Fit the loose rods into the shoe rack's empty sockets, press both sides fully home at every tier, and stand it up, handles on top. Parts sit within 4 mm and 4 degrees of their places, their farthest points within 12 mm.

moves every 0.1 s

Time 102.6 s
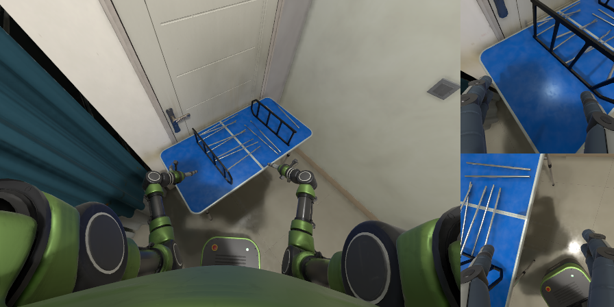C557 R574717358501591542580525445126t500425646i512574647m488574647e558655245 L432717360504574567599505488126t500575645i512426647m488426647e449655248 E503558

R500499499t500501500i500499500m500499500 L500499499t500499500i500501500m500501500
R499499500501499499500t500509500i500491500m500491500 Lt500495500i500505500m500505500
R499497501501497497500t500512500i500488500m500488500 L501498500501501501500i500505500m500505500
R497496502503494494500t500511500i500489500m500489500 L502497501501503502500t500495500i500505500m500505500
R496493504504491492500t500510499i500490499m500490499 L504495501502504504500t500495500i500504500m500504500
R494492505505489489500t500511500i500489500m500489500 L505493502503506505500t500495500i500505500m500505500
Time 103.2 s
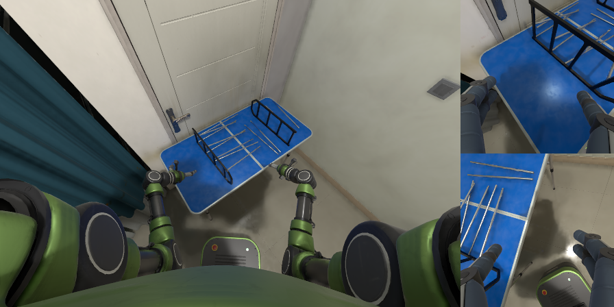C557 R574716359503590544584522450104t500438646i512560647m488560647e558655245 L433716360504574567599507486119t500569646i512433647m488433647e449655249 E503558

R493490507506486486500t500511500i500489500m500489500 L506492503503507506500t500496500i500504500m500504500
R492489507507485485500t500512500i500488500m500488500 L507491504504508507500t500496500i500504500m500504500
R492488508507484484500t500511500i500489500m500489500 L508489505504509508500t500496500i500504500m500504500
R493488508507483484500t500511500i500489500m500489500 L509488505505510508500t500496500i500504500m500504500
R493488508507483484500t500511500i500488500m500488500 L509488505505511509500t500496500i500504500m500504500
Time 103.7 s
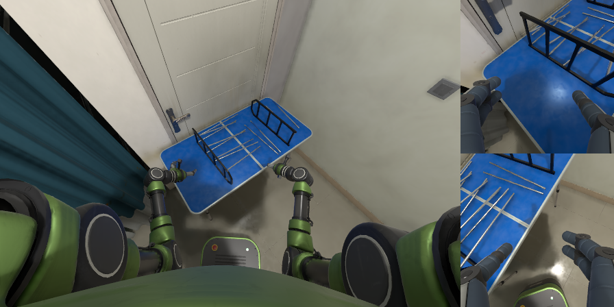C557 R571712363511584554595506471071t500455646i512543647m488543647e558655245 L436712362505571571595518476105t500562646i512439647m488439647e449655248 E503558

R492488508507483484500t500512500i500488500m500488500 L509487506505511509500t500496500i500504500m500504500
R491487508508483484500t500512500i500488500m500488500 L510487506505511509500t500496500i500504500m500504500
R489487508508483484500t500512500i500488500m500488500 L511487506505511509500t500496500i500504500m500504500
R488487507508483484500t500506500i500496500m500496500 L510487505505511509500t500496500i500504500m500504500
R486487507507483485500t500509498i500493499m500493499 L511487505505511509500t500496500i500504500m500504500
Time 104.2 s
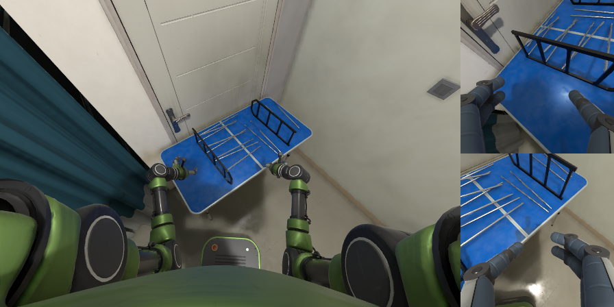C557 R568707366514575565599488492040t500471646i512528647m488528647e558655245 L440707365507567574588531464095t500557646i512444647m488444647e449655249 E503558

R485486506507483485500t500504500i500496500m500496500 L511487505505511509500t500496500i500504500m500504500
R485486506507482485500t500509497i500493498m500493498 L511487505505511509500t500496500i500504500m500504500
R484486506508482485500t500517494i500486496m500486496 L511487505505511509500t500496500i500505500m500505500
R484486506508482485500t500504499i500497499m500497499 L511487504505511509500t500496500i500505500m500505500
R484486506508482485500t500507498i500493499m500493499 L512486504505511509500t500496500i500505500m500505500
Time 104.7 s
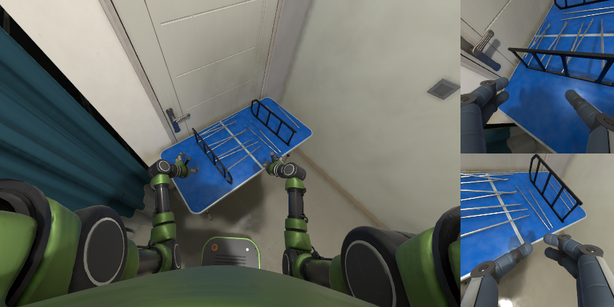C557 R561701370512563577592464516013t500486641i512516644m488516644e558655244 L445702368511562578575546453082t500550646i512451647m488451647e448655249 E503558

R483485505507482485500t500491504i500506502m500506502 L512486503505511509500t500496500i500505500m500505500
R483485505507482486500t500492503 L512486504505511509500t500496500i500505500m500505500
R482486504507482486500 L513486504505511509500t500496500i500505500m500505500
R481487503507482486500 L513486503505511509500t500496500i500505500m500505500
R480487501507482486500i500501501m500501501 L513486502505511509500t500495500i500505500m500505500
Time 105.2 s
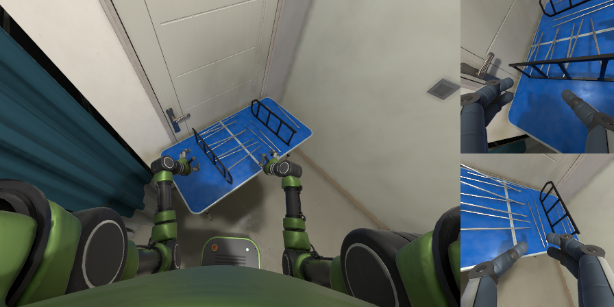C557 R553695372503553585576444533027t500477645i512522646m488522646e558655245 L450696370515558580560558446070t500545646i512458647m488458647e448655250 E503558

R479487500507481486500 L513486502505511509500t500495500i500505500m500505500
R478487499508481486500 L513486502505511509500t500495500i500505500m500505500
R478488498507481486500 L513485502506511509500t500495500i500505500m500505500
R478488498507481486500 L513486501506511509500t500495500i500505500m500505500
R478487499507481486500 L514486501505511509500t500495500i500505500m500505500
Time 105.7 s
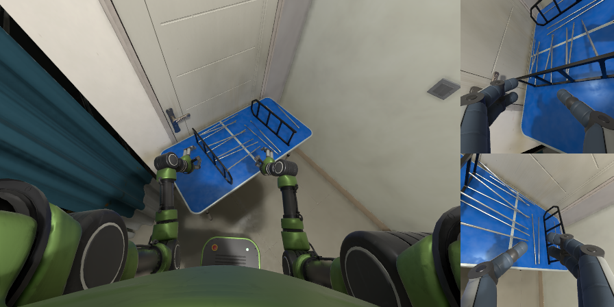C557 R544690372489545589552427544028t500477645i512522647m488522647e558655244 L455691371520555581543570442056t500538646i512464647m488464647e448655250 E503558

R478487498507481486500 L514486500505511509500t500495500i500505500m500505500
R478488497507481486500 L514485500505511509500t500495500i500505500m500505500
R478489496507481486500 L514485500505511509500t500495500i500505500m500505500
R478490494507481486500 L514485500505511509500t500494500i500505500m500505500
R478491492506481487500 L514486499505511509500t500494500i500505500m500505500
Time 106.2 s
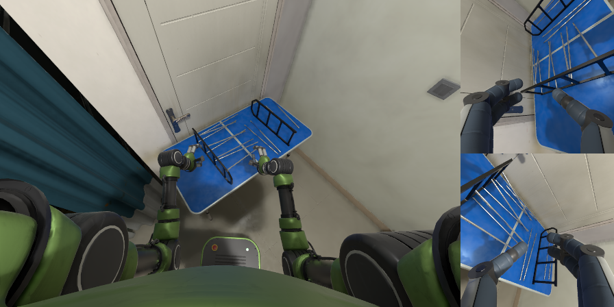C557 R535685372475540588527415546028t500477645i512522647m488522647e558655244 L461685371526552581526577442044t500531646i512471647m488471647e448655251 E503558

R478491491506481487500 L514485499505511509500t500494500i500505500m500505500
R479491490506481487500 L514486498505511509500t500494500i500505500m500505500
R478492490506481486500 L514485498505511509500t500494500i500505500m500505500
R479493490506481486500 L514485497505511509500t500494500i500505500m500505500
R478492490506481486500 L514485497505511510500t500494500i500505500m500505500
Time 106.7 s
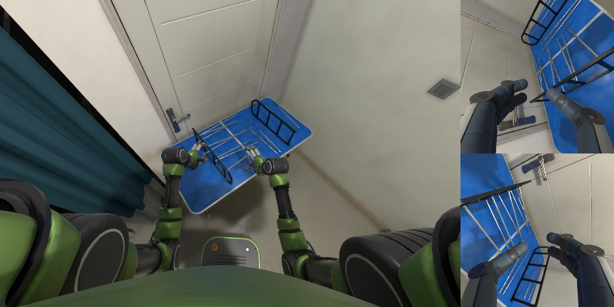C557 R525682368458539582494409541028t500477645i512522647m488522647e558655244 L467679371532550580505584446026t500522646i512478647m488478647e448655252 E503558

R479492489506480486500 L514485497505511510500t500494500i500505500m500505500
R479493488505480487500 L514485497505511509500t500494500i500505500m500505500
R481494487505480487500 L514484496505511509500t500494500i500505500m500505500
R482494486505481486500 L514484496505510509500t500494500i500505500m500505500
R484495484505481486500 L514484495505510510500t500494500i500506500m500506500
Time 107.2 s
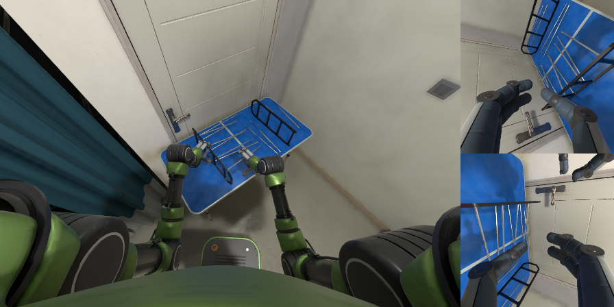C557 R517680363445542572469410530028t500477645i512522647m488522647e558655245 L472674370537550578487586451012t500514646i512485647m488485647e448655252 E503558

R485496483505481486500 L514484495505510510500t500494500i500506500m500506500
R485496483504480486500 L513485494505511510500t500494500i500506500m500506500
R485497483504480486500 L513484494505511509500i500506500m500506500
R485496484504480486500 L513484493505511509500i500506500m500506500
R486497483504481486500 L513484493505510509500t500492496i500506497m500506497
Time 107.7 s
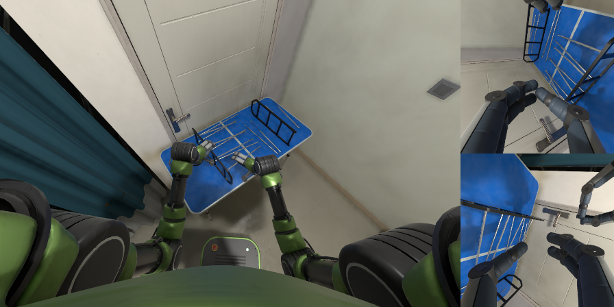C557 R510678356436551557444418510028t500477645i512522647m488522647e559655245 L479667368543550575466586462000t500506646i512493647m488493647e448655253 E503558

R487496482504481486500 L513484492505510510500t500487493i500510495m500510495
R489497482504481486500 L513484492505510510500t500485492i500511494m500511494
R491497481504481486500 L513483491505510510500t500484491i500513494m500513494
R493497481503480486500 L513483491505510510500t500491496i500508497m500508497
R494498481503480485500 L512483491505510510500t500498499i500503499m500503499
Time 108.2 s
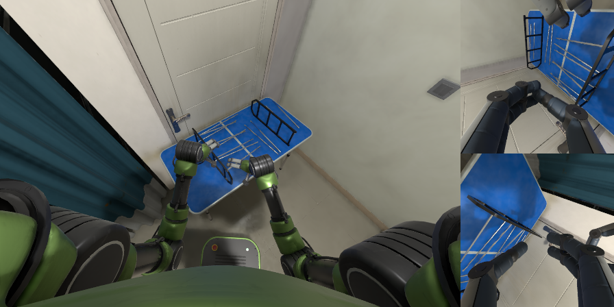C557 R506677349433560544430430490028t500477645i512522647m488522647e559655245 L484661366546551573451583473000t500501644i512496645m488496645e449655254 E503558

R494498481503481485500 L511484490505510510500t500501500i500499500m500499500
R495498481503481485500 L510485491505510509500t500501500
R495497480503481485500 L509486491504508508500
R497497480502481485500 L508488492504507507500i500501500m500501500
R498496481502481485500 L507490493503506506500
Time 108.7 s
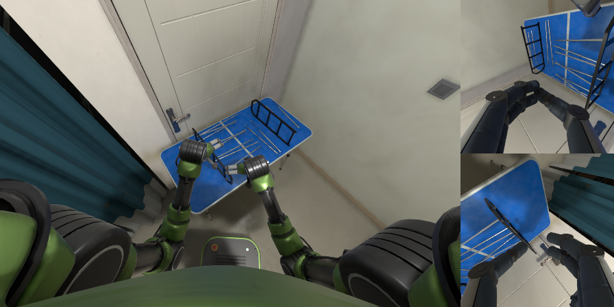C557 R503677340439574527422448464028t500477645i512522647m488522647e558655245 L488654362548553570437576486000t500503644i512495646m488495646e449655254 E503558

R500497485502485488500 L505492495502504504500
R500498490
L501498498501501501500
hold
R500500499500499500500 Lt500498499i500502499m500502499
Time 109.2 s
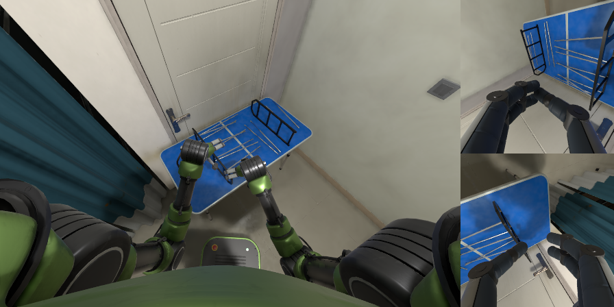C557 R504676337444580521423457453028t500477645i512522647m488522647e558655245 L490653361549553569433574490000t500504644i512495646m488495646e450655255 E503558

hold
hold
R500499499 Lt500498500
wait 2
R500499498 L500499498
Li500501500m500501500
R500499498 Lt500499500
R500499498
hold
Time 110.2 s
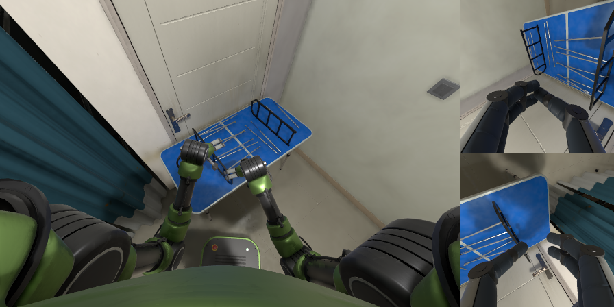C557 R504676336443580520423457453028t500477645i512522647m488522647e559655245 L490652361549553569433574490000t500503645i512495646m488495646e449655254 E503558

Lt500500499
Li500501500m500501500
hold
Lt500498499i500502499m500502499
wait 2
R501498493500494495500 L501498498
R503496488501489490500 L502497497500501501500
R504495483501484486500
R505495481501482484500
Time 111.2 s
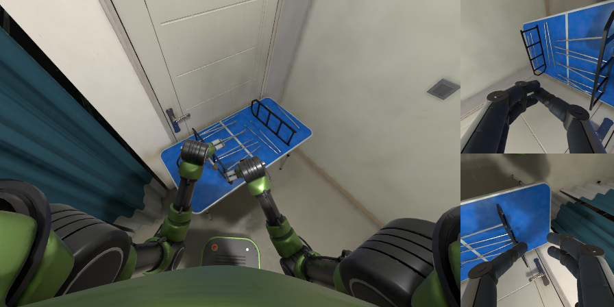C557 R504676333449584516424464445028t500477645i512522647m488522647e558655245 L490652360549554569433574491000t500504645i512495646m488495646e450655255 E503558

R505494481501481484500
R506494481501482484500
R507493482501482484500
R509492482501482483500
R510491482500482483500
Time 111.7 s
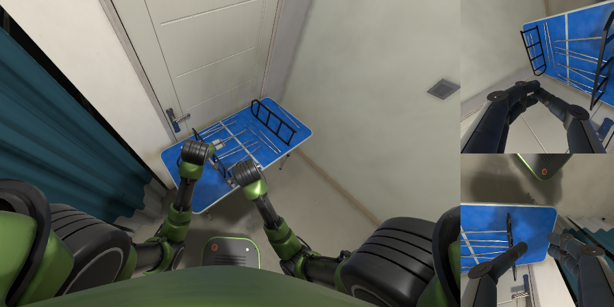C557 R507673326467594506435482426028t500477645i512522647m488522647e558655245 L490652360549554569433573491000t500504645i512495646m488495646e450655255 E503558

R511490483500482483500
R512489483500483483500
R512489484500483483500
R511490485500485485500
R510491487499487486500
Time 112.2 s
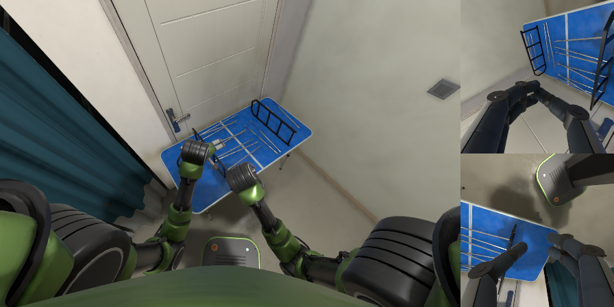C557 R513669319490599501453496412028t500477645i512522647m488522647e558655245 L490652360549554569433573491000t500504645i512495646m488495646e450655255 E503558

R508493490500490490500
R505495492500493493500
R503497495500496496500
hold
hold
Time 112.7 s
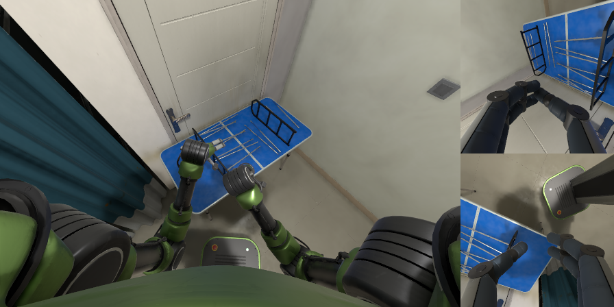C558 R512668314500600500461500408028t500477645i512522647m488522647e555655242 L487652357549554568433573491000t500504645i512495646m488495646e446655252 E503558

hold
hold
B502497504
B505491511
B508483519
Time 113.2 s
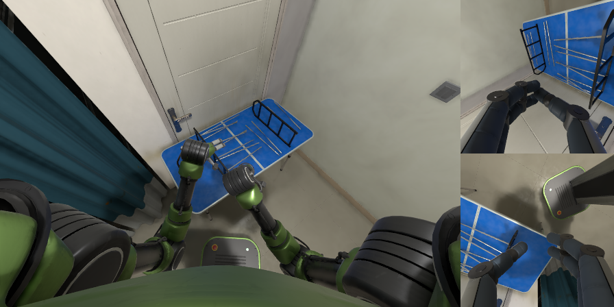C557 R516667318500600500462500407028t500477645i512522647m488522647e560655246 L490652361549553569433574491000t500504645i512495646m488495646e451655256 E503558

B512476526
B516470533
B519464540
B522458546
B525454552
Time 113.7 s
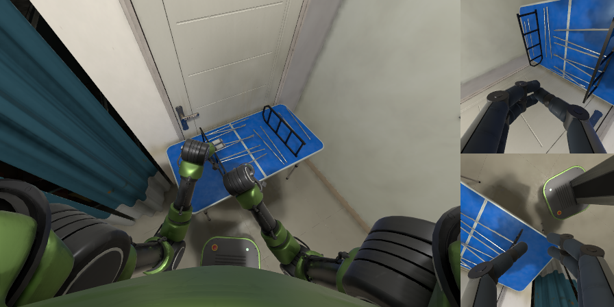C558 R514670315500600500462500408028t500477645i512522647m488522647e556658241 L489654358549554569433574491000t500504645i512495646m488495646e447658253 E503558

B528450558
B530446562
B533443566
B534440568
B535438571
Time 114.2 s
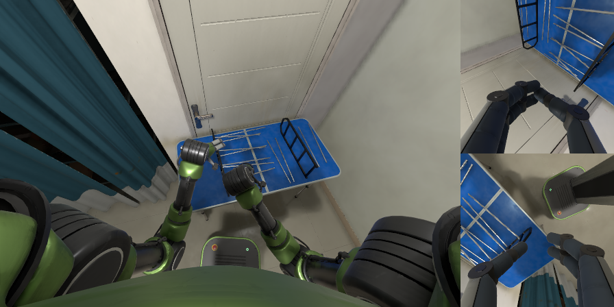C558 R513670317500600500464500407028t500477645i512522647m488522647e556658244 L487654359547554570433574489000t500504645i512495646m488495646e447658253 E503558

B536437572
B537437573
B536437572
B535438571
B534440569
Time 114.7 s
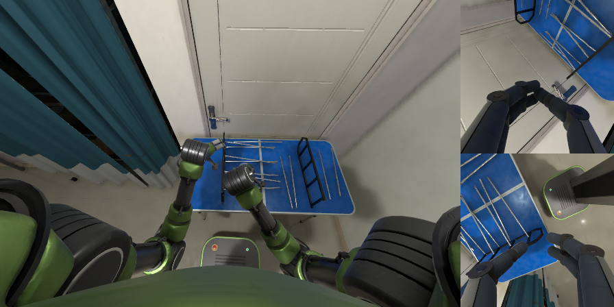C558 R514669315500600500464500407028t500477645i512522647m488522647e556656242 L488653358548554570433573489000t500504645i512495646m488495646e447656252 E503558

B533443566
B531446562
R498500499 B528449558
B525453553
B523459548
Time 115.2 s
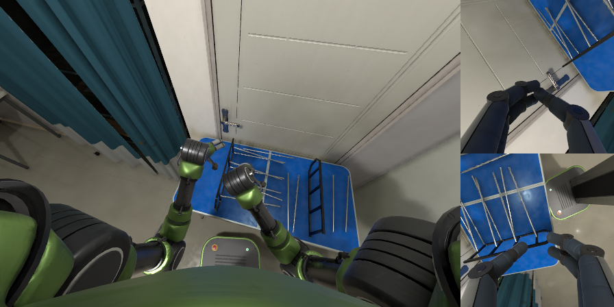C558 R511669315500600500463500407028t500477645i512522647m488522647e553657242 L486654358548554569433573490000t500504645i512495646m488495646e444657252 E503558

B520464541
B516470534
B512476527
B509483520
B505489512
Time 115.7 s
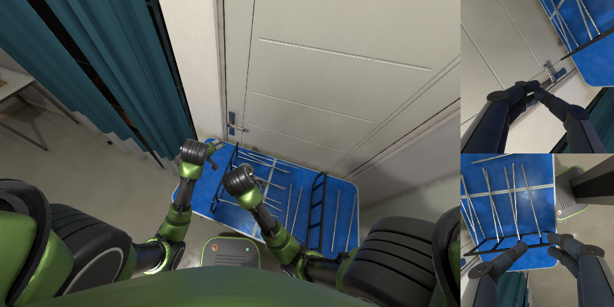C559 R512671309500600500461500408028t500477645i512522647m488522647e554659237 L487656353550554568433573491000t500504645i512495646m488495646e445659248 E503558

hold
hold
hold
hold
hold
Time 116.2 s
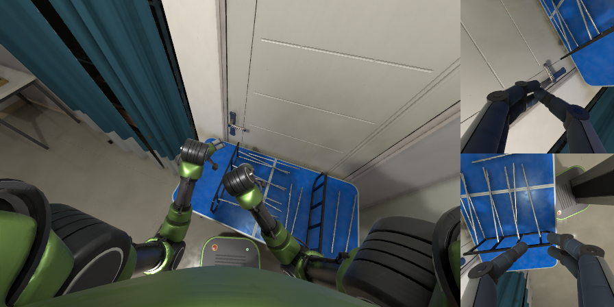C558 R514670313500600500462500408028t500477645i512522647m488522647e558657242 L489654357549554569433574491000t500504645i512495646m488495646e449657252 E503558

hold
hold
hold
hold
hold
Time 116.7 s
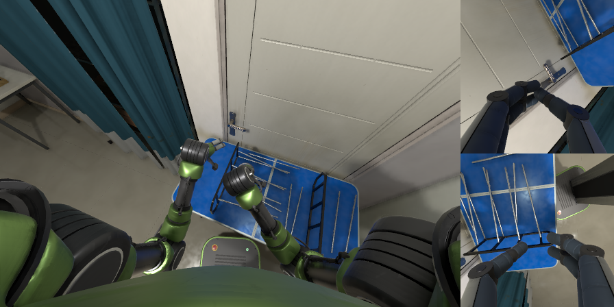C559 R512671310500600500461500408028t500477645i512522647m488522647e555659238 L487656353550554568433573492000t500504645i512495646m488495646e446659248 E503558

hold
hold
hold
E490501
E466503
E437506
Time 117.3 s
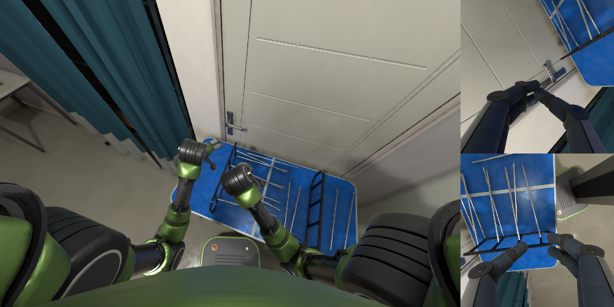C559 R511671310500600500462500407028t500477645i512522647m488522647e555659239 L485656353549554569433573490000t500504645i512495646m488495646e446659247 E501558

E418507
E420507
E444505
hold
hold
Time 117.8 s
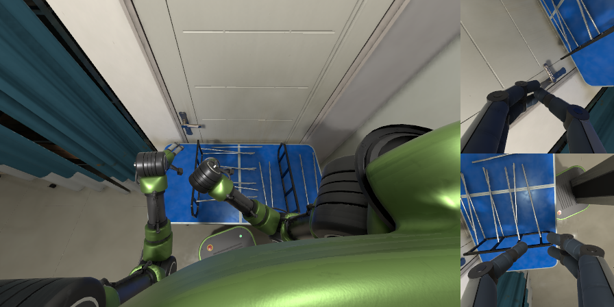C560 R482672317500600500499500400028t500477645i512522647m488522647e549659267 L442656348520554582441573466000t500504645i512495646m488495646e444659235 E481560

hold
hold
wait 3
R501502499 L501501499
R501506499e500506500 L501505499e500506500
R501511499e500512500 L501511499e500512500
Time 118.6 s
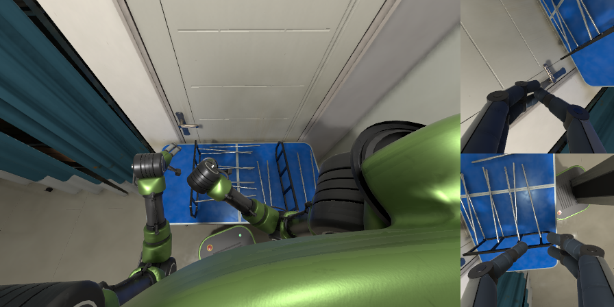C560 R480673316500600500501500400028t500477645i512522647m488522647e549659268 L440657346518554582442573465000t500504645i512495646m488495646e444659233 E480560

R500517499e499519501 L500517499e500519501
R500522499e499523500 L500523499e500523500
R500528499e501526500 L500528499e500526499
R500531499e502527499 L501532499e500527497
R501531499e502527499 L501531499e500527497
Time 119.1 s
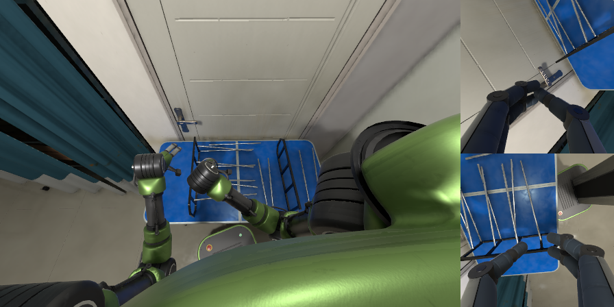C560 R482672312500600500500500400028t500477645i512522647m488522647e550657263 L442656343519554582442573466000t500504645i512495646m488495646e446657229 E480560

R501529499e501527499 L501529498e500527498
R501527499e500527500 L501527498e500527500
R500527499e500527500 L500527499e500527500
R500526499e499527500 L500526499e500527501
R500526499e500527500 L500526499e500527501
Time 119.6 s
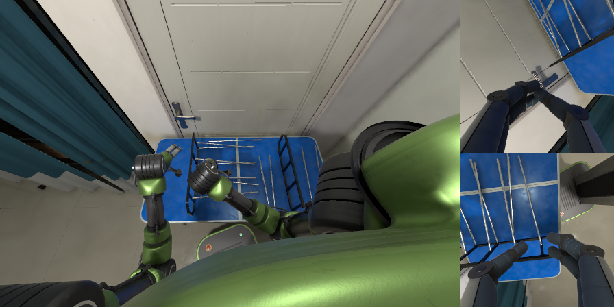C560 R486668310500600500500500400028t500477645i512522647m488522647e554653260 L446652340519554582441573466000t500504645i512495646m488495646e449653226 E480560

R500526499e499527500 L501525499e500527501
R501525499e499527500 L501525499e500527501
R501526499e500527500 L501526499e500527501
R501526499e499527500 L500526499e500527501
R500527499e500527500 L500527499e500527500
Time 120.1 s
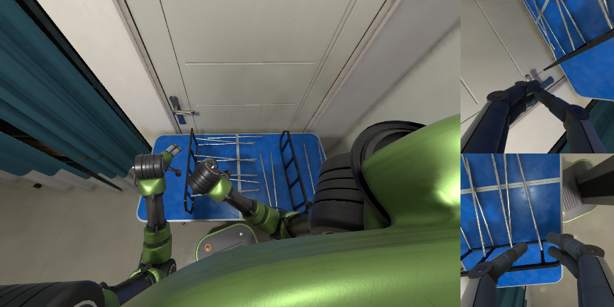C560 R478671310500600500499500400028t500477645i512522647m488522647e546656260 L438656340519554582441573466000t500504645i512495646m488495646e441656227 E480560

R500526499e499527500 L500526499e500527501
R500526499e499527500 L501526499e500527501
R501527499e500527500 L501527499e500527501
R501527499e500527500 L501527499e500527500
R501526499e500527500 L500526499e500527501
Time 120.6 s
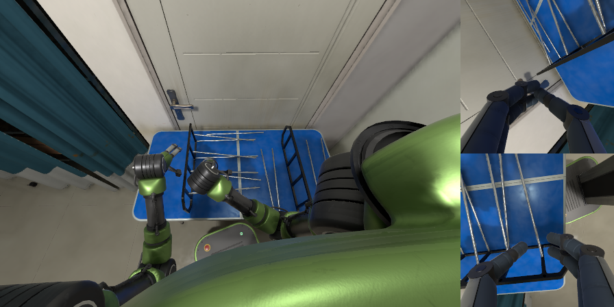C560 R481673313500600500500500400028t500477645i512522647m488522647e550657263 L441657343519554582442573465000t500504645i512495646m488495646e445657229 E480560

R500526500e499527500 L500526499e500527500
R500526500e499527500 L500526499e500527501
R500526499e499527500 L501526499e500527501
R500526499e500527500 L501526499e500527501
R501526499e500527500 L501525499e500527501
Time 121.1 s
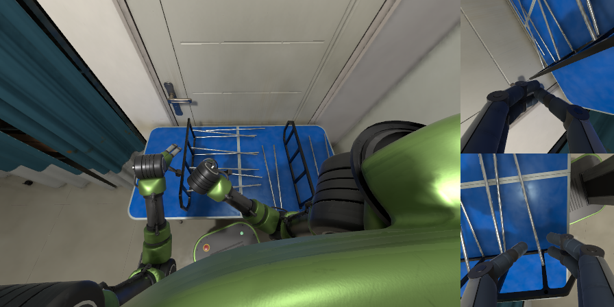C560 R481672313500600500500500400028t500477645i512522647m488522647e550657263 L442656344519554582441573466000t500504645i512495646m488495646e445657230 E480560

R501524499e499527501 L500523499e500527502
R501520499e497527502 L500520499e500526504
R500514499e496520502 L500514500e500520504
Re497512501 L501508500e500512503
hold
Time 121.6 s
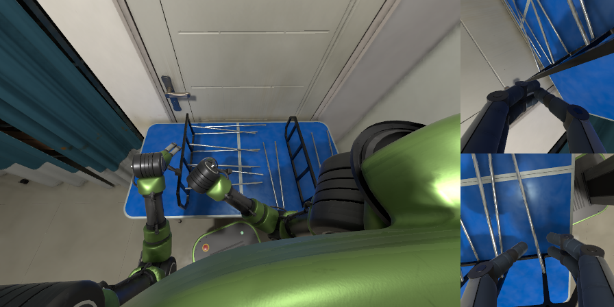C560 R479671314500600500499500400028t500477645i512522647m488522647e546658264 L440655345520554582441573466000t500504645i512495646m488495646e442658232 E480560

hold
hold
R505506501500499501500t500502500i500498500m500498500 L500502499
R509511503500498503500t500503499i500497499m500497499 L500505499500499500500
R516520505500496505500t500502500i500498500m500498500 L500508499
R521527507499494508500t500504499i500496499m500496499 L501510499
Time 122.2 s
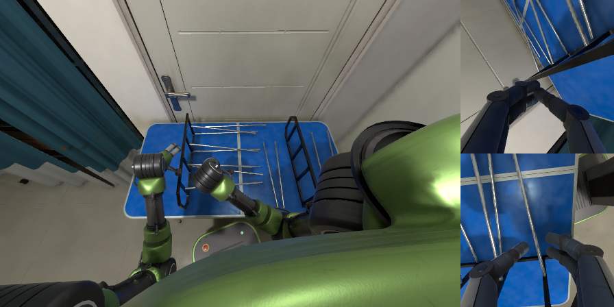C560 R481673315498600500500500400025t500479645i512521646m488521646e550658262 L440656345520554582441574466000t500504645i512495646m488495646e442658232 E480560

R527535509499493510500t500499500i500501500m500501500 L501511499500499501500
R530539510499492511500t500499500i500501500m500501500 L501511498
R530539510500492511500i500501501m500501501 L501511499501498500500
R526534508500493510500 L500510499501498500500
R520526506500495508500 L500509499
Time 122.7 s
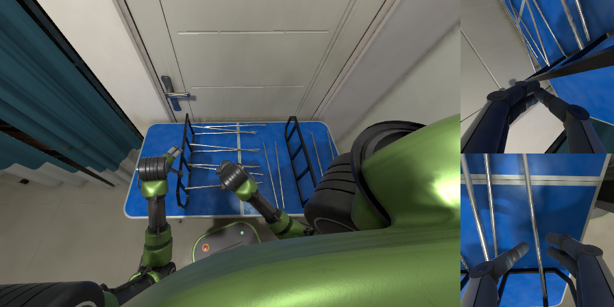C560 R491687319485599497511499401024t500479645i512520647m488520647e565655247 L440660345518553583442573465000t500504645i512495646m488495646e441658229 E480560

R514519504501497506500 L499507499
R508511503 L500505499
R504505501i500500499m500500499
hold
R501500499500500500500
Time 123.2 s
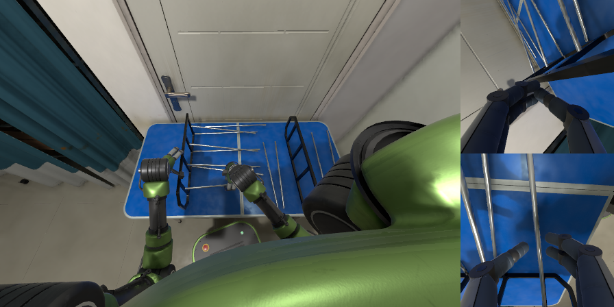C560 R495693320479598497515500401024t500479645i512520647m488520647e567653241 L440663345517553583442573465000t500504645i512495646m488495646e442658228 E480560

hold
hold
R499504499t500501500i500499500m500499500 L500500499
R498509499t500509497i500493498m500493498 L499502498
R497514499t500501500i500499500m500499500 L499503498
R496515499t500510497i500492498m500492498 L499503498500499500500
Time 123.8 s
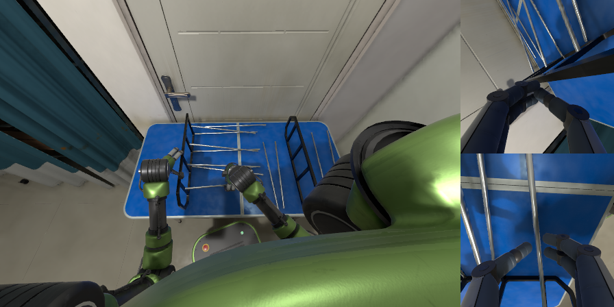C560 R495696320479598497514500401016t500483644i512517645m488517645e567653241 L439664345517553583442573465000t500504645i512495646m488495646e442658227 E480560

R496515499t500498502i500501501m500501501 L500503498
R497514498t500504499i500497499m500497499 L500503498
R498509499t500495502i500503501m500503501
R499505499i500502501m500502501
hold
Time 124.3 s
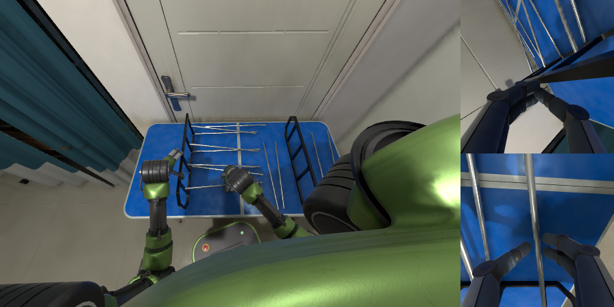C560 R494701320479598497515500401017t500482645i512516646m488517646e567653242 L439665345517553583442573465000t500504645i512495646m488495646e442658226 E480560

hold
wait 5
R500500500t500504500i500496500m500496500
hold
Rt500504500i500495500m500495500
Rt500504500i500495500m500495500
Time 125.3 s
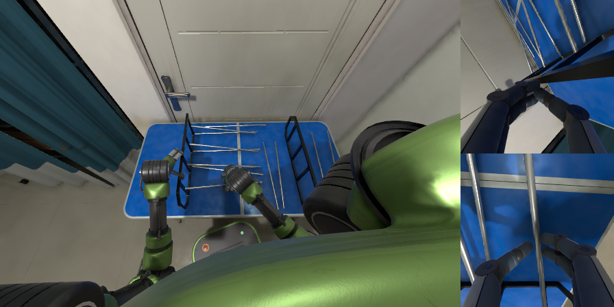C560 R494701320479598497515500401011t500485645i512513646m488513646e567653242 L439665345517553583442573465000t500504645i512495646m488495646e442658226 E480560

Rt500504500i500495500m500495500
Rt500504500i500495500m500495500
Rt500499500i500495500m500499500
Rt500503499i500498499m500498499
Rt500506497i500496498m500496498
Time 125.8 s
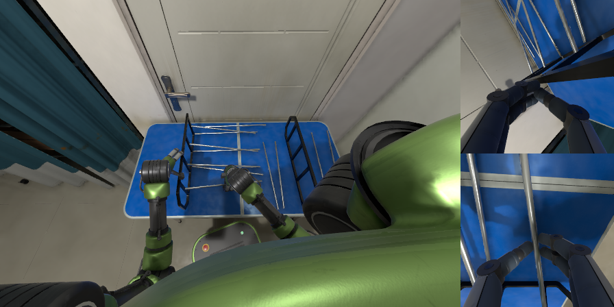C560 R494701320479598497515500401006t500486646i512509647m488510647e567653242 L439665345517553583442573465000t500504645i512495646m488495646e442658226 E480560

Rt500508497
Ri500496498m500495498
Ri500495498
hold
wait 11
L500501499
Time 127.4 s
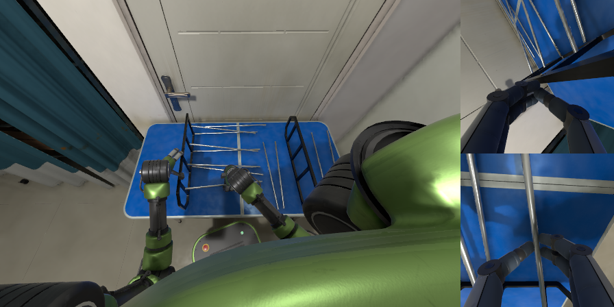C560 R494701320479598497515500401005t500488645i512510647m488510647e567653242 L439665345517553583442573465000t500504645i512495646m488495646e442658226 E480560

L500503499
L500505499
L500505499
Lt500496499
hold
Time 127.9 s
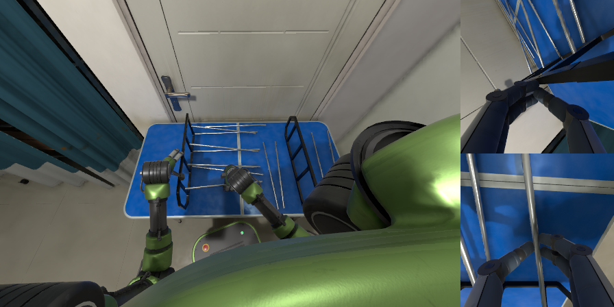C560 R494701320479598497515500401005t500488645i512510647m488510647e567653242 L439666345517553583442574465000t500503644i512494647m488495646e442658226 E480560

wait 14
Lt500498499m500502499
hold
hold
hold
Lt500499499m500502499
hold
hold
hold
R500498498500500499500t500505499i500494498m500494498 L500503500
R499495497500501498500 L500504500
R500493496500502496500
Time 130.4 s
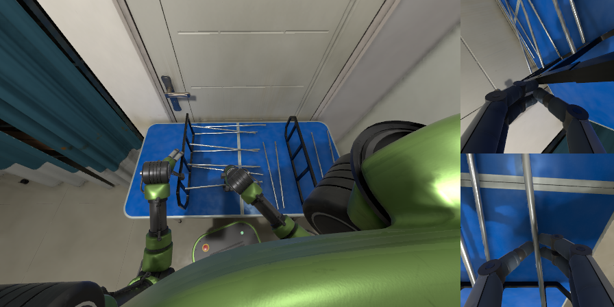C560 R494700320480598497514500401005t500488646i512509647m488510647e567653242 L439666345517553583442574465000t500503644i512493647m488495646e442658225 E480560

R500492496500503496500
R500491495500503495500
R500491495500503495500
R500491495500502495500
R500491495500502495500
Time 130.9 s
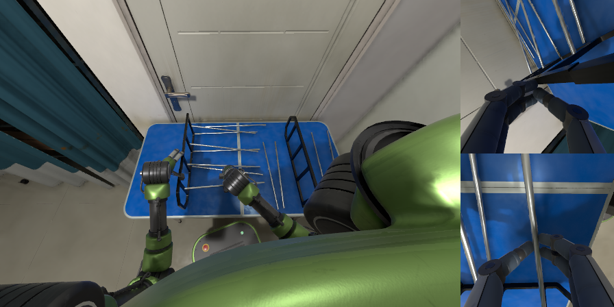C560 R494697318487599498510499401005t500487646i512509647m488510647e567654245 L439666345517553583442574465000t500503644i512492647m488495646e442658225 E480560

R500490495500503495500
R500490495500503495500
R500491495500503495500
R499491495500503495500
R499491495500503495500
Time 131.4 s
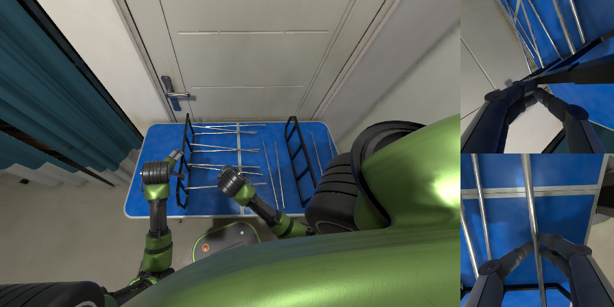C560 R494693316494600499506499400005t500487646i512509647m488510647e567655249 L439666345517553583442574465000t500503644i512492647m488495646e442658225 E480560

R499491494500503495500
R499492495500502495500
R499492495500502495500
hold
hold
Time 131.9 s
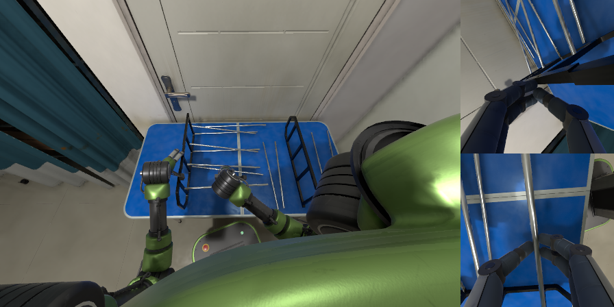C560 R494690314500600499503499400005t500487646i512509647m488510647e565656252 L439666345517553583442574465000t500503644i512492647m488495646e442658225 E480560

hold
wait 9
R499499499
R499499498500501500500
hold
R499499498500501499500
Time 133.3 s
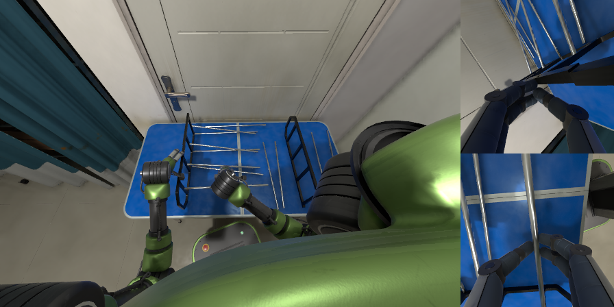C560 R494690314500600499502499400005t500487646i512509647m488510647e565656252 L439666345517553583442574465000t500503644i512492647m488495646e442658225 E480560

R498499498500501499500
hold
R498499498500501500500
R499499499
hold
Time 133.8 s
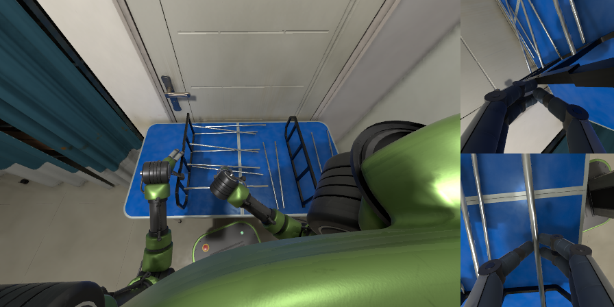C560 R494690314501600499501498400005t500487646i512509647m488510647e564656253 L439666345517553583442574465000t500503644i512492647m488495646e442658225 E480560

Rt500507497m500496498
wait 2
R501501500
R501503500500500502500
R502506500500500503500
R501508500500499505500
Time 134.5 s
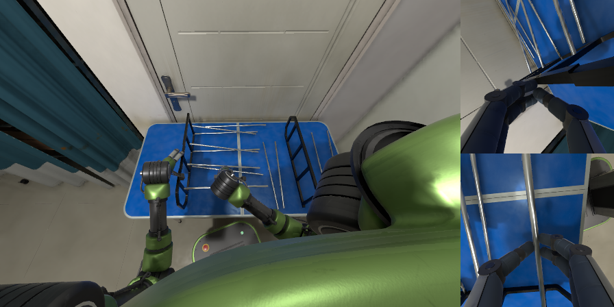C560 R494690314500600499501499400005t500488645i512510647m488510646e565656252 L439666345517553583442574465000t500503644i512492647m488495646e442658225 E480560

R501509500500499506500
R501510501500499506500
R501510501500499506500
R500510501500499506500
R500510501500499507500
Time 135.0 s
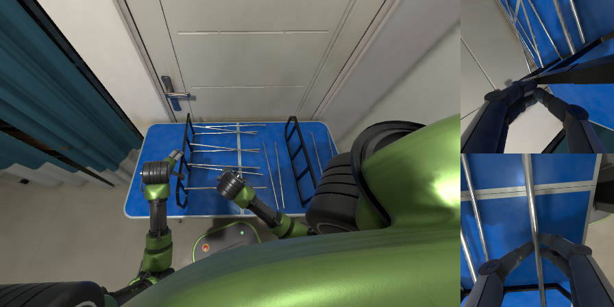C560 R494695314491600498502498400005t500488645i512510647m488510646e568654248 L439666345517553583442574465000t500503644i512491647m488495646e442658225 E480560

R500510501500500507500
R500511501500500506500
R499511500500499506500
R499510501500499506500
R499508501500499506500
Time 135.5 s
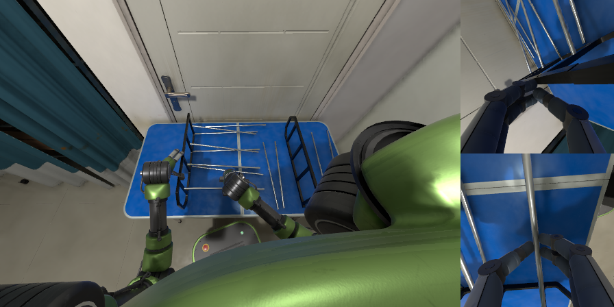C560 R493699315483599498503499400005t500488645i512510647m488510646e571653244 L439666345517553583442574465000t500503644i512491647m488495646e442658225 E480560

R500506500
R500503500
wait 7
Rt500503499i500497498m500498499
Rt500499500i500499500m500499500
Rt500498500i500501500m500502500
Rt500497500i500503500m500503500
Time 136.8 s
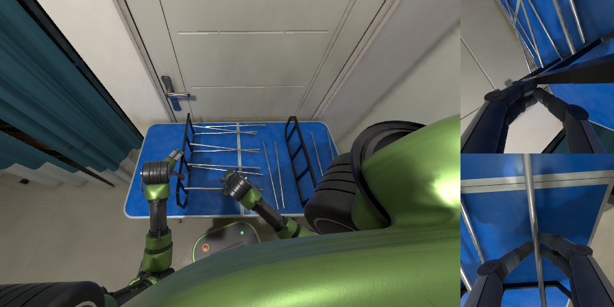C560 R493701315479598498504499400007t500486646i512511647m488511647e571652243 L439666345517553583442574465000t500503644i512491647m488495646e442658225 E480560

Rt500497500i500504500m500504500
Rt500493500i500509500m500508500
Rt500495500
hold
Ri500502500
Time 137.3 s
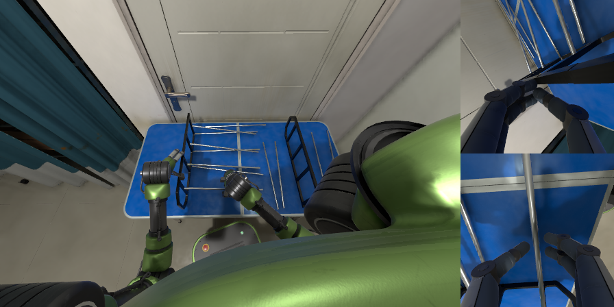C560 R493701315479598498504499400022t500480645i512519647m488519647e571652243 L439666345517553583442574465000t500503644i512491647m488495646e442658225 E480560

hold
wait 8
R501496500
R502489500
R505481505500500498500
R507475514501500496500
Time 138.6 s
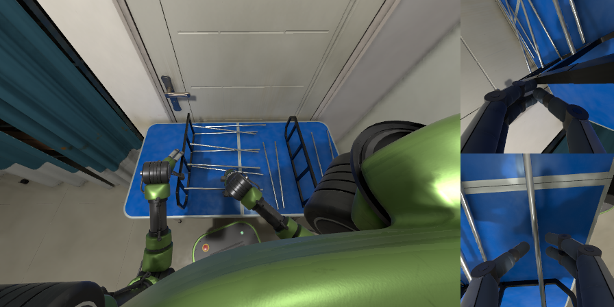C560 R494698315479598498504499400022t500480645i512520647m488520647e571652243 L439666345517553583442574465000t500503644i512491647m488495646e442658225 E480560

R510474529501501492500
R513477546501501487500
R514482559502501485500 Lm500501500
R513486566502500486500
R512491569503500490500
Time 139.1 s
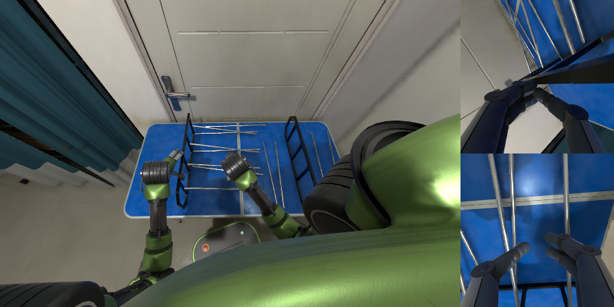C560 R499689333495600500503500400022t500480645i512520647m488520647e556657252 L439666345517553583442574465000t500503644i512491647m488494647e442658225 E480560

R510495571503500494500
R509499572503500497500 Lm500502499
R508500572503500499500
R507501572504500500500
R507501571
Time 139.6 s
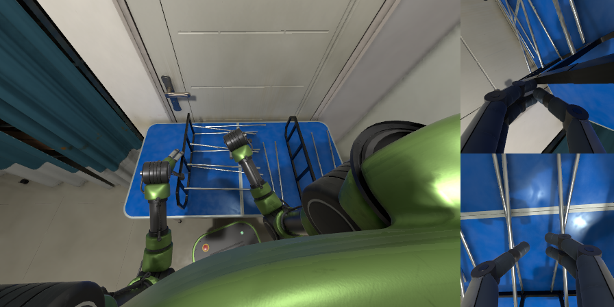C560 R503689363500600503503503400022t500480645i512520647m488520647e542658271 L439666345517553583442574465000t500503644i512491647m488495646e442658225 E480560

R507502571504500500500
R507502571504500500500
R507502572504500500500
R506501572504500500500
R506502570504500500500
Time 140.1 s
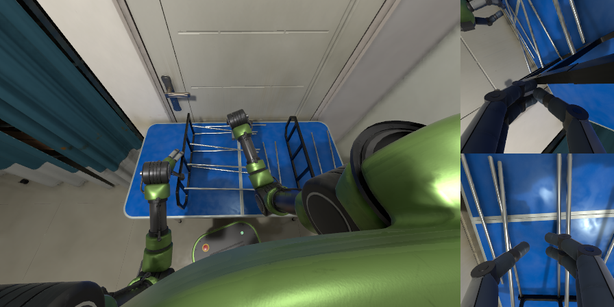C560 R507690393500600507503507400022t500480645i512520647m488520647e536654292 L439666344517553583442574465000t500503644i512491647m488495646e442658225 E480560

R506505567
R505510559503500500500
R503515549
R502520537
R501522528
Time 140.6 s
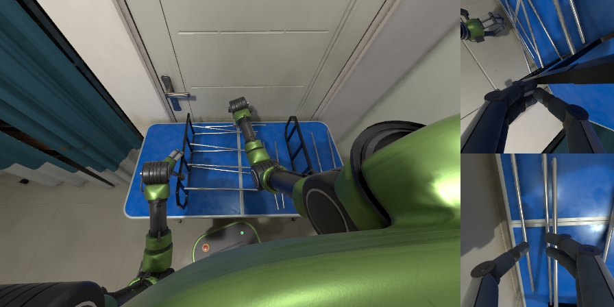C560 R509694416500600509503509400022t500480645i512520647m488520647e533645311 L439666344517553583442574465000t500503644i512491647m488495646e442658225 E480560

R500521521
R500518517
R500513511501500501500
R500507506
hold
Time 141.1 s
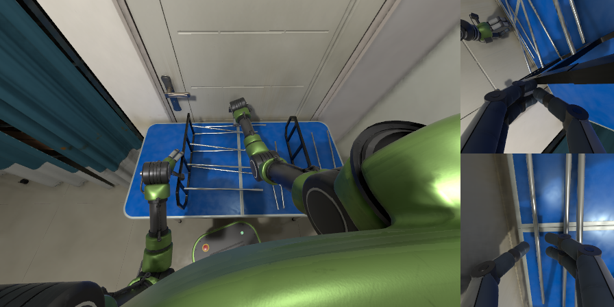C560 R509701423500600510503510401022t500480645i512520647m488520647e532641317 L439666344517553583442574465000t500503644i512491647m488495646e442658225 E480560

hold
hold
R498505501499500500500t500501500i500498500m500499500
R497510502497500500500
R496514503495500499500
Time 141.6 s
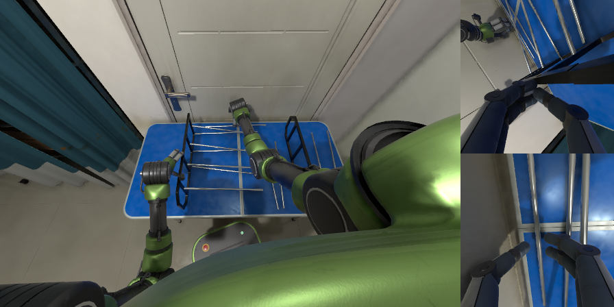C560 R509704424499600508503508400021t500481645i512518647m488519647e532640318 L439666344517553583442574465000t500503644i512491647m488495646e442658225 E480560

R497516502494500499500m500499500
R497515502495500500500
R498514501
R499510500
R500508500499500500500
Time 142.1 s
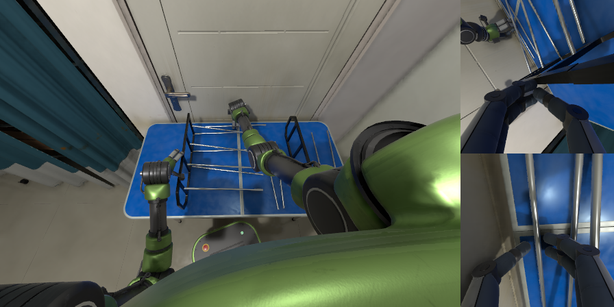C560 R508710425500600503503503400019t500482645i512518647m488518647e530635324 L439666344517553583442574465000t500503644i512491647m488495646e442658225 E480560

R500505500t500499500
Lt500498500
hold
Ri500501500
Rt500498500
hold
hold
Rt500498501
hold
Rt500497501
hold
Rt500498500
Lt500499499
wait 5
Ri500502501
Rm500500501
hold
Rt500499500
hold
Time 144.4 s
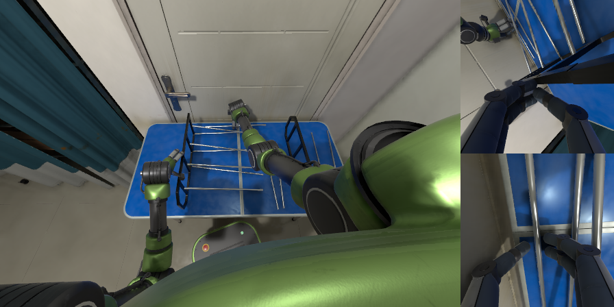C560 R508710425500600503503503400020t500481646i512518647m488518647e530635325 L439666345517553583442574465000t500502644i512491648m488494646e442658225 E480560

hold
hold
hold
Rt500498499
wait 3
Rt500496501i500501501m500499501
R500501500t500502501i500496500m500495500
R500501499501500500500i500495500
Rt500504501i500495500m500494500
R501501497t500504500i500495500m500495500
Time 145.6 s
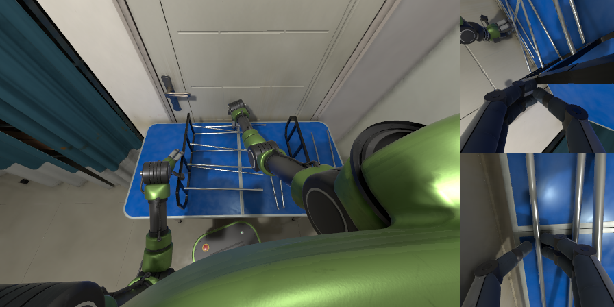C560 R508710425500600503503503400012t500484645i512514646m488513647e530635324 L439666344517553583442574465000t500502644i512491647m488494646e442658225 E480560

R501501497501500500500t500505500i500495500m500495500
Rt500505500i500495500m500495500
Rt500505500i500495500m500495500
R500501499t500499500i500498500m500500499
Rt500503498i500498499m500498499
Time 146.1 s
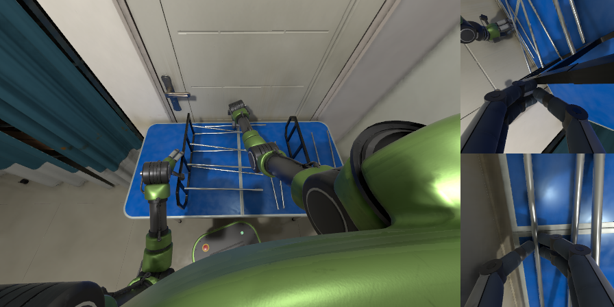C560 R508710425500600504503504400004t500487646i512509647m488509647e530636323 L439666344517553583442574465000t500502644i512491647m488494646e442658225 E480560

Rt500506497i500497498m500496498
hold
hold
hold
hold
Ri500496499
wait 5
R500498498
R500495498
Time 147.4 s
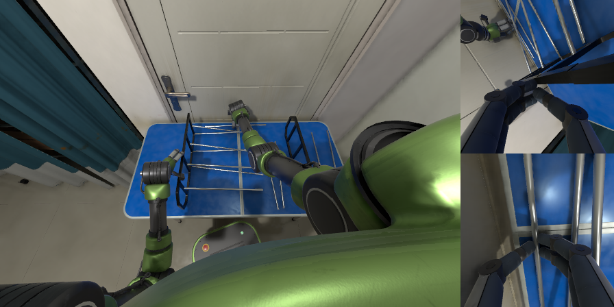C560 R508710425500600504503504400002t500489645i512509646m488509646e530636323 L439666344517553583442574465000t500502644i512491647m488494646e442658225 E480560

R500493497
R500492497
R500492497m500498499
R500492498t500502499i500498499m500498499
Rt500499502i500499501m500500501
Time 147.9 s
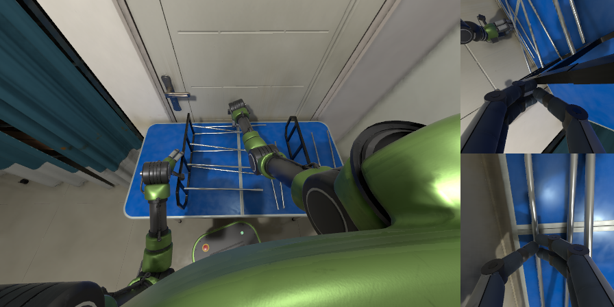C560 R508707424500600504503504400000t500494643i512505645m488505645e531637321 L439666344517553583442574465000t500502644i512491647m488494646e442658225 E480560

Rt500500502i500499501m500499501
Rt500501502
Rt500501500i500499500m500499500
Rt500504498i500496499m500496499 L500500499500500500500
Rt500506497i500494498m500495498
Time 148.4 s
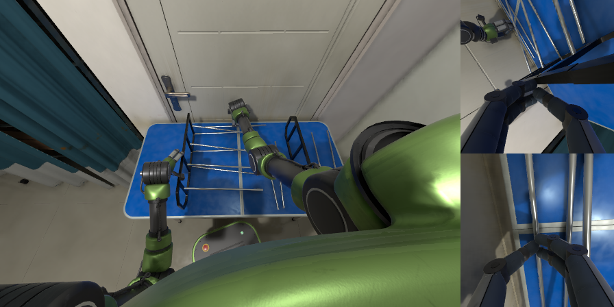C560 R508707424500600504503504400000t500494645i512505646m488505646e531637321 L439666344517553583442574465000t500502644i512491647m488494646e442658225 E480560

hold
L500500499
hold
Rt500501500i500499500m500499500 Lt500498499
hold
hold
Rt500502499i500498499
hold
hold
Rm500498499
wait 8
R507499499i500499499
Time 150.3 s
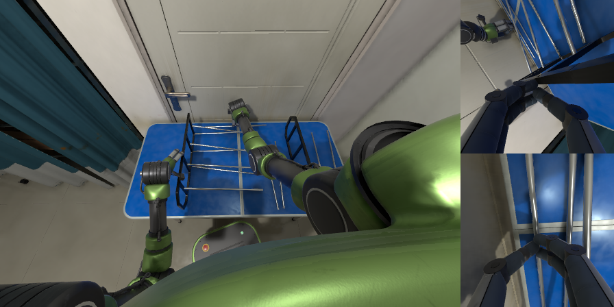C560 R508707424500600504503504400000t500494645i512503646m488504646e531637321 L439666344517553583442574465000t500502644i512492647m488494646e442658224 E480560

R514499499t500497500i500504500m500504500
R523499500t500490500i500511500m500510500
R528499500501500500500t500487501i500513501m500513501
R530500500
R529501500i500506500
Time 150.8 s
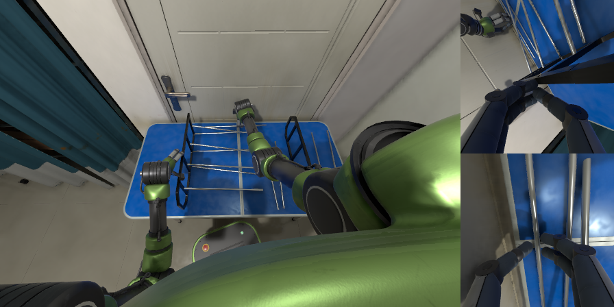C560 R515707424500600505503505400011t500485645i512513647m488513646e534639319 L439666344517553583442574465000t500502644i512492647m488494646e442658224 E480560

R521504500m500503500
R513508499
R505509499
R502508499
R500505499
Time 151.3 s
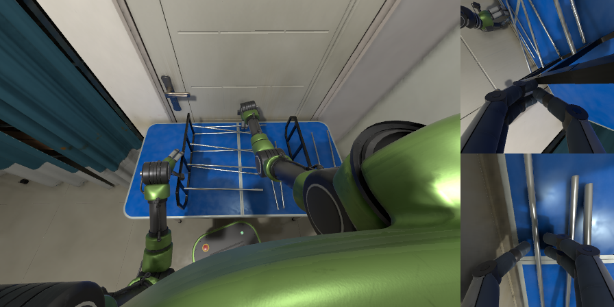C560 R522710424500600505503505400019t500481646i512517646m488517647e537640319 L439666344517553583442574465000t500502644i512492647m488494646e442658224 E480560

R500502499
hold
hold
hold
Ri500501500
hold
Ri500501501
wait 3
Ri500501500
hold
hold
Rt500506499i500496500m500495500
hold
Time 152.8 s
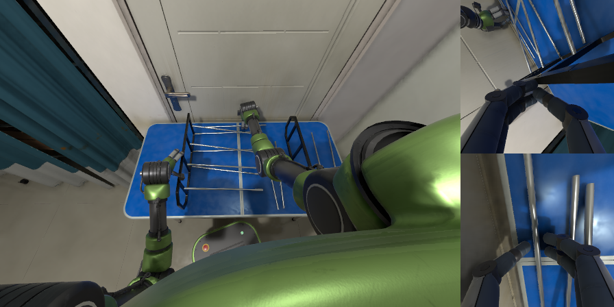C560 R522710424500600505503505400019t500481646i512517646m488517646e537640320 L439666344517553583442574465000t500502644i512492647m488494646e442658225 E480560

Rt500506500i500496500
Rt500504500i500496500m500495500
Rt500504500i500496500m500496500
Rt500505500i500496500m500496500
Rt500505500i500496500m500496500
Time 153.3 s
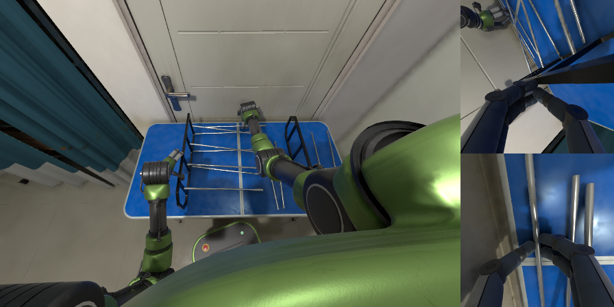C560 R522710424500600505503505400004t500490646i512511646m488511647e537640320 L439666344517553583442574465000t500502644i512492647m488494646e442658225 E480560

Rt500501500i500501500m500500501
Rt500503498i500498499m500497499
Rt500505497i500496498m500496498
Rt500506497i500495498m500495498
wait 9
R502501499500501500500
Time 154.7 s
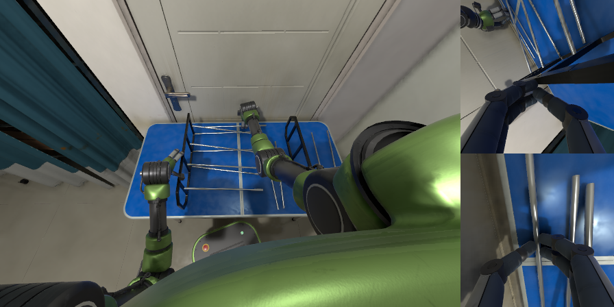C560 R522710424500600505503505400002t500491645i512511646m488510646e537640320 L439666344517553583442574465000t500502644i512492647m488494646e442658225 E480560

R508501498500502500500
R516501496500504500500
R525501494500505500500
R531501493500506500500
R534501493500506500500
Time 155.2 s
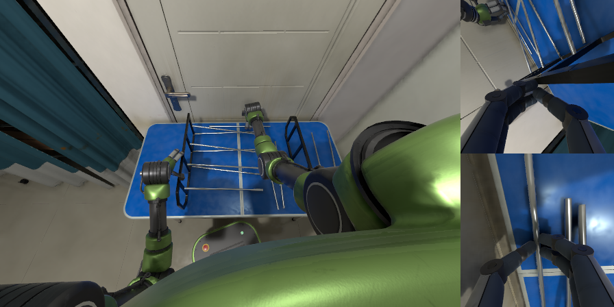C560 R530710423500600505497505400002t500491645i512510646m488510646e539641318 L439666344517553583442574465000t500502644i512492647m488494646e442658225 E480560

R534501493500506500500
R530501494500506499500
R524500495500505499500
R515501496
hold
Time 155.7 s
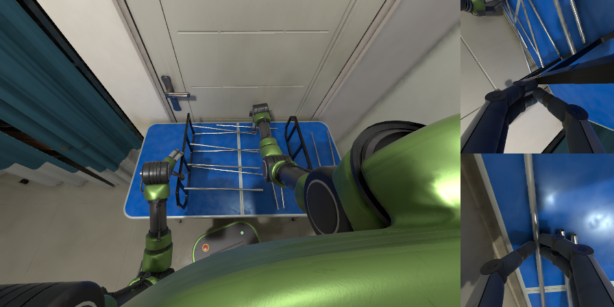C560 R540710421500600505491505401002t500491645i512510646m488510646e543643315 L439666344517553583442574465000t500502644i512492647m488494646e442658225 E480560

hold
hold
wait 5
Rt500502499i500498499m500497499
Rt500501500i500499500m500499500
Rt500499500i500502500m500502500
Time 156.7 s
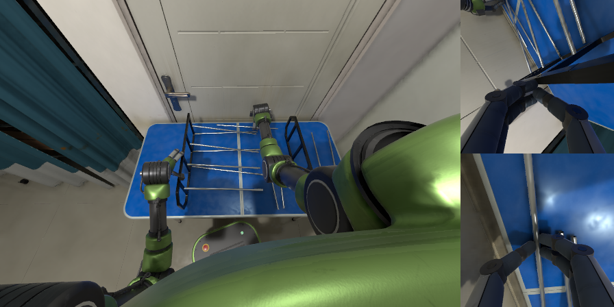C560 R540710421500600505491505401003t500490645i512510646m488510646e543643315 L439666344517553583442574465000t500502644i512492647m488494646e442658225 E480560

Rt500497500i500503500m500503500
Rt500496500i500505500m500505500
Rt500491500i500509501m500509501
Rt500488500i500515501m500515501
Ri500516501m500516501
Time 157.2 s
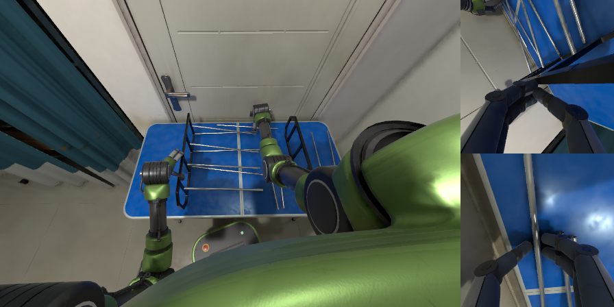C560 R540710421500600505491505401014t500484645i512515646m488514646e543643315 L439666344517553583442574465000t500502644i512492647m488494646e442658225 E480560

Ri500515500m500514500
Rt500498500i500511500m500511500
Ri500508501m500508501
Rm500505501
Ri500503501m500503501
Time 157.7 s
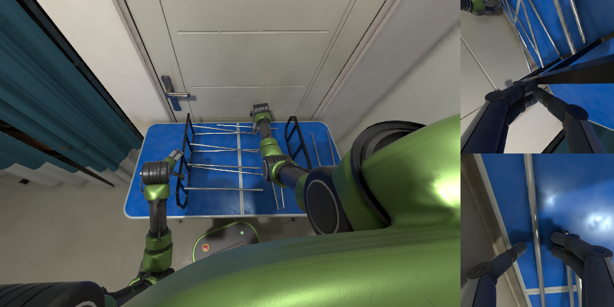C560 R540710421501600505491505401036t500476645i512529646m488528646e543643315 L439666344517553583442574465000t500502644i512492647m488494646e442658225 E480560

R500501498i500502501m500501501
R500498498i500501502m500500502
R500491498i500500502m500499502
R497484496i500499501m500498501
R492476492500500500500i500495500m500496500
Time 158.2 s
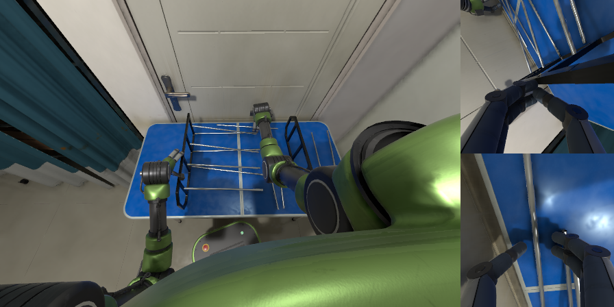C560 R540708420501600505491505401036t500476645i512530647m488528648e543644314 L439666344517553583442574465000t500502644i512492647m488494646e442658225 E480560

R485472487499500500500i500494499m500496499
R481471483498500500500m500496499
R478472481497500500500
R477472480497500501500i500498500
R478474481497500501500
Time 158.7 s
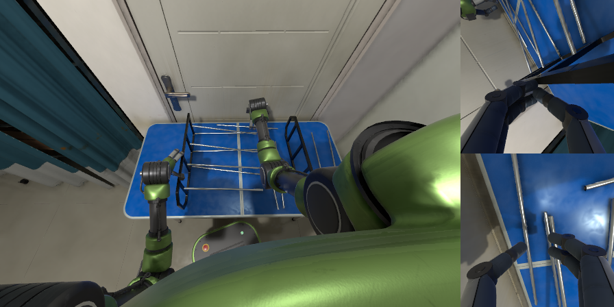C560 R533697414500600503491503400031t500476645i512524647m488523647e541646309 L439666344517553583442574465000t500502644i512492647m488494646e442658225 E480560

R482479483
R487485488498500500500
hold
R497496497
hold
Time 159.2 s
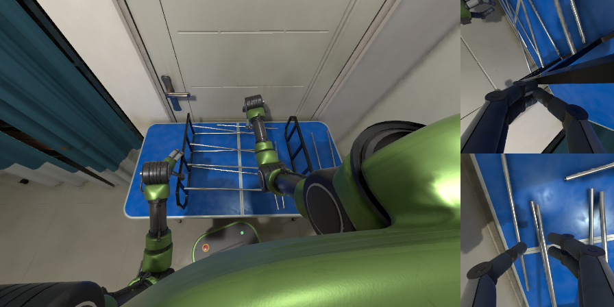C560 R528691410500600500491500400030t500476645i512523647m488523647e539647307 L439666344517553583442574465000t500502644i512492647m488494646e442658225 E480560

hold
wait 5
Rt500493502i500507502m500507502
Rt500476505i500523504m500522504
Rt500462503i500540502m500540502
Rt500457498i500542498m500542498
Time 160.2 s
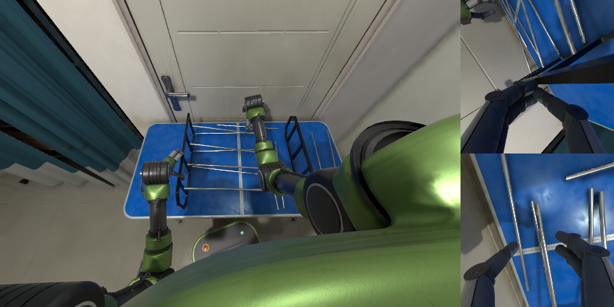C560 R528691410500600500491500400055t500463649i512535650m488535650e539647307 L439666344517553583442574465000t500502644i512492647m488494646e442658225 E480560

Ri500528497m500529497
Rt500483496i500517496m500517496
hold
Rm500504499
hold
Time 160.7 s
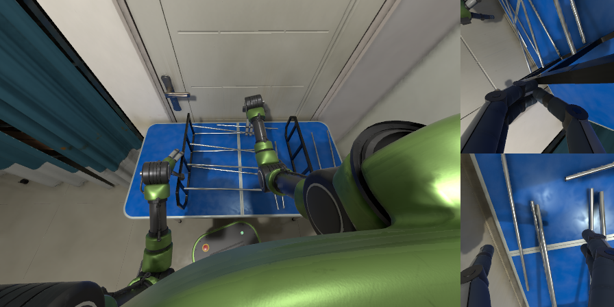C560 R528691410500600500491500400126t500425646i512573647m488573647e539647307 L439666344517553583442574465000t500502644i512492647m488494646e442658225 E480560

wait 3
Rt500504500i500496500m500496500
Rt500512500i500488500m500488500
Ri500488500
Rt500511500i500489500m500489500
Rt500511500i500489500m500489500
Rt500511500i500489500m500489500
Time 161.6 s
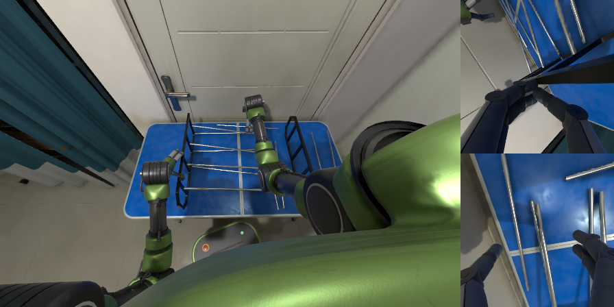C560 R528691410500600500491500400102t500440646i512558647m488559647e539647307 L439666344517553583442574465000t500502644i512492647m488494646e442658225 E480560

Rt500511500i500489500m500489500
Rt500510500i500489499m500489500
Rt500511497i500489495m500489496
Rt500511492i500488490m500489491
Rt500512487i500487485m500488485
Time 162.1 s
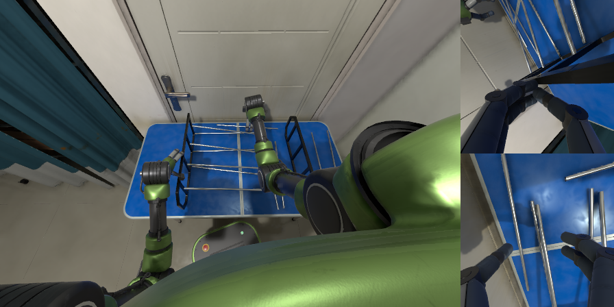C560 R528691410500600500491500400071t500455645i512542644m488543645e539647307 L439666344517553583442574465000t500502644i512492647m488494646e442658225 E480560

Rt500512486i500489488m500489487
Rt500511490i500490493m500489492
Rt500511495i500490498m500489497
Rt500510498i500488499m500490499
Rt500505500i500495500m500494500
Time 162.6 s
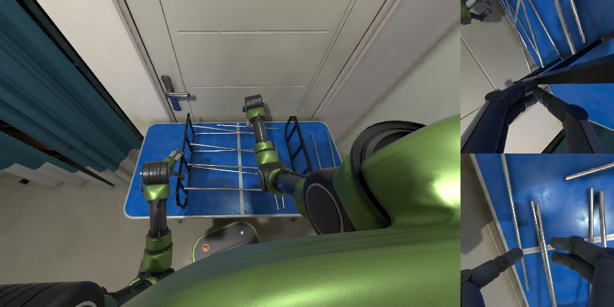C560 R528691410500600500491500400033t500474630i512523631m488524631e539647307 L439666344517553583442574465000t500502644i512492647m488494646e442658225 E480560

Rt500505500i500495500m500495500
Ri500499500m500499500
Rt500503499i500498499m500498499
Rt500503500i500498500m500498500
Rt500502499i500498499m500498499
Rt500504498i500497499m500497499
Rt500501500i500499500m500499500
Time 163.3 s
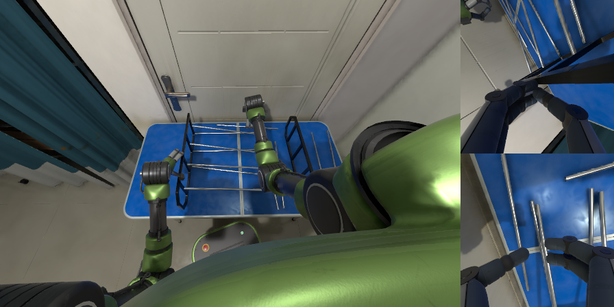C560 R528691410500600500491500400020t500481629i512518630m488519630e539647307 L439666344517553583442574465000t500502644i512492647m488494646e442658225 E480560

Rt500502499i500498499m500498499
Rt500499502i500501501m500500501
Rt500499501
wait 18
R499505505t500501500i500499500m500499500
R499511511t500503499i500498499m500498499
R499519520t500501499i500499499m500499499
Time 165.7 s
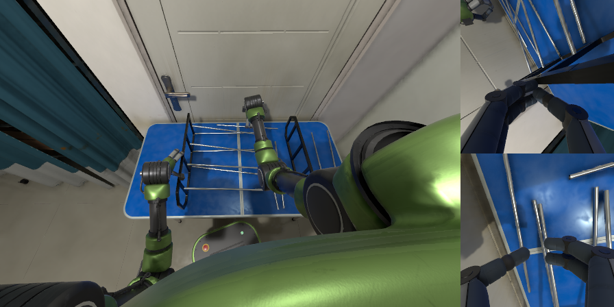C560 R528693412500600500491500400018t500482629i512517630m488517630e539647309 L439666344517553583442574465000t500502644i512492647m488494646e442658225 E480560

R499523524t500503499i500497499m500497499
R499527525501500500500t500500501i500500501m500500501
R499527522i500500501m500500501
R499526516
R499524510
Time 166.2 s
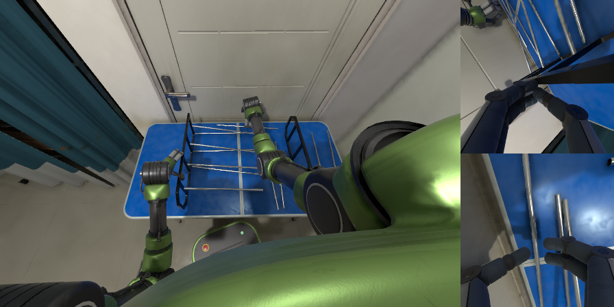C560 R527705421500600500491500400017t500483630i512516631m488516631e538641318 L439666344517553583442574465000t500502644i512492647m488494646e442658224 E480560

R499522504
R500519501
R500517500t500499500
R500515500
R500510500
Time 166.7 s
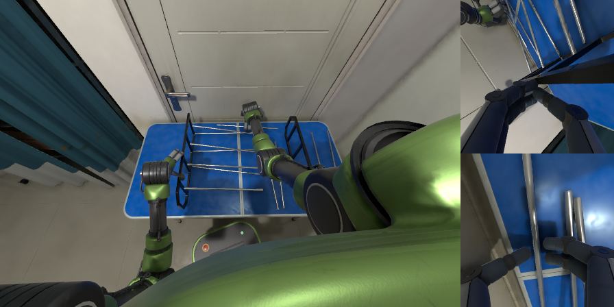C560 R527712422500600501491501400016t500483630i512516631m488516631e538640320 L439666344517553583442574465000t500502644i512492647m488494646e442658225 E480560

hold
Rt500498500
hold
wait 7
R500500501
R500501501
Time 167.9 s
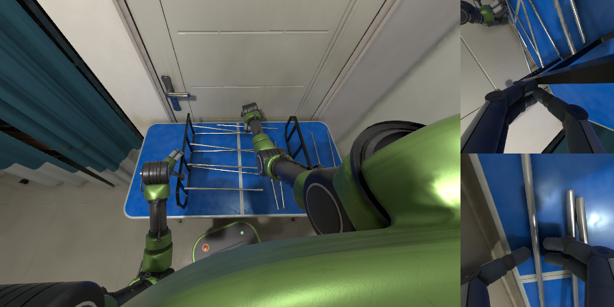C560 R527713422500600502491502400017t500482629i512516631m488516631e538640320 L439666344517553583442574465000t500502644i512492647m488494646e442658225 E480560

R500503501
hold
R500502501
hold
hold
hold
hold
hold
hold
Rt500498501
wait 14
Rt500497501
hold
hold
hold
hold
hold
hold
hold
hold
hold
Rt500497502
R500500500t500499501m500499500
R500500499t500502499i500498499m500498499
R500501498t500505497i500496498m500496498
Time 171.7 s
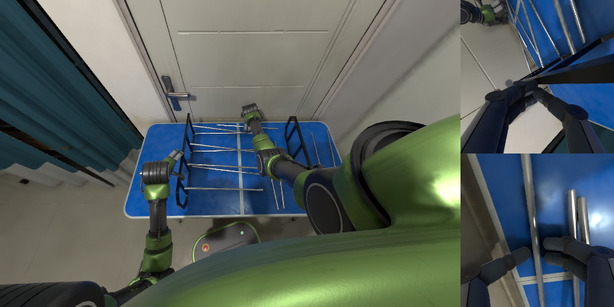C560 R527714422500600502490502400016t500483629i512516631m488516631e538639320 L439666345517553583442574465000t500502644i512492647m488494646e442658225 E480560

R500501496t500506497i500495498m500495498
R500501496
Rt500498502i500501501m500501501
R500499497t500496503
Rm500503502
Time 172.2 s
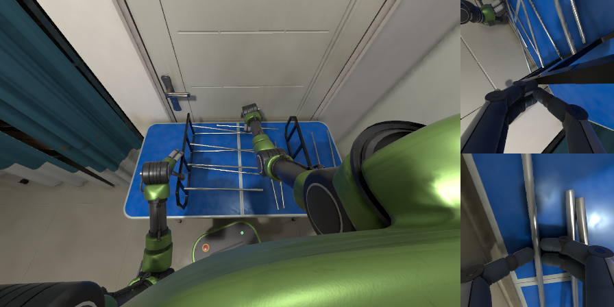C560 R527715421500600501491501400008t500487627i512512629m488512629e538640319 L439666344517553583442574465000t500502644i512492647m488494646e442658225 E480560

Rt500496503
Rt500496503
hold
R500501499
hold
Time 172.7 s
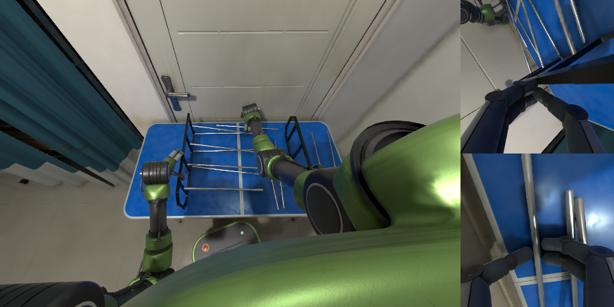C560 R527714421500600501491501400012t500485629i512514630m488515631e538640319 L439666344517553583442574465000t500502644i512492647m488494646e442658225 E480560

Rt500496502
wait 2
Rt500500502i500498501m500497500
Rt500504501i500496501m500495500
Rt500505500i500495500
Rt500505500i500495500m500494500
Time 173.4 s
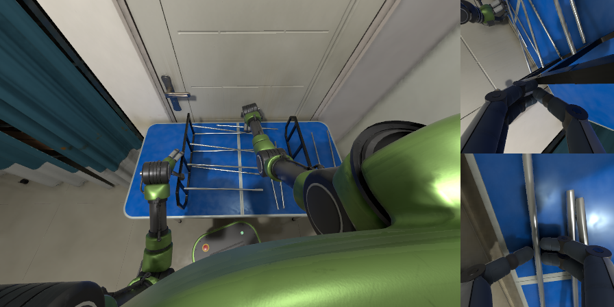C560 R527714422500600501491501400008t500487630i512512631m488512631e538640320 L439666344517553583442574465000t500502644i512492647m488494646e442658225 E480560

Rt500505500i500494500m500494500
Rt500501499i500499499m500499499
Rt500503498i500498498m500498498
Rt500503497m500498497
Rt500504498i500497498m500497498
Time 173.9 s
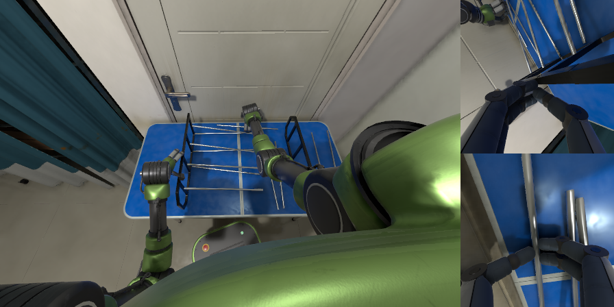C560 R527714421500600501491501400003t500489629i512510631m488510631e538640320 L439666344517553583442574465000t500502644i512492647m488494646e442658225 E480560

hold
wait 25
R500498498
R500496498
R500493498
R500491499
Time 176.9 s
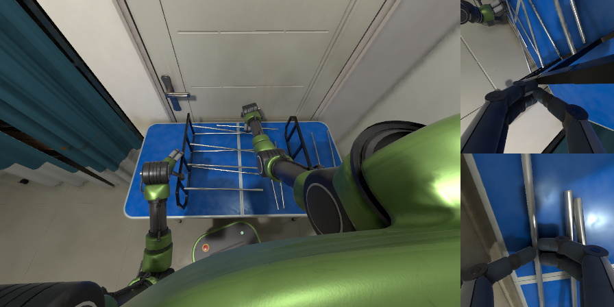C560 R527714421500600501491501400001t500490628i512509630m488509630e538640319 L439666344517553583442574465000t500502644i512492647m488494646e442658225 E480560

R500490500
R500492499m500498499
R500494499t500501500i500499500
Ri500499500
Ri500499500m500499500
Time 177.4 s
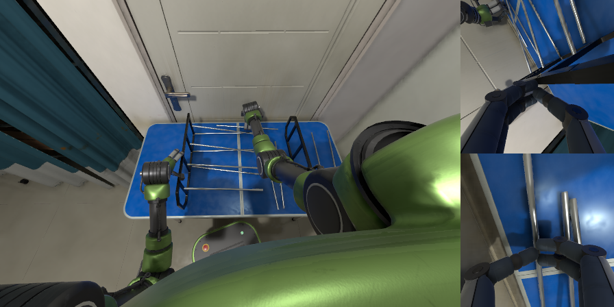C560 R527711421500600501491501400000t500493628i512507629m488506629e538641318 L439666344517553583442574465000t500502644i512492647m488494646e442658224 E480560

Rt500501500i500499500
Ri500499500m500499500 L500499499
Rm500499500
Rt500501500i500499500
Rm500499500 L500500499
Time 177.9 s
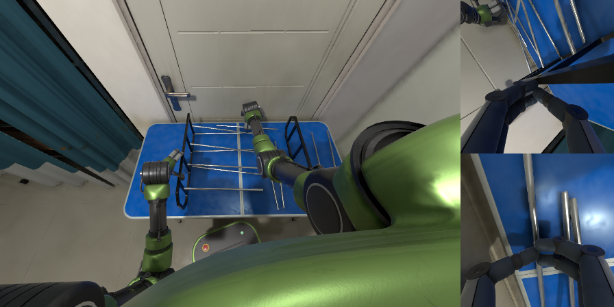C560 R527711421500600501491501400000t500494628i512506629m488505629e538641318 L439666344517553583442574465000t500502644i512493647m488494646e442658225 E480560

Ri500499500
Rt500501500i500499500m500499500
hold
Ri500499500m500499500
hold
Rm500498500
Rt500501500i500499500
Rt500502499
Rt500501500m500499500
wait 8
R500492496
R500484494
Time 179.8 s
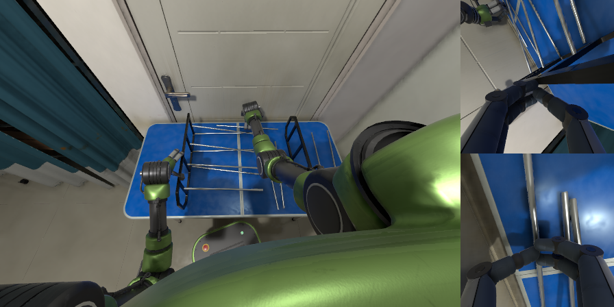C560 R527710421500600501491501400000t500494629i512505630m488504630e538641318 L439666344517553583442574465000t500502644i512493647m488494646e442658224 E480560

R500473490
R499467487
R493464478500499502500
R486466470500499503500
R476473459500497505500
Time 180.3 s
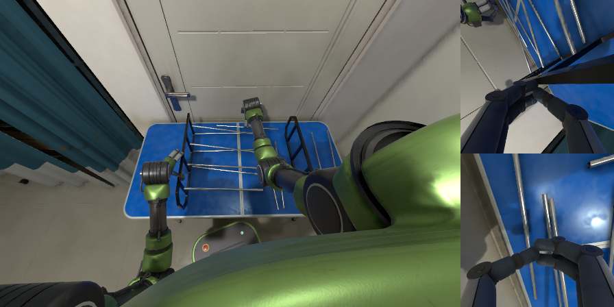C560 R525698414498600501491501400000t500494629i512505630m488504630e538646310 L439666344517553583442574465000t500502644i512493647m488494646e442658224 E480560

R469481451499497507500
R463487446499496508500
R460490444499496509500
R460491444499496509500
R461491444499496509500
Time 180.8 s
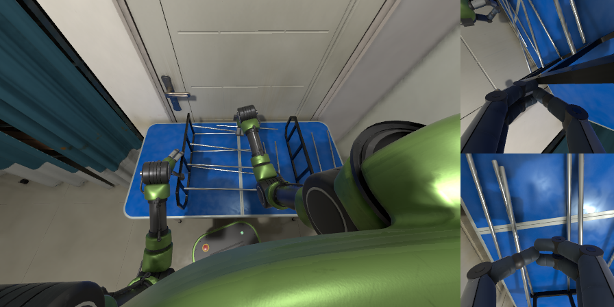C560 R512692396489599501496501400000t500494629i512505630m488504630e538653293 L439666344517553583442574465000t500502644i512493647m488494646e442658225 E480560

R464491449500496508500
R468492455500496507500
R475494465500497506500
R482496475499498504500
R490497486
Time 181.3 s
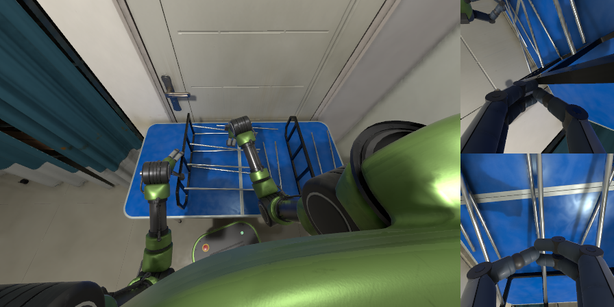C560 R498689377479598501501501400000t500494629i512505630m488504630e540657281 L439666344517553583442574465000t500502644i512493647m488494646e442658225 E480560

R495499493
hold
hold
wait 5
Ri500499500
Rt500497503i500503503m500504503
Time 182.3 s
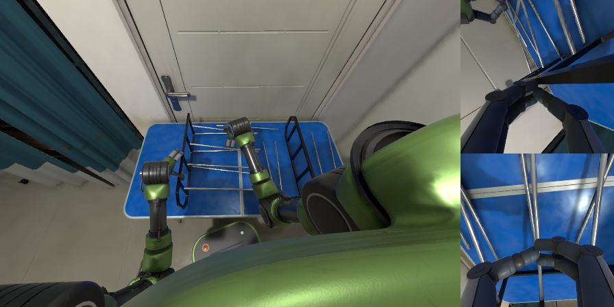C560 R496689375478598500501500400000t500494629i512505630m488504630e540657280 L439666344517553583442574465000t500502644i512493647m488494646e442658225 E480560

Rt500474518i500524517m500524517
Rt500450521i500548520m500547520
Rt500441513i500563512m500558513
Rt500452501i500543503m500544503
Ri500524497m500525497
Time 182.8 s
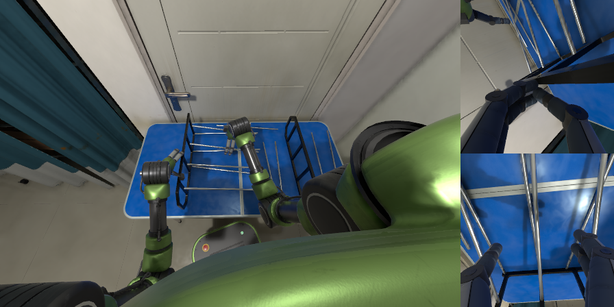C560 R496689375478598500501500400115t500432648i512565649m488563650e540657280 L439666344517553583442574465000t500502644i512493647m488494646e442658225 E480560

Ri500512497m500515497
hold
Rm500505498
Rm500501499
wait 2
Rt500504500i500496500m500496500
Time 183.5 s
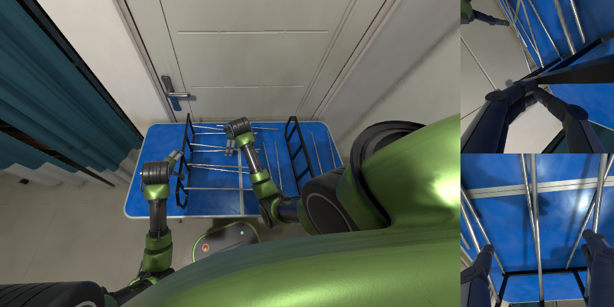C560 R496689375478598500501500400126t500425646i512574647m488574647e540657280 L439666344517553583442574465000t500502644i512493647m488494646e442658225 E480560

Rt500511500i500488500m500488500
Rt500511500m500488500
Rt500510499i500490499m500489499
Rt500510499i500490499m500489499
Rt500510500i500490500m500489500
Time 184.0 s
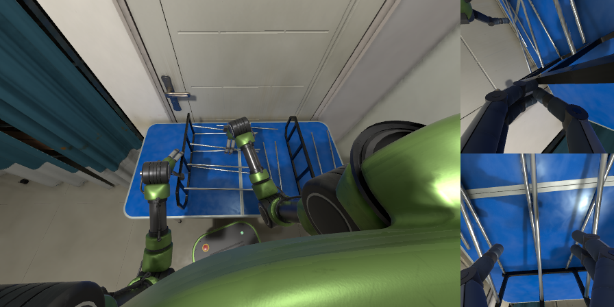C560 R496689375478598500501500400098t500441646i512557647m488556646e540657280 L439666344517553583442574465000t500502644i512493647m488494646e442658225 E480560

Rt500511500i500489500m500487500
Rt500512500i500488500m500487500
Rt500511500i500489500m500488500
Rt500511500i500488500m500488500
Rt500512500i500488500m500488500
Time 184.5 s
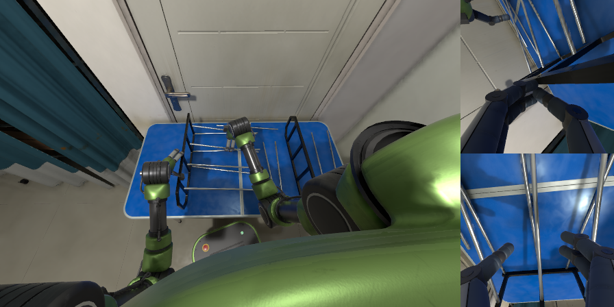C560 R496689375478598500501500400068t500456646i512543647m488540646e540657280 L439666344517553583442574465000t500502644i512493647m488494646e442658225 E480560

Rt500512500i500488500m500488500
Rt500512500i500488500m500488500
Rt500512500i500488500m500488500
Rt500513500i500487500m500490500
Rt500504499i500497499m500498500
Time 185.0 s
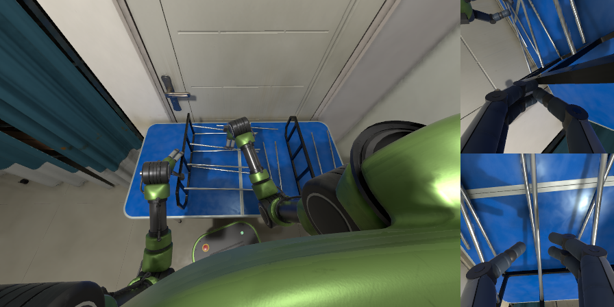C560 R496689375478598500501500400030t500476646i512523647m488522647e540657280 L439666344517553583442574465000t500502644i512493647m488494646e442658225 E480560

Rt500503500i500497500m500498500
Rt500503499i500498499m500498499
Rt500507499i500495499m500495499
Rt500501500i500499500m500499500
Rt500503499i500498500m500498500
Rt500499501i500499501m500500501
Rt500502500i500499500m500499500
Rt500505499i500497499m500497499
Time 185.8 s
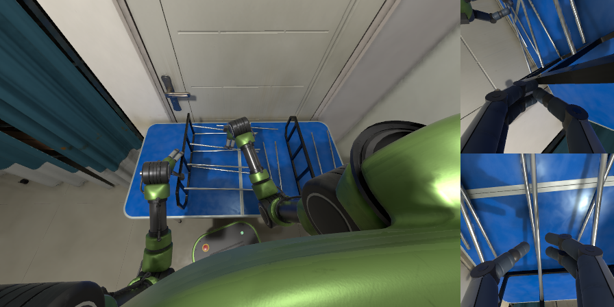C560 R496689375478598500501500400022t500480645i512520647m488519646e540657280 L439666344517553583442574465000t500502644i512493647m488494646e442658225 E480560

Rt500499500i500499500m500501500
Rm500501500
Ri500501501
hold
hold
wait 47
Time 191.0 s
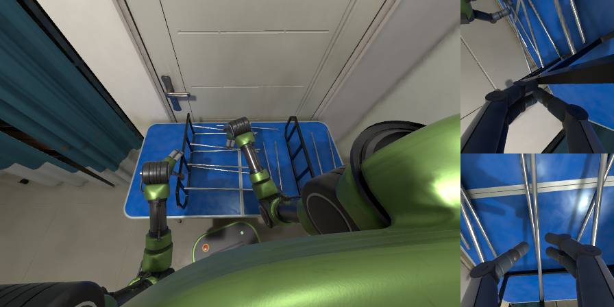C560 R496689375478598500501500400023t500479645i512519647m488519646e540657280 L439666344517553583442574465000t500502644i512493647m488494646e442658225 E480560

R499504499i500499499
R497510499500501500500t500503499i500496499m500498500
R496515499500502500500t500502501i500498500
R495518499t500502500i500498500m500499500
R494519499501502500500t500504499i500497499m500497499
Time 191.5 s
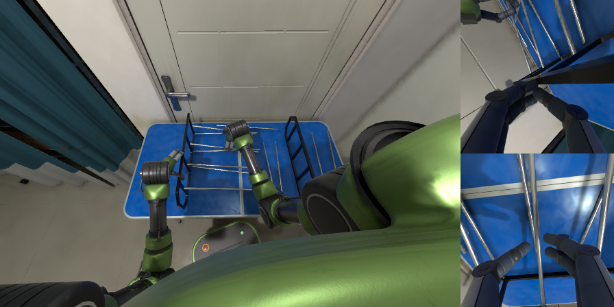C560 R495693375478598500500500400019t500481645i512517646m488518646e540657279 L439666344517553583442574465000t500502644i512493647m488494646e442658225 E480560

R494519499501502500500t500501500i500499500m500499500
R494517499500502500500t500504499i500497500m500497500
R496514500500502500500t500499500i500501500m500501500
R497509500t500499501i500501501m500500501
hold
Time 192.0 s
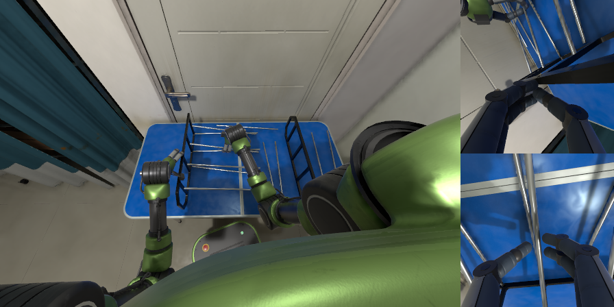C560 R493700375478598501497500400016t500483645i512516646m488517646e539657279 L439666344517553583442574465000t500502644i512493647m488494646e442658225 E480560

hold
R500500499
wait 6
Rt500506500i500494500m500494500
hold
Rt500506500i500494500
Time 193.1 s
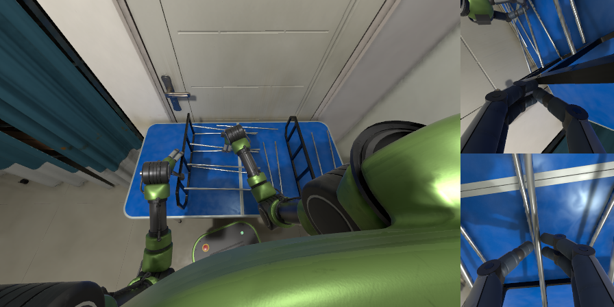C560 R493701375478598501497500400009t500487646i512513647m488513647e539657279 L439666344517553583442574465000t500502644i512493647m488494646e442658225 E480560

Rt500506500i500494500m500494500
Rt500502499i500498499m500498499
Rt500504498i500496498m500496498
Rt500507496i500494497m500494497
Rt500508496i500493497
Rm500493498
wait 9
R501497499500500499500
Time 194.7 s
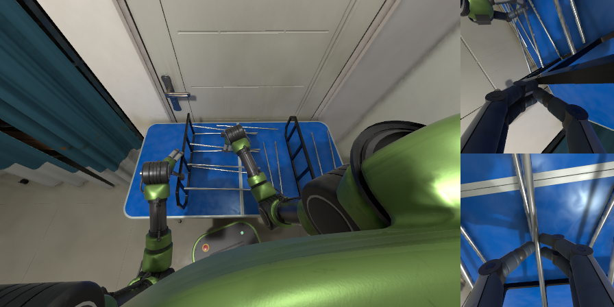C560 R493701375478598501497500400005t500489645i512511647m488511647e539657279 L439666344517553583442574465000t500502644i512493647m488494646e442658225 E480560

R501494499500500497500
R501490500500500494500
R501487500500500493500
R501485499500500492500
R501484499500500492500
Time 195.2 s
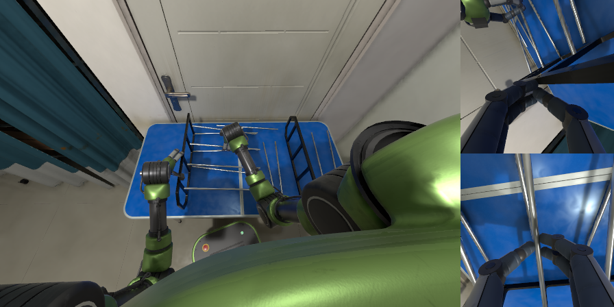C560 R493697375485599500497500400005t500489645i512511647m488511647e538657281 L439666344517553583442574465000t500502644i512493647m488494646e442658225 E480560

R501485499500500492500
R501487499500500493500
R503490499500500494500
R507492499500500495500
R511495499
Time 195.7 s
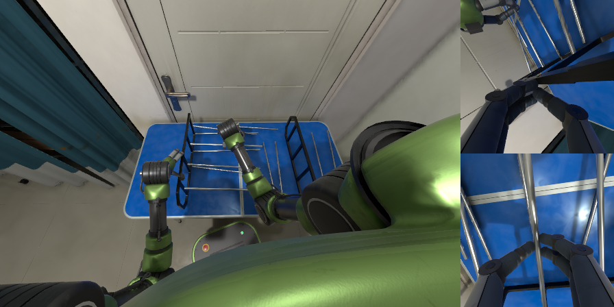C560 R495692375495600500497500400005t500489645i512511647m488511647e536656283 L439666344517553583442574465000t500502644i512492647m488494646e442658225 E480560

R515496499
R516498499 Lt500498500
R516498500
R513499500 Lt500500499i500503499
Lt500501499i500502499
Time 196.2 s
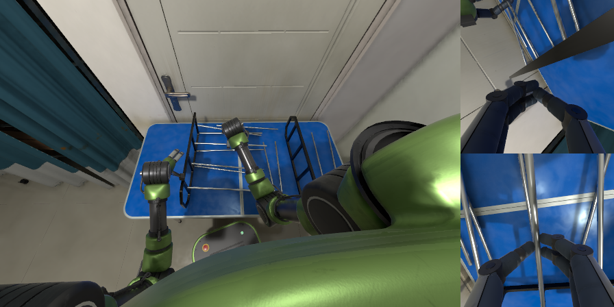C560 R500691375496600500497500400005t500489645i512511647m488511647e538656281 L439666344517553583442574465000t500502645i512494647m488494646e442658225 E480560

R504499499
Lt500499500i500503499m500502499
hold
hold
L499491499i500502499
L498484500t500503500i500498499m500498500
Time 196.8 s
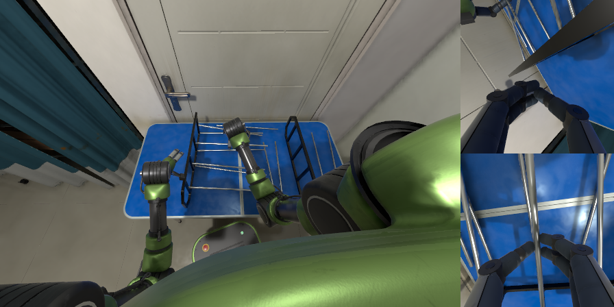C560 R501691375496600500497500400005t500489645i512511647m488511647e538656281 L439666344517553583442574465000t500504645i512495647m488495646e442658225 E480560

L499477503498503504500t500512501i500490500m500490501
L501477507496507508500t500518501i500485501m500484501
L505481511494510512500t500517501i500485501m500485501
L507488514492513514500m500490500
L509492515491514516500
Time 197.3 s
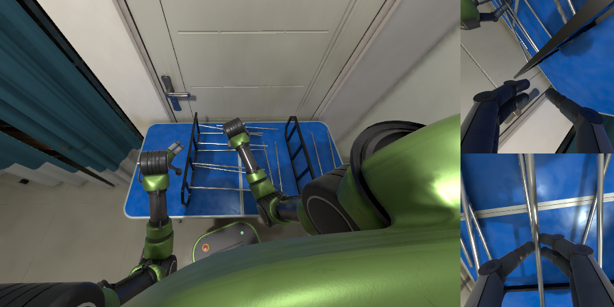C560 R501691375496600500497500400005t500489645i512511647m488511647e538656281 L440658347518559578431565467025t500522646i512480647m488480647e442658235 E480560

L510494515491515517500
L510495515491514517500
L510495515491514517500
L510496515490514517500
L510497514489514516500
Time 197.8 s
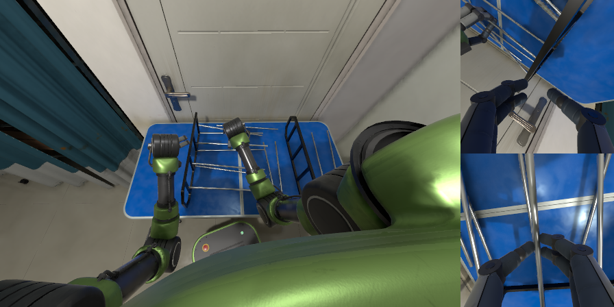C560 R501691375496600500497500400005t500489645i512511647m488511647e538656281 L444657354517573566412542476028t500523646i512478647m488478647e444656249 E480560

Rt500507498m500493497 L510500513487513516500
L510502511486513515500
L510503511486512515500
L510504510486512515500
L510504510485512515500
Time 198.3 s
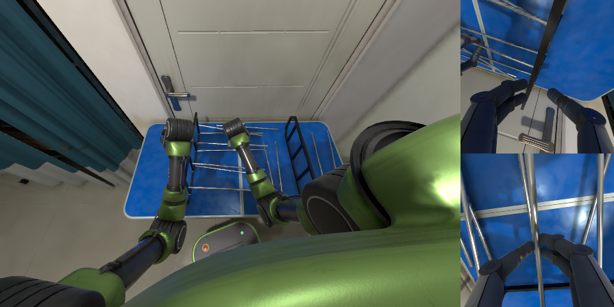C560 R501691375496600500497500400005t500488646i512511647m488510647e538656281 L447658358511586550403520487028t500523646i512478647m488478647e448652261 E480560

L510504509485512514500
L510504508486511513500
L509504507488509512500
L506503505491507509500
L504502504494505507500
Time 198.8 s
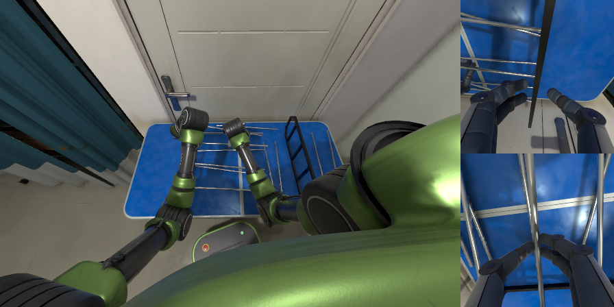C560 R501691375496600500497500400005t500488646i512511647m488510647e538656280 L451660361498596529400498501028t500523646i512478647m488478647e452647270 E480560

L502501502
hold
hold
L500499499500500500500
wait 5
L499499498
hold
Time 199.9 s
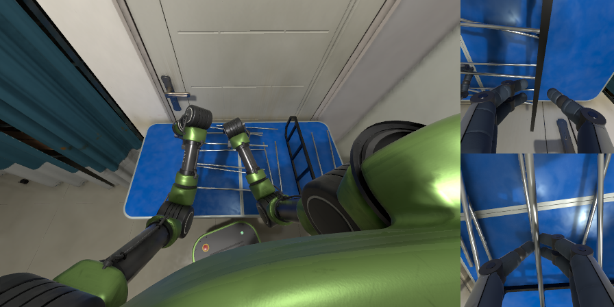C560 R501691375496600500497500400005t500488646i512511647m488510647e538656281 L452661362496596527400494504028t500523646i512478647m488478647e453646272 E480560

hold
hold
L499505499t500495500i500505500m500505500
L499511499t500493498i500506499m500505499
L499517499t500496500i500504500m500503500
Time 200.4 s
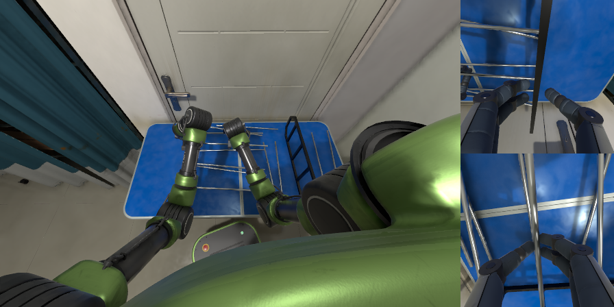C560 R501691375496600500497500400005t500488646i512511647m488510647e538656281 L452663362496596527400494504020t500519645i512482647m488482646e453647271 E480560

L499518499t500492497i500506498m500506498
L499517499t500500501i500501500m500501500
L499516498
L499511498i500498501
Lt500502500
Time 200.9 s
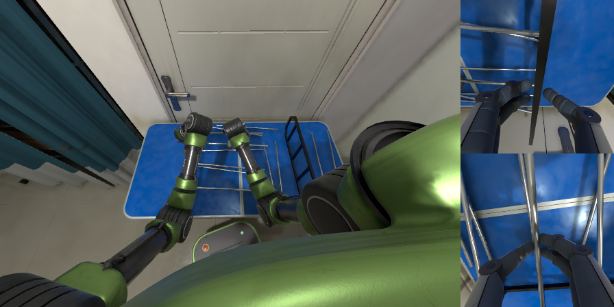C560 R501691375496600500497500400005t500488646i512511647m488510647e538656281 L451669362496596527400495504017t500518646i512483647m488483646e452648268 E480560

Li500499500
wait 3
Lt500496500i500505500m500504500
hold
Lt500496500i500505500m500504500
Lt500495500i500505500m500504500
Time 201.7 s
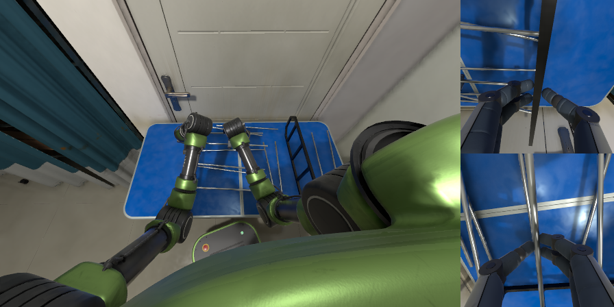C560 R501691375496600500497500400005t500488646i512511647m488510647e538656281 L451669362496596527400495504011t500515645i512487647m488487646e452648268 E480560

Li500505500m500504500
Lt500495500i500505500m500504500
Lt500497499i500502499m500502499
Lt500492496i500506497m500506497
Lt500487493i500510495m500510495
Lt500486493i500511495m500511495
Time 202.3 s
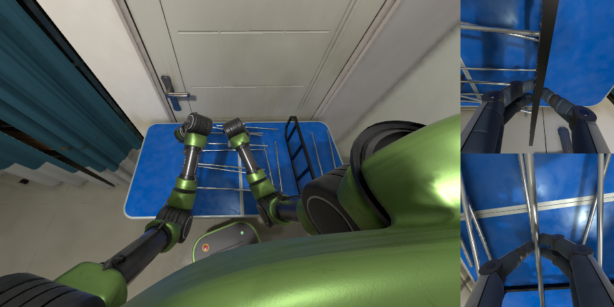C560 R501691375496600500497500400005t500488646i512511647m488510647e538656281 L451670362496596527400495504005t500511645i512490646m488488646e452648268 E480560

Lt500489495i500510496m500510496
Lt500491497i500508497m500508497
Lt500490496i500509497m500509497
Lt500491496i500508497m500508497
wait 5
L500500499
L500501499
hold
hold
hold
Lt500490496i500509497m500509497
Lt500488495i500510496m500511496
Lt500487494i500511495m500512495
hold
hold
R500499495500502500500
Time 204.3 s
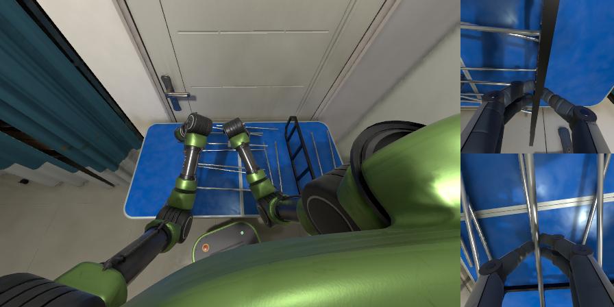C560 R501691375496600500497500400005t500488646i512511647m488510647e538656281 L451670362496596527400495504004t500511645i512491646m488489646e452648268 E480560

R500499491500505500500
R499499487500507500500
R499499485500509500500
R499499484500509500500
R499499483500509500500
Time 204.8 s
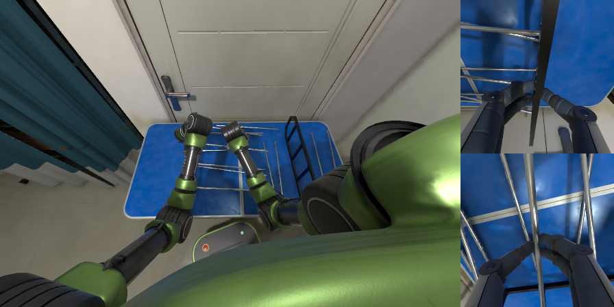C560 R501691370496600501486500401005t500488646i512511647m488510647e539657278 L451670362496596527400495504004t500511645i512491646m488489646e452648268 E480560

R498500482500509500500
R498499482500510500500
R497499483500510500500
R497499484500509500500
R496500484500508500500
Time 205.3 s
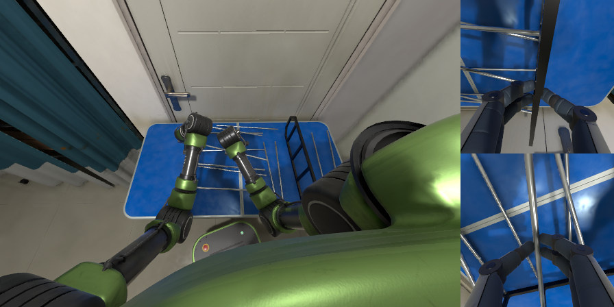C560 R500691363496600501473500404005t500488646i512511647m488510647e540658274 L451670362496596527400495504004t500511645i512491646m488489646e452648268 E480560

R496499485500508500500
R496499486500508500500
R497499486500508500500
R497500486500507500500t500508497i500495498
R499500487500507500500
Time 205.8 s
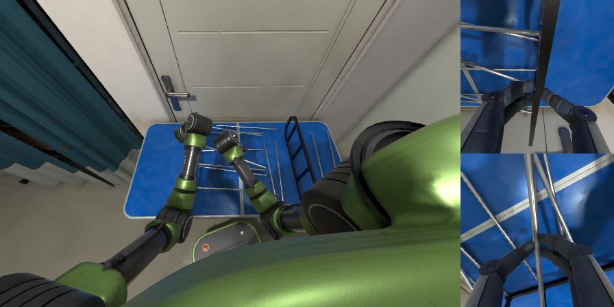C560 R498691358496600502463500407005t500488646i512511647m488510647e541658271 L451670362496596527400495504004t500511645i512491646m488489646e452648268 E480560

R502500489
R505500492
hold
R503500498499500499500
R502499499
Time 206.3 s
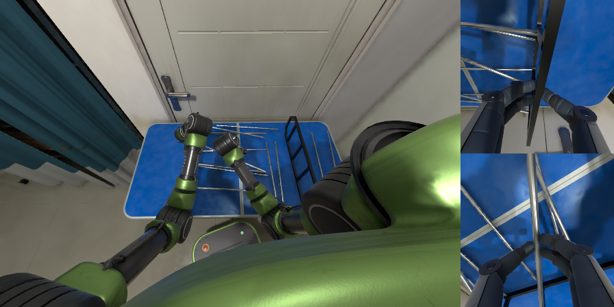C560 R499691355496600502460500408005t500489646i512511647m488510647e542658269 L451670362496596527400495504005t500512645i512491646m488489646e452648268 E480560

hold
R501499499500500500500
hold
R501500500
R500502503500498501500
R501503506501496502500
R502504508502494503500
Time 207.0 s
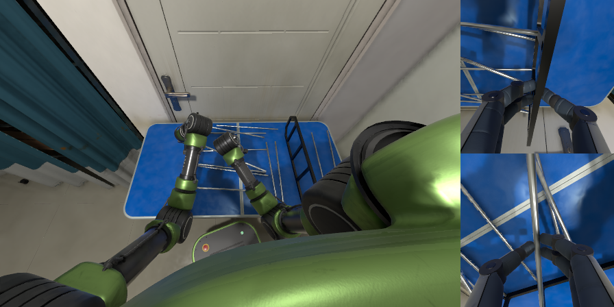C560 R499692356495600502461500408005t500489646i512511647m488510647e542658270 L451670362496596527400495504005t500512645i512491646m488489646e452648268 E480560

R504505510502493503500
R505506511502493503500
R505506511502493503500
R504506511502493504500
R504506511503492504500
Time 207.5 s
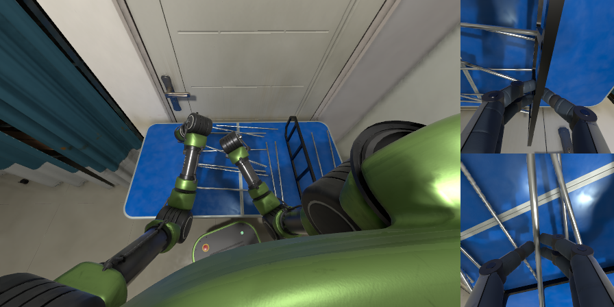C560 R501694361491599503470501404005t500489646i512511647m488510647e543658269 L451670362496596527400495504005t500512645i512491646m488489646e452648268 E480560

R504506512503492504500
R503506512503492504500
R503506512502493504500
R502506512502493504500
R501506512503493504500
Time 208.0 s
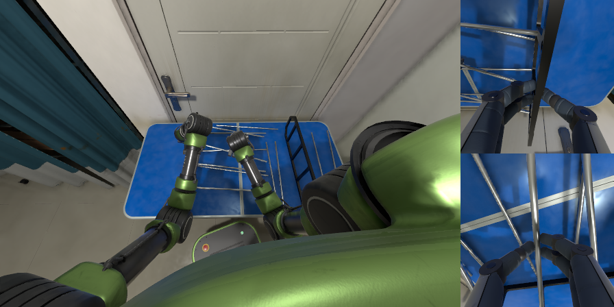C560 R502697365485599505480502402005t500489646i512511647m488510647e543658269 L451670362496596527400495504005t500512645i512491646m488489646e452648268 E480560

R501506512503493504500
R501506512502492503500
R501505512502493503500
R501505510502494503500
R501503507502495503500
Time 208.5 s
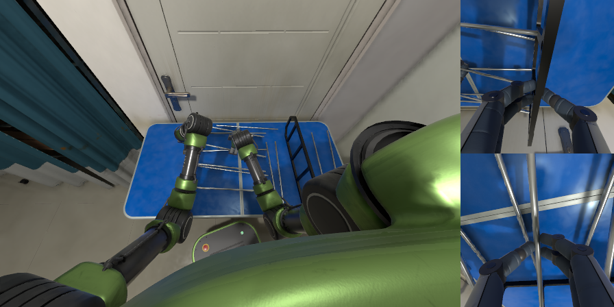C560 R502700371479598506491504401005t500489646i512511647m488510647e543658270 L451670362496596527400495504005t500512645i512491646m488489646e452648268 E480560

hold
R500500501
hold
Li500509496
hold
Lt500490496i500507498m500509497
Lt500497499i500503499m500503499
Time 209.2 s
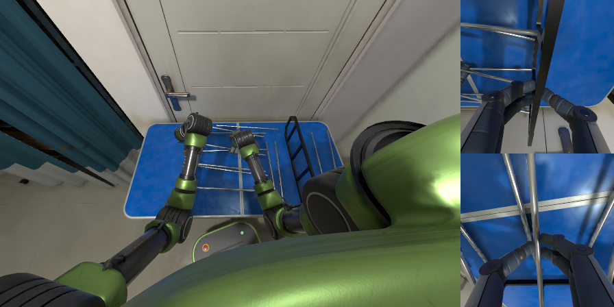C560 R503701372477597507494505400005t500489646i512511647m488510647e543658270 L451670362496596527400495504005t500512645i512490646m488489646e452648268 E480560

Lt500501500i500499500m500499500
Lt500502500i500498500m500498500
Lt500503500i500497500m500496500
Lt500504500i500496500m500496500
Lt500505500i500494500m500495500
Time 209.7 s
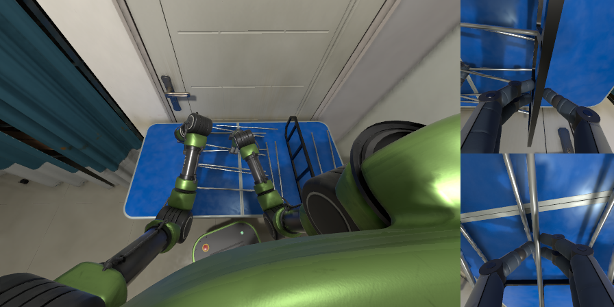C560 R503701372477597507493505400005t500489646i512511647m488510647e543658270 L451670362496596527400495504012t500516645i512488646m488486646e452648268 E480560

hold
Li500496500
Lm500498501
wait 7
L499501499500501499500
L499502499499501498500
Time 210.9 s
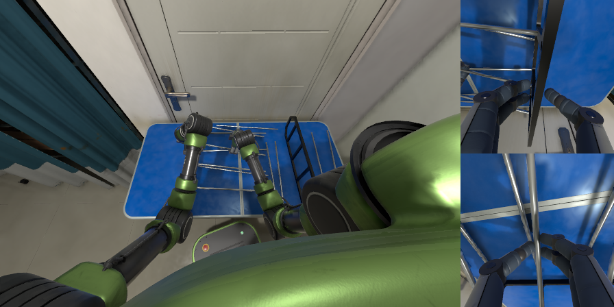C560 R503701372477597507493505400005t500489646i512511647m488510647e543658270 L451670362496596527400495504021t500519645i512482646m488481647e452648268 E480560

L499504499499501497500
L499505499499501497500
L499505500499501497500
L499505499499501497500
L499504499499501497500
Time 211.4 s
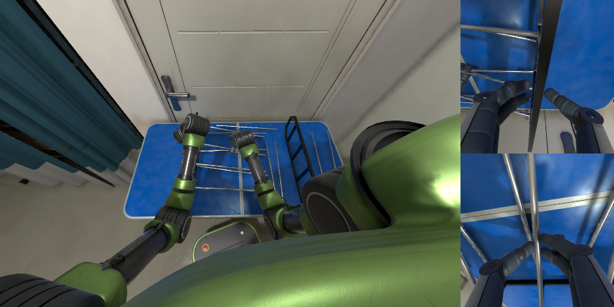C560 R503701372477597507493505400005t500489646i512511647m488510647e543658270 L451672362500597525400499506021t500519645i512482646m488481647e451648268 E480560

L499504499
hold
L500501499500501499500
hold
hold
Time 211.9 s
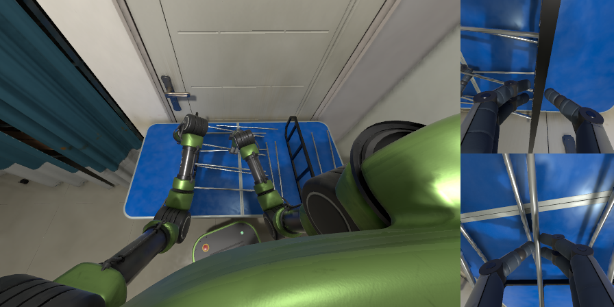C560 R503701372477597507493505400005t500489646i512511647m488510647e543658270 L451673362503597524400501507021t500519645i512482646m488481647e450649268 E480560

hold
Rt500506498i500496499m500495498 Lt500497501i500503501m500505500
Rt500502499i500499499m500498499 Lt500496501i500504501
Rt500499500i500501500m500501500 Lt500496500i500504500m500506500
Rt500498500i500502500m500502500 Lt500494500i500506500m500506500
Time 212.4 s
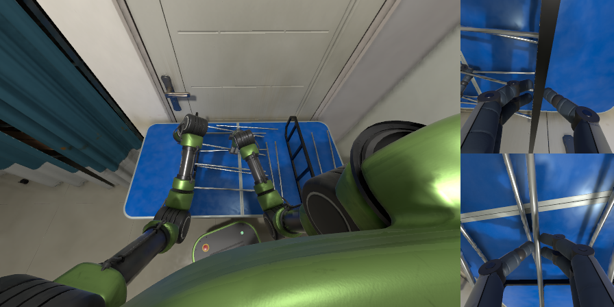C560 R503701372477597507493505400007t500487646i512512647m488512647e543658270 L451673362503597524400501507013t500516646i512485647m488486647e450649268 E480560

Rt500497500i500503500m500503500 Lt500494500i500506500m500506500
Rt500496500i500504500m500504500 Lt500495500m500506500
Rt500491500i500508500m500509500 Lt500494500i500506500m500506500
Rm500507500 Lt500494500i500506500m500506500
Lt500496499i500503499m500503499
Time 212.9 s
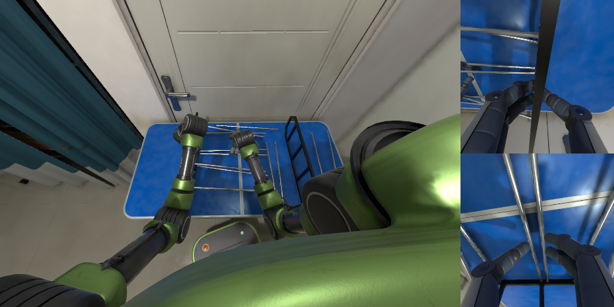C560 R503700372477597507493505400022t500480646i512519647m488519647e543658270 L451673362503597524400501507000t500508646i512493647m488494647e450649268 E480560

Lt500492496i500507497m500507497
Lt500488493i500510495m500510495
Lt500490495i500507497m500509496
hold
Li500506498
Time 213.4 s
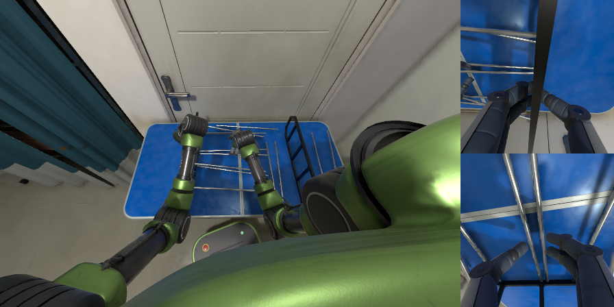C560 R503700372477597507493505400026t500478646i512521647m488521647e543658270 L451674362503597524400501507000t500504644i512497645m488496646e450649268 E480560

hold
Lt500491496i500506497
Li500506497
hold
Lm500508496
Lt500490495i500507497m500509496
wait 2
Li500507496
Lt500489495
R500498499 Li500508496
R501493499 Lt500489494m500510495
R503486497500500499500
R505477493499501498500
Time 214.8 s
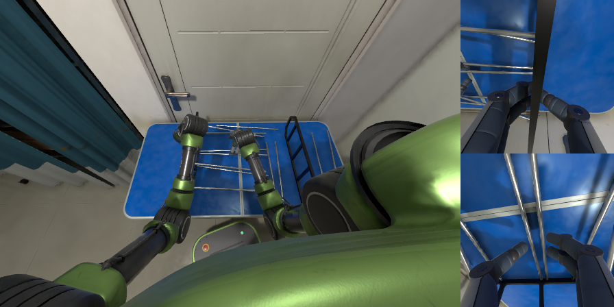C560 R503698372478597507493505400026t500478646i512521647m488521647e543658270 L451673362503597524400501507000t500503643i512497645m488496646e450649268 E480560

R506470487499501496500
R507465475497502492500
R507463464496503488500
R507464459496503486500
R506468460496503487500
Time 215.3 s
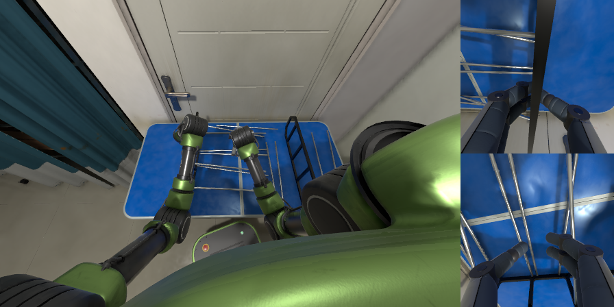C560 R506684360491600503491503400026t500478646i512521647m488521647e544658268 L451673362503597524400501507000t500503643i512497645m488496646e450649268 E480560

R504475468496503489500
R503482477497502492500
R502489486
hold
hold
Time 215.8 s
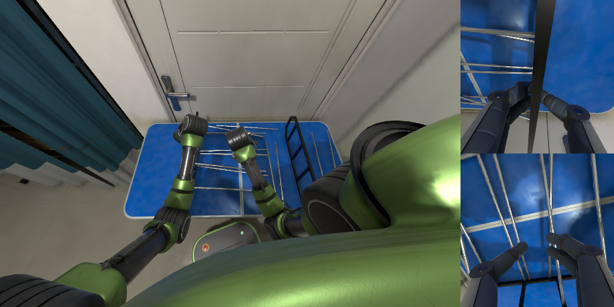C560 R508678353500600500489500401026t500478646i512521647m488521647e544658266 L451674362503597524400501507000t500503643i512497645m488496646e450649268 E480560

hold
hold
L493499500
L486500500
L480500500
L478501500
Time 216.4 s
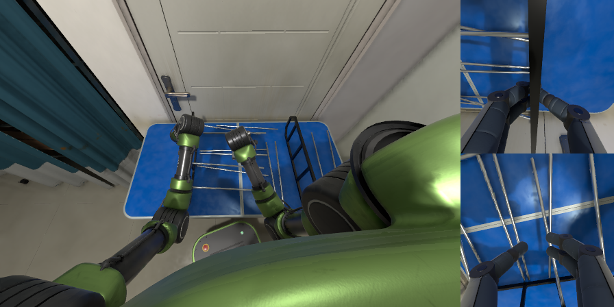C560 R507678353500600500489500401026t500478646i512521647m488521647e544658267 L447674363503597524400501507000t500503643i512497645m488496646e449649268 E480560

L477502500
L476503500
L477505500
L477506500
L479506500
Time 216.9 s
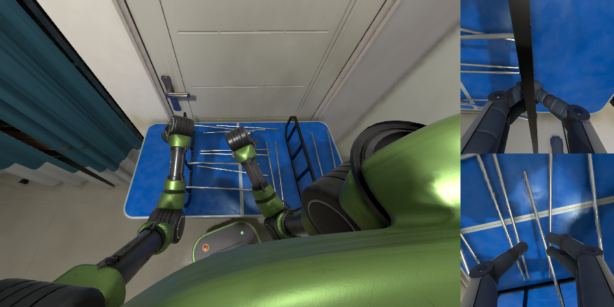C560 R508678353500600500489500401026t500478646i512521647m488521647e544658267 L437676363503597524400501507000t500503643i512497645m488497645e446649267 E480560

L481505500
L488503500
L493501499
L498500499
hold
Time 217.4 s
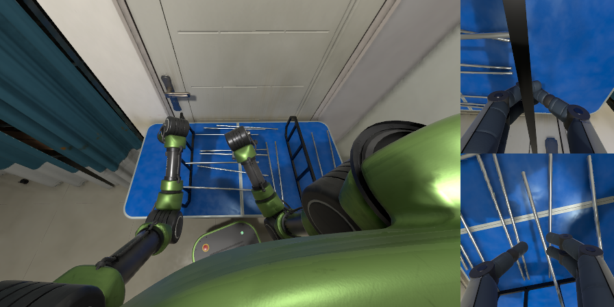C560 R508678353500600500489500401026t500478646i512521647m488521647e544658267 L433677363503597524400501507000t500503643i512497645m488497645e444650267 E480560

Lt500492496i500506497m500507497
Lt500498499i500502499m500503499
Lt500502501i500499501m500500501
hold
hold
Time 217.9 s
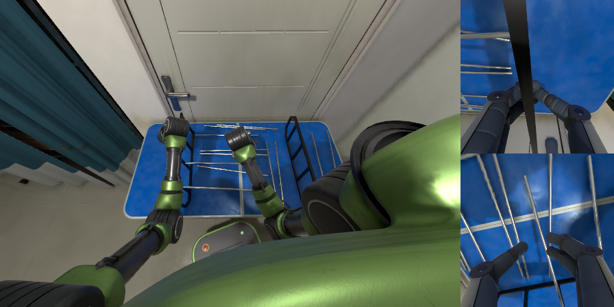C560 R508678353500600500489500401026t500478646i512521647m488521647e544658267 L433677363503597524400501507000t500505644i512496646m488496647e444650267 E480560

Lm500501499
Lt500499500
hold
R499499496502500500500
R498498491504500500500
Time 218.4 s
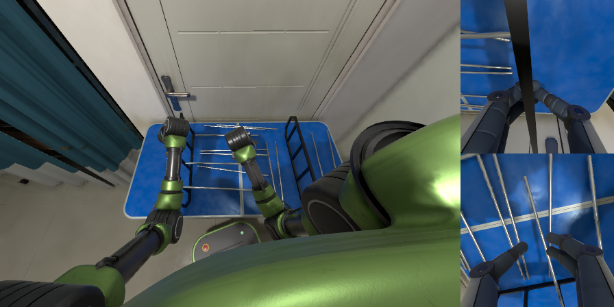C560 R507678353500600501489501401026t500478646i512521647m488521647e544658266 L433677363503597524400501507000t500505645i512496646m488496646e444650267 E480560

R496497482509500501500 Li500501499m500502499
R495496475513500502500
R494495467517500503500
R493494462519500504500
R492493459521500505500
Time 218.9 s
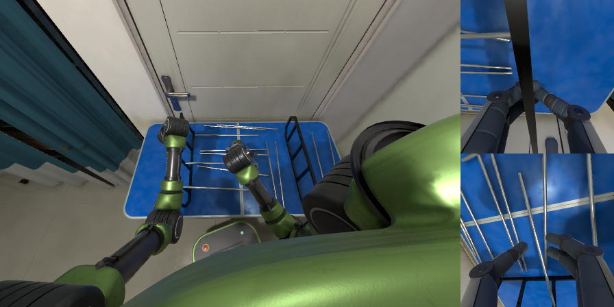C560 R505677342497598522488521403026t500478646i512521647m488521647e555657253 L433677363503597524400501507000t500505645i512496646m488496646e444650267 E480560

R491493458522499505500
R490497458522499504500
R489502458522499504500
R487511458522499504500
R485519458522499505500
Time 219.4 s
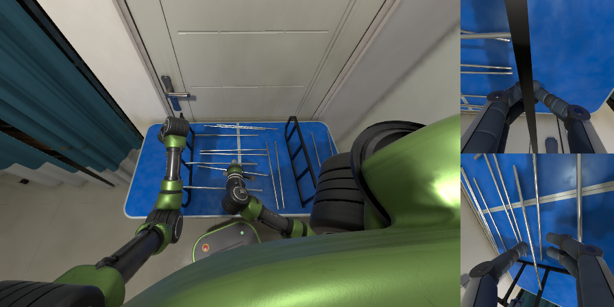C560 R500678325492586551487550414026t500478646i512521647m488521647e579651248 L433677364503597524400501507000t500505645i512496646m488496646e444650267 E480560

R481528459523499505500
R479535459523499505500
R479537462521499505500
R481535466518499504500
R484528473514500503500
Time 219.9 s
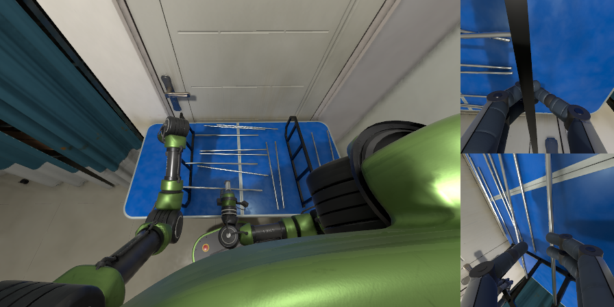C560 R492691311487566574484572433026t500478646i512521647m488521647e582651268 L433677364503597524400501507000t500505645i512496646m488496646e444650267 E480560

R489521480510500502500
R493513487
R496506493502500501500
R499502497
hold
hold
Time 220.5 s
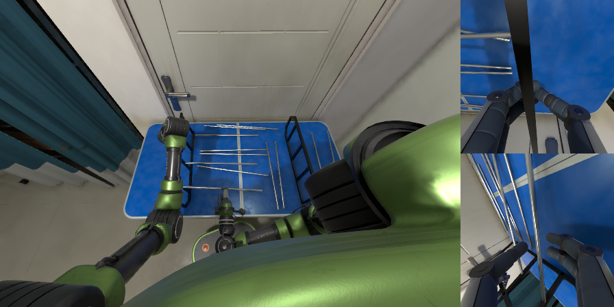C560 R490695307486561578483576438026t500478646i512521647m488521647e576653271 L433677364503597524400501507000t500505645i512496646m488496646e444650267 E480560

R499503504t500502499i500498499m500498499
R499506509500500499500t500505499i500496499m500496499
R498509513t500504500i500496500m500497500
R498510515t500502500i500498500m500499500
R497511515t500505498i500496499m500496499
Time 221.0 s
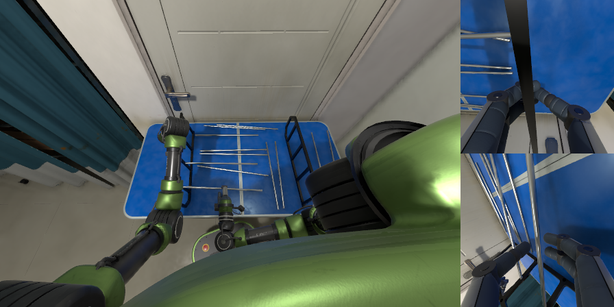C560 R489698311486561578483576438019t500481645i512518647m488518646e576653269 L433677364503597524400501507000t500505645i512496646m488496646e444650267 E480560

R498509513t500502500i500499500m500499500
R498506508t500500501
hold
hold
hold
Rt500505499i500496500m500496500
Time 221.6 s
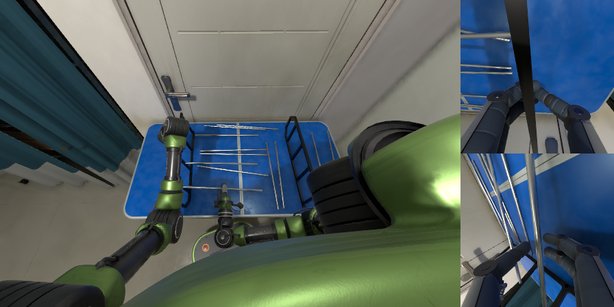C560 R488700314486561578483576438017t500482646i512517647m488517646e575654267 L433677364503597524400501507000t500505645i512496646m488496646e444650267 E480560

Rt500506499i500495500
Rt500506500i500495500m500495500
Rt500505500i500495500m500495500
Rt500504500i500495500m500495500
Rt500501500i500499500m500499500
Rt500506497i500496498m500496498
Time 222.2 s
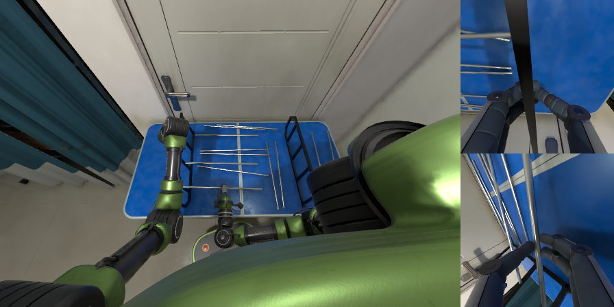C560 R489700314486561578484576438007t500488646i512512647m488512647e575654267 L433677364503597524400501507000t500505645i512496646m488496646e444650267 E480560

Rt500512494i500492496m500492496
Rt500515493i500488495m500489495
Rm500489495
Ri500488495m500488495
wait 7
R498499499500499499500 L495498498
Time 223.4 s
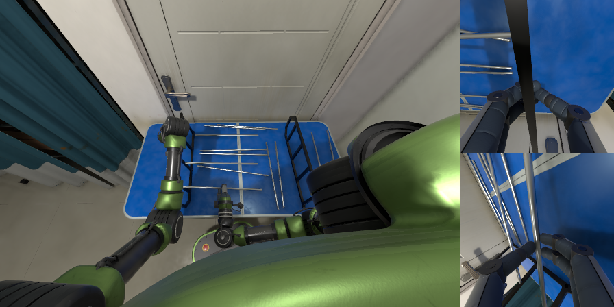C560 R488700314486561578484576438004t500490645i512511647m488511646e575654267 L433677364503597524400501507000t500505645i512496646m488496646e444650267 E480560

R495498499500499498500 L491497497
R493497499501500497500 L487497496
R492497499 L485497496
R492498499501500498500 L484499496
R491498499500500498500 L484500497
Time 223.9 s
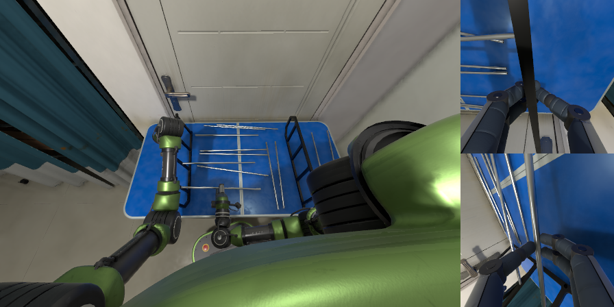C560 R486700314488561579486577438004t500490645i512511647m488511646e573654266 L428676363503597524400501507000t500505645i512496646m488496646e443650266 E480560

R491499498500500498500 L484502497
R492500498500500498500 L484504498
R492501498 L485506498
R492501499 L485507498
R492502499 L485507498
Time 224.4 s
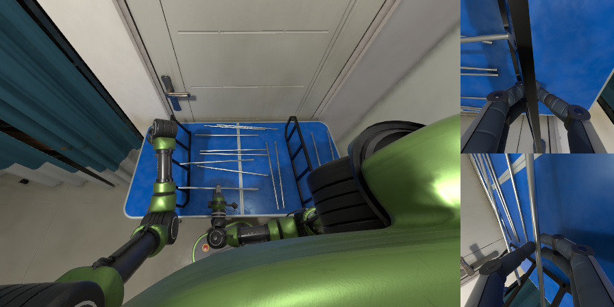C560 R482700314489561578488578438004t500490645i512511647m488511646e569655266 L421678362503597524400501507000t500505645i512496646m488496646e441650265 E480560

R493503499 L486507498
R493504499 L488507498
R494503499 L489506498
R496502499 L493504498
hold
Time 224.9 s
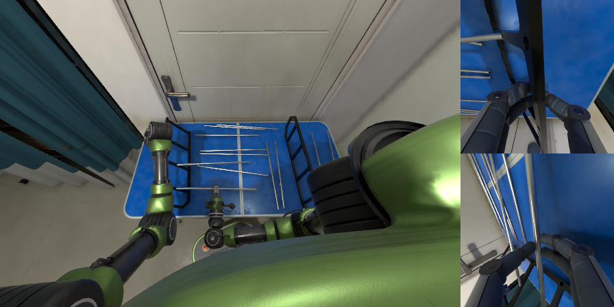C560 R480701314489561578488578438004t500490645i512511647m488511646e566656266 L417681362503597524400501507000t500505645i512496646m488496646e439651264 E480560

hold
hold
R498499499500500498500 L495502499
R495499498500500497500 L490506498
R493498498500500496500 L485509496
R492498498501500496500 L483511495
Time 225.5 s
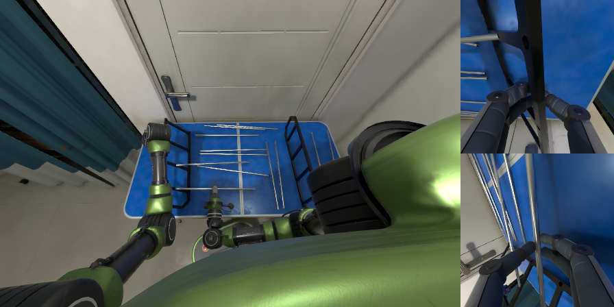C560 R479701314491561578490578438004t500490645i512511647m488511646e564656266 L414683361503597524400501507000t500505645i512496646m488496646e438651264 E480560

R491498498501500496500 L483511495
R491499498501500496500 L483512495
R492500498501500495500 L484513496
R492500498500500496500 L485515496
R492500498500500496500 L486516497
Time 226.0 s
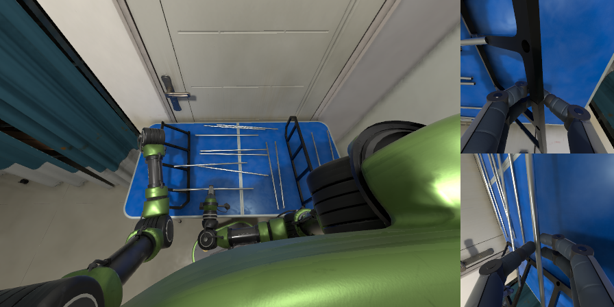C560 R475701313495561579495579439004t500490645i512511647m488511646e560657265 L407688360503597524400501507000t500505645i512496646m488496646e436652262 E480560

R493500499500500496500 L487516497
R493500499501500495500 L488517498
R493500499501500495500 L488517498
R493501498501500495500 L489518498t500494497i500505498m500505498
R494501498500500496500 L490518498t500489494i500509496m500510496
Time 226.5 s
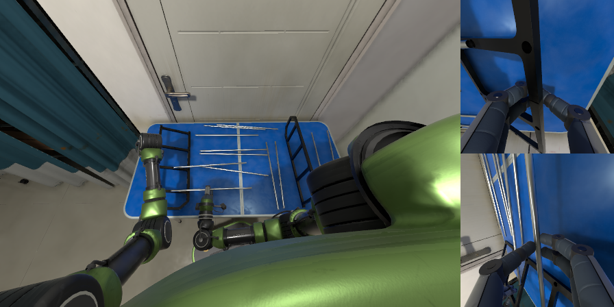C560 R472701313499561579500579439004t500490645i512511647m488511646e556658265 L402696359503597524400501507000t500505644i512496646m488496646e435652261 E480560

R494501498500500496500 L491519498t500487493i500510495m500511495
R495502499500500496500t500512495i500487494 L492519498i500509496
R495502499501500496500 L493519498
R495502499501500496500 L494519499
R495502499501500496500 L495518499t500490495
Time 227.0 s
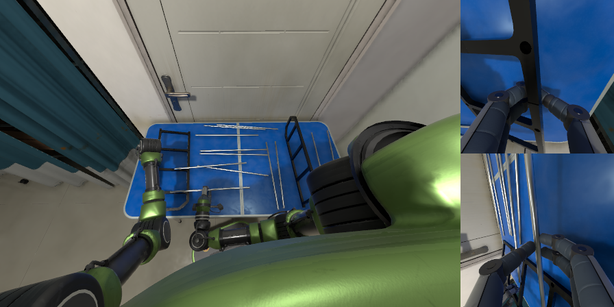C560 R470702313502560580504580440004t500490645i512511646m488511646e552658265 L399703359503597524400501507000t500503643i512497645m488498646e434652260 E480560

R496502499500500496500 L496516499
L497510499
R499500499
L500501499
hold
hold
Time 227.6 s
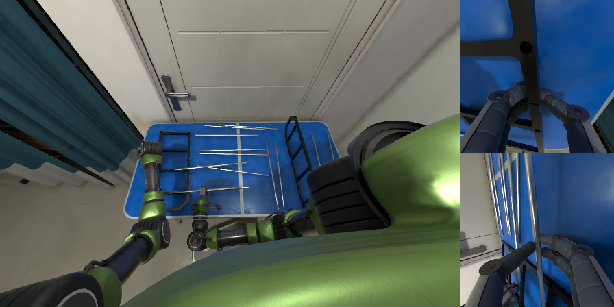C560 R469703313504560580507579440004t500490645i512511646m488511646e550658264 L397709359503597524400501507000t500503643i512498645m488498646e434652260 E480560

hold
hold
L501498500
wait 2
R501497499 L501499500500499500500t500492496i500506497m500507497
R502494499 Lt500503499i500497499m500497499
R503490499 L500499499500498500500t500515502i500486501m500486501
R504486500 L500499499500498500500t500518502i500484501m500484501
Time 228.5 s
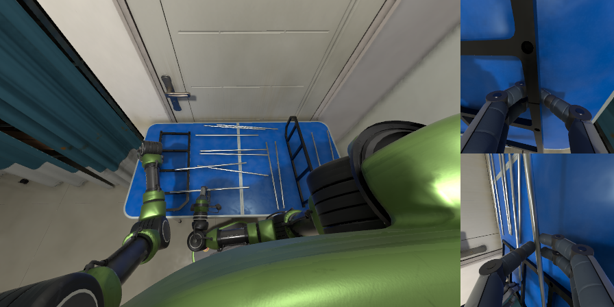C560 R469701313504560580507579440004t500490645i512511646m488511646e551658264 L397709359503597524400501506000t500506643i512495645m488495645e434652261 E480560

R507484502501500499500 L500499499500498500500t500516502i500485502m500485501
R510482503501500498500 L501499499500498500500m500490501
R515481506501500497500 L501499499500498500500m500495500
R519479507500500496500 L501499499500498500500t500501500m500498500
R523478509500500495500 L500499499500498500500
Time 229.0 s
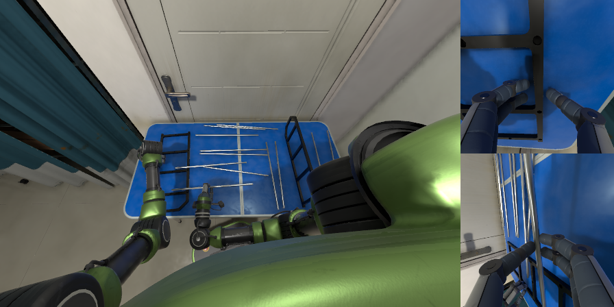C560 R474694314506560580510579440004t500490645i512511646m488511646e556658265 L397709359502597524400501503025t500522645i512480647m488479647e434652261 E480560

R524477510501500495500 L500499500500498500500
R524478510501500495500 L500499500500498500500
R523478509501500495500 L500500499500498501500
R521480508501500496500 L500500499500498501500
R519483507501500496500 L500500499500498500500
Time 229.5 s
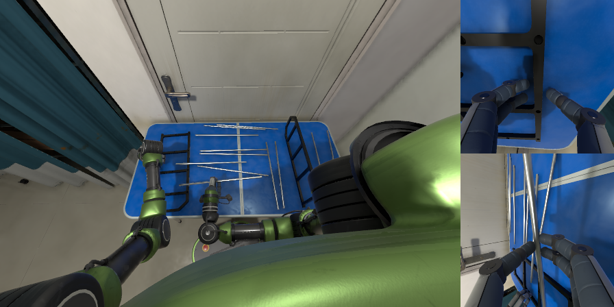C560 R483685318510559580515579440004t500490645i512511646m488511646e566656264 L397709359501597524400501500025t500522645i512480647m488479647e434652261 E480560

R515486506501500497500 L501499499500498500500
R512488505500500497500 L501499499500498500500
R509491503 L500499499500498500500
R507494502500500498500 L500500499500498500500
R504496501 L500500499500498500500
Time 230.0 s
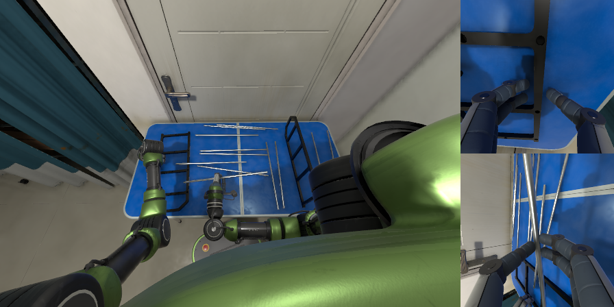C560 R488681321512559580518578440004t500490645i512511646m488511646e570655264 L397709359500597524400501497025t500522645i512480647m488479647e434651262 E480560

L500500499500498500500
L500499500501498500500
L500499500501498500500
L500499499500498500500
L500499499500498500500
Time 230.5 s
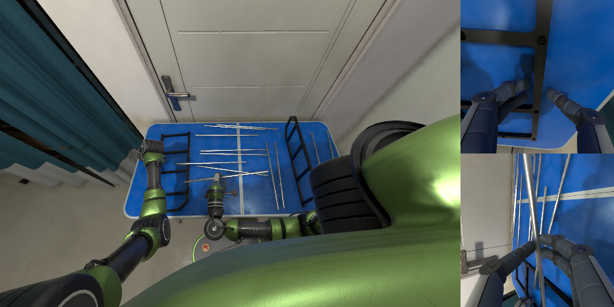C560 R488680321513559580519578440004t500490645i512511646m488511646e571655264 L397709359500597525400501494025t500522645i512480647m488479647e434651262 E480560

L500499499500498500500
L501500499500498500500
L501500499500498500500
L500499500500498500500
L500499500500498500500
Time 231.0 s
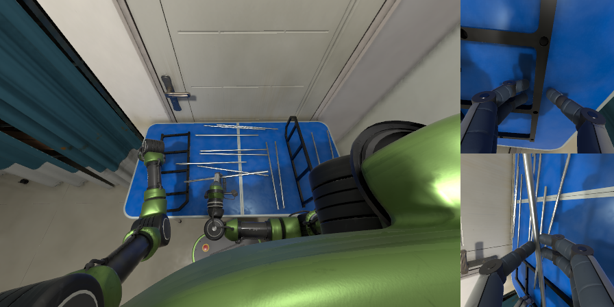C560 R488680321513559580519578440004t500490645i512511646m488511646e571655264 L397709359499597524400501492025t500522645i512480647m488479647e434651263 E480560

L500499500500498500500
hold
L500499499
hold
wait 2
L500500499499500500500t500496500i500504500m500504500
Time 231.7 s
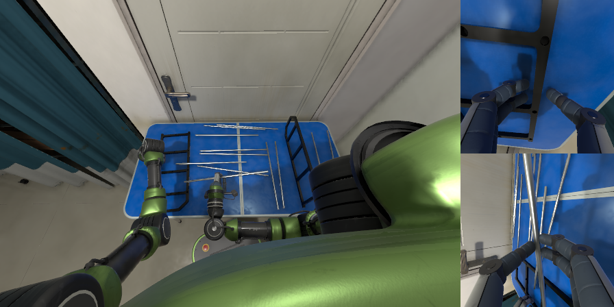C560 R488680321513559580519578440004t500490645i512511646m488511646e571655264 L397709359499597524401501490025t500522645i512480647m488479647e434651263 E480560

L500500499498500500500i500505500m500505500
L500499499497500500500t500495500i500505500
L500499499497500500500t500495500i500505500m500505500
L500499499497500500500t500495500i500505500m500505500
L501499499497500500500t500498500i500501500m500502500
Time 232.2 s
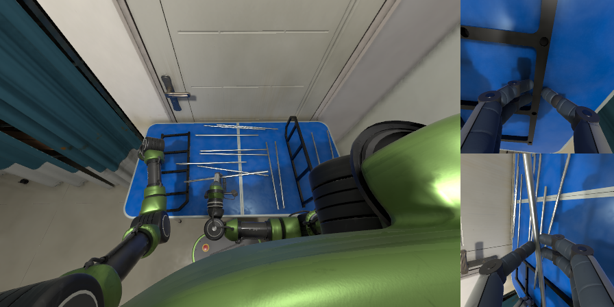C560 R488680321513559580519578440004t500490645i512511646m488511646e571655263 L397709359499598520401501489011t500515645i512487647m488486647e434650265 E480560

L501500499497500500500t500497499i500503499m500502499
L500500499497500499500t500495498i500505498m500504499
L500500499497500499500t500494497m500504498
L500499499497500499500t500494498i500506498m500504499
L500499499497500500500i500507498
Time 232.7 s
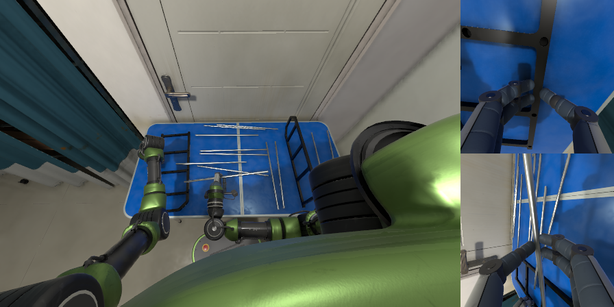C560 R488680321513559580519578440004t500490645i512511646m488511646e571655264 L397709359499599516401501489006t500512644i512487646m488490645e433649267 E480560

L500500498497501500500t500498500i500505498m500501500
L500500498497501500500i500506498
L500500498497500500500
L500500498497500500500t500497499
L500501499497500499500
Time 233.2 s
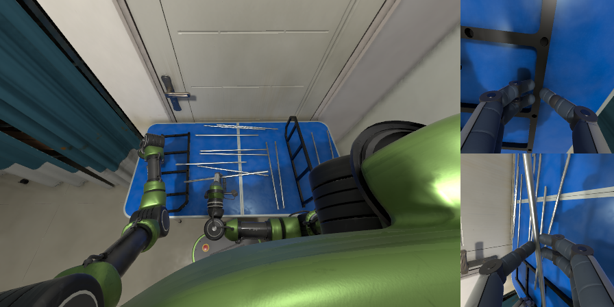C560 R488680321512559580519578440004t500490645i512511646m488511646e571655264 L397709358499599512401501490006t500512644i512488647m488490645e433648269 E480560

L500501499497500499500
L500501499497500499500
L500501498497500500500
L500501498496500500500
L500501498496500500500
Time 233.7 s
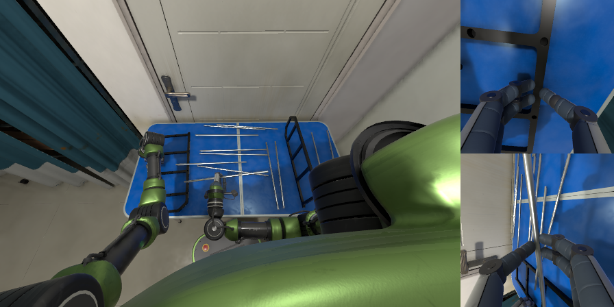C560 R488680321512559580519578440004t500490645i512511646m488511646e571655264 L397709358500600508401501490005t500512644i512488646m488490645e432647271 E480560

L500501498496500499500
L501501498497501499500
L500502498497500499500
L500502498497500500500
L500502498497500500500
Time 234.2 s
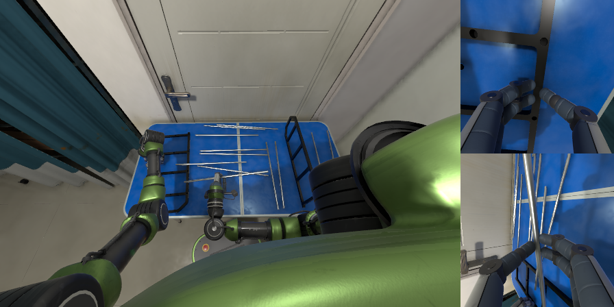C560 R488680321512559580519578440004t500490645i512511646m488511646e571655264 L397709358501600504401501490005t500512644i512489646m488490645e432646273 E480560

L501502498497500500500
L500502498497500499500
hold
hold
L500502498499500500500
hold
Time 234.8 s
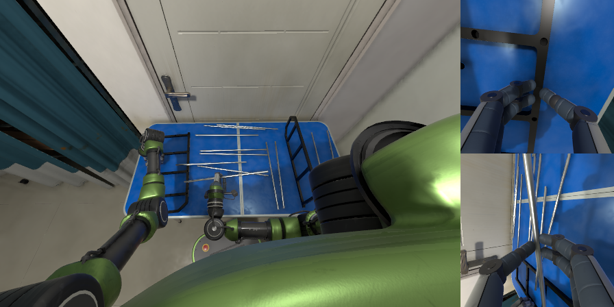C560 R488680321512559580519578440004t500490645i512511646m488511646e570655264 L397709358501600500401501490005t500512644i512489646m488490645e431645275 E480560

hold
L501502492500501500500
Rt500511495m500488494 L501502486500502500500
L501502481500503500500
L501502478500503500500
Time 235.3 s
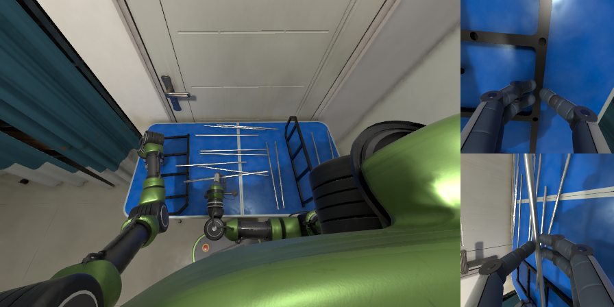C560 R488680321512559580519578440004t500489645i512510646m488510646e571655263 L397709354501600500400501492005t500512644i512490646m488490645e432647272 E480560

L501502477500503500500
L501502477500503500500
L501502479500503500500
L501502481500503500500
L501502486
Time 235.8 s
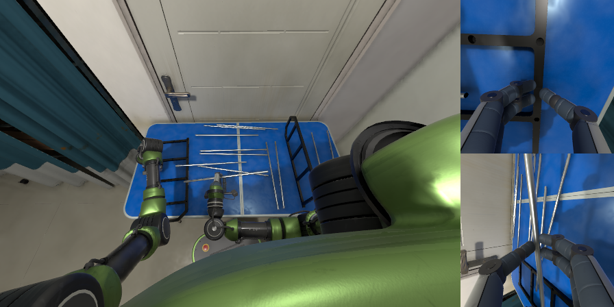C560 R488680321512559580519578440004t500489645i512510646m488510646e571655264 L397709347501600501400501496005t500512644i512489646m488490645e433651263 E480560

L501502492
hold
hold
hold
L500499499
hold
hold
Li500503499m500501500
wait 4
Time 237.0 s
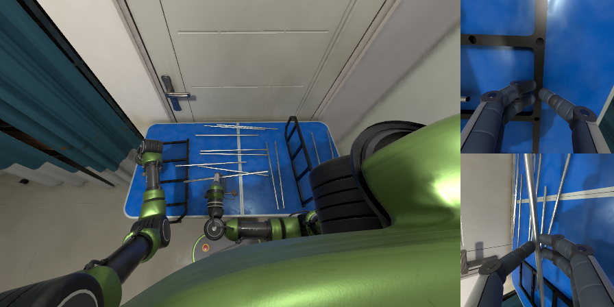C560 R488680321512559580519578440004t500489645i512510646m488510646e571655264 L397709345501600501400501497003t500510644i512490646m488491645e434652261 E480560

hold
Lt500505503i500496502m500494503
Lt500528507i500472506m500471506
Lt500553505i500453505m500450505
Lt500556500i500449501m500444499
Lt500541494i500461495m500459495
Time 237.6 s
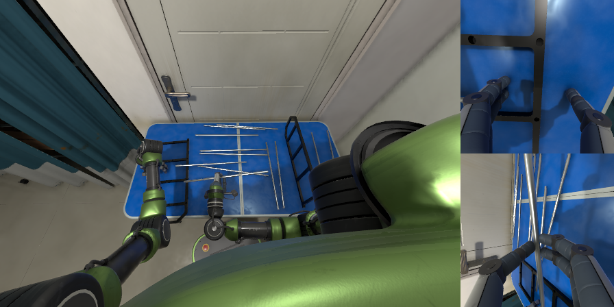C560 R488680321513559580519578440004t500489645i512510646m488510646e571655264 L397709345501600500400501497102t500562650i512444652m488440651e434652261 E480560

Lt500522494i500475494
Lt500509497i500487496m500491497
Lt500503499
hold
hold
Rt500513495m500489496 L500495499
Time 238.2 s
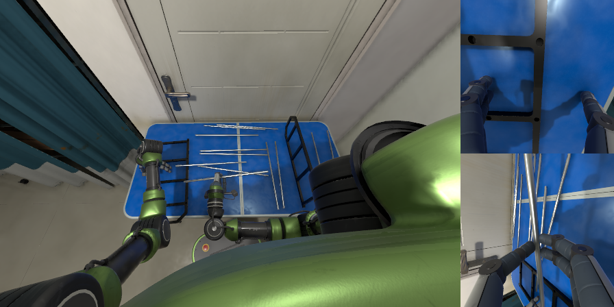C560 R488680321513559580519578440004t500489645i512510646m488510646e571655264 L397709345501600501400501497126t500575645i512426647m488426647e434652261 E480560

L501490499
L500478498
L498466496
L492454491500498500500
L485447484500496500500
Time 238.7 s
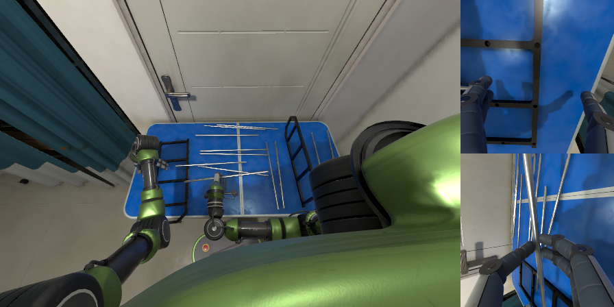C560 R488680321513559580519578440004t500489645i512510646m488511646e571655263 L396697344501600501400501496126t500575645i512426647m488426647e434652261 E480560

L477446476500493500500
L471448470499492500500
L467451466499491500500
L466453465499491500500
L466454464500491500500
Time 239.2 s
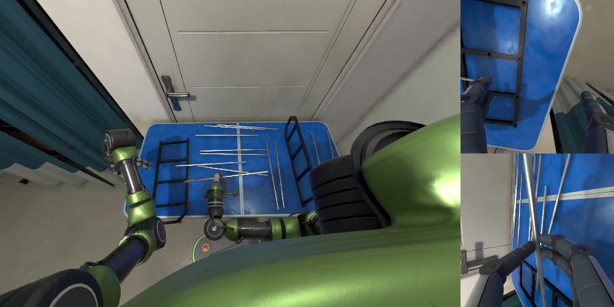C560 R488680321513559580519578440004t500489645i512510646m488511646e571655264 L385678333501600501401501485126t500575645i512426647m488426647e430652259 E480560

L466454464500491500500
L468456466500491500500
L471460470499492500500
L477468476499493500500
L483477482499495500500
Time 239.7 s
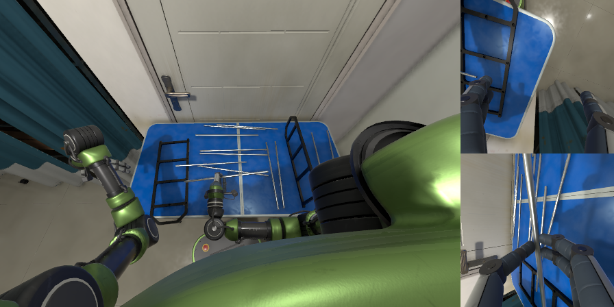C560 R488680321513559580519578440004t500489645i512510646m488511646e571655264 L371660319501600501404501473126t500575645i512426647m488426647e424651260 E480560

L490485488
R501499499
hold
L500499499
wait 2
R496501501498502502500 L499499498501500499500
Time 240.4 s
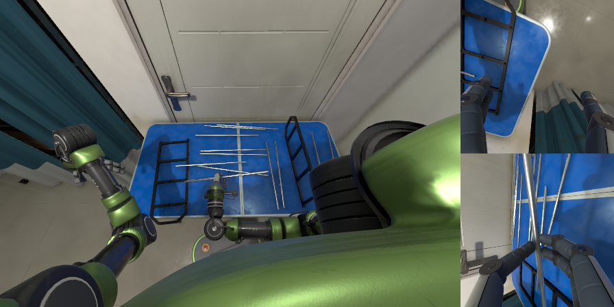C560 R489680321513559580519578440004t500489645i512510646m488511646e571655264 L369658317501600500404501471126t500575645i512426647m488426647e422650261 E480560

R490503502496504503500 L498499496501501498500
R481507505493507505500 L496499494502502497500
R473510507490510507500 L494499492503504496500
R466511510487513509500 L491499489503505494500
R462511512485515510500 L490500487504506492500
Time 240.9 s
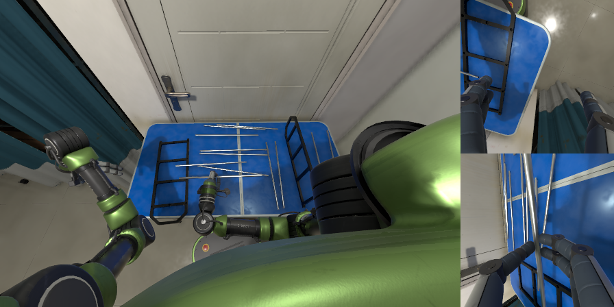C560 R481684323516568572506572431004t500489645i512510646m488511646e559657263 L367658315506600503403506475126t500575645i512426647m488426647e420650259 E480560

R460509513485515511500 L488499484504507491500
R459507513484515512500 L487499483505508491500
R459503514484514513500 L487498482506509491500
R459500515484514513500 L487498481507509491500
R461497515484513513500 L487497480508509491500
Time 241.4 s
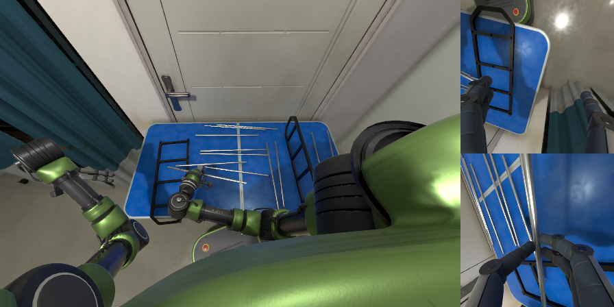C560 R464687329516584551479554418004t500489645i512510646m488511646e535658267 L362657309520598508403521487126t500575645i512426647m488426647e416650256 E480560

R462495514484513514500 L487497479508509492500
R465493513484512515500 L487496479508509493500
R467492511484512515500 L488495479509510493500
R469491509484511515500 L488494478509510494500
R471491507484511516500 L488493477510510495500
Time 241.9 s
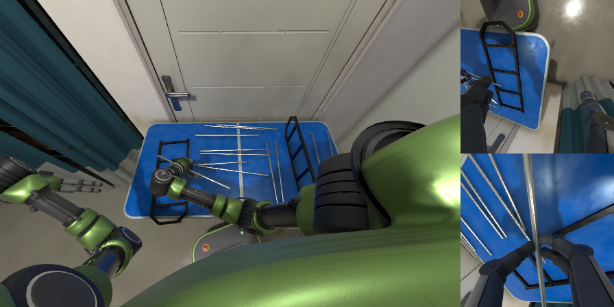C560 R454685329504596529457528414004t500489645i512510646m488511646e524653270 L362656294532593517405532502126t500575645i512426647m488426647e417649245 E480560

R474491503484510517500 L488492476510509496500
R477492500484510517500 L489492476511509497500
R480493496485509518500 L490491476511509498500
R483494493485509518500 L491490476511510499500
R486496489485509518500 L491490475511509500500
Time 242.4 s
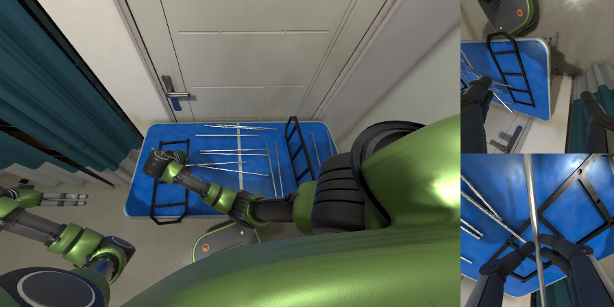C560 R443682328483598508442496418004t500489645i512510646m488511646e519650276 L357652285539588526408535519126t500575645i512426647m488426647e414649239 E480560

R488497485485509518500 L492489475512509501500
R490498482485509518500 L492489474512509501500
R492499479486510518500 L493489475511509502500
R494500478486510518500 L494489476510508502500
R495501476486511518500 L495490479510507502500
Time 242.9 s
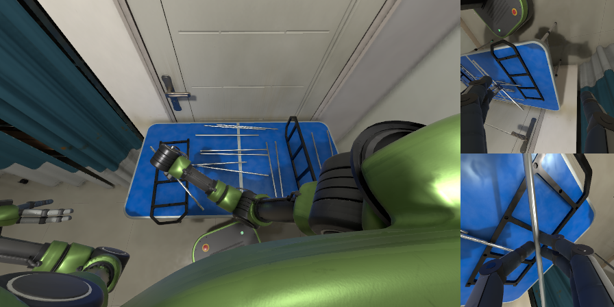C560 R438682321459591492437465431004t500489645i512510646m488511646e523652276 L353648275541584534411528536126t500575645i512426647m488426647e412650232 E480560

R495501477486512517500 L496491482508505502500
R495501478486513516500 L497493485507504501500
R494500482486514515500 L498494489505503501500
R492500485486515515500 L499496492504503501500
R489500490486515514500 L500497496
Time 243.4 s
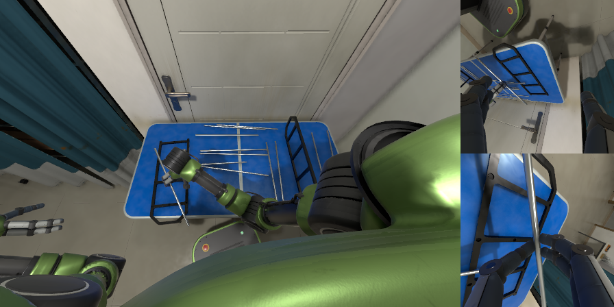C560 R434682312437576485437439453004t500489645i512510646m488511646e531655273 L352646270542582540413523544126t500575645i512426647m488426647e410649229 E480560

R486499495486516513500 L500498498
R484499501486517512500
R481498508487518511500
R477497514487519510500
R474496520487519510500
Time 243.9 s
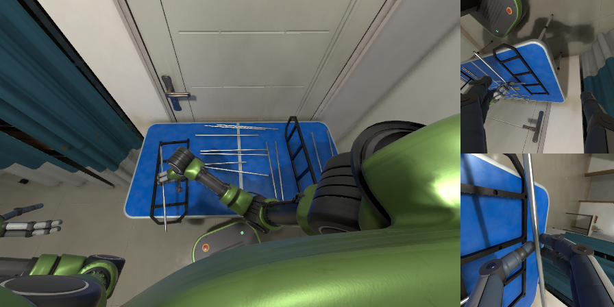C560 R422682319422562491440422482004t500489645i512510646m488511646e526655277 L346646276543581539414522547126t500575645i512426647m488426647e404650234 E480560

R471495526487519509500
R469493532486519509500
R468491536486519508500
R467489539486519508500
R466486542486519508500
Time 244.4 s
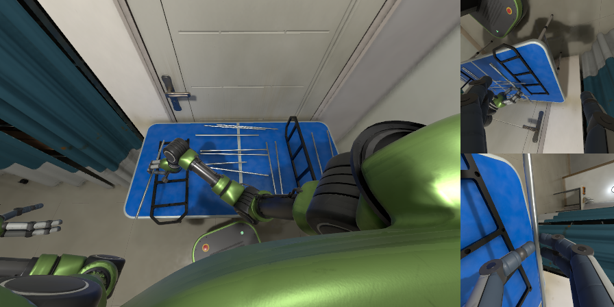C560 R413678327414551501450415513004t500489645i512510646m488511646e523651281 L351645269542581540414522545126t500575645i512426647m488426647e410649228 E480560

R466483544486518508500
R468480545485518509500
R469478544484517509500
R472476541483516509500
R474474538483515510500i500489495m500488494
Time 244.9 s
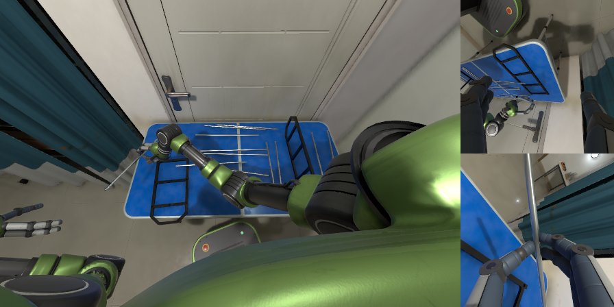C560 R399671345410542513467416543004t500489645i512510646m488511646e512642293 L351645269542581540414522545126t500575645i512426647m488426647e410649228 E480560

R477474532483514511500
R479474528482513511500
R482475521481512512500
R485476516481510512500
R488478510481509513500
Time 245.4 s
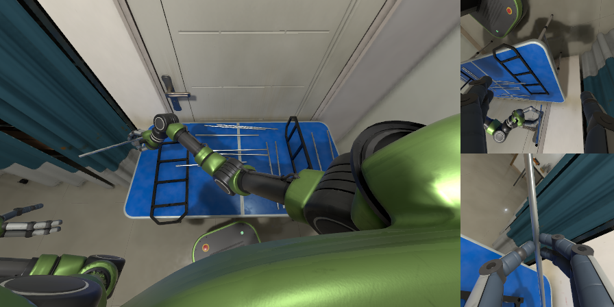C560 R390661356407532520489427568004t500489645i512510646m488510646e506635301 L351645269542581540414522545126t500575645i512426647m488426647e410649228 E480560

R491479506481508514500
R493481500480507514500
R496482496480506514500
R498484492480505514500
R500486490480505514500
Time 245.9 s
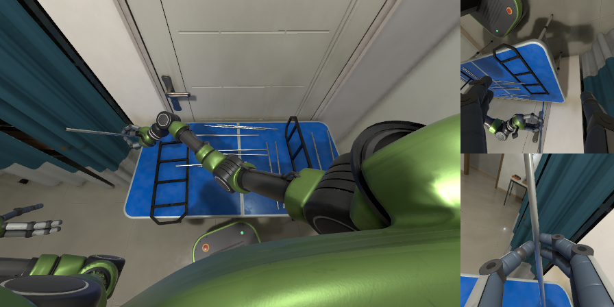C560 R386653357405520522509449586004t500489645i512510646m488510646e506634302 L352645269542581540414522545126t500575645i512426647m488426647e410649228 E480560

R502487488480505514500
R505487486480504514500
R507488484480503514500
R508489484481503514500
R507492489486502510500t500513494m500489495
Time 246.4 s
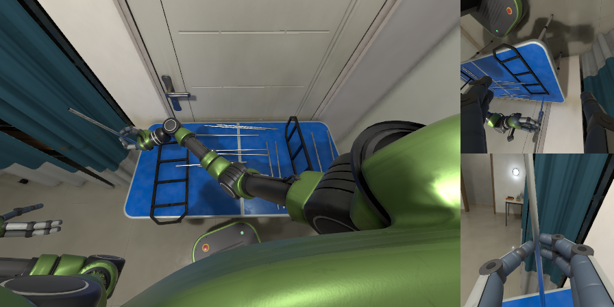C560 R387648352403509523521476595004t500489645i512510646m488510646e511639298 L351645269542581540414522545126t500575645i512426647m488426647e410649228 E480560

hold
hold
hold
hold
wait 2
R502499498 L502499499
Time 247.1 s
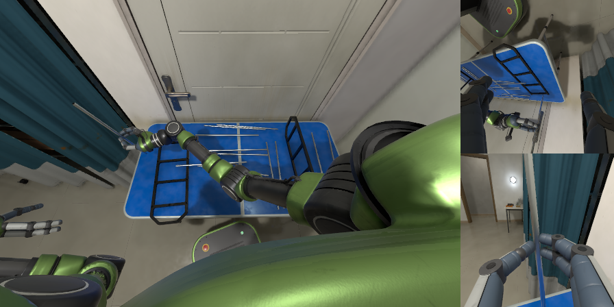C560 R388647350403505524523486596004t500489645i512510646m488510646e512641297 L351645269542581540414522545126t500575645i512426647m488426647e410649228 E480560

hold
L502499499
R502498499
hold
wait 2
R504497496495501504500
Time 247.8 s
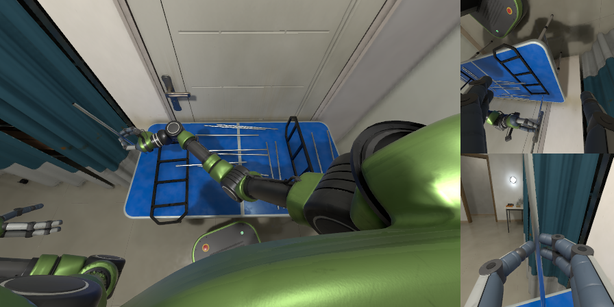C560 R389646350403505524523486596004t500489645i512510646m488510646e512641296 L352645269542581540414522545126t500575645i512426647m488426647e411649228 E480560

R506495492491501507500
R507495490489501507500
R506495492491501506500
R504496495
hold
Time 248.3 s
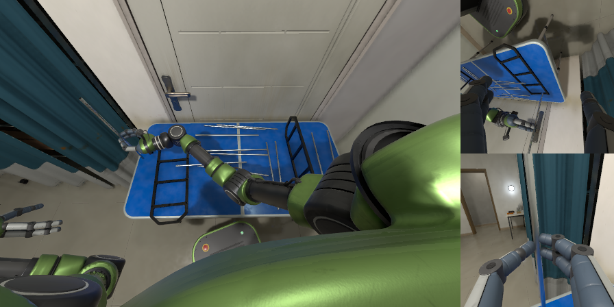C560 R390645347403501525525499597004t500489645i512510646m488510646e514643294 L352645269542581540414522545126t500575645i512426647m488426647e411649228 E480560

hold
hold
B501503496
B502510483
B505520465
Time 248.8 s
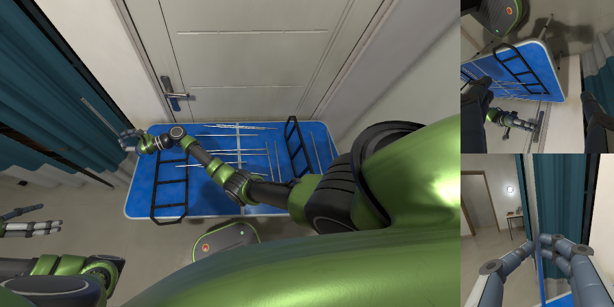C560 R391644348404500526526500596004t500489645i512510646m488510646e514643293 L351645270542582540414522546126t500575645i512426647m488426647e409649229 E480560

B508529449
B510535440
B511537436
B510536437
B509531445
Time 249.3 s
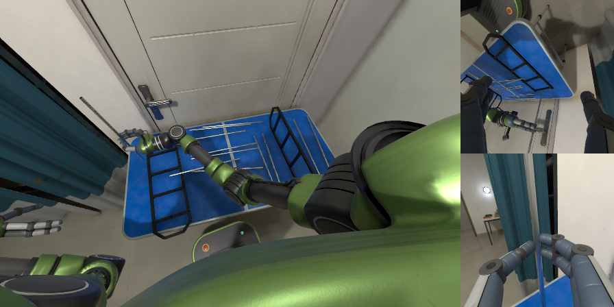C560 R387642353403501526526500597004t500489645i512510646m488510646e512640298 L348642275542581540414523546126t500575645i512426647m488426647e407646234 E480560

B506523458
B504513476
hold
hold
hold
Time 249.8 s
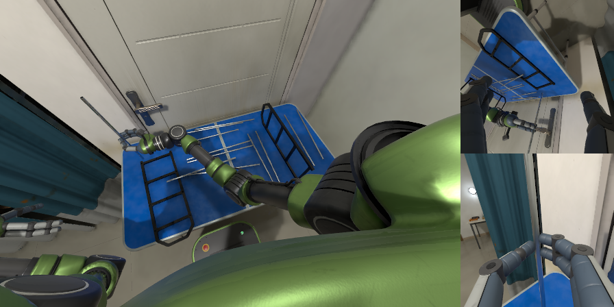C560 R391643346403500525525500597004t500489645i512510646m488510646e515642292 L352644268542582540414522545126t500575645i512426647m488426647e411648227 E480560

hold
Rm500490496
hold
hold
hold
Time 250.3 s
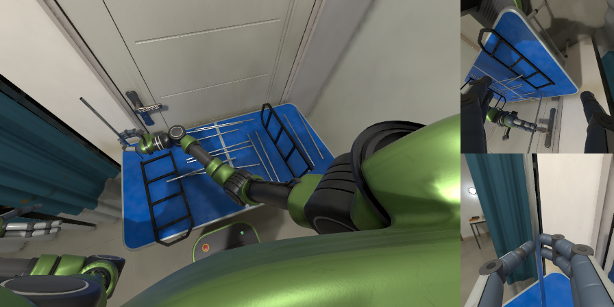C560 R387644348403500526526500597004t500489645i512510646m488511646e511642293 L348644270542581540414522545126t500575645i512426647m488426647e407648229 E480560

hold
hold
hold
E502500
E516500
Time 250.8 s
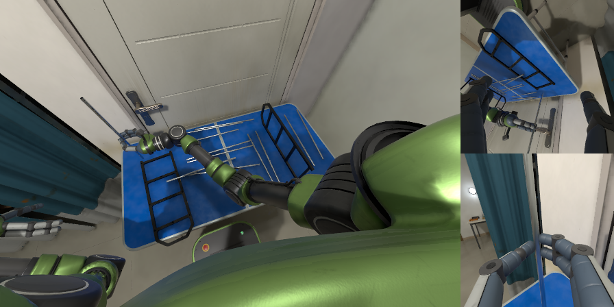C560 R387644348403500526526500597004t500489645i512510646m488511646e511642293 L348644270542581540414522546126t500575645i512426647m488426647e407648229 E480560

E542500
E567500
E576500
E561500
hold
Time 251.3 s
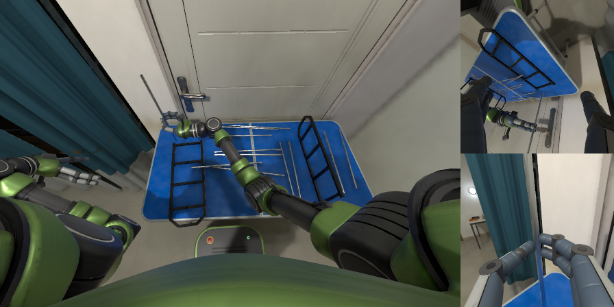C560 R429644377415500553553500585004t500489645i512510646m488511646e532643289 L369645314552581526431522569126t500575645i512426647m488426647e413649257 E498560

hold
hold
hold
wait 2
R500500499
R497505501
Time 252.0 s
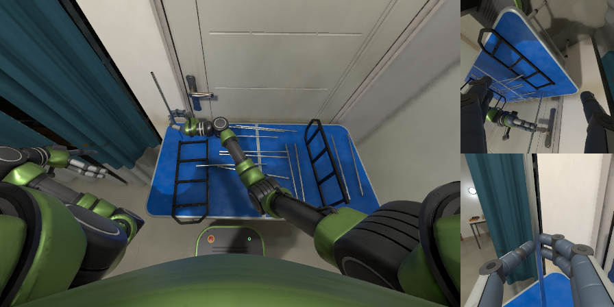C560 R437645381418500557557500582004t500489645i512510646m488511646e535643287 L374645321553581523435522572126t500575645i512426647m488426647e415649262 E500560

R492511505
R485521510500500501500
R480530513500500502500
R479535513
R482535511
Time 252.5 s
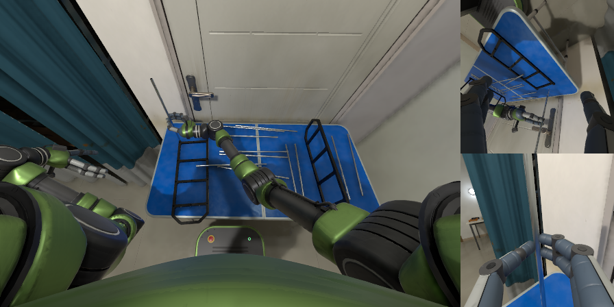C560 R430655385418499557557501582004t500489645i512510646m488511646e530637294 L374645321553581523435522572126t500575645i512426647m488426647e415649262 E500560

R489529506
R495521502
R499512500500500500500
hold
hold
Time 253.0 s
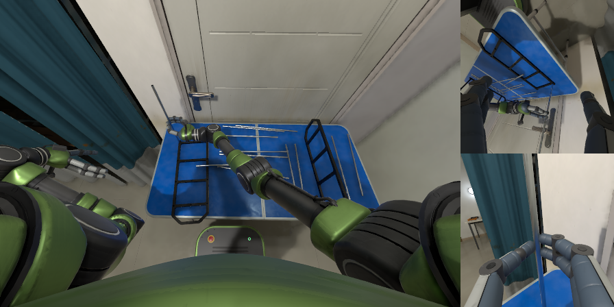C560 R428662387418498557557501582004t500489645i512510646m488511646e525630301 L374645321553581523435522572126t500575645i512426647m488426647e415649262 E500560

hold
hold
R502501499t500516492i500487494m500487494
R502502499t500524487i500481491m500481491
R502503499t500524486i500480490
R502502499t500524486m500480490
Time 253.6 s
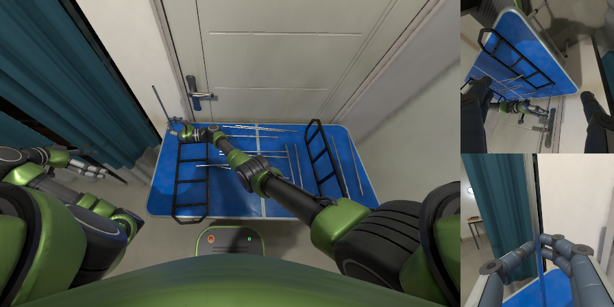C560 R428664387418499557557501582003t500490644i512510646m488511646e524629301 L374645321553581523435522572126t500575645i512426647m488426647e415649262 E500560

R501503499
R501502498
R501502498
R501503498
hold
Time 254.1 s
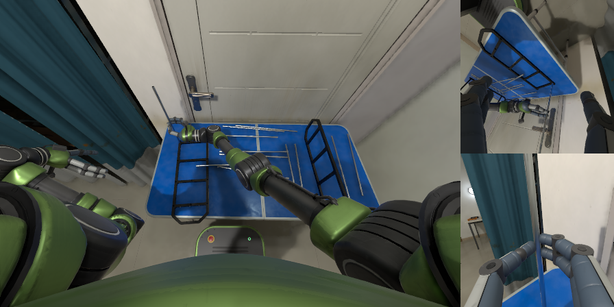C560 R428664387418498557557501582003t500490644i512510646m488511646e523627303 L374645321553581523435522572126t500575645i512426647m488426647e415649262 E500560

hold
hold
hold
R502501498
hold
R501500498
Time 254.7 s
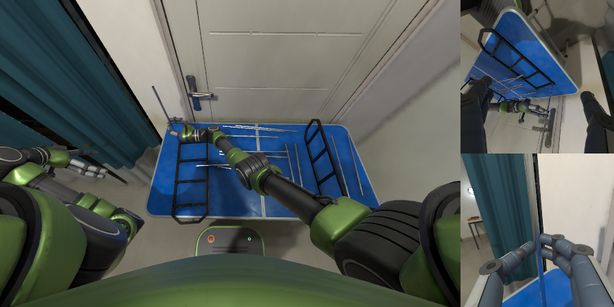C560 R428664387418498557557501582003t500490644i512510646m488511646e523627303 L374645321553581523435522572126t500575645i512426647m488426647e415649262 E500560

hold
hold
hold
R502498498
R502495498
R502494498
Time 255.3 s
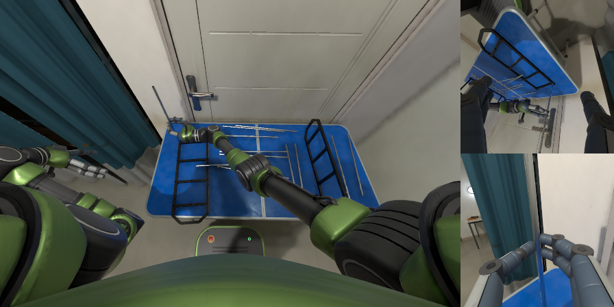C560 R428664387418499557557501582003t500490644i512510646m488511646e524628302 L374645321553581523435522572126t500575645i512426647m488426647e415649262 E500560

hold
R501497498
R501500498
hold
R501500499
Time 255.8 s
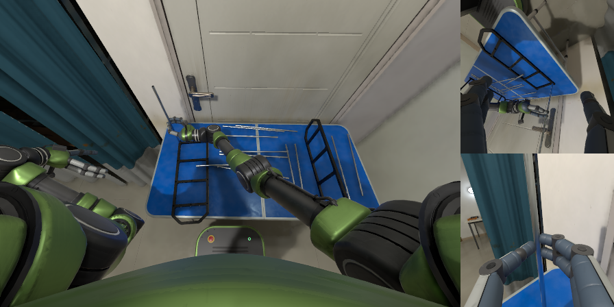C560 R428664387418499557557501582003t500490644i512510646m488511646e524629302 L374645321553581523435522572126t500575645i512426647m488426647e415649262 E500560

hold
hold
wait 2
R502500499
Rt500523488i500479490
R501501499
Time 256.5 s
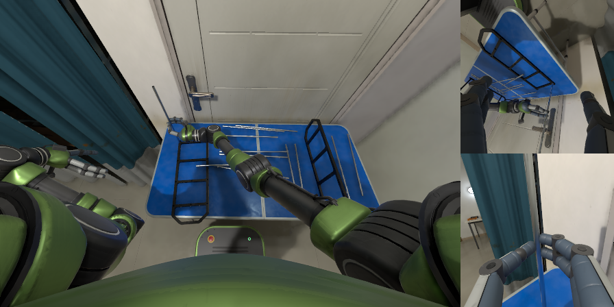C560 R428664387418499557557501582003t500490644i512510646m488511646e524628302 L374645321553581523435522572126t500575645i512426647m488426647e415649262 E500560

R501501498
R501502498
hold
hold
hold
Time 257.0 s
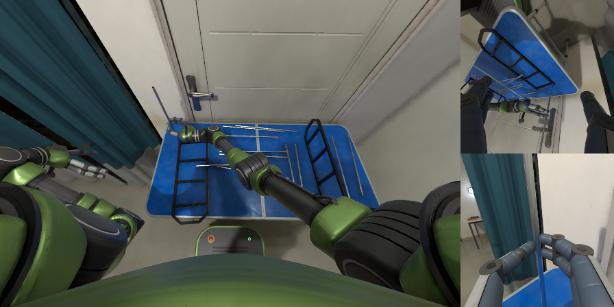C560 R428665387418498557557501582003t500490645i512510646m488511646e523627303 L374645321553581523435522572126t500575645i512426647m488426647e415649262 E500560

hold
hold
R502502499
hold
R502503499
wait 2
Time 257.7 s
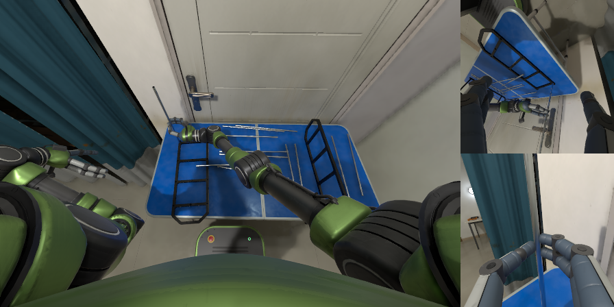C560 R428665387418498557557501582003t500490645i512510646m488511646e523625304 L374645321553581523435522572126t500575645i512426647m488426647e415649262 E500560

hold
hold
R501503498
R501504497
R501505497
R502505497
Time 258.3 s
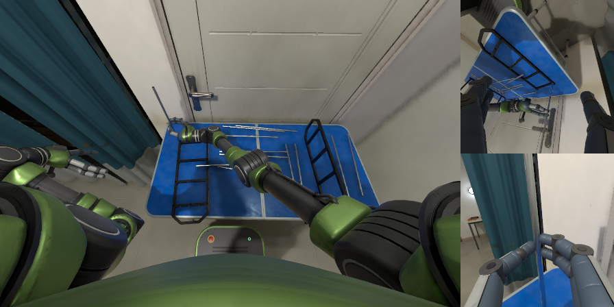C560 R427665387418498557557501582003t500490645i512510646m488511646e522624305 L374645321553581523435522572126t500575645i512426647m488426647e415649263 E500560

hold
hold
hold
R502505498
hold
R502506498
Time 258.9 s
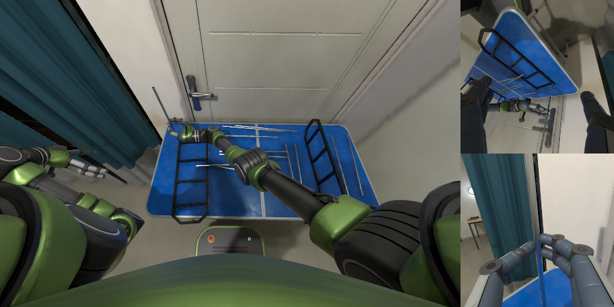C560 R427665388418498557557501582003t500490645i512510646m488511646e521623306 L374645321553581523435522572126t500575645i512426647m488426647e414649263 E500560

R502507498
Re498495503
Re500499500
Re502504497
Re501501498
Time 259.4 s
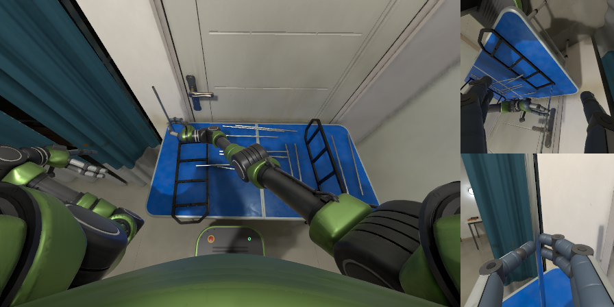C560 R427666388418497557557501582003t500490645i512510646m488511646e520620308 L374645321553581523435522572126t500575645i512426647m488426647e414649263 E500560

Re501501498
Re501500499
Re501500499
Re501500499
R503506496e502502497
R504506495e504508493
R504506494e505510492
hold
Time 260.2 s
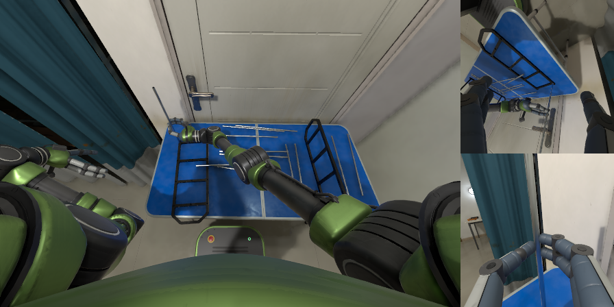C560 R427666388418497557557501582003t500490645i512510646m488511646e521623307 L374645321553581523435522572126t500575645i512426647m488426647e414649263 E500560

hold
hold
hold
R502508498
R502509498
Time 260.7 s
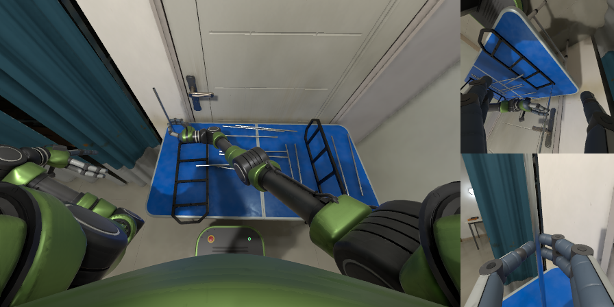C560 R427666387418497557557501582003t500490645i512510646m488511646e521623306 L373645321553581523435522572126t500575645i512426647m488426647e414649263 E500560

hold
Rt500522488i500478489m500479490
hold
hold
R503509496
R504510495
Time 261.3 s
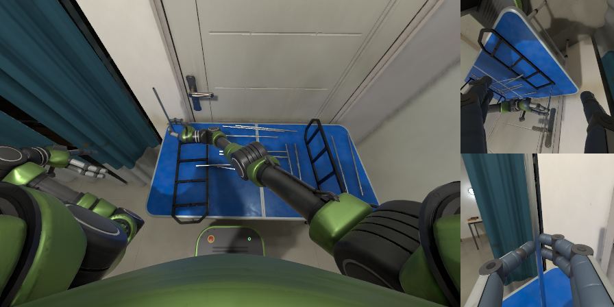C560 R427663385418497557557501582003t500490645i512510646m488510646e520615307 L374641319553581523435522572126t500575645i512426647m488426647e415646261 E500560

hold
Rt500525486i500480491m500481491
hold
hold
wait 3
R502510497499503498500e505518487
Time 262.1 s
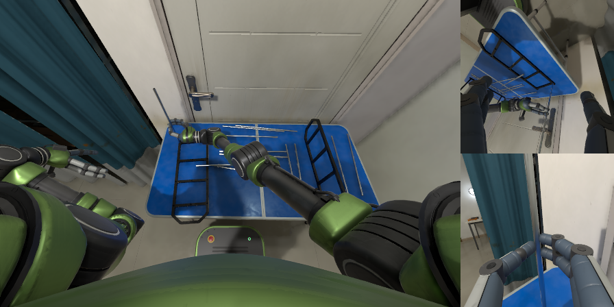C560 R427663385418497557557500582003t500490644i512511646m488511646e520615307 L373641319553581523435522572126t500575645i512426647m488426647e414646261 E500560

R502510496498505498500e510533474
R502510495498508499500e512540467
R503510494498510499500e511536467
R502510494499511499500e508529471
R502511495499512499500
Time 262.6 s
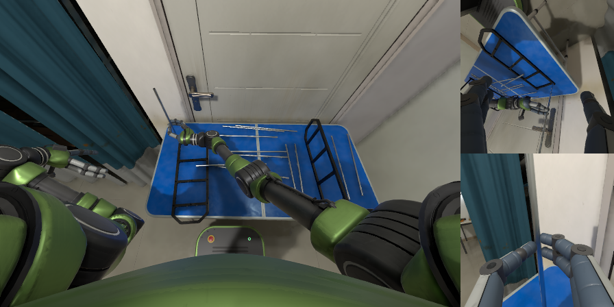C560 R427663385425497566566500575003t500491644i512511647m488511646e523628297 L373641319553581523435522572126t500575645i512426647m488426647e414646261 E500560

R502511496498511499500
R502511496498509499500
hold
hold
hold
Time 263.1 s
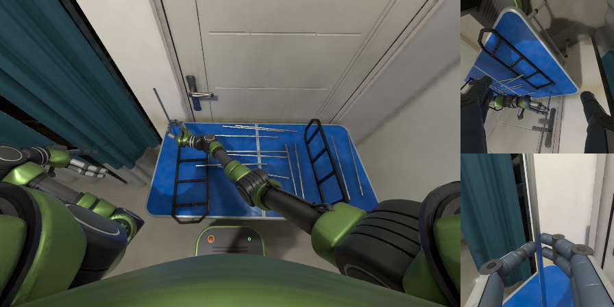C560 R427663385431497573573500569003t500492644i512512647m488512647e524632291 L373641319553581523435522572126t500575645i512426647m488426647e414646261 E500560

hold
R503508497
R502506498
R502504498
R501502499
R501500498
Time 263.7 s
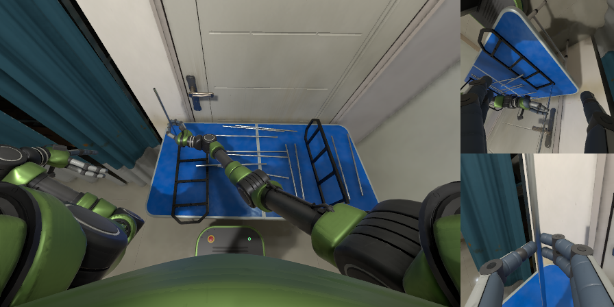C560 R427667387432498573573500568003t500492644i512512647m488512647e525637292 L373645321553581523435522572126t500575645i512426647m488426647e414649263 E500560

R501498498
hold
hold
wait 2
R500499499
R499499499500500499500
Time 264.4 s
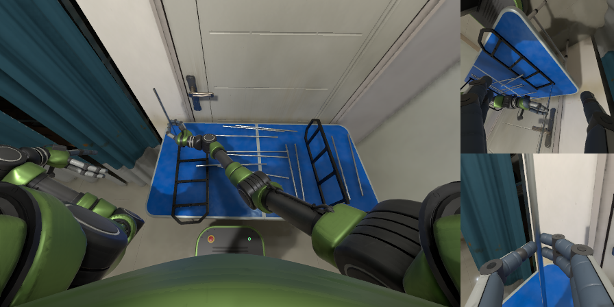C560 R428666386432499573573501568003t500492644i512512647m488512647e526637291 L374645321553581523435522572126t500575645i512426647m488426647e415649262 E500560

hold
R499499499
R499499499500500499500
R499499499500500498500
hold
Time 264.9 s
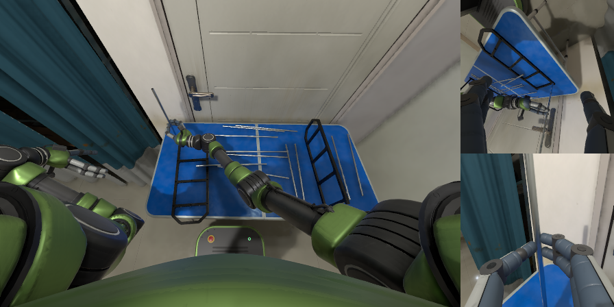C560 R427666386432500573573499568003t500492644i512512647m488512647e525637291 L374645321553581523435522572126t500575645i512426647m488426647e415649262 E500560

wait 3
Rt500512494i500489495m500489495
Rt500501500i500499500m500499500
Rt500499500i500501500m500501500
Rt500497500i500502500m500502500
Rt500496499i500503499m500503499
Rt500491500i500508499m500507499
Rt500490501m500507499
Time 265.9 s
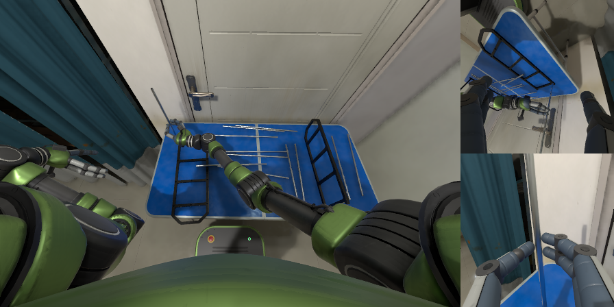C560 R427667386432501573573499568012t500486644i512516647m488516647e525637291 L374645321553581523435522572126t500575645i512426647m488426647e415649262 E500560

Rm500505500
Ri500502500
Rt500498501
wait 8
Rt500509500i500491500m500492500
Rt500502500i500498500m500499500
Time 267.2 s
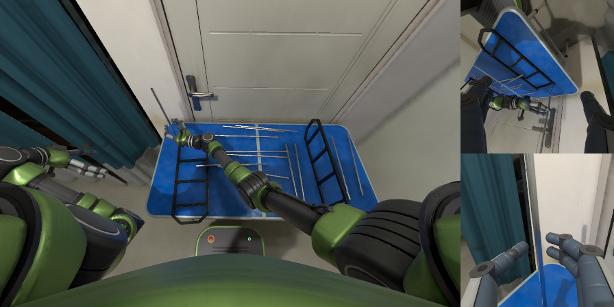C560 R427666386432501573573499568023t500479646i512520647m488520647e525637291 L374645321553581523435522572126t500575645i512426647m488426647e415649262 E500560

Rt500507498i500495499m500495499
Rt500506500i500494500m500495500
Rt500505500i500495500m500496500
Ri500495500m500496500
Rt500501499i500498499m500499499
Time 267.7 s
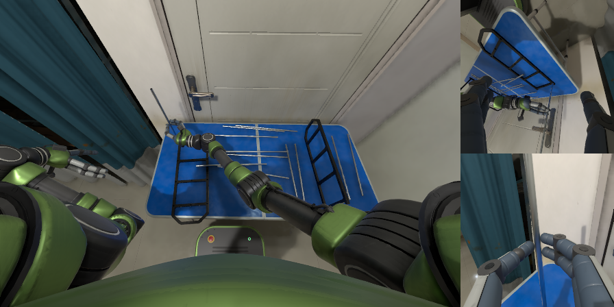C560 R427666386432501573573499568009t500487645i512513647m488513646e525637291 L374645321553581523435522572126t500575645i512426647m488426647e415649262 E500560

Rt500506497i500495498m500495498
Rt500511495i500491496m500492497
Rt500512495i500491496m500491497
hold
Ri500491497
Rt500510496
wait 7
R501499499500500501500
hold
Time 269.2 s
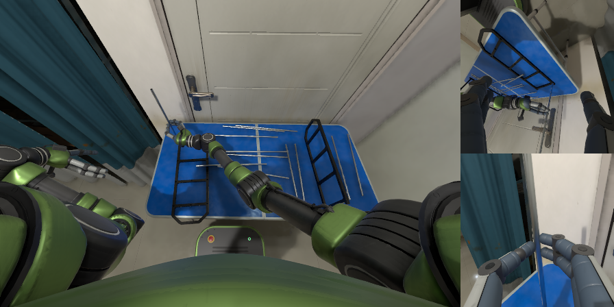C560 R427666386432501573573499568004t500490644i512511646m488511646e525637291 L374645321553581523435522572126t500575645i512426647m488426647e415649262 E500560

R502499499
R503499499500500501500
R504499499500500502500
hold
R503499499
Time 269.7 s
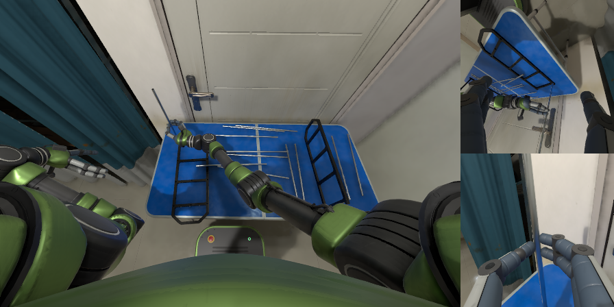C560 R427667386432499573573500568004t500489644i512511646m488511646e525637291 L374645321553581523435522572126t500575645i512426647m488426647e415649262 E500560

R502499499500500501500
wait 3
Rt500507497i500493497m500493497
Rt500502499i500498499m500498499
Rt500499500i500501500m500501500
Rt500498500i500502500m500502500
Rt500497500i500503500m500503500
R501498499t500496500i500504500m500504500
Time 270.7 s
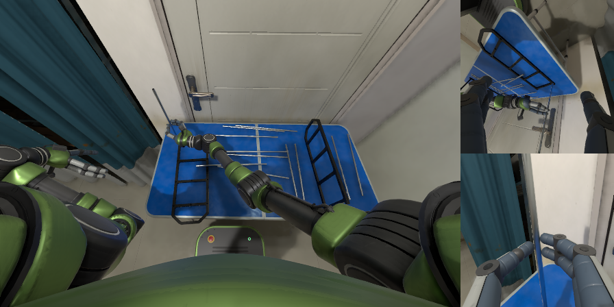C560 R427667386432499573573501568010t500486644i512513646m488514646e525637291 L374645321553581523435522572126t500575645i512426647m488426647e415649262 E500560

Rt500492500i500508500m500507500
Rt500493501m500506501
hold
Rt500497501
R501499499m500501500
Rm500501500
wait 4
Rt500505500i500492500m500492500
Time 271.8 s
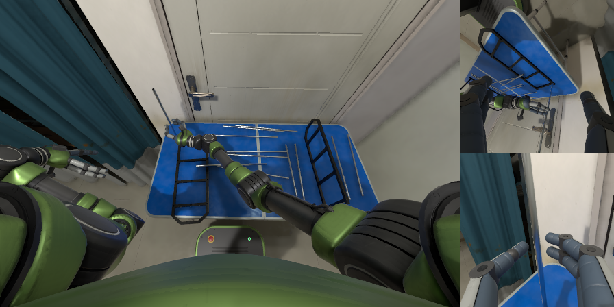C560 R427666386432499573573501568025t500478646i512521646m488521646e525637291 L374645321553581523435522572126t500575645i512426647m488426647e415649262 E500560

Ri500490500m500490500
Rt500505500i500494500m500495500
Rt500505500i500495500m500495500
Rt500505500m500497500
Rt500502500i500499500m500498500
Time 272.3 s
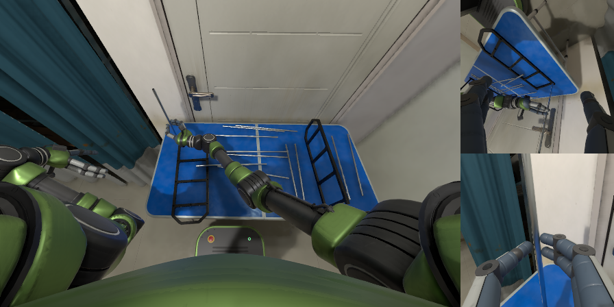C560 R427666386432499573573501568010t500485646i512512647m488512647e525637291 L374645321553581523435522572126t500575645i512426647m488426647e415649262 E500560

Rt500506498i500495499m500495499
Rt500509496i500492497m500492497
Rt500509496m500492497
Rm500492497
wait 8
R502499500
R502499501
hold
R502499501
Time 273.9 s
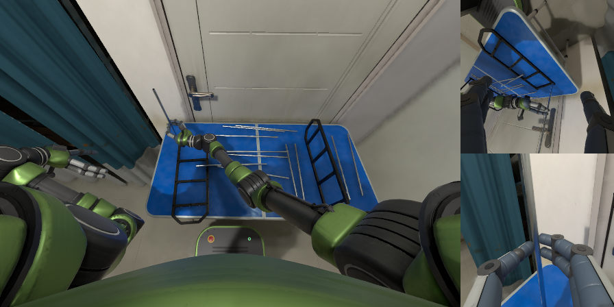C560 R428666387432499573573501568005t500488645i512510646m488510646e525637291 L374645321553581523435522572126t500575645i512426647m488426647e415649262 E500560

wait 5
R500499499
hold
hold
hold
Rt500506498i500495498m500495498
Rt500502499i500498499m500498499
Rt500499500i500501500m500501500
Rt500498500i500502500m500502500
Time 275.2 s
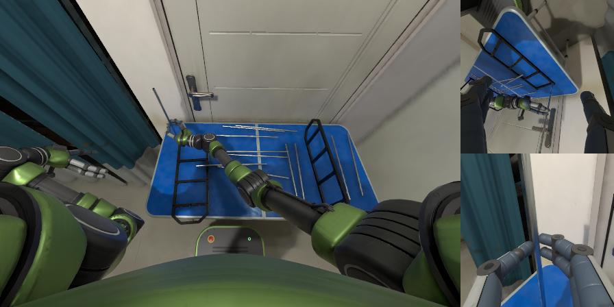C560 R427667387432499573573501568008t500486645i512511646m488511647e525637292 L374645321553581523435522572126t500575645i512426647m488426647e415649262 E500560

Rt500497500i500503500m500503500
Rt500496500i500504500m500504500
Rt500493500i500507500m500508500
Rt500495500i500507500
hold
hold
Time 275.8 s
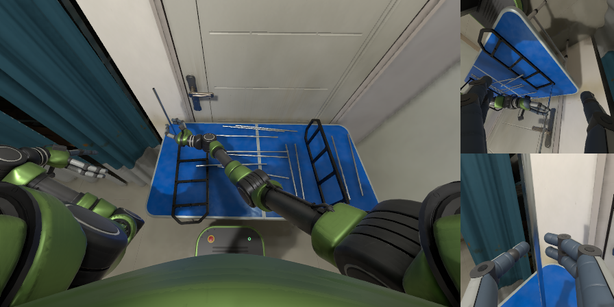C560 R427667387432499573573501568023t500480645i512519646m488520646e525636292 L374645321553581523435522572126t500575645i512426647m488426647e415649262 E500560

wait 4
R502498498
R507498493
R513499487
R521499478502499500500
R525498473504498499500
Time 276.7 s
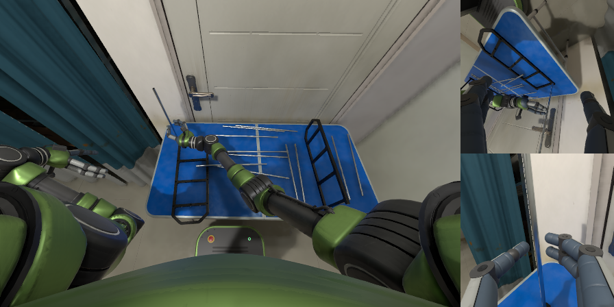C560 R433668387431499573573501569023t500480645i512520646m488520647e532643291 L377647324553581523434522572126t500575645i512426647m488426647e418651265 E500560

R524497473510496497500
R519496478515493495500
R514496483519491494500
R512497485520490493500
R513499485520489493500
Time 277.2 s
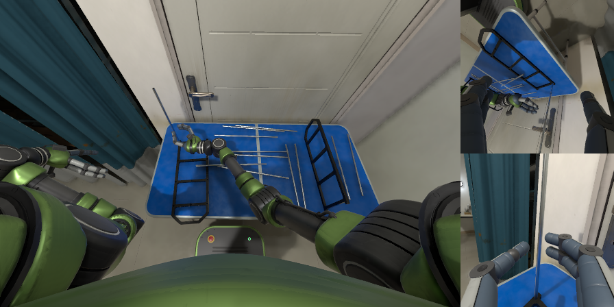C560 R438665375425490565566482573023t500480645i512520646m488520647e536647280 L374645321553581523435522572126t500575645i512426647m488426647e414649263 E500560

R513500484520489492500
R515501485521489492500
R515502485521489492500
R516503486520489492500
R516504486520490492500
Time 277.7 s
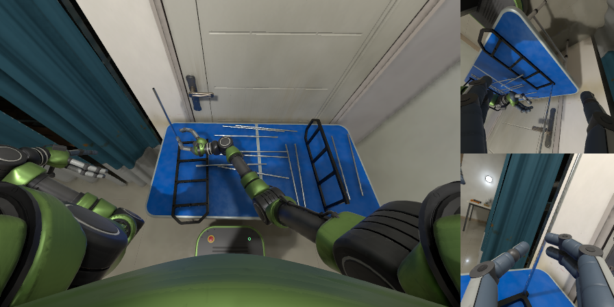C560 R443666369415483550552456573023t500480645i512520646m488520647e540648280 L374645321553581523435522572126t500575645i512426647m488426647e415649262 E500560

R517505487520490492500
R518506488521490492500
R518507489521490492500
R518507490521490492500
R518507491520490491500
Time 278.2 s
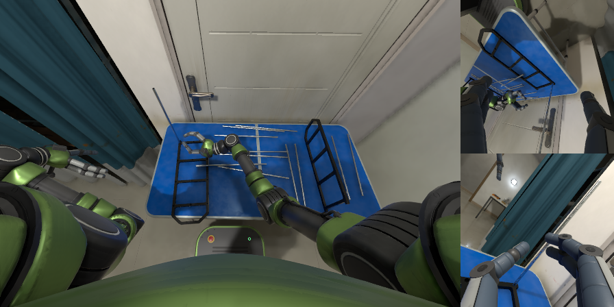C560 R450669364407482530534428561023t500480645i512520646m488520647e543648280 L374645321553581523435522572126t500575645i512426647m488426647e414649262 E500560

R518506492520490491500
R518506493520491491500
R517505494521490491500
R517505495521490491500
R516504495520490491500
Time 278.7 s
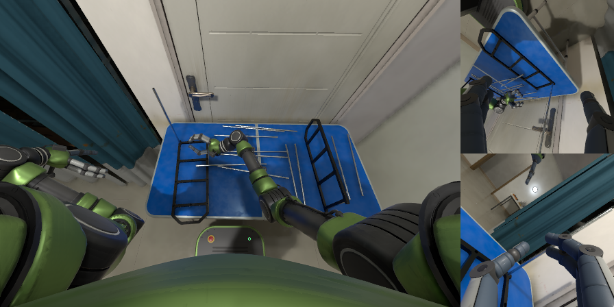C560 R456672361402487514518412543023t500480645i512520646m488520647e545648281 L374645321553581523435522572126t500575645i512426647m488426647e414649262 E500560

R516504495520490491500
R515503495519489491500
R515502495519489490500
R514502496519488490500
R514501496519488490500
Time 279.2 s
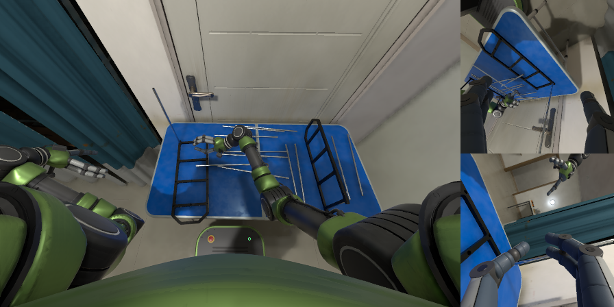C560 R463674358400500495499401515023t500480645i512520646m488520647e546648282 L373645321553581523435522572126t500575645i512426647m488426647e414649262 E500560

R514501496519488490500
R515500496518488490500
R515500496518488489500
R515500497517488489500
R515500497517487488500
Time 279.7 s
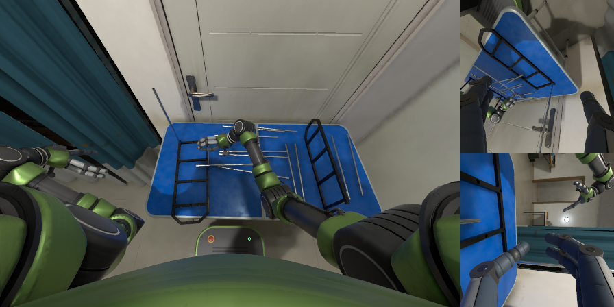C560 R468675357404519480484402488023t500480645i512520646m488520647e546648283 L373645321553581523435522572126t500575645i512426647m488426647e414649262 E500560

R515499497517487488500
R516499496517487488500
R516499496516487488500
R517499496516487487500
R517499496516487487500
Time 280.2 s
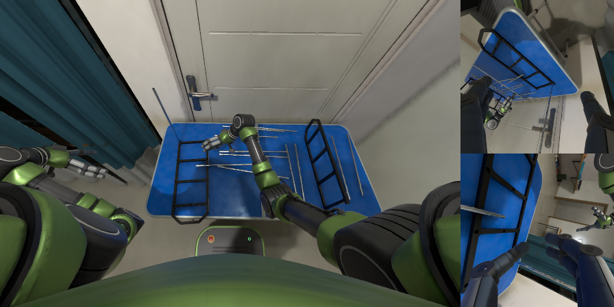C560 R474675356412538471473411464023t500480645i512520646m488520647e545647284 L373645321553581523435522572126t500575645i512426647m488426647e414649262 E500560

R517500496516487487500
R518500496516487487500
R518501496515487486500
R519502496515487486500
R519503495515487486500
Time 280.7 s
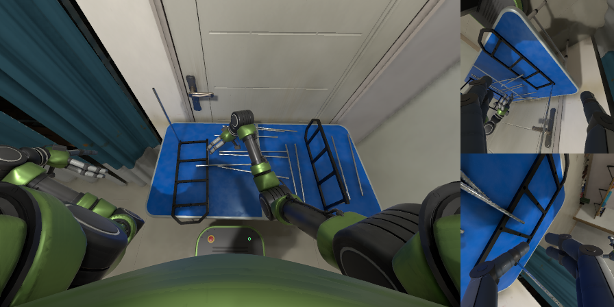C560 R482676354430563467466430438023t500480645i512520646m488520647e545648282 L373645321553581523435522572126t500575645i512426647m488426647e414649262 E500560

R520505495515487486500
R520507495515487486500
R520509495515487486500
R519511495515486486500
R520513495515486487500
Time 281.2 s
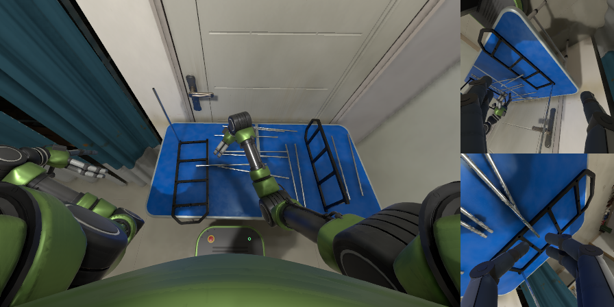C560 R491680353450582471468452419023t500480645i512520646m488520647e545650277 L373645321553581523435522572126t500575645i512426647m488426647e414649262 E500560

R520516495515486487500
R520518495514486487500
R520520495514485487500
R520522495514485487500
R519521495513485488500
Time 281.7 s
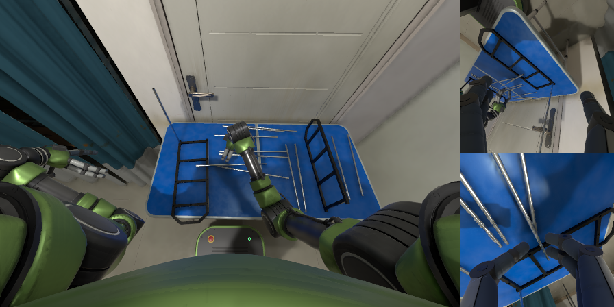C560 R499688351472594481479475405023t500480645i512520646m488520647e547653269 L373645321553581523435522572126t500575645i512426647m488426647e414649262 E500560

R514515496510490491500
hold
R504502499502498498500
hold
R501500499
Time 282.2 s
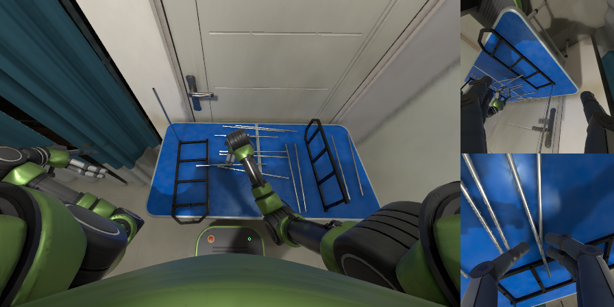C560 R503692351481597487487485402023t500480645i512520646m488520647e548654265 L373645321553581523435522572126t500575645i512426647m488426647e414649263 E500560

hold
hold
hold
R500500499
R500501500
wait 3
R507507497504495496500
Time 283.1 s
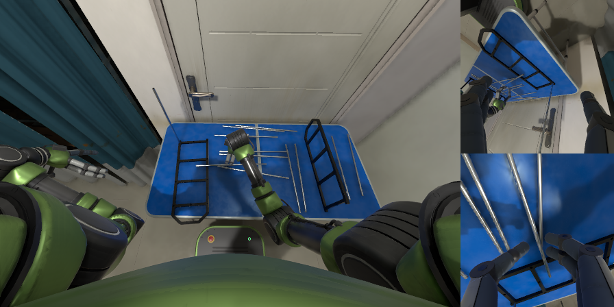C560 R503693351481597487487484402023t500480645i512520646m488520647e548654265 L373645321553581523435522572126t500575645i512426647m488426647e414649262 E500560

R513514496508490492500
R516518495511487490500
R515517496511487490500
R512514496508490492500
R509510497506493495500
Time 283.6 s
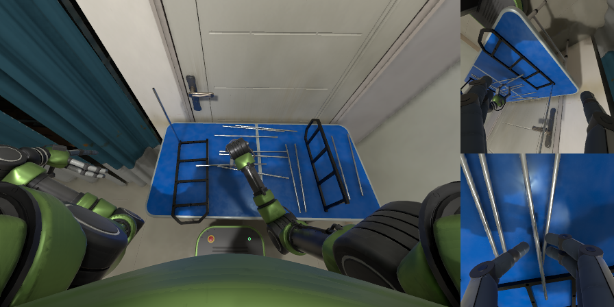C560 R508699350494600497501497400023t500480645i512520646m488520647e551656258 L373645321553581523435522572126t500575645i512426647m488426647e414649263 E500560

R506505499504496497500
R503502499
hold
hold
R505504500t500503500i500497500m500497500
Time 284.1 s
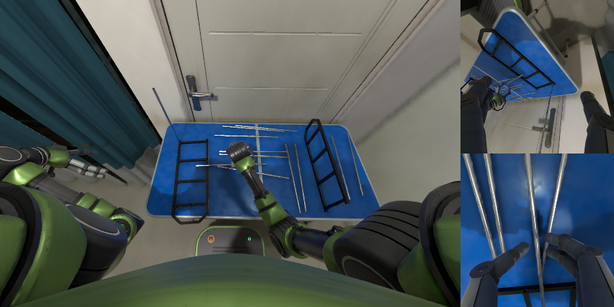C560 R509700350497600500504500400023t500480645i512520646m488520647e552656256 L373645321553581523435522572126t500575645i512426647m488426647e414649263 E500560

R509509501t500502500i500499500
R514515501i500498500
R515519502t500502499i500498499m500497499
R512519501t500507498i500494499m500494498
R507516500t500501500i500500501m500499500
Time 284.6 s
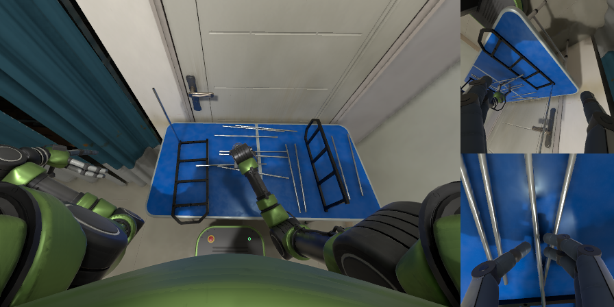C560 R513705350497600500504500400018t500482645i512517646m488516646e553657255 L373645321553581523435522572126t500575645i512426647m488426647e414649263 E500560

R503510499t500504499i500497499m500497499
Rt500498501i500501501m500501501
Rt500498502m500502501
Rt500497502
Rt500498501
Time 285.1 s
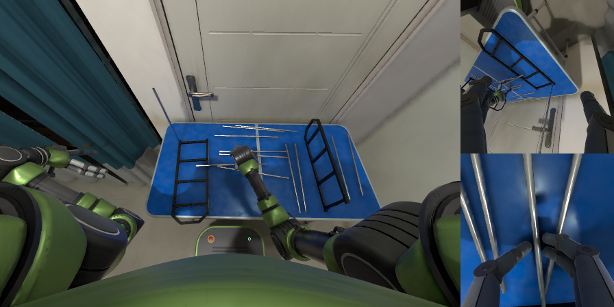C560 R514709350497600500504500400015t500483646i512516646m488515646e554657255 L373645321553581523435522572126t500575645i512426647m488426647e414649263 E500560

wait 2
Rt500505500i500495500m500495500
hold
Rt500505500i500495500m500495500
Rt500505500i500495500m500495500
Rt500503500i500495500m500495500
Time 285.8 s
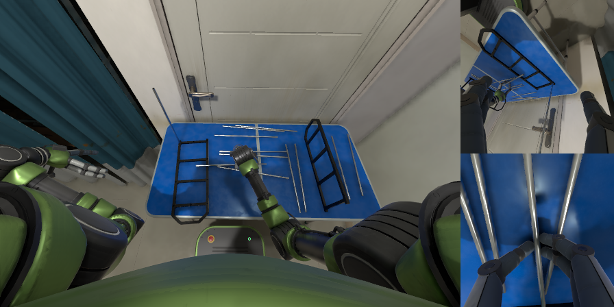C560 R514709350497600500504500400007t500487646i512511647m488511647e554657254 L373645321553581523435522572126t500575645i512426647m488426647e414649263 E500560

Rt500502499i500499499m500499499
Rt500505497i500497498m500497498
Rt500509496i500494497m500494497
Rt500510496i500492497m500492497
hold
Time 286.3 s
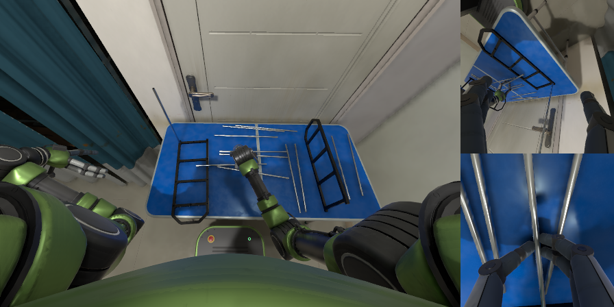C560 R514709350497600500504500400005t500489645i512511647m488511647e554657254 L373645321553581523435522572126t500575645i512426647m488426647e414649263 E500560

hold
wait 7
R501497499
R501491499
R501486500
R501482500
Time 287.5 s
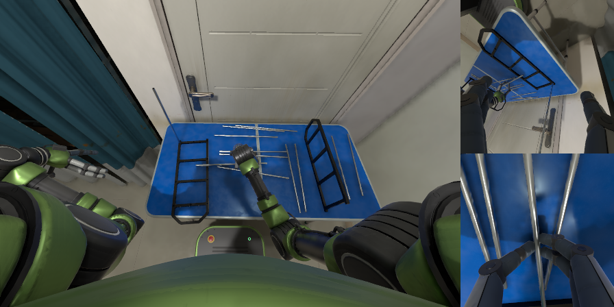C560 R514706350497600500504500400004t500489645i512511646m488511647e554657254 L373645321553581523435522572126t500575645i512426647m488426647e414649263 E500560

R501481499
R501481499
R501485499
hold
hold
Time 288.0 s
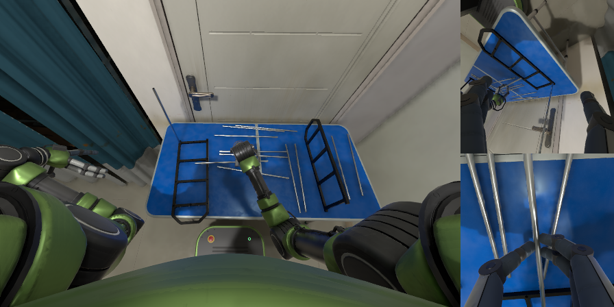C560 R514700350497600500504500400004t500489645i512511646m488511647e553657255 L373645321553581523435522572126t500575645i512426647m488426647e414649263 E500560

hold
hold
R497497499498502502500t500515493i500487494m500487494
R494494500496504504500t500523487i500481490m500480490
R489489500494507507500t500524486i500479489m500479489
R485485501491509509500
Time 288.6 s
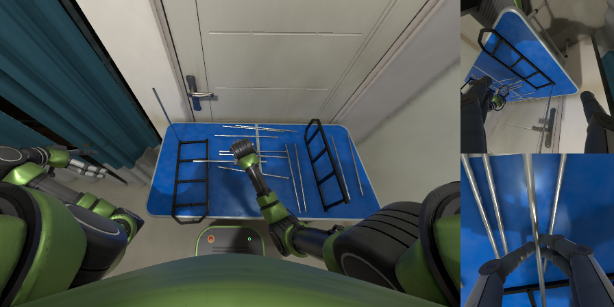C560 R512699350493600497500497400003t500490644i512510646m488510646e552656257 L373645321553581523435522572126t500575645i512426647m488426647e414649263 E500560

R481481501489512511500t500523487
R478479501487513512500m500479489
R477477501486514513500
R476476501485514513500
R476475500484515513500
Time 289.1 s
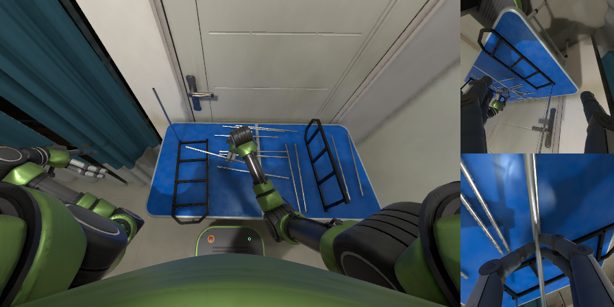C560 R502690351473594481483475405003t500490644i512510646m488510646e548654267 L373645321553581523435522572126t500575645i512426647m488426647e414649262 E500560

R476476500484514513500
R476477500484514513500
R475478500483513512500
R475479499483513512500
R475481499482513512500
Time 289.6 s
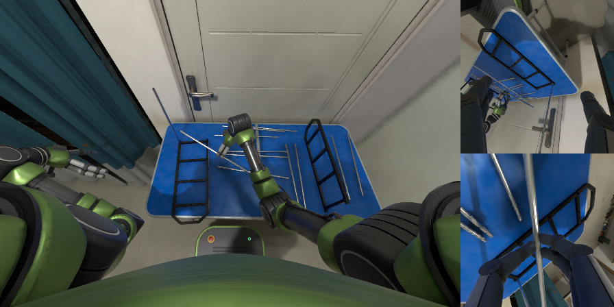C560 R491680350452581467472450418003t500490644i512510646m488510646e545650277 L373645321553581523435522572126t500575645i512426647m488426647e414649262 E500560

R476483499482513512500
R477485499482512512500
R477486499482512511500
R477487498481512511500
R477488498481512511500
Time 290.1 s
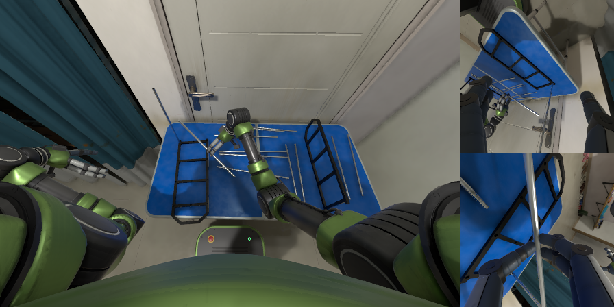C560 R480674350433562458469426440003t500490644i512510646m488510646e543647284 L373645321553581523435522572126t500575645i512426647m488426647e414649262 E500560

R478490498481512510500
R478491498481512510500
R478491498481512510500t500522488m500478489
R479492497481512510500
R479492497481513509500
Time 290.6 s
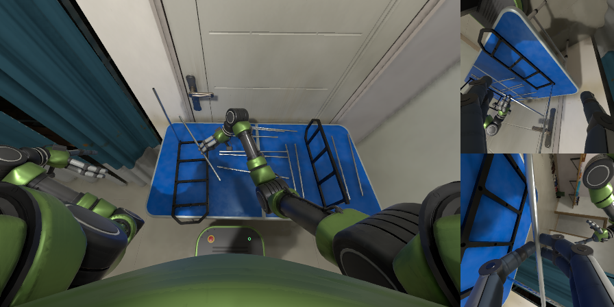C560 R471671349420542457472411465003t500490644i512510646m488510646e542645287 L374645321553581523435522572126t500575645i512426647m488426647e414649262 E500560

R480492497481513509500
R480492497481513508500
R480491497480512508500
R481491497480512507500
R481491497480512507500
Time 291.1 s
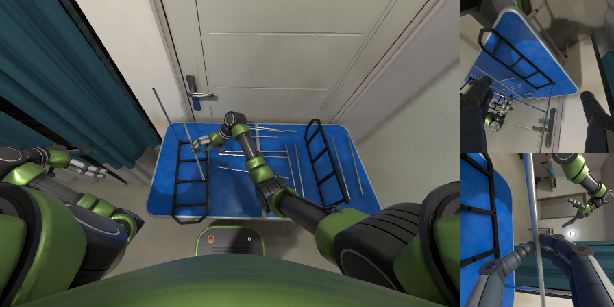C560 R461666349408519465480402499003t500490644i512510646m488510646e541644288 L374645321553581523435522572126t500575645i512426647m488426647e414649262 E500560

R482491497480513507500
R482490497480513506500
R482489497479512506500
R482488497479512505500
R482489497479512505500
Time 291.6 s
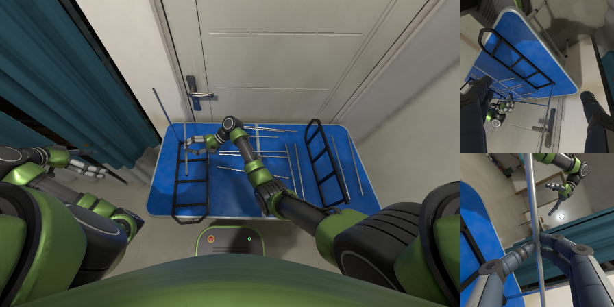C560 R453662348402503479491405530003t500490644i512510646m488510646e541645286 L374645321553581523435522572126t500575645i512426647m488426647e414649262 E500560

R483488497479512505500
R483487497479511505500
R484486497478511504500
R483486498478511504500
R483486498478511503500
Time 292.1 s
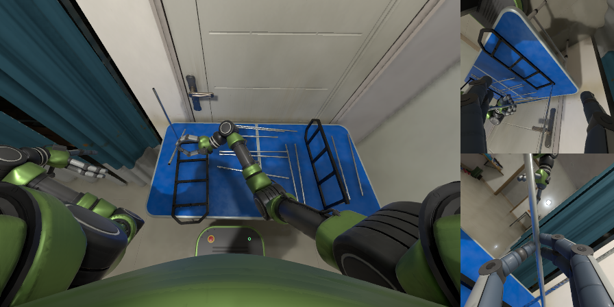C560 R446657348400493496504419558003t500490644i512510646m488510646e540647283 L374645321553581523435522572126t500575645i512426647m488426647e415649262 E500560

R484486499478510503500
R485486499478510503500
R485487500478510504500
R486487501478511504500
R487488503478510503500
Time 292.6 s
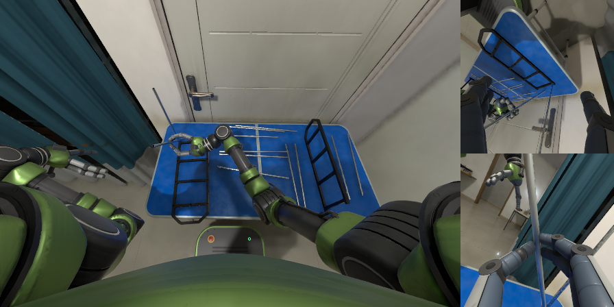C560 R439651349401490514517442579003t500490644i512510646m488510646e539648280 L374645321553581523435522572126t500575645i512426647m488426647e415649262 E500560

R487488504478510503500
R488489505478510503500t500521489i500479489m500478488
R489491505478510503500
R489492506477509503500
R490493506477509504500
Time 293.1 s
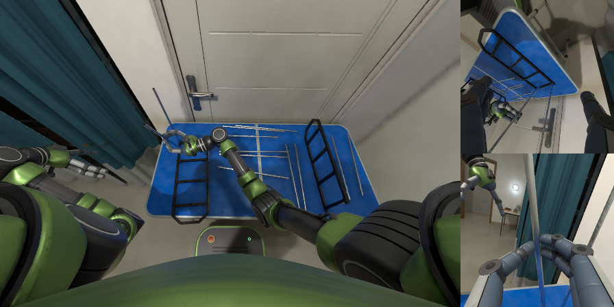C560 R434648352405493530531470590003t500490644i512510646m488510646e538648278 L374645321553581523435522572126t500575645i512426647m488426647e415649262 E500560

R491494507478509504500
R492495506479508503500
R493496505482507503500
R495497504486505502500
R497498502490504502500
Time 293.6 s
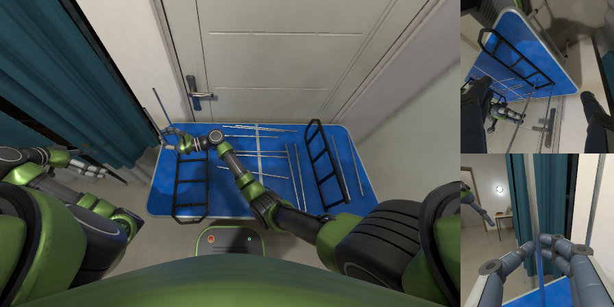C560 R430647355409499541541496591003t500490644i512510646m488510646e537649276 L374645321553581523435522572126t500575645i512426647m488426647e415649262 E500560

R499498501
R500498500497501501500
hold
hold
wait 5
R502505500
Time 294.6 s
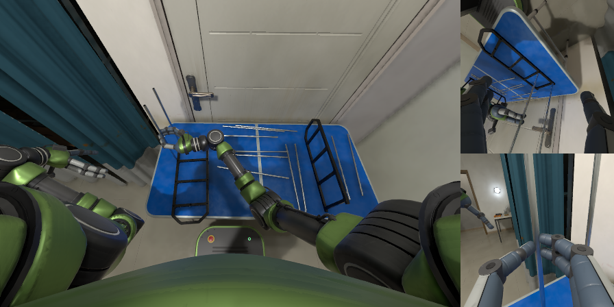C560 R430646355409500542542500591003t500490644i512510646m488510646e537649276 L374645321553581523435522572126t500575645i512426647m488426647e415649262 E500560

R502511500501500500500
R502513501
R501511500
R501507500
hold
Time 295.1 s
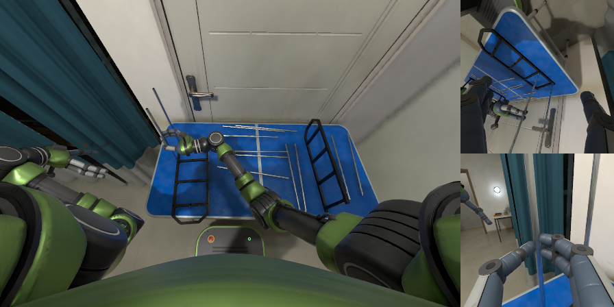C560 R430650356409500542542499591003t500490644i512510646m488510646e537649277 L374645321553581523435522572126t500575645i512426647m488426647e415649262 E500560

hold
hold
R501501498
R502502497
hold
hold
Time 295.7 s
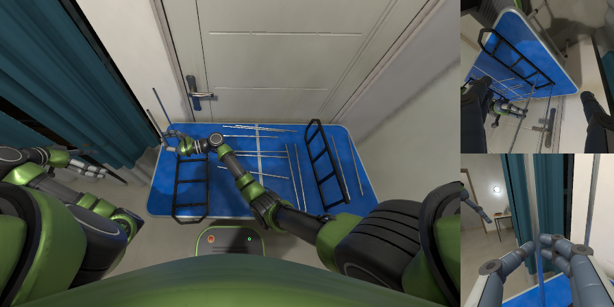C560 R430652355409500542542499591003t500490644i512510646m488510646e537649276 L374645321553581523435522572126t500575645i512426647m488426647e415649262 E500560

R501499499
hold
hold
Rt500520490i500478488m500477488
R500499500
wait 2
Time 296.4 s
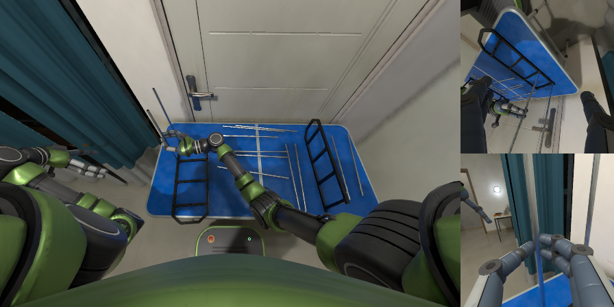C560 R430652356409500542542499591003t500490644i512510646m488510646e537649277 L374645321553581523435522572126t500575645i512426647m488426647e415649262 E500560

hold
R502499498
R503499498
hold
hold
R502499499
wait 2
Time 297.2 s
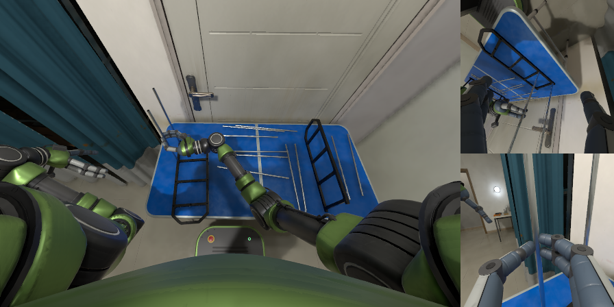C560 R431652355409500542542499591003t500490644i512510646m488510646e537649276 L374645321553581523435522572126t500575645i512426647m488426647e415649262 E500560

hold
R501500499
R501501498
R501502498
hold
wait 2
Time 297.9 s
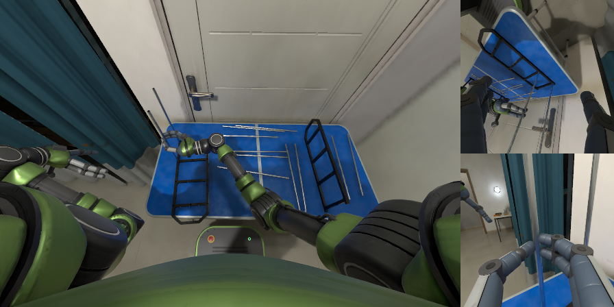C560 R431652355409500542542499591003t500490644i512510646m488510646e537649276 L374645321553581523435522572126t500575645i512426647m488426647e415649263 E500560

R501502500
R501504501
R501505501
R501506501
hold
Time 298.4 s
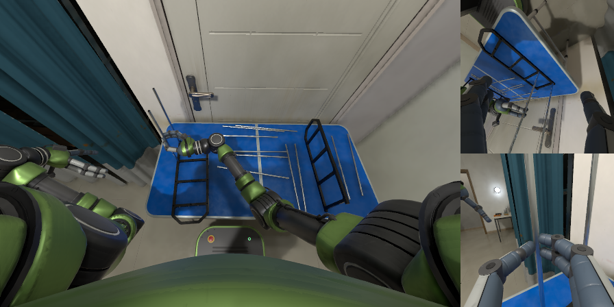C560 R431653356409499542542499591003t500490644i512510646m488509646e537649277 L374645321553581523435522572126t500575645i512426647m488426647e414649263 E500560

hold
R501505499
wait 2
R502507498
R502509498
R502511498
R502512498
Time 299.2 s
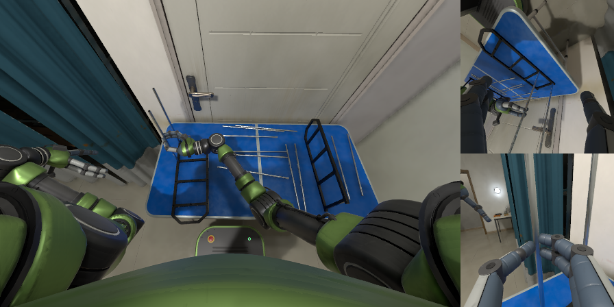C560 R431654356409498542542499591003t500490644i512510646m488509646e537648277 L373645321553581523435522572126t500575645i512426647m488426647e414649263 E500560

R502513498
R502513498t500524486i500481491m500481491
R502513499
hold
Rt500514492i500487494
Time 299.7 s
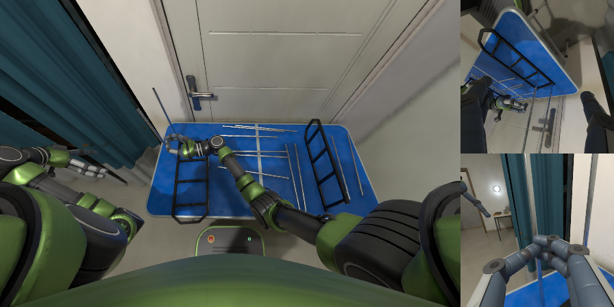C560 R431658356409500542542500591000t500500640i512503643m488503643e537649277 L373645322553581523435522572126t500575645i512426647m488426647e414649263 E500560

R501498498
Rt500494506i500502504m500502504
Ri500502503m500502503
Rt500496504i500501502m500501502
Rt500503499i500496498m500496498
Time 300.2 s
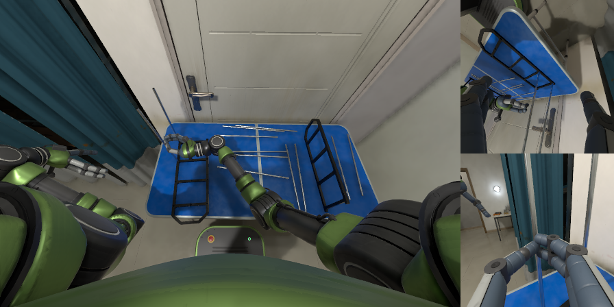C560 R431658356409500542542499591000t500495645i512505646m488505646e537649277 L374645321553581523435522572126t500575645i512426647m488426647e414649263 E500560

Rt500501499i500498499m500499499
Rt500493500i500507500m500507500
Rt500485502i500514501m500514501
Rt500484502i500515501m500515501
Rt500489501
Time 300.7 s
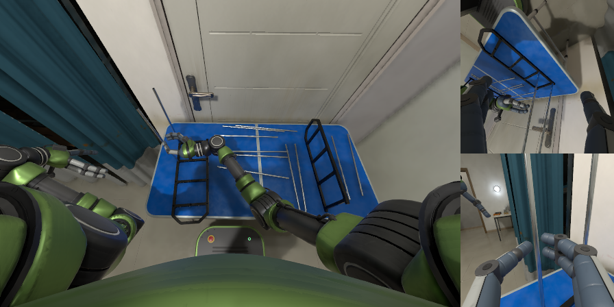C560 R431657356409500542542499591017t500482646i512516647m488516647e537649276 L374645321553581523435522572126t500575645i512426647m488426647e415649262 E500560

L501499499
hold
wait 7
R499499500500500499500
R496498501499501498500
R493498502499502497500
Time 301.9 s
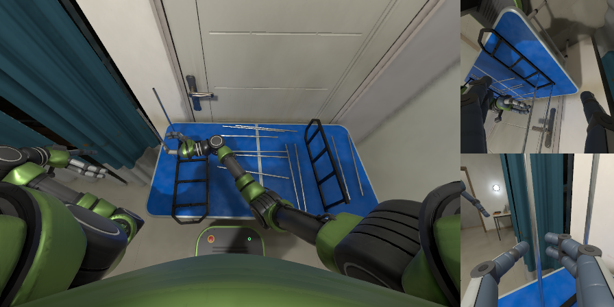C560 R430657356409501542542499591023t500479646i512520647m488520647e537648277 L374645321553581523435522572126t500575645i512426647m488426647e415649262 E500560

R492498502498502496500
R492498502498502496500
R492497502498502496500
R491497503499502496500
R491497503499502496500
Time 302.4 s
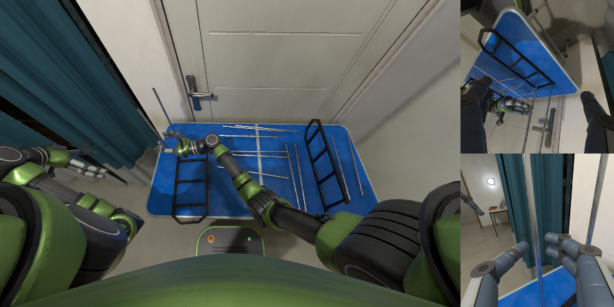C560 R427657357411507544545499590023t500479646i512520647m488520647e535648278 L374645321553581523435522572126t500575645i512426647m488426647e415649262 E500560

R491497503499502496500
R492498502499502496500
R494498501499501497500
hold
hold
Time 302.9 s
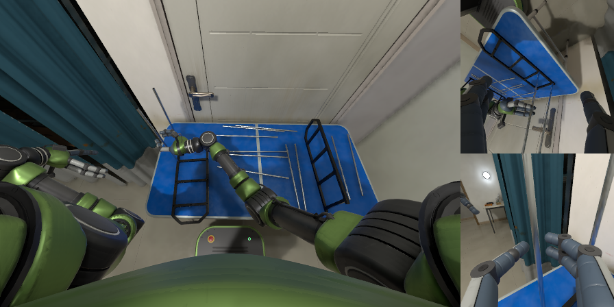C560 R424657358412512546546498589023t500479646i512520647m488520647e533646279 L374645321553581523435522572126t500575645i512426647m488426647e415649262 E500560

hold
Rt500502500i500498500m500498500
Rt500505500i500494500m500494500
R502499499t500505500
Rt500505500i500494500m500494500
Rt500505500i500494500m500494500
R501499499t500505500i500494500m500494500
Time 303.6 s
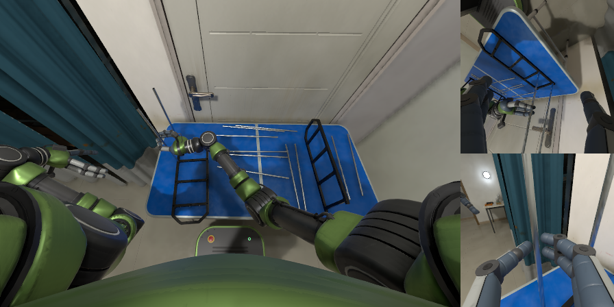C560 R424657358412512546546498589010t500485646i512513647m488513647e533646279 L374645321553581523435522572126t500575645i512426647m488426647e415649262 E500560

Rt500505500i500494500m500494500
Rt500501500i500498500m500494500
Rt500508496i500493497m500494497
Rt500518491i500486493m500487493
Rt500527484i500479489m500480489
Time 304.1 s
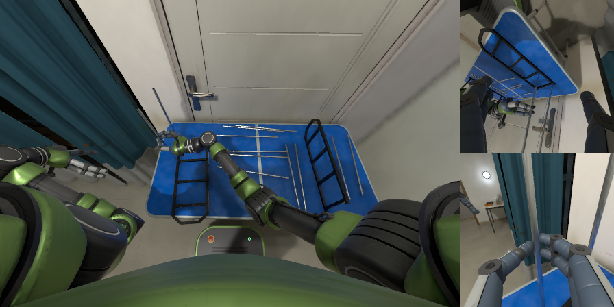C560 R424657358412512546546498589003t500488645i512509647m488509647e533646279 L374645321553581523435522572126t500575645i512426647m488426647e415649262 E500560

Rm500480489
hold
Ri500479489
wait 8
R504499498500500501500
R506499497501500503500
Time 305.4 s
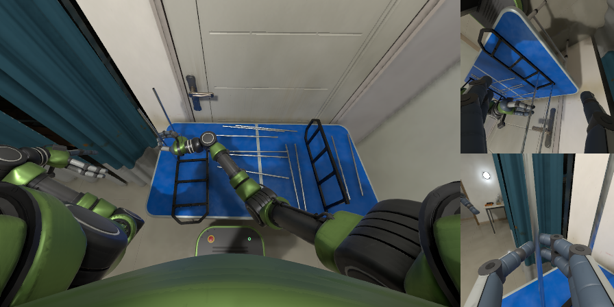C560 R424657358412512546546499589002t500490644i512509647m488509646e533647279 L374645321553581523435522572126t500575645i512426647m488426647e415649262 E500560

R509500496501500504500
R509500496502500504500
R509501496502500504500
R509501496502500504500
R509501496502500504500
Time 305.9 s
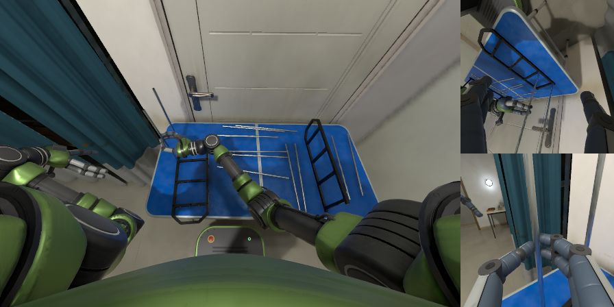C560 R427657357412505546546499589002t500490644i512509647m488509646e535648277 L374645321553581523435522572126t500575645i512426647m488426647e415649263 E500560

R509501495501500504500
R509501495501500504500
R508502496501500504500t500524487m500479489
hold
hold
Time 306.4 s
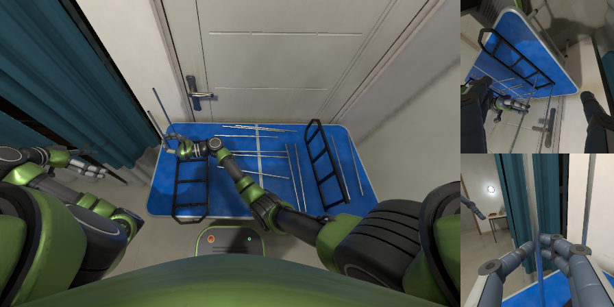C560 R430657356412500547547500588002t500490644i512509647m488509646e537649275 L374645321553581523435522572126t500575645i512426647m488426647e415649263 E500560

R502501499
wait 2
R502503498
R502506498
R502508498
R502509498
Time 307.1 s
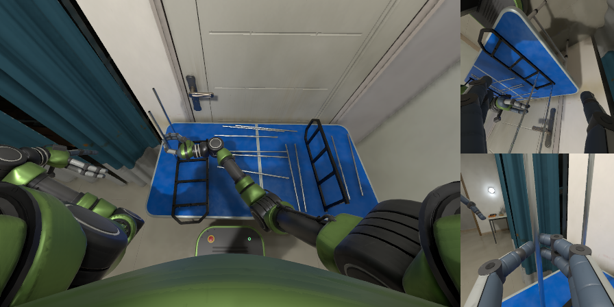C560 R430657356412499547547500588002t500490644i512509647m488509646e537649275 L374645321553581523435522572126t500575645i512426647m488426647e414649263 E500560

R501509498
hold
hold
R501509498
R502510498
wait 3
R501507499t500519490i500484492m500484492
R501504499t500507497i500494498m500494498
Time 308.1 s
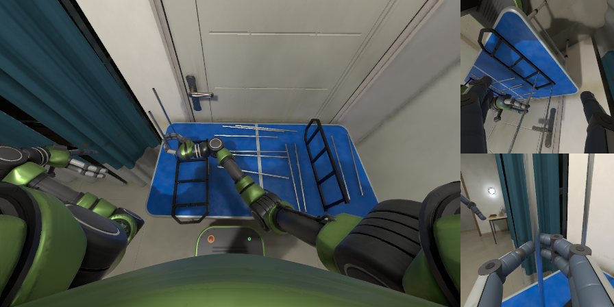C560 R430653354411498546546500589002t500490644i512509647m488509646e537646274 L373641319553581523435522572126t500575645i512426647m488426647e414646261 E500560

R501501499t500499500i500501500m500501500
R501499499t500498500i500502500m500502500
Rt500497500i500503500m500503500
Rt500496500i500504500m500504500
Rt500491501i500509500m500508500
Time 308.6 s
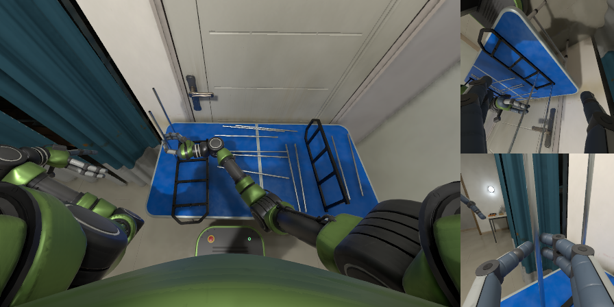C560 R430657356412500547547500588008t500486645i512512647m488512647e537649275 L374645321553581523435522572126t500575645i512426647m488426647e415649262 E500560

R502498498t500493501
R508499495
R515499492i500502500
R525499487502500500500
R531499484505500499500
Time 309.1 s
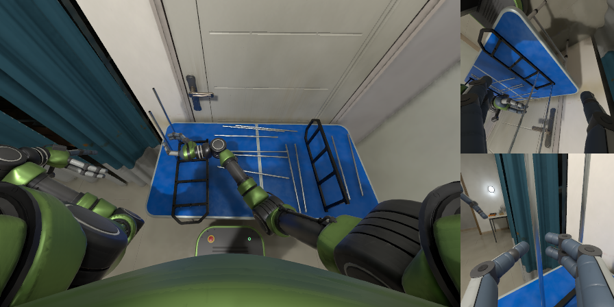C560 R434657354412500547547500588023t500479645i512520647m488519647e540651272 L374645321553581523435522572126t500575645i512426647m488426647e415649262 E500560

R529500486511500497500
R521501492517501496500
R514501496521501495500
R510501498523501495500
R509501498523500494500
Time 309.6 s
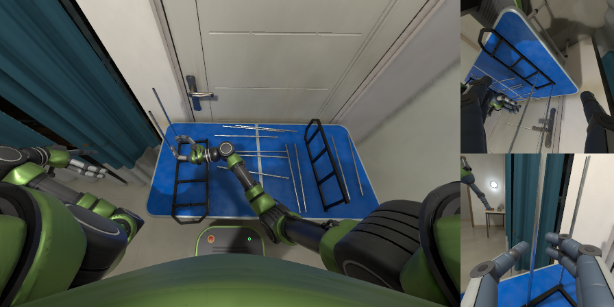C560 R442657351412494547547478585023t500479645i512520647m488520647e545654266 L373645321553581523435522572126t500575645i512426647m488426647e414649263 E500560

R509502498524500494500
R509502497524499493500
R509502496523499493500
R509503495523499493500
R509503495523498493500
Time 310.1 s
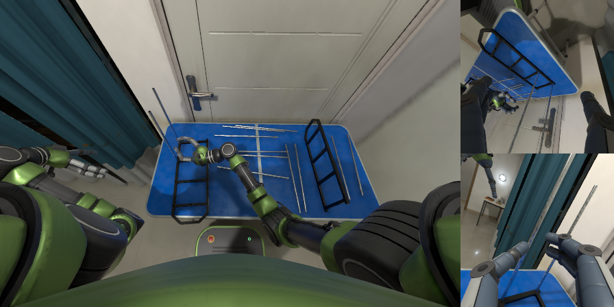C560 R446658350410488543542446573023t500479645i512520647m488520647e547654264 L374645321553581523435522572126t500575645i512426647m488426647e414649263 E500560

R509504495523498493500
R509504494523497492500
R509505494523497492500
R509506494522496492500
R510507493522496491500
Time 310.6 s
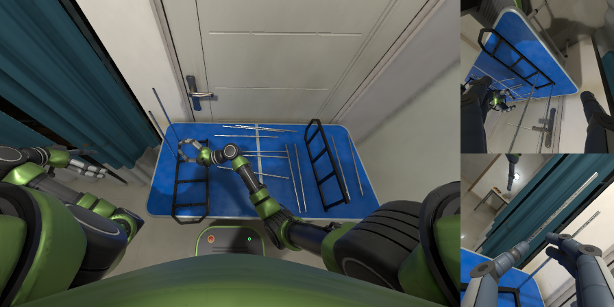C560 R449660347407485534532421552023t500479645i512520647m488520647e549655262 L374645321553581523435522572126t500575645i512426647m488426647e414649263 E500560

R510508493522496491500
R510508492522495491500
R510508492522495491500
R510509492521494490500
R511510492521494490500
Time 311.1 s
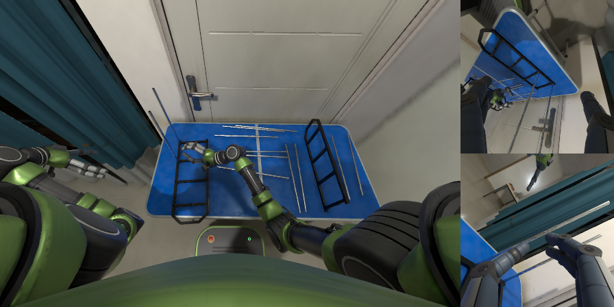C560 R453664344403488523518405527023t500479645i512520647m488520647e550656260 L374645321553581523435522572126t500575645i512426647m488426647e414649263 E500560

R511511493521493489500
R512512493520493489500
R513513493520493489500
R513513493520493489500
R514514493520492488500
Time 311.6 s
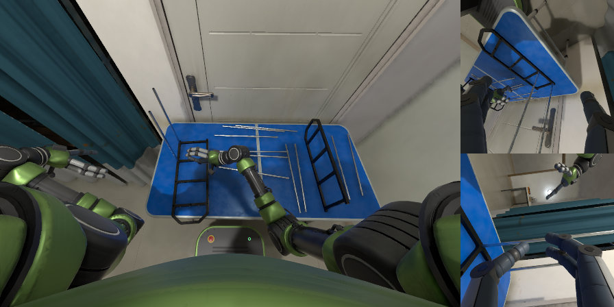C560 R457669342401497513503400502023t500479645i512520647m488520647e552656258 L374645321553581523435522572126t500575645i512426647m488426647e414649263 E500560

R515515493519492488500
R516515493519492487500
R517516494518492487500
R518516494518491487500
R519516495518491486500
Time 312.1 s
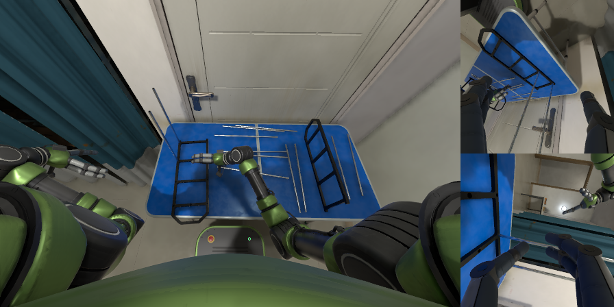C560 R464676339401515501485405472023t500479645i512520647m488520647e553657255 L373645321553581523435522572126t500575645i512426647m488426647e414649263 E500560

R520517495517491486500
R521517496517491485500
R522517496516490485500
R523516497516490485500
R524516497515490484500
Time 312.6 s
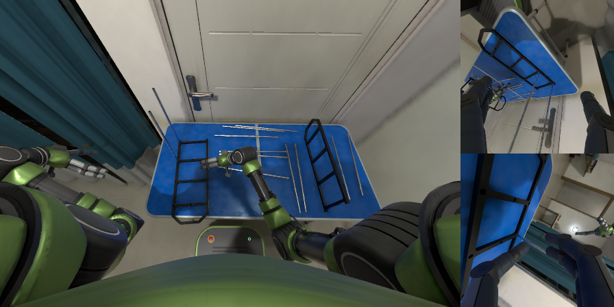C560 R472684337407536494472420447023t500479645i512520647m488520647e555657253 L373645321553581523435522572126t500575645i512426647m488426647e414649263 E500560

R526516498515490484500
R527516498514489483500
R528516498514489483500
R529515499513489483500
R531514499513490482500
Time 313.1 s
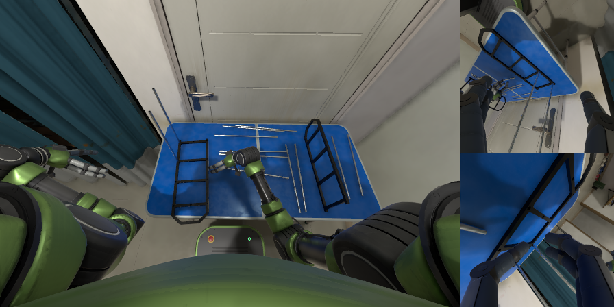C560 R483691337419558490465440428023t500479645i512520647m488520647e556657250 L373645321553581523435522572126t500575645i512426647m488426647e414649263 E500560

R532513500512490482500
R534513500512489481500
R535511501511489481500
R536510501511489481500
R537509501510490481500
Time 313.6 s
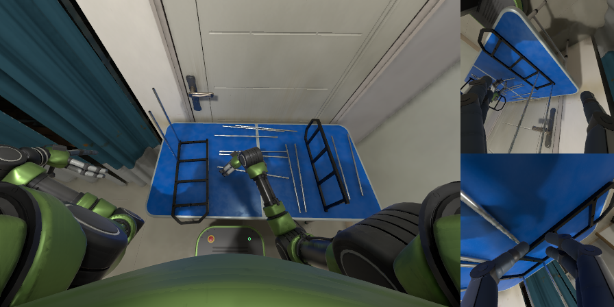C560 R497697337439579491464463414023t500479645i512520647m488520647e557657248 L373645321553581523435522572126t500575645i512426647m488426647e414649263 E500560

R538508501509490480500
R539506501508490480500
R537504502508490480500
R527502501505493486500
R515501500503496492500
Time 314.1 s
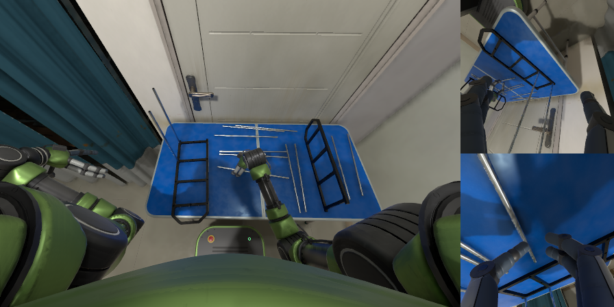C560 R513700338464593494469482407023t500479645i512520647m488520647e558657245 L373645321553581523435522572126t500575645i512426647m488426647e414649263 E500560

hold
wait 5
R500500500
hold
hold
hold
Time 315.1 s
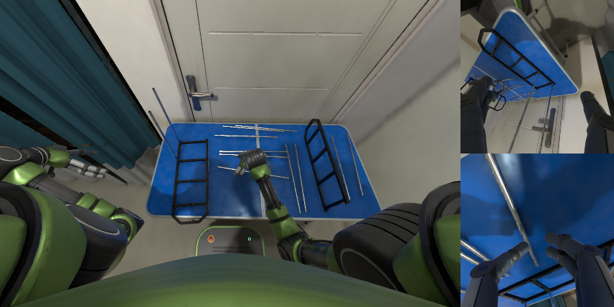C560 R514701338466594494470484406023t500479645i512520647m488520647e558657245 L373645321553581523435522572126t500575645i512426647m488426647e414649263 E500560

R514500500502497493500
R527500500504493487500
R538499501505491481500
R541498501505491480500
R539499501505492480500
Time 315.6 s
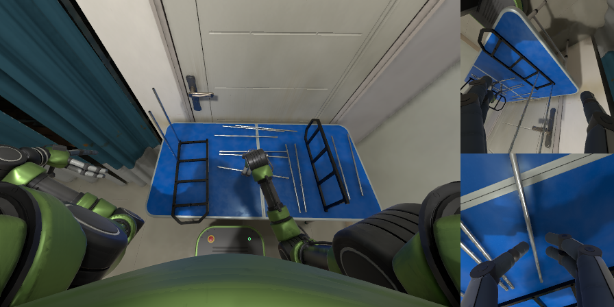C560 R524701339483599497476493403023t500479645i512520647m488520647e559657243 L373645321553581523435522572126t500575645i512426647m488426647e414649263 E500560

R534503500504493482500
R524509500503495488500
R514513500501497493500
R506511499
hold
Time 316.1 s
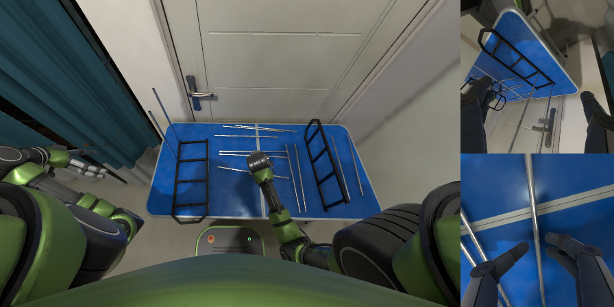C560 R534704339500600499482499402023t500479645i512520647m488520647e560657241 L373645321553581523435522572126t500575645i512426647m488426647e414649263 E500560

R501502499
hold
hold
hold
R500505500
R501511501
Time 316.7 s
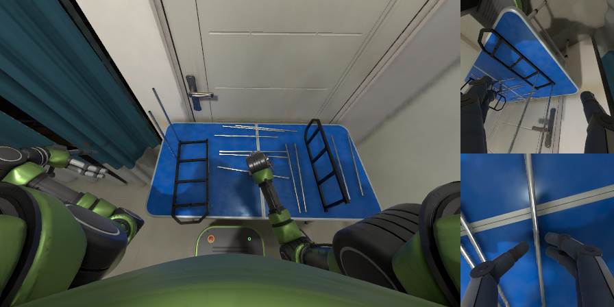C560 R534705339500600499482499402023t500479645i512520647m488520647e560657241 L373645321553581523435522572126t500575645i512426647m488426647e414649263 E500560

R501514501
R501514500
hold
hold
hold
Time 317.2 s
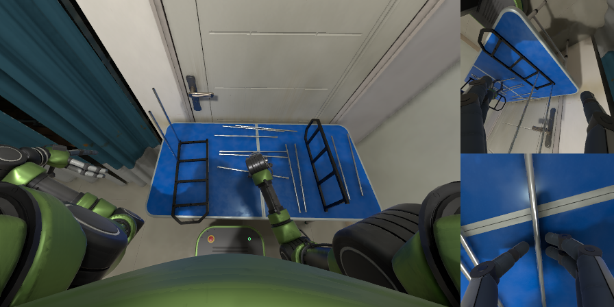C560 R534709340500600499482499402023t500479645i512520647m488519647e560657241 L373645321553581523435522572126t500575645i512426647m488426647e414649263 E500560

hold
Rt500504500i500495500m500496500
Rt500505500i500494500m500495500
Rm500495500
Rt500505500i500494500m500495500
Rt500505500i500494500m500495500
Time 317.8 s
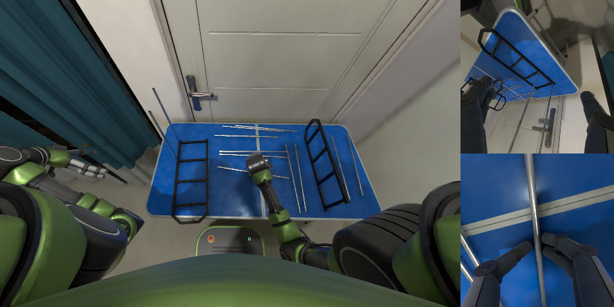C560 R534709340500600500482500402015t500483645i512515647m488515647e560657241 L373645321553581523435522572126t500575645i512426647m488426647e414649263 E500560

Ri500494500m500495500
R501502499t500505500i500494500m500495500
Rt500505500i500494500m500495500
Rt500499500i500499500m500495500
R501502499t500502499i500497499m500498499
Rt500506497i500495497m500496497
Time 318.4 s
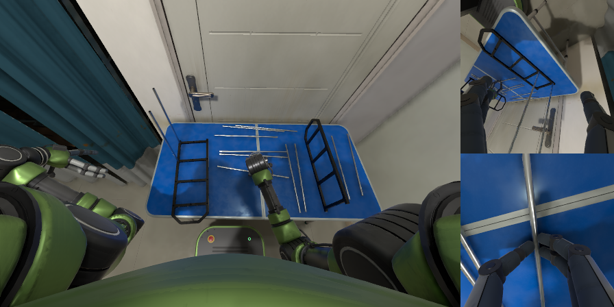C560 R534706338500600499482500402004t500487646i512509647m488509647e560654239 L373641319553581523435522572126t500575645i512426647m488426647e415645261 E500560

Rm500497498
hold
Ri500496499
hold
hold
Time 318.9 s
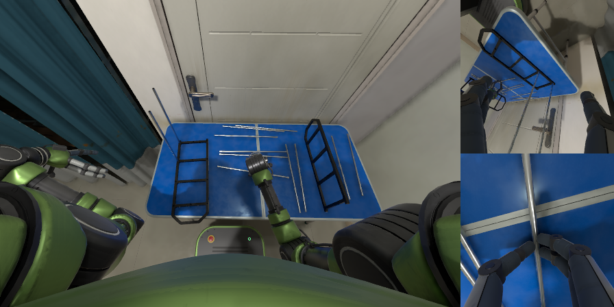C560 R534709340500600500482500402003t500489645i512508646m488509646e560657241 L373645321553581523435522572126t500575645i512426647m488426647e414649263 E500560

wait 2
R501501498
R502501493500502500500
R503501486500506500500
R504501475500510500500
R505501468500513500500
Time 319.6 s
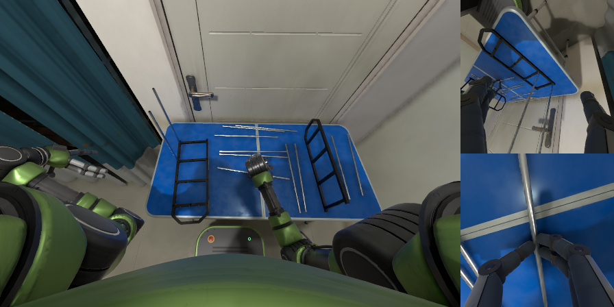C560 R534709336500600500477500403002t500489645i512508646m488509646e561657238 L373645321553581523435522572126t500575645i512426647m488426647e414649263 E500560

R506501462500516500500
R506501460500517500500
R506501460500517500500
R506501459500517500500
R506501459500517500500
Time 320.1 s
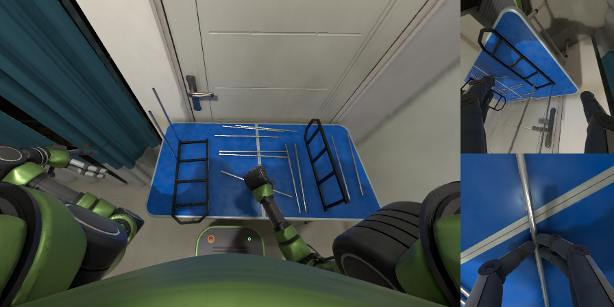C560 R536709321500600500456500410002t500489645i512508647m488509646e567656228 L373645321553581523435522572126t500575645i512426647m488426647e414649263 E500560

R506502459500518500500
R506501459499518500500
R506501459499518500500
R506501459499518500500
R507501459500517500500
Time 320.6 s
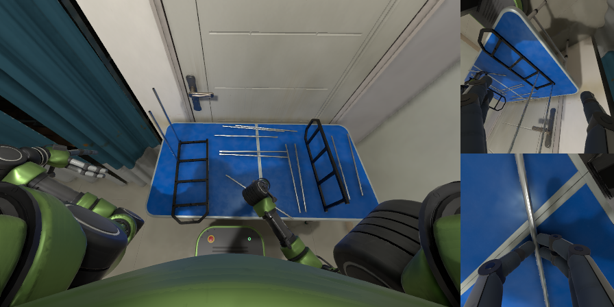C560 R538709305500600500435500424002t500489645i512507646m488509646e575653220 L373645321553581523435522572126t500575645i512426647m488426647e414649263 E500560

R507501459500517500500
R506501460500517500500
R506502460499517500500
R506502462499517500500
R505501468499514500500
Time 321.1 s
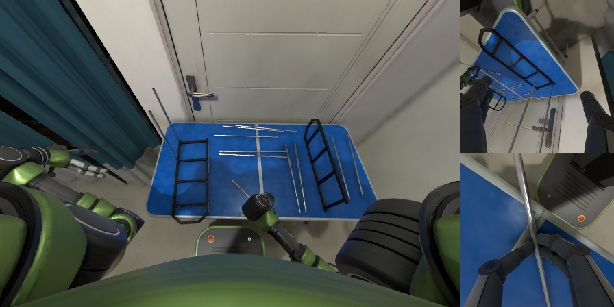C560 R540706287500600500419500441002t500489645i512507646m488509646e585646214 L373641319553581523435522572126t500575645i512426647m488426647e414645261 E500560

R504501476499511500500
R503501485
hold
hold
hold
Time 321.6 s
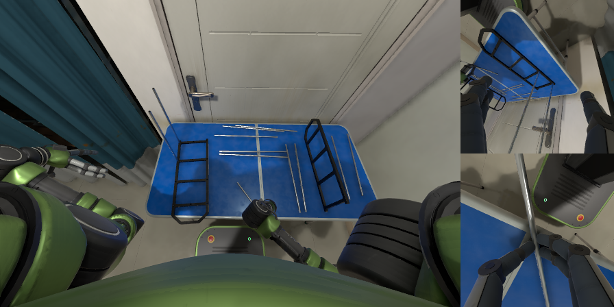C560 R541709283500600500414500449002t500489645i512507646m488509646e589648216 L373645322553581523435522572126t500575645i512426647m488426647e414649263 E500560

hold
R501500499
hold
hold
Rm500495499
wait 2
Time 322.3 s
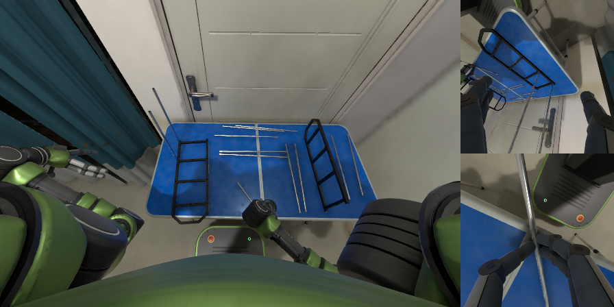C560 R541709283500600499414500449002t500489645i512508647m488509647e589648216 L373645321553581523435522572126t500575645i512426647m488426647e414649263 E500560

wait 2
Rt500504499
Rt500502499i500498499m500498499
Rt500499500i500501500m500501500
Rt500498500i500502500m500502500
Rt500497500i500503500m500503500
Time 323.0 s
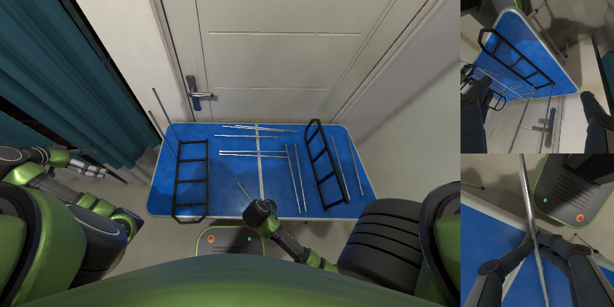C560 R541709283500600499414500449005t500487645i512509647m488510647e589648216 L373645321553581523435522572126t500575645i512426647m488426647e414649263 E500560

Rt500496500i500504500m500504500
Rt500493500i500509500m500509500
Rm500510500
Ri500508500m500509500
Rt500497500i500504500m500507500
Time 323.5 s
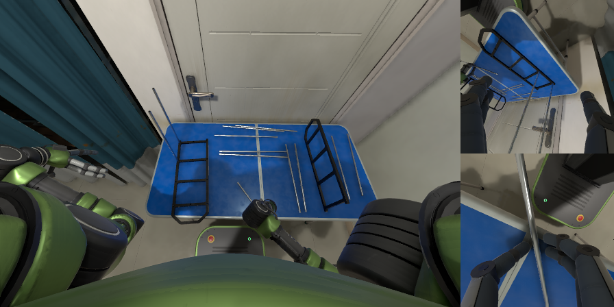C560 R541709283500600499414500449021t500480645i512518646m488520646e589648216 L373645321553581523435522572126t500575645i512426647m488426647e414649263 E500560

hold
Rt500501500i500498500m500499500
Rt500506499i500495499m500494499
Rt500510497i500492498m500491498
Rt500509497i500492498m500491498
Rt500497501i500503501m500501501
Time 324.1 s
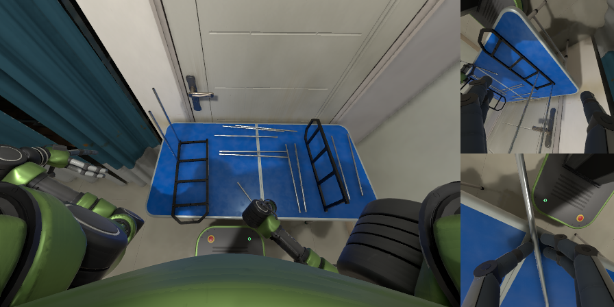C560 R541709283500600499414500449011t500486643i512513645m488516645e589648216 L373645321553581523435522572126t500575645i512426647m488426647e414649263 E500560

hold
R502499496t500493503
R505498492500499500500
R510498485500498500500
R514499480500497500500i500501500
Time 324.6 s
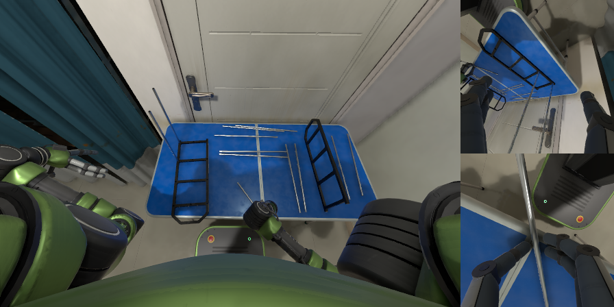C560 R542709281500600499414500449019t500481646i512517647m488518646e591647215 L373645321553581523435522572126t500575645i512426647m488426647e414649263 E500560

R517500476500496500500
R518500475500496500500
R515502479
R509505486
R504506493
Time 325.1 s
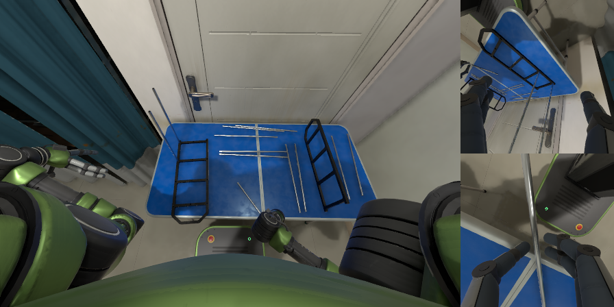C560 R548706271500600499417500445020t500481646i512518647m488518646e601637210 L373641319553581523435522572126t500575645i512426647m488426647e414645261 E500560

hold
hold
hold
Rt500501500i500499500m500499500
Rt500505500i500495500m500495500
hold
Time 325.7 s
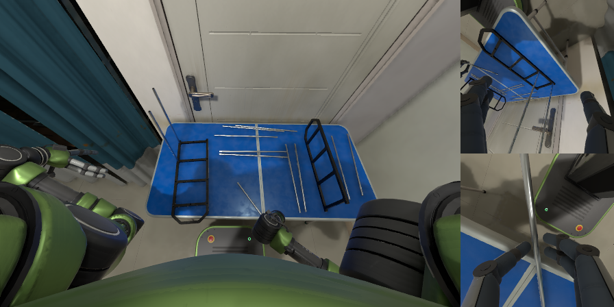C560 R548707270500600499417500445018t500482646i512517647m488517647e602637210 L373641319553581523435522572126t500575645i512426647m488426647e414645261 E500560

Rt500505500i500495500m500495500
Rt500505500i500495500m500495500
Rt500505500i500495500m500495500
Rt500505500i500495500m500495500
Rt500505497i500496498m500496498
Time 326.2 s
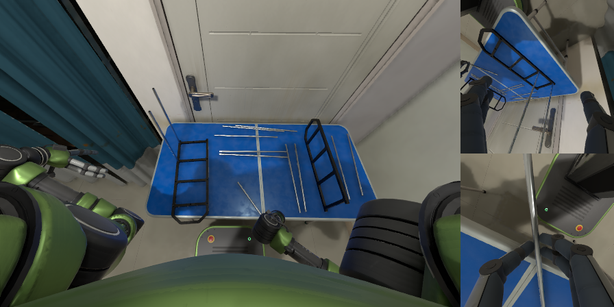C560 R548711272500600499417500445006t500488646i512511647m488511647e601641212 L373645322553581523435522572126t500575645i512426647m488426647e414649263 E500560

Rt500515492i500489495m500489495
Rt500524485i500482490m500482490
Rt500526485i500480490m500480490
Rt500524486
Rt500523487i500479490
hold
Rm500480490
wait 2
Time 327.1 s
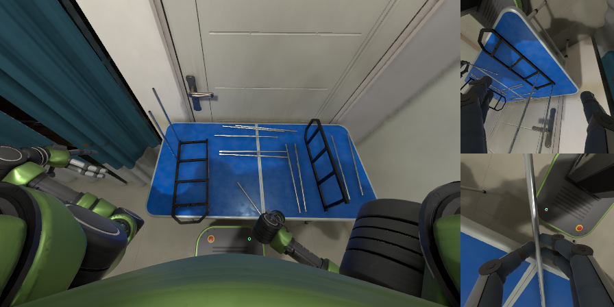C560 R548711272500600499417500445003t500490644i512510646m488510646e601641212 L373645322553581523435522572126t500575645i512426647m488426647e414649263 E500560

R500492500
R498484501
R489477508500503503500
R478476516501506506500
R464480527502510510500
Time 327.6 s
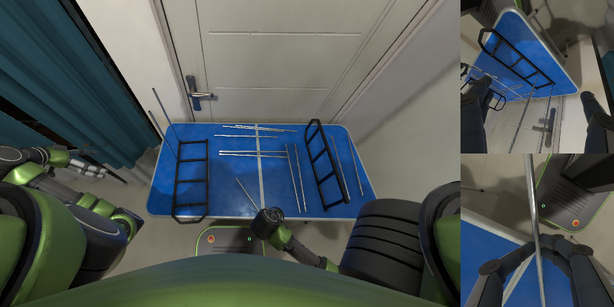C560 R544700273496600500415497448003t500490644i512510646m488510646e599639210 L373641319553581523435522572126t500575645i512426647m488426647e414645261 E500560

R455485534503512513500
R450488540503513515500
R448488541502513516500
R447487541501513517500
R447485539499513518500
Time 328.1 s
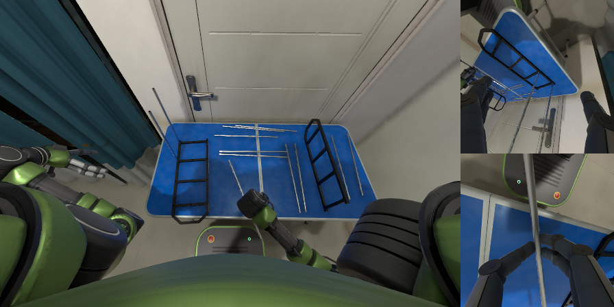C560 R525699290478597505409481462003t500490644i512510646m488510646e582651221 L373645321553581523435522572126t500575645i512426647m488426647e414649263 E500560

R447484535497512520500
R446483531496511521500
R447483525494510521500
R448483519492509521500
R450484512490508520500
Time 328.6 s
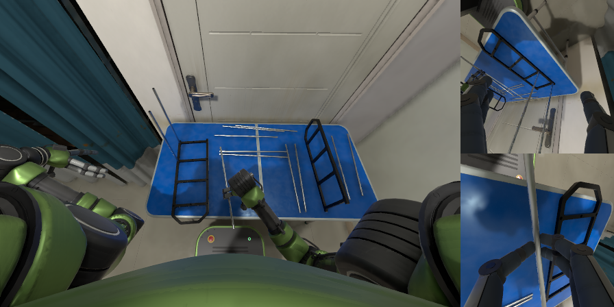C560 R502692303452588504414454479003t500490644i512510646m488510646e568656233 L373645321553581523435522572126t500575645i512426647m488426647e414649263 E500560

R452484507489507520500t500522488i500479489m500479489
R454484502488506520500
R456483499486506519500
R458483496485506519500
R460482493484505518500
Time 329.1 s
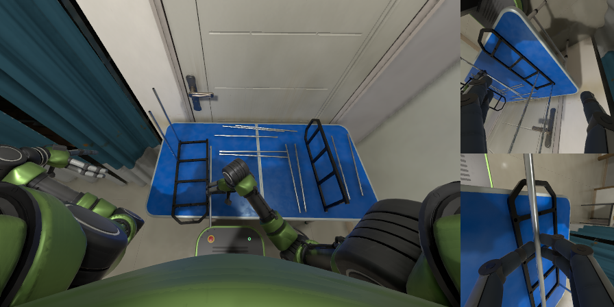C560 R480685304428570494430428500003t500490644i512510646m488510646e561657242 L373645321553581523435522572126t500575645i512426647m488426647e414649263 E500560

R461481492483505517500
R463480491483505516500
R465479491482505515500
R467478491481505515500
R468477492481505514500
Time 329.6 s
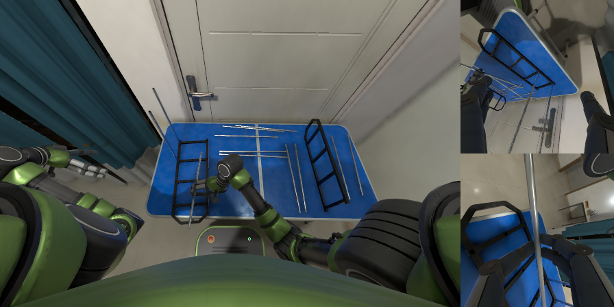C560 R464676300414549485448418524003t500490644i512510646m488510646e556657247 L373645321553581523435522572126t500575645i512426647m488426647e414649263 E500560

R470476494480505513500
R471475497480506512500
R472474500479506511500
R473472504479507510500
R474471508479507509500
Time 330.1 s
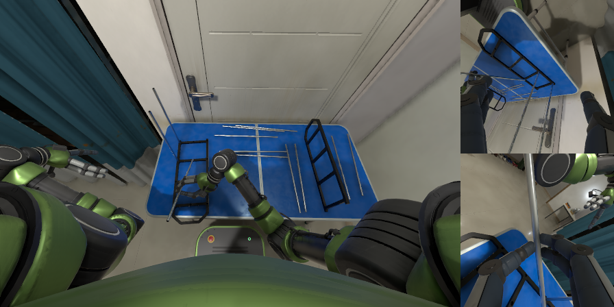C560 R452665300406530482465422552003t500490644i512510646m488510646e551657253 L374645321553581523435522572126t500575645i512426647m488426647e414649263 E500560

R475470513479508509500
R475469517479509508500
R477470521479510507500
R478470525479510507500
R480471527480511506500
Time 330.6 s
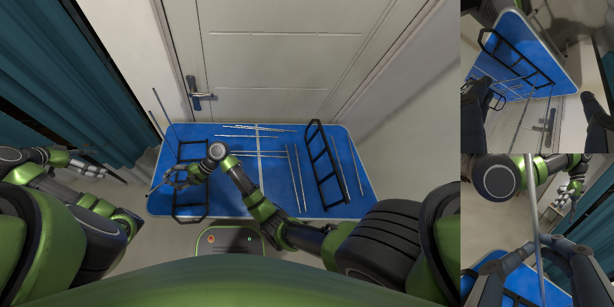C560 R441653308402515488481439577003t500490644i512510646m488510646e545655261 L374645321553581523435522572126t500575645i512426647m488426647e415649263 E500560

R482473528480511506500
R484477526479510505500
R486480525479510505500
R489484521478509505500
R491488518478508505500
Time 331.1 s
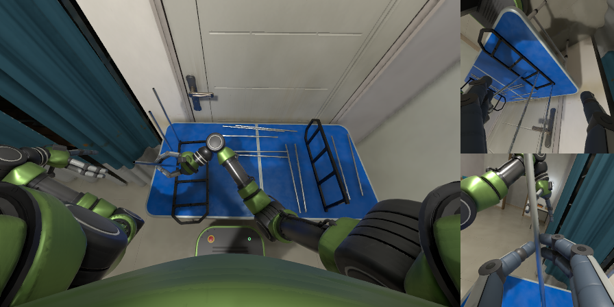C560 R435644319400506499496464593003t500490644i512510646m488510646e541652268 L374645321553581523435522572126t500575645i512426647m488426647e415649263 E500560

R493491515478507505500
R494494512478507505500
R496496510479506505500
R497497507481505504500
R498498505486504503500
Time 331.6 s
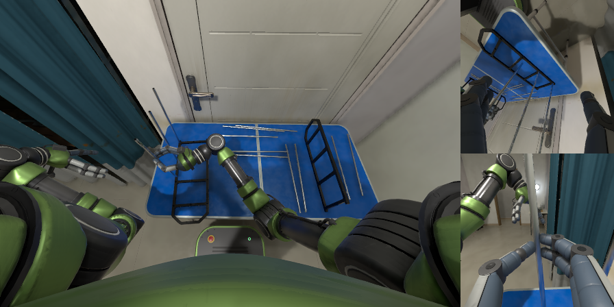C560 R432642324400501506506493600003t500490644i512510646m488510646e540652269 L374645321553581523435522572126t500575645i512426647m488426647e415649263 E500560

R499499503490503502500
hold
Rt500522489i500478489m500479489
hold
hold
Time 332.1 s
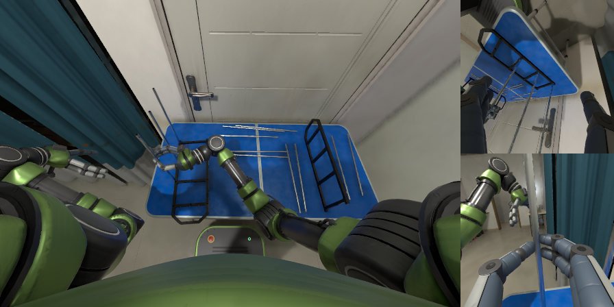C560 R432642325400500508508500600003t500490644i512510646m488510646e540652269 L374645321553581523435522572126t500575645i512426647m488426647e415649263 E500560

R501505499
R502510499
R502513499
R502511499
hold
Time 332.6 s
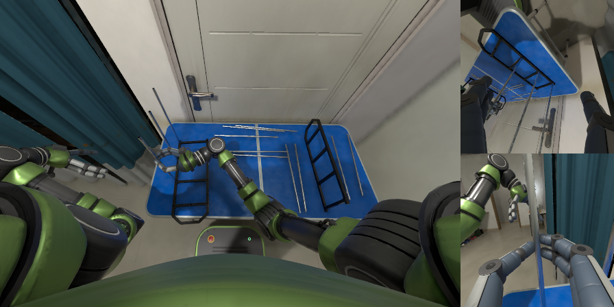C560 R432646325400500508508500600003t500490644i512510646m488510646e541652268 L374645321553581523435522572126t500575645i512426647m488426647e415649263 E500560

R501503499
hold
hold
hold
R499499498
R498500498
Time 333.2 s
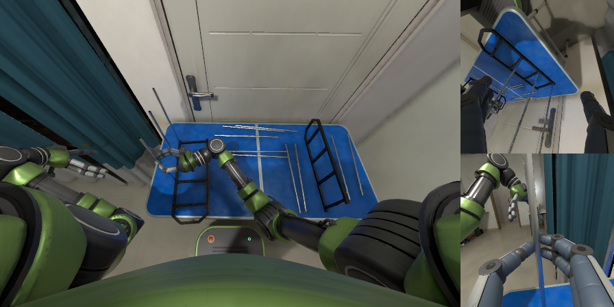C560 R432647325400500508508500600003t500490644i512510646m488510646e541652268 L374645321553581523435522572126t500575645i512426647m488426647e415649263 E500560

R498500498
hold
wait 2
R501500499
R501501498
R501502498
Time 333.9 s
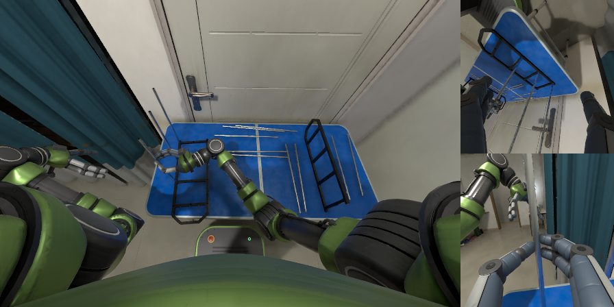C560 R431647325400500508508500600003t500490644i512510646m488510646e540652268 L374645321553581523435522572126t500575645i512426647m488426647e415649263 E500560

R501503499
R501503499
R501503499
R501503499
hold
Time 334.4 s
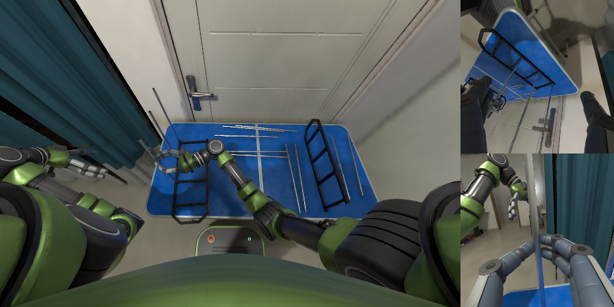C560 R431648325400499508508499600003t500490644i512510646m488510646e540652269 L374645321553581523435522572126t500575645i512426647m488426647e414649263 E500560

hold
R501499499
R501496500
hold
R501497500
R501500499
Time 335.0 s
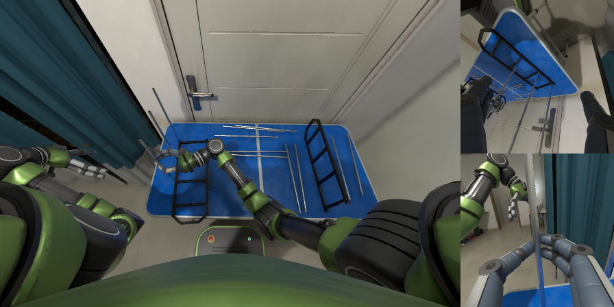C560 R431647325400500508508500600003t500490644i512510646m488510646e540652268 L374645321553581523435522572126t500575645i512426647m488426647e415649262 E500560

R501502499
R501503499
R501503499
hold
hold
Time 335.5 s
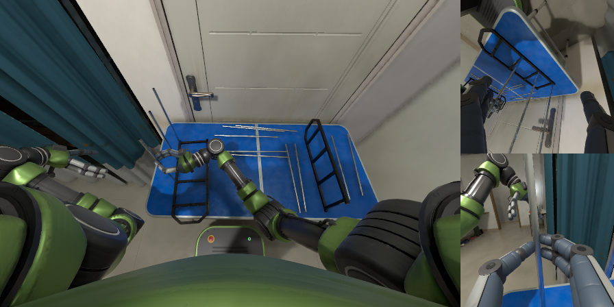C560 R431648325400499508508499600003t500490644i512510646m488510646e540652269 L374645321553581523435522572126t500575645i512426647m488426647e414649263 E500560

R501504499
R501506499
hold
hold
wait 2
R502504499
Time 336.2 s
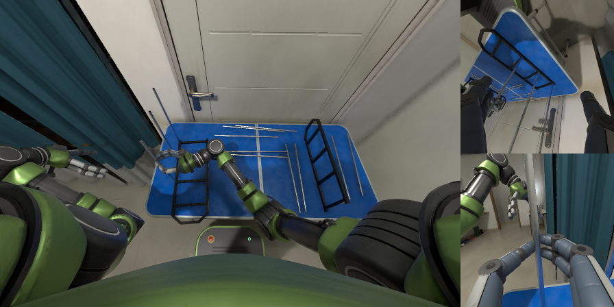C560 R431649325400499508508499600003t500490644i512510646m488510646e540652269 L374645321553581523435522572126t500575645i512426647m488426647e414649263 E500560

R503506499
R504507499
R504508499
hold
hold
hold
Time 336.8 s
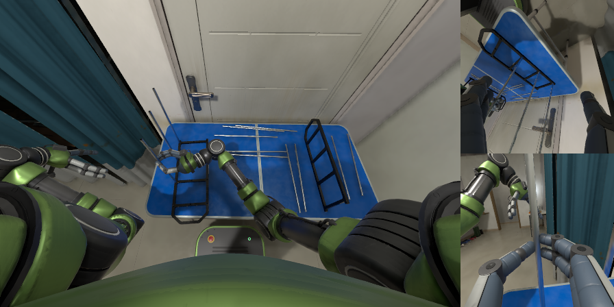C560 R432646323400498508508499600003t500490644i512510646m488510646e540649267 L373641319553581523435522572126t500575645i512426647m488426647e414646261 E500560

R501505499t500516492i500483491m500484492
R501503499t500506498i500494498m500494498
R500501499t500499500i500501500m500501500
R500497500t500498500i500502500m500502500
R500497499t500497500i500503500m500503500
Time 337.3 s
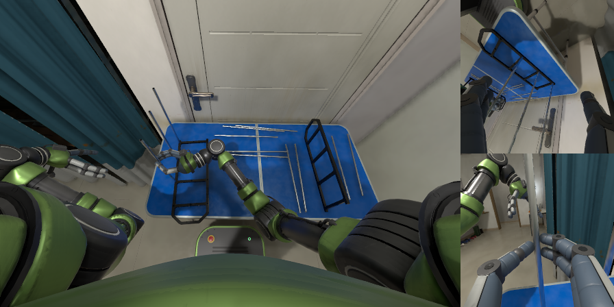C560 R432649325400500508508500600008t500487645i512512646m488512646e541652268 L374645321553581523435522572126t500575645i512426647m488426647e415649263 E500560

R501497499t500496500i500504500m500504500
Rt500494500i500506500m500505500
R502498499t500496500
R509499498t500497500i500503500m500503500
R517499498
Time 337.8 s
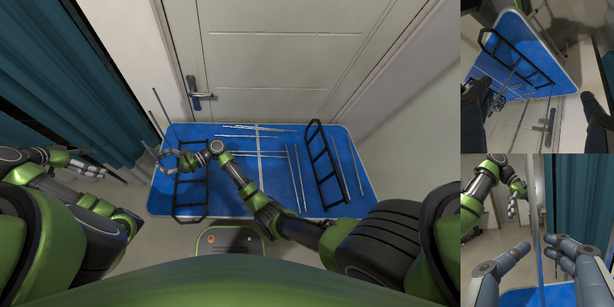C560 R433649325400500508508500600019t500481645i512518646m488517646e541652268 L374645321553581523435522572126t500575645i512426647m488426647e415649263 E500560

R528500498502500500500
R535500499505501500500
R530501505511503501500
R521502509516504502500
R512503513521505502500
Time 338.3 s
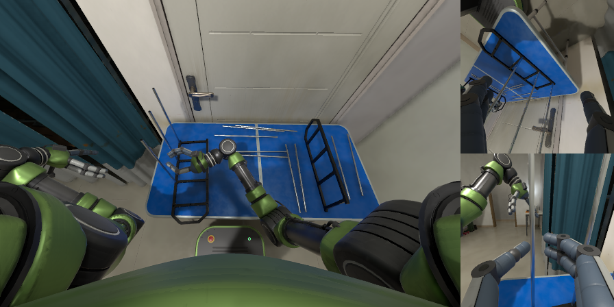C560 R444649327401497511512487598019t500481645i512518646m488518646e546654264 L374645321553581523435522572126t500575645i512426647m488426647e414649263 E500560

R508504514523505502500
R507504514524505501500
R508504514524505501500
R508504512524504500500
R509504511524503500500
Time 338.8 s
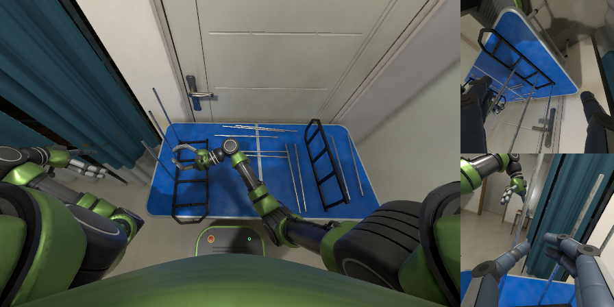C560 R447651333402491516518455588019t500481645i512518646m488518646e547654264 L374645321553581523435522572126t500575645i512426647m488426647e414649263 E500560

R509504511524503500500
R509505510524502499500
R509505509524502498500
R509506508524501498500
R510506508524500498500
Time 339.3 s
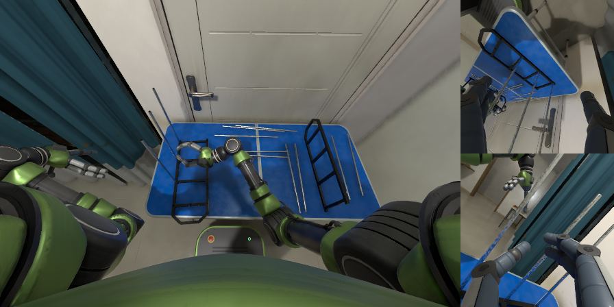C560 R450653337402487515519428567019t500481645i512518646m488518646e548654264 L374645321553581523435522572126t500575645i512426647m488426647e414649263 E500560

R510507507524499497500
R510507507524499496500
R510508506524499496500
R511509505523498496500
R511510505523497495500
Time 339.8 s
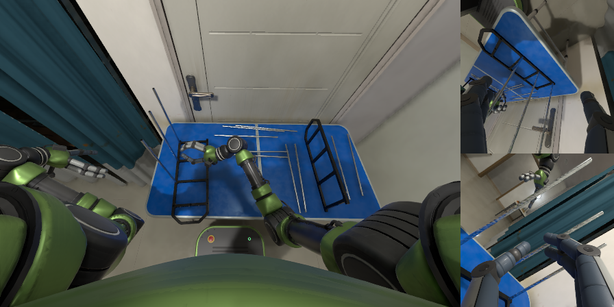C560 R454657340401489508514409539019t500481645i512518646m488518646e549654264 L374645321553581523435522572126t500575645i512426647m488426647e414649263 E500560

R512510505523497494500
R512511505523497494500
R513512504523496493500
R513513504523495493500
R514514505522495492500
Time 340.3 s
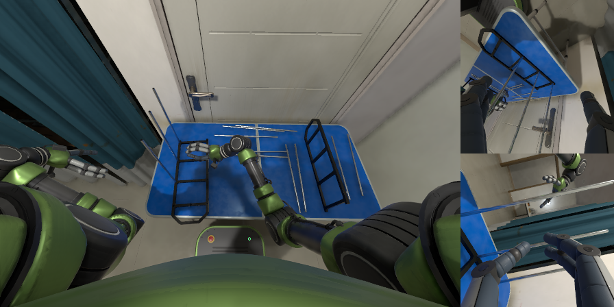C560 R459662342400497500503400508019t500481645i512518646m488518646e550655265 L374645321553581523435522572126t500575645i512426647m488426647e414649263 E500560

R514514505522494492500
R515515505522494491500
R516515504521494491500
R517516504521494490500
R518517505520493489500
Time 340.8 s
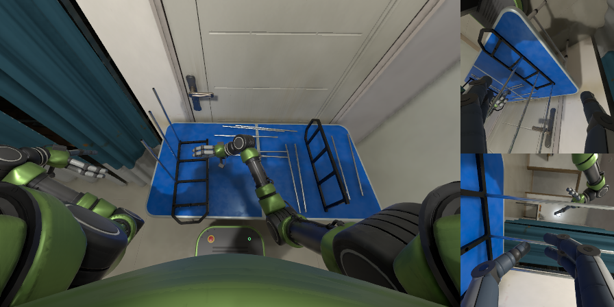C560 R464669344401509493492402480019t500481645i512518646m488518646e550655264 L374645321553581523435522572126t500575645i512426647m488426647e414649262 E500560

R518517505520492489500
R519518506520492488500
R520518506519492488500
R522518506519492487500
R523518506518491487500
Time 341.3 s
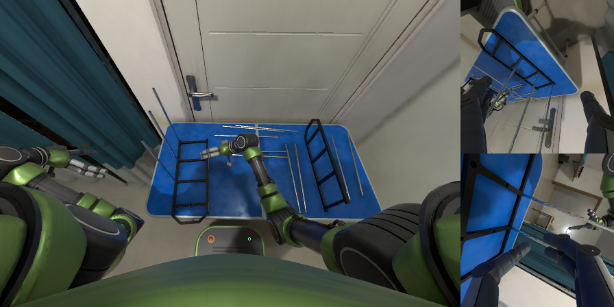C560 R473678347406531486480416450019t500481645i512518646m488518646e551655265 L373645321553581523435522572126t500575645i512426647m488426647e414649262 E500560

R524519506518491486500
R525519507517490486500
R526518508517490485500
R528517508516490485500
R529517508516490485500
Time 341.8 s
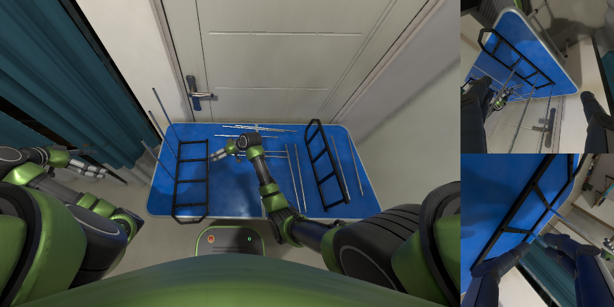C560 R483686350417553484473435429019t500481645i512518646m488518646e552655265 L373645321553581523435522572126t500575645i512426647m488426647e414649262 E500560

R530517508515490484500
R531516509515490484500
R532515509514490483500
R534514509513490483500
R535513510513490482500
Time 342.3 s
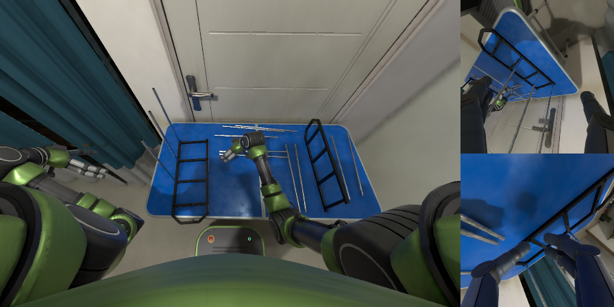C560 R497693354434574485472458414019t500481645i512518646m488518646e553655264 L373645321553581523435522572126t500575645i512426647m488426647e414649262 E500560

R536512510512489482500
R536511510512489481500
R537510510511489481500
R538508510510489481500
R538507510509490482500
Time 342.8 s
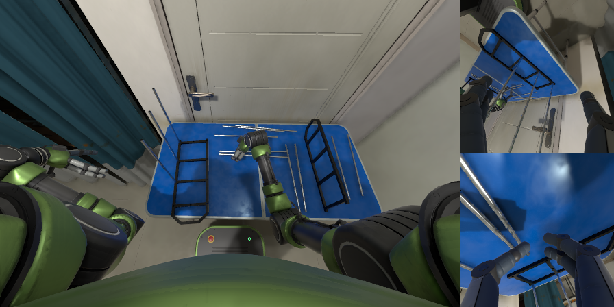C560 R512698359458590490478479405019t500481645i512518646m488518646e553655264 L373645321553581523435522572126t500575645i512426647m488426647e414649262 E500560

R528504507506493486500
hold
hold
hold
hold
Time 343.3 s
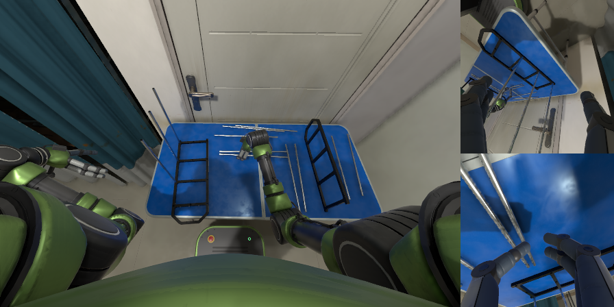C560 R518699360468594492481485403019t500481645i512518646m488518646e554655264 L373645321553581523435522572126t500575645i512426647m488426647e414649262 E500560

R513501502503497494500
R526502506505493487500
R537502509507490482500
R540501510507490480500
R538502509506491481500
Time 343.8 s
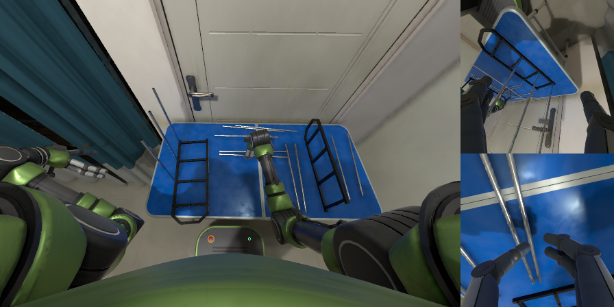C560 R530700363487599496489495401019t500481645i512518646m488518646e554655264 L373645321553581523435522572126t500575645i512426647m488426647e414649262 E500560

R533506507505492484500
R523511504503494489500
R514515502502497493500
hold
R503506500
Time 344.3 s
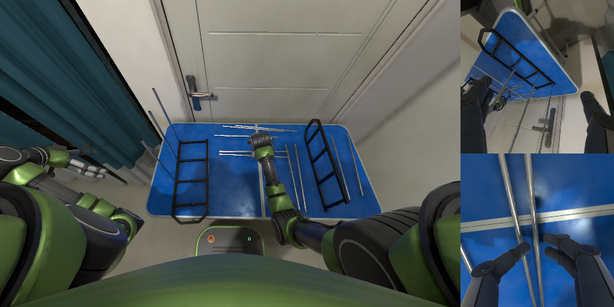C560 R537704365501600500495500400019t500481645i512518646m488518646e554655263 L373645321553581523435522572126t500575645i512426647m488426647e414649262 E500560

hold
hold
hold
R499505499
R498511499
R498514500
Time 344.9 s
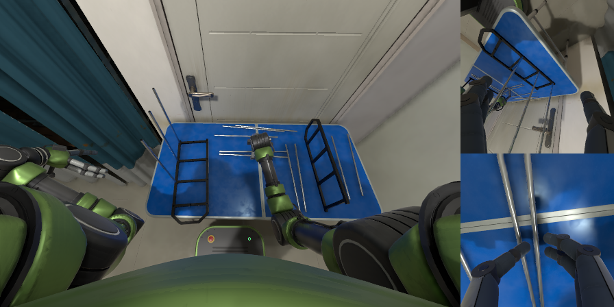C560 R537706365501600500495500400019t500481645i512518646m488518646e554655263 L373645321553581523435522572126t500575645i512426647m488426647e414649263 E500560

R499513500
R500509500
hold
hold
Rt500499501
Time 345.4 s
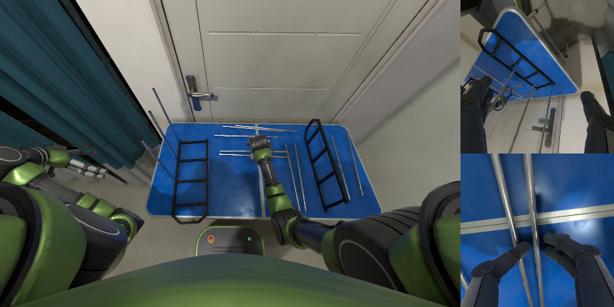C560 R537709365501600500495500400019t500481645i512518646m488518646e554655264 L373645321553581523435522572126t500575645i512426647m488426647e414649263 E500560

Rm500501501
hold
Rt500504500i500496500m500496500
Rm500495500
Rt500505500i500496500
R501502498500501500500t500504500i500495500m500495500
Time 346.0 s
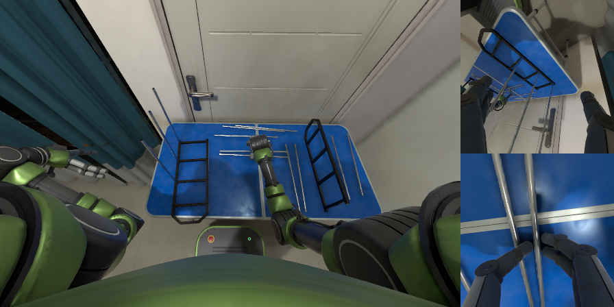C560 R537709366501600500495500400011t500485645i512514646m488514646e554655264 L373645321553581523435522572126t500575645i512426647m488426647e414649263 E500560

Rt500504500m500496500
Rt500504500i500495500m500495500
Rt500504500i500495500m500496500
Rt500504500i500495500m500495500
Rt500501500i500499500m500499500
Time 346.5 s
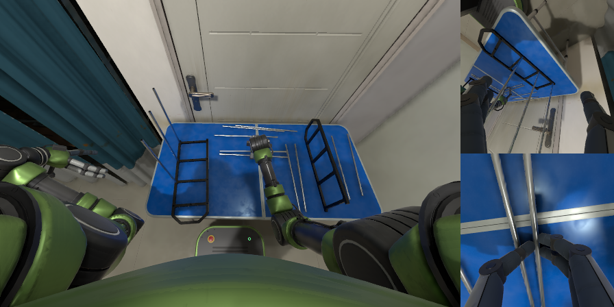C560 R537709366501600501494501400004t500488646i512509647m488509647e554655263 L373645321553581523435522572126t500575645i512426647m488426647e414649263 E500560

Rt500505497i500497498m500497498
Rm500497498
Rt500507497i500495498m500495498
Rt500506499
hold
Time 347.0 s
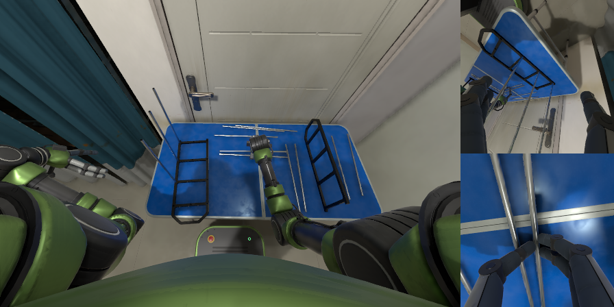C560 R537709366501600500494500400002t500490645i512509646m488509646e554655263 L373645321553581523435522572126t500575645i512426647m488426647e414649263 E500560

hold
hold
R501502494499501500500
R499502486499504500500
R497502474499508500500
R494502462500512501500
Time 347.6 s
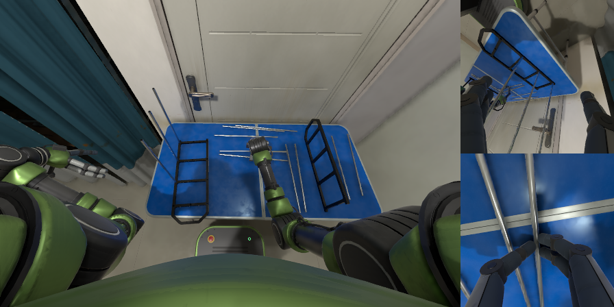C560 R536709361501600500489500401002t500490646i512509647m488509646e555656261 L373645321553581523435522572126t500575645i512426647m488426647e414649262 E500560

R493502454500515500500
R493502449500517500500
R494502447499518500500
R496502446499518500500
R497502446499518500500
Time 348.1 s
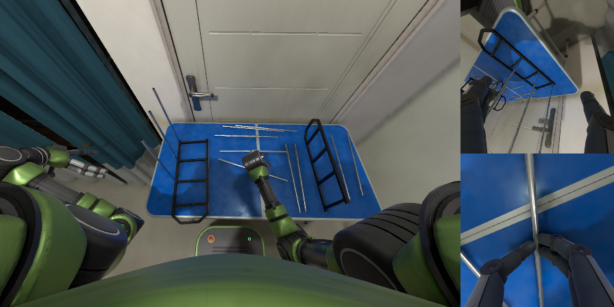C560 R533709341501600501466501406002t500490646i512509647m488509646e558657246 L373645321553581523435522572126t500575645i512426647m488426647e414649263 E500560

R499503446499518500500
R500503446499518500500
R502503446499518500500
R504503446499518500500
R507503446499518500500
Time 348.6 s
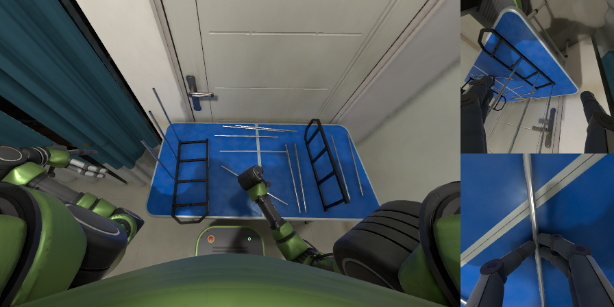C560 R532709322501600501446501416002t500490646i512509647m488509646e565656232 L373645321553581523435522572126t500575645i512426647m488426647e414649263 E500560

R509503446499518500500
R510503446499518500500
R512503446499518500500
R513503446499518500500
R515503447499518500500
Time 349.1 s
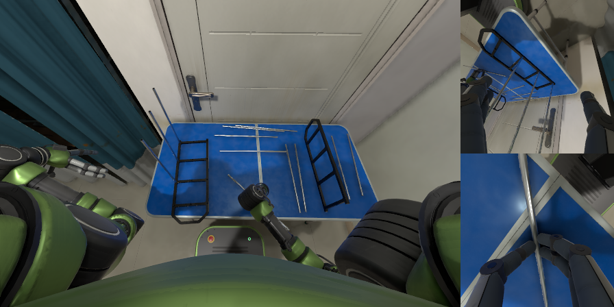C560 R536709299500600501425501434002t500490645i512509646m488509647e577653222 L373645322553581523435522572126t500575645i512426647m488426647e414649263 E500560

R516503449499518500500
R515503455499515500500
R512503463499512500500
R509502474499509500500
hold
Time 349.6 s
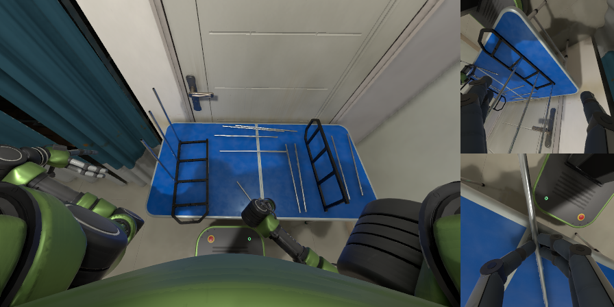C560 R541706282501600501415501448002t500490645i512509646m488509647e588645215 L373641319553581523435522572126t500575645i512426647m488426647e414645261 E500560

R504502492
hold
hold
hold
R501500499500500500500
hold
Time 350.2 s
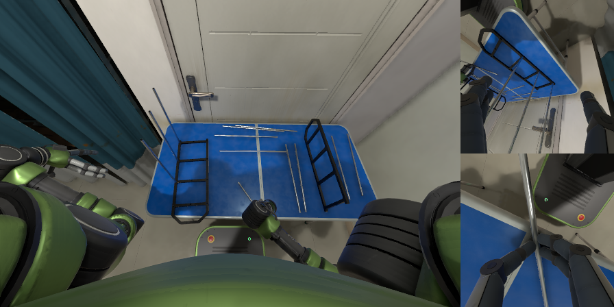C560 R541709283501600501414501449002t500490646i512509646m488509647e589648216 L373645321553581523435522572126t500575645i512426647m488426647e414649263 E500560

hold
hold
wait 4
Ri500497499
Rt500503499i500498500m500498500
Rt500499500i500501500m500501500
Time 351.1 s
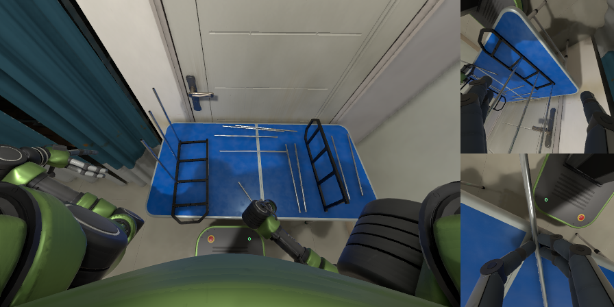C560 R541709283501600501414501449003t500490646i512509647m488510647e589648216 L373645321553581523435522572126t500575645i512426647m488426647e414649263 E500560

Rt500498500i500501500m500502500
Rt500497500i500503500m500503500
Rt500496500i500504500m500504500
Rt500492500i500508500m500507500
Rt500492500m500507500
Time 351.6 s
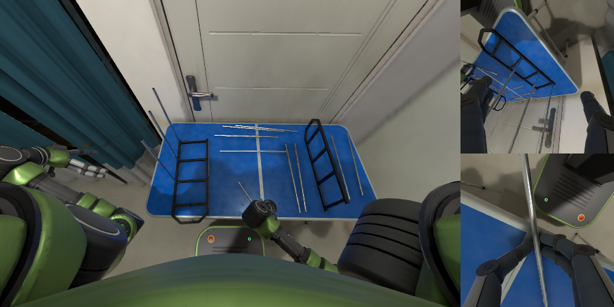C560 R541709283501600500414501449014t500484646i512514647m488515647e589648216 L373645321553581523435522572126t500575645i512426647m488426647e414649263 E500560

Rt500492500m500505500
Rt500496500
Rt500501500
hold
Ri500502500m500501500
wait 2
Ri500501500
Ri500499500
R502499497
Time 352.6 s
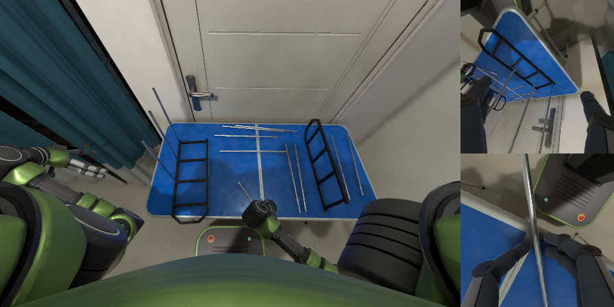C560 R541709283501600500414501449021t500481646i512519647m488519647e589648216 L373645321553581523435522572126t500575645i512426647m488426647e414649263 E500560

R506499492499499501500
R510499485499498501500m500499500
R515500479499497500500
R517500476500496500500
R519500476500496500500
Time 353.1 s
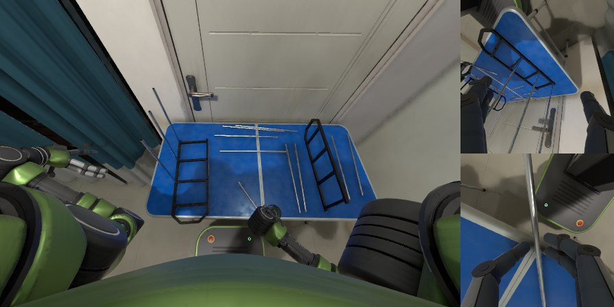C560 R546709277500600500416500446020t500481646i512518646m488518646e595644213 L373645321553581523435522572126t500575645i512426647m488426647e414649263 E500560

R515502480
R510505487500498500500
R505506493
hold
hold
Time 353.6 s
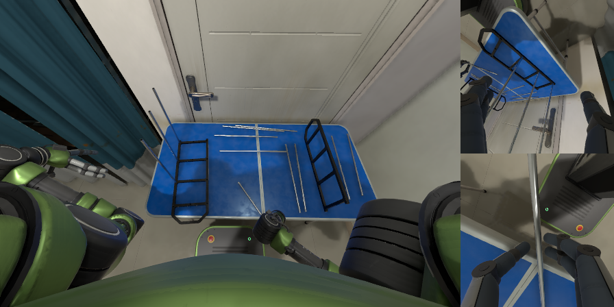C560 R549711272500600500417500444020t500481646i512518646m488518646e601640211 L373645322553581523435522572126t500575645i512426647m488426647e414649263 E500560

hold
Rt500501500
Rt500505500i500495500m500495500
hold
Rt500505500i500495500m500495500
Rt500505500i500495500m500495500
Rt500505500i500495500m500495500
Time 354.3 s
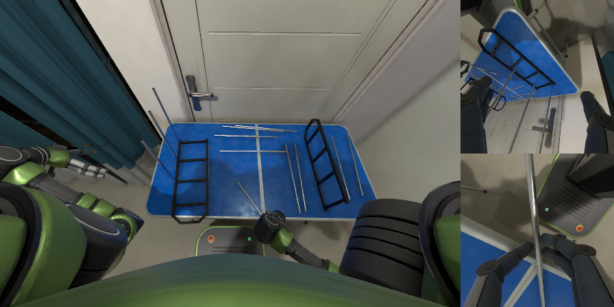C560 R549711272500600500417500444009t500487646i512513647m488513647e601640211 L373645322553581523435522572126t500575645i512426647m488426647e414649263 E500560

Rt500505500i500495500m500495500
Rt500505498i500496499m500496499
Rt500515493i500489495m500489495
Rt500524486i500482490m500482490
Rt500525485i500479489m500479489
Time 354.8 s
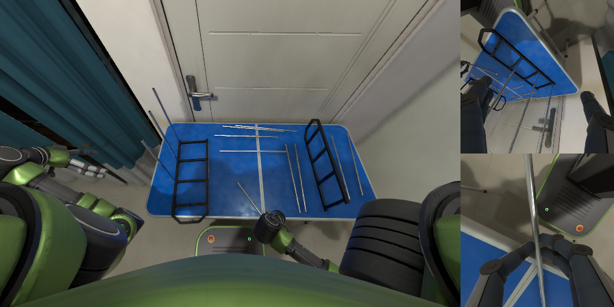C560 R549707270500600500417500444003t500490645i512510647m488511647e602637209 L373641319553581523435522572126t500575645i512426647m488426647e414645261 E500560

Rt500525485i500479489m500478489
Rt500524486i500478489
Rt500523487
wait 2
R500492500
R498484501
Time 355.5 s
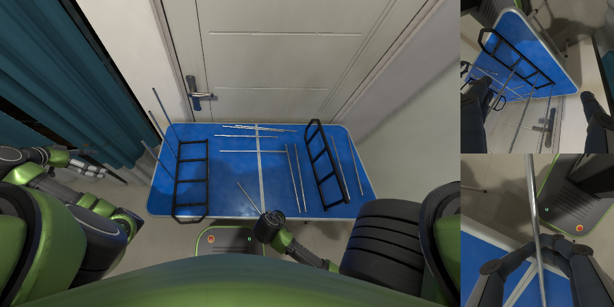C560 R549710272500600500417500444002t500491644i512510646m488511646e601640211 L373645322553581523435522572126t500575645i512426647m488426647e414649263 E500560

R489477507501503503500
R478476515502506507500
R464479525503510511500
R454485532503512514500
R448487538504513516500
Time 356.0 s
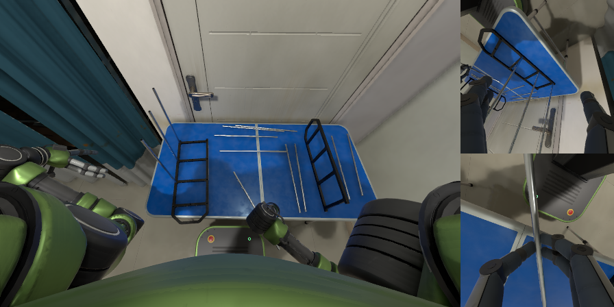C560 R536698279488599503412491454002t500491644i512510646m488511646e594641212 L373641319553581523435522572126t500575645i512426647m488426647e414645261 E500560

R447488539503514518500
R447486539502514518500
R447485538501514519500
R447483535499513519500
R448483532497512520500
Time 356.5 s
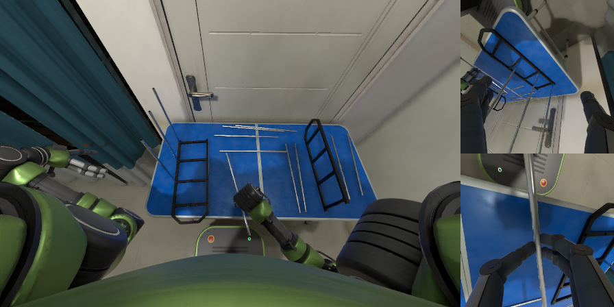C560 R516696296467594509409471470002t500491644i512510646m488511646e578653224 L373645321553581523435522572126t500575645i512426647m488426647e414649263 E500560

R449483527495511520500
R451483522493510521500
R453483516491509520500
R456484510489508520500
R458484504487507519500t500522488m500477488
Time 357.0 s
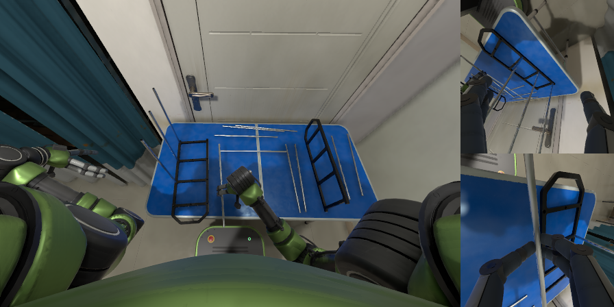C560 R493689305441580506420442489002t500491644i512510646m488511646e566657235 L373645321553581523435522572126t500575645i512426647m488426647e414649263 E500560

R461485500486506519500
R463484496485505518500
R465484493484504518500
R467483490483504517500
R469483489482503516500
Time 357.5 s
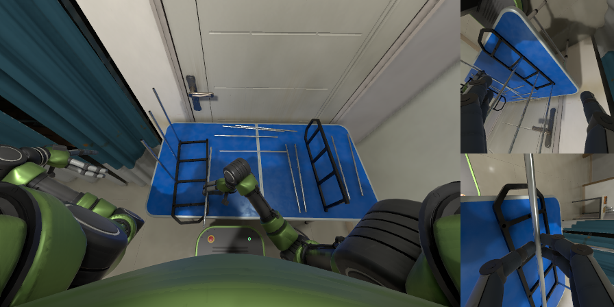C560 R478683303424565496435424507002t500491644i512510646m488511646e561657241 L373645321553581523435522572126t500575645i512426647m488426647e414649263 E500560

R471482487482503516500
R473481486481502515500
R475479485481502515500
R477478485480502514500
R478476485480503513500
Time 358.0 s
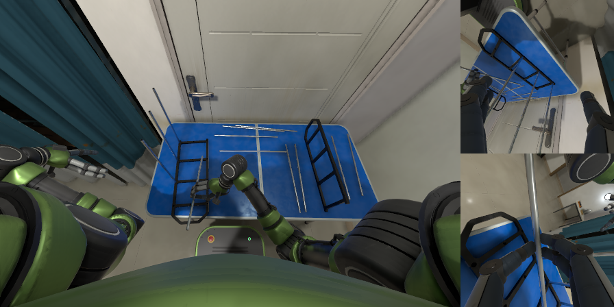C560 R466674297411543483454418534002t500491644i512510646m488511646e558657245 L373645321553581523435522572126t500575645i512426647m488426647e414649263 E500560

R479474486479503512500
R479472488479503512500
R480471489479504512500
R480469491479504511500
R480467494479505510500
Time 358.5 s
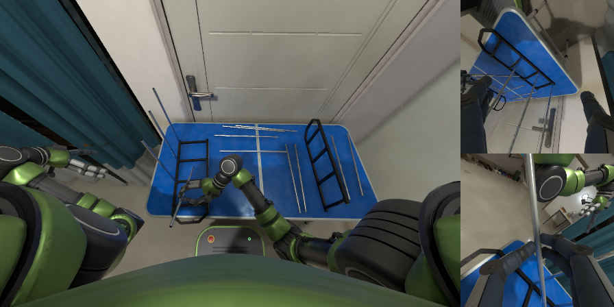C560 R457663292405524479468424557002t500491644i512510646m488511646e556657248 L374645321553581523435522572126t500575645i512426647m488426647e414649263 E500560

R479465498479506508500t500522489i500477488
R478464502478507507500
R476464506478509505500
R475466508478509504500
R475471508478509503500
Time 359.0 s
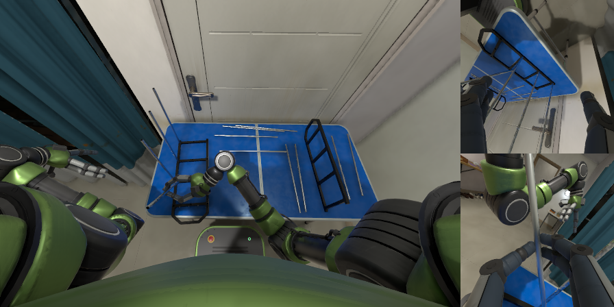C560 R446647294401508486483446582002t500491644i512510646m488510646e552657252 L374645321553581523435522572126t500575645i512426647m488426647e414649263 E500560

R477477506478508502500
R479484503477506502500
R482490500477504501500
R484495497476502501500
R487498495477501501500
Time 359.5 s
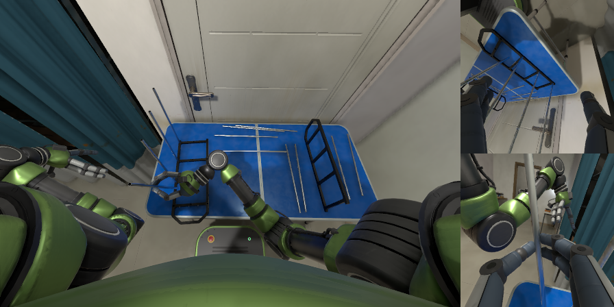C560 R438642296400503491490472596002t500491644i512510646m488510646e548656255 L374645321553581523435522572126t500575645i512426647m488426647e414649263 E500560

R489500495478501501500
R491501495481500501500
R494501496485500501500
R497501497490500500500
R499500498494500500500
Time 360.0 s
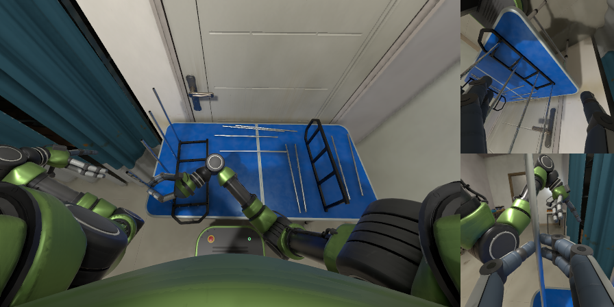C560 R434642294400500491491499600002t500491644i512510646m488510646e548656255 L374645321553581523435522572126t500575645i512426647m488426647e415649263 E500560

hold
hold
hold
R501505498
R500511498500500501500
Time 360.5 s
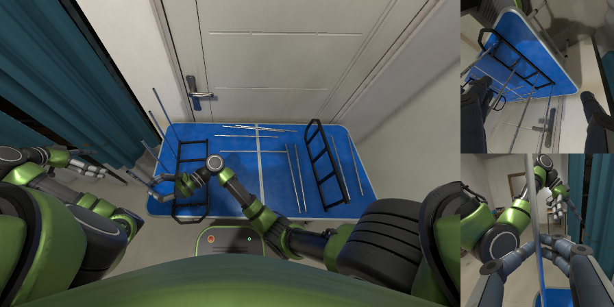C560 R434642294400500491491500600002t500491644i512510646m488510646e548656255 L374645321553581523435522572126t500575645i512426647m488426647e415649263 E500560

R501514498
R501512498
hold
hold
R501501499
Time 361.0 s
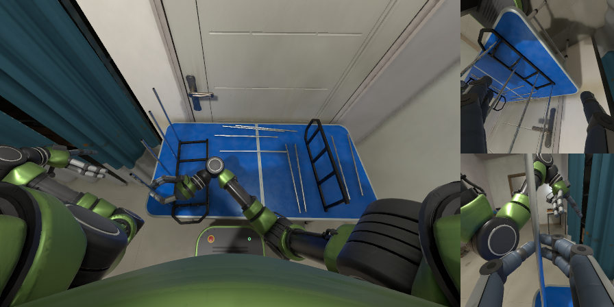C560 R434647294400499491491500600002t500491644i512510646m488510646e548656255 L374645321553581523435522572126t500575645i512426647m488426647e414649263 E500560

hold
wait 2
R501500499
R501502499
R501503499
R501504499t500521489m500477487
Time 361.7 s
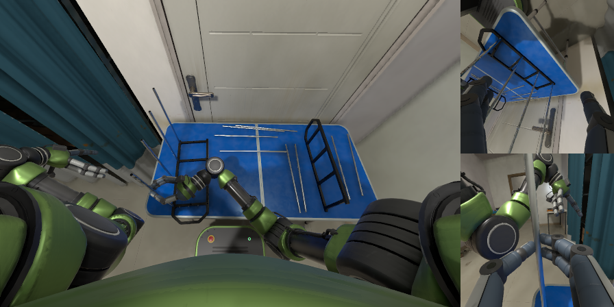C560 R434648294400499491491500600002t500491644i512510646m488510646e548656255 L374645321553581523435522572126t500575645i512426647m488426647e415649263 E500560

R501504499
R501504499
R501506499
R501507499
hold
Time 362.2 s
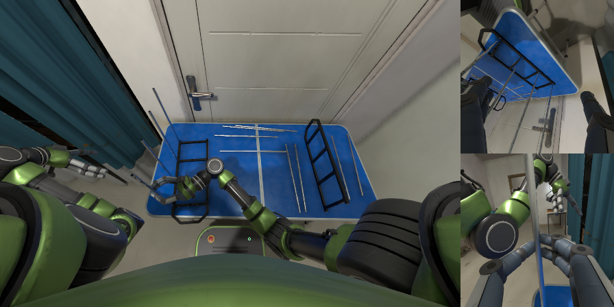C560 R434649294400498491491500600002t500491644i512510646m488510646e548656255 L373645321553581523435522572126t500575645i512426647m488426647e414649263 E500560

hold
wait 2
R502503499
R502505498
R502506498
R502507498
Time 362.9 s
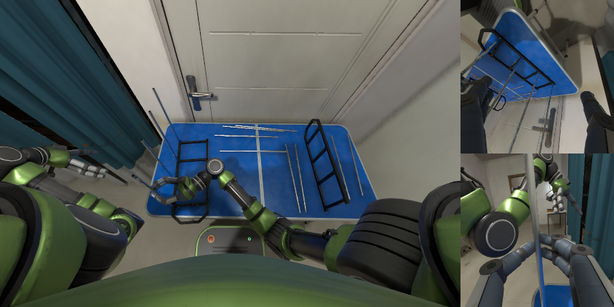C560 R434650294400498491491500600002t500491644i512510646m488510646e548656255 L373645321553581523435522572126t500575645i512426647m488426647e414649263 E500560

hold
R501507499500500499500
R501507499
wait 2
R501503499t500516492i500482491m500482491
R500500499t500506498i500494498m500494498
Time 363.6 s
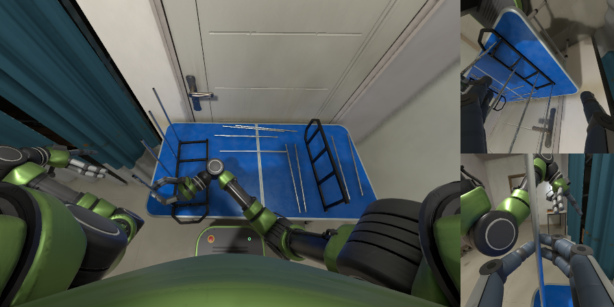C560 R434650294400498491491499600002t500491644i512510646m488510646e548656255 L373645321553581523435522572126t500575645i512426647m488426647e414649263 E500560

Rt500499500i500501500m500501500
Rt500498500i500502500m500502500
Rt500497500i500503500m500503500
Rt500496500i500504500m500504500
R501499499t500492500i500508500m500508500
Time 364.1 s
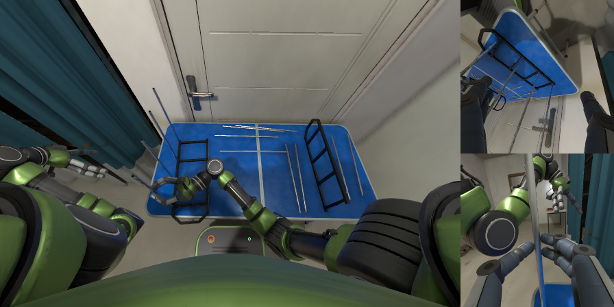C560 R434650294400499491491500600010t500487645i512513647m488513646e548656255 L374645321553581523435522572126t500575645i512426647m488426647e415649263 E500560

R502499500m500506500
R509499500
R517499501i500502500m500502500
R528500504502501501500
R533500508505502501500
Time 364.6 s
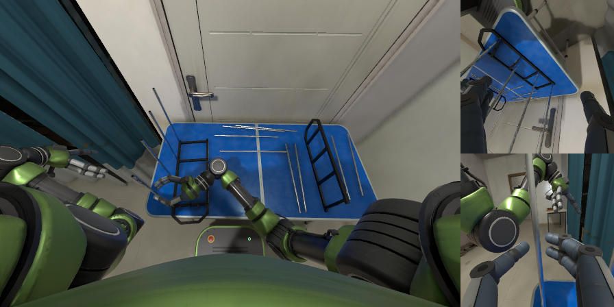C560 R438650294400499491491500600023t500480645i512520647m488520647e550657253 L374645321553581523435522572126t500575645i512426647m488426647e415649263 E500560

R528501513510504503500
R517502518516506504500
R507503521520507505500t500499500
R503503523522507505500
R502503523523506505500
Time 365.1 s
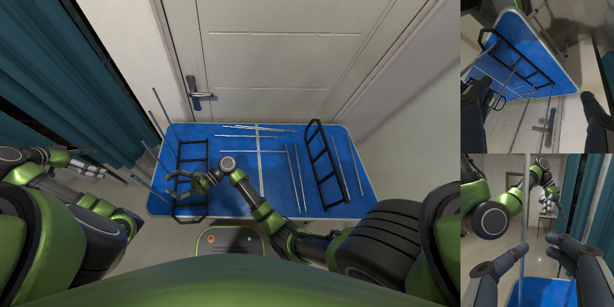C560 R445651302400495498499478598024t500479645i512520647m488520647e553657252 L373645321553581523435522572126t500575645i512426647m488426647e414649263 E500560

R503503522523506505500
R504504521523506504500
R505504520523505504500
R505504519524504503500
R505504519524504503500
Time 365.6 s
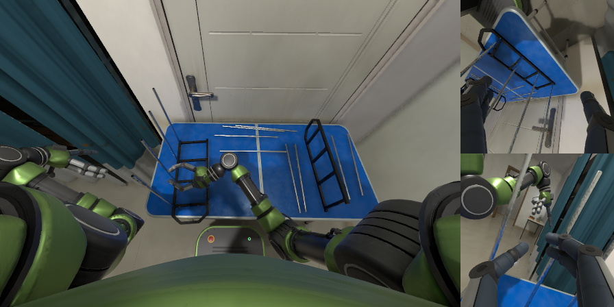C560 R446653311401488502508448585024t500479645i512520647m488520647e552657254 L374645321553581523435522572126t500575645i512426647m488426647e414649263 E500560

R506505518524503502500
R506506517524503501500
R507506517524502500500
R508506516524501500500
R508507515524501500500
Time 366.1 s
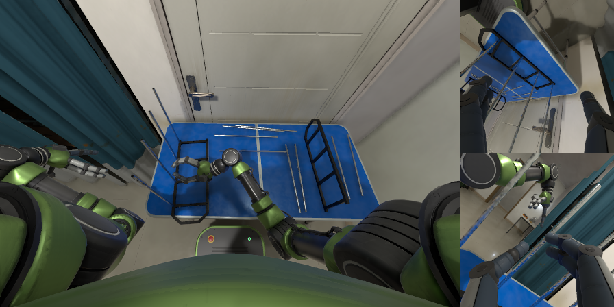C560 R449655319401486501512422562024t500479645i512520647m488520647e551656256 L374645321553581523435522572126t500575645i512426647m488426647e414649263 E500560

R508508515524500499500
R509509514524500498500
R510509514524499498500
R510510513524498497500
R511511513524498496500
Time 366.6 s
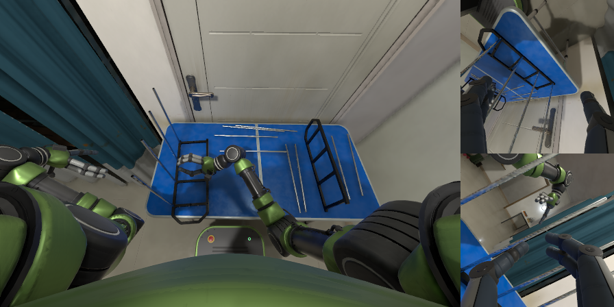C560 R452659324401488496510407535024t500479645i512520647m488520647e551656257 L374645321553581523435522572126t500575645i512426647m488426647e414649263 E500560

R511511513524497496500
R512512513524497495500
R513513513523496495500
R514514513523496494500
R514515513523496493500
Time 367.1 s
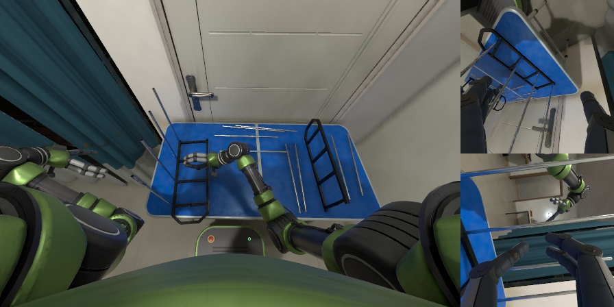C560 R457665330401498488502400499024t500479645i512520647m488520647e551656260 L374645321553581523435522572126t500575645i512426647m488426647e414649263 E500560

R515516513523495492500
R516516513522495492500
R518517513521494491500
R518517514521494490500
R519517514521493490500
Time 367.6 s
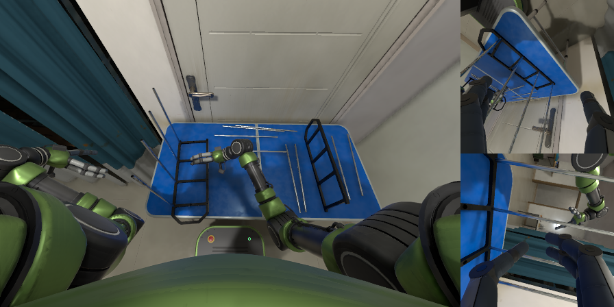C560 R463672336403515482492406468024t500479645i512520647m488520647e551655261 L374645321553581523435522572126t500575645i512426647m488426647e414649263 E500560

R521518515521493489500
R522518514520492489500
R523518515520492488500
R524518515519492487500
R526519516519492487500
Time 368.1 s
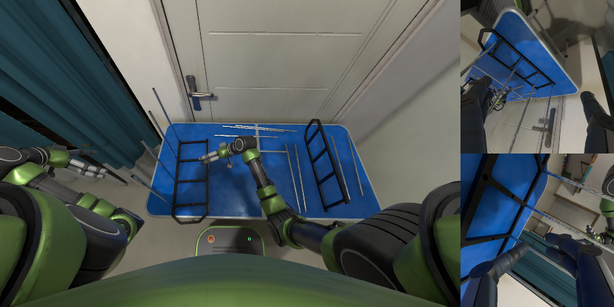C560 R471680342408533479484419443024t500479645i512520647m488520647e551655263 L373645321553581523435522572126t500575645i512426647m488426647e414649263 E500560

R527518516518492486500
R528518516518491486500
R530517516517491485500
R531517517516491485500
R532516517516491484500
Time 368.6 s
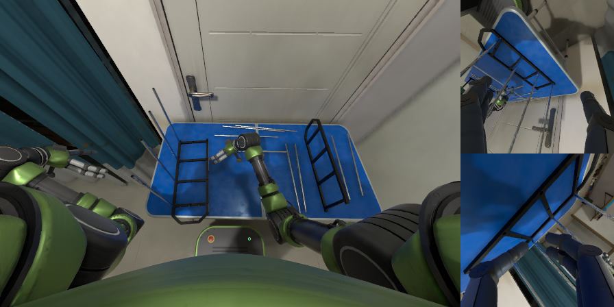C560 R484689349421558479478442421024t500479645i512520647m488520647e551655265 L373645321553581523435522572126t500575645i512426647m488426647e414649263 E500560

R534515518515490483500
R535514517515490483500
R536513517514490482500
R538512517513490482500
R539511518512490482500
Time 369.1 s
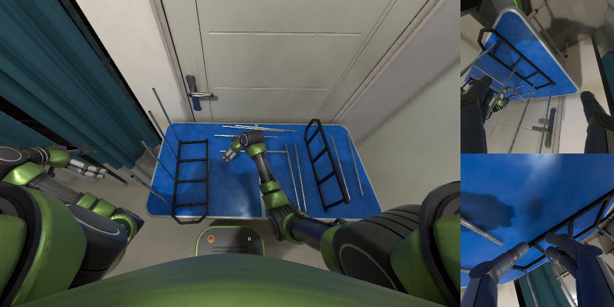C560 R497695356439577483479463410024t500479645i512520647m488520647e552654267 L373645321553581523435522572126t500575645i512426647m488426647e414649262 E500560

R540509518512490482500
R540508518511490481500
R539506517510490481500
R529504512507493486500
hold
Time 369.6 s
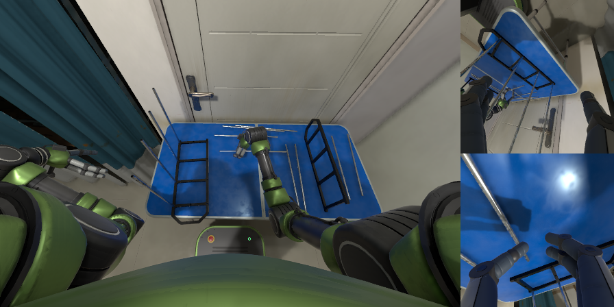C560 R515699364465593490486484402024t500479645i512520647m488520647e552654269 L373645321553581523435522572126t500575645i512426647m488426647e414649262 E500560

R506500501502499497500
hold
hold
hold
R515501505503497494500
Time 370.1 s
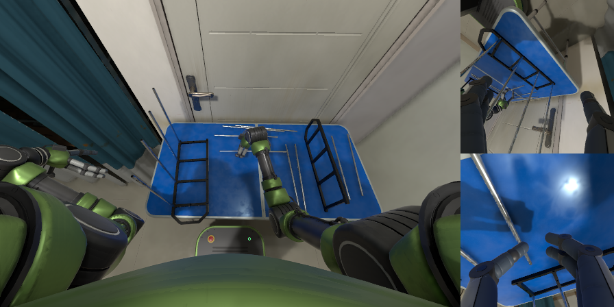C560 R516699365468594491486486402024t500479645i512520647m488520647e552654269 L373645321553581523435522572126t500575645i512426647m488426647e414649262 E500560

R529502511506493487500
R540501515507491482500
R543500516507490480500
R540502515507491481500
R535505513506492483500
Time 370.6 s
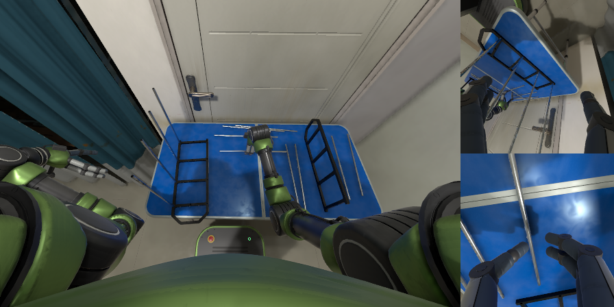C560 R529700370487599496494495400024t500479645i512520647m488520647e553653270 L373645321553581523435522572126t500575645i512426647m488426647e414649262 E500560

R525511508504495489500
R515514504502497494500
R506511501
R502506500
hold
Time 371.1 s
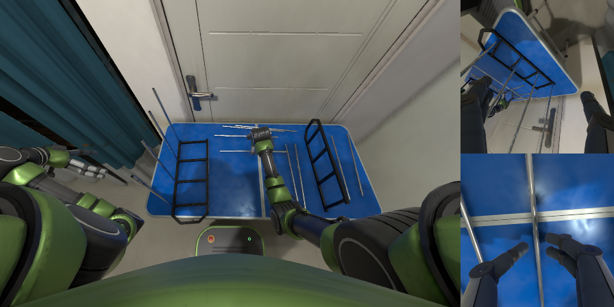C560 R537704373500600500500500400024t500479645i512520647m488520647e553653271 L373645321553581523435522572126t500575645i512426647m488426647e414649262 E500560

hold
R501500499
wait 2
R501505500500501500500
R501511501
R500514501
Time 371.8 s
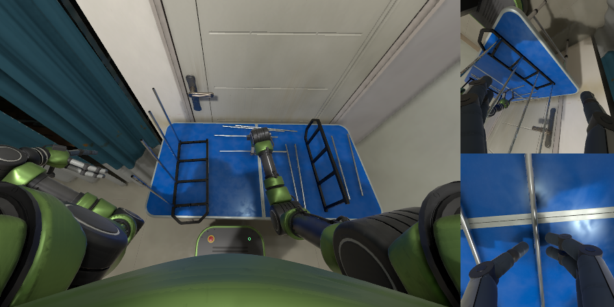C560 R537707373500600499499499400024t500479645i512520647m488520647e553653271 L373645321553581523435522572126t500575645i512426647m488426647e414649262 E500560

R500513501
R500508500
hold
hold
Rt500500501
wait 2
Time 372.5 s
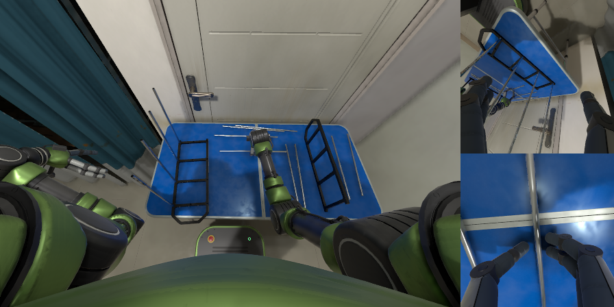C560 R537709374500600500499500400024t500479645i512520647m488520646e553653271 L373645321553581523435522572126t500575645i512426647m488426647e414649263 E500560

Rt500505500i500495500m500495500
R501502498
R501502498500500500500t500505500i500495500
Rt500505500i500495500m500495500
Rt500505500i500495500m500495500
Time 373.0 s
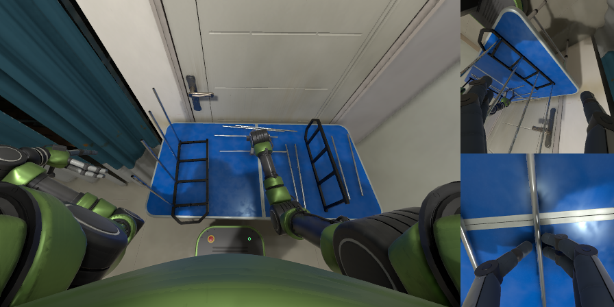C560 R537709374500600500499500400012t500485645i512514647m488514646e553653271 L373645321553581523435522572126t500575645i512426647m488426647e414649263 E500560

Rt500505500i500495500
Rt500505500i500495500m500495500
Rt500505500i500495500m500495500
Rt500502500i500495500m500495500
Rt500502499i500498499m500499499
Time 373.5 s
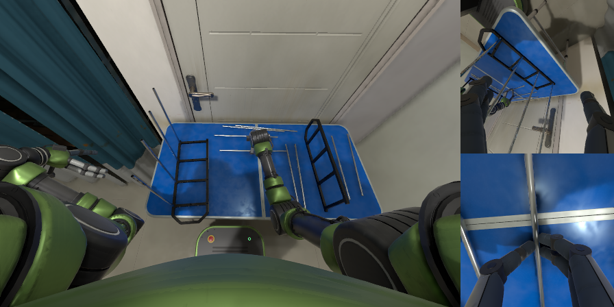C560 R537709374500600500499500400004t500489646i512510647m488509647e553653271 L373645321553581523435522572126t500575645i512426647m488426647e414649263 E500560

Rt500506497i500496498m500497498
Ri500497498
Ri500496499m500496499
Ri500495499
hold
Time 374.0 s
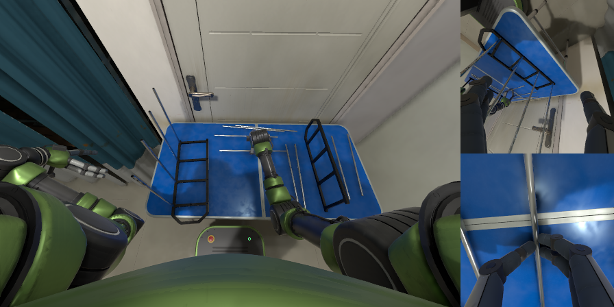C560 R537709374500600500499500400002t500490645i512509647m488509646e553653271 L373645321553581523435522572126t500575645i512426647m488426647e414649263 E500560

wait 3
R500502494500502500500
R499502486500504500500
R497502475500508500500
R495502463500511500500
R493502454500514500500
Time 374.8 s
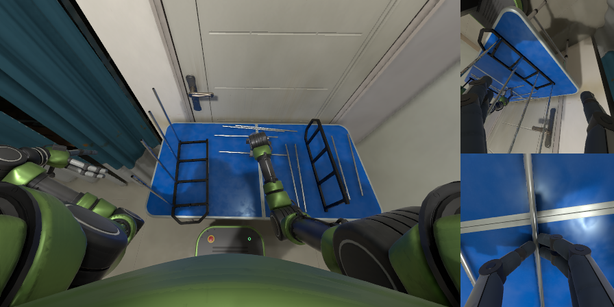C560 R536709368501600501492501400002t500489645i512509647m488509647e554655265 L373645321553581523435522572126t500575645i512426647m488426647e414649262 E500560

R493502449499516500500
R493502447499517500500
R494502446499517500500
R495502446500517500500
R497502446500517500500
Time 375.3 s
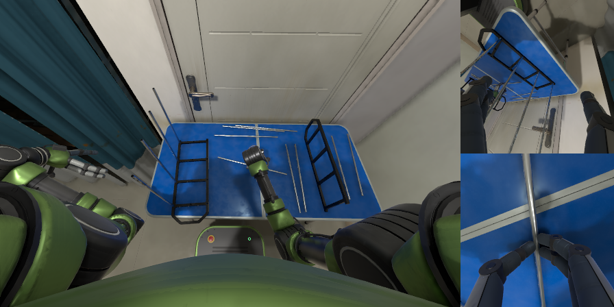C560 R533709347501600500470501405002t500489645i512508647m488509647e557657249 L373645321553581523435522572126t500575645i512426647m488426647e414649263 E500560

R499502446499517500500
R501502446499517500500
R502502446499517500500
R504502446499518500500
R506502446499518500500
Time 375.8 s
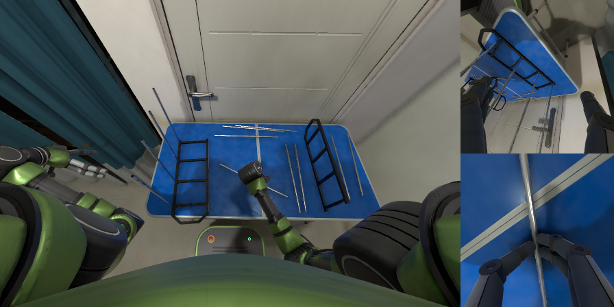C560 R532709328501600500450501413002t500489645i512508647m488509647e564657235 L373645321553581523435522572126t500575645i512426647m488426647e414649263 E500560

R507502446499517500500
R509502446499517500500
R510502447499517500500
R512502447499517500500
R514502447500517500500
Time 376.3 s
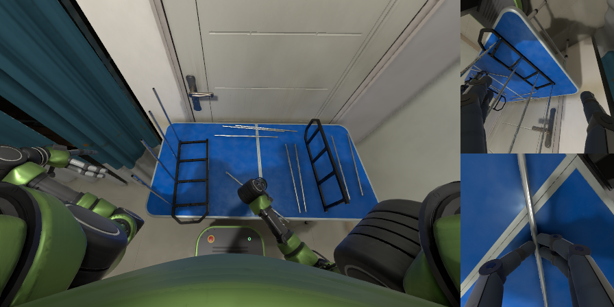C560 R535709308500600500431500428002t500489645i512508647m488509647e574654223 L373645321553581523435522572126t500575645i512426647m488426647e414649263 E500560

R515502448499517500500
R515502449499516500500
R513502455499515500500
R511502463499512500500
R508502474499508500500
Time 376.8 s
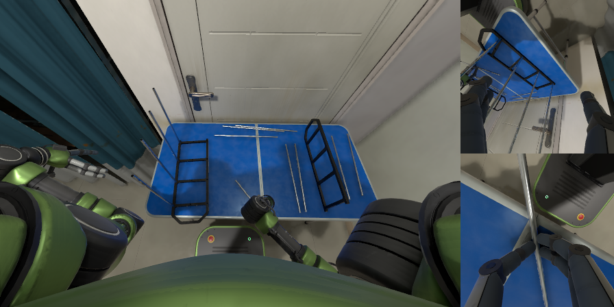C560 R540706285500600500416500446002t500489645i512508647m488509647e587645215 L373641319553581523435522572126t500575645i512426647m488426647e414645261 E500560

hold
R503502492
hold
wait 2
R501500499500500500500
Ri500497498m500496498
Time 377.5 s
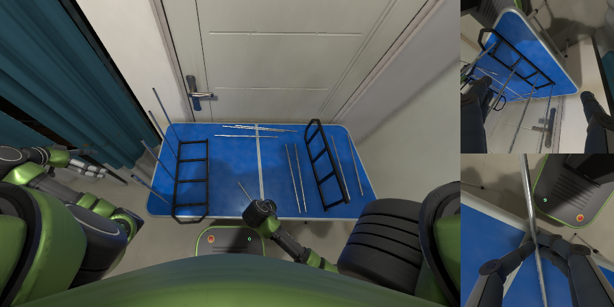C560 R541709283500600500414500449002t500489645i512508647m488509647e589648216 L373645321553581523435522572126t500575645i512426647m488426647e414649263 E500560

hold
hold
Rt500504499i500497499
Rt500502500i500499500m500498500
Rt500499500i500501500m500501500
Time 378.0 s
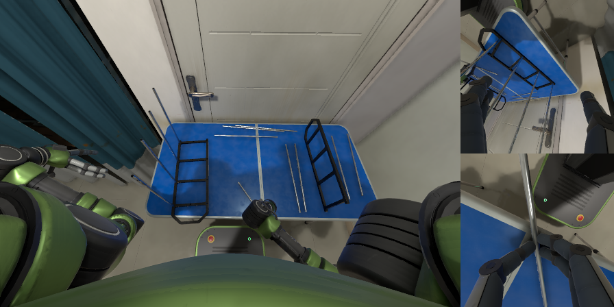C560 R541709283500600500414500449003t500489645i512509646m488509646e589648216 L373645321553581523435522572126t500575645i512426647m488426647e414649263 E500560

Rt500498500i500502500m500502500
Rt500497500i500503500m500503500
Rt500496500i500504500m500504500
Rt500492500i500507500m500507500
Rt500491500
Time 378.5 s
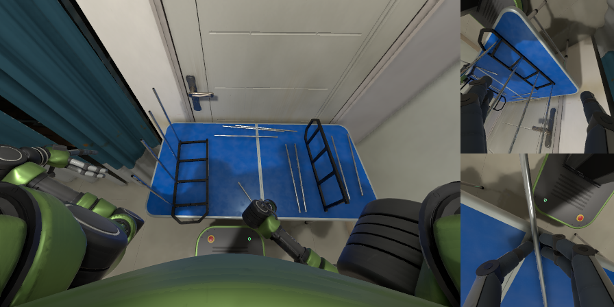C560 R541709283500600500414500449011t500485645i512513646m488514647e589648216 L373645321553581523435522572126t500575645i512426647m488426647e414649263 E500560

Rt500492500i500505500
Rt500495500
Rt500497500
hold
Rt500504499i500497499m500497499
Rt500509498i500494498m500494498
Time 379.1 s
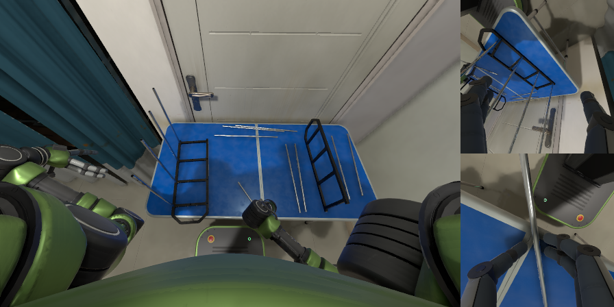C560 R541709283500600500414500449023t500477645i512518646m488517646e589648216 L373645321553581523435522572126t500575645i512426647m488426647e414649263 E500560

Rt500511497i500492498m500492498
Rt500509497i500494498m500494498
Rt500497502i500505502m500505502
R503499496i500507502m500507502
R507498491500499500500
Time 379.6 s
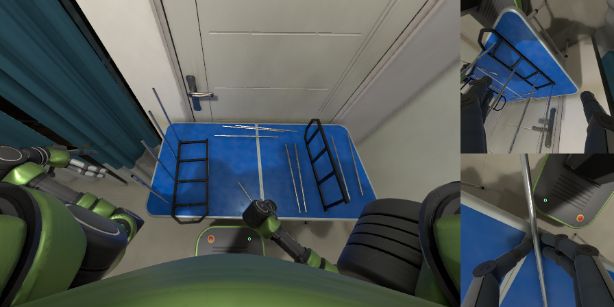C560 R541709283500600500414500449016t500482645i512516646m488516646e589648216 L373645321553581523435522572126t500575645i512426647m488426647e414649263 E500560

R511498484500498500500
R515499478500497500500
R517500476500497500500
R518500476500497500500
R514502481500497500500
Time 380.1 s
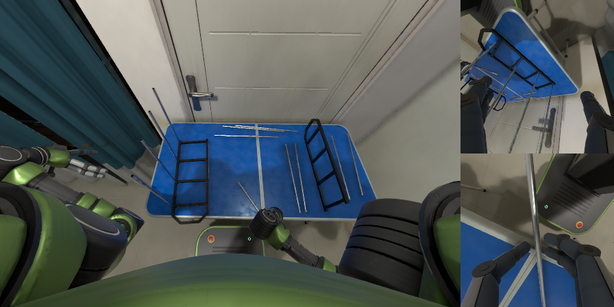C560 R547705272500600500416500446019t500481645i512518646m488518646e598639210 L373641319553581523435522572126t500575645i512426647m488426647e414645261 E500560

R509505488
R504506494
hold
hold
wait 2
Rt500505500i500495500m500495500
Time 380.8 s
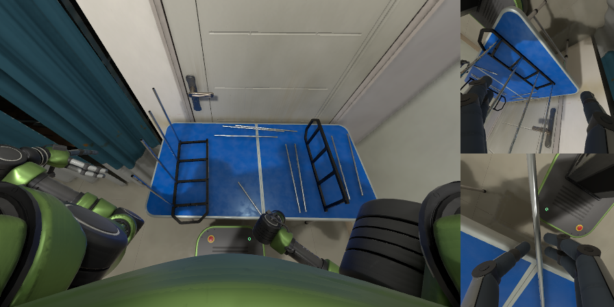C560 R549711272500600500417500445019t500481645i512518646m488518646e602640211 L373645322553581523435522572126t500575645i512426647m488426647e414649263 E500560

hold
Rt500505500m500495500
Rt500505500i500495500m500495500
Rt500505500i500495500m500495500
Rt500505500i500495500m500495500
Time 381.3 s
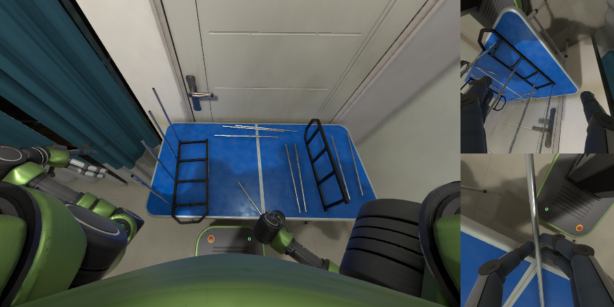C560 R549711272500600500417500445007t500488646i512512647m488511647e602640211 L373645322553581523435522572126t500575645i512426647m488426647e414649263 E500560

Rt500504498i500497499m500496499
Rt500514493i500489495m500489495
Rt500523486i500482490m500482490
Rt500525485i500480490m500479489
Ri500480490
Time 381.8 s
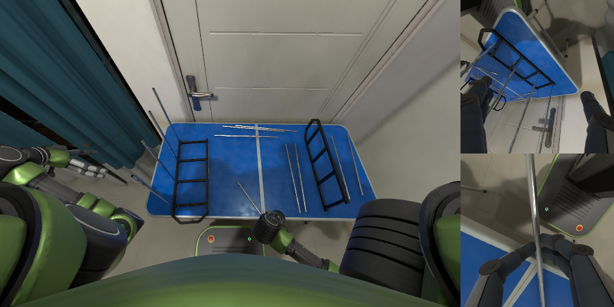C560 R549711272500600500417500445003t500491644i512511646m488511646e602640211 L373645321553581523435522572126t500575645i512426647m488426647e414649263 E500560

Rt500523487i500479490m500478489
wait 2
R500491500
R498483501
R490477506499503504500
R479476513499507508500
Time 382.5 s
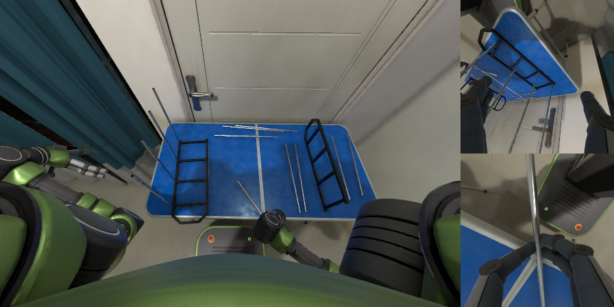C560 R548706273499600499417499445003t500491644i512511646m488510646e601641211 L373645321553581523435522572126t500575645i512426647m488426647e414649263 E500560

R467479522498512512500
R459484529498514515500
R455487535497515517500
R455488538497515518500
R457488541497515518500
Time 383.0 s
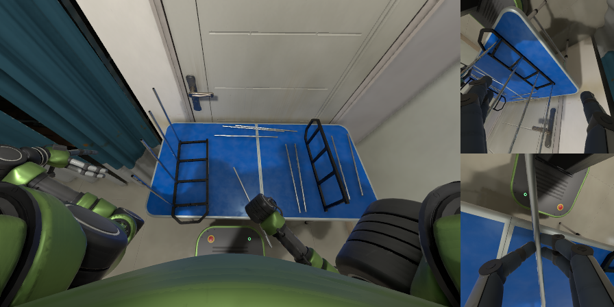C560 R531696282479598498410480462003t500491644i512511646m488510646e585645213 L373641319553581523435522572126t500575645i512426647m488426647e414645261 E500560

R458488541497515519500
R460488541496515519500
R461488541495514519500t500522488i500479489
R462488540494514519500
R463488539493513519500
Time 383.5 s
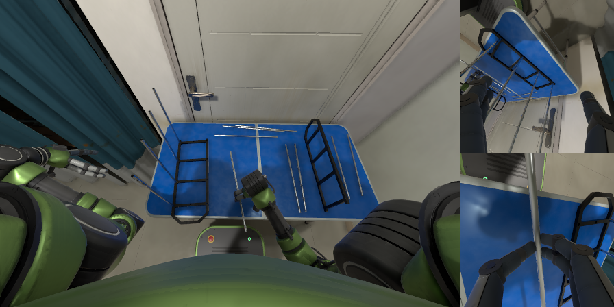C560 R513695302454589499413454483003t500491644i512511646m488510646e569655228 L373645321553581523435522572126t500575645i512426647m488426647e414649263 E500560

R465487536492513519500
R466487534491513519500
R467486533490513519500
R467486531490513518500
R468485530489512518500
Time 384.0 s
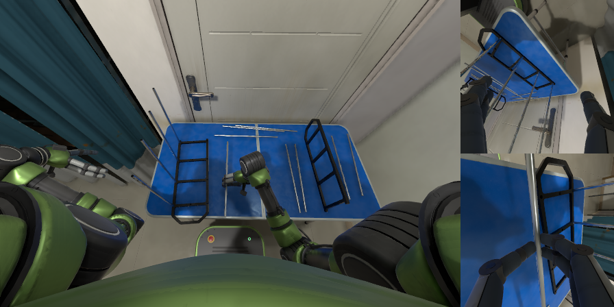C560 R500690315434575499425434503003t500491644i512511646m488510646e560657242 L373645321553581523435522572126t500575645i512426647m488426647e414649263 E500560

R470484529489512518500
R471483528488513517500
R472482527488513517500
R472480526488513516500
R473478526488514516500
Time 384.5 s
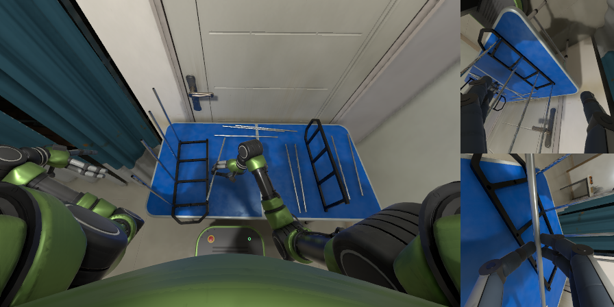C560 R486683327417556502446420527003t500491644i512511646m488510646e555657254 L373645321553581523435522572126t500575645i512426647m488426647e414649263 E500560

R475477525487514516500
R476476525487514515500
R476475525487514515500
R477473526487514515500t500521489i500478489m500477488
R478472526487515515500
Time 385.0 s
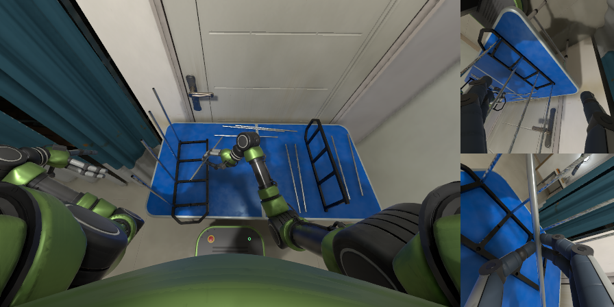C560 R474672339408537512474419553003t500491644i512511646m488510646e551655263 L373645321553581523435522572126t500575645i512426647m488426647e414649263 E500560

R479471526487515515500
R479470526487515514500
R480470527487515514500
R480470527487514515500
R481470527487514515500
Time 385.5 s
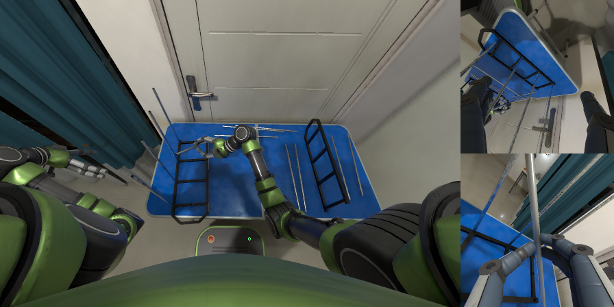C560 R465660351406521526503428570003t500491644i512510646m488510646e549653270 L373645321553581523435522572126t500575645i512426647m488426647e414649262 E500560

R481471527487513515500
R482472528487513515500
R483474529487513516500
R484476529486513516500
R485480529485512515500
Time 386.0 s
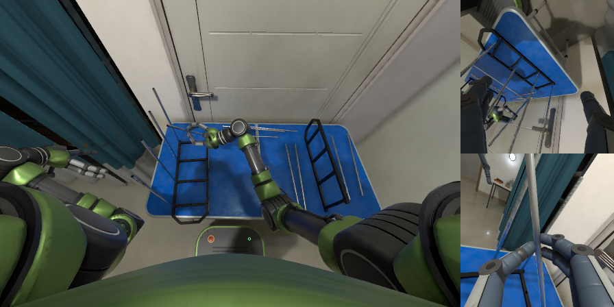C560 R458649363409508541531447579003t500491644i512510646m488510646e546651276 L374645321553581523435522572126t500575645i512426647m488426647e414649262 E500560

R485482530485511515500
R486486531484511515500
R487488532484511515500
R489492532483511514500
R490494531483510514500
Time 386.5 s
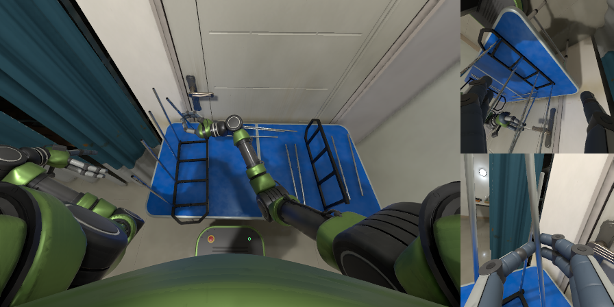C560 R452643377416500554552474581003t500491644i512510646m488510646e542647282 L374645321553581523435522572126t500575645i512426647m488426647e414649262 E500560

R491496529484509512500
R493498525486508511500
R495499519489507508500
R497500513492505506500
R499499507
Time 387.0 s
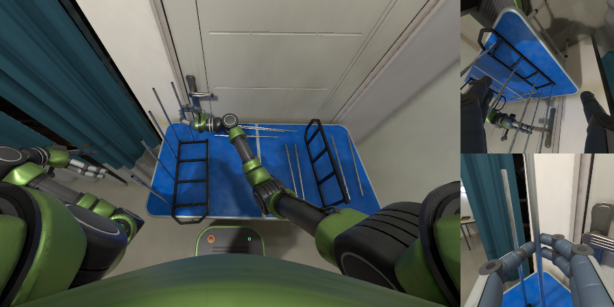C560 R449642387422500563563498578003t500491644i512510646m488510646e539644287 L374645321553581523435522572126t500575645i512426647m488426647e415649262 E500560

hold
R501499500
hold
Rt500520490i500478488m500477487
hold
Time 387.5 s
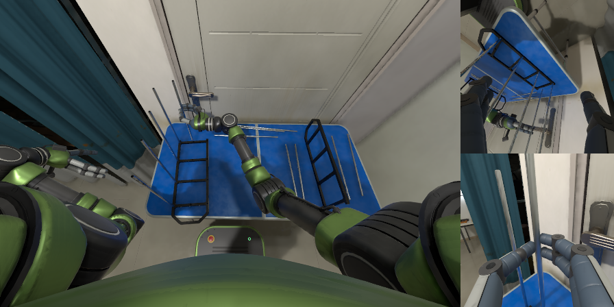C560 R448642388423500564564500577003t500490644i512510646m488510646e539644288 L374645321553581523435522572126t500575645i512426647m488426647e415649262 E500560

hold
hold
R501498499
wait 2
R501505499501500500500
R501511499
R501513499
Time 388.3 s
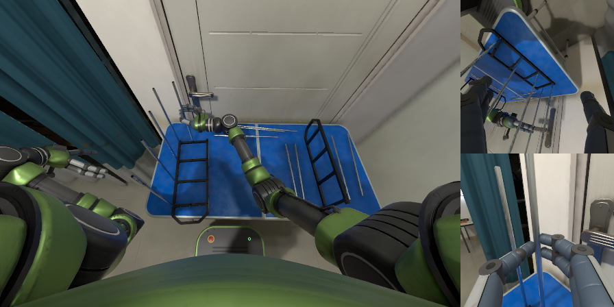C560 R448644388423499564564499577003t500490644i512510646m488510646e539644288 L374645321553581523435522572126t500575645i512426647m488426647e415649262 E500560

R501512499501500500500
hold
hold
R501500499
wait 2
R501500499
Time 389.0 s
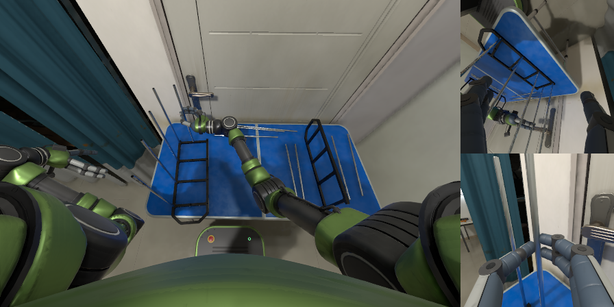C560 R448647388423499564564499577003t500490644i512510646m488510646e539644288 L374645321553581523435522572126t500575645i512426647m488426647e415649262 E500560

R501501500
R501503500
R501504499
R501504499
R501504499
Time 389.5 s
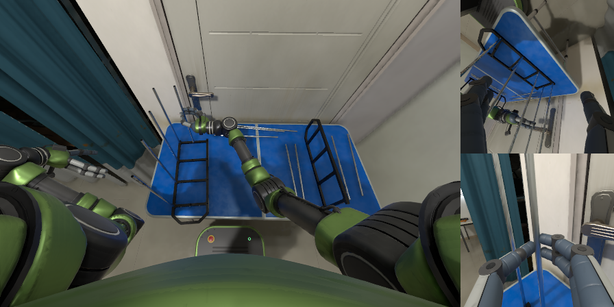C560 R448648389423499564564499577003t500490644i512510646m488510646e539644288 L374645321553581523435522572126t500575645i512426647m488426647e415649262 E500560

R501505499
R501505499
R501505499
hold
hold
R501506498
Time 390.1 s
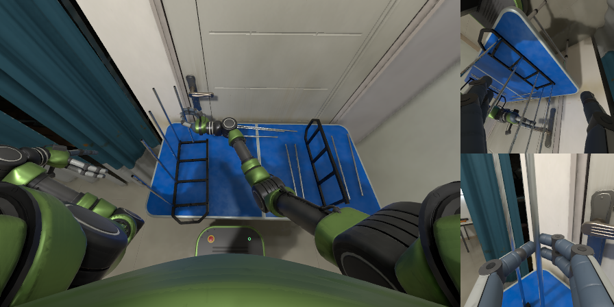C560 R448649389423498564564499577003t500490644i512510646m488510646e538643289 L374645321553581523435522572126t500575645i512426647m488426647e414649263 E500560

R502507497
R502508497
hold
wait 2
R501507498
R501508498
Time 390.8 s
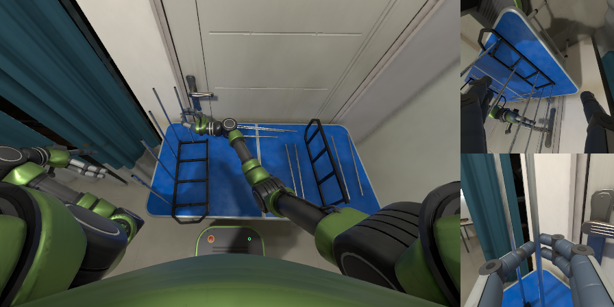C560 R448649389423498564564498577003t500490644i512510646m488510646e538644289 L373645321553581523435522572126t500575645i512426647m488426647e414649263 E500560

R501509498
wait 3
R501505499t500511496i500488495m500488495
R501503499t500501500i500499500m500499500
R501501499t500499500i500501500m500501500
R500499499t500498500i500503500m500503500
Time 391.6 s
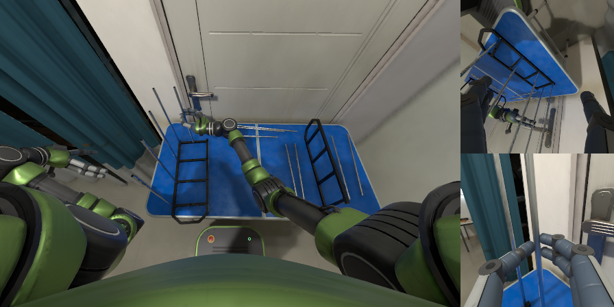C560 R448650389423499564564499577006t500488645i512511647m488511647e538644288 L373645321553581523435522572126t500575645i512426647m488426647e414649263 E500560

Rt500497499i500504499m500503499
Rt500493500i500508500m500508500
Rt500492500
R502498498
R508499494
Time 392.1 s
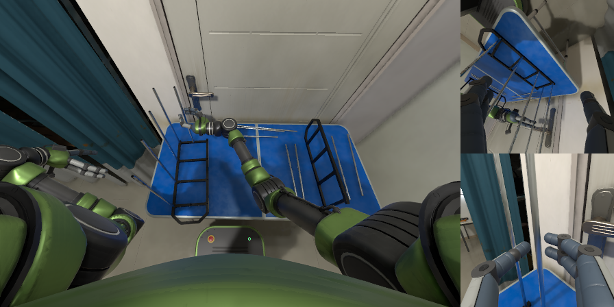C560 R448649388423499564564499577022t500480645i512519646m488519646e539644288 L374645321553581523435522572126t500575645i512426647m488426647e414649262 E500560

R514499489
R523500482502501499500
R528499480505501498500
R524500487511501496500
R516500497516502493500
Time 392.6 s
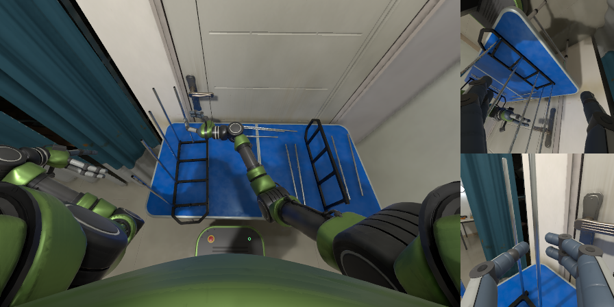C560 R456649383423498564564494576024t500479645i512520646m488520647e544648280 L374645321553581523435522572126t500575645i512426647m488426647e415649262 E500560

R509501505520502491500
R506502509522502490500
R505501509522501489500
R505501508522501489500
R505501506522501489500
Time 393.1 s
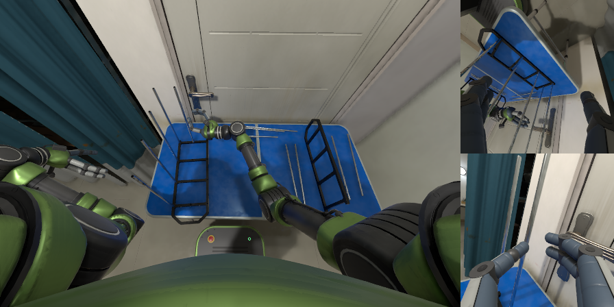C560 R459650385424490564563466570024t500479645i512520646m488520647e544648281 L374645321553581523435522572126t500575645i512426647m488426647e415649262 E500560

R505502505522500489500
R504503505522500488500
R504503505521499488500
R504503504521499488500
R504504504521498488500
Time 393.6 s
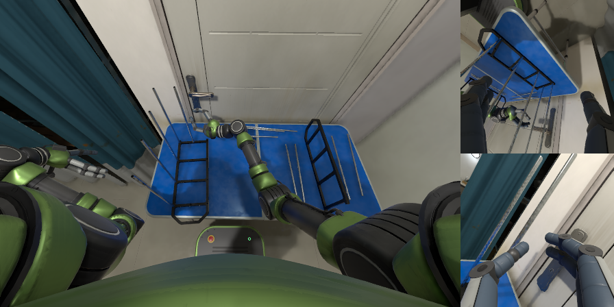C560 R460651388422483560555437554024t500479645i512520646m488520647e544647283 L374645321553581523435522572126t500575645i512426647m488426647e414649262 E500560

R504505503521498487500
R503505502521497487500
R503506501520496487500
R503507501520496487500
R504508501520496486500
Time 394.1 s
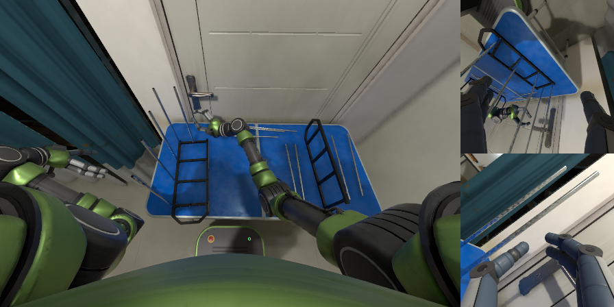C560 R461654389415481550538413532024t500479645i512520646m488520647e544646285 L374645321553581523435522572126t500575645i512426647m488426647e414649262 E500560

R504508501520495486500
R504509500519495486500
R505510500519494486500
R505512500519494486500
R506512500519494485500
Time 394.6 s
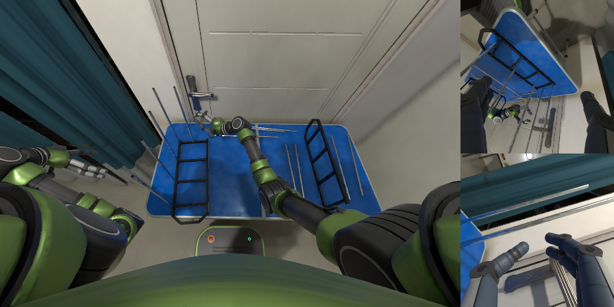C560 R462658389409487538518402507024t500479645i512520646m488520647e544645287 L374645321553581523435522572126t500575645i512426647m488426647e414649262 E500560

R506513500518493485500
R507513500518493485500
R507514500517492485500
R508514499517492484500
R509515499516492484500
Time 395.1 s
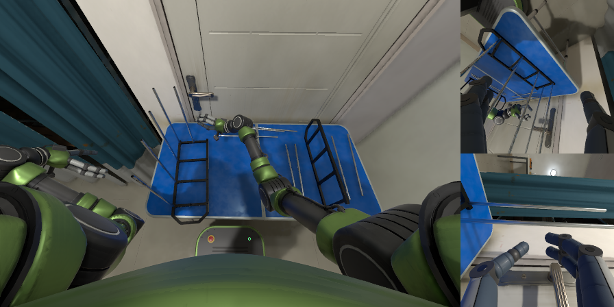C560 R465664389404499526497402483024t500479645i512520646m488520647e544644289 L374645321553581523435522572126t500575645i512426647m488426647e414649262 E500560

R510516500516491484500
R511517500516491484500
R512517501516491483500
R513517501515490483500
R514517501515490483500
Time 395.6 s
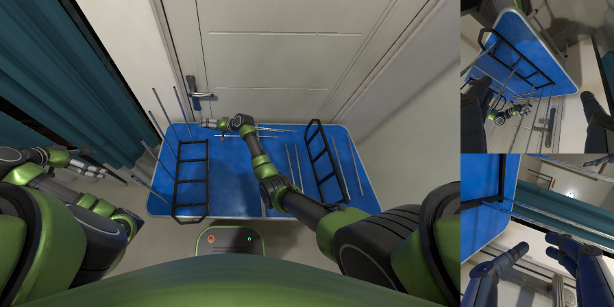C560 R469672390403517515478411459024t500479645i512520646m488520647e544643291 L374645321553581523435522572126t500575645i512426647m488426647e414649262 E500560

R515518501514490483500
R517519501514490483500
R518518501513489482500
R519518502513489482500
R520517502513489482500
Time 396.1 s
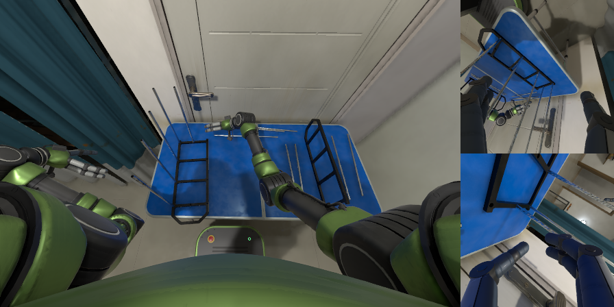C560 R475680390408539506466428439024t500479645i512520646m488520647e545642293 L374645321553581523435522572126t500575645i512426647m488426647e414649262 E500560

R521518503512489482500
R522517503512488482500
R524517504511488481500
R525516504511488481500
R527515505510488481500
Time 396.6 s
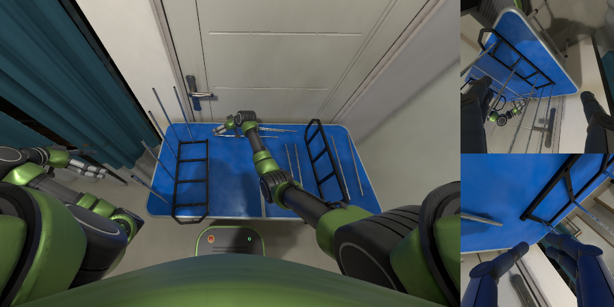C560 R484688391419559500462447424024t500479645i512520646m488520647e545641295 L373645321553581523435522572126t500575645i512426647m488426647e414649262 E500560

R528514505510488481500
R529513505509488481500
R530513505509488480500
R530512506508488480500
R531510506508488480500
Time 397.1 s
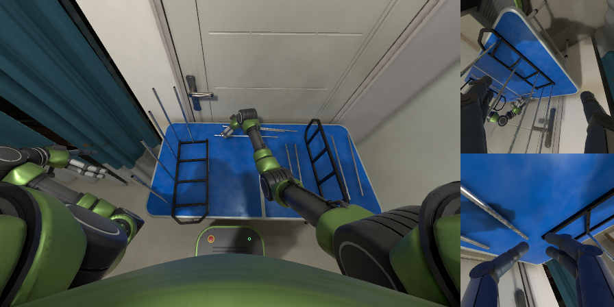C560 R496694394438579497465469412024t500479645i512520646m488520647e545640296 L373645321553581523435522572126t500575645i512426647m488426647e414649262 E500560

R530508506507488481500
R523505504505492486500
hold
hold
hold
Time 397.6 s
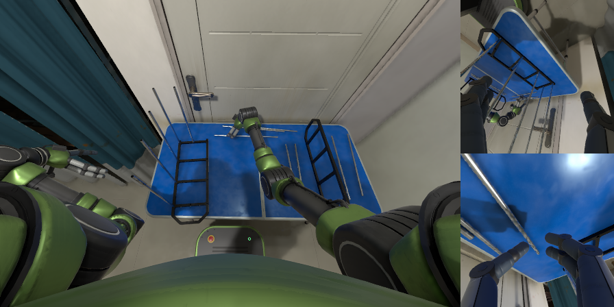C560 R505698396456590497471482406024t500479645i512520646m488520647e545639297 L373645321553581523435522572126t500575645i512426647m488426647e414649262 E500560

hold
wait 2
R511502502502495494500
R522504505504491487500
R531504507505489482500
R535503508505488480500
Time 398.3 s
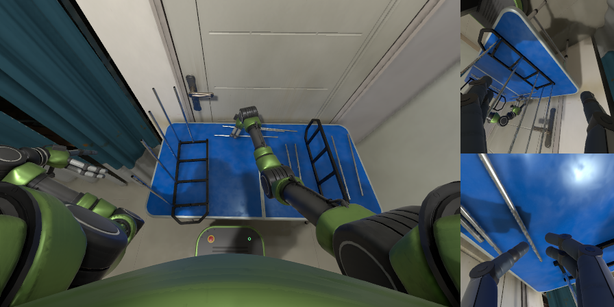C560 R511699397467594497476488404024t500479645i512520646m488520647e546639298 L373645321553581523435522572126t500575645i512426647m488426647e414649262 E500560

R536501508505488480500
R536500508504488480500
R533502508504489481500
R529505507503490483500
R520511504502493488500
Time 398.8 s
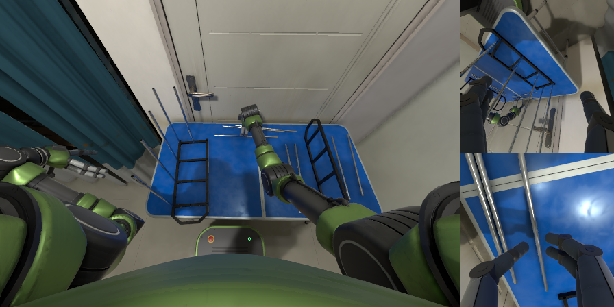C560 R525700401494600499491498400024t500479645i512520646m488520647e546638300 L373645321553581523435522572126t500575645i512426647m488426647e414649262 E500560

R512514502501496493500
R506512500
hold
hold
hold
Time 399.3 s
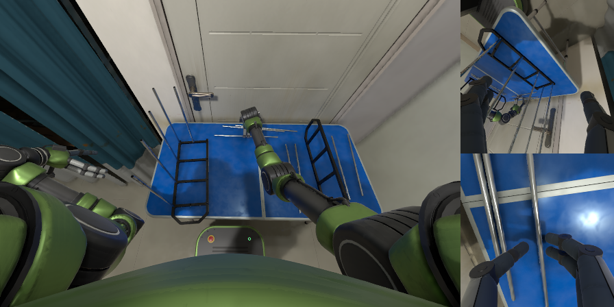C560 R528704402500600500494500400024t500479645i512520646m488520647e546637300 L373645321553581523435522572126t500575645i512426647m488426647e414649262 E500560

hold
R500505498500499500500
R500511496500498500500
R500514496
R501513497
R501509498
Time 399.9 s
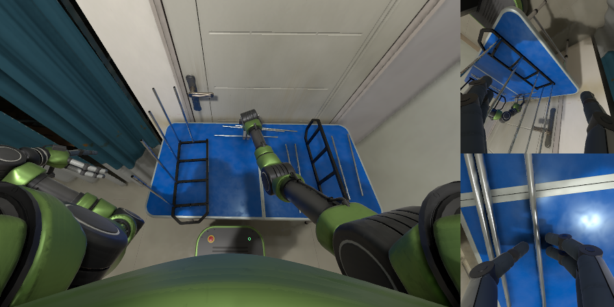C560 R528708401501600499496499400024t500479645i512520646m488520647e546637300 L373645321553581523435522572126t500575645i512426647m488426647e414649262 E500560

R501504499
hold
hold
Rt500503500i500496500m500496500
hold
Rt500504500i500495500m500495500
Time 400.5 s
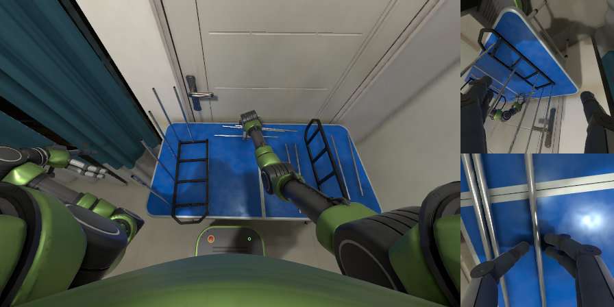C560 R528709401501600500496500400020t500481645i512518646m488518646e546637301 L373645321553581523435522572126t500575645i512426647m488426647e414649262 E500560

Rt500504500i500495500m500496500
Ri500495500m500496500
Rt500504500i500495500m500496500
Ri500495500m500496500
Rt500504500i500495500m500496500
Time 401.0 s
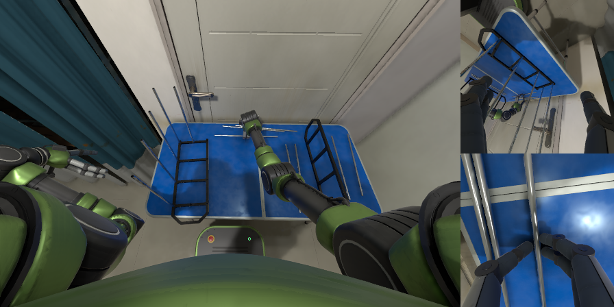C560 R528709401501600500496500400009t500486645i512511646m488512646e546637301 L373645321553581523435522572126t500575645i512426647m488426647e414649262 E500560

Ri500495500m500496500
Rt500504500i500495500m500496500
Rt500499500i500501500m500496500
Ri500501500m500498500
Rt500503499i500496499m500498499
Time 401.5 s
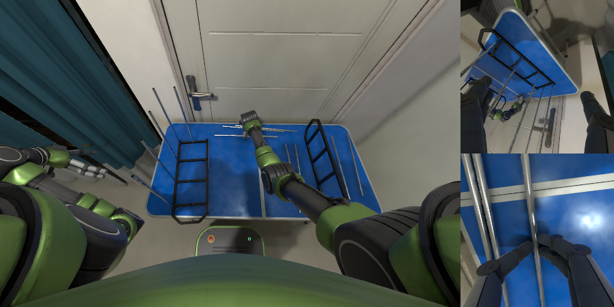C560 R528709401501600500496500400005t500486645i512509647m488508647e546637301 L373645321553581523435522572126t500575645i512426647m488426647e414649262 E500560

Rt500506498i500494498m500497498
Ri500495498
hold
hold
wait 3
R501501497
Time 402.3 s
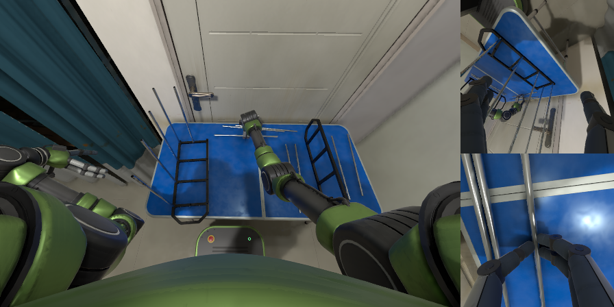C560 R528709401501600500496500400003t500488645i512508646m488508646e546637301 L373645321553581523435522572126t500575645i512426647m488426647e414649262 E500560

R502501491500501500500
R503501483500504500500
R504501470500507500500
R505501460500509500500
R506501453500511500500
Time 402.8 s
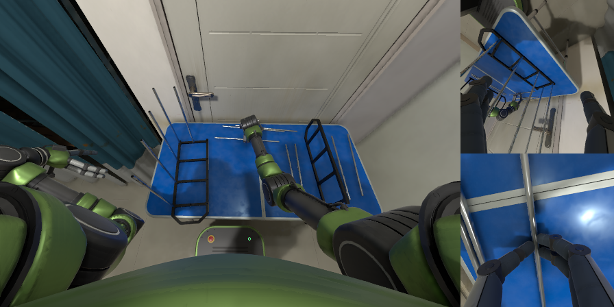C560 R529709392501600500489500401003t500488645i512508646m488509646e547643292 L373645321553581523435522572126t500575645i512426647m488426647e414649262 E500560

R507501451500512500500
R507501450499512500500
R506501449499512500500
R506501449499512500500
R506501449499512500500
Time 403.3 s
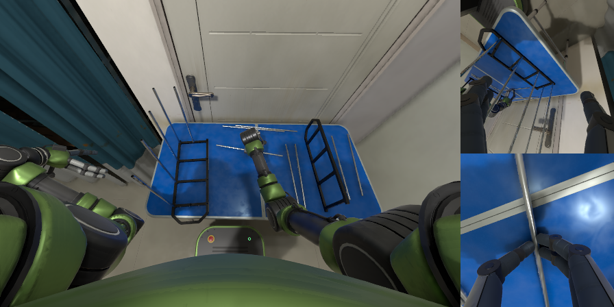C560 R531709372501600500472500404003t500488645i512507646m488509646e550652274 L373645321553581523435522572126t500575645i512426647m488426647e414649262 E500560

R507501449500512500500
R507501449500512500500
R507501449499512500500
R507501449499512500500
R507501449499512500500
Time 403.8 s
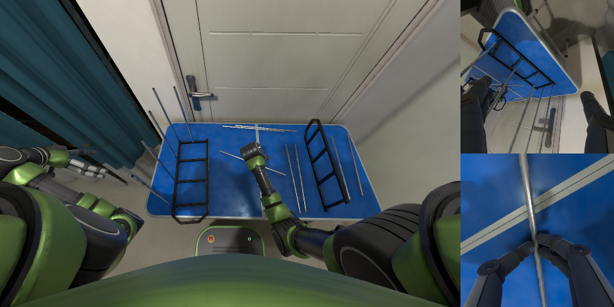C560 R534709352501600500457501410003t500488645i512507646m488509646e554656256 L373645321553581523435522572126t500575645i512426647m488426647e414649263 E500560

R506501449499512500500
R506501449499512500500
R507501450499513500500
R507501450500513500500
R507501450500512500500
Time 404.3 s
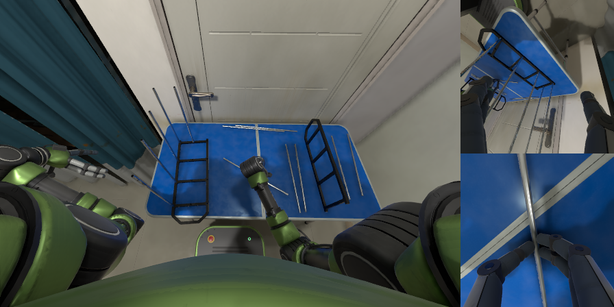C560 R536709332501600500442501419003t500488645i512507646m488509646e560657241 L373645321553581523435522572126t500575645i512426647m488426647e414649263 E500560

R507501449500512500500
R507501449499512500500
R507501449499512500500
R507501449499512500500
R506501449499512501500
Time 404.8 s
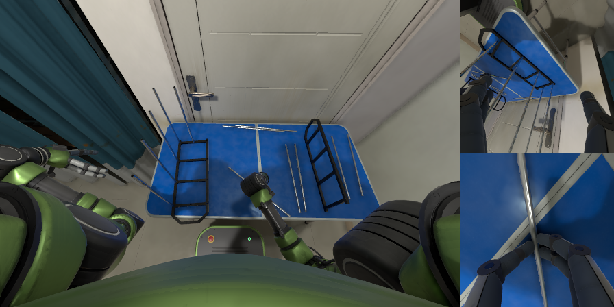C560 R538709312501600500429501430003t500488645i512507646m488509646e569655227 L373645321553581523435522572126t500575645i512426647m488426647e414649263 E500560

R507501449499512501500
R507501449499512500500
R507501450499512500500
R507501451500512500500
R507501453500512500500
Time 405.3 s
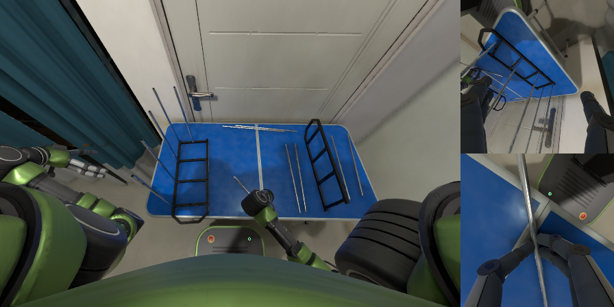C560 R540709294500600500419500441003t500488645i512507646m488509646e581651218 L373645322553581523435522572126t500575645i512426647m488426647e414649263 E500560

R506501461499510500500
R505501470499507500500
R503501482
hold
hold
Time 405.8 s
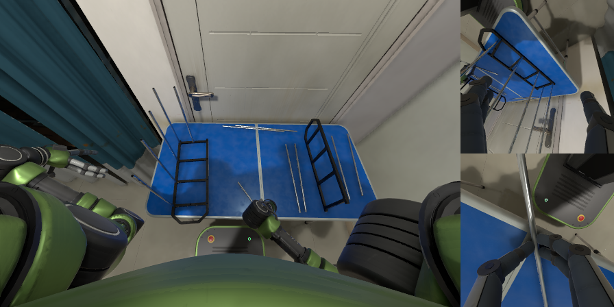C560 R541709283501600500414501449003t500488645i512507646m488509646e589648216 L373645322553581523435522572126t500575645i512426647m488426647e414649263 E500560

hold
hold
R501500499500500500500
hold
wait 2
Rt500503499i500498500m500498500
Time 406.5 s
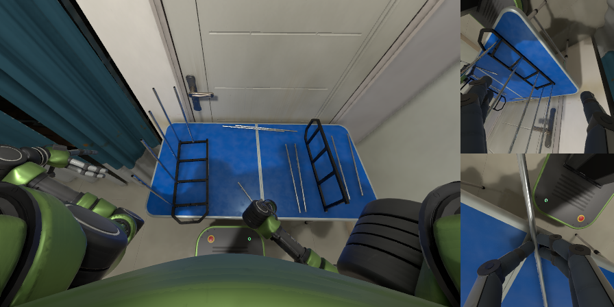C560 R541709283501600500414501449003t500488645i512507646m488509646e589648216 L373645321553581523435522572126t500575645i512426647m488426647e414649263 E500560

Rt500501500i500499500m500499500
Rt500499500i500501500m500501500
Rt500497500i500503500m500503500
Rt500496500i500504500m500504500
R500500500t500494500i500509500m500507500
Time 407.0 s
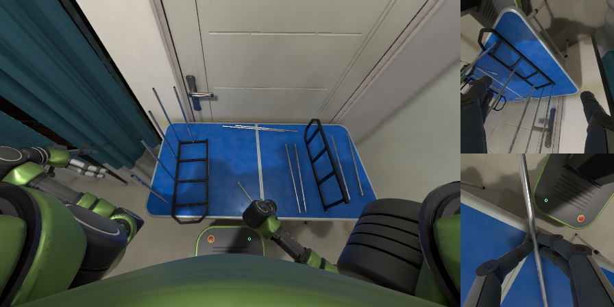C560 R541709283501600500414501449007t500486645i512509646m488511646e589648216 L373645321553581523435522572126t500575645i512426647m488426647e414649263 E500560

Rt500493500i500510500m500508500
Rt500493500i500510500
Rt500497500i500504500
Rt500501501m500501501
hold
Rt500499500i500501500m500501500
Rt500504498i500496499m500497499
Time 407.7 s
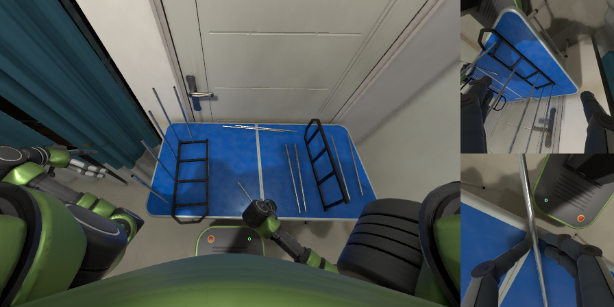C560 R541709283501600500414501449022t500480646i512519646m488518647e589648216 L373645321553581523435522572126t500575645i512426647m488426647e414649263 E500560

Rt500508497i500493499m500494498
Rt500510497i500492498m500492498
hold
Rt500495502i500504501m500505501
Ri500506502
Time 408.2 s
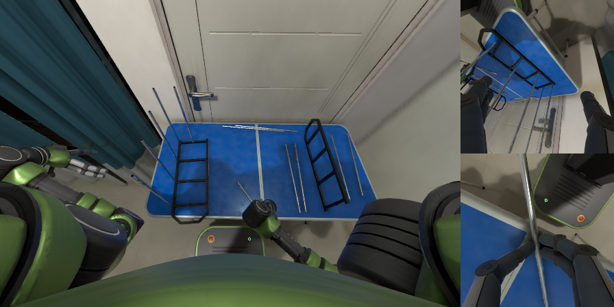C560 R541709283501600500414501449007t500488643i512512645m488512645e589648216 L373645321553581523435522572126t500575645i512426647m488426647e414649263 E500560

hold
Rm500503501
R502499497
R505498493
R509498487500499501500
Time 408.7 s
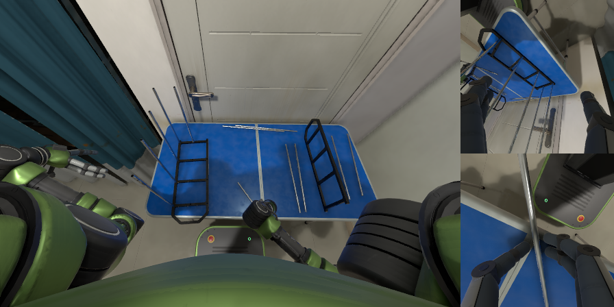C560 R542709283501600500414501449020t500481645i512518646m488518646e590648216 L373645321553581523435522572126t500575645i512426647m488426647e414649263 E500560

R514498481500497501500
R518499477500496500500
R520499475500496500500
R518501478500496500500
R512504485
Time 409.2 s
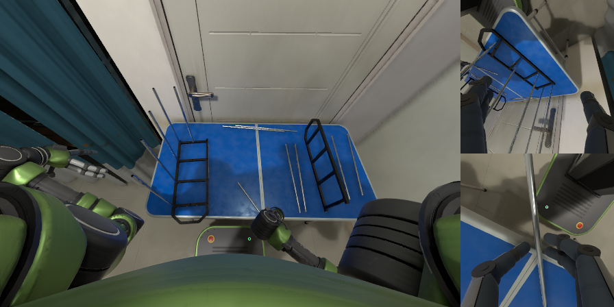C560 R547705273500600500417500445020t500481645i512518646m488518646e600638209 L373641319553581523435522572126t500575645i512426647m488426647e414645261 E500560

R507506491
hold
hold
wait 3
R500500500
R500501500
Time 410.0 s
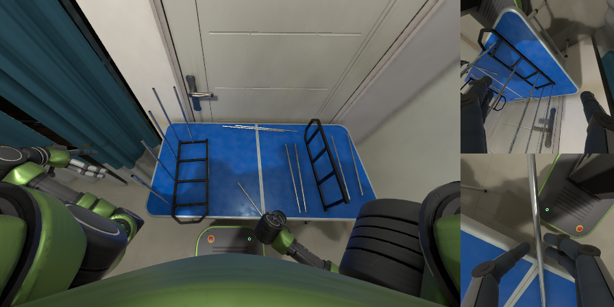C560 R550707270500600500418500443020t500481645i512518646m488518646e602636208 L373641319553581523435522572126t500575645i512426647m488426647e414645261 E500560

hold
R500501500
R500500500
hold
hold
Rt500504500i500495500m500495500
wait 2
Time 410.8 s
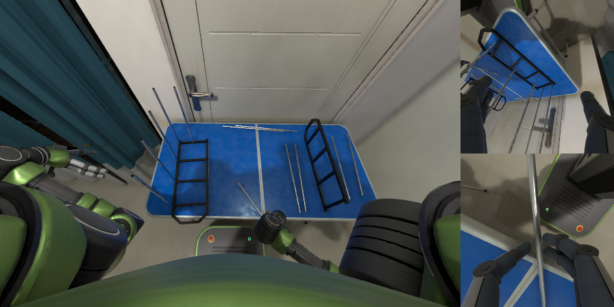C560 R549711272500600500417500444014t500484645i512515647m488515647e602640210 L373645322553581523435522572126t500575645i512426647m488426647e414649263 E500560

Rt500504500i500495500m500495500
Rt500504500i500495500m500495500
Rt500504500i500495500m500495500
Rt500499500i500495500m500495500
Rt500505498i500496498m500496498
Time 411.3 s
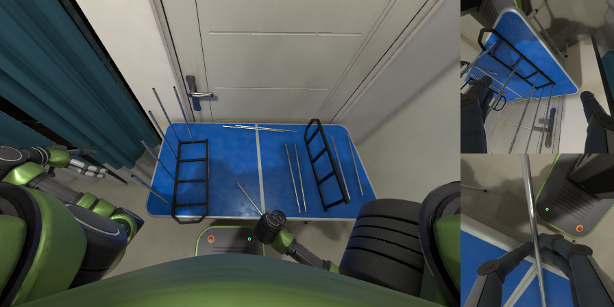C560 R550707270500600500417500443007t500487646i512510647m488511647e602636208 L373641319553581523435522572126t500575645i512426647m488426647e414645261 E500560

Rt500515493i500489495m500489495
Rt500525486i500483491m500483491
Rt500526485i500482490m500482490
Rt500525486i500481490m500481490
Rt500523487i500480490m500480490
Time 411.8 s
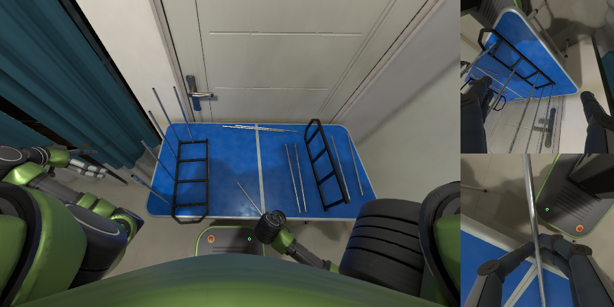C560 R549711272500600500417500444003t500489644i512509646m488510646e602640210 L373645322553581523435522572126t500575645i512426647m488426647e414649263 E500560

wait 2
R500491500
R498483501
R488477508500504504500
R476477516501508508500
R463481526501512512500
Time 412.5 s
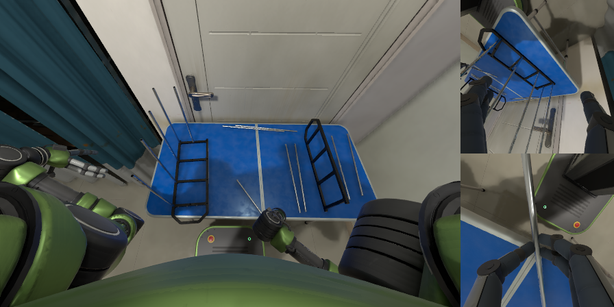C560 R547702272498600500416498445003t500489644i512509646m488509646e599638208 L373641319553581523435522572126t500575645i512426647m488426647e414645261 E500560

R455485532502515515500
R450487537501516517500
R450487539501517518500
R450486541500517519500
R451485540499516519500
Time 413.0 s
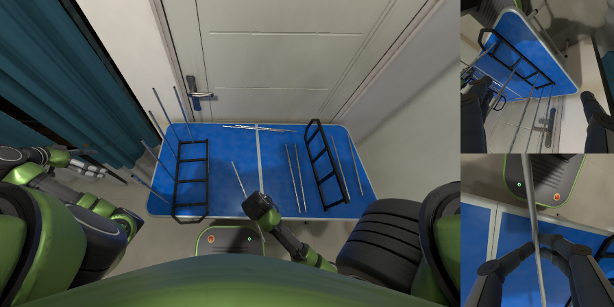C560 R528699288477597504409480464003t500489644i512509646m488509646e583651218 L373645321553581523435522572126t500575645i512426647m488426647e414649263 E500560

R452483539497515519500
R454482537496514520500
R455482533494513520500
R456482529493512521500
R458482524491511520500
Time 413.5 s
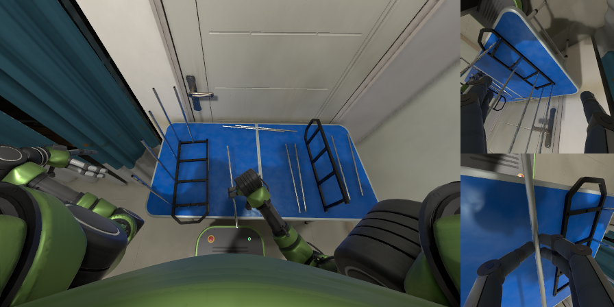C560 R506692305450586506414451487003t500489644i512509646m488509646e568656231 L373645321553581523435522572126t500575645i512426647m488426647e414649263 E500560

R460482520490510520500
R461483516489509520500
R463483513487508520500t500522488i500479489
R464482510486508520500
R466482507486507519500
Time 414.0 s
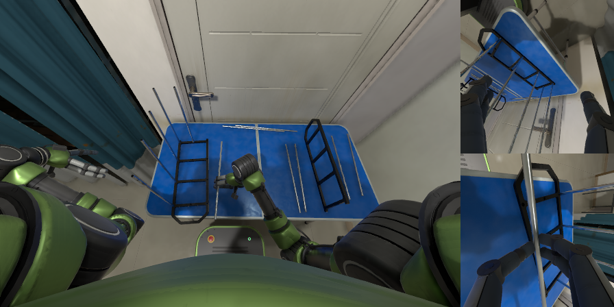C560 R489684311428570501431428508003t500489644i512509646m488509646e560657242 L373645321553581523435522572126t500575645i512426647m488426647e414649263 E500560

R468480506485507519500
R470480505485507518500
R472479506484508518500
R473477507484508517500
R475476508483509517500
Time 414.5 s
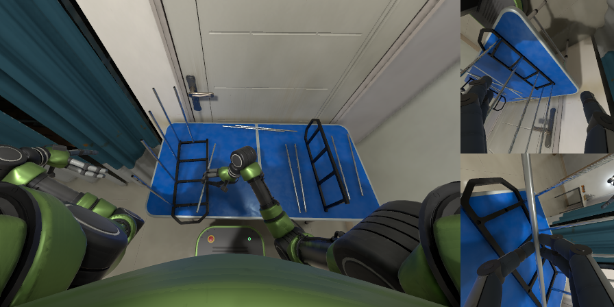C560 R475676314413549497453418531003t500489644i512509646m488509646e556657248 L373645321553581523435522572126t500575645i512426647m488426647e414649263 E500560

R476474510483509516500
R477473513483510515500
R479472516484511515500
R481471520484512514500
R483470523483513513500
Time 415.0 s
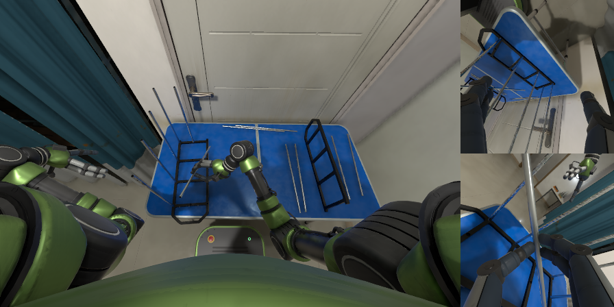C560 R465665320404529502477421556003t500489644i512509646m488509646e553657255 L373645321553581523435522572126t500575645i512426647m488426647e414649263 E500560

R484469527483514512500
R485469529483514512500
R486470531483514512500
R487471532483514512500
R489473533483514511500
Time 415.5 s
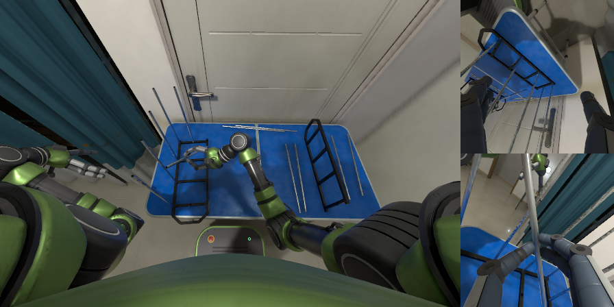C560 R459652333402514516503435576003t500489644i512509646m488509646e550655262 L374645321553581523435522572126t500575645i512426647m488426647e414649263 E500560

R490476532482513511500
R491479530482512511500
R491482528481511512500
R491486526481510512500
R492489524480509512500t500522489m500479489
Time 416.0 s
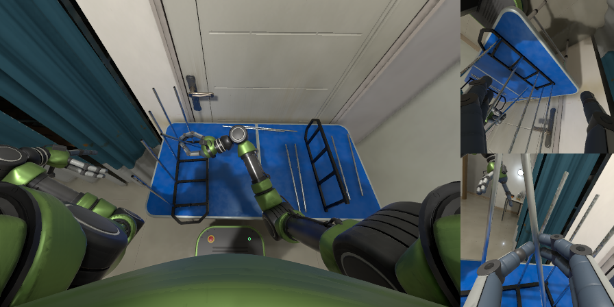C560 R454643346405505530525460588003t500489644i512509646m488509646e547653268 L374645321553581523435522572126t500575645i512426647m488426647e414649262 E500560

R493493522480508512500
R494495521480508511500
R495498519481507510500
R496499516483506509500
R497500512487505507500
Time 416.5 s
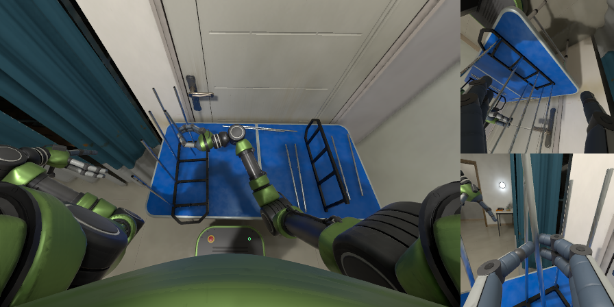C560 R451642355408501539539490592003t500489644i512509646m488509646e546652272 L374645321553581523435522572126t500575645i512426647m488426647e414649262 E500560

R499500508491503505500
R500500504495502503500
hold
hold
hold
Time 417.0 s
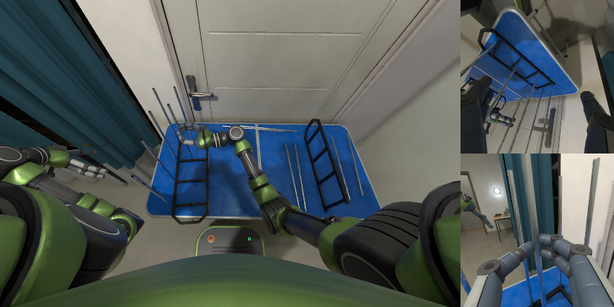C560 R451642358409500542542499591003t500489644i512509646m488509646e545652272 L374645321553581523435522572126t500575645i512426647m488426647e414649262 E500560

hold
hold
hold
R501498498
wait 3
R501506499499500501500
R501512500498500501500
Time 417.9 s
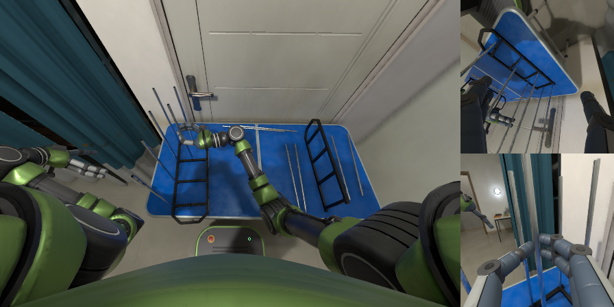C560 R451642357409500542542499591003t500489644i512509646m488509646e545652272 L374645321553581523435522572126t500575645i512426647m488426647e414649262 E500560

R501515500
R501512500499500501500
hold
R501503499
hold
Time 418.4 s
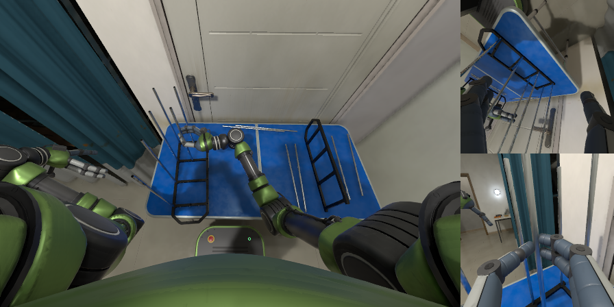C560 R451647358409499542542502591003t500489644i512509646m488509646e546652272 L374645321553581523435522572126t500575645i512426647m488426647e414649262 E500560

hold
hold
R502499500
R502500500
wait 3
R500499499
hold
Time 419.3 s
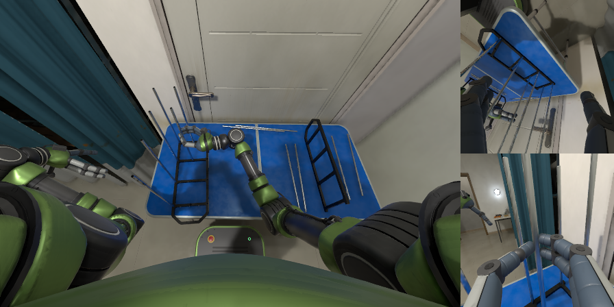C560 R451647358409499542542502591003t500489644i512509646m488509646e546652272 L374645321553581523435522572126t500575645i512426647m488426647e414649262 E500560

hold
R500499499
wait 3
R501500499
R501502499
R501503499
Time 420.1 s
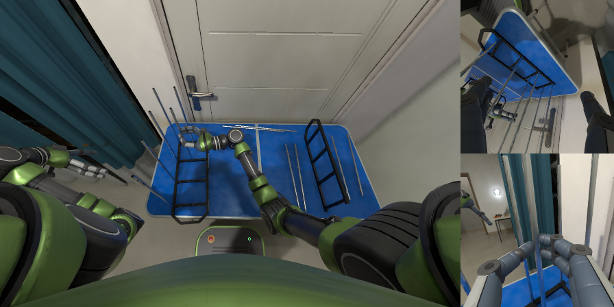C560 R451647358409499542542502591003t500489644i512509646m488509646e545652272 L374645321553581523435522572126t500575645i512426647m488426647e414649262 E500560

R501504499t500521490i500478488
R501504499
R501506499
hold
hold
hold
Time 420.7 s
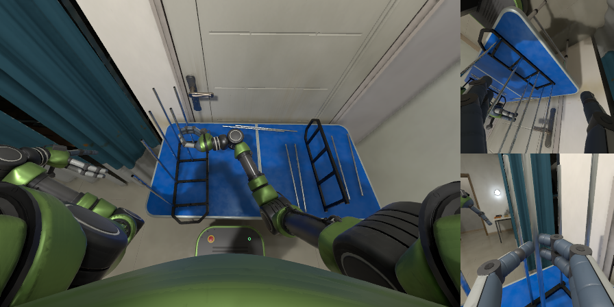C560 R451648358409498542542501591003t500489644i512509646m488509646e545652273 L373645321553581523435522572126t500575645i512426647m488426647e414649263 E500560

R502501499
R502498498
R502496498
R502496498
R502497499
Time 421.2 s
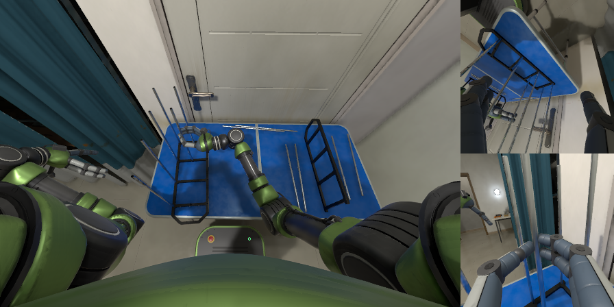C560 R451647358409499542542502591003t500488644i512508646m488509646e546652272 L374645321553581523435522572126t500575645i512426647m488426647e414649262 E500560

R502500499
R501503499
R501504499
R501505499
R501505499
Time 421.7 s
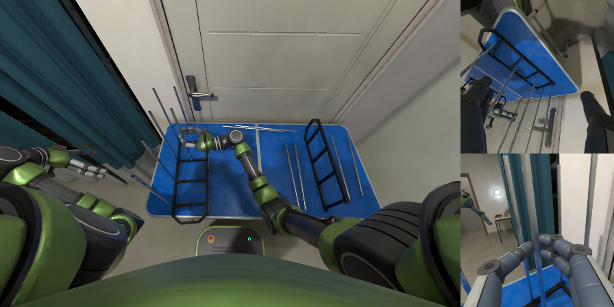C560 R451648358409499542542501591003t500488644i512508646m488509646e546652272 L374645321553581523435522572126t500575645i512426647m488426647e414649263 E500560

R501505499
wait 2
R501501499
R501497498
R502496498
R502495498
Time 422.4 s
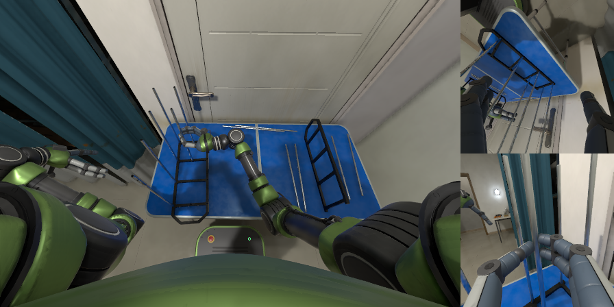C560 R451648358409499542542502591003t500488644i512508646m488509646e546652272 L373645321553581523435522572126t500575645i512426647m488426647e414649263 E500560

R502497499
R501501499
R501504499
R501504499
R501504499
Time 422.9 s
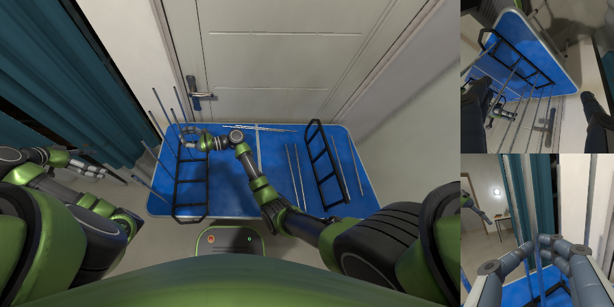C560 R451648358409499542542502591003t500488644i512508646m488509646e546652272 L374645321553581523435522572126t500575645i512426647m488426647e414649263 E500560

R501504499
R501504499
hold
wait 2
R501504498
R501506498
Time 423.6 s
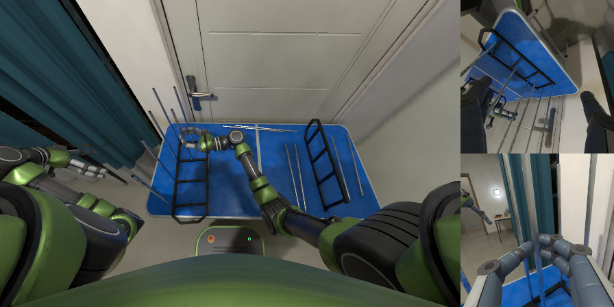C560 R451648358409499542542501591003t500488644i512508646m488509646e546652272 L373645321553581523435522572126t500575645i512426647m488426647e414649263 E500560

R501508498
R500508498
R500508498
hold
hold
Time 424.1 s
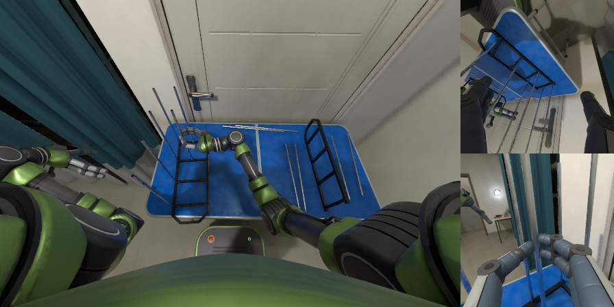C560 R451646356409498542542501591003t500488644i512508646m488509646e546649270 L373641319553581523435522572126t500575645i512426647m488426647e414646261 E500560

hold
R501504499t500512495i500489495m500489495
R501502499t500501500i500499500m500499500
R501501499t500499500i500501500m500501500
R501499499t500497500i500503500m500503500
Rt500497499i500504499m500504499
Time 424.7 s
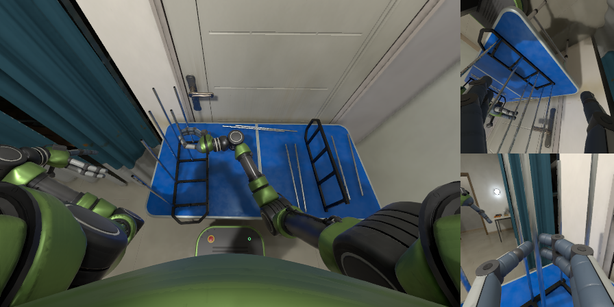C560 R451650358409499542542502591007t500486645i512510646m488511646e546652272 L374645321553581523435522572126t500575645i512426647m488426647e414649263 E500560

Rt500493500i500509500m500509500
Rt500493500
R502499499t500496501
R508499496
R516499493i500502500
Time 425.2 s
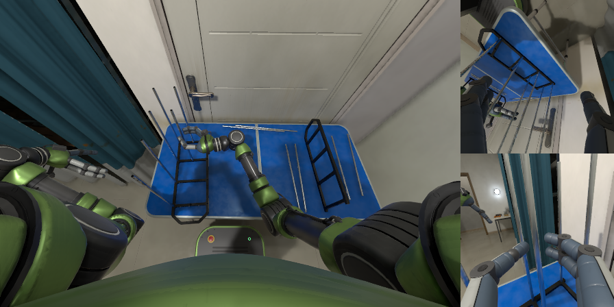C560 R452649357409499542542502591023t500479645i512519646m488519646e546652271 L374645321553581523435522572126t500575645i512426647m488426647e414649262 E500560

R527500488502500499500
R534503487504501498500
R533507492509502495500t500499500
R527511499514503492500
R521514505518503490500
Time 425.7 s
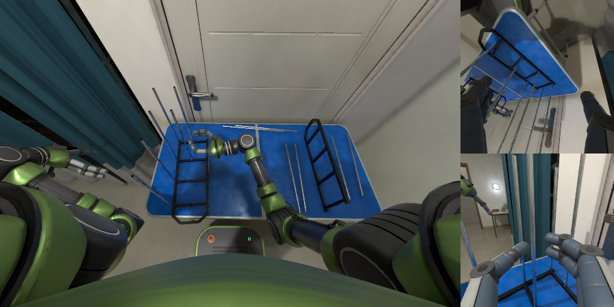C560 R464652354410500544543489589024t500479645i512520646m488520646e551655265 L373645321553581523435522572126t500575645i512426647m488426647e414649263 E500560

R519515508520503488500
R519516508521502487500
R519516507521501487500
R520517507520501486500
R520517506519501486500
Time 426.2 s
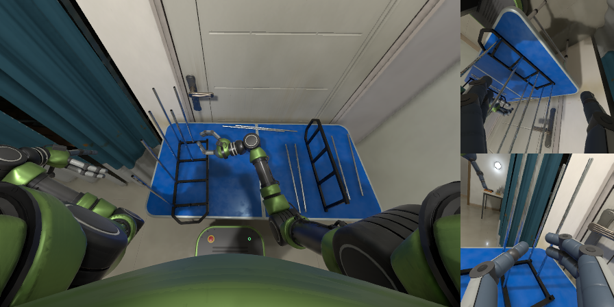C560 R471659358412503546540456580024t500479645i512520646m488520646e553655264 L373645321553581523435522572126t500575645i512426647m488426647e414649263 E500560

R521517506519500485500
R522518506519499485500
R523518506519499485500
R524518505518498484500
R525518504517498484500
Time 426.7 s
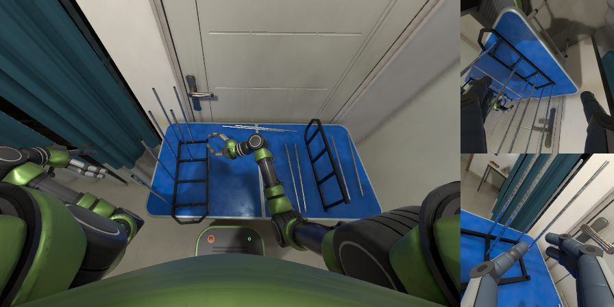C560 R480667361412510547527429565024t500479645i512520646m488520646e554655262 L373645321553581523435522572126t500575645i512426647m488426647e414649262 E500560

R526519504516497483500
R527520503516497483500
R528520503516496482500
R529520502515495481500
R531520502514495481500
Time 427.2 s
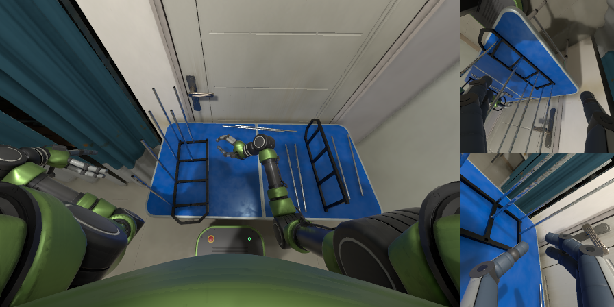C560 R492675362413522545503412548024t500479645i512520646m488520646e556656261 L373645321553581523435522572126t500575645i512426647m488426647e414649263 E500560

R532520501513494481500
R533520500512494480500
R535520499511493480500
R536520498511493479500
R538521497510493479500
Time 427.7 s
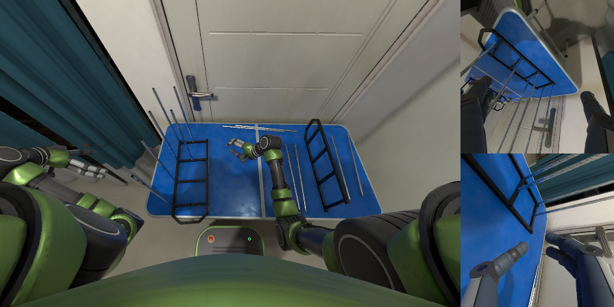C560 R506684362418538542474409531024t500479645i512520646m488520646e557656259 L373645321553581523435522572126t500575645i512426647m488426647e414649263 E500560

R539520496508493479500
R541520496507492478500
R543519495506492478500
R544518494505492478500
R546517492504492478500
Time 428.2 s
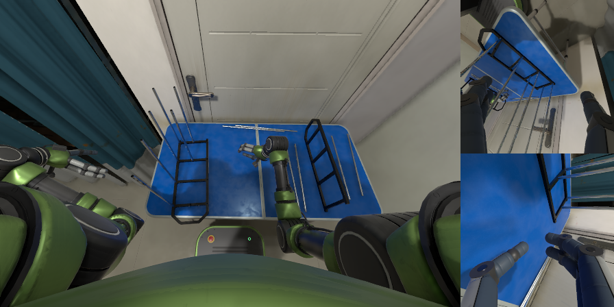C560 R521692360427556538447418519024t500479645i512520646m488520646e558656257 L373645321553581523435522572126t500575645i512426647m488426647e414649263 E500560

R547515491502492477500
R549514489501491477500
R550513488499492477500
R551512486498492477500
R552510484497492477500
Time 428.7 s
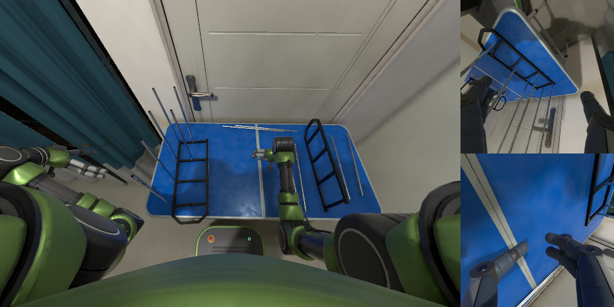C560 R543700356446579530419441510024t500478645i512520646m488520646e559657255 L373645321553581523435522572126t500575645i512426647m488426647e414649263 E500560

R552508483496492477500
R553506481495492478500
R553504479493493478500
R554502477492494478500
R553499476491494478500
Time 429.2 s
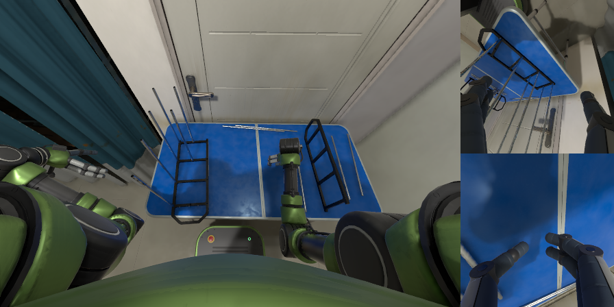C560 R566702347471594518405470504024t500478645i512520646m488520646e559657253 L373645321553581523435522572126t500575645i512426647m488426647e414649263 E500560

R553497474490494479500
R551495473489495479500
R547496473489496481500
R540499476490497484500
R528506483493498489500
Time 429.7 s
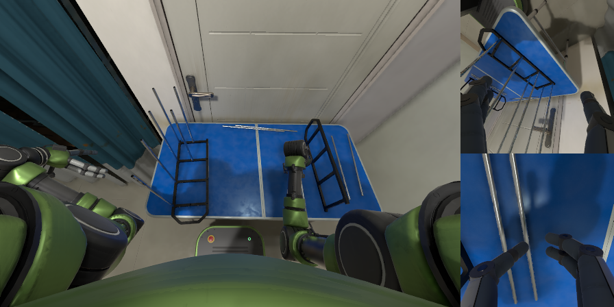C560 R586701337496600502400496500024t500478645i512520646m488520646e559657251 L373645321553581523435522572126t500575645i512426647m488426647e414649263 E500560

R516512490496499494500
R507511495
R502507498499500499500
hold
hold
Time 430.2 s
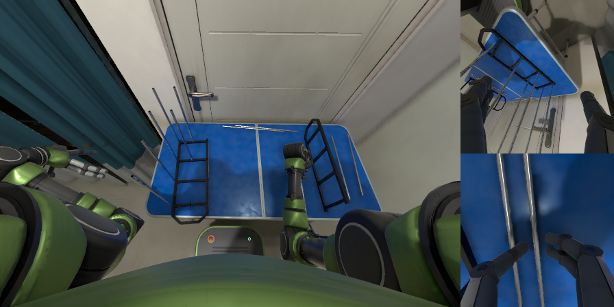C560 R588704335500600500400500499024t500478645i512520646m488520646e559657250 L373645321553581523435522572126t500575645i512426647m488426647e414649263 E500560

hold
hold
R501500499
hold
R501501500
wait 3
R503505499
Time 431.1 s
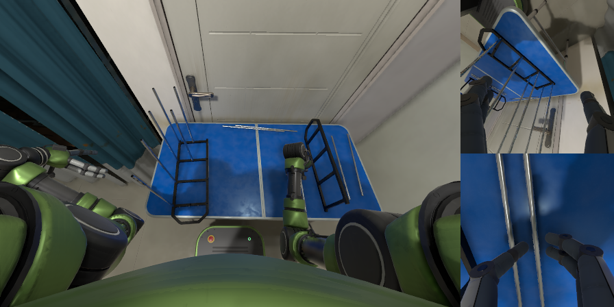C560 R588705335500600499400500500024t500478645i512520646m488520646e559657250 L373645321553581523435522572126t500575645i512426647m488426647e414649263 E500560

R505511499
R505514499
R503513499
R502509499
R501505499
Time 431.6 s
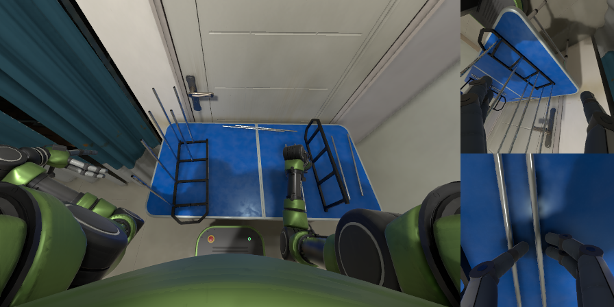C560 R589709335500600499400500500024t500479645i512520646m488520646e559657250 L373645321553581523435522572126t500575645i512426647m488426647e414649263 E500560

hold
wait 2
Rt500504500i500496500m500496500
hold
hold
Rt500504500i500496500m500496500
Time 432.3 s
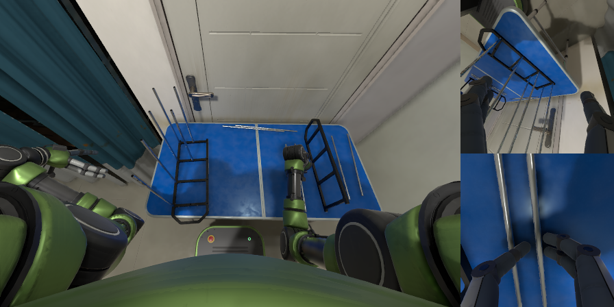C560 R590709335500600500400500500019t500481645i512517646m488517646e560657250 L373645321553581523435522572126t500575645i512426647m488426647e414649263 E500560

Rt500504500i500496500m500496500
Ri500496500m500496500
Rt500504500i500496500m500496500
Rt500504500i500496500m500496500
Ri500496500m500496500
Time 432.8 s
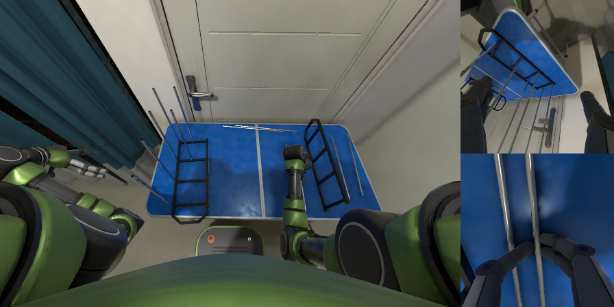C560 R590709335500600500400500500008t500486645i512512646m488511646e560657250 L373645321553581523435522572126t500575645i512426647m488426647e414649263 E500560

Rt500504500i500496500m500496500
Rt500504500i500496500m500496500
Rt500499500i500498500m500501500
Rt500503499i500498499m500498499
Rt500504498i500497498m500497498
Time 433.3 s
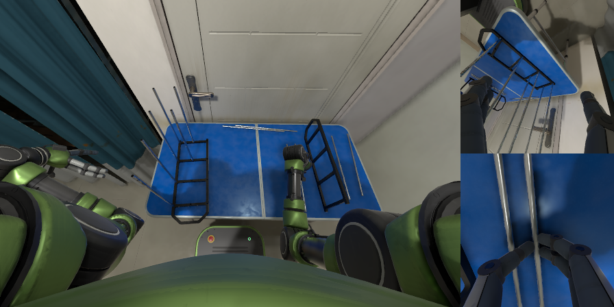C560 R590709335500600500400500500004t500487645i512509647m488509646e560657250 L373645321553581523435522572126t500575645i512426647m488426647e414649263 E500560

Rt500505498m500496499
hold
hold
Ri500497499
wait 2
R498502496500499500500
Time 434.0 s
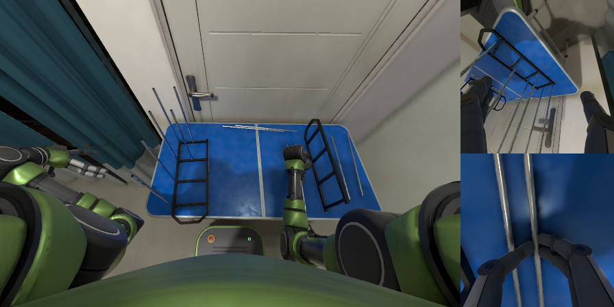C560 R590709335500600500400500499003t500488645i512509646m488508646e560657250 L373645321553581523435522572126t500575645i512426647m488426647e414649263 E500560

R493502490500497500500
R485502482500495500500
R477502473499493500500
R471502467499491500500
R469502464499490501500
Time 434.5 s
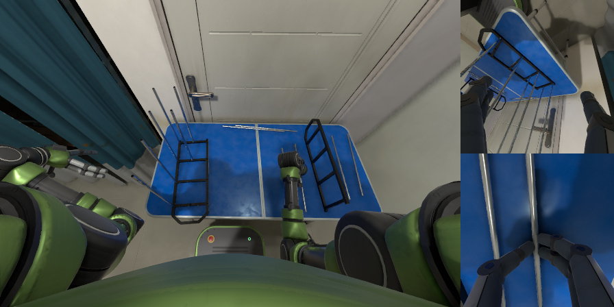C560 R582709327501600500400501491003t500488645i512509646m488508646e558657241 L373645321553581523435522572126t500575645i512426647m488426647e414649263 E500560

R468502462500490501500
R467502462500490501500
R467502461500489501500
R467502462499489501500
R467502462499489501500
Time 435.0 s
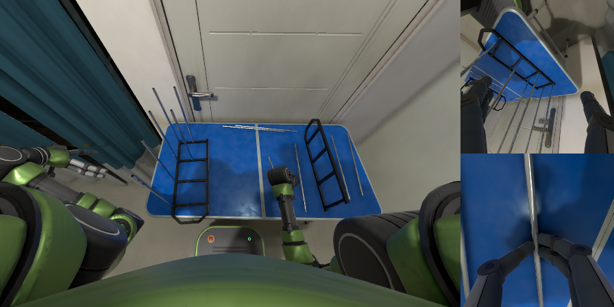C560 R570709314501600500402501478003t500488645i512509646m488508646e561655224 L373645321553581523435522572126t500575645i512426647m488426647e414649263 E500560

R467502462499489501500
R467502461500490501500
R467502461500490500500
R467502461499489500500
R467502462499489501500
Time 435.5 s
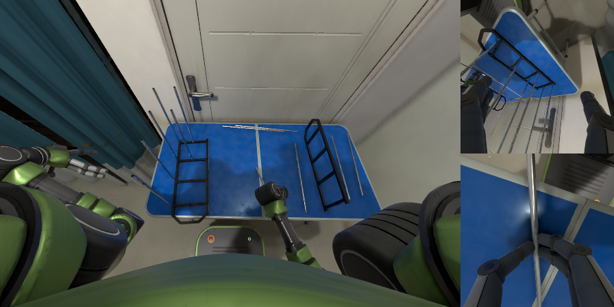C560 R554706296501600500408501462003t500488645i512508646m488508646e572648211 L373641319553581523435522572126t500575645i512426647m488426647e414645261 E500560

R468502463499489501500
R469502463499490501500
R473502467499491501500
R478502473499493501500
R485502481499495501500
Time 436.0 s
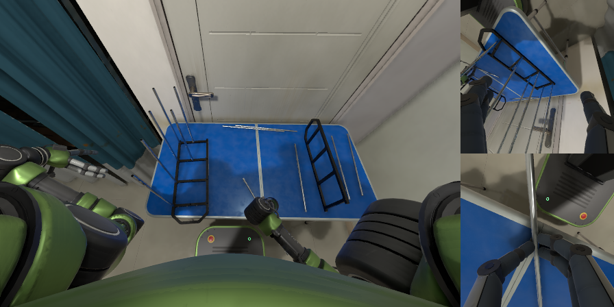C560 R543706283501600500413501451003t500488645i512508646m488507646e587645212 L373641319553581523435522572126t500575645i512426647m488426647e414645261 E500560

hold
hold
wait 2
R501500499500500500500
hold
hold
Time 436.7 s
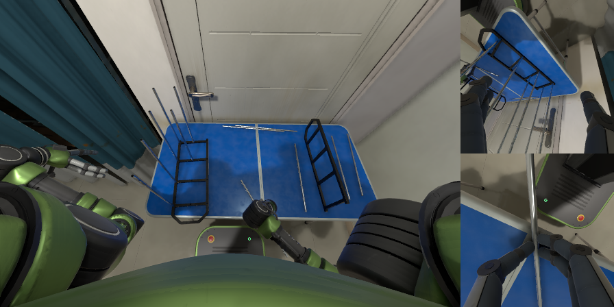C560 R541709283500600500414500449003t500488645i512509646m488508646e589648216 L373645321553581523435522572126t500575645i512426647m488426647e414649263 E500560

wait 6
Rt500502500i500499500m500499500
Rt500499500i500501500m500501500
Rt500498500i500502500m500502500
Rt500497500i500503500m500503500
Rt500496500i500504500m500504500
Rt500494500i500507500m500509500
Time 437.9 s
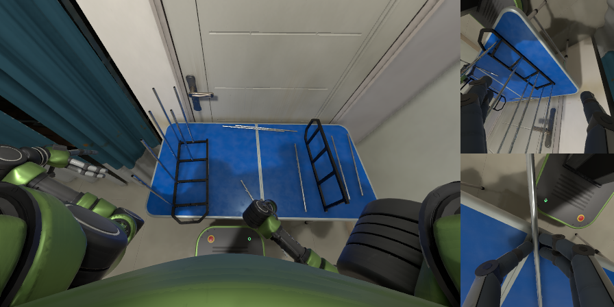C560 R542709283500600500414500449008t500486645i512511646m488510646e589648216 L373645321553581523435522572126t500575645i512426647m488426647e414649263 E500560

Rt500493500m500510500
Rt500493501m500510501
Rt500494501m500505501
Rt500497501
Rt500503499i500498499m500497499
Rt500508498i500495499m500494499
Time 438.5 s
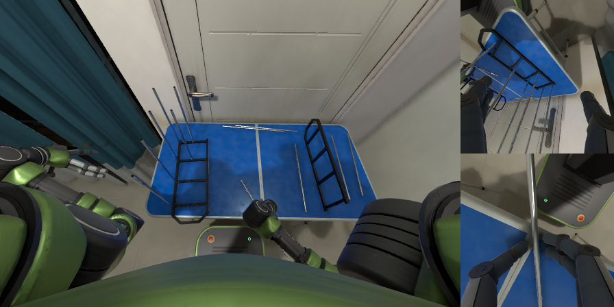C560 R542709283500600500414500449023t500478645i512517646m488519646e589648216 L373645322553581523435522572126t500575645i512426647m488426647e414649263 E500560

Rt500512497i500493498m500491498
Rt500509497
Rt500497502i500505501m500503501
Rt500493503m500506502
hold
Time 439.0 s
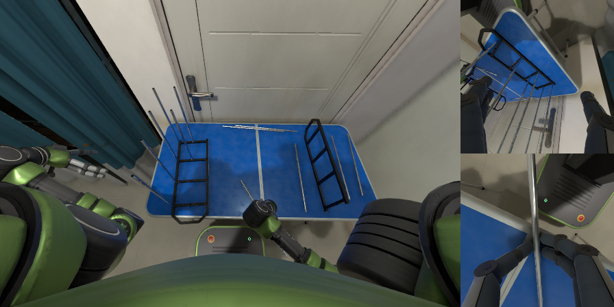C560 R542709283500600500414500449013t500484644i512515645m488515646e589648216 L373645321553581523435522572126t500575645i512426647m488426647e414649263 E500560

Ri500503501
Rt500497501m500503501
hold
R502500497
R505499492
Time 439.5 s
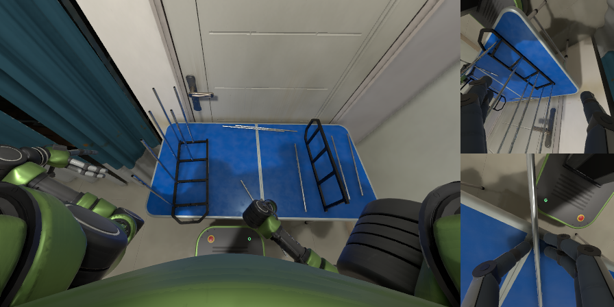C560 R542709283500600500414500449019t500481646i512518646m488518647e589648216 L373645322553581523435522572126t500575645i512426647m488426647e414649263 E500560

R509499486500501500500t500498500m500502500
R513499480500502500500
R515500476t500501500m500500499
R516500475500502500500t500501500m500499500
R513502480
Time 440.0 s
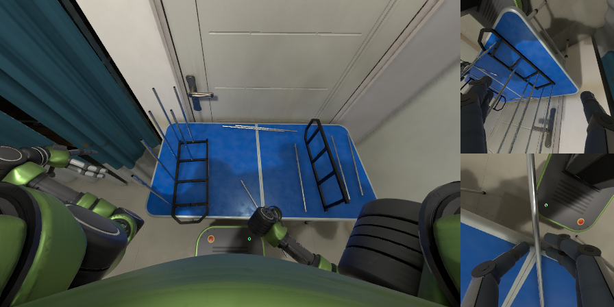C560 R546709276501600500413500451021t500480646i512518646m488519646e597643213 L373645321553581523435522572126t500575645i512426647m488426647e414649263 E500560

R509505487
R504506493
hold
hold
hold
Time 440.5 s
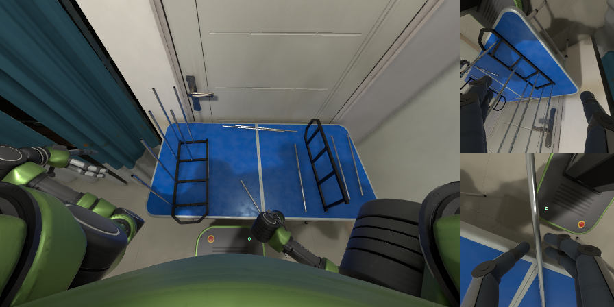C560 R548711272500600500412500452020t500480646i512518646m488518647e600642212 L373645321553581523435522572126t500575645i512426647m488426647e414649263 E500560

Rt500501500m500499500
Rt500506500i500495500m500495500
hold
Rt500506500m500494500
Rt500506500i500495500m500494500
Rt500506500i500495500m500494500
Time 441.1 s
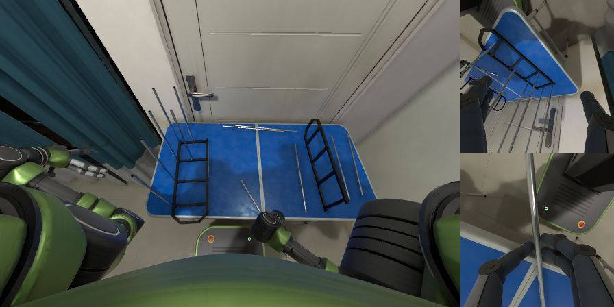C560 R548711272501600500412500452008t500487646i512513646m488512647e600642212 L373645322553581523435522572126t500575645i512426647m488426647e414649263 E500560

Rt500503500m500497500
Rt500506497i500496498m500495497
Rt500516492i500489495m500487494
Rt500525486i500482491m500480490
Rt500526484i500480490m500478489
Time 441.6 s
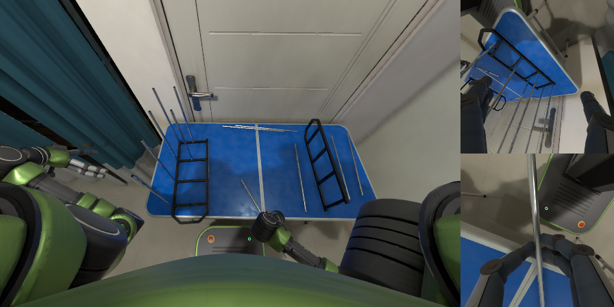C560 R548711272501600500412500452003t500491645i512511646m488511647e600642212 L373645321553581523435522572126t500575645i512426647m488426647e414649263 E500560

Rt500525485i500479490
hold
Rt500523487
Rm500477488
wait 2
R501492500
R500484500
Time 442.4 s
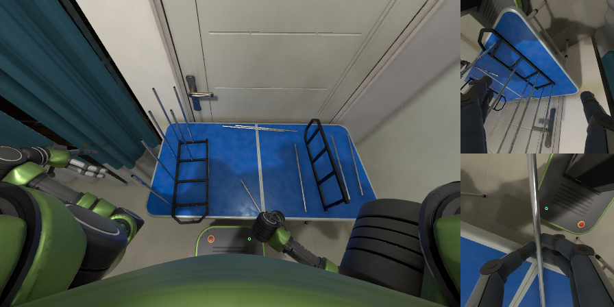C560 R548710272501600500412500452002t500492644i512511646m488511647e600642212 L373645322553581523435522572126t500575645i512426647m488426647e414649263 E500560

R497477504499504503500
R492476508498509506500
R487481513497514509500
R483488517497517511500
R481492521497518513500
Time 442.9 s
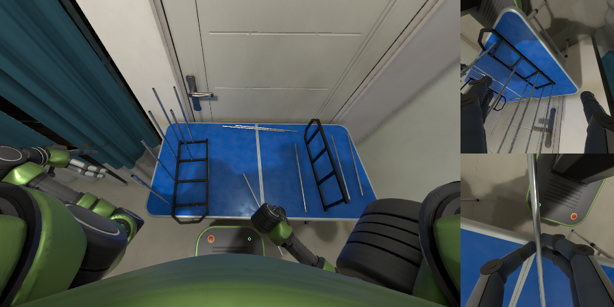C560 R544699274492600497407492463002t500492644i512511646m488511647e593640207 L373641319553581523435522572126t500575645i512426647m488426647e414645261 E500560

R481493523497519515500t500522488i500478489
R482493526498519516500
R482492529498518516500
R481492532498517517500
R479491533498515518500
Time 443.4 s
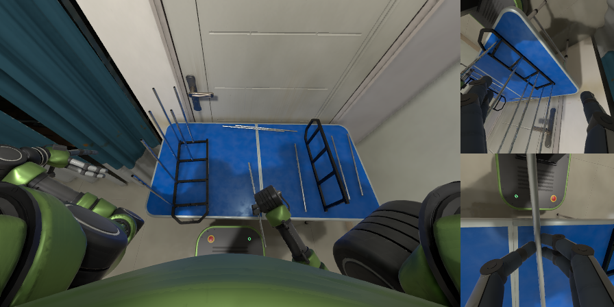C560 R536696285470595499405470489002t500492644i512511646m488511647e577646208 L373641319553581523435522572126t500575645i512426647m488426647e414645261 E500560

R477490534498514519500
R474490534498513520500
R470490533497511521500
R466489532496509522500
R462488529495507522500
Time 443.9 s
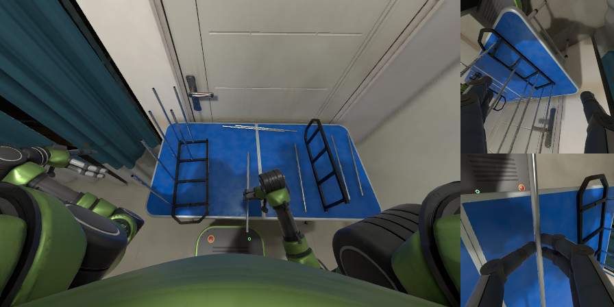C560 R524695301444583503417444507002t500492644i512511646m488511647e566654220 L373645321553581523435522572126t500575645i512426647m488426647e414649263 E500560

R459486526495506523500
R455485522494504523500
R452483518492503523500
R449481513491502522500
R448478509489502522500
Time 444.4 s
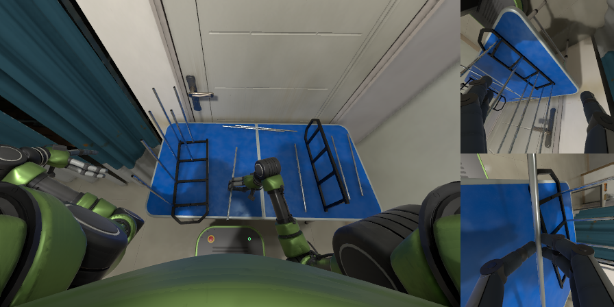C560 R506689310423564500437424517002t500492644i512511646m488511647e562657233 L373645321553581523435522572126t500575645i512426647m488426647e414649263 E500560

R447476506488501521500
R446473502487501520500
R446470499485501519500
R447467496483502518500t500521489i500478488m500476488
R450464495482503516500
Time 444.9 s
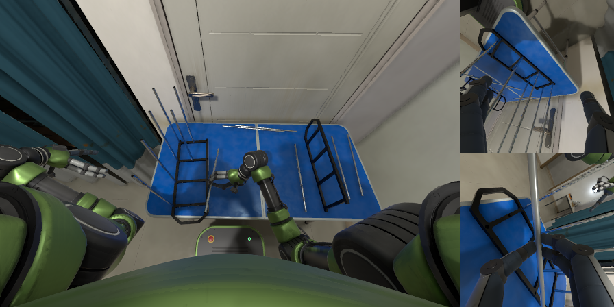C560 R481677312407536492463414536002t500492644i512511646m488511647e559657244 L373645321553581523435522572126t500575645i512426647m488426647e414649263 E500560

R453460495481504514500
R459455498480506512500
R467451502480508509500
R479449509481512506500
R491449515483515504500
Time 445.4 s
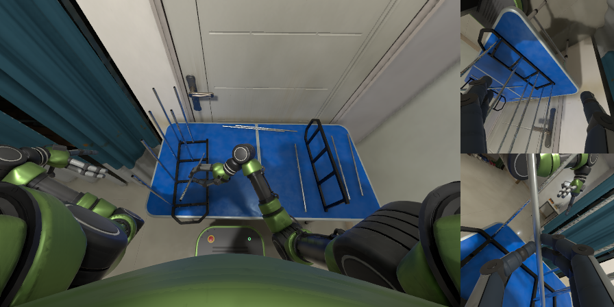C560 R465658312402519495481423561002t500491644i512511646m488511647e555657252 L373645321553581523435522572126t500575645i512426647m488426647e414649263 E500560

R504451522486518502500
R513455526487519502500
R518460528487520502500
R519467528487519503500
R514475525485516505500
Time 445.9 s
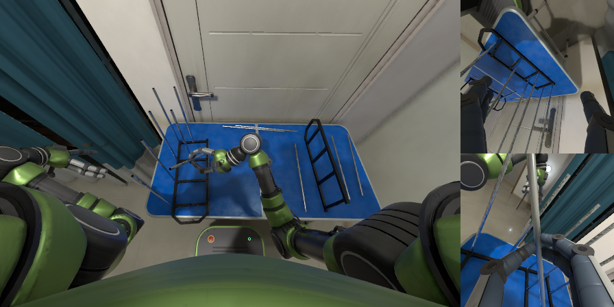C560 R469641323403518517502437577002t500491644i512511646m488511647e554656256 L374645321553581523435522572126t500575645i512426647m488426647e414649263 E500560

R507482520483513508500
R497490513481508510500
R488497506480504511500
R481503501480500512500
R477507497479498512500
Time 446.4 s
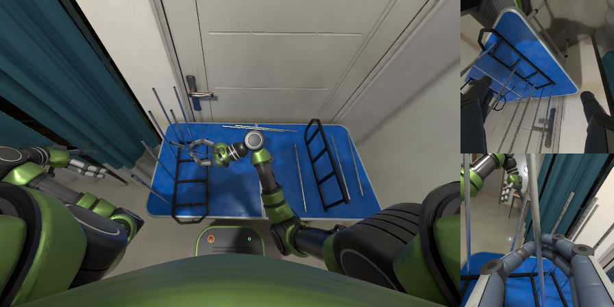C560 R467636329404511524518461590002t500491644i512511646m488511647e553656257 L373645321553581523435522572126t500575645i512426647m488426647e414649263 E500560

R475509495479497512500
R475511494479497511500
R476511494481497510500
R479510494483498509500
R484508495487498507500
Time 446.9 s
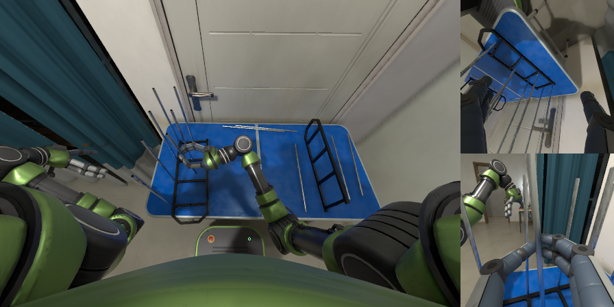C560 R457640327402503519518488598002t500491644i512511646m488511647e552656258 L373645321553581523435522572126t500575645i512426647m488426647e414649263 E500560

R489505496491499505500
R494502497495499503500
R498501498
hold
hold
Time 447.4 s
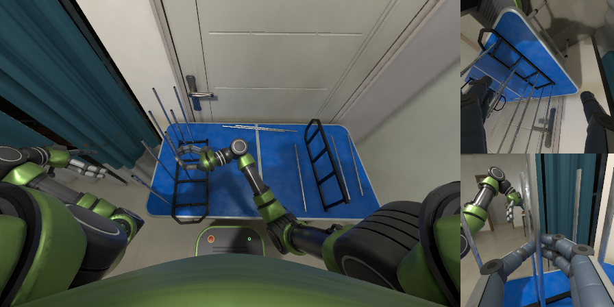C560 R453642326401499517517500599002t500491644i512511646m488511647e551656259 L374645321553581523435522572126t500575645i512426647m488426647e414649263 E500560

hold
R501505498501500499500
R500510498501500498500
R500513498
R500511498501500499500
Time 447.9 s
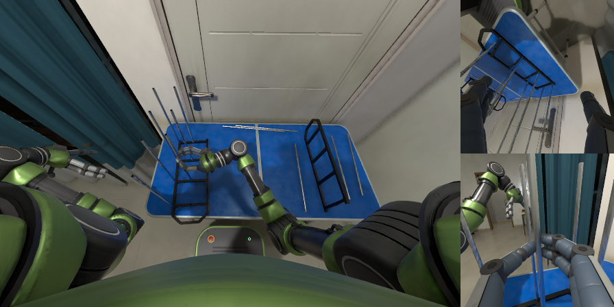C560 R453645326401501517517499599002t500491644i512511646m488511647e551656258 L374645321553581523435522572126t500575645i512426647m488426647e414649263 E500560

R500507498
hold
R501501499t500520490i500478488m500476487
hold
hold
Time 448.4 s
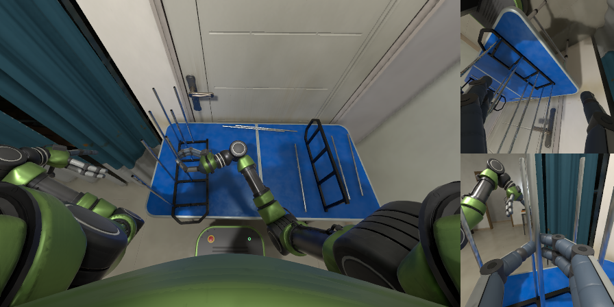C560 R453647326401501517517498599002t500491645i512511646m488510646e551656258 L374645321553581523435522572126t500575645i512426647m488426647e414649263 E500560

hold
R501500499
R501502499
R501503499
R501504499
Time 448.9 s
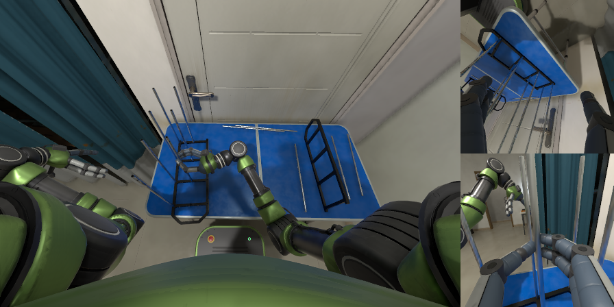C560 R453648326401501517517498599002t500491645i512511646m488510646e551656258 L374645321553581523435522572126t500575645i512426647m488426647e414649263 E500560

R501504499
R501504499
R501506499
R501507499
hold
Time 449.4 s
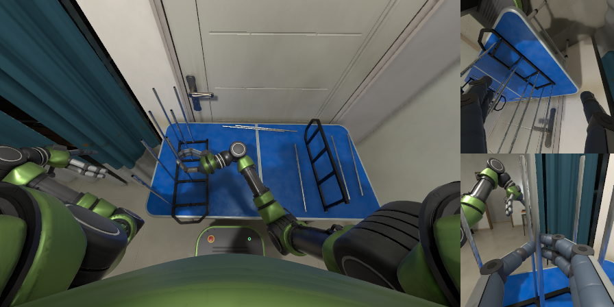C560 R453645324401500517517498599002t500491645i512511646m488510646e551652256 L373641319553581523435522572126t500575645i512426647m488426647e414646261 E500560

hold
hold
R501502499
R501499499
R501497499
R501497499
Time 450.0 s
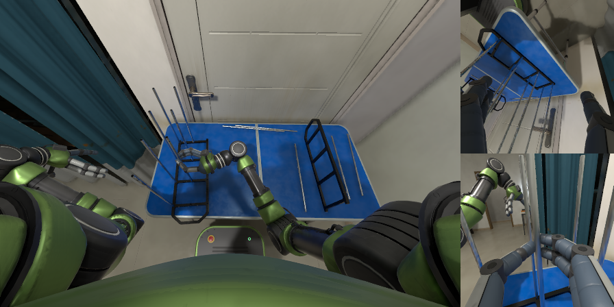C560 R453648326401501517517498599002t500491645i512510645m488510646e551656258 L373645321553581523435522572126t500575645i512426647m488426647e414649263 E500560

R501498499
R501501498
R501503498
R501505499t500522488i500480490m500480489
R501505499t500519488i500490496m500488495
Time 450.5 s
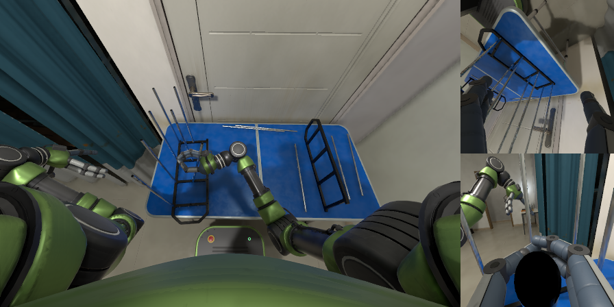C560 R453649326401501517517498599000t500497642i512501641m488501642e551656258 L373645321553581523435522572126t500575645i512426647m488426647e414649263 E500560

R501504499m500489495
R501502499t500497503i500505505m500504504
Rt500497504i500504505m500503504
Ri500502504m500502503
Rt500502499i500501500m500499500
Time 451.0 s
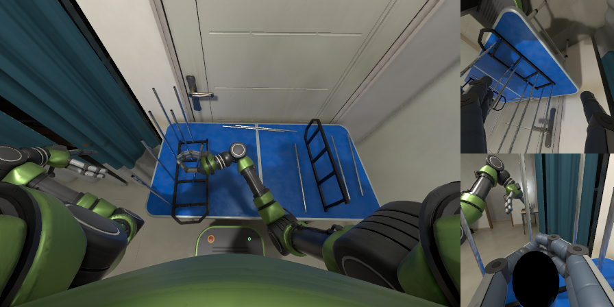C560 R453650326401501517517498599000t500495645i512505646m488504646e551656258 L374645321553581523435522572126t500575645i512426647m488426647e414649263 E500560

R501501499t500504498i500498499m500498499
R501504499t500502499m500499500
R502505498t500503499m500498500
R502506498
R502506498
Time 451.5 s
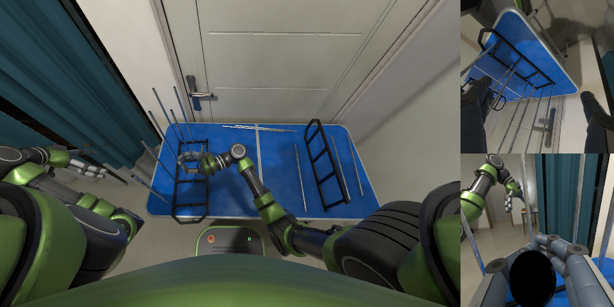C560 R453652326401501517517498599000t500496645i512505646m488503646e551656258 L374645321553581523435522572126t500575645i512426647m488426647e414649263 E500560

Rt500502499
R501503499m500499499
R501501499
hold
hold
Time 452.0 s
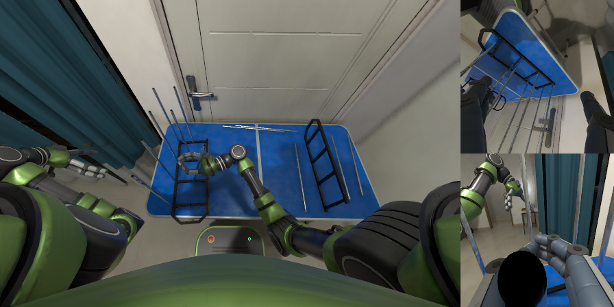C560 R453653326401501517517498599000t500496645i512505646m488504646e552656257 L374645321553581523435522572126t500575645i512426647m488426647e414649263 E500560

Rm500498500
hold
hold
hold
Rm500499499
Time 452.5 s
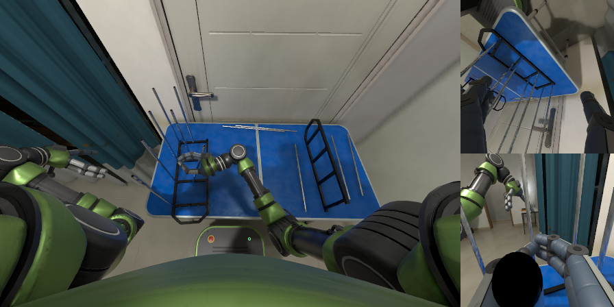C560 R453653326401501517517498599000t500496645i512505646m488503646e552656257 L374645321553581523435522572126t500575645i512426647m488426647e414649263 E500560

Rt500502499
hold
hold
hold
hold
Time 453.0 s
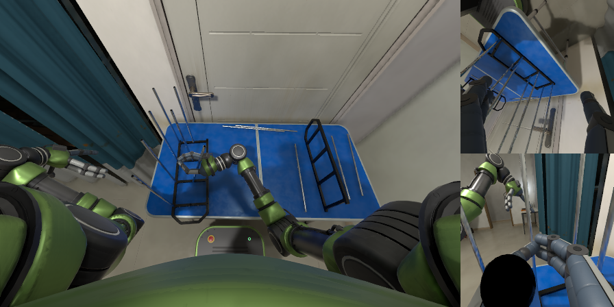C560 R453653326401501517517498599000t500496645i512505646m488503646e552656257 L374645321553581523435522572126t500575645i512426647m488426647e414649263 E500560

hold
hold
hold
hold
hold
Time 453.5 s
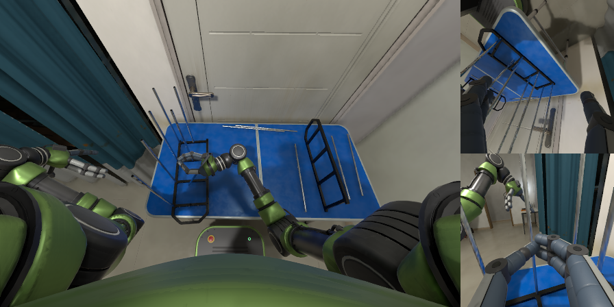C560 R453653326401501517517498599000t500496645i512505646m488503646e552656257 L374645321553581523435522572126t500575645i512426647m488426647e414649263 E500560

R503500495503499500500
R505500490506498501500
R508502484509497501500
R509502480512495502500
R510503478514495502500
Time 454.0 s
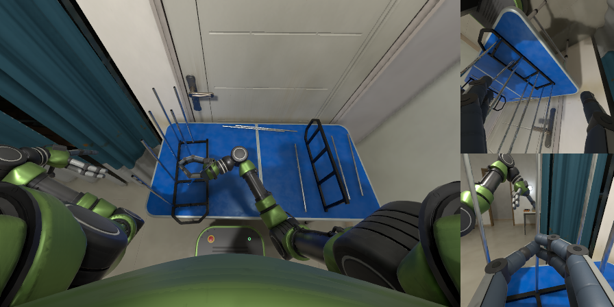C560 R455653321401498513513488598000t500496645i512505646m488503646e553657255 L374645321553581523435522572126t500575645i512426647m488426647e414649263 E500560

R511503477515494503500
R512504476515494503500
R512505477515494503500
R513506477516494503500
R513506478516494503500
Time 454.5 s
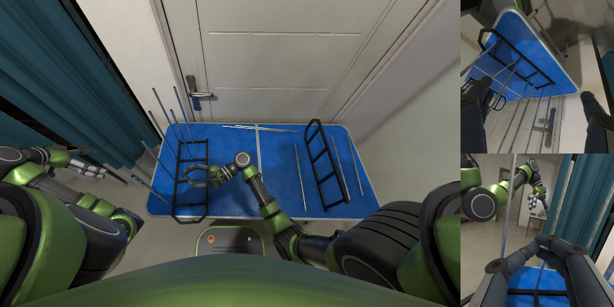C560 R459655312400493505507469595000t500496645i512505646m488503646e556657250 L373645321553581523435522572126t500575645i512426647m488426647e414649263 E500560

R513507478515494503500
R513507479515494503500
R513508480515494504500m500499500
R514509481515494504500
R514510482515494504500
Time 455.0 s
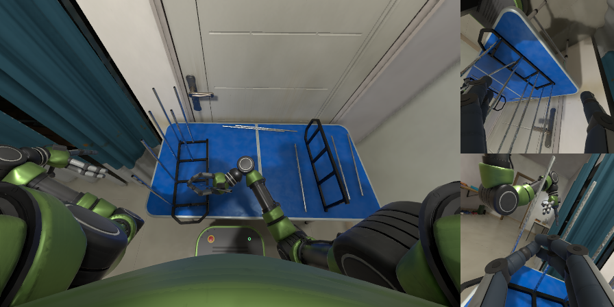C560 R465659303401487493501448585000t500496645i512505646m488504646e558657245 L373645321553581523435522572126t500575645i512426647m488426647e414649263 E500560

R514510483515494504500
R514511484515494504500
R514511484515494504500
R513512485515494504500
R513513485515494504500
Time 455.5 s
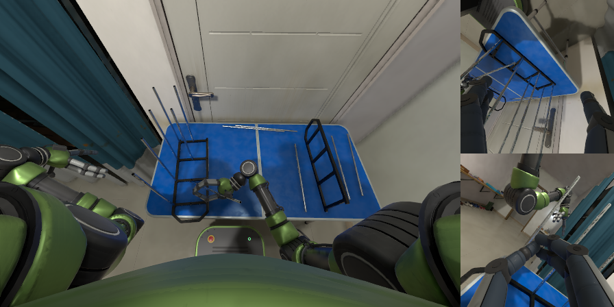C560 R470664297403484482498431572000t500496645i512505646m488504646e560657241 L373645321553581523435522572126t500575645i512426647m488426647e414649263 E500560

R513514486515493503500
R513514487515493503500
R513514488515493503500t500501499
R513514488515493503500
R513514489515493502500
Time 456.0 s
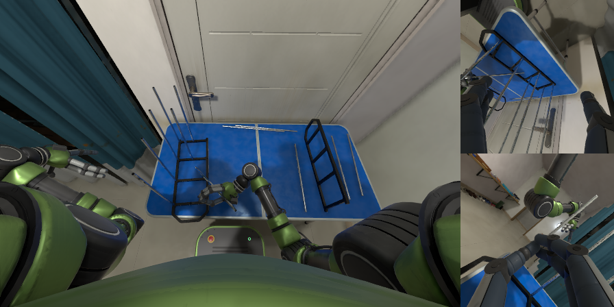C560 R475670291406485469495417556000t500495645i512505646m488503646e561657239 L373645321553581523435522572126t500575645i512426647m488426647e414649263 E500560

R512514489515493501500t500502499
R512515490515493500500
R511515490515493500500
R511515491514492499500
R511514492514492499500
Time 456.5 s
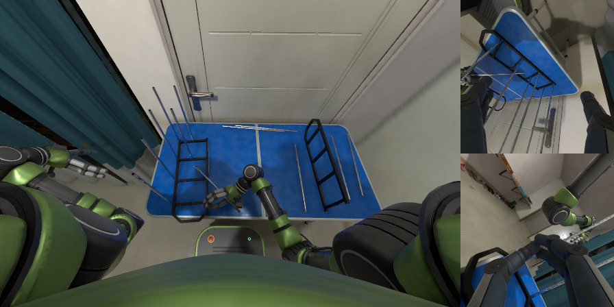C560 R480676287410493457490407537000t500495645i512505646m488503646e561657238 L373645321553581523435522572126t500575645i512426647m488426647e414649263 E500560

R511514493514492498500
R510514494514492498500
R510514495514492497500
R509514495514491496500
R509513496514492495500
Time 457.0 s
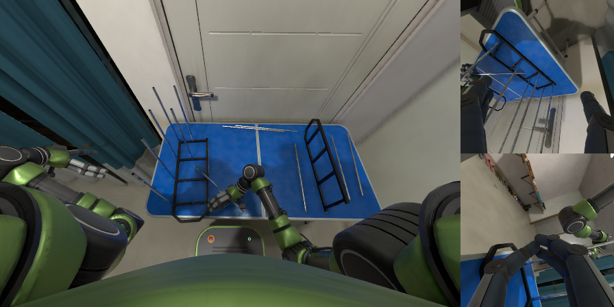C560 R484683285416506447483403516000t500495645i512505646m488503646e561657238 L373645321553581523435522572126t500575645i512426647m488426647e414649263 E500560

R509512497514492495500
R510512498514492494500
R510512499513492494500
R509511500513492493500
R508510501513492493500
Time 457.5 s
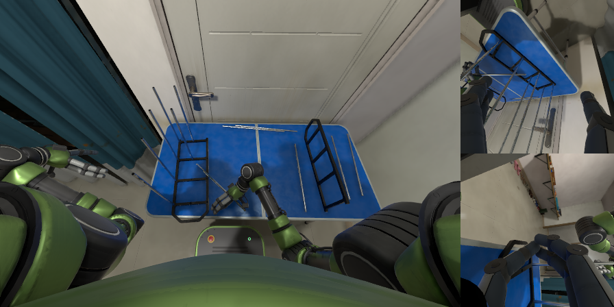C560 R488688285423523440474403495000t500495645i512505646m488503646e561657238 L373645321553581523435522572126t500575645i512426647m488426647e414649263 E500560

R508509502513493492500
R509509502513493492500
R509509503513493492500
R508508503513493492500
R508508504513494491500
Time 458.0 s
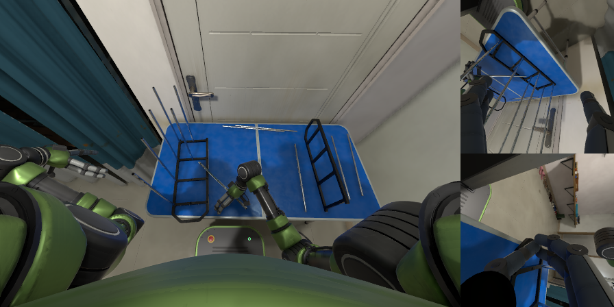C560 R491692286432541439466409477000t500495645i512505646m488503646e561657239 L373645321553581523435522572126t500575645i512426647m488426647e414649263 E500560

R508507505513494491500
R508507505512495491500
R508506505512495491500
R507505505513495491500t500503499
R507505506513495491500
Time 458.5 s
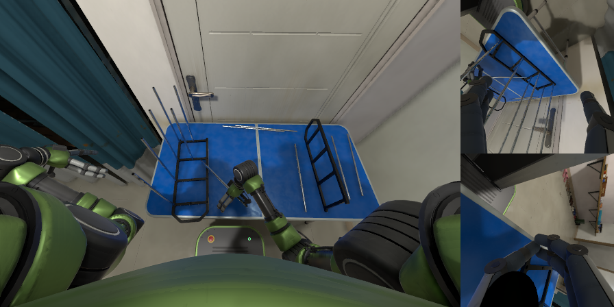C560 R494696288445561444457421457000t500495645i512505646m488503646e562657239 L373645321553581523435522572126t500575645i512426647m488426647e414649263 E500560

R507504506513495491500
R508504506513495490500
R508504506513495490500t500502499
R507504506513495490500
R507504506512495491500
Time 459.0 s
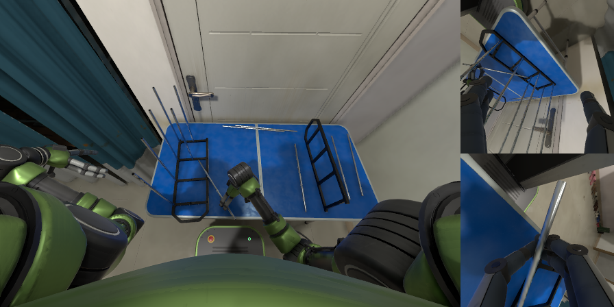C560 R497698291457576452451435442000t500496645i512505646m488503646e562657239 L373645321553581523435522572126t500575645i512426647m488426647e414649263 E500560

R507504505512495491500t500506497i500495498m500496498
R507504505512494491500t500516492i500488495m500488494
R507504504512494490500t500524485i500481490m500481489
R507504504512494490500m500481489
R507503504512494491500t500517490i500487493m500486493
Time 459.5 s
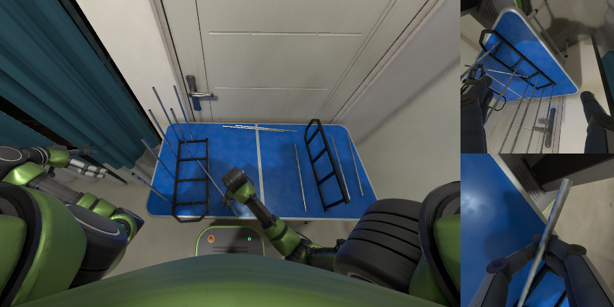C560 R500700294473589464448455427000t500500643i512502645m488501645e564657238 L373645321553581523435522572126t500575645i512426647m488426647e414649263 E500560

R505502503t500521486i500483490m500483490
R503501501505498497500
hold
Rt500520487i500484491
hold
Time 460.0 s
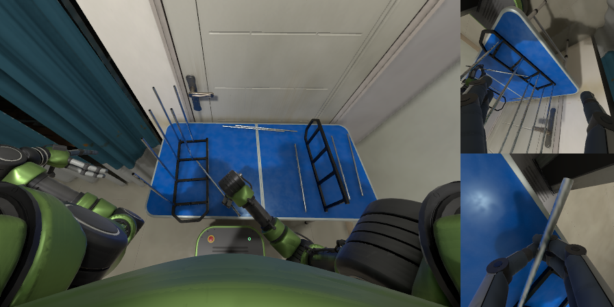C560 R501701295478592469449462423000t500500643i512502645m488501645e564657238 L373645321553581523435522572126t500575645i512426647m488426647e414649263 E500560

Rt500519488m500484491
R502500500502498498500
R504502501505496495500
R506503502508494493500
R507504502510493491500t500520487m500483491
R507504502511493491500
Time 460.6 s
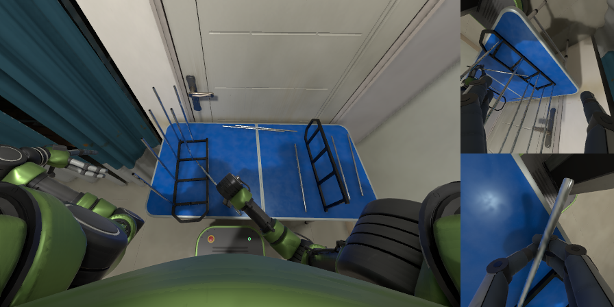C560 R503701296484595473450469419000t500500643i512502645m488501645e565657238 L373645321553581523435522572126t500575645i512426647m488426647e414649263 E500560

R507504502511493491500
R507503502510493492500
R506502502510493492500t500518489i500485492m500485492
R506502502509493493500t500520487i500484491m500483490
R505502502509493493500
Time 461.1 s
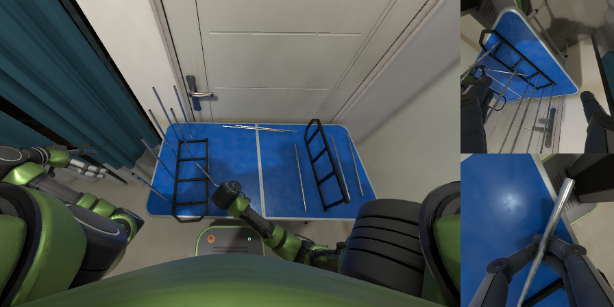C560 R506703297500599488457489410000t500500643i512502645m488501645e568657237 L373645321553581523435522572126t500575645i512426647m488426647e414649263 E500560

R505502501508494494500
R504501501506495494500
R504501500504496496500t500518489i500485492m500485492
hold
R501500500
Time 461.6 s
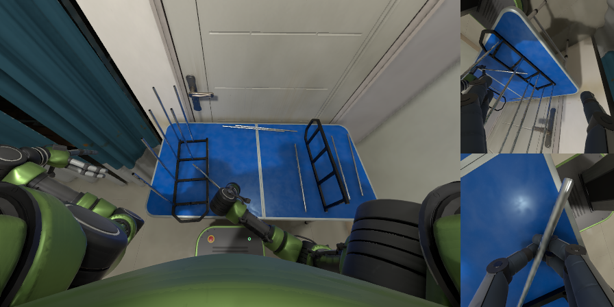C560 R507704298507600496463499407000t500500643i512502645m488501645e569657237 L373645321553581523435522572126t500575645i512426647m488426647e414649263 E500560

R500499500501500500500i500486492
Rt500517489
hold
R501500499t500518489i500485492
R501501499500502501500
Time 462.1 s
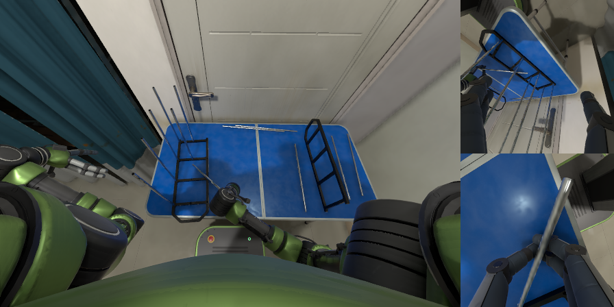C560 R507704298508600497463500407000t500500643i512502645m488501645e569657237 L373645321553581523435522572126t500575645i512426647m488426647e414649263 E500560

R501502499501505501500
R501503499501508502500i500486492
R501504499501510502500
R501505499501512502500
R501506499502513502500
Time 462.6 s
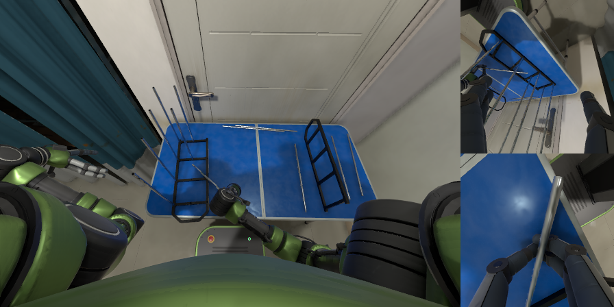C560 R507706298505600498452500413000t500500643i512502645m488501645e569657237 L373645321553581523435522572126t500575645i512426647m488426647e414649263 E500560

R501506499502513502500
R501506499502513502500
R501505499501512502500
R502505499501512502500
R501504499501510502500
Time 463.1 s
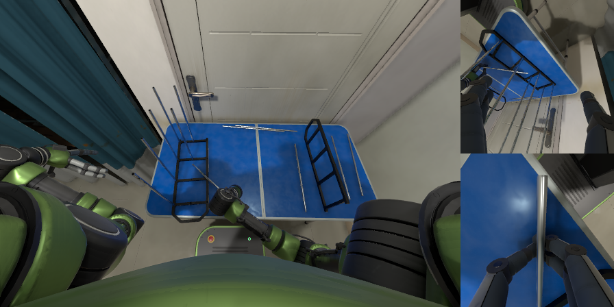C560 R507708298502600499437500423000t500500643i512502645m488501645e568657238 L373645321553581523435522572126t500575645i512426647m488426647e414649263 E500560

R501503499501508502500
R501502500501505501500
hold
hold
hold
Rt500517489m500485492
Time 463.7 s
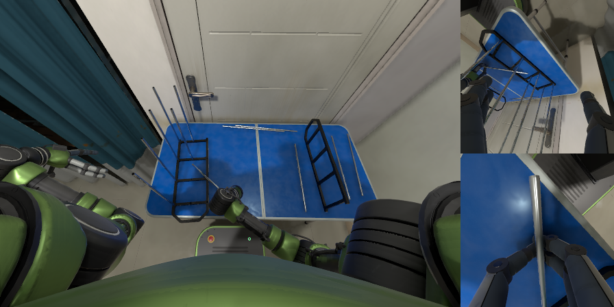C560 R507709298500600500432500426000t500500643i512502645m488501645e568657238 L373645321553581523435522572126t500575645i512426647m488426647e414649263 E500560

Rt500509494i500493496m500493495
Rt500493500i500506500m500507500
Rt500482503i500515502m500516502
Rt500482503i500515502m500516502
hold
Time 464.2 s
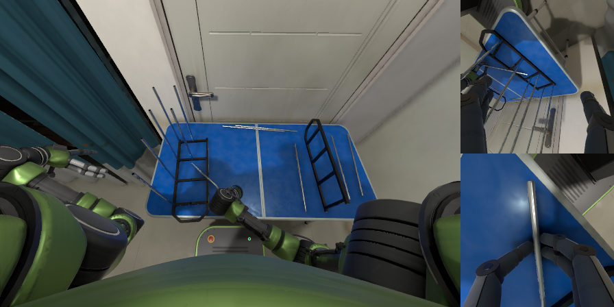C560 R507709298501600500432500426014t500484645i512515646m488515647e568657238 L373645321553581523435522572126t500575645i512426647m488426647e414649263 E500560

hold
hold
hold
hold
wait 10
R500499499
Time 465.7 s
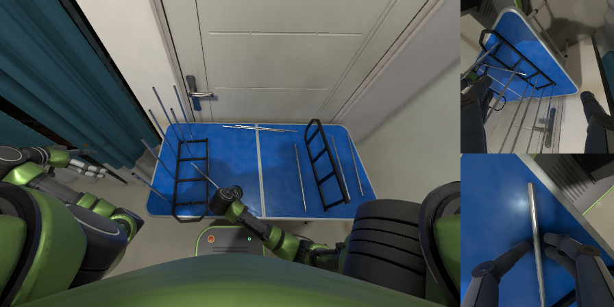C560 R507709298501600500432500426021t500480646i512518647m488518647e568657238 L373645321553581523435522572126t500575645i512426647m488426647e414649263 E500560

R496499503
R492499507
R487500512
R484499514
R483499515
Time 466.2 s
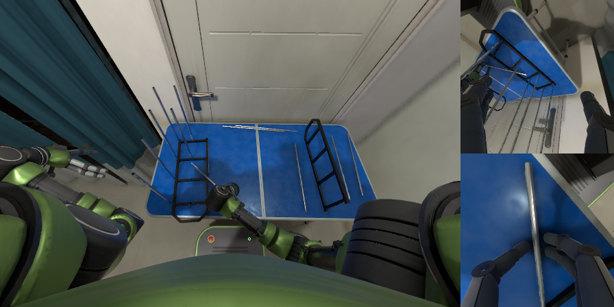C560 R504709301501600500432500426021t500480646i512518647m488518647e563657241 L373645321553581523435522572126t500575645i512426647m488426647e414649263 E500560

R483499516
R483499516
R483499516
R485499514
R487499511
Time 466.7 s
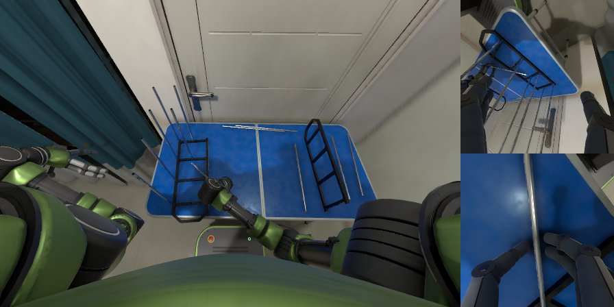C560 R496709309501600500432500426021t500480646i512518647m488518647e555657246 L373645321553581523435522572126t500575645i512426647m488426647e414649263 E500560

R492499507
hold
hold
hold
R501500499500500501500t500505500i500495500m500495500
hold
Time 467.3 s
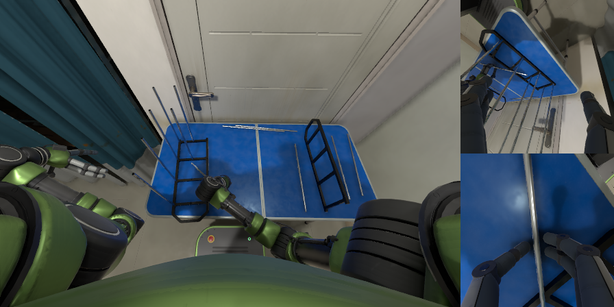C560 R494709310500600500432500426017t500482646i512516647m488517647e553657248 L374645321553581523435522572126t500575645i512426647m488426647e414649263 E500560

R502500500501500501500t500505500i500495500m500495500
R502500500501500501500t500505500i500494500m500494500
R502500500501500501500t500505500i500494500m500494500
R501500500501500501500t500505500i500494500m500494500
R501500500501500501500t500501499i500499499m500499499
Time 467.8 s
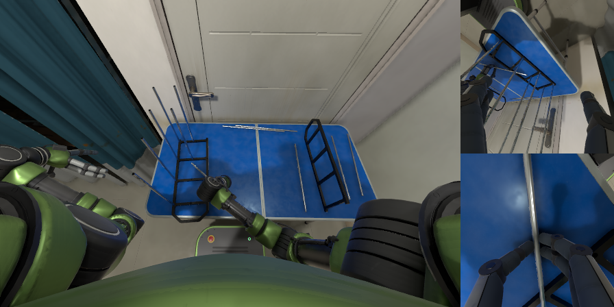C560 R495709310499600501432500426006t500487646i512510648m488511648e554657247 L374645321553581523435522572126t500575645i512426647m488426647e414649263 E500560

R501500500501500501500t500511495i500492496m500492496
R501501499501500501500t500520489i500484492m500485492
R501500499501500501500t500527484i500479489m500479489
Rt500525486
hold
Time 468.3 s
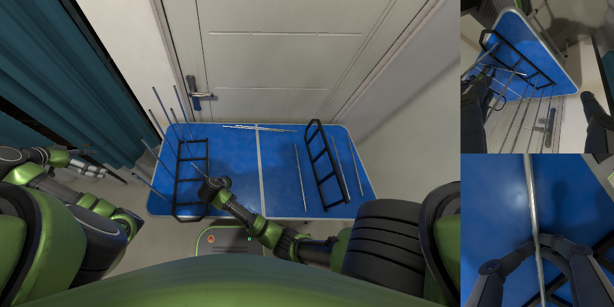C560 R495709310498600502432500426002t500490644i512510646m488510646e555657247 L374645321553581523435522572126t500575645i512426647m488426647e414649263 E500560

Rt500523487i500479489
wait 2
R505493496
R508486493
R512478488500500501500
R511474486500500502500
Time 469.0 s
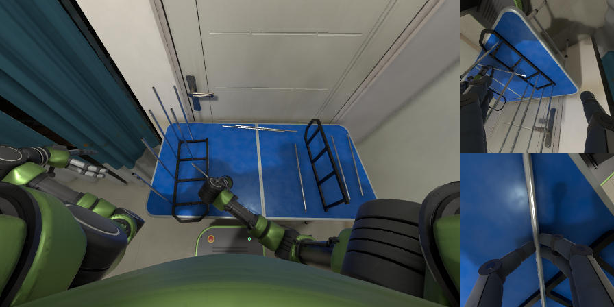C560 R497705309497600502432500426002t500490644i512510646m488510646e557657245 L374645321553581523435522572126t500575645i512426647m488426647e415649263 E500560

R499474485498503507500
R482476487497506513500
R468480488495508518500
R460483489494509520500
R457484489492510521500
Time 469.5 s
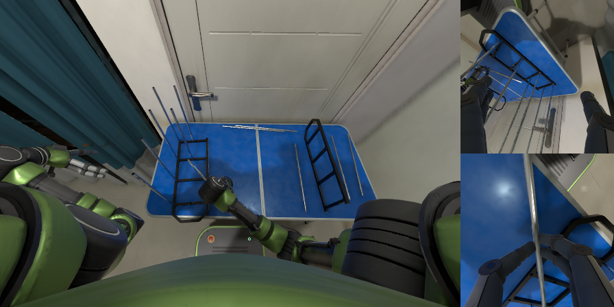C560 R489696304480598499428485432002t500490644i512510646m488510646e557657245 L373645321553581523435522572126t500575645i512426647m488426647e414649263 E500560

R457484489491510521500
R459483489490510521500
R462483488489510520500
R465483487487510519500
R469484486485509518500
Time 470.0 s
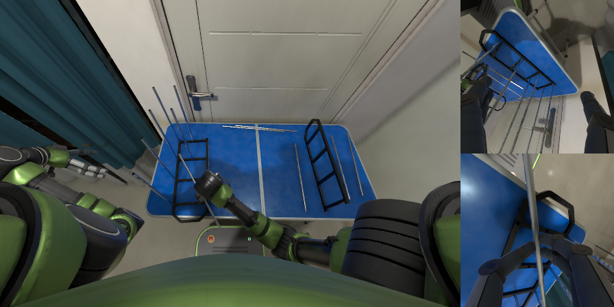C560 R471689299452587491428455447002t500490644i512510646m488510646e553657248 L374645321553581523435522572126t500575645i512426647m488426647e414649263 E500560

R473486486483508517500
R477487486482508516500
R482488487481508514500
R486489487481508513500
R491491489480507513500
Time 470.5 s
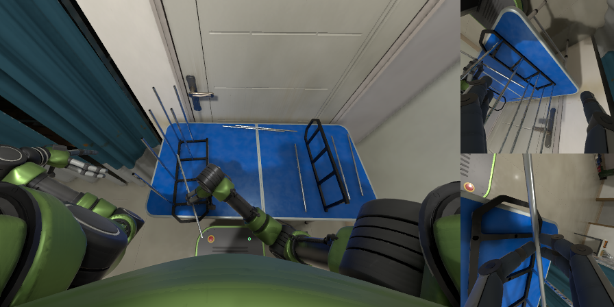C560 R461684293433571477436430470002t500490644i512510646m488510646e552657249 L374645321553581523435522572126t500575645i512426647m488426647e414649263 E500560

R494492489480507512500t500522488i500478489m500478489
R497493491479507512500
R500492493479507511500
R502492496479507511500
R504491498479508511500
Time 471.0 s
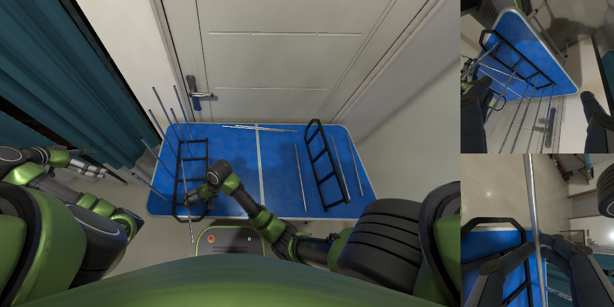C560 R459681290421552468446416497002t500490644i512510646m488510646e554657249 L374645321553581523435522572126t500575645i512426647m488426647e414649263 E500560

R504489501480510510500
R504487504480511509500
R503483508480512508500
R501481511481513507500
R497477515481515505500
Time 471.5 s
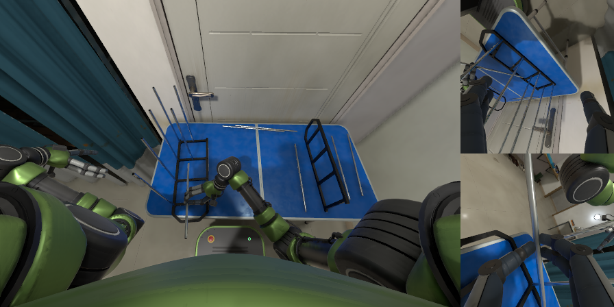C560 R460674292410530469461414532002t500490644i512510646m488510646e556657248 L373645321553581523435522572126t500575645i512426647m488426647e414649263 E500560

R494473519482516504500
R489468521483517501500
R487466523483517500500
R484466522482517499500
R484467522482516499500
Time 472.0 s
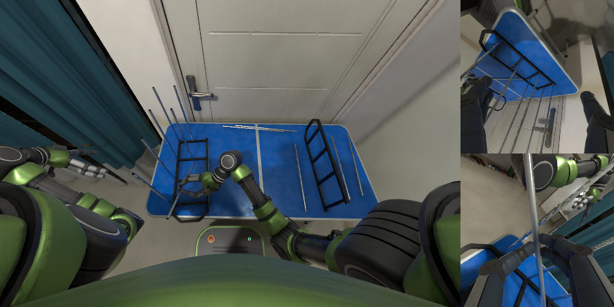C560 R455662301404522485474425561002t500490644i512510646m488510646e553657252 L373645321553581523435522572126t500575645i512426647m488426647e414649263 E500560

R485469520481515500500
R487472520480514502500
R490476519479512504500
R493480519478511505500
R497484519478510506500
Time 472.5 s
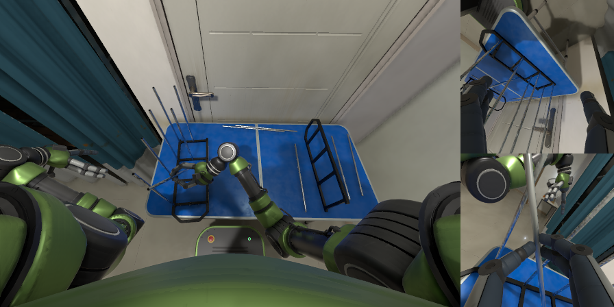C560 R449651310402518498489446583002t500490644i512510646m488510646e549656257 L374645321553581523435522572126t500575645i512426647m488426647e414649263 E500560

R499486520478510507500
R502489520479509508500
R505491521479509508500
R507492522479509509500
R509493522479509509500
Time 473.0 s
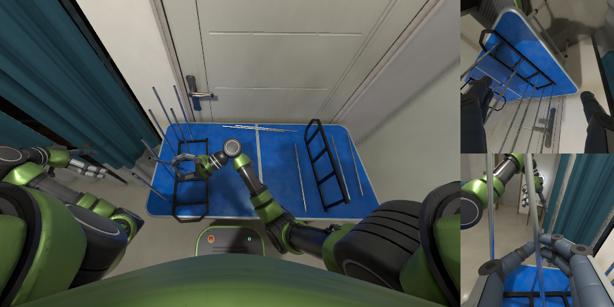C560 R450647318401509506503471596002t500490644i512510646m488510646e550656259 L374645321553581523435522572126t500575645i512426647m488426647e414649263 E500560

R510495522480508509500
R509496520483507508500
R508497515487505506500
R506497510491504505500
R504498505
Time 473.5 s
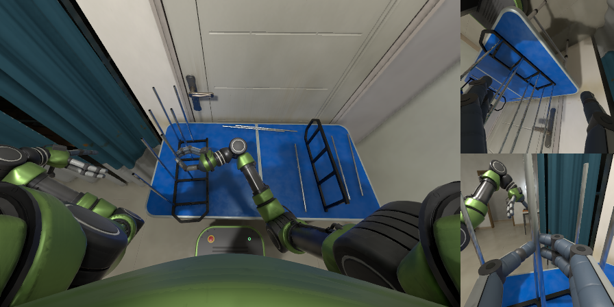C560 R453644327401501515515497599002t500490644i512510646m488510646e550656260 L374645321553581523435522572126t500575645i512426647m488426647e414649263 E500560

Rt500521489i500478488m500478488
R501499500499501500500
hold
R501500499
hold
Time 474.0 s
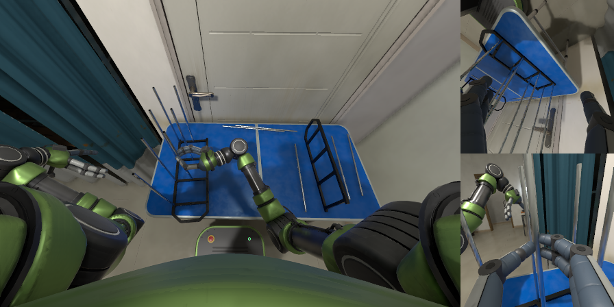C560 R453644328401500517517500599002t500490644i512509646m488510646e551656259 L374645321553581523435522572126t500575645i512426647m488426647e414649263 E500560

R502502499500500501500
R502507500500500502500
R503511500
R502512500500500502500
R502508499
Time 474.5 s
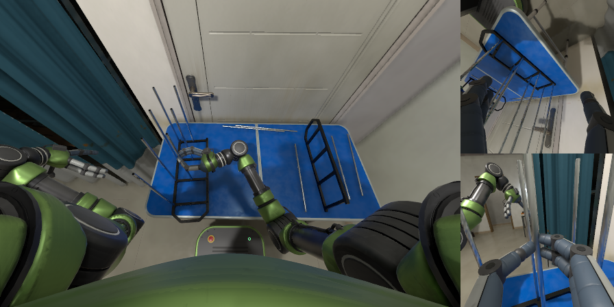C560 R454647328401498517517500599002t500490644i512509646m488510646e551656259 L374645321553581523435522572126t500575645i512426647m488426647e414649263 E500560

R501504499
hold
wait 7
R501501499
R501502499
R501504499
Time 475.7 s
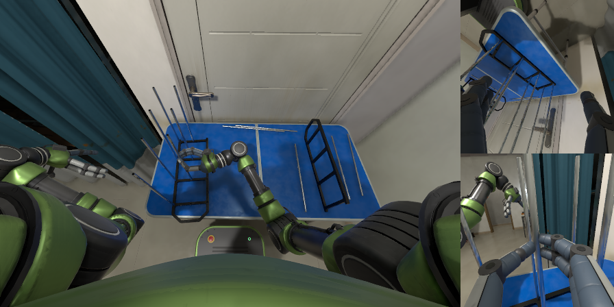C560 R454649328402498517517501599002t500490644i512509646m488510646e551656259 L374645321553581523435522572126t500575645i512426647m488426647e414649263 E500560

R501504499
R501504499
hold
hold
hold
R501503499
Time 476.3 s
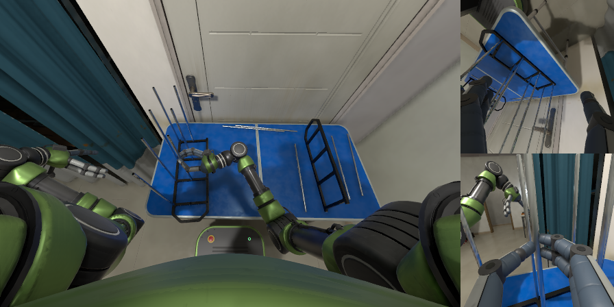C560 R454650328402497517517500599002t500490644i512509646m488510646e551656259 L373645321553581523435522572126t500575645i512426647m488426647e414649263 E500560

R501504499
R501504499
R501504499
hold
hold
R500505499
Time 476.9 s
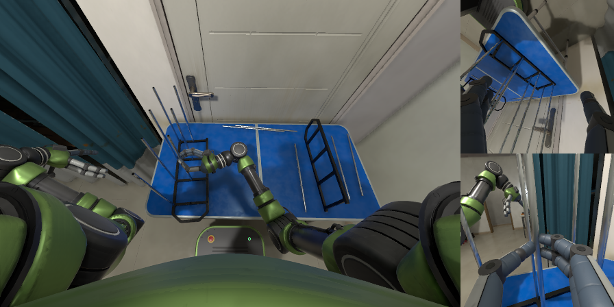C560 R454650328402497517517500599002t500490644i512510646m488510646e551656259 L373645321553581523435522572126t500575645i512426647m488426647e414649263 E500560

R500507498
hold
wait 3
R501503499t500511496i500488495m500488495
R501501499t500501500i500499500m500499500
R501499499t500499500i500502500m500501500
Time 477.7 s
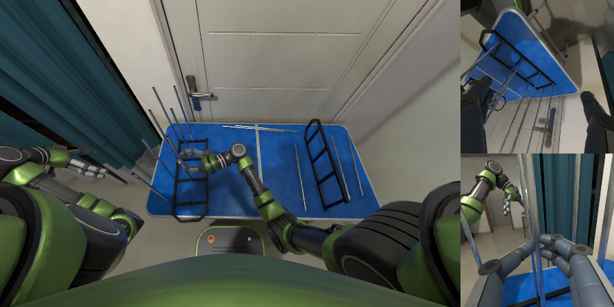C560 R453651328402497517517500599004t500489645i512510646m488510646e551656259 L373645321553581523435522572126t500575645i512426647m488426647e414649263 E500560

R501498499t500498500i500503500m500503500
R501497499t500497499i500503499m500503499
Rt500492500i500508500m500508500
Rt500492500
R503499499t500494501
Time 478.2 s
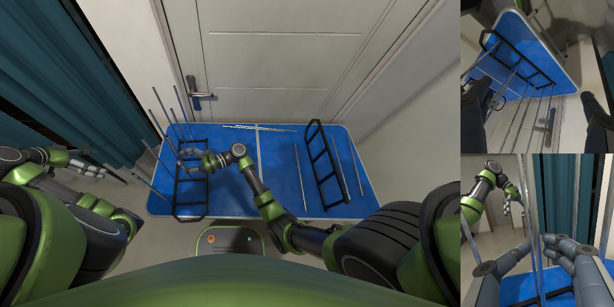C560 R453650328401498517517501599018t500482645i512517646m488517646e551656259 L374645321553581523435522572126t500575645i512426647m488426647e414649263 E500560

R509499498
R517500497
R528501496501500499500
R536504497504501499500
R534509503510503496500
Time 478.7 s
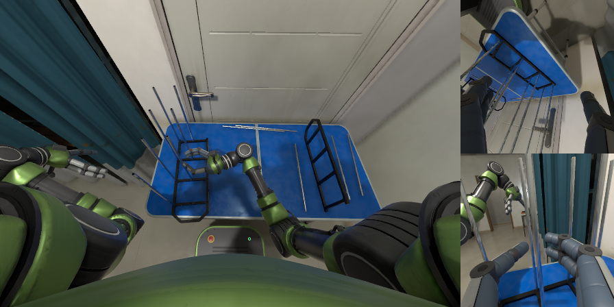C560 R461651327402499517517499598023t500479645i512520647m488520647e554656256 L374645321553581523435522572126t500575645i512426647m488426647e414649263 E500560

R527513511515505494500
R521517517519506492500
R518519519520506491500
R518519519521505490500
R519519519521505489500
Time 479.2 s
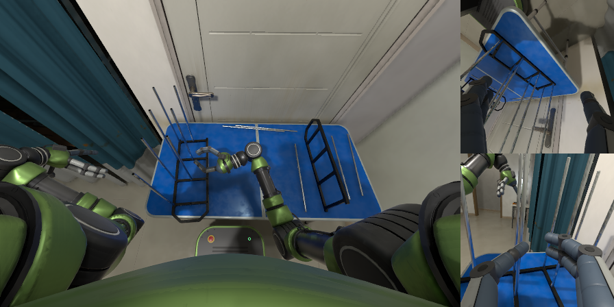C560 R470658334403503525523473594024t500479645i512520647m488520647e555657254 L373645321553581523435522572126t500575645i512426647m488426647e414649263 E500560

R521519519521504488500
R522519518521504488500
R524520518521503487500
R525520517520502487500
R526520516520501486500
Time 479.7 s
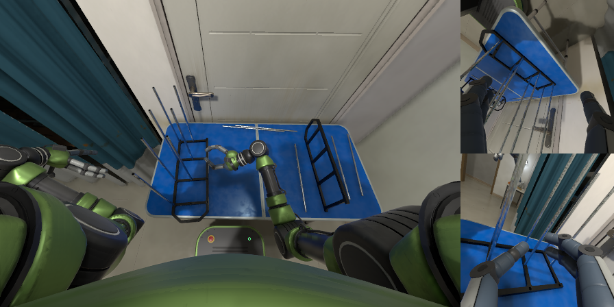C560 R479666342406511532520443580024t500479645i512520647m488520647e556657254 L373645321553581523435522572126t500575645i512426647m488426647e414649263 E500560

R527520516519500486500
R529520515519500485500
R531520514518499484500
R533521513517499483500
R534521513517498483500
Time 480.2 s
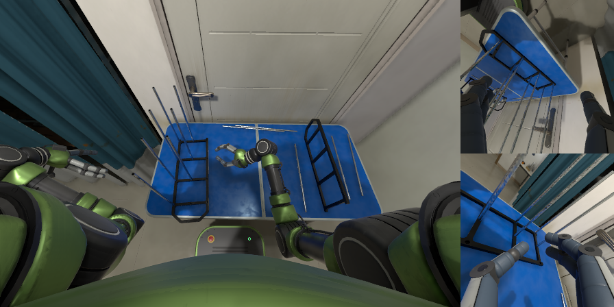C560 R491675348409522535505421562024t500479645i512520647m488520647e557657255 L373645321553581523435522572126t500575645i512426647m488426647e414649263 E500560

R535521512516497482500
R537520511515496481500
R539520510514496480500
R540520509513495480500
R542520508512495480500
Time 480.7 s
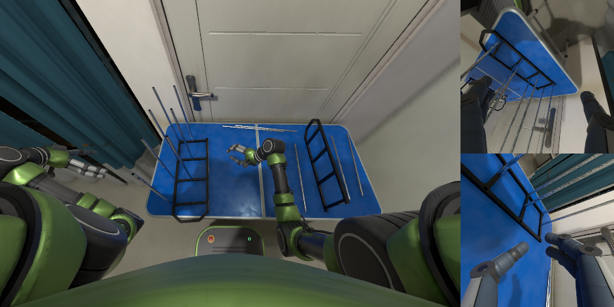C560 R506684353415538537479412543024t500479645i512520647m488520647e558657255 L373645321553581523435522572126t500575645i512426647m488426647e414649263 E500560

R544519506511494479500
R546519505510494479500
R548518503508493478500
R549517501507493478500
R551516500505493478500
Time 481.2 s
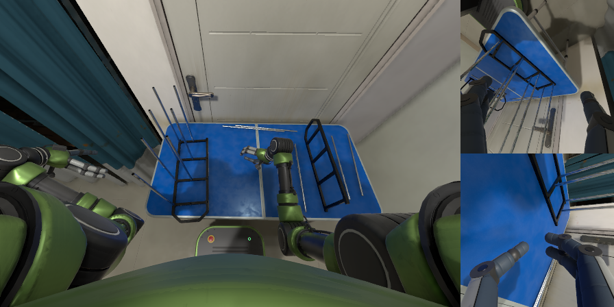C560 R525693355426557535450418528024t500479645i512520647m488520647e559657255 L373645321553581523435522572126t500575645i512426647m488426647e414649263 E500560

R552515498504493477500
R554514496503492477500
R555513494501492477500
R556511492500492477500
R557509490498492477500
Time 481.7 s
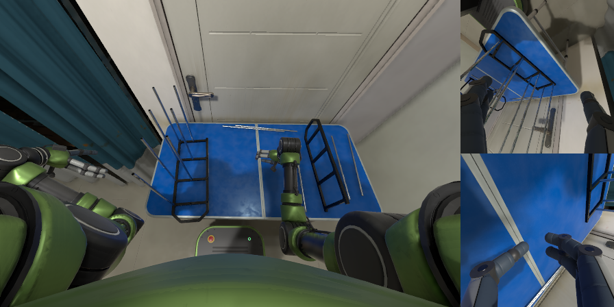C560 R545699354442575531426435518024t500479645i512520647m488520647e559657255 L373645321553581523435522572126t500575645i512426647m488426647e414649263 E500560

R558507488497493477500
R559505486495493477500
R559503484494493477500
R558501481492493478500
R558498479491494478500
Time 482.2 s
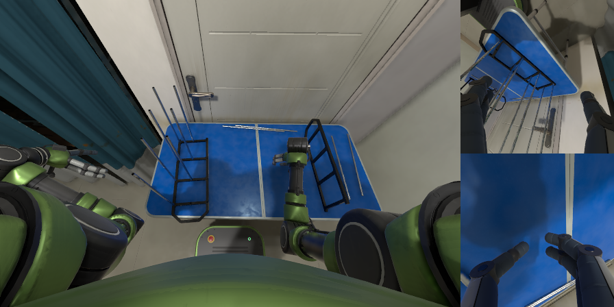C560 R572702348469593519407466511024t500479645i512520647m488520647e560657254 L373645321553581523435522572126t500575645i512426647m488426647e414649263 E500560

R557496476490494479500
R556494475489495479500
R551496476489496481500
R544499478490497484500
R530506484493498489500
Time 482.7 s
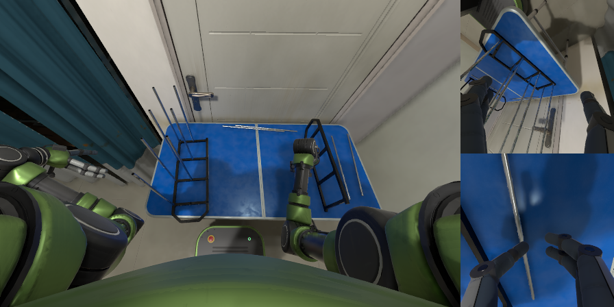C560 R595701338494600504400494508024t500479645i512520647m488520647e561657254 L373645321553581523435522572126t500575645i512426647m488426647e414649263 E500560

R517511491
R507511496498499497500
hold
hold
hold
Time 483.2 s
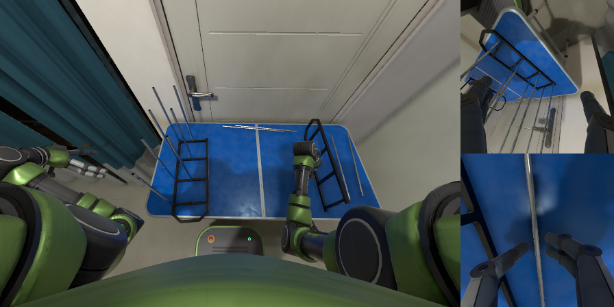C560 R599704336500600500400500506024t500479645i512520647m488520647e561657253 L373645321553581523435522572126t500575645i512426647m488426647e414649263 E500560

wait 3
R500500499
hold
hold
R502506499
R504511499
R504515499
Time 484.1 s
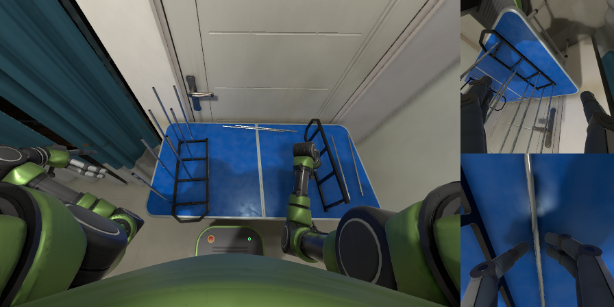C560 R600706336500600500400500506024t500479645i512520647m488520647e561657253 L373645321553581523435522572126t500575645i512426647m488426647e414649263 E500560

R503513499
R502509499
hold
hold
hold
Rt500504500i500496500m500496500
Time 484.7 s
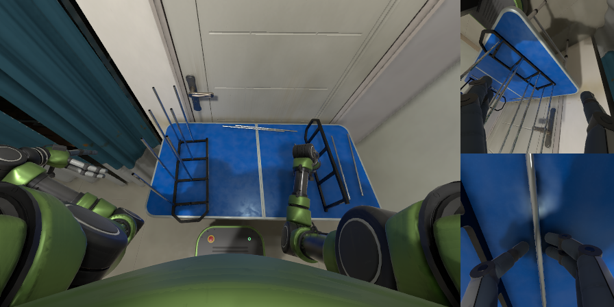C560 R600709336500600500400500506023t500479645i512520647m488520647e561657253 L373645321553581523435522572126t500575645i512426647m488426647e414649263 E500560

Rt500505500i500495500m500495500
Rt500505500i500495500m500495500
Rt500505500i500495500m500495500
Rt500505500i500495500m500495500
Rt500505500i500495500m500495500
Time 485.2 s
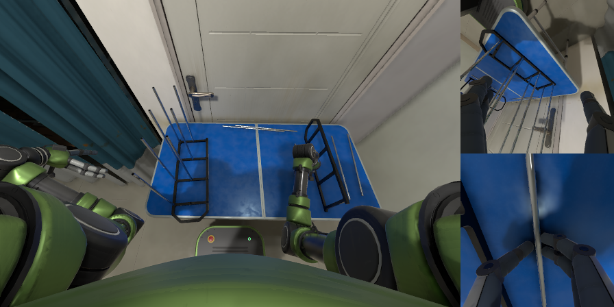C560 R600709336500600500400500506009t500487645i512512647m488512647e561657253 L373645321553581523435522572126t500575645i512426647m488426647e414649263 E500560

Rt500505500i500495500m500495500
Rt500505500i500495500m500495500
Rt500501500i500497500m500497500
Rt500504498i500497498m500497498
Rt500506497i500496498m500496498
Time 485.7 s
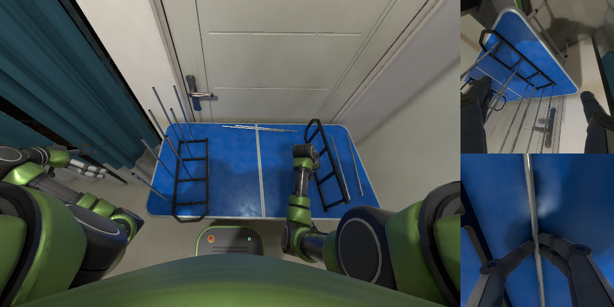C560 R600709336500600500400500506004t500489646i512510647m488510647e561657253 L373645321553581523435522572126t500575645i512426647m488426647e414649263 E500560

Rt500508497i500495498m500495498
hold
Rt500506498
Ri500494498m500494498
hold
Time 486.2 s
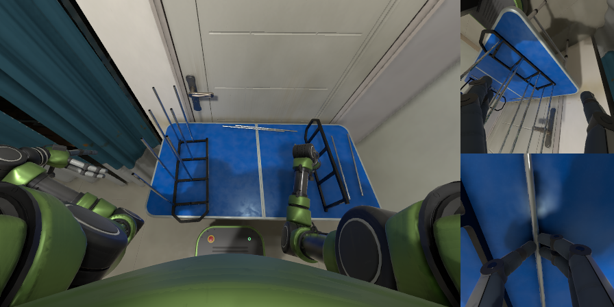C560 R600709336500600500400500506002t500490645i512509647m488509647e561657253 L373645321553581523435522572126t500575645i512426647m488426647e414649263 E500560

R499501499
R495501494500499500500
R488501488500497500500
R480501480500494500500
R472501473500492500500
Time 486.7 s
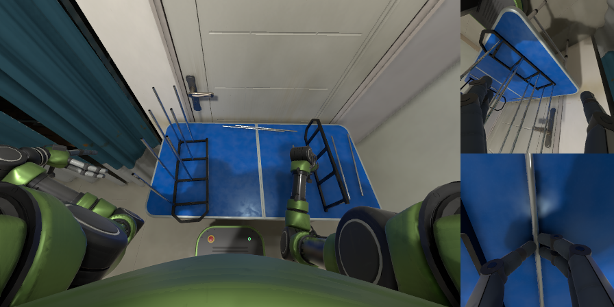C560 R596709332501600500400501502002t500490645i512509647m488509647e560657249 L373645321553581523435522572126t500575645i512426647m488426647e414649263 E500560

R467501469500490501500
R465501466500489501500
R464501466500489501500
R464501465500489500500
R464501465500489500500
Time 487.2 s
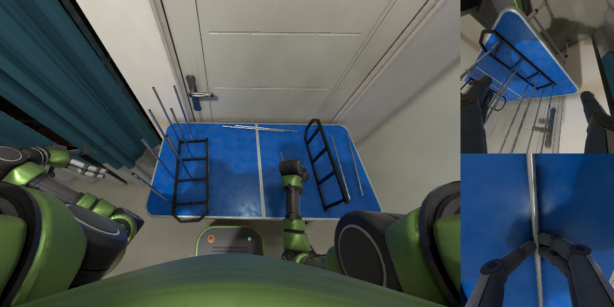C560 R581709319501600500401501487001t500490645i512509647m488509647e558657232 L373645321553581523435522572126t500575645i512426647m488426647e414649263 E500560

R464502465500489501500
R464502465500489501500
R464502465500490501500
R464501465499490501500
R464501465499489501500
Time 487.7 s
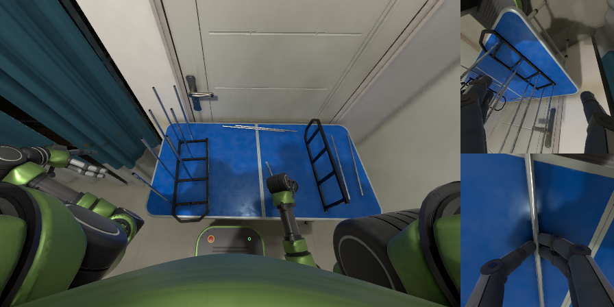C560 R566709306501600500404501473001t500490645i512509647m488509647e563653217 L373645322553581523435522572126t500575645i512426647m488426647e414649263 E500560

R464501466500489501500
R464502465500489501500
R464502465500489501500
R464502465500489501500
R465502466500490501500
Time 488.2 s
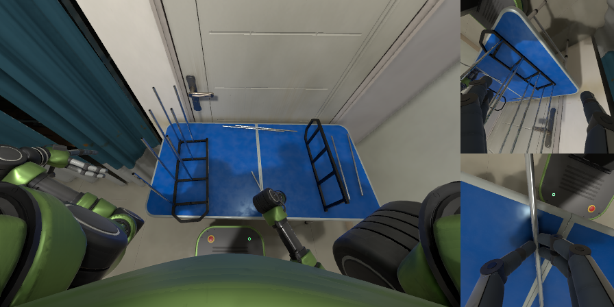C560 R551706290501600501409501458001t500490645i512509647m488508647e577646208 L373641319553581523435522572126t500575645i512426647m488426647e414645261 E500560

R467502468499490500500
R473502473499492500500
R479501480499494501500
R487501487
R494502493499498501500
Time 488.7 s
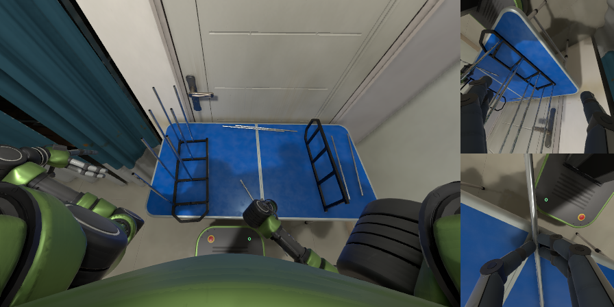C560 R542709283500600500413501450001t500490645i512509647m488508647e589648215 L373645321553581523435522572126t500575645i512426647m488426647e414649263 E500560

hold
hold
hold
R501500499500500500500
hold
hold
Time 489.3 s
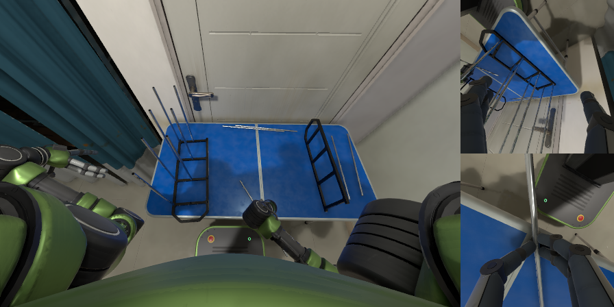C560 R541709283500600500414500449001t500490645i512509647m488508647e589648216 L373645322553581523435522572126t500575645i512426647m488426647e414649263 E500560

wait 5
Rm500496498
Rt500503499i500498499m500498499
Rt500499500i500501500m500501500
Rt500498500i500502500m500502500
Rt500497500i500503500m500503500
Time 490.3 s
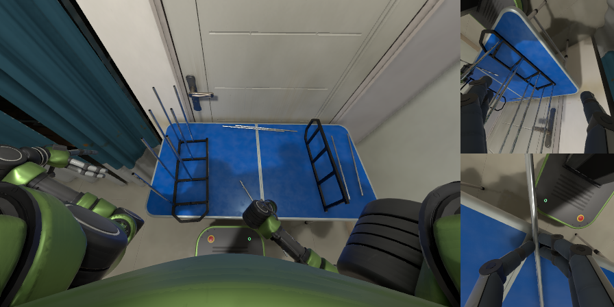C560 R541709283500600500414500449004t500488646i512510647m488510647e589648216 L373645321553581523435522572126t500575645i512426647m488426647e414649263 E500560

Rt500496500i500504500m500504500
Rt500492500i500508500m500508500
Rt500492500
Rt500493500i500505500
Rt500497500
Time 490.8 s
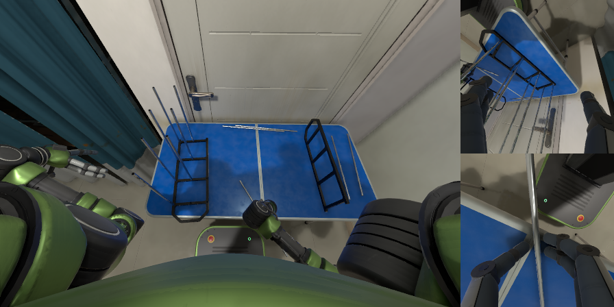C560 R541709283500600500414500449021t500479645i512518647m488517647e589648216 L373645321553581523435522572126t500575645i512426647m488426647e414649263 E500560

Rt500501500
hold
hold
hold
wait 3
R502499497
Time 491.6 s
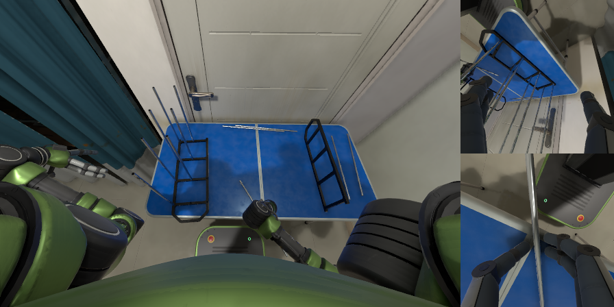C560 R541709283500600500414500449020t500481645i512518647m488518647e589648216 L373645321553581523435522572126t500575645i512426647m488426647e414649263 E500560

R504498493
R509497486
R513498480
R515498477500501500500
R516499476
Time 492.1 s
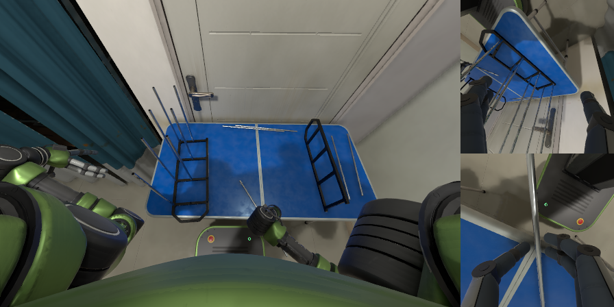C560 R545708277500600500413500450020t500481645i512518647m488518647e595645213 L373645321553581523435522572126t500575645i512426647m488426647e414649263 E500560

R513501480
R509505486
R504505493
R502504497
hold
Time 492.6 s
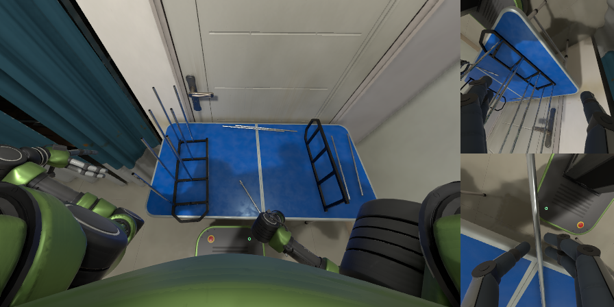C560 R548710272500600500413500450020t500481645i512518647m488518647e601641212 L373645322553581523435522572126t500575645i512426647m488426647e414649263 E500560

hold
hold
R501501499t500505500i500494500m500495500
R500502500
R500502500t500505500m500495500
Rt500505500i500494500m500494500
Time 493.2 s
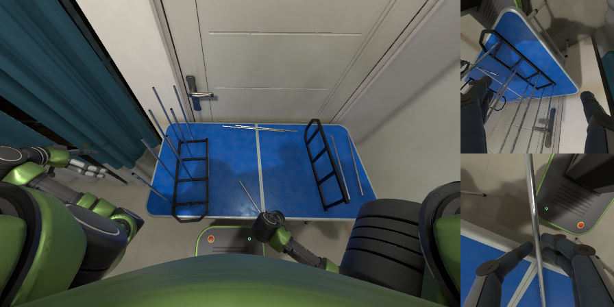C560 R548710272501600500413500450010t500486645i512513647m488513647e600641212 L373645322553581523435522572126t500575645i512426647m488426647e414649263 E500560

Rt500505500i500494500m500495500
R501500499t500505500i500494500m500494500
Rt500505498i500496498m500496498
Rt500515492i500488494m500488494
Rt500524486i500481490m500481490
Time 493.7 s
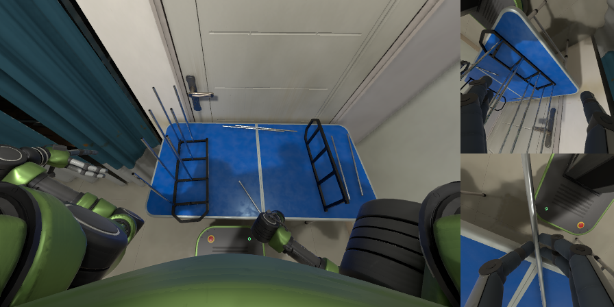C560 R548710272500600500413500450004t500489645i512510647m488510647e601641212 L373645322553581523435522572126t500575645i512426647m488426647e414649263 E500560

Rt500525485i500479489m500479490
Ri500478489m500479489
hold
Rt500523487m500478489
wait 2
R500492500
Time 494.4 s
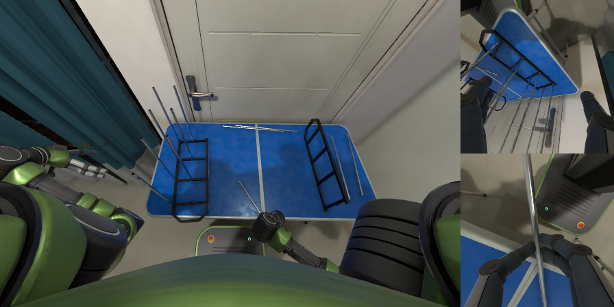C560 R548710272501600500413500450003t500491644i512510647m488511647e600641212 L373645322553581523435522572126t500575645i512426647m488426647e414649263 E500560

R498484501501501501500
R489478509501504504500
R477477517501508508500
R464480528502512513500
R456485535502514516500
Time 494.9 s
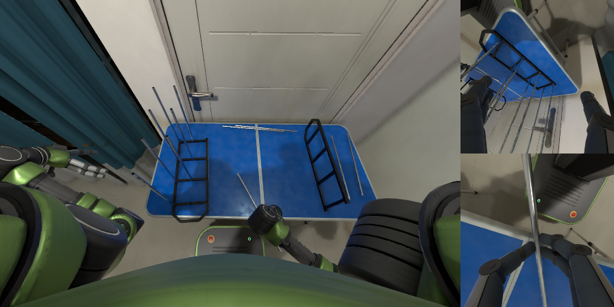C560 R540699276491600502409492458003t500491644i512510647m488511647e595641211 L373641319553581523435522572126t500575645i512426647m488426647e414645261 E500560

R453487540502516517500
R453487542502516518500
R455485542501516519500
R457483539500515520500
R458481535499514521500
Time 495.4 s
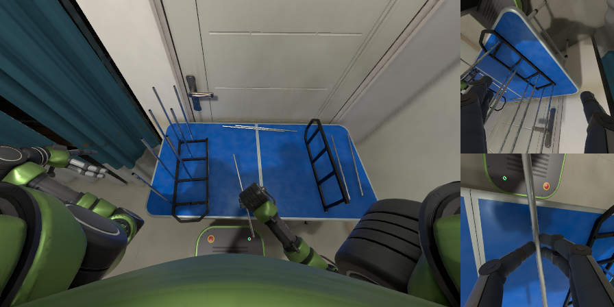C560 R520697295466594508407468479003t500491644i512510647m488511647e578652221 L373645321553581523435522572126t500575645i512426647m488426647e414649263 E500560

R459480531498513521500
R461479524497512521500
R462479518495511521500
R463479511493510522500t500522488i500477488
R463478505492509522500
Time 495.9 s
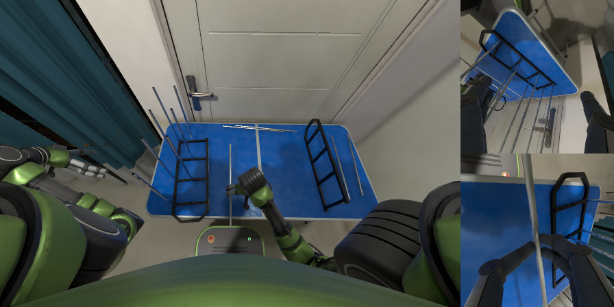C560 R503688304441580510419441497003t500490644i512510647m488510647e569656229 L373645321553581523435522572126t500575645i512426647m488426647e414649263 E500560

R464478499490508522500
R466477493489507521500
R467477489487506520500
R469477485486505520500
R470476482485505519500
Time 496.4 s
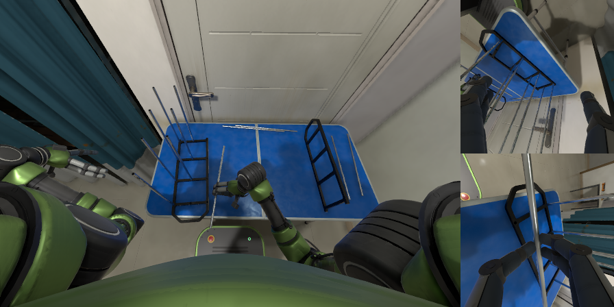C560 R488678301421562504440422516003t500490644i512510647m488510647e566656232 L373645321553581523435522572126t500575645i512426647m488426647e414649263 E500560

R472476480484505519500
R473474478483504518500
R475474478482504517500
R477473478481504516500
R478473478480504515500
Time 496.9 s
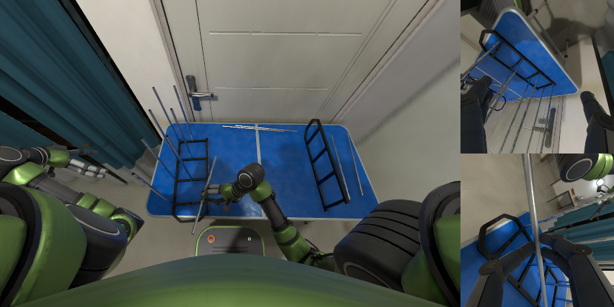C560 R477667292409541498461417540003t500490644i512510647m488510647e566656232 L373645321553581523435522572126t500575645i512426647m488426647e414649263 E500560

R480472480479503514500
R481471482479503513500
R482470486479504512500
R482469489478504511500
R482470495478505510500t500521489m500477488
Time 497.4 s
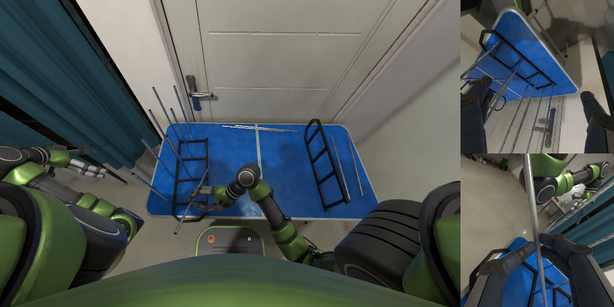C560 R468655286403523493478428566003t500490644i512510647m488510647e566657234 L373645321553581523435522572126t500575645i512426647m488426647e414649263 E500560

R482470500478506509500
R482472507478507508500
R483474511477507508500
R484478514477507507500
R485482515477507507500
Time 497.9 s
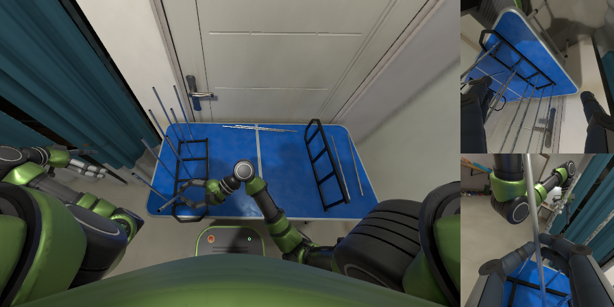C560 R461644290401511498492451587003t500490644i512510647m488510647e562657239 L373645321553581523435522572126t500575645i512426647m488426647e414649263 E500560

R487487515478507506500
R489491513477507506500
R492494510477506506500
R494498508477506506500
R496500506479505505500
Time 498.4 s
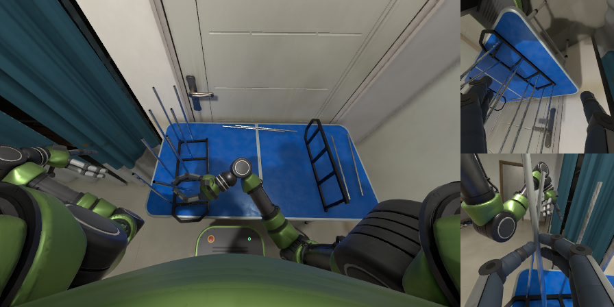C560 R456641295400503504504482598003t500490644i512510647m488510647e560657241 L373645321553581523435522572126t500575645i512426647m488426647e414649263 E500560

R497501504481504505500
R498501503485503504500
R499501501489502503500
hold
hold
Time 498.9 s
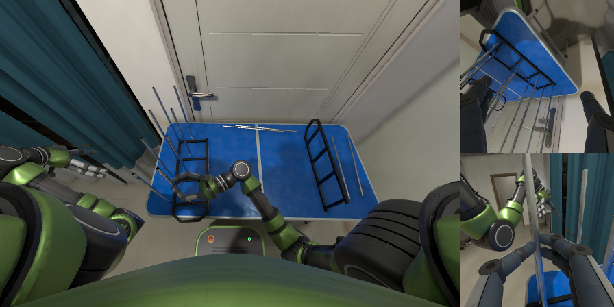C560 R455642297400500508508500600003t500490644i512510647m488510647e561657240 L373645321553581523435522572126t500575645i512426647m488426647e414649263 E500560

Ri500476487
R501499499500501500500
hold
hold
hold
R502506499499500501500
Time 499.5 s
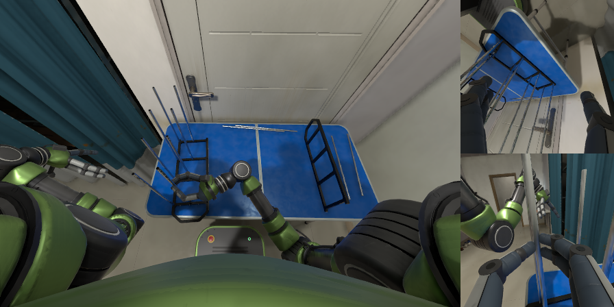C560 R455642297400500509509500600003t500490644i512510647m488510647e561657240 L373645321553581523435522572126t500575645i512426647m488426647e414649263 E500560

R502512499
R502514499
R502513499499500501500
hold
hold
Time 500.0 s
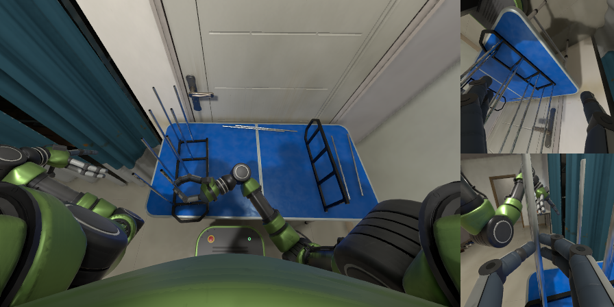C560 R456646297400499508508502600003t500490644i512510647m488510647e562657239 L373645321553581523435522572126t500575645i512426647m488426647e414649263 E500560

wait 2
R501500499
R502501499
hold
Rt500520490m500477487
hold
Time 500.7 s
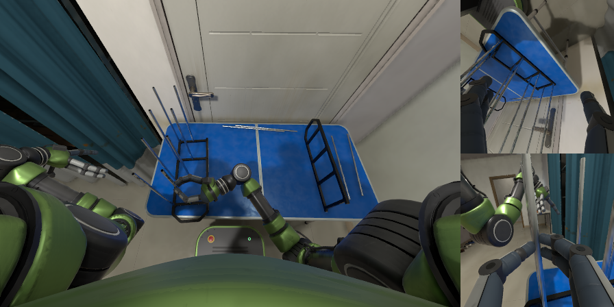C560 R456647297400499508508502600003t500490644i512510647m488510646e562657239 L373645321553581523435522572126t500575645i512426647m488426647e414649263 E500560

hold
R500500499
R500501499
R500502499
R501503499
R501503499
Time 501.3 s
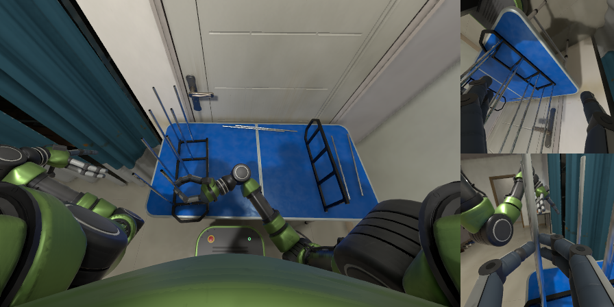C560 R456647297400499509508502600003t500490644i512510647m488510646e562657239 L373645321553581523435522572126t500575645i512426647m488426647e414649263 E500560

R501504499
hold
hold
hold
R501499499
R501496499
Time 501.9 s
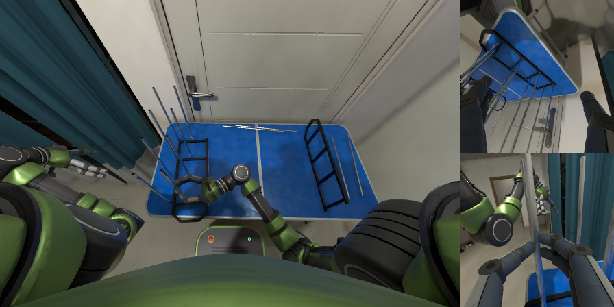C560 R455648297400498508508502600003t500490644i512510647m488510646e562657239 L373645322553581523435522572126t500575645i512426647m488426647e414649263 E500560

R501494498
R501493498
R501496498
R501500499
hold
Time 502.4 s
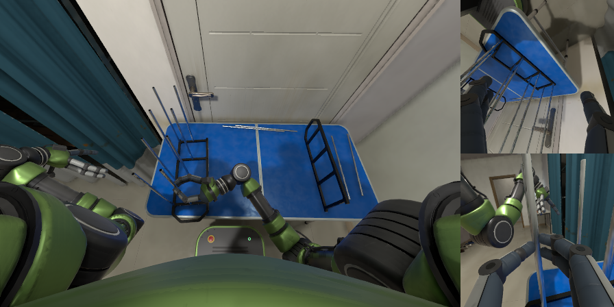C560 R456646296400499509508502600003t500490644i512509647m488510646e562657239 L373645321553581523435522572126t500575645i512426647m488426647e414649263 E500560

hold
hold
R501500500
R500500500
R499500501
R499500501
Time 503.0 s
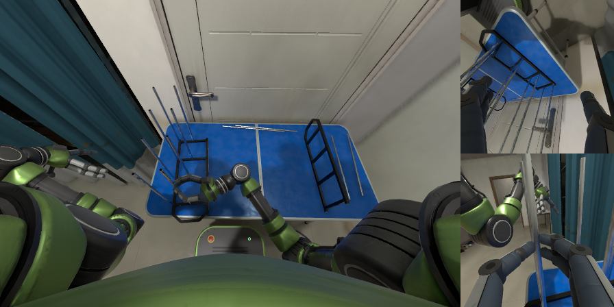C560 R455647297400499508508502600003t500490644i512509647m488510646e562657239 L373645321553581523435522572126t500575645i512426647m488426647e414649263 E500560

hold
hold
hold
R501501500
Ri500476486m500478488
R501502500
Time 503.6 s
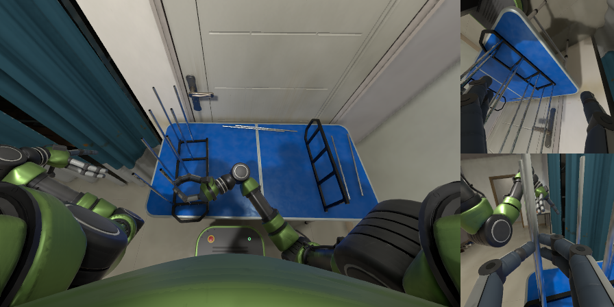C560 R455647297400499508508502600003t500490644i512509646m488510646e561657240 L373645321553581523435522572126t500575645i512426647m488426647e414649263 E500560

R501502499
R501503499
R501503499
hold
R500503499
hold
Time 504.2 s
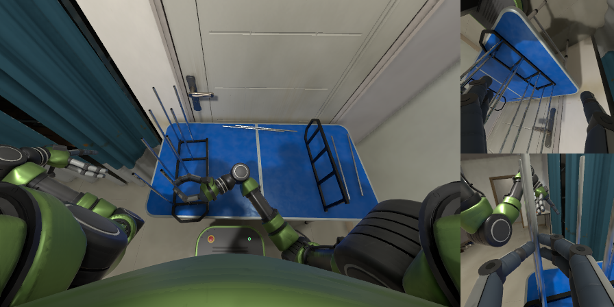C560 R455648298400498508508502600003t500489645i512509646m488510646e561657240 L373645321553581523435522572126t500575645i512426647m488426647e414649263 E500560

hold
hold
R502499499
R502496499
R501494499
R501494499
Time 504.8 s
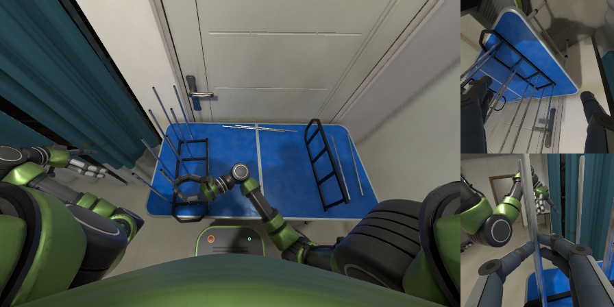C560 R455647298400499508508502600003t500489645i512509646m488510646e561657240 L373645321553581523435522572126t500575645i512426647m488426647e414649263 E500560

R501496498
R501500498
hold
R501501499
hold
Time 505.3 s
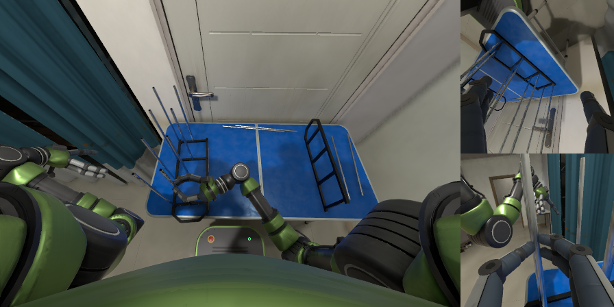C560 R455647297400499508508502600003t500489645i512509646m488510646e561657240 L373645321553581523435522572126t500575645i512426647m488426647e414649263 E500560

hold
R502500498
R503500498
R504500497
hold
R503500498
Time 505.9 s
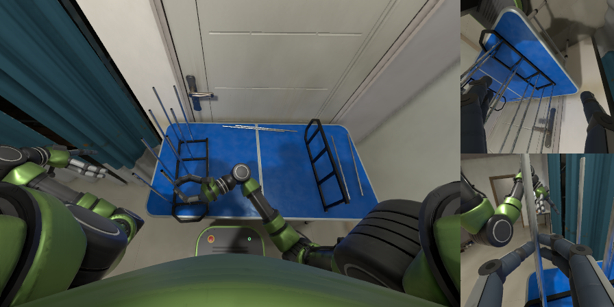C560 R456647297400499508508502600003t500489645i512509646m488510646e562657239 L373645321553581523435522572126t500575645i512426647m488426647e414649263 E500560

R502500498
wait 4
R500499499
hold
hold
hold
R501500499
R502501499
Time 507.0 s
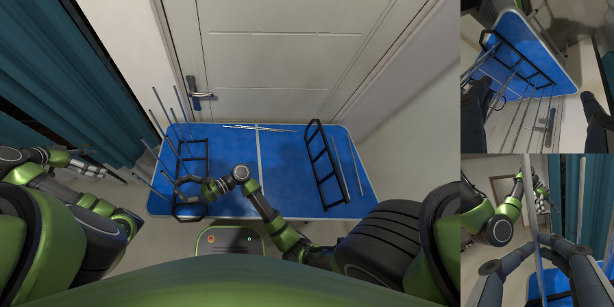C560 R456647297400499508508502600003t500489645i512509646m488510646e562657239 L373645321553581523435522572126t500575645i512426647m488426647e414649263 E500560

R502502499
R501502499
R501501499
hold
R501501499
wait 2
R501502499
R501503499
hold
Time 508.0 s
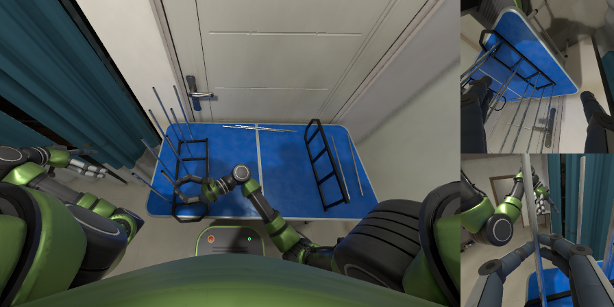C560 R456648297400498508508502600003t500489645i512509646m488510646e562657239 L373645321553581523435522572126t500575645i512426647m488426647e414649263 E500560

R501503499
hold
hold
hold
R501503499
R501505499
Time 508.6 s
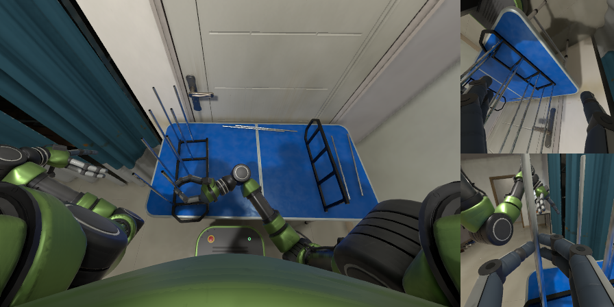C560 R456648297400498508508502600003t500489645i512509646m488510646e562657239 L373645321553581523435522572126t500575645i512426647m488426647e414649263 E500560

R501507499
R501507499
R501507499
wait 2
R501501499t500516493i500482491m500483492
R501500499t500506498i500494497m500494498
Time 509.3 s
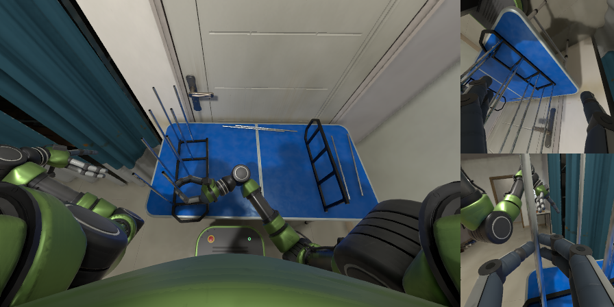C560 R456650297400498508508502600003t500489645i512509646m488510646e562657239 L373645321553581523435522572126t500575645i512426647m488426647e414649263 E500560

Rt500499500i500501500m500501500
Rt500498500i500502500m500502500
Rt500497500i500503500m500503500
Rt500496500i500504500m500504500
Rt500487500i500513500m500512500
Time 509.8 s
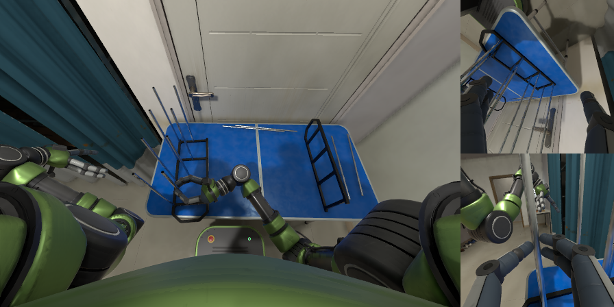C560 R456650297400499508508502600010t500485645i512513647m488513647e562657239 L373645321553581523435522572126t500575645i512426647m488426647e414649263 E500560

R502499499t500480500i500520500m500520500
R509499499t500474500i500526500m500526500
R517500499t500475500i500527500m500526500
R528502501502500500500i500519500m500519500
R534505506505500500500
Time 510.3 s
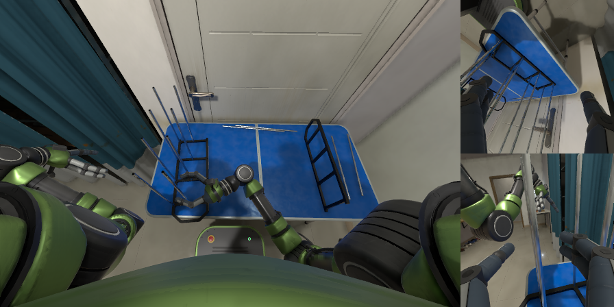C560 R460650297400499508508501600072t500454646i512544647m488544647e563657237 L374645321553581523435522572126t500575645i512426647m488426647e414649263 E500560

R530513520511501500500
R520520534517501500500
R513525544521501500500
R510527548523500500500
R512527547524499500500
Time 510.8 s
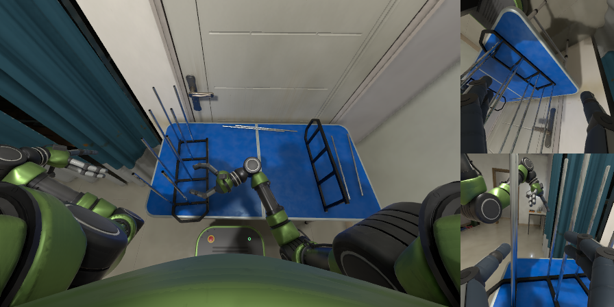C560 R469658310400496509509479597079t500451645i512548647m488548647e559657243 L373645322553581523435522572126t500575645i512426647m488426647e414649263 E500560

R513526546524499499500
R515525543524498499500
R516523542524498498500
R516522539524497497500
R516521536524496496500
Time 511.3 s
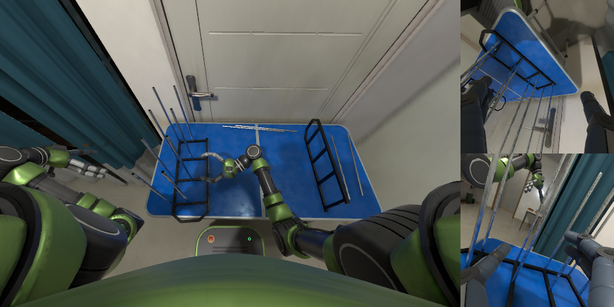C560 R474668328400495504506447585079t500451645i512548647m488548647e555656258 L373645321553581523435522572126t500575645i512426647m488426647e414649263 E500560

R516520533524495495500
R516518531523495495500
R515517528523494494500
R514516526523494494500
R514515525523494493500
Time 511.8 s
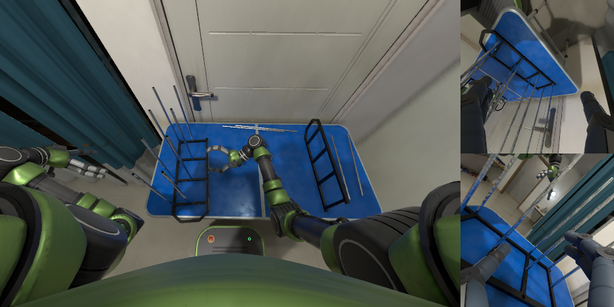C560 R480676341400502495496422563079t500451645i512548647m488548647e553653270 L373645321553581523435522572126t500575645i512426647m488426647e414649262 E500560

R514514524522493493500
R515512523522493492500
R515511522521492492500
R515510522521492492500
R516508522521491492500
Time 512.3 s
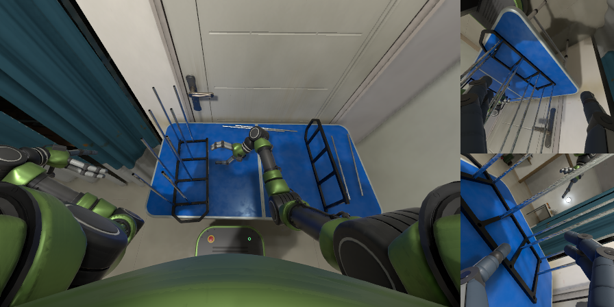C560 R486682351402515487482408535079t500451645i512548647m488548647e553650279 L373645321553581523435522572126t500575645i512426647m488426647e414649262 E500560

R517508522521491491500
R518507522521490491500
R519506522520490491500
R521505523520489490500
R522505523519489490500
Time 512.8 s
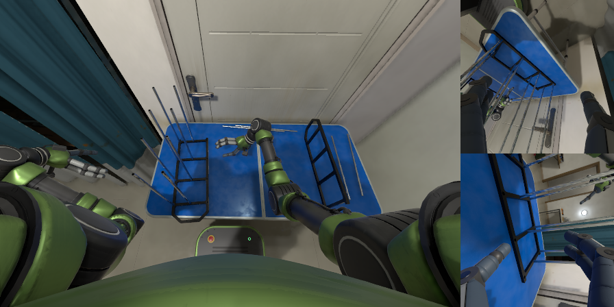C560 R494686360407532480467406503079t500451645i512548647m488548647e552647286 L373645321553581523435522572126t500575645i512426647m488426647e414649262 E500560

R524504524519488490500
R525504524518488489500
R527503524518488489500
R528503524518488489500
R530503524517487488500
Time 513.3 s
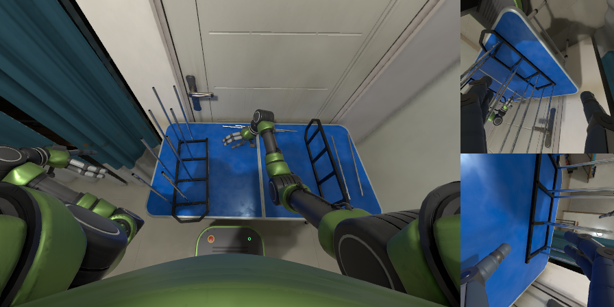C560 R504688370417551476456415473079t500451645i512548647m488548647e553643293 L373645321553581523435522572126t500575645i512426647m488426647e414649262 E500560

R531503525517487488500
R532503525516487487500
R533504525516487487500
R533504525515487486500
R533505525515486486500
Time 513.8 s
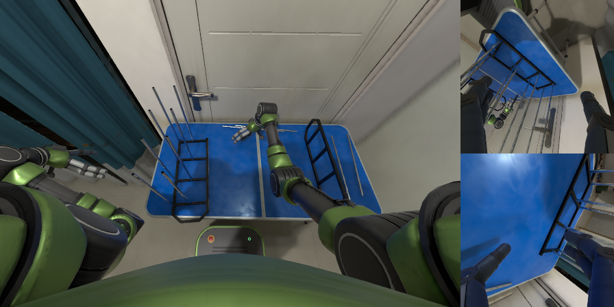C560 R517690381433570475450432446079t500451645i512548647m488548647e554639299 L373645321553581523435522572126t500575645i512426647m488426647e414649262 E500560

R533505524515486486500
R533506523514486486500
R533506523514486485500
R533508523513486485500
R532508523513486485500
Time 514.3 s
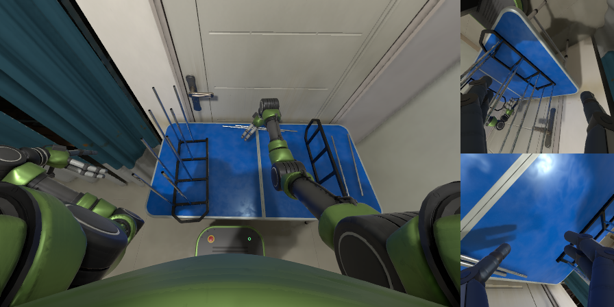C560 R531694391454586479452456425079t500451645i512548647m488548647e555636303 L373645321553581523435522572126t500575645i512426647m488426647e414649262 E500560

R531508523513486485500
R529507522513486485500
R528507522512486484500
R527506522512486484500
R526506522512485484500
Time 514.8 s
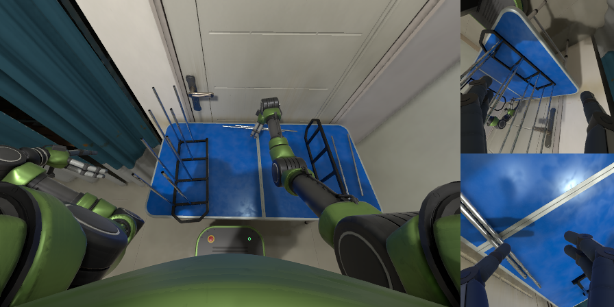C560 R544697401478597488462479410079t500451645i512548647m488548647e555634305 L373645321553581523435522572126t500575645i512426647m488426647e414649262 E500560

R524506521511485484500
R522509518510487485500
R518510515509489487500
R512508510506492492500
hold
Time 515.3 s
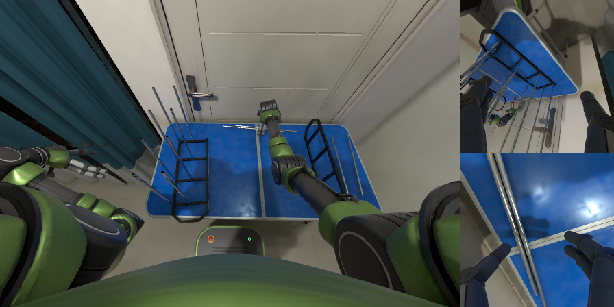C560 R552701408498600498476498403079t500451645i512548647m488548647e555633306 L373645321553581523435522572126t500575645i512426647m488426647e414649262 E500560

hold
hold
hold
R501506499501500500500
R502511500501500499500
R502511499
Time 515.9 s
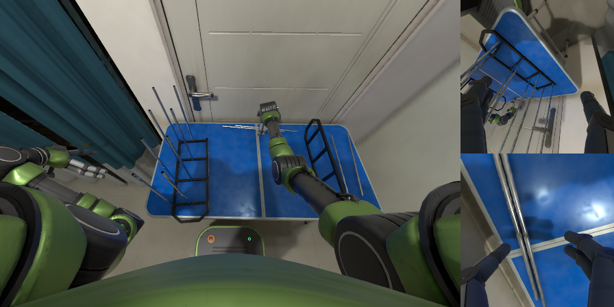C560 R553703409500600500478500402079t500451645i512548647m488548647e555633307 L373645321553581523435522572126t500575645i512426647m488426647e414649262 E500560

R501506500
hold
hold
R501499499
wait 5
R502503501
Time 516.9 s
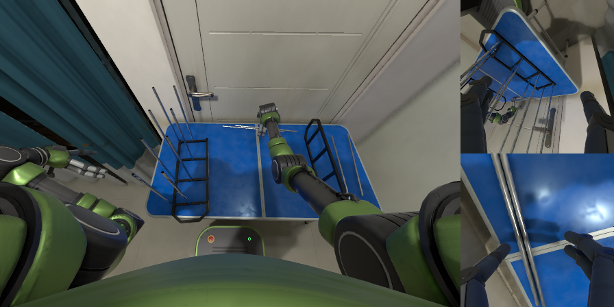C560 R553705409500600500478500402079t500451645i512548647m488548647e555632307 L373645321553581523435522572126t500575645i512426647m488426647e414649262 E500560

R502507503
R502510502
R501510500
R500507495
R499503490
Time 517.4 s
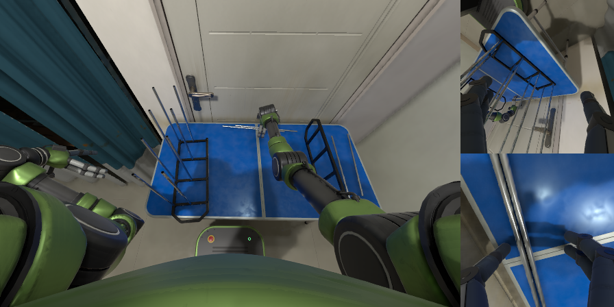C560 R554708410500600500478500402079t500451645i512548647m488548647e555631309 L373645321553581523435522572126t500575645i512426647m488426647e414649262 E500560

R499501483
R498500479500501500500
R498499476
R498499475500502500500
R498500475500502500500
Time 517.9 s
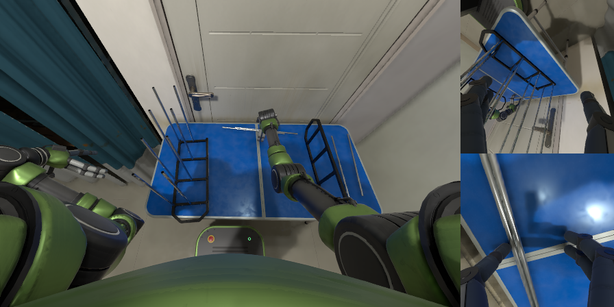C560 R553709402500600500477500403080t500451645i512548647m488548647e555639300 L373645321553581523435522572126t500575645i512426647m488426647e414649262 E500560

R498500475
R498500475500502500500
R498500475
R498500475500502501500
R497500475
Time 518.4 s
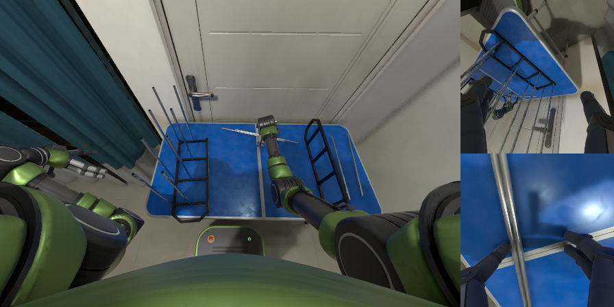C560 R551709392500600501474501403080t500451645i512548647m488548647e555645289 L373645321553581523435522572126t500575645i512426647m488426647e414649262 E500560

R497499475499502500500
R497499475499502500500
R498500475
R498500475500502500500
R498500475
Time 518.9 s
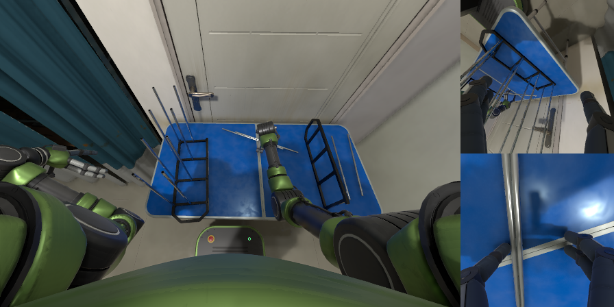C560 R550709382500600500472500404080t500451645i512548647m488548647e555650279 L373645321553581523435522572126t500575645i512426647m488426647e414649262 E500560

R498500476500502500500
R498500477
R498500480
R499499486500501500500
hold
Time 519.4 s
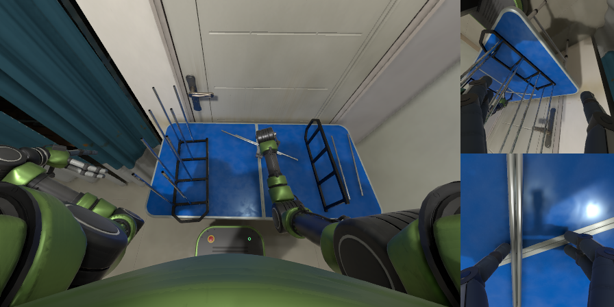C560 R549709375500600500470500405080t500451645i512548647m488548647e555653271 L373645321553581523435522572126t500575645i512426647m488426647e414649262 E500560

hold
R501500499
hold
hold
hold
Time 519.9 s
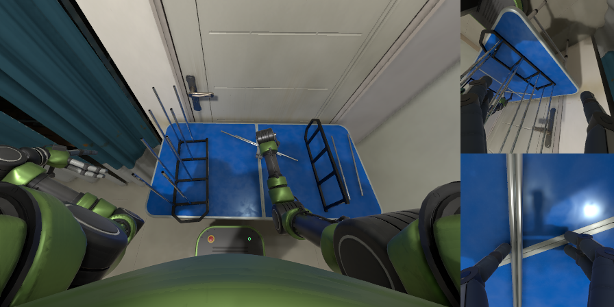C560 R549709373500600500470500405080t500451645i512548647m488548647e555653271 L373645321553581523435522572126t500575645i512426647m488426647e414649262 E500560

hold
R501499493500501500500t500505500i500496500m500496500
R502500487500502500500t500512500i500489500m500489500
R503500480500503500500t500512500i500488500m500489500
R503500478500504501500t500512500i500488500m500488500
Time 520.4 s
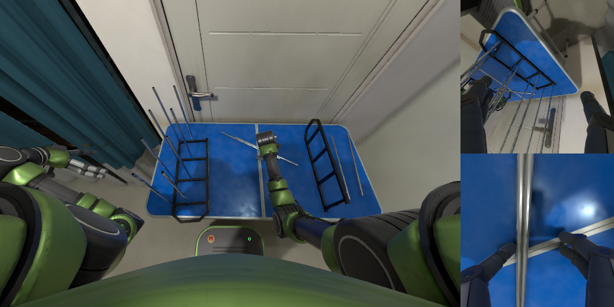C560 R549709370501600500468500405063t500460645i512540647m488540647e555654268 L373645321553581523435522572126t500575645i512426647m488426647e414649262 E500560

R503499477500504501500t500512500i500488500m500488500
R503500476500504500500t500512500i500488500m500488500
R503500476500505500500t500512500i500487500m500487500
R502500476500505500500t500503499i500497499m500497499
R503500476500504500500t500512497i500491498m500490498
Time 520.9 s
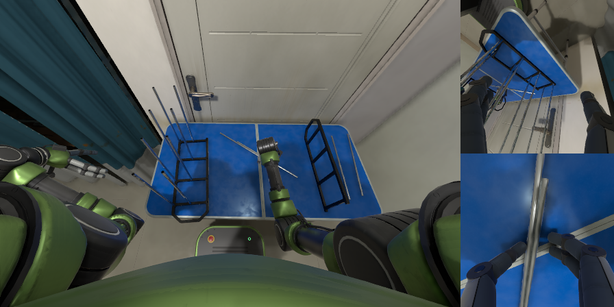C560 R550709361500600500462500408032t500475645i512524647m488525647e556656259 L373645321553581523435522572126t500575645i512426647m488426647e414649262 E500560

R502499477500504500500t500521492i500484495m500483495
R503500477500504500500t500527489i500478493m500478493
R503500476500504500500t500496502i500501501m500501501
R503501476499504500500t500488506i500505503
R503501476500504500500i500510504
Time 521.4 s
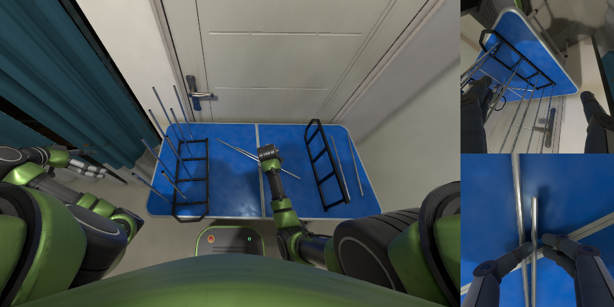C560 R551709351500600500456500410017t500483644i512517646m488517645e558657250 L373645321553581523435522572126t500575645i512426647m488426647e414649263 E500560

R503500477500504500500t500489504i500505502
R503497478500504500500t500497501m500502501
R502491483
R499485491
R489484501t500501499
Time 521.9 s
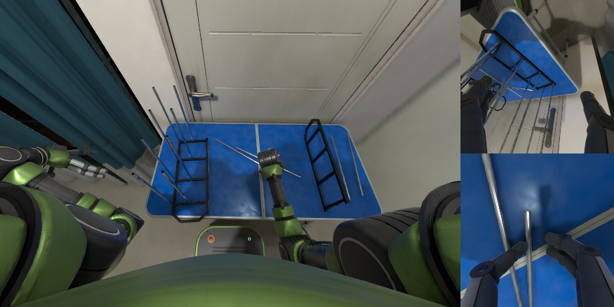C560 R551706344500600500453500412025t500478646i512520647m488520647e559657244 L373645321553581523435522572126t500575645i512426647m488426647e414649263 E500560

R478487509
R468492515
R463497518
R460499519
R459500519500499501500
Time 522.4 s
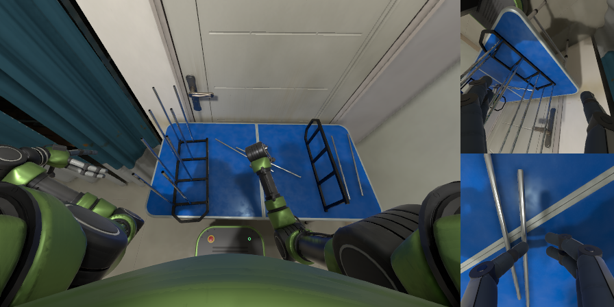C560 R538704350501600500453500412024t500479645i512520647m488520647e556657252 L373645321553581523435522572126t500575645i512426647m488426647e414649263 E500560

R459500519
R459500519
R459500518500499500500
R459500518
R459500519
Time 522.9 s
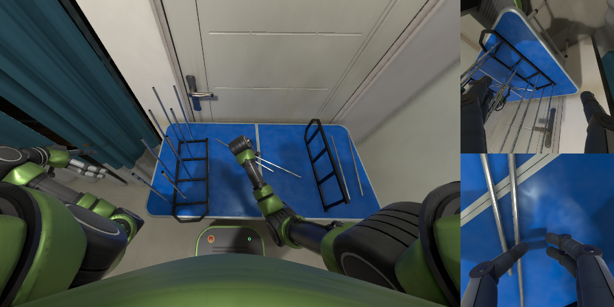C560 R520704358500600500454500411024t500479645i512520647m488520647e550655264 L373645321553581523435522572126t500575645i512426647m488426647e414649263 E500560

R459500519
R459500519
R461500517500499501500
R468500515
R476500511
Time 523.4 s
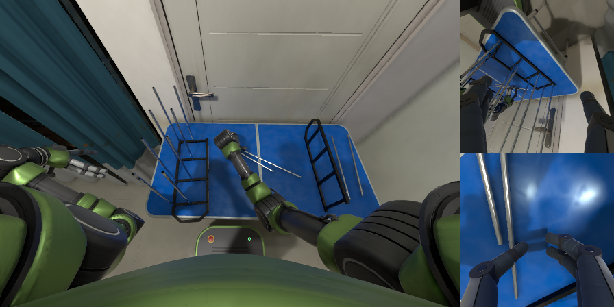C560 R506705365500600499454500411024t500479645i512520647m488520647e541650275 L374645321553581523435522572126t500575645i512426647m488426647e415649262 E500560

R486500506
hold
R499499500
R500499500501500500500
R501499500
hold
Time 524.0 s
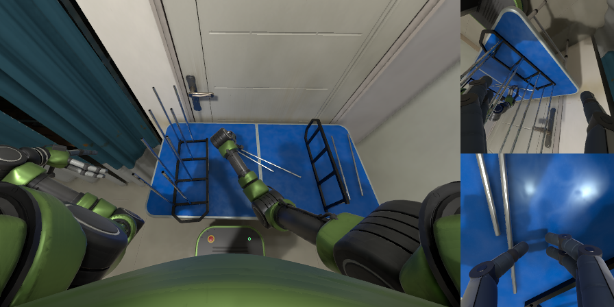C560 R502705367500600500455500411024t500479645i512520647m488520647e539649277 L374645321553581523435522572126t500575645i512426647m488426647e414649262 E500560

R501499499
R501499502
R500499507500502500500
R499499516500503500500
R497499524500505500500
R497499529500506500500
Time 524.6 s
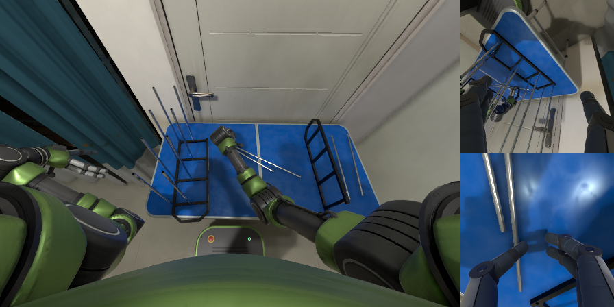C560 R501705372500600500452500412024t500479645i512520647m488520647e537646282 L374645321553581523435522572126t500575645i512426647m488426647e414649263 E500560

R496499531500507500500
R497499528500507500500
R498499522
R499499515501504500500
hold
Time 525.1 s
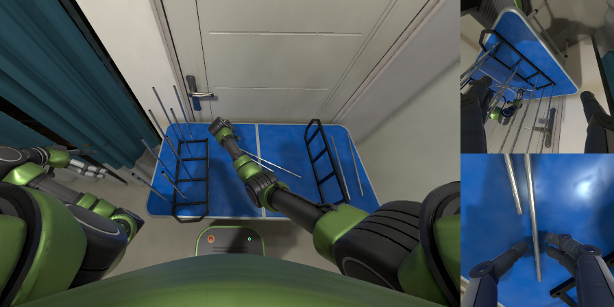C560 R500705382500600499445500416024t500479645i512520647m488520647e532639292 L374645321553581523435522572126t500575645i512426647m488426647e415649262 E500560

hold
hold
hold
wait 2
R501505499
R501510499
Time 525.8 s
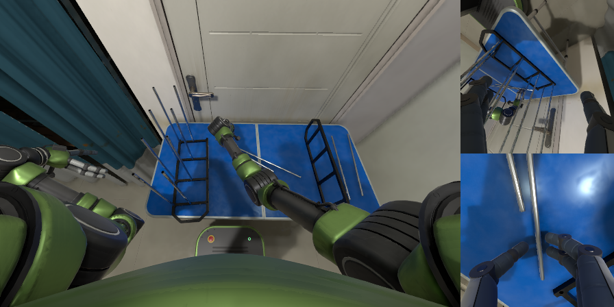C560 R500706383501600500444500417024t500479645i512520647m488520647e531638293 L374645321553581523435522572126t500575645i512426647m488426647e415649262 E500560

R501514499
R500513499
R500509499
hold
R501502498
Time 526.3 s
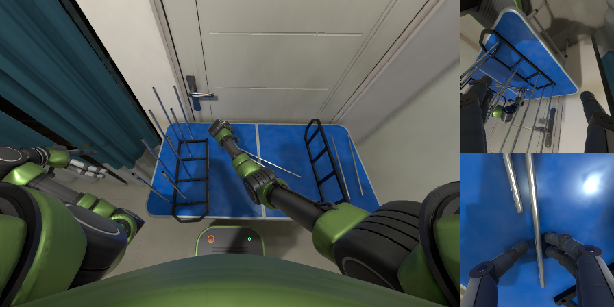C560 R500709384500600500444501417024t500479645i512520647m488520646e531638294 L374645321553581523435522572126t500575645i512426647m488426647e415649262 E500560

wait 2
Rt500503500i500496500m500496500
Rt500504500i500495500m500495500
Rt500504500
Rt500504500i500495500m500495500
Rt500504500i500495500m500495500
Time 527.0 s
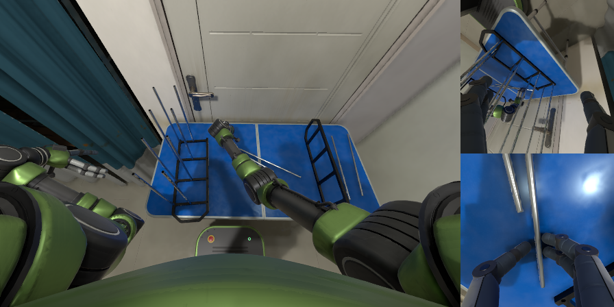C560 R500709384500600500444501417015t500482645i512515646m488515646e531638294 L374645321553581523435522572126t500575645i512426647m488426647e415649263 E500560

Rt500504500
Rt500504500i500495500m500495500
Rt500504500i500495500m500496500
Rt500504500m500496500
Rt500504500i500495500m500495500
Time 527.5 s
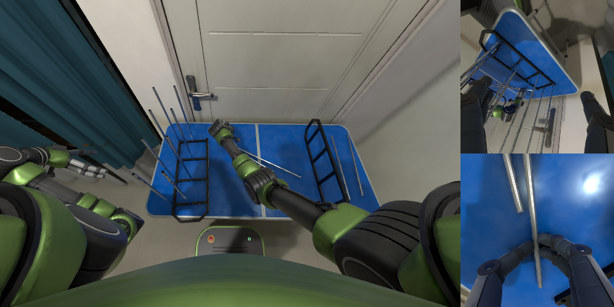C560 R500709384500600501444501417005t500487645i512509647m488509647e531638294 L374645321553581523435522572126t500575645i512426647m488426647e415649262 E500560

Rt500499500i500501500m500495500
Rt500503499i500497499m500498499
Rt500505497i500496498m500497498
Rm500498498
Rt500506498m500497499
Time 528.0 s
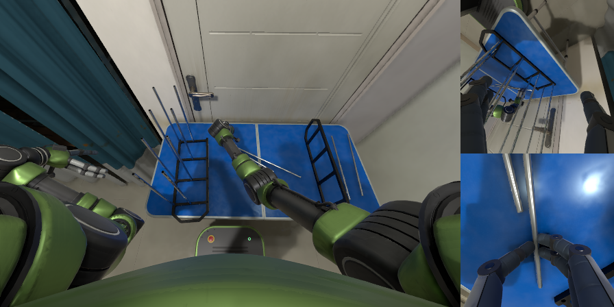C560 R500709384500600501444501417003t500488645i512508646m488508646e531638294 L374645321553581523435522572126t500575645i512426647m488426647e415649262 E500560

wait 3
R502502497
R504502491499501500500
R508502482499502500500
R512502470499504500500
R515502461500506500500
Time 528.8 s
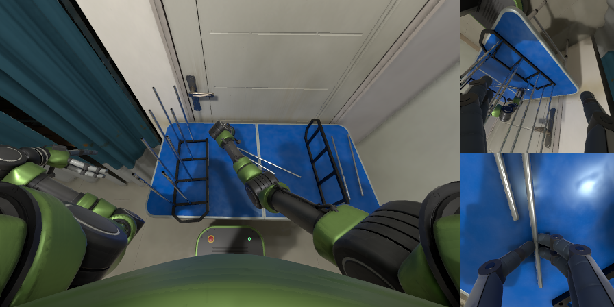C560 R501709379500600500443500418002t500489645i512508646m488508646e533641290 L374645321553581523435522572126t500575645i512426647m488426647e415649262 E500560

R518502454500508500500
R519502451500508500500
R519502450499508500500
R519502450499508500500
R519502450499508500500
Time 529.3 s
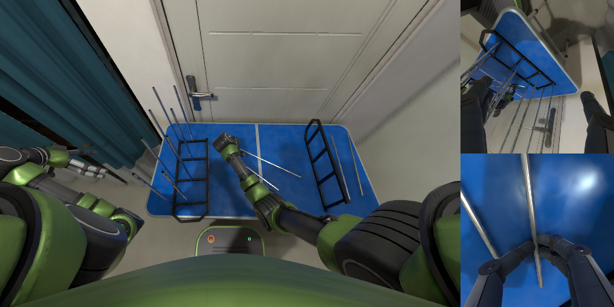C560 R508709361500600501434500425002t500489645i512508646m488508646e541651273 L374645321553581523435522572126t500575645i512426647m488426647e414649263 E500560

R519502450499509500500
R519502450499508500500
R519502450499508500500m500496498
R520502450499508499500
R520502450499509499500
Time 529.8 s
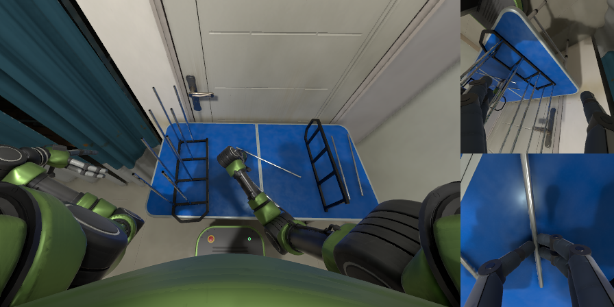C560 R515709342500600501426500433002t500489645i512508646m488508646e550656257 L374645321553581523435522572126t500575645i512426647m488426647e414649263 E500560

R519502450499509500500
R519502450499508500500
R519502450499508500500
R520502450499508500500
R519502451499508500500
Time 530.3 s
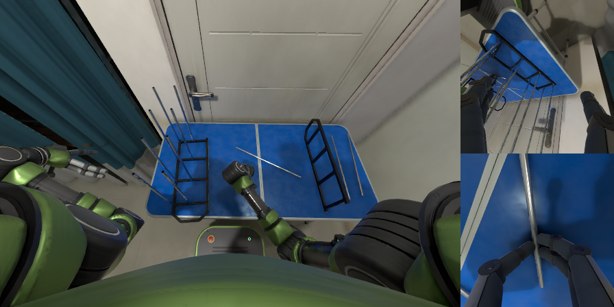C560 R521709325500600501419500441002t500489645i512508646m488508646e560657243 L374645321553581523435522572126t500575645i512426647m488426647e414649263 E500560

R519502453499508500500
R515502461499507500500
R512502470499505500500
R508502481
hold
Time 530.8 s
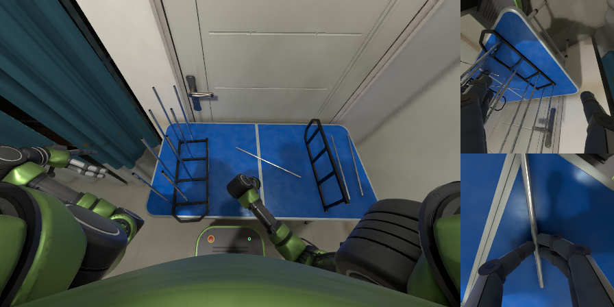C560 R527709309500600500414500449002t500489645i512508646m488508646e568656233 L373645321553581523435522572126t500575645i512426647m488426647e414649263 E500560

hold
hold
hold
R501500499500500500500
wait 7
Rt500503499i500497499m500497499
Rt500501500i500499500m500499500
Rt500499500i500501500m500501500
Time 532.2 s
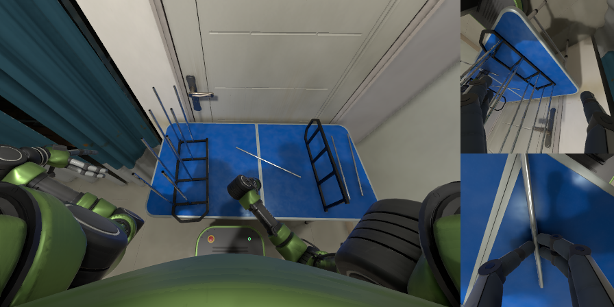C560 R527709308500600500414500449004t500488645i512509647m488509647e568656233 L373645321553581523435522572126t500575645i512426647m488426647e414649263 E500560

Rt500498500i500502500m500502500
Rt500496500i500504500m500504500
Rt500495500i500506500m500506500
Rt500492500i500509500m500509500
Rt500492500i500509500m500509500
Rt500493500i500508500m500508500
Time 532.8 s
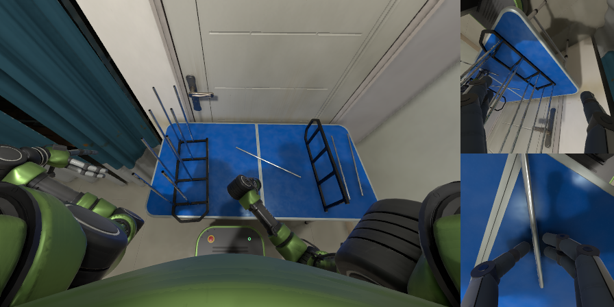C560 R527709308500600500414500449021t500480645i512518646m488518646e568656233 L373645321553581523435522572126t500575645i512426647m488426647e414649263 E500560

Rt500495500i500504500
Rt500500501i500501501m500501501
Rt500503500i500497500m500497500
Rt500508498i500494499m500493499
Rt500511496i500491497m500491497
Ri500492498m500492498
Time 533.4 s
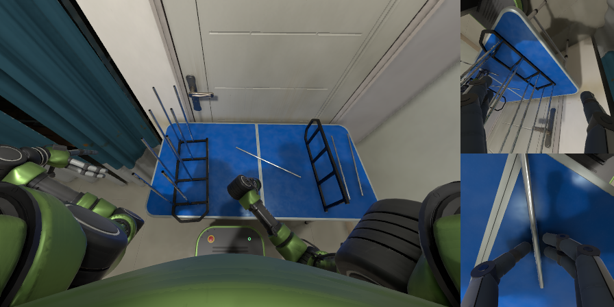C560 R527709308500600500414500449014t500484643i512515645m488515645e568656233 L373645321553581523435522572126t500575645i512426647m488426647e414649263 E500560

hold
R501499498t500494503i500506502m500505502
R504498494
R508498489
R512498482i500503501
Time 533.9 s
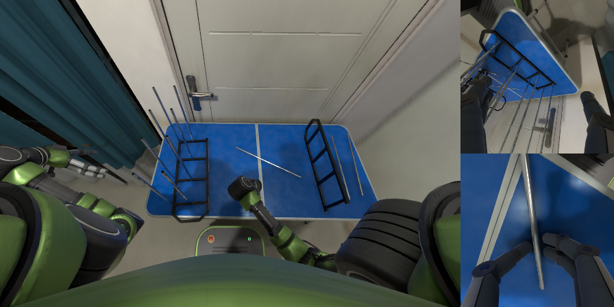C560 R528709306500600500414500449018t500482645i512517646m488517646e569656231 L373645321553581523435522572126t500575645i512426647m488426647e414649263 E500560

R515498478
R517499475
R518499475
R518500474500499500500
R518500474
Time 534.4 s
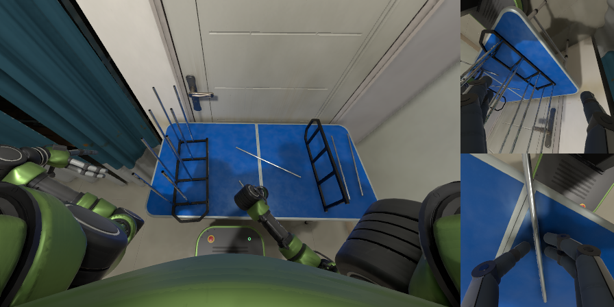C560 R534709298500600500414500449019t500481645i512518647m488518646e577653223 L373645321553581523435522572126t500575645i512426647m488426647e414649263 E500560

R517500474
R517500474
R518500474
R518500474500499500500
R518499474
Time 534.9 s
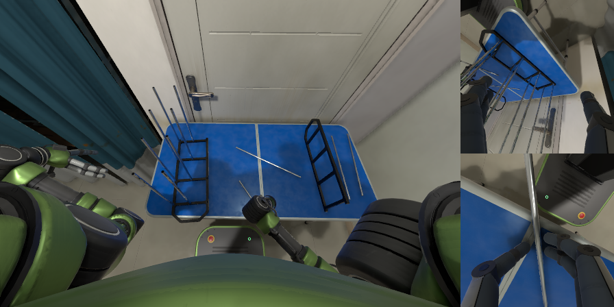C560 R542709287500600500414500448019t500481645i512518647m488518646e586648215 L373645321553581523435522572126t500575645i512426647m488426647e414649263 E500560

R518499474
R518499474
R517500475
R517500475500499500500
R515501478
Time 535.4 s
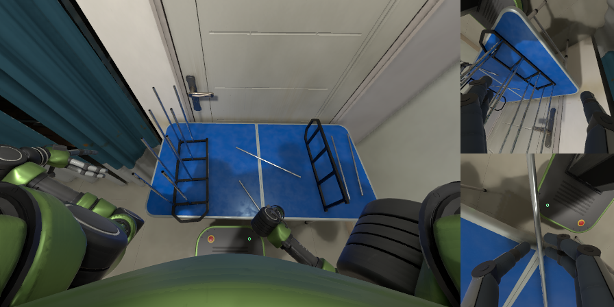C560 R549705274500600500415500447019t500481645i512518647m488518646e597638207 L373641319553581523435522572126t500575645i512426647m488426647e414645261 E500560

R511503484
R506506491
hold
hold
R501501499
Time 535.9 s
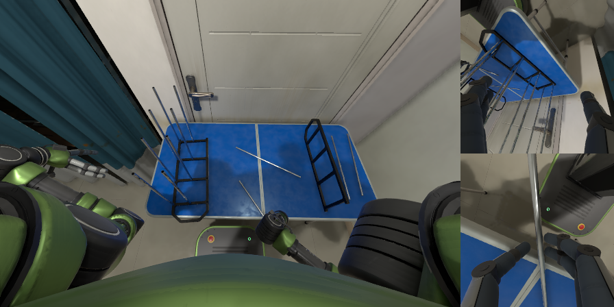C560 R551707270500600500415500447019t500481645i512518647m488518646e602636206 L373641319553581523435522572126t500575645i512426647m488426647e414645261 E500560

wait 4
R500500500
hold
R499500500
hold
R500500500
hold
hold
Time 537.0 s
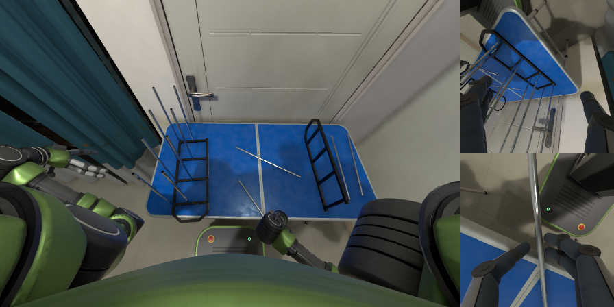C560 R551710272500600500415500447019t500481645i512518647m488518646e601639208 L373645322553581523435522572126t500575645i512426647m488426647e414649263 E500560

Ri500499500
Rt500504500i500495500m500495500
hold
Ri500495500
Rt500504500i500495500m500495500
Rt500504500i500495500m500495500
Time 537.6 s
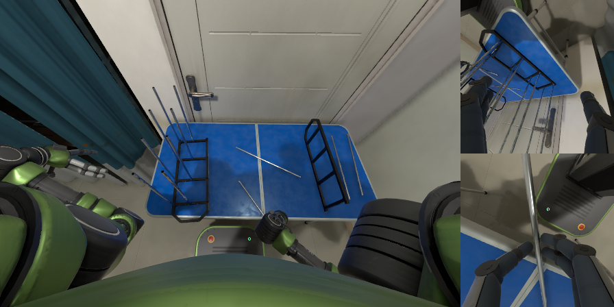C560 R551707270500600500415500447011t500485645i512513647m488513646e601636206 L373641319553581523435522572126t500575645i512426647m488426647e414645261 E500560

Rt500504500i500495500m500495500
Rt500499500i500494500m500500499
Rt500505498i500495498m500495498
Rt500516492i500488494m500488494
Rt500526486i500483490m500481491
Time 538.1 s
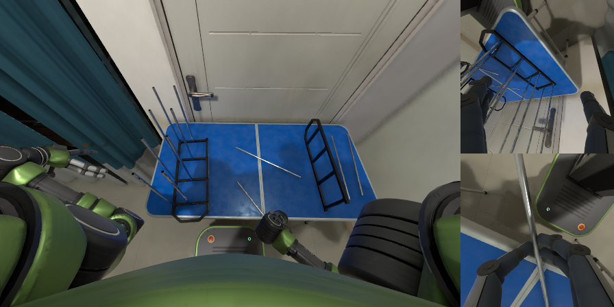C560 R551707270500600500415500447005t500487645i512508647m488510646e601636206 L373641319553581523435522572126t500575645i512426647m488426647e414645261 E500560

Rt500526485i500482490m500480490
Rt500524486i500481490
Rt500523487
hold
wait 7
R500492499
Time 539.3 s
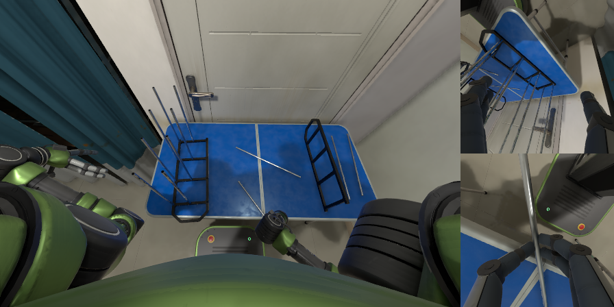C560 R551707270500600500415500447003t500489644i512509646m488510646e601636206 L373641319553581523435522572126t500575645i512426647m488426647e414645261 E500560

R498484501500501501500
R488477507501503505500
R476476515502507509500
R463481523503510514500
R455486529503513517500
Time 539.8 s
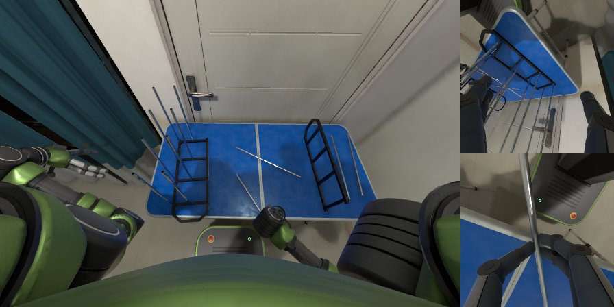C560 R545699274492600502413494452003t500489644i512509646m488510646e598638207 L373641319553581523435522572126t500575645i512426647m488426647e414645261 E500560

R451489533502514519500
R450489535502515520500
R451488535501515520500
R452487536501515520500
R453485536500514520500
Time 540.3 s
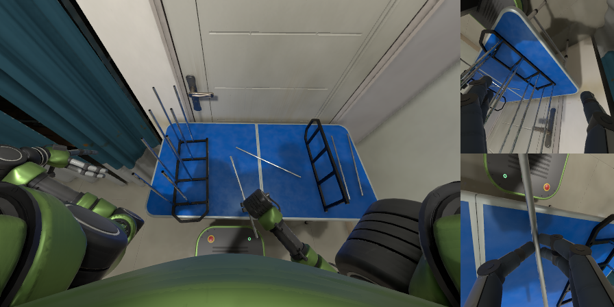C560 R524698291466594509409470471003t500489644i512509646m488510646e583650216 L373645321553581523435522572126t500575645i512426647m488426647e414649263 E500560

R455485536498514521500
R457485535496513521500
R459485534495513521500
R462485532494513521500t500522488i500480489
R464485530493512520500
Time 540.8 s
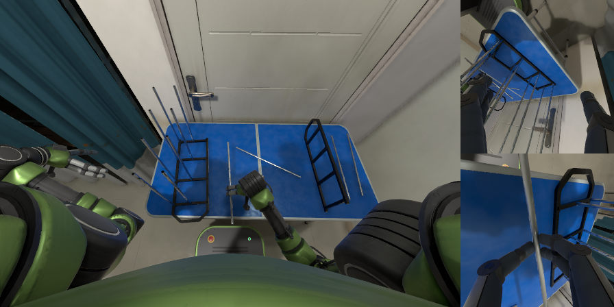C560 R503691307441579514419441492003t500489644i512509646m488510646e570655227 L373645321553581523435522572126t500575645i512426647m488426647e414649263 E500560

R466485528491512520500
R468485527490511520500
R471485526489510520500
R473485525488510520500
R475485524488509520500
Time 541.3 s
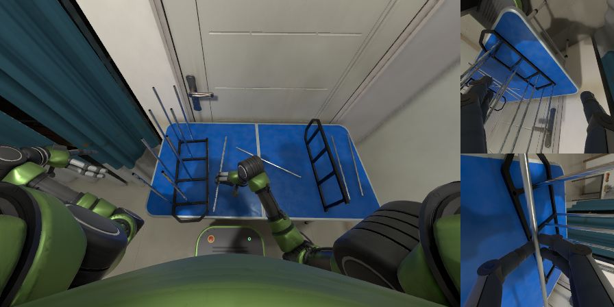C560 R490685318423562513439422514003t500489644i512509646m488510646e562657238 L373645321553581523435522572126t500575645i512426647m488426647e414649263 E500560

R477484524487509519500
R479483524487509519500
R481482524486509519500
R483481525486509519500
R485479526486509518500
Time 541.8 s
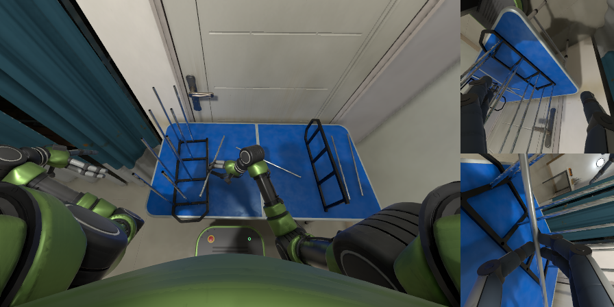C560 R481678328410542514465414536003t500489644i512509646m488510646e557657248 L373645321553581523435522572126t500575645i512426647m488426647e414649263 E500560

R486477527486509518500
R488476529486510518500
R489474531486510518500
R490472533486511518500
R491470535486511517500
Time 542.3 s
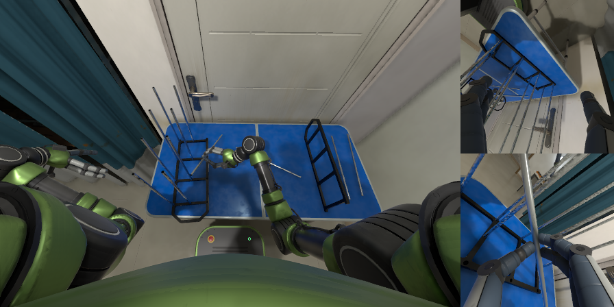C560 R475667341405522521494418557003t500489644i512509646m488510646e554656258 L373645321553581523435522572126t500575645i512426647m488426647e414649263 E500560

R492467538486512517500
R493465541487512517500
R494463544487513516500
R494461546486513516500
R493460547486514515500
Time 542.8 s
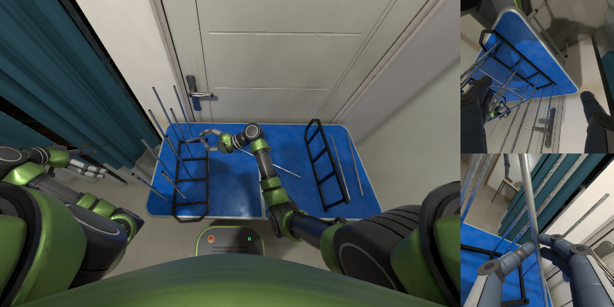C560 R472652360407505535522432570003t500489644i512509646m488510646e552654269 L373645321553581523435522572126t500575645i512426647m488426647e414649262 E500560

R493461546485514515500
R493464545485514514500
R494469541484513514500
R495476537483512513500
R496483533482510513500
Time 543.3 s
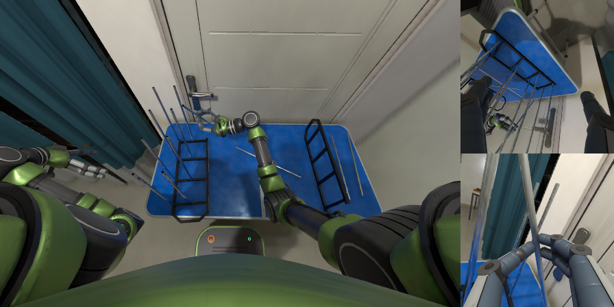C560 R469639378414498552547456577003t500489644i512509646m488510646e549649280 L373645321553581523435522572126t500575645i512426647m488426647e414649262 E500560

R497489529481509513500
R499495526481508513500
R500501523481508513500t500521489i500479489m500479490
R501504519482507512500
R502505516483506511500
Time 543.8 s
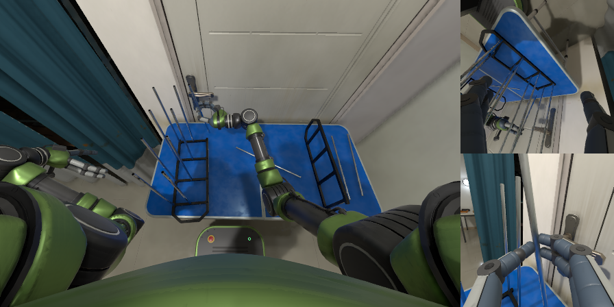C560 R469638388420498561560484578003t500489644i512509646m488509646e547647285 L374645321553581523435522572126t500575645i512426647m488426647e414649262 E500560

R502505511487504508500
R502503508491503506500
R502502504
hold
hold
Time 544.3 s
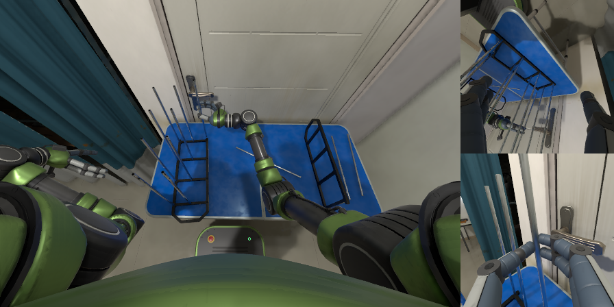C560 R469640391423500564564500577003t500489644i512509646m488509646e547646286 L374645321553581523435522572126t500575645i512426647m488426647e414649262 E500560

hold
R501499499500500500500
hold
R500502499499500500500
R500507499497500500500
R499511498496500499500
R500512498
R500509499
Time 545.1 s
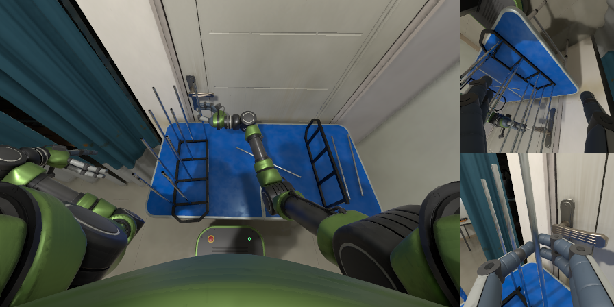C560 R469643391423503564564502577003t500489644i512509646m488509646e547646286 L374645321553581523435522572126t500575645i512426647m488426647e414649262 E500560

R501505499499500500500
hold
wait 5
R502498498
hold
hold
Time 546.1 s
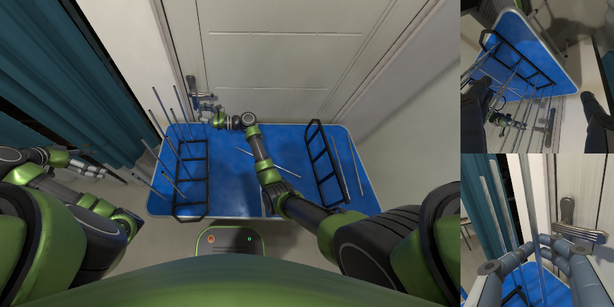C560 R469644391423503564564503577003t500489644i512509646m488509646e547646286 L374645321553581523435522572126t500575645i512426647m488426647e414649262 E500560

R501499499
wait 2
R500500500
R500500501
R500500501
hold
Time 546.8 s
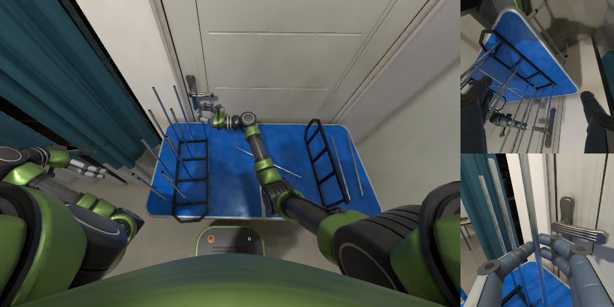C560 R469645392423503564564503577003t500489644i512509646m488509646e547646286 L373645321553581523435522572126t500575645i512426647m488426647e414649262 E500560

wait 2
R501500499
hold
R501501499
R501501499
R501501499
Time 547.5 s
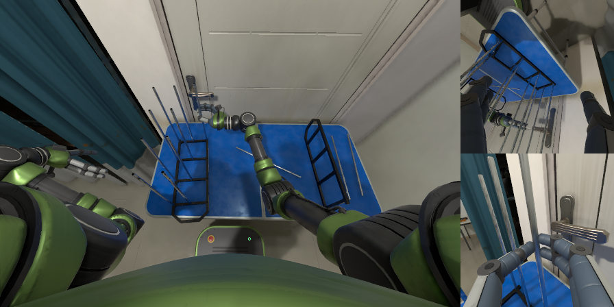C560 R469645392423503564564503577003t500489644i512509646m488509646e547646286 L374645321553581523435522572126t500575645i512426647m488426647e414649262 E500560

R501501499
hold
hold
R501500499
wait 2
R501501499
hold
Rt500521490i500479488m500479489
hold
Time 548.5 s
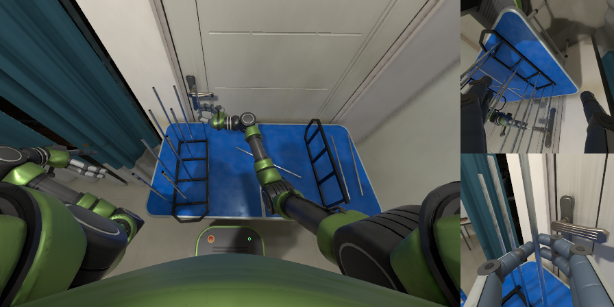C560 R469646392423503564564503577003t500489644i512508646m488509646e547646287 L373645321553581523435522572126t500575645i512426647m488426647e414649262 E500560

hold
R501502499
R501503499
hold
hold
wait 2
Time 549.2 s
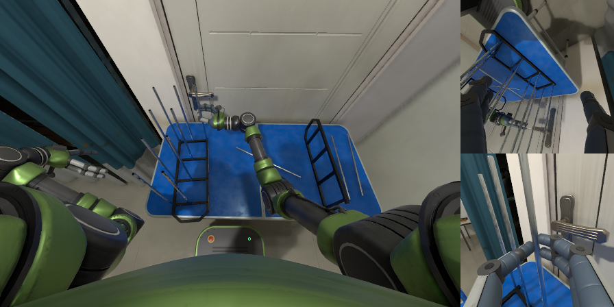C560 R469646392423503564564502577003t500489644i512508646m488509646e546646287 L373645321553581523435522572126t500575645i512426647m488426647e414649263 E500560

R501503498
hold
hold
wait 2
R501499499
R501495499
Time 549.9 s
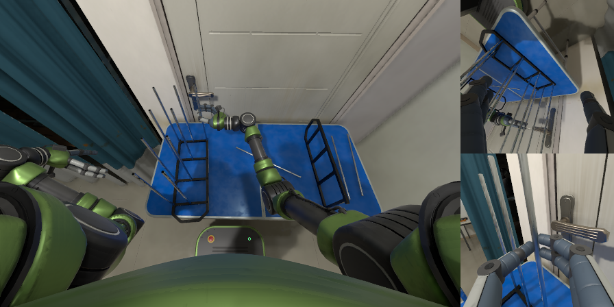C560 R469646392423503564564503577003t500488644i512508646m488509646e547646287 L373645321553581523435522572126t500575645i512426647m488426647e414649263 E500560

R501493499
R501493499
R501495498
R501499498
Rt500522489i500480490
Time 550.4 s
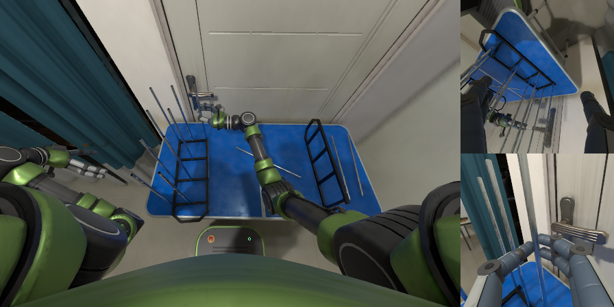C560 R469644392423504564564503577003t500488644i512508645m488509646e547646286 L374645321553581523435522572126t500575645i512426647m488426647e414649262 E500560

hold
hold
R501499499
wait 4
R501498499
hold
hold
hold
R502499499
R503499499
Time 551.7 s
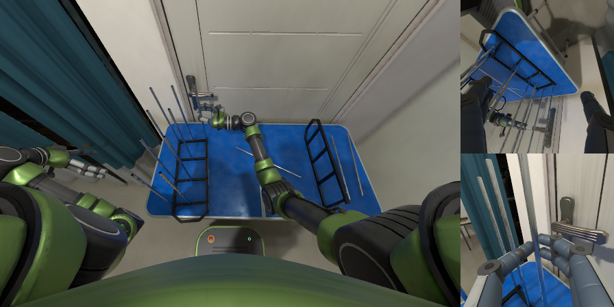C560 R469645392423503564564503577003t500488644i512508646m488509646e547646286 L374645321553581523435522572126t500575645i512426647m488426647e414649262 E500560

R503500499
hold
hold
hold
R502499499
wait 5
R501500499
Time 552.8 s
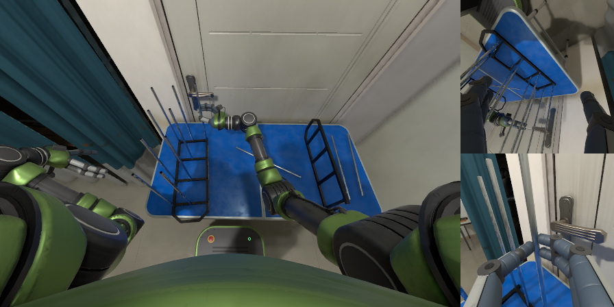C560 R469645392423503564564503577003t500488644i512508646m488509646e547646286 L374645321553581523435522572126t500575645i512426647m488426647e414649262 E500560

hold
hold
hold
R501500499
R501501499
hold
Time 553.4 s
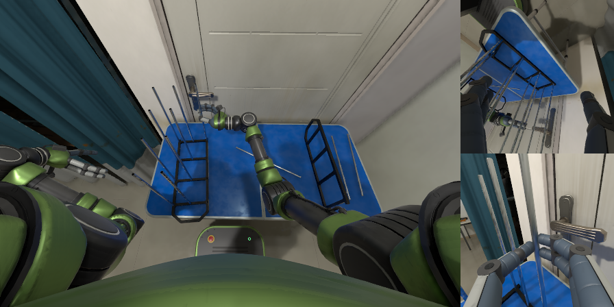C560 R469645392423503564564503577003t500488644i512508646m488509646e547646286 L373645321553581523435522572126t500575645i512426647m488426647e414649262 E500560

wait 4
R501501499
hold
hold
R501503498
R501505498
R501507497
R501509497
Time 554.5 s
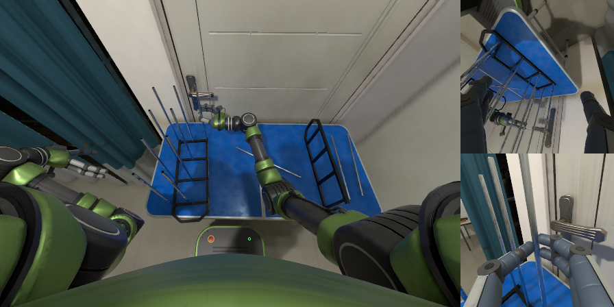C560 R469646392423503564564502577003t500488644i512508646m488509646e547646286 L373645321553581523435522572126t500575645i512426647m488426647e414649263 E500560

Rt500523488i500481490
hold
hold
R504508496500500500500
R506507494502500502500
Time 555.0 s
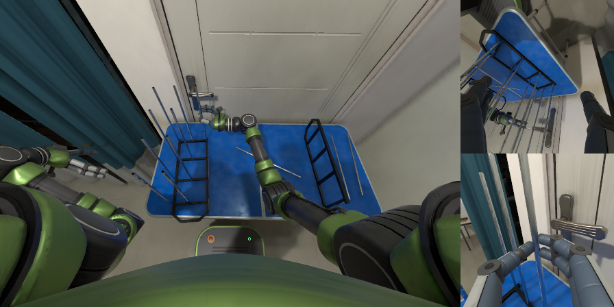C560 R469643389423503564564502577003t500489644i512508646m488509646e547643284 L373641319553581523435522572126t500575645i512426647m488426647e414646261 E500560

R509503494502500503500
R509502496501500503500
R507502501498500502500
R502502506496500500500
R497501508495500498500
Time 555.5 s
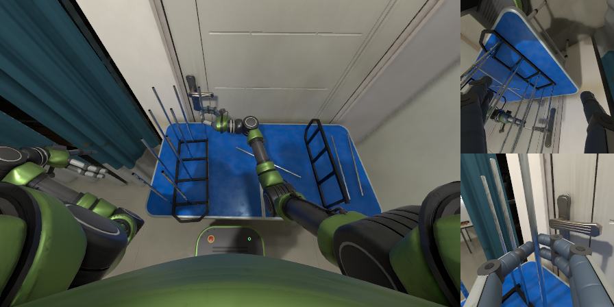C560 R472648391423500564564504577003t500489644i512508646m488509646e548647285 L373645321553581523435522572126t500575645i512426647m488426647e414649263 E500560

R493501507496500496500
R491501503498500495500
R490501498500500495500
R491501493502500496500
R494502490504500497500
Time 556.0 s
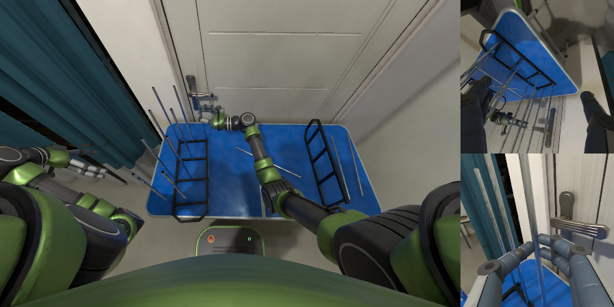C560 R468648392423505564564502577003t500489644i512508646m488509646e546646287 L373645321553581523435522572126t500575645i512426647m488426647e414649262 E500560

R498502488504500499500
R503502488505500500500
R507503489504500502500
R510503492503500504500
R511502498500500504500
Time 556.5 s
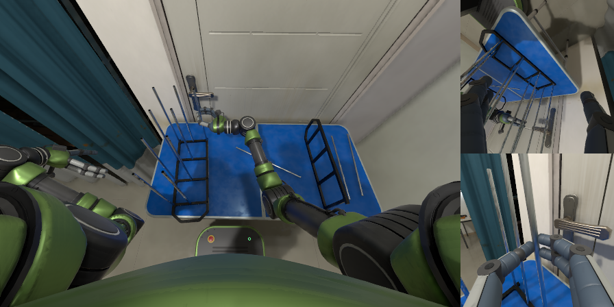C560 R469648388423501564564498577003t500489644i512508646m488509646e547648283 L373645321553581523435522572126t500575645i512426647m488426647e414649263 E500560

R509502503498500503500
R504501505497500501500
R499501506496500499500
hold
R498501502
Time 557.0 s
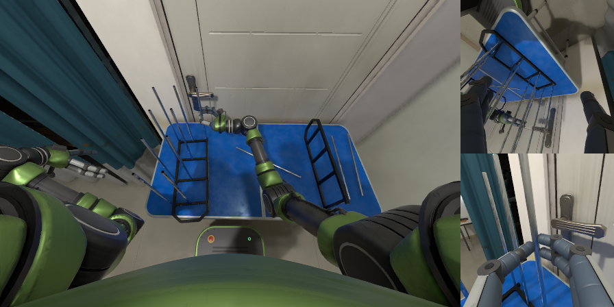C560 R470648390423501564564501577003t500489644i512508646m488509646e547647285 L373645321553581523435522572126t500575645i512426647m488426647e414649263 E500560

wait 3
R502501499t500518491i500486493m500485493
R502500499t500506498i500495498m500495498
Rt500499500i500501500m500501500
Rt500498500i500502500m500502500
Rt500497500i500503500m500503500
Rt500496500i500504500m500504500
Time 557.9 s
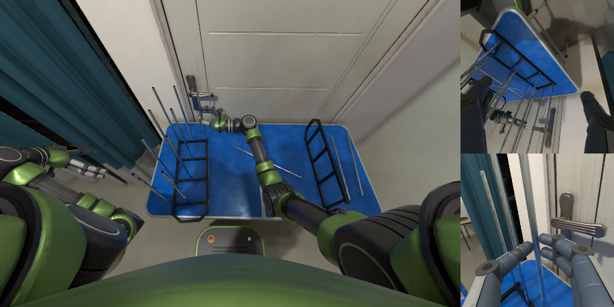C560 R470648390423502564564502577009t500485645i512511646m488512646e547647285 L373645321553581523435522572126t500575645i512426647m488426647e414649262 E500560

Rt500492500i500509500m500508500
R502499498t500495500
R507498494
R514499488t500499501
R523499482502500499500
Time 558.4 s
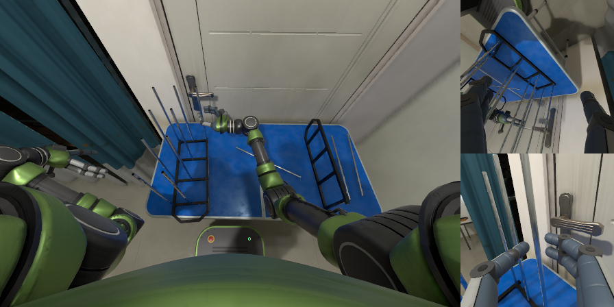C560 R472648388423502564564502577023t500479645i512519646m488519646e548648283 L374645321553581523435522572126t500575645i512426647m488426647e414649262 E500560

R528500478505500498500
R525501483511501494500
R517504490516501491500
R511505496519502489500
R507506498520501488500
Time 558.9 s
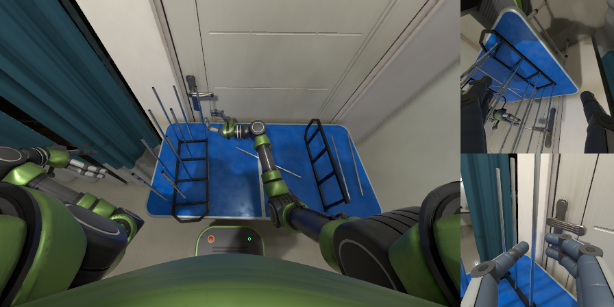C560 R480649384424499565564481574023t500479646i512520646m488519646e552651276 L373645321553581523435522572126t500575645i512426647m488426647e414649263 E500560

R507506498521501488500
R507506498521500487500
R507507497521500487500
R506506497521499487500
R506507496521499487500
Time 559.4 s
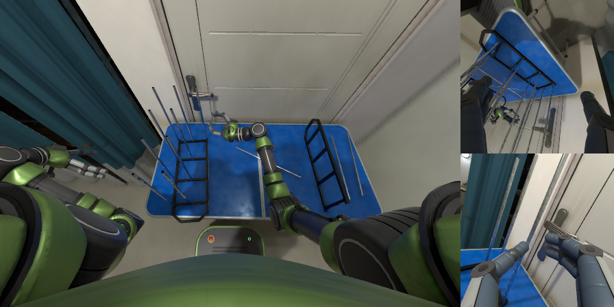C560 R482652383423493564558449564023t500479646i512520646m488519646e553652274 L373645321553581523435522572126t500575645i512426647m488426647e414649262 E500560

R506507496521498486500
R506508495520498486500
R506508495519497486500
R506509494519497486500
R506510493519496485500
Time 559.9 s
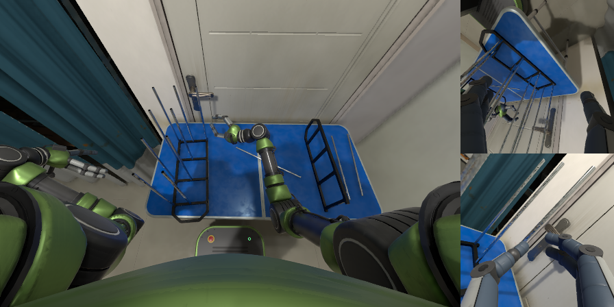C560 R484655381420491559544425549023t500479646i512520646m488519646e553653272 L373645321553581523435522572126t500575645i512426647m488426647e414649262 E500560

R506510493519495485500
R506510492519495484500
R507511492518494484500
R507512492518494484500
R508513492518493484500
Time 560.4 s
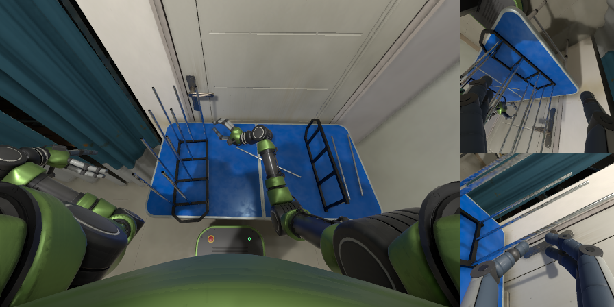C560 R486660378414495551522407529023t500479646i512520646m488519646e554653270 L373645321553581523435522572126t500575645i512426647m488426647e414649262 E500560

R508514492517493484500
R509515491517493484500
R509515491516493484500
R510516491516492483500
R511516492515491483500
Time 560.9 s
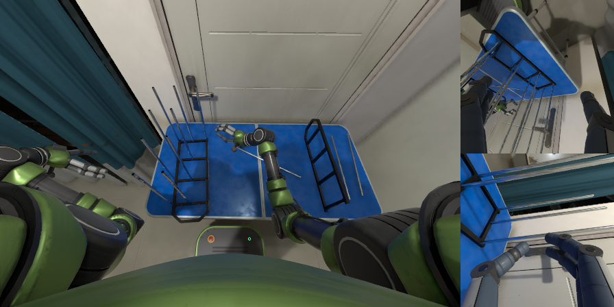C560 R490667375409505541498400506023t500479646i512520646m488519646e555654268 L373645321553581523435522572126t500575645i512426647m488426647e414649262 E500560

R512517492515491482500
R513517491514491482500
R514518491514491482500
R514518491513490482500
R516518491513490482500
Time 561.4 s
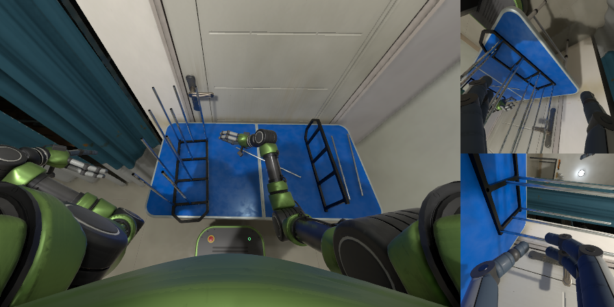C560 R495675371408523531471406482023t500479646i512520646m488519646e555655266 L373645321553581523435522572126t500575645i512426647m488426647e414649262 E500560

R517518491512490481500
R518518491511489481500
R519518492511489481500
R520518492510489481500
R522518492510489480500
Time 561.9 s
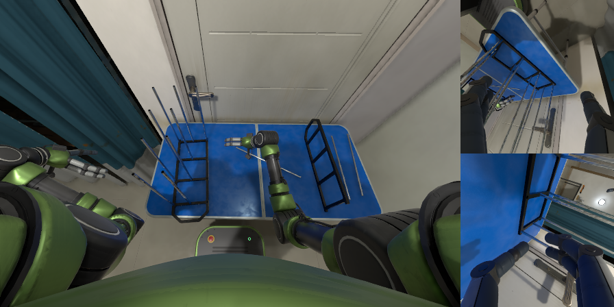C560 R503683368412543522452421462023t500479646i512520646m488519646e556655264 L373645321553581523435522572126t500575645i512426647m488426647e414649262 E500560

R524518491509489480500
R525518492509488480500
R526517492508488480500
R527516492507488479500
R529515492506489479500
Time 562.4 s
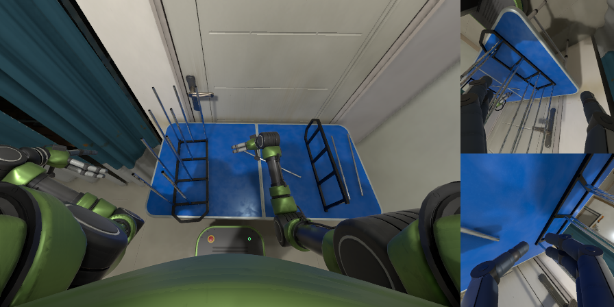C560 R512691365424563515441440446023t500479646i512520646m488519646e556656262 L373645321553581523435522572126t500575645i512426647m488426647e414649262 E500560

R530514492506489479500
R532513492505488479500
R533512493505488479500
R534510493504488479500
R534509493503488479500
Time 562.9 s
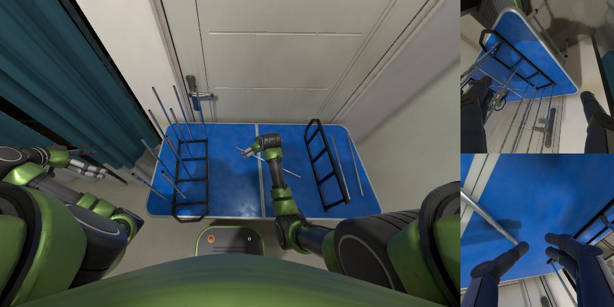C560 R527697361446584508437466431023t500479646i512520646m488519646e557656260 L373645321553581523435522572126t500575645i512426647m488426647e414649263 E500560

R535508492502489478500
R536507492502489478500
R537505492501489478500
R536503492501489479500
R526501494500492485500
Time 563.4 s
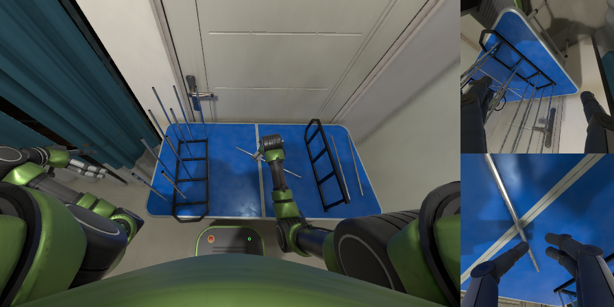C560 R542700358473596503441486420023t500479646i512520646m488519646e557656258 L373645321553581523435522572126t500575645i512426647m488426647e414649263 E500560

hold
hold
R502500499500500499500
hold
hold
R513499497500497493500
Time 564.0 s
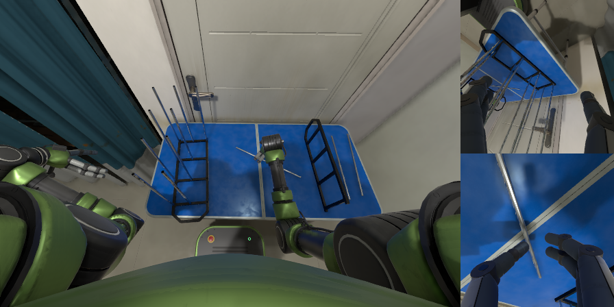C560 R544700358477597503442489419023t500479646i512520646m488519646e557656257 L373645321553581523435522572126t500575645i512426647m488426647e414649263 E500560

R525499495499493486500
R532501493499491482500
R531504493499492483500
R522510495499494488500
R513514497
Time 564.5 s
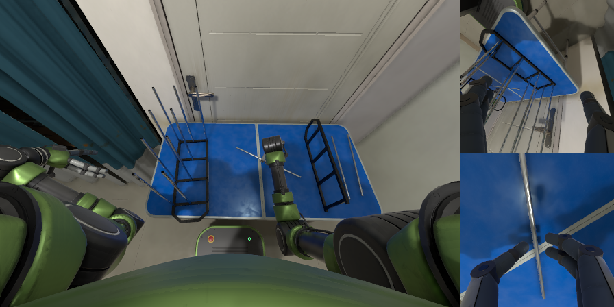C560 R555701356497600500449499414023t500479646i512520646m488519646e557657255 L373645321553581523435522572126t500575645i512426647m488426647e414649263 E500560

R506512498500499497500
hold
hold
hold
hold
R501505501500499500500
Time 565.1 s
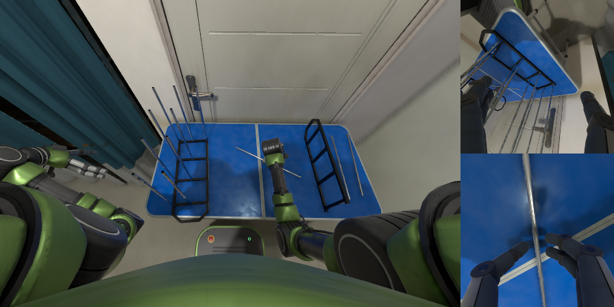C560 R556705355500600500450500413023t500479646i512520646m488519646e557657255 L373645321553581523435522572126t500575645i512426647m488426647e414649263 E500560

R502511502500498500500
R502514502
R502514500
R501509499
hold
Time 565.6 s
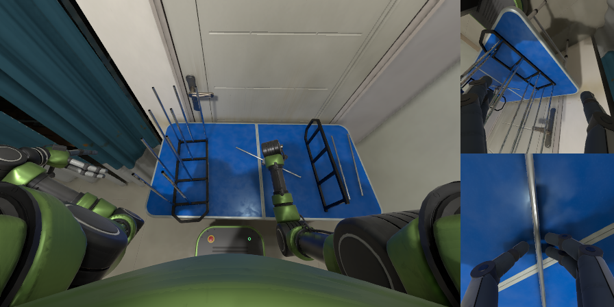C560 R557709356500600500452500412023t500479646i512520646m488519646e557657255 L373645321553581523435522572126t500575645i512426647m488426647e414649262 E500560

hold
Rt500499500
hold
hold
Rt500504500i500496500m500496500
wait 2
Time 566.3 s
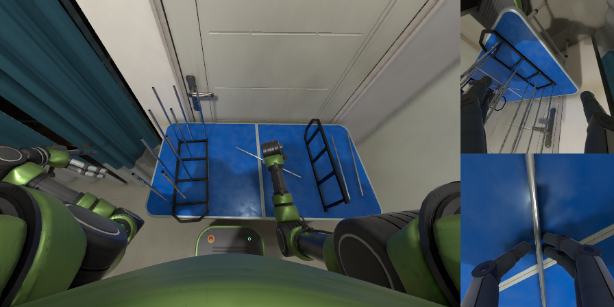C560 R557709356500600500452500412018t500482645i512517646m488516646e557657255 L373645321553581523435522572126t500575645i512426647m488426647e414649263 E500560

Rt500505500i500496500m500496500
Ri500496500m500496500
Rt500504500m500496500
Rt500504500i500496500m500496500
Rt500504500i500496500m500496500
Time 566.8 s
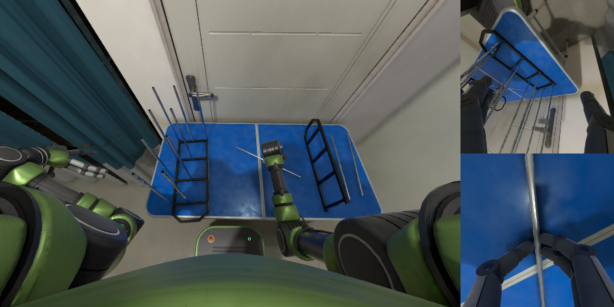C560 R557709356500600500452500412008t500487645i512512646m488511646e557657255 L373645321553581523435522572126t500575645i512426647m488426647e414649263 E500560

Rt500504500i500496500m500496500
Rt500504500i500496500m500496500
Rt500499500i500496500m500498500
Rt500502499i500499499
Rt500505497i500497498m500496498
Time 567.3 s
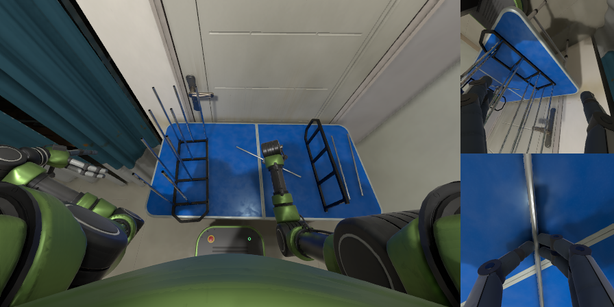C560 R557709356500600500452500412004t500488645i512509646m488509647e558657255 L373645321553581523435522572126t500575645i512426647m488426647e414649263 E500560

R501502499t500506498
hold
Rm500497499
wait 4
R500501494500501500500
R498501486500503500500
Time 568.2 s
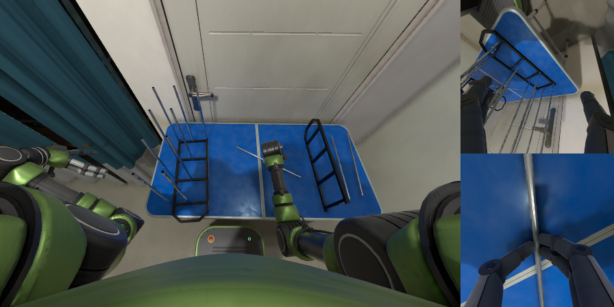C560 R557709356500600500452500413003t500489645i512509646m488509646e558657255 L373645321553581523435522572126t500575645i512426647m488426647e414649263 E500560

R496501475500505500500
R494501463500507500500
R492501454499509500500
R491501449499510500500
R490502448499511500500
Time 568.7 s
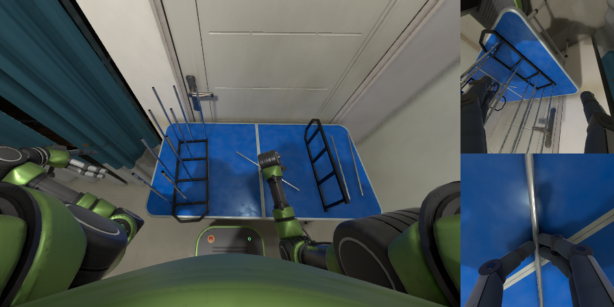C560 R553709340500600500442500419003t500489645i512509646m488509646e559657243 L373645321553581523435522572126t500575645i512426647m488426647e414649263 E500560

R491502448500511500500
R491502448500511500500
R491502447499511500500
R491502447499511501500
R491502447499511501500
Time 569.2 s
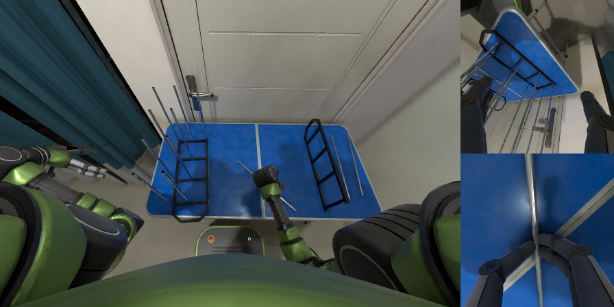C560 R550709322500600501431501427003t500489645i512509646m488509646e564656227 L373645321553581523435522572126t500575645i512426647m488426647e414649263 E500560

R491502447499511500500
R490502447499511500500
R490502446499511500500
R491502446499511500500
R491502447499511501500
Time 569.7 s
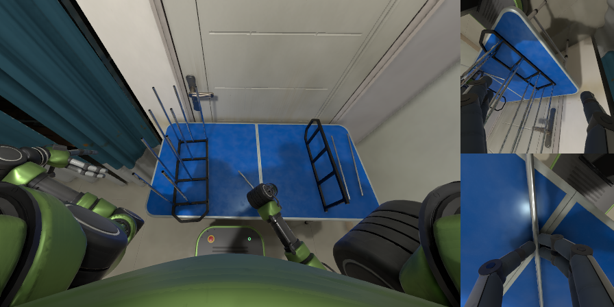C560 R545709299500600500420501440002t500489645i512509646m488509646e575652216 L373645322553581523435522572126t500575645i512426647m488426647e414649263 E500560

R492502448499510501500
R493502454499509500500
R495502463499507500500
R497502474499505500500
hold
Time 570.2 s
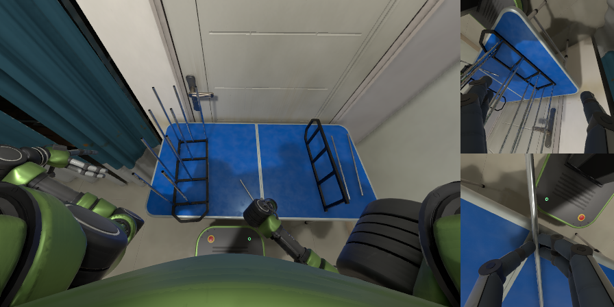C560 R542706282500600500414500448002t500489645i512509646m488509646e589644213 L373641319553581523435522572126t500575645i512426647m488426647e414645261 E500560

hold
hold
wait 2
R501500499500500500500
hold
hold
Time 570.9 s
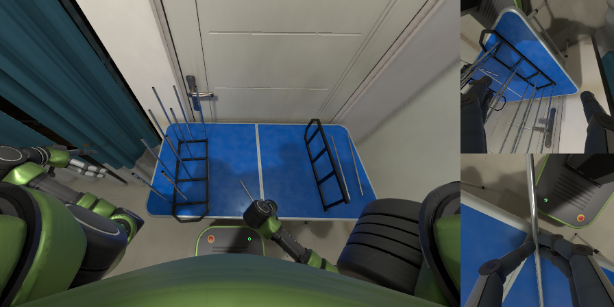C560 R542709283500600500414500449002t500489645i512509646m488509646e589648215 L373645321553581523435522572126t500575645i512426647m488426647e414649263 E500560

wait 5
Rt500503499i500498499m500497499
Rt500501500i500499500m500499500
Rt500499500i500501500m500501500
Rt500498500i500502500m500503500
Rt500496500i500504500m500504500
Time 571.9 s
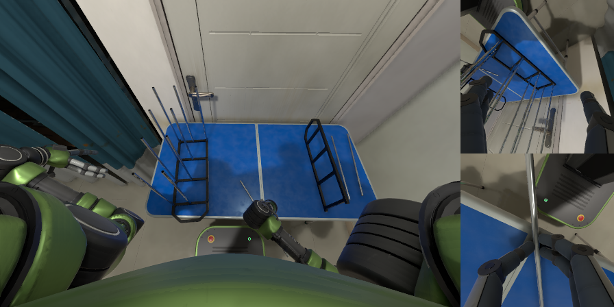C560 R542709283500600500414500449005t500488645i512511646m488510646e589648215 L373645321553581523435522572126t500575645i512426647m488426647e414649263 E500560

Rt500495500i500505500m500506500
Rt500492500i500506500m500507500
Rt500492500m500507500
Rt500493501i500503501m500506501
Ri500502501m500505501
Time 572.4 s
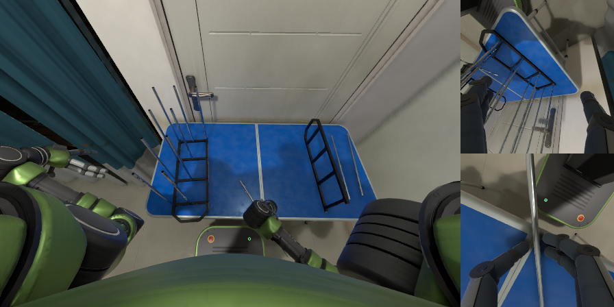C560 R542709283500600500414500449022t500479645i512517646m488518646e589648215 L373645321553581523435522572126t500575645i512426647m488426647e414649263 E500560

Rm500502501
Rt500503499i500498499m500497499
Rt500508497i500495498m500494498
Rt500510497i500493498m500492498
hold
Rt500496502i500505501m500504501
R501499499
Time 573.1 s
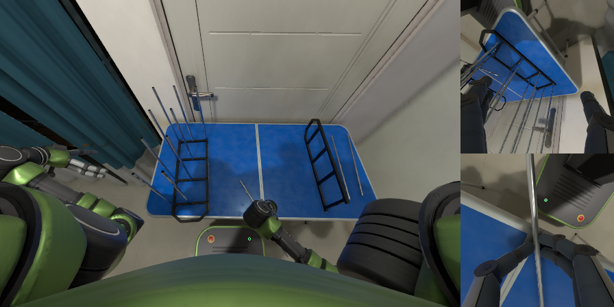C560 R542709283500600500414500449007t500487643i512511645m488512645e589648215 L373645321553581523435522572126t500575645i512426647m488426647e414649263 E500560

R504498494
R507498488500501500500i500503501
R512498482
R515499478
R517499476
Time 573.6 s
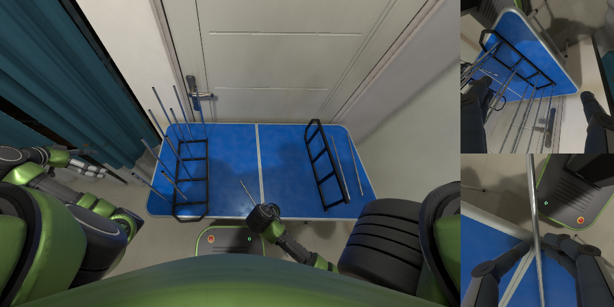C560 R545709278500600500414500450020t500481645i512518646m488518646e594645213 L373645321553581523435522572126t500575645i512426647m488426647e414649263 E500560

R516500477
R512503483
R507505490
R503505495
R501503498
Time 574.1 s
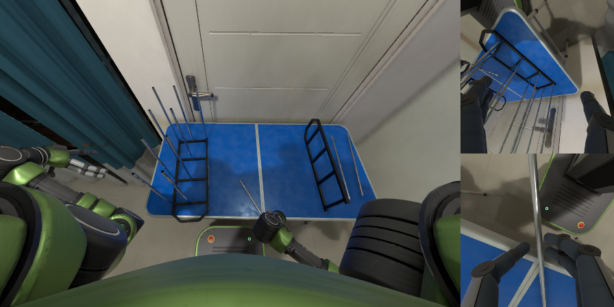C560 R549706270500600500414500450020t500481645i512518647m488518646e601637209 L373641319553581523435522572126t500575645i512426647m488426647e414645261 E500560

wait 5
R500500500
hold
hold
hold
Rt500504500i500495500m500496500
hold
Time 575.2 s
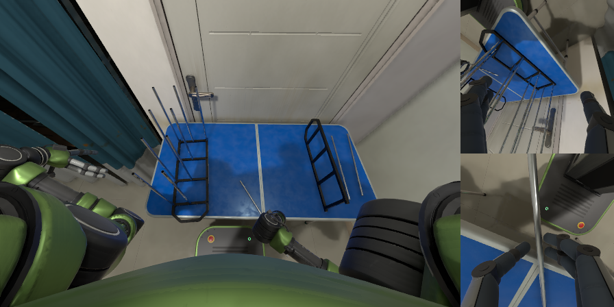C560 R549710272500600500414500450019t500481645i512518647m488518646e601641211 L373645322553581523435522572126t500575645i512426647m488426647e414649263 E500560

Rt500504500i500495500
Rt500504500i500495500m500496500
Rt500504500i500495500m500496500
Rt500504500i500495500
Rt500504500i500495500m500496500
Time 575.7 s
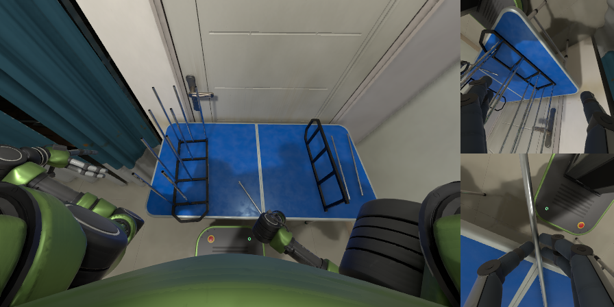C560 R549710272500600500414500450007t500487646i512511647m488512646e601641211 L373645322553581523435522572126t500575645i512426647m488426647e414649263 E500560

Rt500499500i500500499m500496500
R500501500t500506498i500495498m500496499
Rt500516492i500487494m500489495
Rt500525486i500480491m500483491
Rt500526485i500479489m500482490
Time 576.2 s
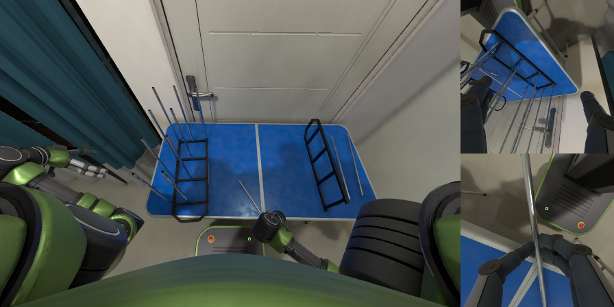C560 R549707270500600500414500450003t500490644i512509646m488510646e601637209 L373641319553581523435522572126t500575645i512426647m488426647e414645261 E500560

Rt500524486m500481490
Rt500523487i500478489
hold
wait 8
R501491499
R499483500500501501500
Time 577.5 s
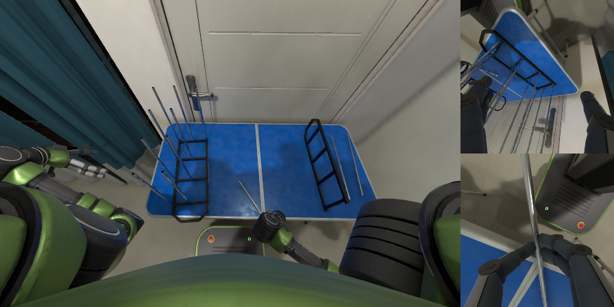C560 R549709272500600500414500450002t500490644i512509646m488510646e601641211 L373645322553581523435522572126t500575645i512426647m488426647e414649263 E500560

R492477506500504504500
R484476514501508507500
R475480522501513511500t500522488m500480490
R470485528501517513500
R466489533501518515500
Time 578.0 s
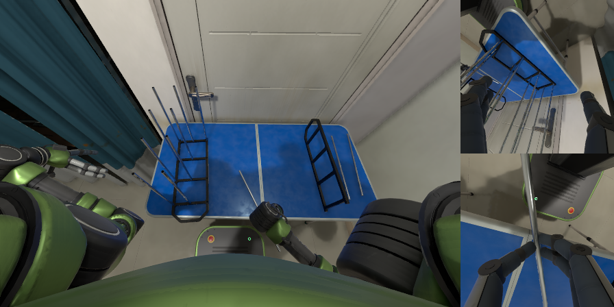C560 R540698278488599502408489463003t500490644i512509646m488510646e593641209 L373641319553581523435522572126t500575645i512426647m488426647e414645261 E500560

R466491536501518515500
R466492537500518516500
R466492538499517517500
R466492538498516519500
R466492538496515519500
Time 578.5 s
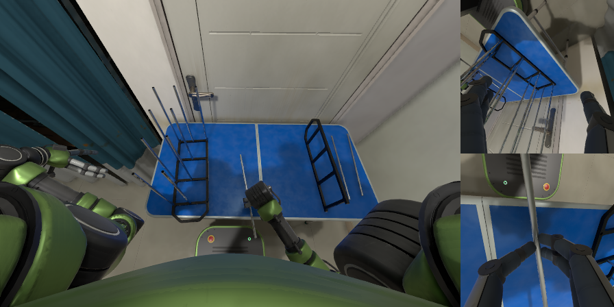C560 R525698295466594506407467487002t500490644i512509646m488510646e577652218 L373645321553581523435522572126t500575645i512426647m488426647e414649263 E500560

R466492536495514520500
R465492534494512520500
R465492532493511521500
R465491530492510521500
R466489528491509521500
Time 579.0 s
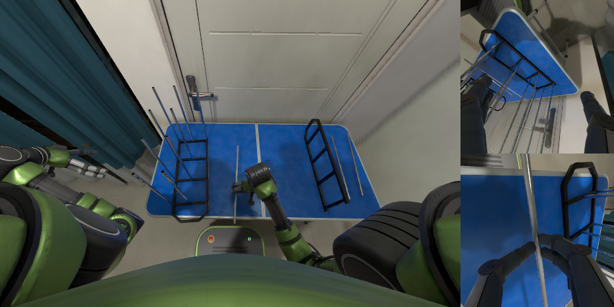C560 R510695309441581505420441507002t500490644i512509646m488510646e566656230 L373645321553581523435522572126t500575645i512426647m488426647e414649263 E500560

R467487526490508521500
R467485525490508521500
R468483524489508521500
R469480522489508521500t500521489m500479489
R471477521489508520500
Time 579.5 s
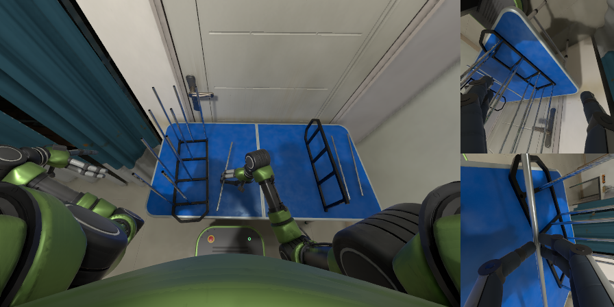C560 R496688319421561502442423525003t500490644i512509646m488510646e559657242 L373645321553581523435522572126t500575645i512426647m488426647e414649263 E500560

R473475521488508520500
R474472521488509519500
R476470520487509519500
R477468519487510518500
R479466519486511517500
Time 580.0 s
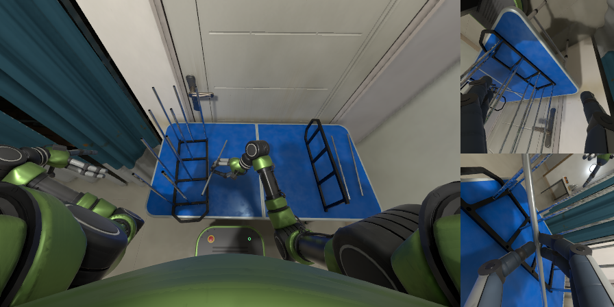C560 R484676328408538505468417546003t500490644i512509646m488510646e556657252 L373645321553581523435522572126t500575645i512426647m488426647e414649263 E500560

R481464519485511516500
R484463519484512515500
R486463518484512513500
R488463517483513512500
R489463516482513511500
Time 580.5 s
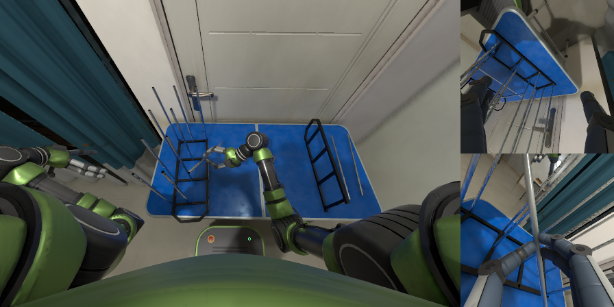C560 R478660336404522515494427568003t500490644i512509646m488510646e554656259 L373645321553581523435522572126t500575645i512426647m488426647e414649263 E500560

R491464516482513510500
R492466515482513509500
R494470515481513509500
R494473515481512509500
R495477516481511510500
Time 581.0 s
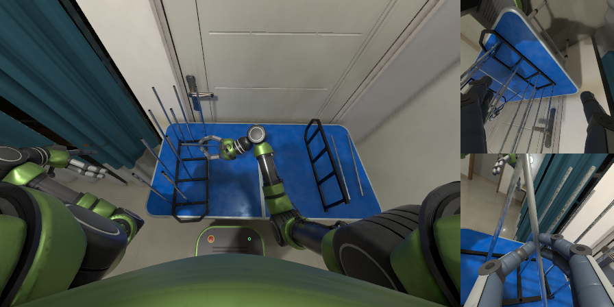C560 R474647343405516528516448584002t500490644i512509646m488510646e553655263 L373645321553581523435522572126t500575645i512426647m488426647e414649263 E500560

R495481517481510511500t500521490i500477488
R495486519481509512500
R495489520481508513500
R496493522481507514500
R498495523482507515500
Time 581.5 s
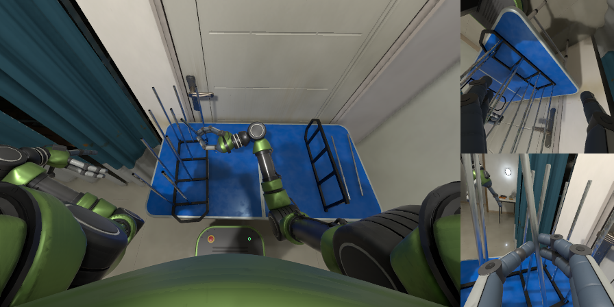C560 R472642352407508536533477592003t500489644i512509646m488510646e552654267 L373645321553581523435522572126t500575645i512426647m488426647e414649263 E500560

R499497523484506514500
R500498521486506513500
R501499517489505510500
R501500512492504507500
hold
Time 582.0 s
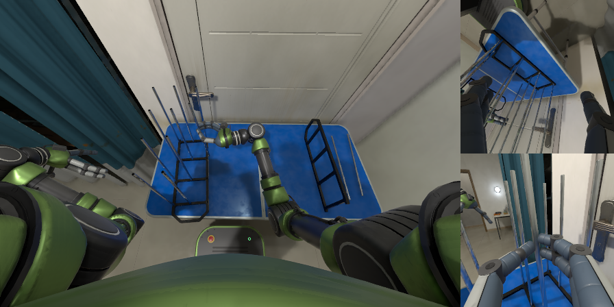C560 R471642360409501542542499591003t500489644i512509646m488510646e552653270 L373645321553581523435522572126t500575645i512426647m488426647e414649262 E500560

R501500502498501502500
hold
hold
R501499499
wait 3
R501498498
hold
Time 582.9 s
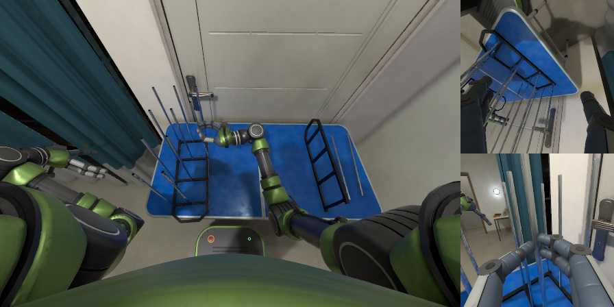C560 R472642360409500542542500591003t500489644i512509646m488510646e552653270 L373645321553581523435522572126t500575645i512426647m488426647e414649262 E500560

hold
hold
R502503499500500502500
R502507500500500503500
R502511500500500504500
R502511500500500504500
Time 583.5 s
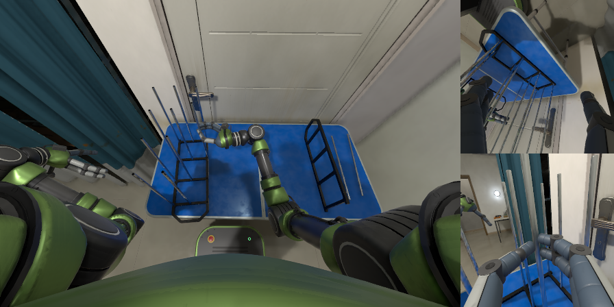C560 R472643360409498542542501591003t500489644i512509646m488510646e552653270 L373645321553581523435522572126t500575645i512426647m488426647e414649262 E500560

R501510499
R501507499
R501505499
hold
R501500499
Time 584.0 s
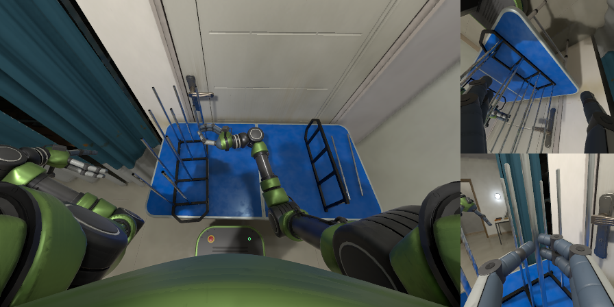C560 R472646360409496542542502591003t500489644i512509646m488510646e552653270 L373645321553581523435522572126t500575645i512426647m488426647e414649262 E500560

hold
hold
hold
R501500498
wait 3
R500499499
Rm500479488
hold
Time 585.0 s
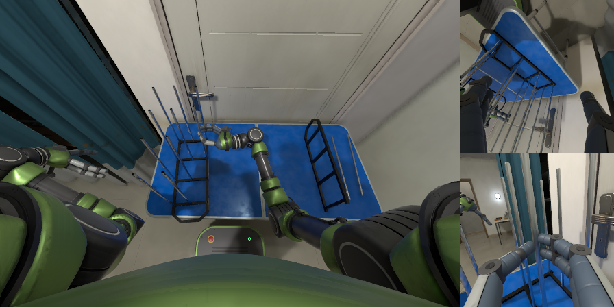C560 R472647360409496542542502591003t500489644i512509646m488509645e552654269 L373645321553581523435522572126t500575645i512426647m488426647e414649262 E500560

hold
R501500499
R501500500
hold
R501500500
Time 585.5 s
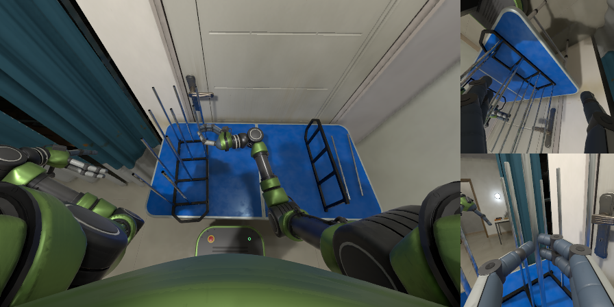C560 R472647361409496542542502591003t500489645i512509646m488509645e552653270 L373645321553581523435522572126t500575645i512426647m488426647e414649262 E500560

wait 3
R501499500
R500499501
hold
hold
R501499500
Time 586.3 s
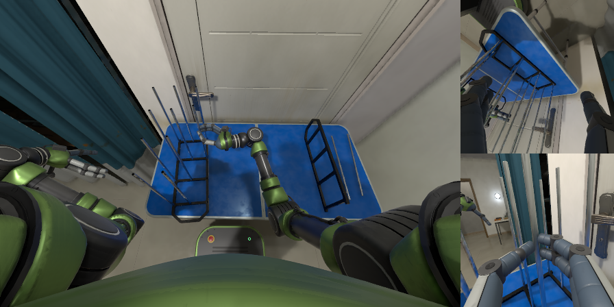C560 R471647361409496542542502591003t500489645i512509646m488509645e552653270 L373645321553581523435522572126t500575645i512426647m488426647e414649262 E500560

hold
hold
hold
R501500499
R501501499
R501502499
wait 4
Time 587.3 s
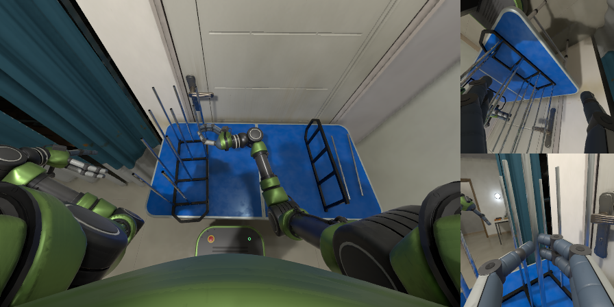C560 R471648361409496542542502591003t500489645i512509646m488509645e552653270 L373645321553581523435522572126t500575645i512426647m488426647e414649263 E500560

R501501499
hold
R500501499
hold
hold
R501502499
hold
hold
R501502499
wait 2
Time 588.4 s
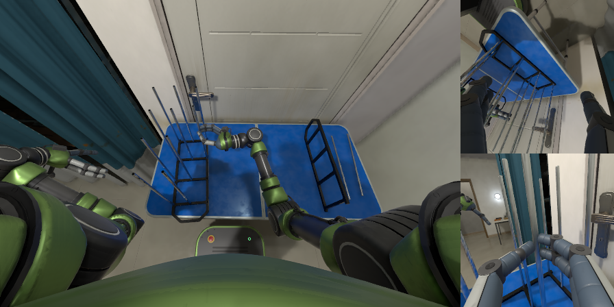C560 R471648361409495542542502591003t500489645i512509646m488509645e552653271 L373645321553581523435522572126t500575645i512426647m488426647e414649263 E500560

R502503498
R502505497
R503506496
hold
R502506497
hold
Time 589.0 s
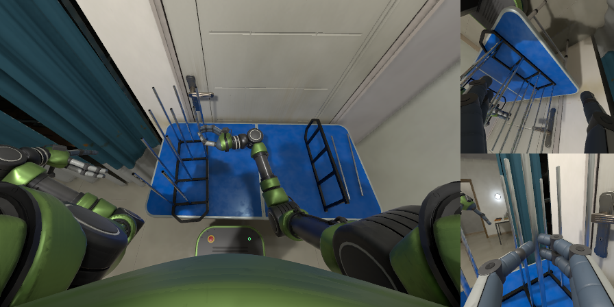C560 R472649361409495542542502591003t500489645i512509646m488509645e552653270 L373645321553581523435522572126t500575645i512426647m488426647e414649263 E500560

hold
hold
R504505497500500501500
R507505495500500502500
R507505498499500502500
R505505501498500501500
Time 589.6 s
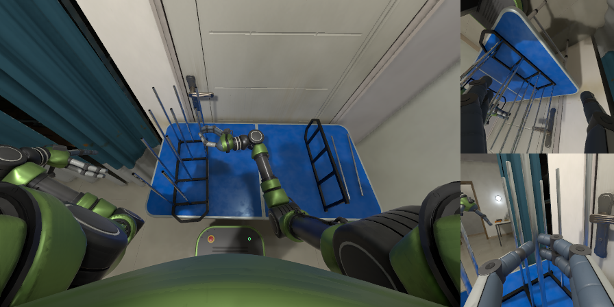C560 R473649360410493542542502591003t500489645i512509646m488509645e552654269 L373645321553581523435522572126t500575645i512426647m488426647e414649263 E500560

R500505505497500499500
R496504505496500497500
R493504501498500496500
R492504496500500495500
R495504492502500496500
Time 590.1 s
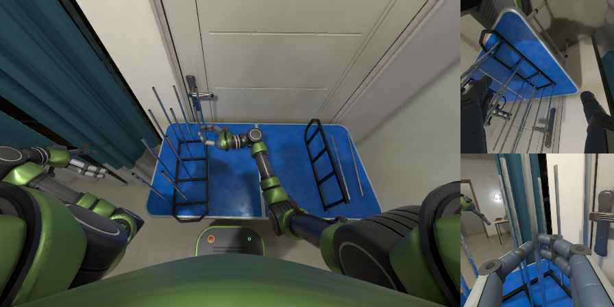C560 R471649362409496542542503591003t500489645i512509646m488509645e552653271 L373645321553581523435522572126t500575645i512426647m488426647e414649263 E500560

R499505491503500498500
R503505494501500500500
R506505498499500502500
hold
hold
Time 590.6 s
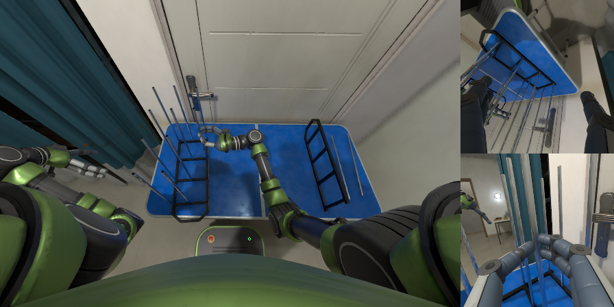C560 R471645358409495542542501591003t500489645i512509646m488509645e552650267 L373641319553581523435522572126t500575645i512426647m488426647e414645261 E500560

R502504500
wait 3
R502502498t500511495i500488494m500490495
R502500498t500499500i500499500m500499500
R502499498t500498500i500501500m500501500
Rt500498500i500503500m500503500
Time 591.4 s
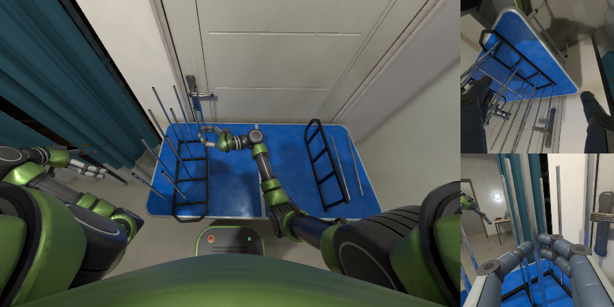C560 R472649360409495542542502591007t500486645i512510647m488511646e552654269 L373645321553581523435522572126t500575645i512426647m488426647e414649263 E500560

Rt500497500i500504500m500504500
Rt500493500i500510500m500508500
Rt500493500
R502499498t500495500m500506501
R508500496
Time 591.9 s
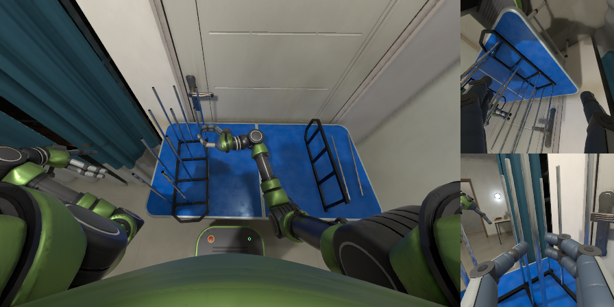C560 R472649360409496542542502591023t500479645i512519647m488519646e552654269 L373645321553581523435522572126t500575645i512426647m488426647e414649263 E500560

R516500492
R527501489502500500500
R533501487505500498500
R530501492511501496500
R523500499516502493500
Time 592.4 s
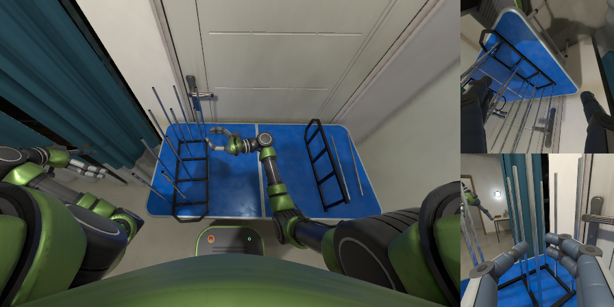C560 R483649356410495542543495590024t500479645i512520647m488519647e555655264 L373645321553581523435522572126t500575645i512426647m488426647e414649263 E500560

R516500505520502491500
R513501508521502490500
R512501508522502490500
R513501507522502489500
R514501507522501489500
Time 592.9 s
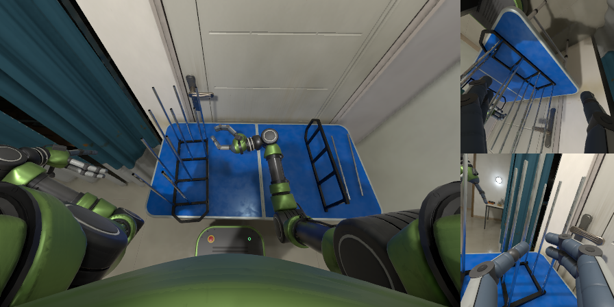C560 R488650359410495544542462582024t500479645i512520647m488519647e556655264 L373645321553581523435522572126t500575645i512426647m488426647e414649262 E500560

R514501507522501488500
R515501507521500488500
R515502507521500487500
R516503506521499487500
R517503506521498487500
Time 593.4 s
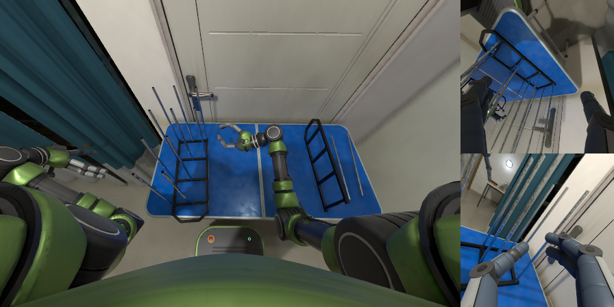C560 R493651362409497542534435568024t500479645i512520647m488519647e557655266 L373645321553581523435522572126t500575645i512426647m488426647e414649262 E500560

R518503506520498486500
R519504506520498486500
R519504505519497485500
R520505505519497485500
R521505505518496484500
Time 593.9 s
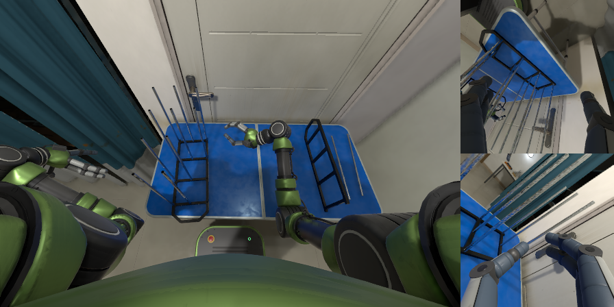C560 R501653365408504539516413547024t500479645i512520647m488520647e558654267 L373645321553581523435522572126t500575645i512426647m488426647e414649262 E500560

R523506504517496484500
R524506504517496483500
R525506504517495483500
R527507504516495482500
R528507503515495481500
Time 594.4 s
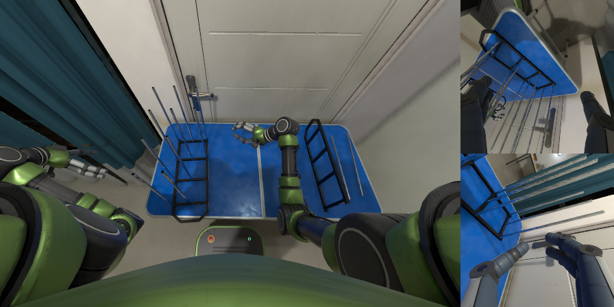C560 R511656367408519535488403522024t500479645i512520647m488520647e559654269 L373645321553581523435522572126t500575645i512426647m488426647e414649262 E500560

R530507503514494481500
R532507502513494480500
R533506502512494480500
R535507501511494479500
R537506501510494479500
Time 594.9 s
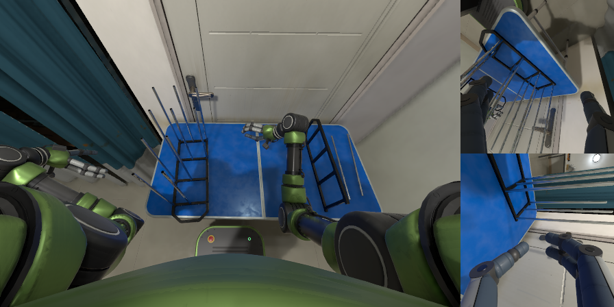C560 R525660368414539532460408503024t500479645i512520647m488520647e560654270 L373645321553581523435522572126t500575645i512426647m488426647e414649262 E500560

R539506500509493478500
R541506499508493478500
R543505497507493477500
R545503496506494477500
R547502495504494477500
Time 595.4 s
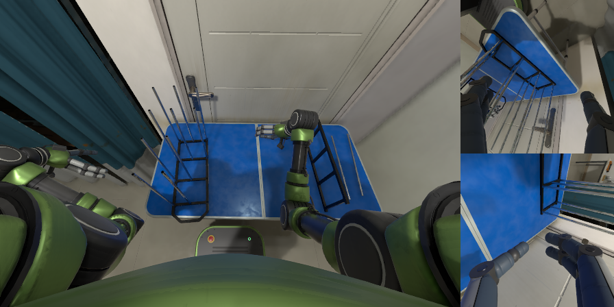C560 R542663368427561530434426489024t500479645i512520647m488520647e562653272 L373645321553581523435522572126t500575645i512426647m488426647e414649262 E500560

R549501493503494476500
R551500491501494476500
R552499489500494476500
R553497487498495476500
R554495484497495476500
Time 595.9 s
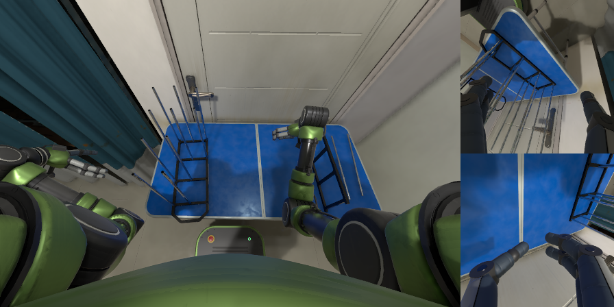C560 R561663364446581525416449482024t500479645i512520647m488520647e564652273 L373645321553581523435522572126t500575645i512426647m488426647e414649262 E500560

R555492482495496476500
R556490479494496477500
R556488476492497477500
R556485472491498477500
R555483470489499478500
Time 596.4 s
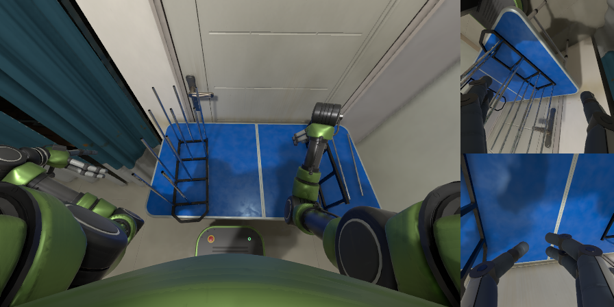C560 R587659354478597514404481481024t500479645i512520647m488520647e566652274 L373645321553581523435522572126t500575645i512426647m488426647e414649262 E500560

R555481468488500479500
R557482470488502482500
R561485478490505486500
R566490488493507491500
R570495497496509495500
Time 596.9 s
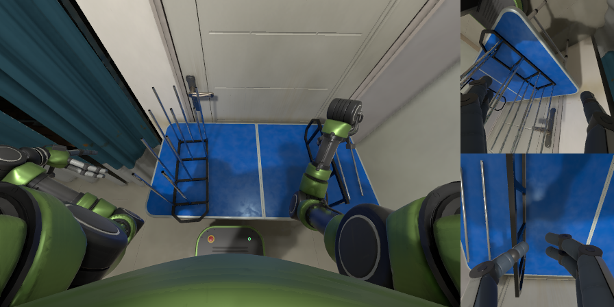C560 R612653345499600500401499487024t500479645i512520647m488520647e571650278 L373645321553581523435522572126t500575645i512426647m488426647e414649263 E500560

R568498501498510498500
R549499502
R527499501
hold
hold
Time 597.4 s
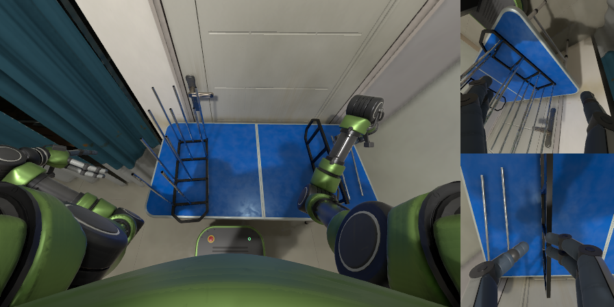C560 R627653345499600499400499495024t500479645i512520647m488520647e578647282 L373645321553581523435522572126t500575645i512426647m488426647e414649262 E500560

hold
hold
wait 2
R499500500
hold
hold
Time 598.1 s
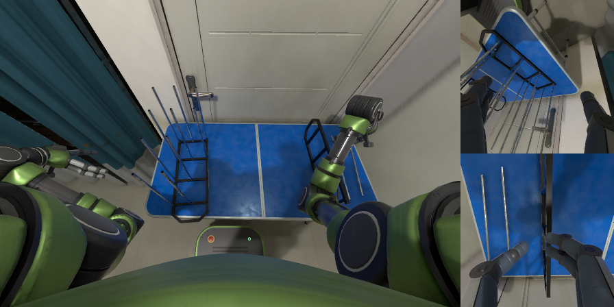C560 R627653346500600499400500495024t500479645i512520647m488520647e578647282 L373645321553581523435522572126t500575645i512426647m488426647e414649262 E500560

R500500499
hold
hold
R523502501501504500500
R546505504501507500500
R562513506500510500500
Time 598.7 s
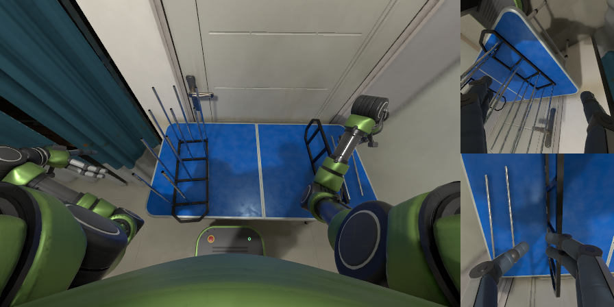C560 R636654347500600500400500499024t500479645i512520647m488520647e581646283 L373645321553581523435522572126t500575645i512426647m488426647e414649263 E500560

R564523507500509500500
R555538506500508500500
R545550505501506499500
R531560503
R521566503501502499500
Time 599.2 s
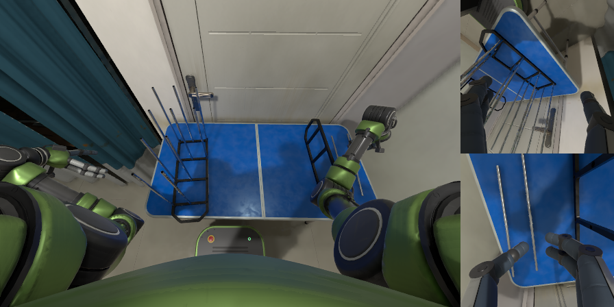C560 R655672349499600499400500509024t500479645i512520647m488520647e589642285 L373645321553581523435522572126t500575645i512426647m488426647e414649262 E500560

R514569503
R511570502
R508566501
R505558500
R502545500
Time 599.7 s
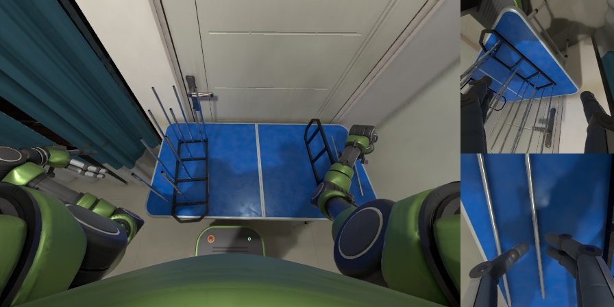C560 R659698350500600500400500509024t500479645i512520647m488520647e589643283 L373645321553581523435522572126t500575645i512426647m488426647e414649262 E500560

R501531500
R500518499
hold
hold
hold
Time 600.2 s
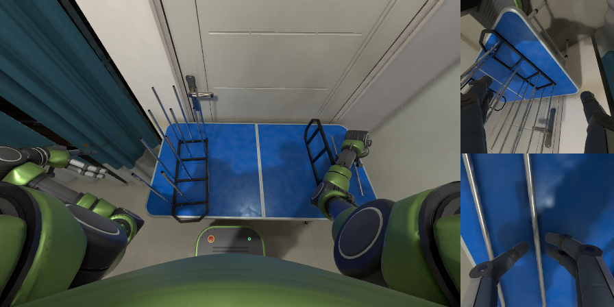C560 R659705350500600500400500509024t500479645i512520647m488520647e589643284 L373645321553581523435522572126t500575645i512426647m488426647e414649262 E500560

hold
L500499499
R500500500 L500497499
Re501491502 L500492499e500493501
Re502485503 L500487499e500487500
Re502478503 L500482499e501481500
Re502476503 L500479499e501479500
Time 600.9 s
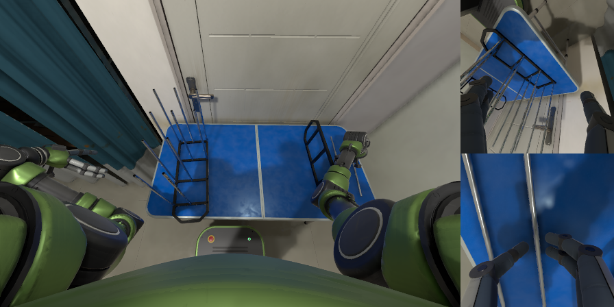C561 R653708349500600500400500508024t500479645i512520647m488520647e584642282 L367644317553581523434522572126t500575645i512426647m488426647e408648259 E500560

Re503474504 L500478499e500478500
R500499499e503475504 L500478499e500478500
Re503478504 L500481499e500481500
L500486499e500486500
L500492499
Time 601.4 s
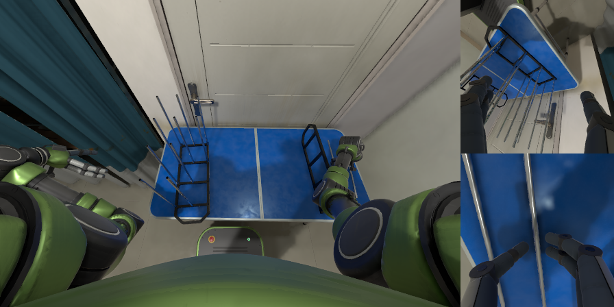C560 R659716352500600500400500510024t500479645i512520647m488520647e590641288 L373644325553582523435522573126t500575645i512426647m488426647e413649266 E500560

hold
hold
hold
R501504499
R501509499500499500500
R501512499
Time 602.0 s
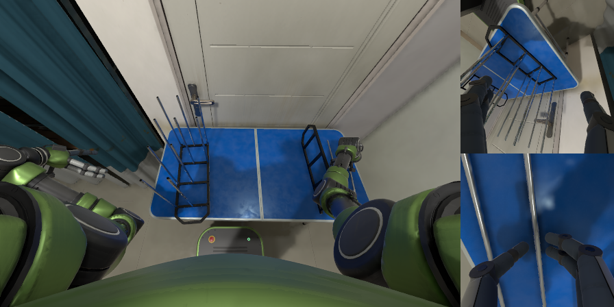C559 R657716353500600500400500510024t500479645i512520647m488520647e588638289 L370642326553581523435522573126t500575645i512426647m488426647e410646267 E500560

R501511499
R500507499
R500503499
hold
hold
R500500499t500504500i500495500m500495500
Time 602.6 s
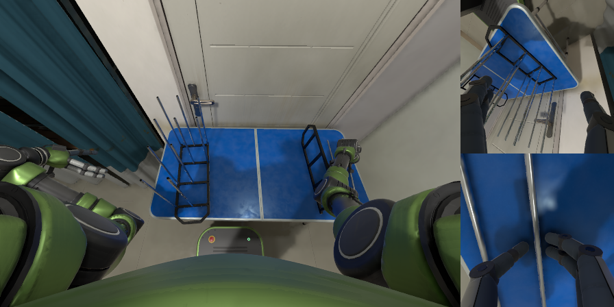C559 R657719353500600500400500509024t500479645i512520647m488520647e588638289 L370642326553581523435522573126t500575645i512426647m488426647e410646267 E500560

hold
Ri500495500m500495500
Rt500504500i500495500m500495500
Rt500504500i500495500m500495500
Rt500504500i500495500m500495500
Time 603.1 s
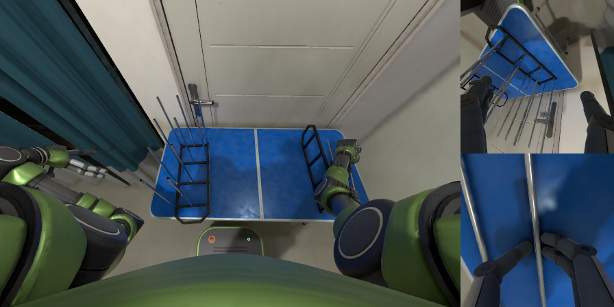C559 R657719353500600500400500509012t500485645i512514647m488513647e589637289 L370642326553581523435522573126t500575645i512426647m488426647e410646267 E500560

Rt500504500i500495500m500495500
Rt500504500i500495500m500495500
Rt500504500i500495500m500495500
Rt500499500i500497500m500499500
Rt500503498i500497498m500497498
Rt500505498i500496498m500496498
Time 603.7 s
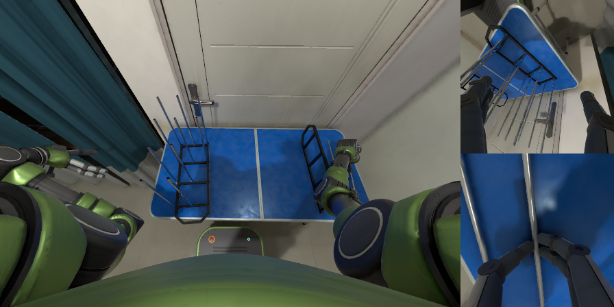C559 R657719353500600500400500509004t500487645i512508647m488508647e589637289 L370642326553581523435522573126t500575645i512426647m488426647e410646267 E500560

Rt500507497
Rt500506498
hold
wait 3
R500500495
R500500488
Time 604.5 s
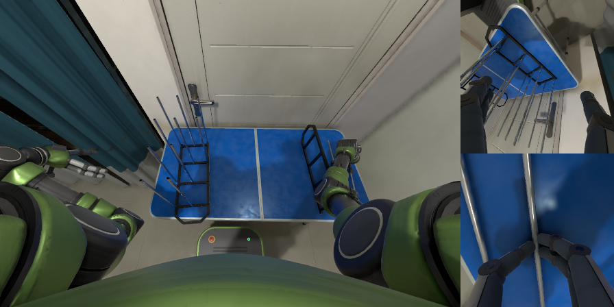C559 R657719352500600500400500509002t500489645i512508647m488508647e588638289 L370642326553581523435522573126t500575645i512426647m488426647e410646267 E500560

R500500477
R499500466500501500500
R499501457
R499501453
R499501451500501500500
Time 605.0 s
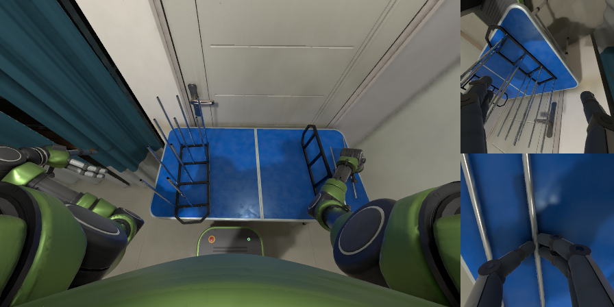C559 R657719338500600500400500510002t500489645i512508647m488508647e583645278 L370642326553581523435522573126t500575645i512426647m488426647e410646267 E500560

R499501450
R499501450500501500500
R499501450500501500500
R499501450
R499501449499501500500
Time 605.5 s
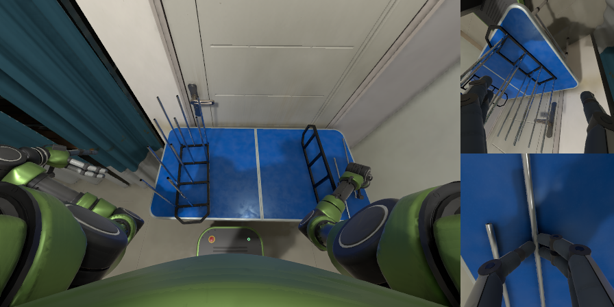C559 R656719320500600500401500511002t500489645i512508647m488508647e575651265 L370642326553581523435522573126t500575645i512426647m488426647e410646267 E500560

R499502450
R499502450499502500500
R500502450
R499501449
R499501450500501500500 L501499499
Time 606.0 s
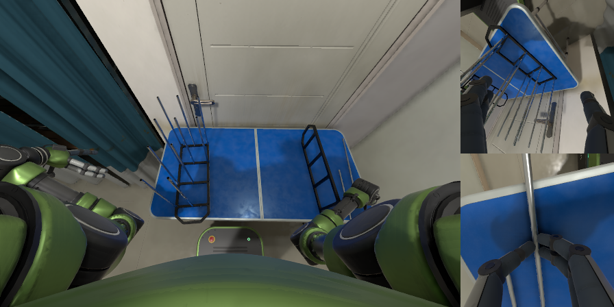C559 R656719298500600500401500513002t500489645i512508647m488508647e567654255 L370642326553581523435522573126t500575645i512426647m488426647e410646267 E500560

R499502451
R500502457500501500500
R500502465
R500502476
hold
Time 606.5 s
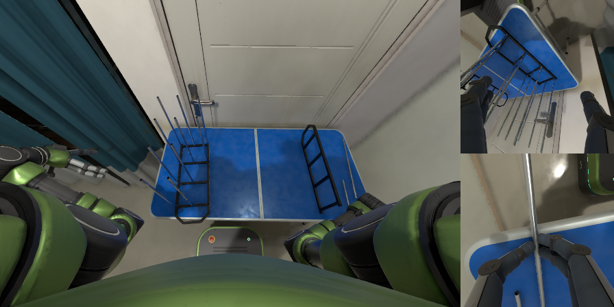C559 R655719284500600500401500514002t500489645i512508647m488508647e560655250 L370642326553581523435522573126t500575645i512426647m488426647e411646267 E500560

hold
hold
hold
R501500499
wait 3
Rt500503499
Rt500501499i500498499m500498499
Rt500499500i500501500m500501500
Rt500498500i500502500m500502500
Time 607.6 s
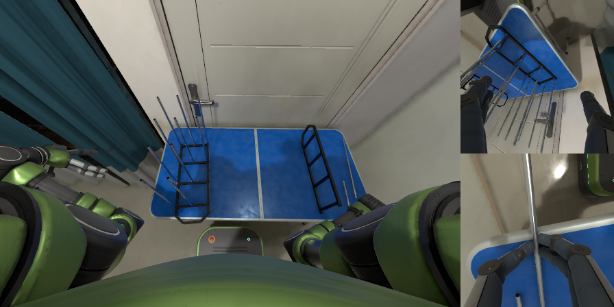C559 R655719283500600500401500514005t500487645i512509647m488509647e560655249 L370642326553581523435522573126t500575645i512426647m488426647e410646267 E500560

Rt500497500i500504500m500504500
Rt500496500i500505500m500505500
Rt500493500i500508500m500508500
Rt500496500
hold
Rt500499501
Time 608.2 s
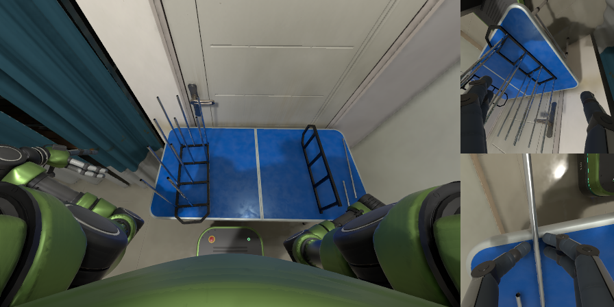C559 R655719283500600500401500514019t500481645i512517646m488517646e560655249 L370642326553581523435522573126t500575645i512426647m488426647e410646267 E500560

hold
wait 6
R499499495
R499498490
R498497483
R498497477
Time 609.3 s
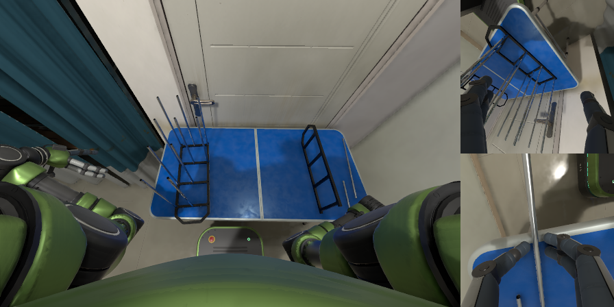C559 R655719281500600500401500514020t500481646i512518647m488518647e559655249 L370642326553581523435522573126t500575645i512426647m488426647e410646267 E500560

R498498474
R497500473
R498502480
R499505487
R500505494
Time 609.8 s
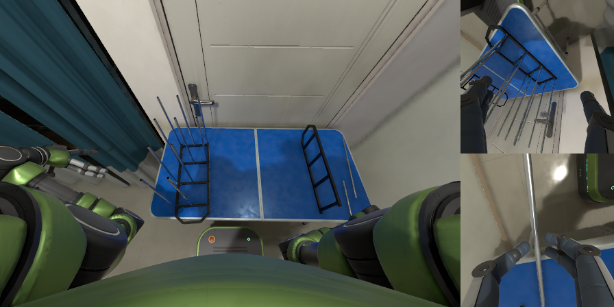C559 R654719272500600500401500514020t500481646i512518647m488518647e555655247 L370642326553581523435522573126t500575645i512426647m488426647e410646267 E500560

hold
R500502499
hold
hold
hold
Rt500506500i500495500m500495500
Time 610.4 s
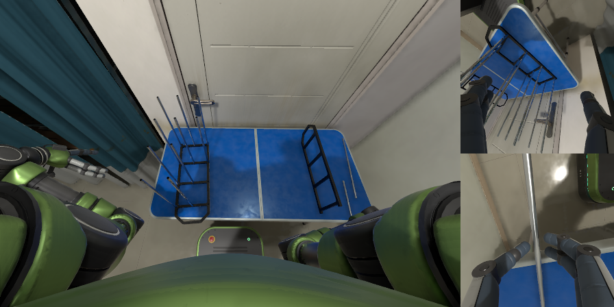C559 R654720271500600500401500514020t500481646i512518647m488518647e555655247 L370642326553581523435522573126t500575645i512426647m488426647e410646267 E500560

R500501499
R501502499i500495500m500495500
Rt500506500i500495500m500495500
Rt500506500i500495500m500495500
Rt500506500i500495500m500495500
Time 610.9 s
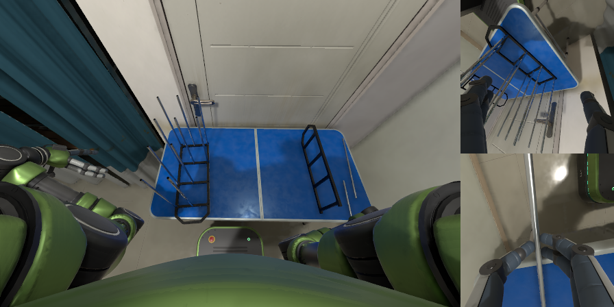C559 R654720271500600500401500514006t500488646i512512647m488512647e555655247 L370642326553581523435522573126t500575645i512426647m488426647e410646267 E500560

Rt500505497i500496498m500496498
Rt500515491i500488494m500488494
Rt500524485i500481490m500481490
Rt500526485i500480490m500479490
Rt500524486i500480490
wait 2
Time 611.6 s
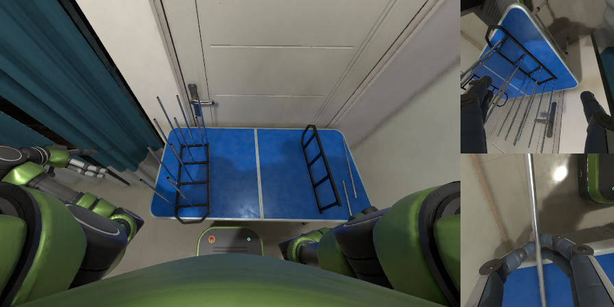C559 R654720271500600500401500514003t500491644i512511646m488511646e555655247 L370642326553581523435522573126t500575645i512426647m488426647e410646267 E500560

R500491499
R500481499
R500467497
R500455495
R500443492
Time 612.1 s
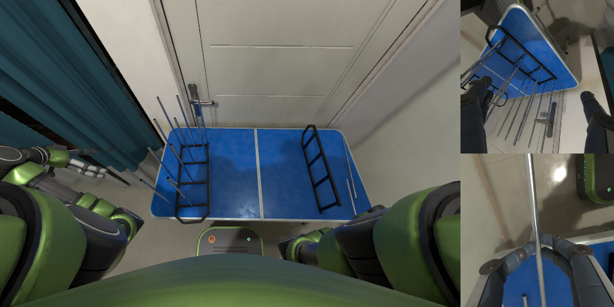C559 R654709271500600500401500514003t500491644i512511646m488511646e554655247 L370642326553581523435522573126t500575645i512426647m488426647e410646267 E500560

R500435492501500501500
R501433502503499502500
R502437515506498504500
R502450535510496506500
R502464551514495508500
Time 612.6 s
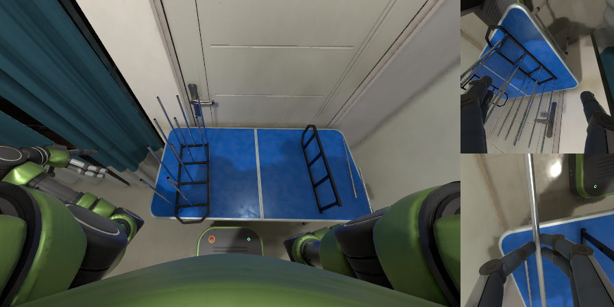C559 R654685276496600507401495511003t500491644i512511646m488511646e560655248 L370642326553581523435522573126t500575645i512426647m488426647e410646267 E500560

R499475561516494509500
R495479565516495510500
R490480566516495511500
R485479565516495512500
R480479562515495513500
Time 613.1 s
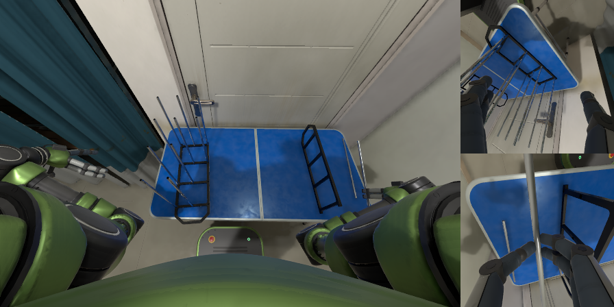C559 R651677301483595526402481502003t500491644i512511646m488511646e571653254 L370642326553581523435522573126t500575645i512426647m488426647e410646267 E500560

R475478560515495514500
R469479558514496515500t500523487i500479489m500479489
R464479555513496516500
R459479551512497517500
R454479547511497518500
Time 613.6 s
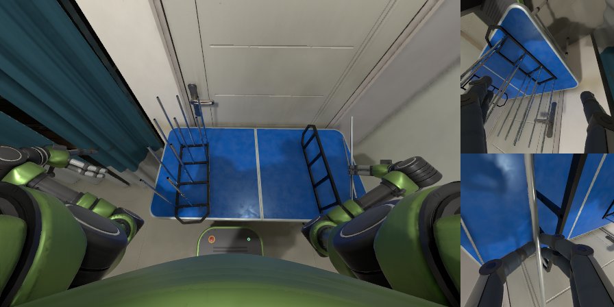C559 R636667328460581543409460490003t500491644i512511646m488511646e576651260 L370642326553582523435522573126t500575645i512426647m488426647e410646267 E500560

R450480543510498519500
R446481539509498520500
R442483535507499521500
R440484530506499522500
R437485525504500522500
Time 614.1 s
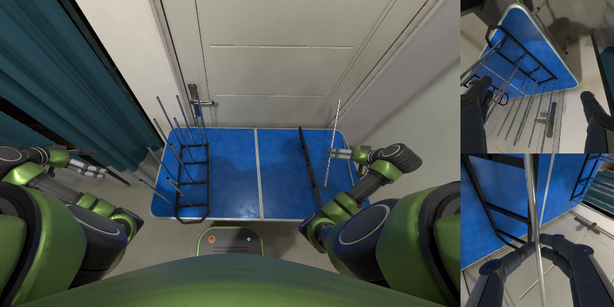C559 R613659344438561550424437483003t500491644i512510646m488511646e575651263 L370642326553582523435522573126t500575645i512426647m488426647e410646267 E500560

R435486521502500523500
R434487517500501524500
R433489512498501525500
R434490508496502525500
R435491504495502524500
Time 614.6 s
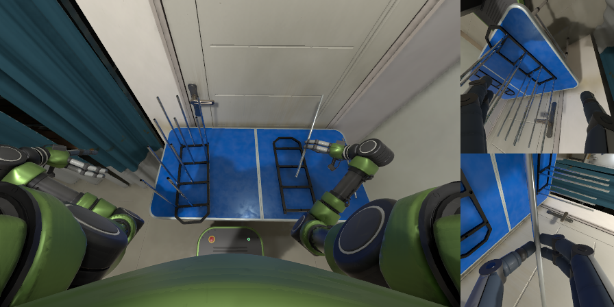C559 R585654351423538551449415485003t500491644i512510646m488511646e568653261 L370642326553582523435522573126t500575645i512426647m488426647e410646267 E500560

R437493500493502524500
R439495497491502523500
R441496494490502523500
R443497493489501522500
R445499491487501522500t500522488
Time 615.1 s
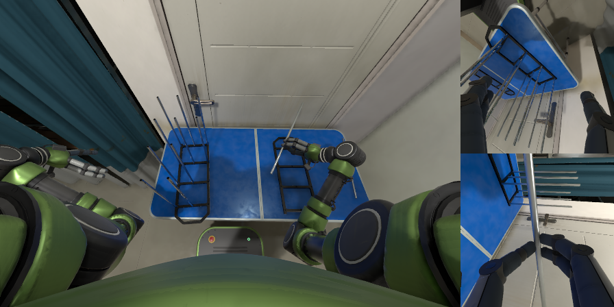C559 R560651350415518550479402498003t500491644i512510646m488511646e560654255 L370642326553581523435522573126t500575645i512426647m488426647e410646267 E500560

R448500490486501521500
R450502489485501520500
R452503489485501519500
R453504489484500518500
R455505490483500518500
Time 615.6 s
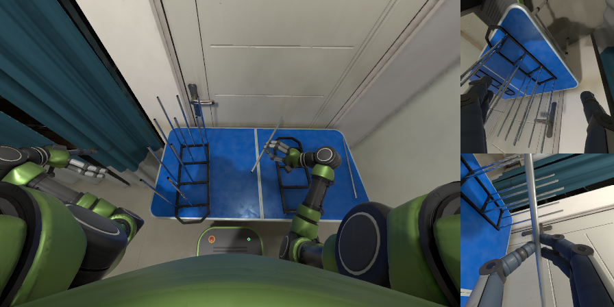C559 R541652347413505549504402518003t500490644i512510646m488510646e555655247 L370642326553581523435522573126t500575645i512426647m488426647e411646267 E500560

R456507492482500517500
R457509495482499517500
R457510498482499517500
R457511503481499517500
R455510508481499516500
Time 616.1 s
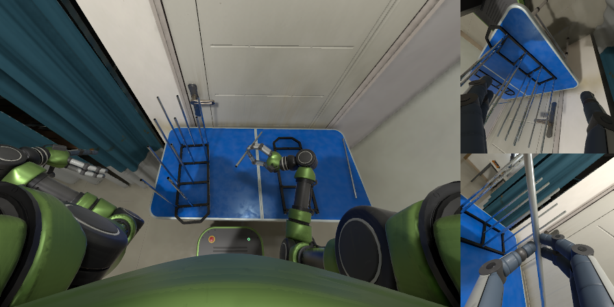C559 R522655345412496548527413542003t500490644i512510646m488510646e554655243 L370642326553581523435522573126t500575645i512426647m488426647e411646267 E500560

R454509513481498516500
R451506515481498516500
R450503515481498515500
R449499511480499514500
R450496505480499513500
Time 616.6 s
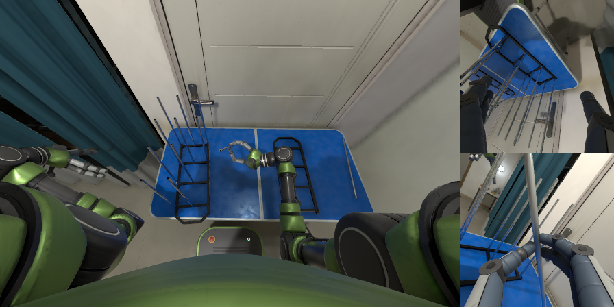C559 R500658352413489548544439566003t500490644i512510646m488510646e555655249 L370642326553581523435522573126t500575645i512426647m488426647e411646267 E500560

R452493496479498512500
R456492489478497510500
R460491481477497509500
R463491475477496508500
R467491470477496507500
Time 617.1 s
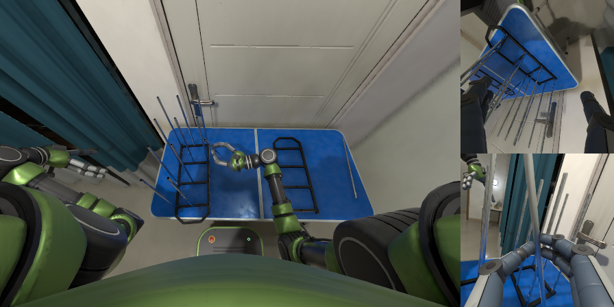C559 R482655346413493548548469582003t500490644i512510646m488510646e555655249 L370642326553581523435522573126t500575645i512426647m488426647e411646267 E500560

R470491467477495507500
R474492467479494506500
R478493469481494505500
R484494476486495503500
R489495482490497502500
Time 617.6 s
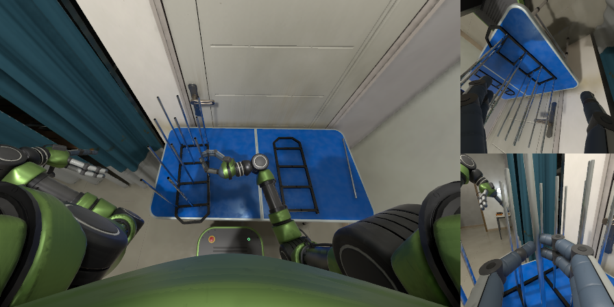C559 R471652335410499543543496590003t500490644i512510646m488510646e556655244 L370642326553581523435522573126t500575645i512426647m488426647e411646267 E500560

hold
R498499495497499501500
R500499498
hold
Rt500522489m500478489
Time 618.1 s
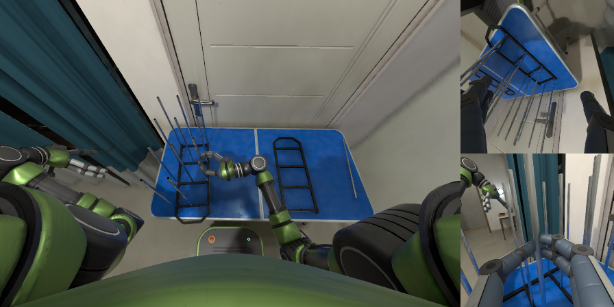C559 R470652333409500542542500591003t500490644i512510646m488510646e556655244 L370642326553581523435522573126t500575645i512426647m488426647e411646267 E500560

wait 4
R502499499
hold
hold
hold
R501503499
R502508499
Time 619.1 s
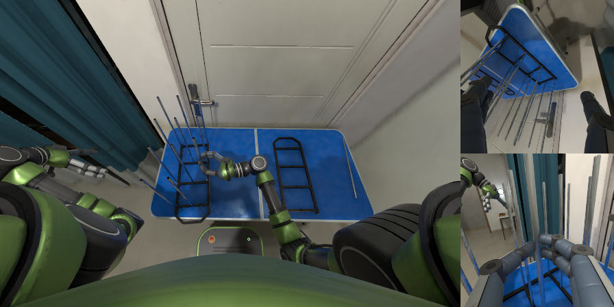C559 R470652333409500542542500591003t500490645i512510646m488510646e556655243 L370642326553581523435522573126t500575645i512426647m488426647e411646267 E500560

R502512499501500501500
R502512499
R502510499
R501507499
R501505499
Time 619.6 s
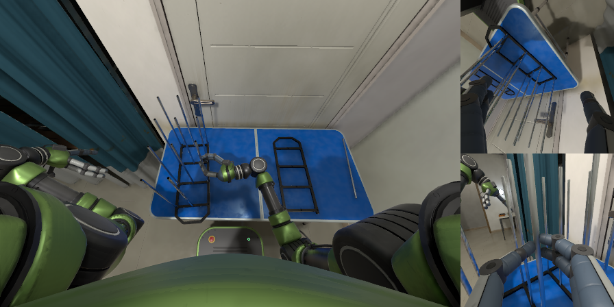C559 R471656333409499542542500591003t500490645i512510646m488510646e556655243 L370642326553581523435522573126t500575645i512426647m488426647e411646267 E500560

hold
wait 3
R502500499
hold
hold
hold
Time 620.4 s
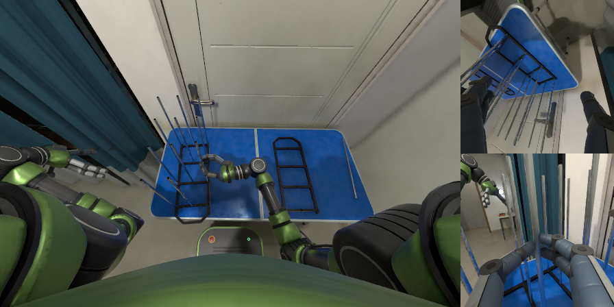C559 R471657333409499542542500591003t500490645i512510646m488510646e556655243 L370642326553581523435522573126t500575645i512426647m488426647e411646267 E500560

R501500499
R500501499
hold
R500501499
R501502499
hold
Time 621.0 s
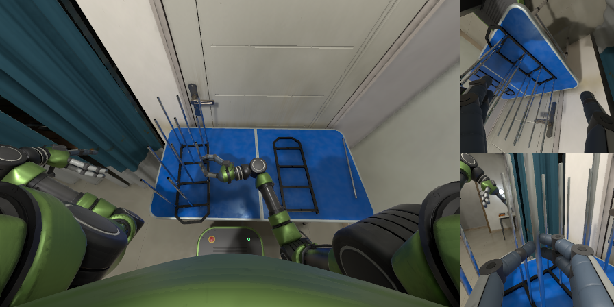C559 R471658333409499542542500591003t500490645i512510646m488510646e556655243 L370642326553581523435522573126t500575645i512426647m488426647e411646267 E500560

R501502499
R501502499
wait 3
R501502499
hold
R502502499
R502502499
hold
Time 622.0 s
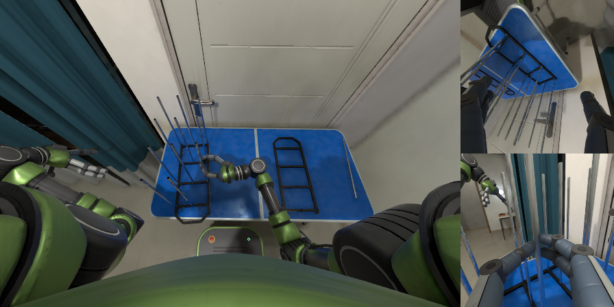C559 R471659333409499542542500591003t500490645i512510646m488510646e556655244 L370642326553581523435522573126t500575645i512426647m488426647e411646267 E500560

R501503499
hold
R501502499
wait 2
R501504499
R500505499
R500506499
R500507499
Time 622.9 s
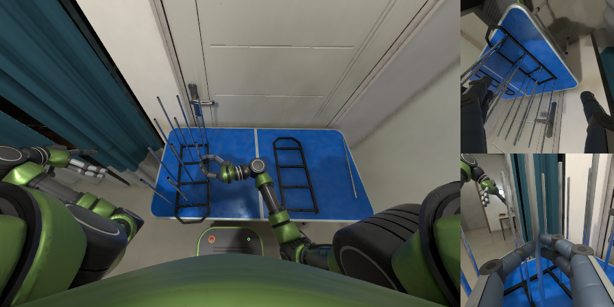C559 R471659333409498542542500591003t500490645i512510646m488510646e556655244 L370642326553581523435522573126t500575645i512426647m488426647e411646267 E500560

hold
hold
hold
R501503498t500511495i500489495m500489495
R501501499t500501500i500499500m500499500
R501499499t500499500i500501500m500501500
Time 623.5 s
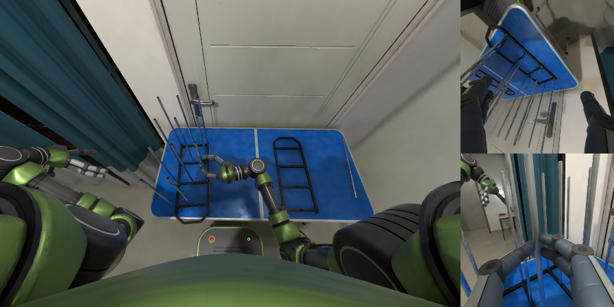C561 R467660329409498541541500591004t500489645i512511646m488510646e553656240 L367643320553581523435522572126t500575645i512426647m488426647e408647262 E500560

R501497499t500498500i500503500m500503500
Rt500497499i500504499m500504499
Rt500492500i500508500m500508500
Rt500492500
R502499498i500505501
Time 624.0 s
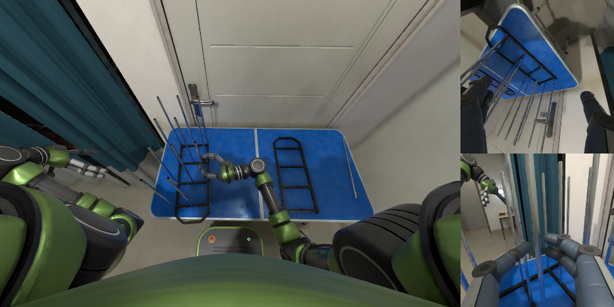C559 R471659333409499542542500591021t500481645i512519646m488519646e556655244 L370642326553581523435522573126t500575645i512426647m488426647e411646267 E500560

R508499496
R516500493
R527502490501501499500
R536506491503501497500
R542516502508501494500
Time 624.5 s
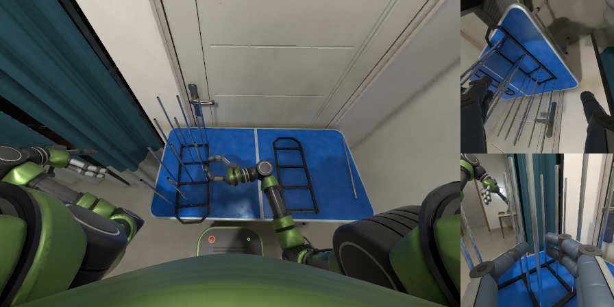C559 R480660330410500543543497590024t500479645i512520647m488520646e557655239 L370642326553581523435522573126t500575645i512426647m488426647e411646267 E500560

R544526515513501490500
R545534525516501486500
R547537529517502484500
R550537530517501483500
R553536528516501483500
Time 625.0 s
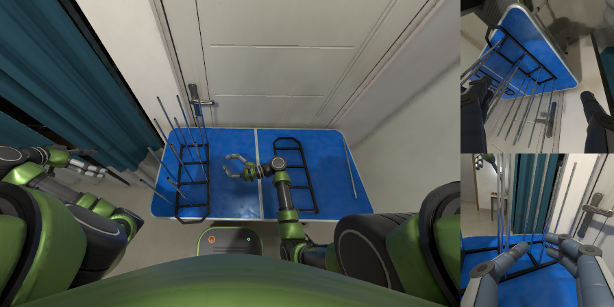C559 R497673339411507545541472587024t500479645i512520647m488520646e555655244 L370642326553581523435522573126t500575645i512426647m488426647e411646267 E500560

R555534528515501483500
R557532527514501483500
R558530527514500482500
R559527526513499482500
R561525525513498481500
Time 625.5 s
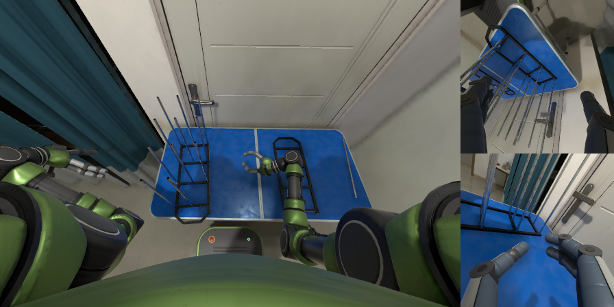C559 R520686351414518547531446578024t500479645i512520647m488520646e557655254 L370642326553581523435522573126t500575645i512426647m488426647e411646267 E500560

R563523523512497481500
R564520521512496480500
R566517520512495480500
R567514518511494480500
R568512516510493480500
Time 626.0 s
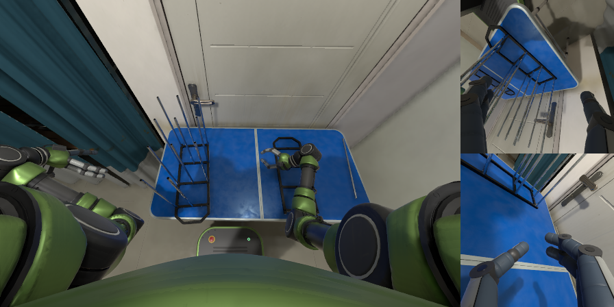C559 R546695360418533546509427568024t500479645i512520647m488520646e563653266 L370642326553581523435522573126t500575645i512426647m488426647e411646267 E500560

R569510513509492479500
R569508510508491479500
R570506507507490478500
R570505504506490479500
R570503501504489479500
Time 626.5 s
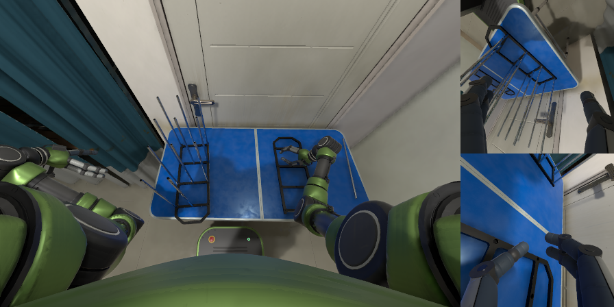C559 R578699363425553540475422558024t500479645i512520647m488520646e571649276 L370642326553581523435522573126t500575645i512426647m488426647e410646267 E500560

R570503498503489479500
R570502495502489479500
R570503493501489479500
R569503490500489479500
R569503487499489479500
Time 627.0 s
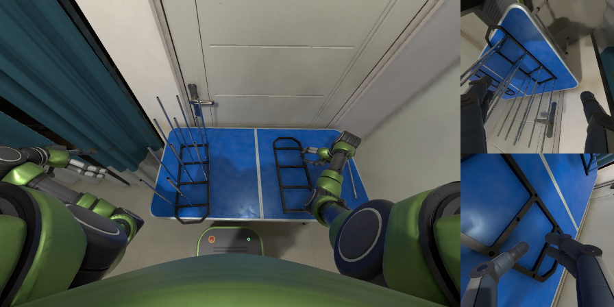C559 R604701361437571531448431551024t500479645i512520647m488520646e580644282 L370642326553581523435522573126t500575645i512426647m488426647e410646267 E500560

R567504484499490479500
R567504482498490479500
R566506479498489479500
R565506478497489479500
R564507475496489479500
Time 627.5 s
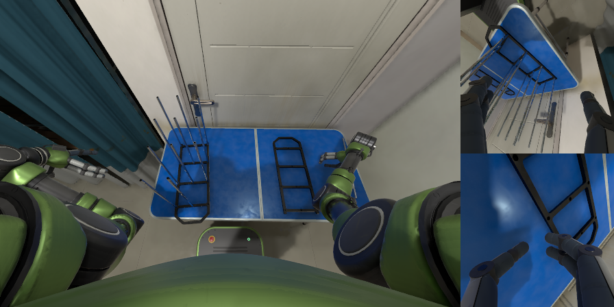C559 R635704352458589519422454541024t500479645i512520647m488520646e587641284 L370642326553581523435522573126t500575645i512426647m488426647e410646267 E500560

R563507475496489479500
R562507473495488479500
R560507472495488479500
R558507471495487479500
R555507471495487480500
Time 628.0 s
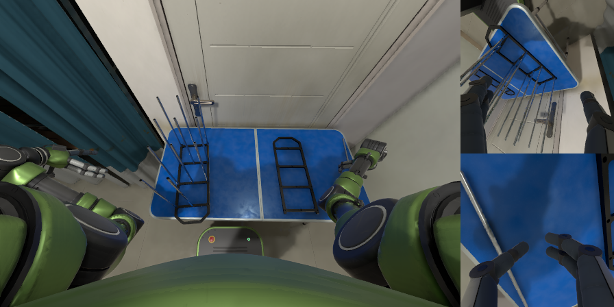C559 R658707342480598508407479530024t500479645i512520647m488520646e592639282 L370642326553581523435522573126t500575645i512426647m488426647e410646267 E500560

R549508473494488482500
R541511476495489484500
R527514484496492489500
R515516490
R506512496
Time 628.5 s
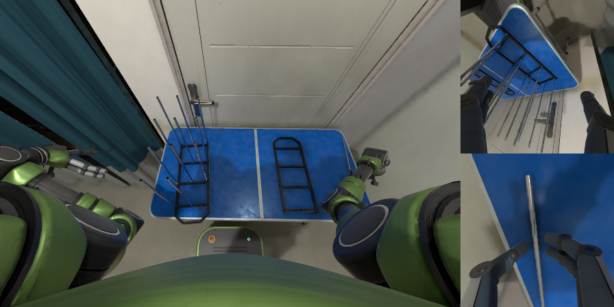C559 R675713333499600499401499517024t500479645i512520647m488520646e594639281 L370642326553581523435522573126t500575645i512426647m488426647e410646267 E500560

hold
R500502500501500499500
hold
hold
hold
hold
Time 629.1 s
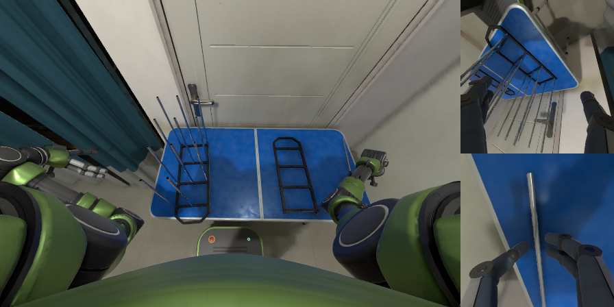C559 R675714333500600500401500517024t500479645i512520647m488520646e594639280 L370642326553582523435522573126t500575645i512426647m488426647e410646267 E500560

hold
R499500499
R498500499
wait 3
R501505499
R502511499
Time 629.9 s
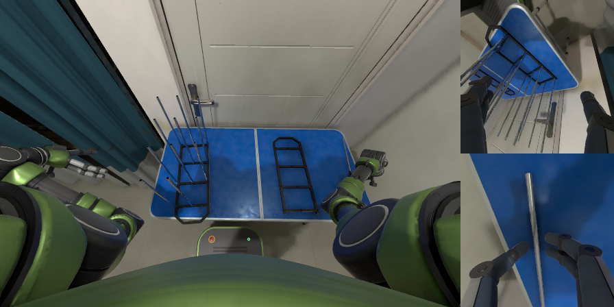C559 R674714333500600500401500517024t500479645i512520647m488520646e594640280 L370642326553581523435522573126t500575645i512426647m488426647e410646267 E500560

R503515499
R502514499
R501509499
hold
hold
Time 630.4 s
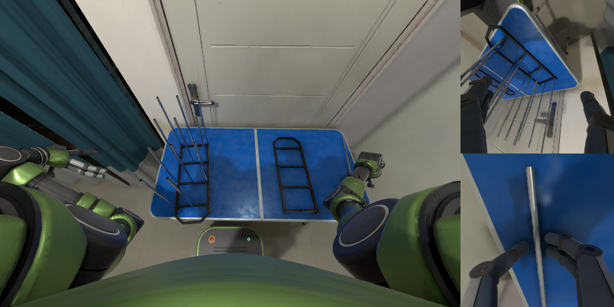C559 R675719333500600500401500517024t500479645i512520647m488520646e595638282 L370642326553581523435522573126t500575645i512426647m488426647e410646267 E500560

hold
Rt500503500i500496500m500496500
Rt500504500i500495500m500495500
hold
Rt500504500i500495500m500495500
Rt500504500i500495500m500495500
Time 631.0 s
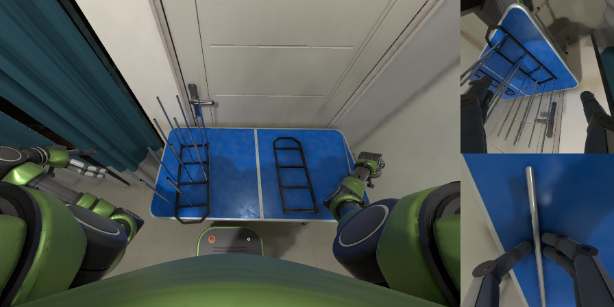C559 R675719333500600500401500517015t500483645i512515647m488515646e595638282 L370642326553581523435522573126t500575645i512426647m488426647e410646267 E500560

Rt500504500i500495500m500495500
Rt500504500i500495500m500495500
Rt500504500i500495500m500495500
Rt500504500i500495500m500495500
Rt500499500i500495500m500495500
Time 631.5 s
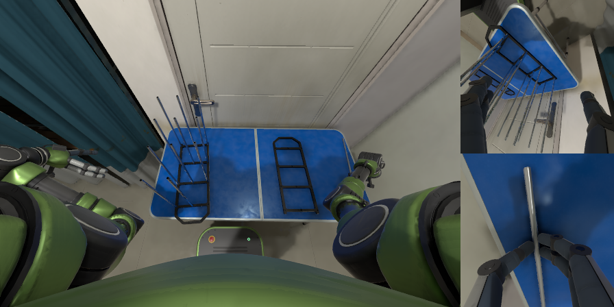C559 R675719333500600500401500517004t500488646i512509647m488509647e595638282 L370642326553581523435522573126t500575645i512426647m488426647e410646267 E500560

Rt500502499i500498499m500498499
Rt500505498i500497498m500497498
Rt500507497
Rt500507498i500497499m500497499
Ri500496499m500496499
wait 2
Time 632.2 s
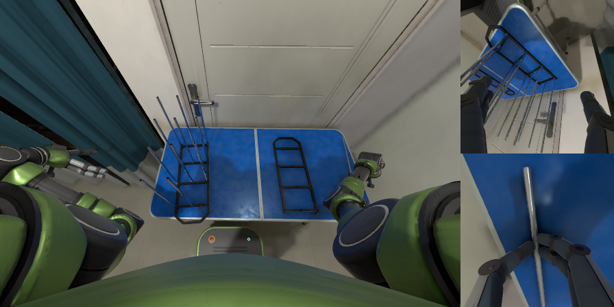C559 R675719333500600500401500517002t500489645i512508647m488508647e595638282 L370642326553581523435522573126t500575645i512426647m488426647e410646267 E500560

Rt500505498i500496498
R499500498
R498500493
R496500486
R494500477
R492500469
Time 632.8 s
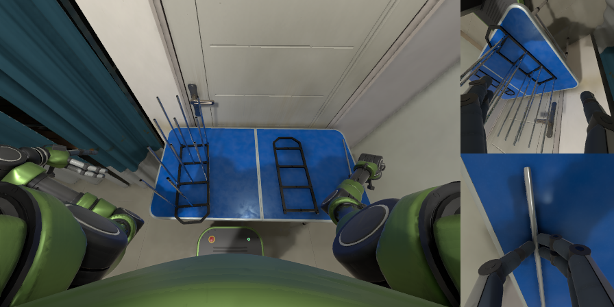C559 R674719329500600500401500517002t500489645i512508646m488508647e593641279 L370642326553582523435522573126t500575645i512426647m488426647e410646267 E500560

R490500464
R489501461
R489501461
R490500461
R490500462
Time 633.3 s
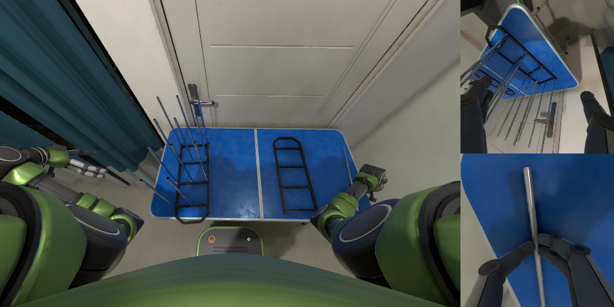C559 R670719315500600500401500517002t500489645i512508646m488508647e584648268 L370642326553581523435522573126t500575645i512426647m488426647e410646267 E500560

R490500463
R492500469
R494500476
R496500486
hold
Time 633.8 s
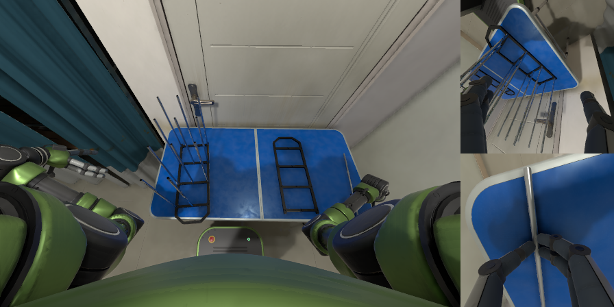C559 R667719303500600500401500517002t500489645i512508646m488508647e577651261 L370642326553581523435522573126t500575645i512426647m488426647e410646267 E500560

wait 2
Rm500495498
hold
Rt500502499i500498499m500497499
Rt500501500i500500501m500501500
Rt500498500i500502500m500502500
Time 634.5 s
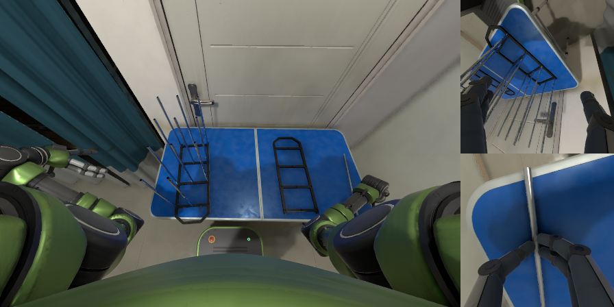C559 R666719303500600500401500517003t500488645i512508646m488509647e577651260 L370642326553581523435522573126t500575645i512426647m488426647e410646267 E500560

Rt500497500i500503500m500503500
R500501499t500496500i500504500m500504500
Rt500491500i500509500m500510500
Ri500509500m500511500
R500500499i500510500m500511500
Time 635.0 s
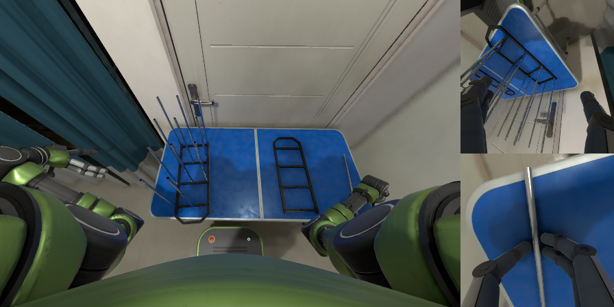C559 R666719303500600500401500517014t500482645i512514646m488514647e577651260 L370642326553581523435522573126t500575645i512426647m488426647e410646267 E500560

Rt500496500i500505500m500508500
Ri500503500m500506500
hold
Rt500501500i500499500m500500499
Rt500506499i500496499m500495499
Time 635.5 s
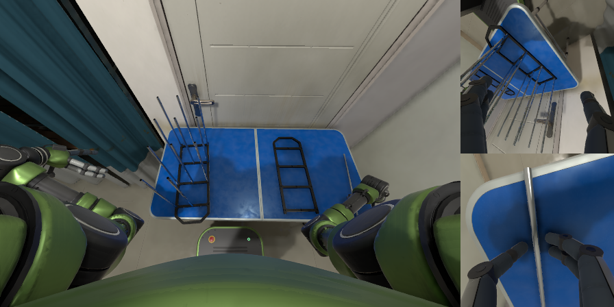C559 R666719303500600500401500517027t500478645i512520646m488524646e577651260 L370642326553581523435522573126t500575645i512426647m488426647e410646267 E500560

Rt500510497i500493498m500491498
R501497501t500510497i500493498m500491499
R501492504m500493499
R502490513t500493503i500505502m500503502
R504491524
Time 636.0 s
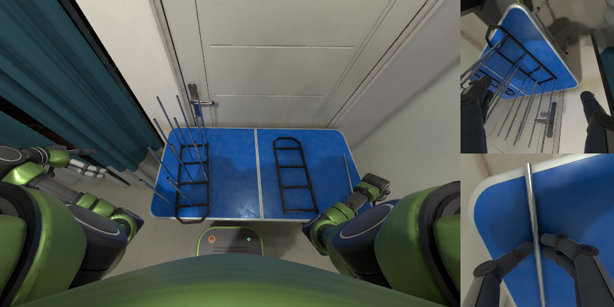C559 R667717305500600500401500517015t500484644i512516645m488516646e577651261 L370642326553581523435522573126t500575645i512426647m488426647e410646267 E500560

R505495533t500492503
R506496538
R506497539
R506497539
R505497535
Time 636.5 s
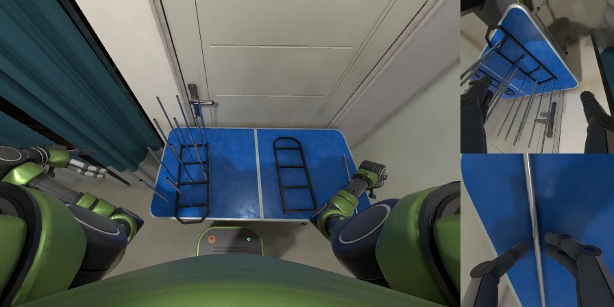C559 R669716321500600500401500517023t500479646i512520647m488520647e584647270 L370642326553582523435522573126t500575645i512426647m488426647e410646267 E500560

R503497529
R502498519
R501499510
hold
R500499500
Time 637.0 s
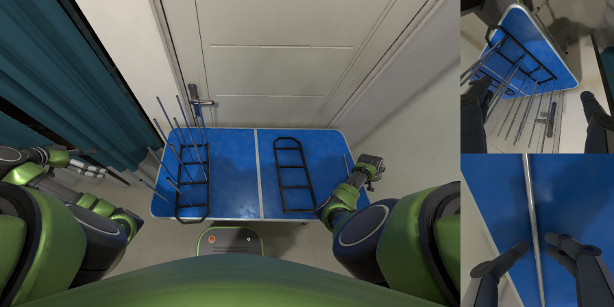C559 R670715327500600500401500517024t500479646i512520647m488520647e588644275 L370642326553581523435522573126t500575645i512426647m488426647e410646267 E500560

hold
hold
R501504499
R502507499
R503510499
R502509499
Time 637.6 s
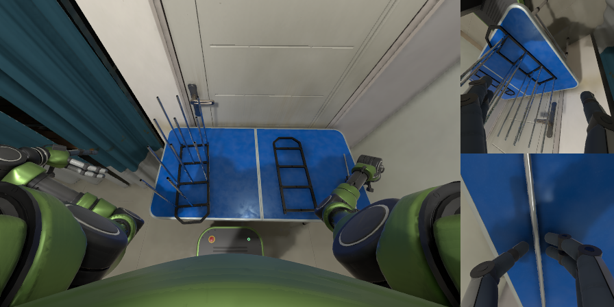C559 R671717327500600500401500517024t500479646i512520647m488520647e589644276 L370642326553581523435522573126t500575645i512426647m488426647e410646267 E500560

hold
R500503499
hold
hold
hold
Rt500505500i500495500m500495500
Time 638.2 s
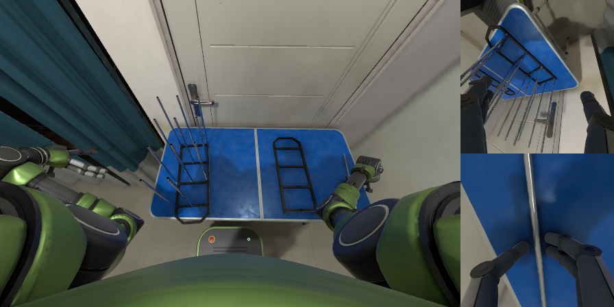C559 R671719327500600500401500517023t500479646i512520647m488520647e589643276 L370642326553581523435522573126t500575645i512426647m488426647e410646267 E500560

hold
Rt500505500i500494500m500494500
Rt500505500i500494500m500494500
Rt500505500i500494500m500494500
Rt500505500i500494500m500494500
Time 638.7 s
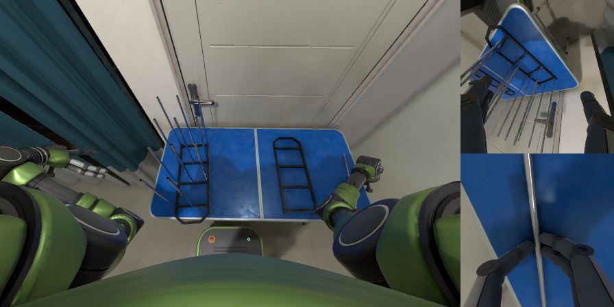C559 R671719327500600500401500517007t500487646i512511647m488511647e589643276 L370642326553581523435522573126t500575645i512426647m488426647e410646267 E500560

Rt500505500i500494500m500494500
Rt500505500i500494500m500494500
Rt500503499i500498499m500498499
Rt500506497i500496497m500496497
Ri500496497m500496497
Rt500508497i500493498m500493498
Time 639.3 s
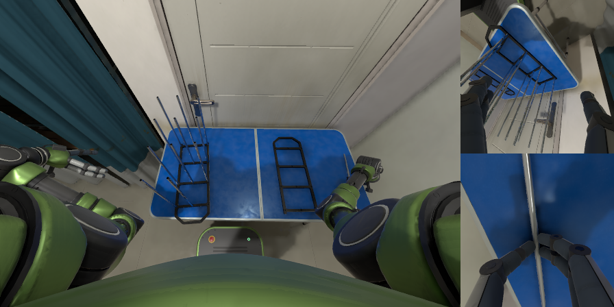C559 R671719327500600500401500517002t500489645i512509647m488509647e589643276 L370642326553581523435522573126t500575645i512426647m488426647e410646267 E500560

hold
hold
hold
hold
R499501495
R496501488500499500500
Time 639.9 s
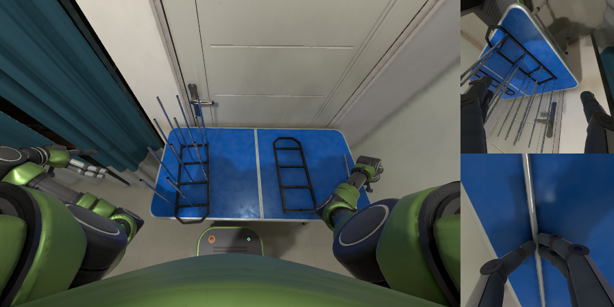C559 R671719327500600500401500517001t500490645i512508647m488508647e589643276 L370642326553581523435522573126t500575645i512426647m488426647e410646267 E500560

R492501477
R488501466
R486501457
R484502453
R483502451500499500500
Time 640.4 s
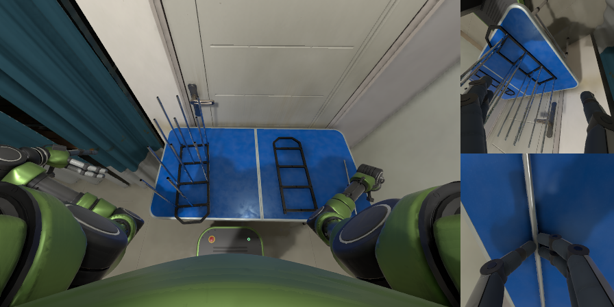C559 R667719314500600500401500516001t500490645i512508647m488508647e581649266 L370642326553581523435522573126t500575645i512426647m488426647e410646267 E500560

R483502451
R483502450
R483502450
R483502451499499501500
R483502452
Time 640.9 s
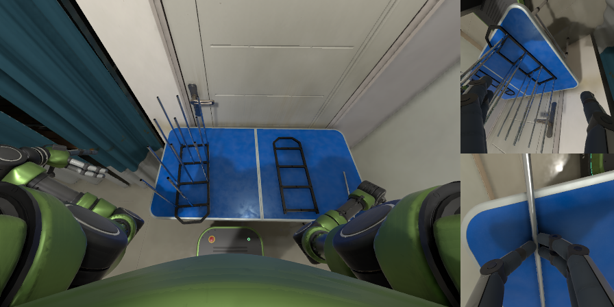C559 R660719295500600500401500515001t500490645i512508647m488508647e568654254 L370642326553581523435522573126t500575645i512426647m488426647e410646267 E500560

R485502457
R488502465
R492502476
hold
hold
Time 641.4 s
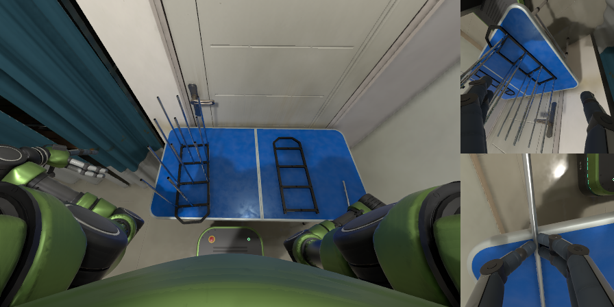C559 R655719283500600500401500514001t500490645i512508647m488508647e560655249 L370642326553581523435522573126t500575645i512426647m488426647e411646267 E500560

R499502497
R499502498500500500500
hold
R501500499
hold
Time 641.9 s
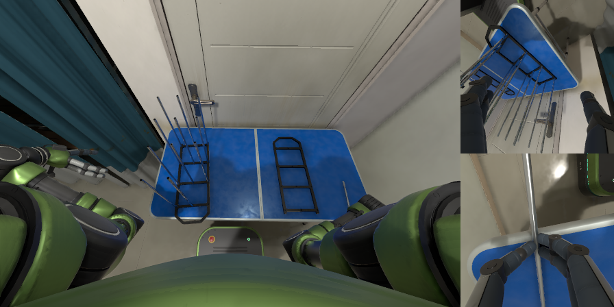C559 R655719282500600500401500514001t500490645i512508647m488508647e560655249 L370642326553581523435522573126t500575645i512426647m488426647e411646267 E500560

hold
hold
Rt500505498i500494497m500494497
R500500499
hold
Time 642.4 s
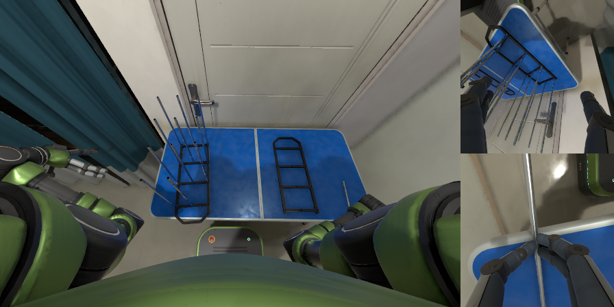C559 R655718282500600500401500514000t500491645i512507647m488507646e560655249 L370642326553581523435522573126t500575645i512426647m488426647e410646267 E500560

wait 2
Rt500504499i500497499m500497499
Rt500501500i500499500m500499500
Rt500499500i500501500m500501500
Rt500498500i500503500m500502500
Rt500496500i500504500m500504500
Rt500495500i500505500m500505500
Rt500490500i500510500m500510500
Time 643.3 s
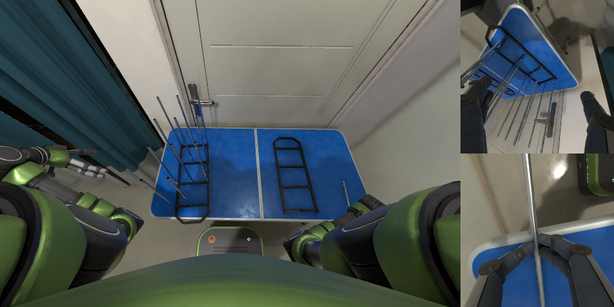C559 R655719282500600500401500514005t500487645i512510646m488509646e560655249 L370642326553581523435522573126t500575645i512426647m488426647e410646267 E500560

hold
Rt500496500
hold
hold
hold
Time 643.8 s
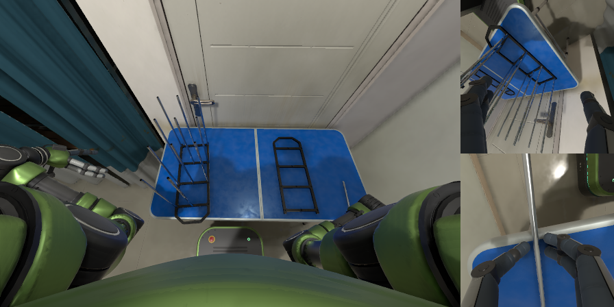C559 R655719282500600500401500514020t500481645i512518646m488518646e559655249 L370642326553581523435522573126t500575645i512426647m488426647e410646267 E500560

hold
hold
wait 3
R500499495
R499498490
R498498482500499500500
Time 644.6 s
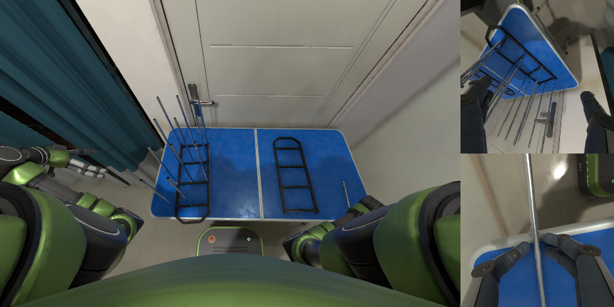C559 R655718281500600500401500514020t500481645i512518646m488518646e559655249 L370642326553581523435522573126t500575645i512426647m488426647e410646267 E500560

R498498477
R497499474
R498500475500499500500
R498503483
R499506490
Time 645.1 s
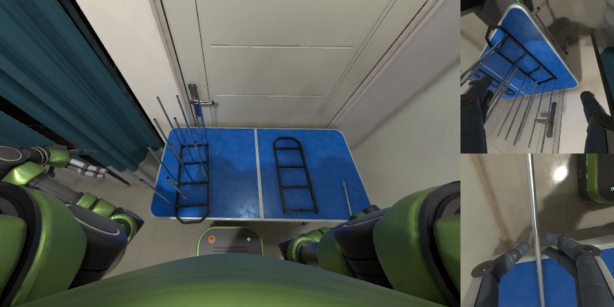C559 R654718272500600500401500513020t500481645i512518646m488518646e555655247 L370642326553581523435522573126t500575645i512426647m488426647e410646267 E500560

hold
hold
hold
hold
R500502499t500504500i500497500m500497500
R500504499t500505500i500496500m500496500
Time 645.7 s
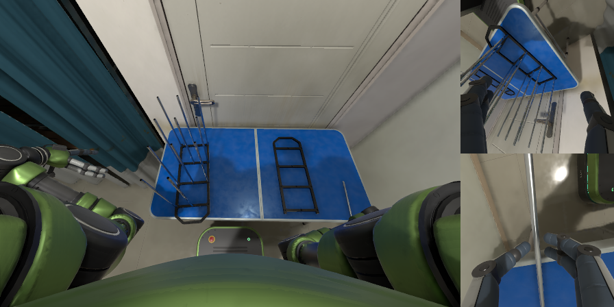C559 R653720271500600500401500513017t500482645i512517646m488517646e555655247 L370642326553581523435522573126t500575645i512426647m488426647e410646267 E500560

hold
R501502499t500505500i500496500m500496500
Rt500505500i500496500m500496500
Rt500505500i500496500m500496500
Rt500505500i500496500m500496500
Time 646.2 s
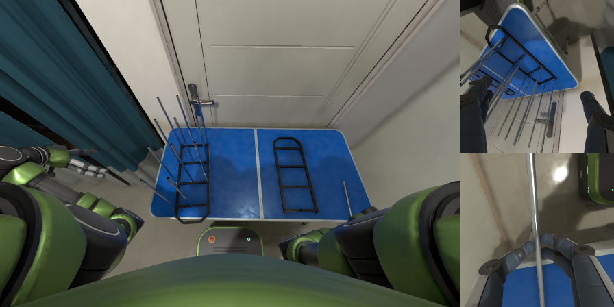C559 R654720271500600500401500513007t500488646i512513647m488512647e555655247 L370642326553581523435522573126t500575645i512426647m488426647e410646267 E500560

Rt500504498i500497499m500497499
Rt500514492i500489495m500489495
Rt500523486i500482491m500482491
Rt500525485i500480490m500480490
hold
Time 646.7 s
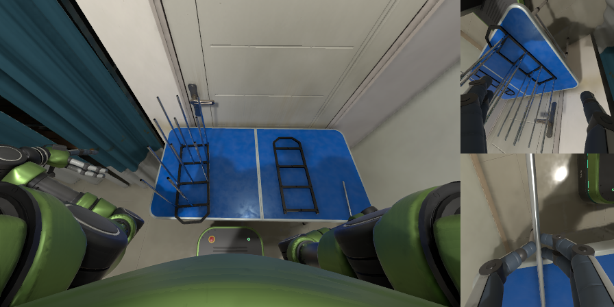C559 R654720271500600500401500513003t500491644i512511646m488511646e555655247 L370642326553581523435522573126t500575645i512426647m488426647e410646267 E500560

Rt500523487
Rm500480490
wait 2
R500492499
R500483499
R500468498
R498459499501500501500
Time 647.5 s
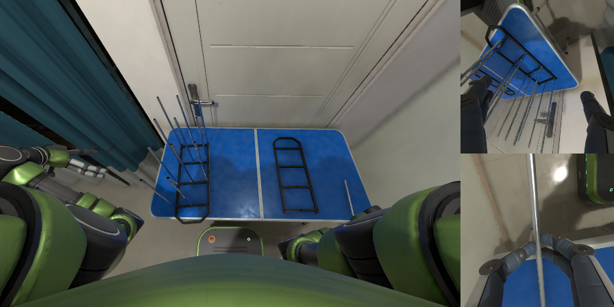C559 R653714271500600500401500513003t500491644i512511646m488511646e554655247 L370642326553581523435522573126t500575645i512426647m488426647e410646267 E500560

R488460507504502505500
R477468517508504510500
R466483527512506514500
R460493533514508517500
R457500536514508518500
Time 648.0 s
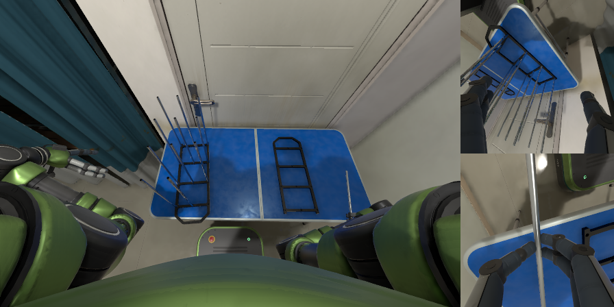C559 R642704281486598514403483519003t500491644i512511646m488511646e553655246 L370642326553581523435522573126t500575645i512426647m488426647e410646267 E500560

R455500537513508519500
R453499536513508520500t500522488i500480490
R451497535512508521500
R450495535511507521500
R449493534510507521500
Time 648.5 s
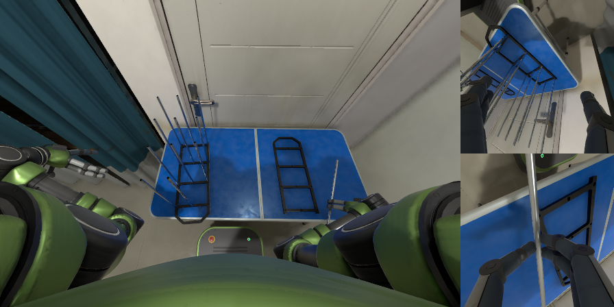C559 R622703296462587532414454524003t500491644i512511646m488511646e551655245 L370642326553581523435522573126t500575645i512426647m488426647e410646267 E500560

R448491533509507522500
R446489532509507523500
R445487531508507523500
R444486530507506523500
R443484529505505523500
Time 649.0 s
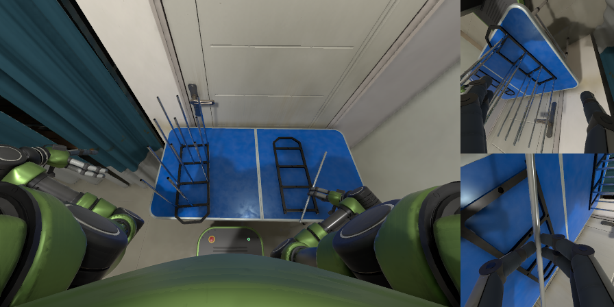C559 R601699309444569545433430525003t500491644i512511646m488511646e548655243 L370642326553581523435522573126t500575645i512426647m488426647e410646267 E500560

R441483527504505524500
R440481525502504525500
R440481524501504525500
R439480522500503525500
R439479520499502525500
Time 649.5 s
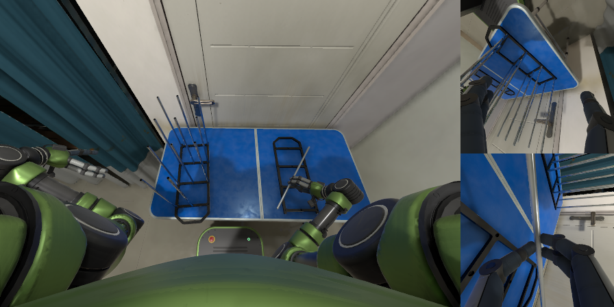C559 R576691321427546551462411525003t500491644i512511646m488511646e546654239 L370642326553581523435522573126t500575645i512426647m488426647e410646267 E500560

R438478518498501524500
R439478516496500524500t500521489m500479490
R438478514494499524500
R439478513493498524500
R439478511492497523500
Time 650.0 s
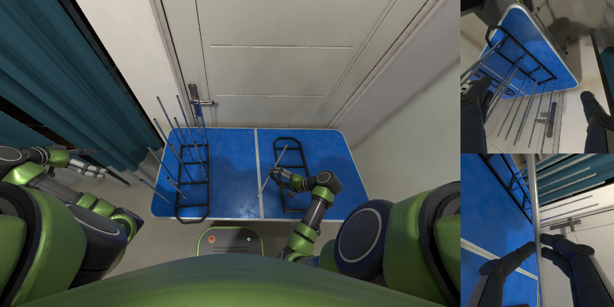C559 R548680328415520548496405532003t500491644i512511646m488511646e547654235 L370642326553581523435522573126t500575645i512426647m488426647e411646267 E500560

R439478509491497523500
R440478507489496522500
R440479505488495521500
R441479503487495520500
R442479500485494519500
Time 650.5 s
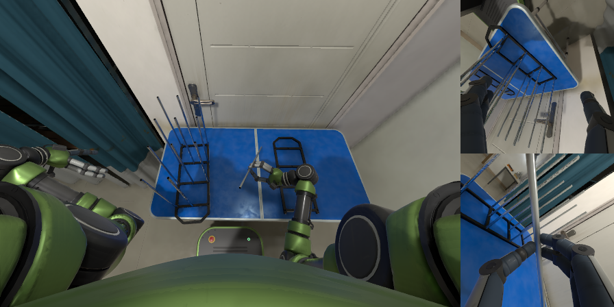C559 R525672331409503542518413545003t500491644i512511646m488511646e550654234 L370642326553581523435522573126t500575645i512426647m488426647e411646267 E500560

R443479497484494517500
R444480495483494516500
R445481491482494515500
R447482488481494514500
R451483484480495512500
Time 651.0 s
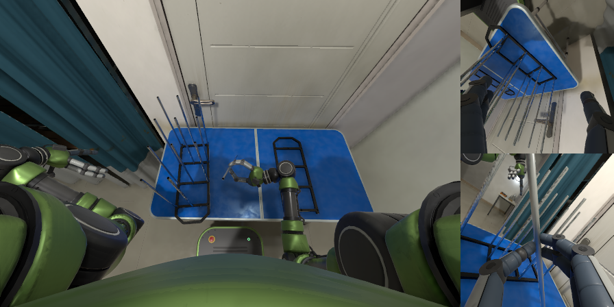C559 R502664329407491535532432567003t500491644i512511646m488511646e554654235 L370642326553581523435522573126t500575645i512426647m488426647e411646267 E500560

R454483480479495510500
R458485476478495508500
R462486473477495507500
R466487471477495506500
R470488468476495504500
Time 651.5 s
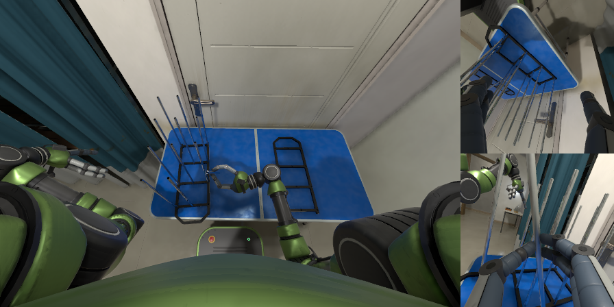C559 R482657318406491532533464587003t500491644i512511646m488511646e558654232 L370642326553581523435522573126t500575645i512426647m488426647e411646267 E500560

R474488466477495503500
R478489464477495502500
R482491465479496501500
R486492469481496501500
R490493476485497500500i500479489m500479488
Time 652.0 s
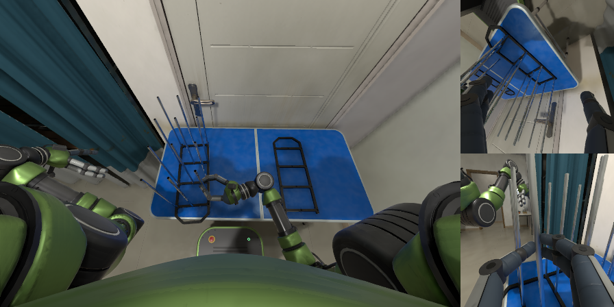C559 R474653305404498528528493596003t500491644i512511646m488511646e563652226 L370642326553581523435522573126t500575645i512426647m488426647e411646267 E500560

R494495483490497500500
R497497489494498500500
hold
hold
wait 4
R502499499
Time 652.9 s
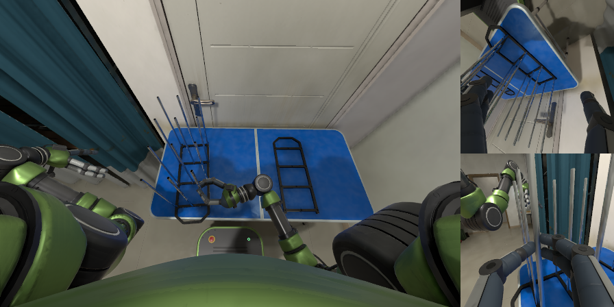C559 R472653302403500526526500597003t500491644i512511646m488510645e564652225 L370642326553581523435522573126t500575645i512426647m488426647e411646267 E500560

hold
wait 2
R502504499501500501500
R502509499502500501500
R502512499502500501500
R501512499502500501500
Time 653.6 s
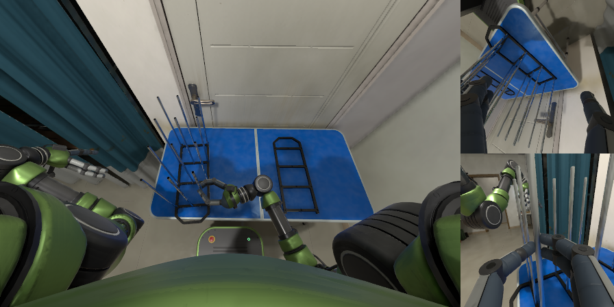C559 R473655302403499526526499597003t500491644i512511646m488510645e564652225 L370642326553581523435522573126t500575645i512426647m488426647e411646267 E500560

R501510500
R501508500
R501505499
hold
hold
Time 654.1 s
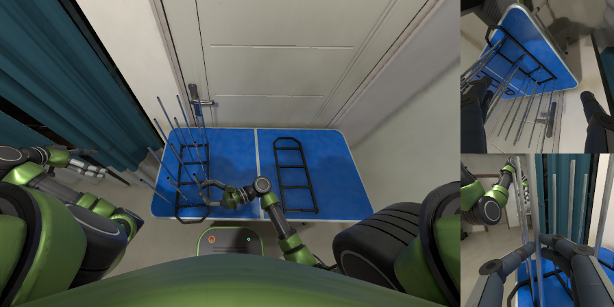C559 R473658302403498526526498597003t500491644i512511646m488510645e564652225 L370642326553581523435522573126t500575645i512426647m488426647e411646267 E500560

hold
hold
R501500498
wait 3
R501500500
hold
hold
R501500500
hold
hold
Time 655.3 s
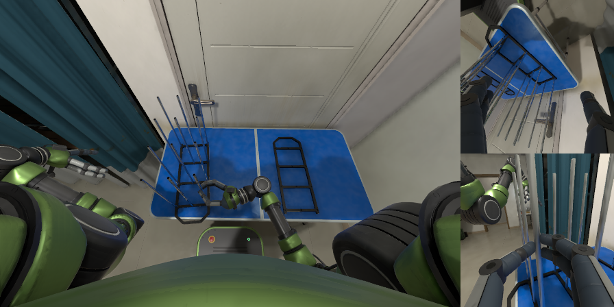C559 R472659302403498526526498597003t500491644i512511646m488510645e564652225 L370642326553581523435522573126t500575645i512426647m488426647e411646267 E500560

hold
R501500498
R501501498
hold
R501502499
R501502499
R501503499
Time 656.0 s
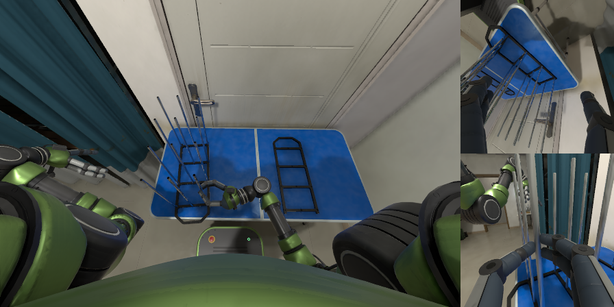C559 R472659302403498526526498597003t500491644i512511646m488510645e564652225 L370642326553581523435522573126t500575645i512426647m488426647e411646267 E500560

hold
hold
R501502499
hold
hold
R502501498t500521490i500479489m500480490
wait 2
R501500498
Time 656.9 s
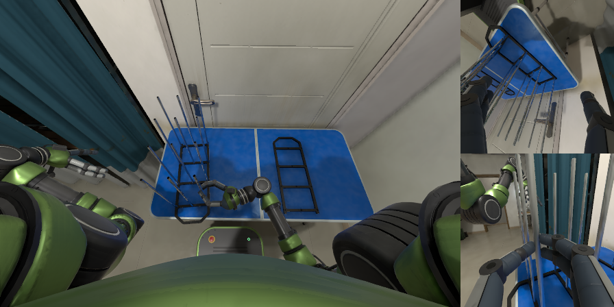C559 R473659302403498526526498597003t500490645i512510645m488510645e564652225 L370642326553581523435522573126t500575645i512426647m488426647e411646267 E500560

hold
hold
hold
hold
hold
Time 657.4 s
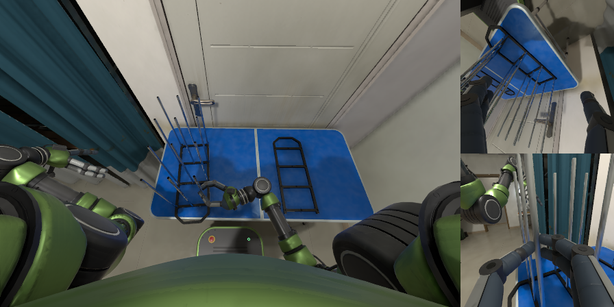C559 R473659301403498526526498597003t500490645i512510645m488510645e564652225 L370642326553581523435522573126t500575645i512426647m488426647e411646267 E500560

R501499499
hold
hold
R501498499t500523488i500481490
hold
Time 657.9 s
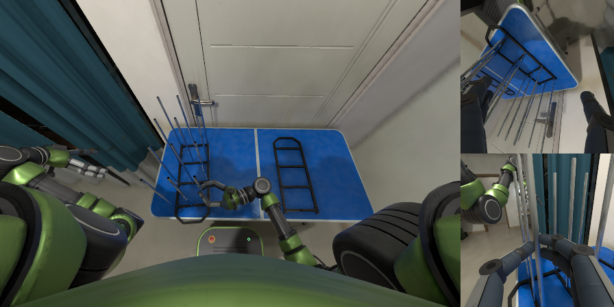C559 R473659301403498526526498597003t500490645i512510645m488510645e564652225 L370642326553581523435522573126t500575645i512426647m488426647e411646267 E500560

hold
R501498499
hold
hold
hold
R503499498
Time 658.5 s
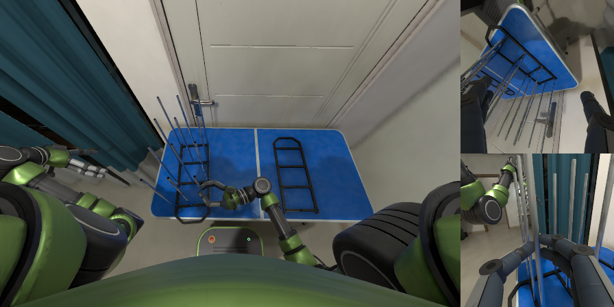C559 R473658301403498526526498597003t500490645i512510645m488510645e564652225 L370642326553581523435522573126t500575645i512426647m488426647e411646267 E500560

R504499498
R504499497
R504500497
hold
hold
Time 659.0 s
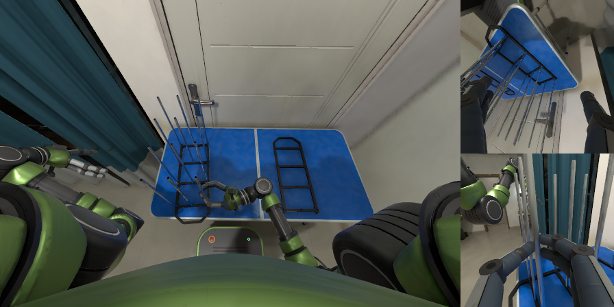C559 R474658301403498526526498597003t500490645i512510645m488510645e564651224 L370642326553581523435522573126t500575645i512426647m488426647e411646267 E500560

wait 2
R501501499
R501502499
R501503499
hold
R501502499
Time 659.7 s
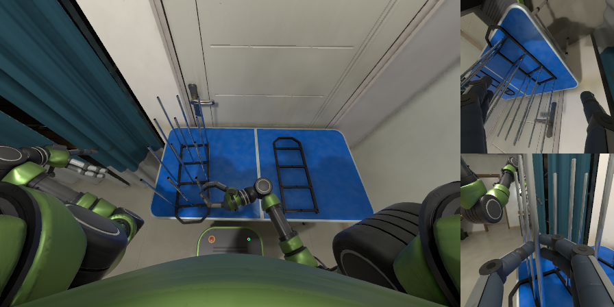C559 R474659301403498526526498597003t500490645i512510645m488510645e564651224 L370642326553581523435522573126t500575645i512426647m488426647e411646267 E500560

R501501499
Rt500523487i500482491m500481491
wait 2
R501502500
R500504501
R499505501
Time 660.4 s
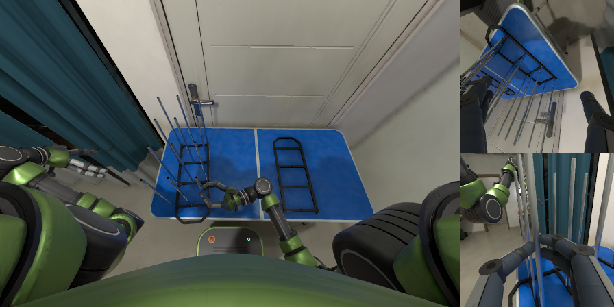C559 R474660301403498526526498597003t500490645i512510645m488510645e564652224 L370642326553581523435522573126t500575645i512426647m488426647e411646267 E500560

R499506501
R499506501
R499507501
hold
hold
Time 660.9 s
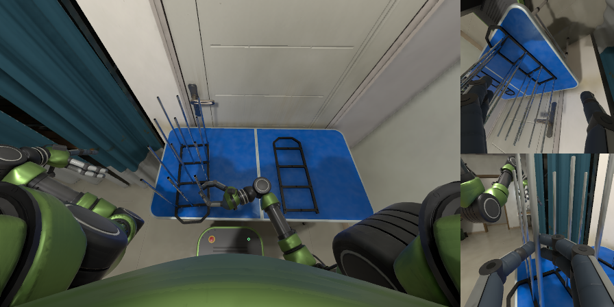C561 R470661297403497525525498597003t500490645i512510645m488510645e561653221 L367643320553581523435522572126t500575645i512426647m488426647e408647262 E500560

hold
R501503499t500518491i500486494m500486494
R501501499t500506497i500495498m500495498
R501499499t500499500i500501500m500501500
R500497499t500498500i500502500m500502500
Rt500497500i500503500m500503500
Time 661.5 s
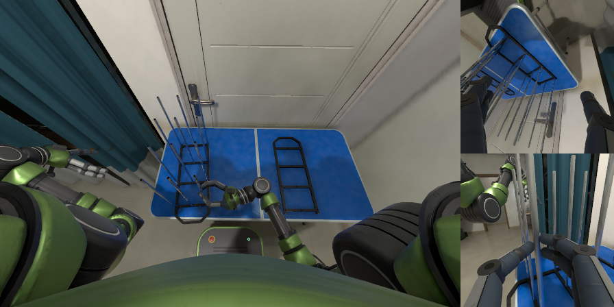C559 R473660302403498526526498597007t500487645i512512645m488511645e564652225 L370642326553581523435522573126t500575645i512426647m488426647e411646267 E500560

Rt500496500i500504500m500504500
Rt500492500i500507501m500507501
R502499498
R508499497m500505501
R516499495
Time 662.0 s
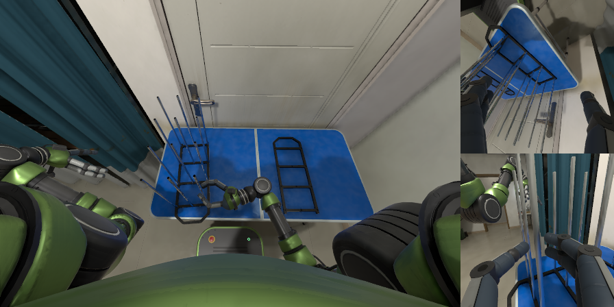C559 R474660301403498526526498597022t500479645i512519646m488519646e564652225 L370642326553581523435522573126t500575645i512426647m488426647e411646267 E500560

R526497493500500499500
R531491491500500498500i500501500
R526477491499499496500
R517462493498498493500
R508450495497498490500
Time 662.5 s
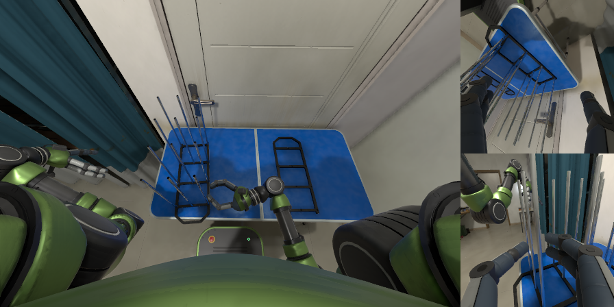C559 R483654299403503525525498597024t500479645i512520646m488519646e562650218 L370642326553581523435522573126t500575645i512426647m488426647e411646267 E500560

R503445497497497489500
R501443498497497489500
R500442497497497489500
R500442497497497489500
R500442497497497489500
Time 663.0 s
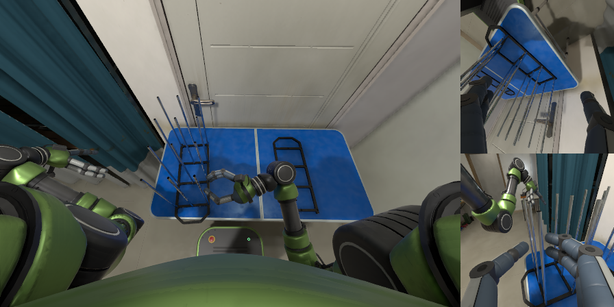C559 R483629298404522520520499598024t500479645i512520646m488519646e560652226 L370642326553581523435522573126t500575645i512426647m488426647e411646267 E500560

R500445497498498490500
R500452498498498491500
R500467498498498494500
hold
hold
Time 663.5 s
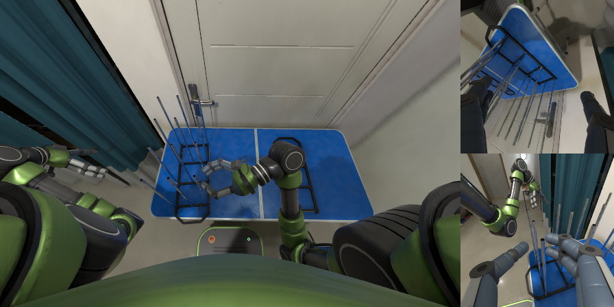C559 R483614297407532517518500598024t500479645i512520646m488519646e556655244 L370642326553581523435522573126t500575645i512426647m488426647e411646267 E500560

hold
hold
R501499499
hold
hold
R495500500t500504500i500496500m500495500
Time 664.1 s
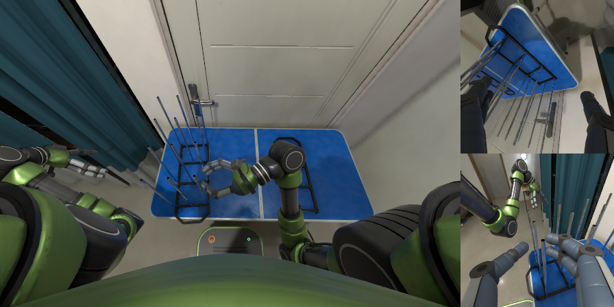C559 R483614297407532517518500598024t500479645i512520646m488519646e556655245 L370642326553581523435522573126t500575645i512426647m488426647e411646267 E500560

R489500501
R483500503t500504500i500496500
R479500504t500504500i500495500m500495500
R478501505t500504500m500495500
R480504504t500504500i500496500m500495500
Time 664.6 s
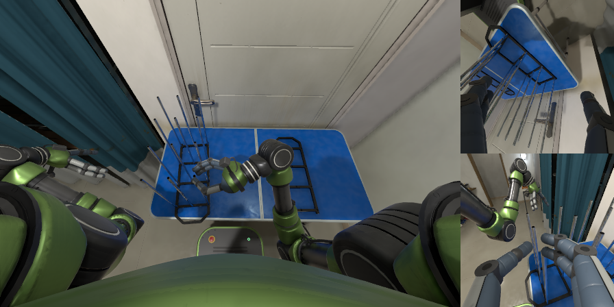C559 R475614299407532517518500598010t500485645i512513646m488512647e554655248 L370642326553581523435522573126t500575645i512426647m488426647e411646267 E500560

R486507502t500504500i500495500m500495500
R492509501t500504500m500495500
R497507500t500504500i500495500m500495500
R500504499t500504500i500495500m500495500
Rt500504500i500495500
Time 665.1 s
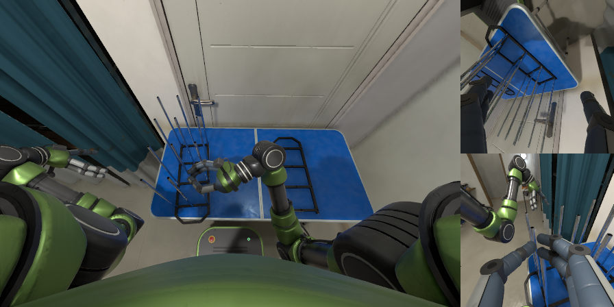C559 R472617300407532517518500598000t500490645i512508647m488506647e554655248 L370642326553581523435522573126t500575645i512426647m488426647e411646267 E500560

Rt500504500i500496500
Rt500506498i500496498m500495498
Rt500514493i500489495m500488495
Rt500522486i500482490m500482490
Rt500516491i500487494m500487493
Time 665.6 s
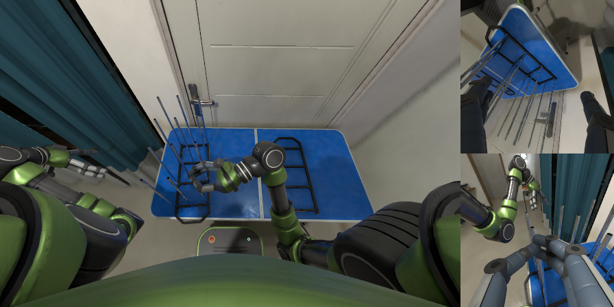C559 R472617300407532517518500598000t500497643i512501645m488501645e554655248 L370642326553581523435522573126t500575645i512426647m488426647e411646267 E500560

Rt500509496i500493497m500493496
Rt500501500i500499500m500498500
Rt500498501i500502501m500501501
Rm500501500
R501499500t500499500
R501498502
R501498504
R501499504
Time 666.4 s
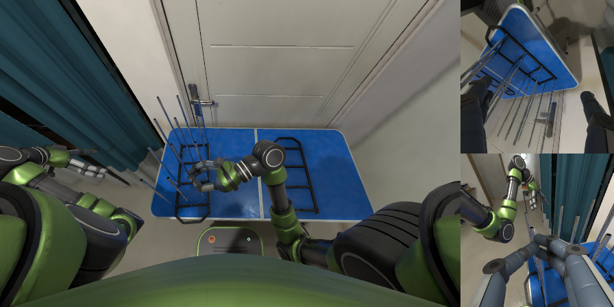C559 R472617300407532517518500598000t500494644i512503646m488503646e554655249 L370642326553581523435522573126t500575645i512426647m488426647e411646267 E500560

R501500503
R501502501
hold
R501502499
hold
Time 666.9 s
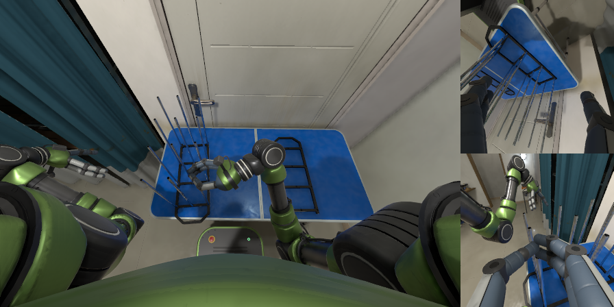C559 R472617302407532517518500598000t500494644i512503646m488503645e554655250 L370642326553581523435522573126t500575645i512426647m488426647e411646267 E500560

Ri500499500
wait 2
R501502499500500501500
R501504499501500502500
R502505499501500504500
R502506499501500504500
R501507500500500504500
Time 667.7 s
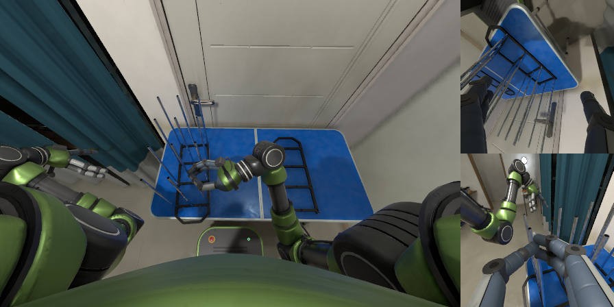C559 R472617302406528517518499598000t500494644i512503646m488502645e555655247 L370642326553581523435522573126t500575645i512426647m488426647e411646267 E500560

R501508500500500504500
R501509500500500504500
R501510500500500504500
R501511500500501503500
R501513500500500502500
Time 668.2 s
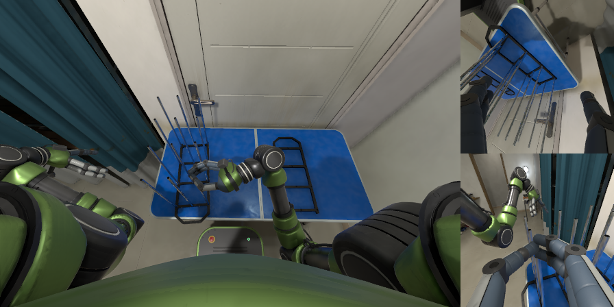C561 R469619297404521517517499599000t500494644i512503646m488502645e554656240 L367643320553581523435522572126t500575645i512426647m488426647e408647262 E500560

R501514500499500501500m500501501
R500515500
R500515500
hold
R500515501
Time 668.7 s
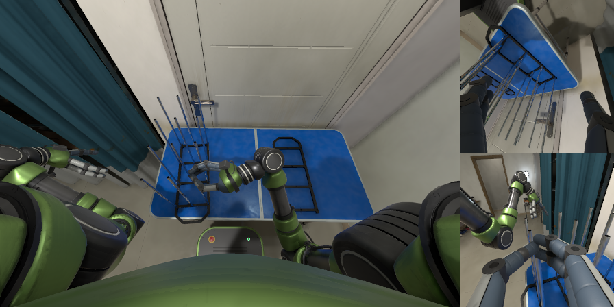C561 R468619297403517517517499599000t500494644i512503646m488502645e554656239 L367643321553581523435522572126t500575645i512426647m488426647e408648262 E500560

hold
hold
R500507501
R500500502
R499494507498502497500
R498489515499505498500
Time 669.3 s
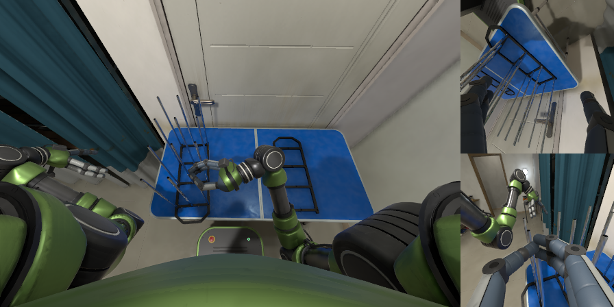C561 R469619298403520517517500598000t500494644i512503646m488502645e553656240 L367643320553581523435522572126t500575645i512426647m488426647e408647262 E500560

R497489529499510498500
R497491541499514498500
R497496550499517498500
R496498555500518498500
R496499554500518498500
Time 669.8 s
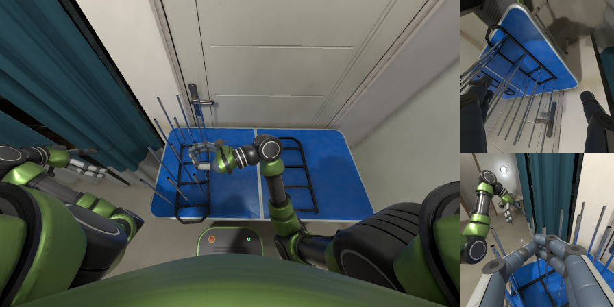C559 R470615322410524537538500592000t500494644i512503646m488503646e553655253 L370642326553581523435522573126t500575645i512426647m488426647e411646267 E500560

R496500548500517498500
R498505534500512499500
R499509519500507499500
R501509507
Rt500501500
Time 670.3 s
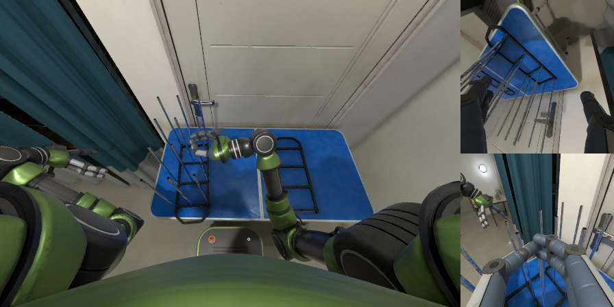C559 R469617333416525548550499587000t500494644i512503646m488503646e551654257 L370642326553581523435522573126t500575645i512426647m488426647e411646267 E500560

hold
hold
hold
R501505499
R501507498
R502509498499500500500m500499500
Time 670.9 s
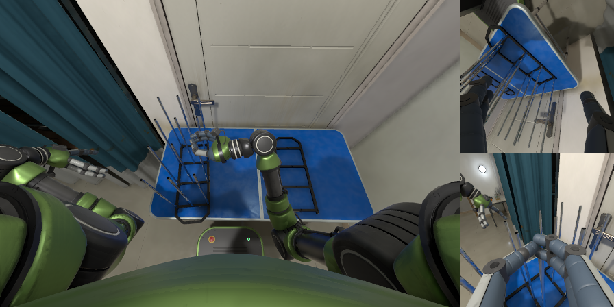C559 R469617334416524549550499586000t500494644i512503646m488502645e551654257 L370642326553581523435522573126t500575645i512426647m488426647e411646267 E500560

R502511498
R501512498
R501513498
Rm500501501
hold
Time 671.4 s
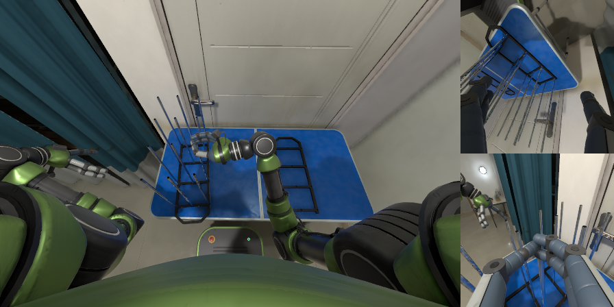C561 R466619329416523548550499587000t500494644i512503646m488501645e549655252 L367643321553581523435522572126t500575645i512426647m488426647e408647262 E500560

hold
hold
R501512500
R501513500
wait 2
R500509500
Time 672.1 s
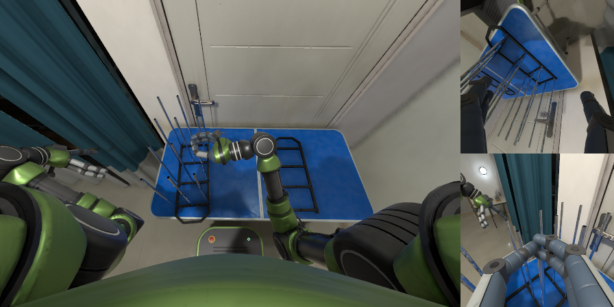C561 R466619329416523549550499587000t500494644i512503646m488501645e549656252 L367643321553581523435522572126t500575645i512426647m488426647e408648262 E500560

R500506501t500500499
R500503501
R500501500
R501500499
hold
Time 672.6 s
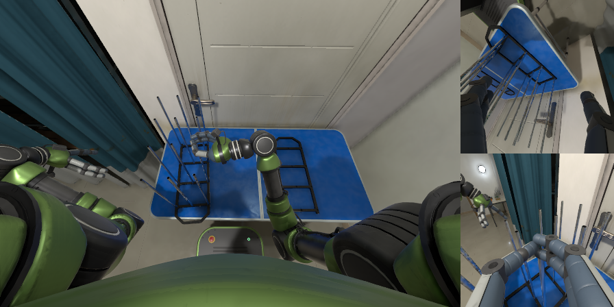C559 R469618333416525549550500586000t500494644i512503646m488502646e551654256 L370642326553581523435522573126t500575645i512426647m488426647e411646267 E500560

Rm500501500
hold
Rt500501500
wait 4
R501501497
hold
hold
hold
Rt500501500
R502501499
hold
Rm500499500
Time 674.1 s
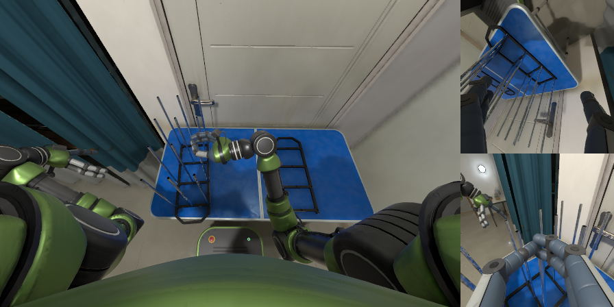C559 R470618333416525549550500586000t500494644i512503646m488503645e551654256 L370642326553581523435522573126t500575645i512426647m488426647e411646267 E500560

hold
Rt500501500
hold
hold
R501501498
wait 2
R500495498
R499488498
R492484497
R482484497500500499500
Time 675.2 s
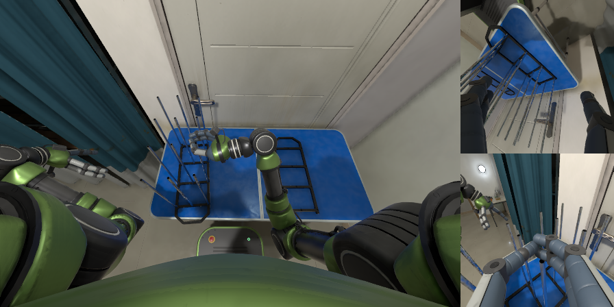C559 R468614333416525549550500586000t500494644i512503646m488503646e550654258 L370642326553581523435522573126t500575645i512426647m488426647e411646267 E500560

R468489496499500499500
R457494496499500498500
R453498495
R457500496499500499500
R470505496t500502500
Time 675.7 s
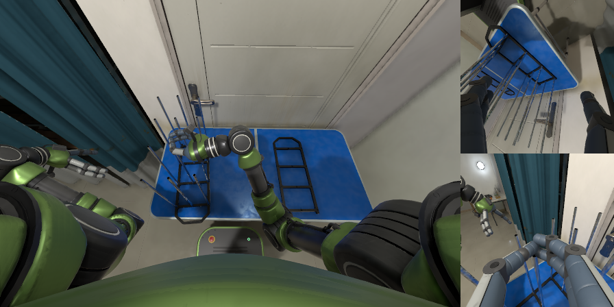C559 R451613332417528549551500586000t500494644i512503646m488503646e544653264 L370642326553581523435522573126t500575645i512426647m488426647e411646267 E500560

R484508497
R495508498
R500505499500500500500
R501502499
hold
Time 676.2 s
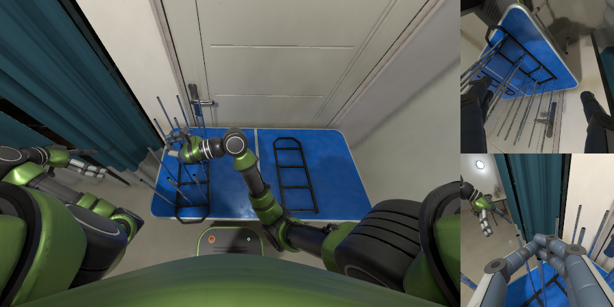C559 R448615332417528548551500586000t500495645i512503646m488503646e543652264 L370642326553581523435522573126t500575645i512426647m488426647e411646267 E500560

hold
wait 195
R500499497500501500500t500500499i500501500m500501500
R500498496500503500500t500495500i500506500m500506500
R499497495500505500500t500489501i500512501m500512501
R498497494500506500500t500487501i500513500m500514500
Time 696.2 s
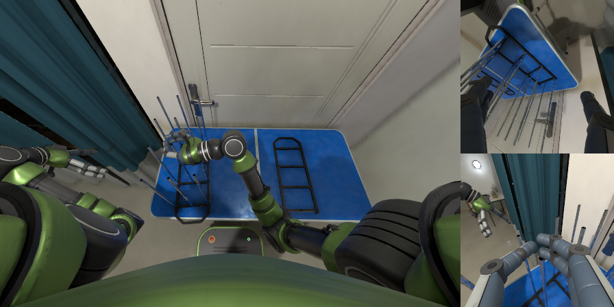C559 R448615331419528551554501584004t500488645i512510647m488510646e543653263 L370642326553581523435522573126t500575645i512426647m488426647e411646267 E500560

R498497494500506500500i500510500
R498497494500506500500m500506500
R498497494500506500500
R498497494500506501500t500499500
R498498494500506501500
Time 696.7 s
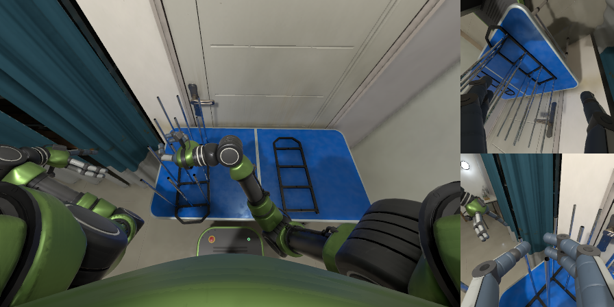C559 R447614329424528558561501579019t500481645i512518646m488518646e543653261 L370642326553581523435522573126t500575645i512426647m488426647e411646267 E500560

R498498495500506500500
R499500495
R500502497501503500500
R500503497
R501502499
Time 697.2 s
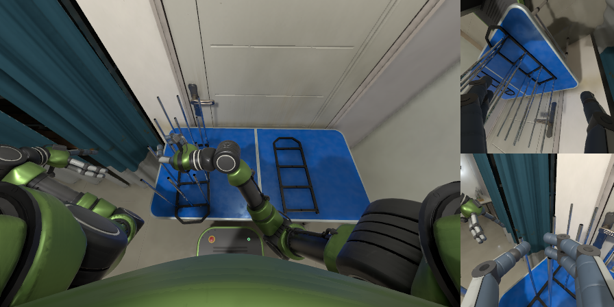C559 R446615328427528562565500576020t500481645i512518646m488518646e544654258 L371642326553581523435522573126t500575645i512426647m488426647e411646267 E500560

hold
hold
hold
R502499499500498500500
R502499498500495500500
R502499499500493500500
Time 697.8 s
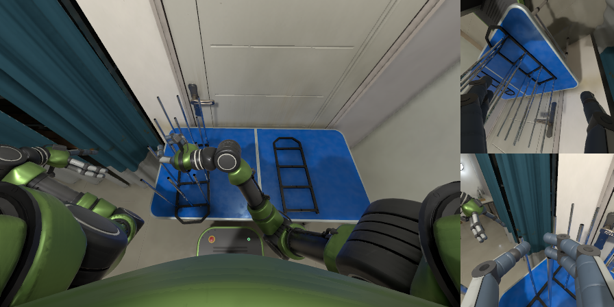C559 R446615328425528560562500578020t500481645i512518646m488518646e544653259 L370642326553581523435522573126t500575645i512426647m488426647e411646267 E500560

R502499499500492500500
R502499499500492500500
R503499499500492500500
R503499499500492500500
R503499499500493500500
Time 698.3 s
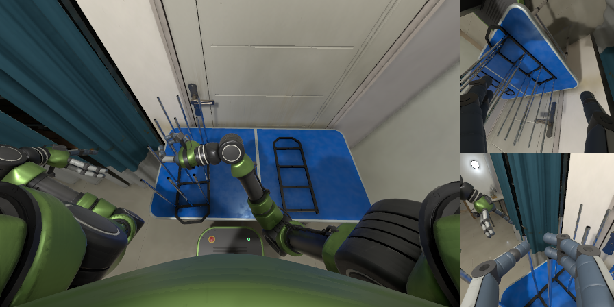C559 R447615328419528551553500585020t500481645i512518646m488518646e543653261 L370642326553581523435522573126t500575645i512426647m488426647e411646267 E500560

R502499499500495500500
hold
hold
hold
R501503499
R501507499
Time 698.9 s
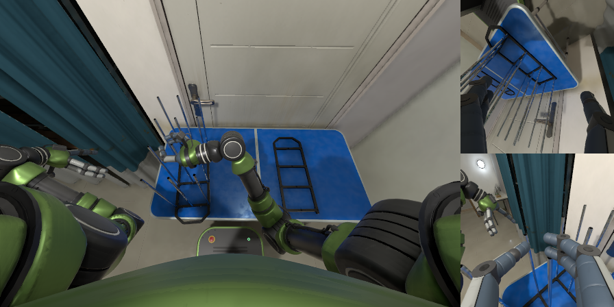C559 R447615328417528548550500586020t500481645i512518646m488518646e543653262 L370642326553581523435522573126t500575645i512426647m488426647e411646267 E500560

R502510498
R502510498
R502509498
R502511499
R501513499m500501501
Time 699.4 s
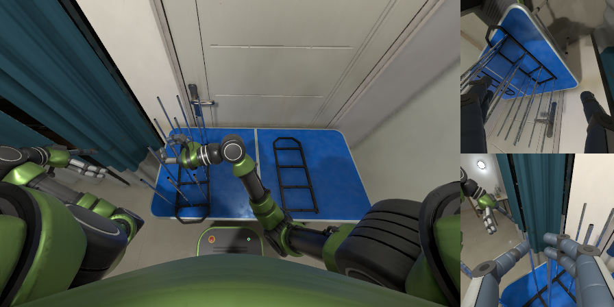C561 R444618323417527548550499587019t500481645i512518646m488517646e542654257 L367643320553581523435522572126t500575645i512426647m488426647e408648262 E500560

R501514500
Rm500503502
hold
Rm500504502
Rm500505502
hold
Rm500506503
R500512500
R500514500
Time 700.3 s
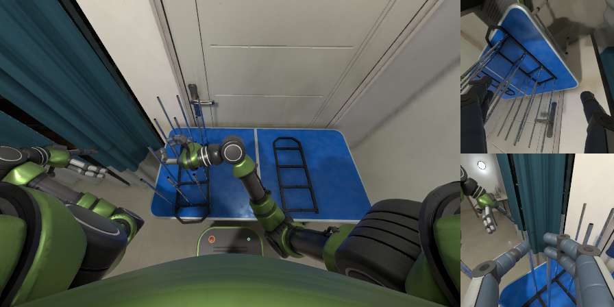C561 R444619323417526548550498587019t500481645i512518646m488517646e542654256 L367643321553581523435522572126t500575645i512426647m488426647e408648262 E500560

R500515500m500505502
hold
hold
hold
R500509501
R500504501m500503502
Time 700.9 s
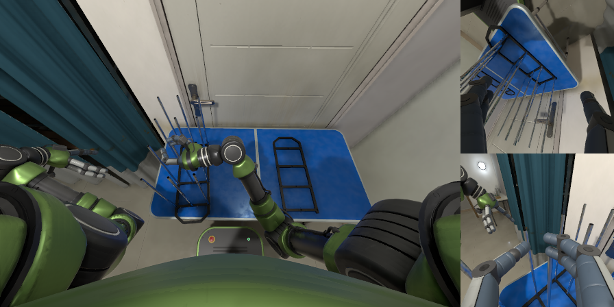C561 R443619323417526549550498587020t500481645i512518646m488519647e542655256 L367643321553581523435522572126t500575645i512426647m488426647e408648263 E500560

R500498501
R500492501
R501488500m500501501
R502485499
R502488498m500497499
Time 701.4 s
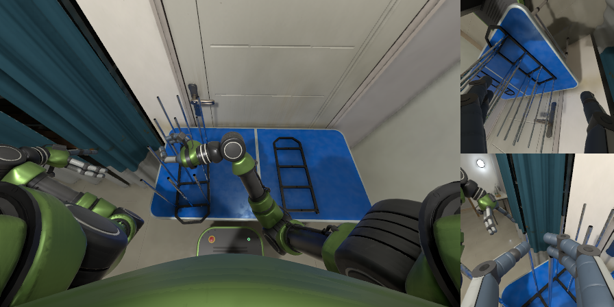C559 R447615328417529548550500586021t500481645i512518646m488522649e543653262 L370642326553581523435522573126t500575645i512426647m488426647e411646267 E500560

Rm500497498
R501497499m500497498
hold
hold
hold
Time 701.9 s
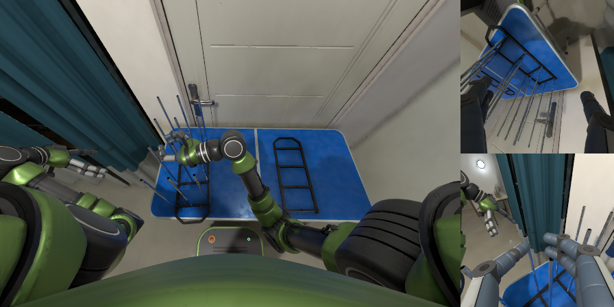C559 R447613328417528548550500586020t500481645i512518646m488518647e543653263 L370642326553581523435522573126t500575645i512426647m488426647e411646267 E500560

R501505498
R501510498
R501513498
R501510499
R501506499
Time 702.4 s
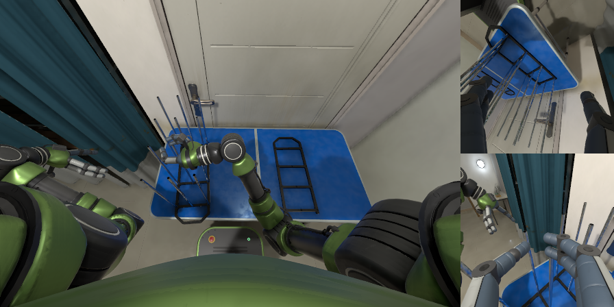C559 R447617328417528548550500586020t500481645i512518646m488518647e544653261 L370642326553581523435522573126t500575645i512426647m488426647e411646267 E500560

R501503499
R502501497
R502501496
hold
R501500497
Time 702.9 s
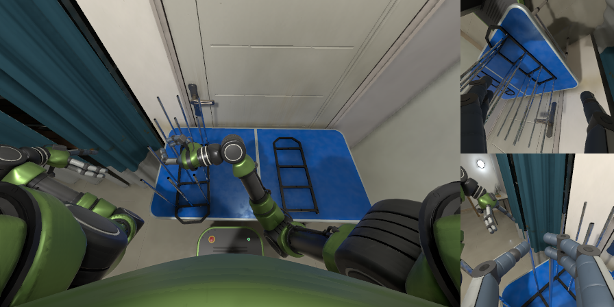C559 R447617327417528548550500586020t500481645i512518646m488518646e545653260 L370642326553581523435522573126t500575645i512426647m488426647e411646267 E500560

R501498498
R501494499
R501490499
R501487499
R501489499
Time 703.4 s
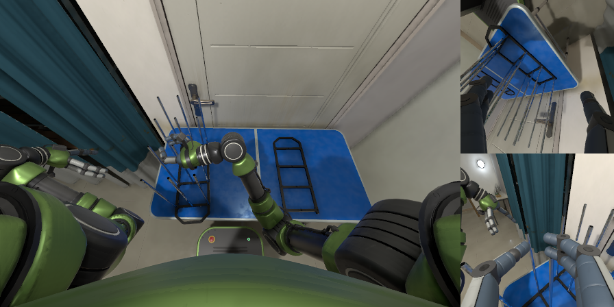C559 R447615327417529548550500586020t500481645i512518646m488518646e544653262 L370642326553581523435522573126t500575645i512426647m488426647e411646267 E500560

hold
hold
hold
hold
R497499504
R492499511500499500500
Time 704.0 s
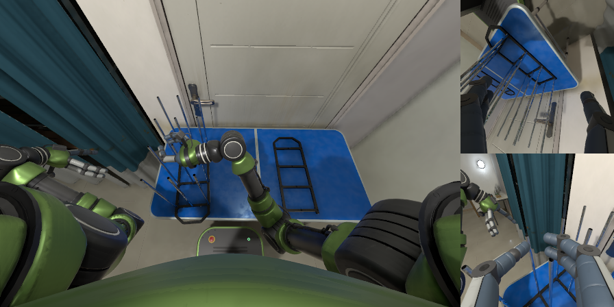C559 R446613328417528548550500586020t500481645i512518646m488518646e543653263 L370642326553581523435522573126t500575645i512426647m488426647e411646267 E500560

R485499521500498500500
R480499530500497500500
R475499536500497500500
R472498540500497501500
R471498541500497500500
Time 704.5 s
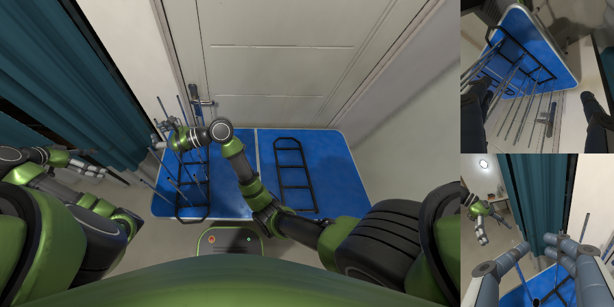C559 R437613341415528545547501588020t500481645i512518646m488518646e535649274 L370642326553581523435522573126t500575645i512426647m488426647e411646267 E500560

R471498542500496500500
R473498540
R476499536500497500500
R482503525
R489507515
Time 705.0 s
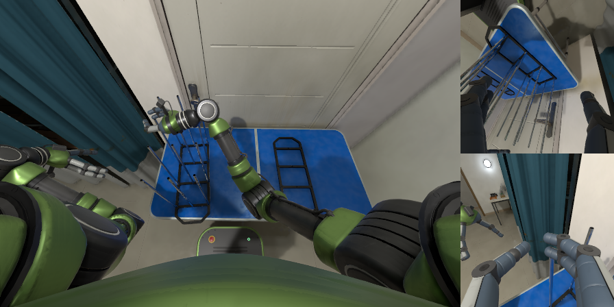C560 R428611355413529540542501591020t500481645i512518646m488518646e528638287 L372640324553581523435522572126t500575645i512426647m488426647e413644266 E500560

hold
R499503501
hold
hold
hold
R501503499
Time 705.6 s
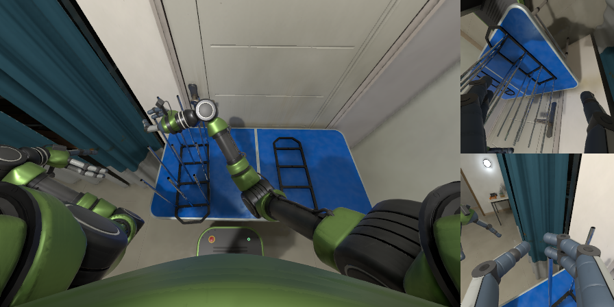C559 R426615357413529541543501590020t500481645i512518646m488518646e526640288 L371642326553581523435522573126t500575645i512426647m488426647e411646267 E500560

R501506499
R501508499
R501508499
R500508499
R499510499
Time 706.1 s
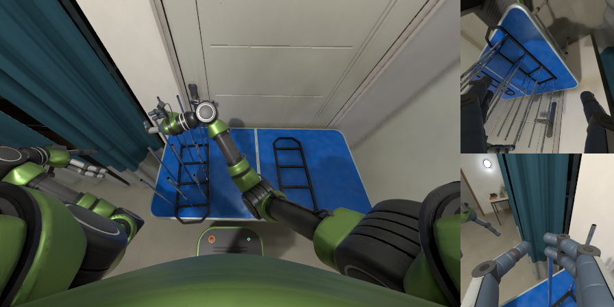C559 R425617357413528541543500590019t500481645i512518646m488517646e526641287 L371642326553581523435522573126t500575645i512426647m488426647e411646267 E500560

R499512499
R498514500m500501501
R498516500
R498518500m500503502
Rm500504502
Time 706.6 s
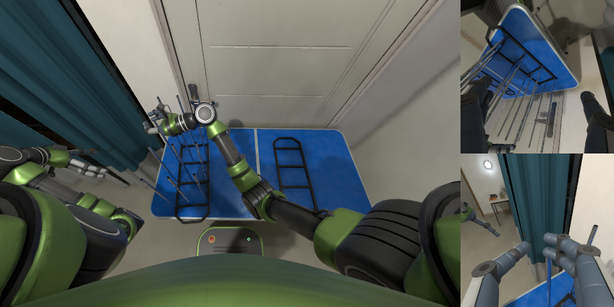C561 R421619353413526541542499591018t500481645i512518646m488515645e523642283 L367643321553581523435522572126t500575645i512426647m488426647e408648262 E500560

Rm500505503
Rm500506503
hold
Rm500506503
Rm500507503
R501517501
R501518501
Rm500506502
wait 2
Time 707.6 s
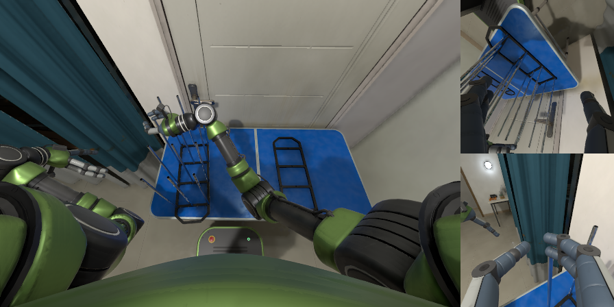C561 R420619353413526541542498591020t500481645i512518646m488519647e523642284 L367643321553581523435522572126t500575645i512426647m488426647e408648263 E500560

R500512501
R500506501
R500499500m500503502
R500493500m500502502
R501488499
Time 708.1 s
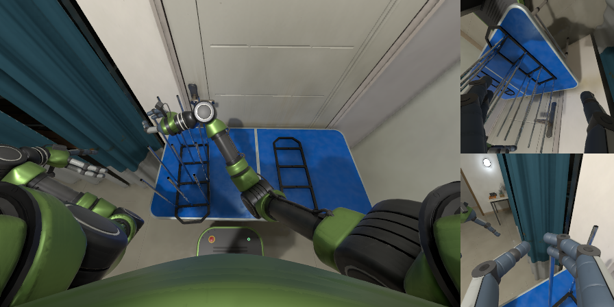C559 R424617358414528541543500590022t500481645i512518646m488522648e525640288 L370642326553581523435522573126t500575645i512426647m488426647e411646267 E500560

R502485499m500499500
R502487498m500497499
R502492498m500496498
hold
R501498499
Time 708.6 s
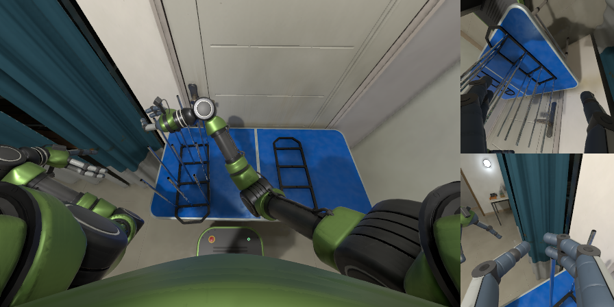C559 R424614357413529541543501590020t500481645i512518646m488519647e525639289 L371642326553581523435522573126t500575645i512426647m488426647e411646267 E500560

hold
hold
R501505499
R501510499
R501512499
R501510499
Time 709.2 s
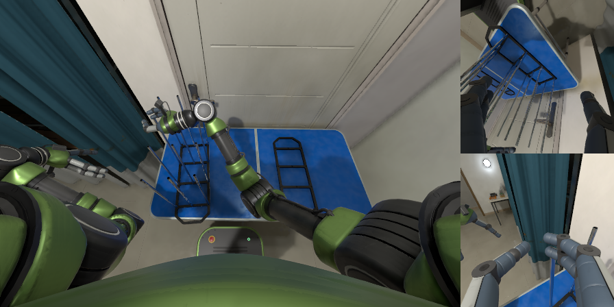C559 R424616358413529541543501590020t500481645i512518646m488518647e525640288 L371642326553581523435522573126t500575645i512426647m488426647e411646267 E500560

hold
R502504498
R502502497
R502501496
R502501495
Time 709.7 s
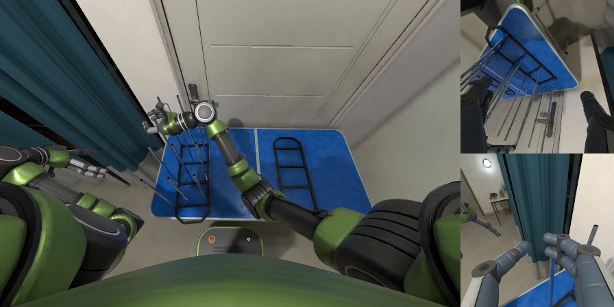C559 R425617357413528541543500590020t500481645i512518646m488518647e526640287 L371642326553581523435522573126t500575645i512426647m488426647e411646267 E500560

R501501494
hold
hold
R501498498
R501495499
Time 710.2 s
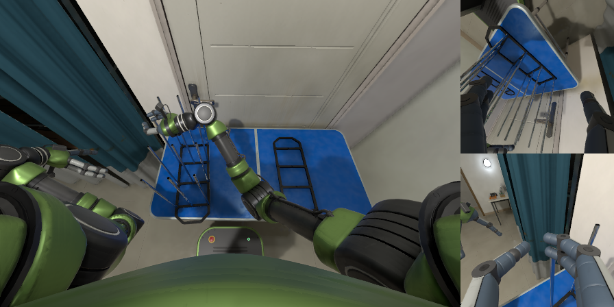C559 R424617356413528541543500590020t500481645i512518646m488518647e526641287 L371642326553581523435522573126t500575645i512426647m488426647e411646267 E500560

R501490499
R501486499
R502488499
hold
hold
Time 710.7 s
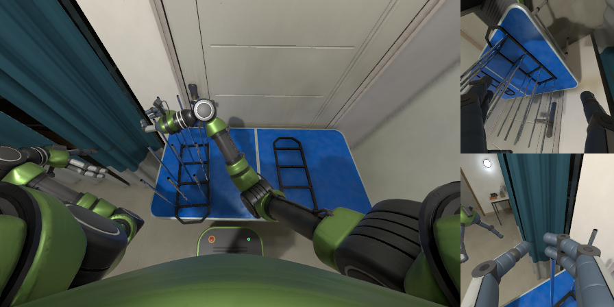C559 R425614356413529541543501590020t500481645i512518646m488518647e525640288 L371642326553581523435522573126t500575645i512426647m488426647e411646267 E500560

hold
hold
R500499507
R499499516500501500500
R497498530500502500500
R496497541500503501500
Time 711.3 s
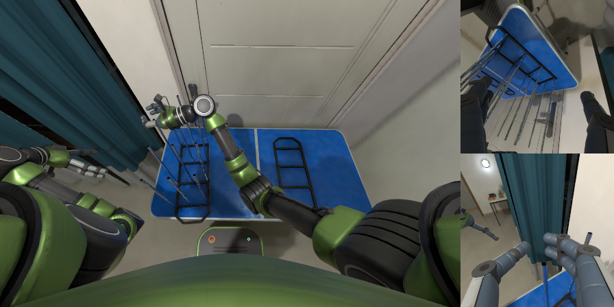C559 R424613362414529542544501590020t500481645i512518646m488518647e524638291 L371642326553581523435522573126t500575645i512426647m488426647e411646267 E500560

R495497550500504501500
R495497555501504500500
R496497555501505500500
R496497550
R498502538500504500500
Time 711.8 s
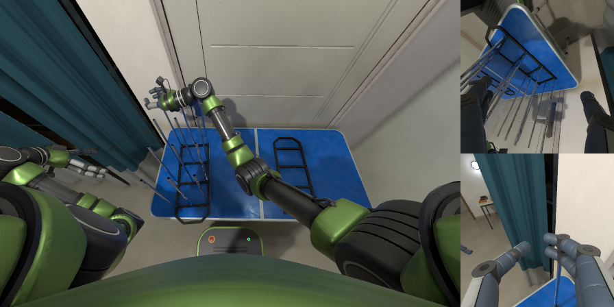C560 R423610384416528546548500588020t500481645i512518646m488518647e522625303 L372640324553581523435522572126t500575645i512426647m488426647e413644266 E500560

R499505524
R500506511
hold
hold
hold
R501503499
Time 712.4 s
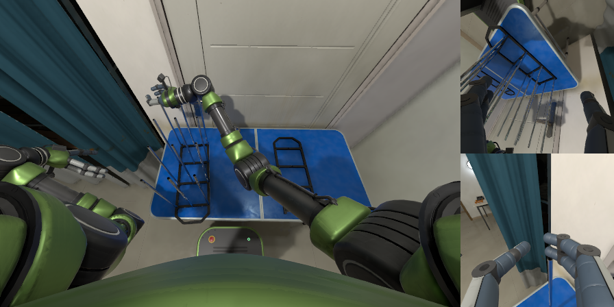C559 R421614389417528548550501586020t500481645i512518646m488518647e519624306 L371642325553581523435522573126t500575645i512426647m488426647e411646266 E500560

R501506499
R501509499
R502508498
R502505498
hold
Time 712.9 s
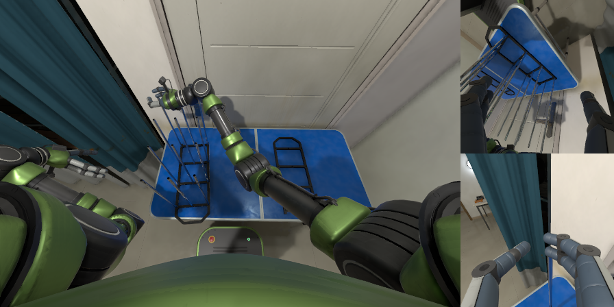C560 R421617389417528548550501586020t500481645i512518646m488518647e520625306 L371642325553581523435522573126t500575645i512426647m488426647e411646266 E500560

hold
R502501499
hold
R502500499
R502498499
R502494499
R502490499
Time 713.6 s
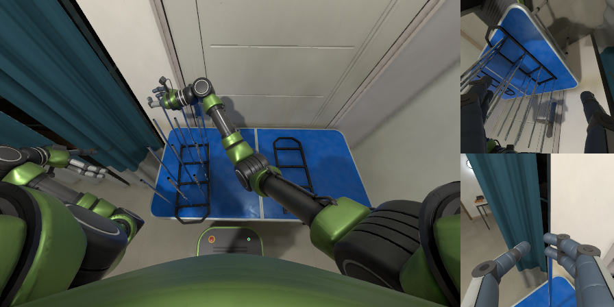C559 R422617389417528548550500586020t500481645i512518646m488518647e520625306 L371642326553581523435522573126t500575645i512426647m488426647e411646266 E500560

R501486499
R501488498
hold
hold
hold
hold
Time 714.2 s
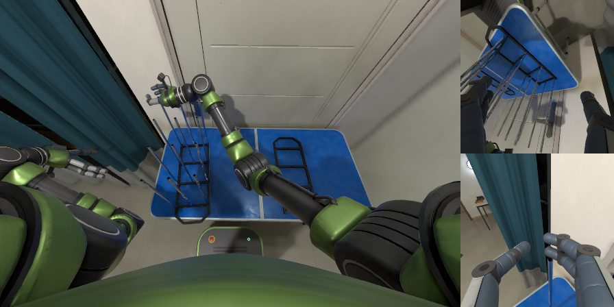C559 R422614389417528548550501586020t500481645i512518646m488518647e520624306 L371642325553581523435522573126t500575645i512426647m488426647e411646266 E500560

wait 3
R502498499
hold
hold
R508498499500501500500
R516498500500502500500
R529498501500503500500
R539498501500504500500
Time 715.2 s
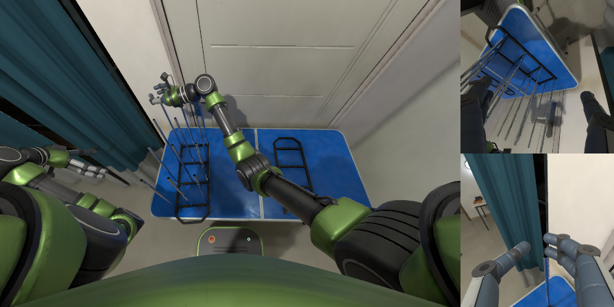C560 R427611389418528549551501586020t500481645i512518646m488518647e523623306 L372640324553581523435522572126t500575645i512426647m488426647e413644266 E500560

R545497502500505500500
R545498502500505500500
R534502501500504500500
R522506500500503500500
R511507499
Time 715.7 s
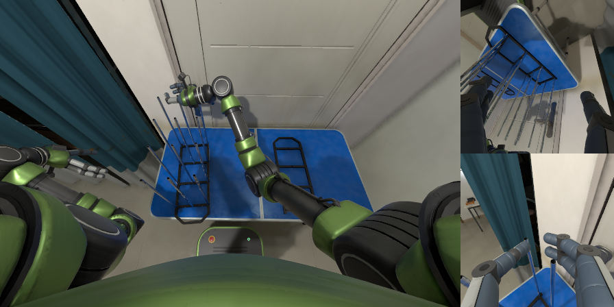C559 R441614390421529554557501582020t500481645i512518646m488518647e529632302 L370642325553581523435522573126t500575645i512426647m488426647e411646266 E500560

hold
hold
hold
hold
R501502499
R501506499
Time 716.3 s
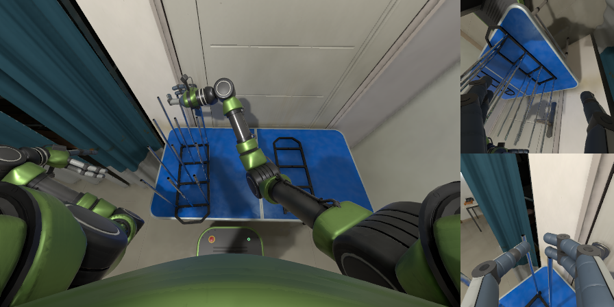C559 R442615390422529555558501582020t500481645i512518646m488518647e530633301 L371642325553581523435522573126t500575645i512426647m488426647e411646266 E500560

R501509499
R501510498
R502510498
R502512498
R502515499
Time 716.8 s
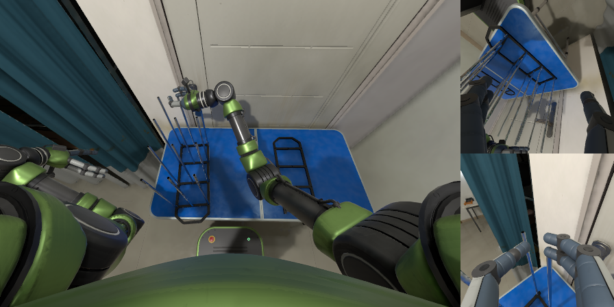C559 R442617390421527556558500582019t500481645i512518646m488516646e530634301 L370642326553581523435522573126t500575645i512426647m488426647e411647267 E500560

R501518499
R501519500
R501520500m500503502
Rm500504502
Rm500505503
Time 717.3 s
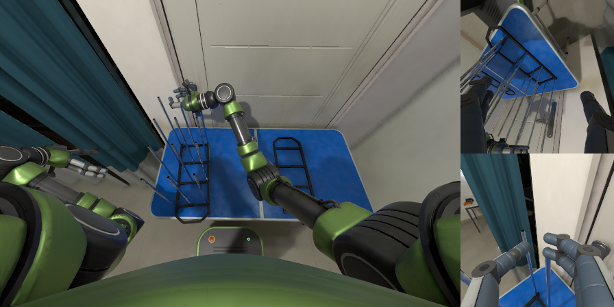C561 R439619386421526556557498582018t500481645i512518646m488515645e527635297 L367643321553581523435522572126t500575645i512426647m488426647e408648263 E500560

Rm500506503
Rm500507503
Rm500507503
Rm500508503
R500517500
R500513500m500507503
R500508500
R500503501
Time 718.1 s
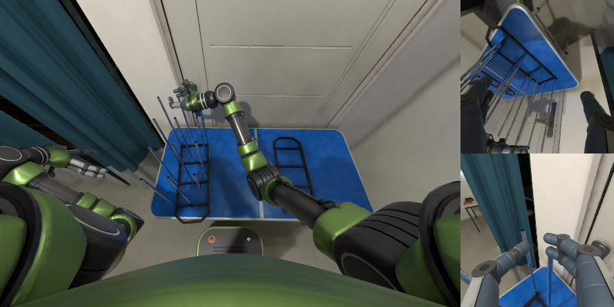C561 R439619386421526555557498582021t500481645i512518646m488520647e527635297 L367643321553581523435522572126t500575645i512426647m488426647e408648263 E500560

R501497501m500504502
R501493500m500503502
R501489499m500501501
R501486498
R501486498m500497499
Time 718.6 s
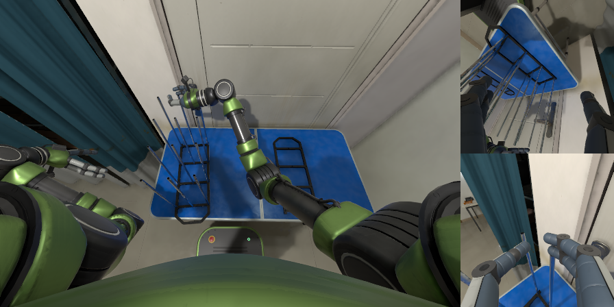C560 R443616390422529555558500582022t500481645i512518646m488523649e530633301 L371642326553581523435522573126t500575645i512426647m488426647e411646266 E500560

Rm500496498
Rm500496498
hold
hold
R501505499
R502510498m500499500
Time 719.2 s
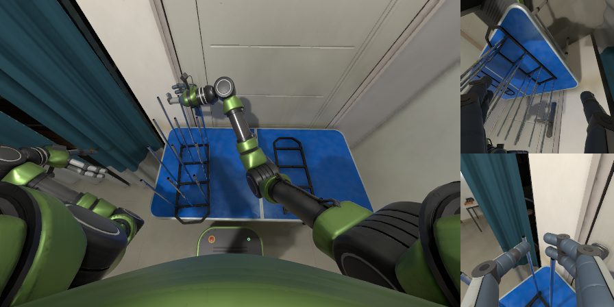C560 R443614390422529555558501582020t500481645i512518646m488519647e530633302 L371642325553581523435522573126t500575645i512426647m488426647e411646266 E500560

R502512498
R501510498
R501506499
hold
R500500497
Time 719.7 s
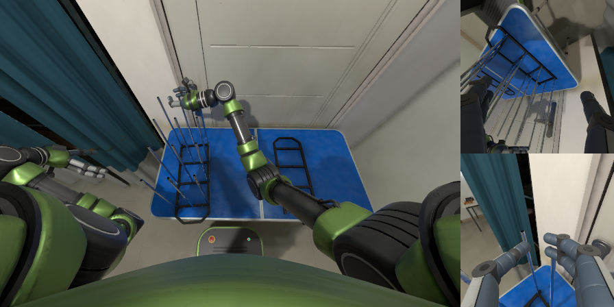C559 R443617390422528555558501582020t500481645i512518646m488518647e530634300 L371642325553581523435522573126t500575645i512426647m488426647e411646266 E500560

R500500495
hold
hold
R501497498
R501494499
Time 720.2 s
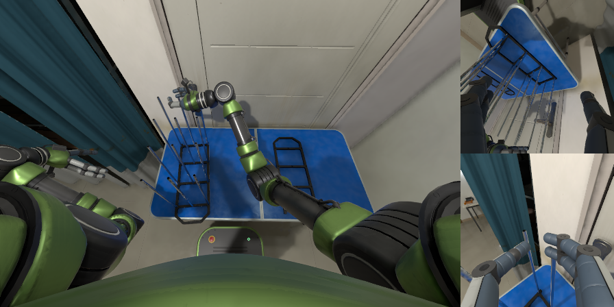C559 R442617389422529555558500582020t500481645i512518646m488518647e530634300 L371642326553581523435522573126t500575645i512426647m488426647e411646267 E500560

R501489499
R501486499
R501488499
hold
hold
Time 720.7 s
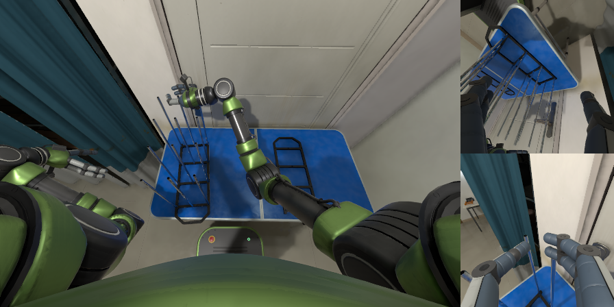C559 R442613389422529555558501582020t500481645i512518646m488518647e530633301 L371642325553581523435522573126t500575645i512426647m488426647e411646266 E500560

hold
hold
R502504498
R502509498
R502512498
R501510499
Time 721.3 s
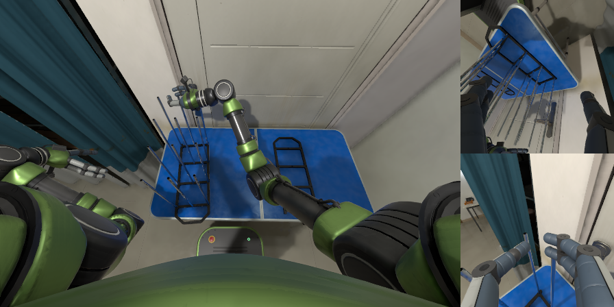C559 R442616389422529555558501582020t500481645i512518646m488518647e530634300 L371642325553581523435522573126t500575645i512426647m488426647e411646266 E500560

R501506499
hold
hold
R501500498
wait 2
R501497499
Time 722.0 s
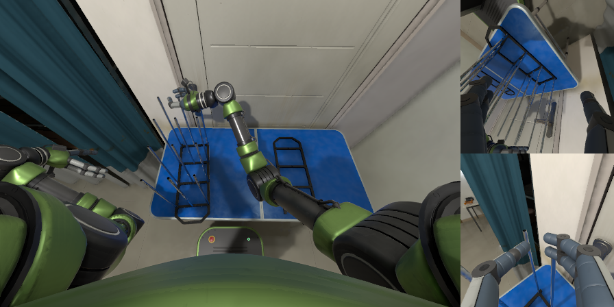C559 R442617389422528555558500582020t500481645i512518646m488518647e530634300 L371642326553581523435522573126t500575645i512426647m488426647e411646267 E500560

R501494499
R501489499
R501486499
R501488498
R501492498
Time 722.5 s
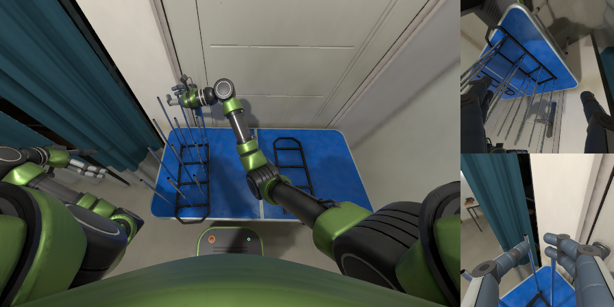C559 R442614389422529555558501582020t500481645i512518646m488518647e530633301 L371642325553581523435522573126t500575645i512426647m488426647e411646266 E500560

hold
hold
hold
R509499499500502500500
R517498500500504500500
R531498500500507500500
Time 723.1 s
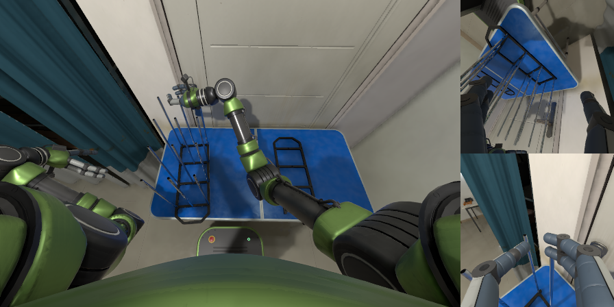C560 R443613388422529556558501581020t500481645i512518646m488518647e531634300 L371642325553581523435522573126t500575645i512426647m488426647e411646266 E500560

R541496500501509501500
R547497500500510501500
R547497500500511500500
R536501500500508500500
R524506500500506500500
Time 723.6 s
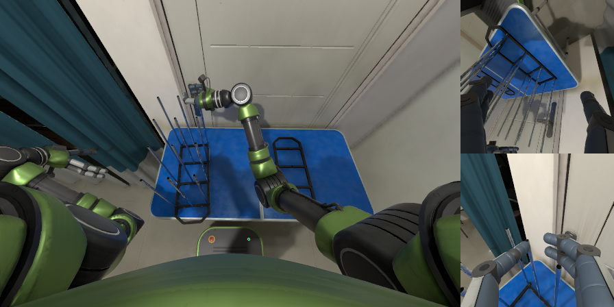C559 R461613389431529566569501572020t500481645i512518646m488518647e538640294 L371642325553581523435522573126t500575645i512426647m488426647e411646267 E500560

R512506500
hold
hold
hold
hold
R501503498
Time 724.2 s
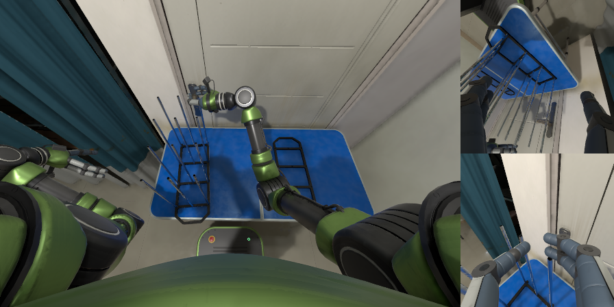C559 R464614390432528568571501570020t500481645i512518646m488518647e539641293 L370642325553581523435522573126t500575645i512426647m488426647e411646267 E500560

R501506498
R501508498
R501508499
hold
hold
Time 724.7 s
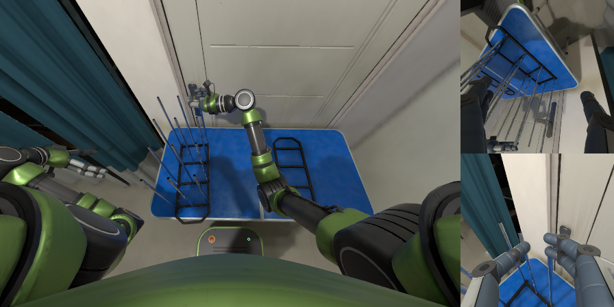C559 R464617389432528568571501570020t500481645i512518646m488518647e540642292 L370642326553581523435522573126t500575645i512426647m488426647e411646267 E500560

R500500501
R499500502
R499500504
R498500504
R498500504
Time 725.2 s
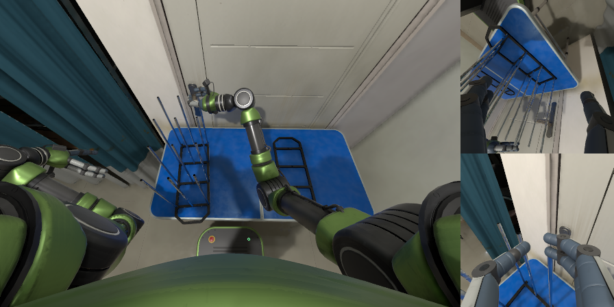C559 R463617391432528568571501570020t500481645i512518646m488518647e539641293 L370642326553581523435522573126t500575645i512426647m488426647e411646267 E500560

R498500504
hold
hold
R501497500
R501494500
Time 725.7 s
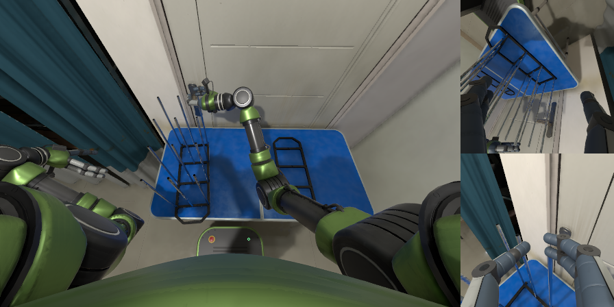C559 R463617392432529568571501570020t500481645i512518646m488518647e539641294 L370642326553581523435522573126t500575645i512426647m488426647e411646267 E500560

R501489500
R501486499
R501488498
hold
hold
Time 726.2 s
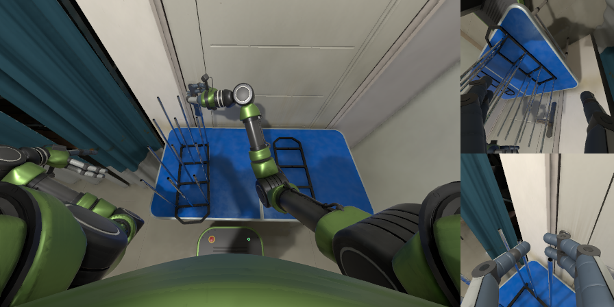C559 R463613392432528568571501570020t500481645i512518646m488518647e538640295 L370642325553581523435522573126t500575645i512426647m488426647e411646267 E500560

hold
hold
R502504499
R502510499
R502512499
R501510499
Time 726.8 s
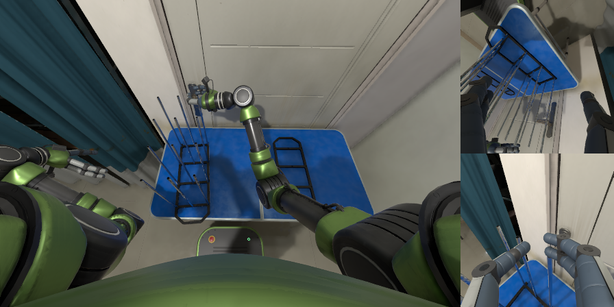C559 R463616392432529568571501570020t500481645i512518646m488518647e538640294 L370642325553581523435522573126t500575645i512426647m488426647e411646266 E500560

R501506499
hold
hold
R501500500
hold
hold
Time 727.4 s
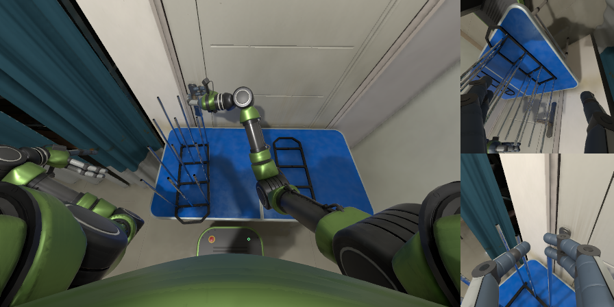C559 R463617392432528568571501570020t500481645i512518646m488518647e539640294 L370642326553581523435522573126t500575645i512426647m488426647e411646267 E500560

R501497499
R501494499
R501489499
R501486499
R501488498
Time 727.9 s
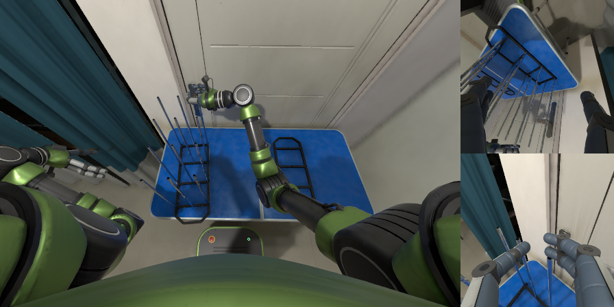C559 R463614392432528568571501570020t500481645i512518646m488518647e538640295 L370642325553581523435522573126t500575645i512426647m488426647e411646266 E500560

hold
hold
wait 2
R498499493501498500500
R494499486501497500500
R489499475500495500500
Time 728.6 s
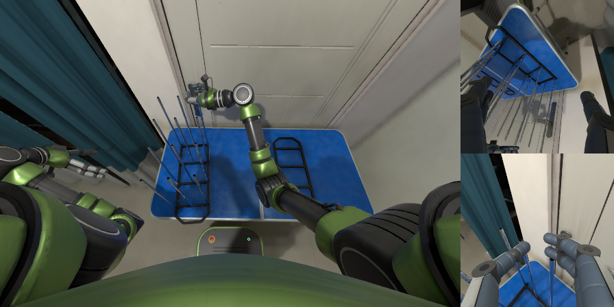C559 R462613391431528567570500571020t500481645i512518646m488518647e538640295 L370642325553581523435522573126t500575645i512426647m488426647e411646266 E500560

R485498466500493500500
R481498458500491500500
R478498454500489500500
R477498452500489500500
R477498452500489500500
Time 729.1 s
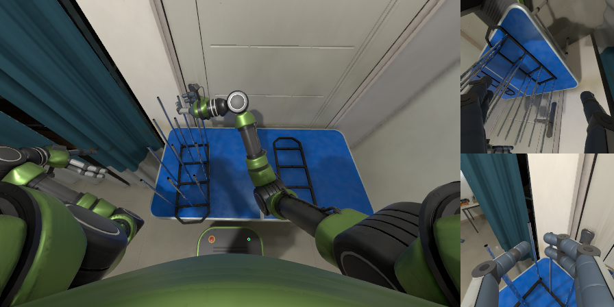C559 R453613375424528558561500579020t500481645i512518646m488518647e536643289 L370642325553581523435522573126t500575645i512426647m488426647e411646267 E500560

R479498454500490500500
R481500458500490500500
R486503469
R491507480500495501500
R496506490
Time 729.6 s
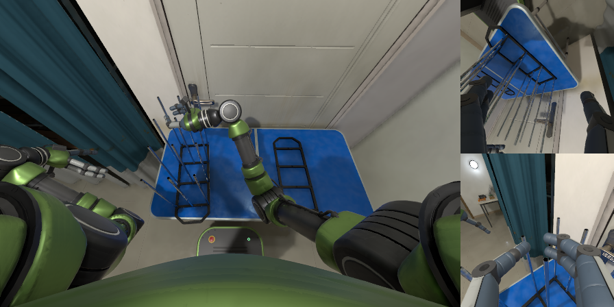C559 R445614360418528549551500586020t500481645i512518646m488518647e535645284 L371642326553581523435522573126t500575645i512426647m488426647e411646267 E500560

hold
R501501498
hold
hold
hold
R501503499
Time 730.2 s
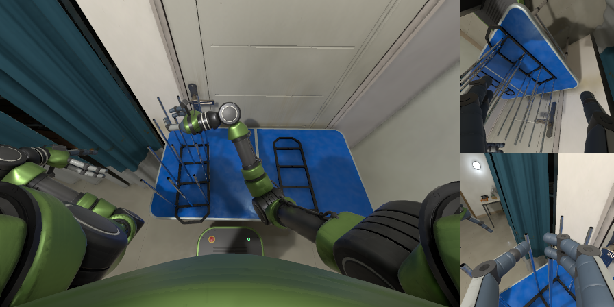C559 R445615359417528548550501586020t500481645i512518646m488518647e535645283 L371642326553581523435522573126t500575645i512426647m488426647e411646267 E500560

R501506499
R501510499
R502511499
R502511498
R502513498
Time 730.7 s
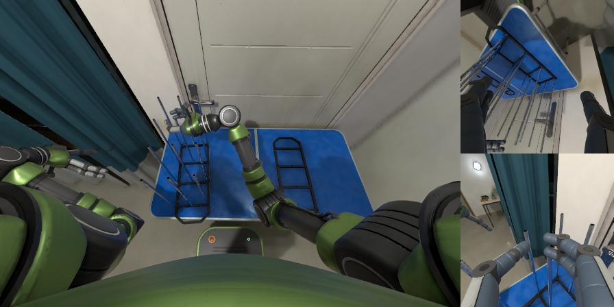C559 R445617359417527548550500586019t500481645i512518646m488516646e536646282 L370642326553581523435522573126t500575645i512426647m488426647e411646267 E500560

R501516499499500499500
R500518500m500502501
Rm500504501
Rm500505502
hold
R501516501m500506503
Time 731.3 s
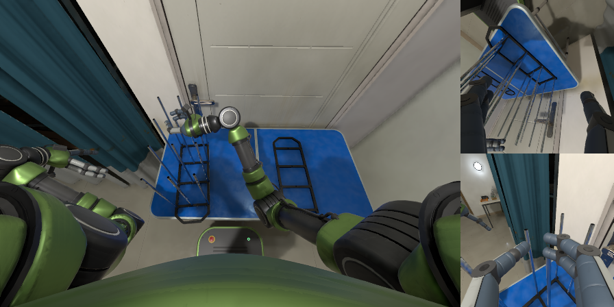C561 R441619354416526548550498587018t500481645i512518646m488515645e533648277 L367643321553581523435522572126t500575645i512426647m488426647e408648263 E500560

Rm500507503
Rm500508503
R500513501m500508503
R500507501m500507503
R500501501m500506503
R500495501m500505503
R501490501
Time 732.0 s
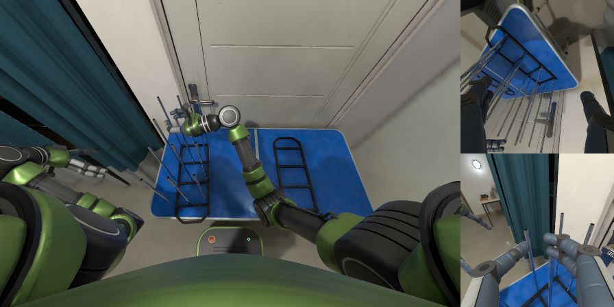C561 R441619354417528548550499587021t500481645i512518646m488521648e533647278 L367643321553581523435522572126t500575645i512426647m488426647e408647262 E500560

R501485499m500502501
R502485498m500499500
Rm500496498
R501495498m500495498
hold
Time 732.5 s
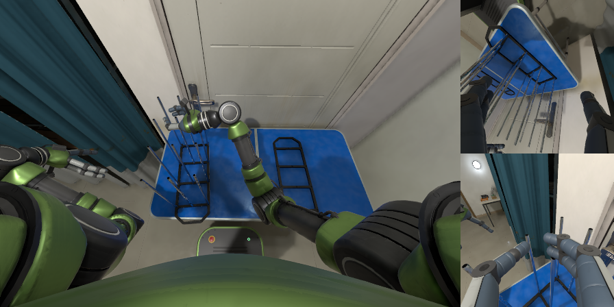C559 R445613358417528548550500586021t500481645i512518646m488520647e535645283 L371642326553581523435522573126t500575645i512426647m488426647e411646267 E500560

hold
hold
R501505499
R502510499
R502512499
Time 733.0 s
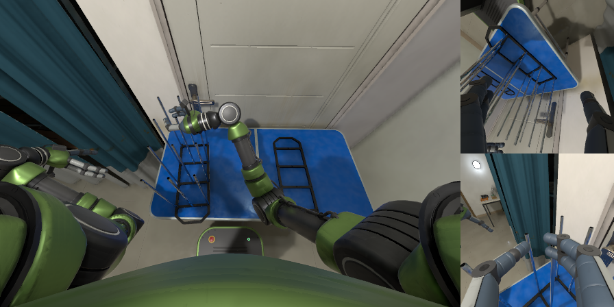C559 R445615358417528548550501586020t500481645i512518646m488519647e535645283 L371642326553581523435522573126t500575645i512426647m488426647e411646267 E500560

R501510499
R501506499
hold
R501501498
R501501496
hold
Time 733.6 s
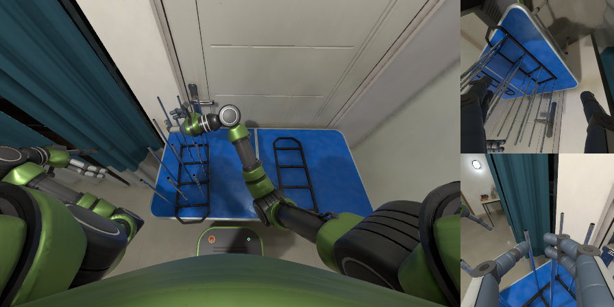C559 R445617358417528548550500586020t500481645i512518646m488518647e536646282 L370642326553581523435522573126t500575645i512426647m488426647e411646267 E500560

R500500495
Rm500499500
R501499497
R501497499
R501494499
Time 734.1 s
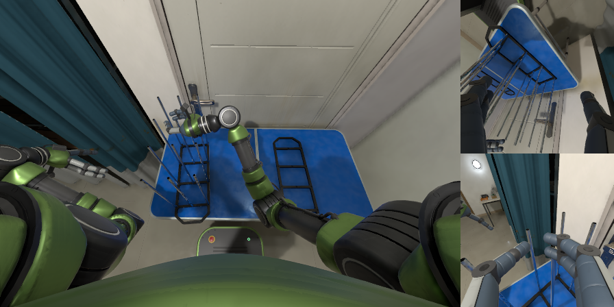C559 R445617357417528548550500586020t500481645i512518646m488518647e536646281 L370642326553581523435522573126t500575645i512426647m488426647e411646267 E500560

R501489499
R501486499
R501488499m500501500
hold
hold
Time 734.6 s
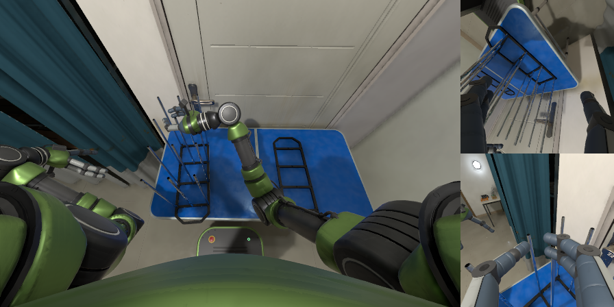C559 R445613357417528548550501586020t500481645i512518646m488518647e535645283 L370642326553581523435522573126t500575645i512426647m488426647e411646267 E500560

hold
hold
R501505498
R501510498
R501512498
R502510499
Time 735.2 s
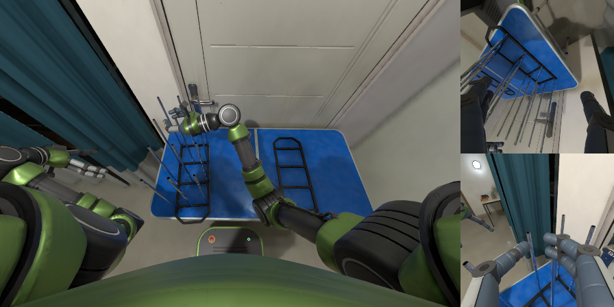C559 R445615357417528548550500586020t500481645i512518646m488518647e536646281 L371642326553581523435522573126t500575645i512426647m488426647e411646267 E500560

R502506499
hold
hold
R501500498
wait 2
R501497499
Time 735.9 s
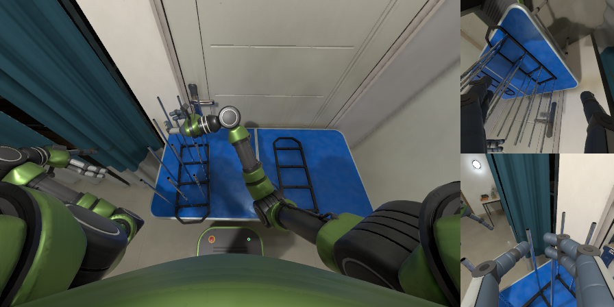C559 R445617357417528548550500586020t500481645i512518646m488518647e536646281 L370642326553581523435522573126t500575645i512426647m488426647e411646267 E500560

R501494499m500499500
R501489499
R501486499
R501488499
hold
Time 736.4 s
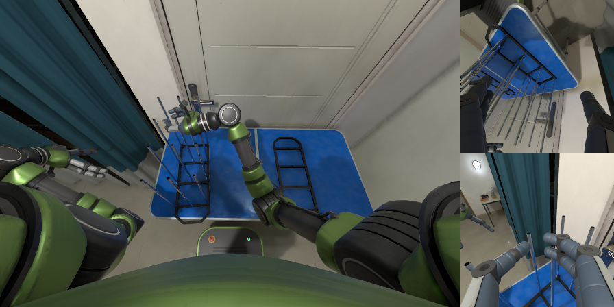C559 R445614357417528548550500586019t500481645i512518646m488518647e535646282 L371642326553581523435522573126t500575645i512426647m488426647e411646267 E500560

Rm500501500
hold
hold
R509498499
R517498500
R531498502
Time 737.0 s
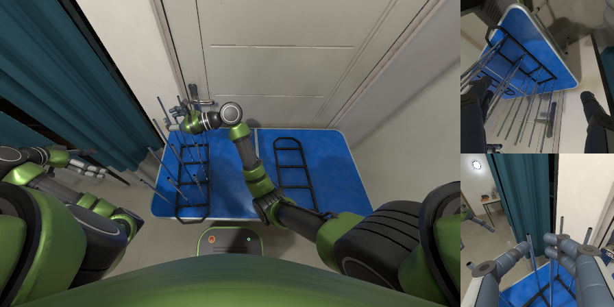C559 R447613357417528548550500586020t500481645i512518646m488518647e536646282 L371642326553581523435522573126t500575645i512426647m488426647e411646267 E500560

R541498503
R547497504
R546498504
R536502503
R524506501
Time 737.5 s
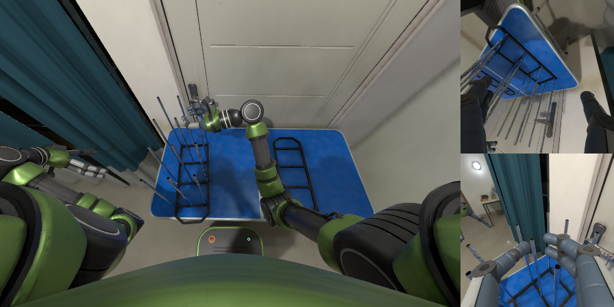C559 R462613359417528548550501586020t500481645i512518646m488518647e543647281 L370642326553581523435522573126t500575645i512426647m488426647e411646267 E500560

R512506500
hold
hold
hold
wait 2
R501503499
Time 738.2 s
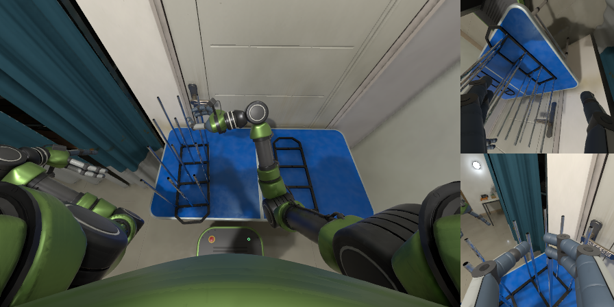C559 R466615359417528548550501586020t500481645i512518646m488518647e544648280 L370642326553581523435522573126t500575645i512426647m488426647e411646267 E500560

R501507499
R501510499
R501511499
R501511500
R500513501
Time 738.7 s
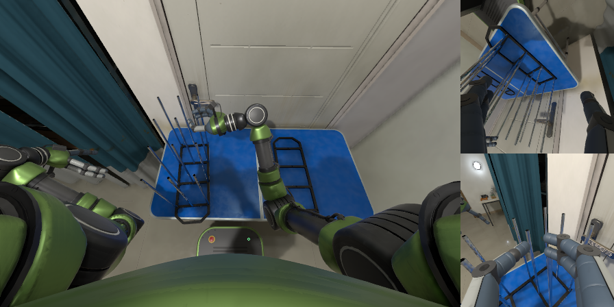C559 R466617359417527548550500586019t500481645i512518646m488517646e544649279 L370642326553581523435522573126t500575645i512426647m488426647e411646267 E500560

R500516502m500501501
R499517502
R500516502m500503502
R500515501m500504502
Rm500505502
Rm500506503
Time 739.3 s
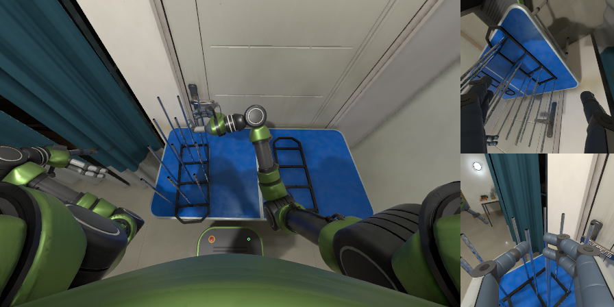C561 R462619356416526548550498587018t500481645i512518646m488515645e541650275 L367643321553581523435522572126t500575645i512426647m488426647e408648263 E500560

Rm500507503
hold
R500512501m500508503
R500506501
R500500501m500507503
R500494501m500506503
R501489501
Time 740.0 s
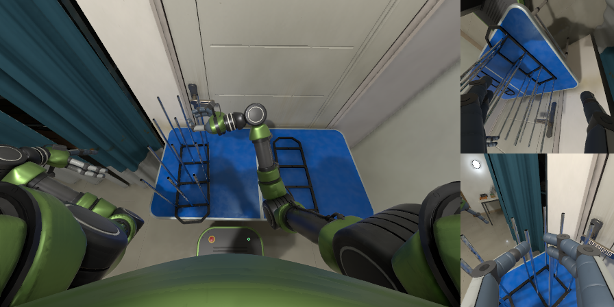C559 R466617360417528548550499586022t500481645i512518646m488522648e544648279 L370642326553581523435522573126t500575645i512426647m488426647e411646267 E500560

R501485499m500502501
R502485498m500499500
Rm500496498
R501495498m500495498
hold
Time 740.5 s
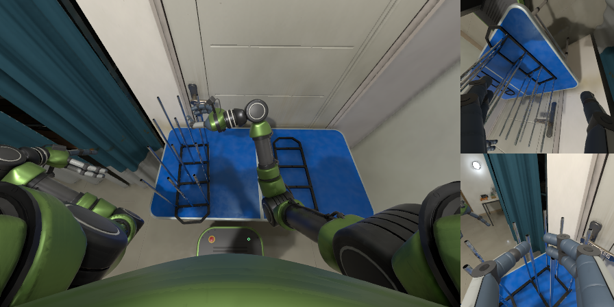C559 R466613360417528548550500586020t500481645i512518646m488520647e544648281 L370642326553581523435522573126t500575645i512426647m488426647e411646267 E500560

hold
hold
R501505499
R501510499
R501513499
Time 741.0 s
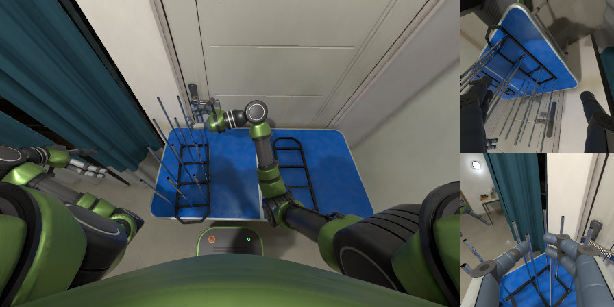C559 R466615360417528548550501586020t500481645i512518646m488518647e544648281 L370642326553581523435522573126t500575645i512426647m488426647e411646267 E500560

R501511499
hold
hold
R501500497
R501500495
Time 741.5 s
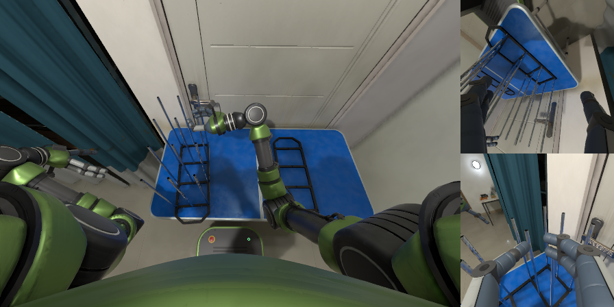C559 R466617360417528548550500586020t500481645i512518646m488518647e544648279 L370642326553581523435522573126t500575645i512426647m488426647e411646267 E500560

R501500495
hold
R501497498
R501494499
R501489499
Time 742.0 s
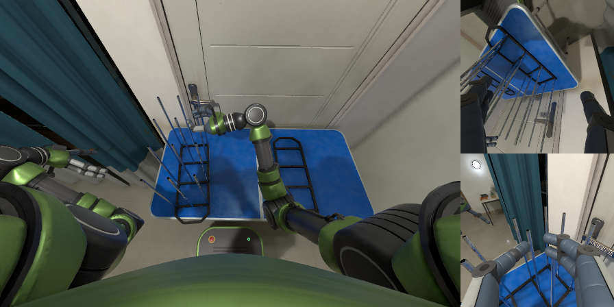C559 R466617359417528548550500586020t500481645i512518646m488518647e544649279 L370642326553581523435522573126t500575645i512426647m488426647e411646267 E500560

R501486499
R502488498
hold
hold
R501499499
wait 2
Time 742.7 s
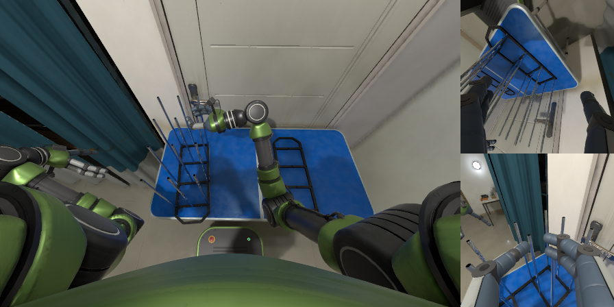C559 R466613359417528548550501586020t500481645i512518646m488518647e544648280 L370642326553581523435522573126t500575645i512426647m488426647e411646267 E500560

hold
R501505499
R501510499
R501512499
R501510499
R501506499
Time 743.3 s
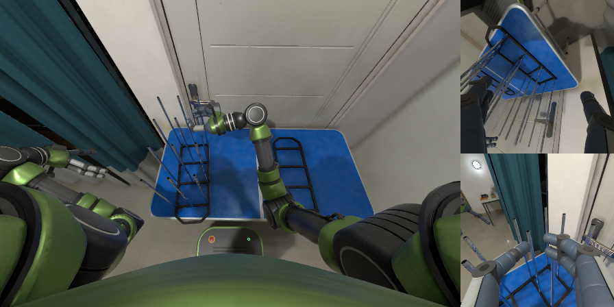C559 R466617359417528548550500586020t500481645i512518646m488518647e544649279 L370642326553581523435522573126t500575645i512426647m488426647e411646267 E500560

hold
R501501498
R501500497
hold
hold
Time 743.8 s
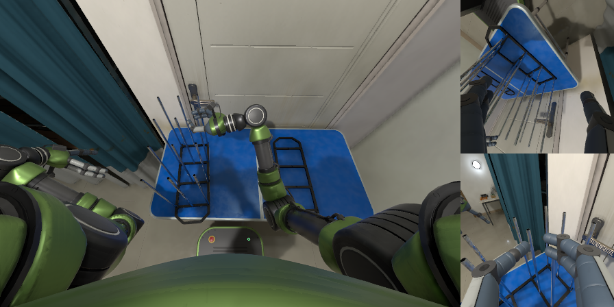C559 R466617358417528548550500586020t500481645i512518646m488518647e544649278 L370642326553581523435522573126t500575645i512426647m488426647e411646267 E500560

R501497499
R501494499
R501489499
R501486499
R501488499
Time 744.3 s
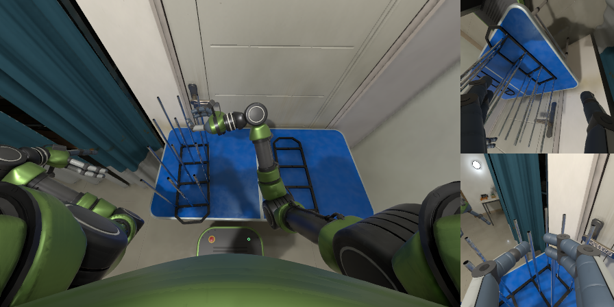C559 R466615358417528548550501586020t500481645i512518646m488518647e544648279 L370642326553581523435522573126t500575645i512426647m488426647e411646267 E500560

hold
hold
hold
hold
R494499499
R486498499
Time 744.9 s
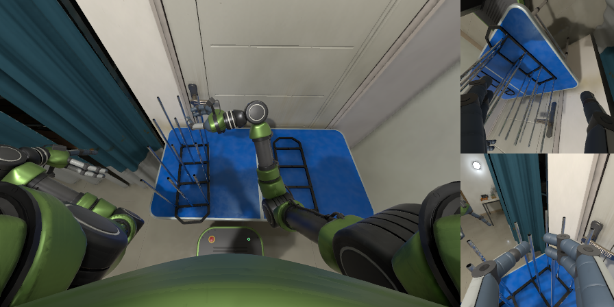C559 R465613358417528548550501586020t500481645i512518646m488518647e544648280 L370642326553581523435522573126t500575645i512426647m488426647e411646267 E500560

R473497500
R463496501
R456496501
R457497500
R467501500
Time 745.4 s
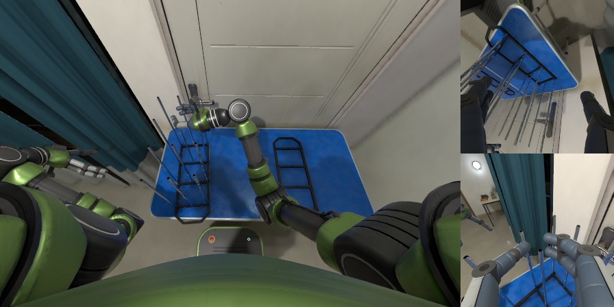C559 R450612359417528548550501586020t500481645i512518646m488518647e537645284 L370642326553581523435522573126t500575645i512426647m488426647e411646267 E500560

R480506499
R491505499
hold
R500501499
hold
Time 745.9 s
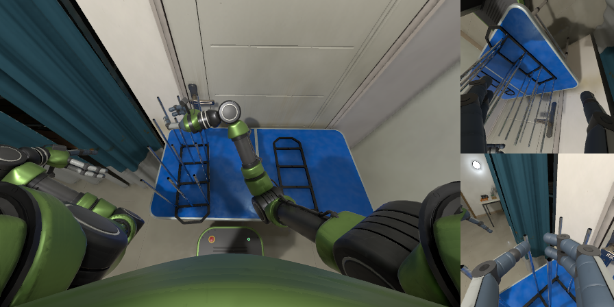C559 R445614359417528548550501586020t500481645i512518646m488518647e535645284 L371642326553581523435522573126t500575645i512426647m488426647e411646267 E500560

hold
R501499499
R501501498
R502505498
R502508497
R502508498
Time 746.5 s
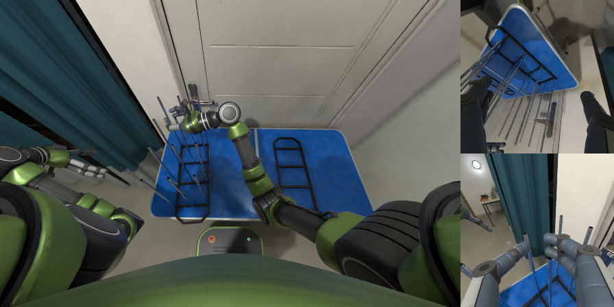C559 R445615359417528548550501586020t500481645i512518646m488518647e536645283 L371642326553581523435522573126t500575645i512426647m488426647e411646267 E500560

R501506498
hold
R501502498
hold
hold
hold
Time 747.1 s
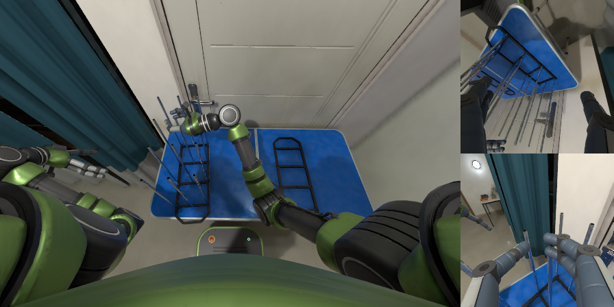C559 R445617359417528548550500586020t500481645i512518646m488518647e536646282 L370642326553581523435522573126t500575645i512426647m488426647e411646267 E500560

R501498499
R501496499
R501492499
R501487499
R501487499
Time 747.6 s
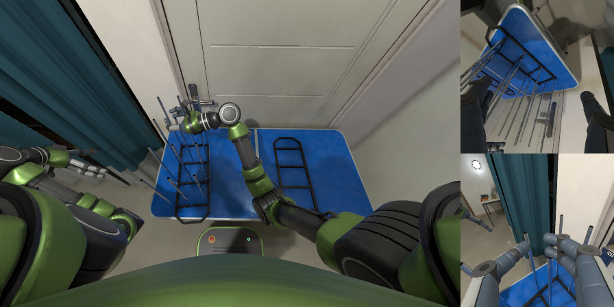C559 R445615359417528548550501586020t500481645i512518646m488518647e536645283 L371642326553581523435522573126t500575645i512426647m488426647e411646267 E500560

R501490499
hold
hold
hold
hold
R501499507500501500500
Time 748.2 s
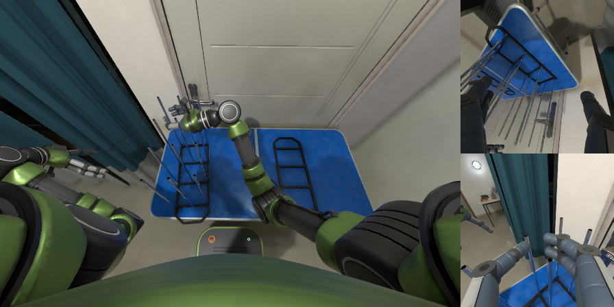C559 R445613359417528548550500586020t500481645i512518646m488518647e535645284 L371642326553581523435522573126t500575645i512426647m488426647e411646267 E500560

R500499516
R499498530500502500500
R497497540500503500500
R496496549500504500500
R496497553500505500500
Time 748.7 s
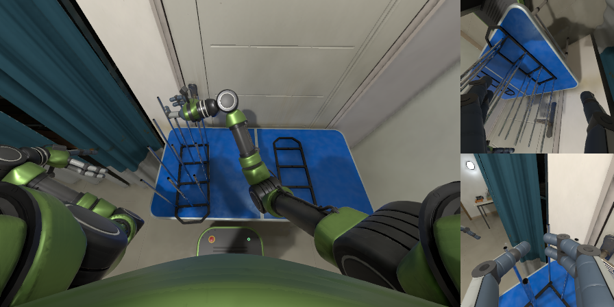C559 R444613374419529551553501585020t500481645i512518646m488518647e533640291 L370642326553581523435522573126t500575645i512426647m488426647e411646267 E500560

R497497553500505500500
R497497549500504500500
R498501537501503500500
R500505523
R501506510500502500500
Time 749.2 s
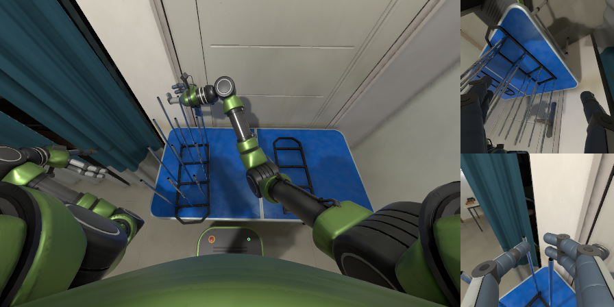C560 R443614390421528555557500582020t500481645i512518646m488518647e530632302 L371642325553581523435522573126t500575645i512426647m488426647e411646266 E500560

R501503503
hold
hold
hold
R501503498
R501506497
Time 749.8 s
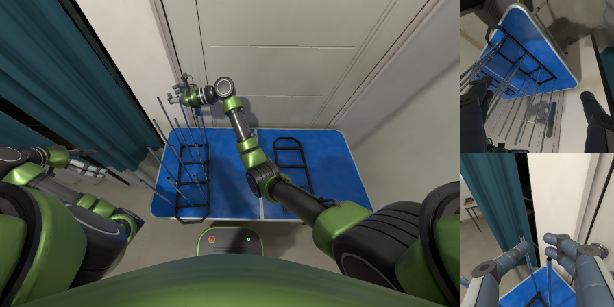C559 R443614391422529555558501581020t500481645i512518646m488518647e530632302 L371642325553581523435522573126t500575645i512426647m488426647e411646266 E500560

R501509497
R501508497
hold
R501502499
hold
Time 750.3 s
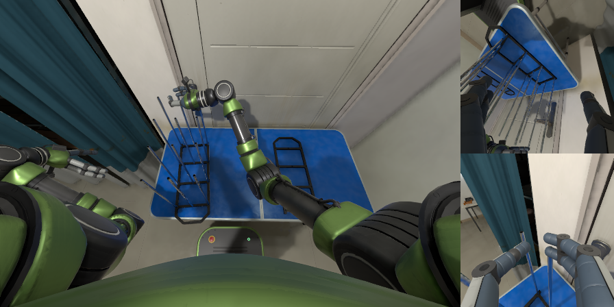C559 R443617391422529555558501582020t500481645i512518646m488518647e530633301 L371642325553581523435522573126t500575645i512426647m488426647e411646266 E500560

R501500499
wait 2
R501497498
R501494498
R501489498
R501486499
R501488499
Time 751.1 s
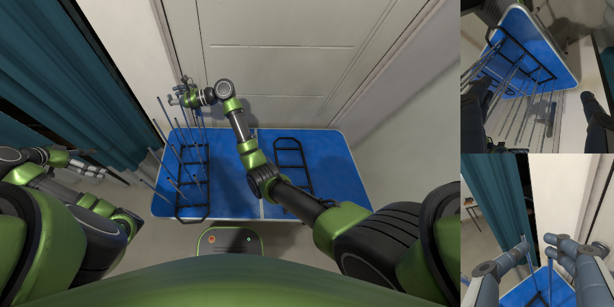C559 R442615390422529555558501581020t500481645i512518646m488518647e530633301 L371642325553581523435522573126t500575645i512426647m488426647e411646266 E500560

hold
hold
hold
hold
R494498498501499500500
R486498497501498500500
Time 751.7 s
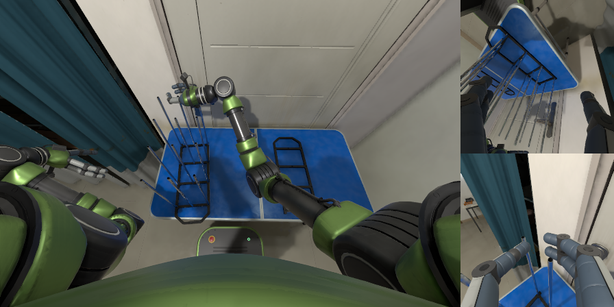C559 R442613390422529555558501582020t500481645i512518646m488518647e529632302 L371642325553581523435522573126t500575645i512426647m488426647e411646266 E500560

R472497496500496500500
R462496496500495500500
R456496495500495500500
R456497495500495500500
R467501495500496500500
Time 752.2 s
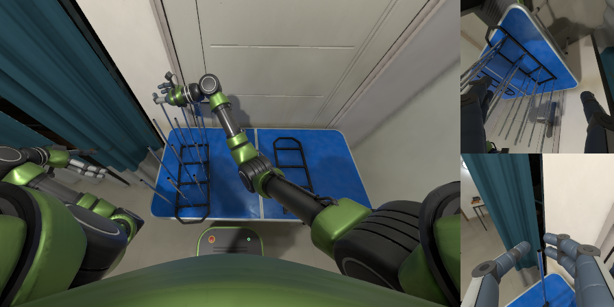C560 R427612389418529550553500585020t500481645i512518646m488518647e522626305 L370642325553581523435522573126t500575645i512426647m488426647e411646266 E500560

R479505496
R491505497
hold
hold
hold
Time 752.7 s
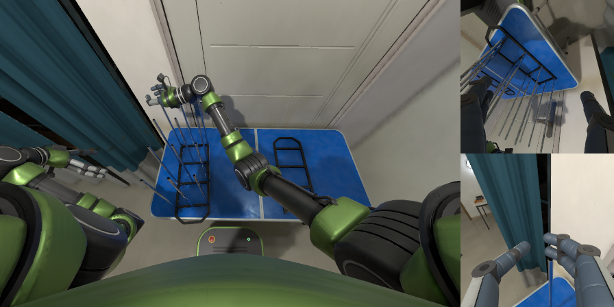C559 R421614389417529549551500586020t500481645i512518646m488518647e519624306 L371642325553581523435522573126t500575645i512426647m488426647e411646266 E500560

R502503499
R502507499
R503509500
R502508499
R502505499
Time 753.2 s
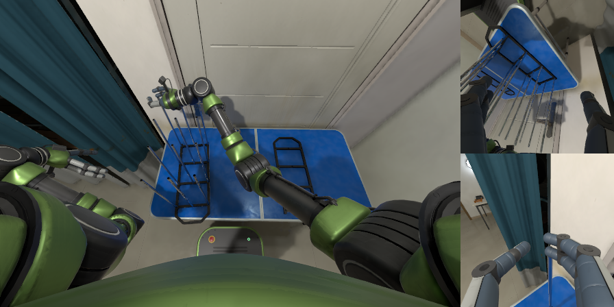C559 R422617389417529549551500586020t500481645i512518646m488518647e520625305 L371642325553581523435522573126t500575645i512426647m488426647e411646266 E500560

hold
hold
R502500499
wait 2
R502497499
R501494499
R501489499
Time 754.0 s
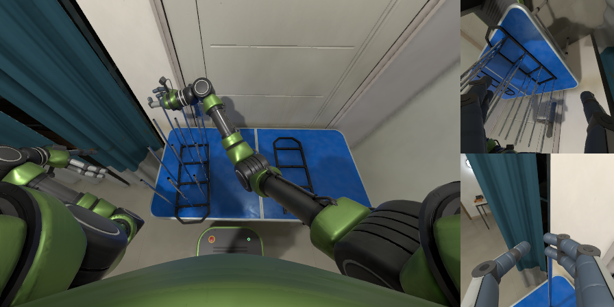C559 R422617389417529548551500586020t500481645i512518646m488518647e520625306 L371642326553581523435522573126t500575645i512426647m488426647e411646267 E500560

R501486499
R501488499
hold
hold
hold
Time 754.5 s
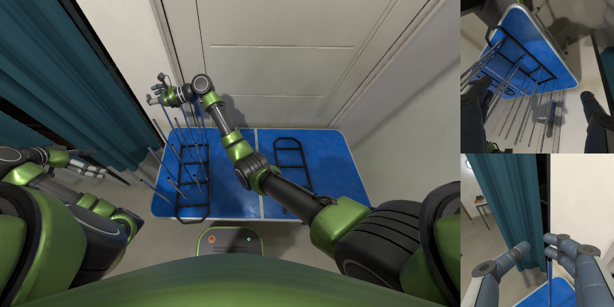C559 R422614389417529548551500586020t500481645i512518646m488518647e520624306 L371642325553581523435522573126t500575645i512426647m488426647e411646266 E500560

hold
R506498493
R511498486500499501500
R519499476
R526499468500498500500
R531498462
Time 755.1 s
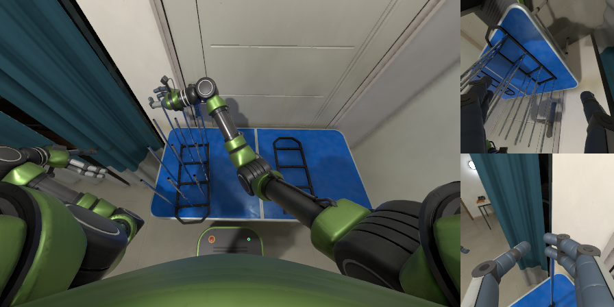C560 R428611382416528547549501587020t500481645i512518646m488518647e525627302 L372640324553581523435522572126t500575645i512426647m488426647e413644266 E500560

R534498458500498500500
R535498456
R536498456500498500500
R536498456500498500500
R536498456500497500500
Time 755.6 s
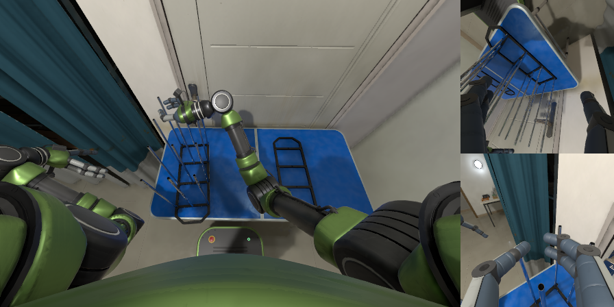C559 R439613367416529546548500588020t500481645i512518646m488518647e532641290 L371642325553581523435522573126t500575645i512426647m488426647e411646267 E500560

R535498456
R535498456500498501500
R535499456500498500500
R536499456500498500500
R536498456500497500500
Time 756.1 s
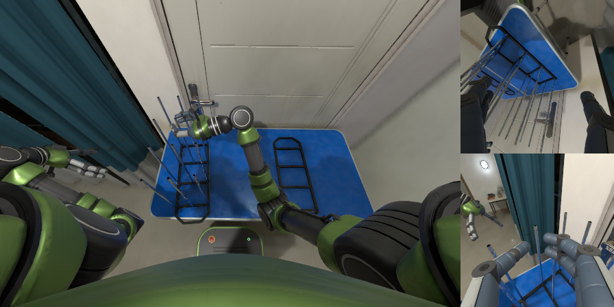C559 R454612348415529544546500589020t500481645i512518646m488518647e540649277 L370642326553581523435522573126t500575645i512426647m488426647e411646267 E500560

R535498456
R533498458
R530500462500498500500
R523503472
R515507482
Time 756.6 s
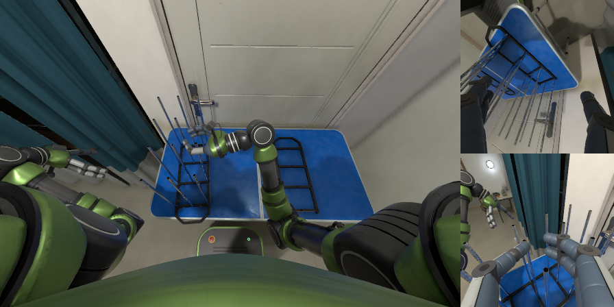C559 R466612333414528542544500590020t500481645i512518646m488518647e548653264 L370642326553581523435522573126t500575645i512426647m488426647e411646267 E500560

hold
R503504496
hold
hold
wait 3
R501500499
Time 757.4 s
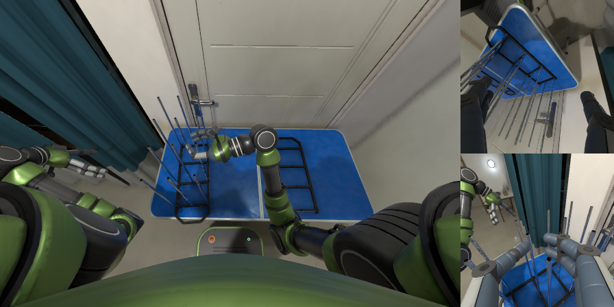C559 R469614330413529541543500590020t500481645i512518646m488518647e549654261 L370642326553581523435522573126t500575645i512426647m488426647e411646267 E500560

hold
hold
R501504498
R501508497
R501510497
R501509498
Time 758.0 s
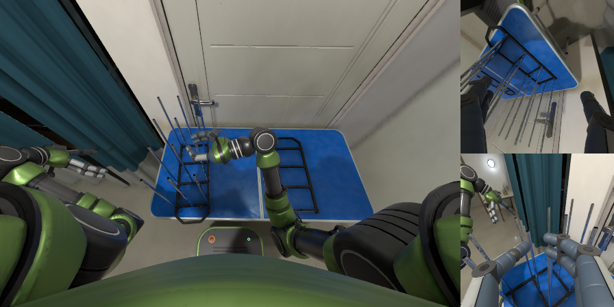C559 R468616329413529541543501590020t500481645i512518646m488518647e550654259 L370642326553581523435522573126t500575645i512426647m488426647e411646267 E500560

hold
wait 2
R500501498
hold
hold
R501498499
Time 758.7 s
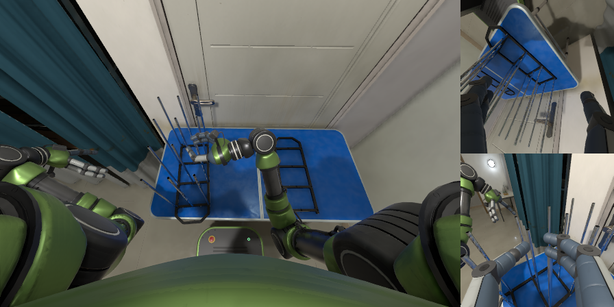C559 R468617329413528541543500590020t500481645i512518646m488518647e550654259 L370642326553581523435522573126t500575645i512426647m488426647e411646267 E500560

R501494499
R501490499
R501487499
R501489499
hold
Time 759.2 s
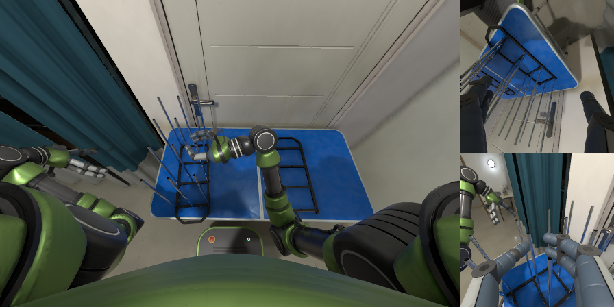C559 R468614329413529541543500590020t500481645i512518646m488518647e549654261 L370642326553581523435522573126t500575645i512426647m488426647e411646267 E500560

hold
hold
hold
R502499492500497501500
R504498483501495502500
R505498471501491503500
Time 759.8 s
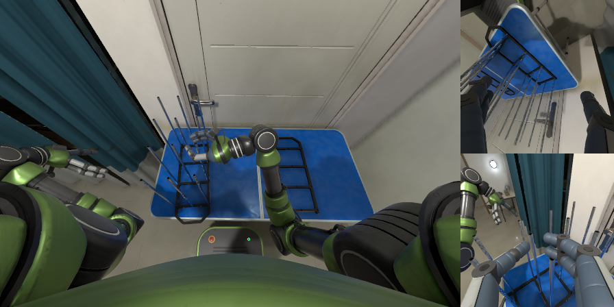C559 R468614327412528539541501591020t500481645i512518646m488518647e550654260 L370642326553581523435522573126t500575645i512426647m488426647e411646267 E500560

R507498461501487503500
R508497452501484504500
R508497448501482504500
R508497449501483504500
R507499453501484504500
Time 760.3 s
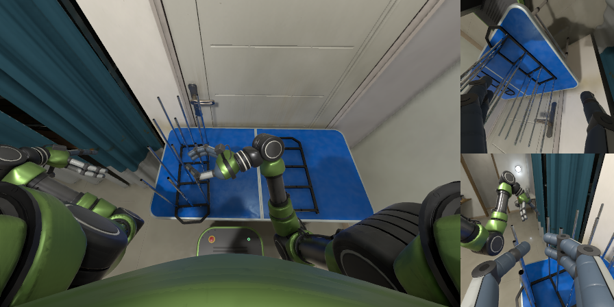C559 R471613309405523520521501598020t500481645i512518646m488518647e553655253 L370642326553581523435522573126t500575645i512426647m488426647e411646267 E500560

R506503464501488503500
R504507476500492502500
R502506488500495501500
R501504495
R501501498
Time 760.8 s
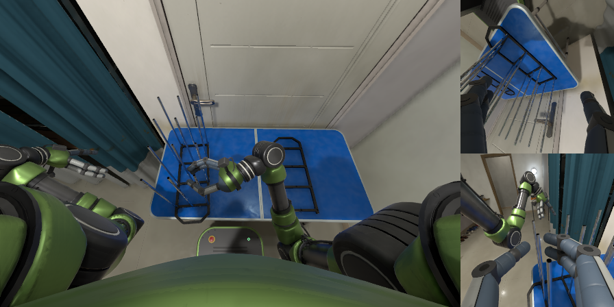C559 R472614299402520509510501600020t500481645i512518646m488518647e555655248 L370642326553581523435522573126t500575645i512426647m488426647e411646267 E500560

hold
hold
R502504498
R502507497
R502509497
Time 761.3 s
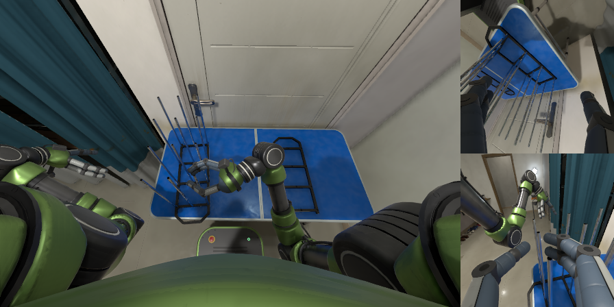C559 R472615298402520509509501600020t500481645i512518646m488518647e555655247 L370642326553581523435522573126t500575645i512426647m488426647e411646267 E500560

R501508498
R501506499
R501503499
R502501497
R502501496
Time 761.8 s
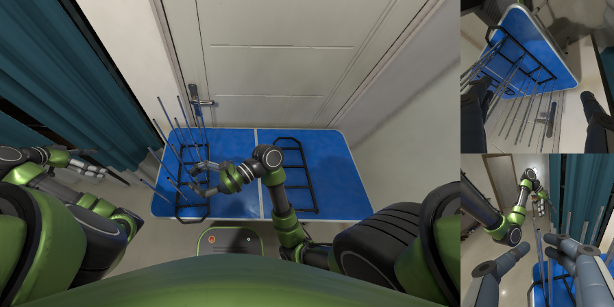C559 R472618298402520509509501600020t500481645i512518646m488518647e556655245 L370642326553581523435522573126t500575645i512426647m488426647e411646267 E500560

hold
R502500497
R502497498
R502494499
R501490499
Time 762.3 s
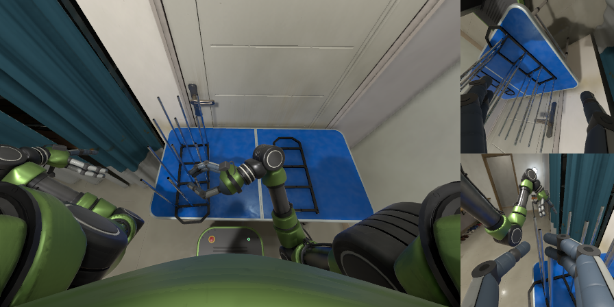C559 R472617298402520509509501600020t500481645i512518646m488518647e556655245 L370642326553581523435522573126t500575645i512426647m488426647e411646267 E500560

R501487499
R501489498
hold
hold
hold
hold
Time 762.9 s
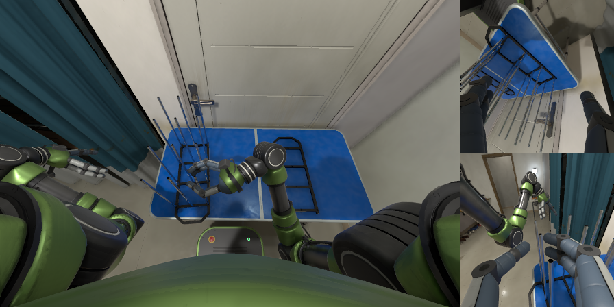C559 R472614297402520509509501600020t500481645i512518646m488518647e555655247 L370642326553581523435522573126t500575645i512426647m488426647e411646267 E500560

R501505500
R500510500
R500512500
R500510499
R501506499
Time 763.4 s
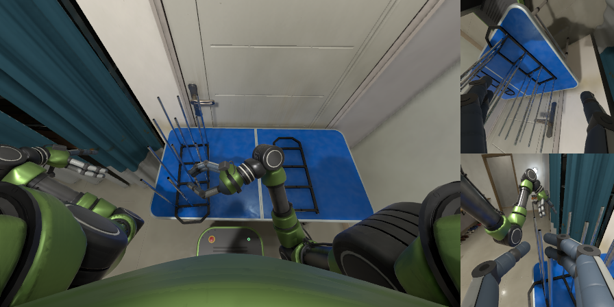C559 R472617298402520509509501600020t500481645i512518646m488518647e556655245 L370642326553581523435522573126t500575645i512426647m488426647e411646267 E500560

hold
R501501499
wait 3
R500498499
R501494499
R501490499
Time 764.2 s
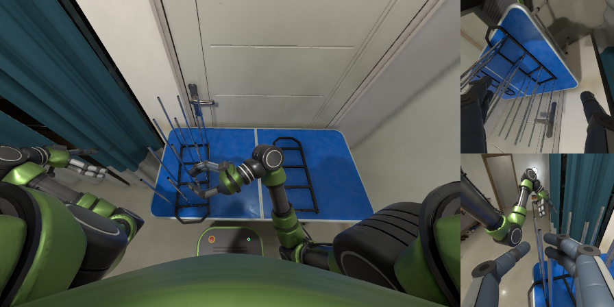C559 R472617298402520509509501600020t500481645i512518646m488518647e556655245 L370642326553581523435522573126t500575645i512426647m488426647e411646267 E500560

R501487499
R501489499
hold
hold
hold
hold
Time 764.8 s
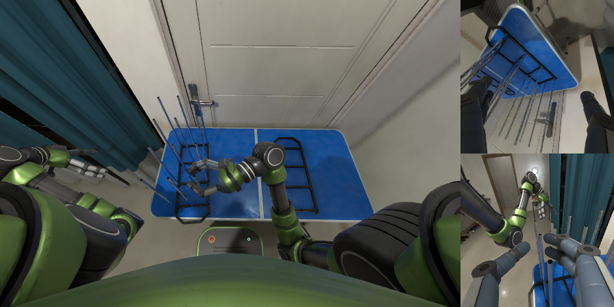C559 R472614298402520509509501600020t500481645i512518646m488518647e555655247 L370642326553581523435522573126t500575645i512426647m488426647e411646267 E500560

R497499506500501500500
R492499514500502500500
R485499527500504499500
R479499537500506499500
R475499545500507499500
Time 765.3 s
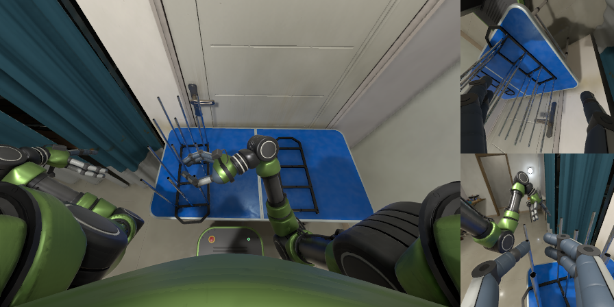C559 R466614307403521513514501599020t500481645i512518646m488518647e552655254 L370642326553581523435522573126t500575645i512426647m488426647e411646267 E500560

R473499548500507499500
R472498550500507499500
R472498550500508499500
R472498551500508499500
R472498550500508498500
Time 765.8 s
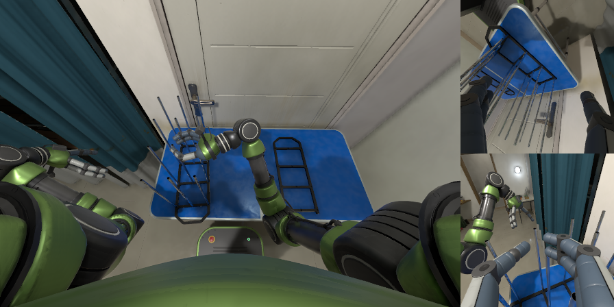C559 R455613329405522523523501597020t500481645i512518646m488518647e544652269 L370642326553581523435522573126t500575645i512426647m488426647e411646267 E500560

R472498550500508498500
R472498550500508499500
R472498551500508499500
R472498551499508499500
R472498551499508499500
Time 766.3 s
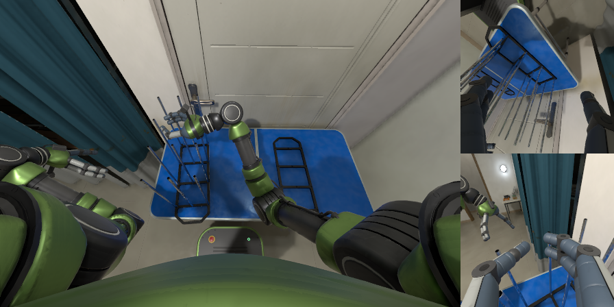C559 R443613350409525532534501594020t500481645i512518646m488518647e536645283 L370642326553581523435522573126t500575645i512426647m488426647e411646267 E500560

R472498550500508499500
R472498550500508498500
R472498550500508498500
R472498551500508498500
R472498550500507499500
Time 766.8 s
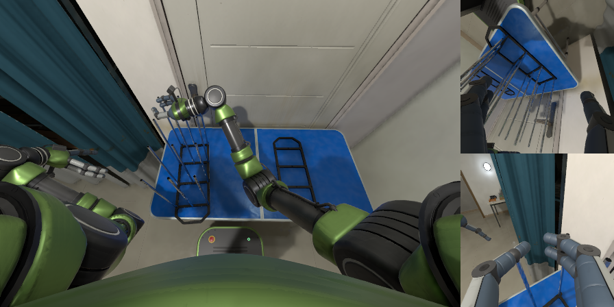C559 R431613372413527542543501590020t500481645i512518646m488518647e527636296 L371642326553581523435522573126t500575645i512426647m488426647e411646267 E500560

R473498548500507499500
R475498544500507499500
R481502533
R489506521500504499500
R496507510
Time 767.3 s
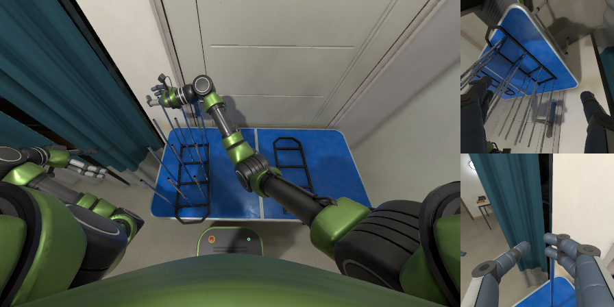C560 R423611387416528547549500587020t500481645i512518646m488518647e522623305 L372640324553581523435522572126t500575645i512426647m488426647e413644266 E500560

hold
hold
hold
R500503500
R500507501
R500509501
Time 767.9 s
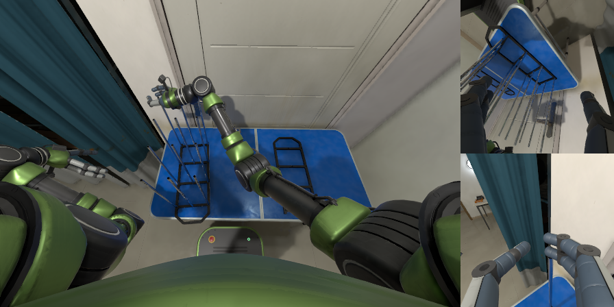C559 R422615388417528548550500586020t500481645i512518646m488518647e520625306 L371642325553581523435522573126t500575645i512426647m488426647e411646266 E500560

R501508500
hold
hold
hold
R501501500
hold
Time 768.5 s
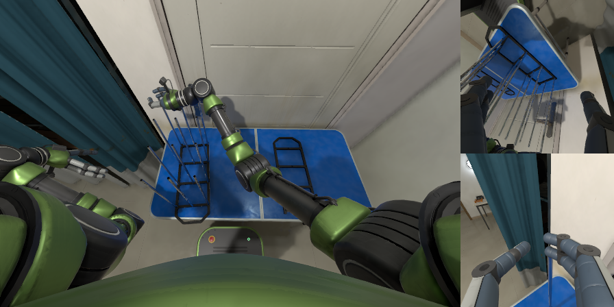C559 R422617389417528548550500586020t500481645i512518646m488518647e520625306 L371642325553581523435522573126t500575645i512426647m488426647e411646267 E500560

hold
R501498499
R501494499
R501490498
R501486498
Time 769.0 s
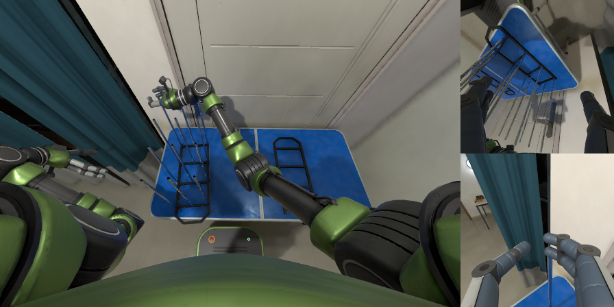C559 R422616389417529548550500586020t500481645i512518646m488518647e520625306 L371642326553581523435522573126t500575645i512426647m488426647e411646266 E500560

R502488498
hold
hold
hold
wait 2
R501499499
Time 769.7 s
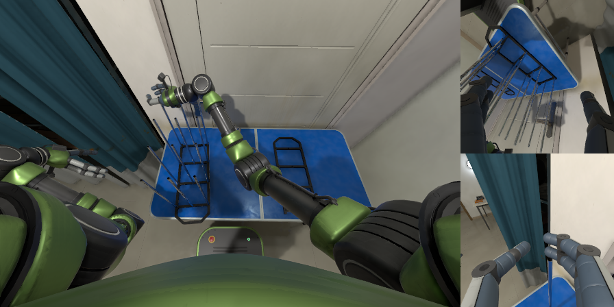C560 R422614389417529548550500586020t500481645i512518646m488518647e520624306 L371642325553581523435522573126t500575645i512426647m488426647e411646266 E500560

R500502499
R500507499
R500510499
R501511499
R501508499
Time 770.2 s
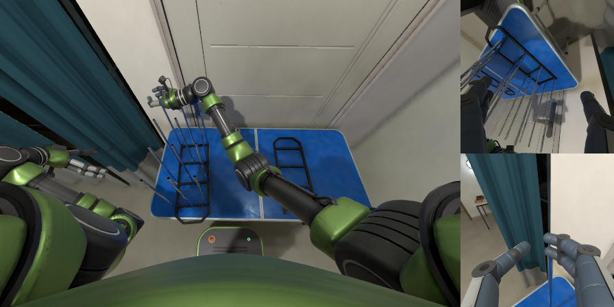C559 R422617389417528548550500586020t500481645i512518646m488518647e520625306 L371642325553581523435522573126t500575645i512426647m488426647e411646266 E500560

hold
hold
R501501499
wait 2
R501499499
R501496499
R501492499
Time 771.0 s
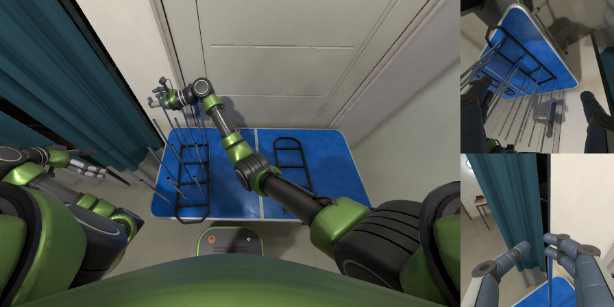C559 R422617389417528548550500586020t500481645i512518646m488518647e520625306 L371642326553581523435522573126t500575645i512426647m488426647e411647267 E500560

R501488499
R501487498
R501490498
hold
R501497499
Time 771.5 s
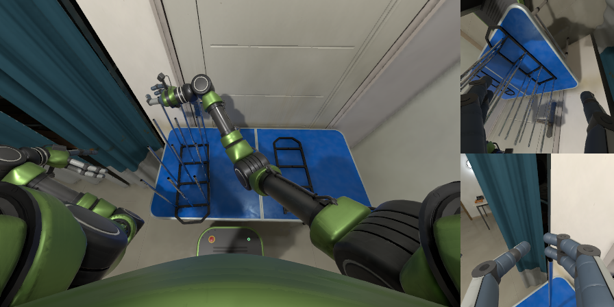C559 R422614389417529548550500586020t500481645i512518646m488518647e519624306 L371642325553581523435522573126t500575645i512426647m488426647e411646266 E500560

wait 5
R501498499
hold
hold
R509499499500501500500
R518498499500503500500
R532498500500506500500
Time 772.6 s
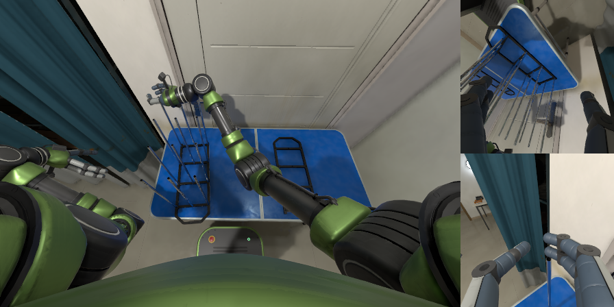C560 R424611388417529548550500587020t500481645i512518646m488518647e522622306 L372640324553581523435522572126t500575645i512426647m488426647e413644266 E500560

R542498501500508500500
R551497502500509500500
R555497502500510501500
R557497502500510501500
R557498502500510500500
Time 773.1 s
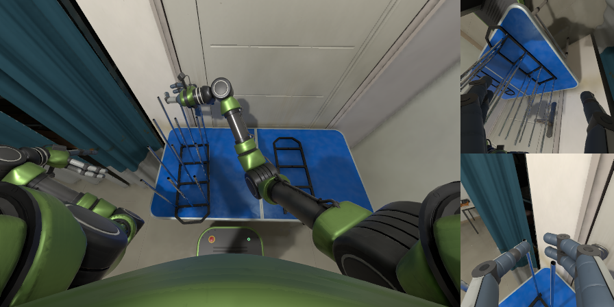C559 R443613390424528559562501579020t500481645i512518646m488518647e530634300 L371642325553581523435522573126t500575645i512426647m488426647e411646266 E500560

R555497502500510500500
R550498501500509500500
R538502501500507500500
R525506500
R513507500
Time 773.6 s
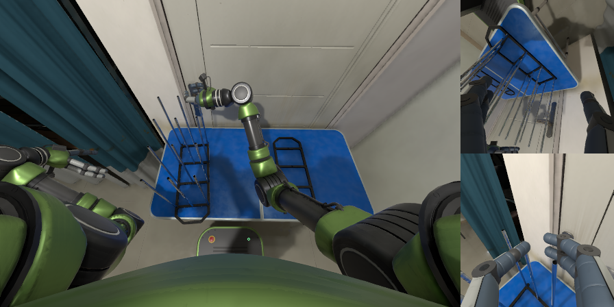C559 R461613391432529567570501571020t500481645i512518646m488518647e538639295 L370642325553581523435522573126t500575645i512426647m488426647e411646267 E500560

R506504500501501500500
hold
hold
R501499498
hold
R501501499
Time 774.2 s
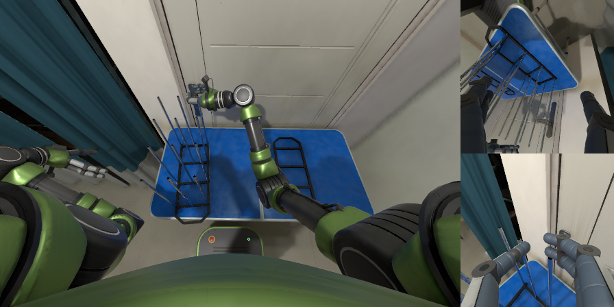C559 R463614392432528568571500571020t500481645i512518646m488518647e538640294 L370642325553581523435522573126t500575645i512426647m488426647e411646267 E500560

R501505500
R500508501
R501509500
R501507499
hold
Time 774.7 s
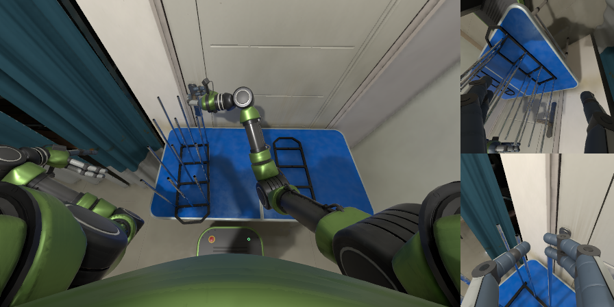C559 R463617392432528568571500571020t500481645i512518646m488518647e539641294 L370642325553581523435522573126t500575645i512426647m488426647e411646266 E500560

R501501499
R501500500
hold
hold
R500499500
R501496499
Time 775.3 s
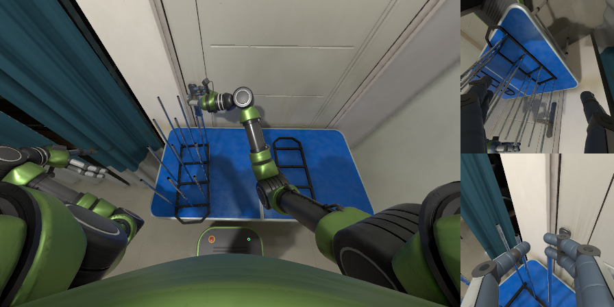C559 R463617392432528568571500571020t500481645i512518646m488518647e539640294 L370642326553581523435522573126t500575645i512426647m488426647e411646267 E500560

R501492499
R501487499
R501486499
hold
hold
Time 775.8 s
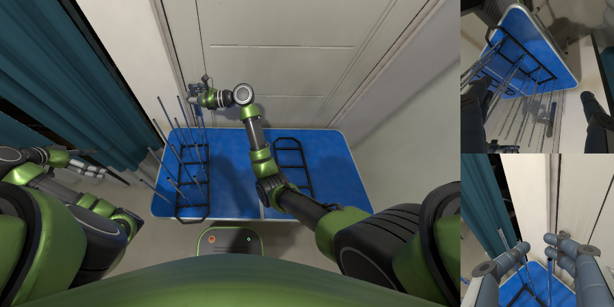C559 R463614392432528568571500571020t500481645i512518646m488518647e538639295 L370642325553581523435522573126t500575645i512426647m488426647e411646266 E500560

hold
hold
R494499498500499500500
R485498497500497500500
R472498496500495500500
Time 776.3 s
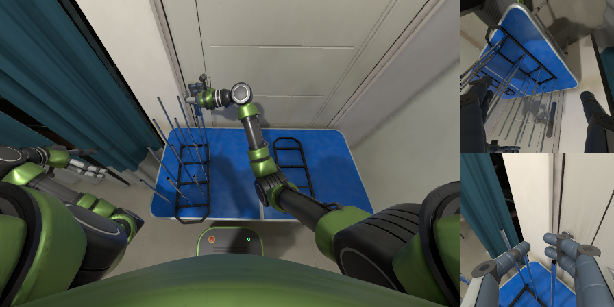C559 R459613392431528567570500572020t500481645i512518646m488518647e537639296 L370642325553581523435522573126t500575645i512426647m488426647e411646266 E500560

R461497496500493500500
R453498495500491500500
R448497494500490500500
R446497493500489500500
R446497493500489500500
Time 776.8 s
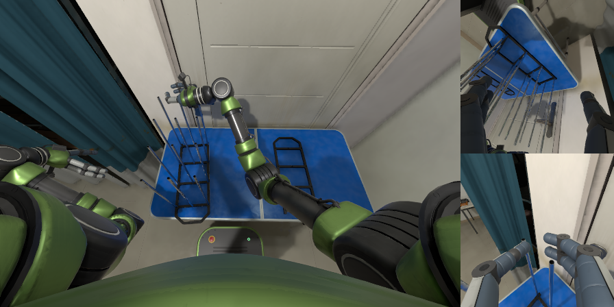C559 R439613390423528557560500580020t500481645i512518646m488518647e529633301 L370642325553581523435522573126t500575645i512426647m488426647e411646266 E500560

R449497494500490500500
R454497494500491501500
R466501495500493501500
R479505496
R490506497500498500500
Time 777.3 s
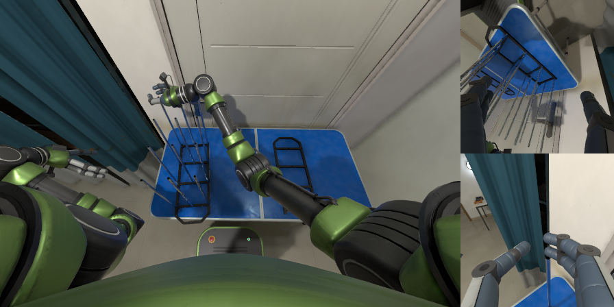C560 R424611388417528548550500587020t500481645i512518646m488518647e522623306 L372640324553581523435522572126t500575645i512426647m488426647e413644266 E500560

hold
hold
hold
hold
R501503500
R500507500
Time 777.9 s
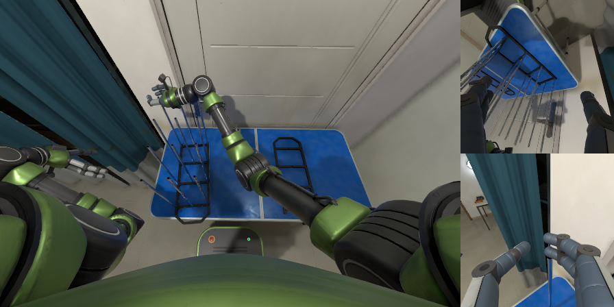C559 R422614389417528548551500586020t500481645i512518646m488518647e520625306 L371642325553581523435522573126t500575645i512426647m488426647e411646266 E500560

R500509500
R500508499
hold
R501502498
R501501499
hold
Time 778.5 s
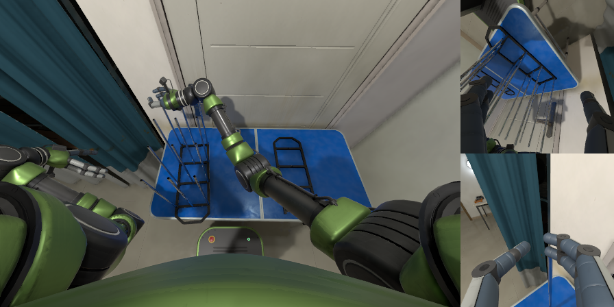C559 R422617389417528548551500586020t500481645i512518646m488518647e520625305 L371642325553581523435522573126t500575645i512426647m488426647e411646266 E500560

hold
R501499499
R501497499
R501494499
R501489499
R501486499
R501488498
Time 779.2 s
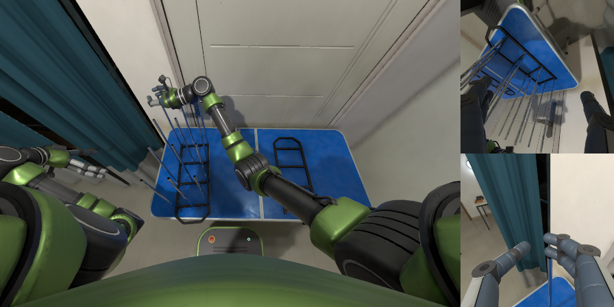C560 R422615389417528548551500586020t500481645i512518646m488518647e520624306 L371642325553581523435522573126t500575645i512426647m488426647e411646266 E500560

hold
hold
R501498499
hold
hold
R505498492500499500500
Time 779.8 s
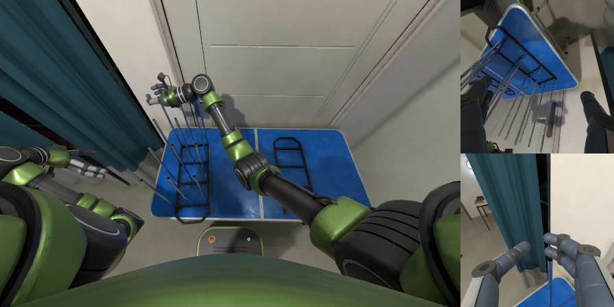C560 R422613389417528548551500586020t500481645i512518646m488518647e520624306 L371642325553581523435522573126t500575645i512426647m488426647e411646266 E500560

R510498483500498501500
R518498471500496501500
R524499460501494501500
R528498453501493501500
R530498449501493501500
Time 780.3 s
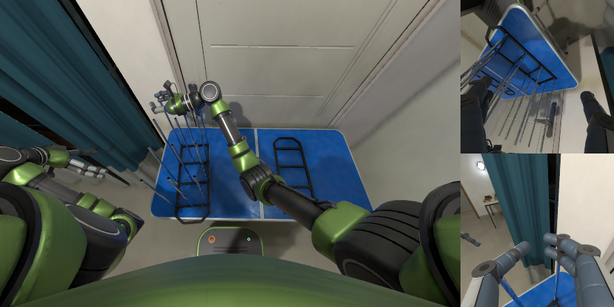C559 R430613375414527543545500589020t500481645i512518646m488518647e524632300 L371642325553581523435522573126t500575645i512426647m488426647e411646266 E500560

R530498447500493502500
R530498446500492502500
R530498446500492502500
R531498446500492501500
R531498446501492501500
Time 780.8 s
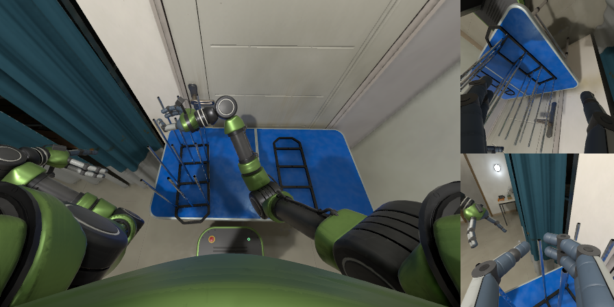C559 R441612354410525534536501593020t500481645i512518646m488518647e533643287 L371642326553581523435522573126t500575645i512426647m488426647e411646267 E500560

R531498446501492502500
R531498447501492502500
R531498446500492502500
R531498446500492501500
R530498446500492501500
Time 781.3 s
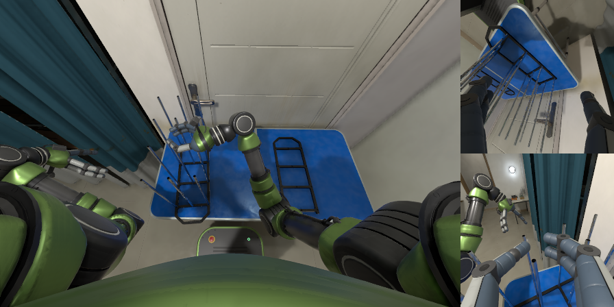C559 R453612332406523525526501597020t500481645i512518646m488518647e541650274 L370642326553581523435522573126t500575645i512426647m488426647e411646267 E500560

R530498447500492502500
R530498447500492502500
R531498447500492502500
R531498447501492501500
R529498449501493501500
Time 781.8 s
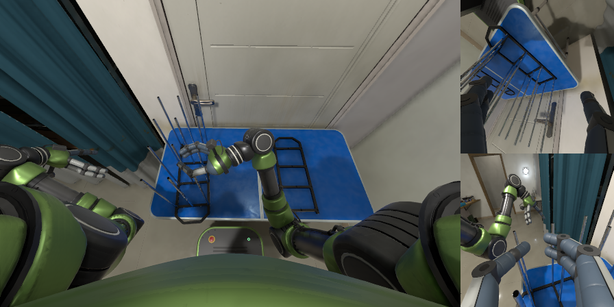C559 R465611310403521515515501599020t500481645i512518646m488518647e549654260 L370642326553581523435522573126t500575645i512426647m488426647e411646267 E500560

R527499452501493501500
R520503463500495501500
R514507476500496501500
R508507488
hold
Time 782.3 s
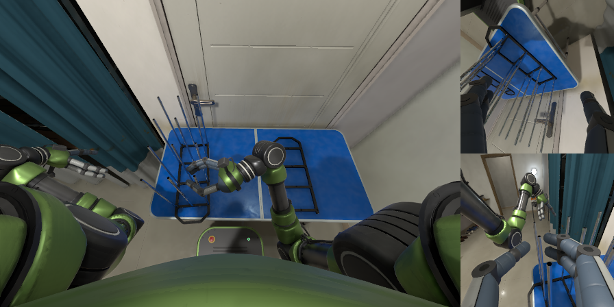C559 R472613298402520509510500600020t500481645i512518646m488518647e554655248 L370642326553581523435522573126t500575645i512426647m488426647e411646267 E500560

R502501498
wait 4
R501500499
R500501499
hold
hold
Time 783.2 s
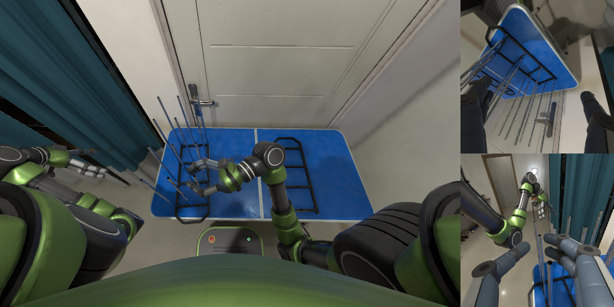C559 R472613298402520509509500600020t500481645i512518646m488518647e555655247 L370642326553581523435522573126t500575645i512426647m488426647e411646267 E500560

hold
R502506498
R503511498
R503513498
R503511498
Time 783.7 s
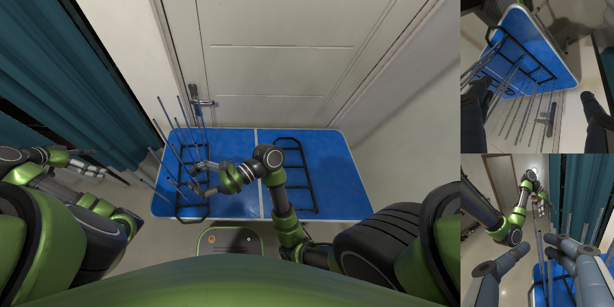C559 R472617298402520509509500600020t500481645i512518646m488518647e556655245 L370642326553581523435522573126t500575645i512426647m488426647e411646267 E500560

hold
hold
R501501499
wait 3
R501498499
R501494499
R501490499
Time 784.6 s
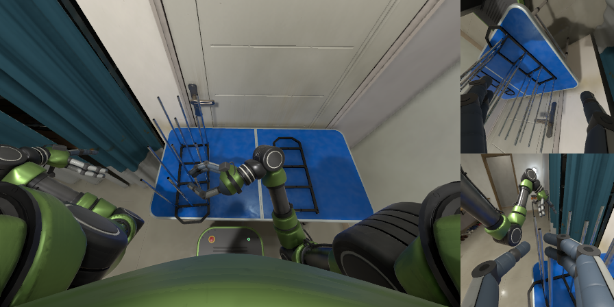C559 R472617298402520509509500600020t500481645i512518646m488518647e556655244 L370642326553581523435522573126t500575645i512426647m488426647e411646267 E500560

R501487499
R501489499
hold
hold
hold
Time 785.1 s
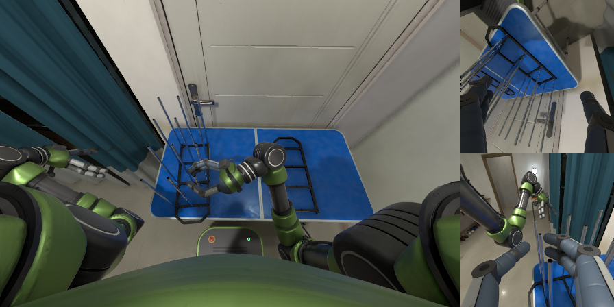C559 R472614297402520509509500600020t500481645i512518646m488518647e555655247 L370642326553581523435522573126t500575645i512426647m488426647e411646267 E500560

hold
R501505499
R500510499
R500512499
R501510499
R501506499
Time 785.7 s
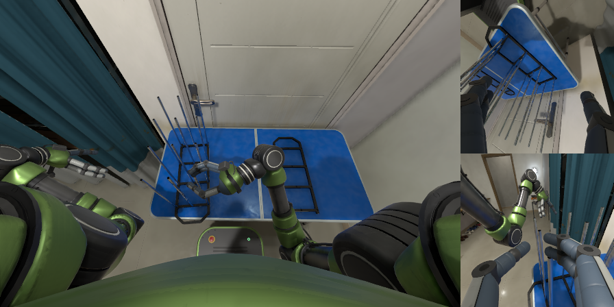C559 R472617298402520509509500600020t500481645i512518646m488518647e556655245 L370642326553581523435522573126t500575645i512426647m488426647e411646267 E500560

hold
R501501500
hold
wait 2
R501498499
R501495499
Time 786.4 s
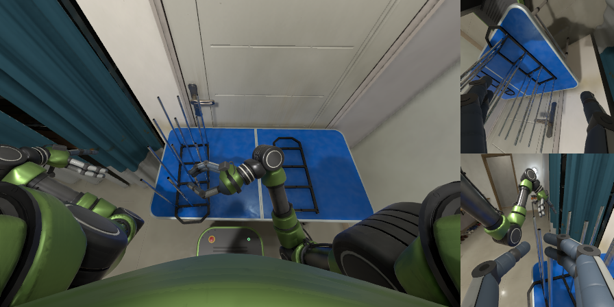C559 R472617298402520509509500600020t500481645i512518646m488518647e556655245 L370642326553581523435522573126t500575645i512426647m488426647e411646267 E500560

R501490499
R501487499
R501489499
hold
hold
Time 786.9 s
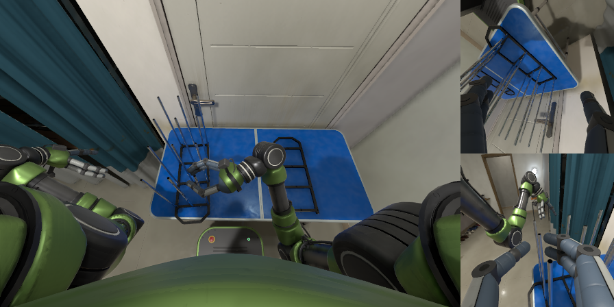C559 R472614298402520509509500600020t500481645i512518646m488518647e555655247 L370642326553581523435522573126t500575645i512426647m488426647e411646267 E500560

hold
hold
R501505499
R501510499
R501512499
R501510498
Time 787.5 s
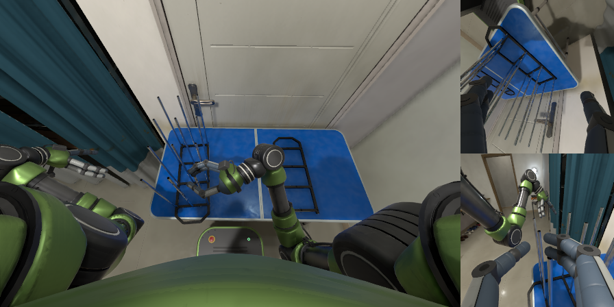C559 R472616298402520509509500600020t500481645i512518646m488518647e556655245 L370642326553581523435522573126t500575645i512426647m488426647e411646267 E500560

hold
hold
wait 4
R501498499
R501495499
R501490499
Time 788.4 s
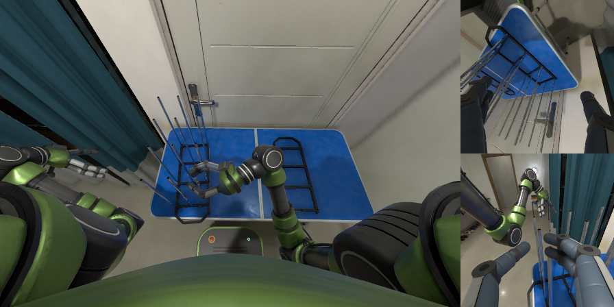C559 R472617298402520509509500600020t500481645i512518646m488518647e556655245 L370642326553581523435522573126t500575645i512426647m488426647e411646267 E500560

R501487498
R502489498
hold
hold
R501499499
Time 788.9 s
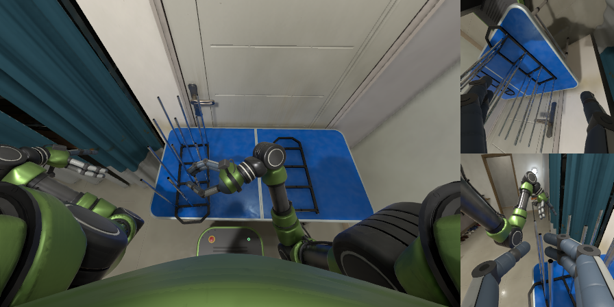C559 R472614297402520509509500600020t500481645i512518646m488518647e555655247 L370642326553581523435522573126t500575645i512426647m488426647e411646267 E500560

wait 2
R509499501t500495500i500505500m500505500 L503500500500500499500
R518499504 L505502500501500498500
R530500508 L508504502502501496500
R537501513501501500500 L510505503502501494500
R535506525504505500500 L513507504503501492500
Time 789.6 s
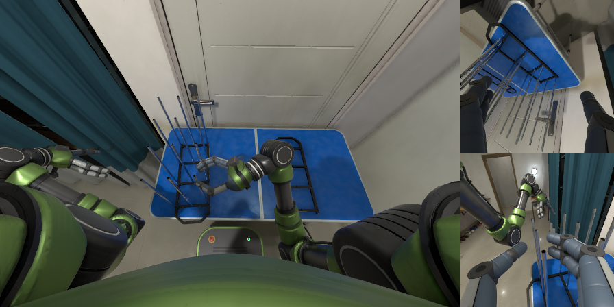C559 R480614300402520509509500600029t500476646i512522646m488523647e555655246 L372643327557579523437524574126t500575645i512426647m488426647e412647266 E500560

R529511539507509499500 L515508504503501491500
R519517551511513499500 L518510505504501489500
R513520559513515498500 L519510505504502488500
R510523562515516496500 L521510505504502487500
R511524562516516495500 L521509505504501487500
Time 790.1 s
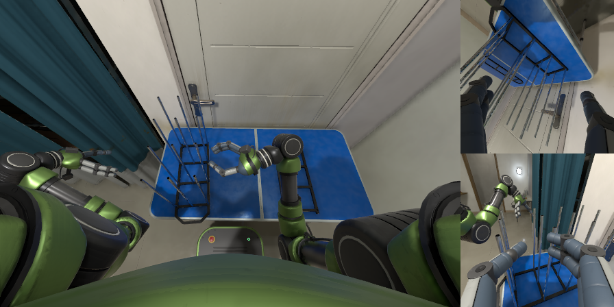C559 R488619318405519525523488597029t500476646i512523646m488523647e554655251 L378647329567570525442529576126t500575645i512426647m488426647e415649265 E500560

R514526561517516493500 L521509505504501487500
R517527560517515492500 L521508504504500486500
R520529559518514490500 L520507504504500486500
R523530557518513489500 L520506503504500486500
R525530554518511487500 L520506503504500486500
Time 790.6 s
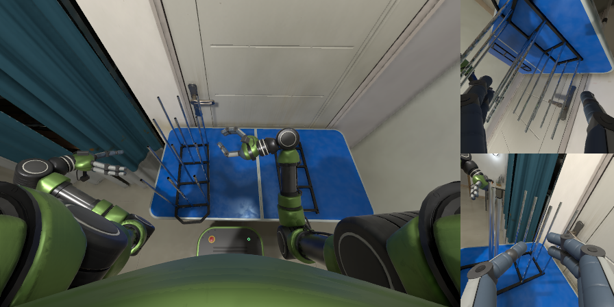C559 R495632346416519551540460582030t500476646i512523646m488523647e554654257 L388651331581552528449536578126t500575645i512426647m488426647e420650262 E500560

R527531551518510485500 L519505502503500486500
R529531549517508484500 L518505502503500486500
R531532546517507483500 L518504502503500486500
R533532542516506482500 L517503501503500487500
R534533539515504481500 L517503501503499487500
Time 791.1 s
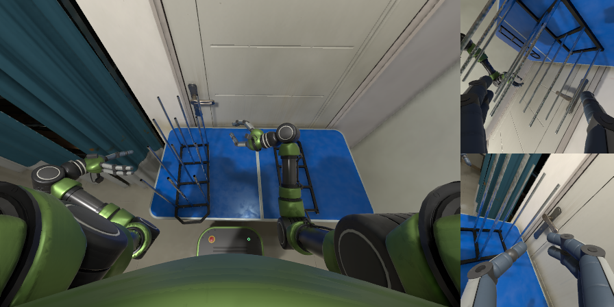C559 R506644365426522563538436567030t500476646i512523646m488523647e555653263 L395652332589535530457542580126t500575645i512426647m488426647e424652260 E500560

R535533536514503480500 L517502500503499486500
R536532533513501479500 L516502500503499486500
R536532529512500478500 L515502500503499486500
R537532527511499478500 L514502500503499486500
R538533524510497478500 L513501500503499486500
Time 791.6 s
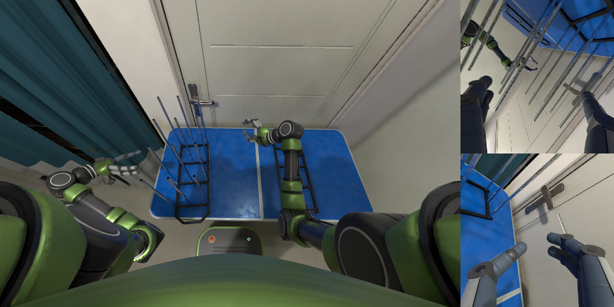C559 R522659381435530570514415550030t500476646i512523646m488523647e556652268 L401653333594514532465547581126t500575645i512426647m488426647e428653257 E500560

R539533521508496477500 L513500499503498486500
R539532518507495477500 L512500499502498486500
R539532515506495477500 L511500498502498487500
R540531512505494477500 L510500498502499488500
R540530510503493477500 L508500498502499489500
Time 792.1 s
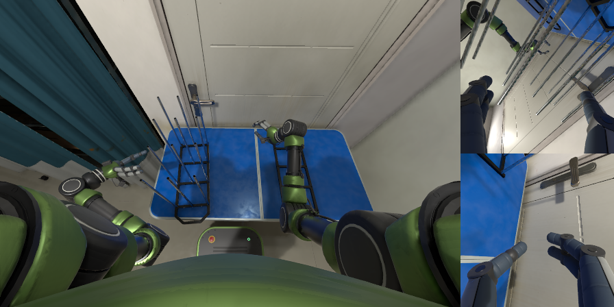C559 R536672388441541569486410542030t500476646i512523646m488523647e558651273 L406653333594497534472550582126t500575645i512426647m488426647e432654255 E500560

R540530508502492477500 L507499499501499490500
R541530506500491477500 L506500499501499492500
R541529503499490477500 L504500499501499494500
R542528500498490478500 L503500498
R542526498497489478500
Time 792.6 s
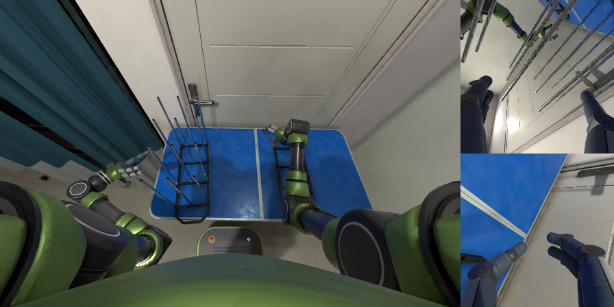C559 R553685391448559563453420536030t500476646i512523646m488523647e560649278 L408653333592485535477552582126t500575645i512426647m488426647e435654253 E500560

R542525497496489479500
R542524495495488479500
R542523493494488479500
R542521491493488480500
R542520489492488480500
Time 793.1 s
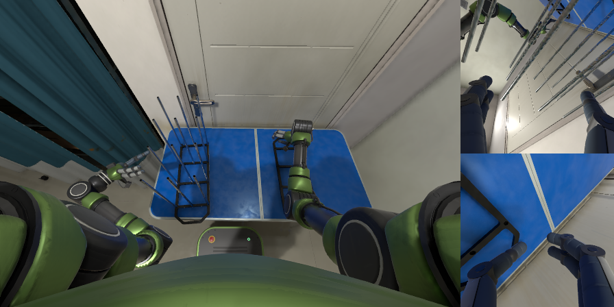C559 R572697389460578548424443530030t500476646i512523646m488523647e563647282 L408653332592484536477552582126t500575645i512426647m488426647e435654253 E500560

R543518488491488481500
R543517486490488481500
R542515485489487482500
R542513484489487483500
R542511483488487483500
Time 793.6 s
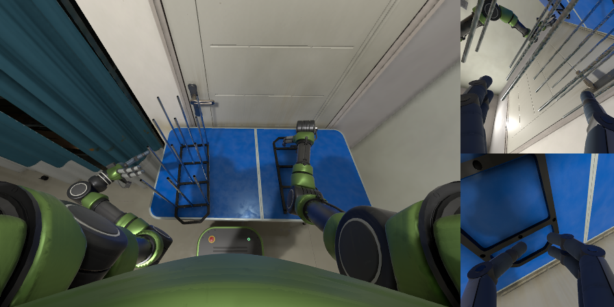C559 R590704383475592530407468520030t500476646i512523646m488523647e565646286 L408653332592484536477552582126t500575645i512426647m488426647e435654253 E500560

R542510482487488483500
R542508482486488484500
R541506481486488485500
R538507482487489486500
R532510484488490488500
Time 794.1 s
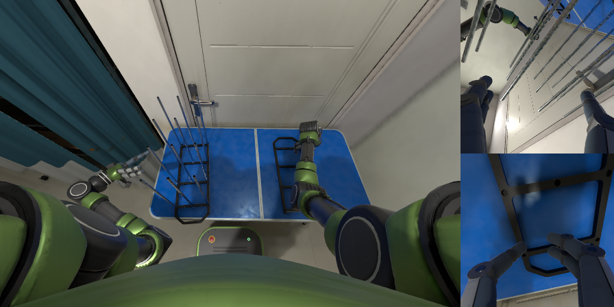C559 R606708376491599511401490508030t500476646i512523646m488523647e568644289 L408653332592484536477552582126t500575645i512426647m488426647e435654253 E500560

R522514489492493492500
R512516493495496495500
R505512496
hold
hold
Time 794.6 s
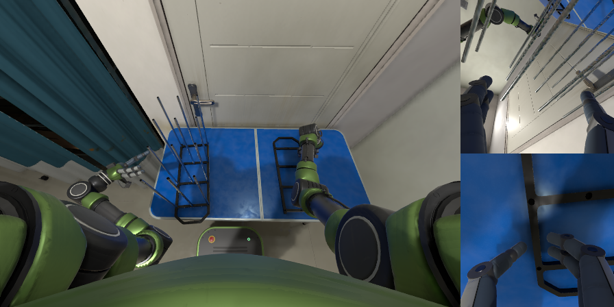C559 R613713372500600500400500501030t500476646i512523646m488523647e569643291 L408653332592484536477552582126t500575645i512426647m488426647e435654253 E500560

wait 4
R499500500
L499500500
hold
hold
R500499499 L500499499
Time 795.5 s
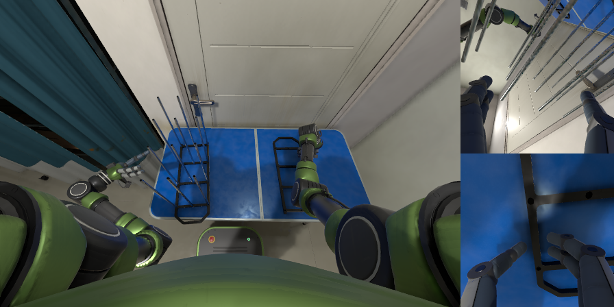C559 R613714372500600501400500501030t500476646i512523646m488523647e569642291 L408653333592484536477552582126t500575645i512426647m488426647e434654253 E500560

hold
R501500499
R502505500
R503510501
R503513501
R502512500
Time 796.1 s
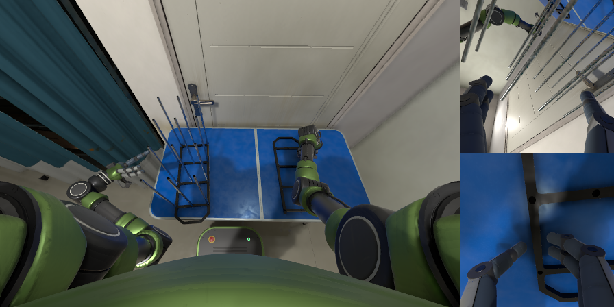C559 R614717373500600500400500501030t500476646i512523646m488523647e570642292 L408653333592484536477552582126t500575645i512426647m488426647e434654253 E500560

R501508500
hold
hold
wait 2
Rt500505500i500495500m500494500
hold
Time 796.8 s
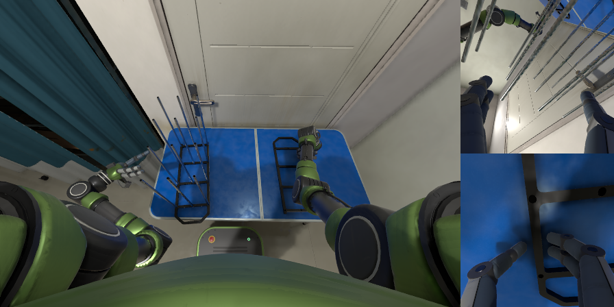C559 R614719373500600501400500501028t500477646i512522646m488522647e570641293 L408653333592484536477552582126t500575645i512426647m488426647e434654253 E500560

Rt500505500
Rt500505500i500495500m500494500
Rt500505500i500495500m500494500
Rt500505500i500495500m500494500
Rt500505500i500495500m500494500
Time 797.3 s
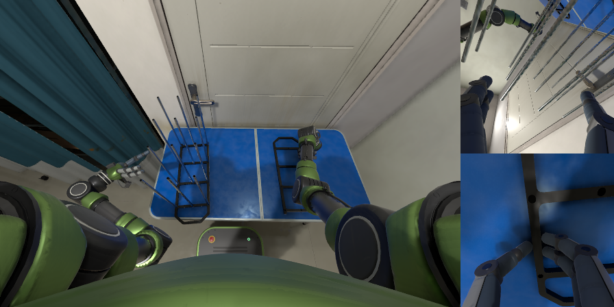C559 R614719373500600501400500501013t500484646i512515647m488514647e570641293 L408653333592484536477552582126t500575645i512426647m488426647e434654253 E500560

Rt500503500i500495500m500499499
Rt500501500i500499500m500498499
Rt500506497i500497498m500494497
Rt500511495i500493496m500490496
Rt500514494i500490496m500488496
Rm500488496
Rt500512495
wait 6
R500499495500501500500
R498499488500502500500
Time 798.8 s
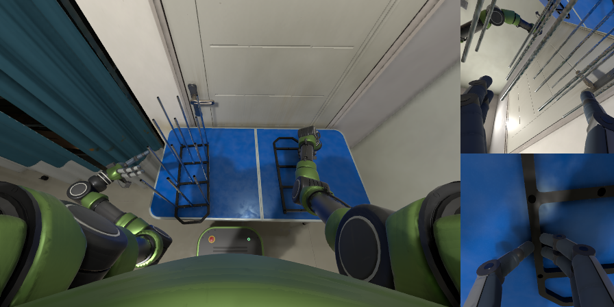C559 R614719372500600501400500501008t500487645i512512646m488512647e570641293 L408653333592484536477552582126t500575645i512426647m488426647e434654253 E500560

R497500478500504500500
R495500468500506500500
R494500460500508500500
R493500456500508500500
R493500455500509500500
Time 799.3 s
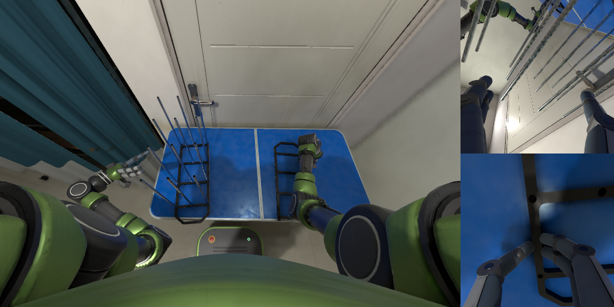C559 R612719358500600501401500510008t500487645i512512646m488512647e567648281 L408653332592484536477552582126t500575645i512426647m488426647e434654253 E500560

R493500455500509500500
R494500455500509500500
R494500454500508500500
R494500454500508501500
R493500454499508501500
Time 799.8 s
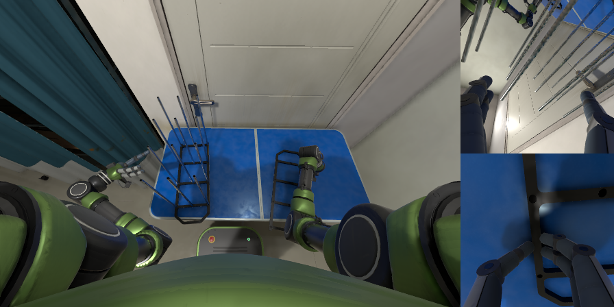C559 R609719340500600501403500523008t500487645i512512646m488512647e561653265 L408653333592484536477552582126t500575645i512426647m488426647e434654254 E500560

R493500455499509500500
R493500455499509500500
R493500455500509500500
R494500455500509500500
R493500455500508500500
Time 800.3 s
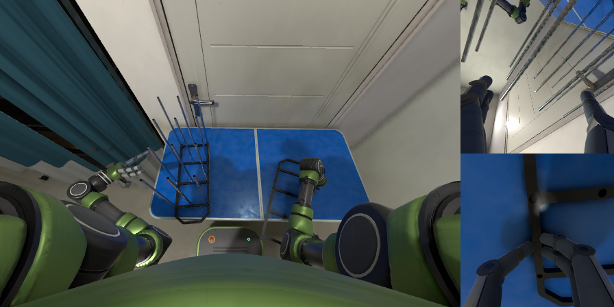C559 R606719322500600501406500535008t500487645i512512646m488512647e556655250 L408653333592484536477552582126t500575645i512426647m488426647e434654254 E500560

R494500455500508500500
R494500455500508500500
R494500456500508500500
R494500460499508500500
R495500468499506500500
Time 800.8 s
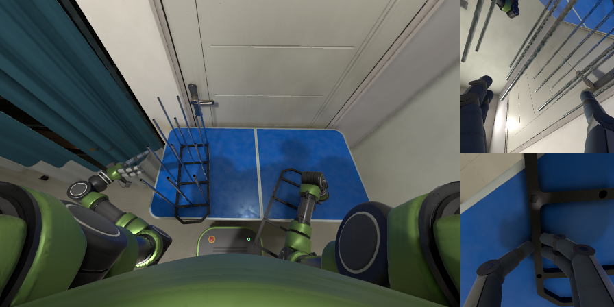C559 R603719304500600501411500545008t500487645i512513646m488512647e549654236 L408653333592484536477552582126t500575645i512426647m488426647e434654254 E500560

R497500479499504500500
R498500489500502500500
R500500495
R500500498
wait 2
Rt500506498i500495498m500494498
Rt500501500i500499500m500499500
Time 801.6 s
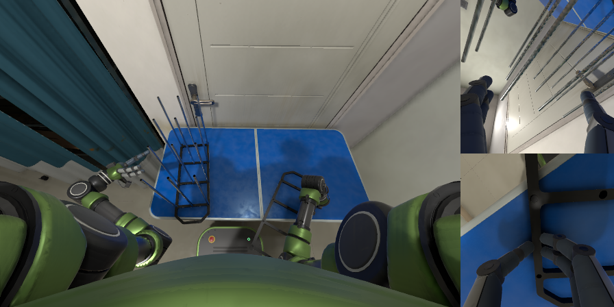C559 R602719301500600501412500548010t500486646i512513647m488512647e547653232 L408653333592484536477552582126t500575645i512426647m488426647e434654254 E500560

Rt500498500i500502500m500502500
Rt500497500i500503500m500503500
Rt500496500i500504500m500504500
Rt500492500i500508500m500509500
Rt500490500i500511500m500512500
Ri500509500m500510499
Rt500495500
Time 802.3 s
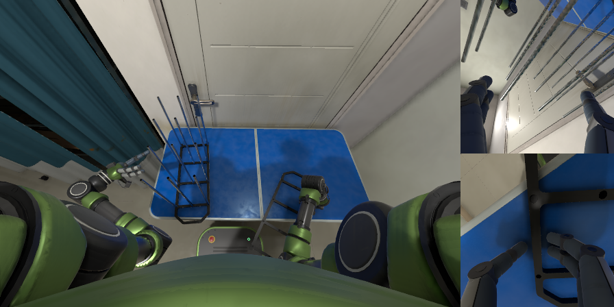C559 R602719301500600501412500548031t500475646i512524647m488524647e547653232 L408653333592484536477552582126t500575645i512426647m488426647e434654254 E500560

hold
Rm500501500
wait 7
R500496499
R501489499
R501482499500501503500
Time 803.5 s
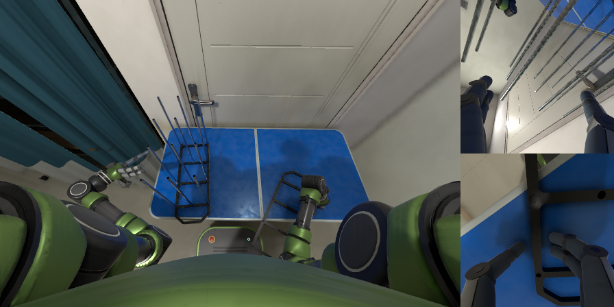C559 R602718301500600501412500548036t500473646i512526647m488526647e547653232 L408653333592484536477552582126t500575645i512426647m488426647e434654254 E500560

R503479500500503508500
R505480501500504514500
R507484501501505519500
R509488500502505522500
R511490499503505523500
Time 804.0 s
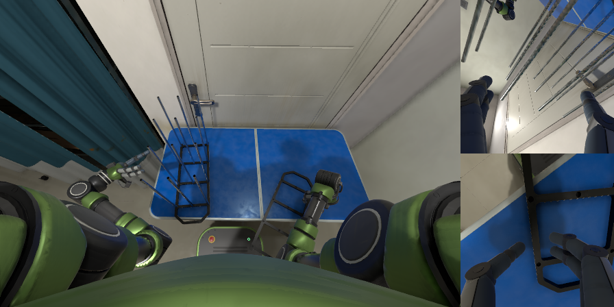C559 R604710301481598502416483552036t500473646i512526647m488526647e549654239 L408653333592484536477552582126t500575645i512426647m488426647e434654254 E500560

R513492497504504523500
R514494493505503523500
R514496489506503523500
R514497484508502523500
R513498478510502522500
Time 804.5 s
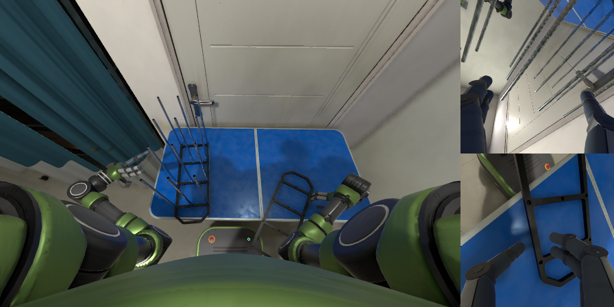C559 R607708299453588510428456554036t500473646i512526647m488526647e556655248 L408653333592484536477552582126t500575645i512426647m488426647e434654254 E500560

R512498472511502521500
R509498467513503520500
R505499462515503519500
R501500460516503517500
R496503458517503516500
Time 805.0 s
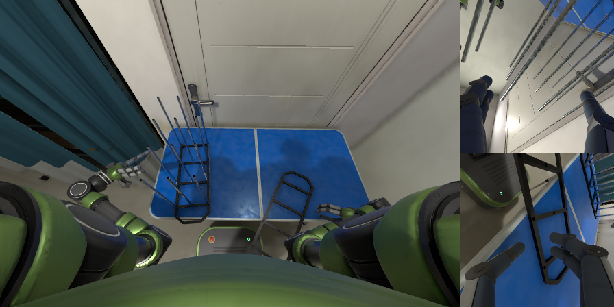C559 R611707286429565528449426544036t500473646i512526647m488526647e560655249 L408653333592484536477552582126t500575645i512426647m488426647e434654254 E500560

R491507459518502516500
R487511462518502516500
R484516468518502516500
R481521474517502517500
R478524481516501518500
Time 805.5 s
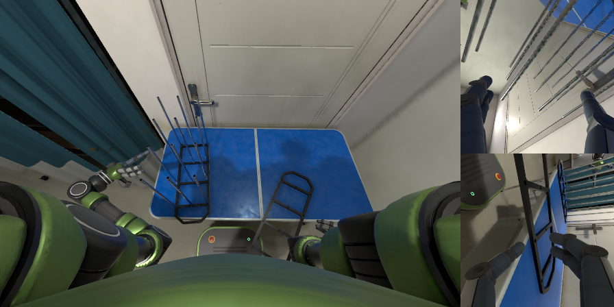C559 R605711272418537544470407523036t500473646i512526647m488526647e562655247 L408653333592484536477552582126t500575645i512426647m488426647e434654254 E500560

R476526487515501518500
R476524492514501517500
R477521495512502516500
R481516497509502514500
R485511499507501511500
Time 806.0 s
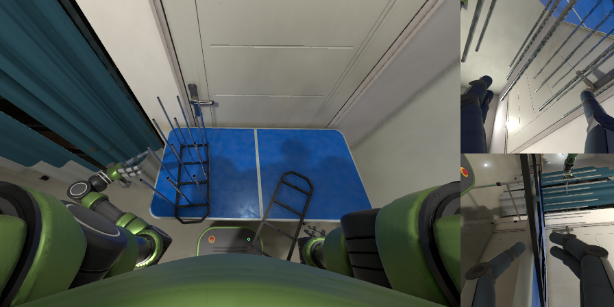C559 R596719268414509550493400505036t500473646i512526647m488526647e569654246 L408653333592484536477552582126t500575645i512426647m488426647e434654254 E500560

R490507499504501507500
hold
hold
hold
hold
R496500502t500505500i500495500m500495500
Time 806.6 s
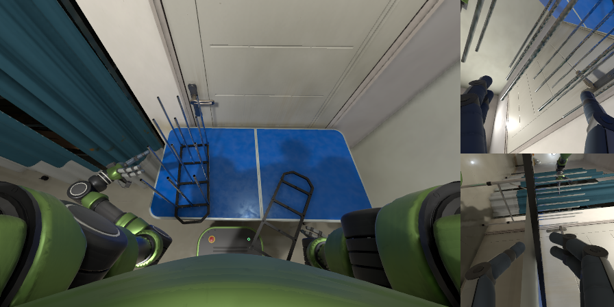C559 R593722268414500552501400501036t500473646i512526647m488526647e572653246 L408653333592484536477552582126t500575645i512426647m488426647e434654254 E500560

R492500504
R488500506t500505500i500495500m500495500
R487499507t500505500i500495500m500495500
R486499507t500501500i500499500m500499500
R489499506t500504499i500496499m500497499
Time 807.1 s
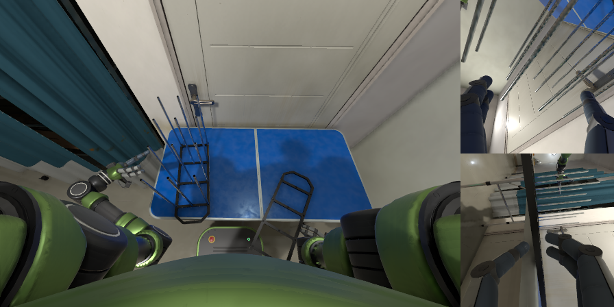C559 R589722270414500551501400501023t500480646i512520647m488520647e567654246 L408653333592484536477552582126t500575645i512426647m488426647e434654254 E500560

R492500504501500500500t500501500i500498500m500498500
Rt500504499i500496499m500497499
Rt500508497i500494498m500494498
Rt500500501i500499500m500499500
Rt500498501i500501501
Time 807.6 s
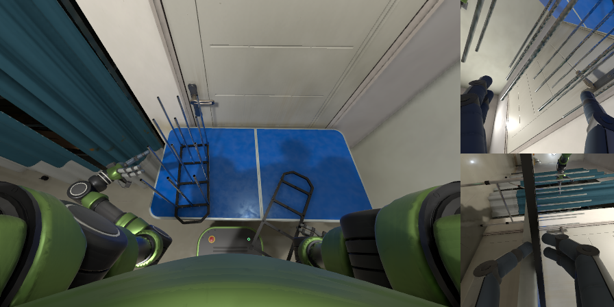C559 R587722272414500551500400500013t500485644i512515645m488515645e565654247 L408653333592484536477552582126t500575645i512426647m488426647e434654254 E500560

Rt500495502
Rt500498501m500501501
Rt500505500i500495500m500497501
hold
Rt500506500i500495500m500495500
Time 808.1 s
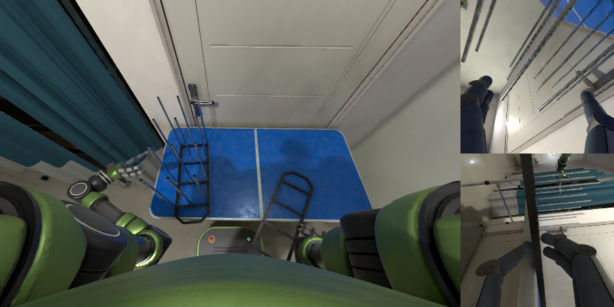C559 R587722272414500551501400500011t500486646i512513647m488515647e565654247 L408653333592484536477552582126t500575645i512426647m488426647e434654254 E500560

Rt500505500i500495500m500494500
Rt500500499i500495500m500494500
Ri500499500m500495500
Rt500508497i500496498m500496498
Rt500519493i500489495m500490495
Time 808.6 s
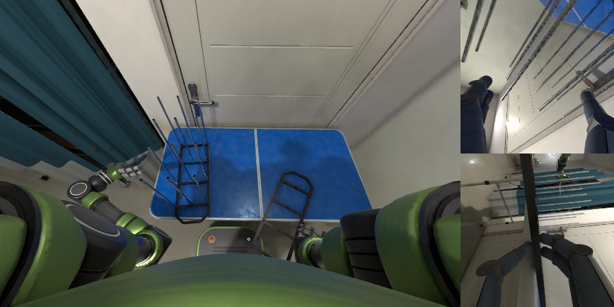C559 R587722272414500551501400500008t500486645i512511647m488511647e565654247 L408653333592484536477552582126t500575645i512426647m488426647e434654254 E500560

Rt500527487i500481491m500483491
Rt500527485i500479490m500480490
Ri500478489m500479489
hold
Rt500525486
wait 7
R500497500
R500494500
R500490501
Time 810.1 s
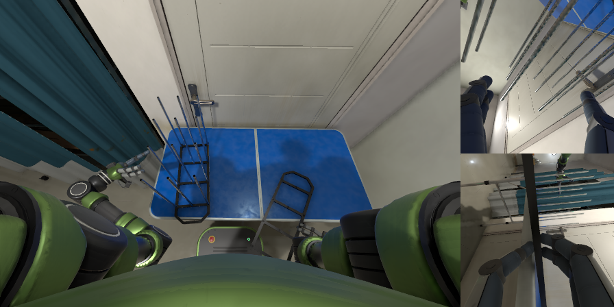C559 R587721272414500551500400500004t500489645i512511647m488511647e564654247 L408653333592484536477552582126t500575645i512426647m488426647e434654254 E500560

R499487501
R499485502
R500485502
R500485501
R500487501
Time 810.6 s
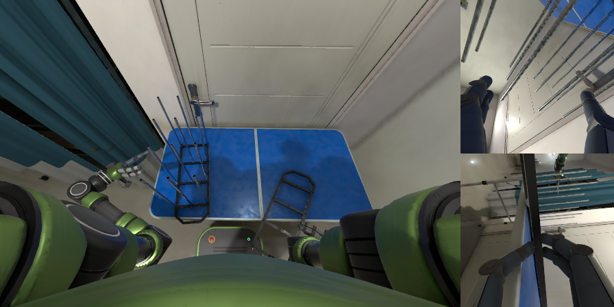C559 R587715273414500551500400500004t500490644i512511647m488511647e560655247 L408653333592484536477552582126t500575645i512426647m488426647e434654254 E500560

R500489501t500523487i500477488
hold
hold
hold
hold
R506496503501501500500t500523488m500478488
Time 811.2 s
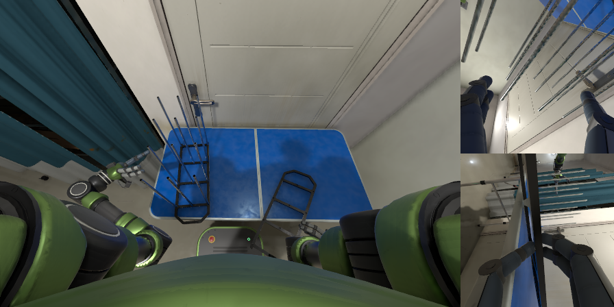C559 R587713273414500551500400500004t500490644i512511647m488511647e559655247 L408653333592484536477552582126t500575645i512426647m488426647e434654254 E500560

R513492509501502499500
R524485517502504498500
R533479524502506497500
R540472531503507496500
R544468536504508496500
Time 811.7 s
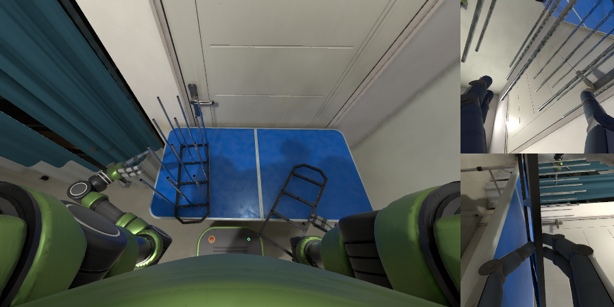C559 R598706282418502557496400498004t500490644i512512647m488511647e563655247 L408653333592484536477552582126t500575645i512426647m488426647e434654254 E500560

R544463539505508497500
R542460540506508498500t500522489i500476487m500477488
R539457540506508498500
R536455541507507499500
R533453541507507501500
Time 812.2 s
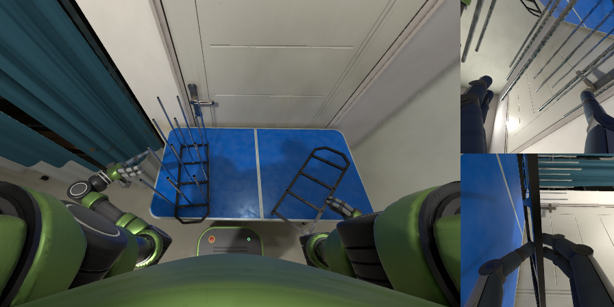C559 R615689299424501565492401492004t500490644i512511647m488511647e572653249 L408653333592484536477552582126t500575645i512426647m488426647e434654254 E500560

R530451542507506502500
R525449542507506504500
R521447543506505505500
R517446543506505507500
R513445543505504508500
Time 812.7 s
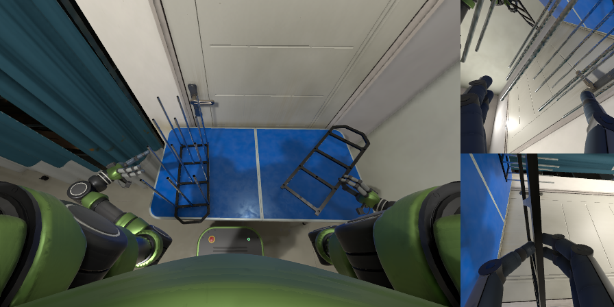C559 R624670315429492570496401485004t500490644i512511647m488511647e580651253 L408653333592484536477552582126t500575645i512426647m488426647e434654254 E500560

R508445543504503511500
R503446543503503514500
R497449543500502518500
R492454542498502521500
R488464538494501522500t500521490i500475487
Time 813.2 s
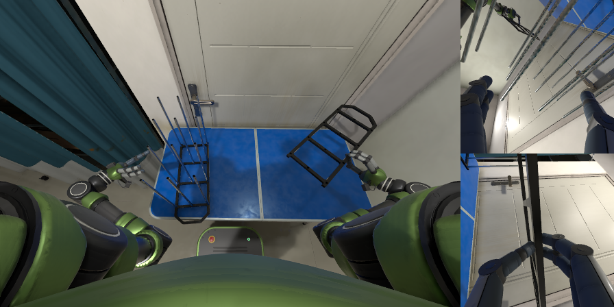C559 R626647336436475573518403483004t500490644i512511647m488511647e585649259 L408653333592484536477552582126t500575645i512426647m488426647e434654254 E500560

R486475533492501523500
R485485527490501523500
R484493523489501522500
R483499519488500521500
R482504517487500521500
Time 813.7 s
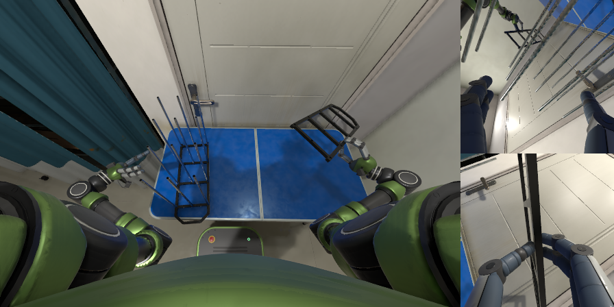C559 R620642347446468578548412497004t500490644i512511647m488511647e583649262 L408653333592484536477552582126t500575645i512426647m488426647e434654254 E500560

R482507516486500520500
R482510515486500520500
R481510513486500520500
R480511512486501520500
R480510511486501520500
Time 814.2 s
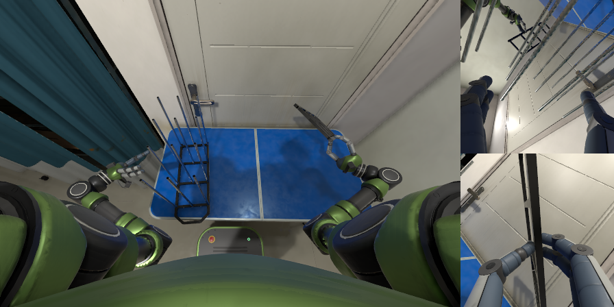C559 R612646353455471584571431513004t500490644i512511647m488511647e578651262 L408653333592484536477552582126t500575645i512426647m488426647e434654254 E500560

R480509512486500520500t500521490i500475485
R479507511487500520500
R479504512487500520500
R478499512488500521500
R478495513488499521500
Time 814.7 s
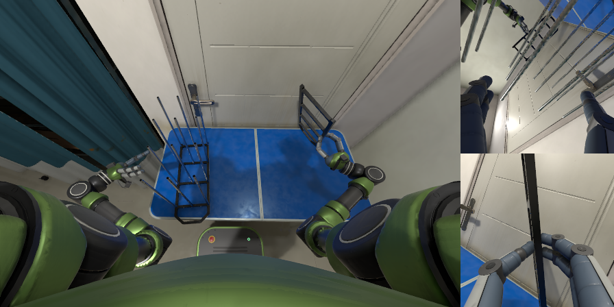C559 R605649358463475589586455523004t500490645i512511647m488511646e572652260 L408653333592484536477552582126t500575645i512426647m488426647e434654254 E500560

R477488514490498522500
R477483514491498522500
R476476514492497523500
R476470514493495523500
R475464514494494523500
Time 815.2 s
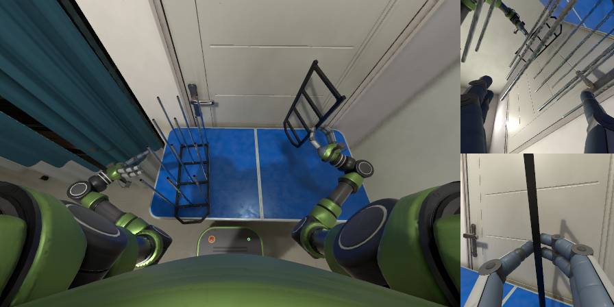C559 R595640365467477592595491531004t500489645i512510646m488510646e568653259 L408653333592484536477552582126t500575645i512426647m488426647e434654254 E500560

R474459513495492523500
R472455511496491523500
R471453509496490522500
R470452507497488522500
R469452505497487521500
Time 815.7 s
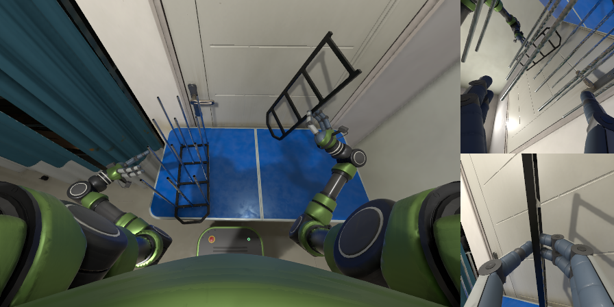C559 R583622370463472589587523543004t500488645i512510646m488510645e566653261 L408653333592484536477552582126t500575645i512426647m488426647e434654254 E500560

R468452503497486520500t500523488i500477487m500479489
R467453502497485519500
R466454500496483518500
R465456498496482517500
R464458496496481516500
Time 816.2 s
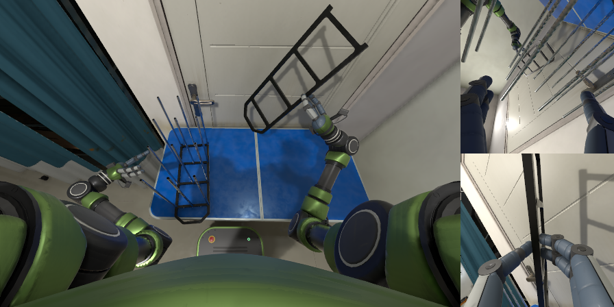C559 R570605371453467582569545557004t500488646i512510646m488509645e565653264 L408653333592484536477552582126t500575645i512426647m488426647e434654254 E500560

R464461494496481515500
R463463493495480514500
R462465492494480513500
R461468492493479511500t500524488i500478488m500480490
R461471491493479510500
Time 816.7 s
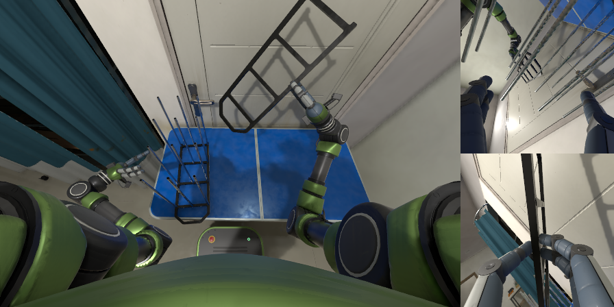C559 R553588369437463568538562569004t500488646i512509645m488509645e564652268 L408653333592484536477552582126t500575645i512426647m488426647e434654254 E500560

R464476491493480509500
R468480491494483508500
R475485493495487506500
R482489495496491504500
R490494496498494502500
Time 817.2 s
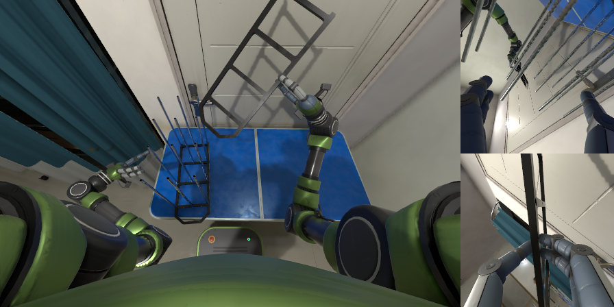C559 R541582366427462557517571569004t500488646i512509645m488509645e562651271 L408653333592484536477552582126t500575645i512426647m488426647e435654254 E500560

hold
R499499498500499501500
hold
hold
hold
R500497499500498501500t500525487m500481491
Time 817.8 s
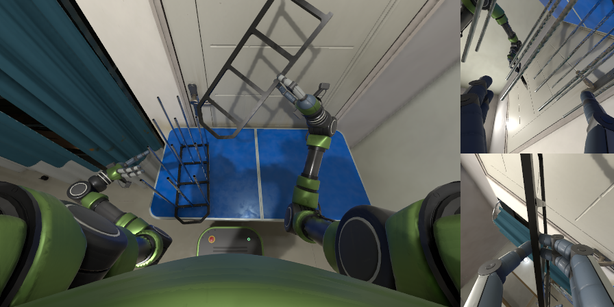C559 R540581366427462556516571569004t500488646i512509645m488509645e562651271 L408653333592484536477552582126t500575645i512426647m488426647e434654254 E500560

R498495499500495503500
R496491499499490505500
R494489499498487506500
R493487498498483507500
R490486498497480508500
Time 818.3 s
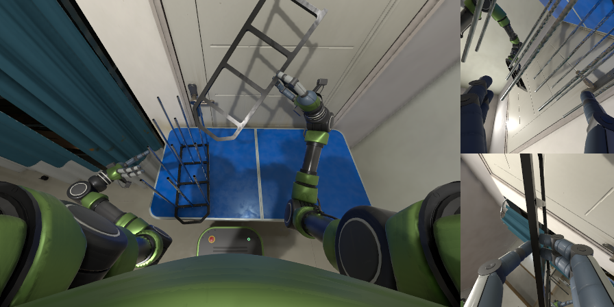C559 R538578365422458547502573568004t500488646i512509645m488509645e562650275 L408653333592484536477552582126t500575645i512426647m488426647e434654254 E500560

R487486497496479508500
R485488497496478508500
R480491497495478507500
R476495496494478506500
R469501496492479504500
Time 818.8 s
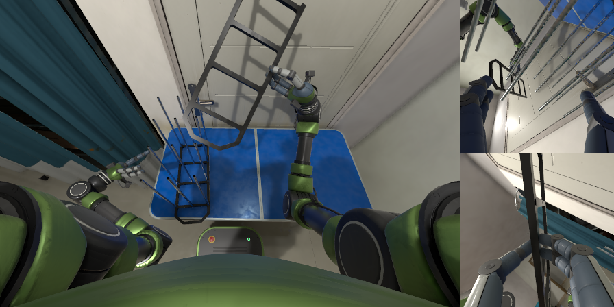C559 R531574364415452524474576560004t500488646i512509645m488509645e561647283 L408653333592484536477552582126t500575645i512426647m488426647e434654253 E500560

R463505494490479503500
R456512493489480501500
R449518492487481499500
R444524490487483497500
R442527489486486495500
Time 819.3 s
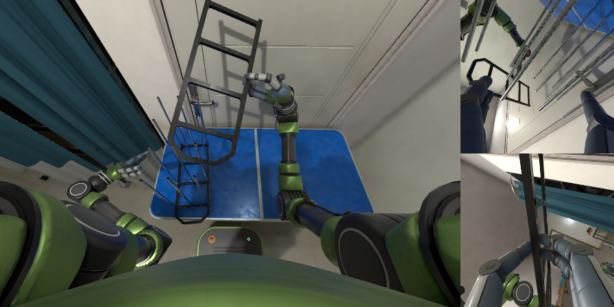C559 R512579362411454507460584537004t500488646i512509645m488509645e555648283 L408653333592484536477552582126t500575645i512426647m488426647e435654253 E500560

R442529487486488493500
R442531486487490492500
R443532485487492491500t500526486i500479489
R444533484487493490500
R446534482487494488500
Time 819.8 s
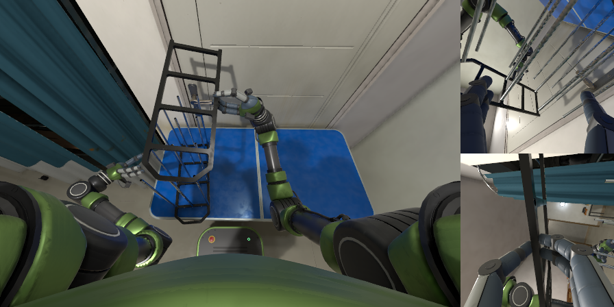C559 R488593357406465502466593515004t500488646i512509645m488509645e550650276 L408653333592484536477552582126t500575645i512426647m488426647e435654253 E500560

R448534481488495488500
R455534481490496489500
R464533484492496491500
R477529489
R488523494497499497500
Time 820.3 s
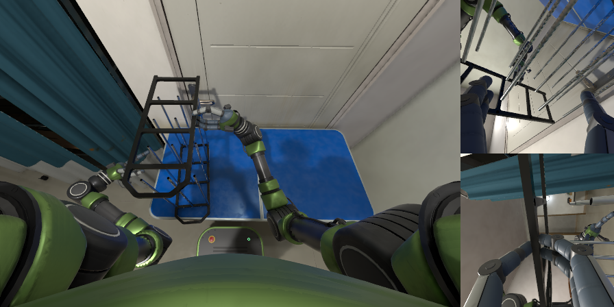C559 R471606351402478500478598500004t500488646i512509645m488510645e547652270 L408653333592484536477552582126t500575645i512426647m488426647e435654254 E500560

R497514497
R500506498
hold
hold
Ri500480490m500482492
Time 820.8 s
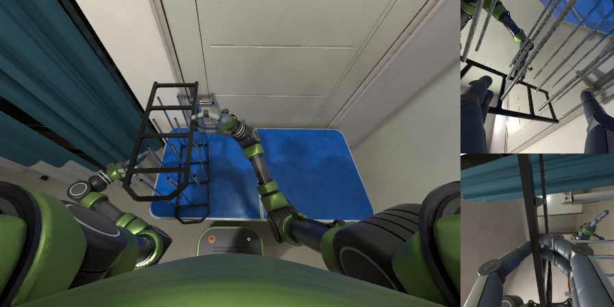C559 R469611350402480500480598498004t500488646i512509645m488510645e547652269 L408653333592484536477552582126t500575645i512426647m488426647e435654254 E500560

hold
R502499499
hold
R502499498
R502499498
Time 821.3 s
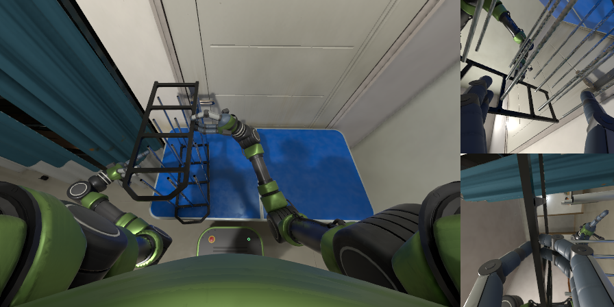C559 R469611350402480500480598498004t500488646i512509645m488510645e547652269 L408653333592484536477552582126t500575645i512426647m488426647e435654254 E500560

hold
hold
R502503499500498500500
R502508499499496500500
R502513499499495499500
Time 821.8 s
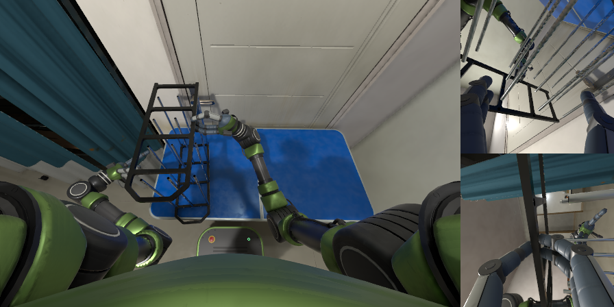C559 R469612350402481498481598498004t500488646i512509645m488510646e547652269 L408653333592484536477552582126t500575645i512426647m488426647e435654254 E500560

R502515499499495499500
R502515499
R502512499
R501508499t500527485
hold
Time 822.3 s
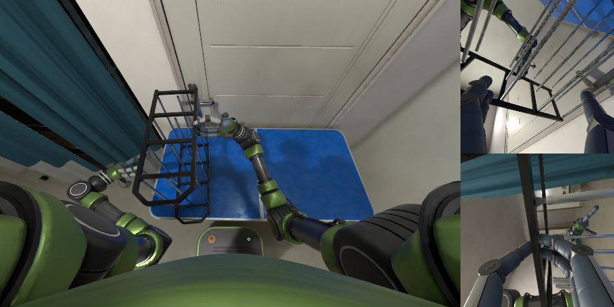C559 R469618350402482494482598496004t500488646i512509645m488510646e547651270 L408653333592484536477552582126t500575645i512426647m488426647e435654254 E500560

hold
hold
hold
R502501498
R502502498
R502504499
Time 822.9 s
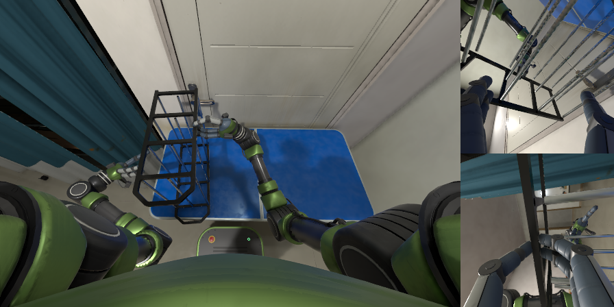C559 R469619350402482494482598496004t500488646i512509645m488510646e547652270 L408653333592484536477552582126t500575645i512426647m488426647e435654254 E500560

R501504499
R501504499
R501504498
hold
hold
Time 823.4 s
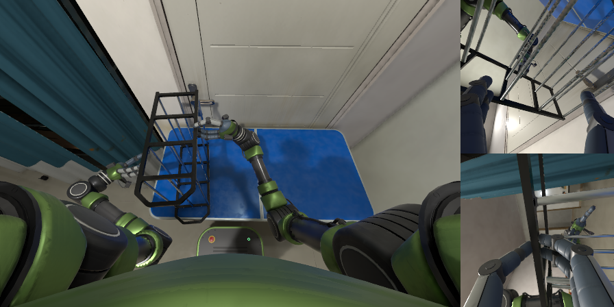C559 R469621350402482494482598496004t500488646i512509645m488510646e548652270 L408653333592484536477552582126t500575645i512426647m488426647e435654254 E500560

R501500499
Ri500481491
hold
hold
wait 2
R501499499
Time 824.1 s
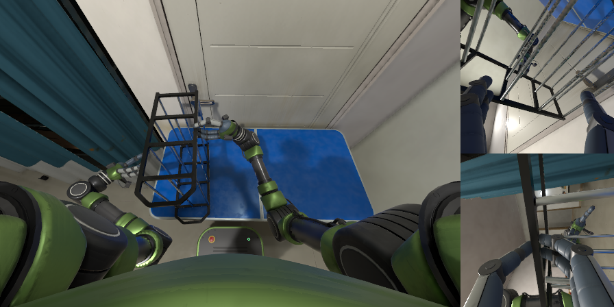C559 R469621350402482494482598496004t500488646i512509645m488510646e547652270 L408653333592484536477552582126t500575645i512426647m488426647e435654254 E500560

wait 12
Rt500528484
hold
hold
hold
hold
hold
hold
R500499499
hold
hold
R501499499
hold
hold
R502499499501500501500i500482492
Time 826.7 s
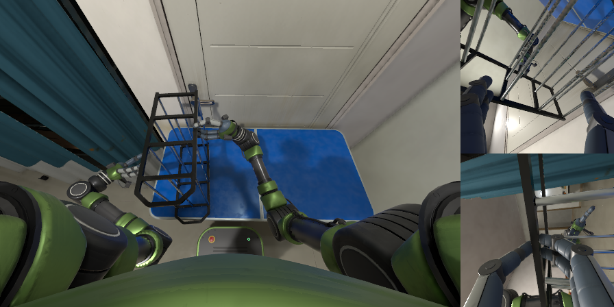C559 R469621350402482494482598496004t500488646i512509645m488510646e547652270 L408653333592484536477552582126t500575645i512426647m488426647e435654254 E500560

hold
hold
hold
hold
hold
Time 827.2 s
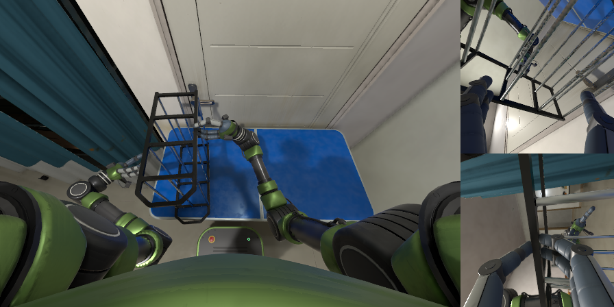C559 R469621350402481494481598497004t500488646i512510646m488510646e547651270 L408653333592484536477552582126t500575645i512426647m488426647e435654254 E500560

hold
hold
hold
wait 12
R502497498500501500500
R502496498500502500500
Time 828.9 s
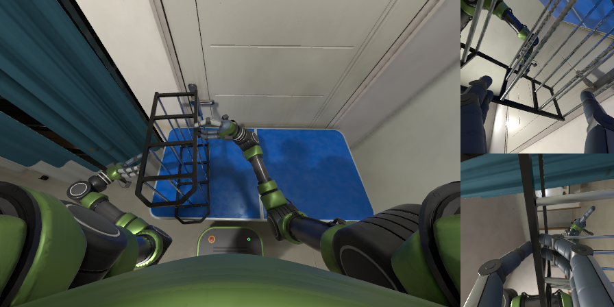C559 R469621350402481494482598497004t500488646i512510646m488510646e547652270 L408653333592484536477552582126t500575645i512426647m488426647e435654254 E500560

R502496498
hold
hold
hold
hold
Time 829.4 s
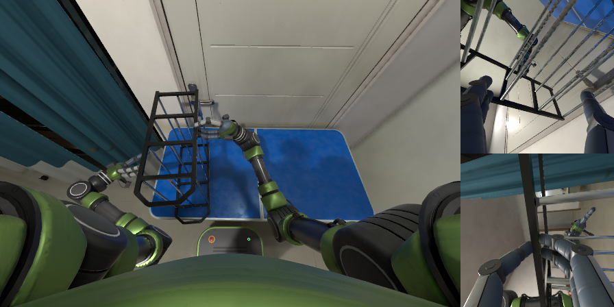C559 R470620350402482495482598498004t500488646i512510646m488510646e548652269 L408653333592484536477552582126t500575645i512426647m488426647e435654254 E500560

Rt500528483m500482492
hold
hold
hold
hold
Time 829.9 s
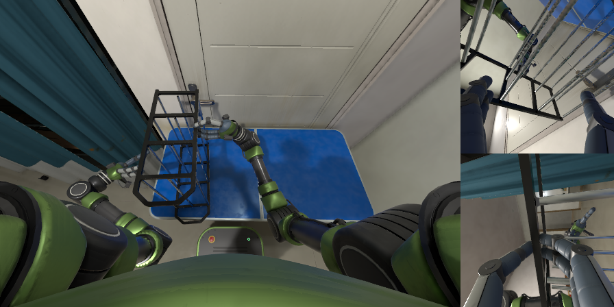C559 R470620350402482495482598498004t500489645i512510646m488511646e548652269 L408653333592484536477552582126t500575645i512426647m488426647e435654254 E500560

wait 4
R501500499
hold
hold
R502500499
hold
hold
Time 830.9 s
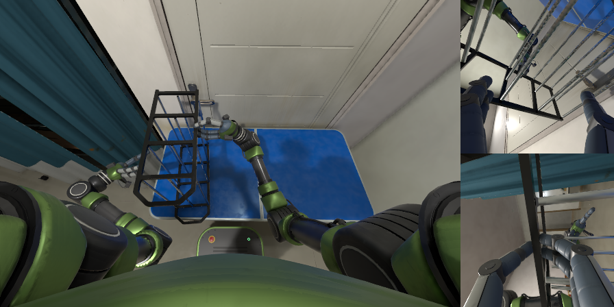C559 R470620350402482495482598498004t500489645i512510646m488511646e548652269 L408653333592484536477552582126t500575645i512426647m488426647e435654254 E500560

R501499499
hold
hold
R501500499
hold
R501501499
R501500499
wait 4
R500499498
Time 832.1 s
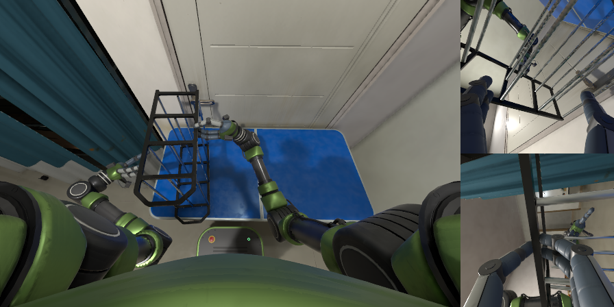C559 R470621350402482495482598498004t500489645i512510646m488511646e548652270 L408653333592484536477552582126t500575645i512426647m488426647e435654254 E500560

hold
hold
hold
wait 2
R500499499
R499499498
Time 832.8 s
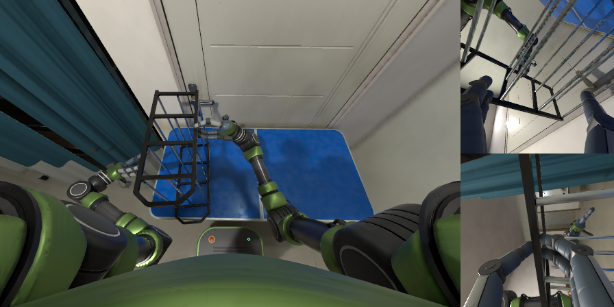C559 R469621350402482495482598498004t500489645i512510646m488511646e548652269 L408653333592484536477552582126t500575645i512426647m488426647e435654254 E500560

hold
hold
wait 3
R500499499
hold
hold
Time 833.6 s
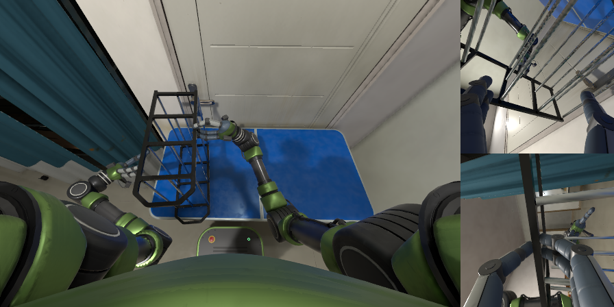C559 R469621349402482495482598498004t500489645i512510646m488511646e547652269 L408653333592484536477552582126t500575645i512426647m488426647e435654254 E500560

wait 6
R501500499
L501500499
R501501499
hold
hold
hold
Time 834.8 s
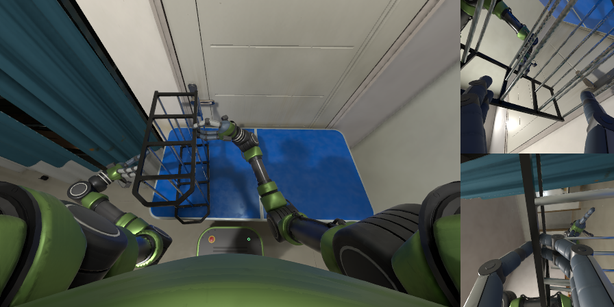C559 R469621350402482495482598498004t500489645i512510646m488510646e547652270 L408653333592484536477552582126t500575645i512426647m488426647e435654254 E500560

R501498499
R501497499501500501500
hold
hold
hold
hold
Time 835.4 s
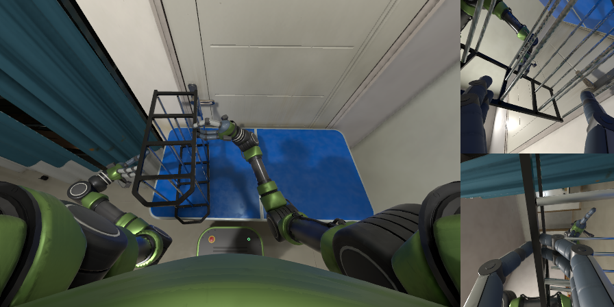C559 R469621350402481495481598498004t500489645i512510646m488511646e547652270 L408653333592484536477552582126t500575645i512426647m488426647e435654254 E500560

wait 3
R502498499
R502497499500500501500
R502497499499500502500
R502497499499500503500
R502498499499500504500
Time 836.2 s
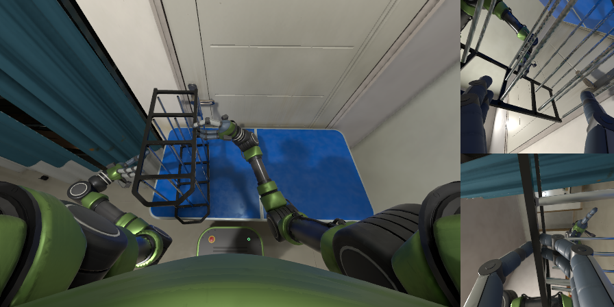C559 R469620350402480495480598498004t500489645i512510646m488511646e547652270 L408653333592484536477552582126t500575645i512426647m488426647e435654254 E500560

R502499499500500504500
R502499499500500505500
R502500499499500505500
R502500499499500505500
R502500498499500505500
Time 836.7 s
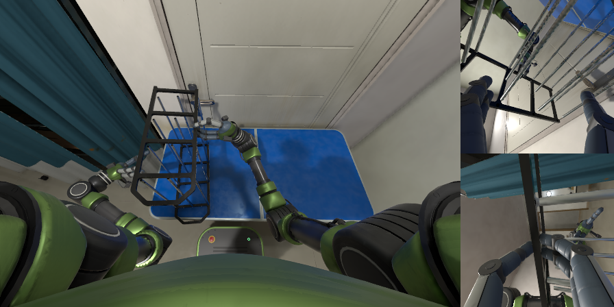C559 R469620350404474496474597497004t500489645i512510646m488511646e547652270 L408653333592484536477552582126t500575645i512426647m488426647e435654254 E500560

R502500498500500505500
R502500498500499505500
R502500499499500505500
R502500500499500506500
R502500499499500506500
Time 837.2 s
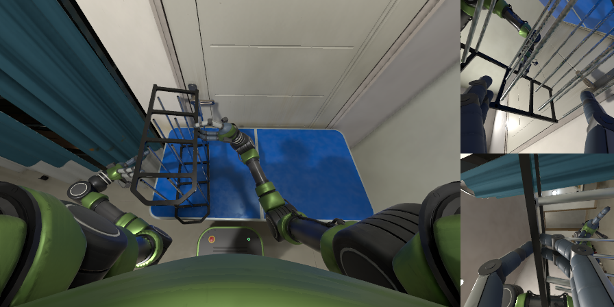C559 R470620350405468496468595496004t500489645i512510646m488511646e546651270 L408653333592484536477552582126t500575645i512426647m488426647e435654254 E500560

R502500499500500505500
R502500499499500505500
R502500499500500505500
hold
hold
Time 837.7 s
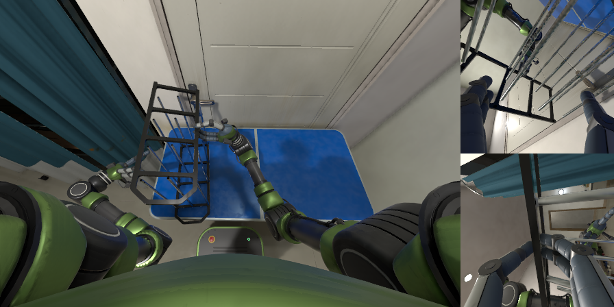C559 R470621350408461496462592496004t500489645i512510646m488511646e546651271 L408653333592484536477552582126t500575645i512426647m488426647e435654254 E500560

hold
hold
hold
R501499498499500500500
R501500498498499500500
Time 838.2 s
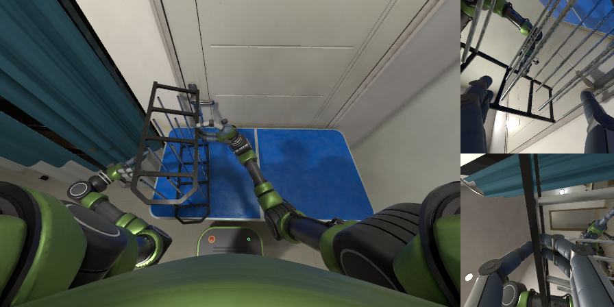C559 R470621350408461496461592496004t500489645i512510646m488511646e546651271 L408653333592484536477552582126t500575645i512426647m488426647e435654254 E500560

hold
hold
R501499499499500501500
hold
Rt500527484m500480491
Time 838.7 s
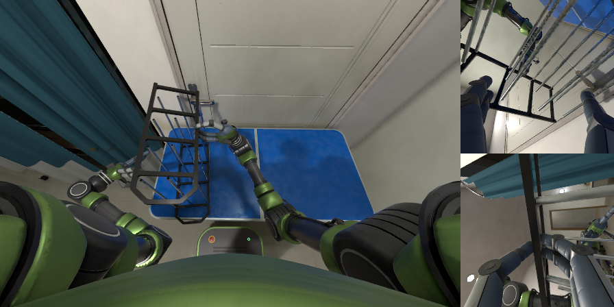C559 R470621350408461496461592494004t500489645i512510646m488511646e546651270 L408653333592484536477552582126t500575645i512426647m488426647e435654254 E500560

hold
hold
R502499499501501500500
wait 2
R501499499500501501500
hold
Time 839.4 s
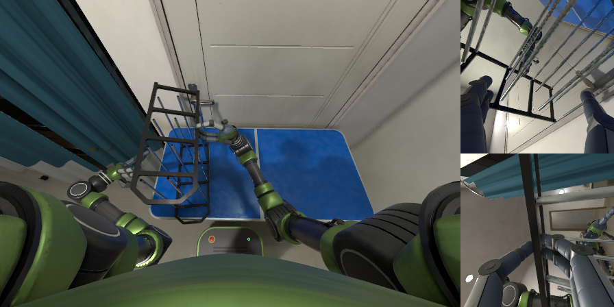C559 R470621350408461496461592495004t500489645i512510646m488511646e546651270 L408653333592484536477552582126t500575645i512426647m488426647e435654254 E500560

hold
hold
hold
hold
R501500499
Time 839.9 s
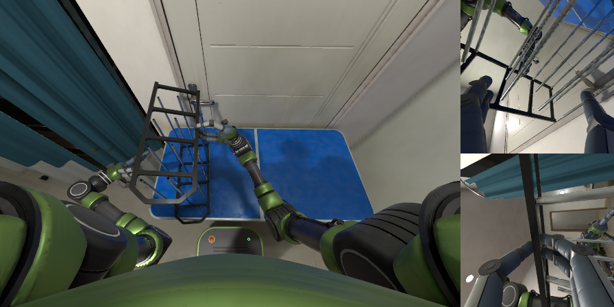C559 R470621350408461497461592495004t500489645i512510646m488511646e546651270 L408653333592484536477552582126t500575645i512426647m488426647e435654254 E500560

R501501499
hold
hold
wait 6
R500499498
hold
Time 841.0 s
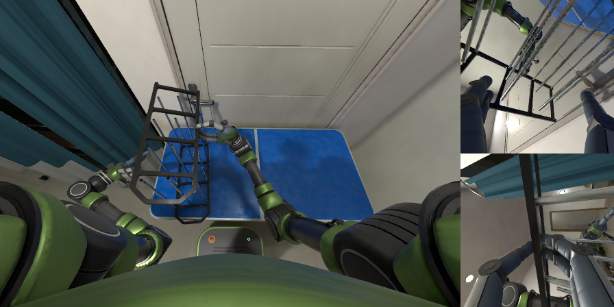C559 R470622350408461497461592495004t500489645i512510646m488511646e546651270 L408653333592484536477552582126t500575645i512426647m488426647e435654254 E500560

R499499498
hold
R499499499
hold
R499499499
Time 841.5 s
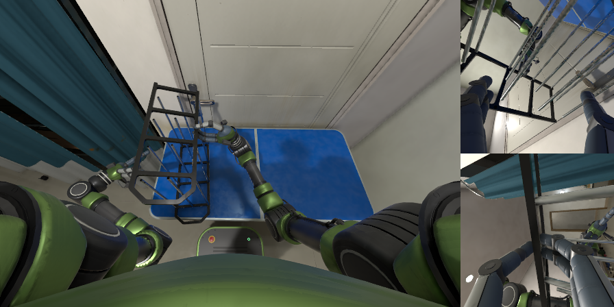C559 R469622350408461497461592495004t500489645i512510646m488511646e546651270 L408653333592484536477552582126t500575645i512426647m488426647e435654254 E500560

hold
R499499499
hold
hold
R500499499
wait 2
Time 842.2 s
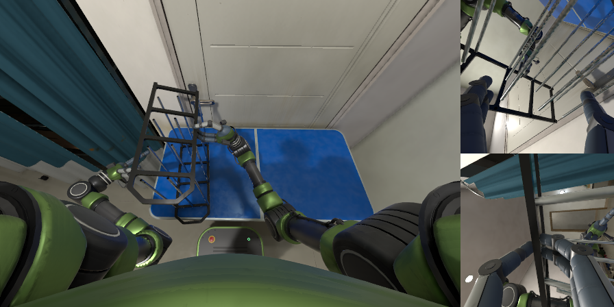C559 R469622350408461497461592495004t500489645i512510646m488511646e545651271 L408653333592484536477552582126t500575645i512426647m488426647e435654254 E500560

hold
hold
hold
hold
R500500498
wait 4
R500500499
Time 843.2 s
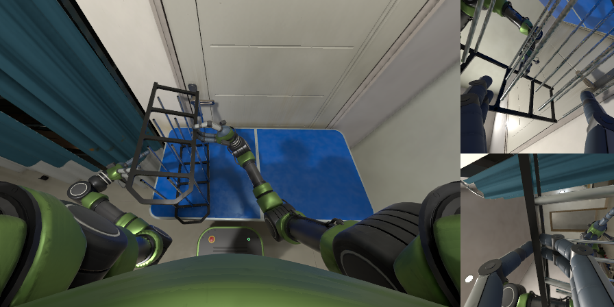C559 R468622349408461497461592495004t500489645i512510646m488511646e545651270 L408653333592484536477552582126t500575645i512426647m488426647e435654254 E500560

hold
hold
R501499499
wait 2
R501499499500500499500
R501499499500500498500
R501499499500499497500
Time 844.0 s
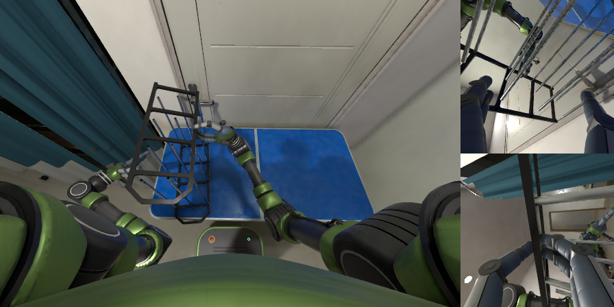C559 R468622350408461497462592495004t500489645i512510646m488511646e545651270 L408653333592484536477552582126t500575645i512426647m488426647e435654254 E500560

R501499499500499496500
R501498499500500496500
R502498499500500496500
R502499499500500496500t500526485i500481491m500479490
R502499498500499496500
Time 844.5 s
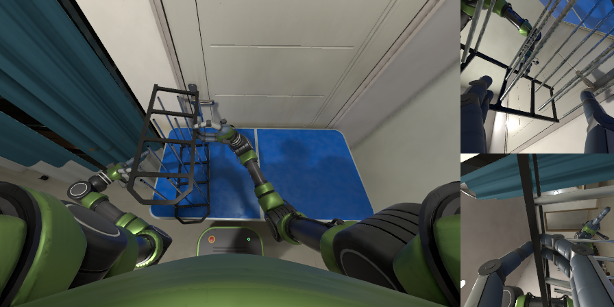C559 R468622350405468497468595495004t500489645i512510646m488511646e546651270 L408653333592484536477552582126t500575645i512426647m488426647e435654254 E500560

R501499498500499496500
R501499499500500497500
R501499499500500497500
R501499499500500497500
hold
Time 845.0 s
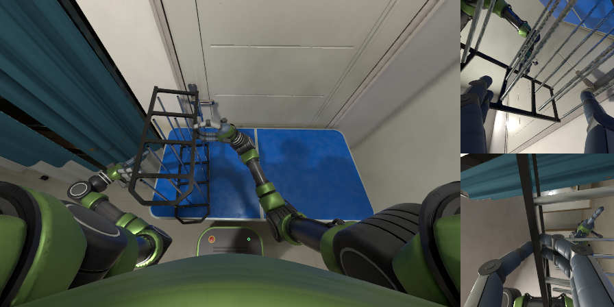C559 R468622350404473496473596495004t500489645i512510646m488511646e547652270 L408653333592484536477552582126t500575645i512426647m488426647e435654254 E500560

hold
hold
hold
R501499499500500500500
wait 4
R501499499499499500500
hold
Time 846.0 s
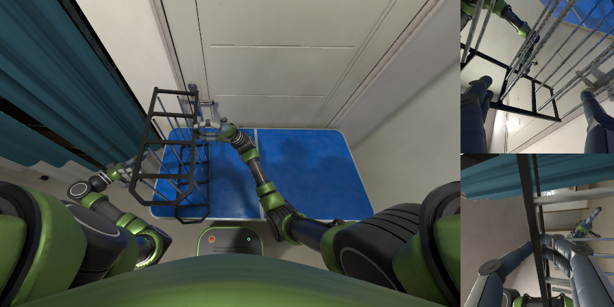C559 R468622350403475496475597496004t500489645i512510646m488511646e547652270 L408653333592484536477552582126t500575645i512426647m488426647e435654254 E500560

hold
hold
R501499499499500501500
hold
hold
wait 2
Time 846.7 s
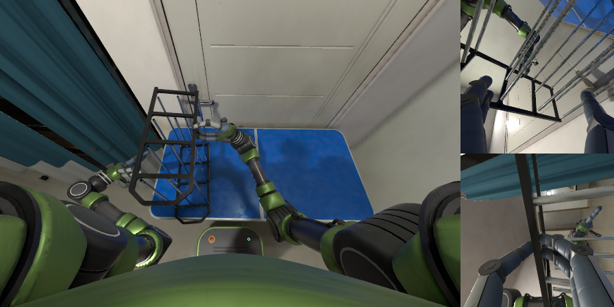C559 R468622350403474496475597495004t500489645i512510646m488511646e547652270 L408653333592484536477552582126t500575645i512426647m488426647e435654254 E500560

R501499499501500500500
hold
hold
R501499499501500501500
hold
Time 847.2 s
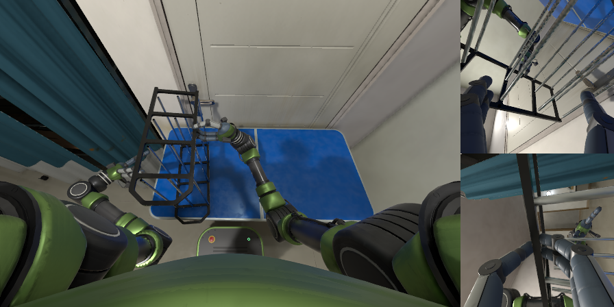C559 R468622350403474496475597496004t500489645i512510646m488511646e547652270 L408653333592484536477552582126t500575645i512426647m488426647e435654254 E500560

hold
hold
hold
hold
R501498499
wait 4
R501499499499499500500
hold
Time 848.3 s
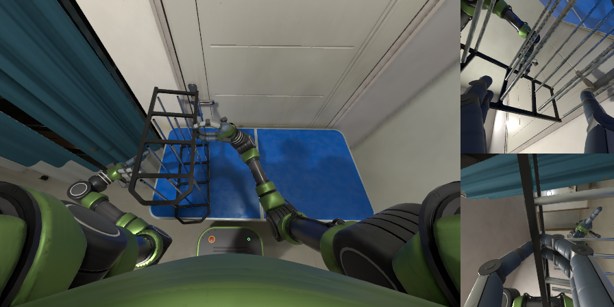C559 R468622350403474495475597496004t500489645i512510646m488511646e547652270 L408653333592484536477552582126t500575645i512426647m488426647e435654253 E500560

hold
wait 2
R501498499
L501498499
hold
hold
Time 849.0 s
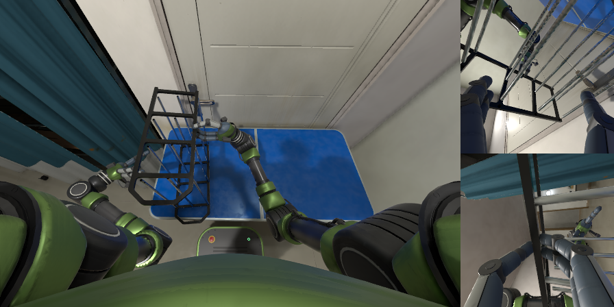C559 R468622350403475495475597495004t500489645i512510646m488511646e547651270 L408653333592484536477552582126t500575645i512426647m488426647e435654253 E500560

R501498498
hold
hold
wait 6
R501499500
hold
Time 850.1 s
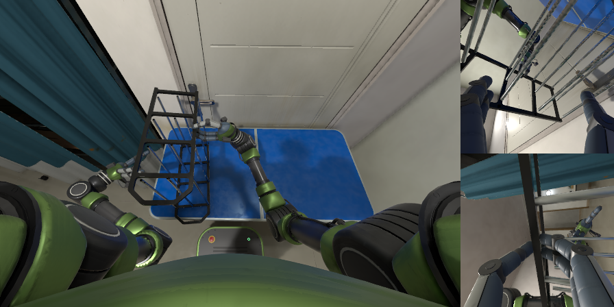C559 R468622350403475495475597495004t500489645i512510646m488511646e547652270 L408653333592484536477552582126t500575645i512426647m488426647e435654253 E500560

hold
hold
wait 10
R502498498
hold
hold
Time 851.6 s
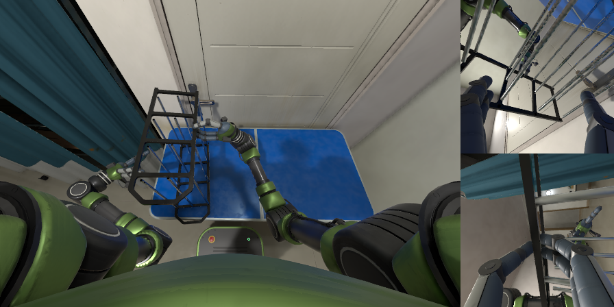C559 R468621350403475495475597495004t500489645i512510646m488511646e547652270 L408653333592484536477552582126t500575645i512426647m488426647e435654253 E500560

hold
hold
Rm500478489
hold
hold
hold
R500499499
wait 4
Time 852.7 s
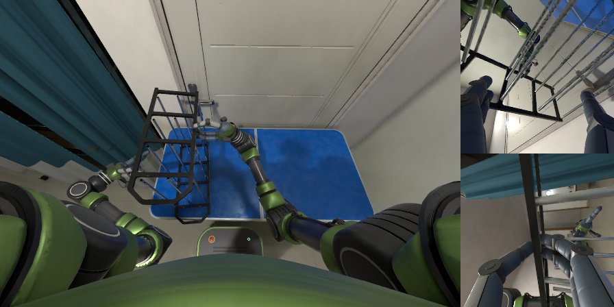C559 R468621350403475495475597495004t500489645i512510646m488511646e547651270 L408653333592484536477552582126t500575645i512426647m488426647e435654254 E500560

hold
hold
R501500498
L501500499
hold
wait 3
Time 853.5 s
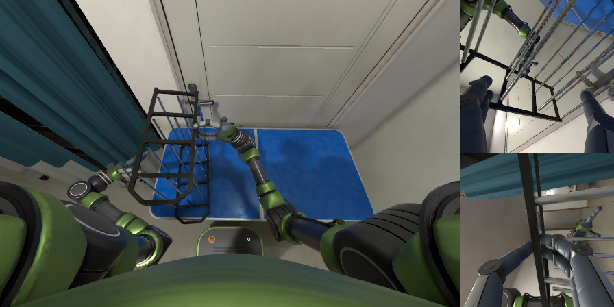C559 R468622350403475495475597495004t500489645i512510646m488511646e547652270 L408653333592484536477552582126t500575645i512426647m488426647e435654253 E500560

R501500499
L501500499
R501500499
hold
L501499499
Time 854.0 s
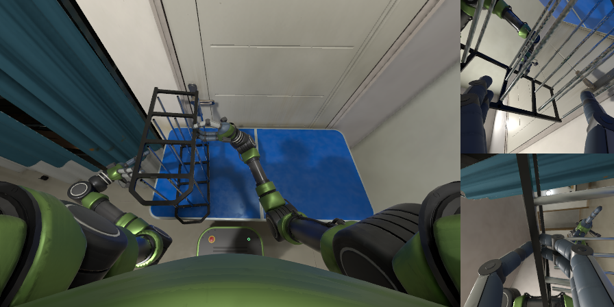C559 R468622350403475495475597495004t500489645i512510646m488511646e547652270 L408653333592484536477552582126t500575645i512426647m488426647e435654254 E500560

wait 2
R501500499
R501501499
R501502499
R501501499
hold
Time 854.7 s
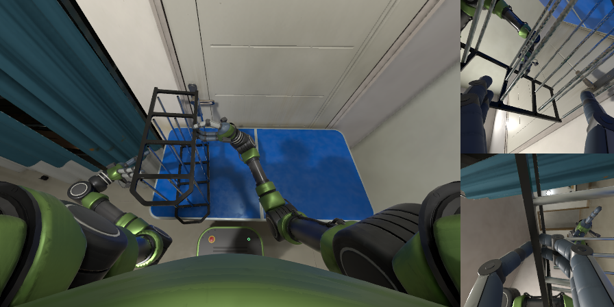C559 R468622350403475495475597496004t500489645i512510646m488511646e547651270 L408653333592484536477552582126t500575645i512426647m488426647e435654254 E500560

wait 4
R501502499
hold
R501503499
hold
Ri500483492
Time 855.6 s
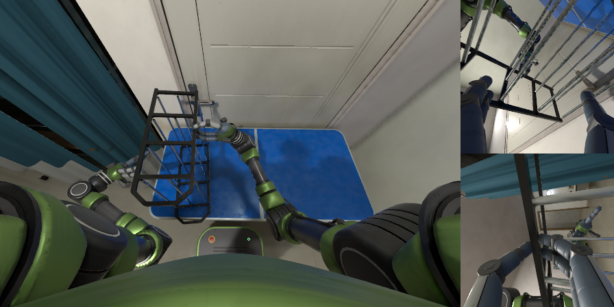C559 R468623350403474495475597496004t500488645i512509645m488510646e546651271 L408653333592484536477552582126t500575645i512426647m488426647e435654254 E500560

hold
hold
hold
hold
R501500499
R501499499
R501498499
R501497499
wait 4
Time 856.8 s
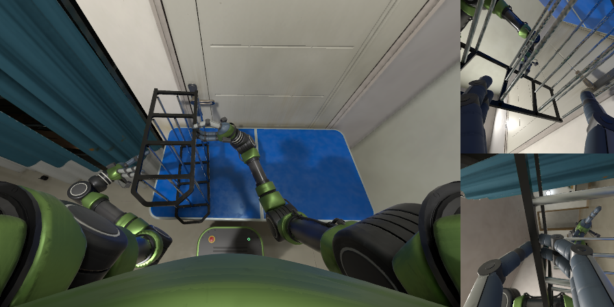C559 R468622350403475495475597495004t500488645i512509646m488510646e547651270 L408653333592484536477552582126t500575645i512426647m488426647e435654253 E500560

hold
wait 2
R502498499
R503499499500500501500
hold
hold
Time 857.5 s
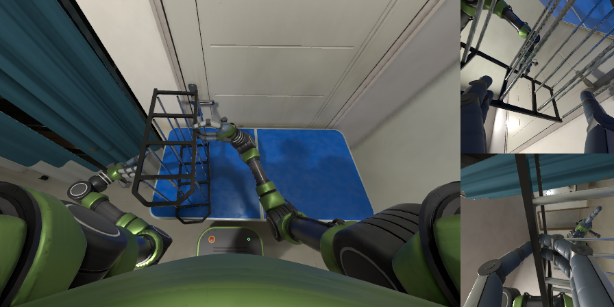C559 R469622350403474495475597496004t500488645i512509646m488510646e547651270 L408653333592484536477552582126t500575645i512426647m488426647e435654253 E500560

R502499499499500502500
R503499499
hold
R503499498500499501500
hold
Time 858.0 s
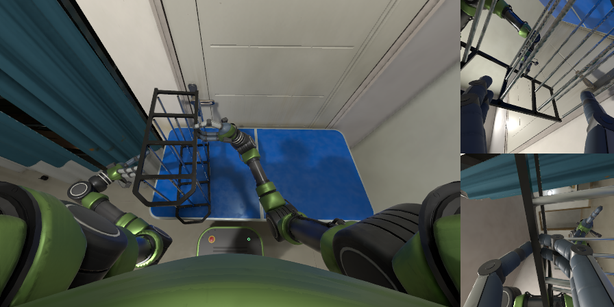C559 R469622350404473495473596495004t500488645i512509646m488510646e547652270 L408653333592484536477552582126t500575645i512426647m488426647e435654253 E500560

hold
hold
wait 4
R501500499500500501500
R501501499500500502500
hold
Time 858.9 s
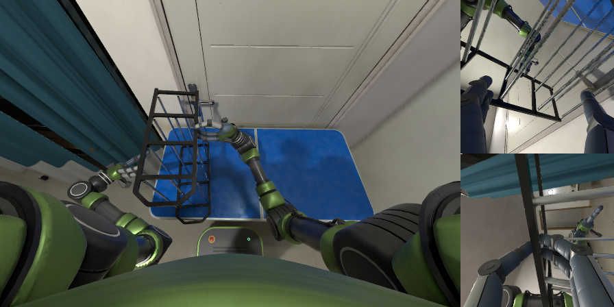C559 R469622350404472494472596496004t500488645i512509646m488510646e547651270 L408653333592484536477552582126t500575645i512426647m488426647e435654253 E500560

hold
hold
Ri500484493m500479490
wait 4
R502501499
hold
hold
R503501500499499500500
hold
hold
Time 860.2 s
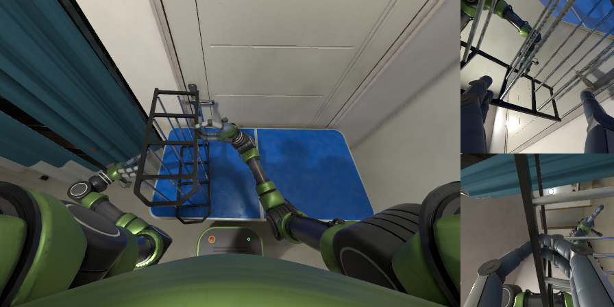C559 R470622350404472494472596495004t500488645i512509646m488510646e547651271 L408653333592484536477552582126t500575645i512426647m488426647e435654254 E500560

R503501500
hold
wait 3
R501501499
hold
hold
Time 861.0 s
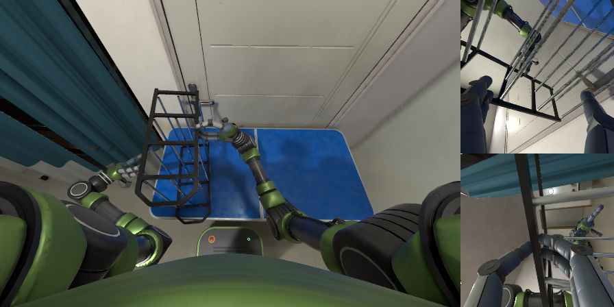C559 R470622350404472494472596495004t500488645i512509646m488510646e547651271 L408653333592484536477552582126t500575645i512426647m488426647e435654254 E500560

hold
R501500499500500499500
R501500499500500498500
R502500499500500497500
hold
hold
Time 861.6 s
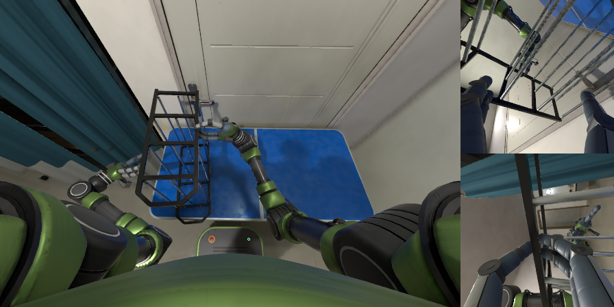C559 R470622350403475493475597495004t500488645i512509646m488510646e547651271 L408653333592484536477552582126t500575645i512426647m488426647e435654254 E500560

hold
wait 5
R501500499500500499500
R501500499500500498500
hold
R501500499500500498500
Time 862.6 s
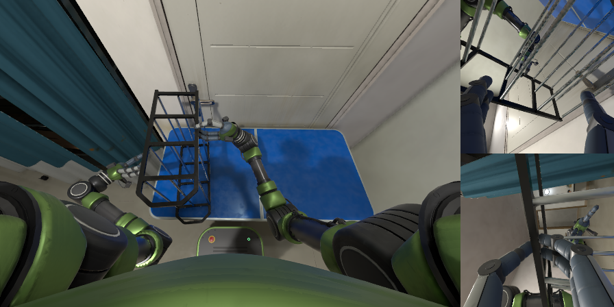C559 R470622350403477493477597496004t500488645i512509646m488510646e547651271 L408653333592484536477552582126t500575645i512426647m488426647e435654254 E500560

R501500499499500498500
hold
hold
R502501499500500500500
hold
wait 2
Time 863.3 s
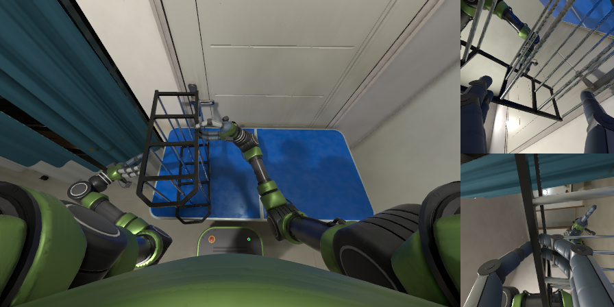C559 R470622350403478493479598496004t500488645i512509646m488510646e547651271 L408653333592484536477552582126t500575645i512426647m488426647e435654254 E500560

hold
hold
hold
R501501500499501500500
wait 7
R501501499500501500500
hold
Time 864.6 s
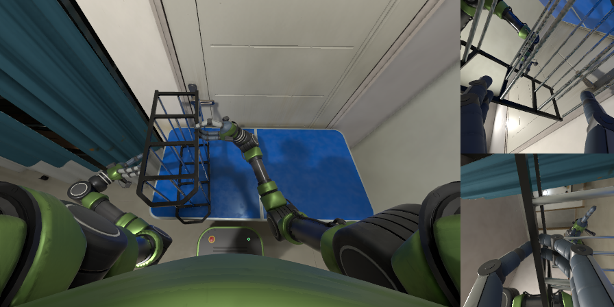C559 R470622350402479494479598496004t500488645i512509646m488510646e547652270 L408653333592484536477552582126t500575645i512426647m488426647e435654254 E500560

hold
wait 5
R501501498
R501501498500501500500
hold
hold
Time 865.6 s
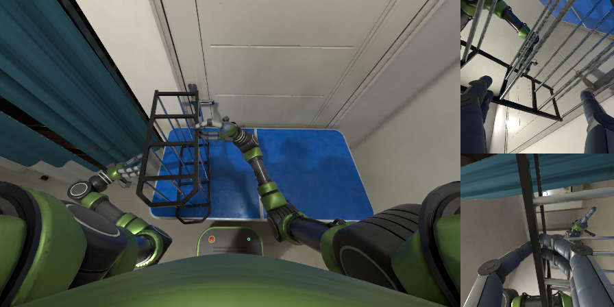C559 R470622350402479495479598496004t500488645i512509646m488510646e547652270 L408653333592484536477552582126t500575645i512426647m488426647e435654254 E500560

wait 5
R501501499499501500500
Rt500528484i500484494
R502500499499501499500
R502500499500501498500
hold
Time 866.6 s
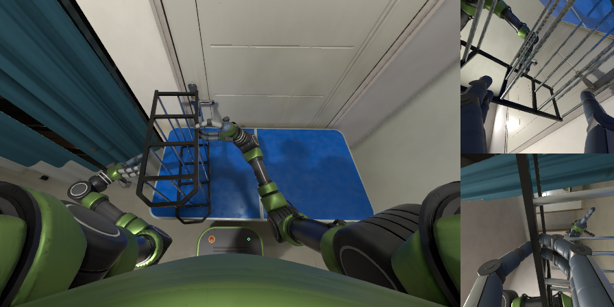C559 R470622350402480496480598496004t500488645i512509646m488510646e548652269 L408653333592484536477552582126t500575645i512426647m488426647e435654254 E500560

hold
R501501499
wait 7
Ri500484493m500480491
hold
hold
hold
hold
hold
R500501499
hold
hold
hold
hold
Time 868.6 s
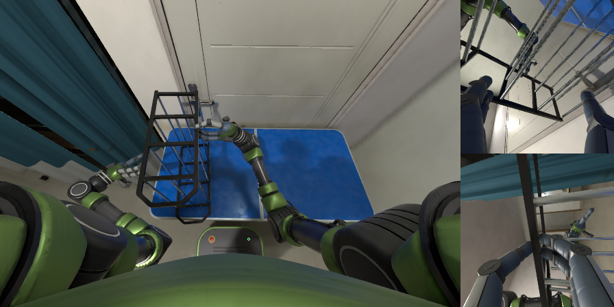C559 R470622350402481497481598497004t500488645i512509646m488510646e548652269 L408653333592484536477552582126t500575645i512426647m488426647e435654254 E500560

hold
hold
Ri500483492
hold
hold
hold
R502501499
hold
hold
hold
hold
hold
hold
hold
hold
R502501499
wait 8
R501500499499500499500
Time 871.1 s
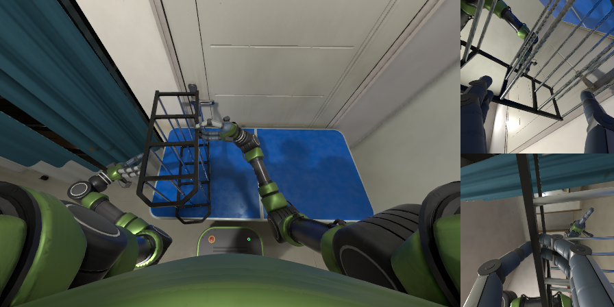C559 R470622350402481497481598497004t500488645i512509646m488510646e548652269 L408653333592484536477552582126t500575645i512426647m488426647e435654254 E500560

hold
R502500499500500498500
hold
R501500499500500498500
hold
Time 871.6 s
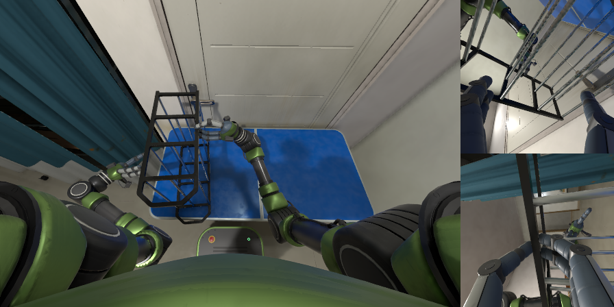C559 R470622350402483497483599497004t500488645i512509646m488510646e548652269 L408653333592484536477552582126t500575645i512426647m488426647e435654254 E500560

Rm500481492
hold
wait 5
R501501499500500499500
hold
R501500499500500498500
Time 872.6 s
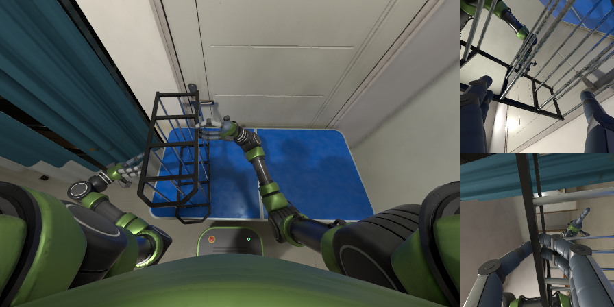C559 R470622350401485497485599497004t500488645i512509646m488510646e548652269 L408653333592484536477552582126t500575645i512426647m488426647e435654254 E500560

hold
R501500499500500498500
hold
hold
Ri500482491m500481491
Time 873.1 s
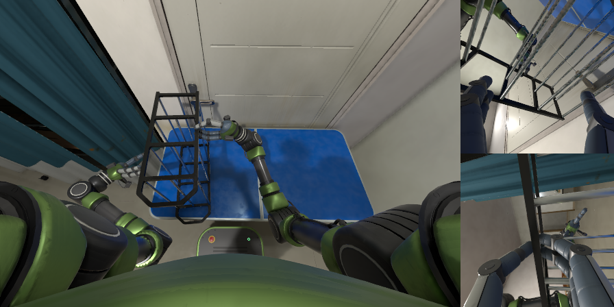C559 R470623350401488496488599497004t500488645i512510646m488510646e548652269 L408653333592484536477552582126t500575645i512426647m488426647e435654254 E500560

hold
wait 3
R501499499500499501500
R501499499500499502500
hold
R501499499500499502500
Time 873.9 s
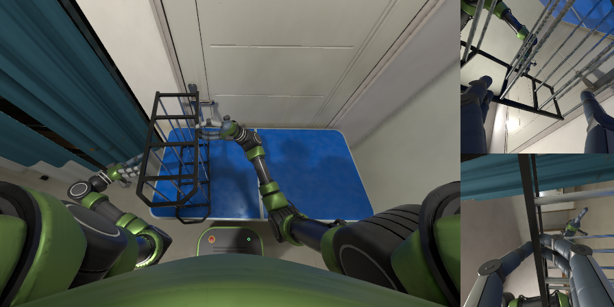C559 R470623350401486496487599497004t500489645i512510646m488510646e548652269 L408653333592484536477552582126t500575645i512426647m488426647e435654254 E500560

R501499499500499502500
R501499499500499502500
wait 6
R502499498500500501500
hold
hold
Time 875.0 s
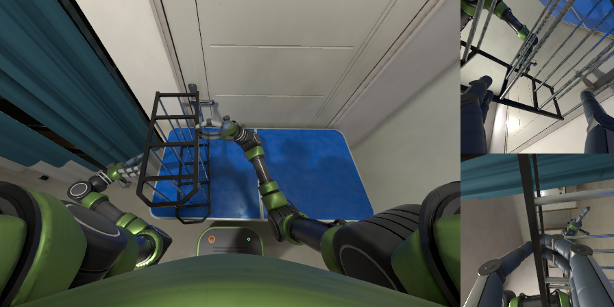C559 R470623350401485495485599497004t500489645i512510646m488511646e548652269 L408653333592484536477552582126t500575645i512426647m488426647e435654253 E500560

R501499499
hold
hold
hold
R500499499
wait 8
R502499499
hold
hold
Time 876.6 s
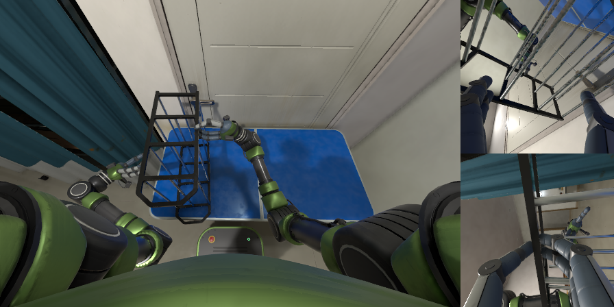C559 R470623350401484495485599497004t500489645i512510646m488511646e548652270 L408653333592484536477552582126t500575645i512426647m488426647e435654254 E500560

Rt500526485i500480490m500480490
hold
hold
hold
hold
R501499498
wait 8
R501499499499500501500
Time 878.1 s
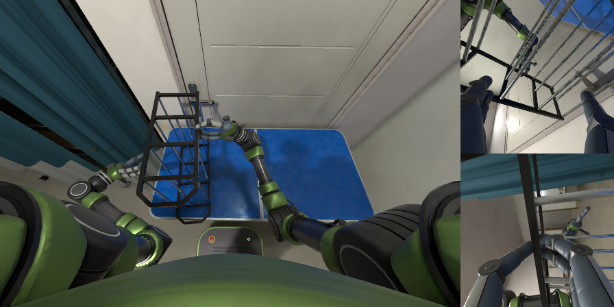C559 R470623350401484495485599497004t500489645i512510646m488510646e548652269 L408653333592484536477552582126t500575645i512426647m488426647e435654253 E500560

R501499499499500502500
hold
R501499498500500502500
R501499498500500502500
R501499499500500502500
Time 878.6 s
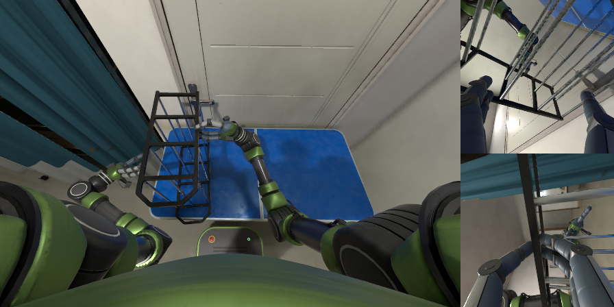C559 R470623350402483495483598496004t500489645i512510646m488511646e548652269 L408653333592484536477552582126t500575645i512426647m488426647e435654253 E500560

hold
R501499499
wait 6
R501499499500500500500
R501499499500500499500
hold
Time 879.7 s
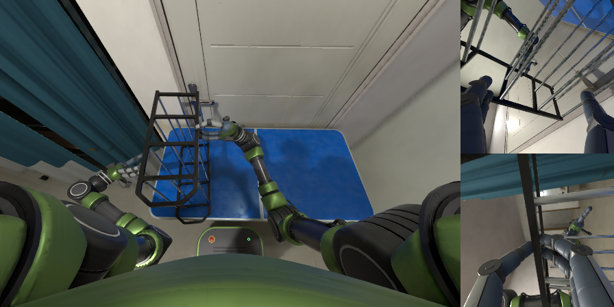C559 R470623350402483495483598496004t500489645i512510646m488510646e548652269 L408653333592484536477552582126t500575645i512426647m488426647e435654254 E500560

R502499499500500499500
R502499498500500499500
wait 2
R501499499
hold
R501499499500500500500
hold
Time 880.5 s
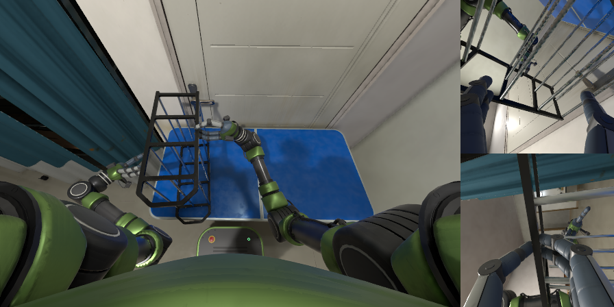C559 R470623350401484495484599496004t500489645i512510646m488510646e548652269 L408653333592484536477552582126t500575645i512426647m488426647e435654254 E500560

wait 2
R501499499500500500500
hold
R501499499500500499500
hold
R501499499500500499500
hold
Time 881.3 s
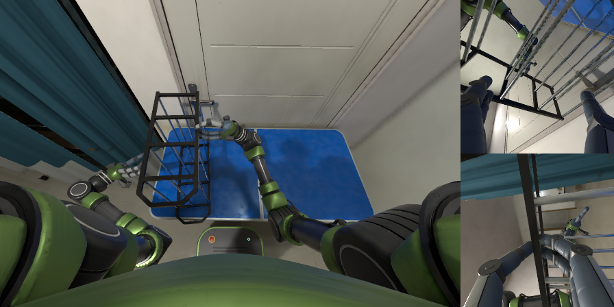C559 R470623350401486495486599496004t500489645i512510646m488510646e548652269 L408653333592484536477552582126t500575645i512426647m488426647e435654254 E500560

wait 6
R501499498500500501500
hold
hold
R501499499500500501500
hold
hold
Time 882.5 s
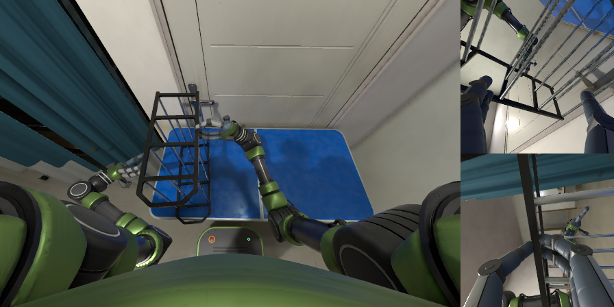C559 R470623350401485495486599496004t500489645i512510646m488510646e548652269 L408653333592484536477552582126t500575645i512426647m488426647e435654254 E500560

R501499499500500501500
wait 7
R501499499500500500500
hold
R501499499500500499500
hold
hold
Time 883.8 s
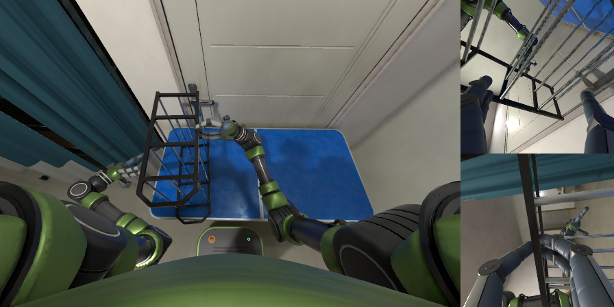C559 R470623350401486495486599496004t500489645i512510646m488510646e548652269 L408653333592484536477552582126t500575645i512426647m488426647e435654254 E500560

hold
hold
hold
hold
hold
hold
hold
R502499499
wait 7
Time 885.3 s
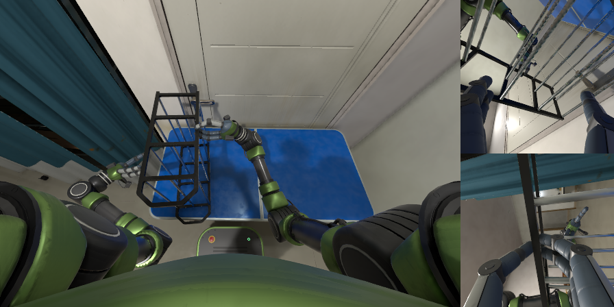C559 R470623350401486495486599496004t500489645i512510646m488510646e548652269 L408653333592484536477552582126t500575645i512426647m488426647e435654254 E500560

hold
R502499498
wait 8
R501499499500500500500
R501500499500500499500
R501500499500500498500t500525486m500479490
R502500499500500498500
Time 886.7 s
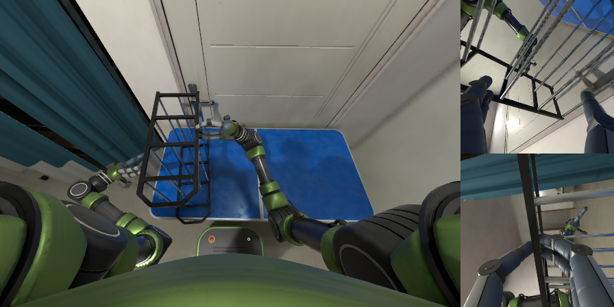C559 R470623350401487495488599497004t500489645i512510646m488510646e548652269 L408653333592484536477552582126t500575645i512426647m488426647e435654254 E500560

R502500499500500498500
R502500499500500498500
hold
hold
hold
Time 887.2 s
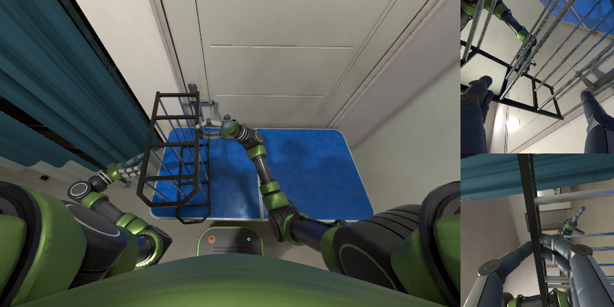C559 R471623350401490495490599497004t500488645i512510646m488510646e548652269 L408653333592484536477552582126t500575645i512426647m488426647e435654254 E500560

R501500499
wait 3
R501500499500500499500
R501500499500500498500
R502499499500500497500
R502499499500500497500
R502499499500500497500
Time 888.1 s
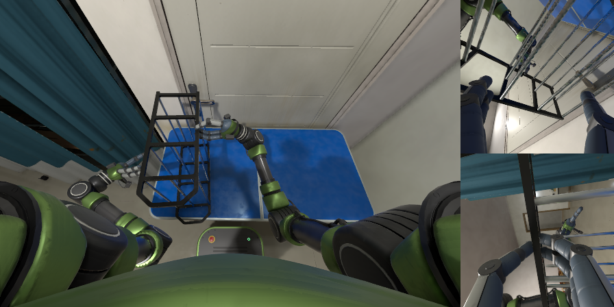C559 R471623350400493495493600497004t500489645i512510646m488510646e549652269 L408653333592484536477552582126t500575645i512426647m488426647e435654254 E500560

R501500499500500497500
R501500499500500497500
R501500499500500497500
hold
hold
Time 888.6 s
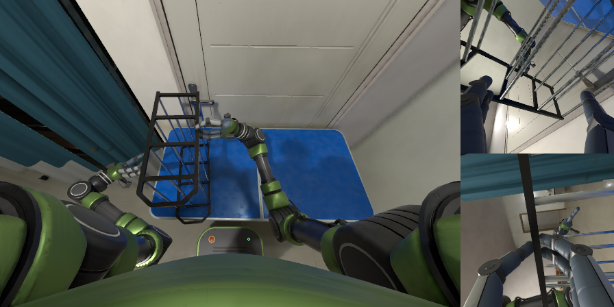C559 R471623350400496495497600497004t500489645i512510646m488510646e549652269 L408653333592484536477552582126t500575645i512426647m488426647e435654254 E500560

R501500499500500499500
hold
hold
hold
hold
R501500499500500501500
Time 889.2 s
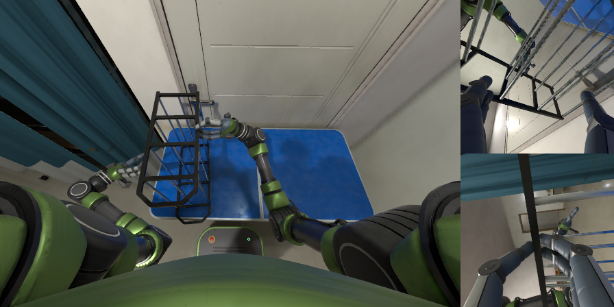C559 R471623350400497495498600497004t500489645i512510646m488511646e549652269 L408653333592484536477552582126t500575645i512426647m488426647e435654254 E500560

R501501499500500503500
R501501499500500504500
R501501499500500504500t500525487i500479489m500479489
R501500499500500504500
R501500499499500505500
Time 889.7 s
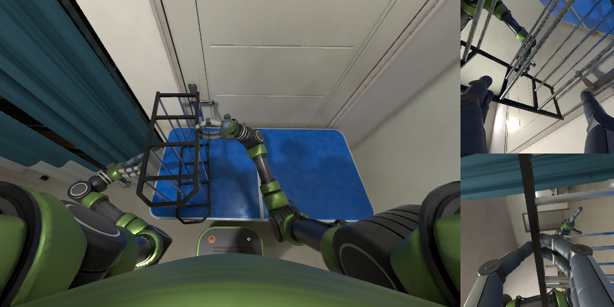C559 R470623350400492495493600497004t500489645i512510646m488510646e549652269 L408653333592484536477552582126t500575645i512426647m488426647e435654254 E500560

R502500499499500505500
R502499499500500505500
R502499499500500504500
R501499499500500504500
hold
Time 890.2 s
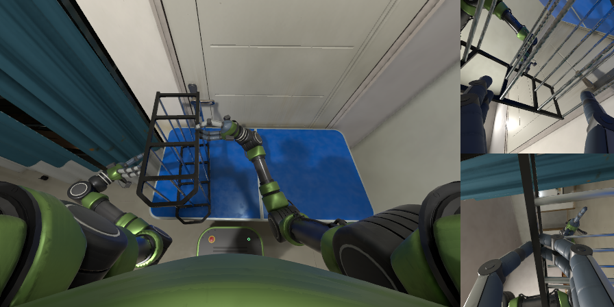C559 R471623350401487495487599496004t500489645i512510646m488510646e548652269 L408653333592484536477552582126t500575645i512426647m488426647e435654254 E500560

hold
hold
R501499499500500501500
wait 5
R502499499500500500500
hold
hold
R501500499500500500500
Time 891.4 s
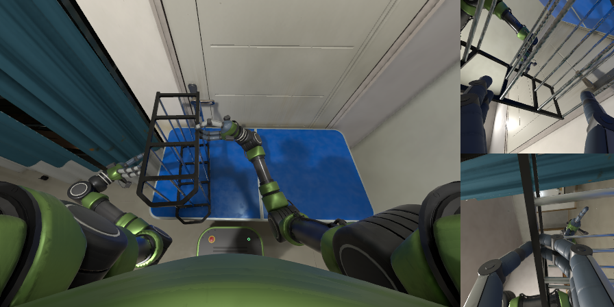C559 R471623350401486495486599496004t500488645i512510646m488510646e548652269 L408653333592484536477552582126t500575645i512426647m488426647e435654254 E500560

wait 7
R501499499500500500500
R501499499500500499500
hold
R501499498500500499500
R501499498500500499500
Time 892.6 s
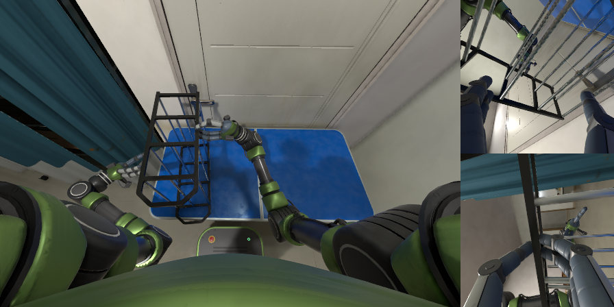C559 R470623350401487495487599496004t500488645i512509646m488510646e548652269 L408653333592484536477552582126t500575645i512426647m488426647e435654254 E500560

hold
R501499499500500499500
R501500499500500499500
R501500499500500499500
R501500499500500499500
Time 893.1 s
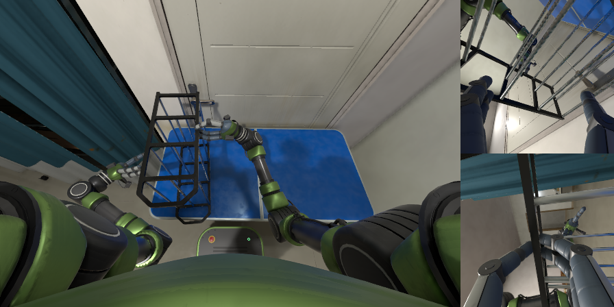C559 R470623350401489495489599497004t500488645i512509646m488510646e548652269 L408653333592484536477552582126t500575645i512426647m488426647e435654254 E500560

R501500499500500499500
hold
hold
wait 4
R501500499500500499500
hold
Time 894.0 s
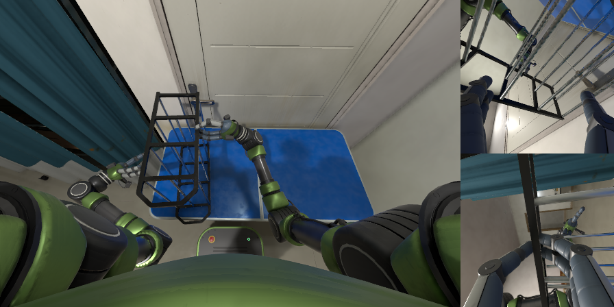C559 R470623350401490495490599497004t500488645i512509646m488510646e548652269 L408653333592484536477552582126t500575645i512426647m488426647e435654254 E500560

hold
R501500499500500499500
R501500499500500498500
hold
R501500499500500498500
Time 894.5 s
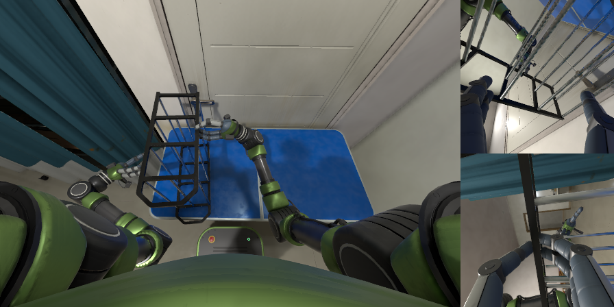C559 R470623350400492495492600497004t500488645i512509646m488510646e548652269 L408653333592484536477552582126t500575645i512426647m488426647e435654254 E500560

R500500499500500498500
hold
hold
R501500499
hold
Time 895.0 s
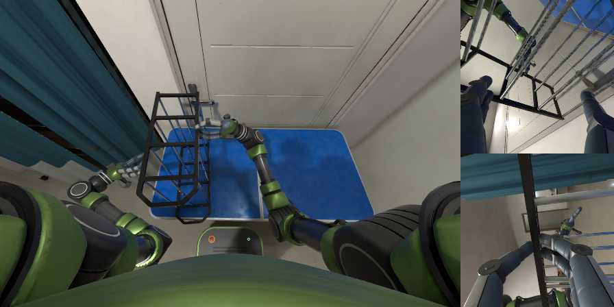C559 R470623350400494495494600497004t500488645i512509646m488510646e548652269 L408653333592484536477552582126t500575645i512426647m488426647e435654254 E500560

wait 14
R500500499
hold
hold
hold
hold
hold
hold
hold
hold
hold
R501500499500500499500
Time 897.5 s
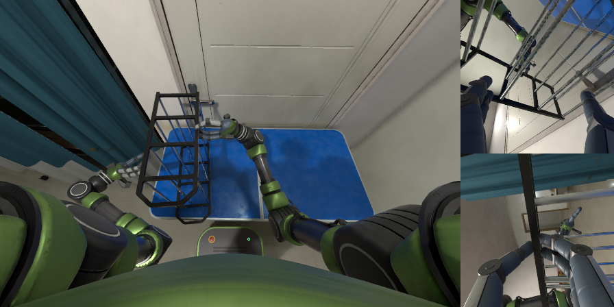C559 R470623350400494495494600497004t500488645i512509646m488510646e548652269 L408653333592484536477552582126t500575645i512426647m488426647e435654254 E500560

hold
R501500499500500498500
hold
R501499498500500498500
hold
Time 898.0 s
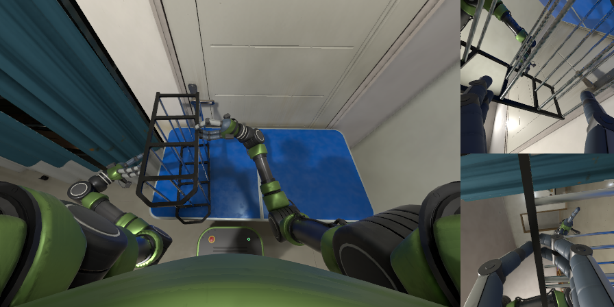C559 R470623350400496495496600497004t500489645i512509646m488510646e549652269 L408653333592484536477552582126t500575645i512426647m488426647e435654254 E500560

hold
hold
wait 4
R500500499
hold
R500500500500500501500
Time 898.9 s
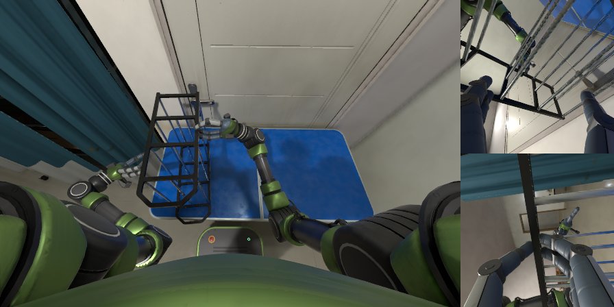C559 R470623350400496495497600497004t500488645i512509646m488510646e549652269 L408653333592484536477552582126t500575645i512426647m488426647e435654254 E500560

hold
hold
hold
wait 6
R501500499500500499500
hold
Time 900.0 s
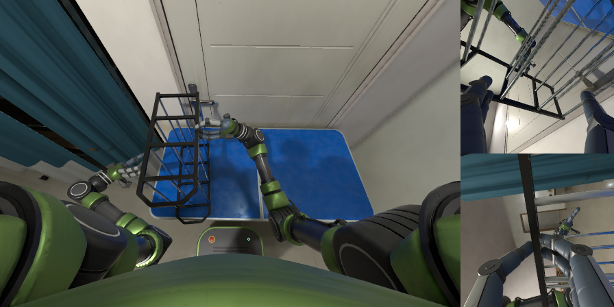C559 R470623350400496495496600497004t500488645i512509646m488510646e548652270 L408653333592484536477552582126t500575645i512426647m488426647e435654254 E500560

R501500499500500498500
hold
R501500499500500498500
R500500499500500498500
hold
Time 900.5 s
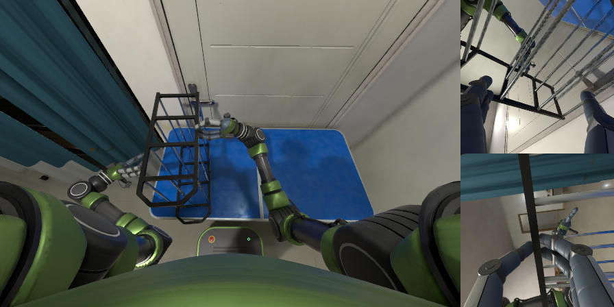C559 R470623350400498495499600497004t500489645i512509646m488510646e549652270 L408653333592484536477552582126t500575645i512426647m488426647e435654254 E500560

hold
R501500499500500499500
hold
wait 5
R501500499500500499500
R501500499501500498500
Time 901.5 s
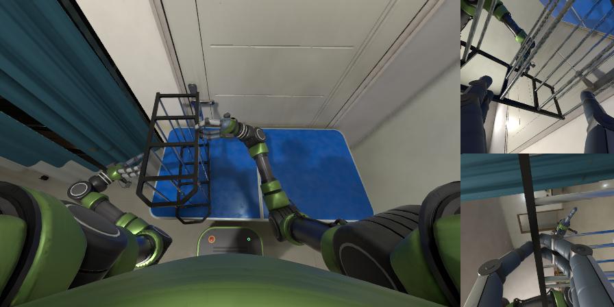C559 R470623350400499495499600497004t500489645i512509646m488510646e549652270 L408653333592484536477552582126t500575645i512426647m488426647e435654254 E500560

hold
R501500498500500498500
R501500498500500498500
hold
R501500499
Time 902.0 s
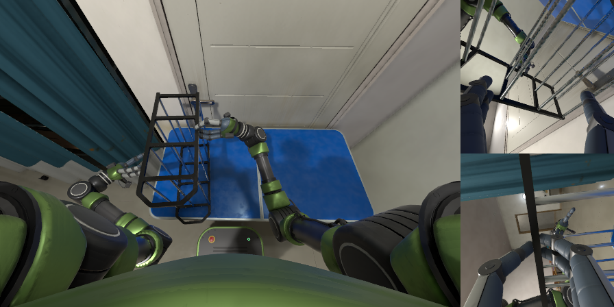C559 R470623350400502495502600498004t500489645i512510646m488510646e549652270 L408653333592484536477552582126t500575645i512426647m488426647e435654254 E500560

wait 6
R501499499
hold
hold
R501498499
hold
hold
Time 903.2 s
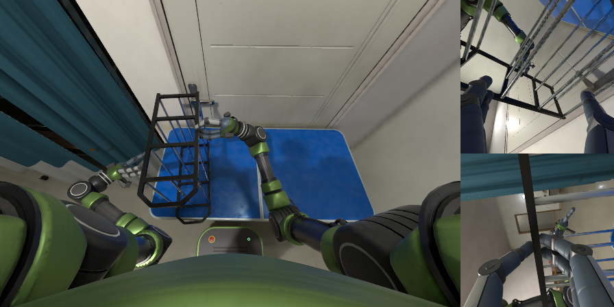C559 R470623350400502495502600498004t500489645i512510646m488510646e549652270 L408653333592484536477552582126t500575645i512426647m488426647e435654254 E500560

hold
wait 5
R501500499
R501501499500500501500
R501501499500500502500
hold
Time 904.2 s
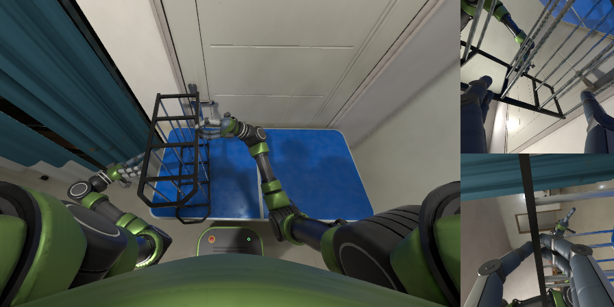C559 R470623350400501495502600498004t500489645i512510646m488510646e549652270 L408653333592484536477552582126t500575645i512426647m488426647e435654254 E500560

R501501499500500502500
R501501499
R501502499499500502500
hold
hold
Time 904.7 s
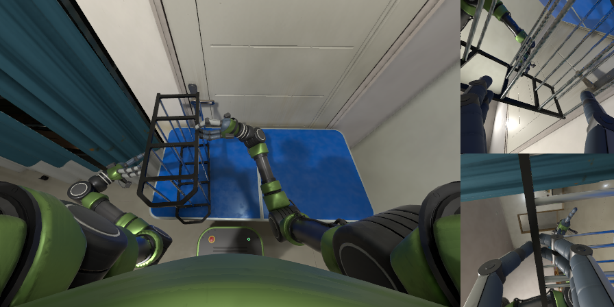C559 R470623350400499495499600497004t500489645i512510646m488510646e549652269 L408653333592484536477552582126t500575645i512426647m488426647e435654254 E500560

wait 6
Rt500513495i500489495m500489496
R500500499t500501500i500499500m500499500
Rt500499500i500501500m500501500
Rt500498500i500503500m500503500
Rt500497499i500504499m500504499
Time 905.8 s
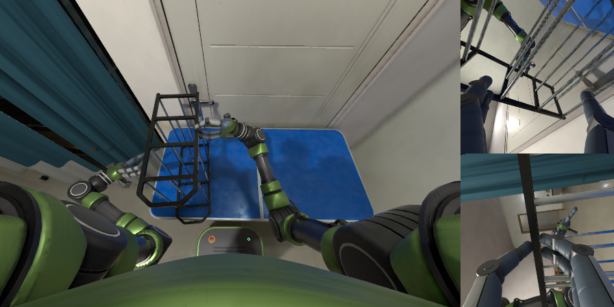C559 R470623350400499495499600497009t500485646i512512646m488512646e549652269 L408653333592484536477552582126t500575645i512426647m488426647e435654254 E500560

Rt500493500i500509500m500508500
Rt500482499i500517500m500516500
Rt500483500i500517501m500516501
Rt500489500i500512500
Rm500506500
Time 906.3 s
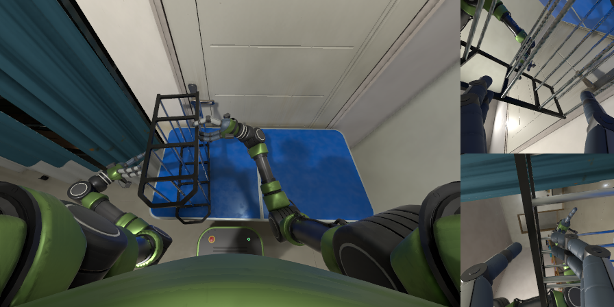C559 R470623350400499495499600497043t500468645i512529647m488528647e549652269 L408653333592484536477552582126t500575645i512426647m488426647e435654254 E500560

hold
R502499499
R508499499
R515499499
R521499499
R523499499
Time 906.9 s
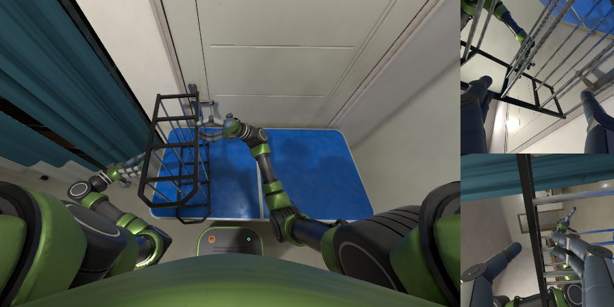C559 R474623350400499495499600497046t500468646i512531646m488531647e550652269 L408653333592484536477552582126t500575645i512426647m488426647e435654254 E500560

R523499499501499500500
R520500499
R514500499
hold
hold
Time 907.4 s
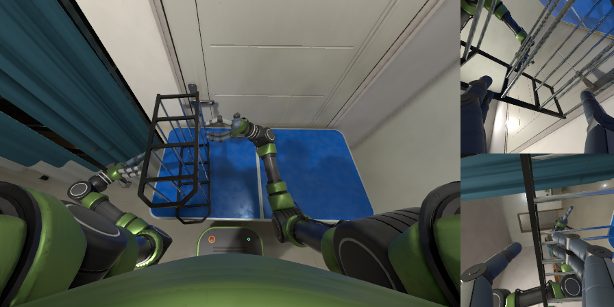C559 R480623350400499494499600497046t500468646i512531646m488531647e551652268 L408653333592484536477552582126t500575645i512426647m488426647e435654254 E500560

hold
hold
R502497499502501499500t500508500i500492500m500492500
R502495500505501498500t500512500i500488500m500488500
R503492501510501497500t500512500m500488500
R503490502514501495500t500507498i500495499m500495499
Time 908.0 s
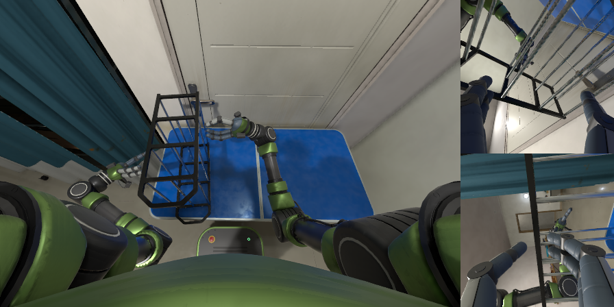C559 R481622350400501495501600502027t500478646i512521647m488521647e551652269 L408653333592484536477552582126t500575645i512426647m488426647e435654254 E500560

R503488502517501494500t500503500i500498500m500497500
R503487502518501493500t500507497i500494498m500494498
R504487502518501493500t500515495i500488497m500488497
R504487502519501493500t500501500i500499500m500499500
R504487502519501493500t500495503m500503502
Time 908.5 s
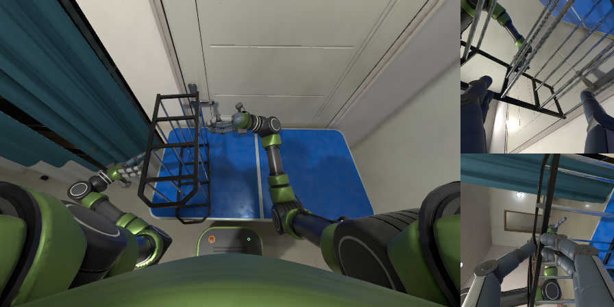C559 R482618351401512498511596527005t500490642i512512644m488512645e551651274 L408653333592484536477552582126t500575645i512426647m488426647e435654254 E500560

R503487502519501493500t500491504i500506502m500506502
R503486503519502493500
R503487502519502493500i500501501
R504487502519502493500
R504487502519501493500
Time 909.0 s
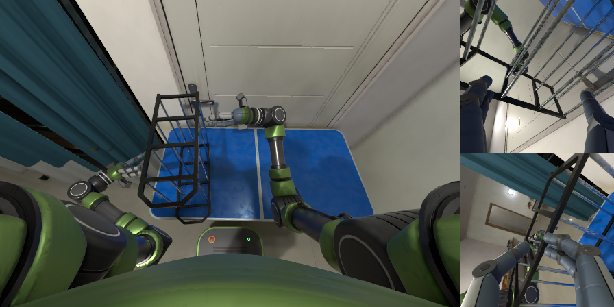C559 R483613353402522505521584551020t500481646i512518647m488518647e551649280 L408653333592484536477552582126t500575645i512426647m488426647e435654253 E500560

R504487502519501493500
R503486502519501493500
R500488502518501493500
R496489502519501493500
R489492502519501493500
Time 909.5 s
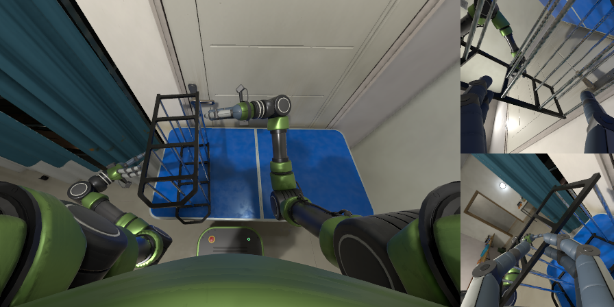C559 R483608354405529514530565570020t500481646i512518647m488518647e550647285 L408653333592484536477552582126t500575645i512426647m488426647e435654253 E500560

R482494502519501493500
R475496502519502493500
R470498502519502493500
R468499502519502493500
R467499502519501493500
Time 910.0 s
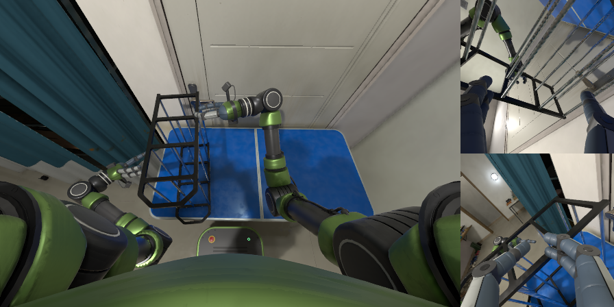C559 R473607356409534524537540584020t500481646i512518647m488518647e546645288 L408653333592484536477552582126t500575645i512426647m488426647e435654253 E500560

R467499502519501493500
R467500501519501493500
R468500501519502493500
R468500502518502493500
R468504501515501494500
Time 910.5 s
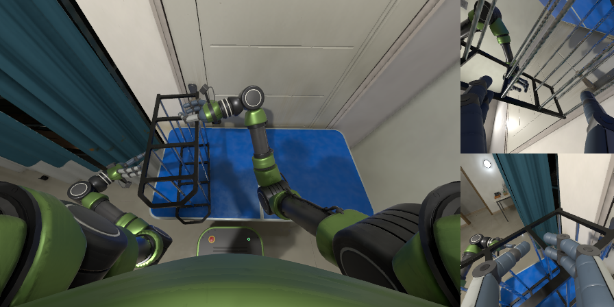C559 R459607358413535535542512590020t500481646i512518647m488518647e539643290 L408653333592484536477552582126t500575645i512426647m488426647e435654253 E500560

R469509501512501495500
R474514500
R479515499
R484515499
R488513499501500500500
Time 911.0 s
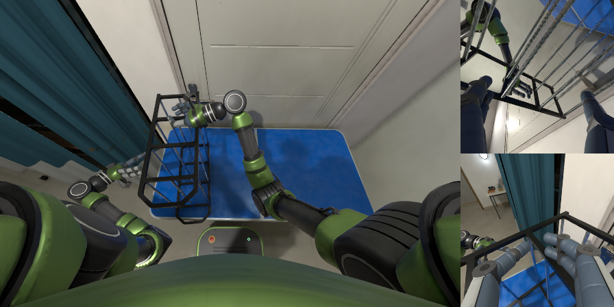C559 R448612359415535540543501590020t500481646i512518647m488518647e535642289 L408653333592484536477552582126t500575645i512426647m488426647e435654253 E500560

R492508499
hold
hold
hold
hold
R502501499
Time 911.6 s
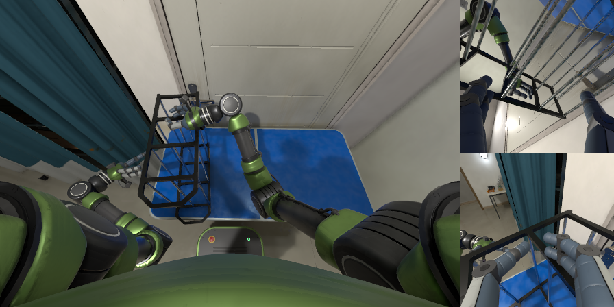C559 R446615359415535540543500590020t500481646i512518647m488518647e534643288 L408653333592484536477552582126t500575645i512426647m488426647e435654253 E500560

R502502498
R501504498
R501504498
R501504499
R501504499
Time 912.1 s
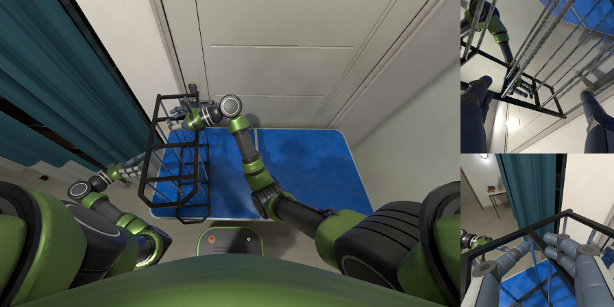C559 R446616358415535540543500590020t500481646i512518647m488518647e534643287 L408653333592484536477552582126t500575645i512426647m488426647e435654253 E500560

R501505499
R501506498
hold
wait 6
R501506499
R501508499
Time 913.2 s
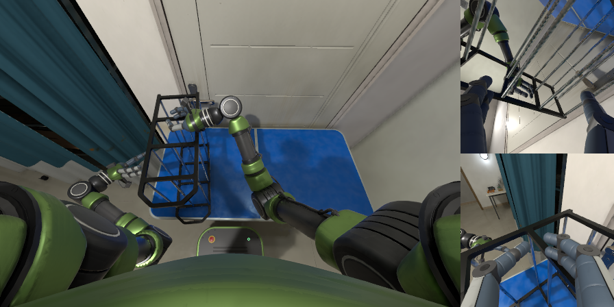C559 R446616359415534540543499590020t500481646i512518647m488518646e534643287 L408653333592484536477552582126t500575645i512426647m488426647e435654254 E500560

R501510499
R501512499m500499501
R501513499
R501515499
hold
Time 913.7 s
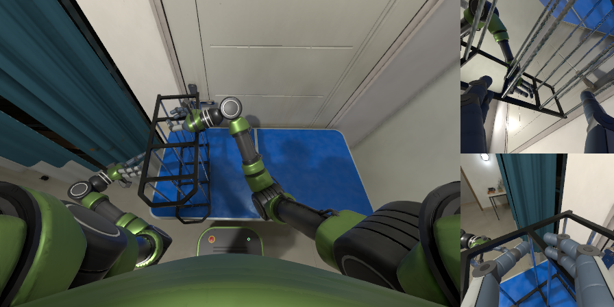C561 R442618354414532540542498591020t500481646i512518647m488518647e532645283 L405654328592484536477552582126t500575645i512426647m488426647e432655249 E500560

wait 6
R500516499
hold
R500517499
hold
R500512500
R500507500
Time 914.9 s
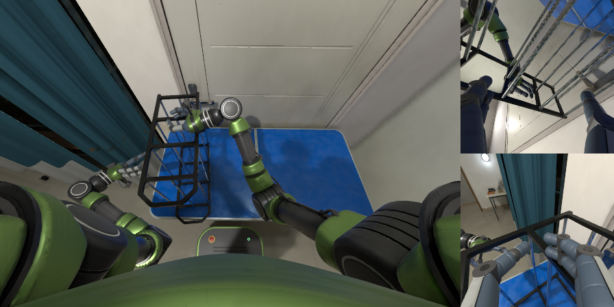C561 R442618354414531541542497591020t500481646i512518647m488519647e532645282 L405654328592484536477552582126t500575645i512426647m488426647e432655249 E500560

R500500500
R500494500
R500486503m500498500
R500480508m500499500
R499482521499501500500m500500499
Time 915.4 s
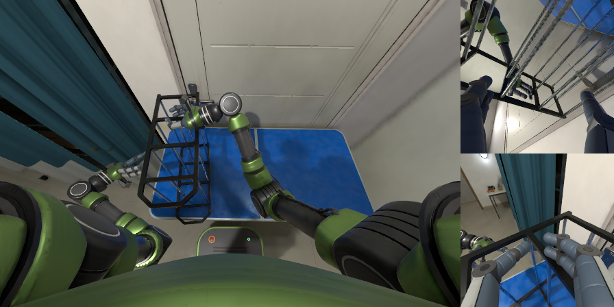C559 R446613359415535540543500590019t500481646i512518647m488517647e534642289 L408653333592484536477552582126t500575645i512426647m488426647e435654253 E500560

R498489536500502500500m500501500
R497496547500503500500m500501500
R497499553500503500500
R497500554500503500500
R497500551500503500500
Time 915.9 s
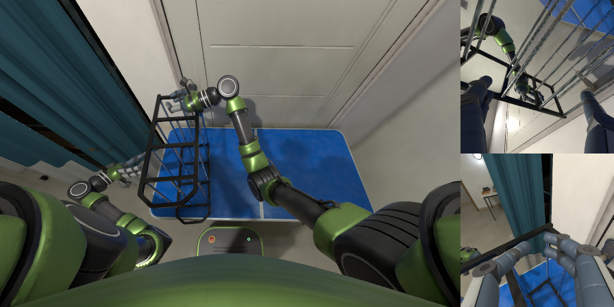C559 R445611378417535542545500589019t500481646i512518647m488517647e530633301 L408653333592484536477552582126t500575645i512426647m488426647e435654253 E500560

R498505540
R499510527
R501514514
R501514506
R501513501
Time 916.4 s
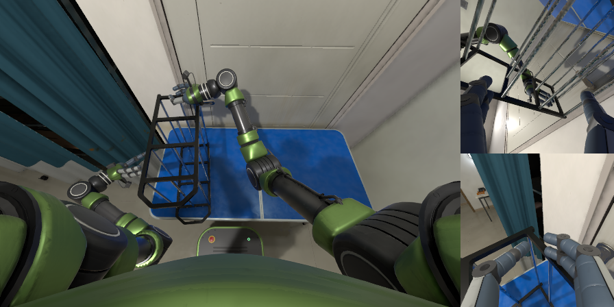C560 R444615390417535544547500588019t500481646i512518647m488517647e530628307 L408653332592484536477552582126t500575645i512426647m488426647e435654253 E500560

R500512499
R500511498
R500514498m500501500
R500517498
R500520498
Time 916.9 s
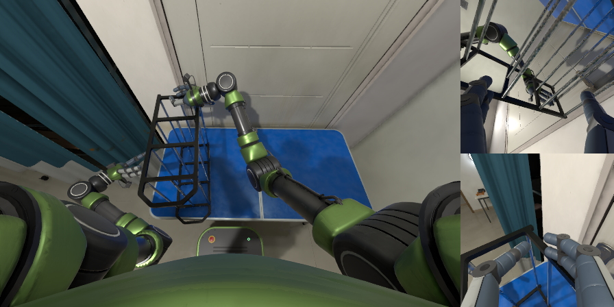C561 R440618385417533544546499589020t500481646i512518647m488518646e526630303 L405654328592484536477552582126t500575645i512426647m488426647e432655249 E500560

hold
Rm500500501
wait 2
R501520499
Rm500499502
R501515499
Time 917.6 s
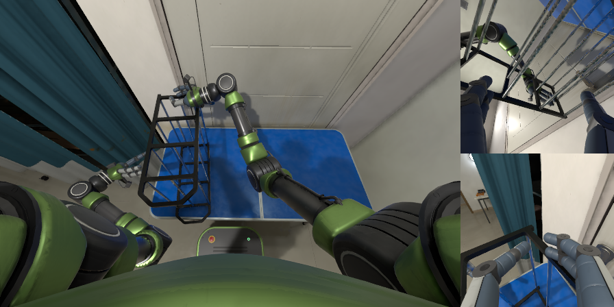C561 R440618386416531545546497588020t500481646i512518647m488519646e526630303 L405654328592484536477552582126t500575645i512426647m488426647e432655250 E500560

R500509499
R500502499
R500495499
R500487497
R501480491498500500500
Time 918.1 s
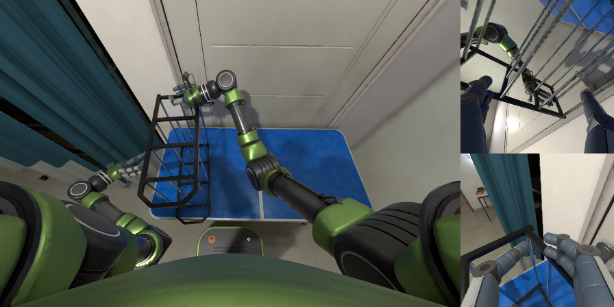C560 R444616390418535544547500588020t500481646i512518647m488518648e529628307 L408653333592484536477552582126t500575645i512426647m488426647e435654253 E500560

R503480475499499501500
R505488459500498501500m500500499
R507495447500497500500
R507498442500496500500
R507499440500496500500
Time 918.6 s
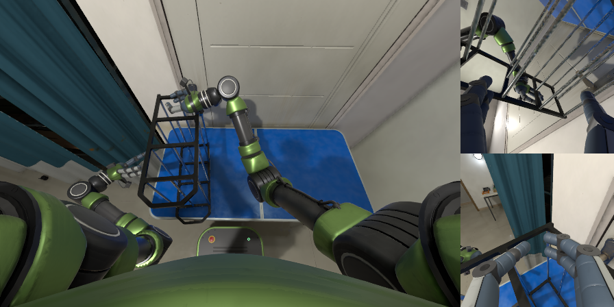C559 R445611372416535542544500590020t500481646i512518647m488518647e531635299 L408653332592484536477552582126t500575645i512426647m488426647e435654253 E500560

R506500439500496500500
R507500439500496500500
R507500439500495500500
R507500439500495501500
R507499440500495501500
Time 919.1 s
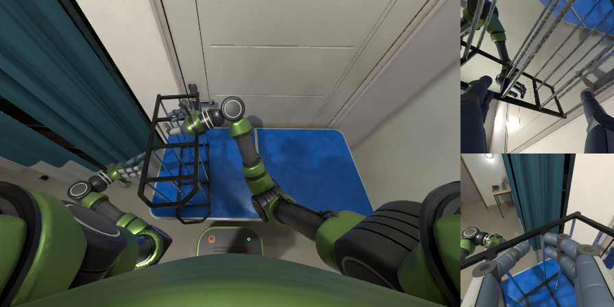C559 R447611350414535537540500592020t500481646i512518647m488518647e535644285 L408653333592484536477552582126t500575645i512426647m488426647e435654253 E500560

R506499440500496500500
R506500443500496500500
R505506453
R504511467
R503515481500498500500
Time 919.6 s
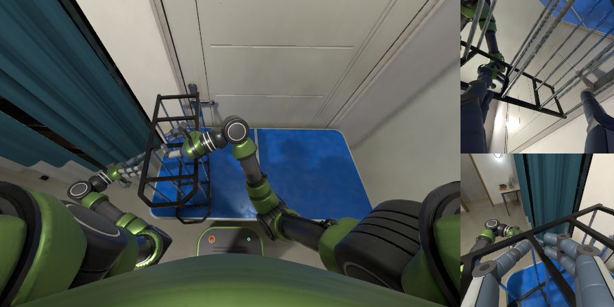C559 R449613328412535534536500593020t500481646i512518647m488518647e539650272 L408653333592484536477552582126t500575645i512426647m488426647e435654254 E500560

R502515491
R501514497
R501513498
R501512498
R501514498
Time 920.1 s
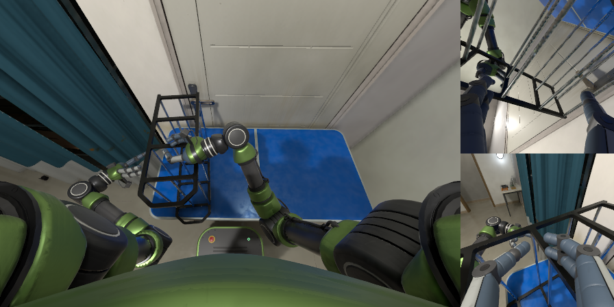C559 R449617327412533533535499594020t500481646i512518647m488518646e541651268 L408653333592484536477552582126t500575645i512426647m488426647e435654254 E500560

R500514499
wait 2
R500515500
hold
R500510500
R500505500
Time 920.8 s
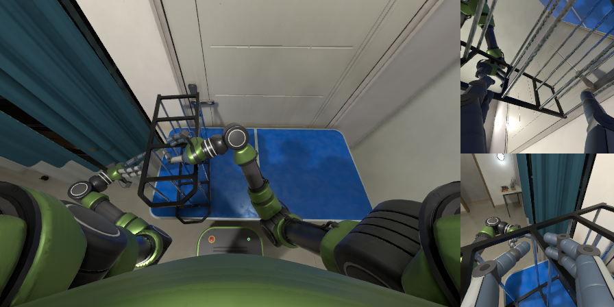C561 R445618322411532533534497594020t500481646i512518647m488519646e538653264 L405654328592484536477552582126t500575645i512426647m488426647e432655249 E500560

R500498501m500498501
R501492500
R501485494497499499500
R502480485498498500500
R505484470499495500500m500501500
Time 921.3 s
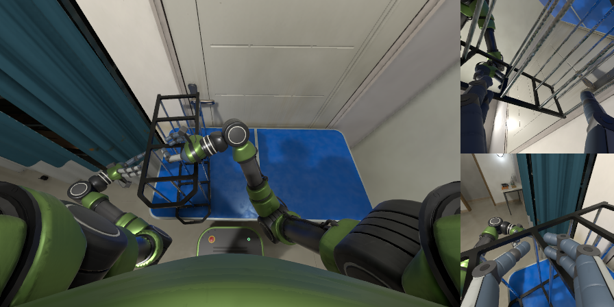C559 R449613325412535532534500594019t500481646i512518647m488517647e540651270 L408653333592484536477552582126t500575645i512426647m488426647e435654253 E500560

R507490457500492500500
R508497448500490500500
R508499445500489500500
R507500446500489501500
R507502451500489501500
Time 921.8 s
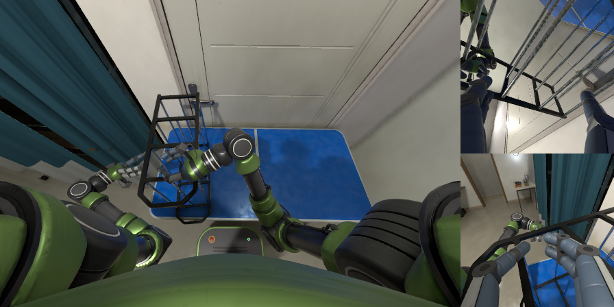C559 R451611306409535520522500598020t500481646i512518647m488518647e543653263 L408653333592484536477552582126t500575645i512426647m488426647e435654254 E500560

R505508463
R504514478500495500500
R502516489
R502515495
R501513498
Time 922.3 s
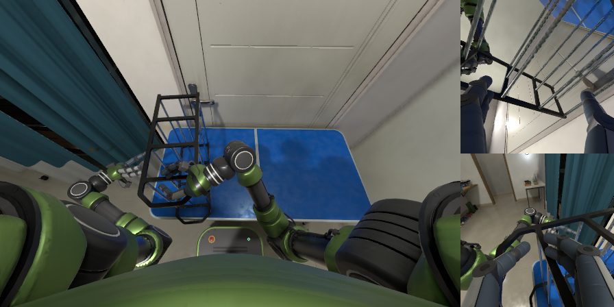C559 R452615296407535514515500599020t500481646i512518647m488518647e547654256 L408653333592484536477552582126t500575645i512426647m488426647e435654254 E500560

R501512498
R501513499
R500515499
Rm500499500
hold
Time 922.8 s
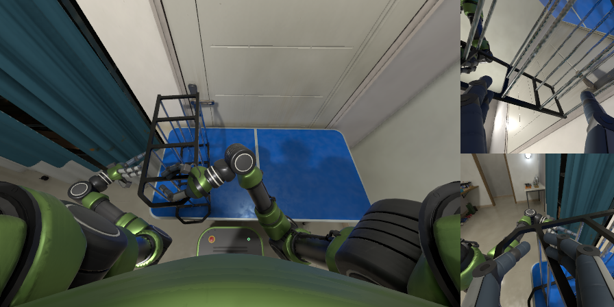C561 R448618291406532513514498599020t500481646i512518647m488519647e546655251 L405654328592484536477552582126t500575645i512426647m488426647e432655249 E500560

Rm500498500
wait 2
R500509500
R501503500
R502496500m500497501
R505490500
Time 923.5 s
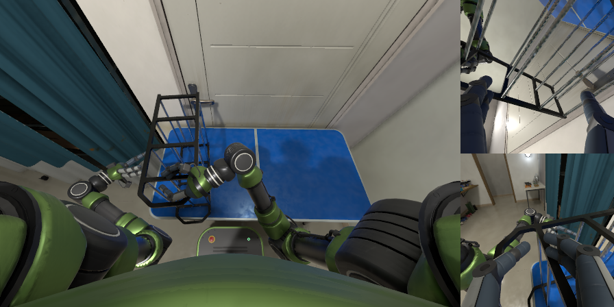C561 R449617291407533513514499599020t500481646i512518647m488519647e545655251 L405654328592484536477552582126t500575645i512426647m488426647e432655249 E500560

R512482500m500497500
R520476499m500499500
R521478498m500501500
R518483498
R511490499
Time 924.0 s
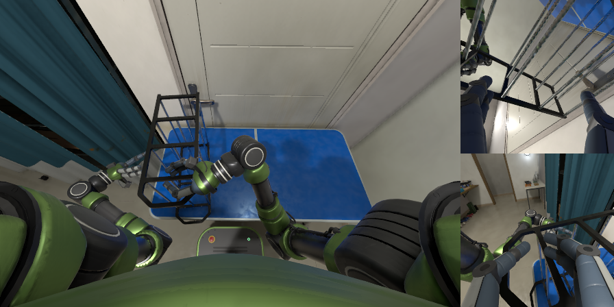C559 R458609296407535513514500599019t500481646i512518647m488517647e546654259 L408653333592484536477552582126t500575645i512426647m488426647e435654254 E500560

R506495499
hold
hold
R508499503500501501500t500497500i500503500m500504500
R515499509501503501500t500490500i500510500m500510500
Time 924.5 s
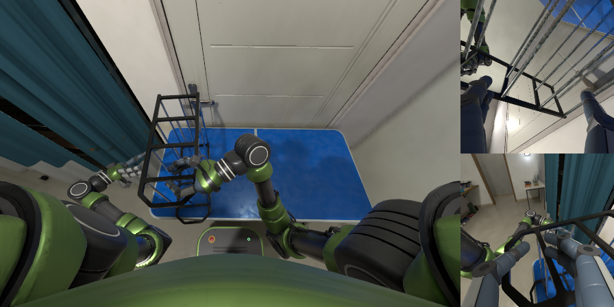C559 R460608296407534514515500599022t500480646i512519647m488519647e546654259 L408653333592484536477552582126t500575645i512426647m488426647e435654254 E500560

R526499518501506503500
R536498525502508504500
R546497532502510505500
R552497537503511505500
R556498540503512505500
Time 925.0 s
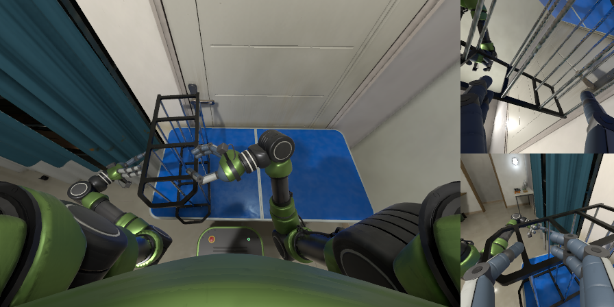C559 R474607307408529524525499597039t500471646i512528647m488527647e551654256 L408653333592484536477552582126t500575645i512426647m488426647e435654254 E500560

R557500541503513506500
R557506541503513506500
R556514541504514507500
R552525539504514507500
R548536537504514507500
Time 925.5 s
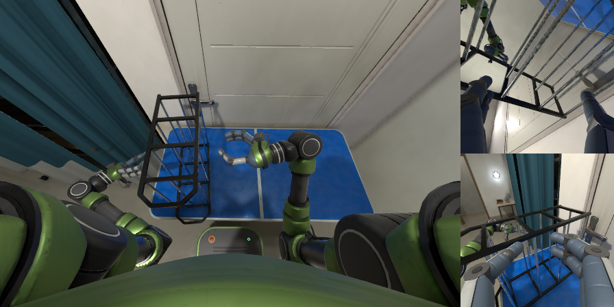C559 R499612326412518544544498590039t500471646i512528647m488527647e555655251 L408653333592484536477552582126t500575645i512426647m488426647e435654254 E500560

R543545533503514506500
R538552531503514506500
R534557528503513505500
R532559527503513505500
R532559527503513505500
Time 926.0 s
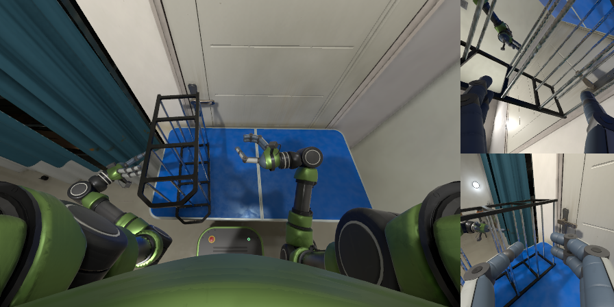C559 R514633339420509560560499580039t500471646i512528647m488527647e554655240 L408653333592484536477552582126t500575645i512426647m488426647e435654254 E500560

R531558526503513505500
R529553524502512505500
R525546520502510504500
R519535515502508503500
R513525510501506502500
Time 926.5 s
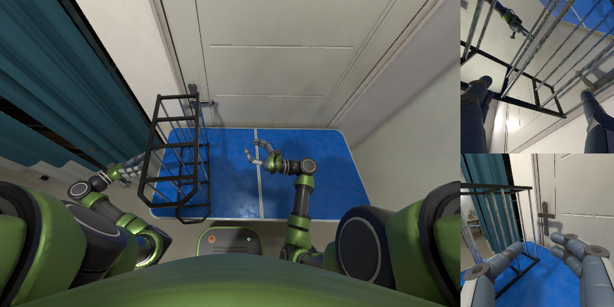C559 R525653348429501571571500571039t500471646i512528647m488527647e552654238 L408653333592484536477552582126t500575645i512426647m488426647e434654254 E500560

R508514506
hold
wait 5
R500500499
hold
hold
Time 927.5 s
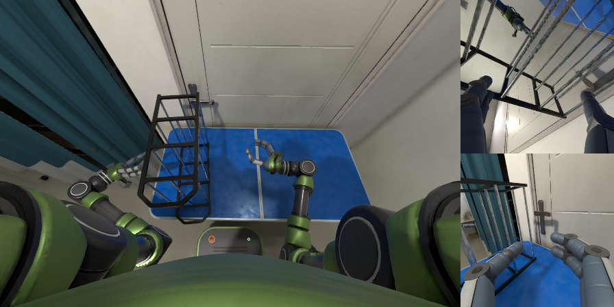C559 R526655350431501572572501569039t500471646i512528647m488527647e552655239 L408653333592484536477552582126t500575645i512426647m488426647e435654254 E500560

R500500499 B498503500
B491510500
B482521500
B473531501
B466539501
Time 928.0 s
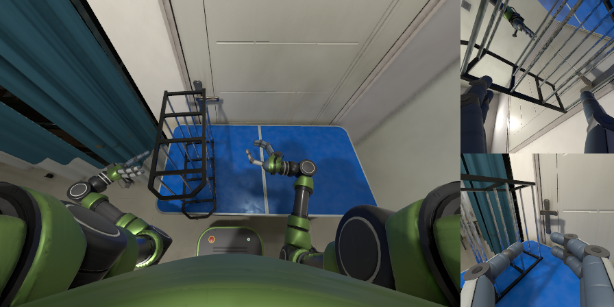C560 R526655347431501572572501569039t500471646i512528647m488527647e552654236 L408653330592484536477552582126t500575645i512426647m488426647e434654250 E500560

B461544501
B459547501
B460546501
B464542501
B470535501
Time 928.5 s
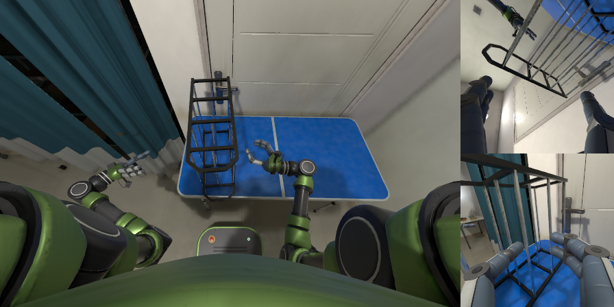C561 R523659346430501572572500570039t500471646i512528647m488527647e553658237 L405657328592484536477552582126t500575645i512426647m488426647e435658251 E500560

B478526501
B486515501
hold
hold
hold
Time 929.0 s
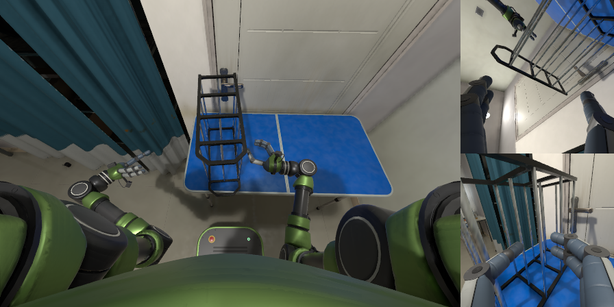C560 R527657347431501573573501569039t500471646i512528647m488527647e553656236 L409655330592484535477552582126t500575645i512426647m488426647e435656251 E500560

R500500500
L498500498500500499500
hold
hold
hold
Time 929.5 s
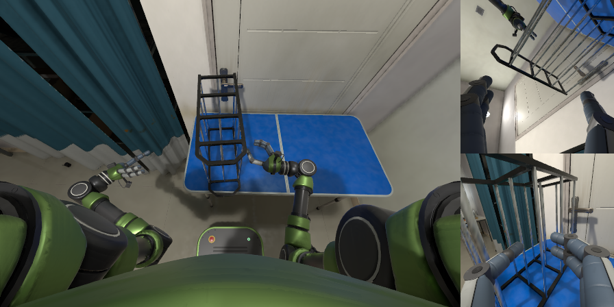C560 R527659347430501572572501570039t500471646i512528647m488527647e555658237 L409657329591483537477552582126t500575645i512426647m488426647e437658251 E500560

hold
R501501499 L501500499
R500505499e500506500 L500505499e500506500
R500514498e500515500 L500514498e500515500
R500524499e500523500 L500524499e500523500
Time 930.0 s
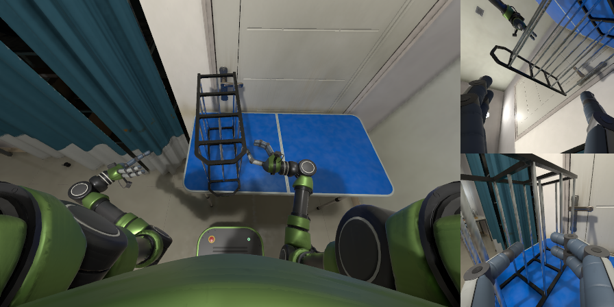C559 R526657349430501572572501570039t500471646i512528647m488527647e553655239 L408655331592483536477552582126t500575645i512426647m488426647e435655253 E500560

R501531499e500527500 L501530499e500527500
R501532499e500528500 L501532499e500528500
R501530499e500528500 L501531499e500528500
R500526499e500528500 L500527499e500528500
R500520499e500527500 L500520499e500527500
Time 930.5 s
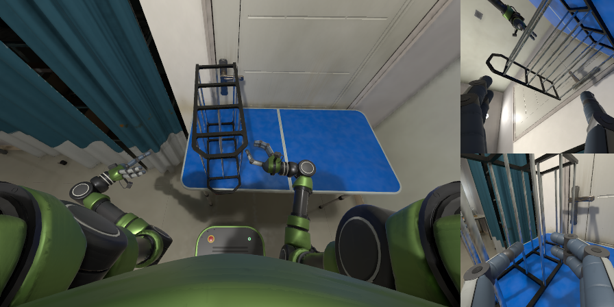C560 R527659348430501572572501570039t500471646i512528647m488527647e554655237 L409657330592483537477552582126t500575645i512426647m488426647e436655251 E500560

hold
hold
hold
hold
E500497
E500482
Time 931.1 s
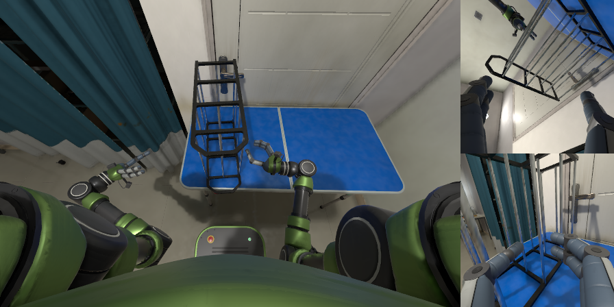C560 R529658345429501570570501571039t500471646i512528647m488527647e559657235 L412656325591483538475552582126t500575645i512426647m488426647e441657247 E500560

E500465
E500457
E500467
hold
hold
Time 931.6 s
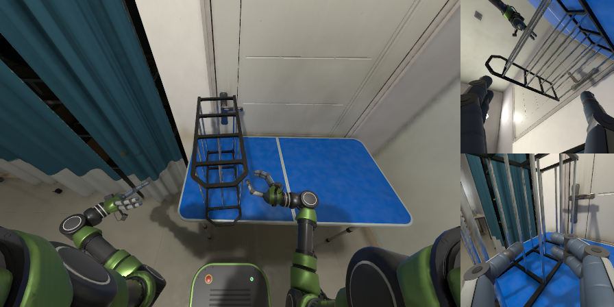C550 R525656348430501571571501570039t500471646i512528647m488527647e554655237 L408654328591483538476552582126t500575645i512426647m488426647e436655250 E500550

hold
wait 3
L502497501499500498500t500495500i500504500m500504500
L503495503497501495500t500488500i500512500m500512500
L505492507494501491500t500488500
L506489510492502487500t500489499i500511499m500510499
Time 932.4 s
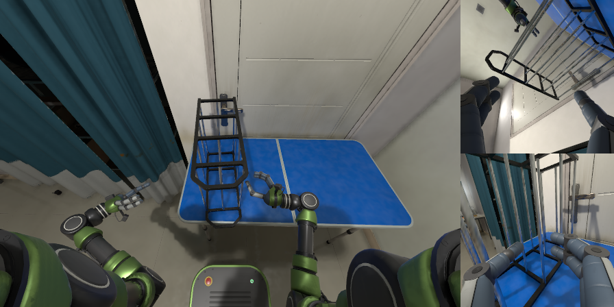C550 R525656348430501571571501570039t500471646i512528647m488527647e554655237 L408653330590479538480557580109t500564646i512437647m488437647e436655250 E500550

L508486513490502484500t500489499i500510499m500510499
L510485515488502481500t500488500i500511500m500511500
L510485516486502480500t500487500i500512500m500512500
L511487518485503480500t500487500i500513500m500512500
L510489519484503481500t500487500i500512500m500512500
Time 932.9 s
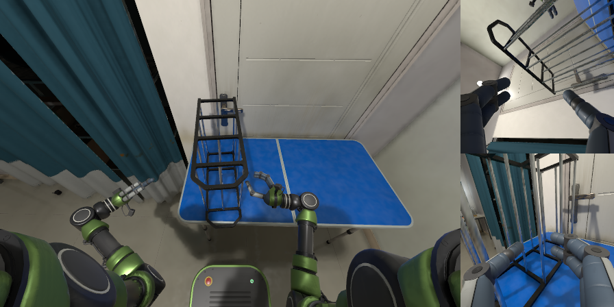C550 R525656348430501571571501570039t500471646i512528647m488527647e554655237 L412647336584464540498572570079t500548645i512452647m488452647e435655252 E500550

L511492520483503482500t500487500i500512500m500512500
L511493520482503482500t500488500i500512500m500512500
L511494520482503482500t500489500i500512500m500512500
L511494520482503482500t500495500i500505500m500506500
L510494520483503483500t500496500i500505500m500505500
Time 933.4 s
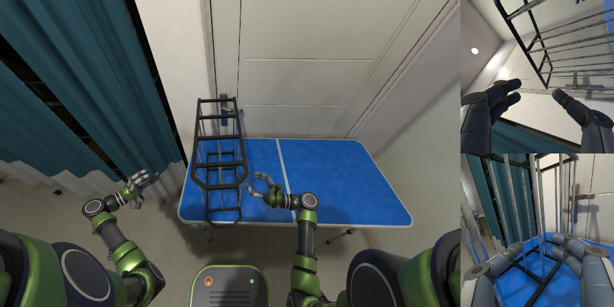C550 R525656347430501571571501570039t500471646i512528647m488527647e554655237 L416644346574452547524585547046t500531645i512468647m488468647e435655253 E500550

L511493520483503483500i500501500m500501500
L511493520483503483500t500495499i500504499m500504499
L511493519482503482500t500499500i500501500m500501500
L511493519482503482500t500496499i500504499m500504499
L511494519482503482500t500499500i500501500m500501500
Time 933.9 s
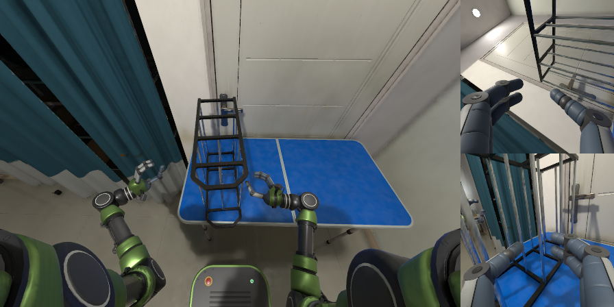C550 R525656347430501571571501570039t500471646i512528647m488527647e554655237 L420641354564448557548584524039t500527645i512472646m488471646e435654255 E500550

L511495520482504483500t500501500m500501500
L513497519482504484500t500502501
L515500517481504485500
L518504515480504486500
L520507514479504487500
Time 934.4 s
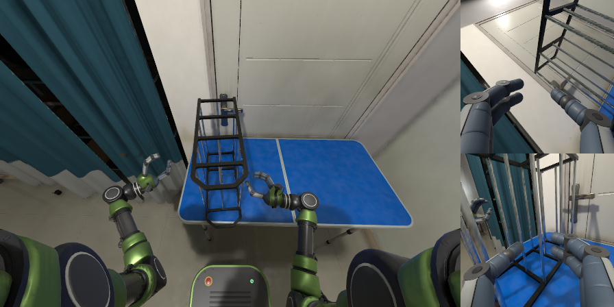C550 R525656347430501571571501570039t500471646i512528647m488527647e554655237 L425641362556450566565576502040t500529646i512472646m488472646e436654257 E500550

L521508514478505488500
L521508514478505488500
L520508514478505488500
L520508514479505488500
L520509514479505488500
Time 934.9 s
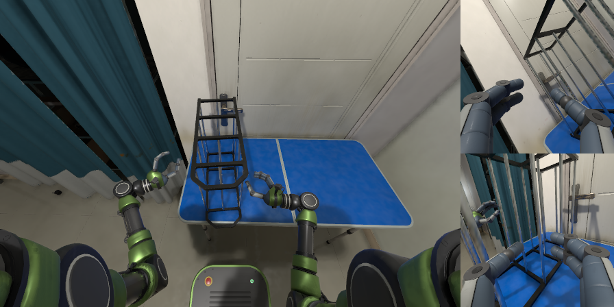C550 R525656347430501571571501570039t500471646i512528647m488527647e554655237 L434645369553464577578557474040t500529646i512472646m488472646e437654258 E500550

L521509514479506488500
L521509514479506488500
L521508513479505488500
L521508512478505489500
L521509510478505489500
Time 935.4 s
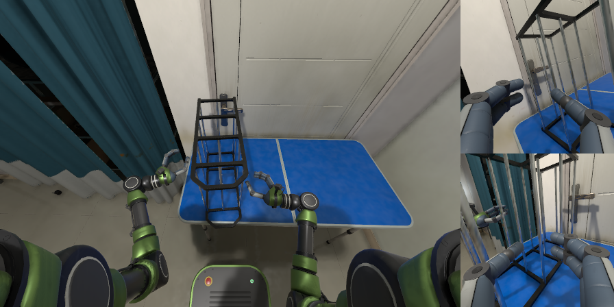C550 R525656347430501571571501570039t500471646i512528647m488527647e554655237 L441649375553477582583535456040t500529646i512472646m488472646e437654260 E500550

L522510506478506490500
L522512502478506491500
L521511500479506492500
L518510499482505494500
L514507499486504495500
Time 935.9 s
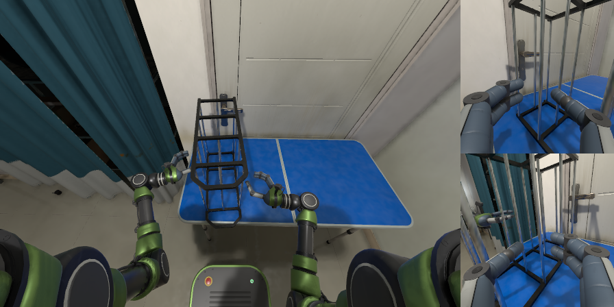C550 R525656347430501571571501570039t500471646i512528647m488527647e554655237 L451655377558496581581506442040t500529646i512472646m488472646e438654262 E500550

L510505498491503497500
L506503498495502498500
L503501499
hold
hold
hold
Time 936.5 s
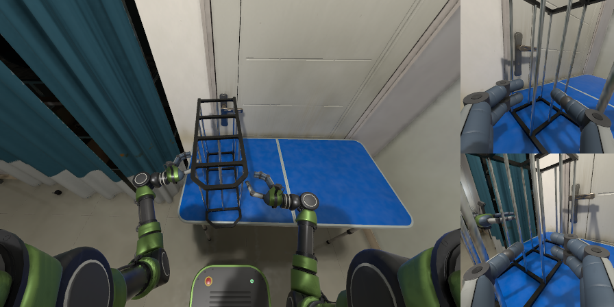C550 R525656347430501571571501570039t500471646i512528647m488527647e554655237 L453656376560500580580500440040t500529646i512472646m488472646e438654263 E500550

R496499505500498500500t500505500i500495500m500495500 L504499505500501500500t500496500i500503501m500504501
R490499512500497500500t500506500m500494500 L508499511500503500500t500495500i500504501
R485499520501495500500i500494500m500494500 L513499518500504500500t500495500i500504500m500505500
R482499526501493500500t500501499i500499499m500498499 L515500522500505500500t500495500i500505500m500506500
R480499527501493500500t500507498i500495499m500494498 L517499524500505500500t500498499i500502499m500502499
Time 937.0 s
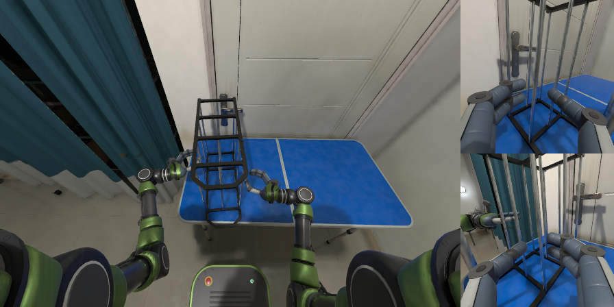C550 R521656353426501567567500574028t500477646i512523647m488522647e556656244 L456656382563500578578500437030t500524646i512476647m488476647e437652268 E500550

R479498527501493500500t500502500i500497500m500498500 L517499524500505500500t500495499i500504499m500504499
R480499523501494500500t500505499i500496499m500495499 L516499520500504500500t500499500i500501500m500501500
R482499519500495500500t500509497i500492498m500492498 L514499516500503500500t500496499i500503499m500503499
R485499514t500499500i500500501m500501500 L512499513500502500500t500501501i500502501m500501501
R487499510500498500500t500497501i500502501 L510499510500502500500t500498500i500501500m500502500
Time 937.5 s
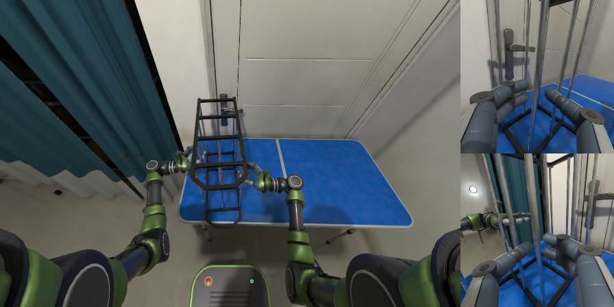C550 R513656362421500561561500579014t500485643i512516645m488515645e557655256 L462656390567500574574500433023t500520645i512480646m488480646e436649277 E500550

R492499506 L506499506t500502501m500500501
Lt500501500
R499499500
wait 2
Rt500504500i500495500m500496500 Lt500495500i500504500m500506499
hold
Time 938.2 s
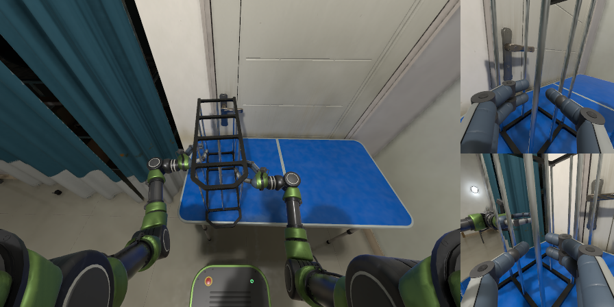C550 R510656364420500560560500580022t500480645i512520647m488519646e557655258 L464656392568500573573500432023t500520645i512480646m488481647e436648280 E500550

Ri500495500m500496500
Rt500504500i500495500m500496500 Lt500495500i500504500m500505500
Rt500504500i500495500m500496500 Lt500495500i500504500m500504500
Rt500504500i500495500m500496500 Li500504500m500504500
Rt500504500i500495500m500496500 Lt500495500i500504500m500505500
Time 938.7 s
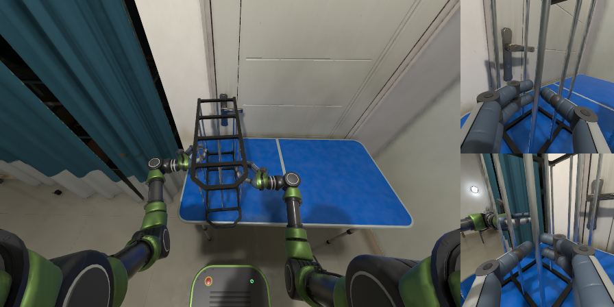C550 R510656364420500560560500580008t500487645i512512647m488513646e557655258 L464656392568500573573500432008t500513645i512487646m488488647e436648280 E500550

Rt500504500i500495500m500496500 Lt500495500i500504500m500501500
Rt500499500i500500499m500496500 Lt500501500i500504500m500499500
Rt500504498i500495498m500497499 Lt500495498i500503499m500505498
Rt500514493i500487494m500490495 Lt500486493i500510496m500514495
Rt500524487i500481491m500483491 Lt500476487i500517492m500520491
Rt500525486i500479490m500481491 Lt500474484i500519490m500522489
Lt500475486
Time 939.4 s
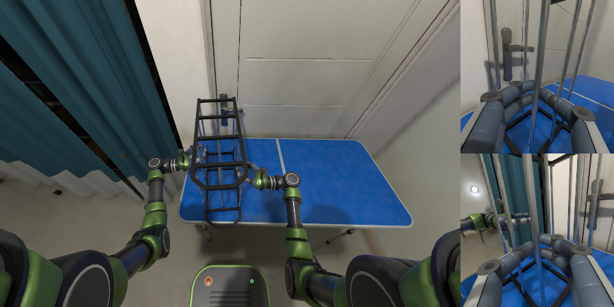C550 R510656364420500560560500580003t500489644i512510646m488510646e557655258 L464656392568500573573500432002t500509644i512490646m488490646e436648280 E500550

Rm500481491 Lt500476486m500521490
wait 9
L500498499
R501498499
R501497499 L500497499
L500497499
R501496499 L500496499
R500496499 L500496499
hold
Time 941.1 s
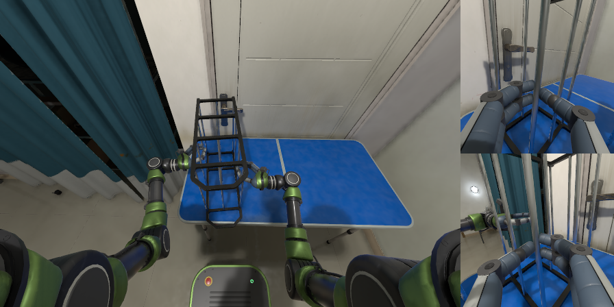C550 R510655364420500560560500580003t500489644i512509646m488510646e557655258 L464655391568500573573500432002t500509644i512490645m488490646e436648279 E500550

hold
hold
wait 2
R501500498 L500499499
L500500499
Rt500523488i500479489m500481490
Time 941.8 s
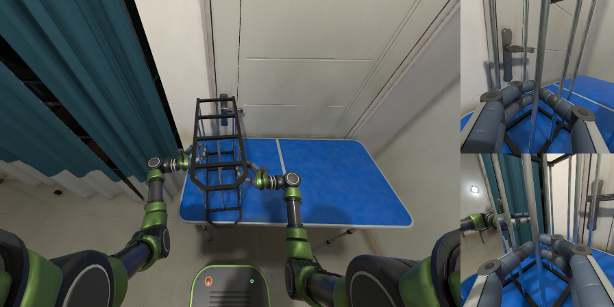C550 R510655364420500560560500580003t500489644i512509646m488510646e557655258 L464655391568500573573500432002t500509644i512490645m488490646e436648279 E500550

hold
hold
R500496499499500500500 L500496498499500500500
R500492498 L500493498
R500486498497500500500 L500490497497500500500
R500482497495500500500 L501487496495500500500t500477487i500519491
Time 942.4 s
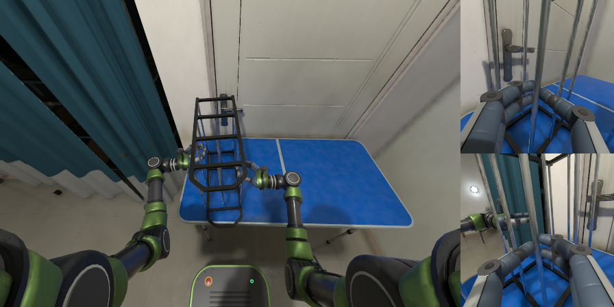C550 R510654363420501560560501580003t500489644i512509646m488510646e557655258 L464654391568500573573499432002t500509644i512490645m488490646e436648279 E500550

R500477496493500500500 L501485495493500500500
R500473495491500500500 L501482495491500499500
R500471495490500500500 L500483494490500499500
R500470495488500500500 L500484493488500499500
R500471495488500499500 L500485492488500499500
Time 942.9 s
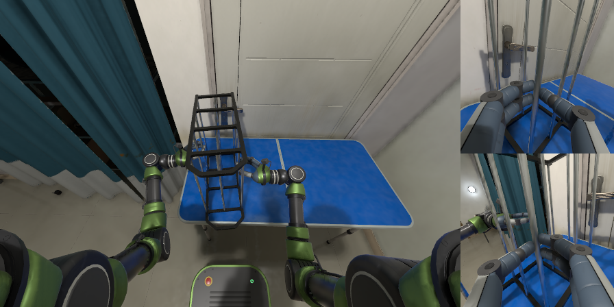C550 R510645362420508560560509579003t500489644i512509646m488510646e557655258 L464649390568508573573491432002t500509644i512490645m488490646e436649278 E500550

R500472494488500499500 L500486491488500499500
R501474494488500499500 L500487491488500499500
R501475494488500500500 L501488491488500499500
R500477495488500500500 L501489491488500499500
R500480495489500500500 L500491491489500499500
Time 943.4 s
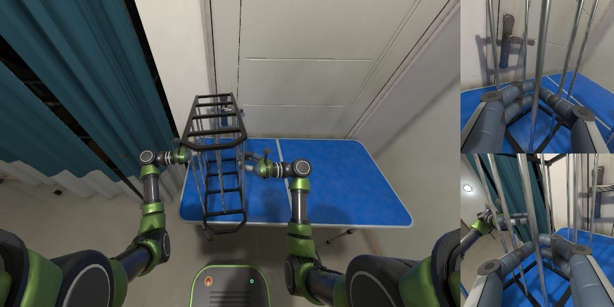C550 R510634360421521557561523576003t500489644i512509646m488510646e558654260 L464644386568521570573477436002t500509644i512490645m488490646e436649276 E500550

R500483496491500500500 L500493492491501499500m500522489
R500486496492500500500 L500494493492501499500
R500490497
R500493498496500500500t500522488i500480490m500479489 L500496496496500500500
hold
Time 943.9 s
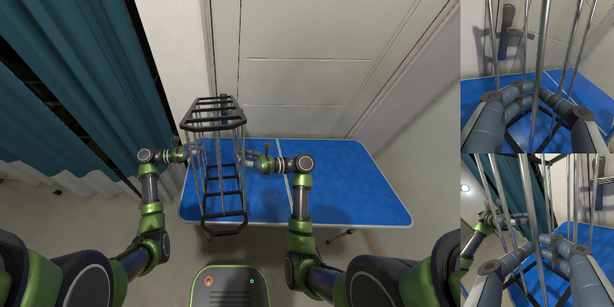C550 R510629359421528554561531573003t500489644i512509646m488510646e558654263 L464642384569528567572469438002t500509644i512490645m488490646e436649276 E500550

L500498498
hold
hold
hold
hold
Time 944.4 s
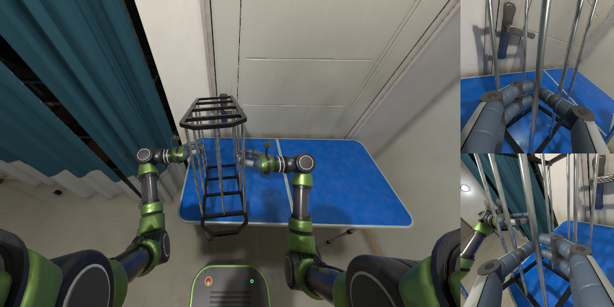C550 R510629359421528554561532573003t500489644i512509646m488510646e558654263 L464642384569529567572469439002t500509644i512490645m488490646e436649276 E500550

hold
R501498499
R501496498499500500500 L500498498499500500500
R500494498497500500500 L500497497497500499500
R500491498495500500500 L500496496495500499500
R500489499492500500500 L500496495492500499500
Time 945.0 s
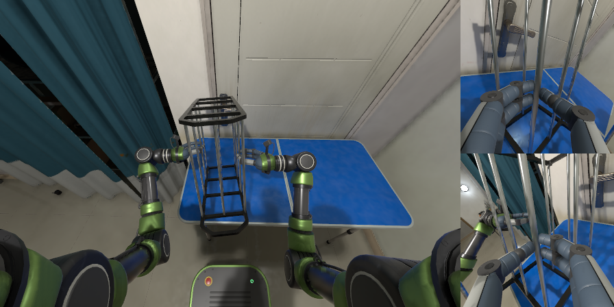C550 R510627359421530553561534572003t500489644i512509646m488510646e558654264 L464641383569530566572466440002t500509644i512490645m488490646e436649276 E500550

R500487499490500499500 L500496494491500500500
R500485499489500499500 L500496493489500499500
R500485499488500499500 L500496492488500499500
R500485500487500499500 L501497491487500499500
R500487500487500499500 L501498491487500499500
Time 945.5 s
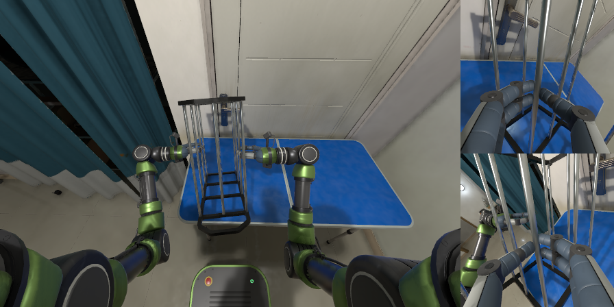C550 R510622359421539548562543566003t500489644i512509646m488510646e558652270 L464641381569539561572457446002t500509644i512490645m488490646e436649276 E500550

R500488500487500500500 L501499491487500499500t500478488
R500490500487500500500 L500500491487500499500
R500491501487500499500 L500502491487500499500
R500492502487500499500 L500503491487500499500
R500494504487500499500 L500504493487500499500
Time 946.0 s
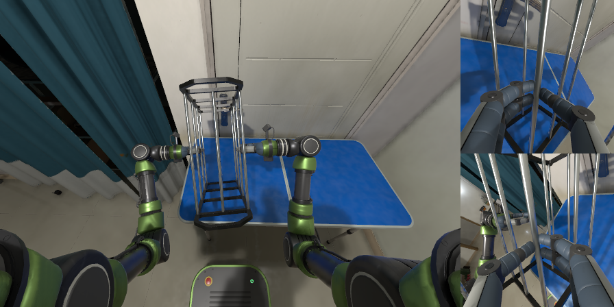C550 R510619360422550538562555556003t500489644i512509646m488510646e559650277 L464642377570549551571445456002t500509644i512490645m488490646e436649277 E500550

R500495506487501499500 L501504495487500499500
R500497508487501499500 L501506497487500499500
R500499509487501499500 L501507497487500499500
R500501510487500499500 L500508498487500499500
R500502511487500499500 L500509499487500499500
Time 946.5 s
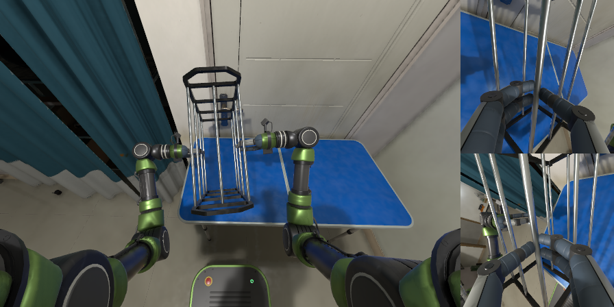C550 R510619363423557528564563544003t500489644i512509646m488510646e559647284 L464645376571557542570437467002t500509644i512490645m488490646e435648278 E500550

R500503513487500499500 L501510501487500499500
R500504515487500499500 L501511502487500499500
R500506517487500499500 L501512503487500499500
R500507517487500499500 L501513503486500499500
R500509517487501499500 L501514504487500499500
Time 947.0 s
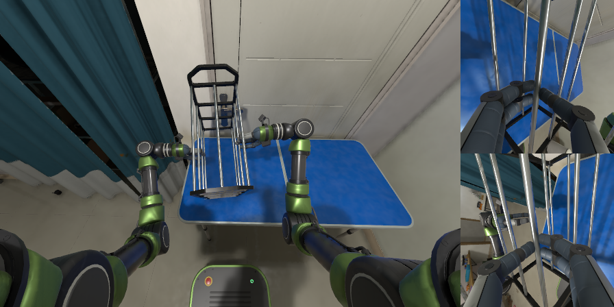C550 R510621369424562518564569533003t500489644i512509646m488510646e559643291 L465650377572562531569431478002t500509644i512490645m488490646e435647282 E500550

R500510516487501499500 L500514503487500499500
R500512516487501499500 L500516502487500499500
R500513515488500499500 L500516501487500500500
R500514514488500499500t500522490 L501516500488500500500
R500513512489500499500 L501516500489500500500
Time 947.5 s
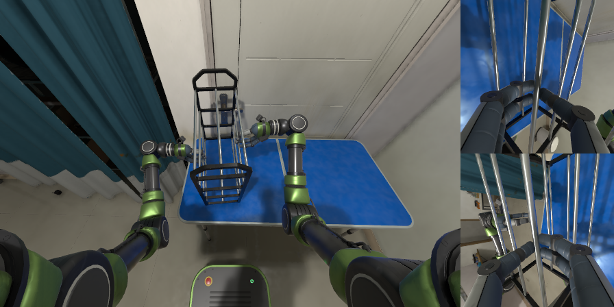C550 R509627376425566506566573520003t500489644i512509646m488510646e559639297 L465658378573566519568427492002t500509644i512490645m488490646e434645286 E500550

R500512510490500499500 L500514499490500499500m500523488
R500510507492501500500 L500511499492500499500
R500507505495501500500 L500507499494500499500
R500504503497500500500 L500504499
L500501499498500500500
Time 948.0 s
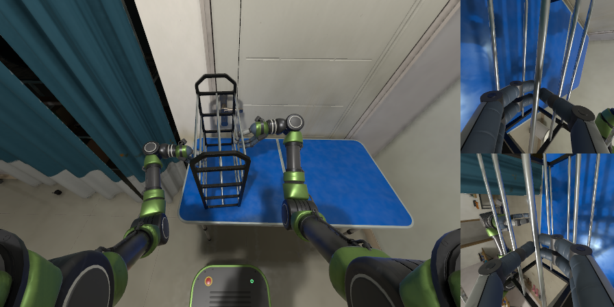C550 R509631380425567499566574511003t500489645i512509646m488510646e559637300 L465663378574567511567426500002t500509644i512490646m488490646e434644288 E500550

hold
hold
hold
R500500499499501500500 L500501498499500500500
R500502499498501499500 L500503498
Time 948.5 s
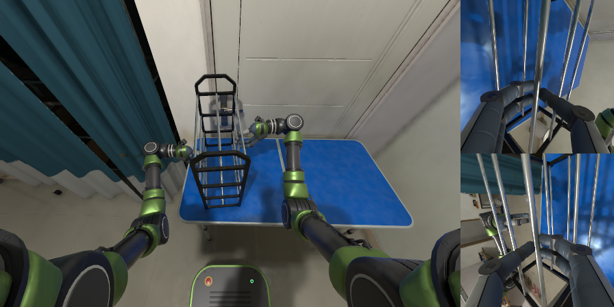C550 R509632380426567498566574510003t500489645i512509646m488510646e559637301 L465663378574567510567426501002t500509644i512490645m488490646e434643288 E500550

R500504500498500499500 L501505497498500500500
R500504500497500499500 L501505497498500499500
R500504501 L501505497497500499500
R500504500497500499500 L500505498497500499500
R500504500 L500504498497500499500
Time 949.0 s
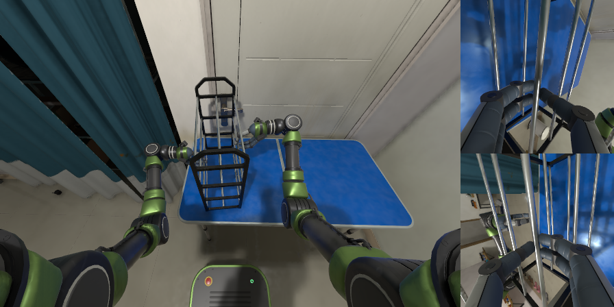C550 R509634380426568496567574508003t500489645i512509646m488510646e558636301 L465666377574566508566425503002t500509644i512490645m488490646e434643288 E500550

R500504500497500499500 L500504498
R500504501 L500505497498500499500
R500504501497500500500 L500505497498500500500t500479489i500520490
R500504500 L500504497497499500500
R500503500498500500500 L501503498
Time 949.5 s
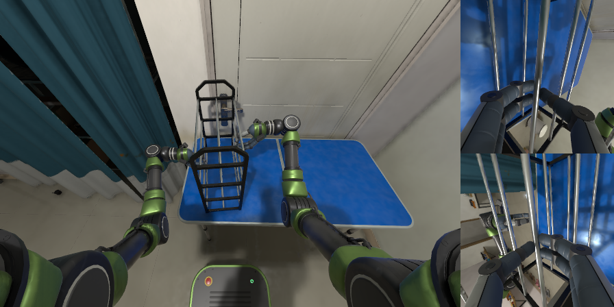C550 R509636381427568493568574505003t500489645i512509646m488510646e558636302 L465668377575566506566425506002t500509644i512490645m488490646e434643288 E500550

L501502498
hold
hold
hold
hold
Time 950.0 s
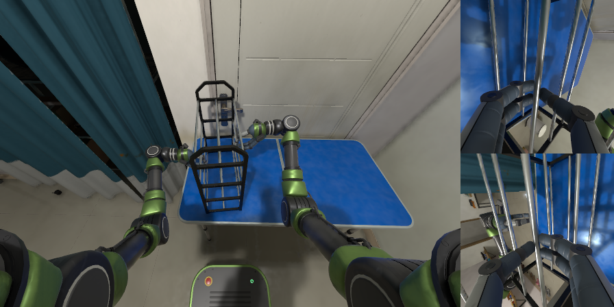C550 R509637381427568493568573504003t500489645i512509646m488510646e558636303 L465669377575566506566425507002t500509644i512490645m488490646e434643288 E500550

R501500499 L500499499
L500500499
R501501498 L500501499
R501501498 L500501499
R500501498 L500501499
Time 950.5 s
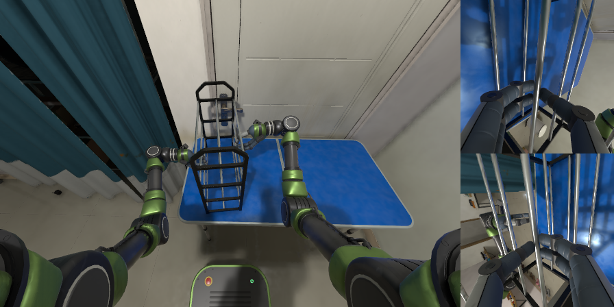C550 R509638381427568493568573504003t500489645i512509646m488510646e558636302 L465670377575566506566425507002t500509644i512490645m488490646e434643288 E500550

R500501499 L500501499
hold
hold
R500500499
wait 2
R500500499t500512495i500489496m500489495 Lt500489495i500510496m500512495
Rt500501500i500499500m500499500 Lt500499500i500501500m500501500
R500499499t500498500i500501500m500501500 Lt500501500i500499500m500499500
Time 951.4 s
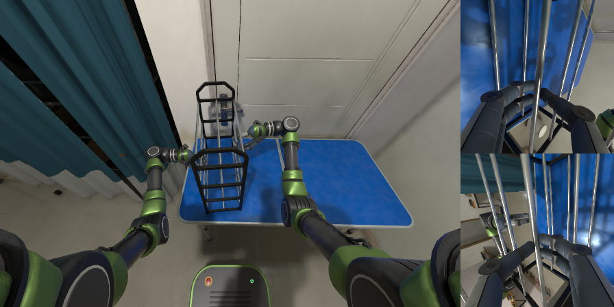C550 R509638381427568493568573504004t500489645i512510647m488510646e558636302 L465670377575566506566425507003t500510645i512490645m488490646e434643288 E500550

Rt500497500i500503500m500503500 Lt500502500i500497500m500497500
Rt500497499i500503499m500503499 Lt500503499i500496499m500496499
Rt500492500i500509500m500508500 Lt500508500i500491500m500492500
Rt500489500i500512499m500511500 Lt500513500i500489500m500489500
Ri500510500m500509501 Lt500511501i500491501
hold
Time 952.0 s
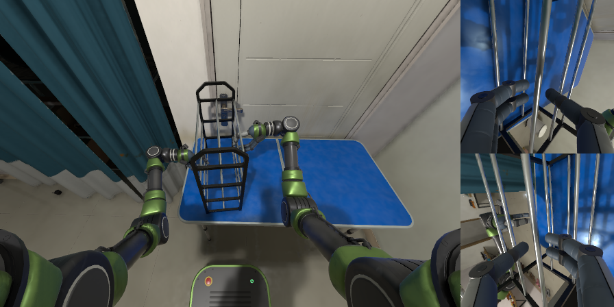C550 R509638381427568493568573504027t500477645i512521646m488521646e558636302 L465670377575566506566425507027t500523645i512479646m488479646e434643288 E500550

hold
Rm500501500
Rm500501500
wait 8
R503497499 L498497499
R507494499 L493494499
R512490500 L488490498
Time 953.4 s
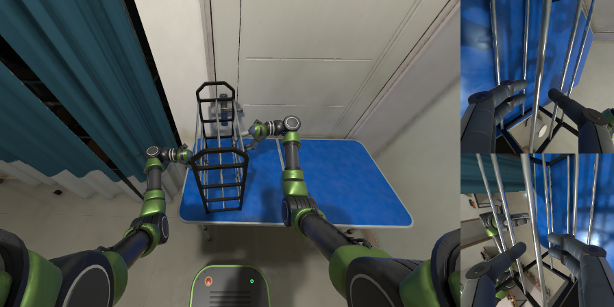C550 R509638381427568493568573504031t500475645i512523646m488524647e559636303 L465670377575566506566425507031t500525645i512477646m488477646e433643288 E500550

R516488500 L483488498
R522487501 L478487497
R529488501 L472488497
R534488502 L466488497
R537488502 L463489497
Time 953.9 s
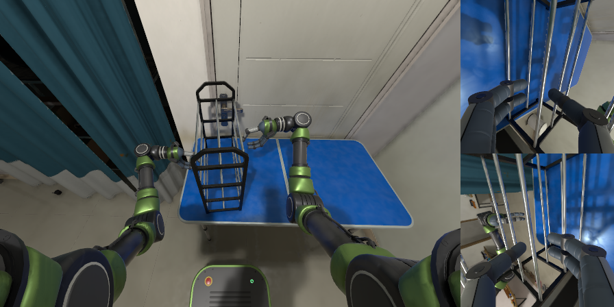C550 R520632382427568493568573504031t500475645i512523646m488524647e563634305 L453665376575566506566425507031t500525645i512477646m488477646e430642289 E500550

R535489502 L465490497
R530491501 L471492497
R521494500 L480494497500501500500
L489496498
hold
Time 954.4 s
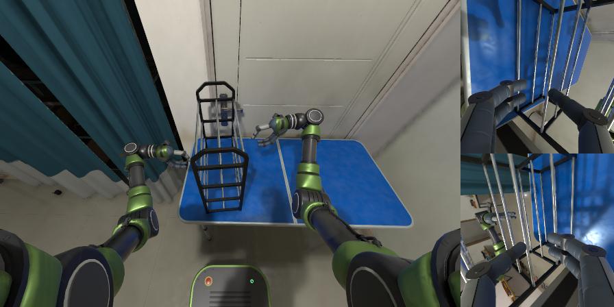C550 R530630383427568493568573504031t500475645i512523646m488524647e568631307 L444662375575566505566425507031t500525645i512477646m488477646e425640291 E500550

R501499499
hold
hold
hold
hold
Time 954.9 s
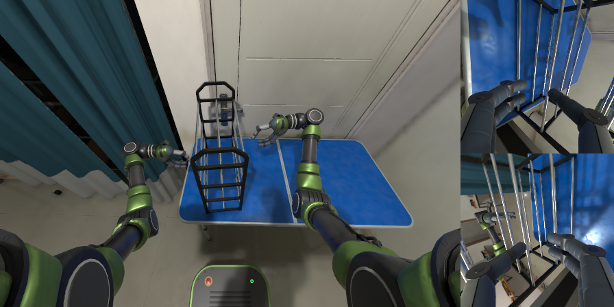C550 R530630383427568493568573504031t500475645i512523646m488524647e568631307 L443662375575566505566425507031t500525645i512477646m488477646e425640292 E500550

hold
hold
hold
hold
hold
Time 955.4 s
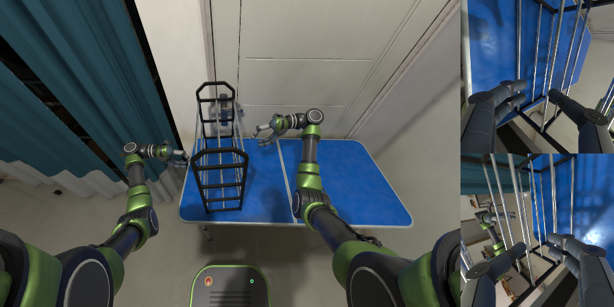C550 R530630383427568493568573504031t500475645i512523646m488524647e568631307 L443662375575566505566425507031t500525645i512477646m488477646e425640292 E500550

done
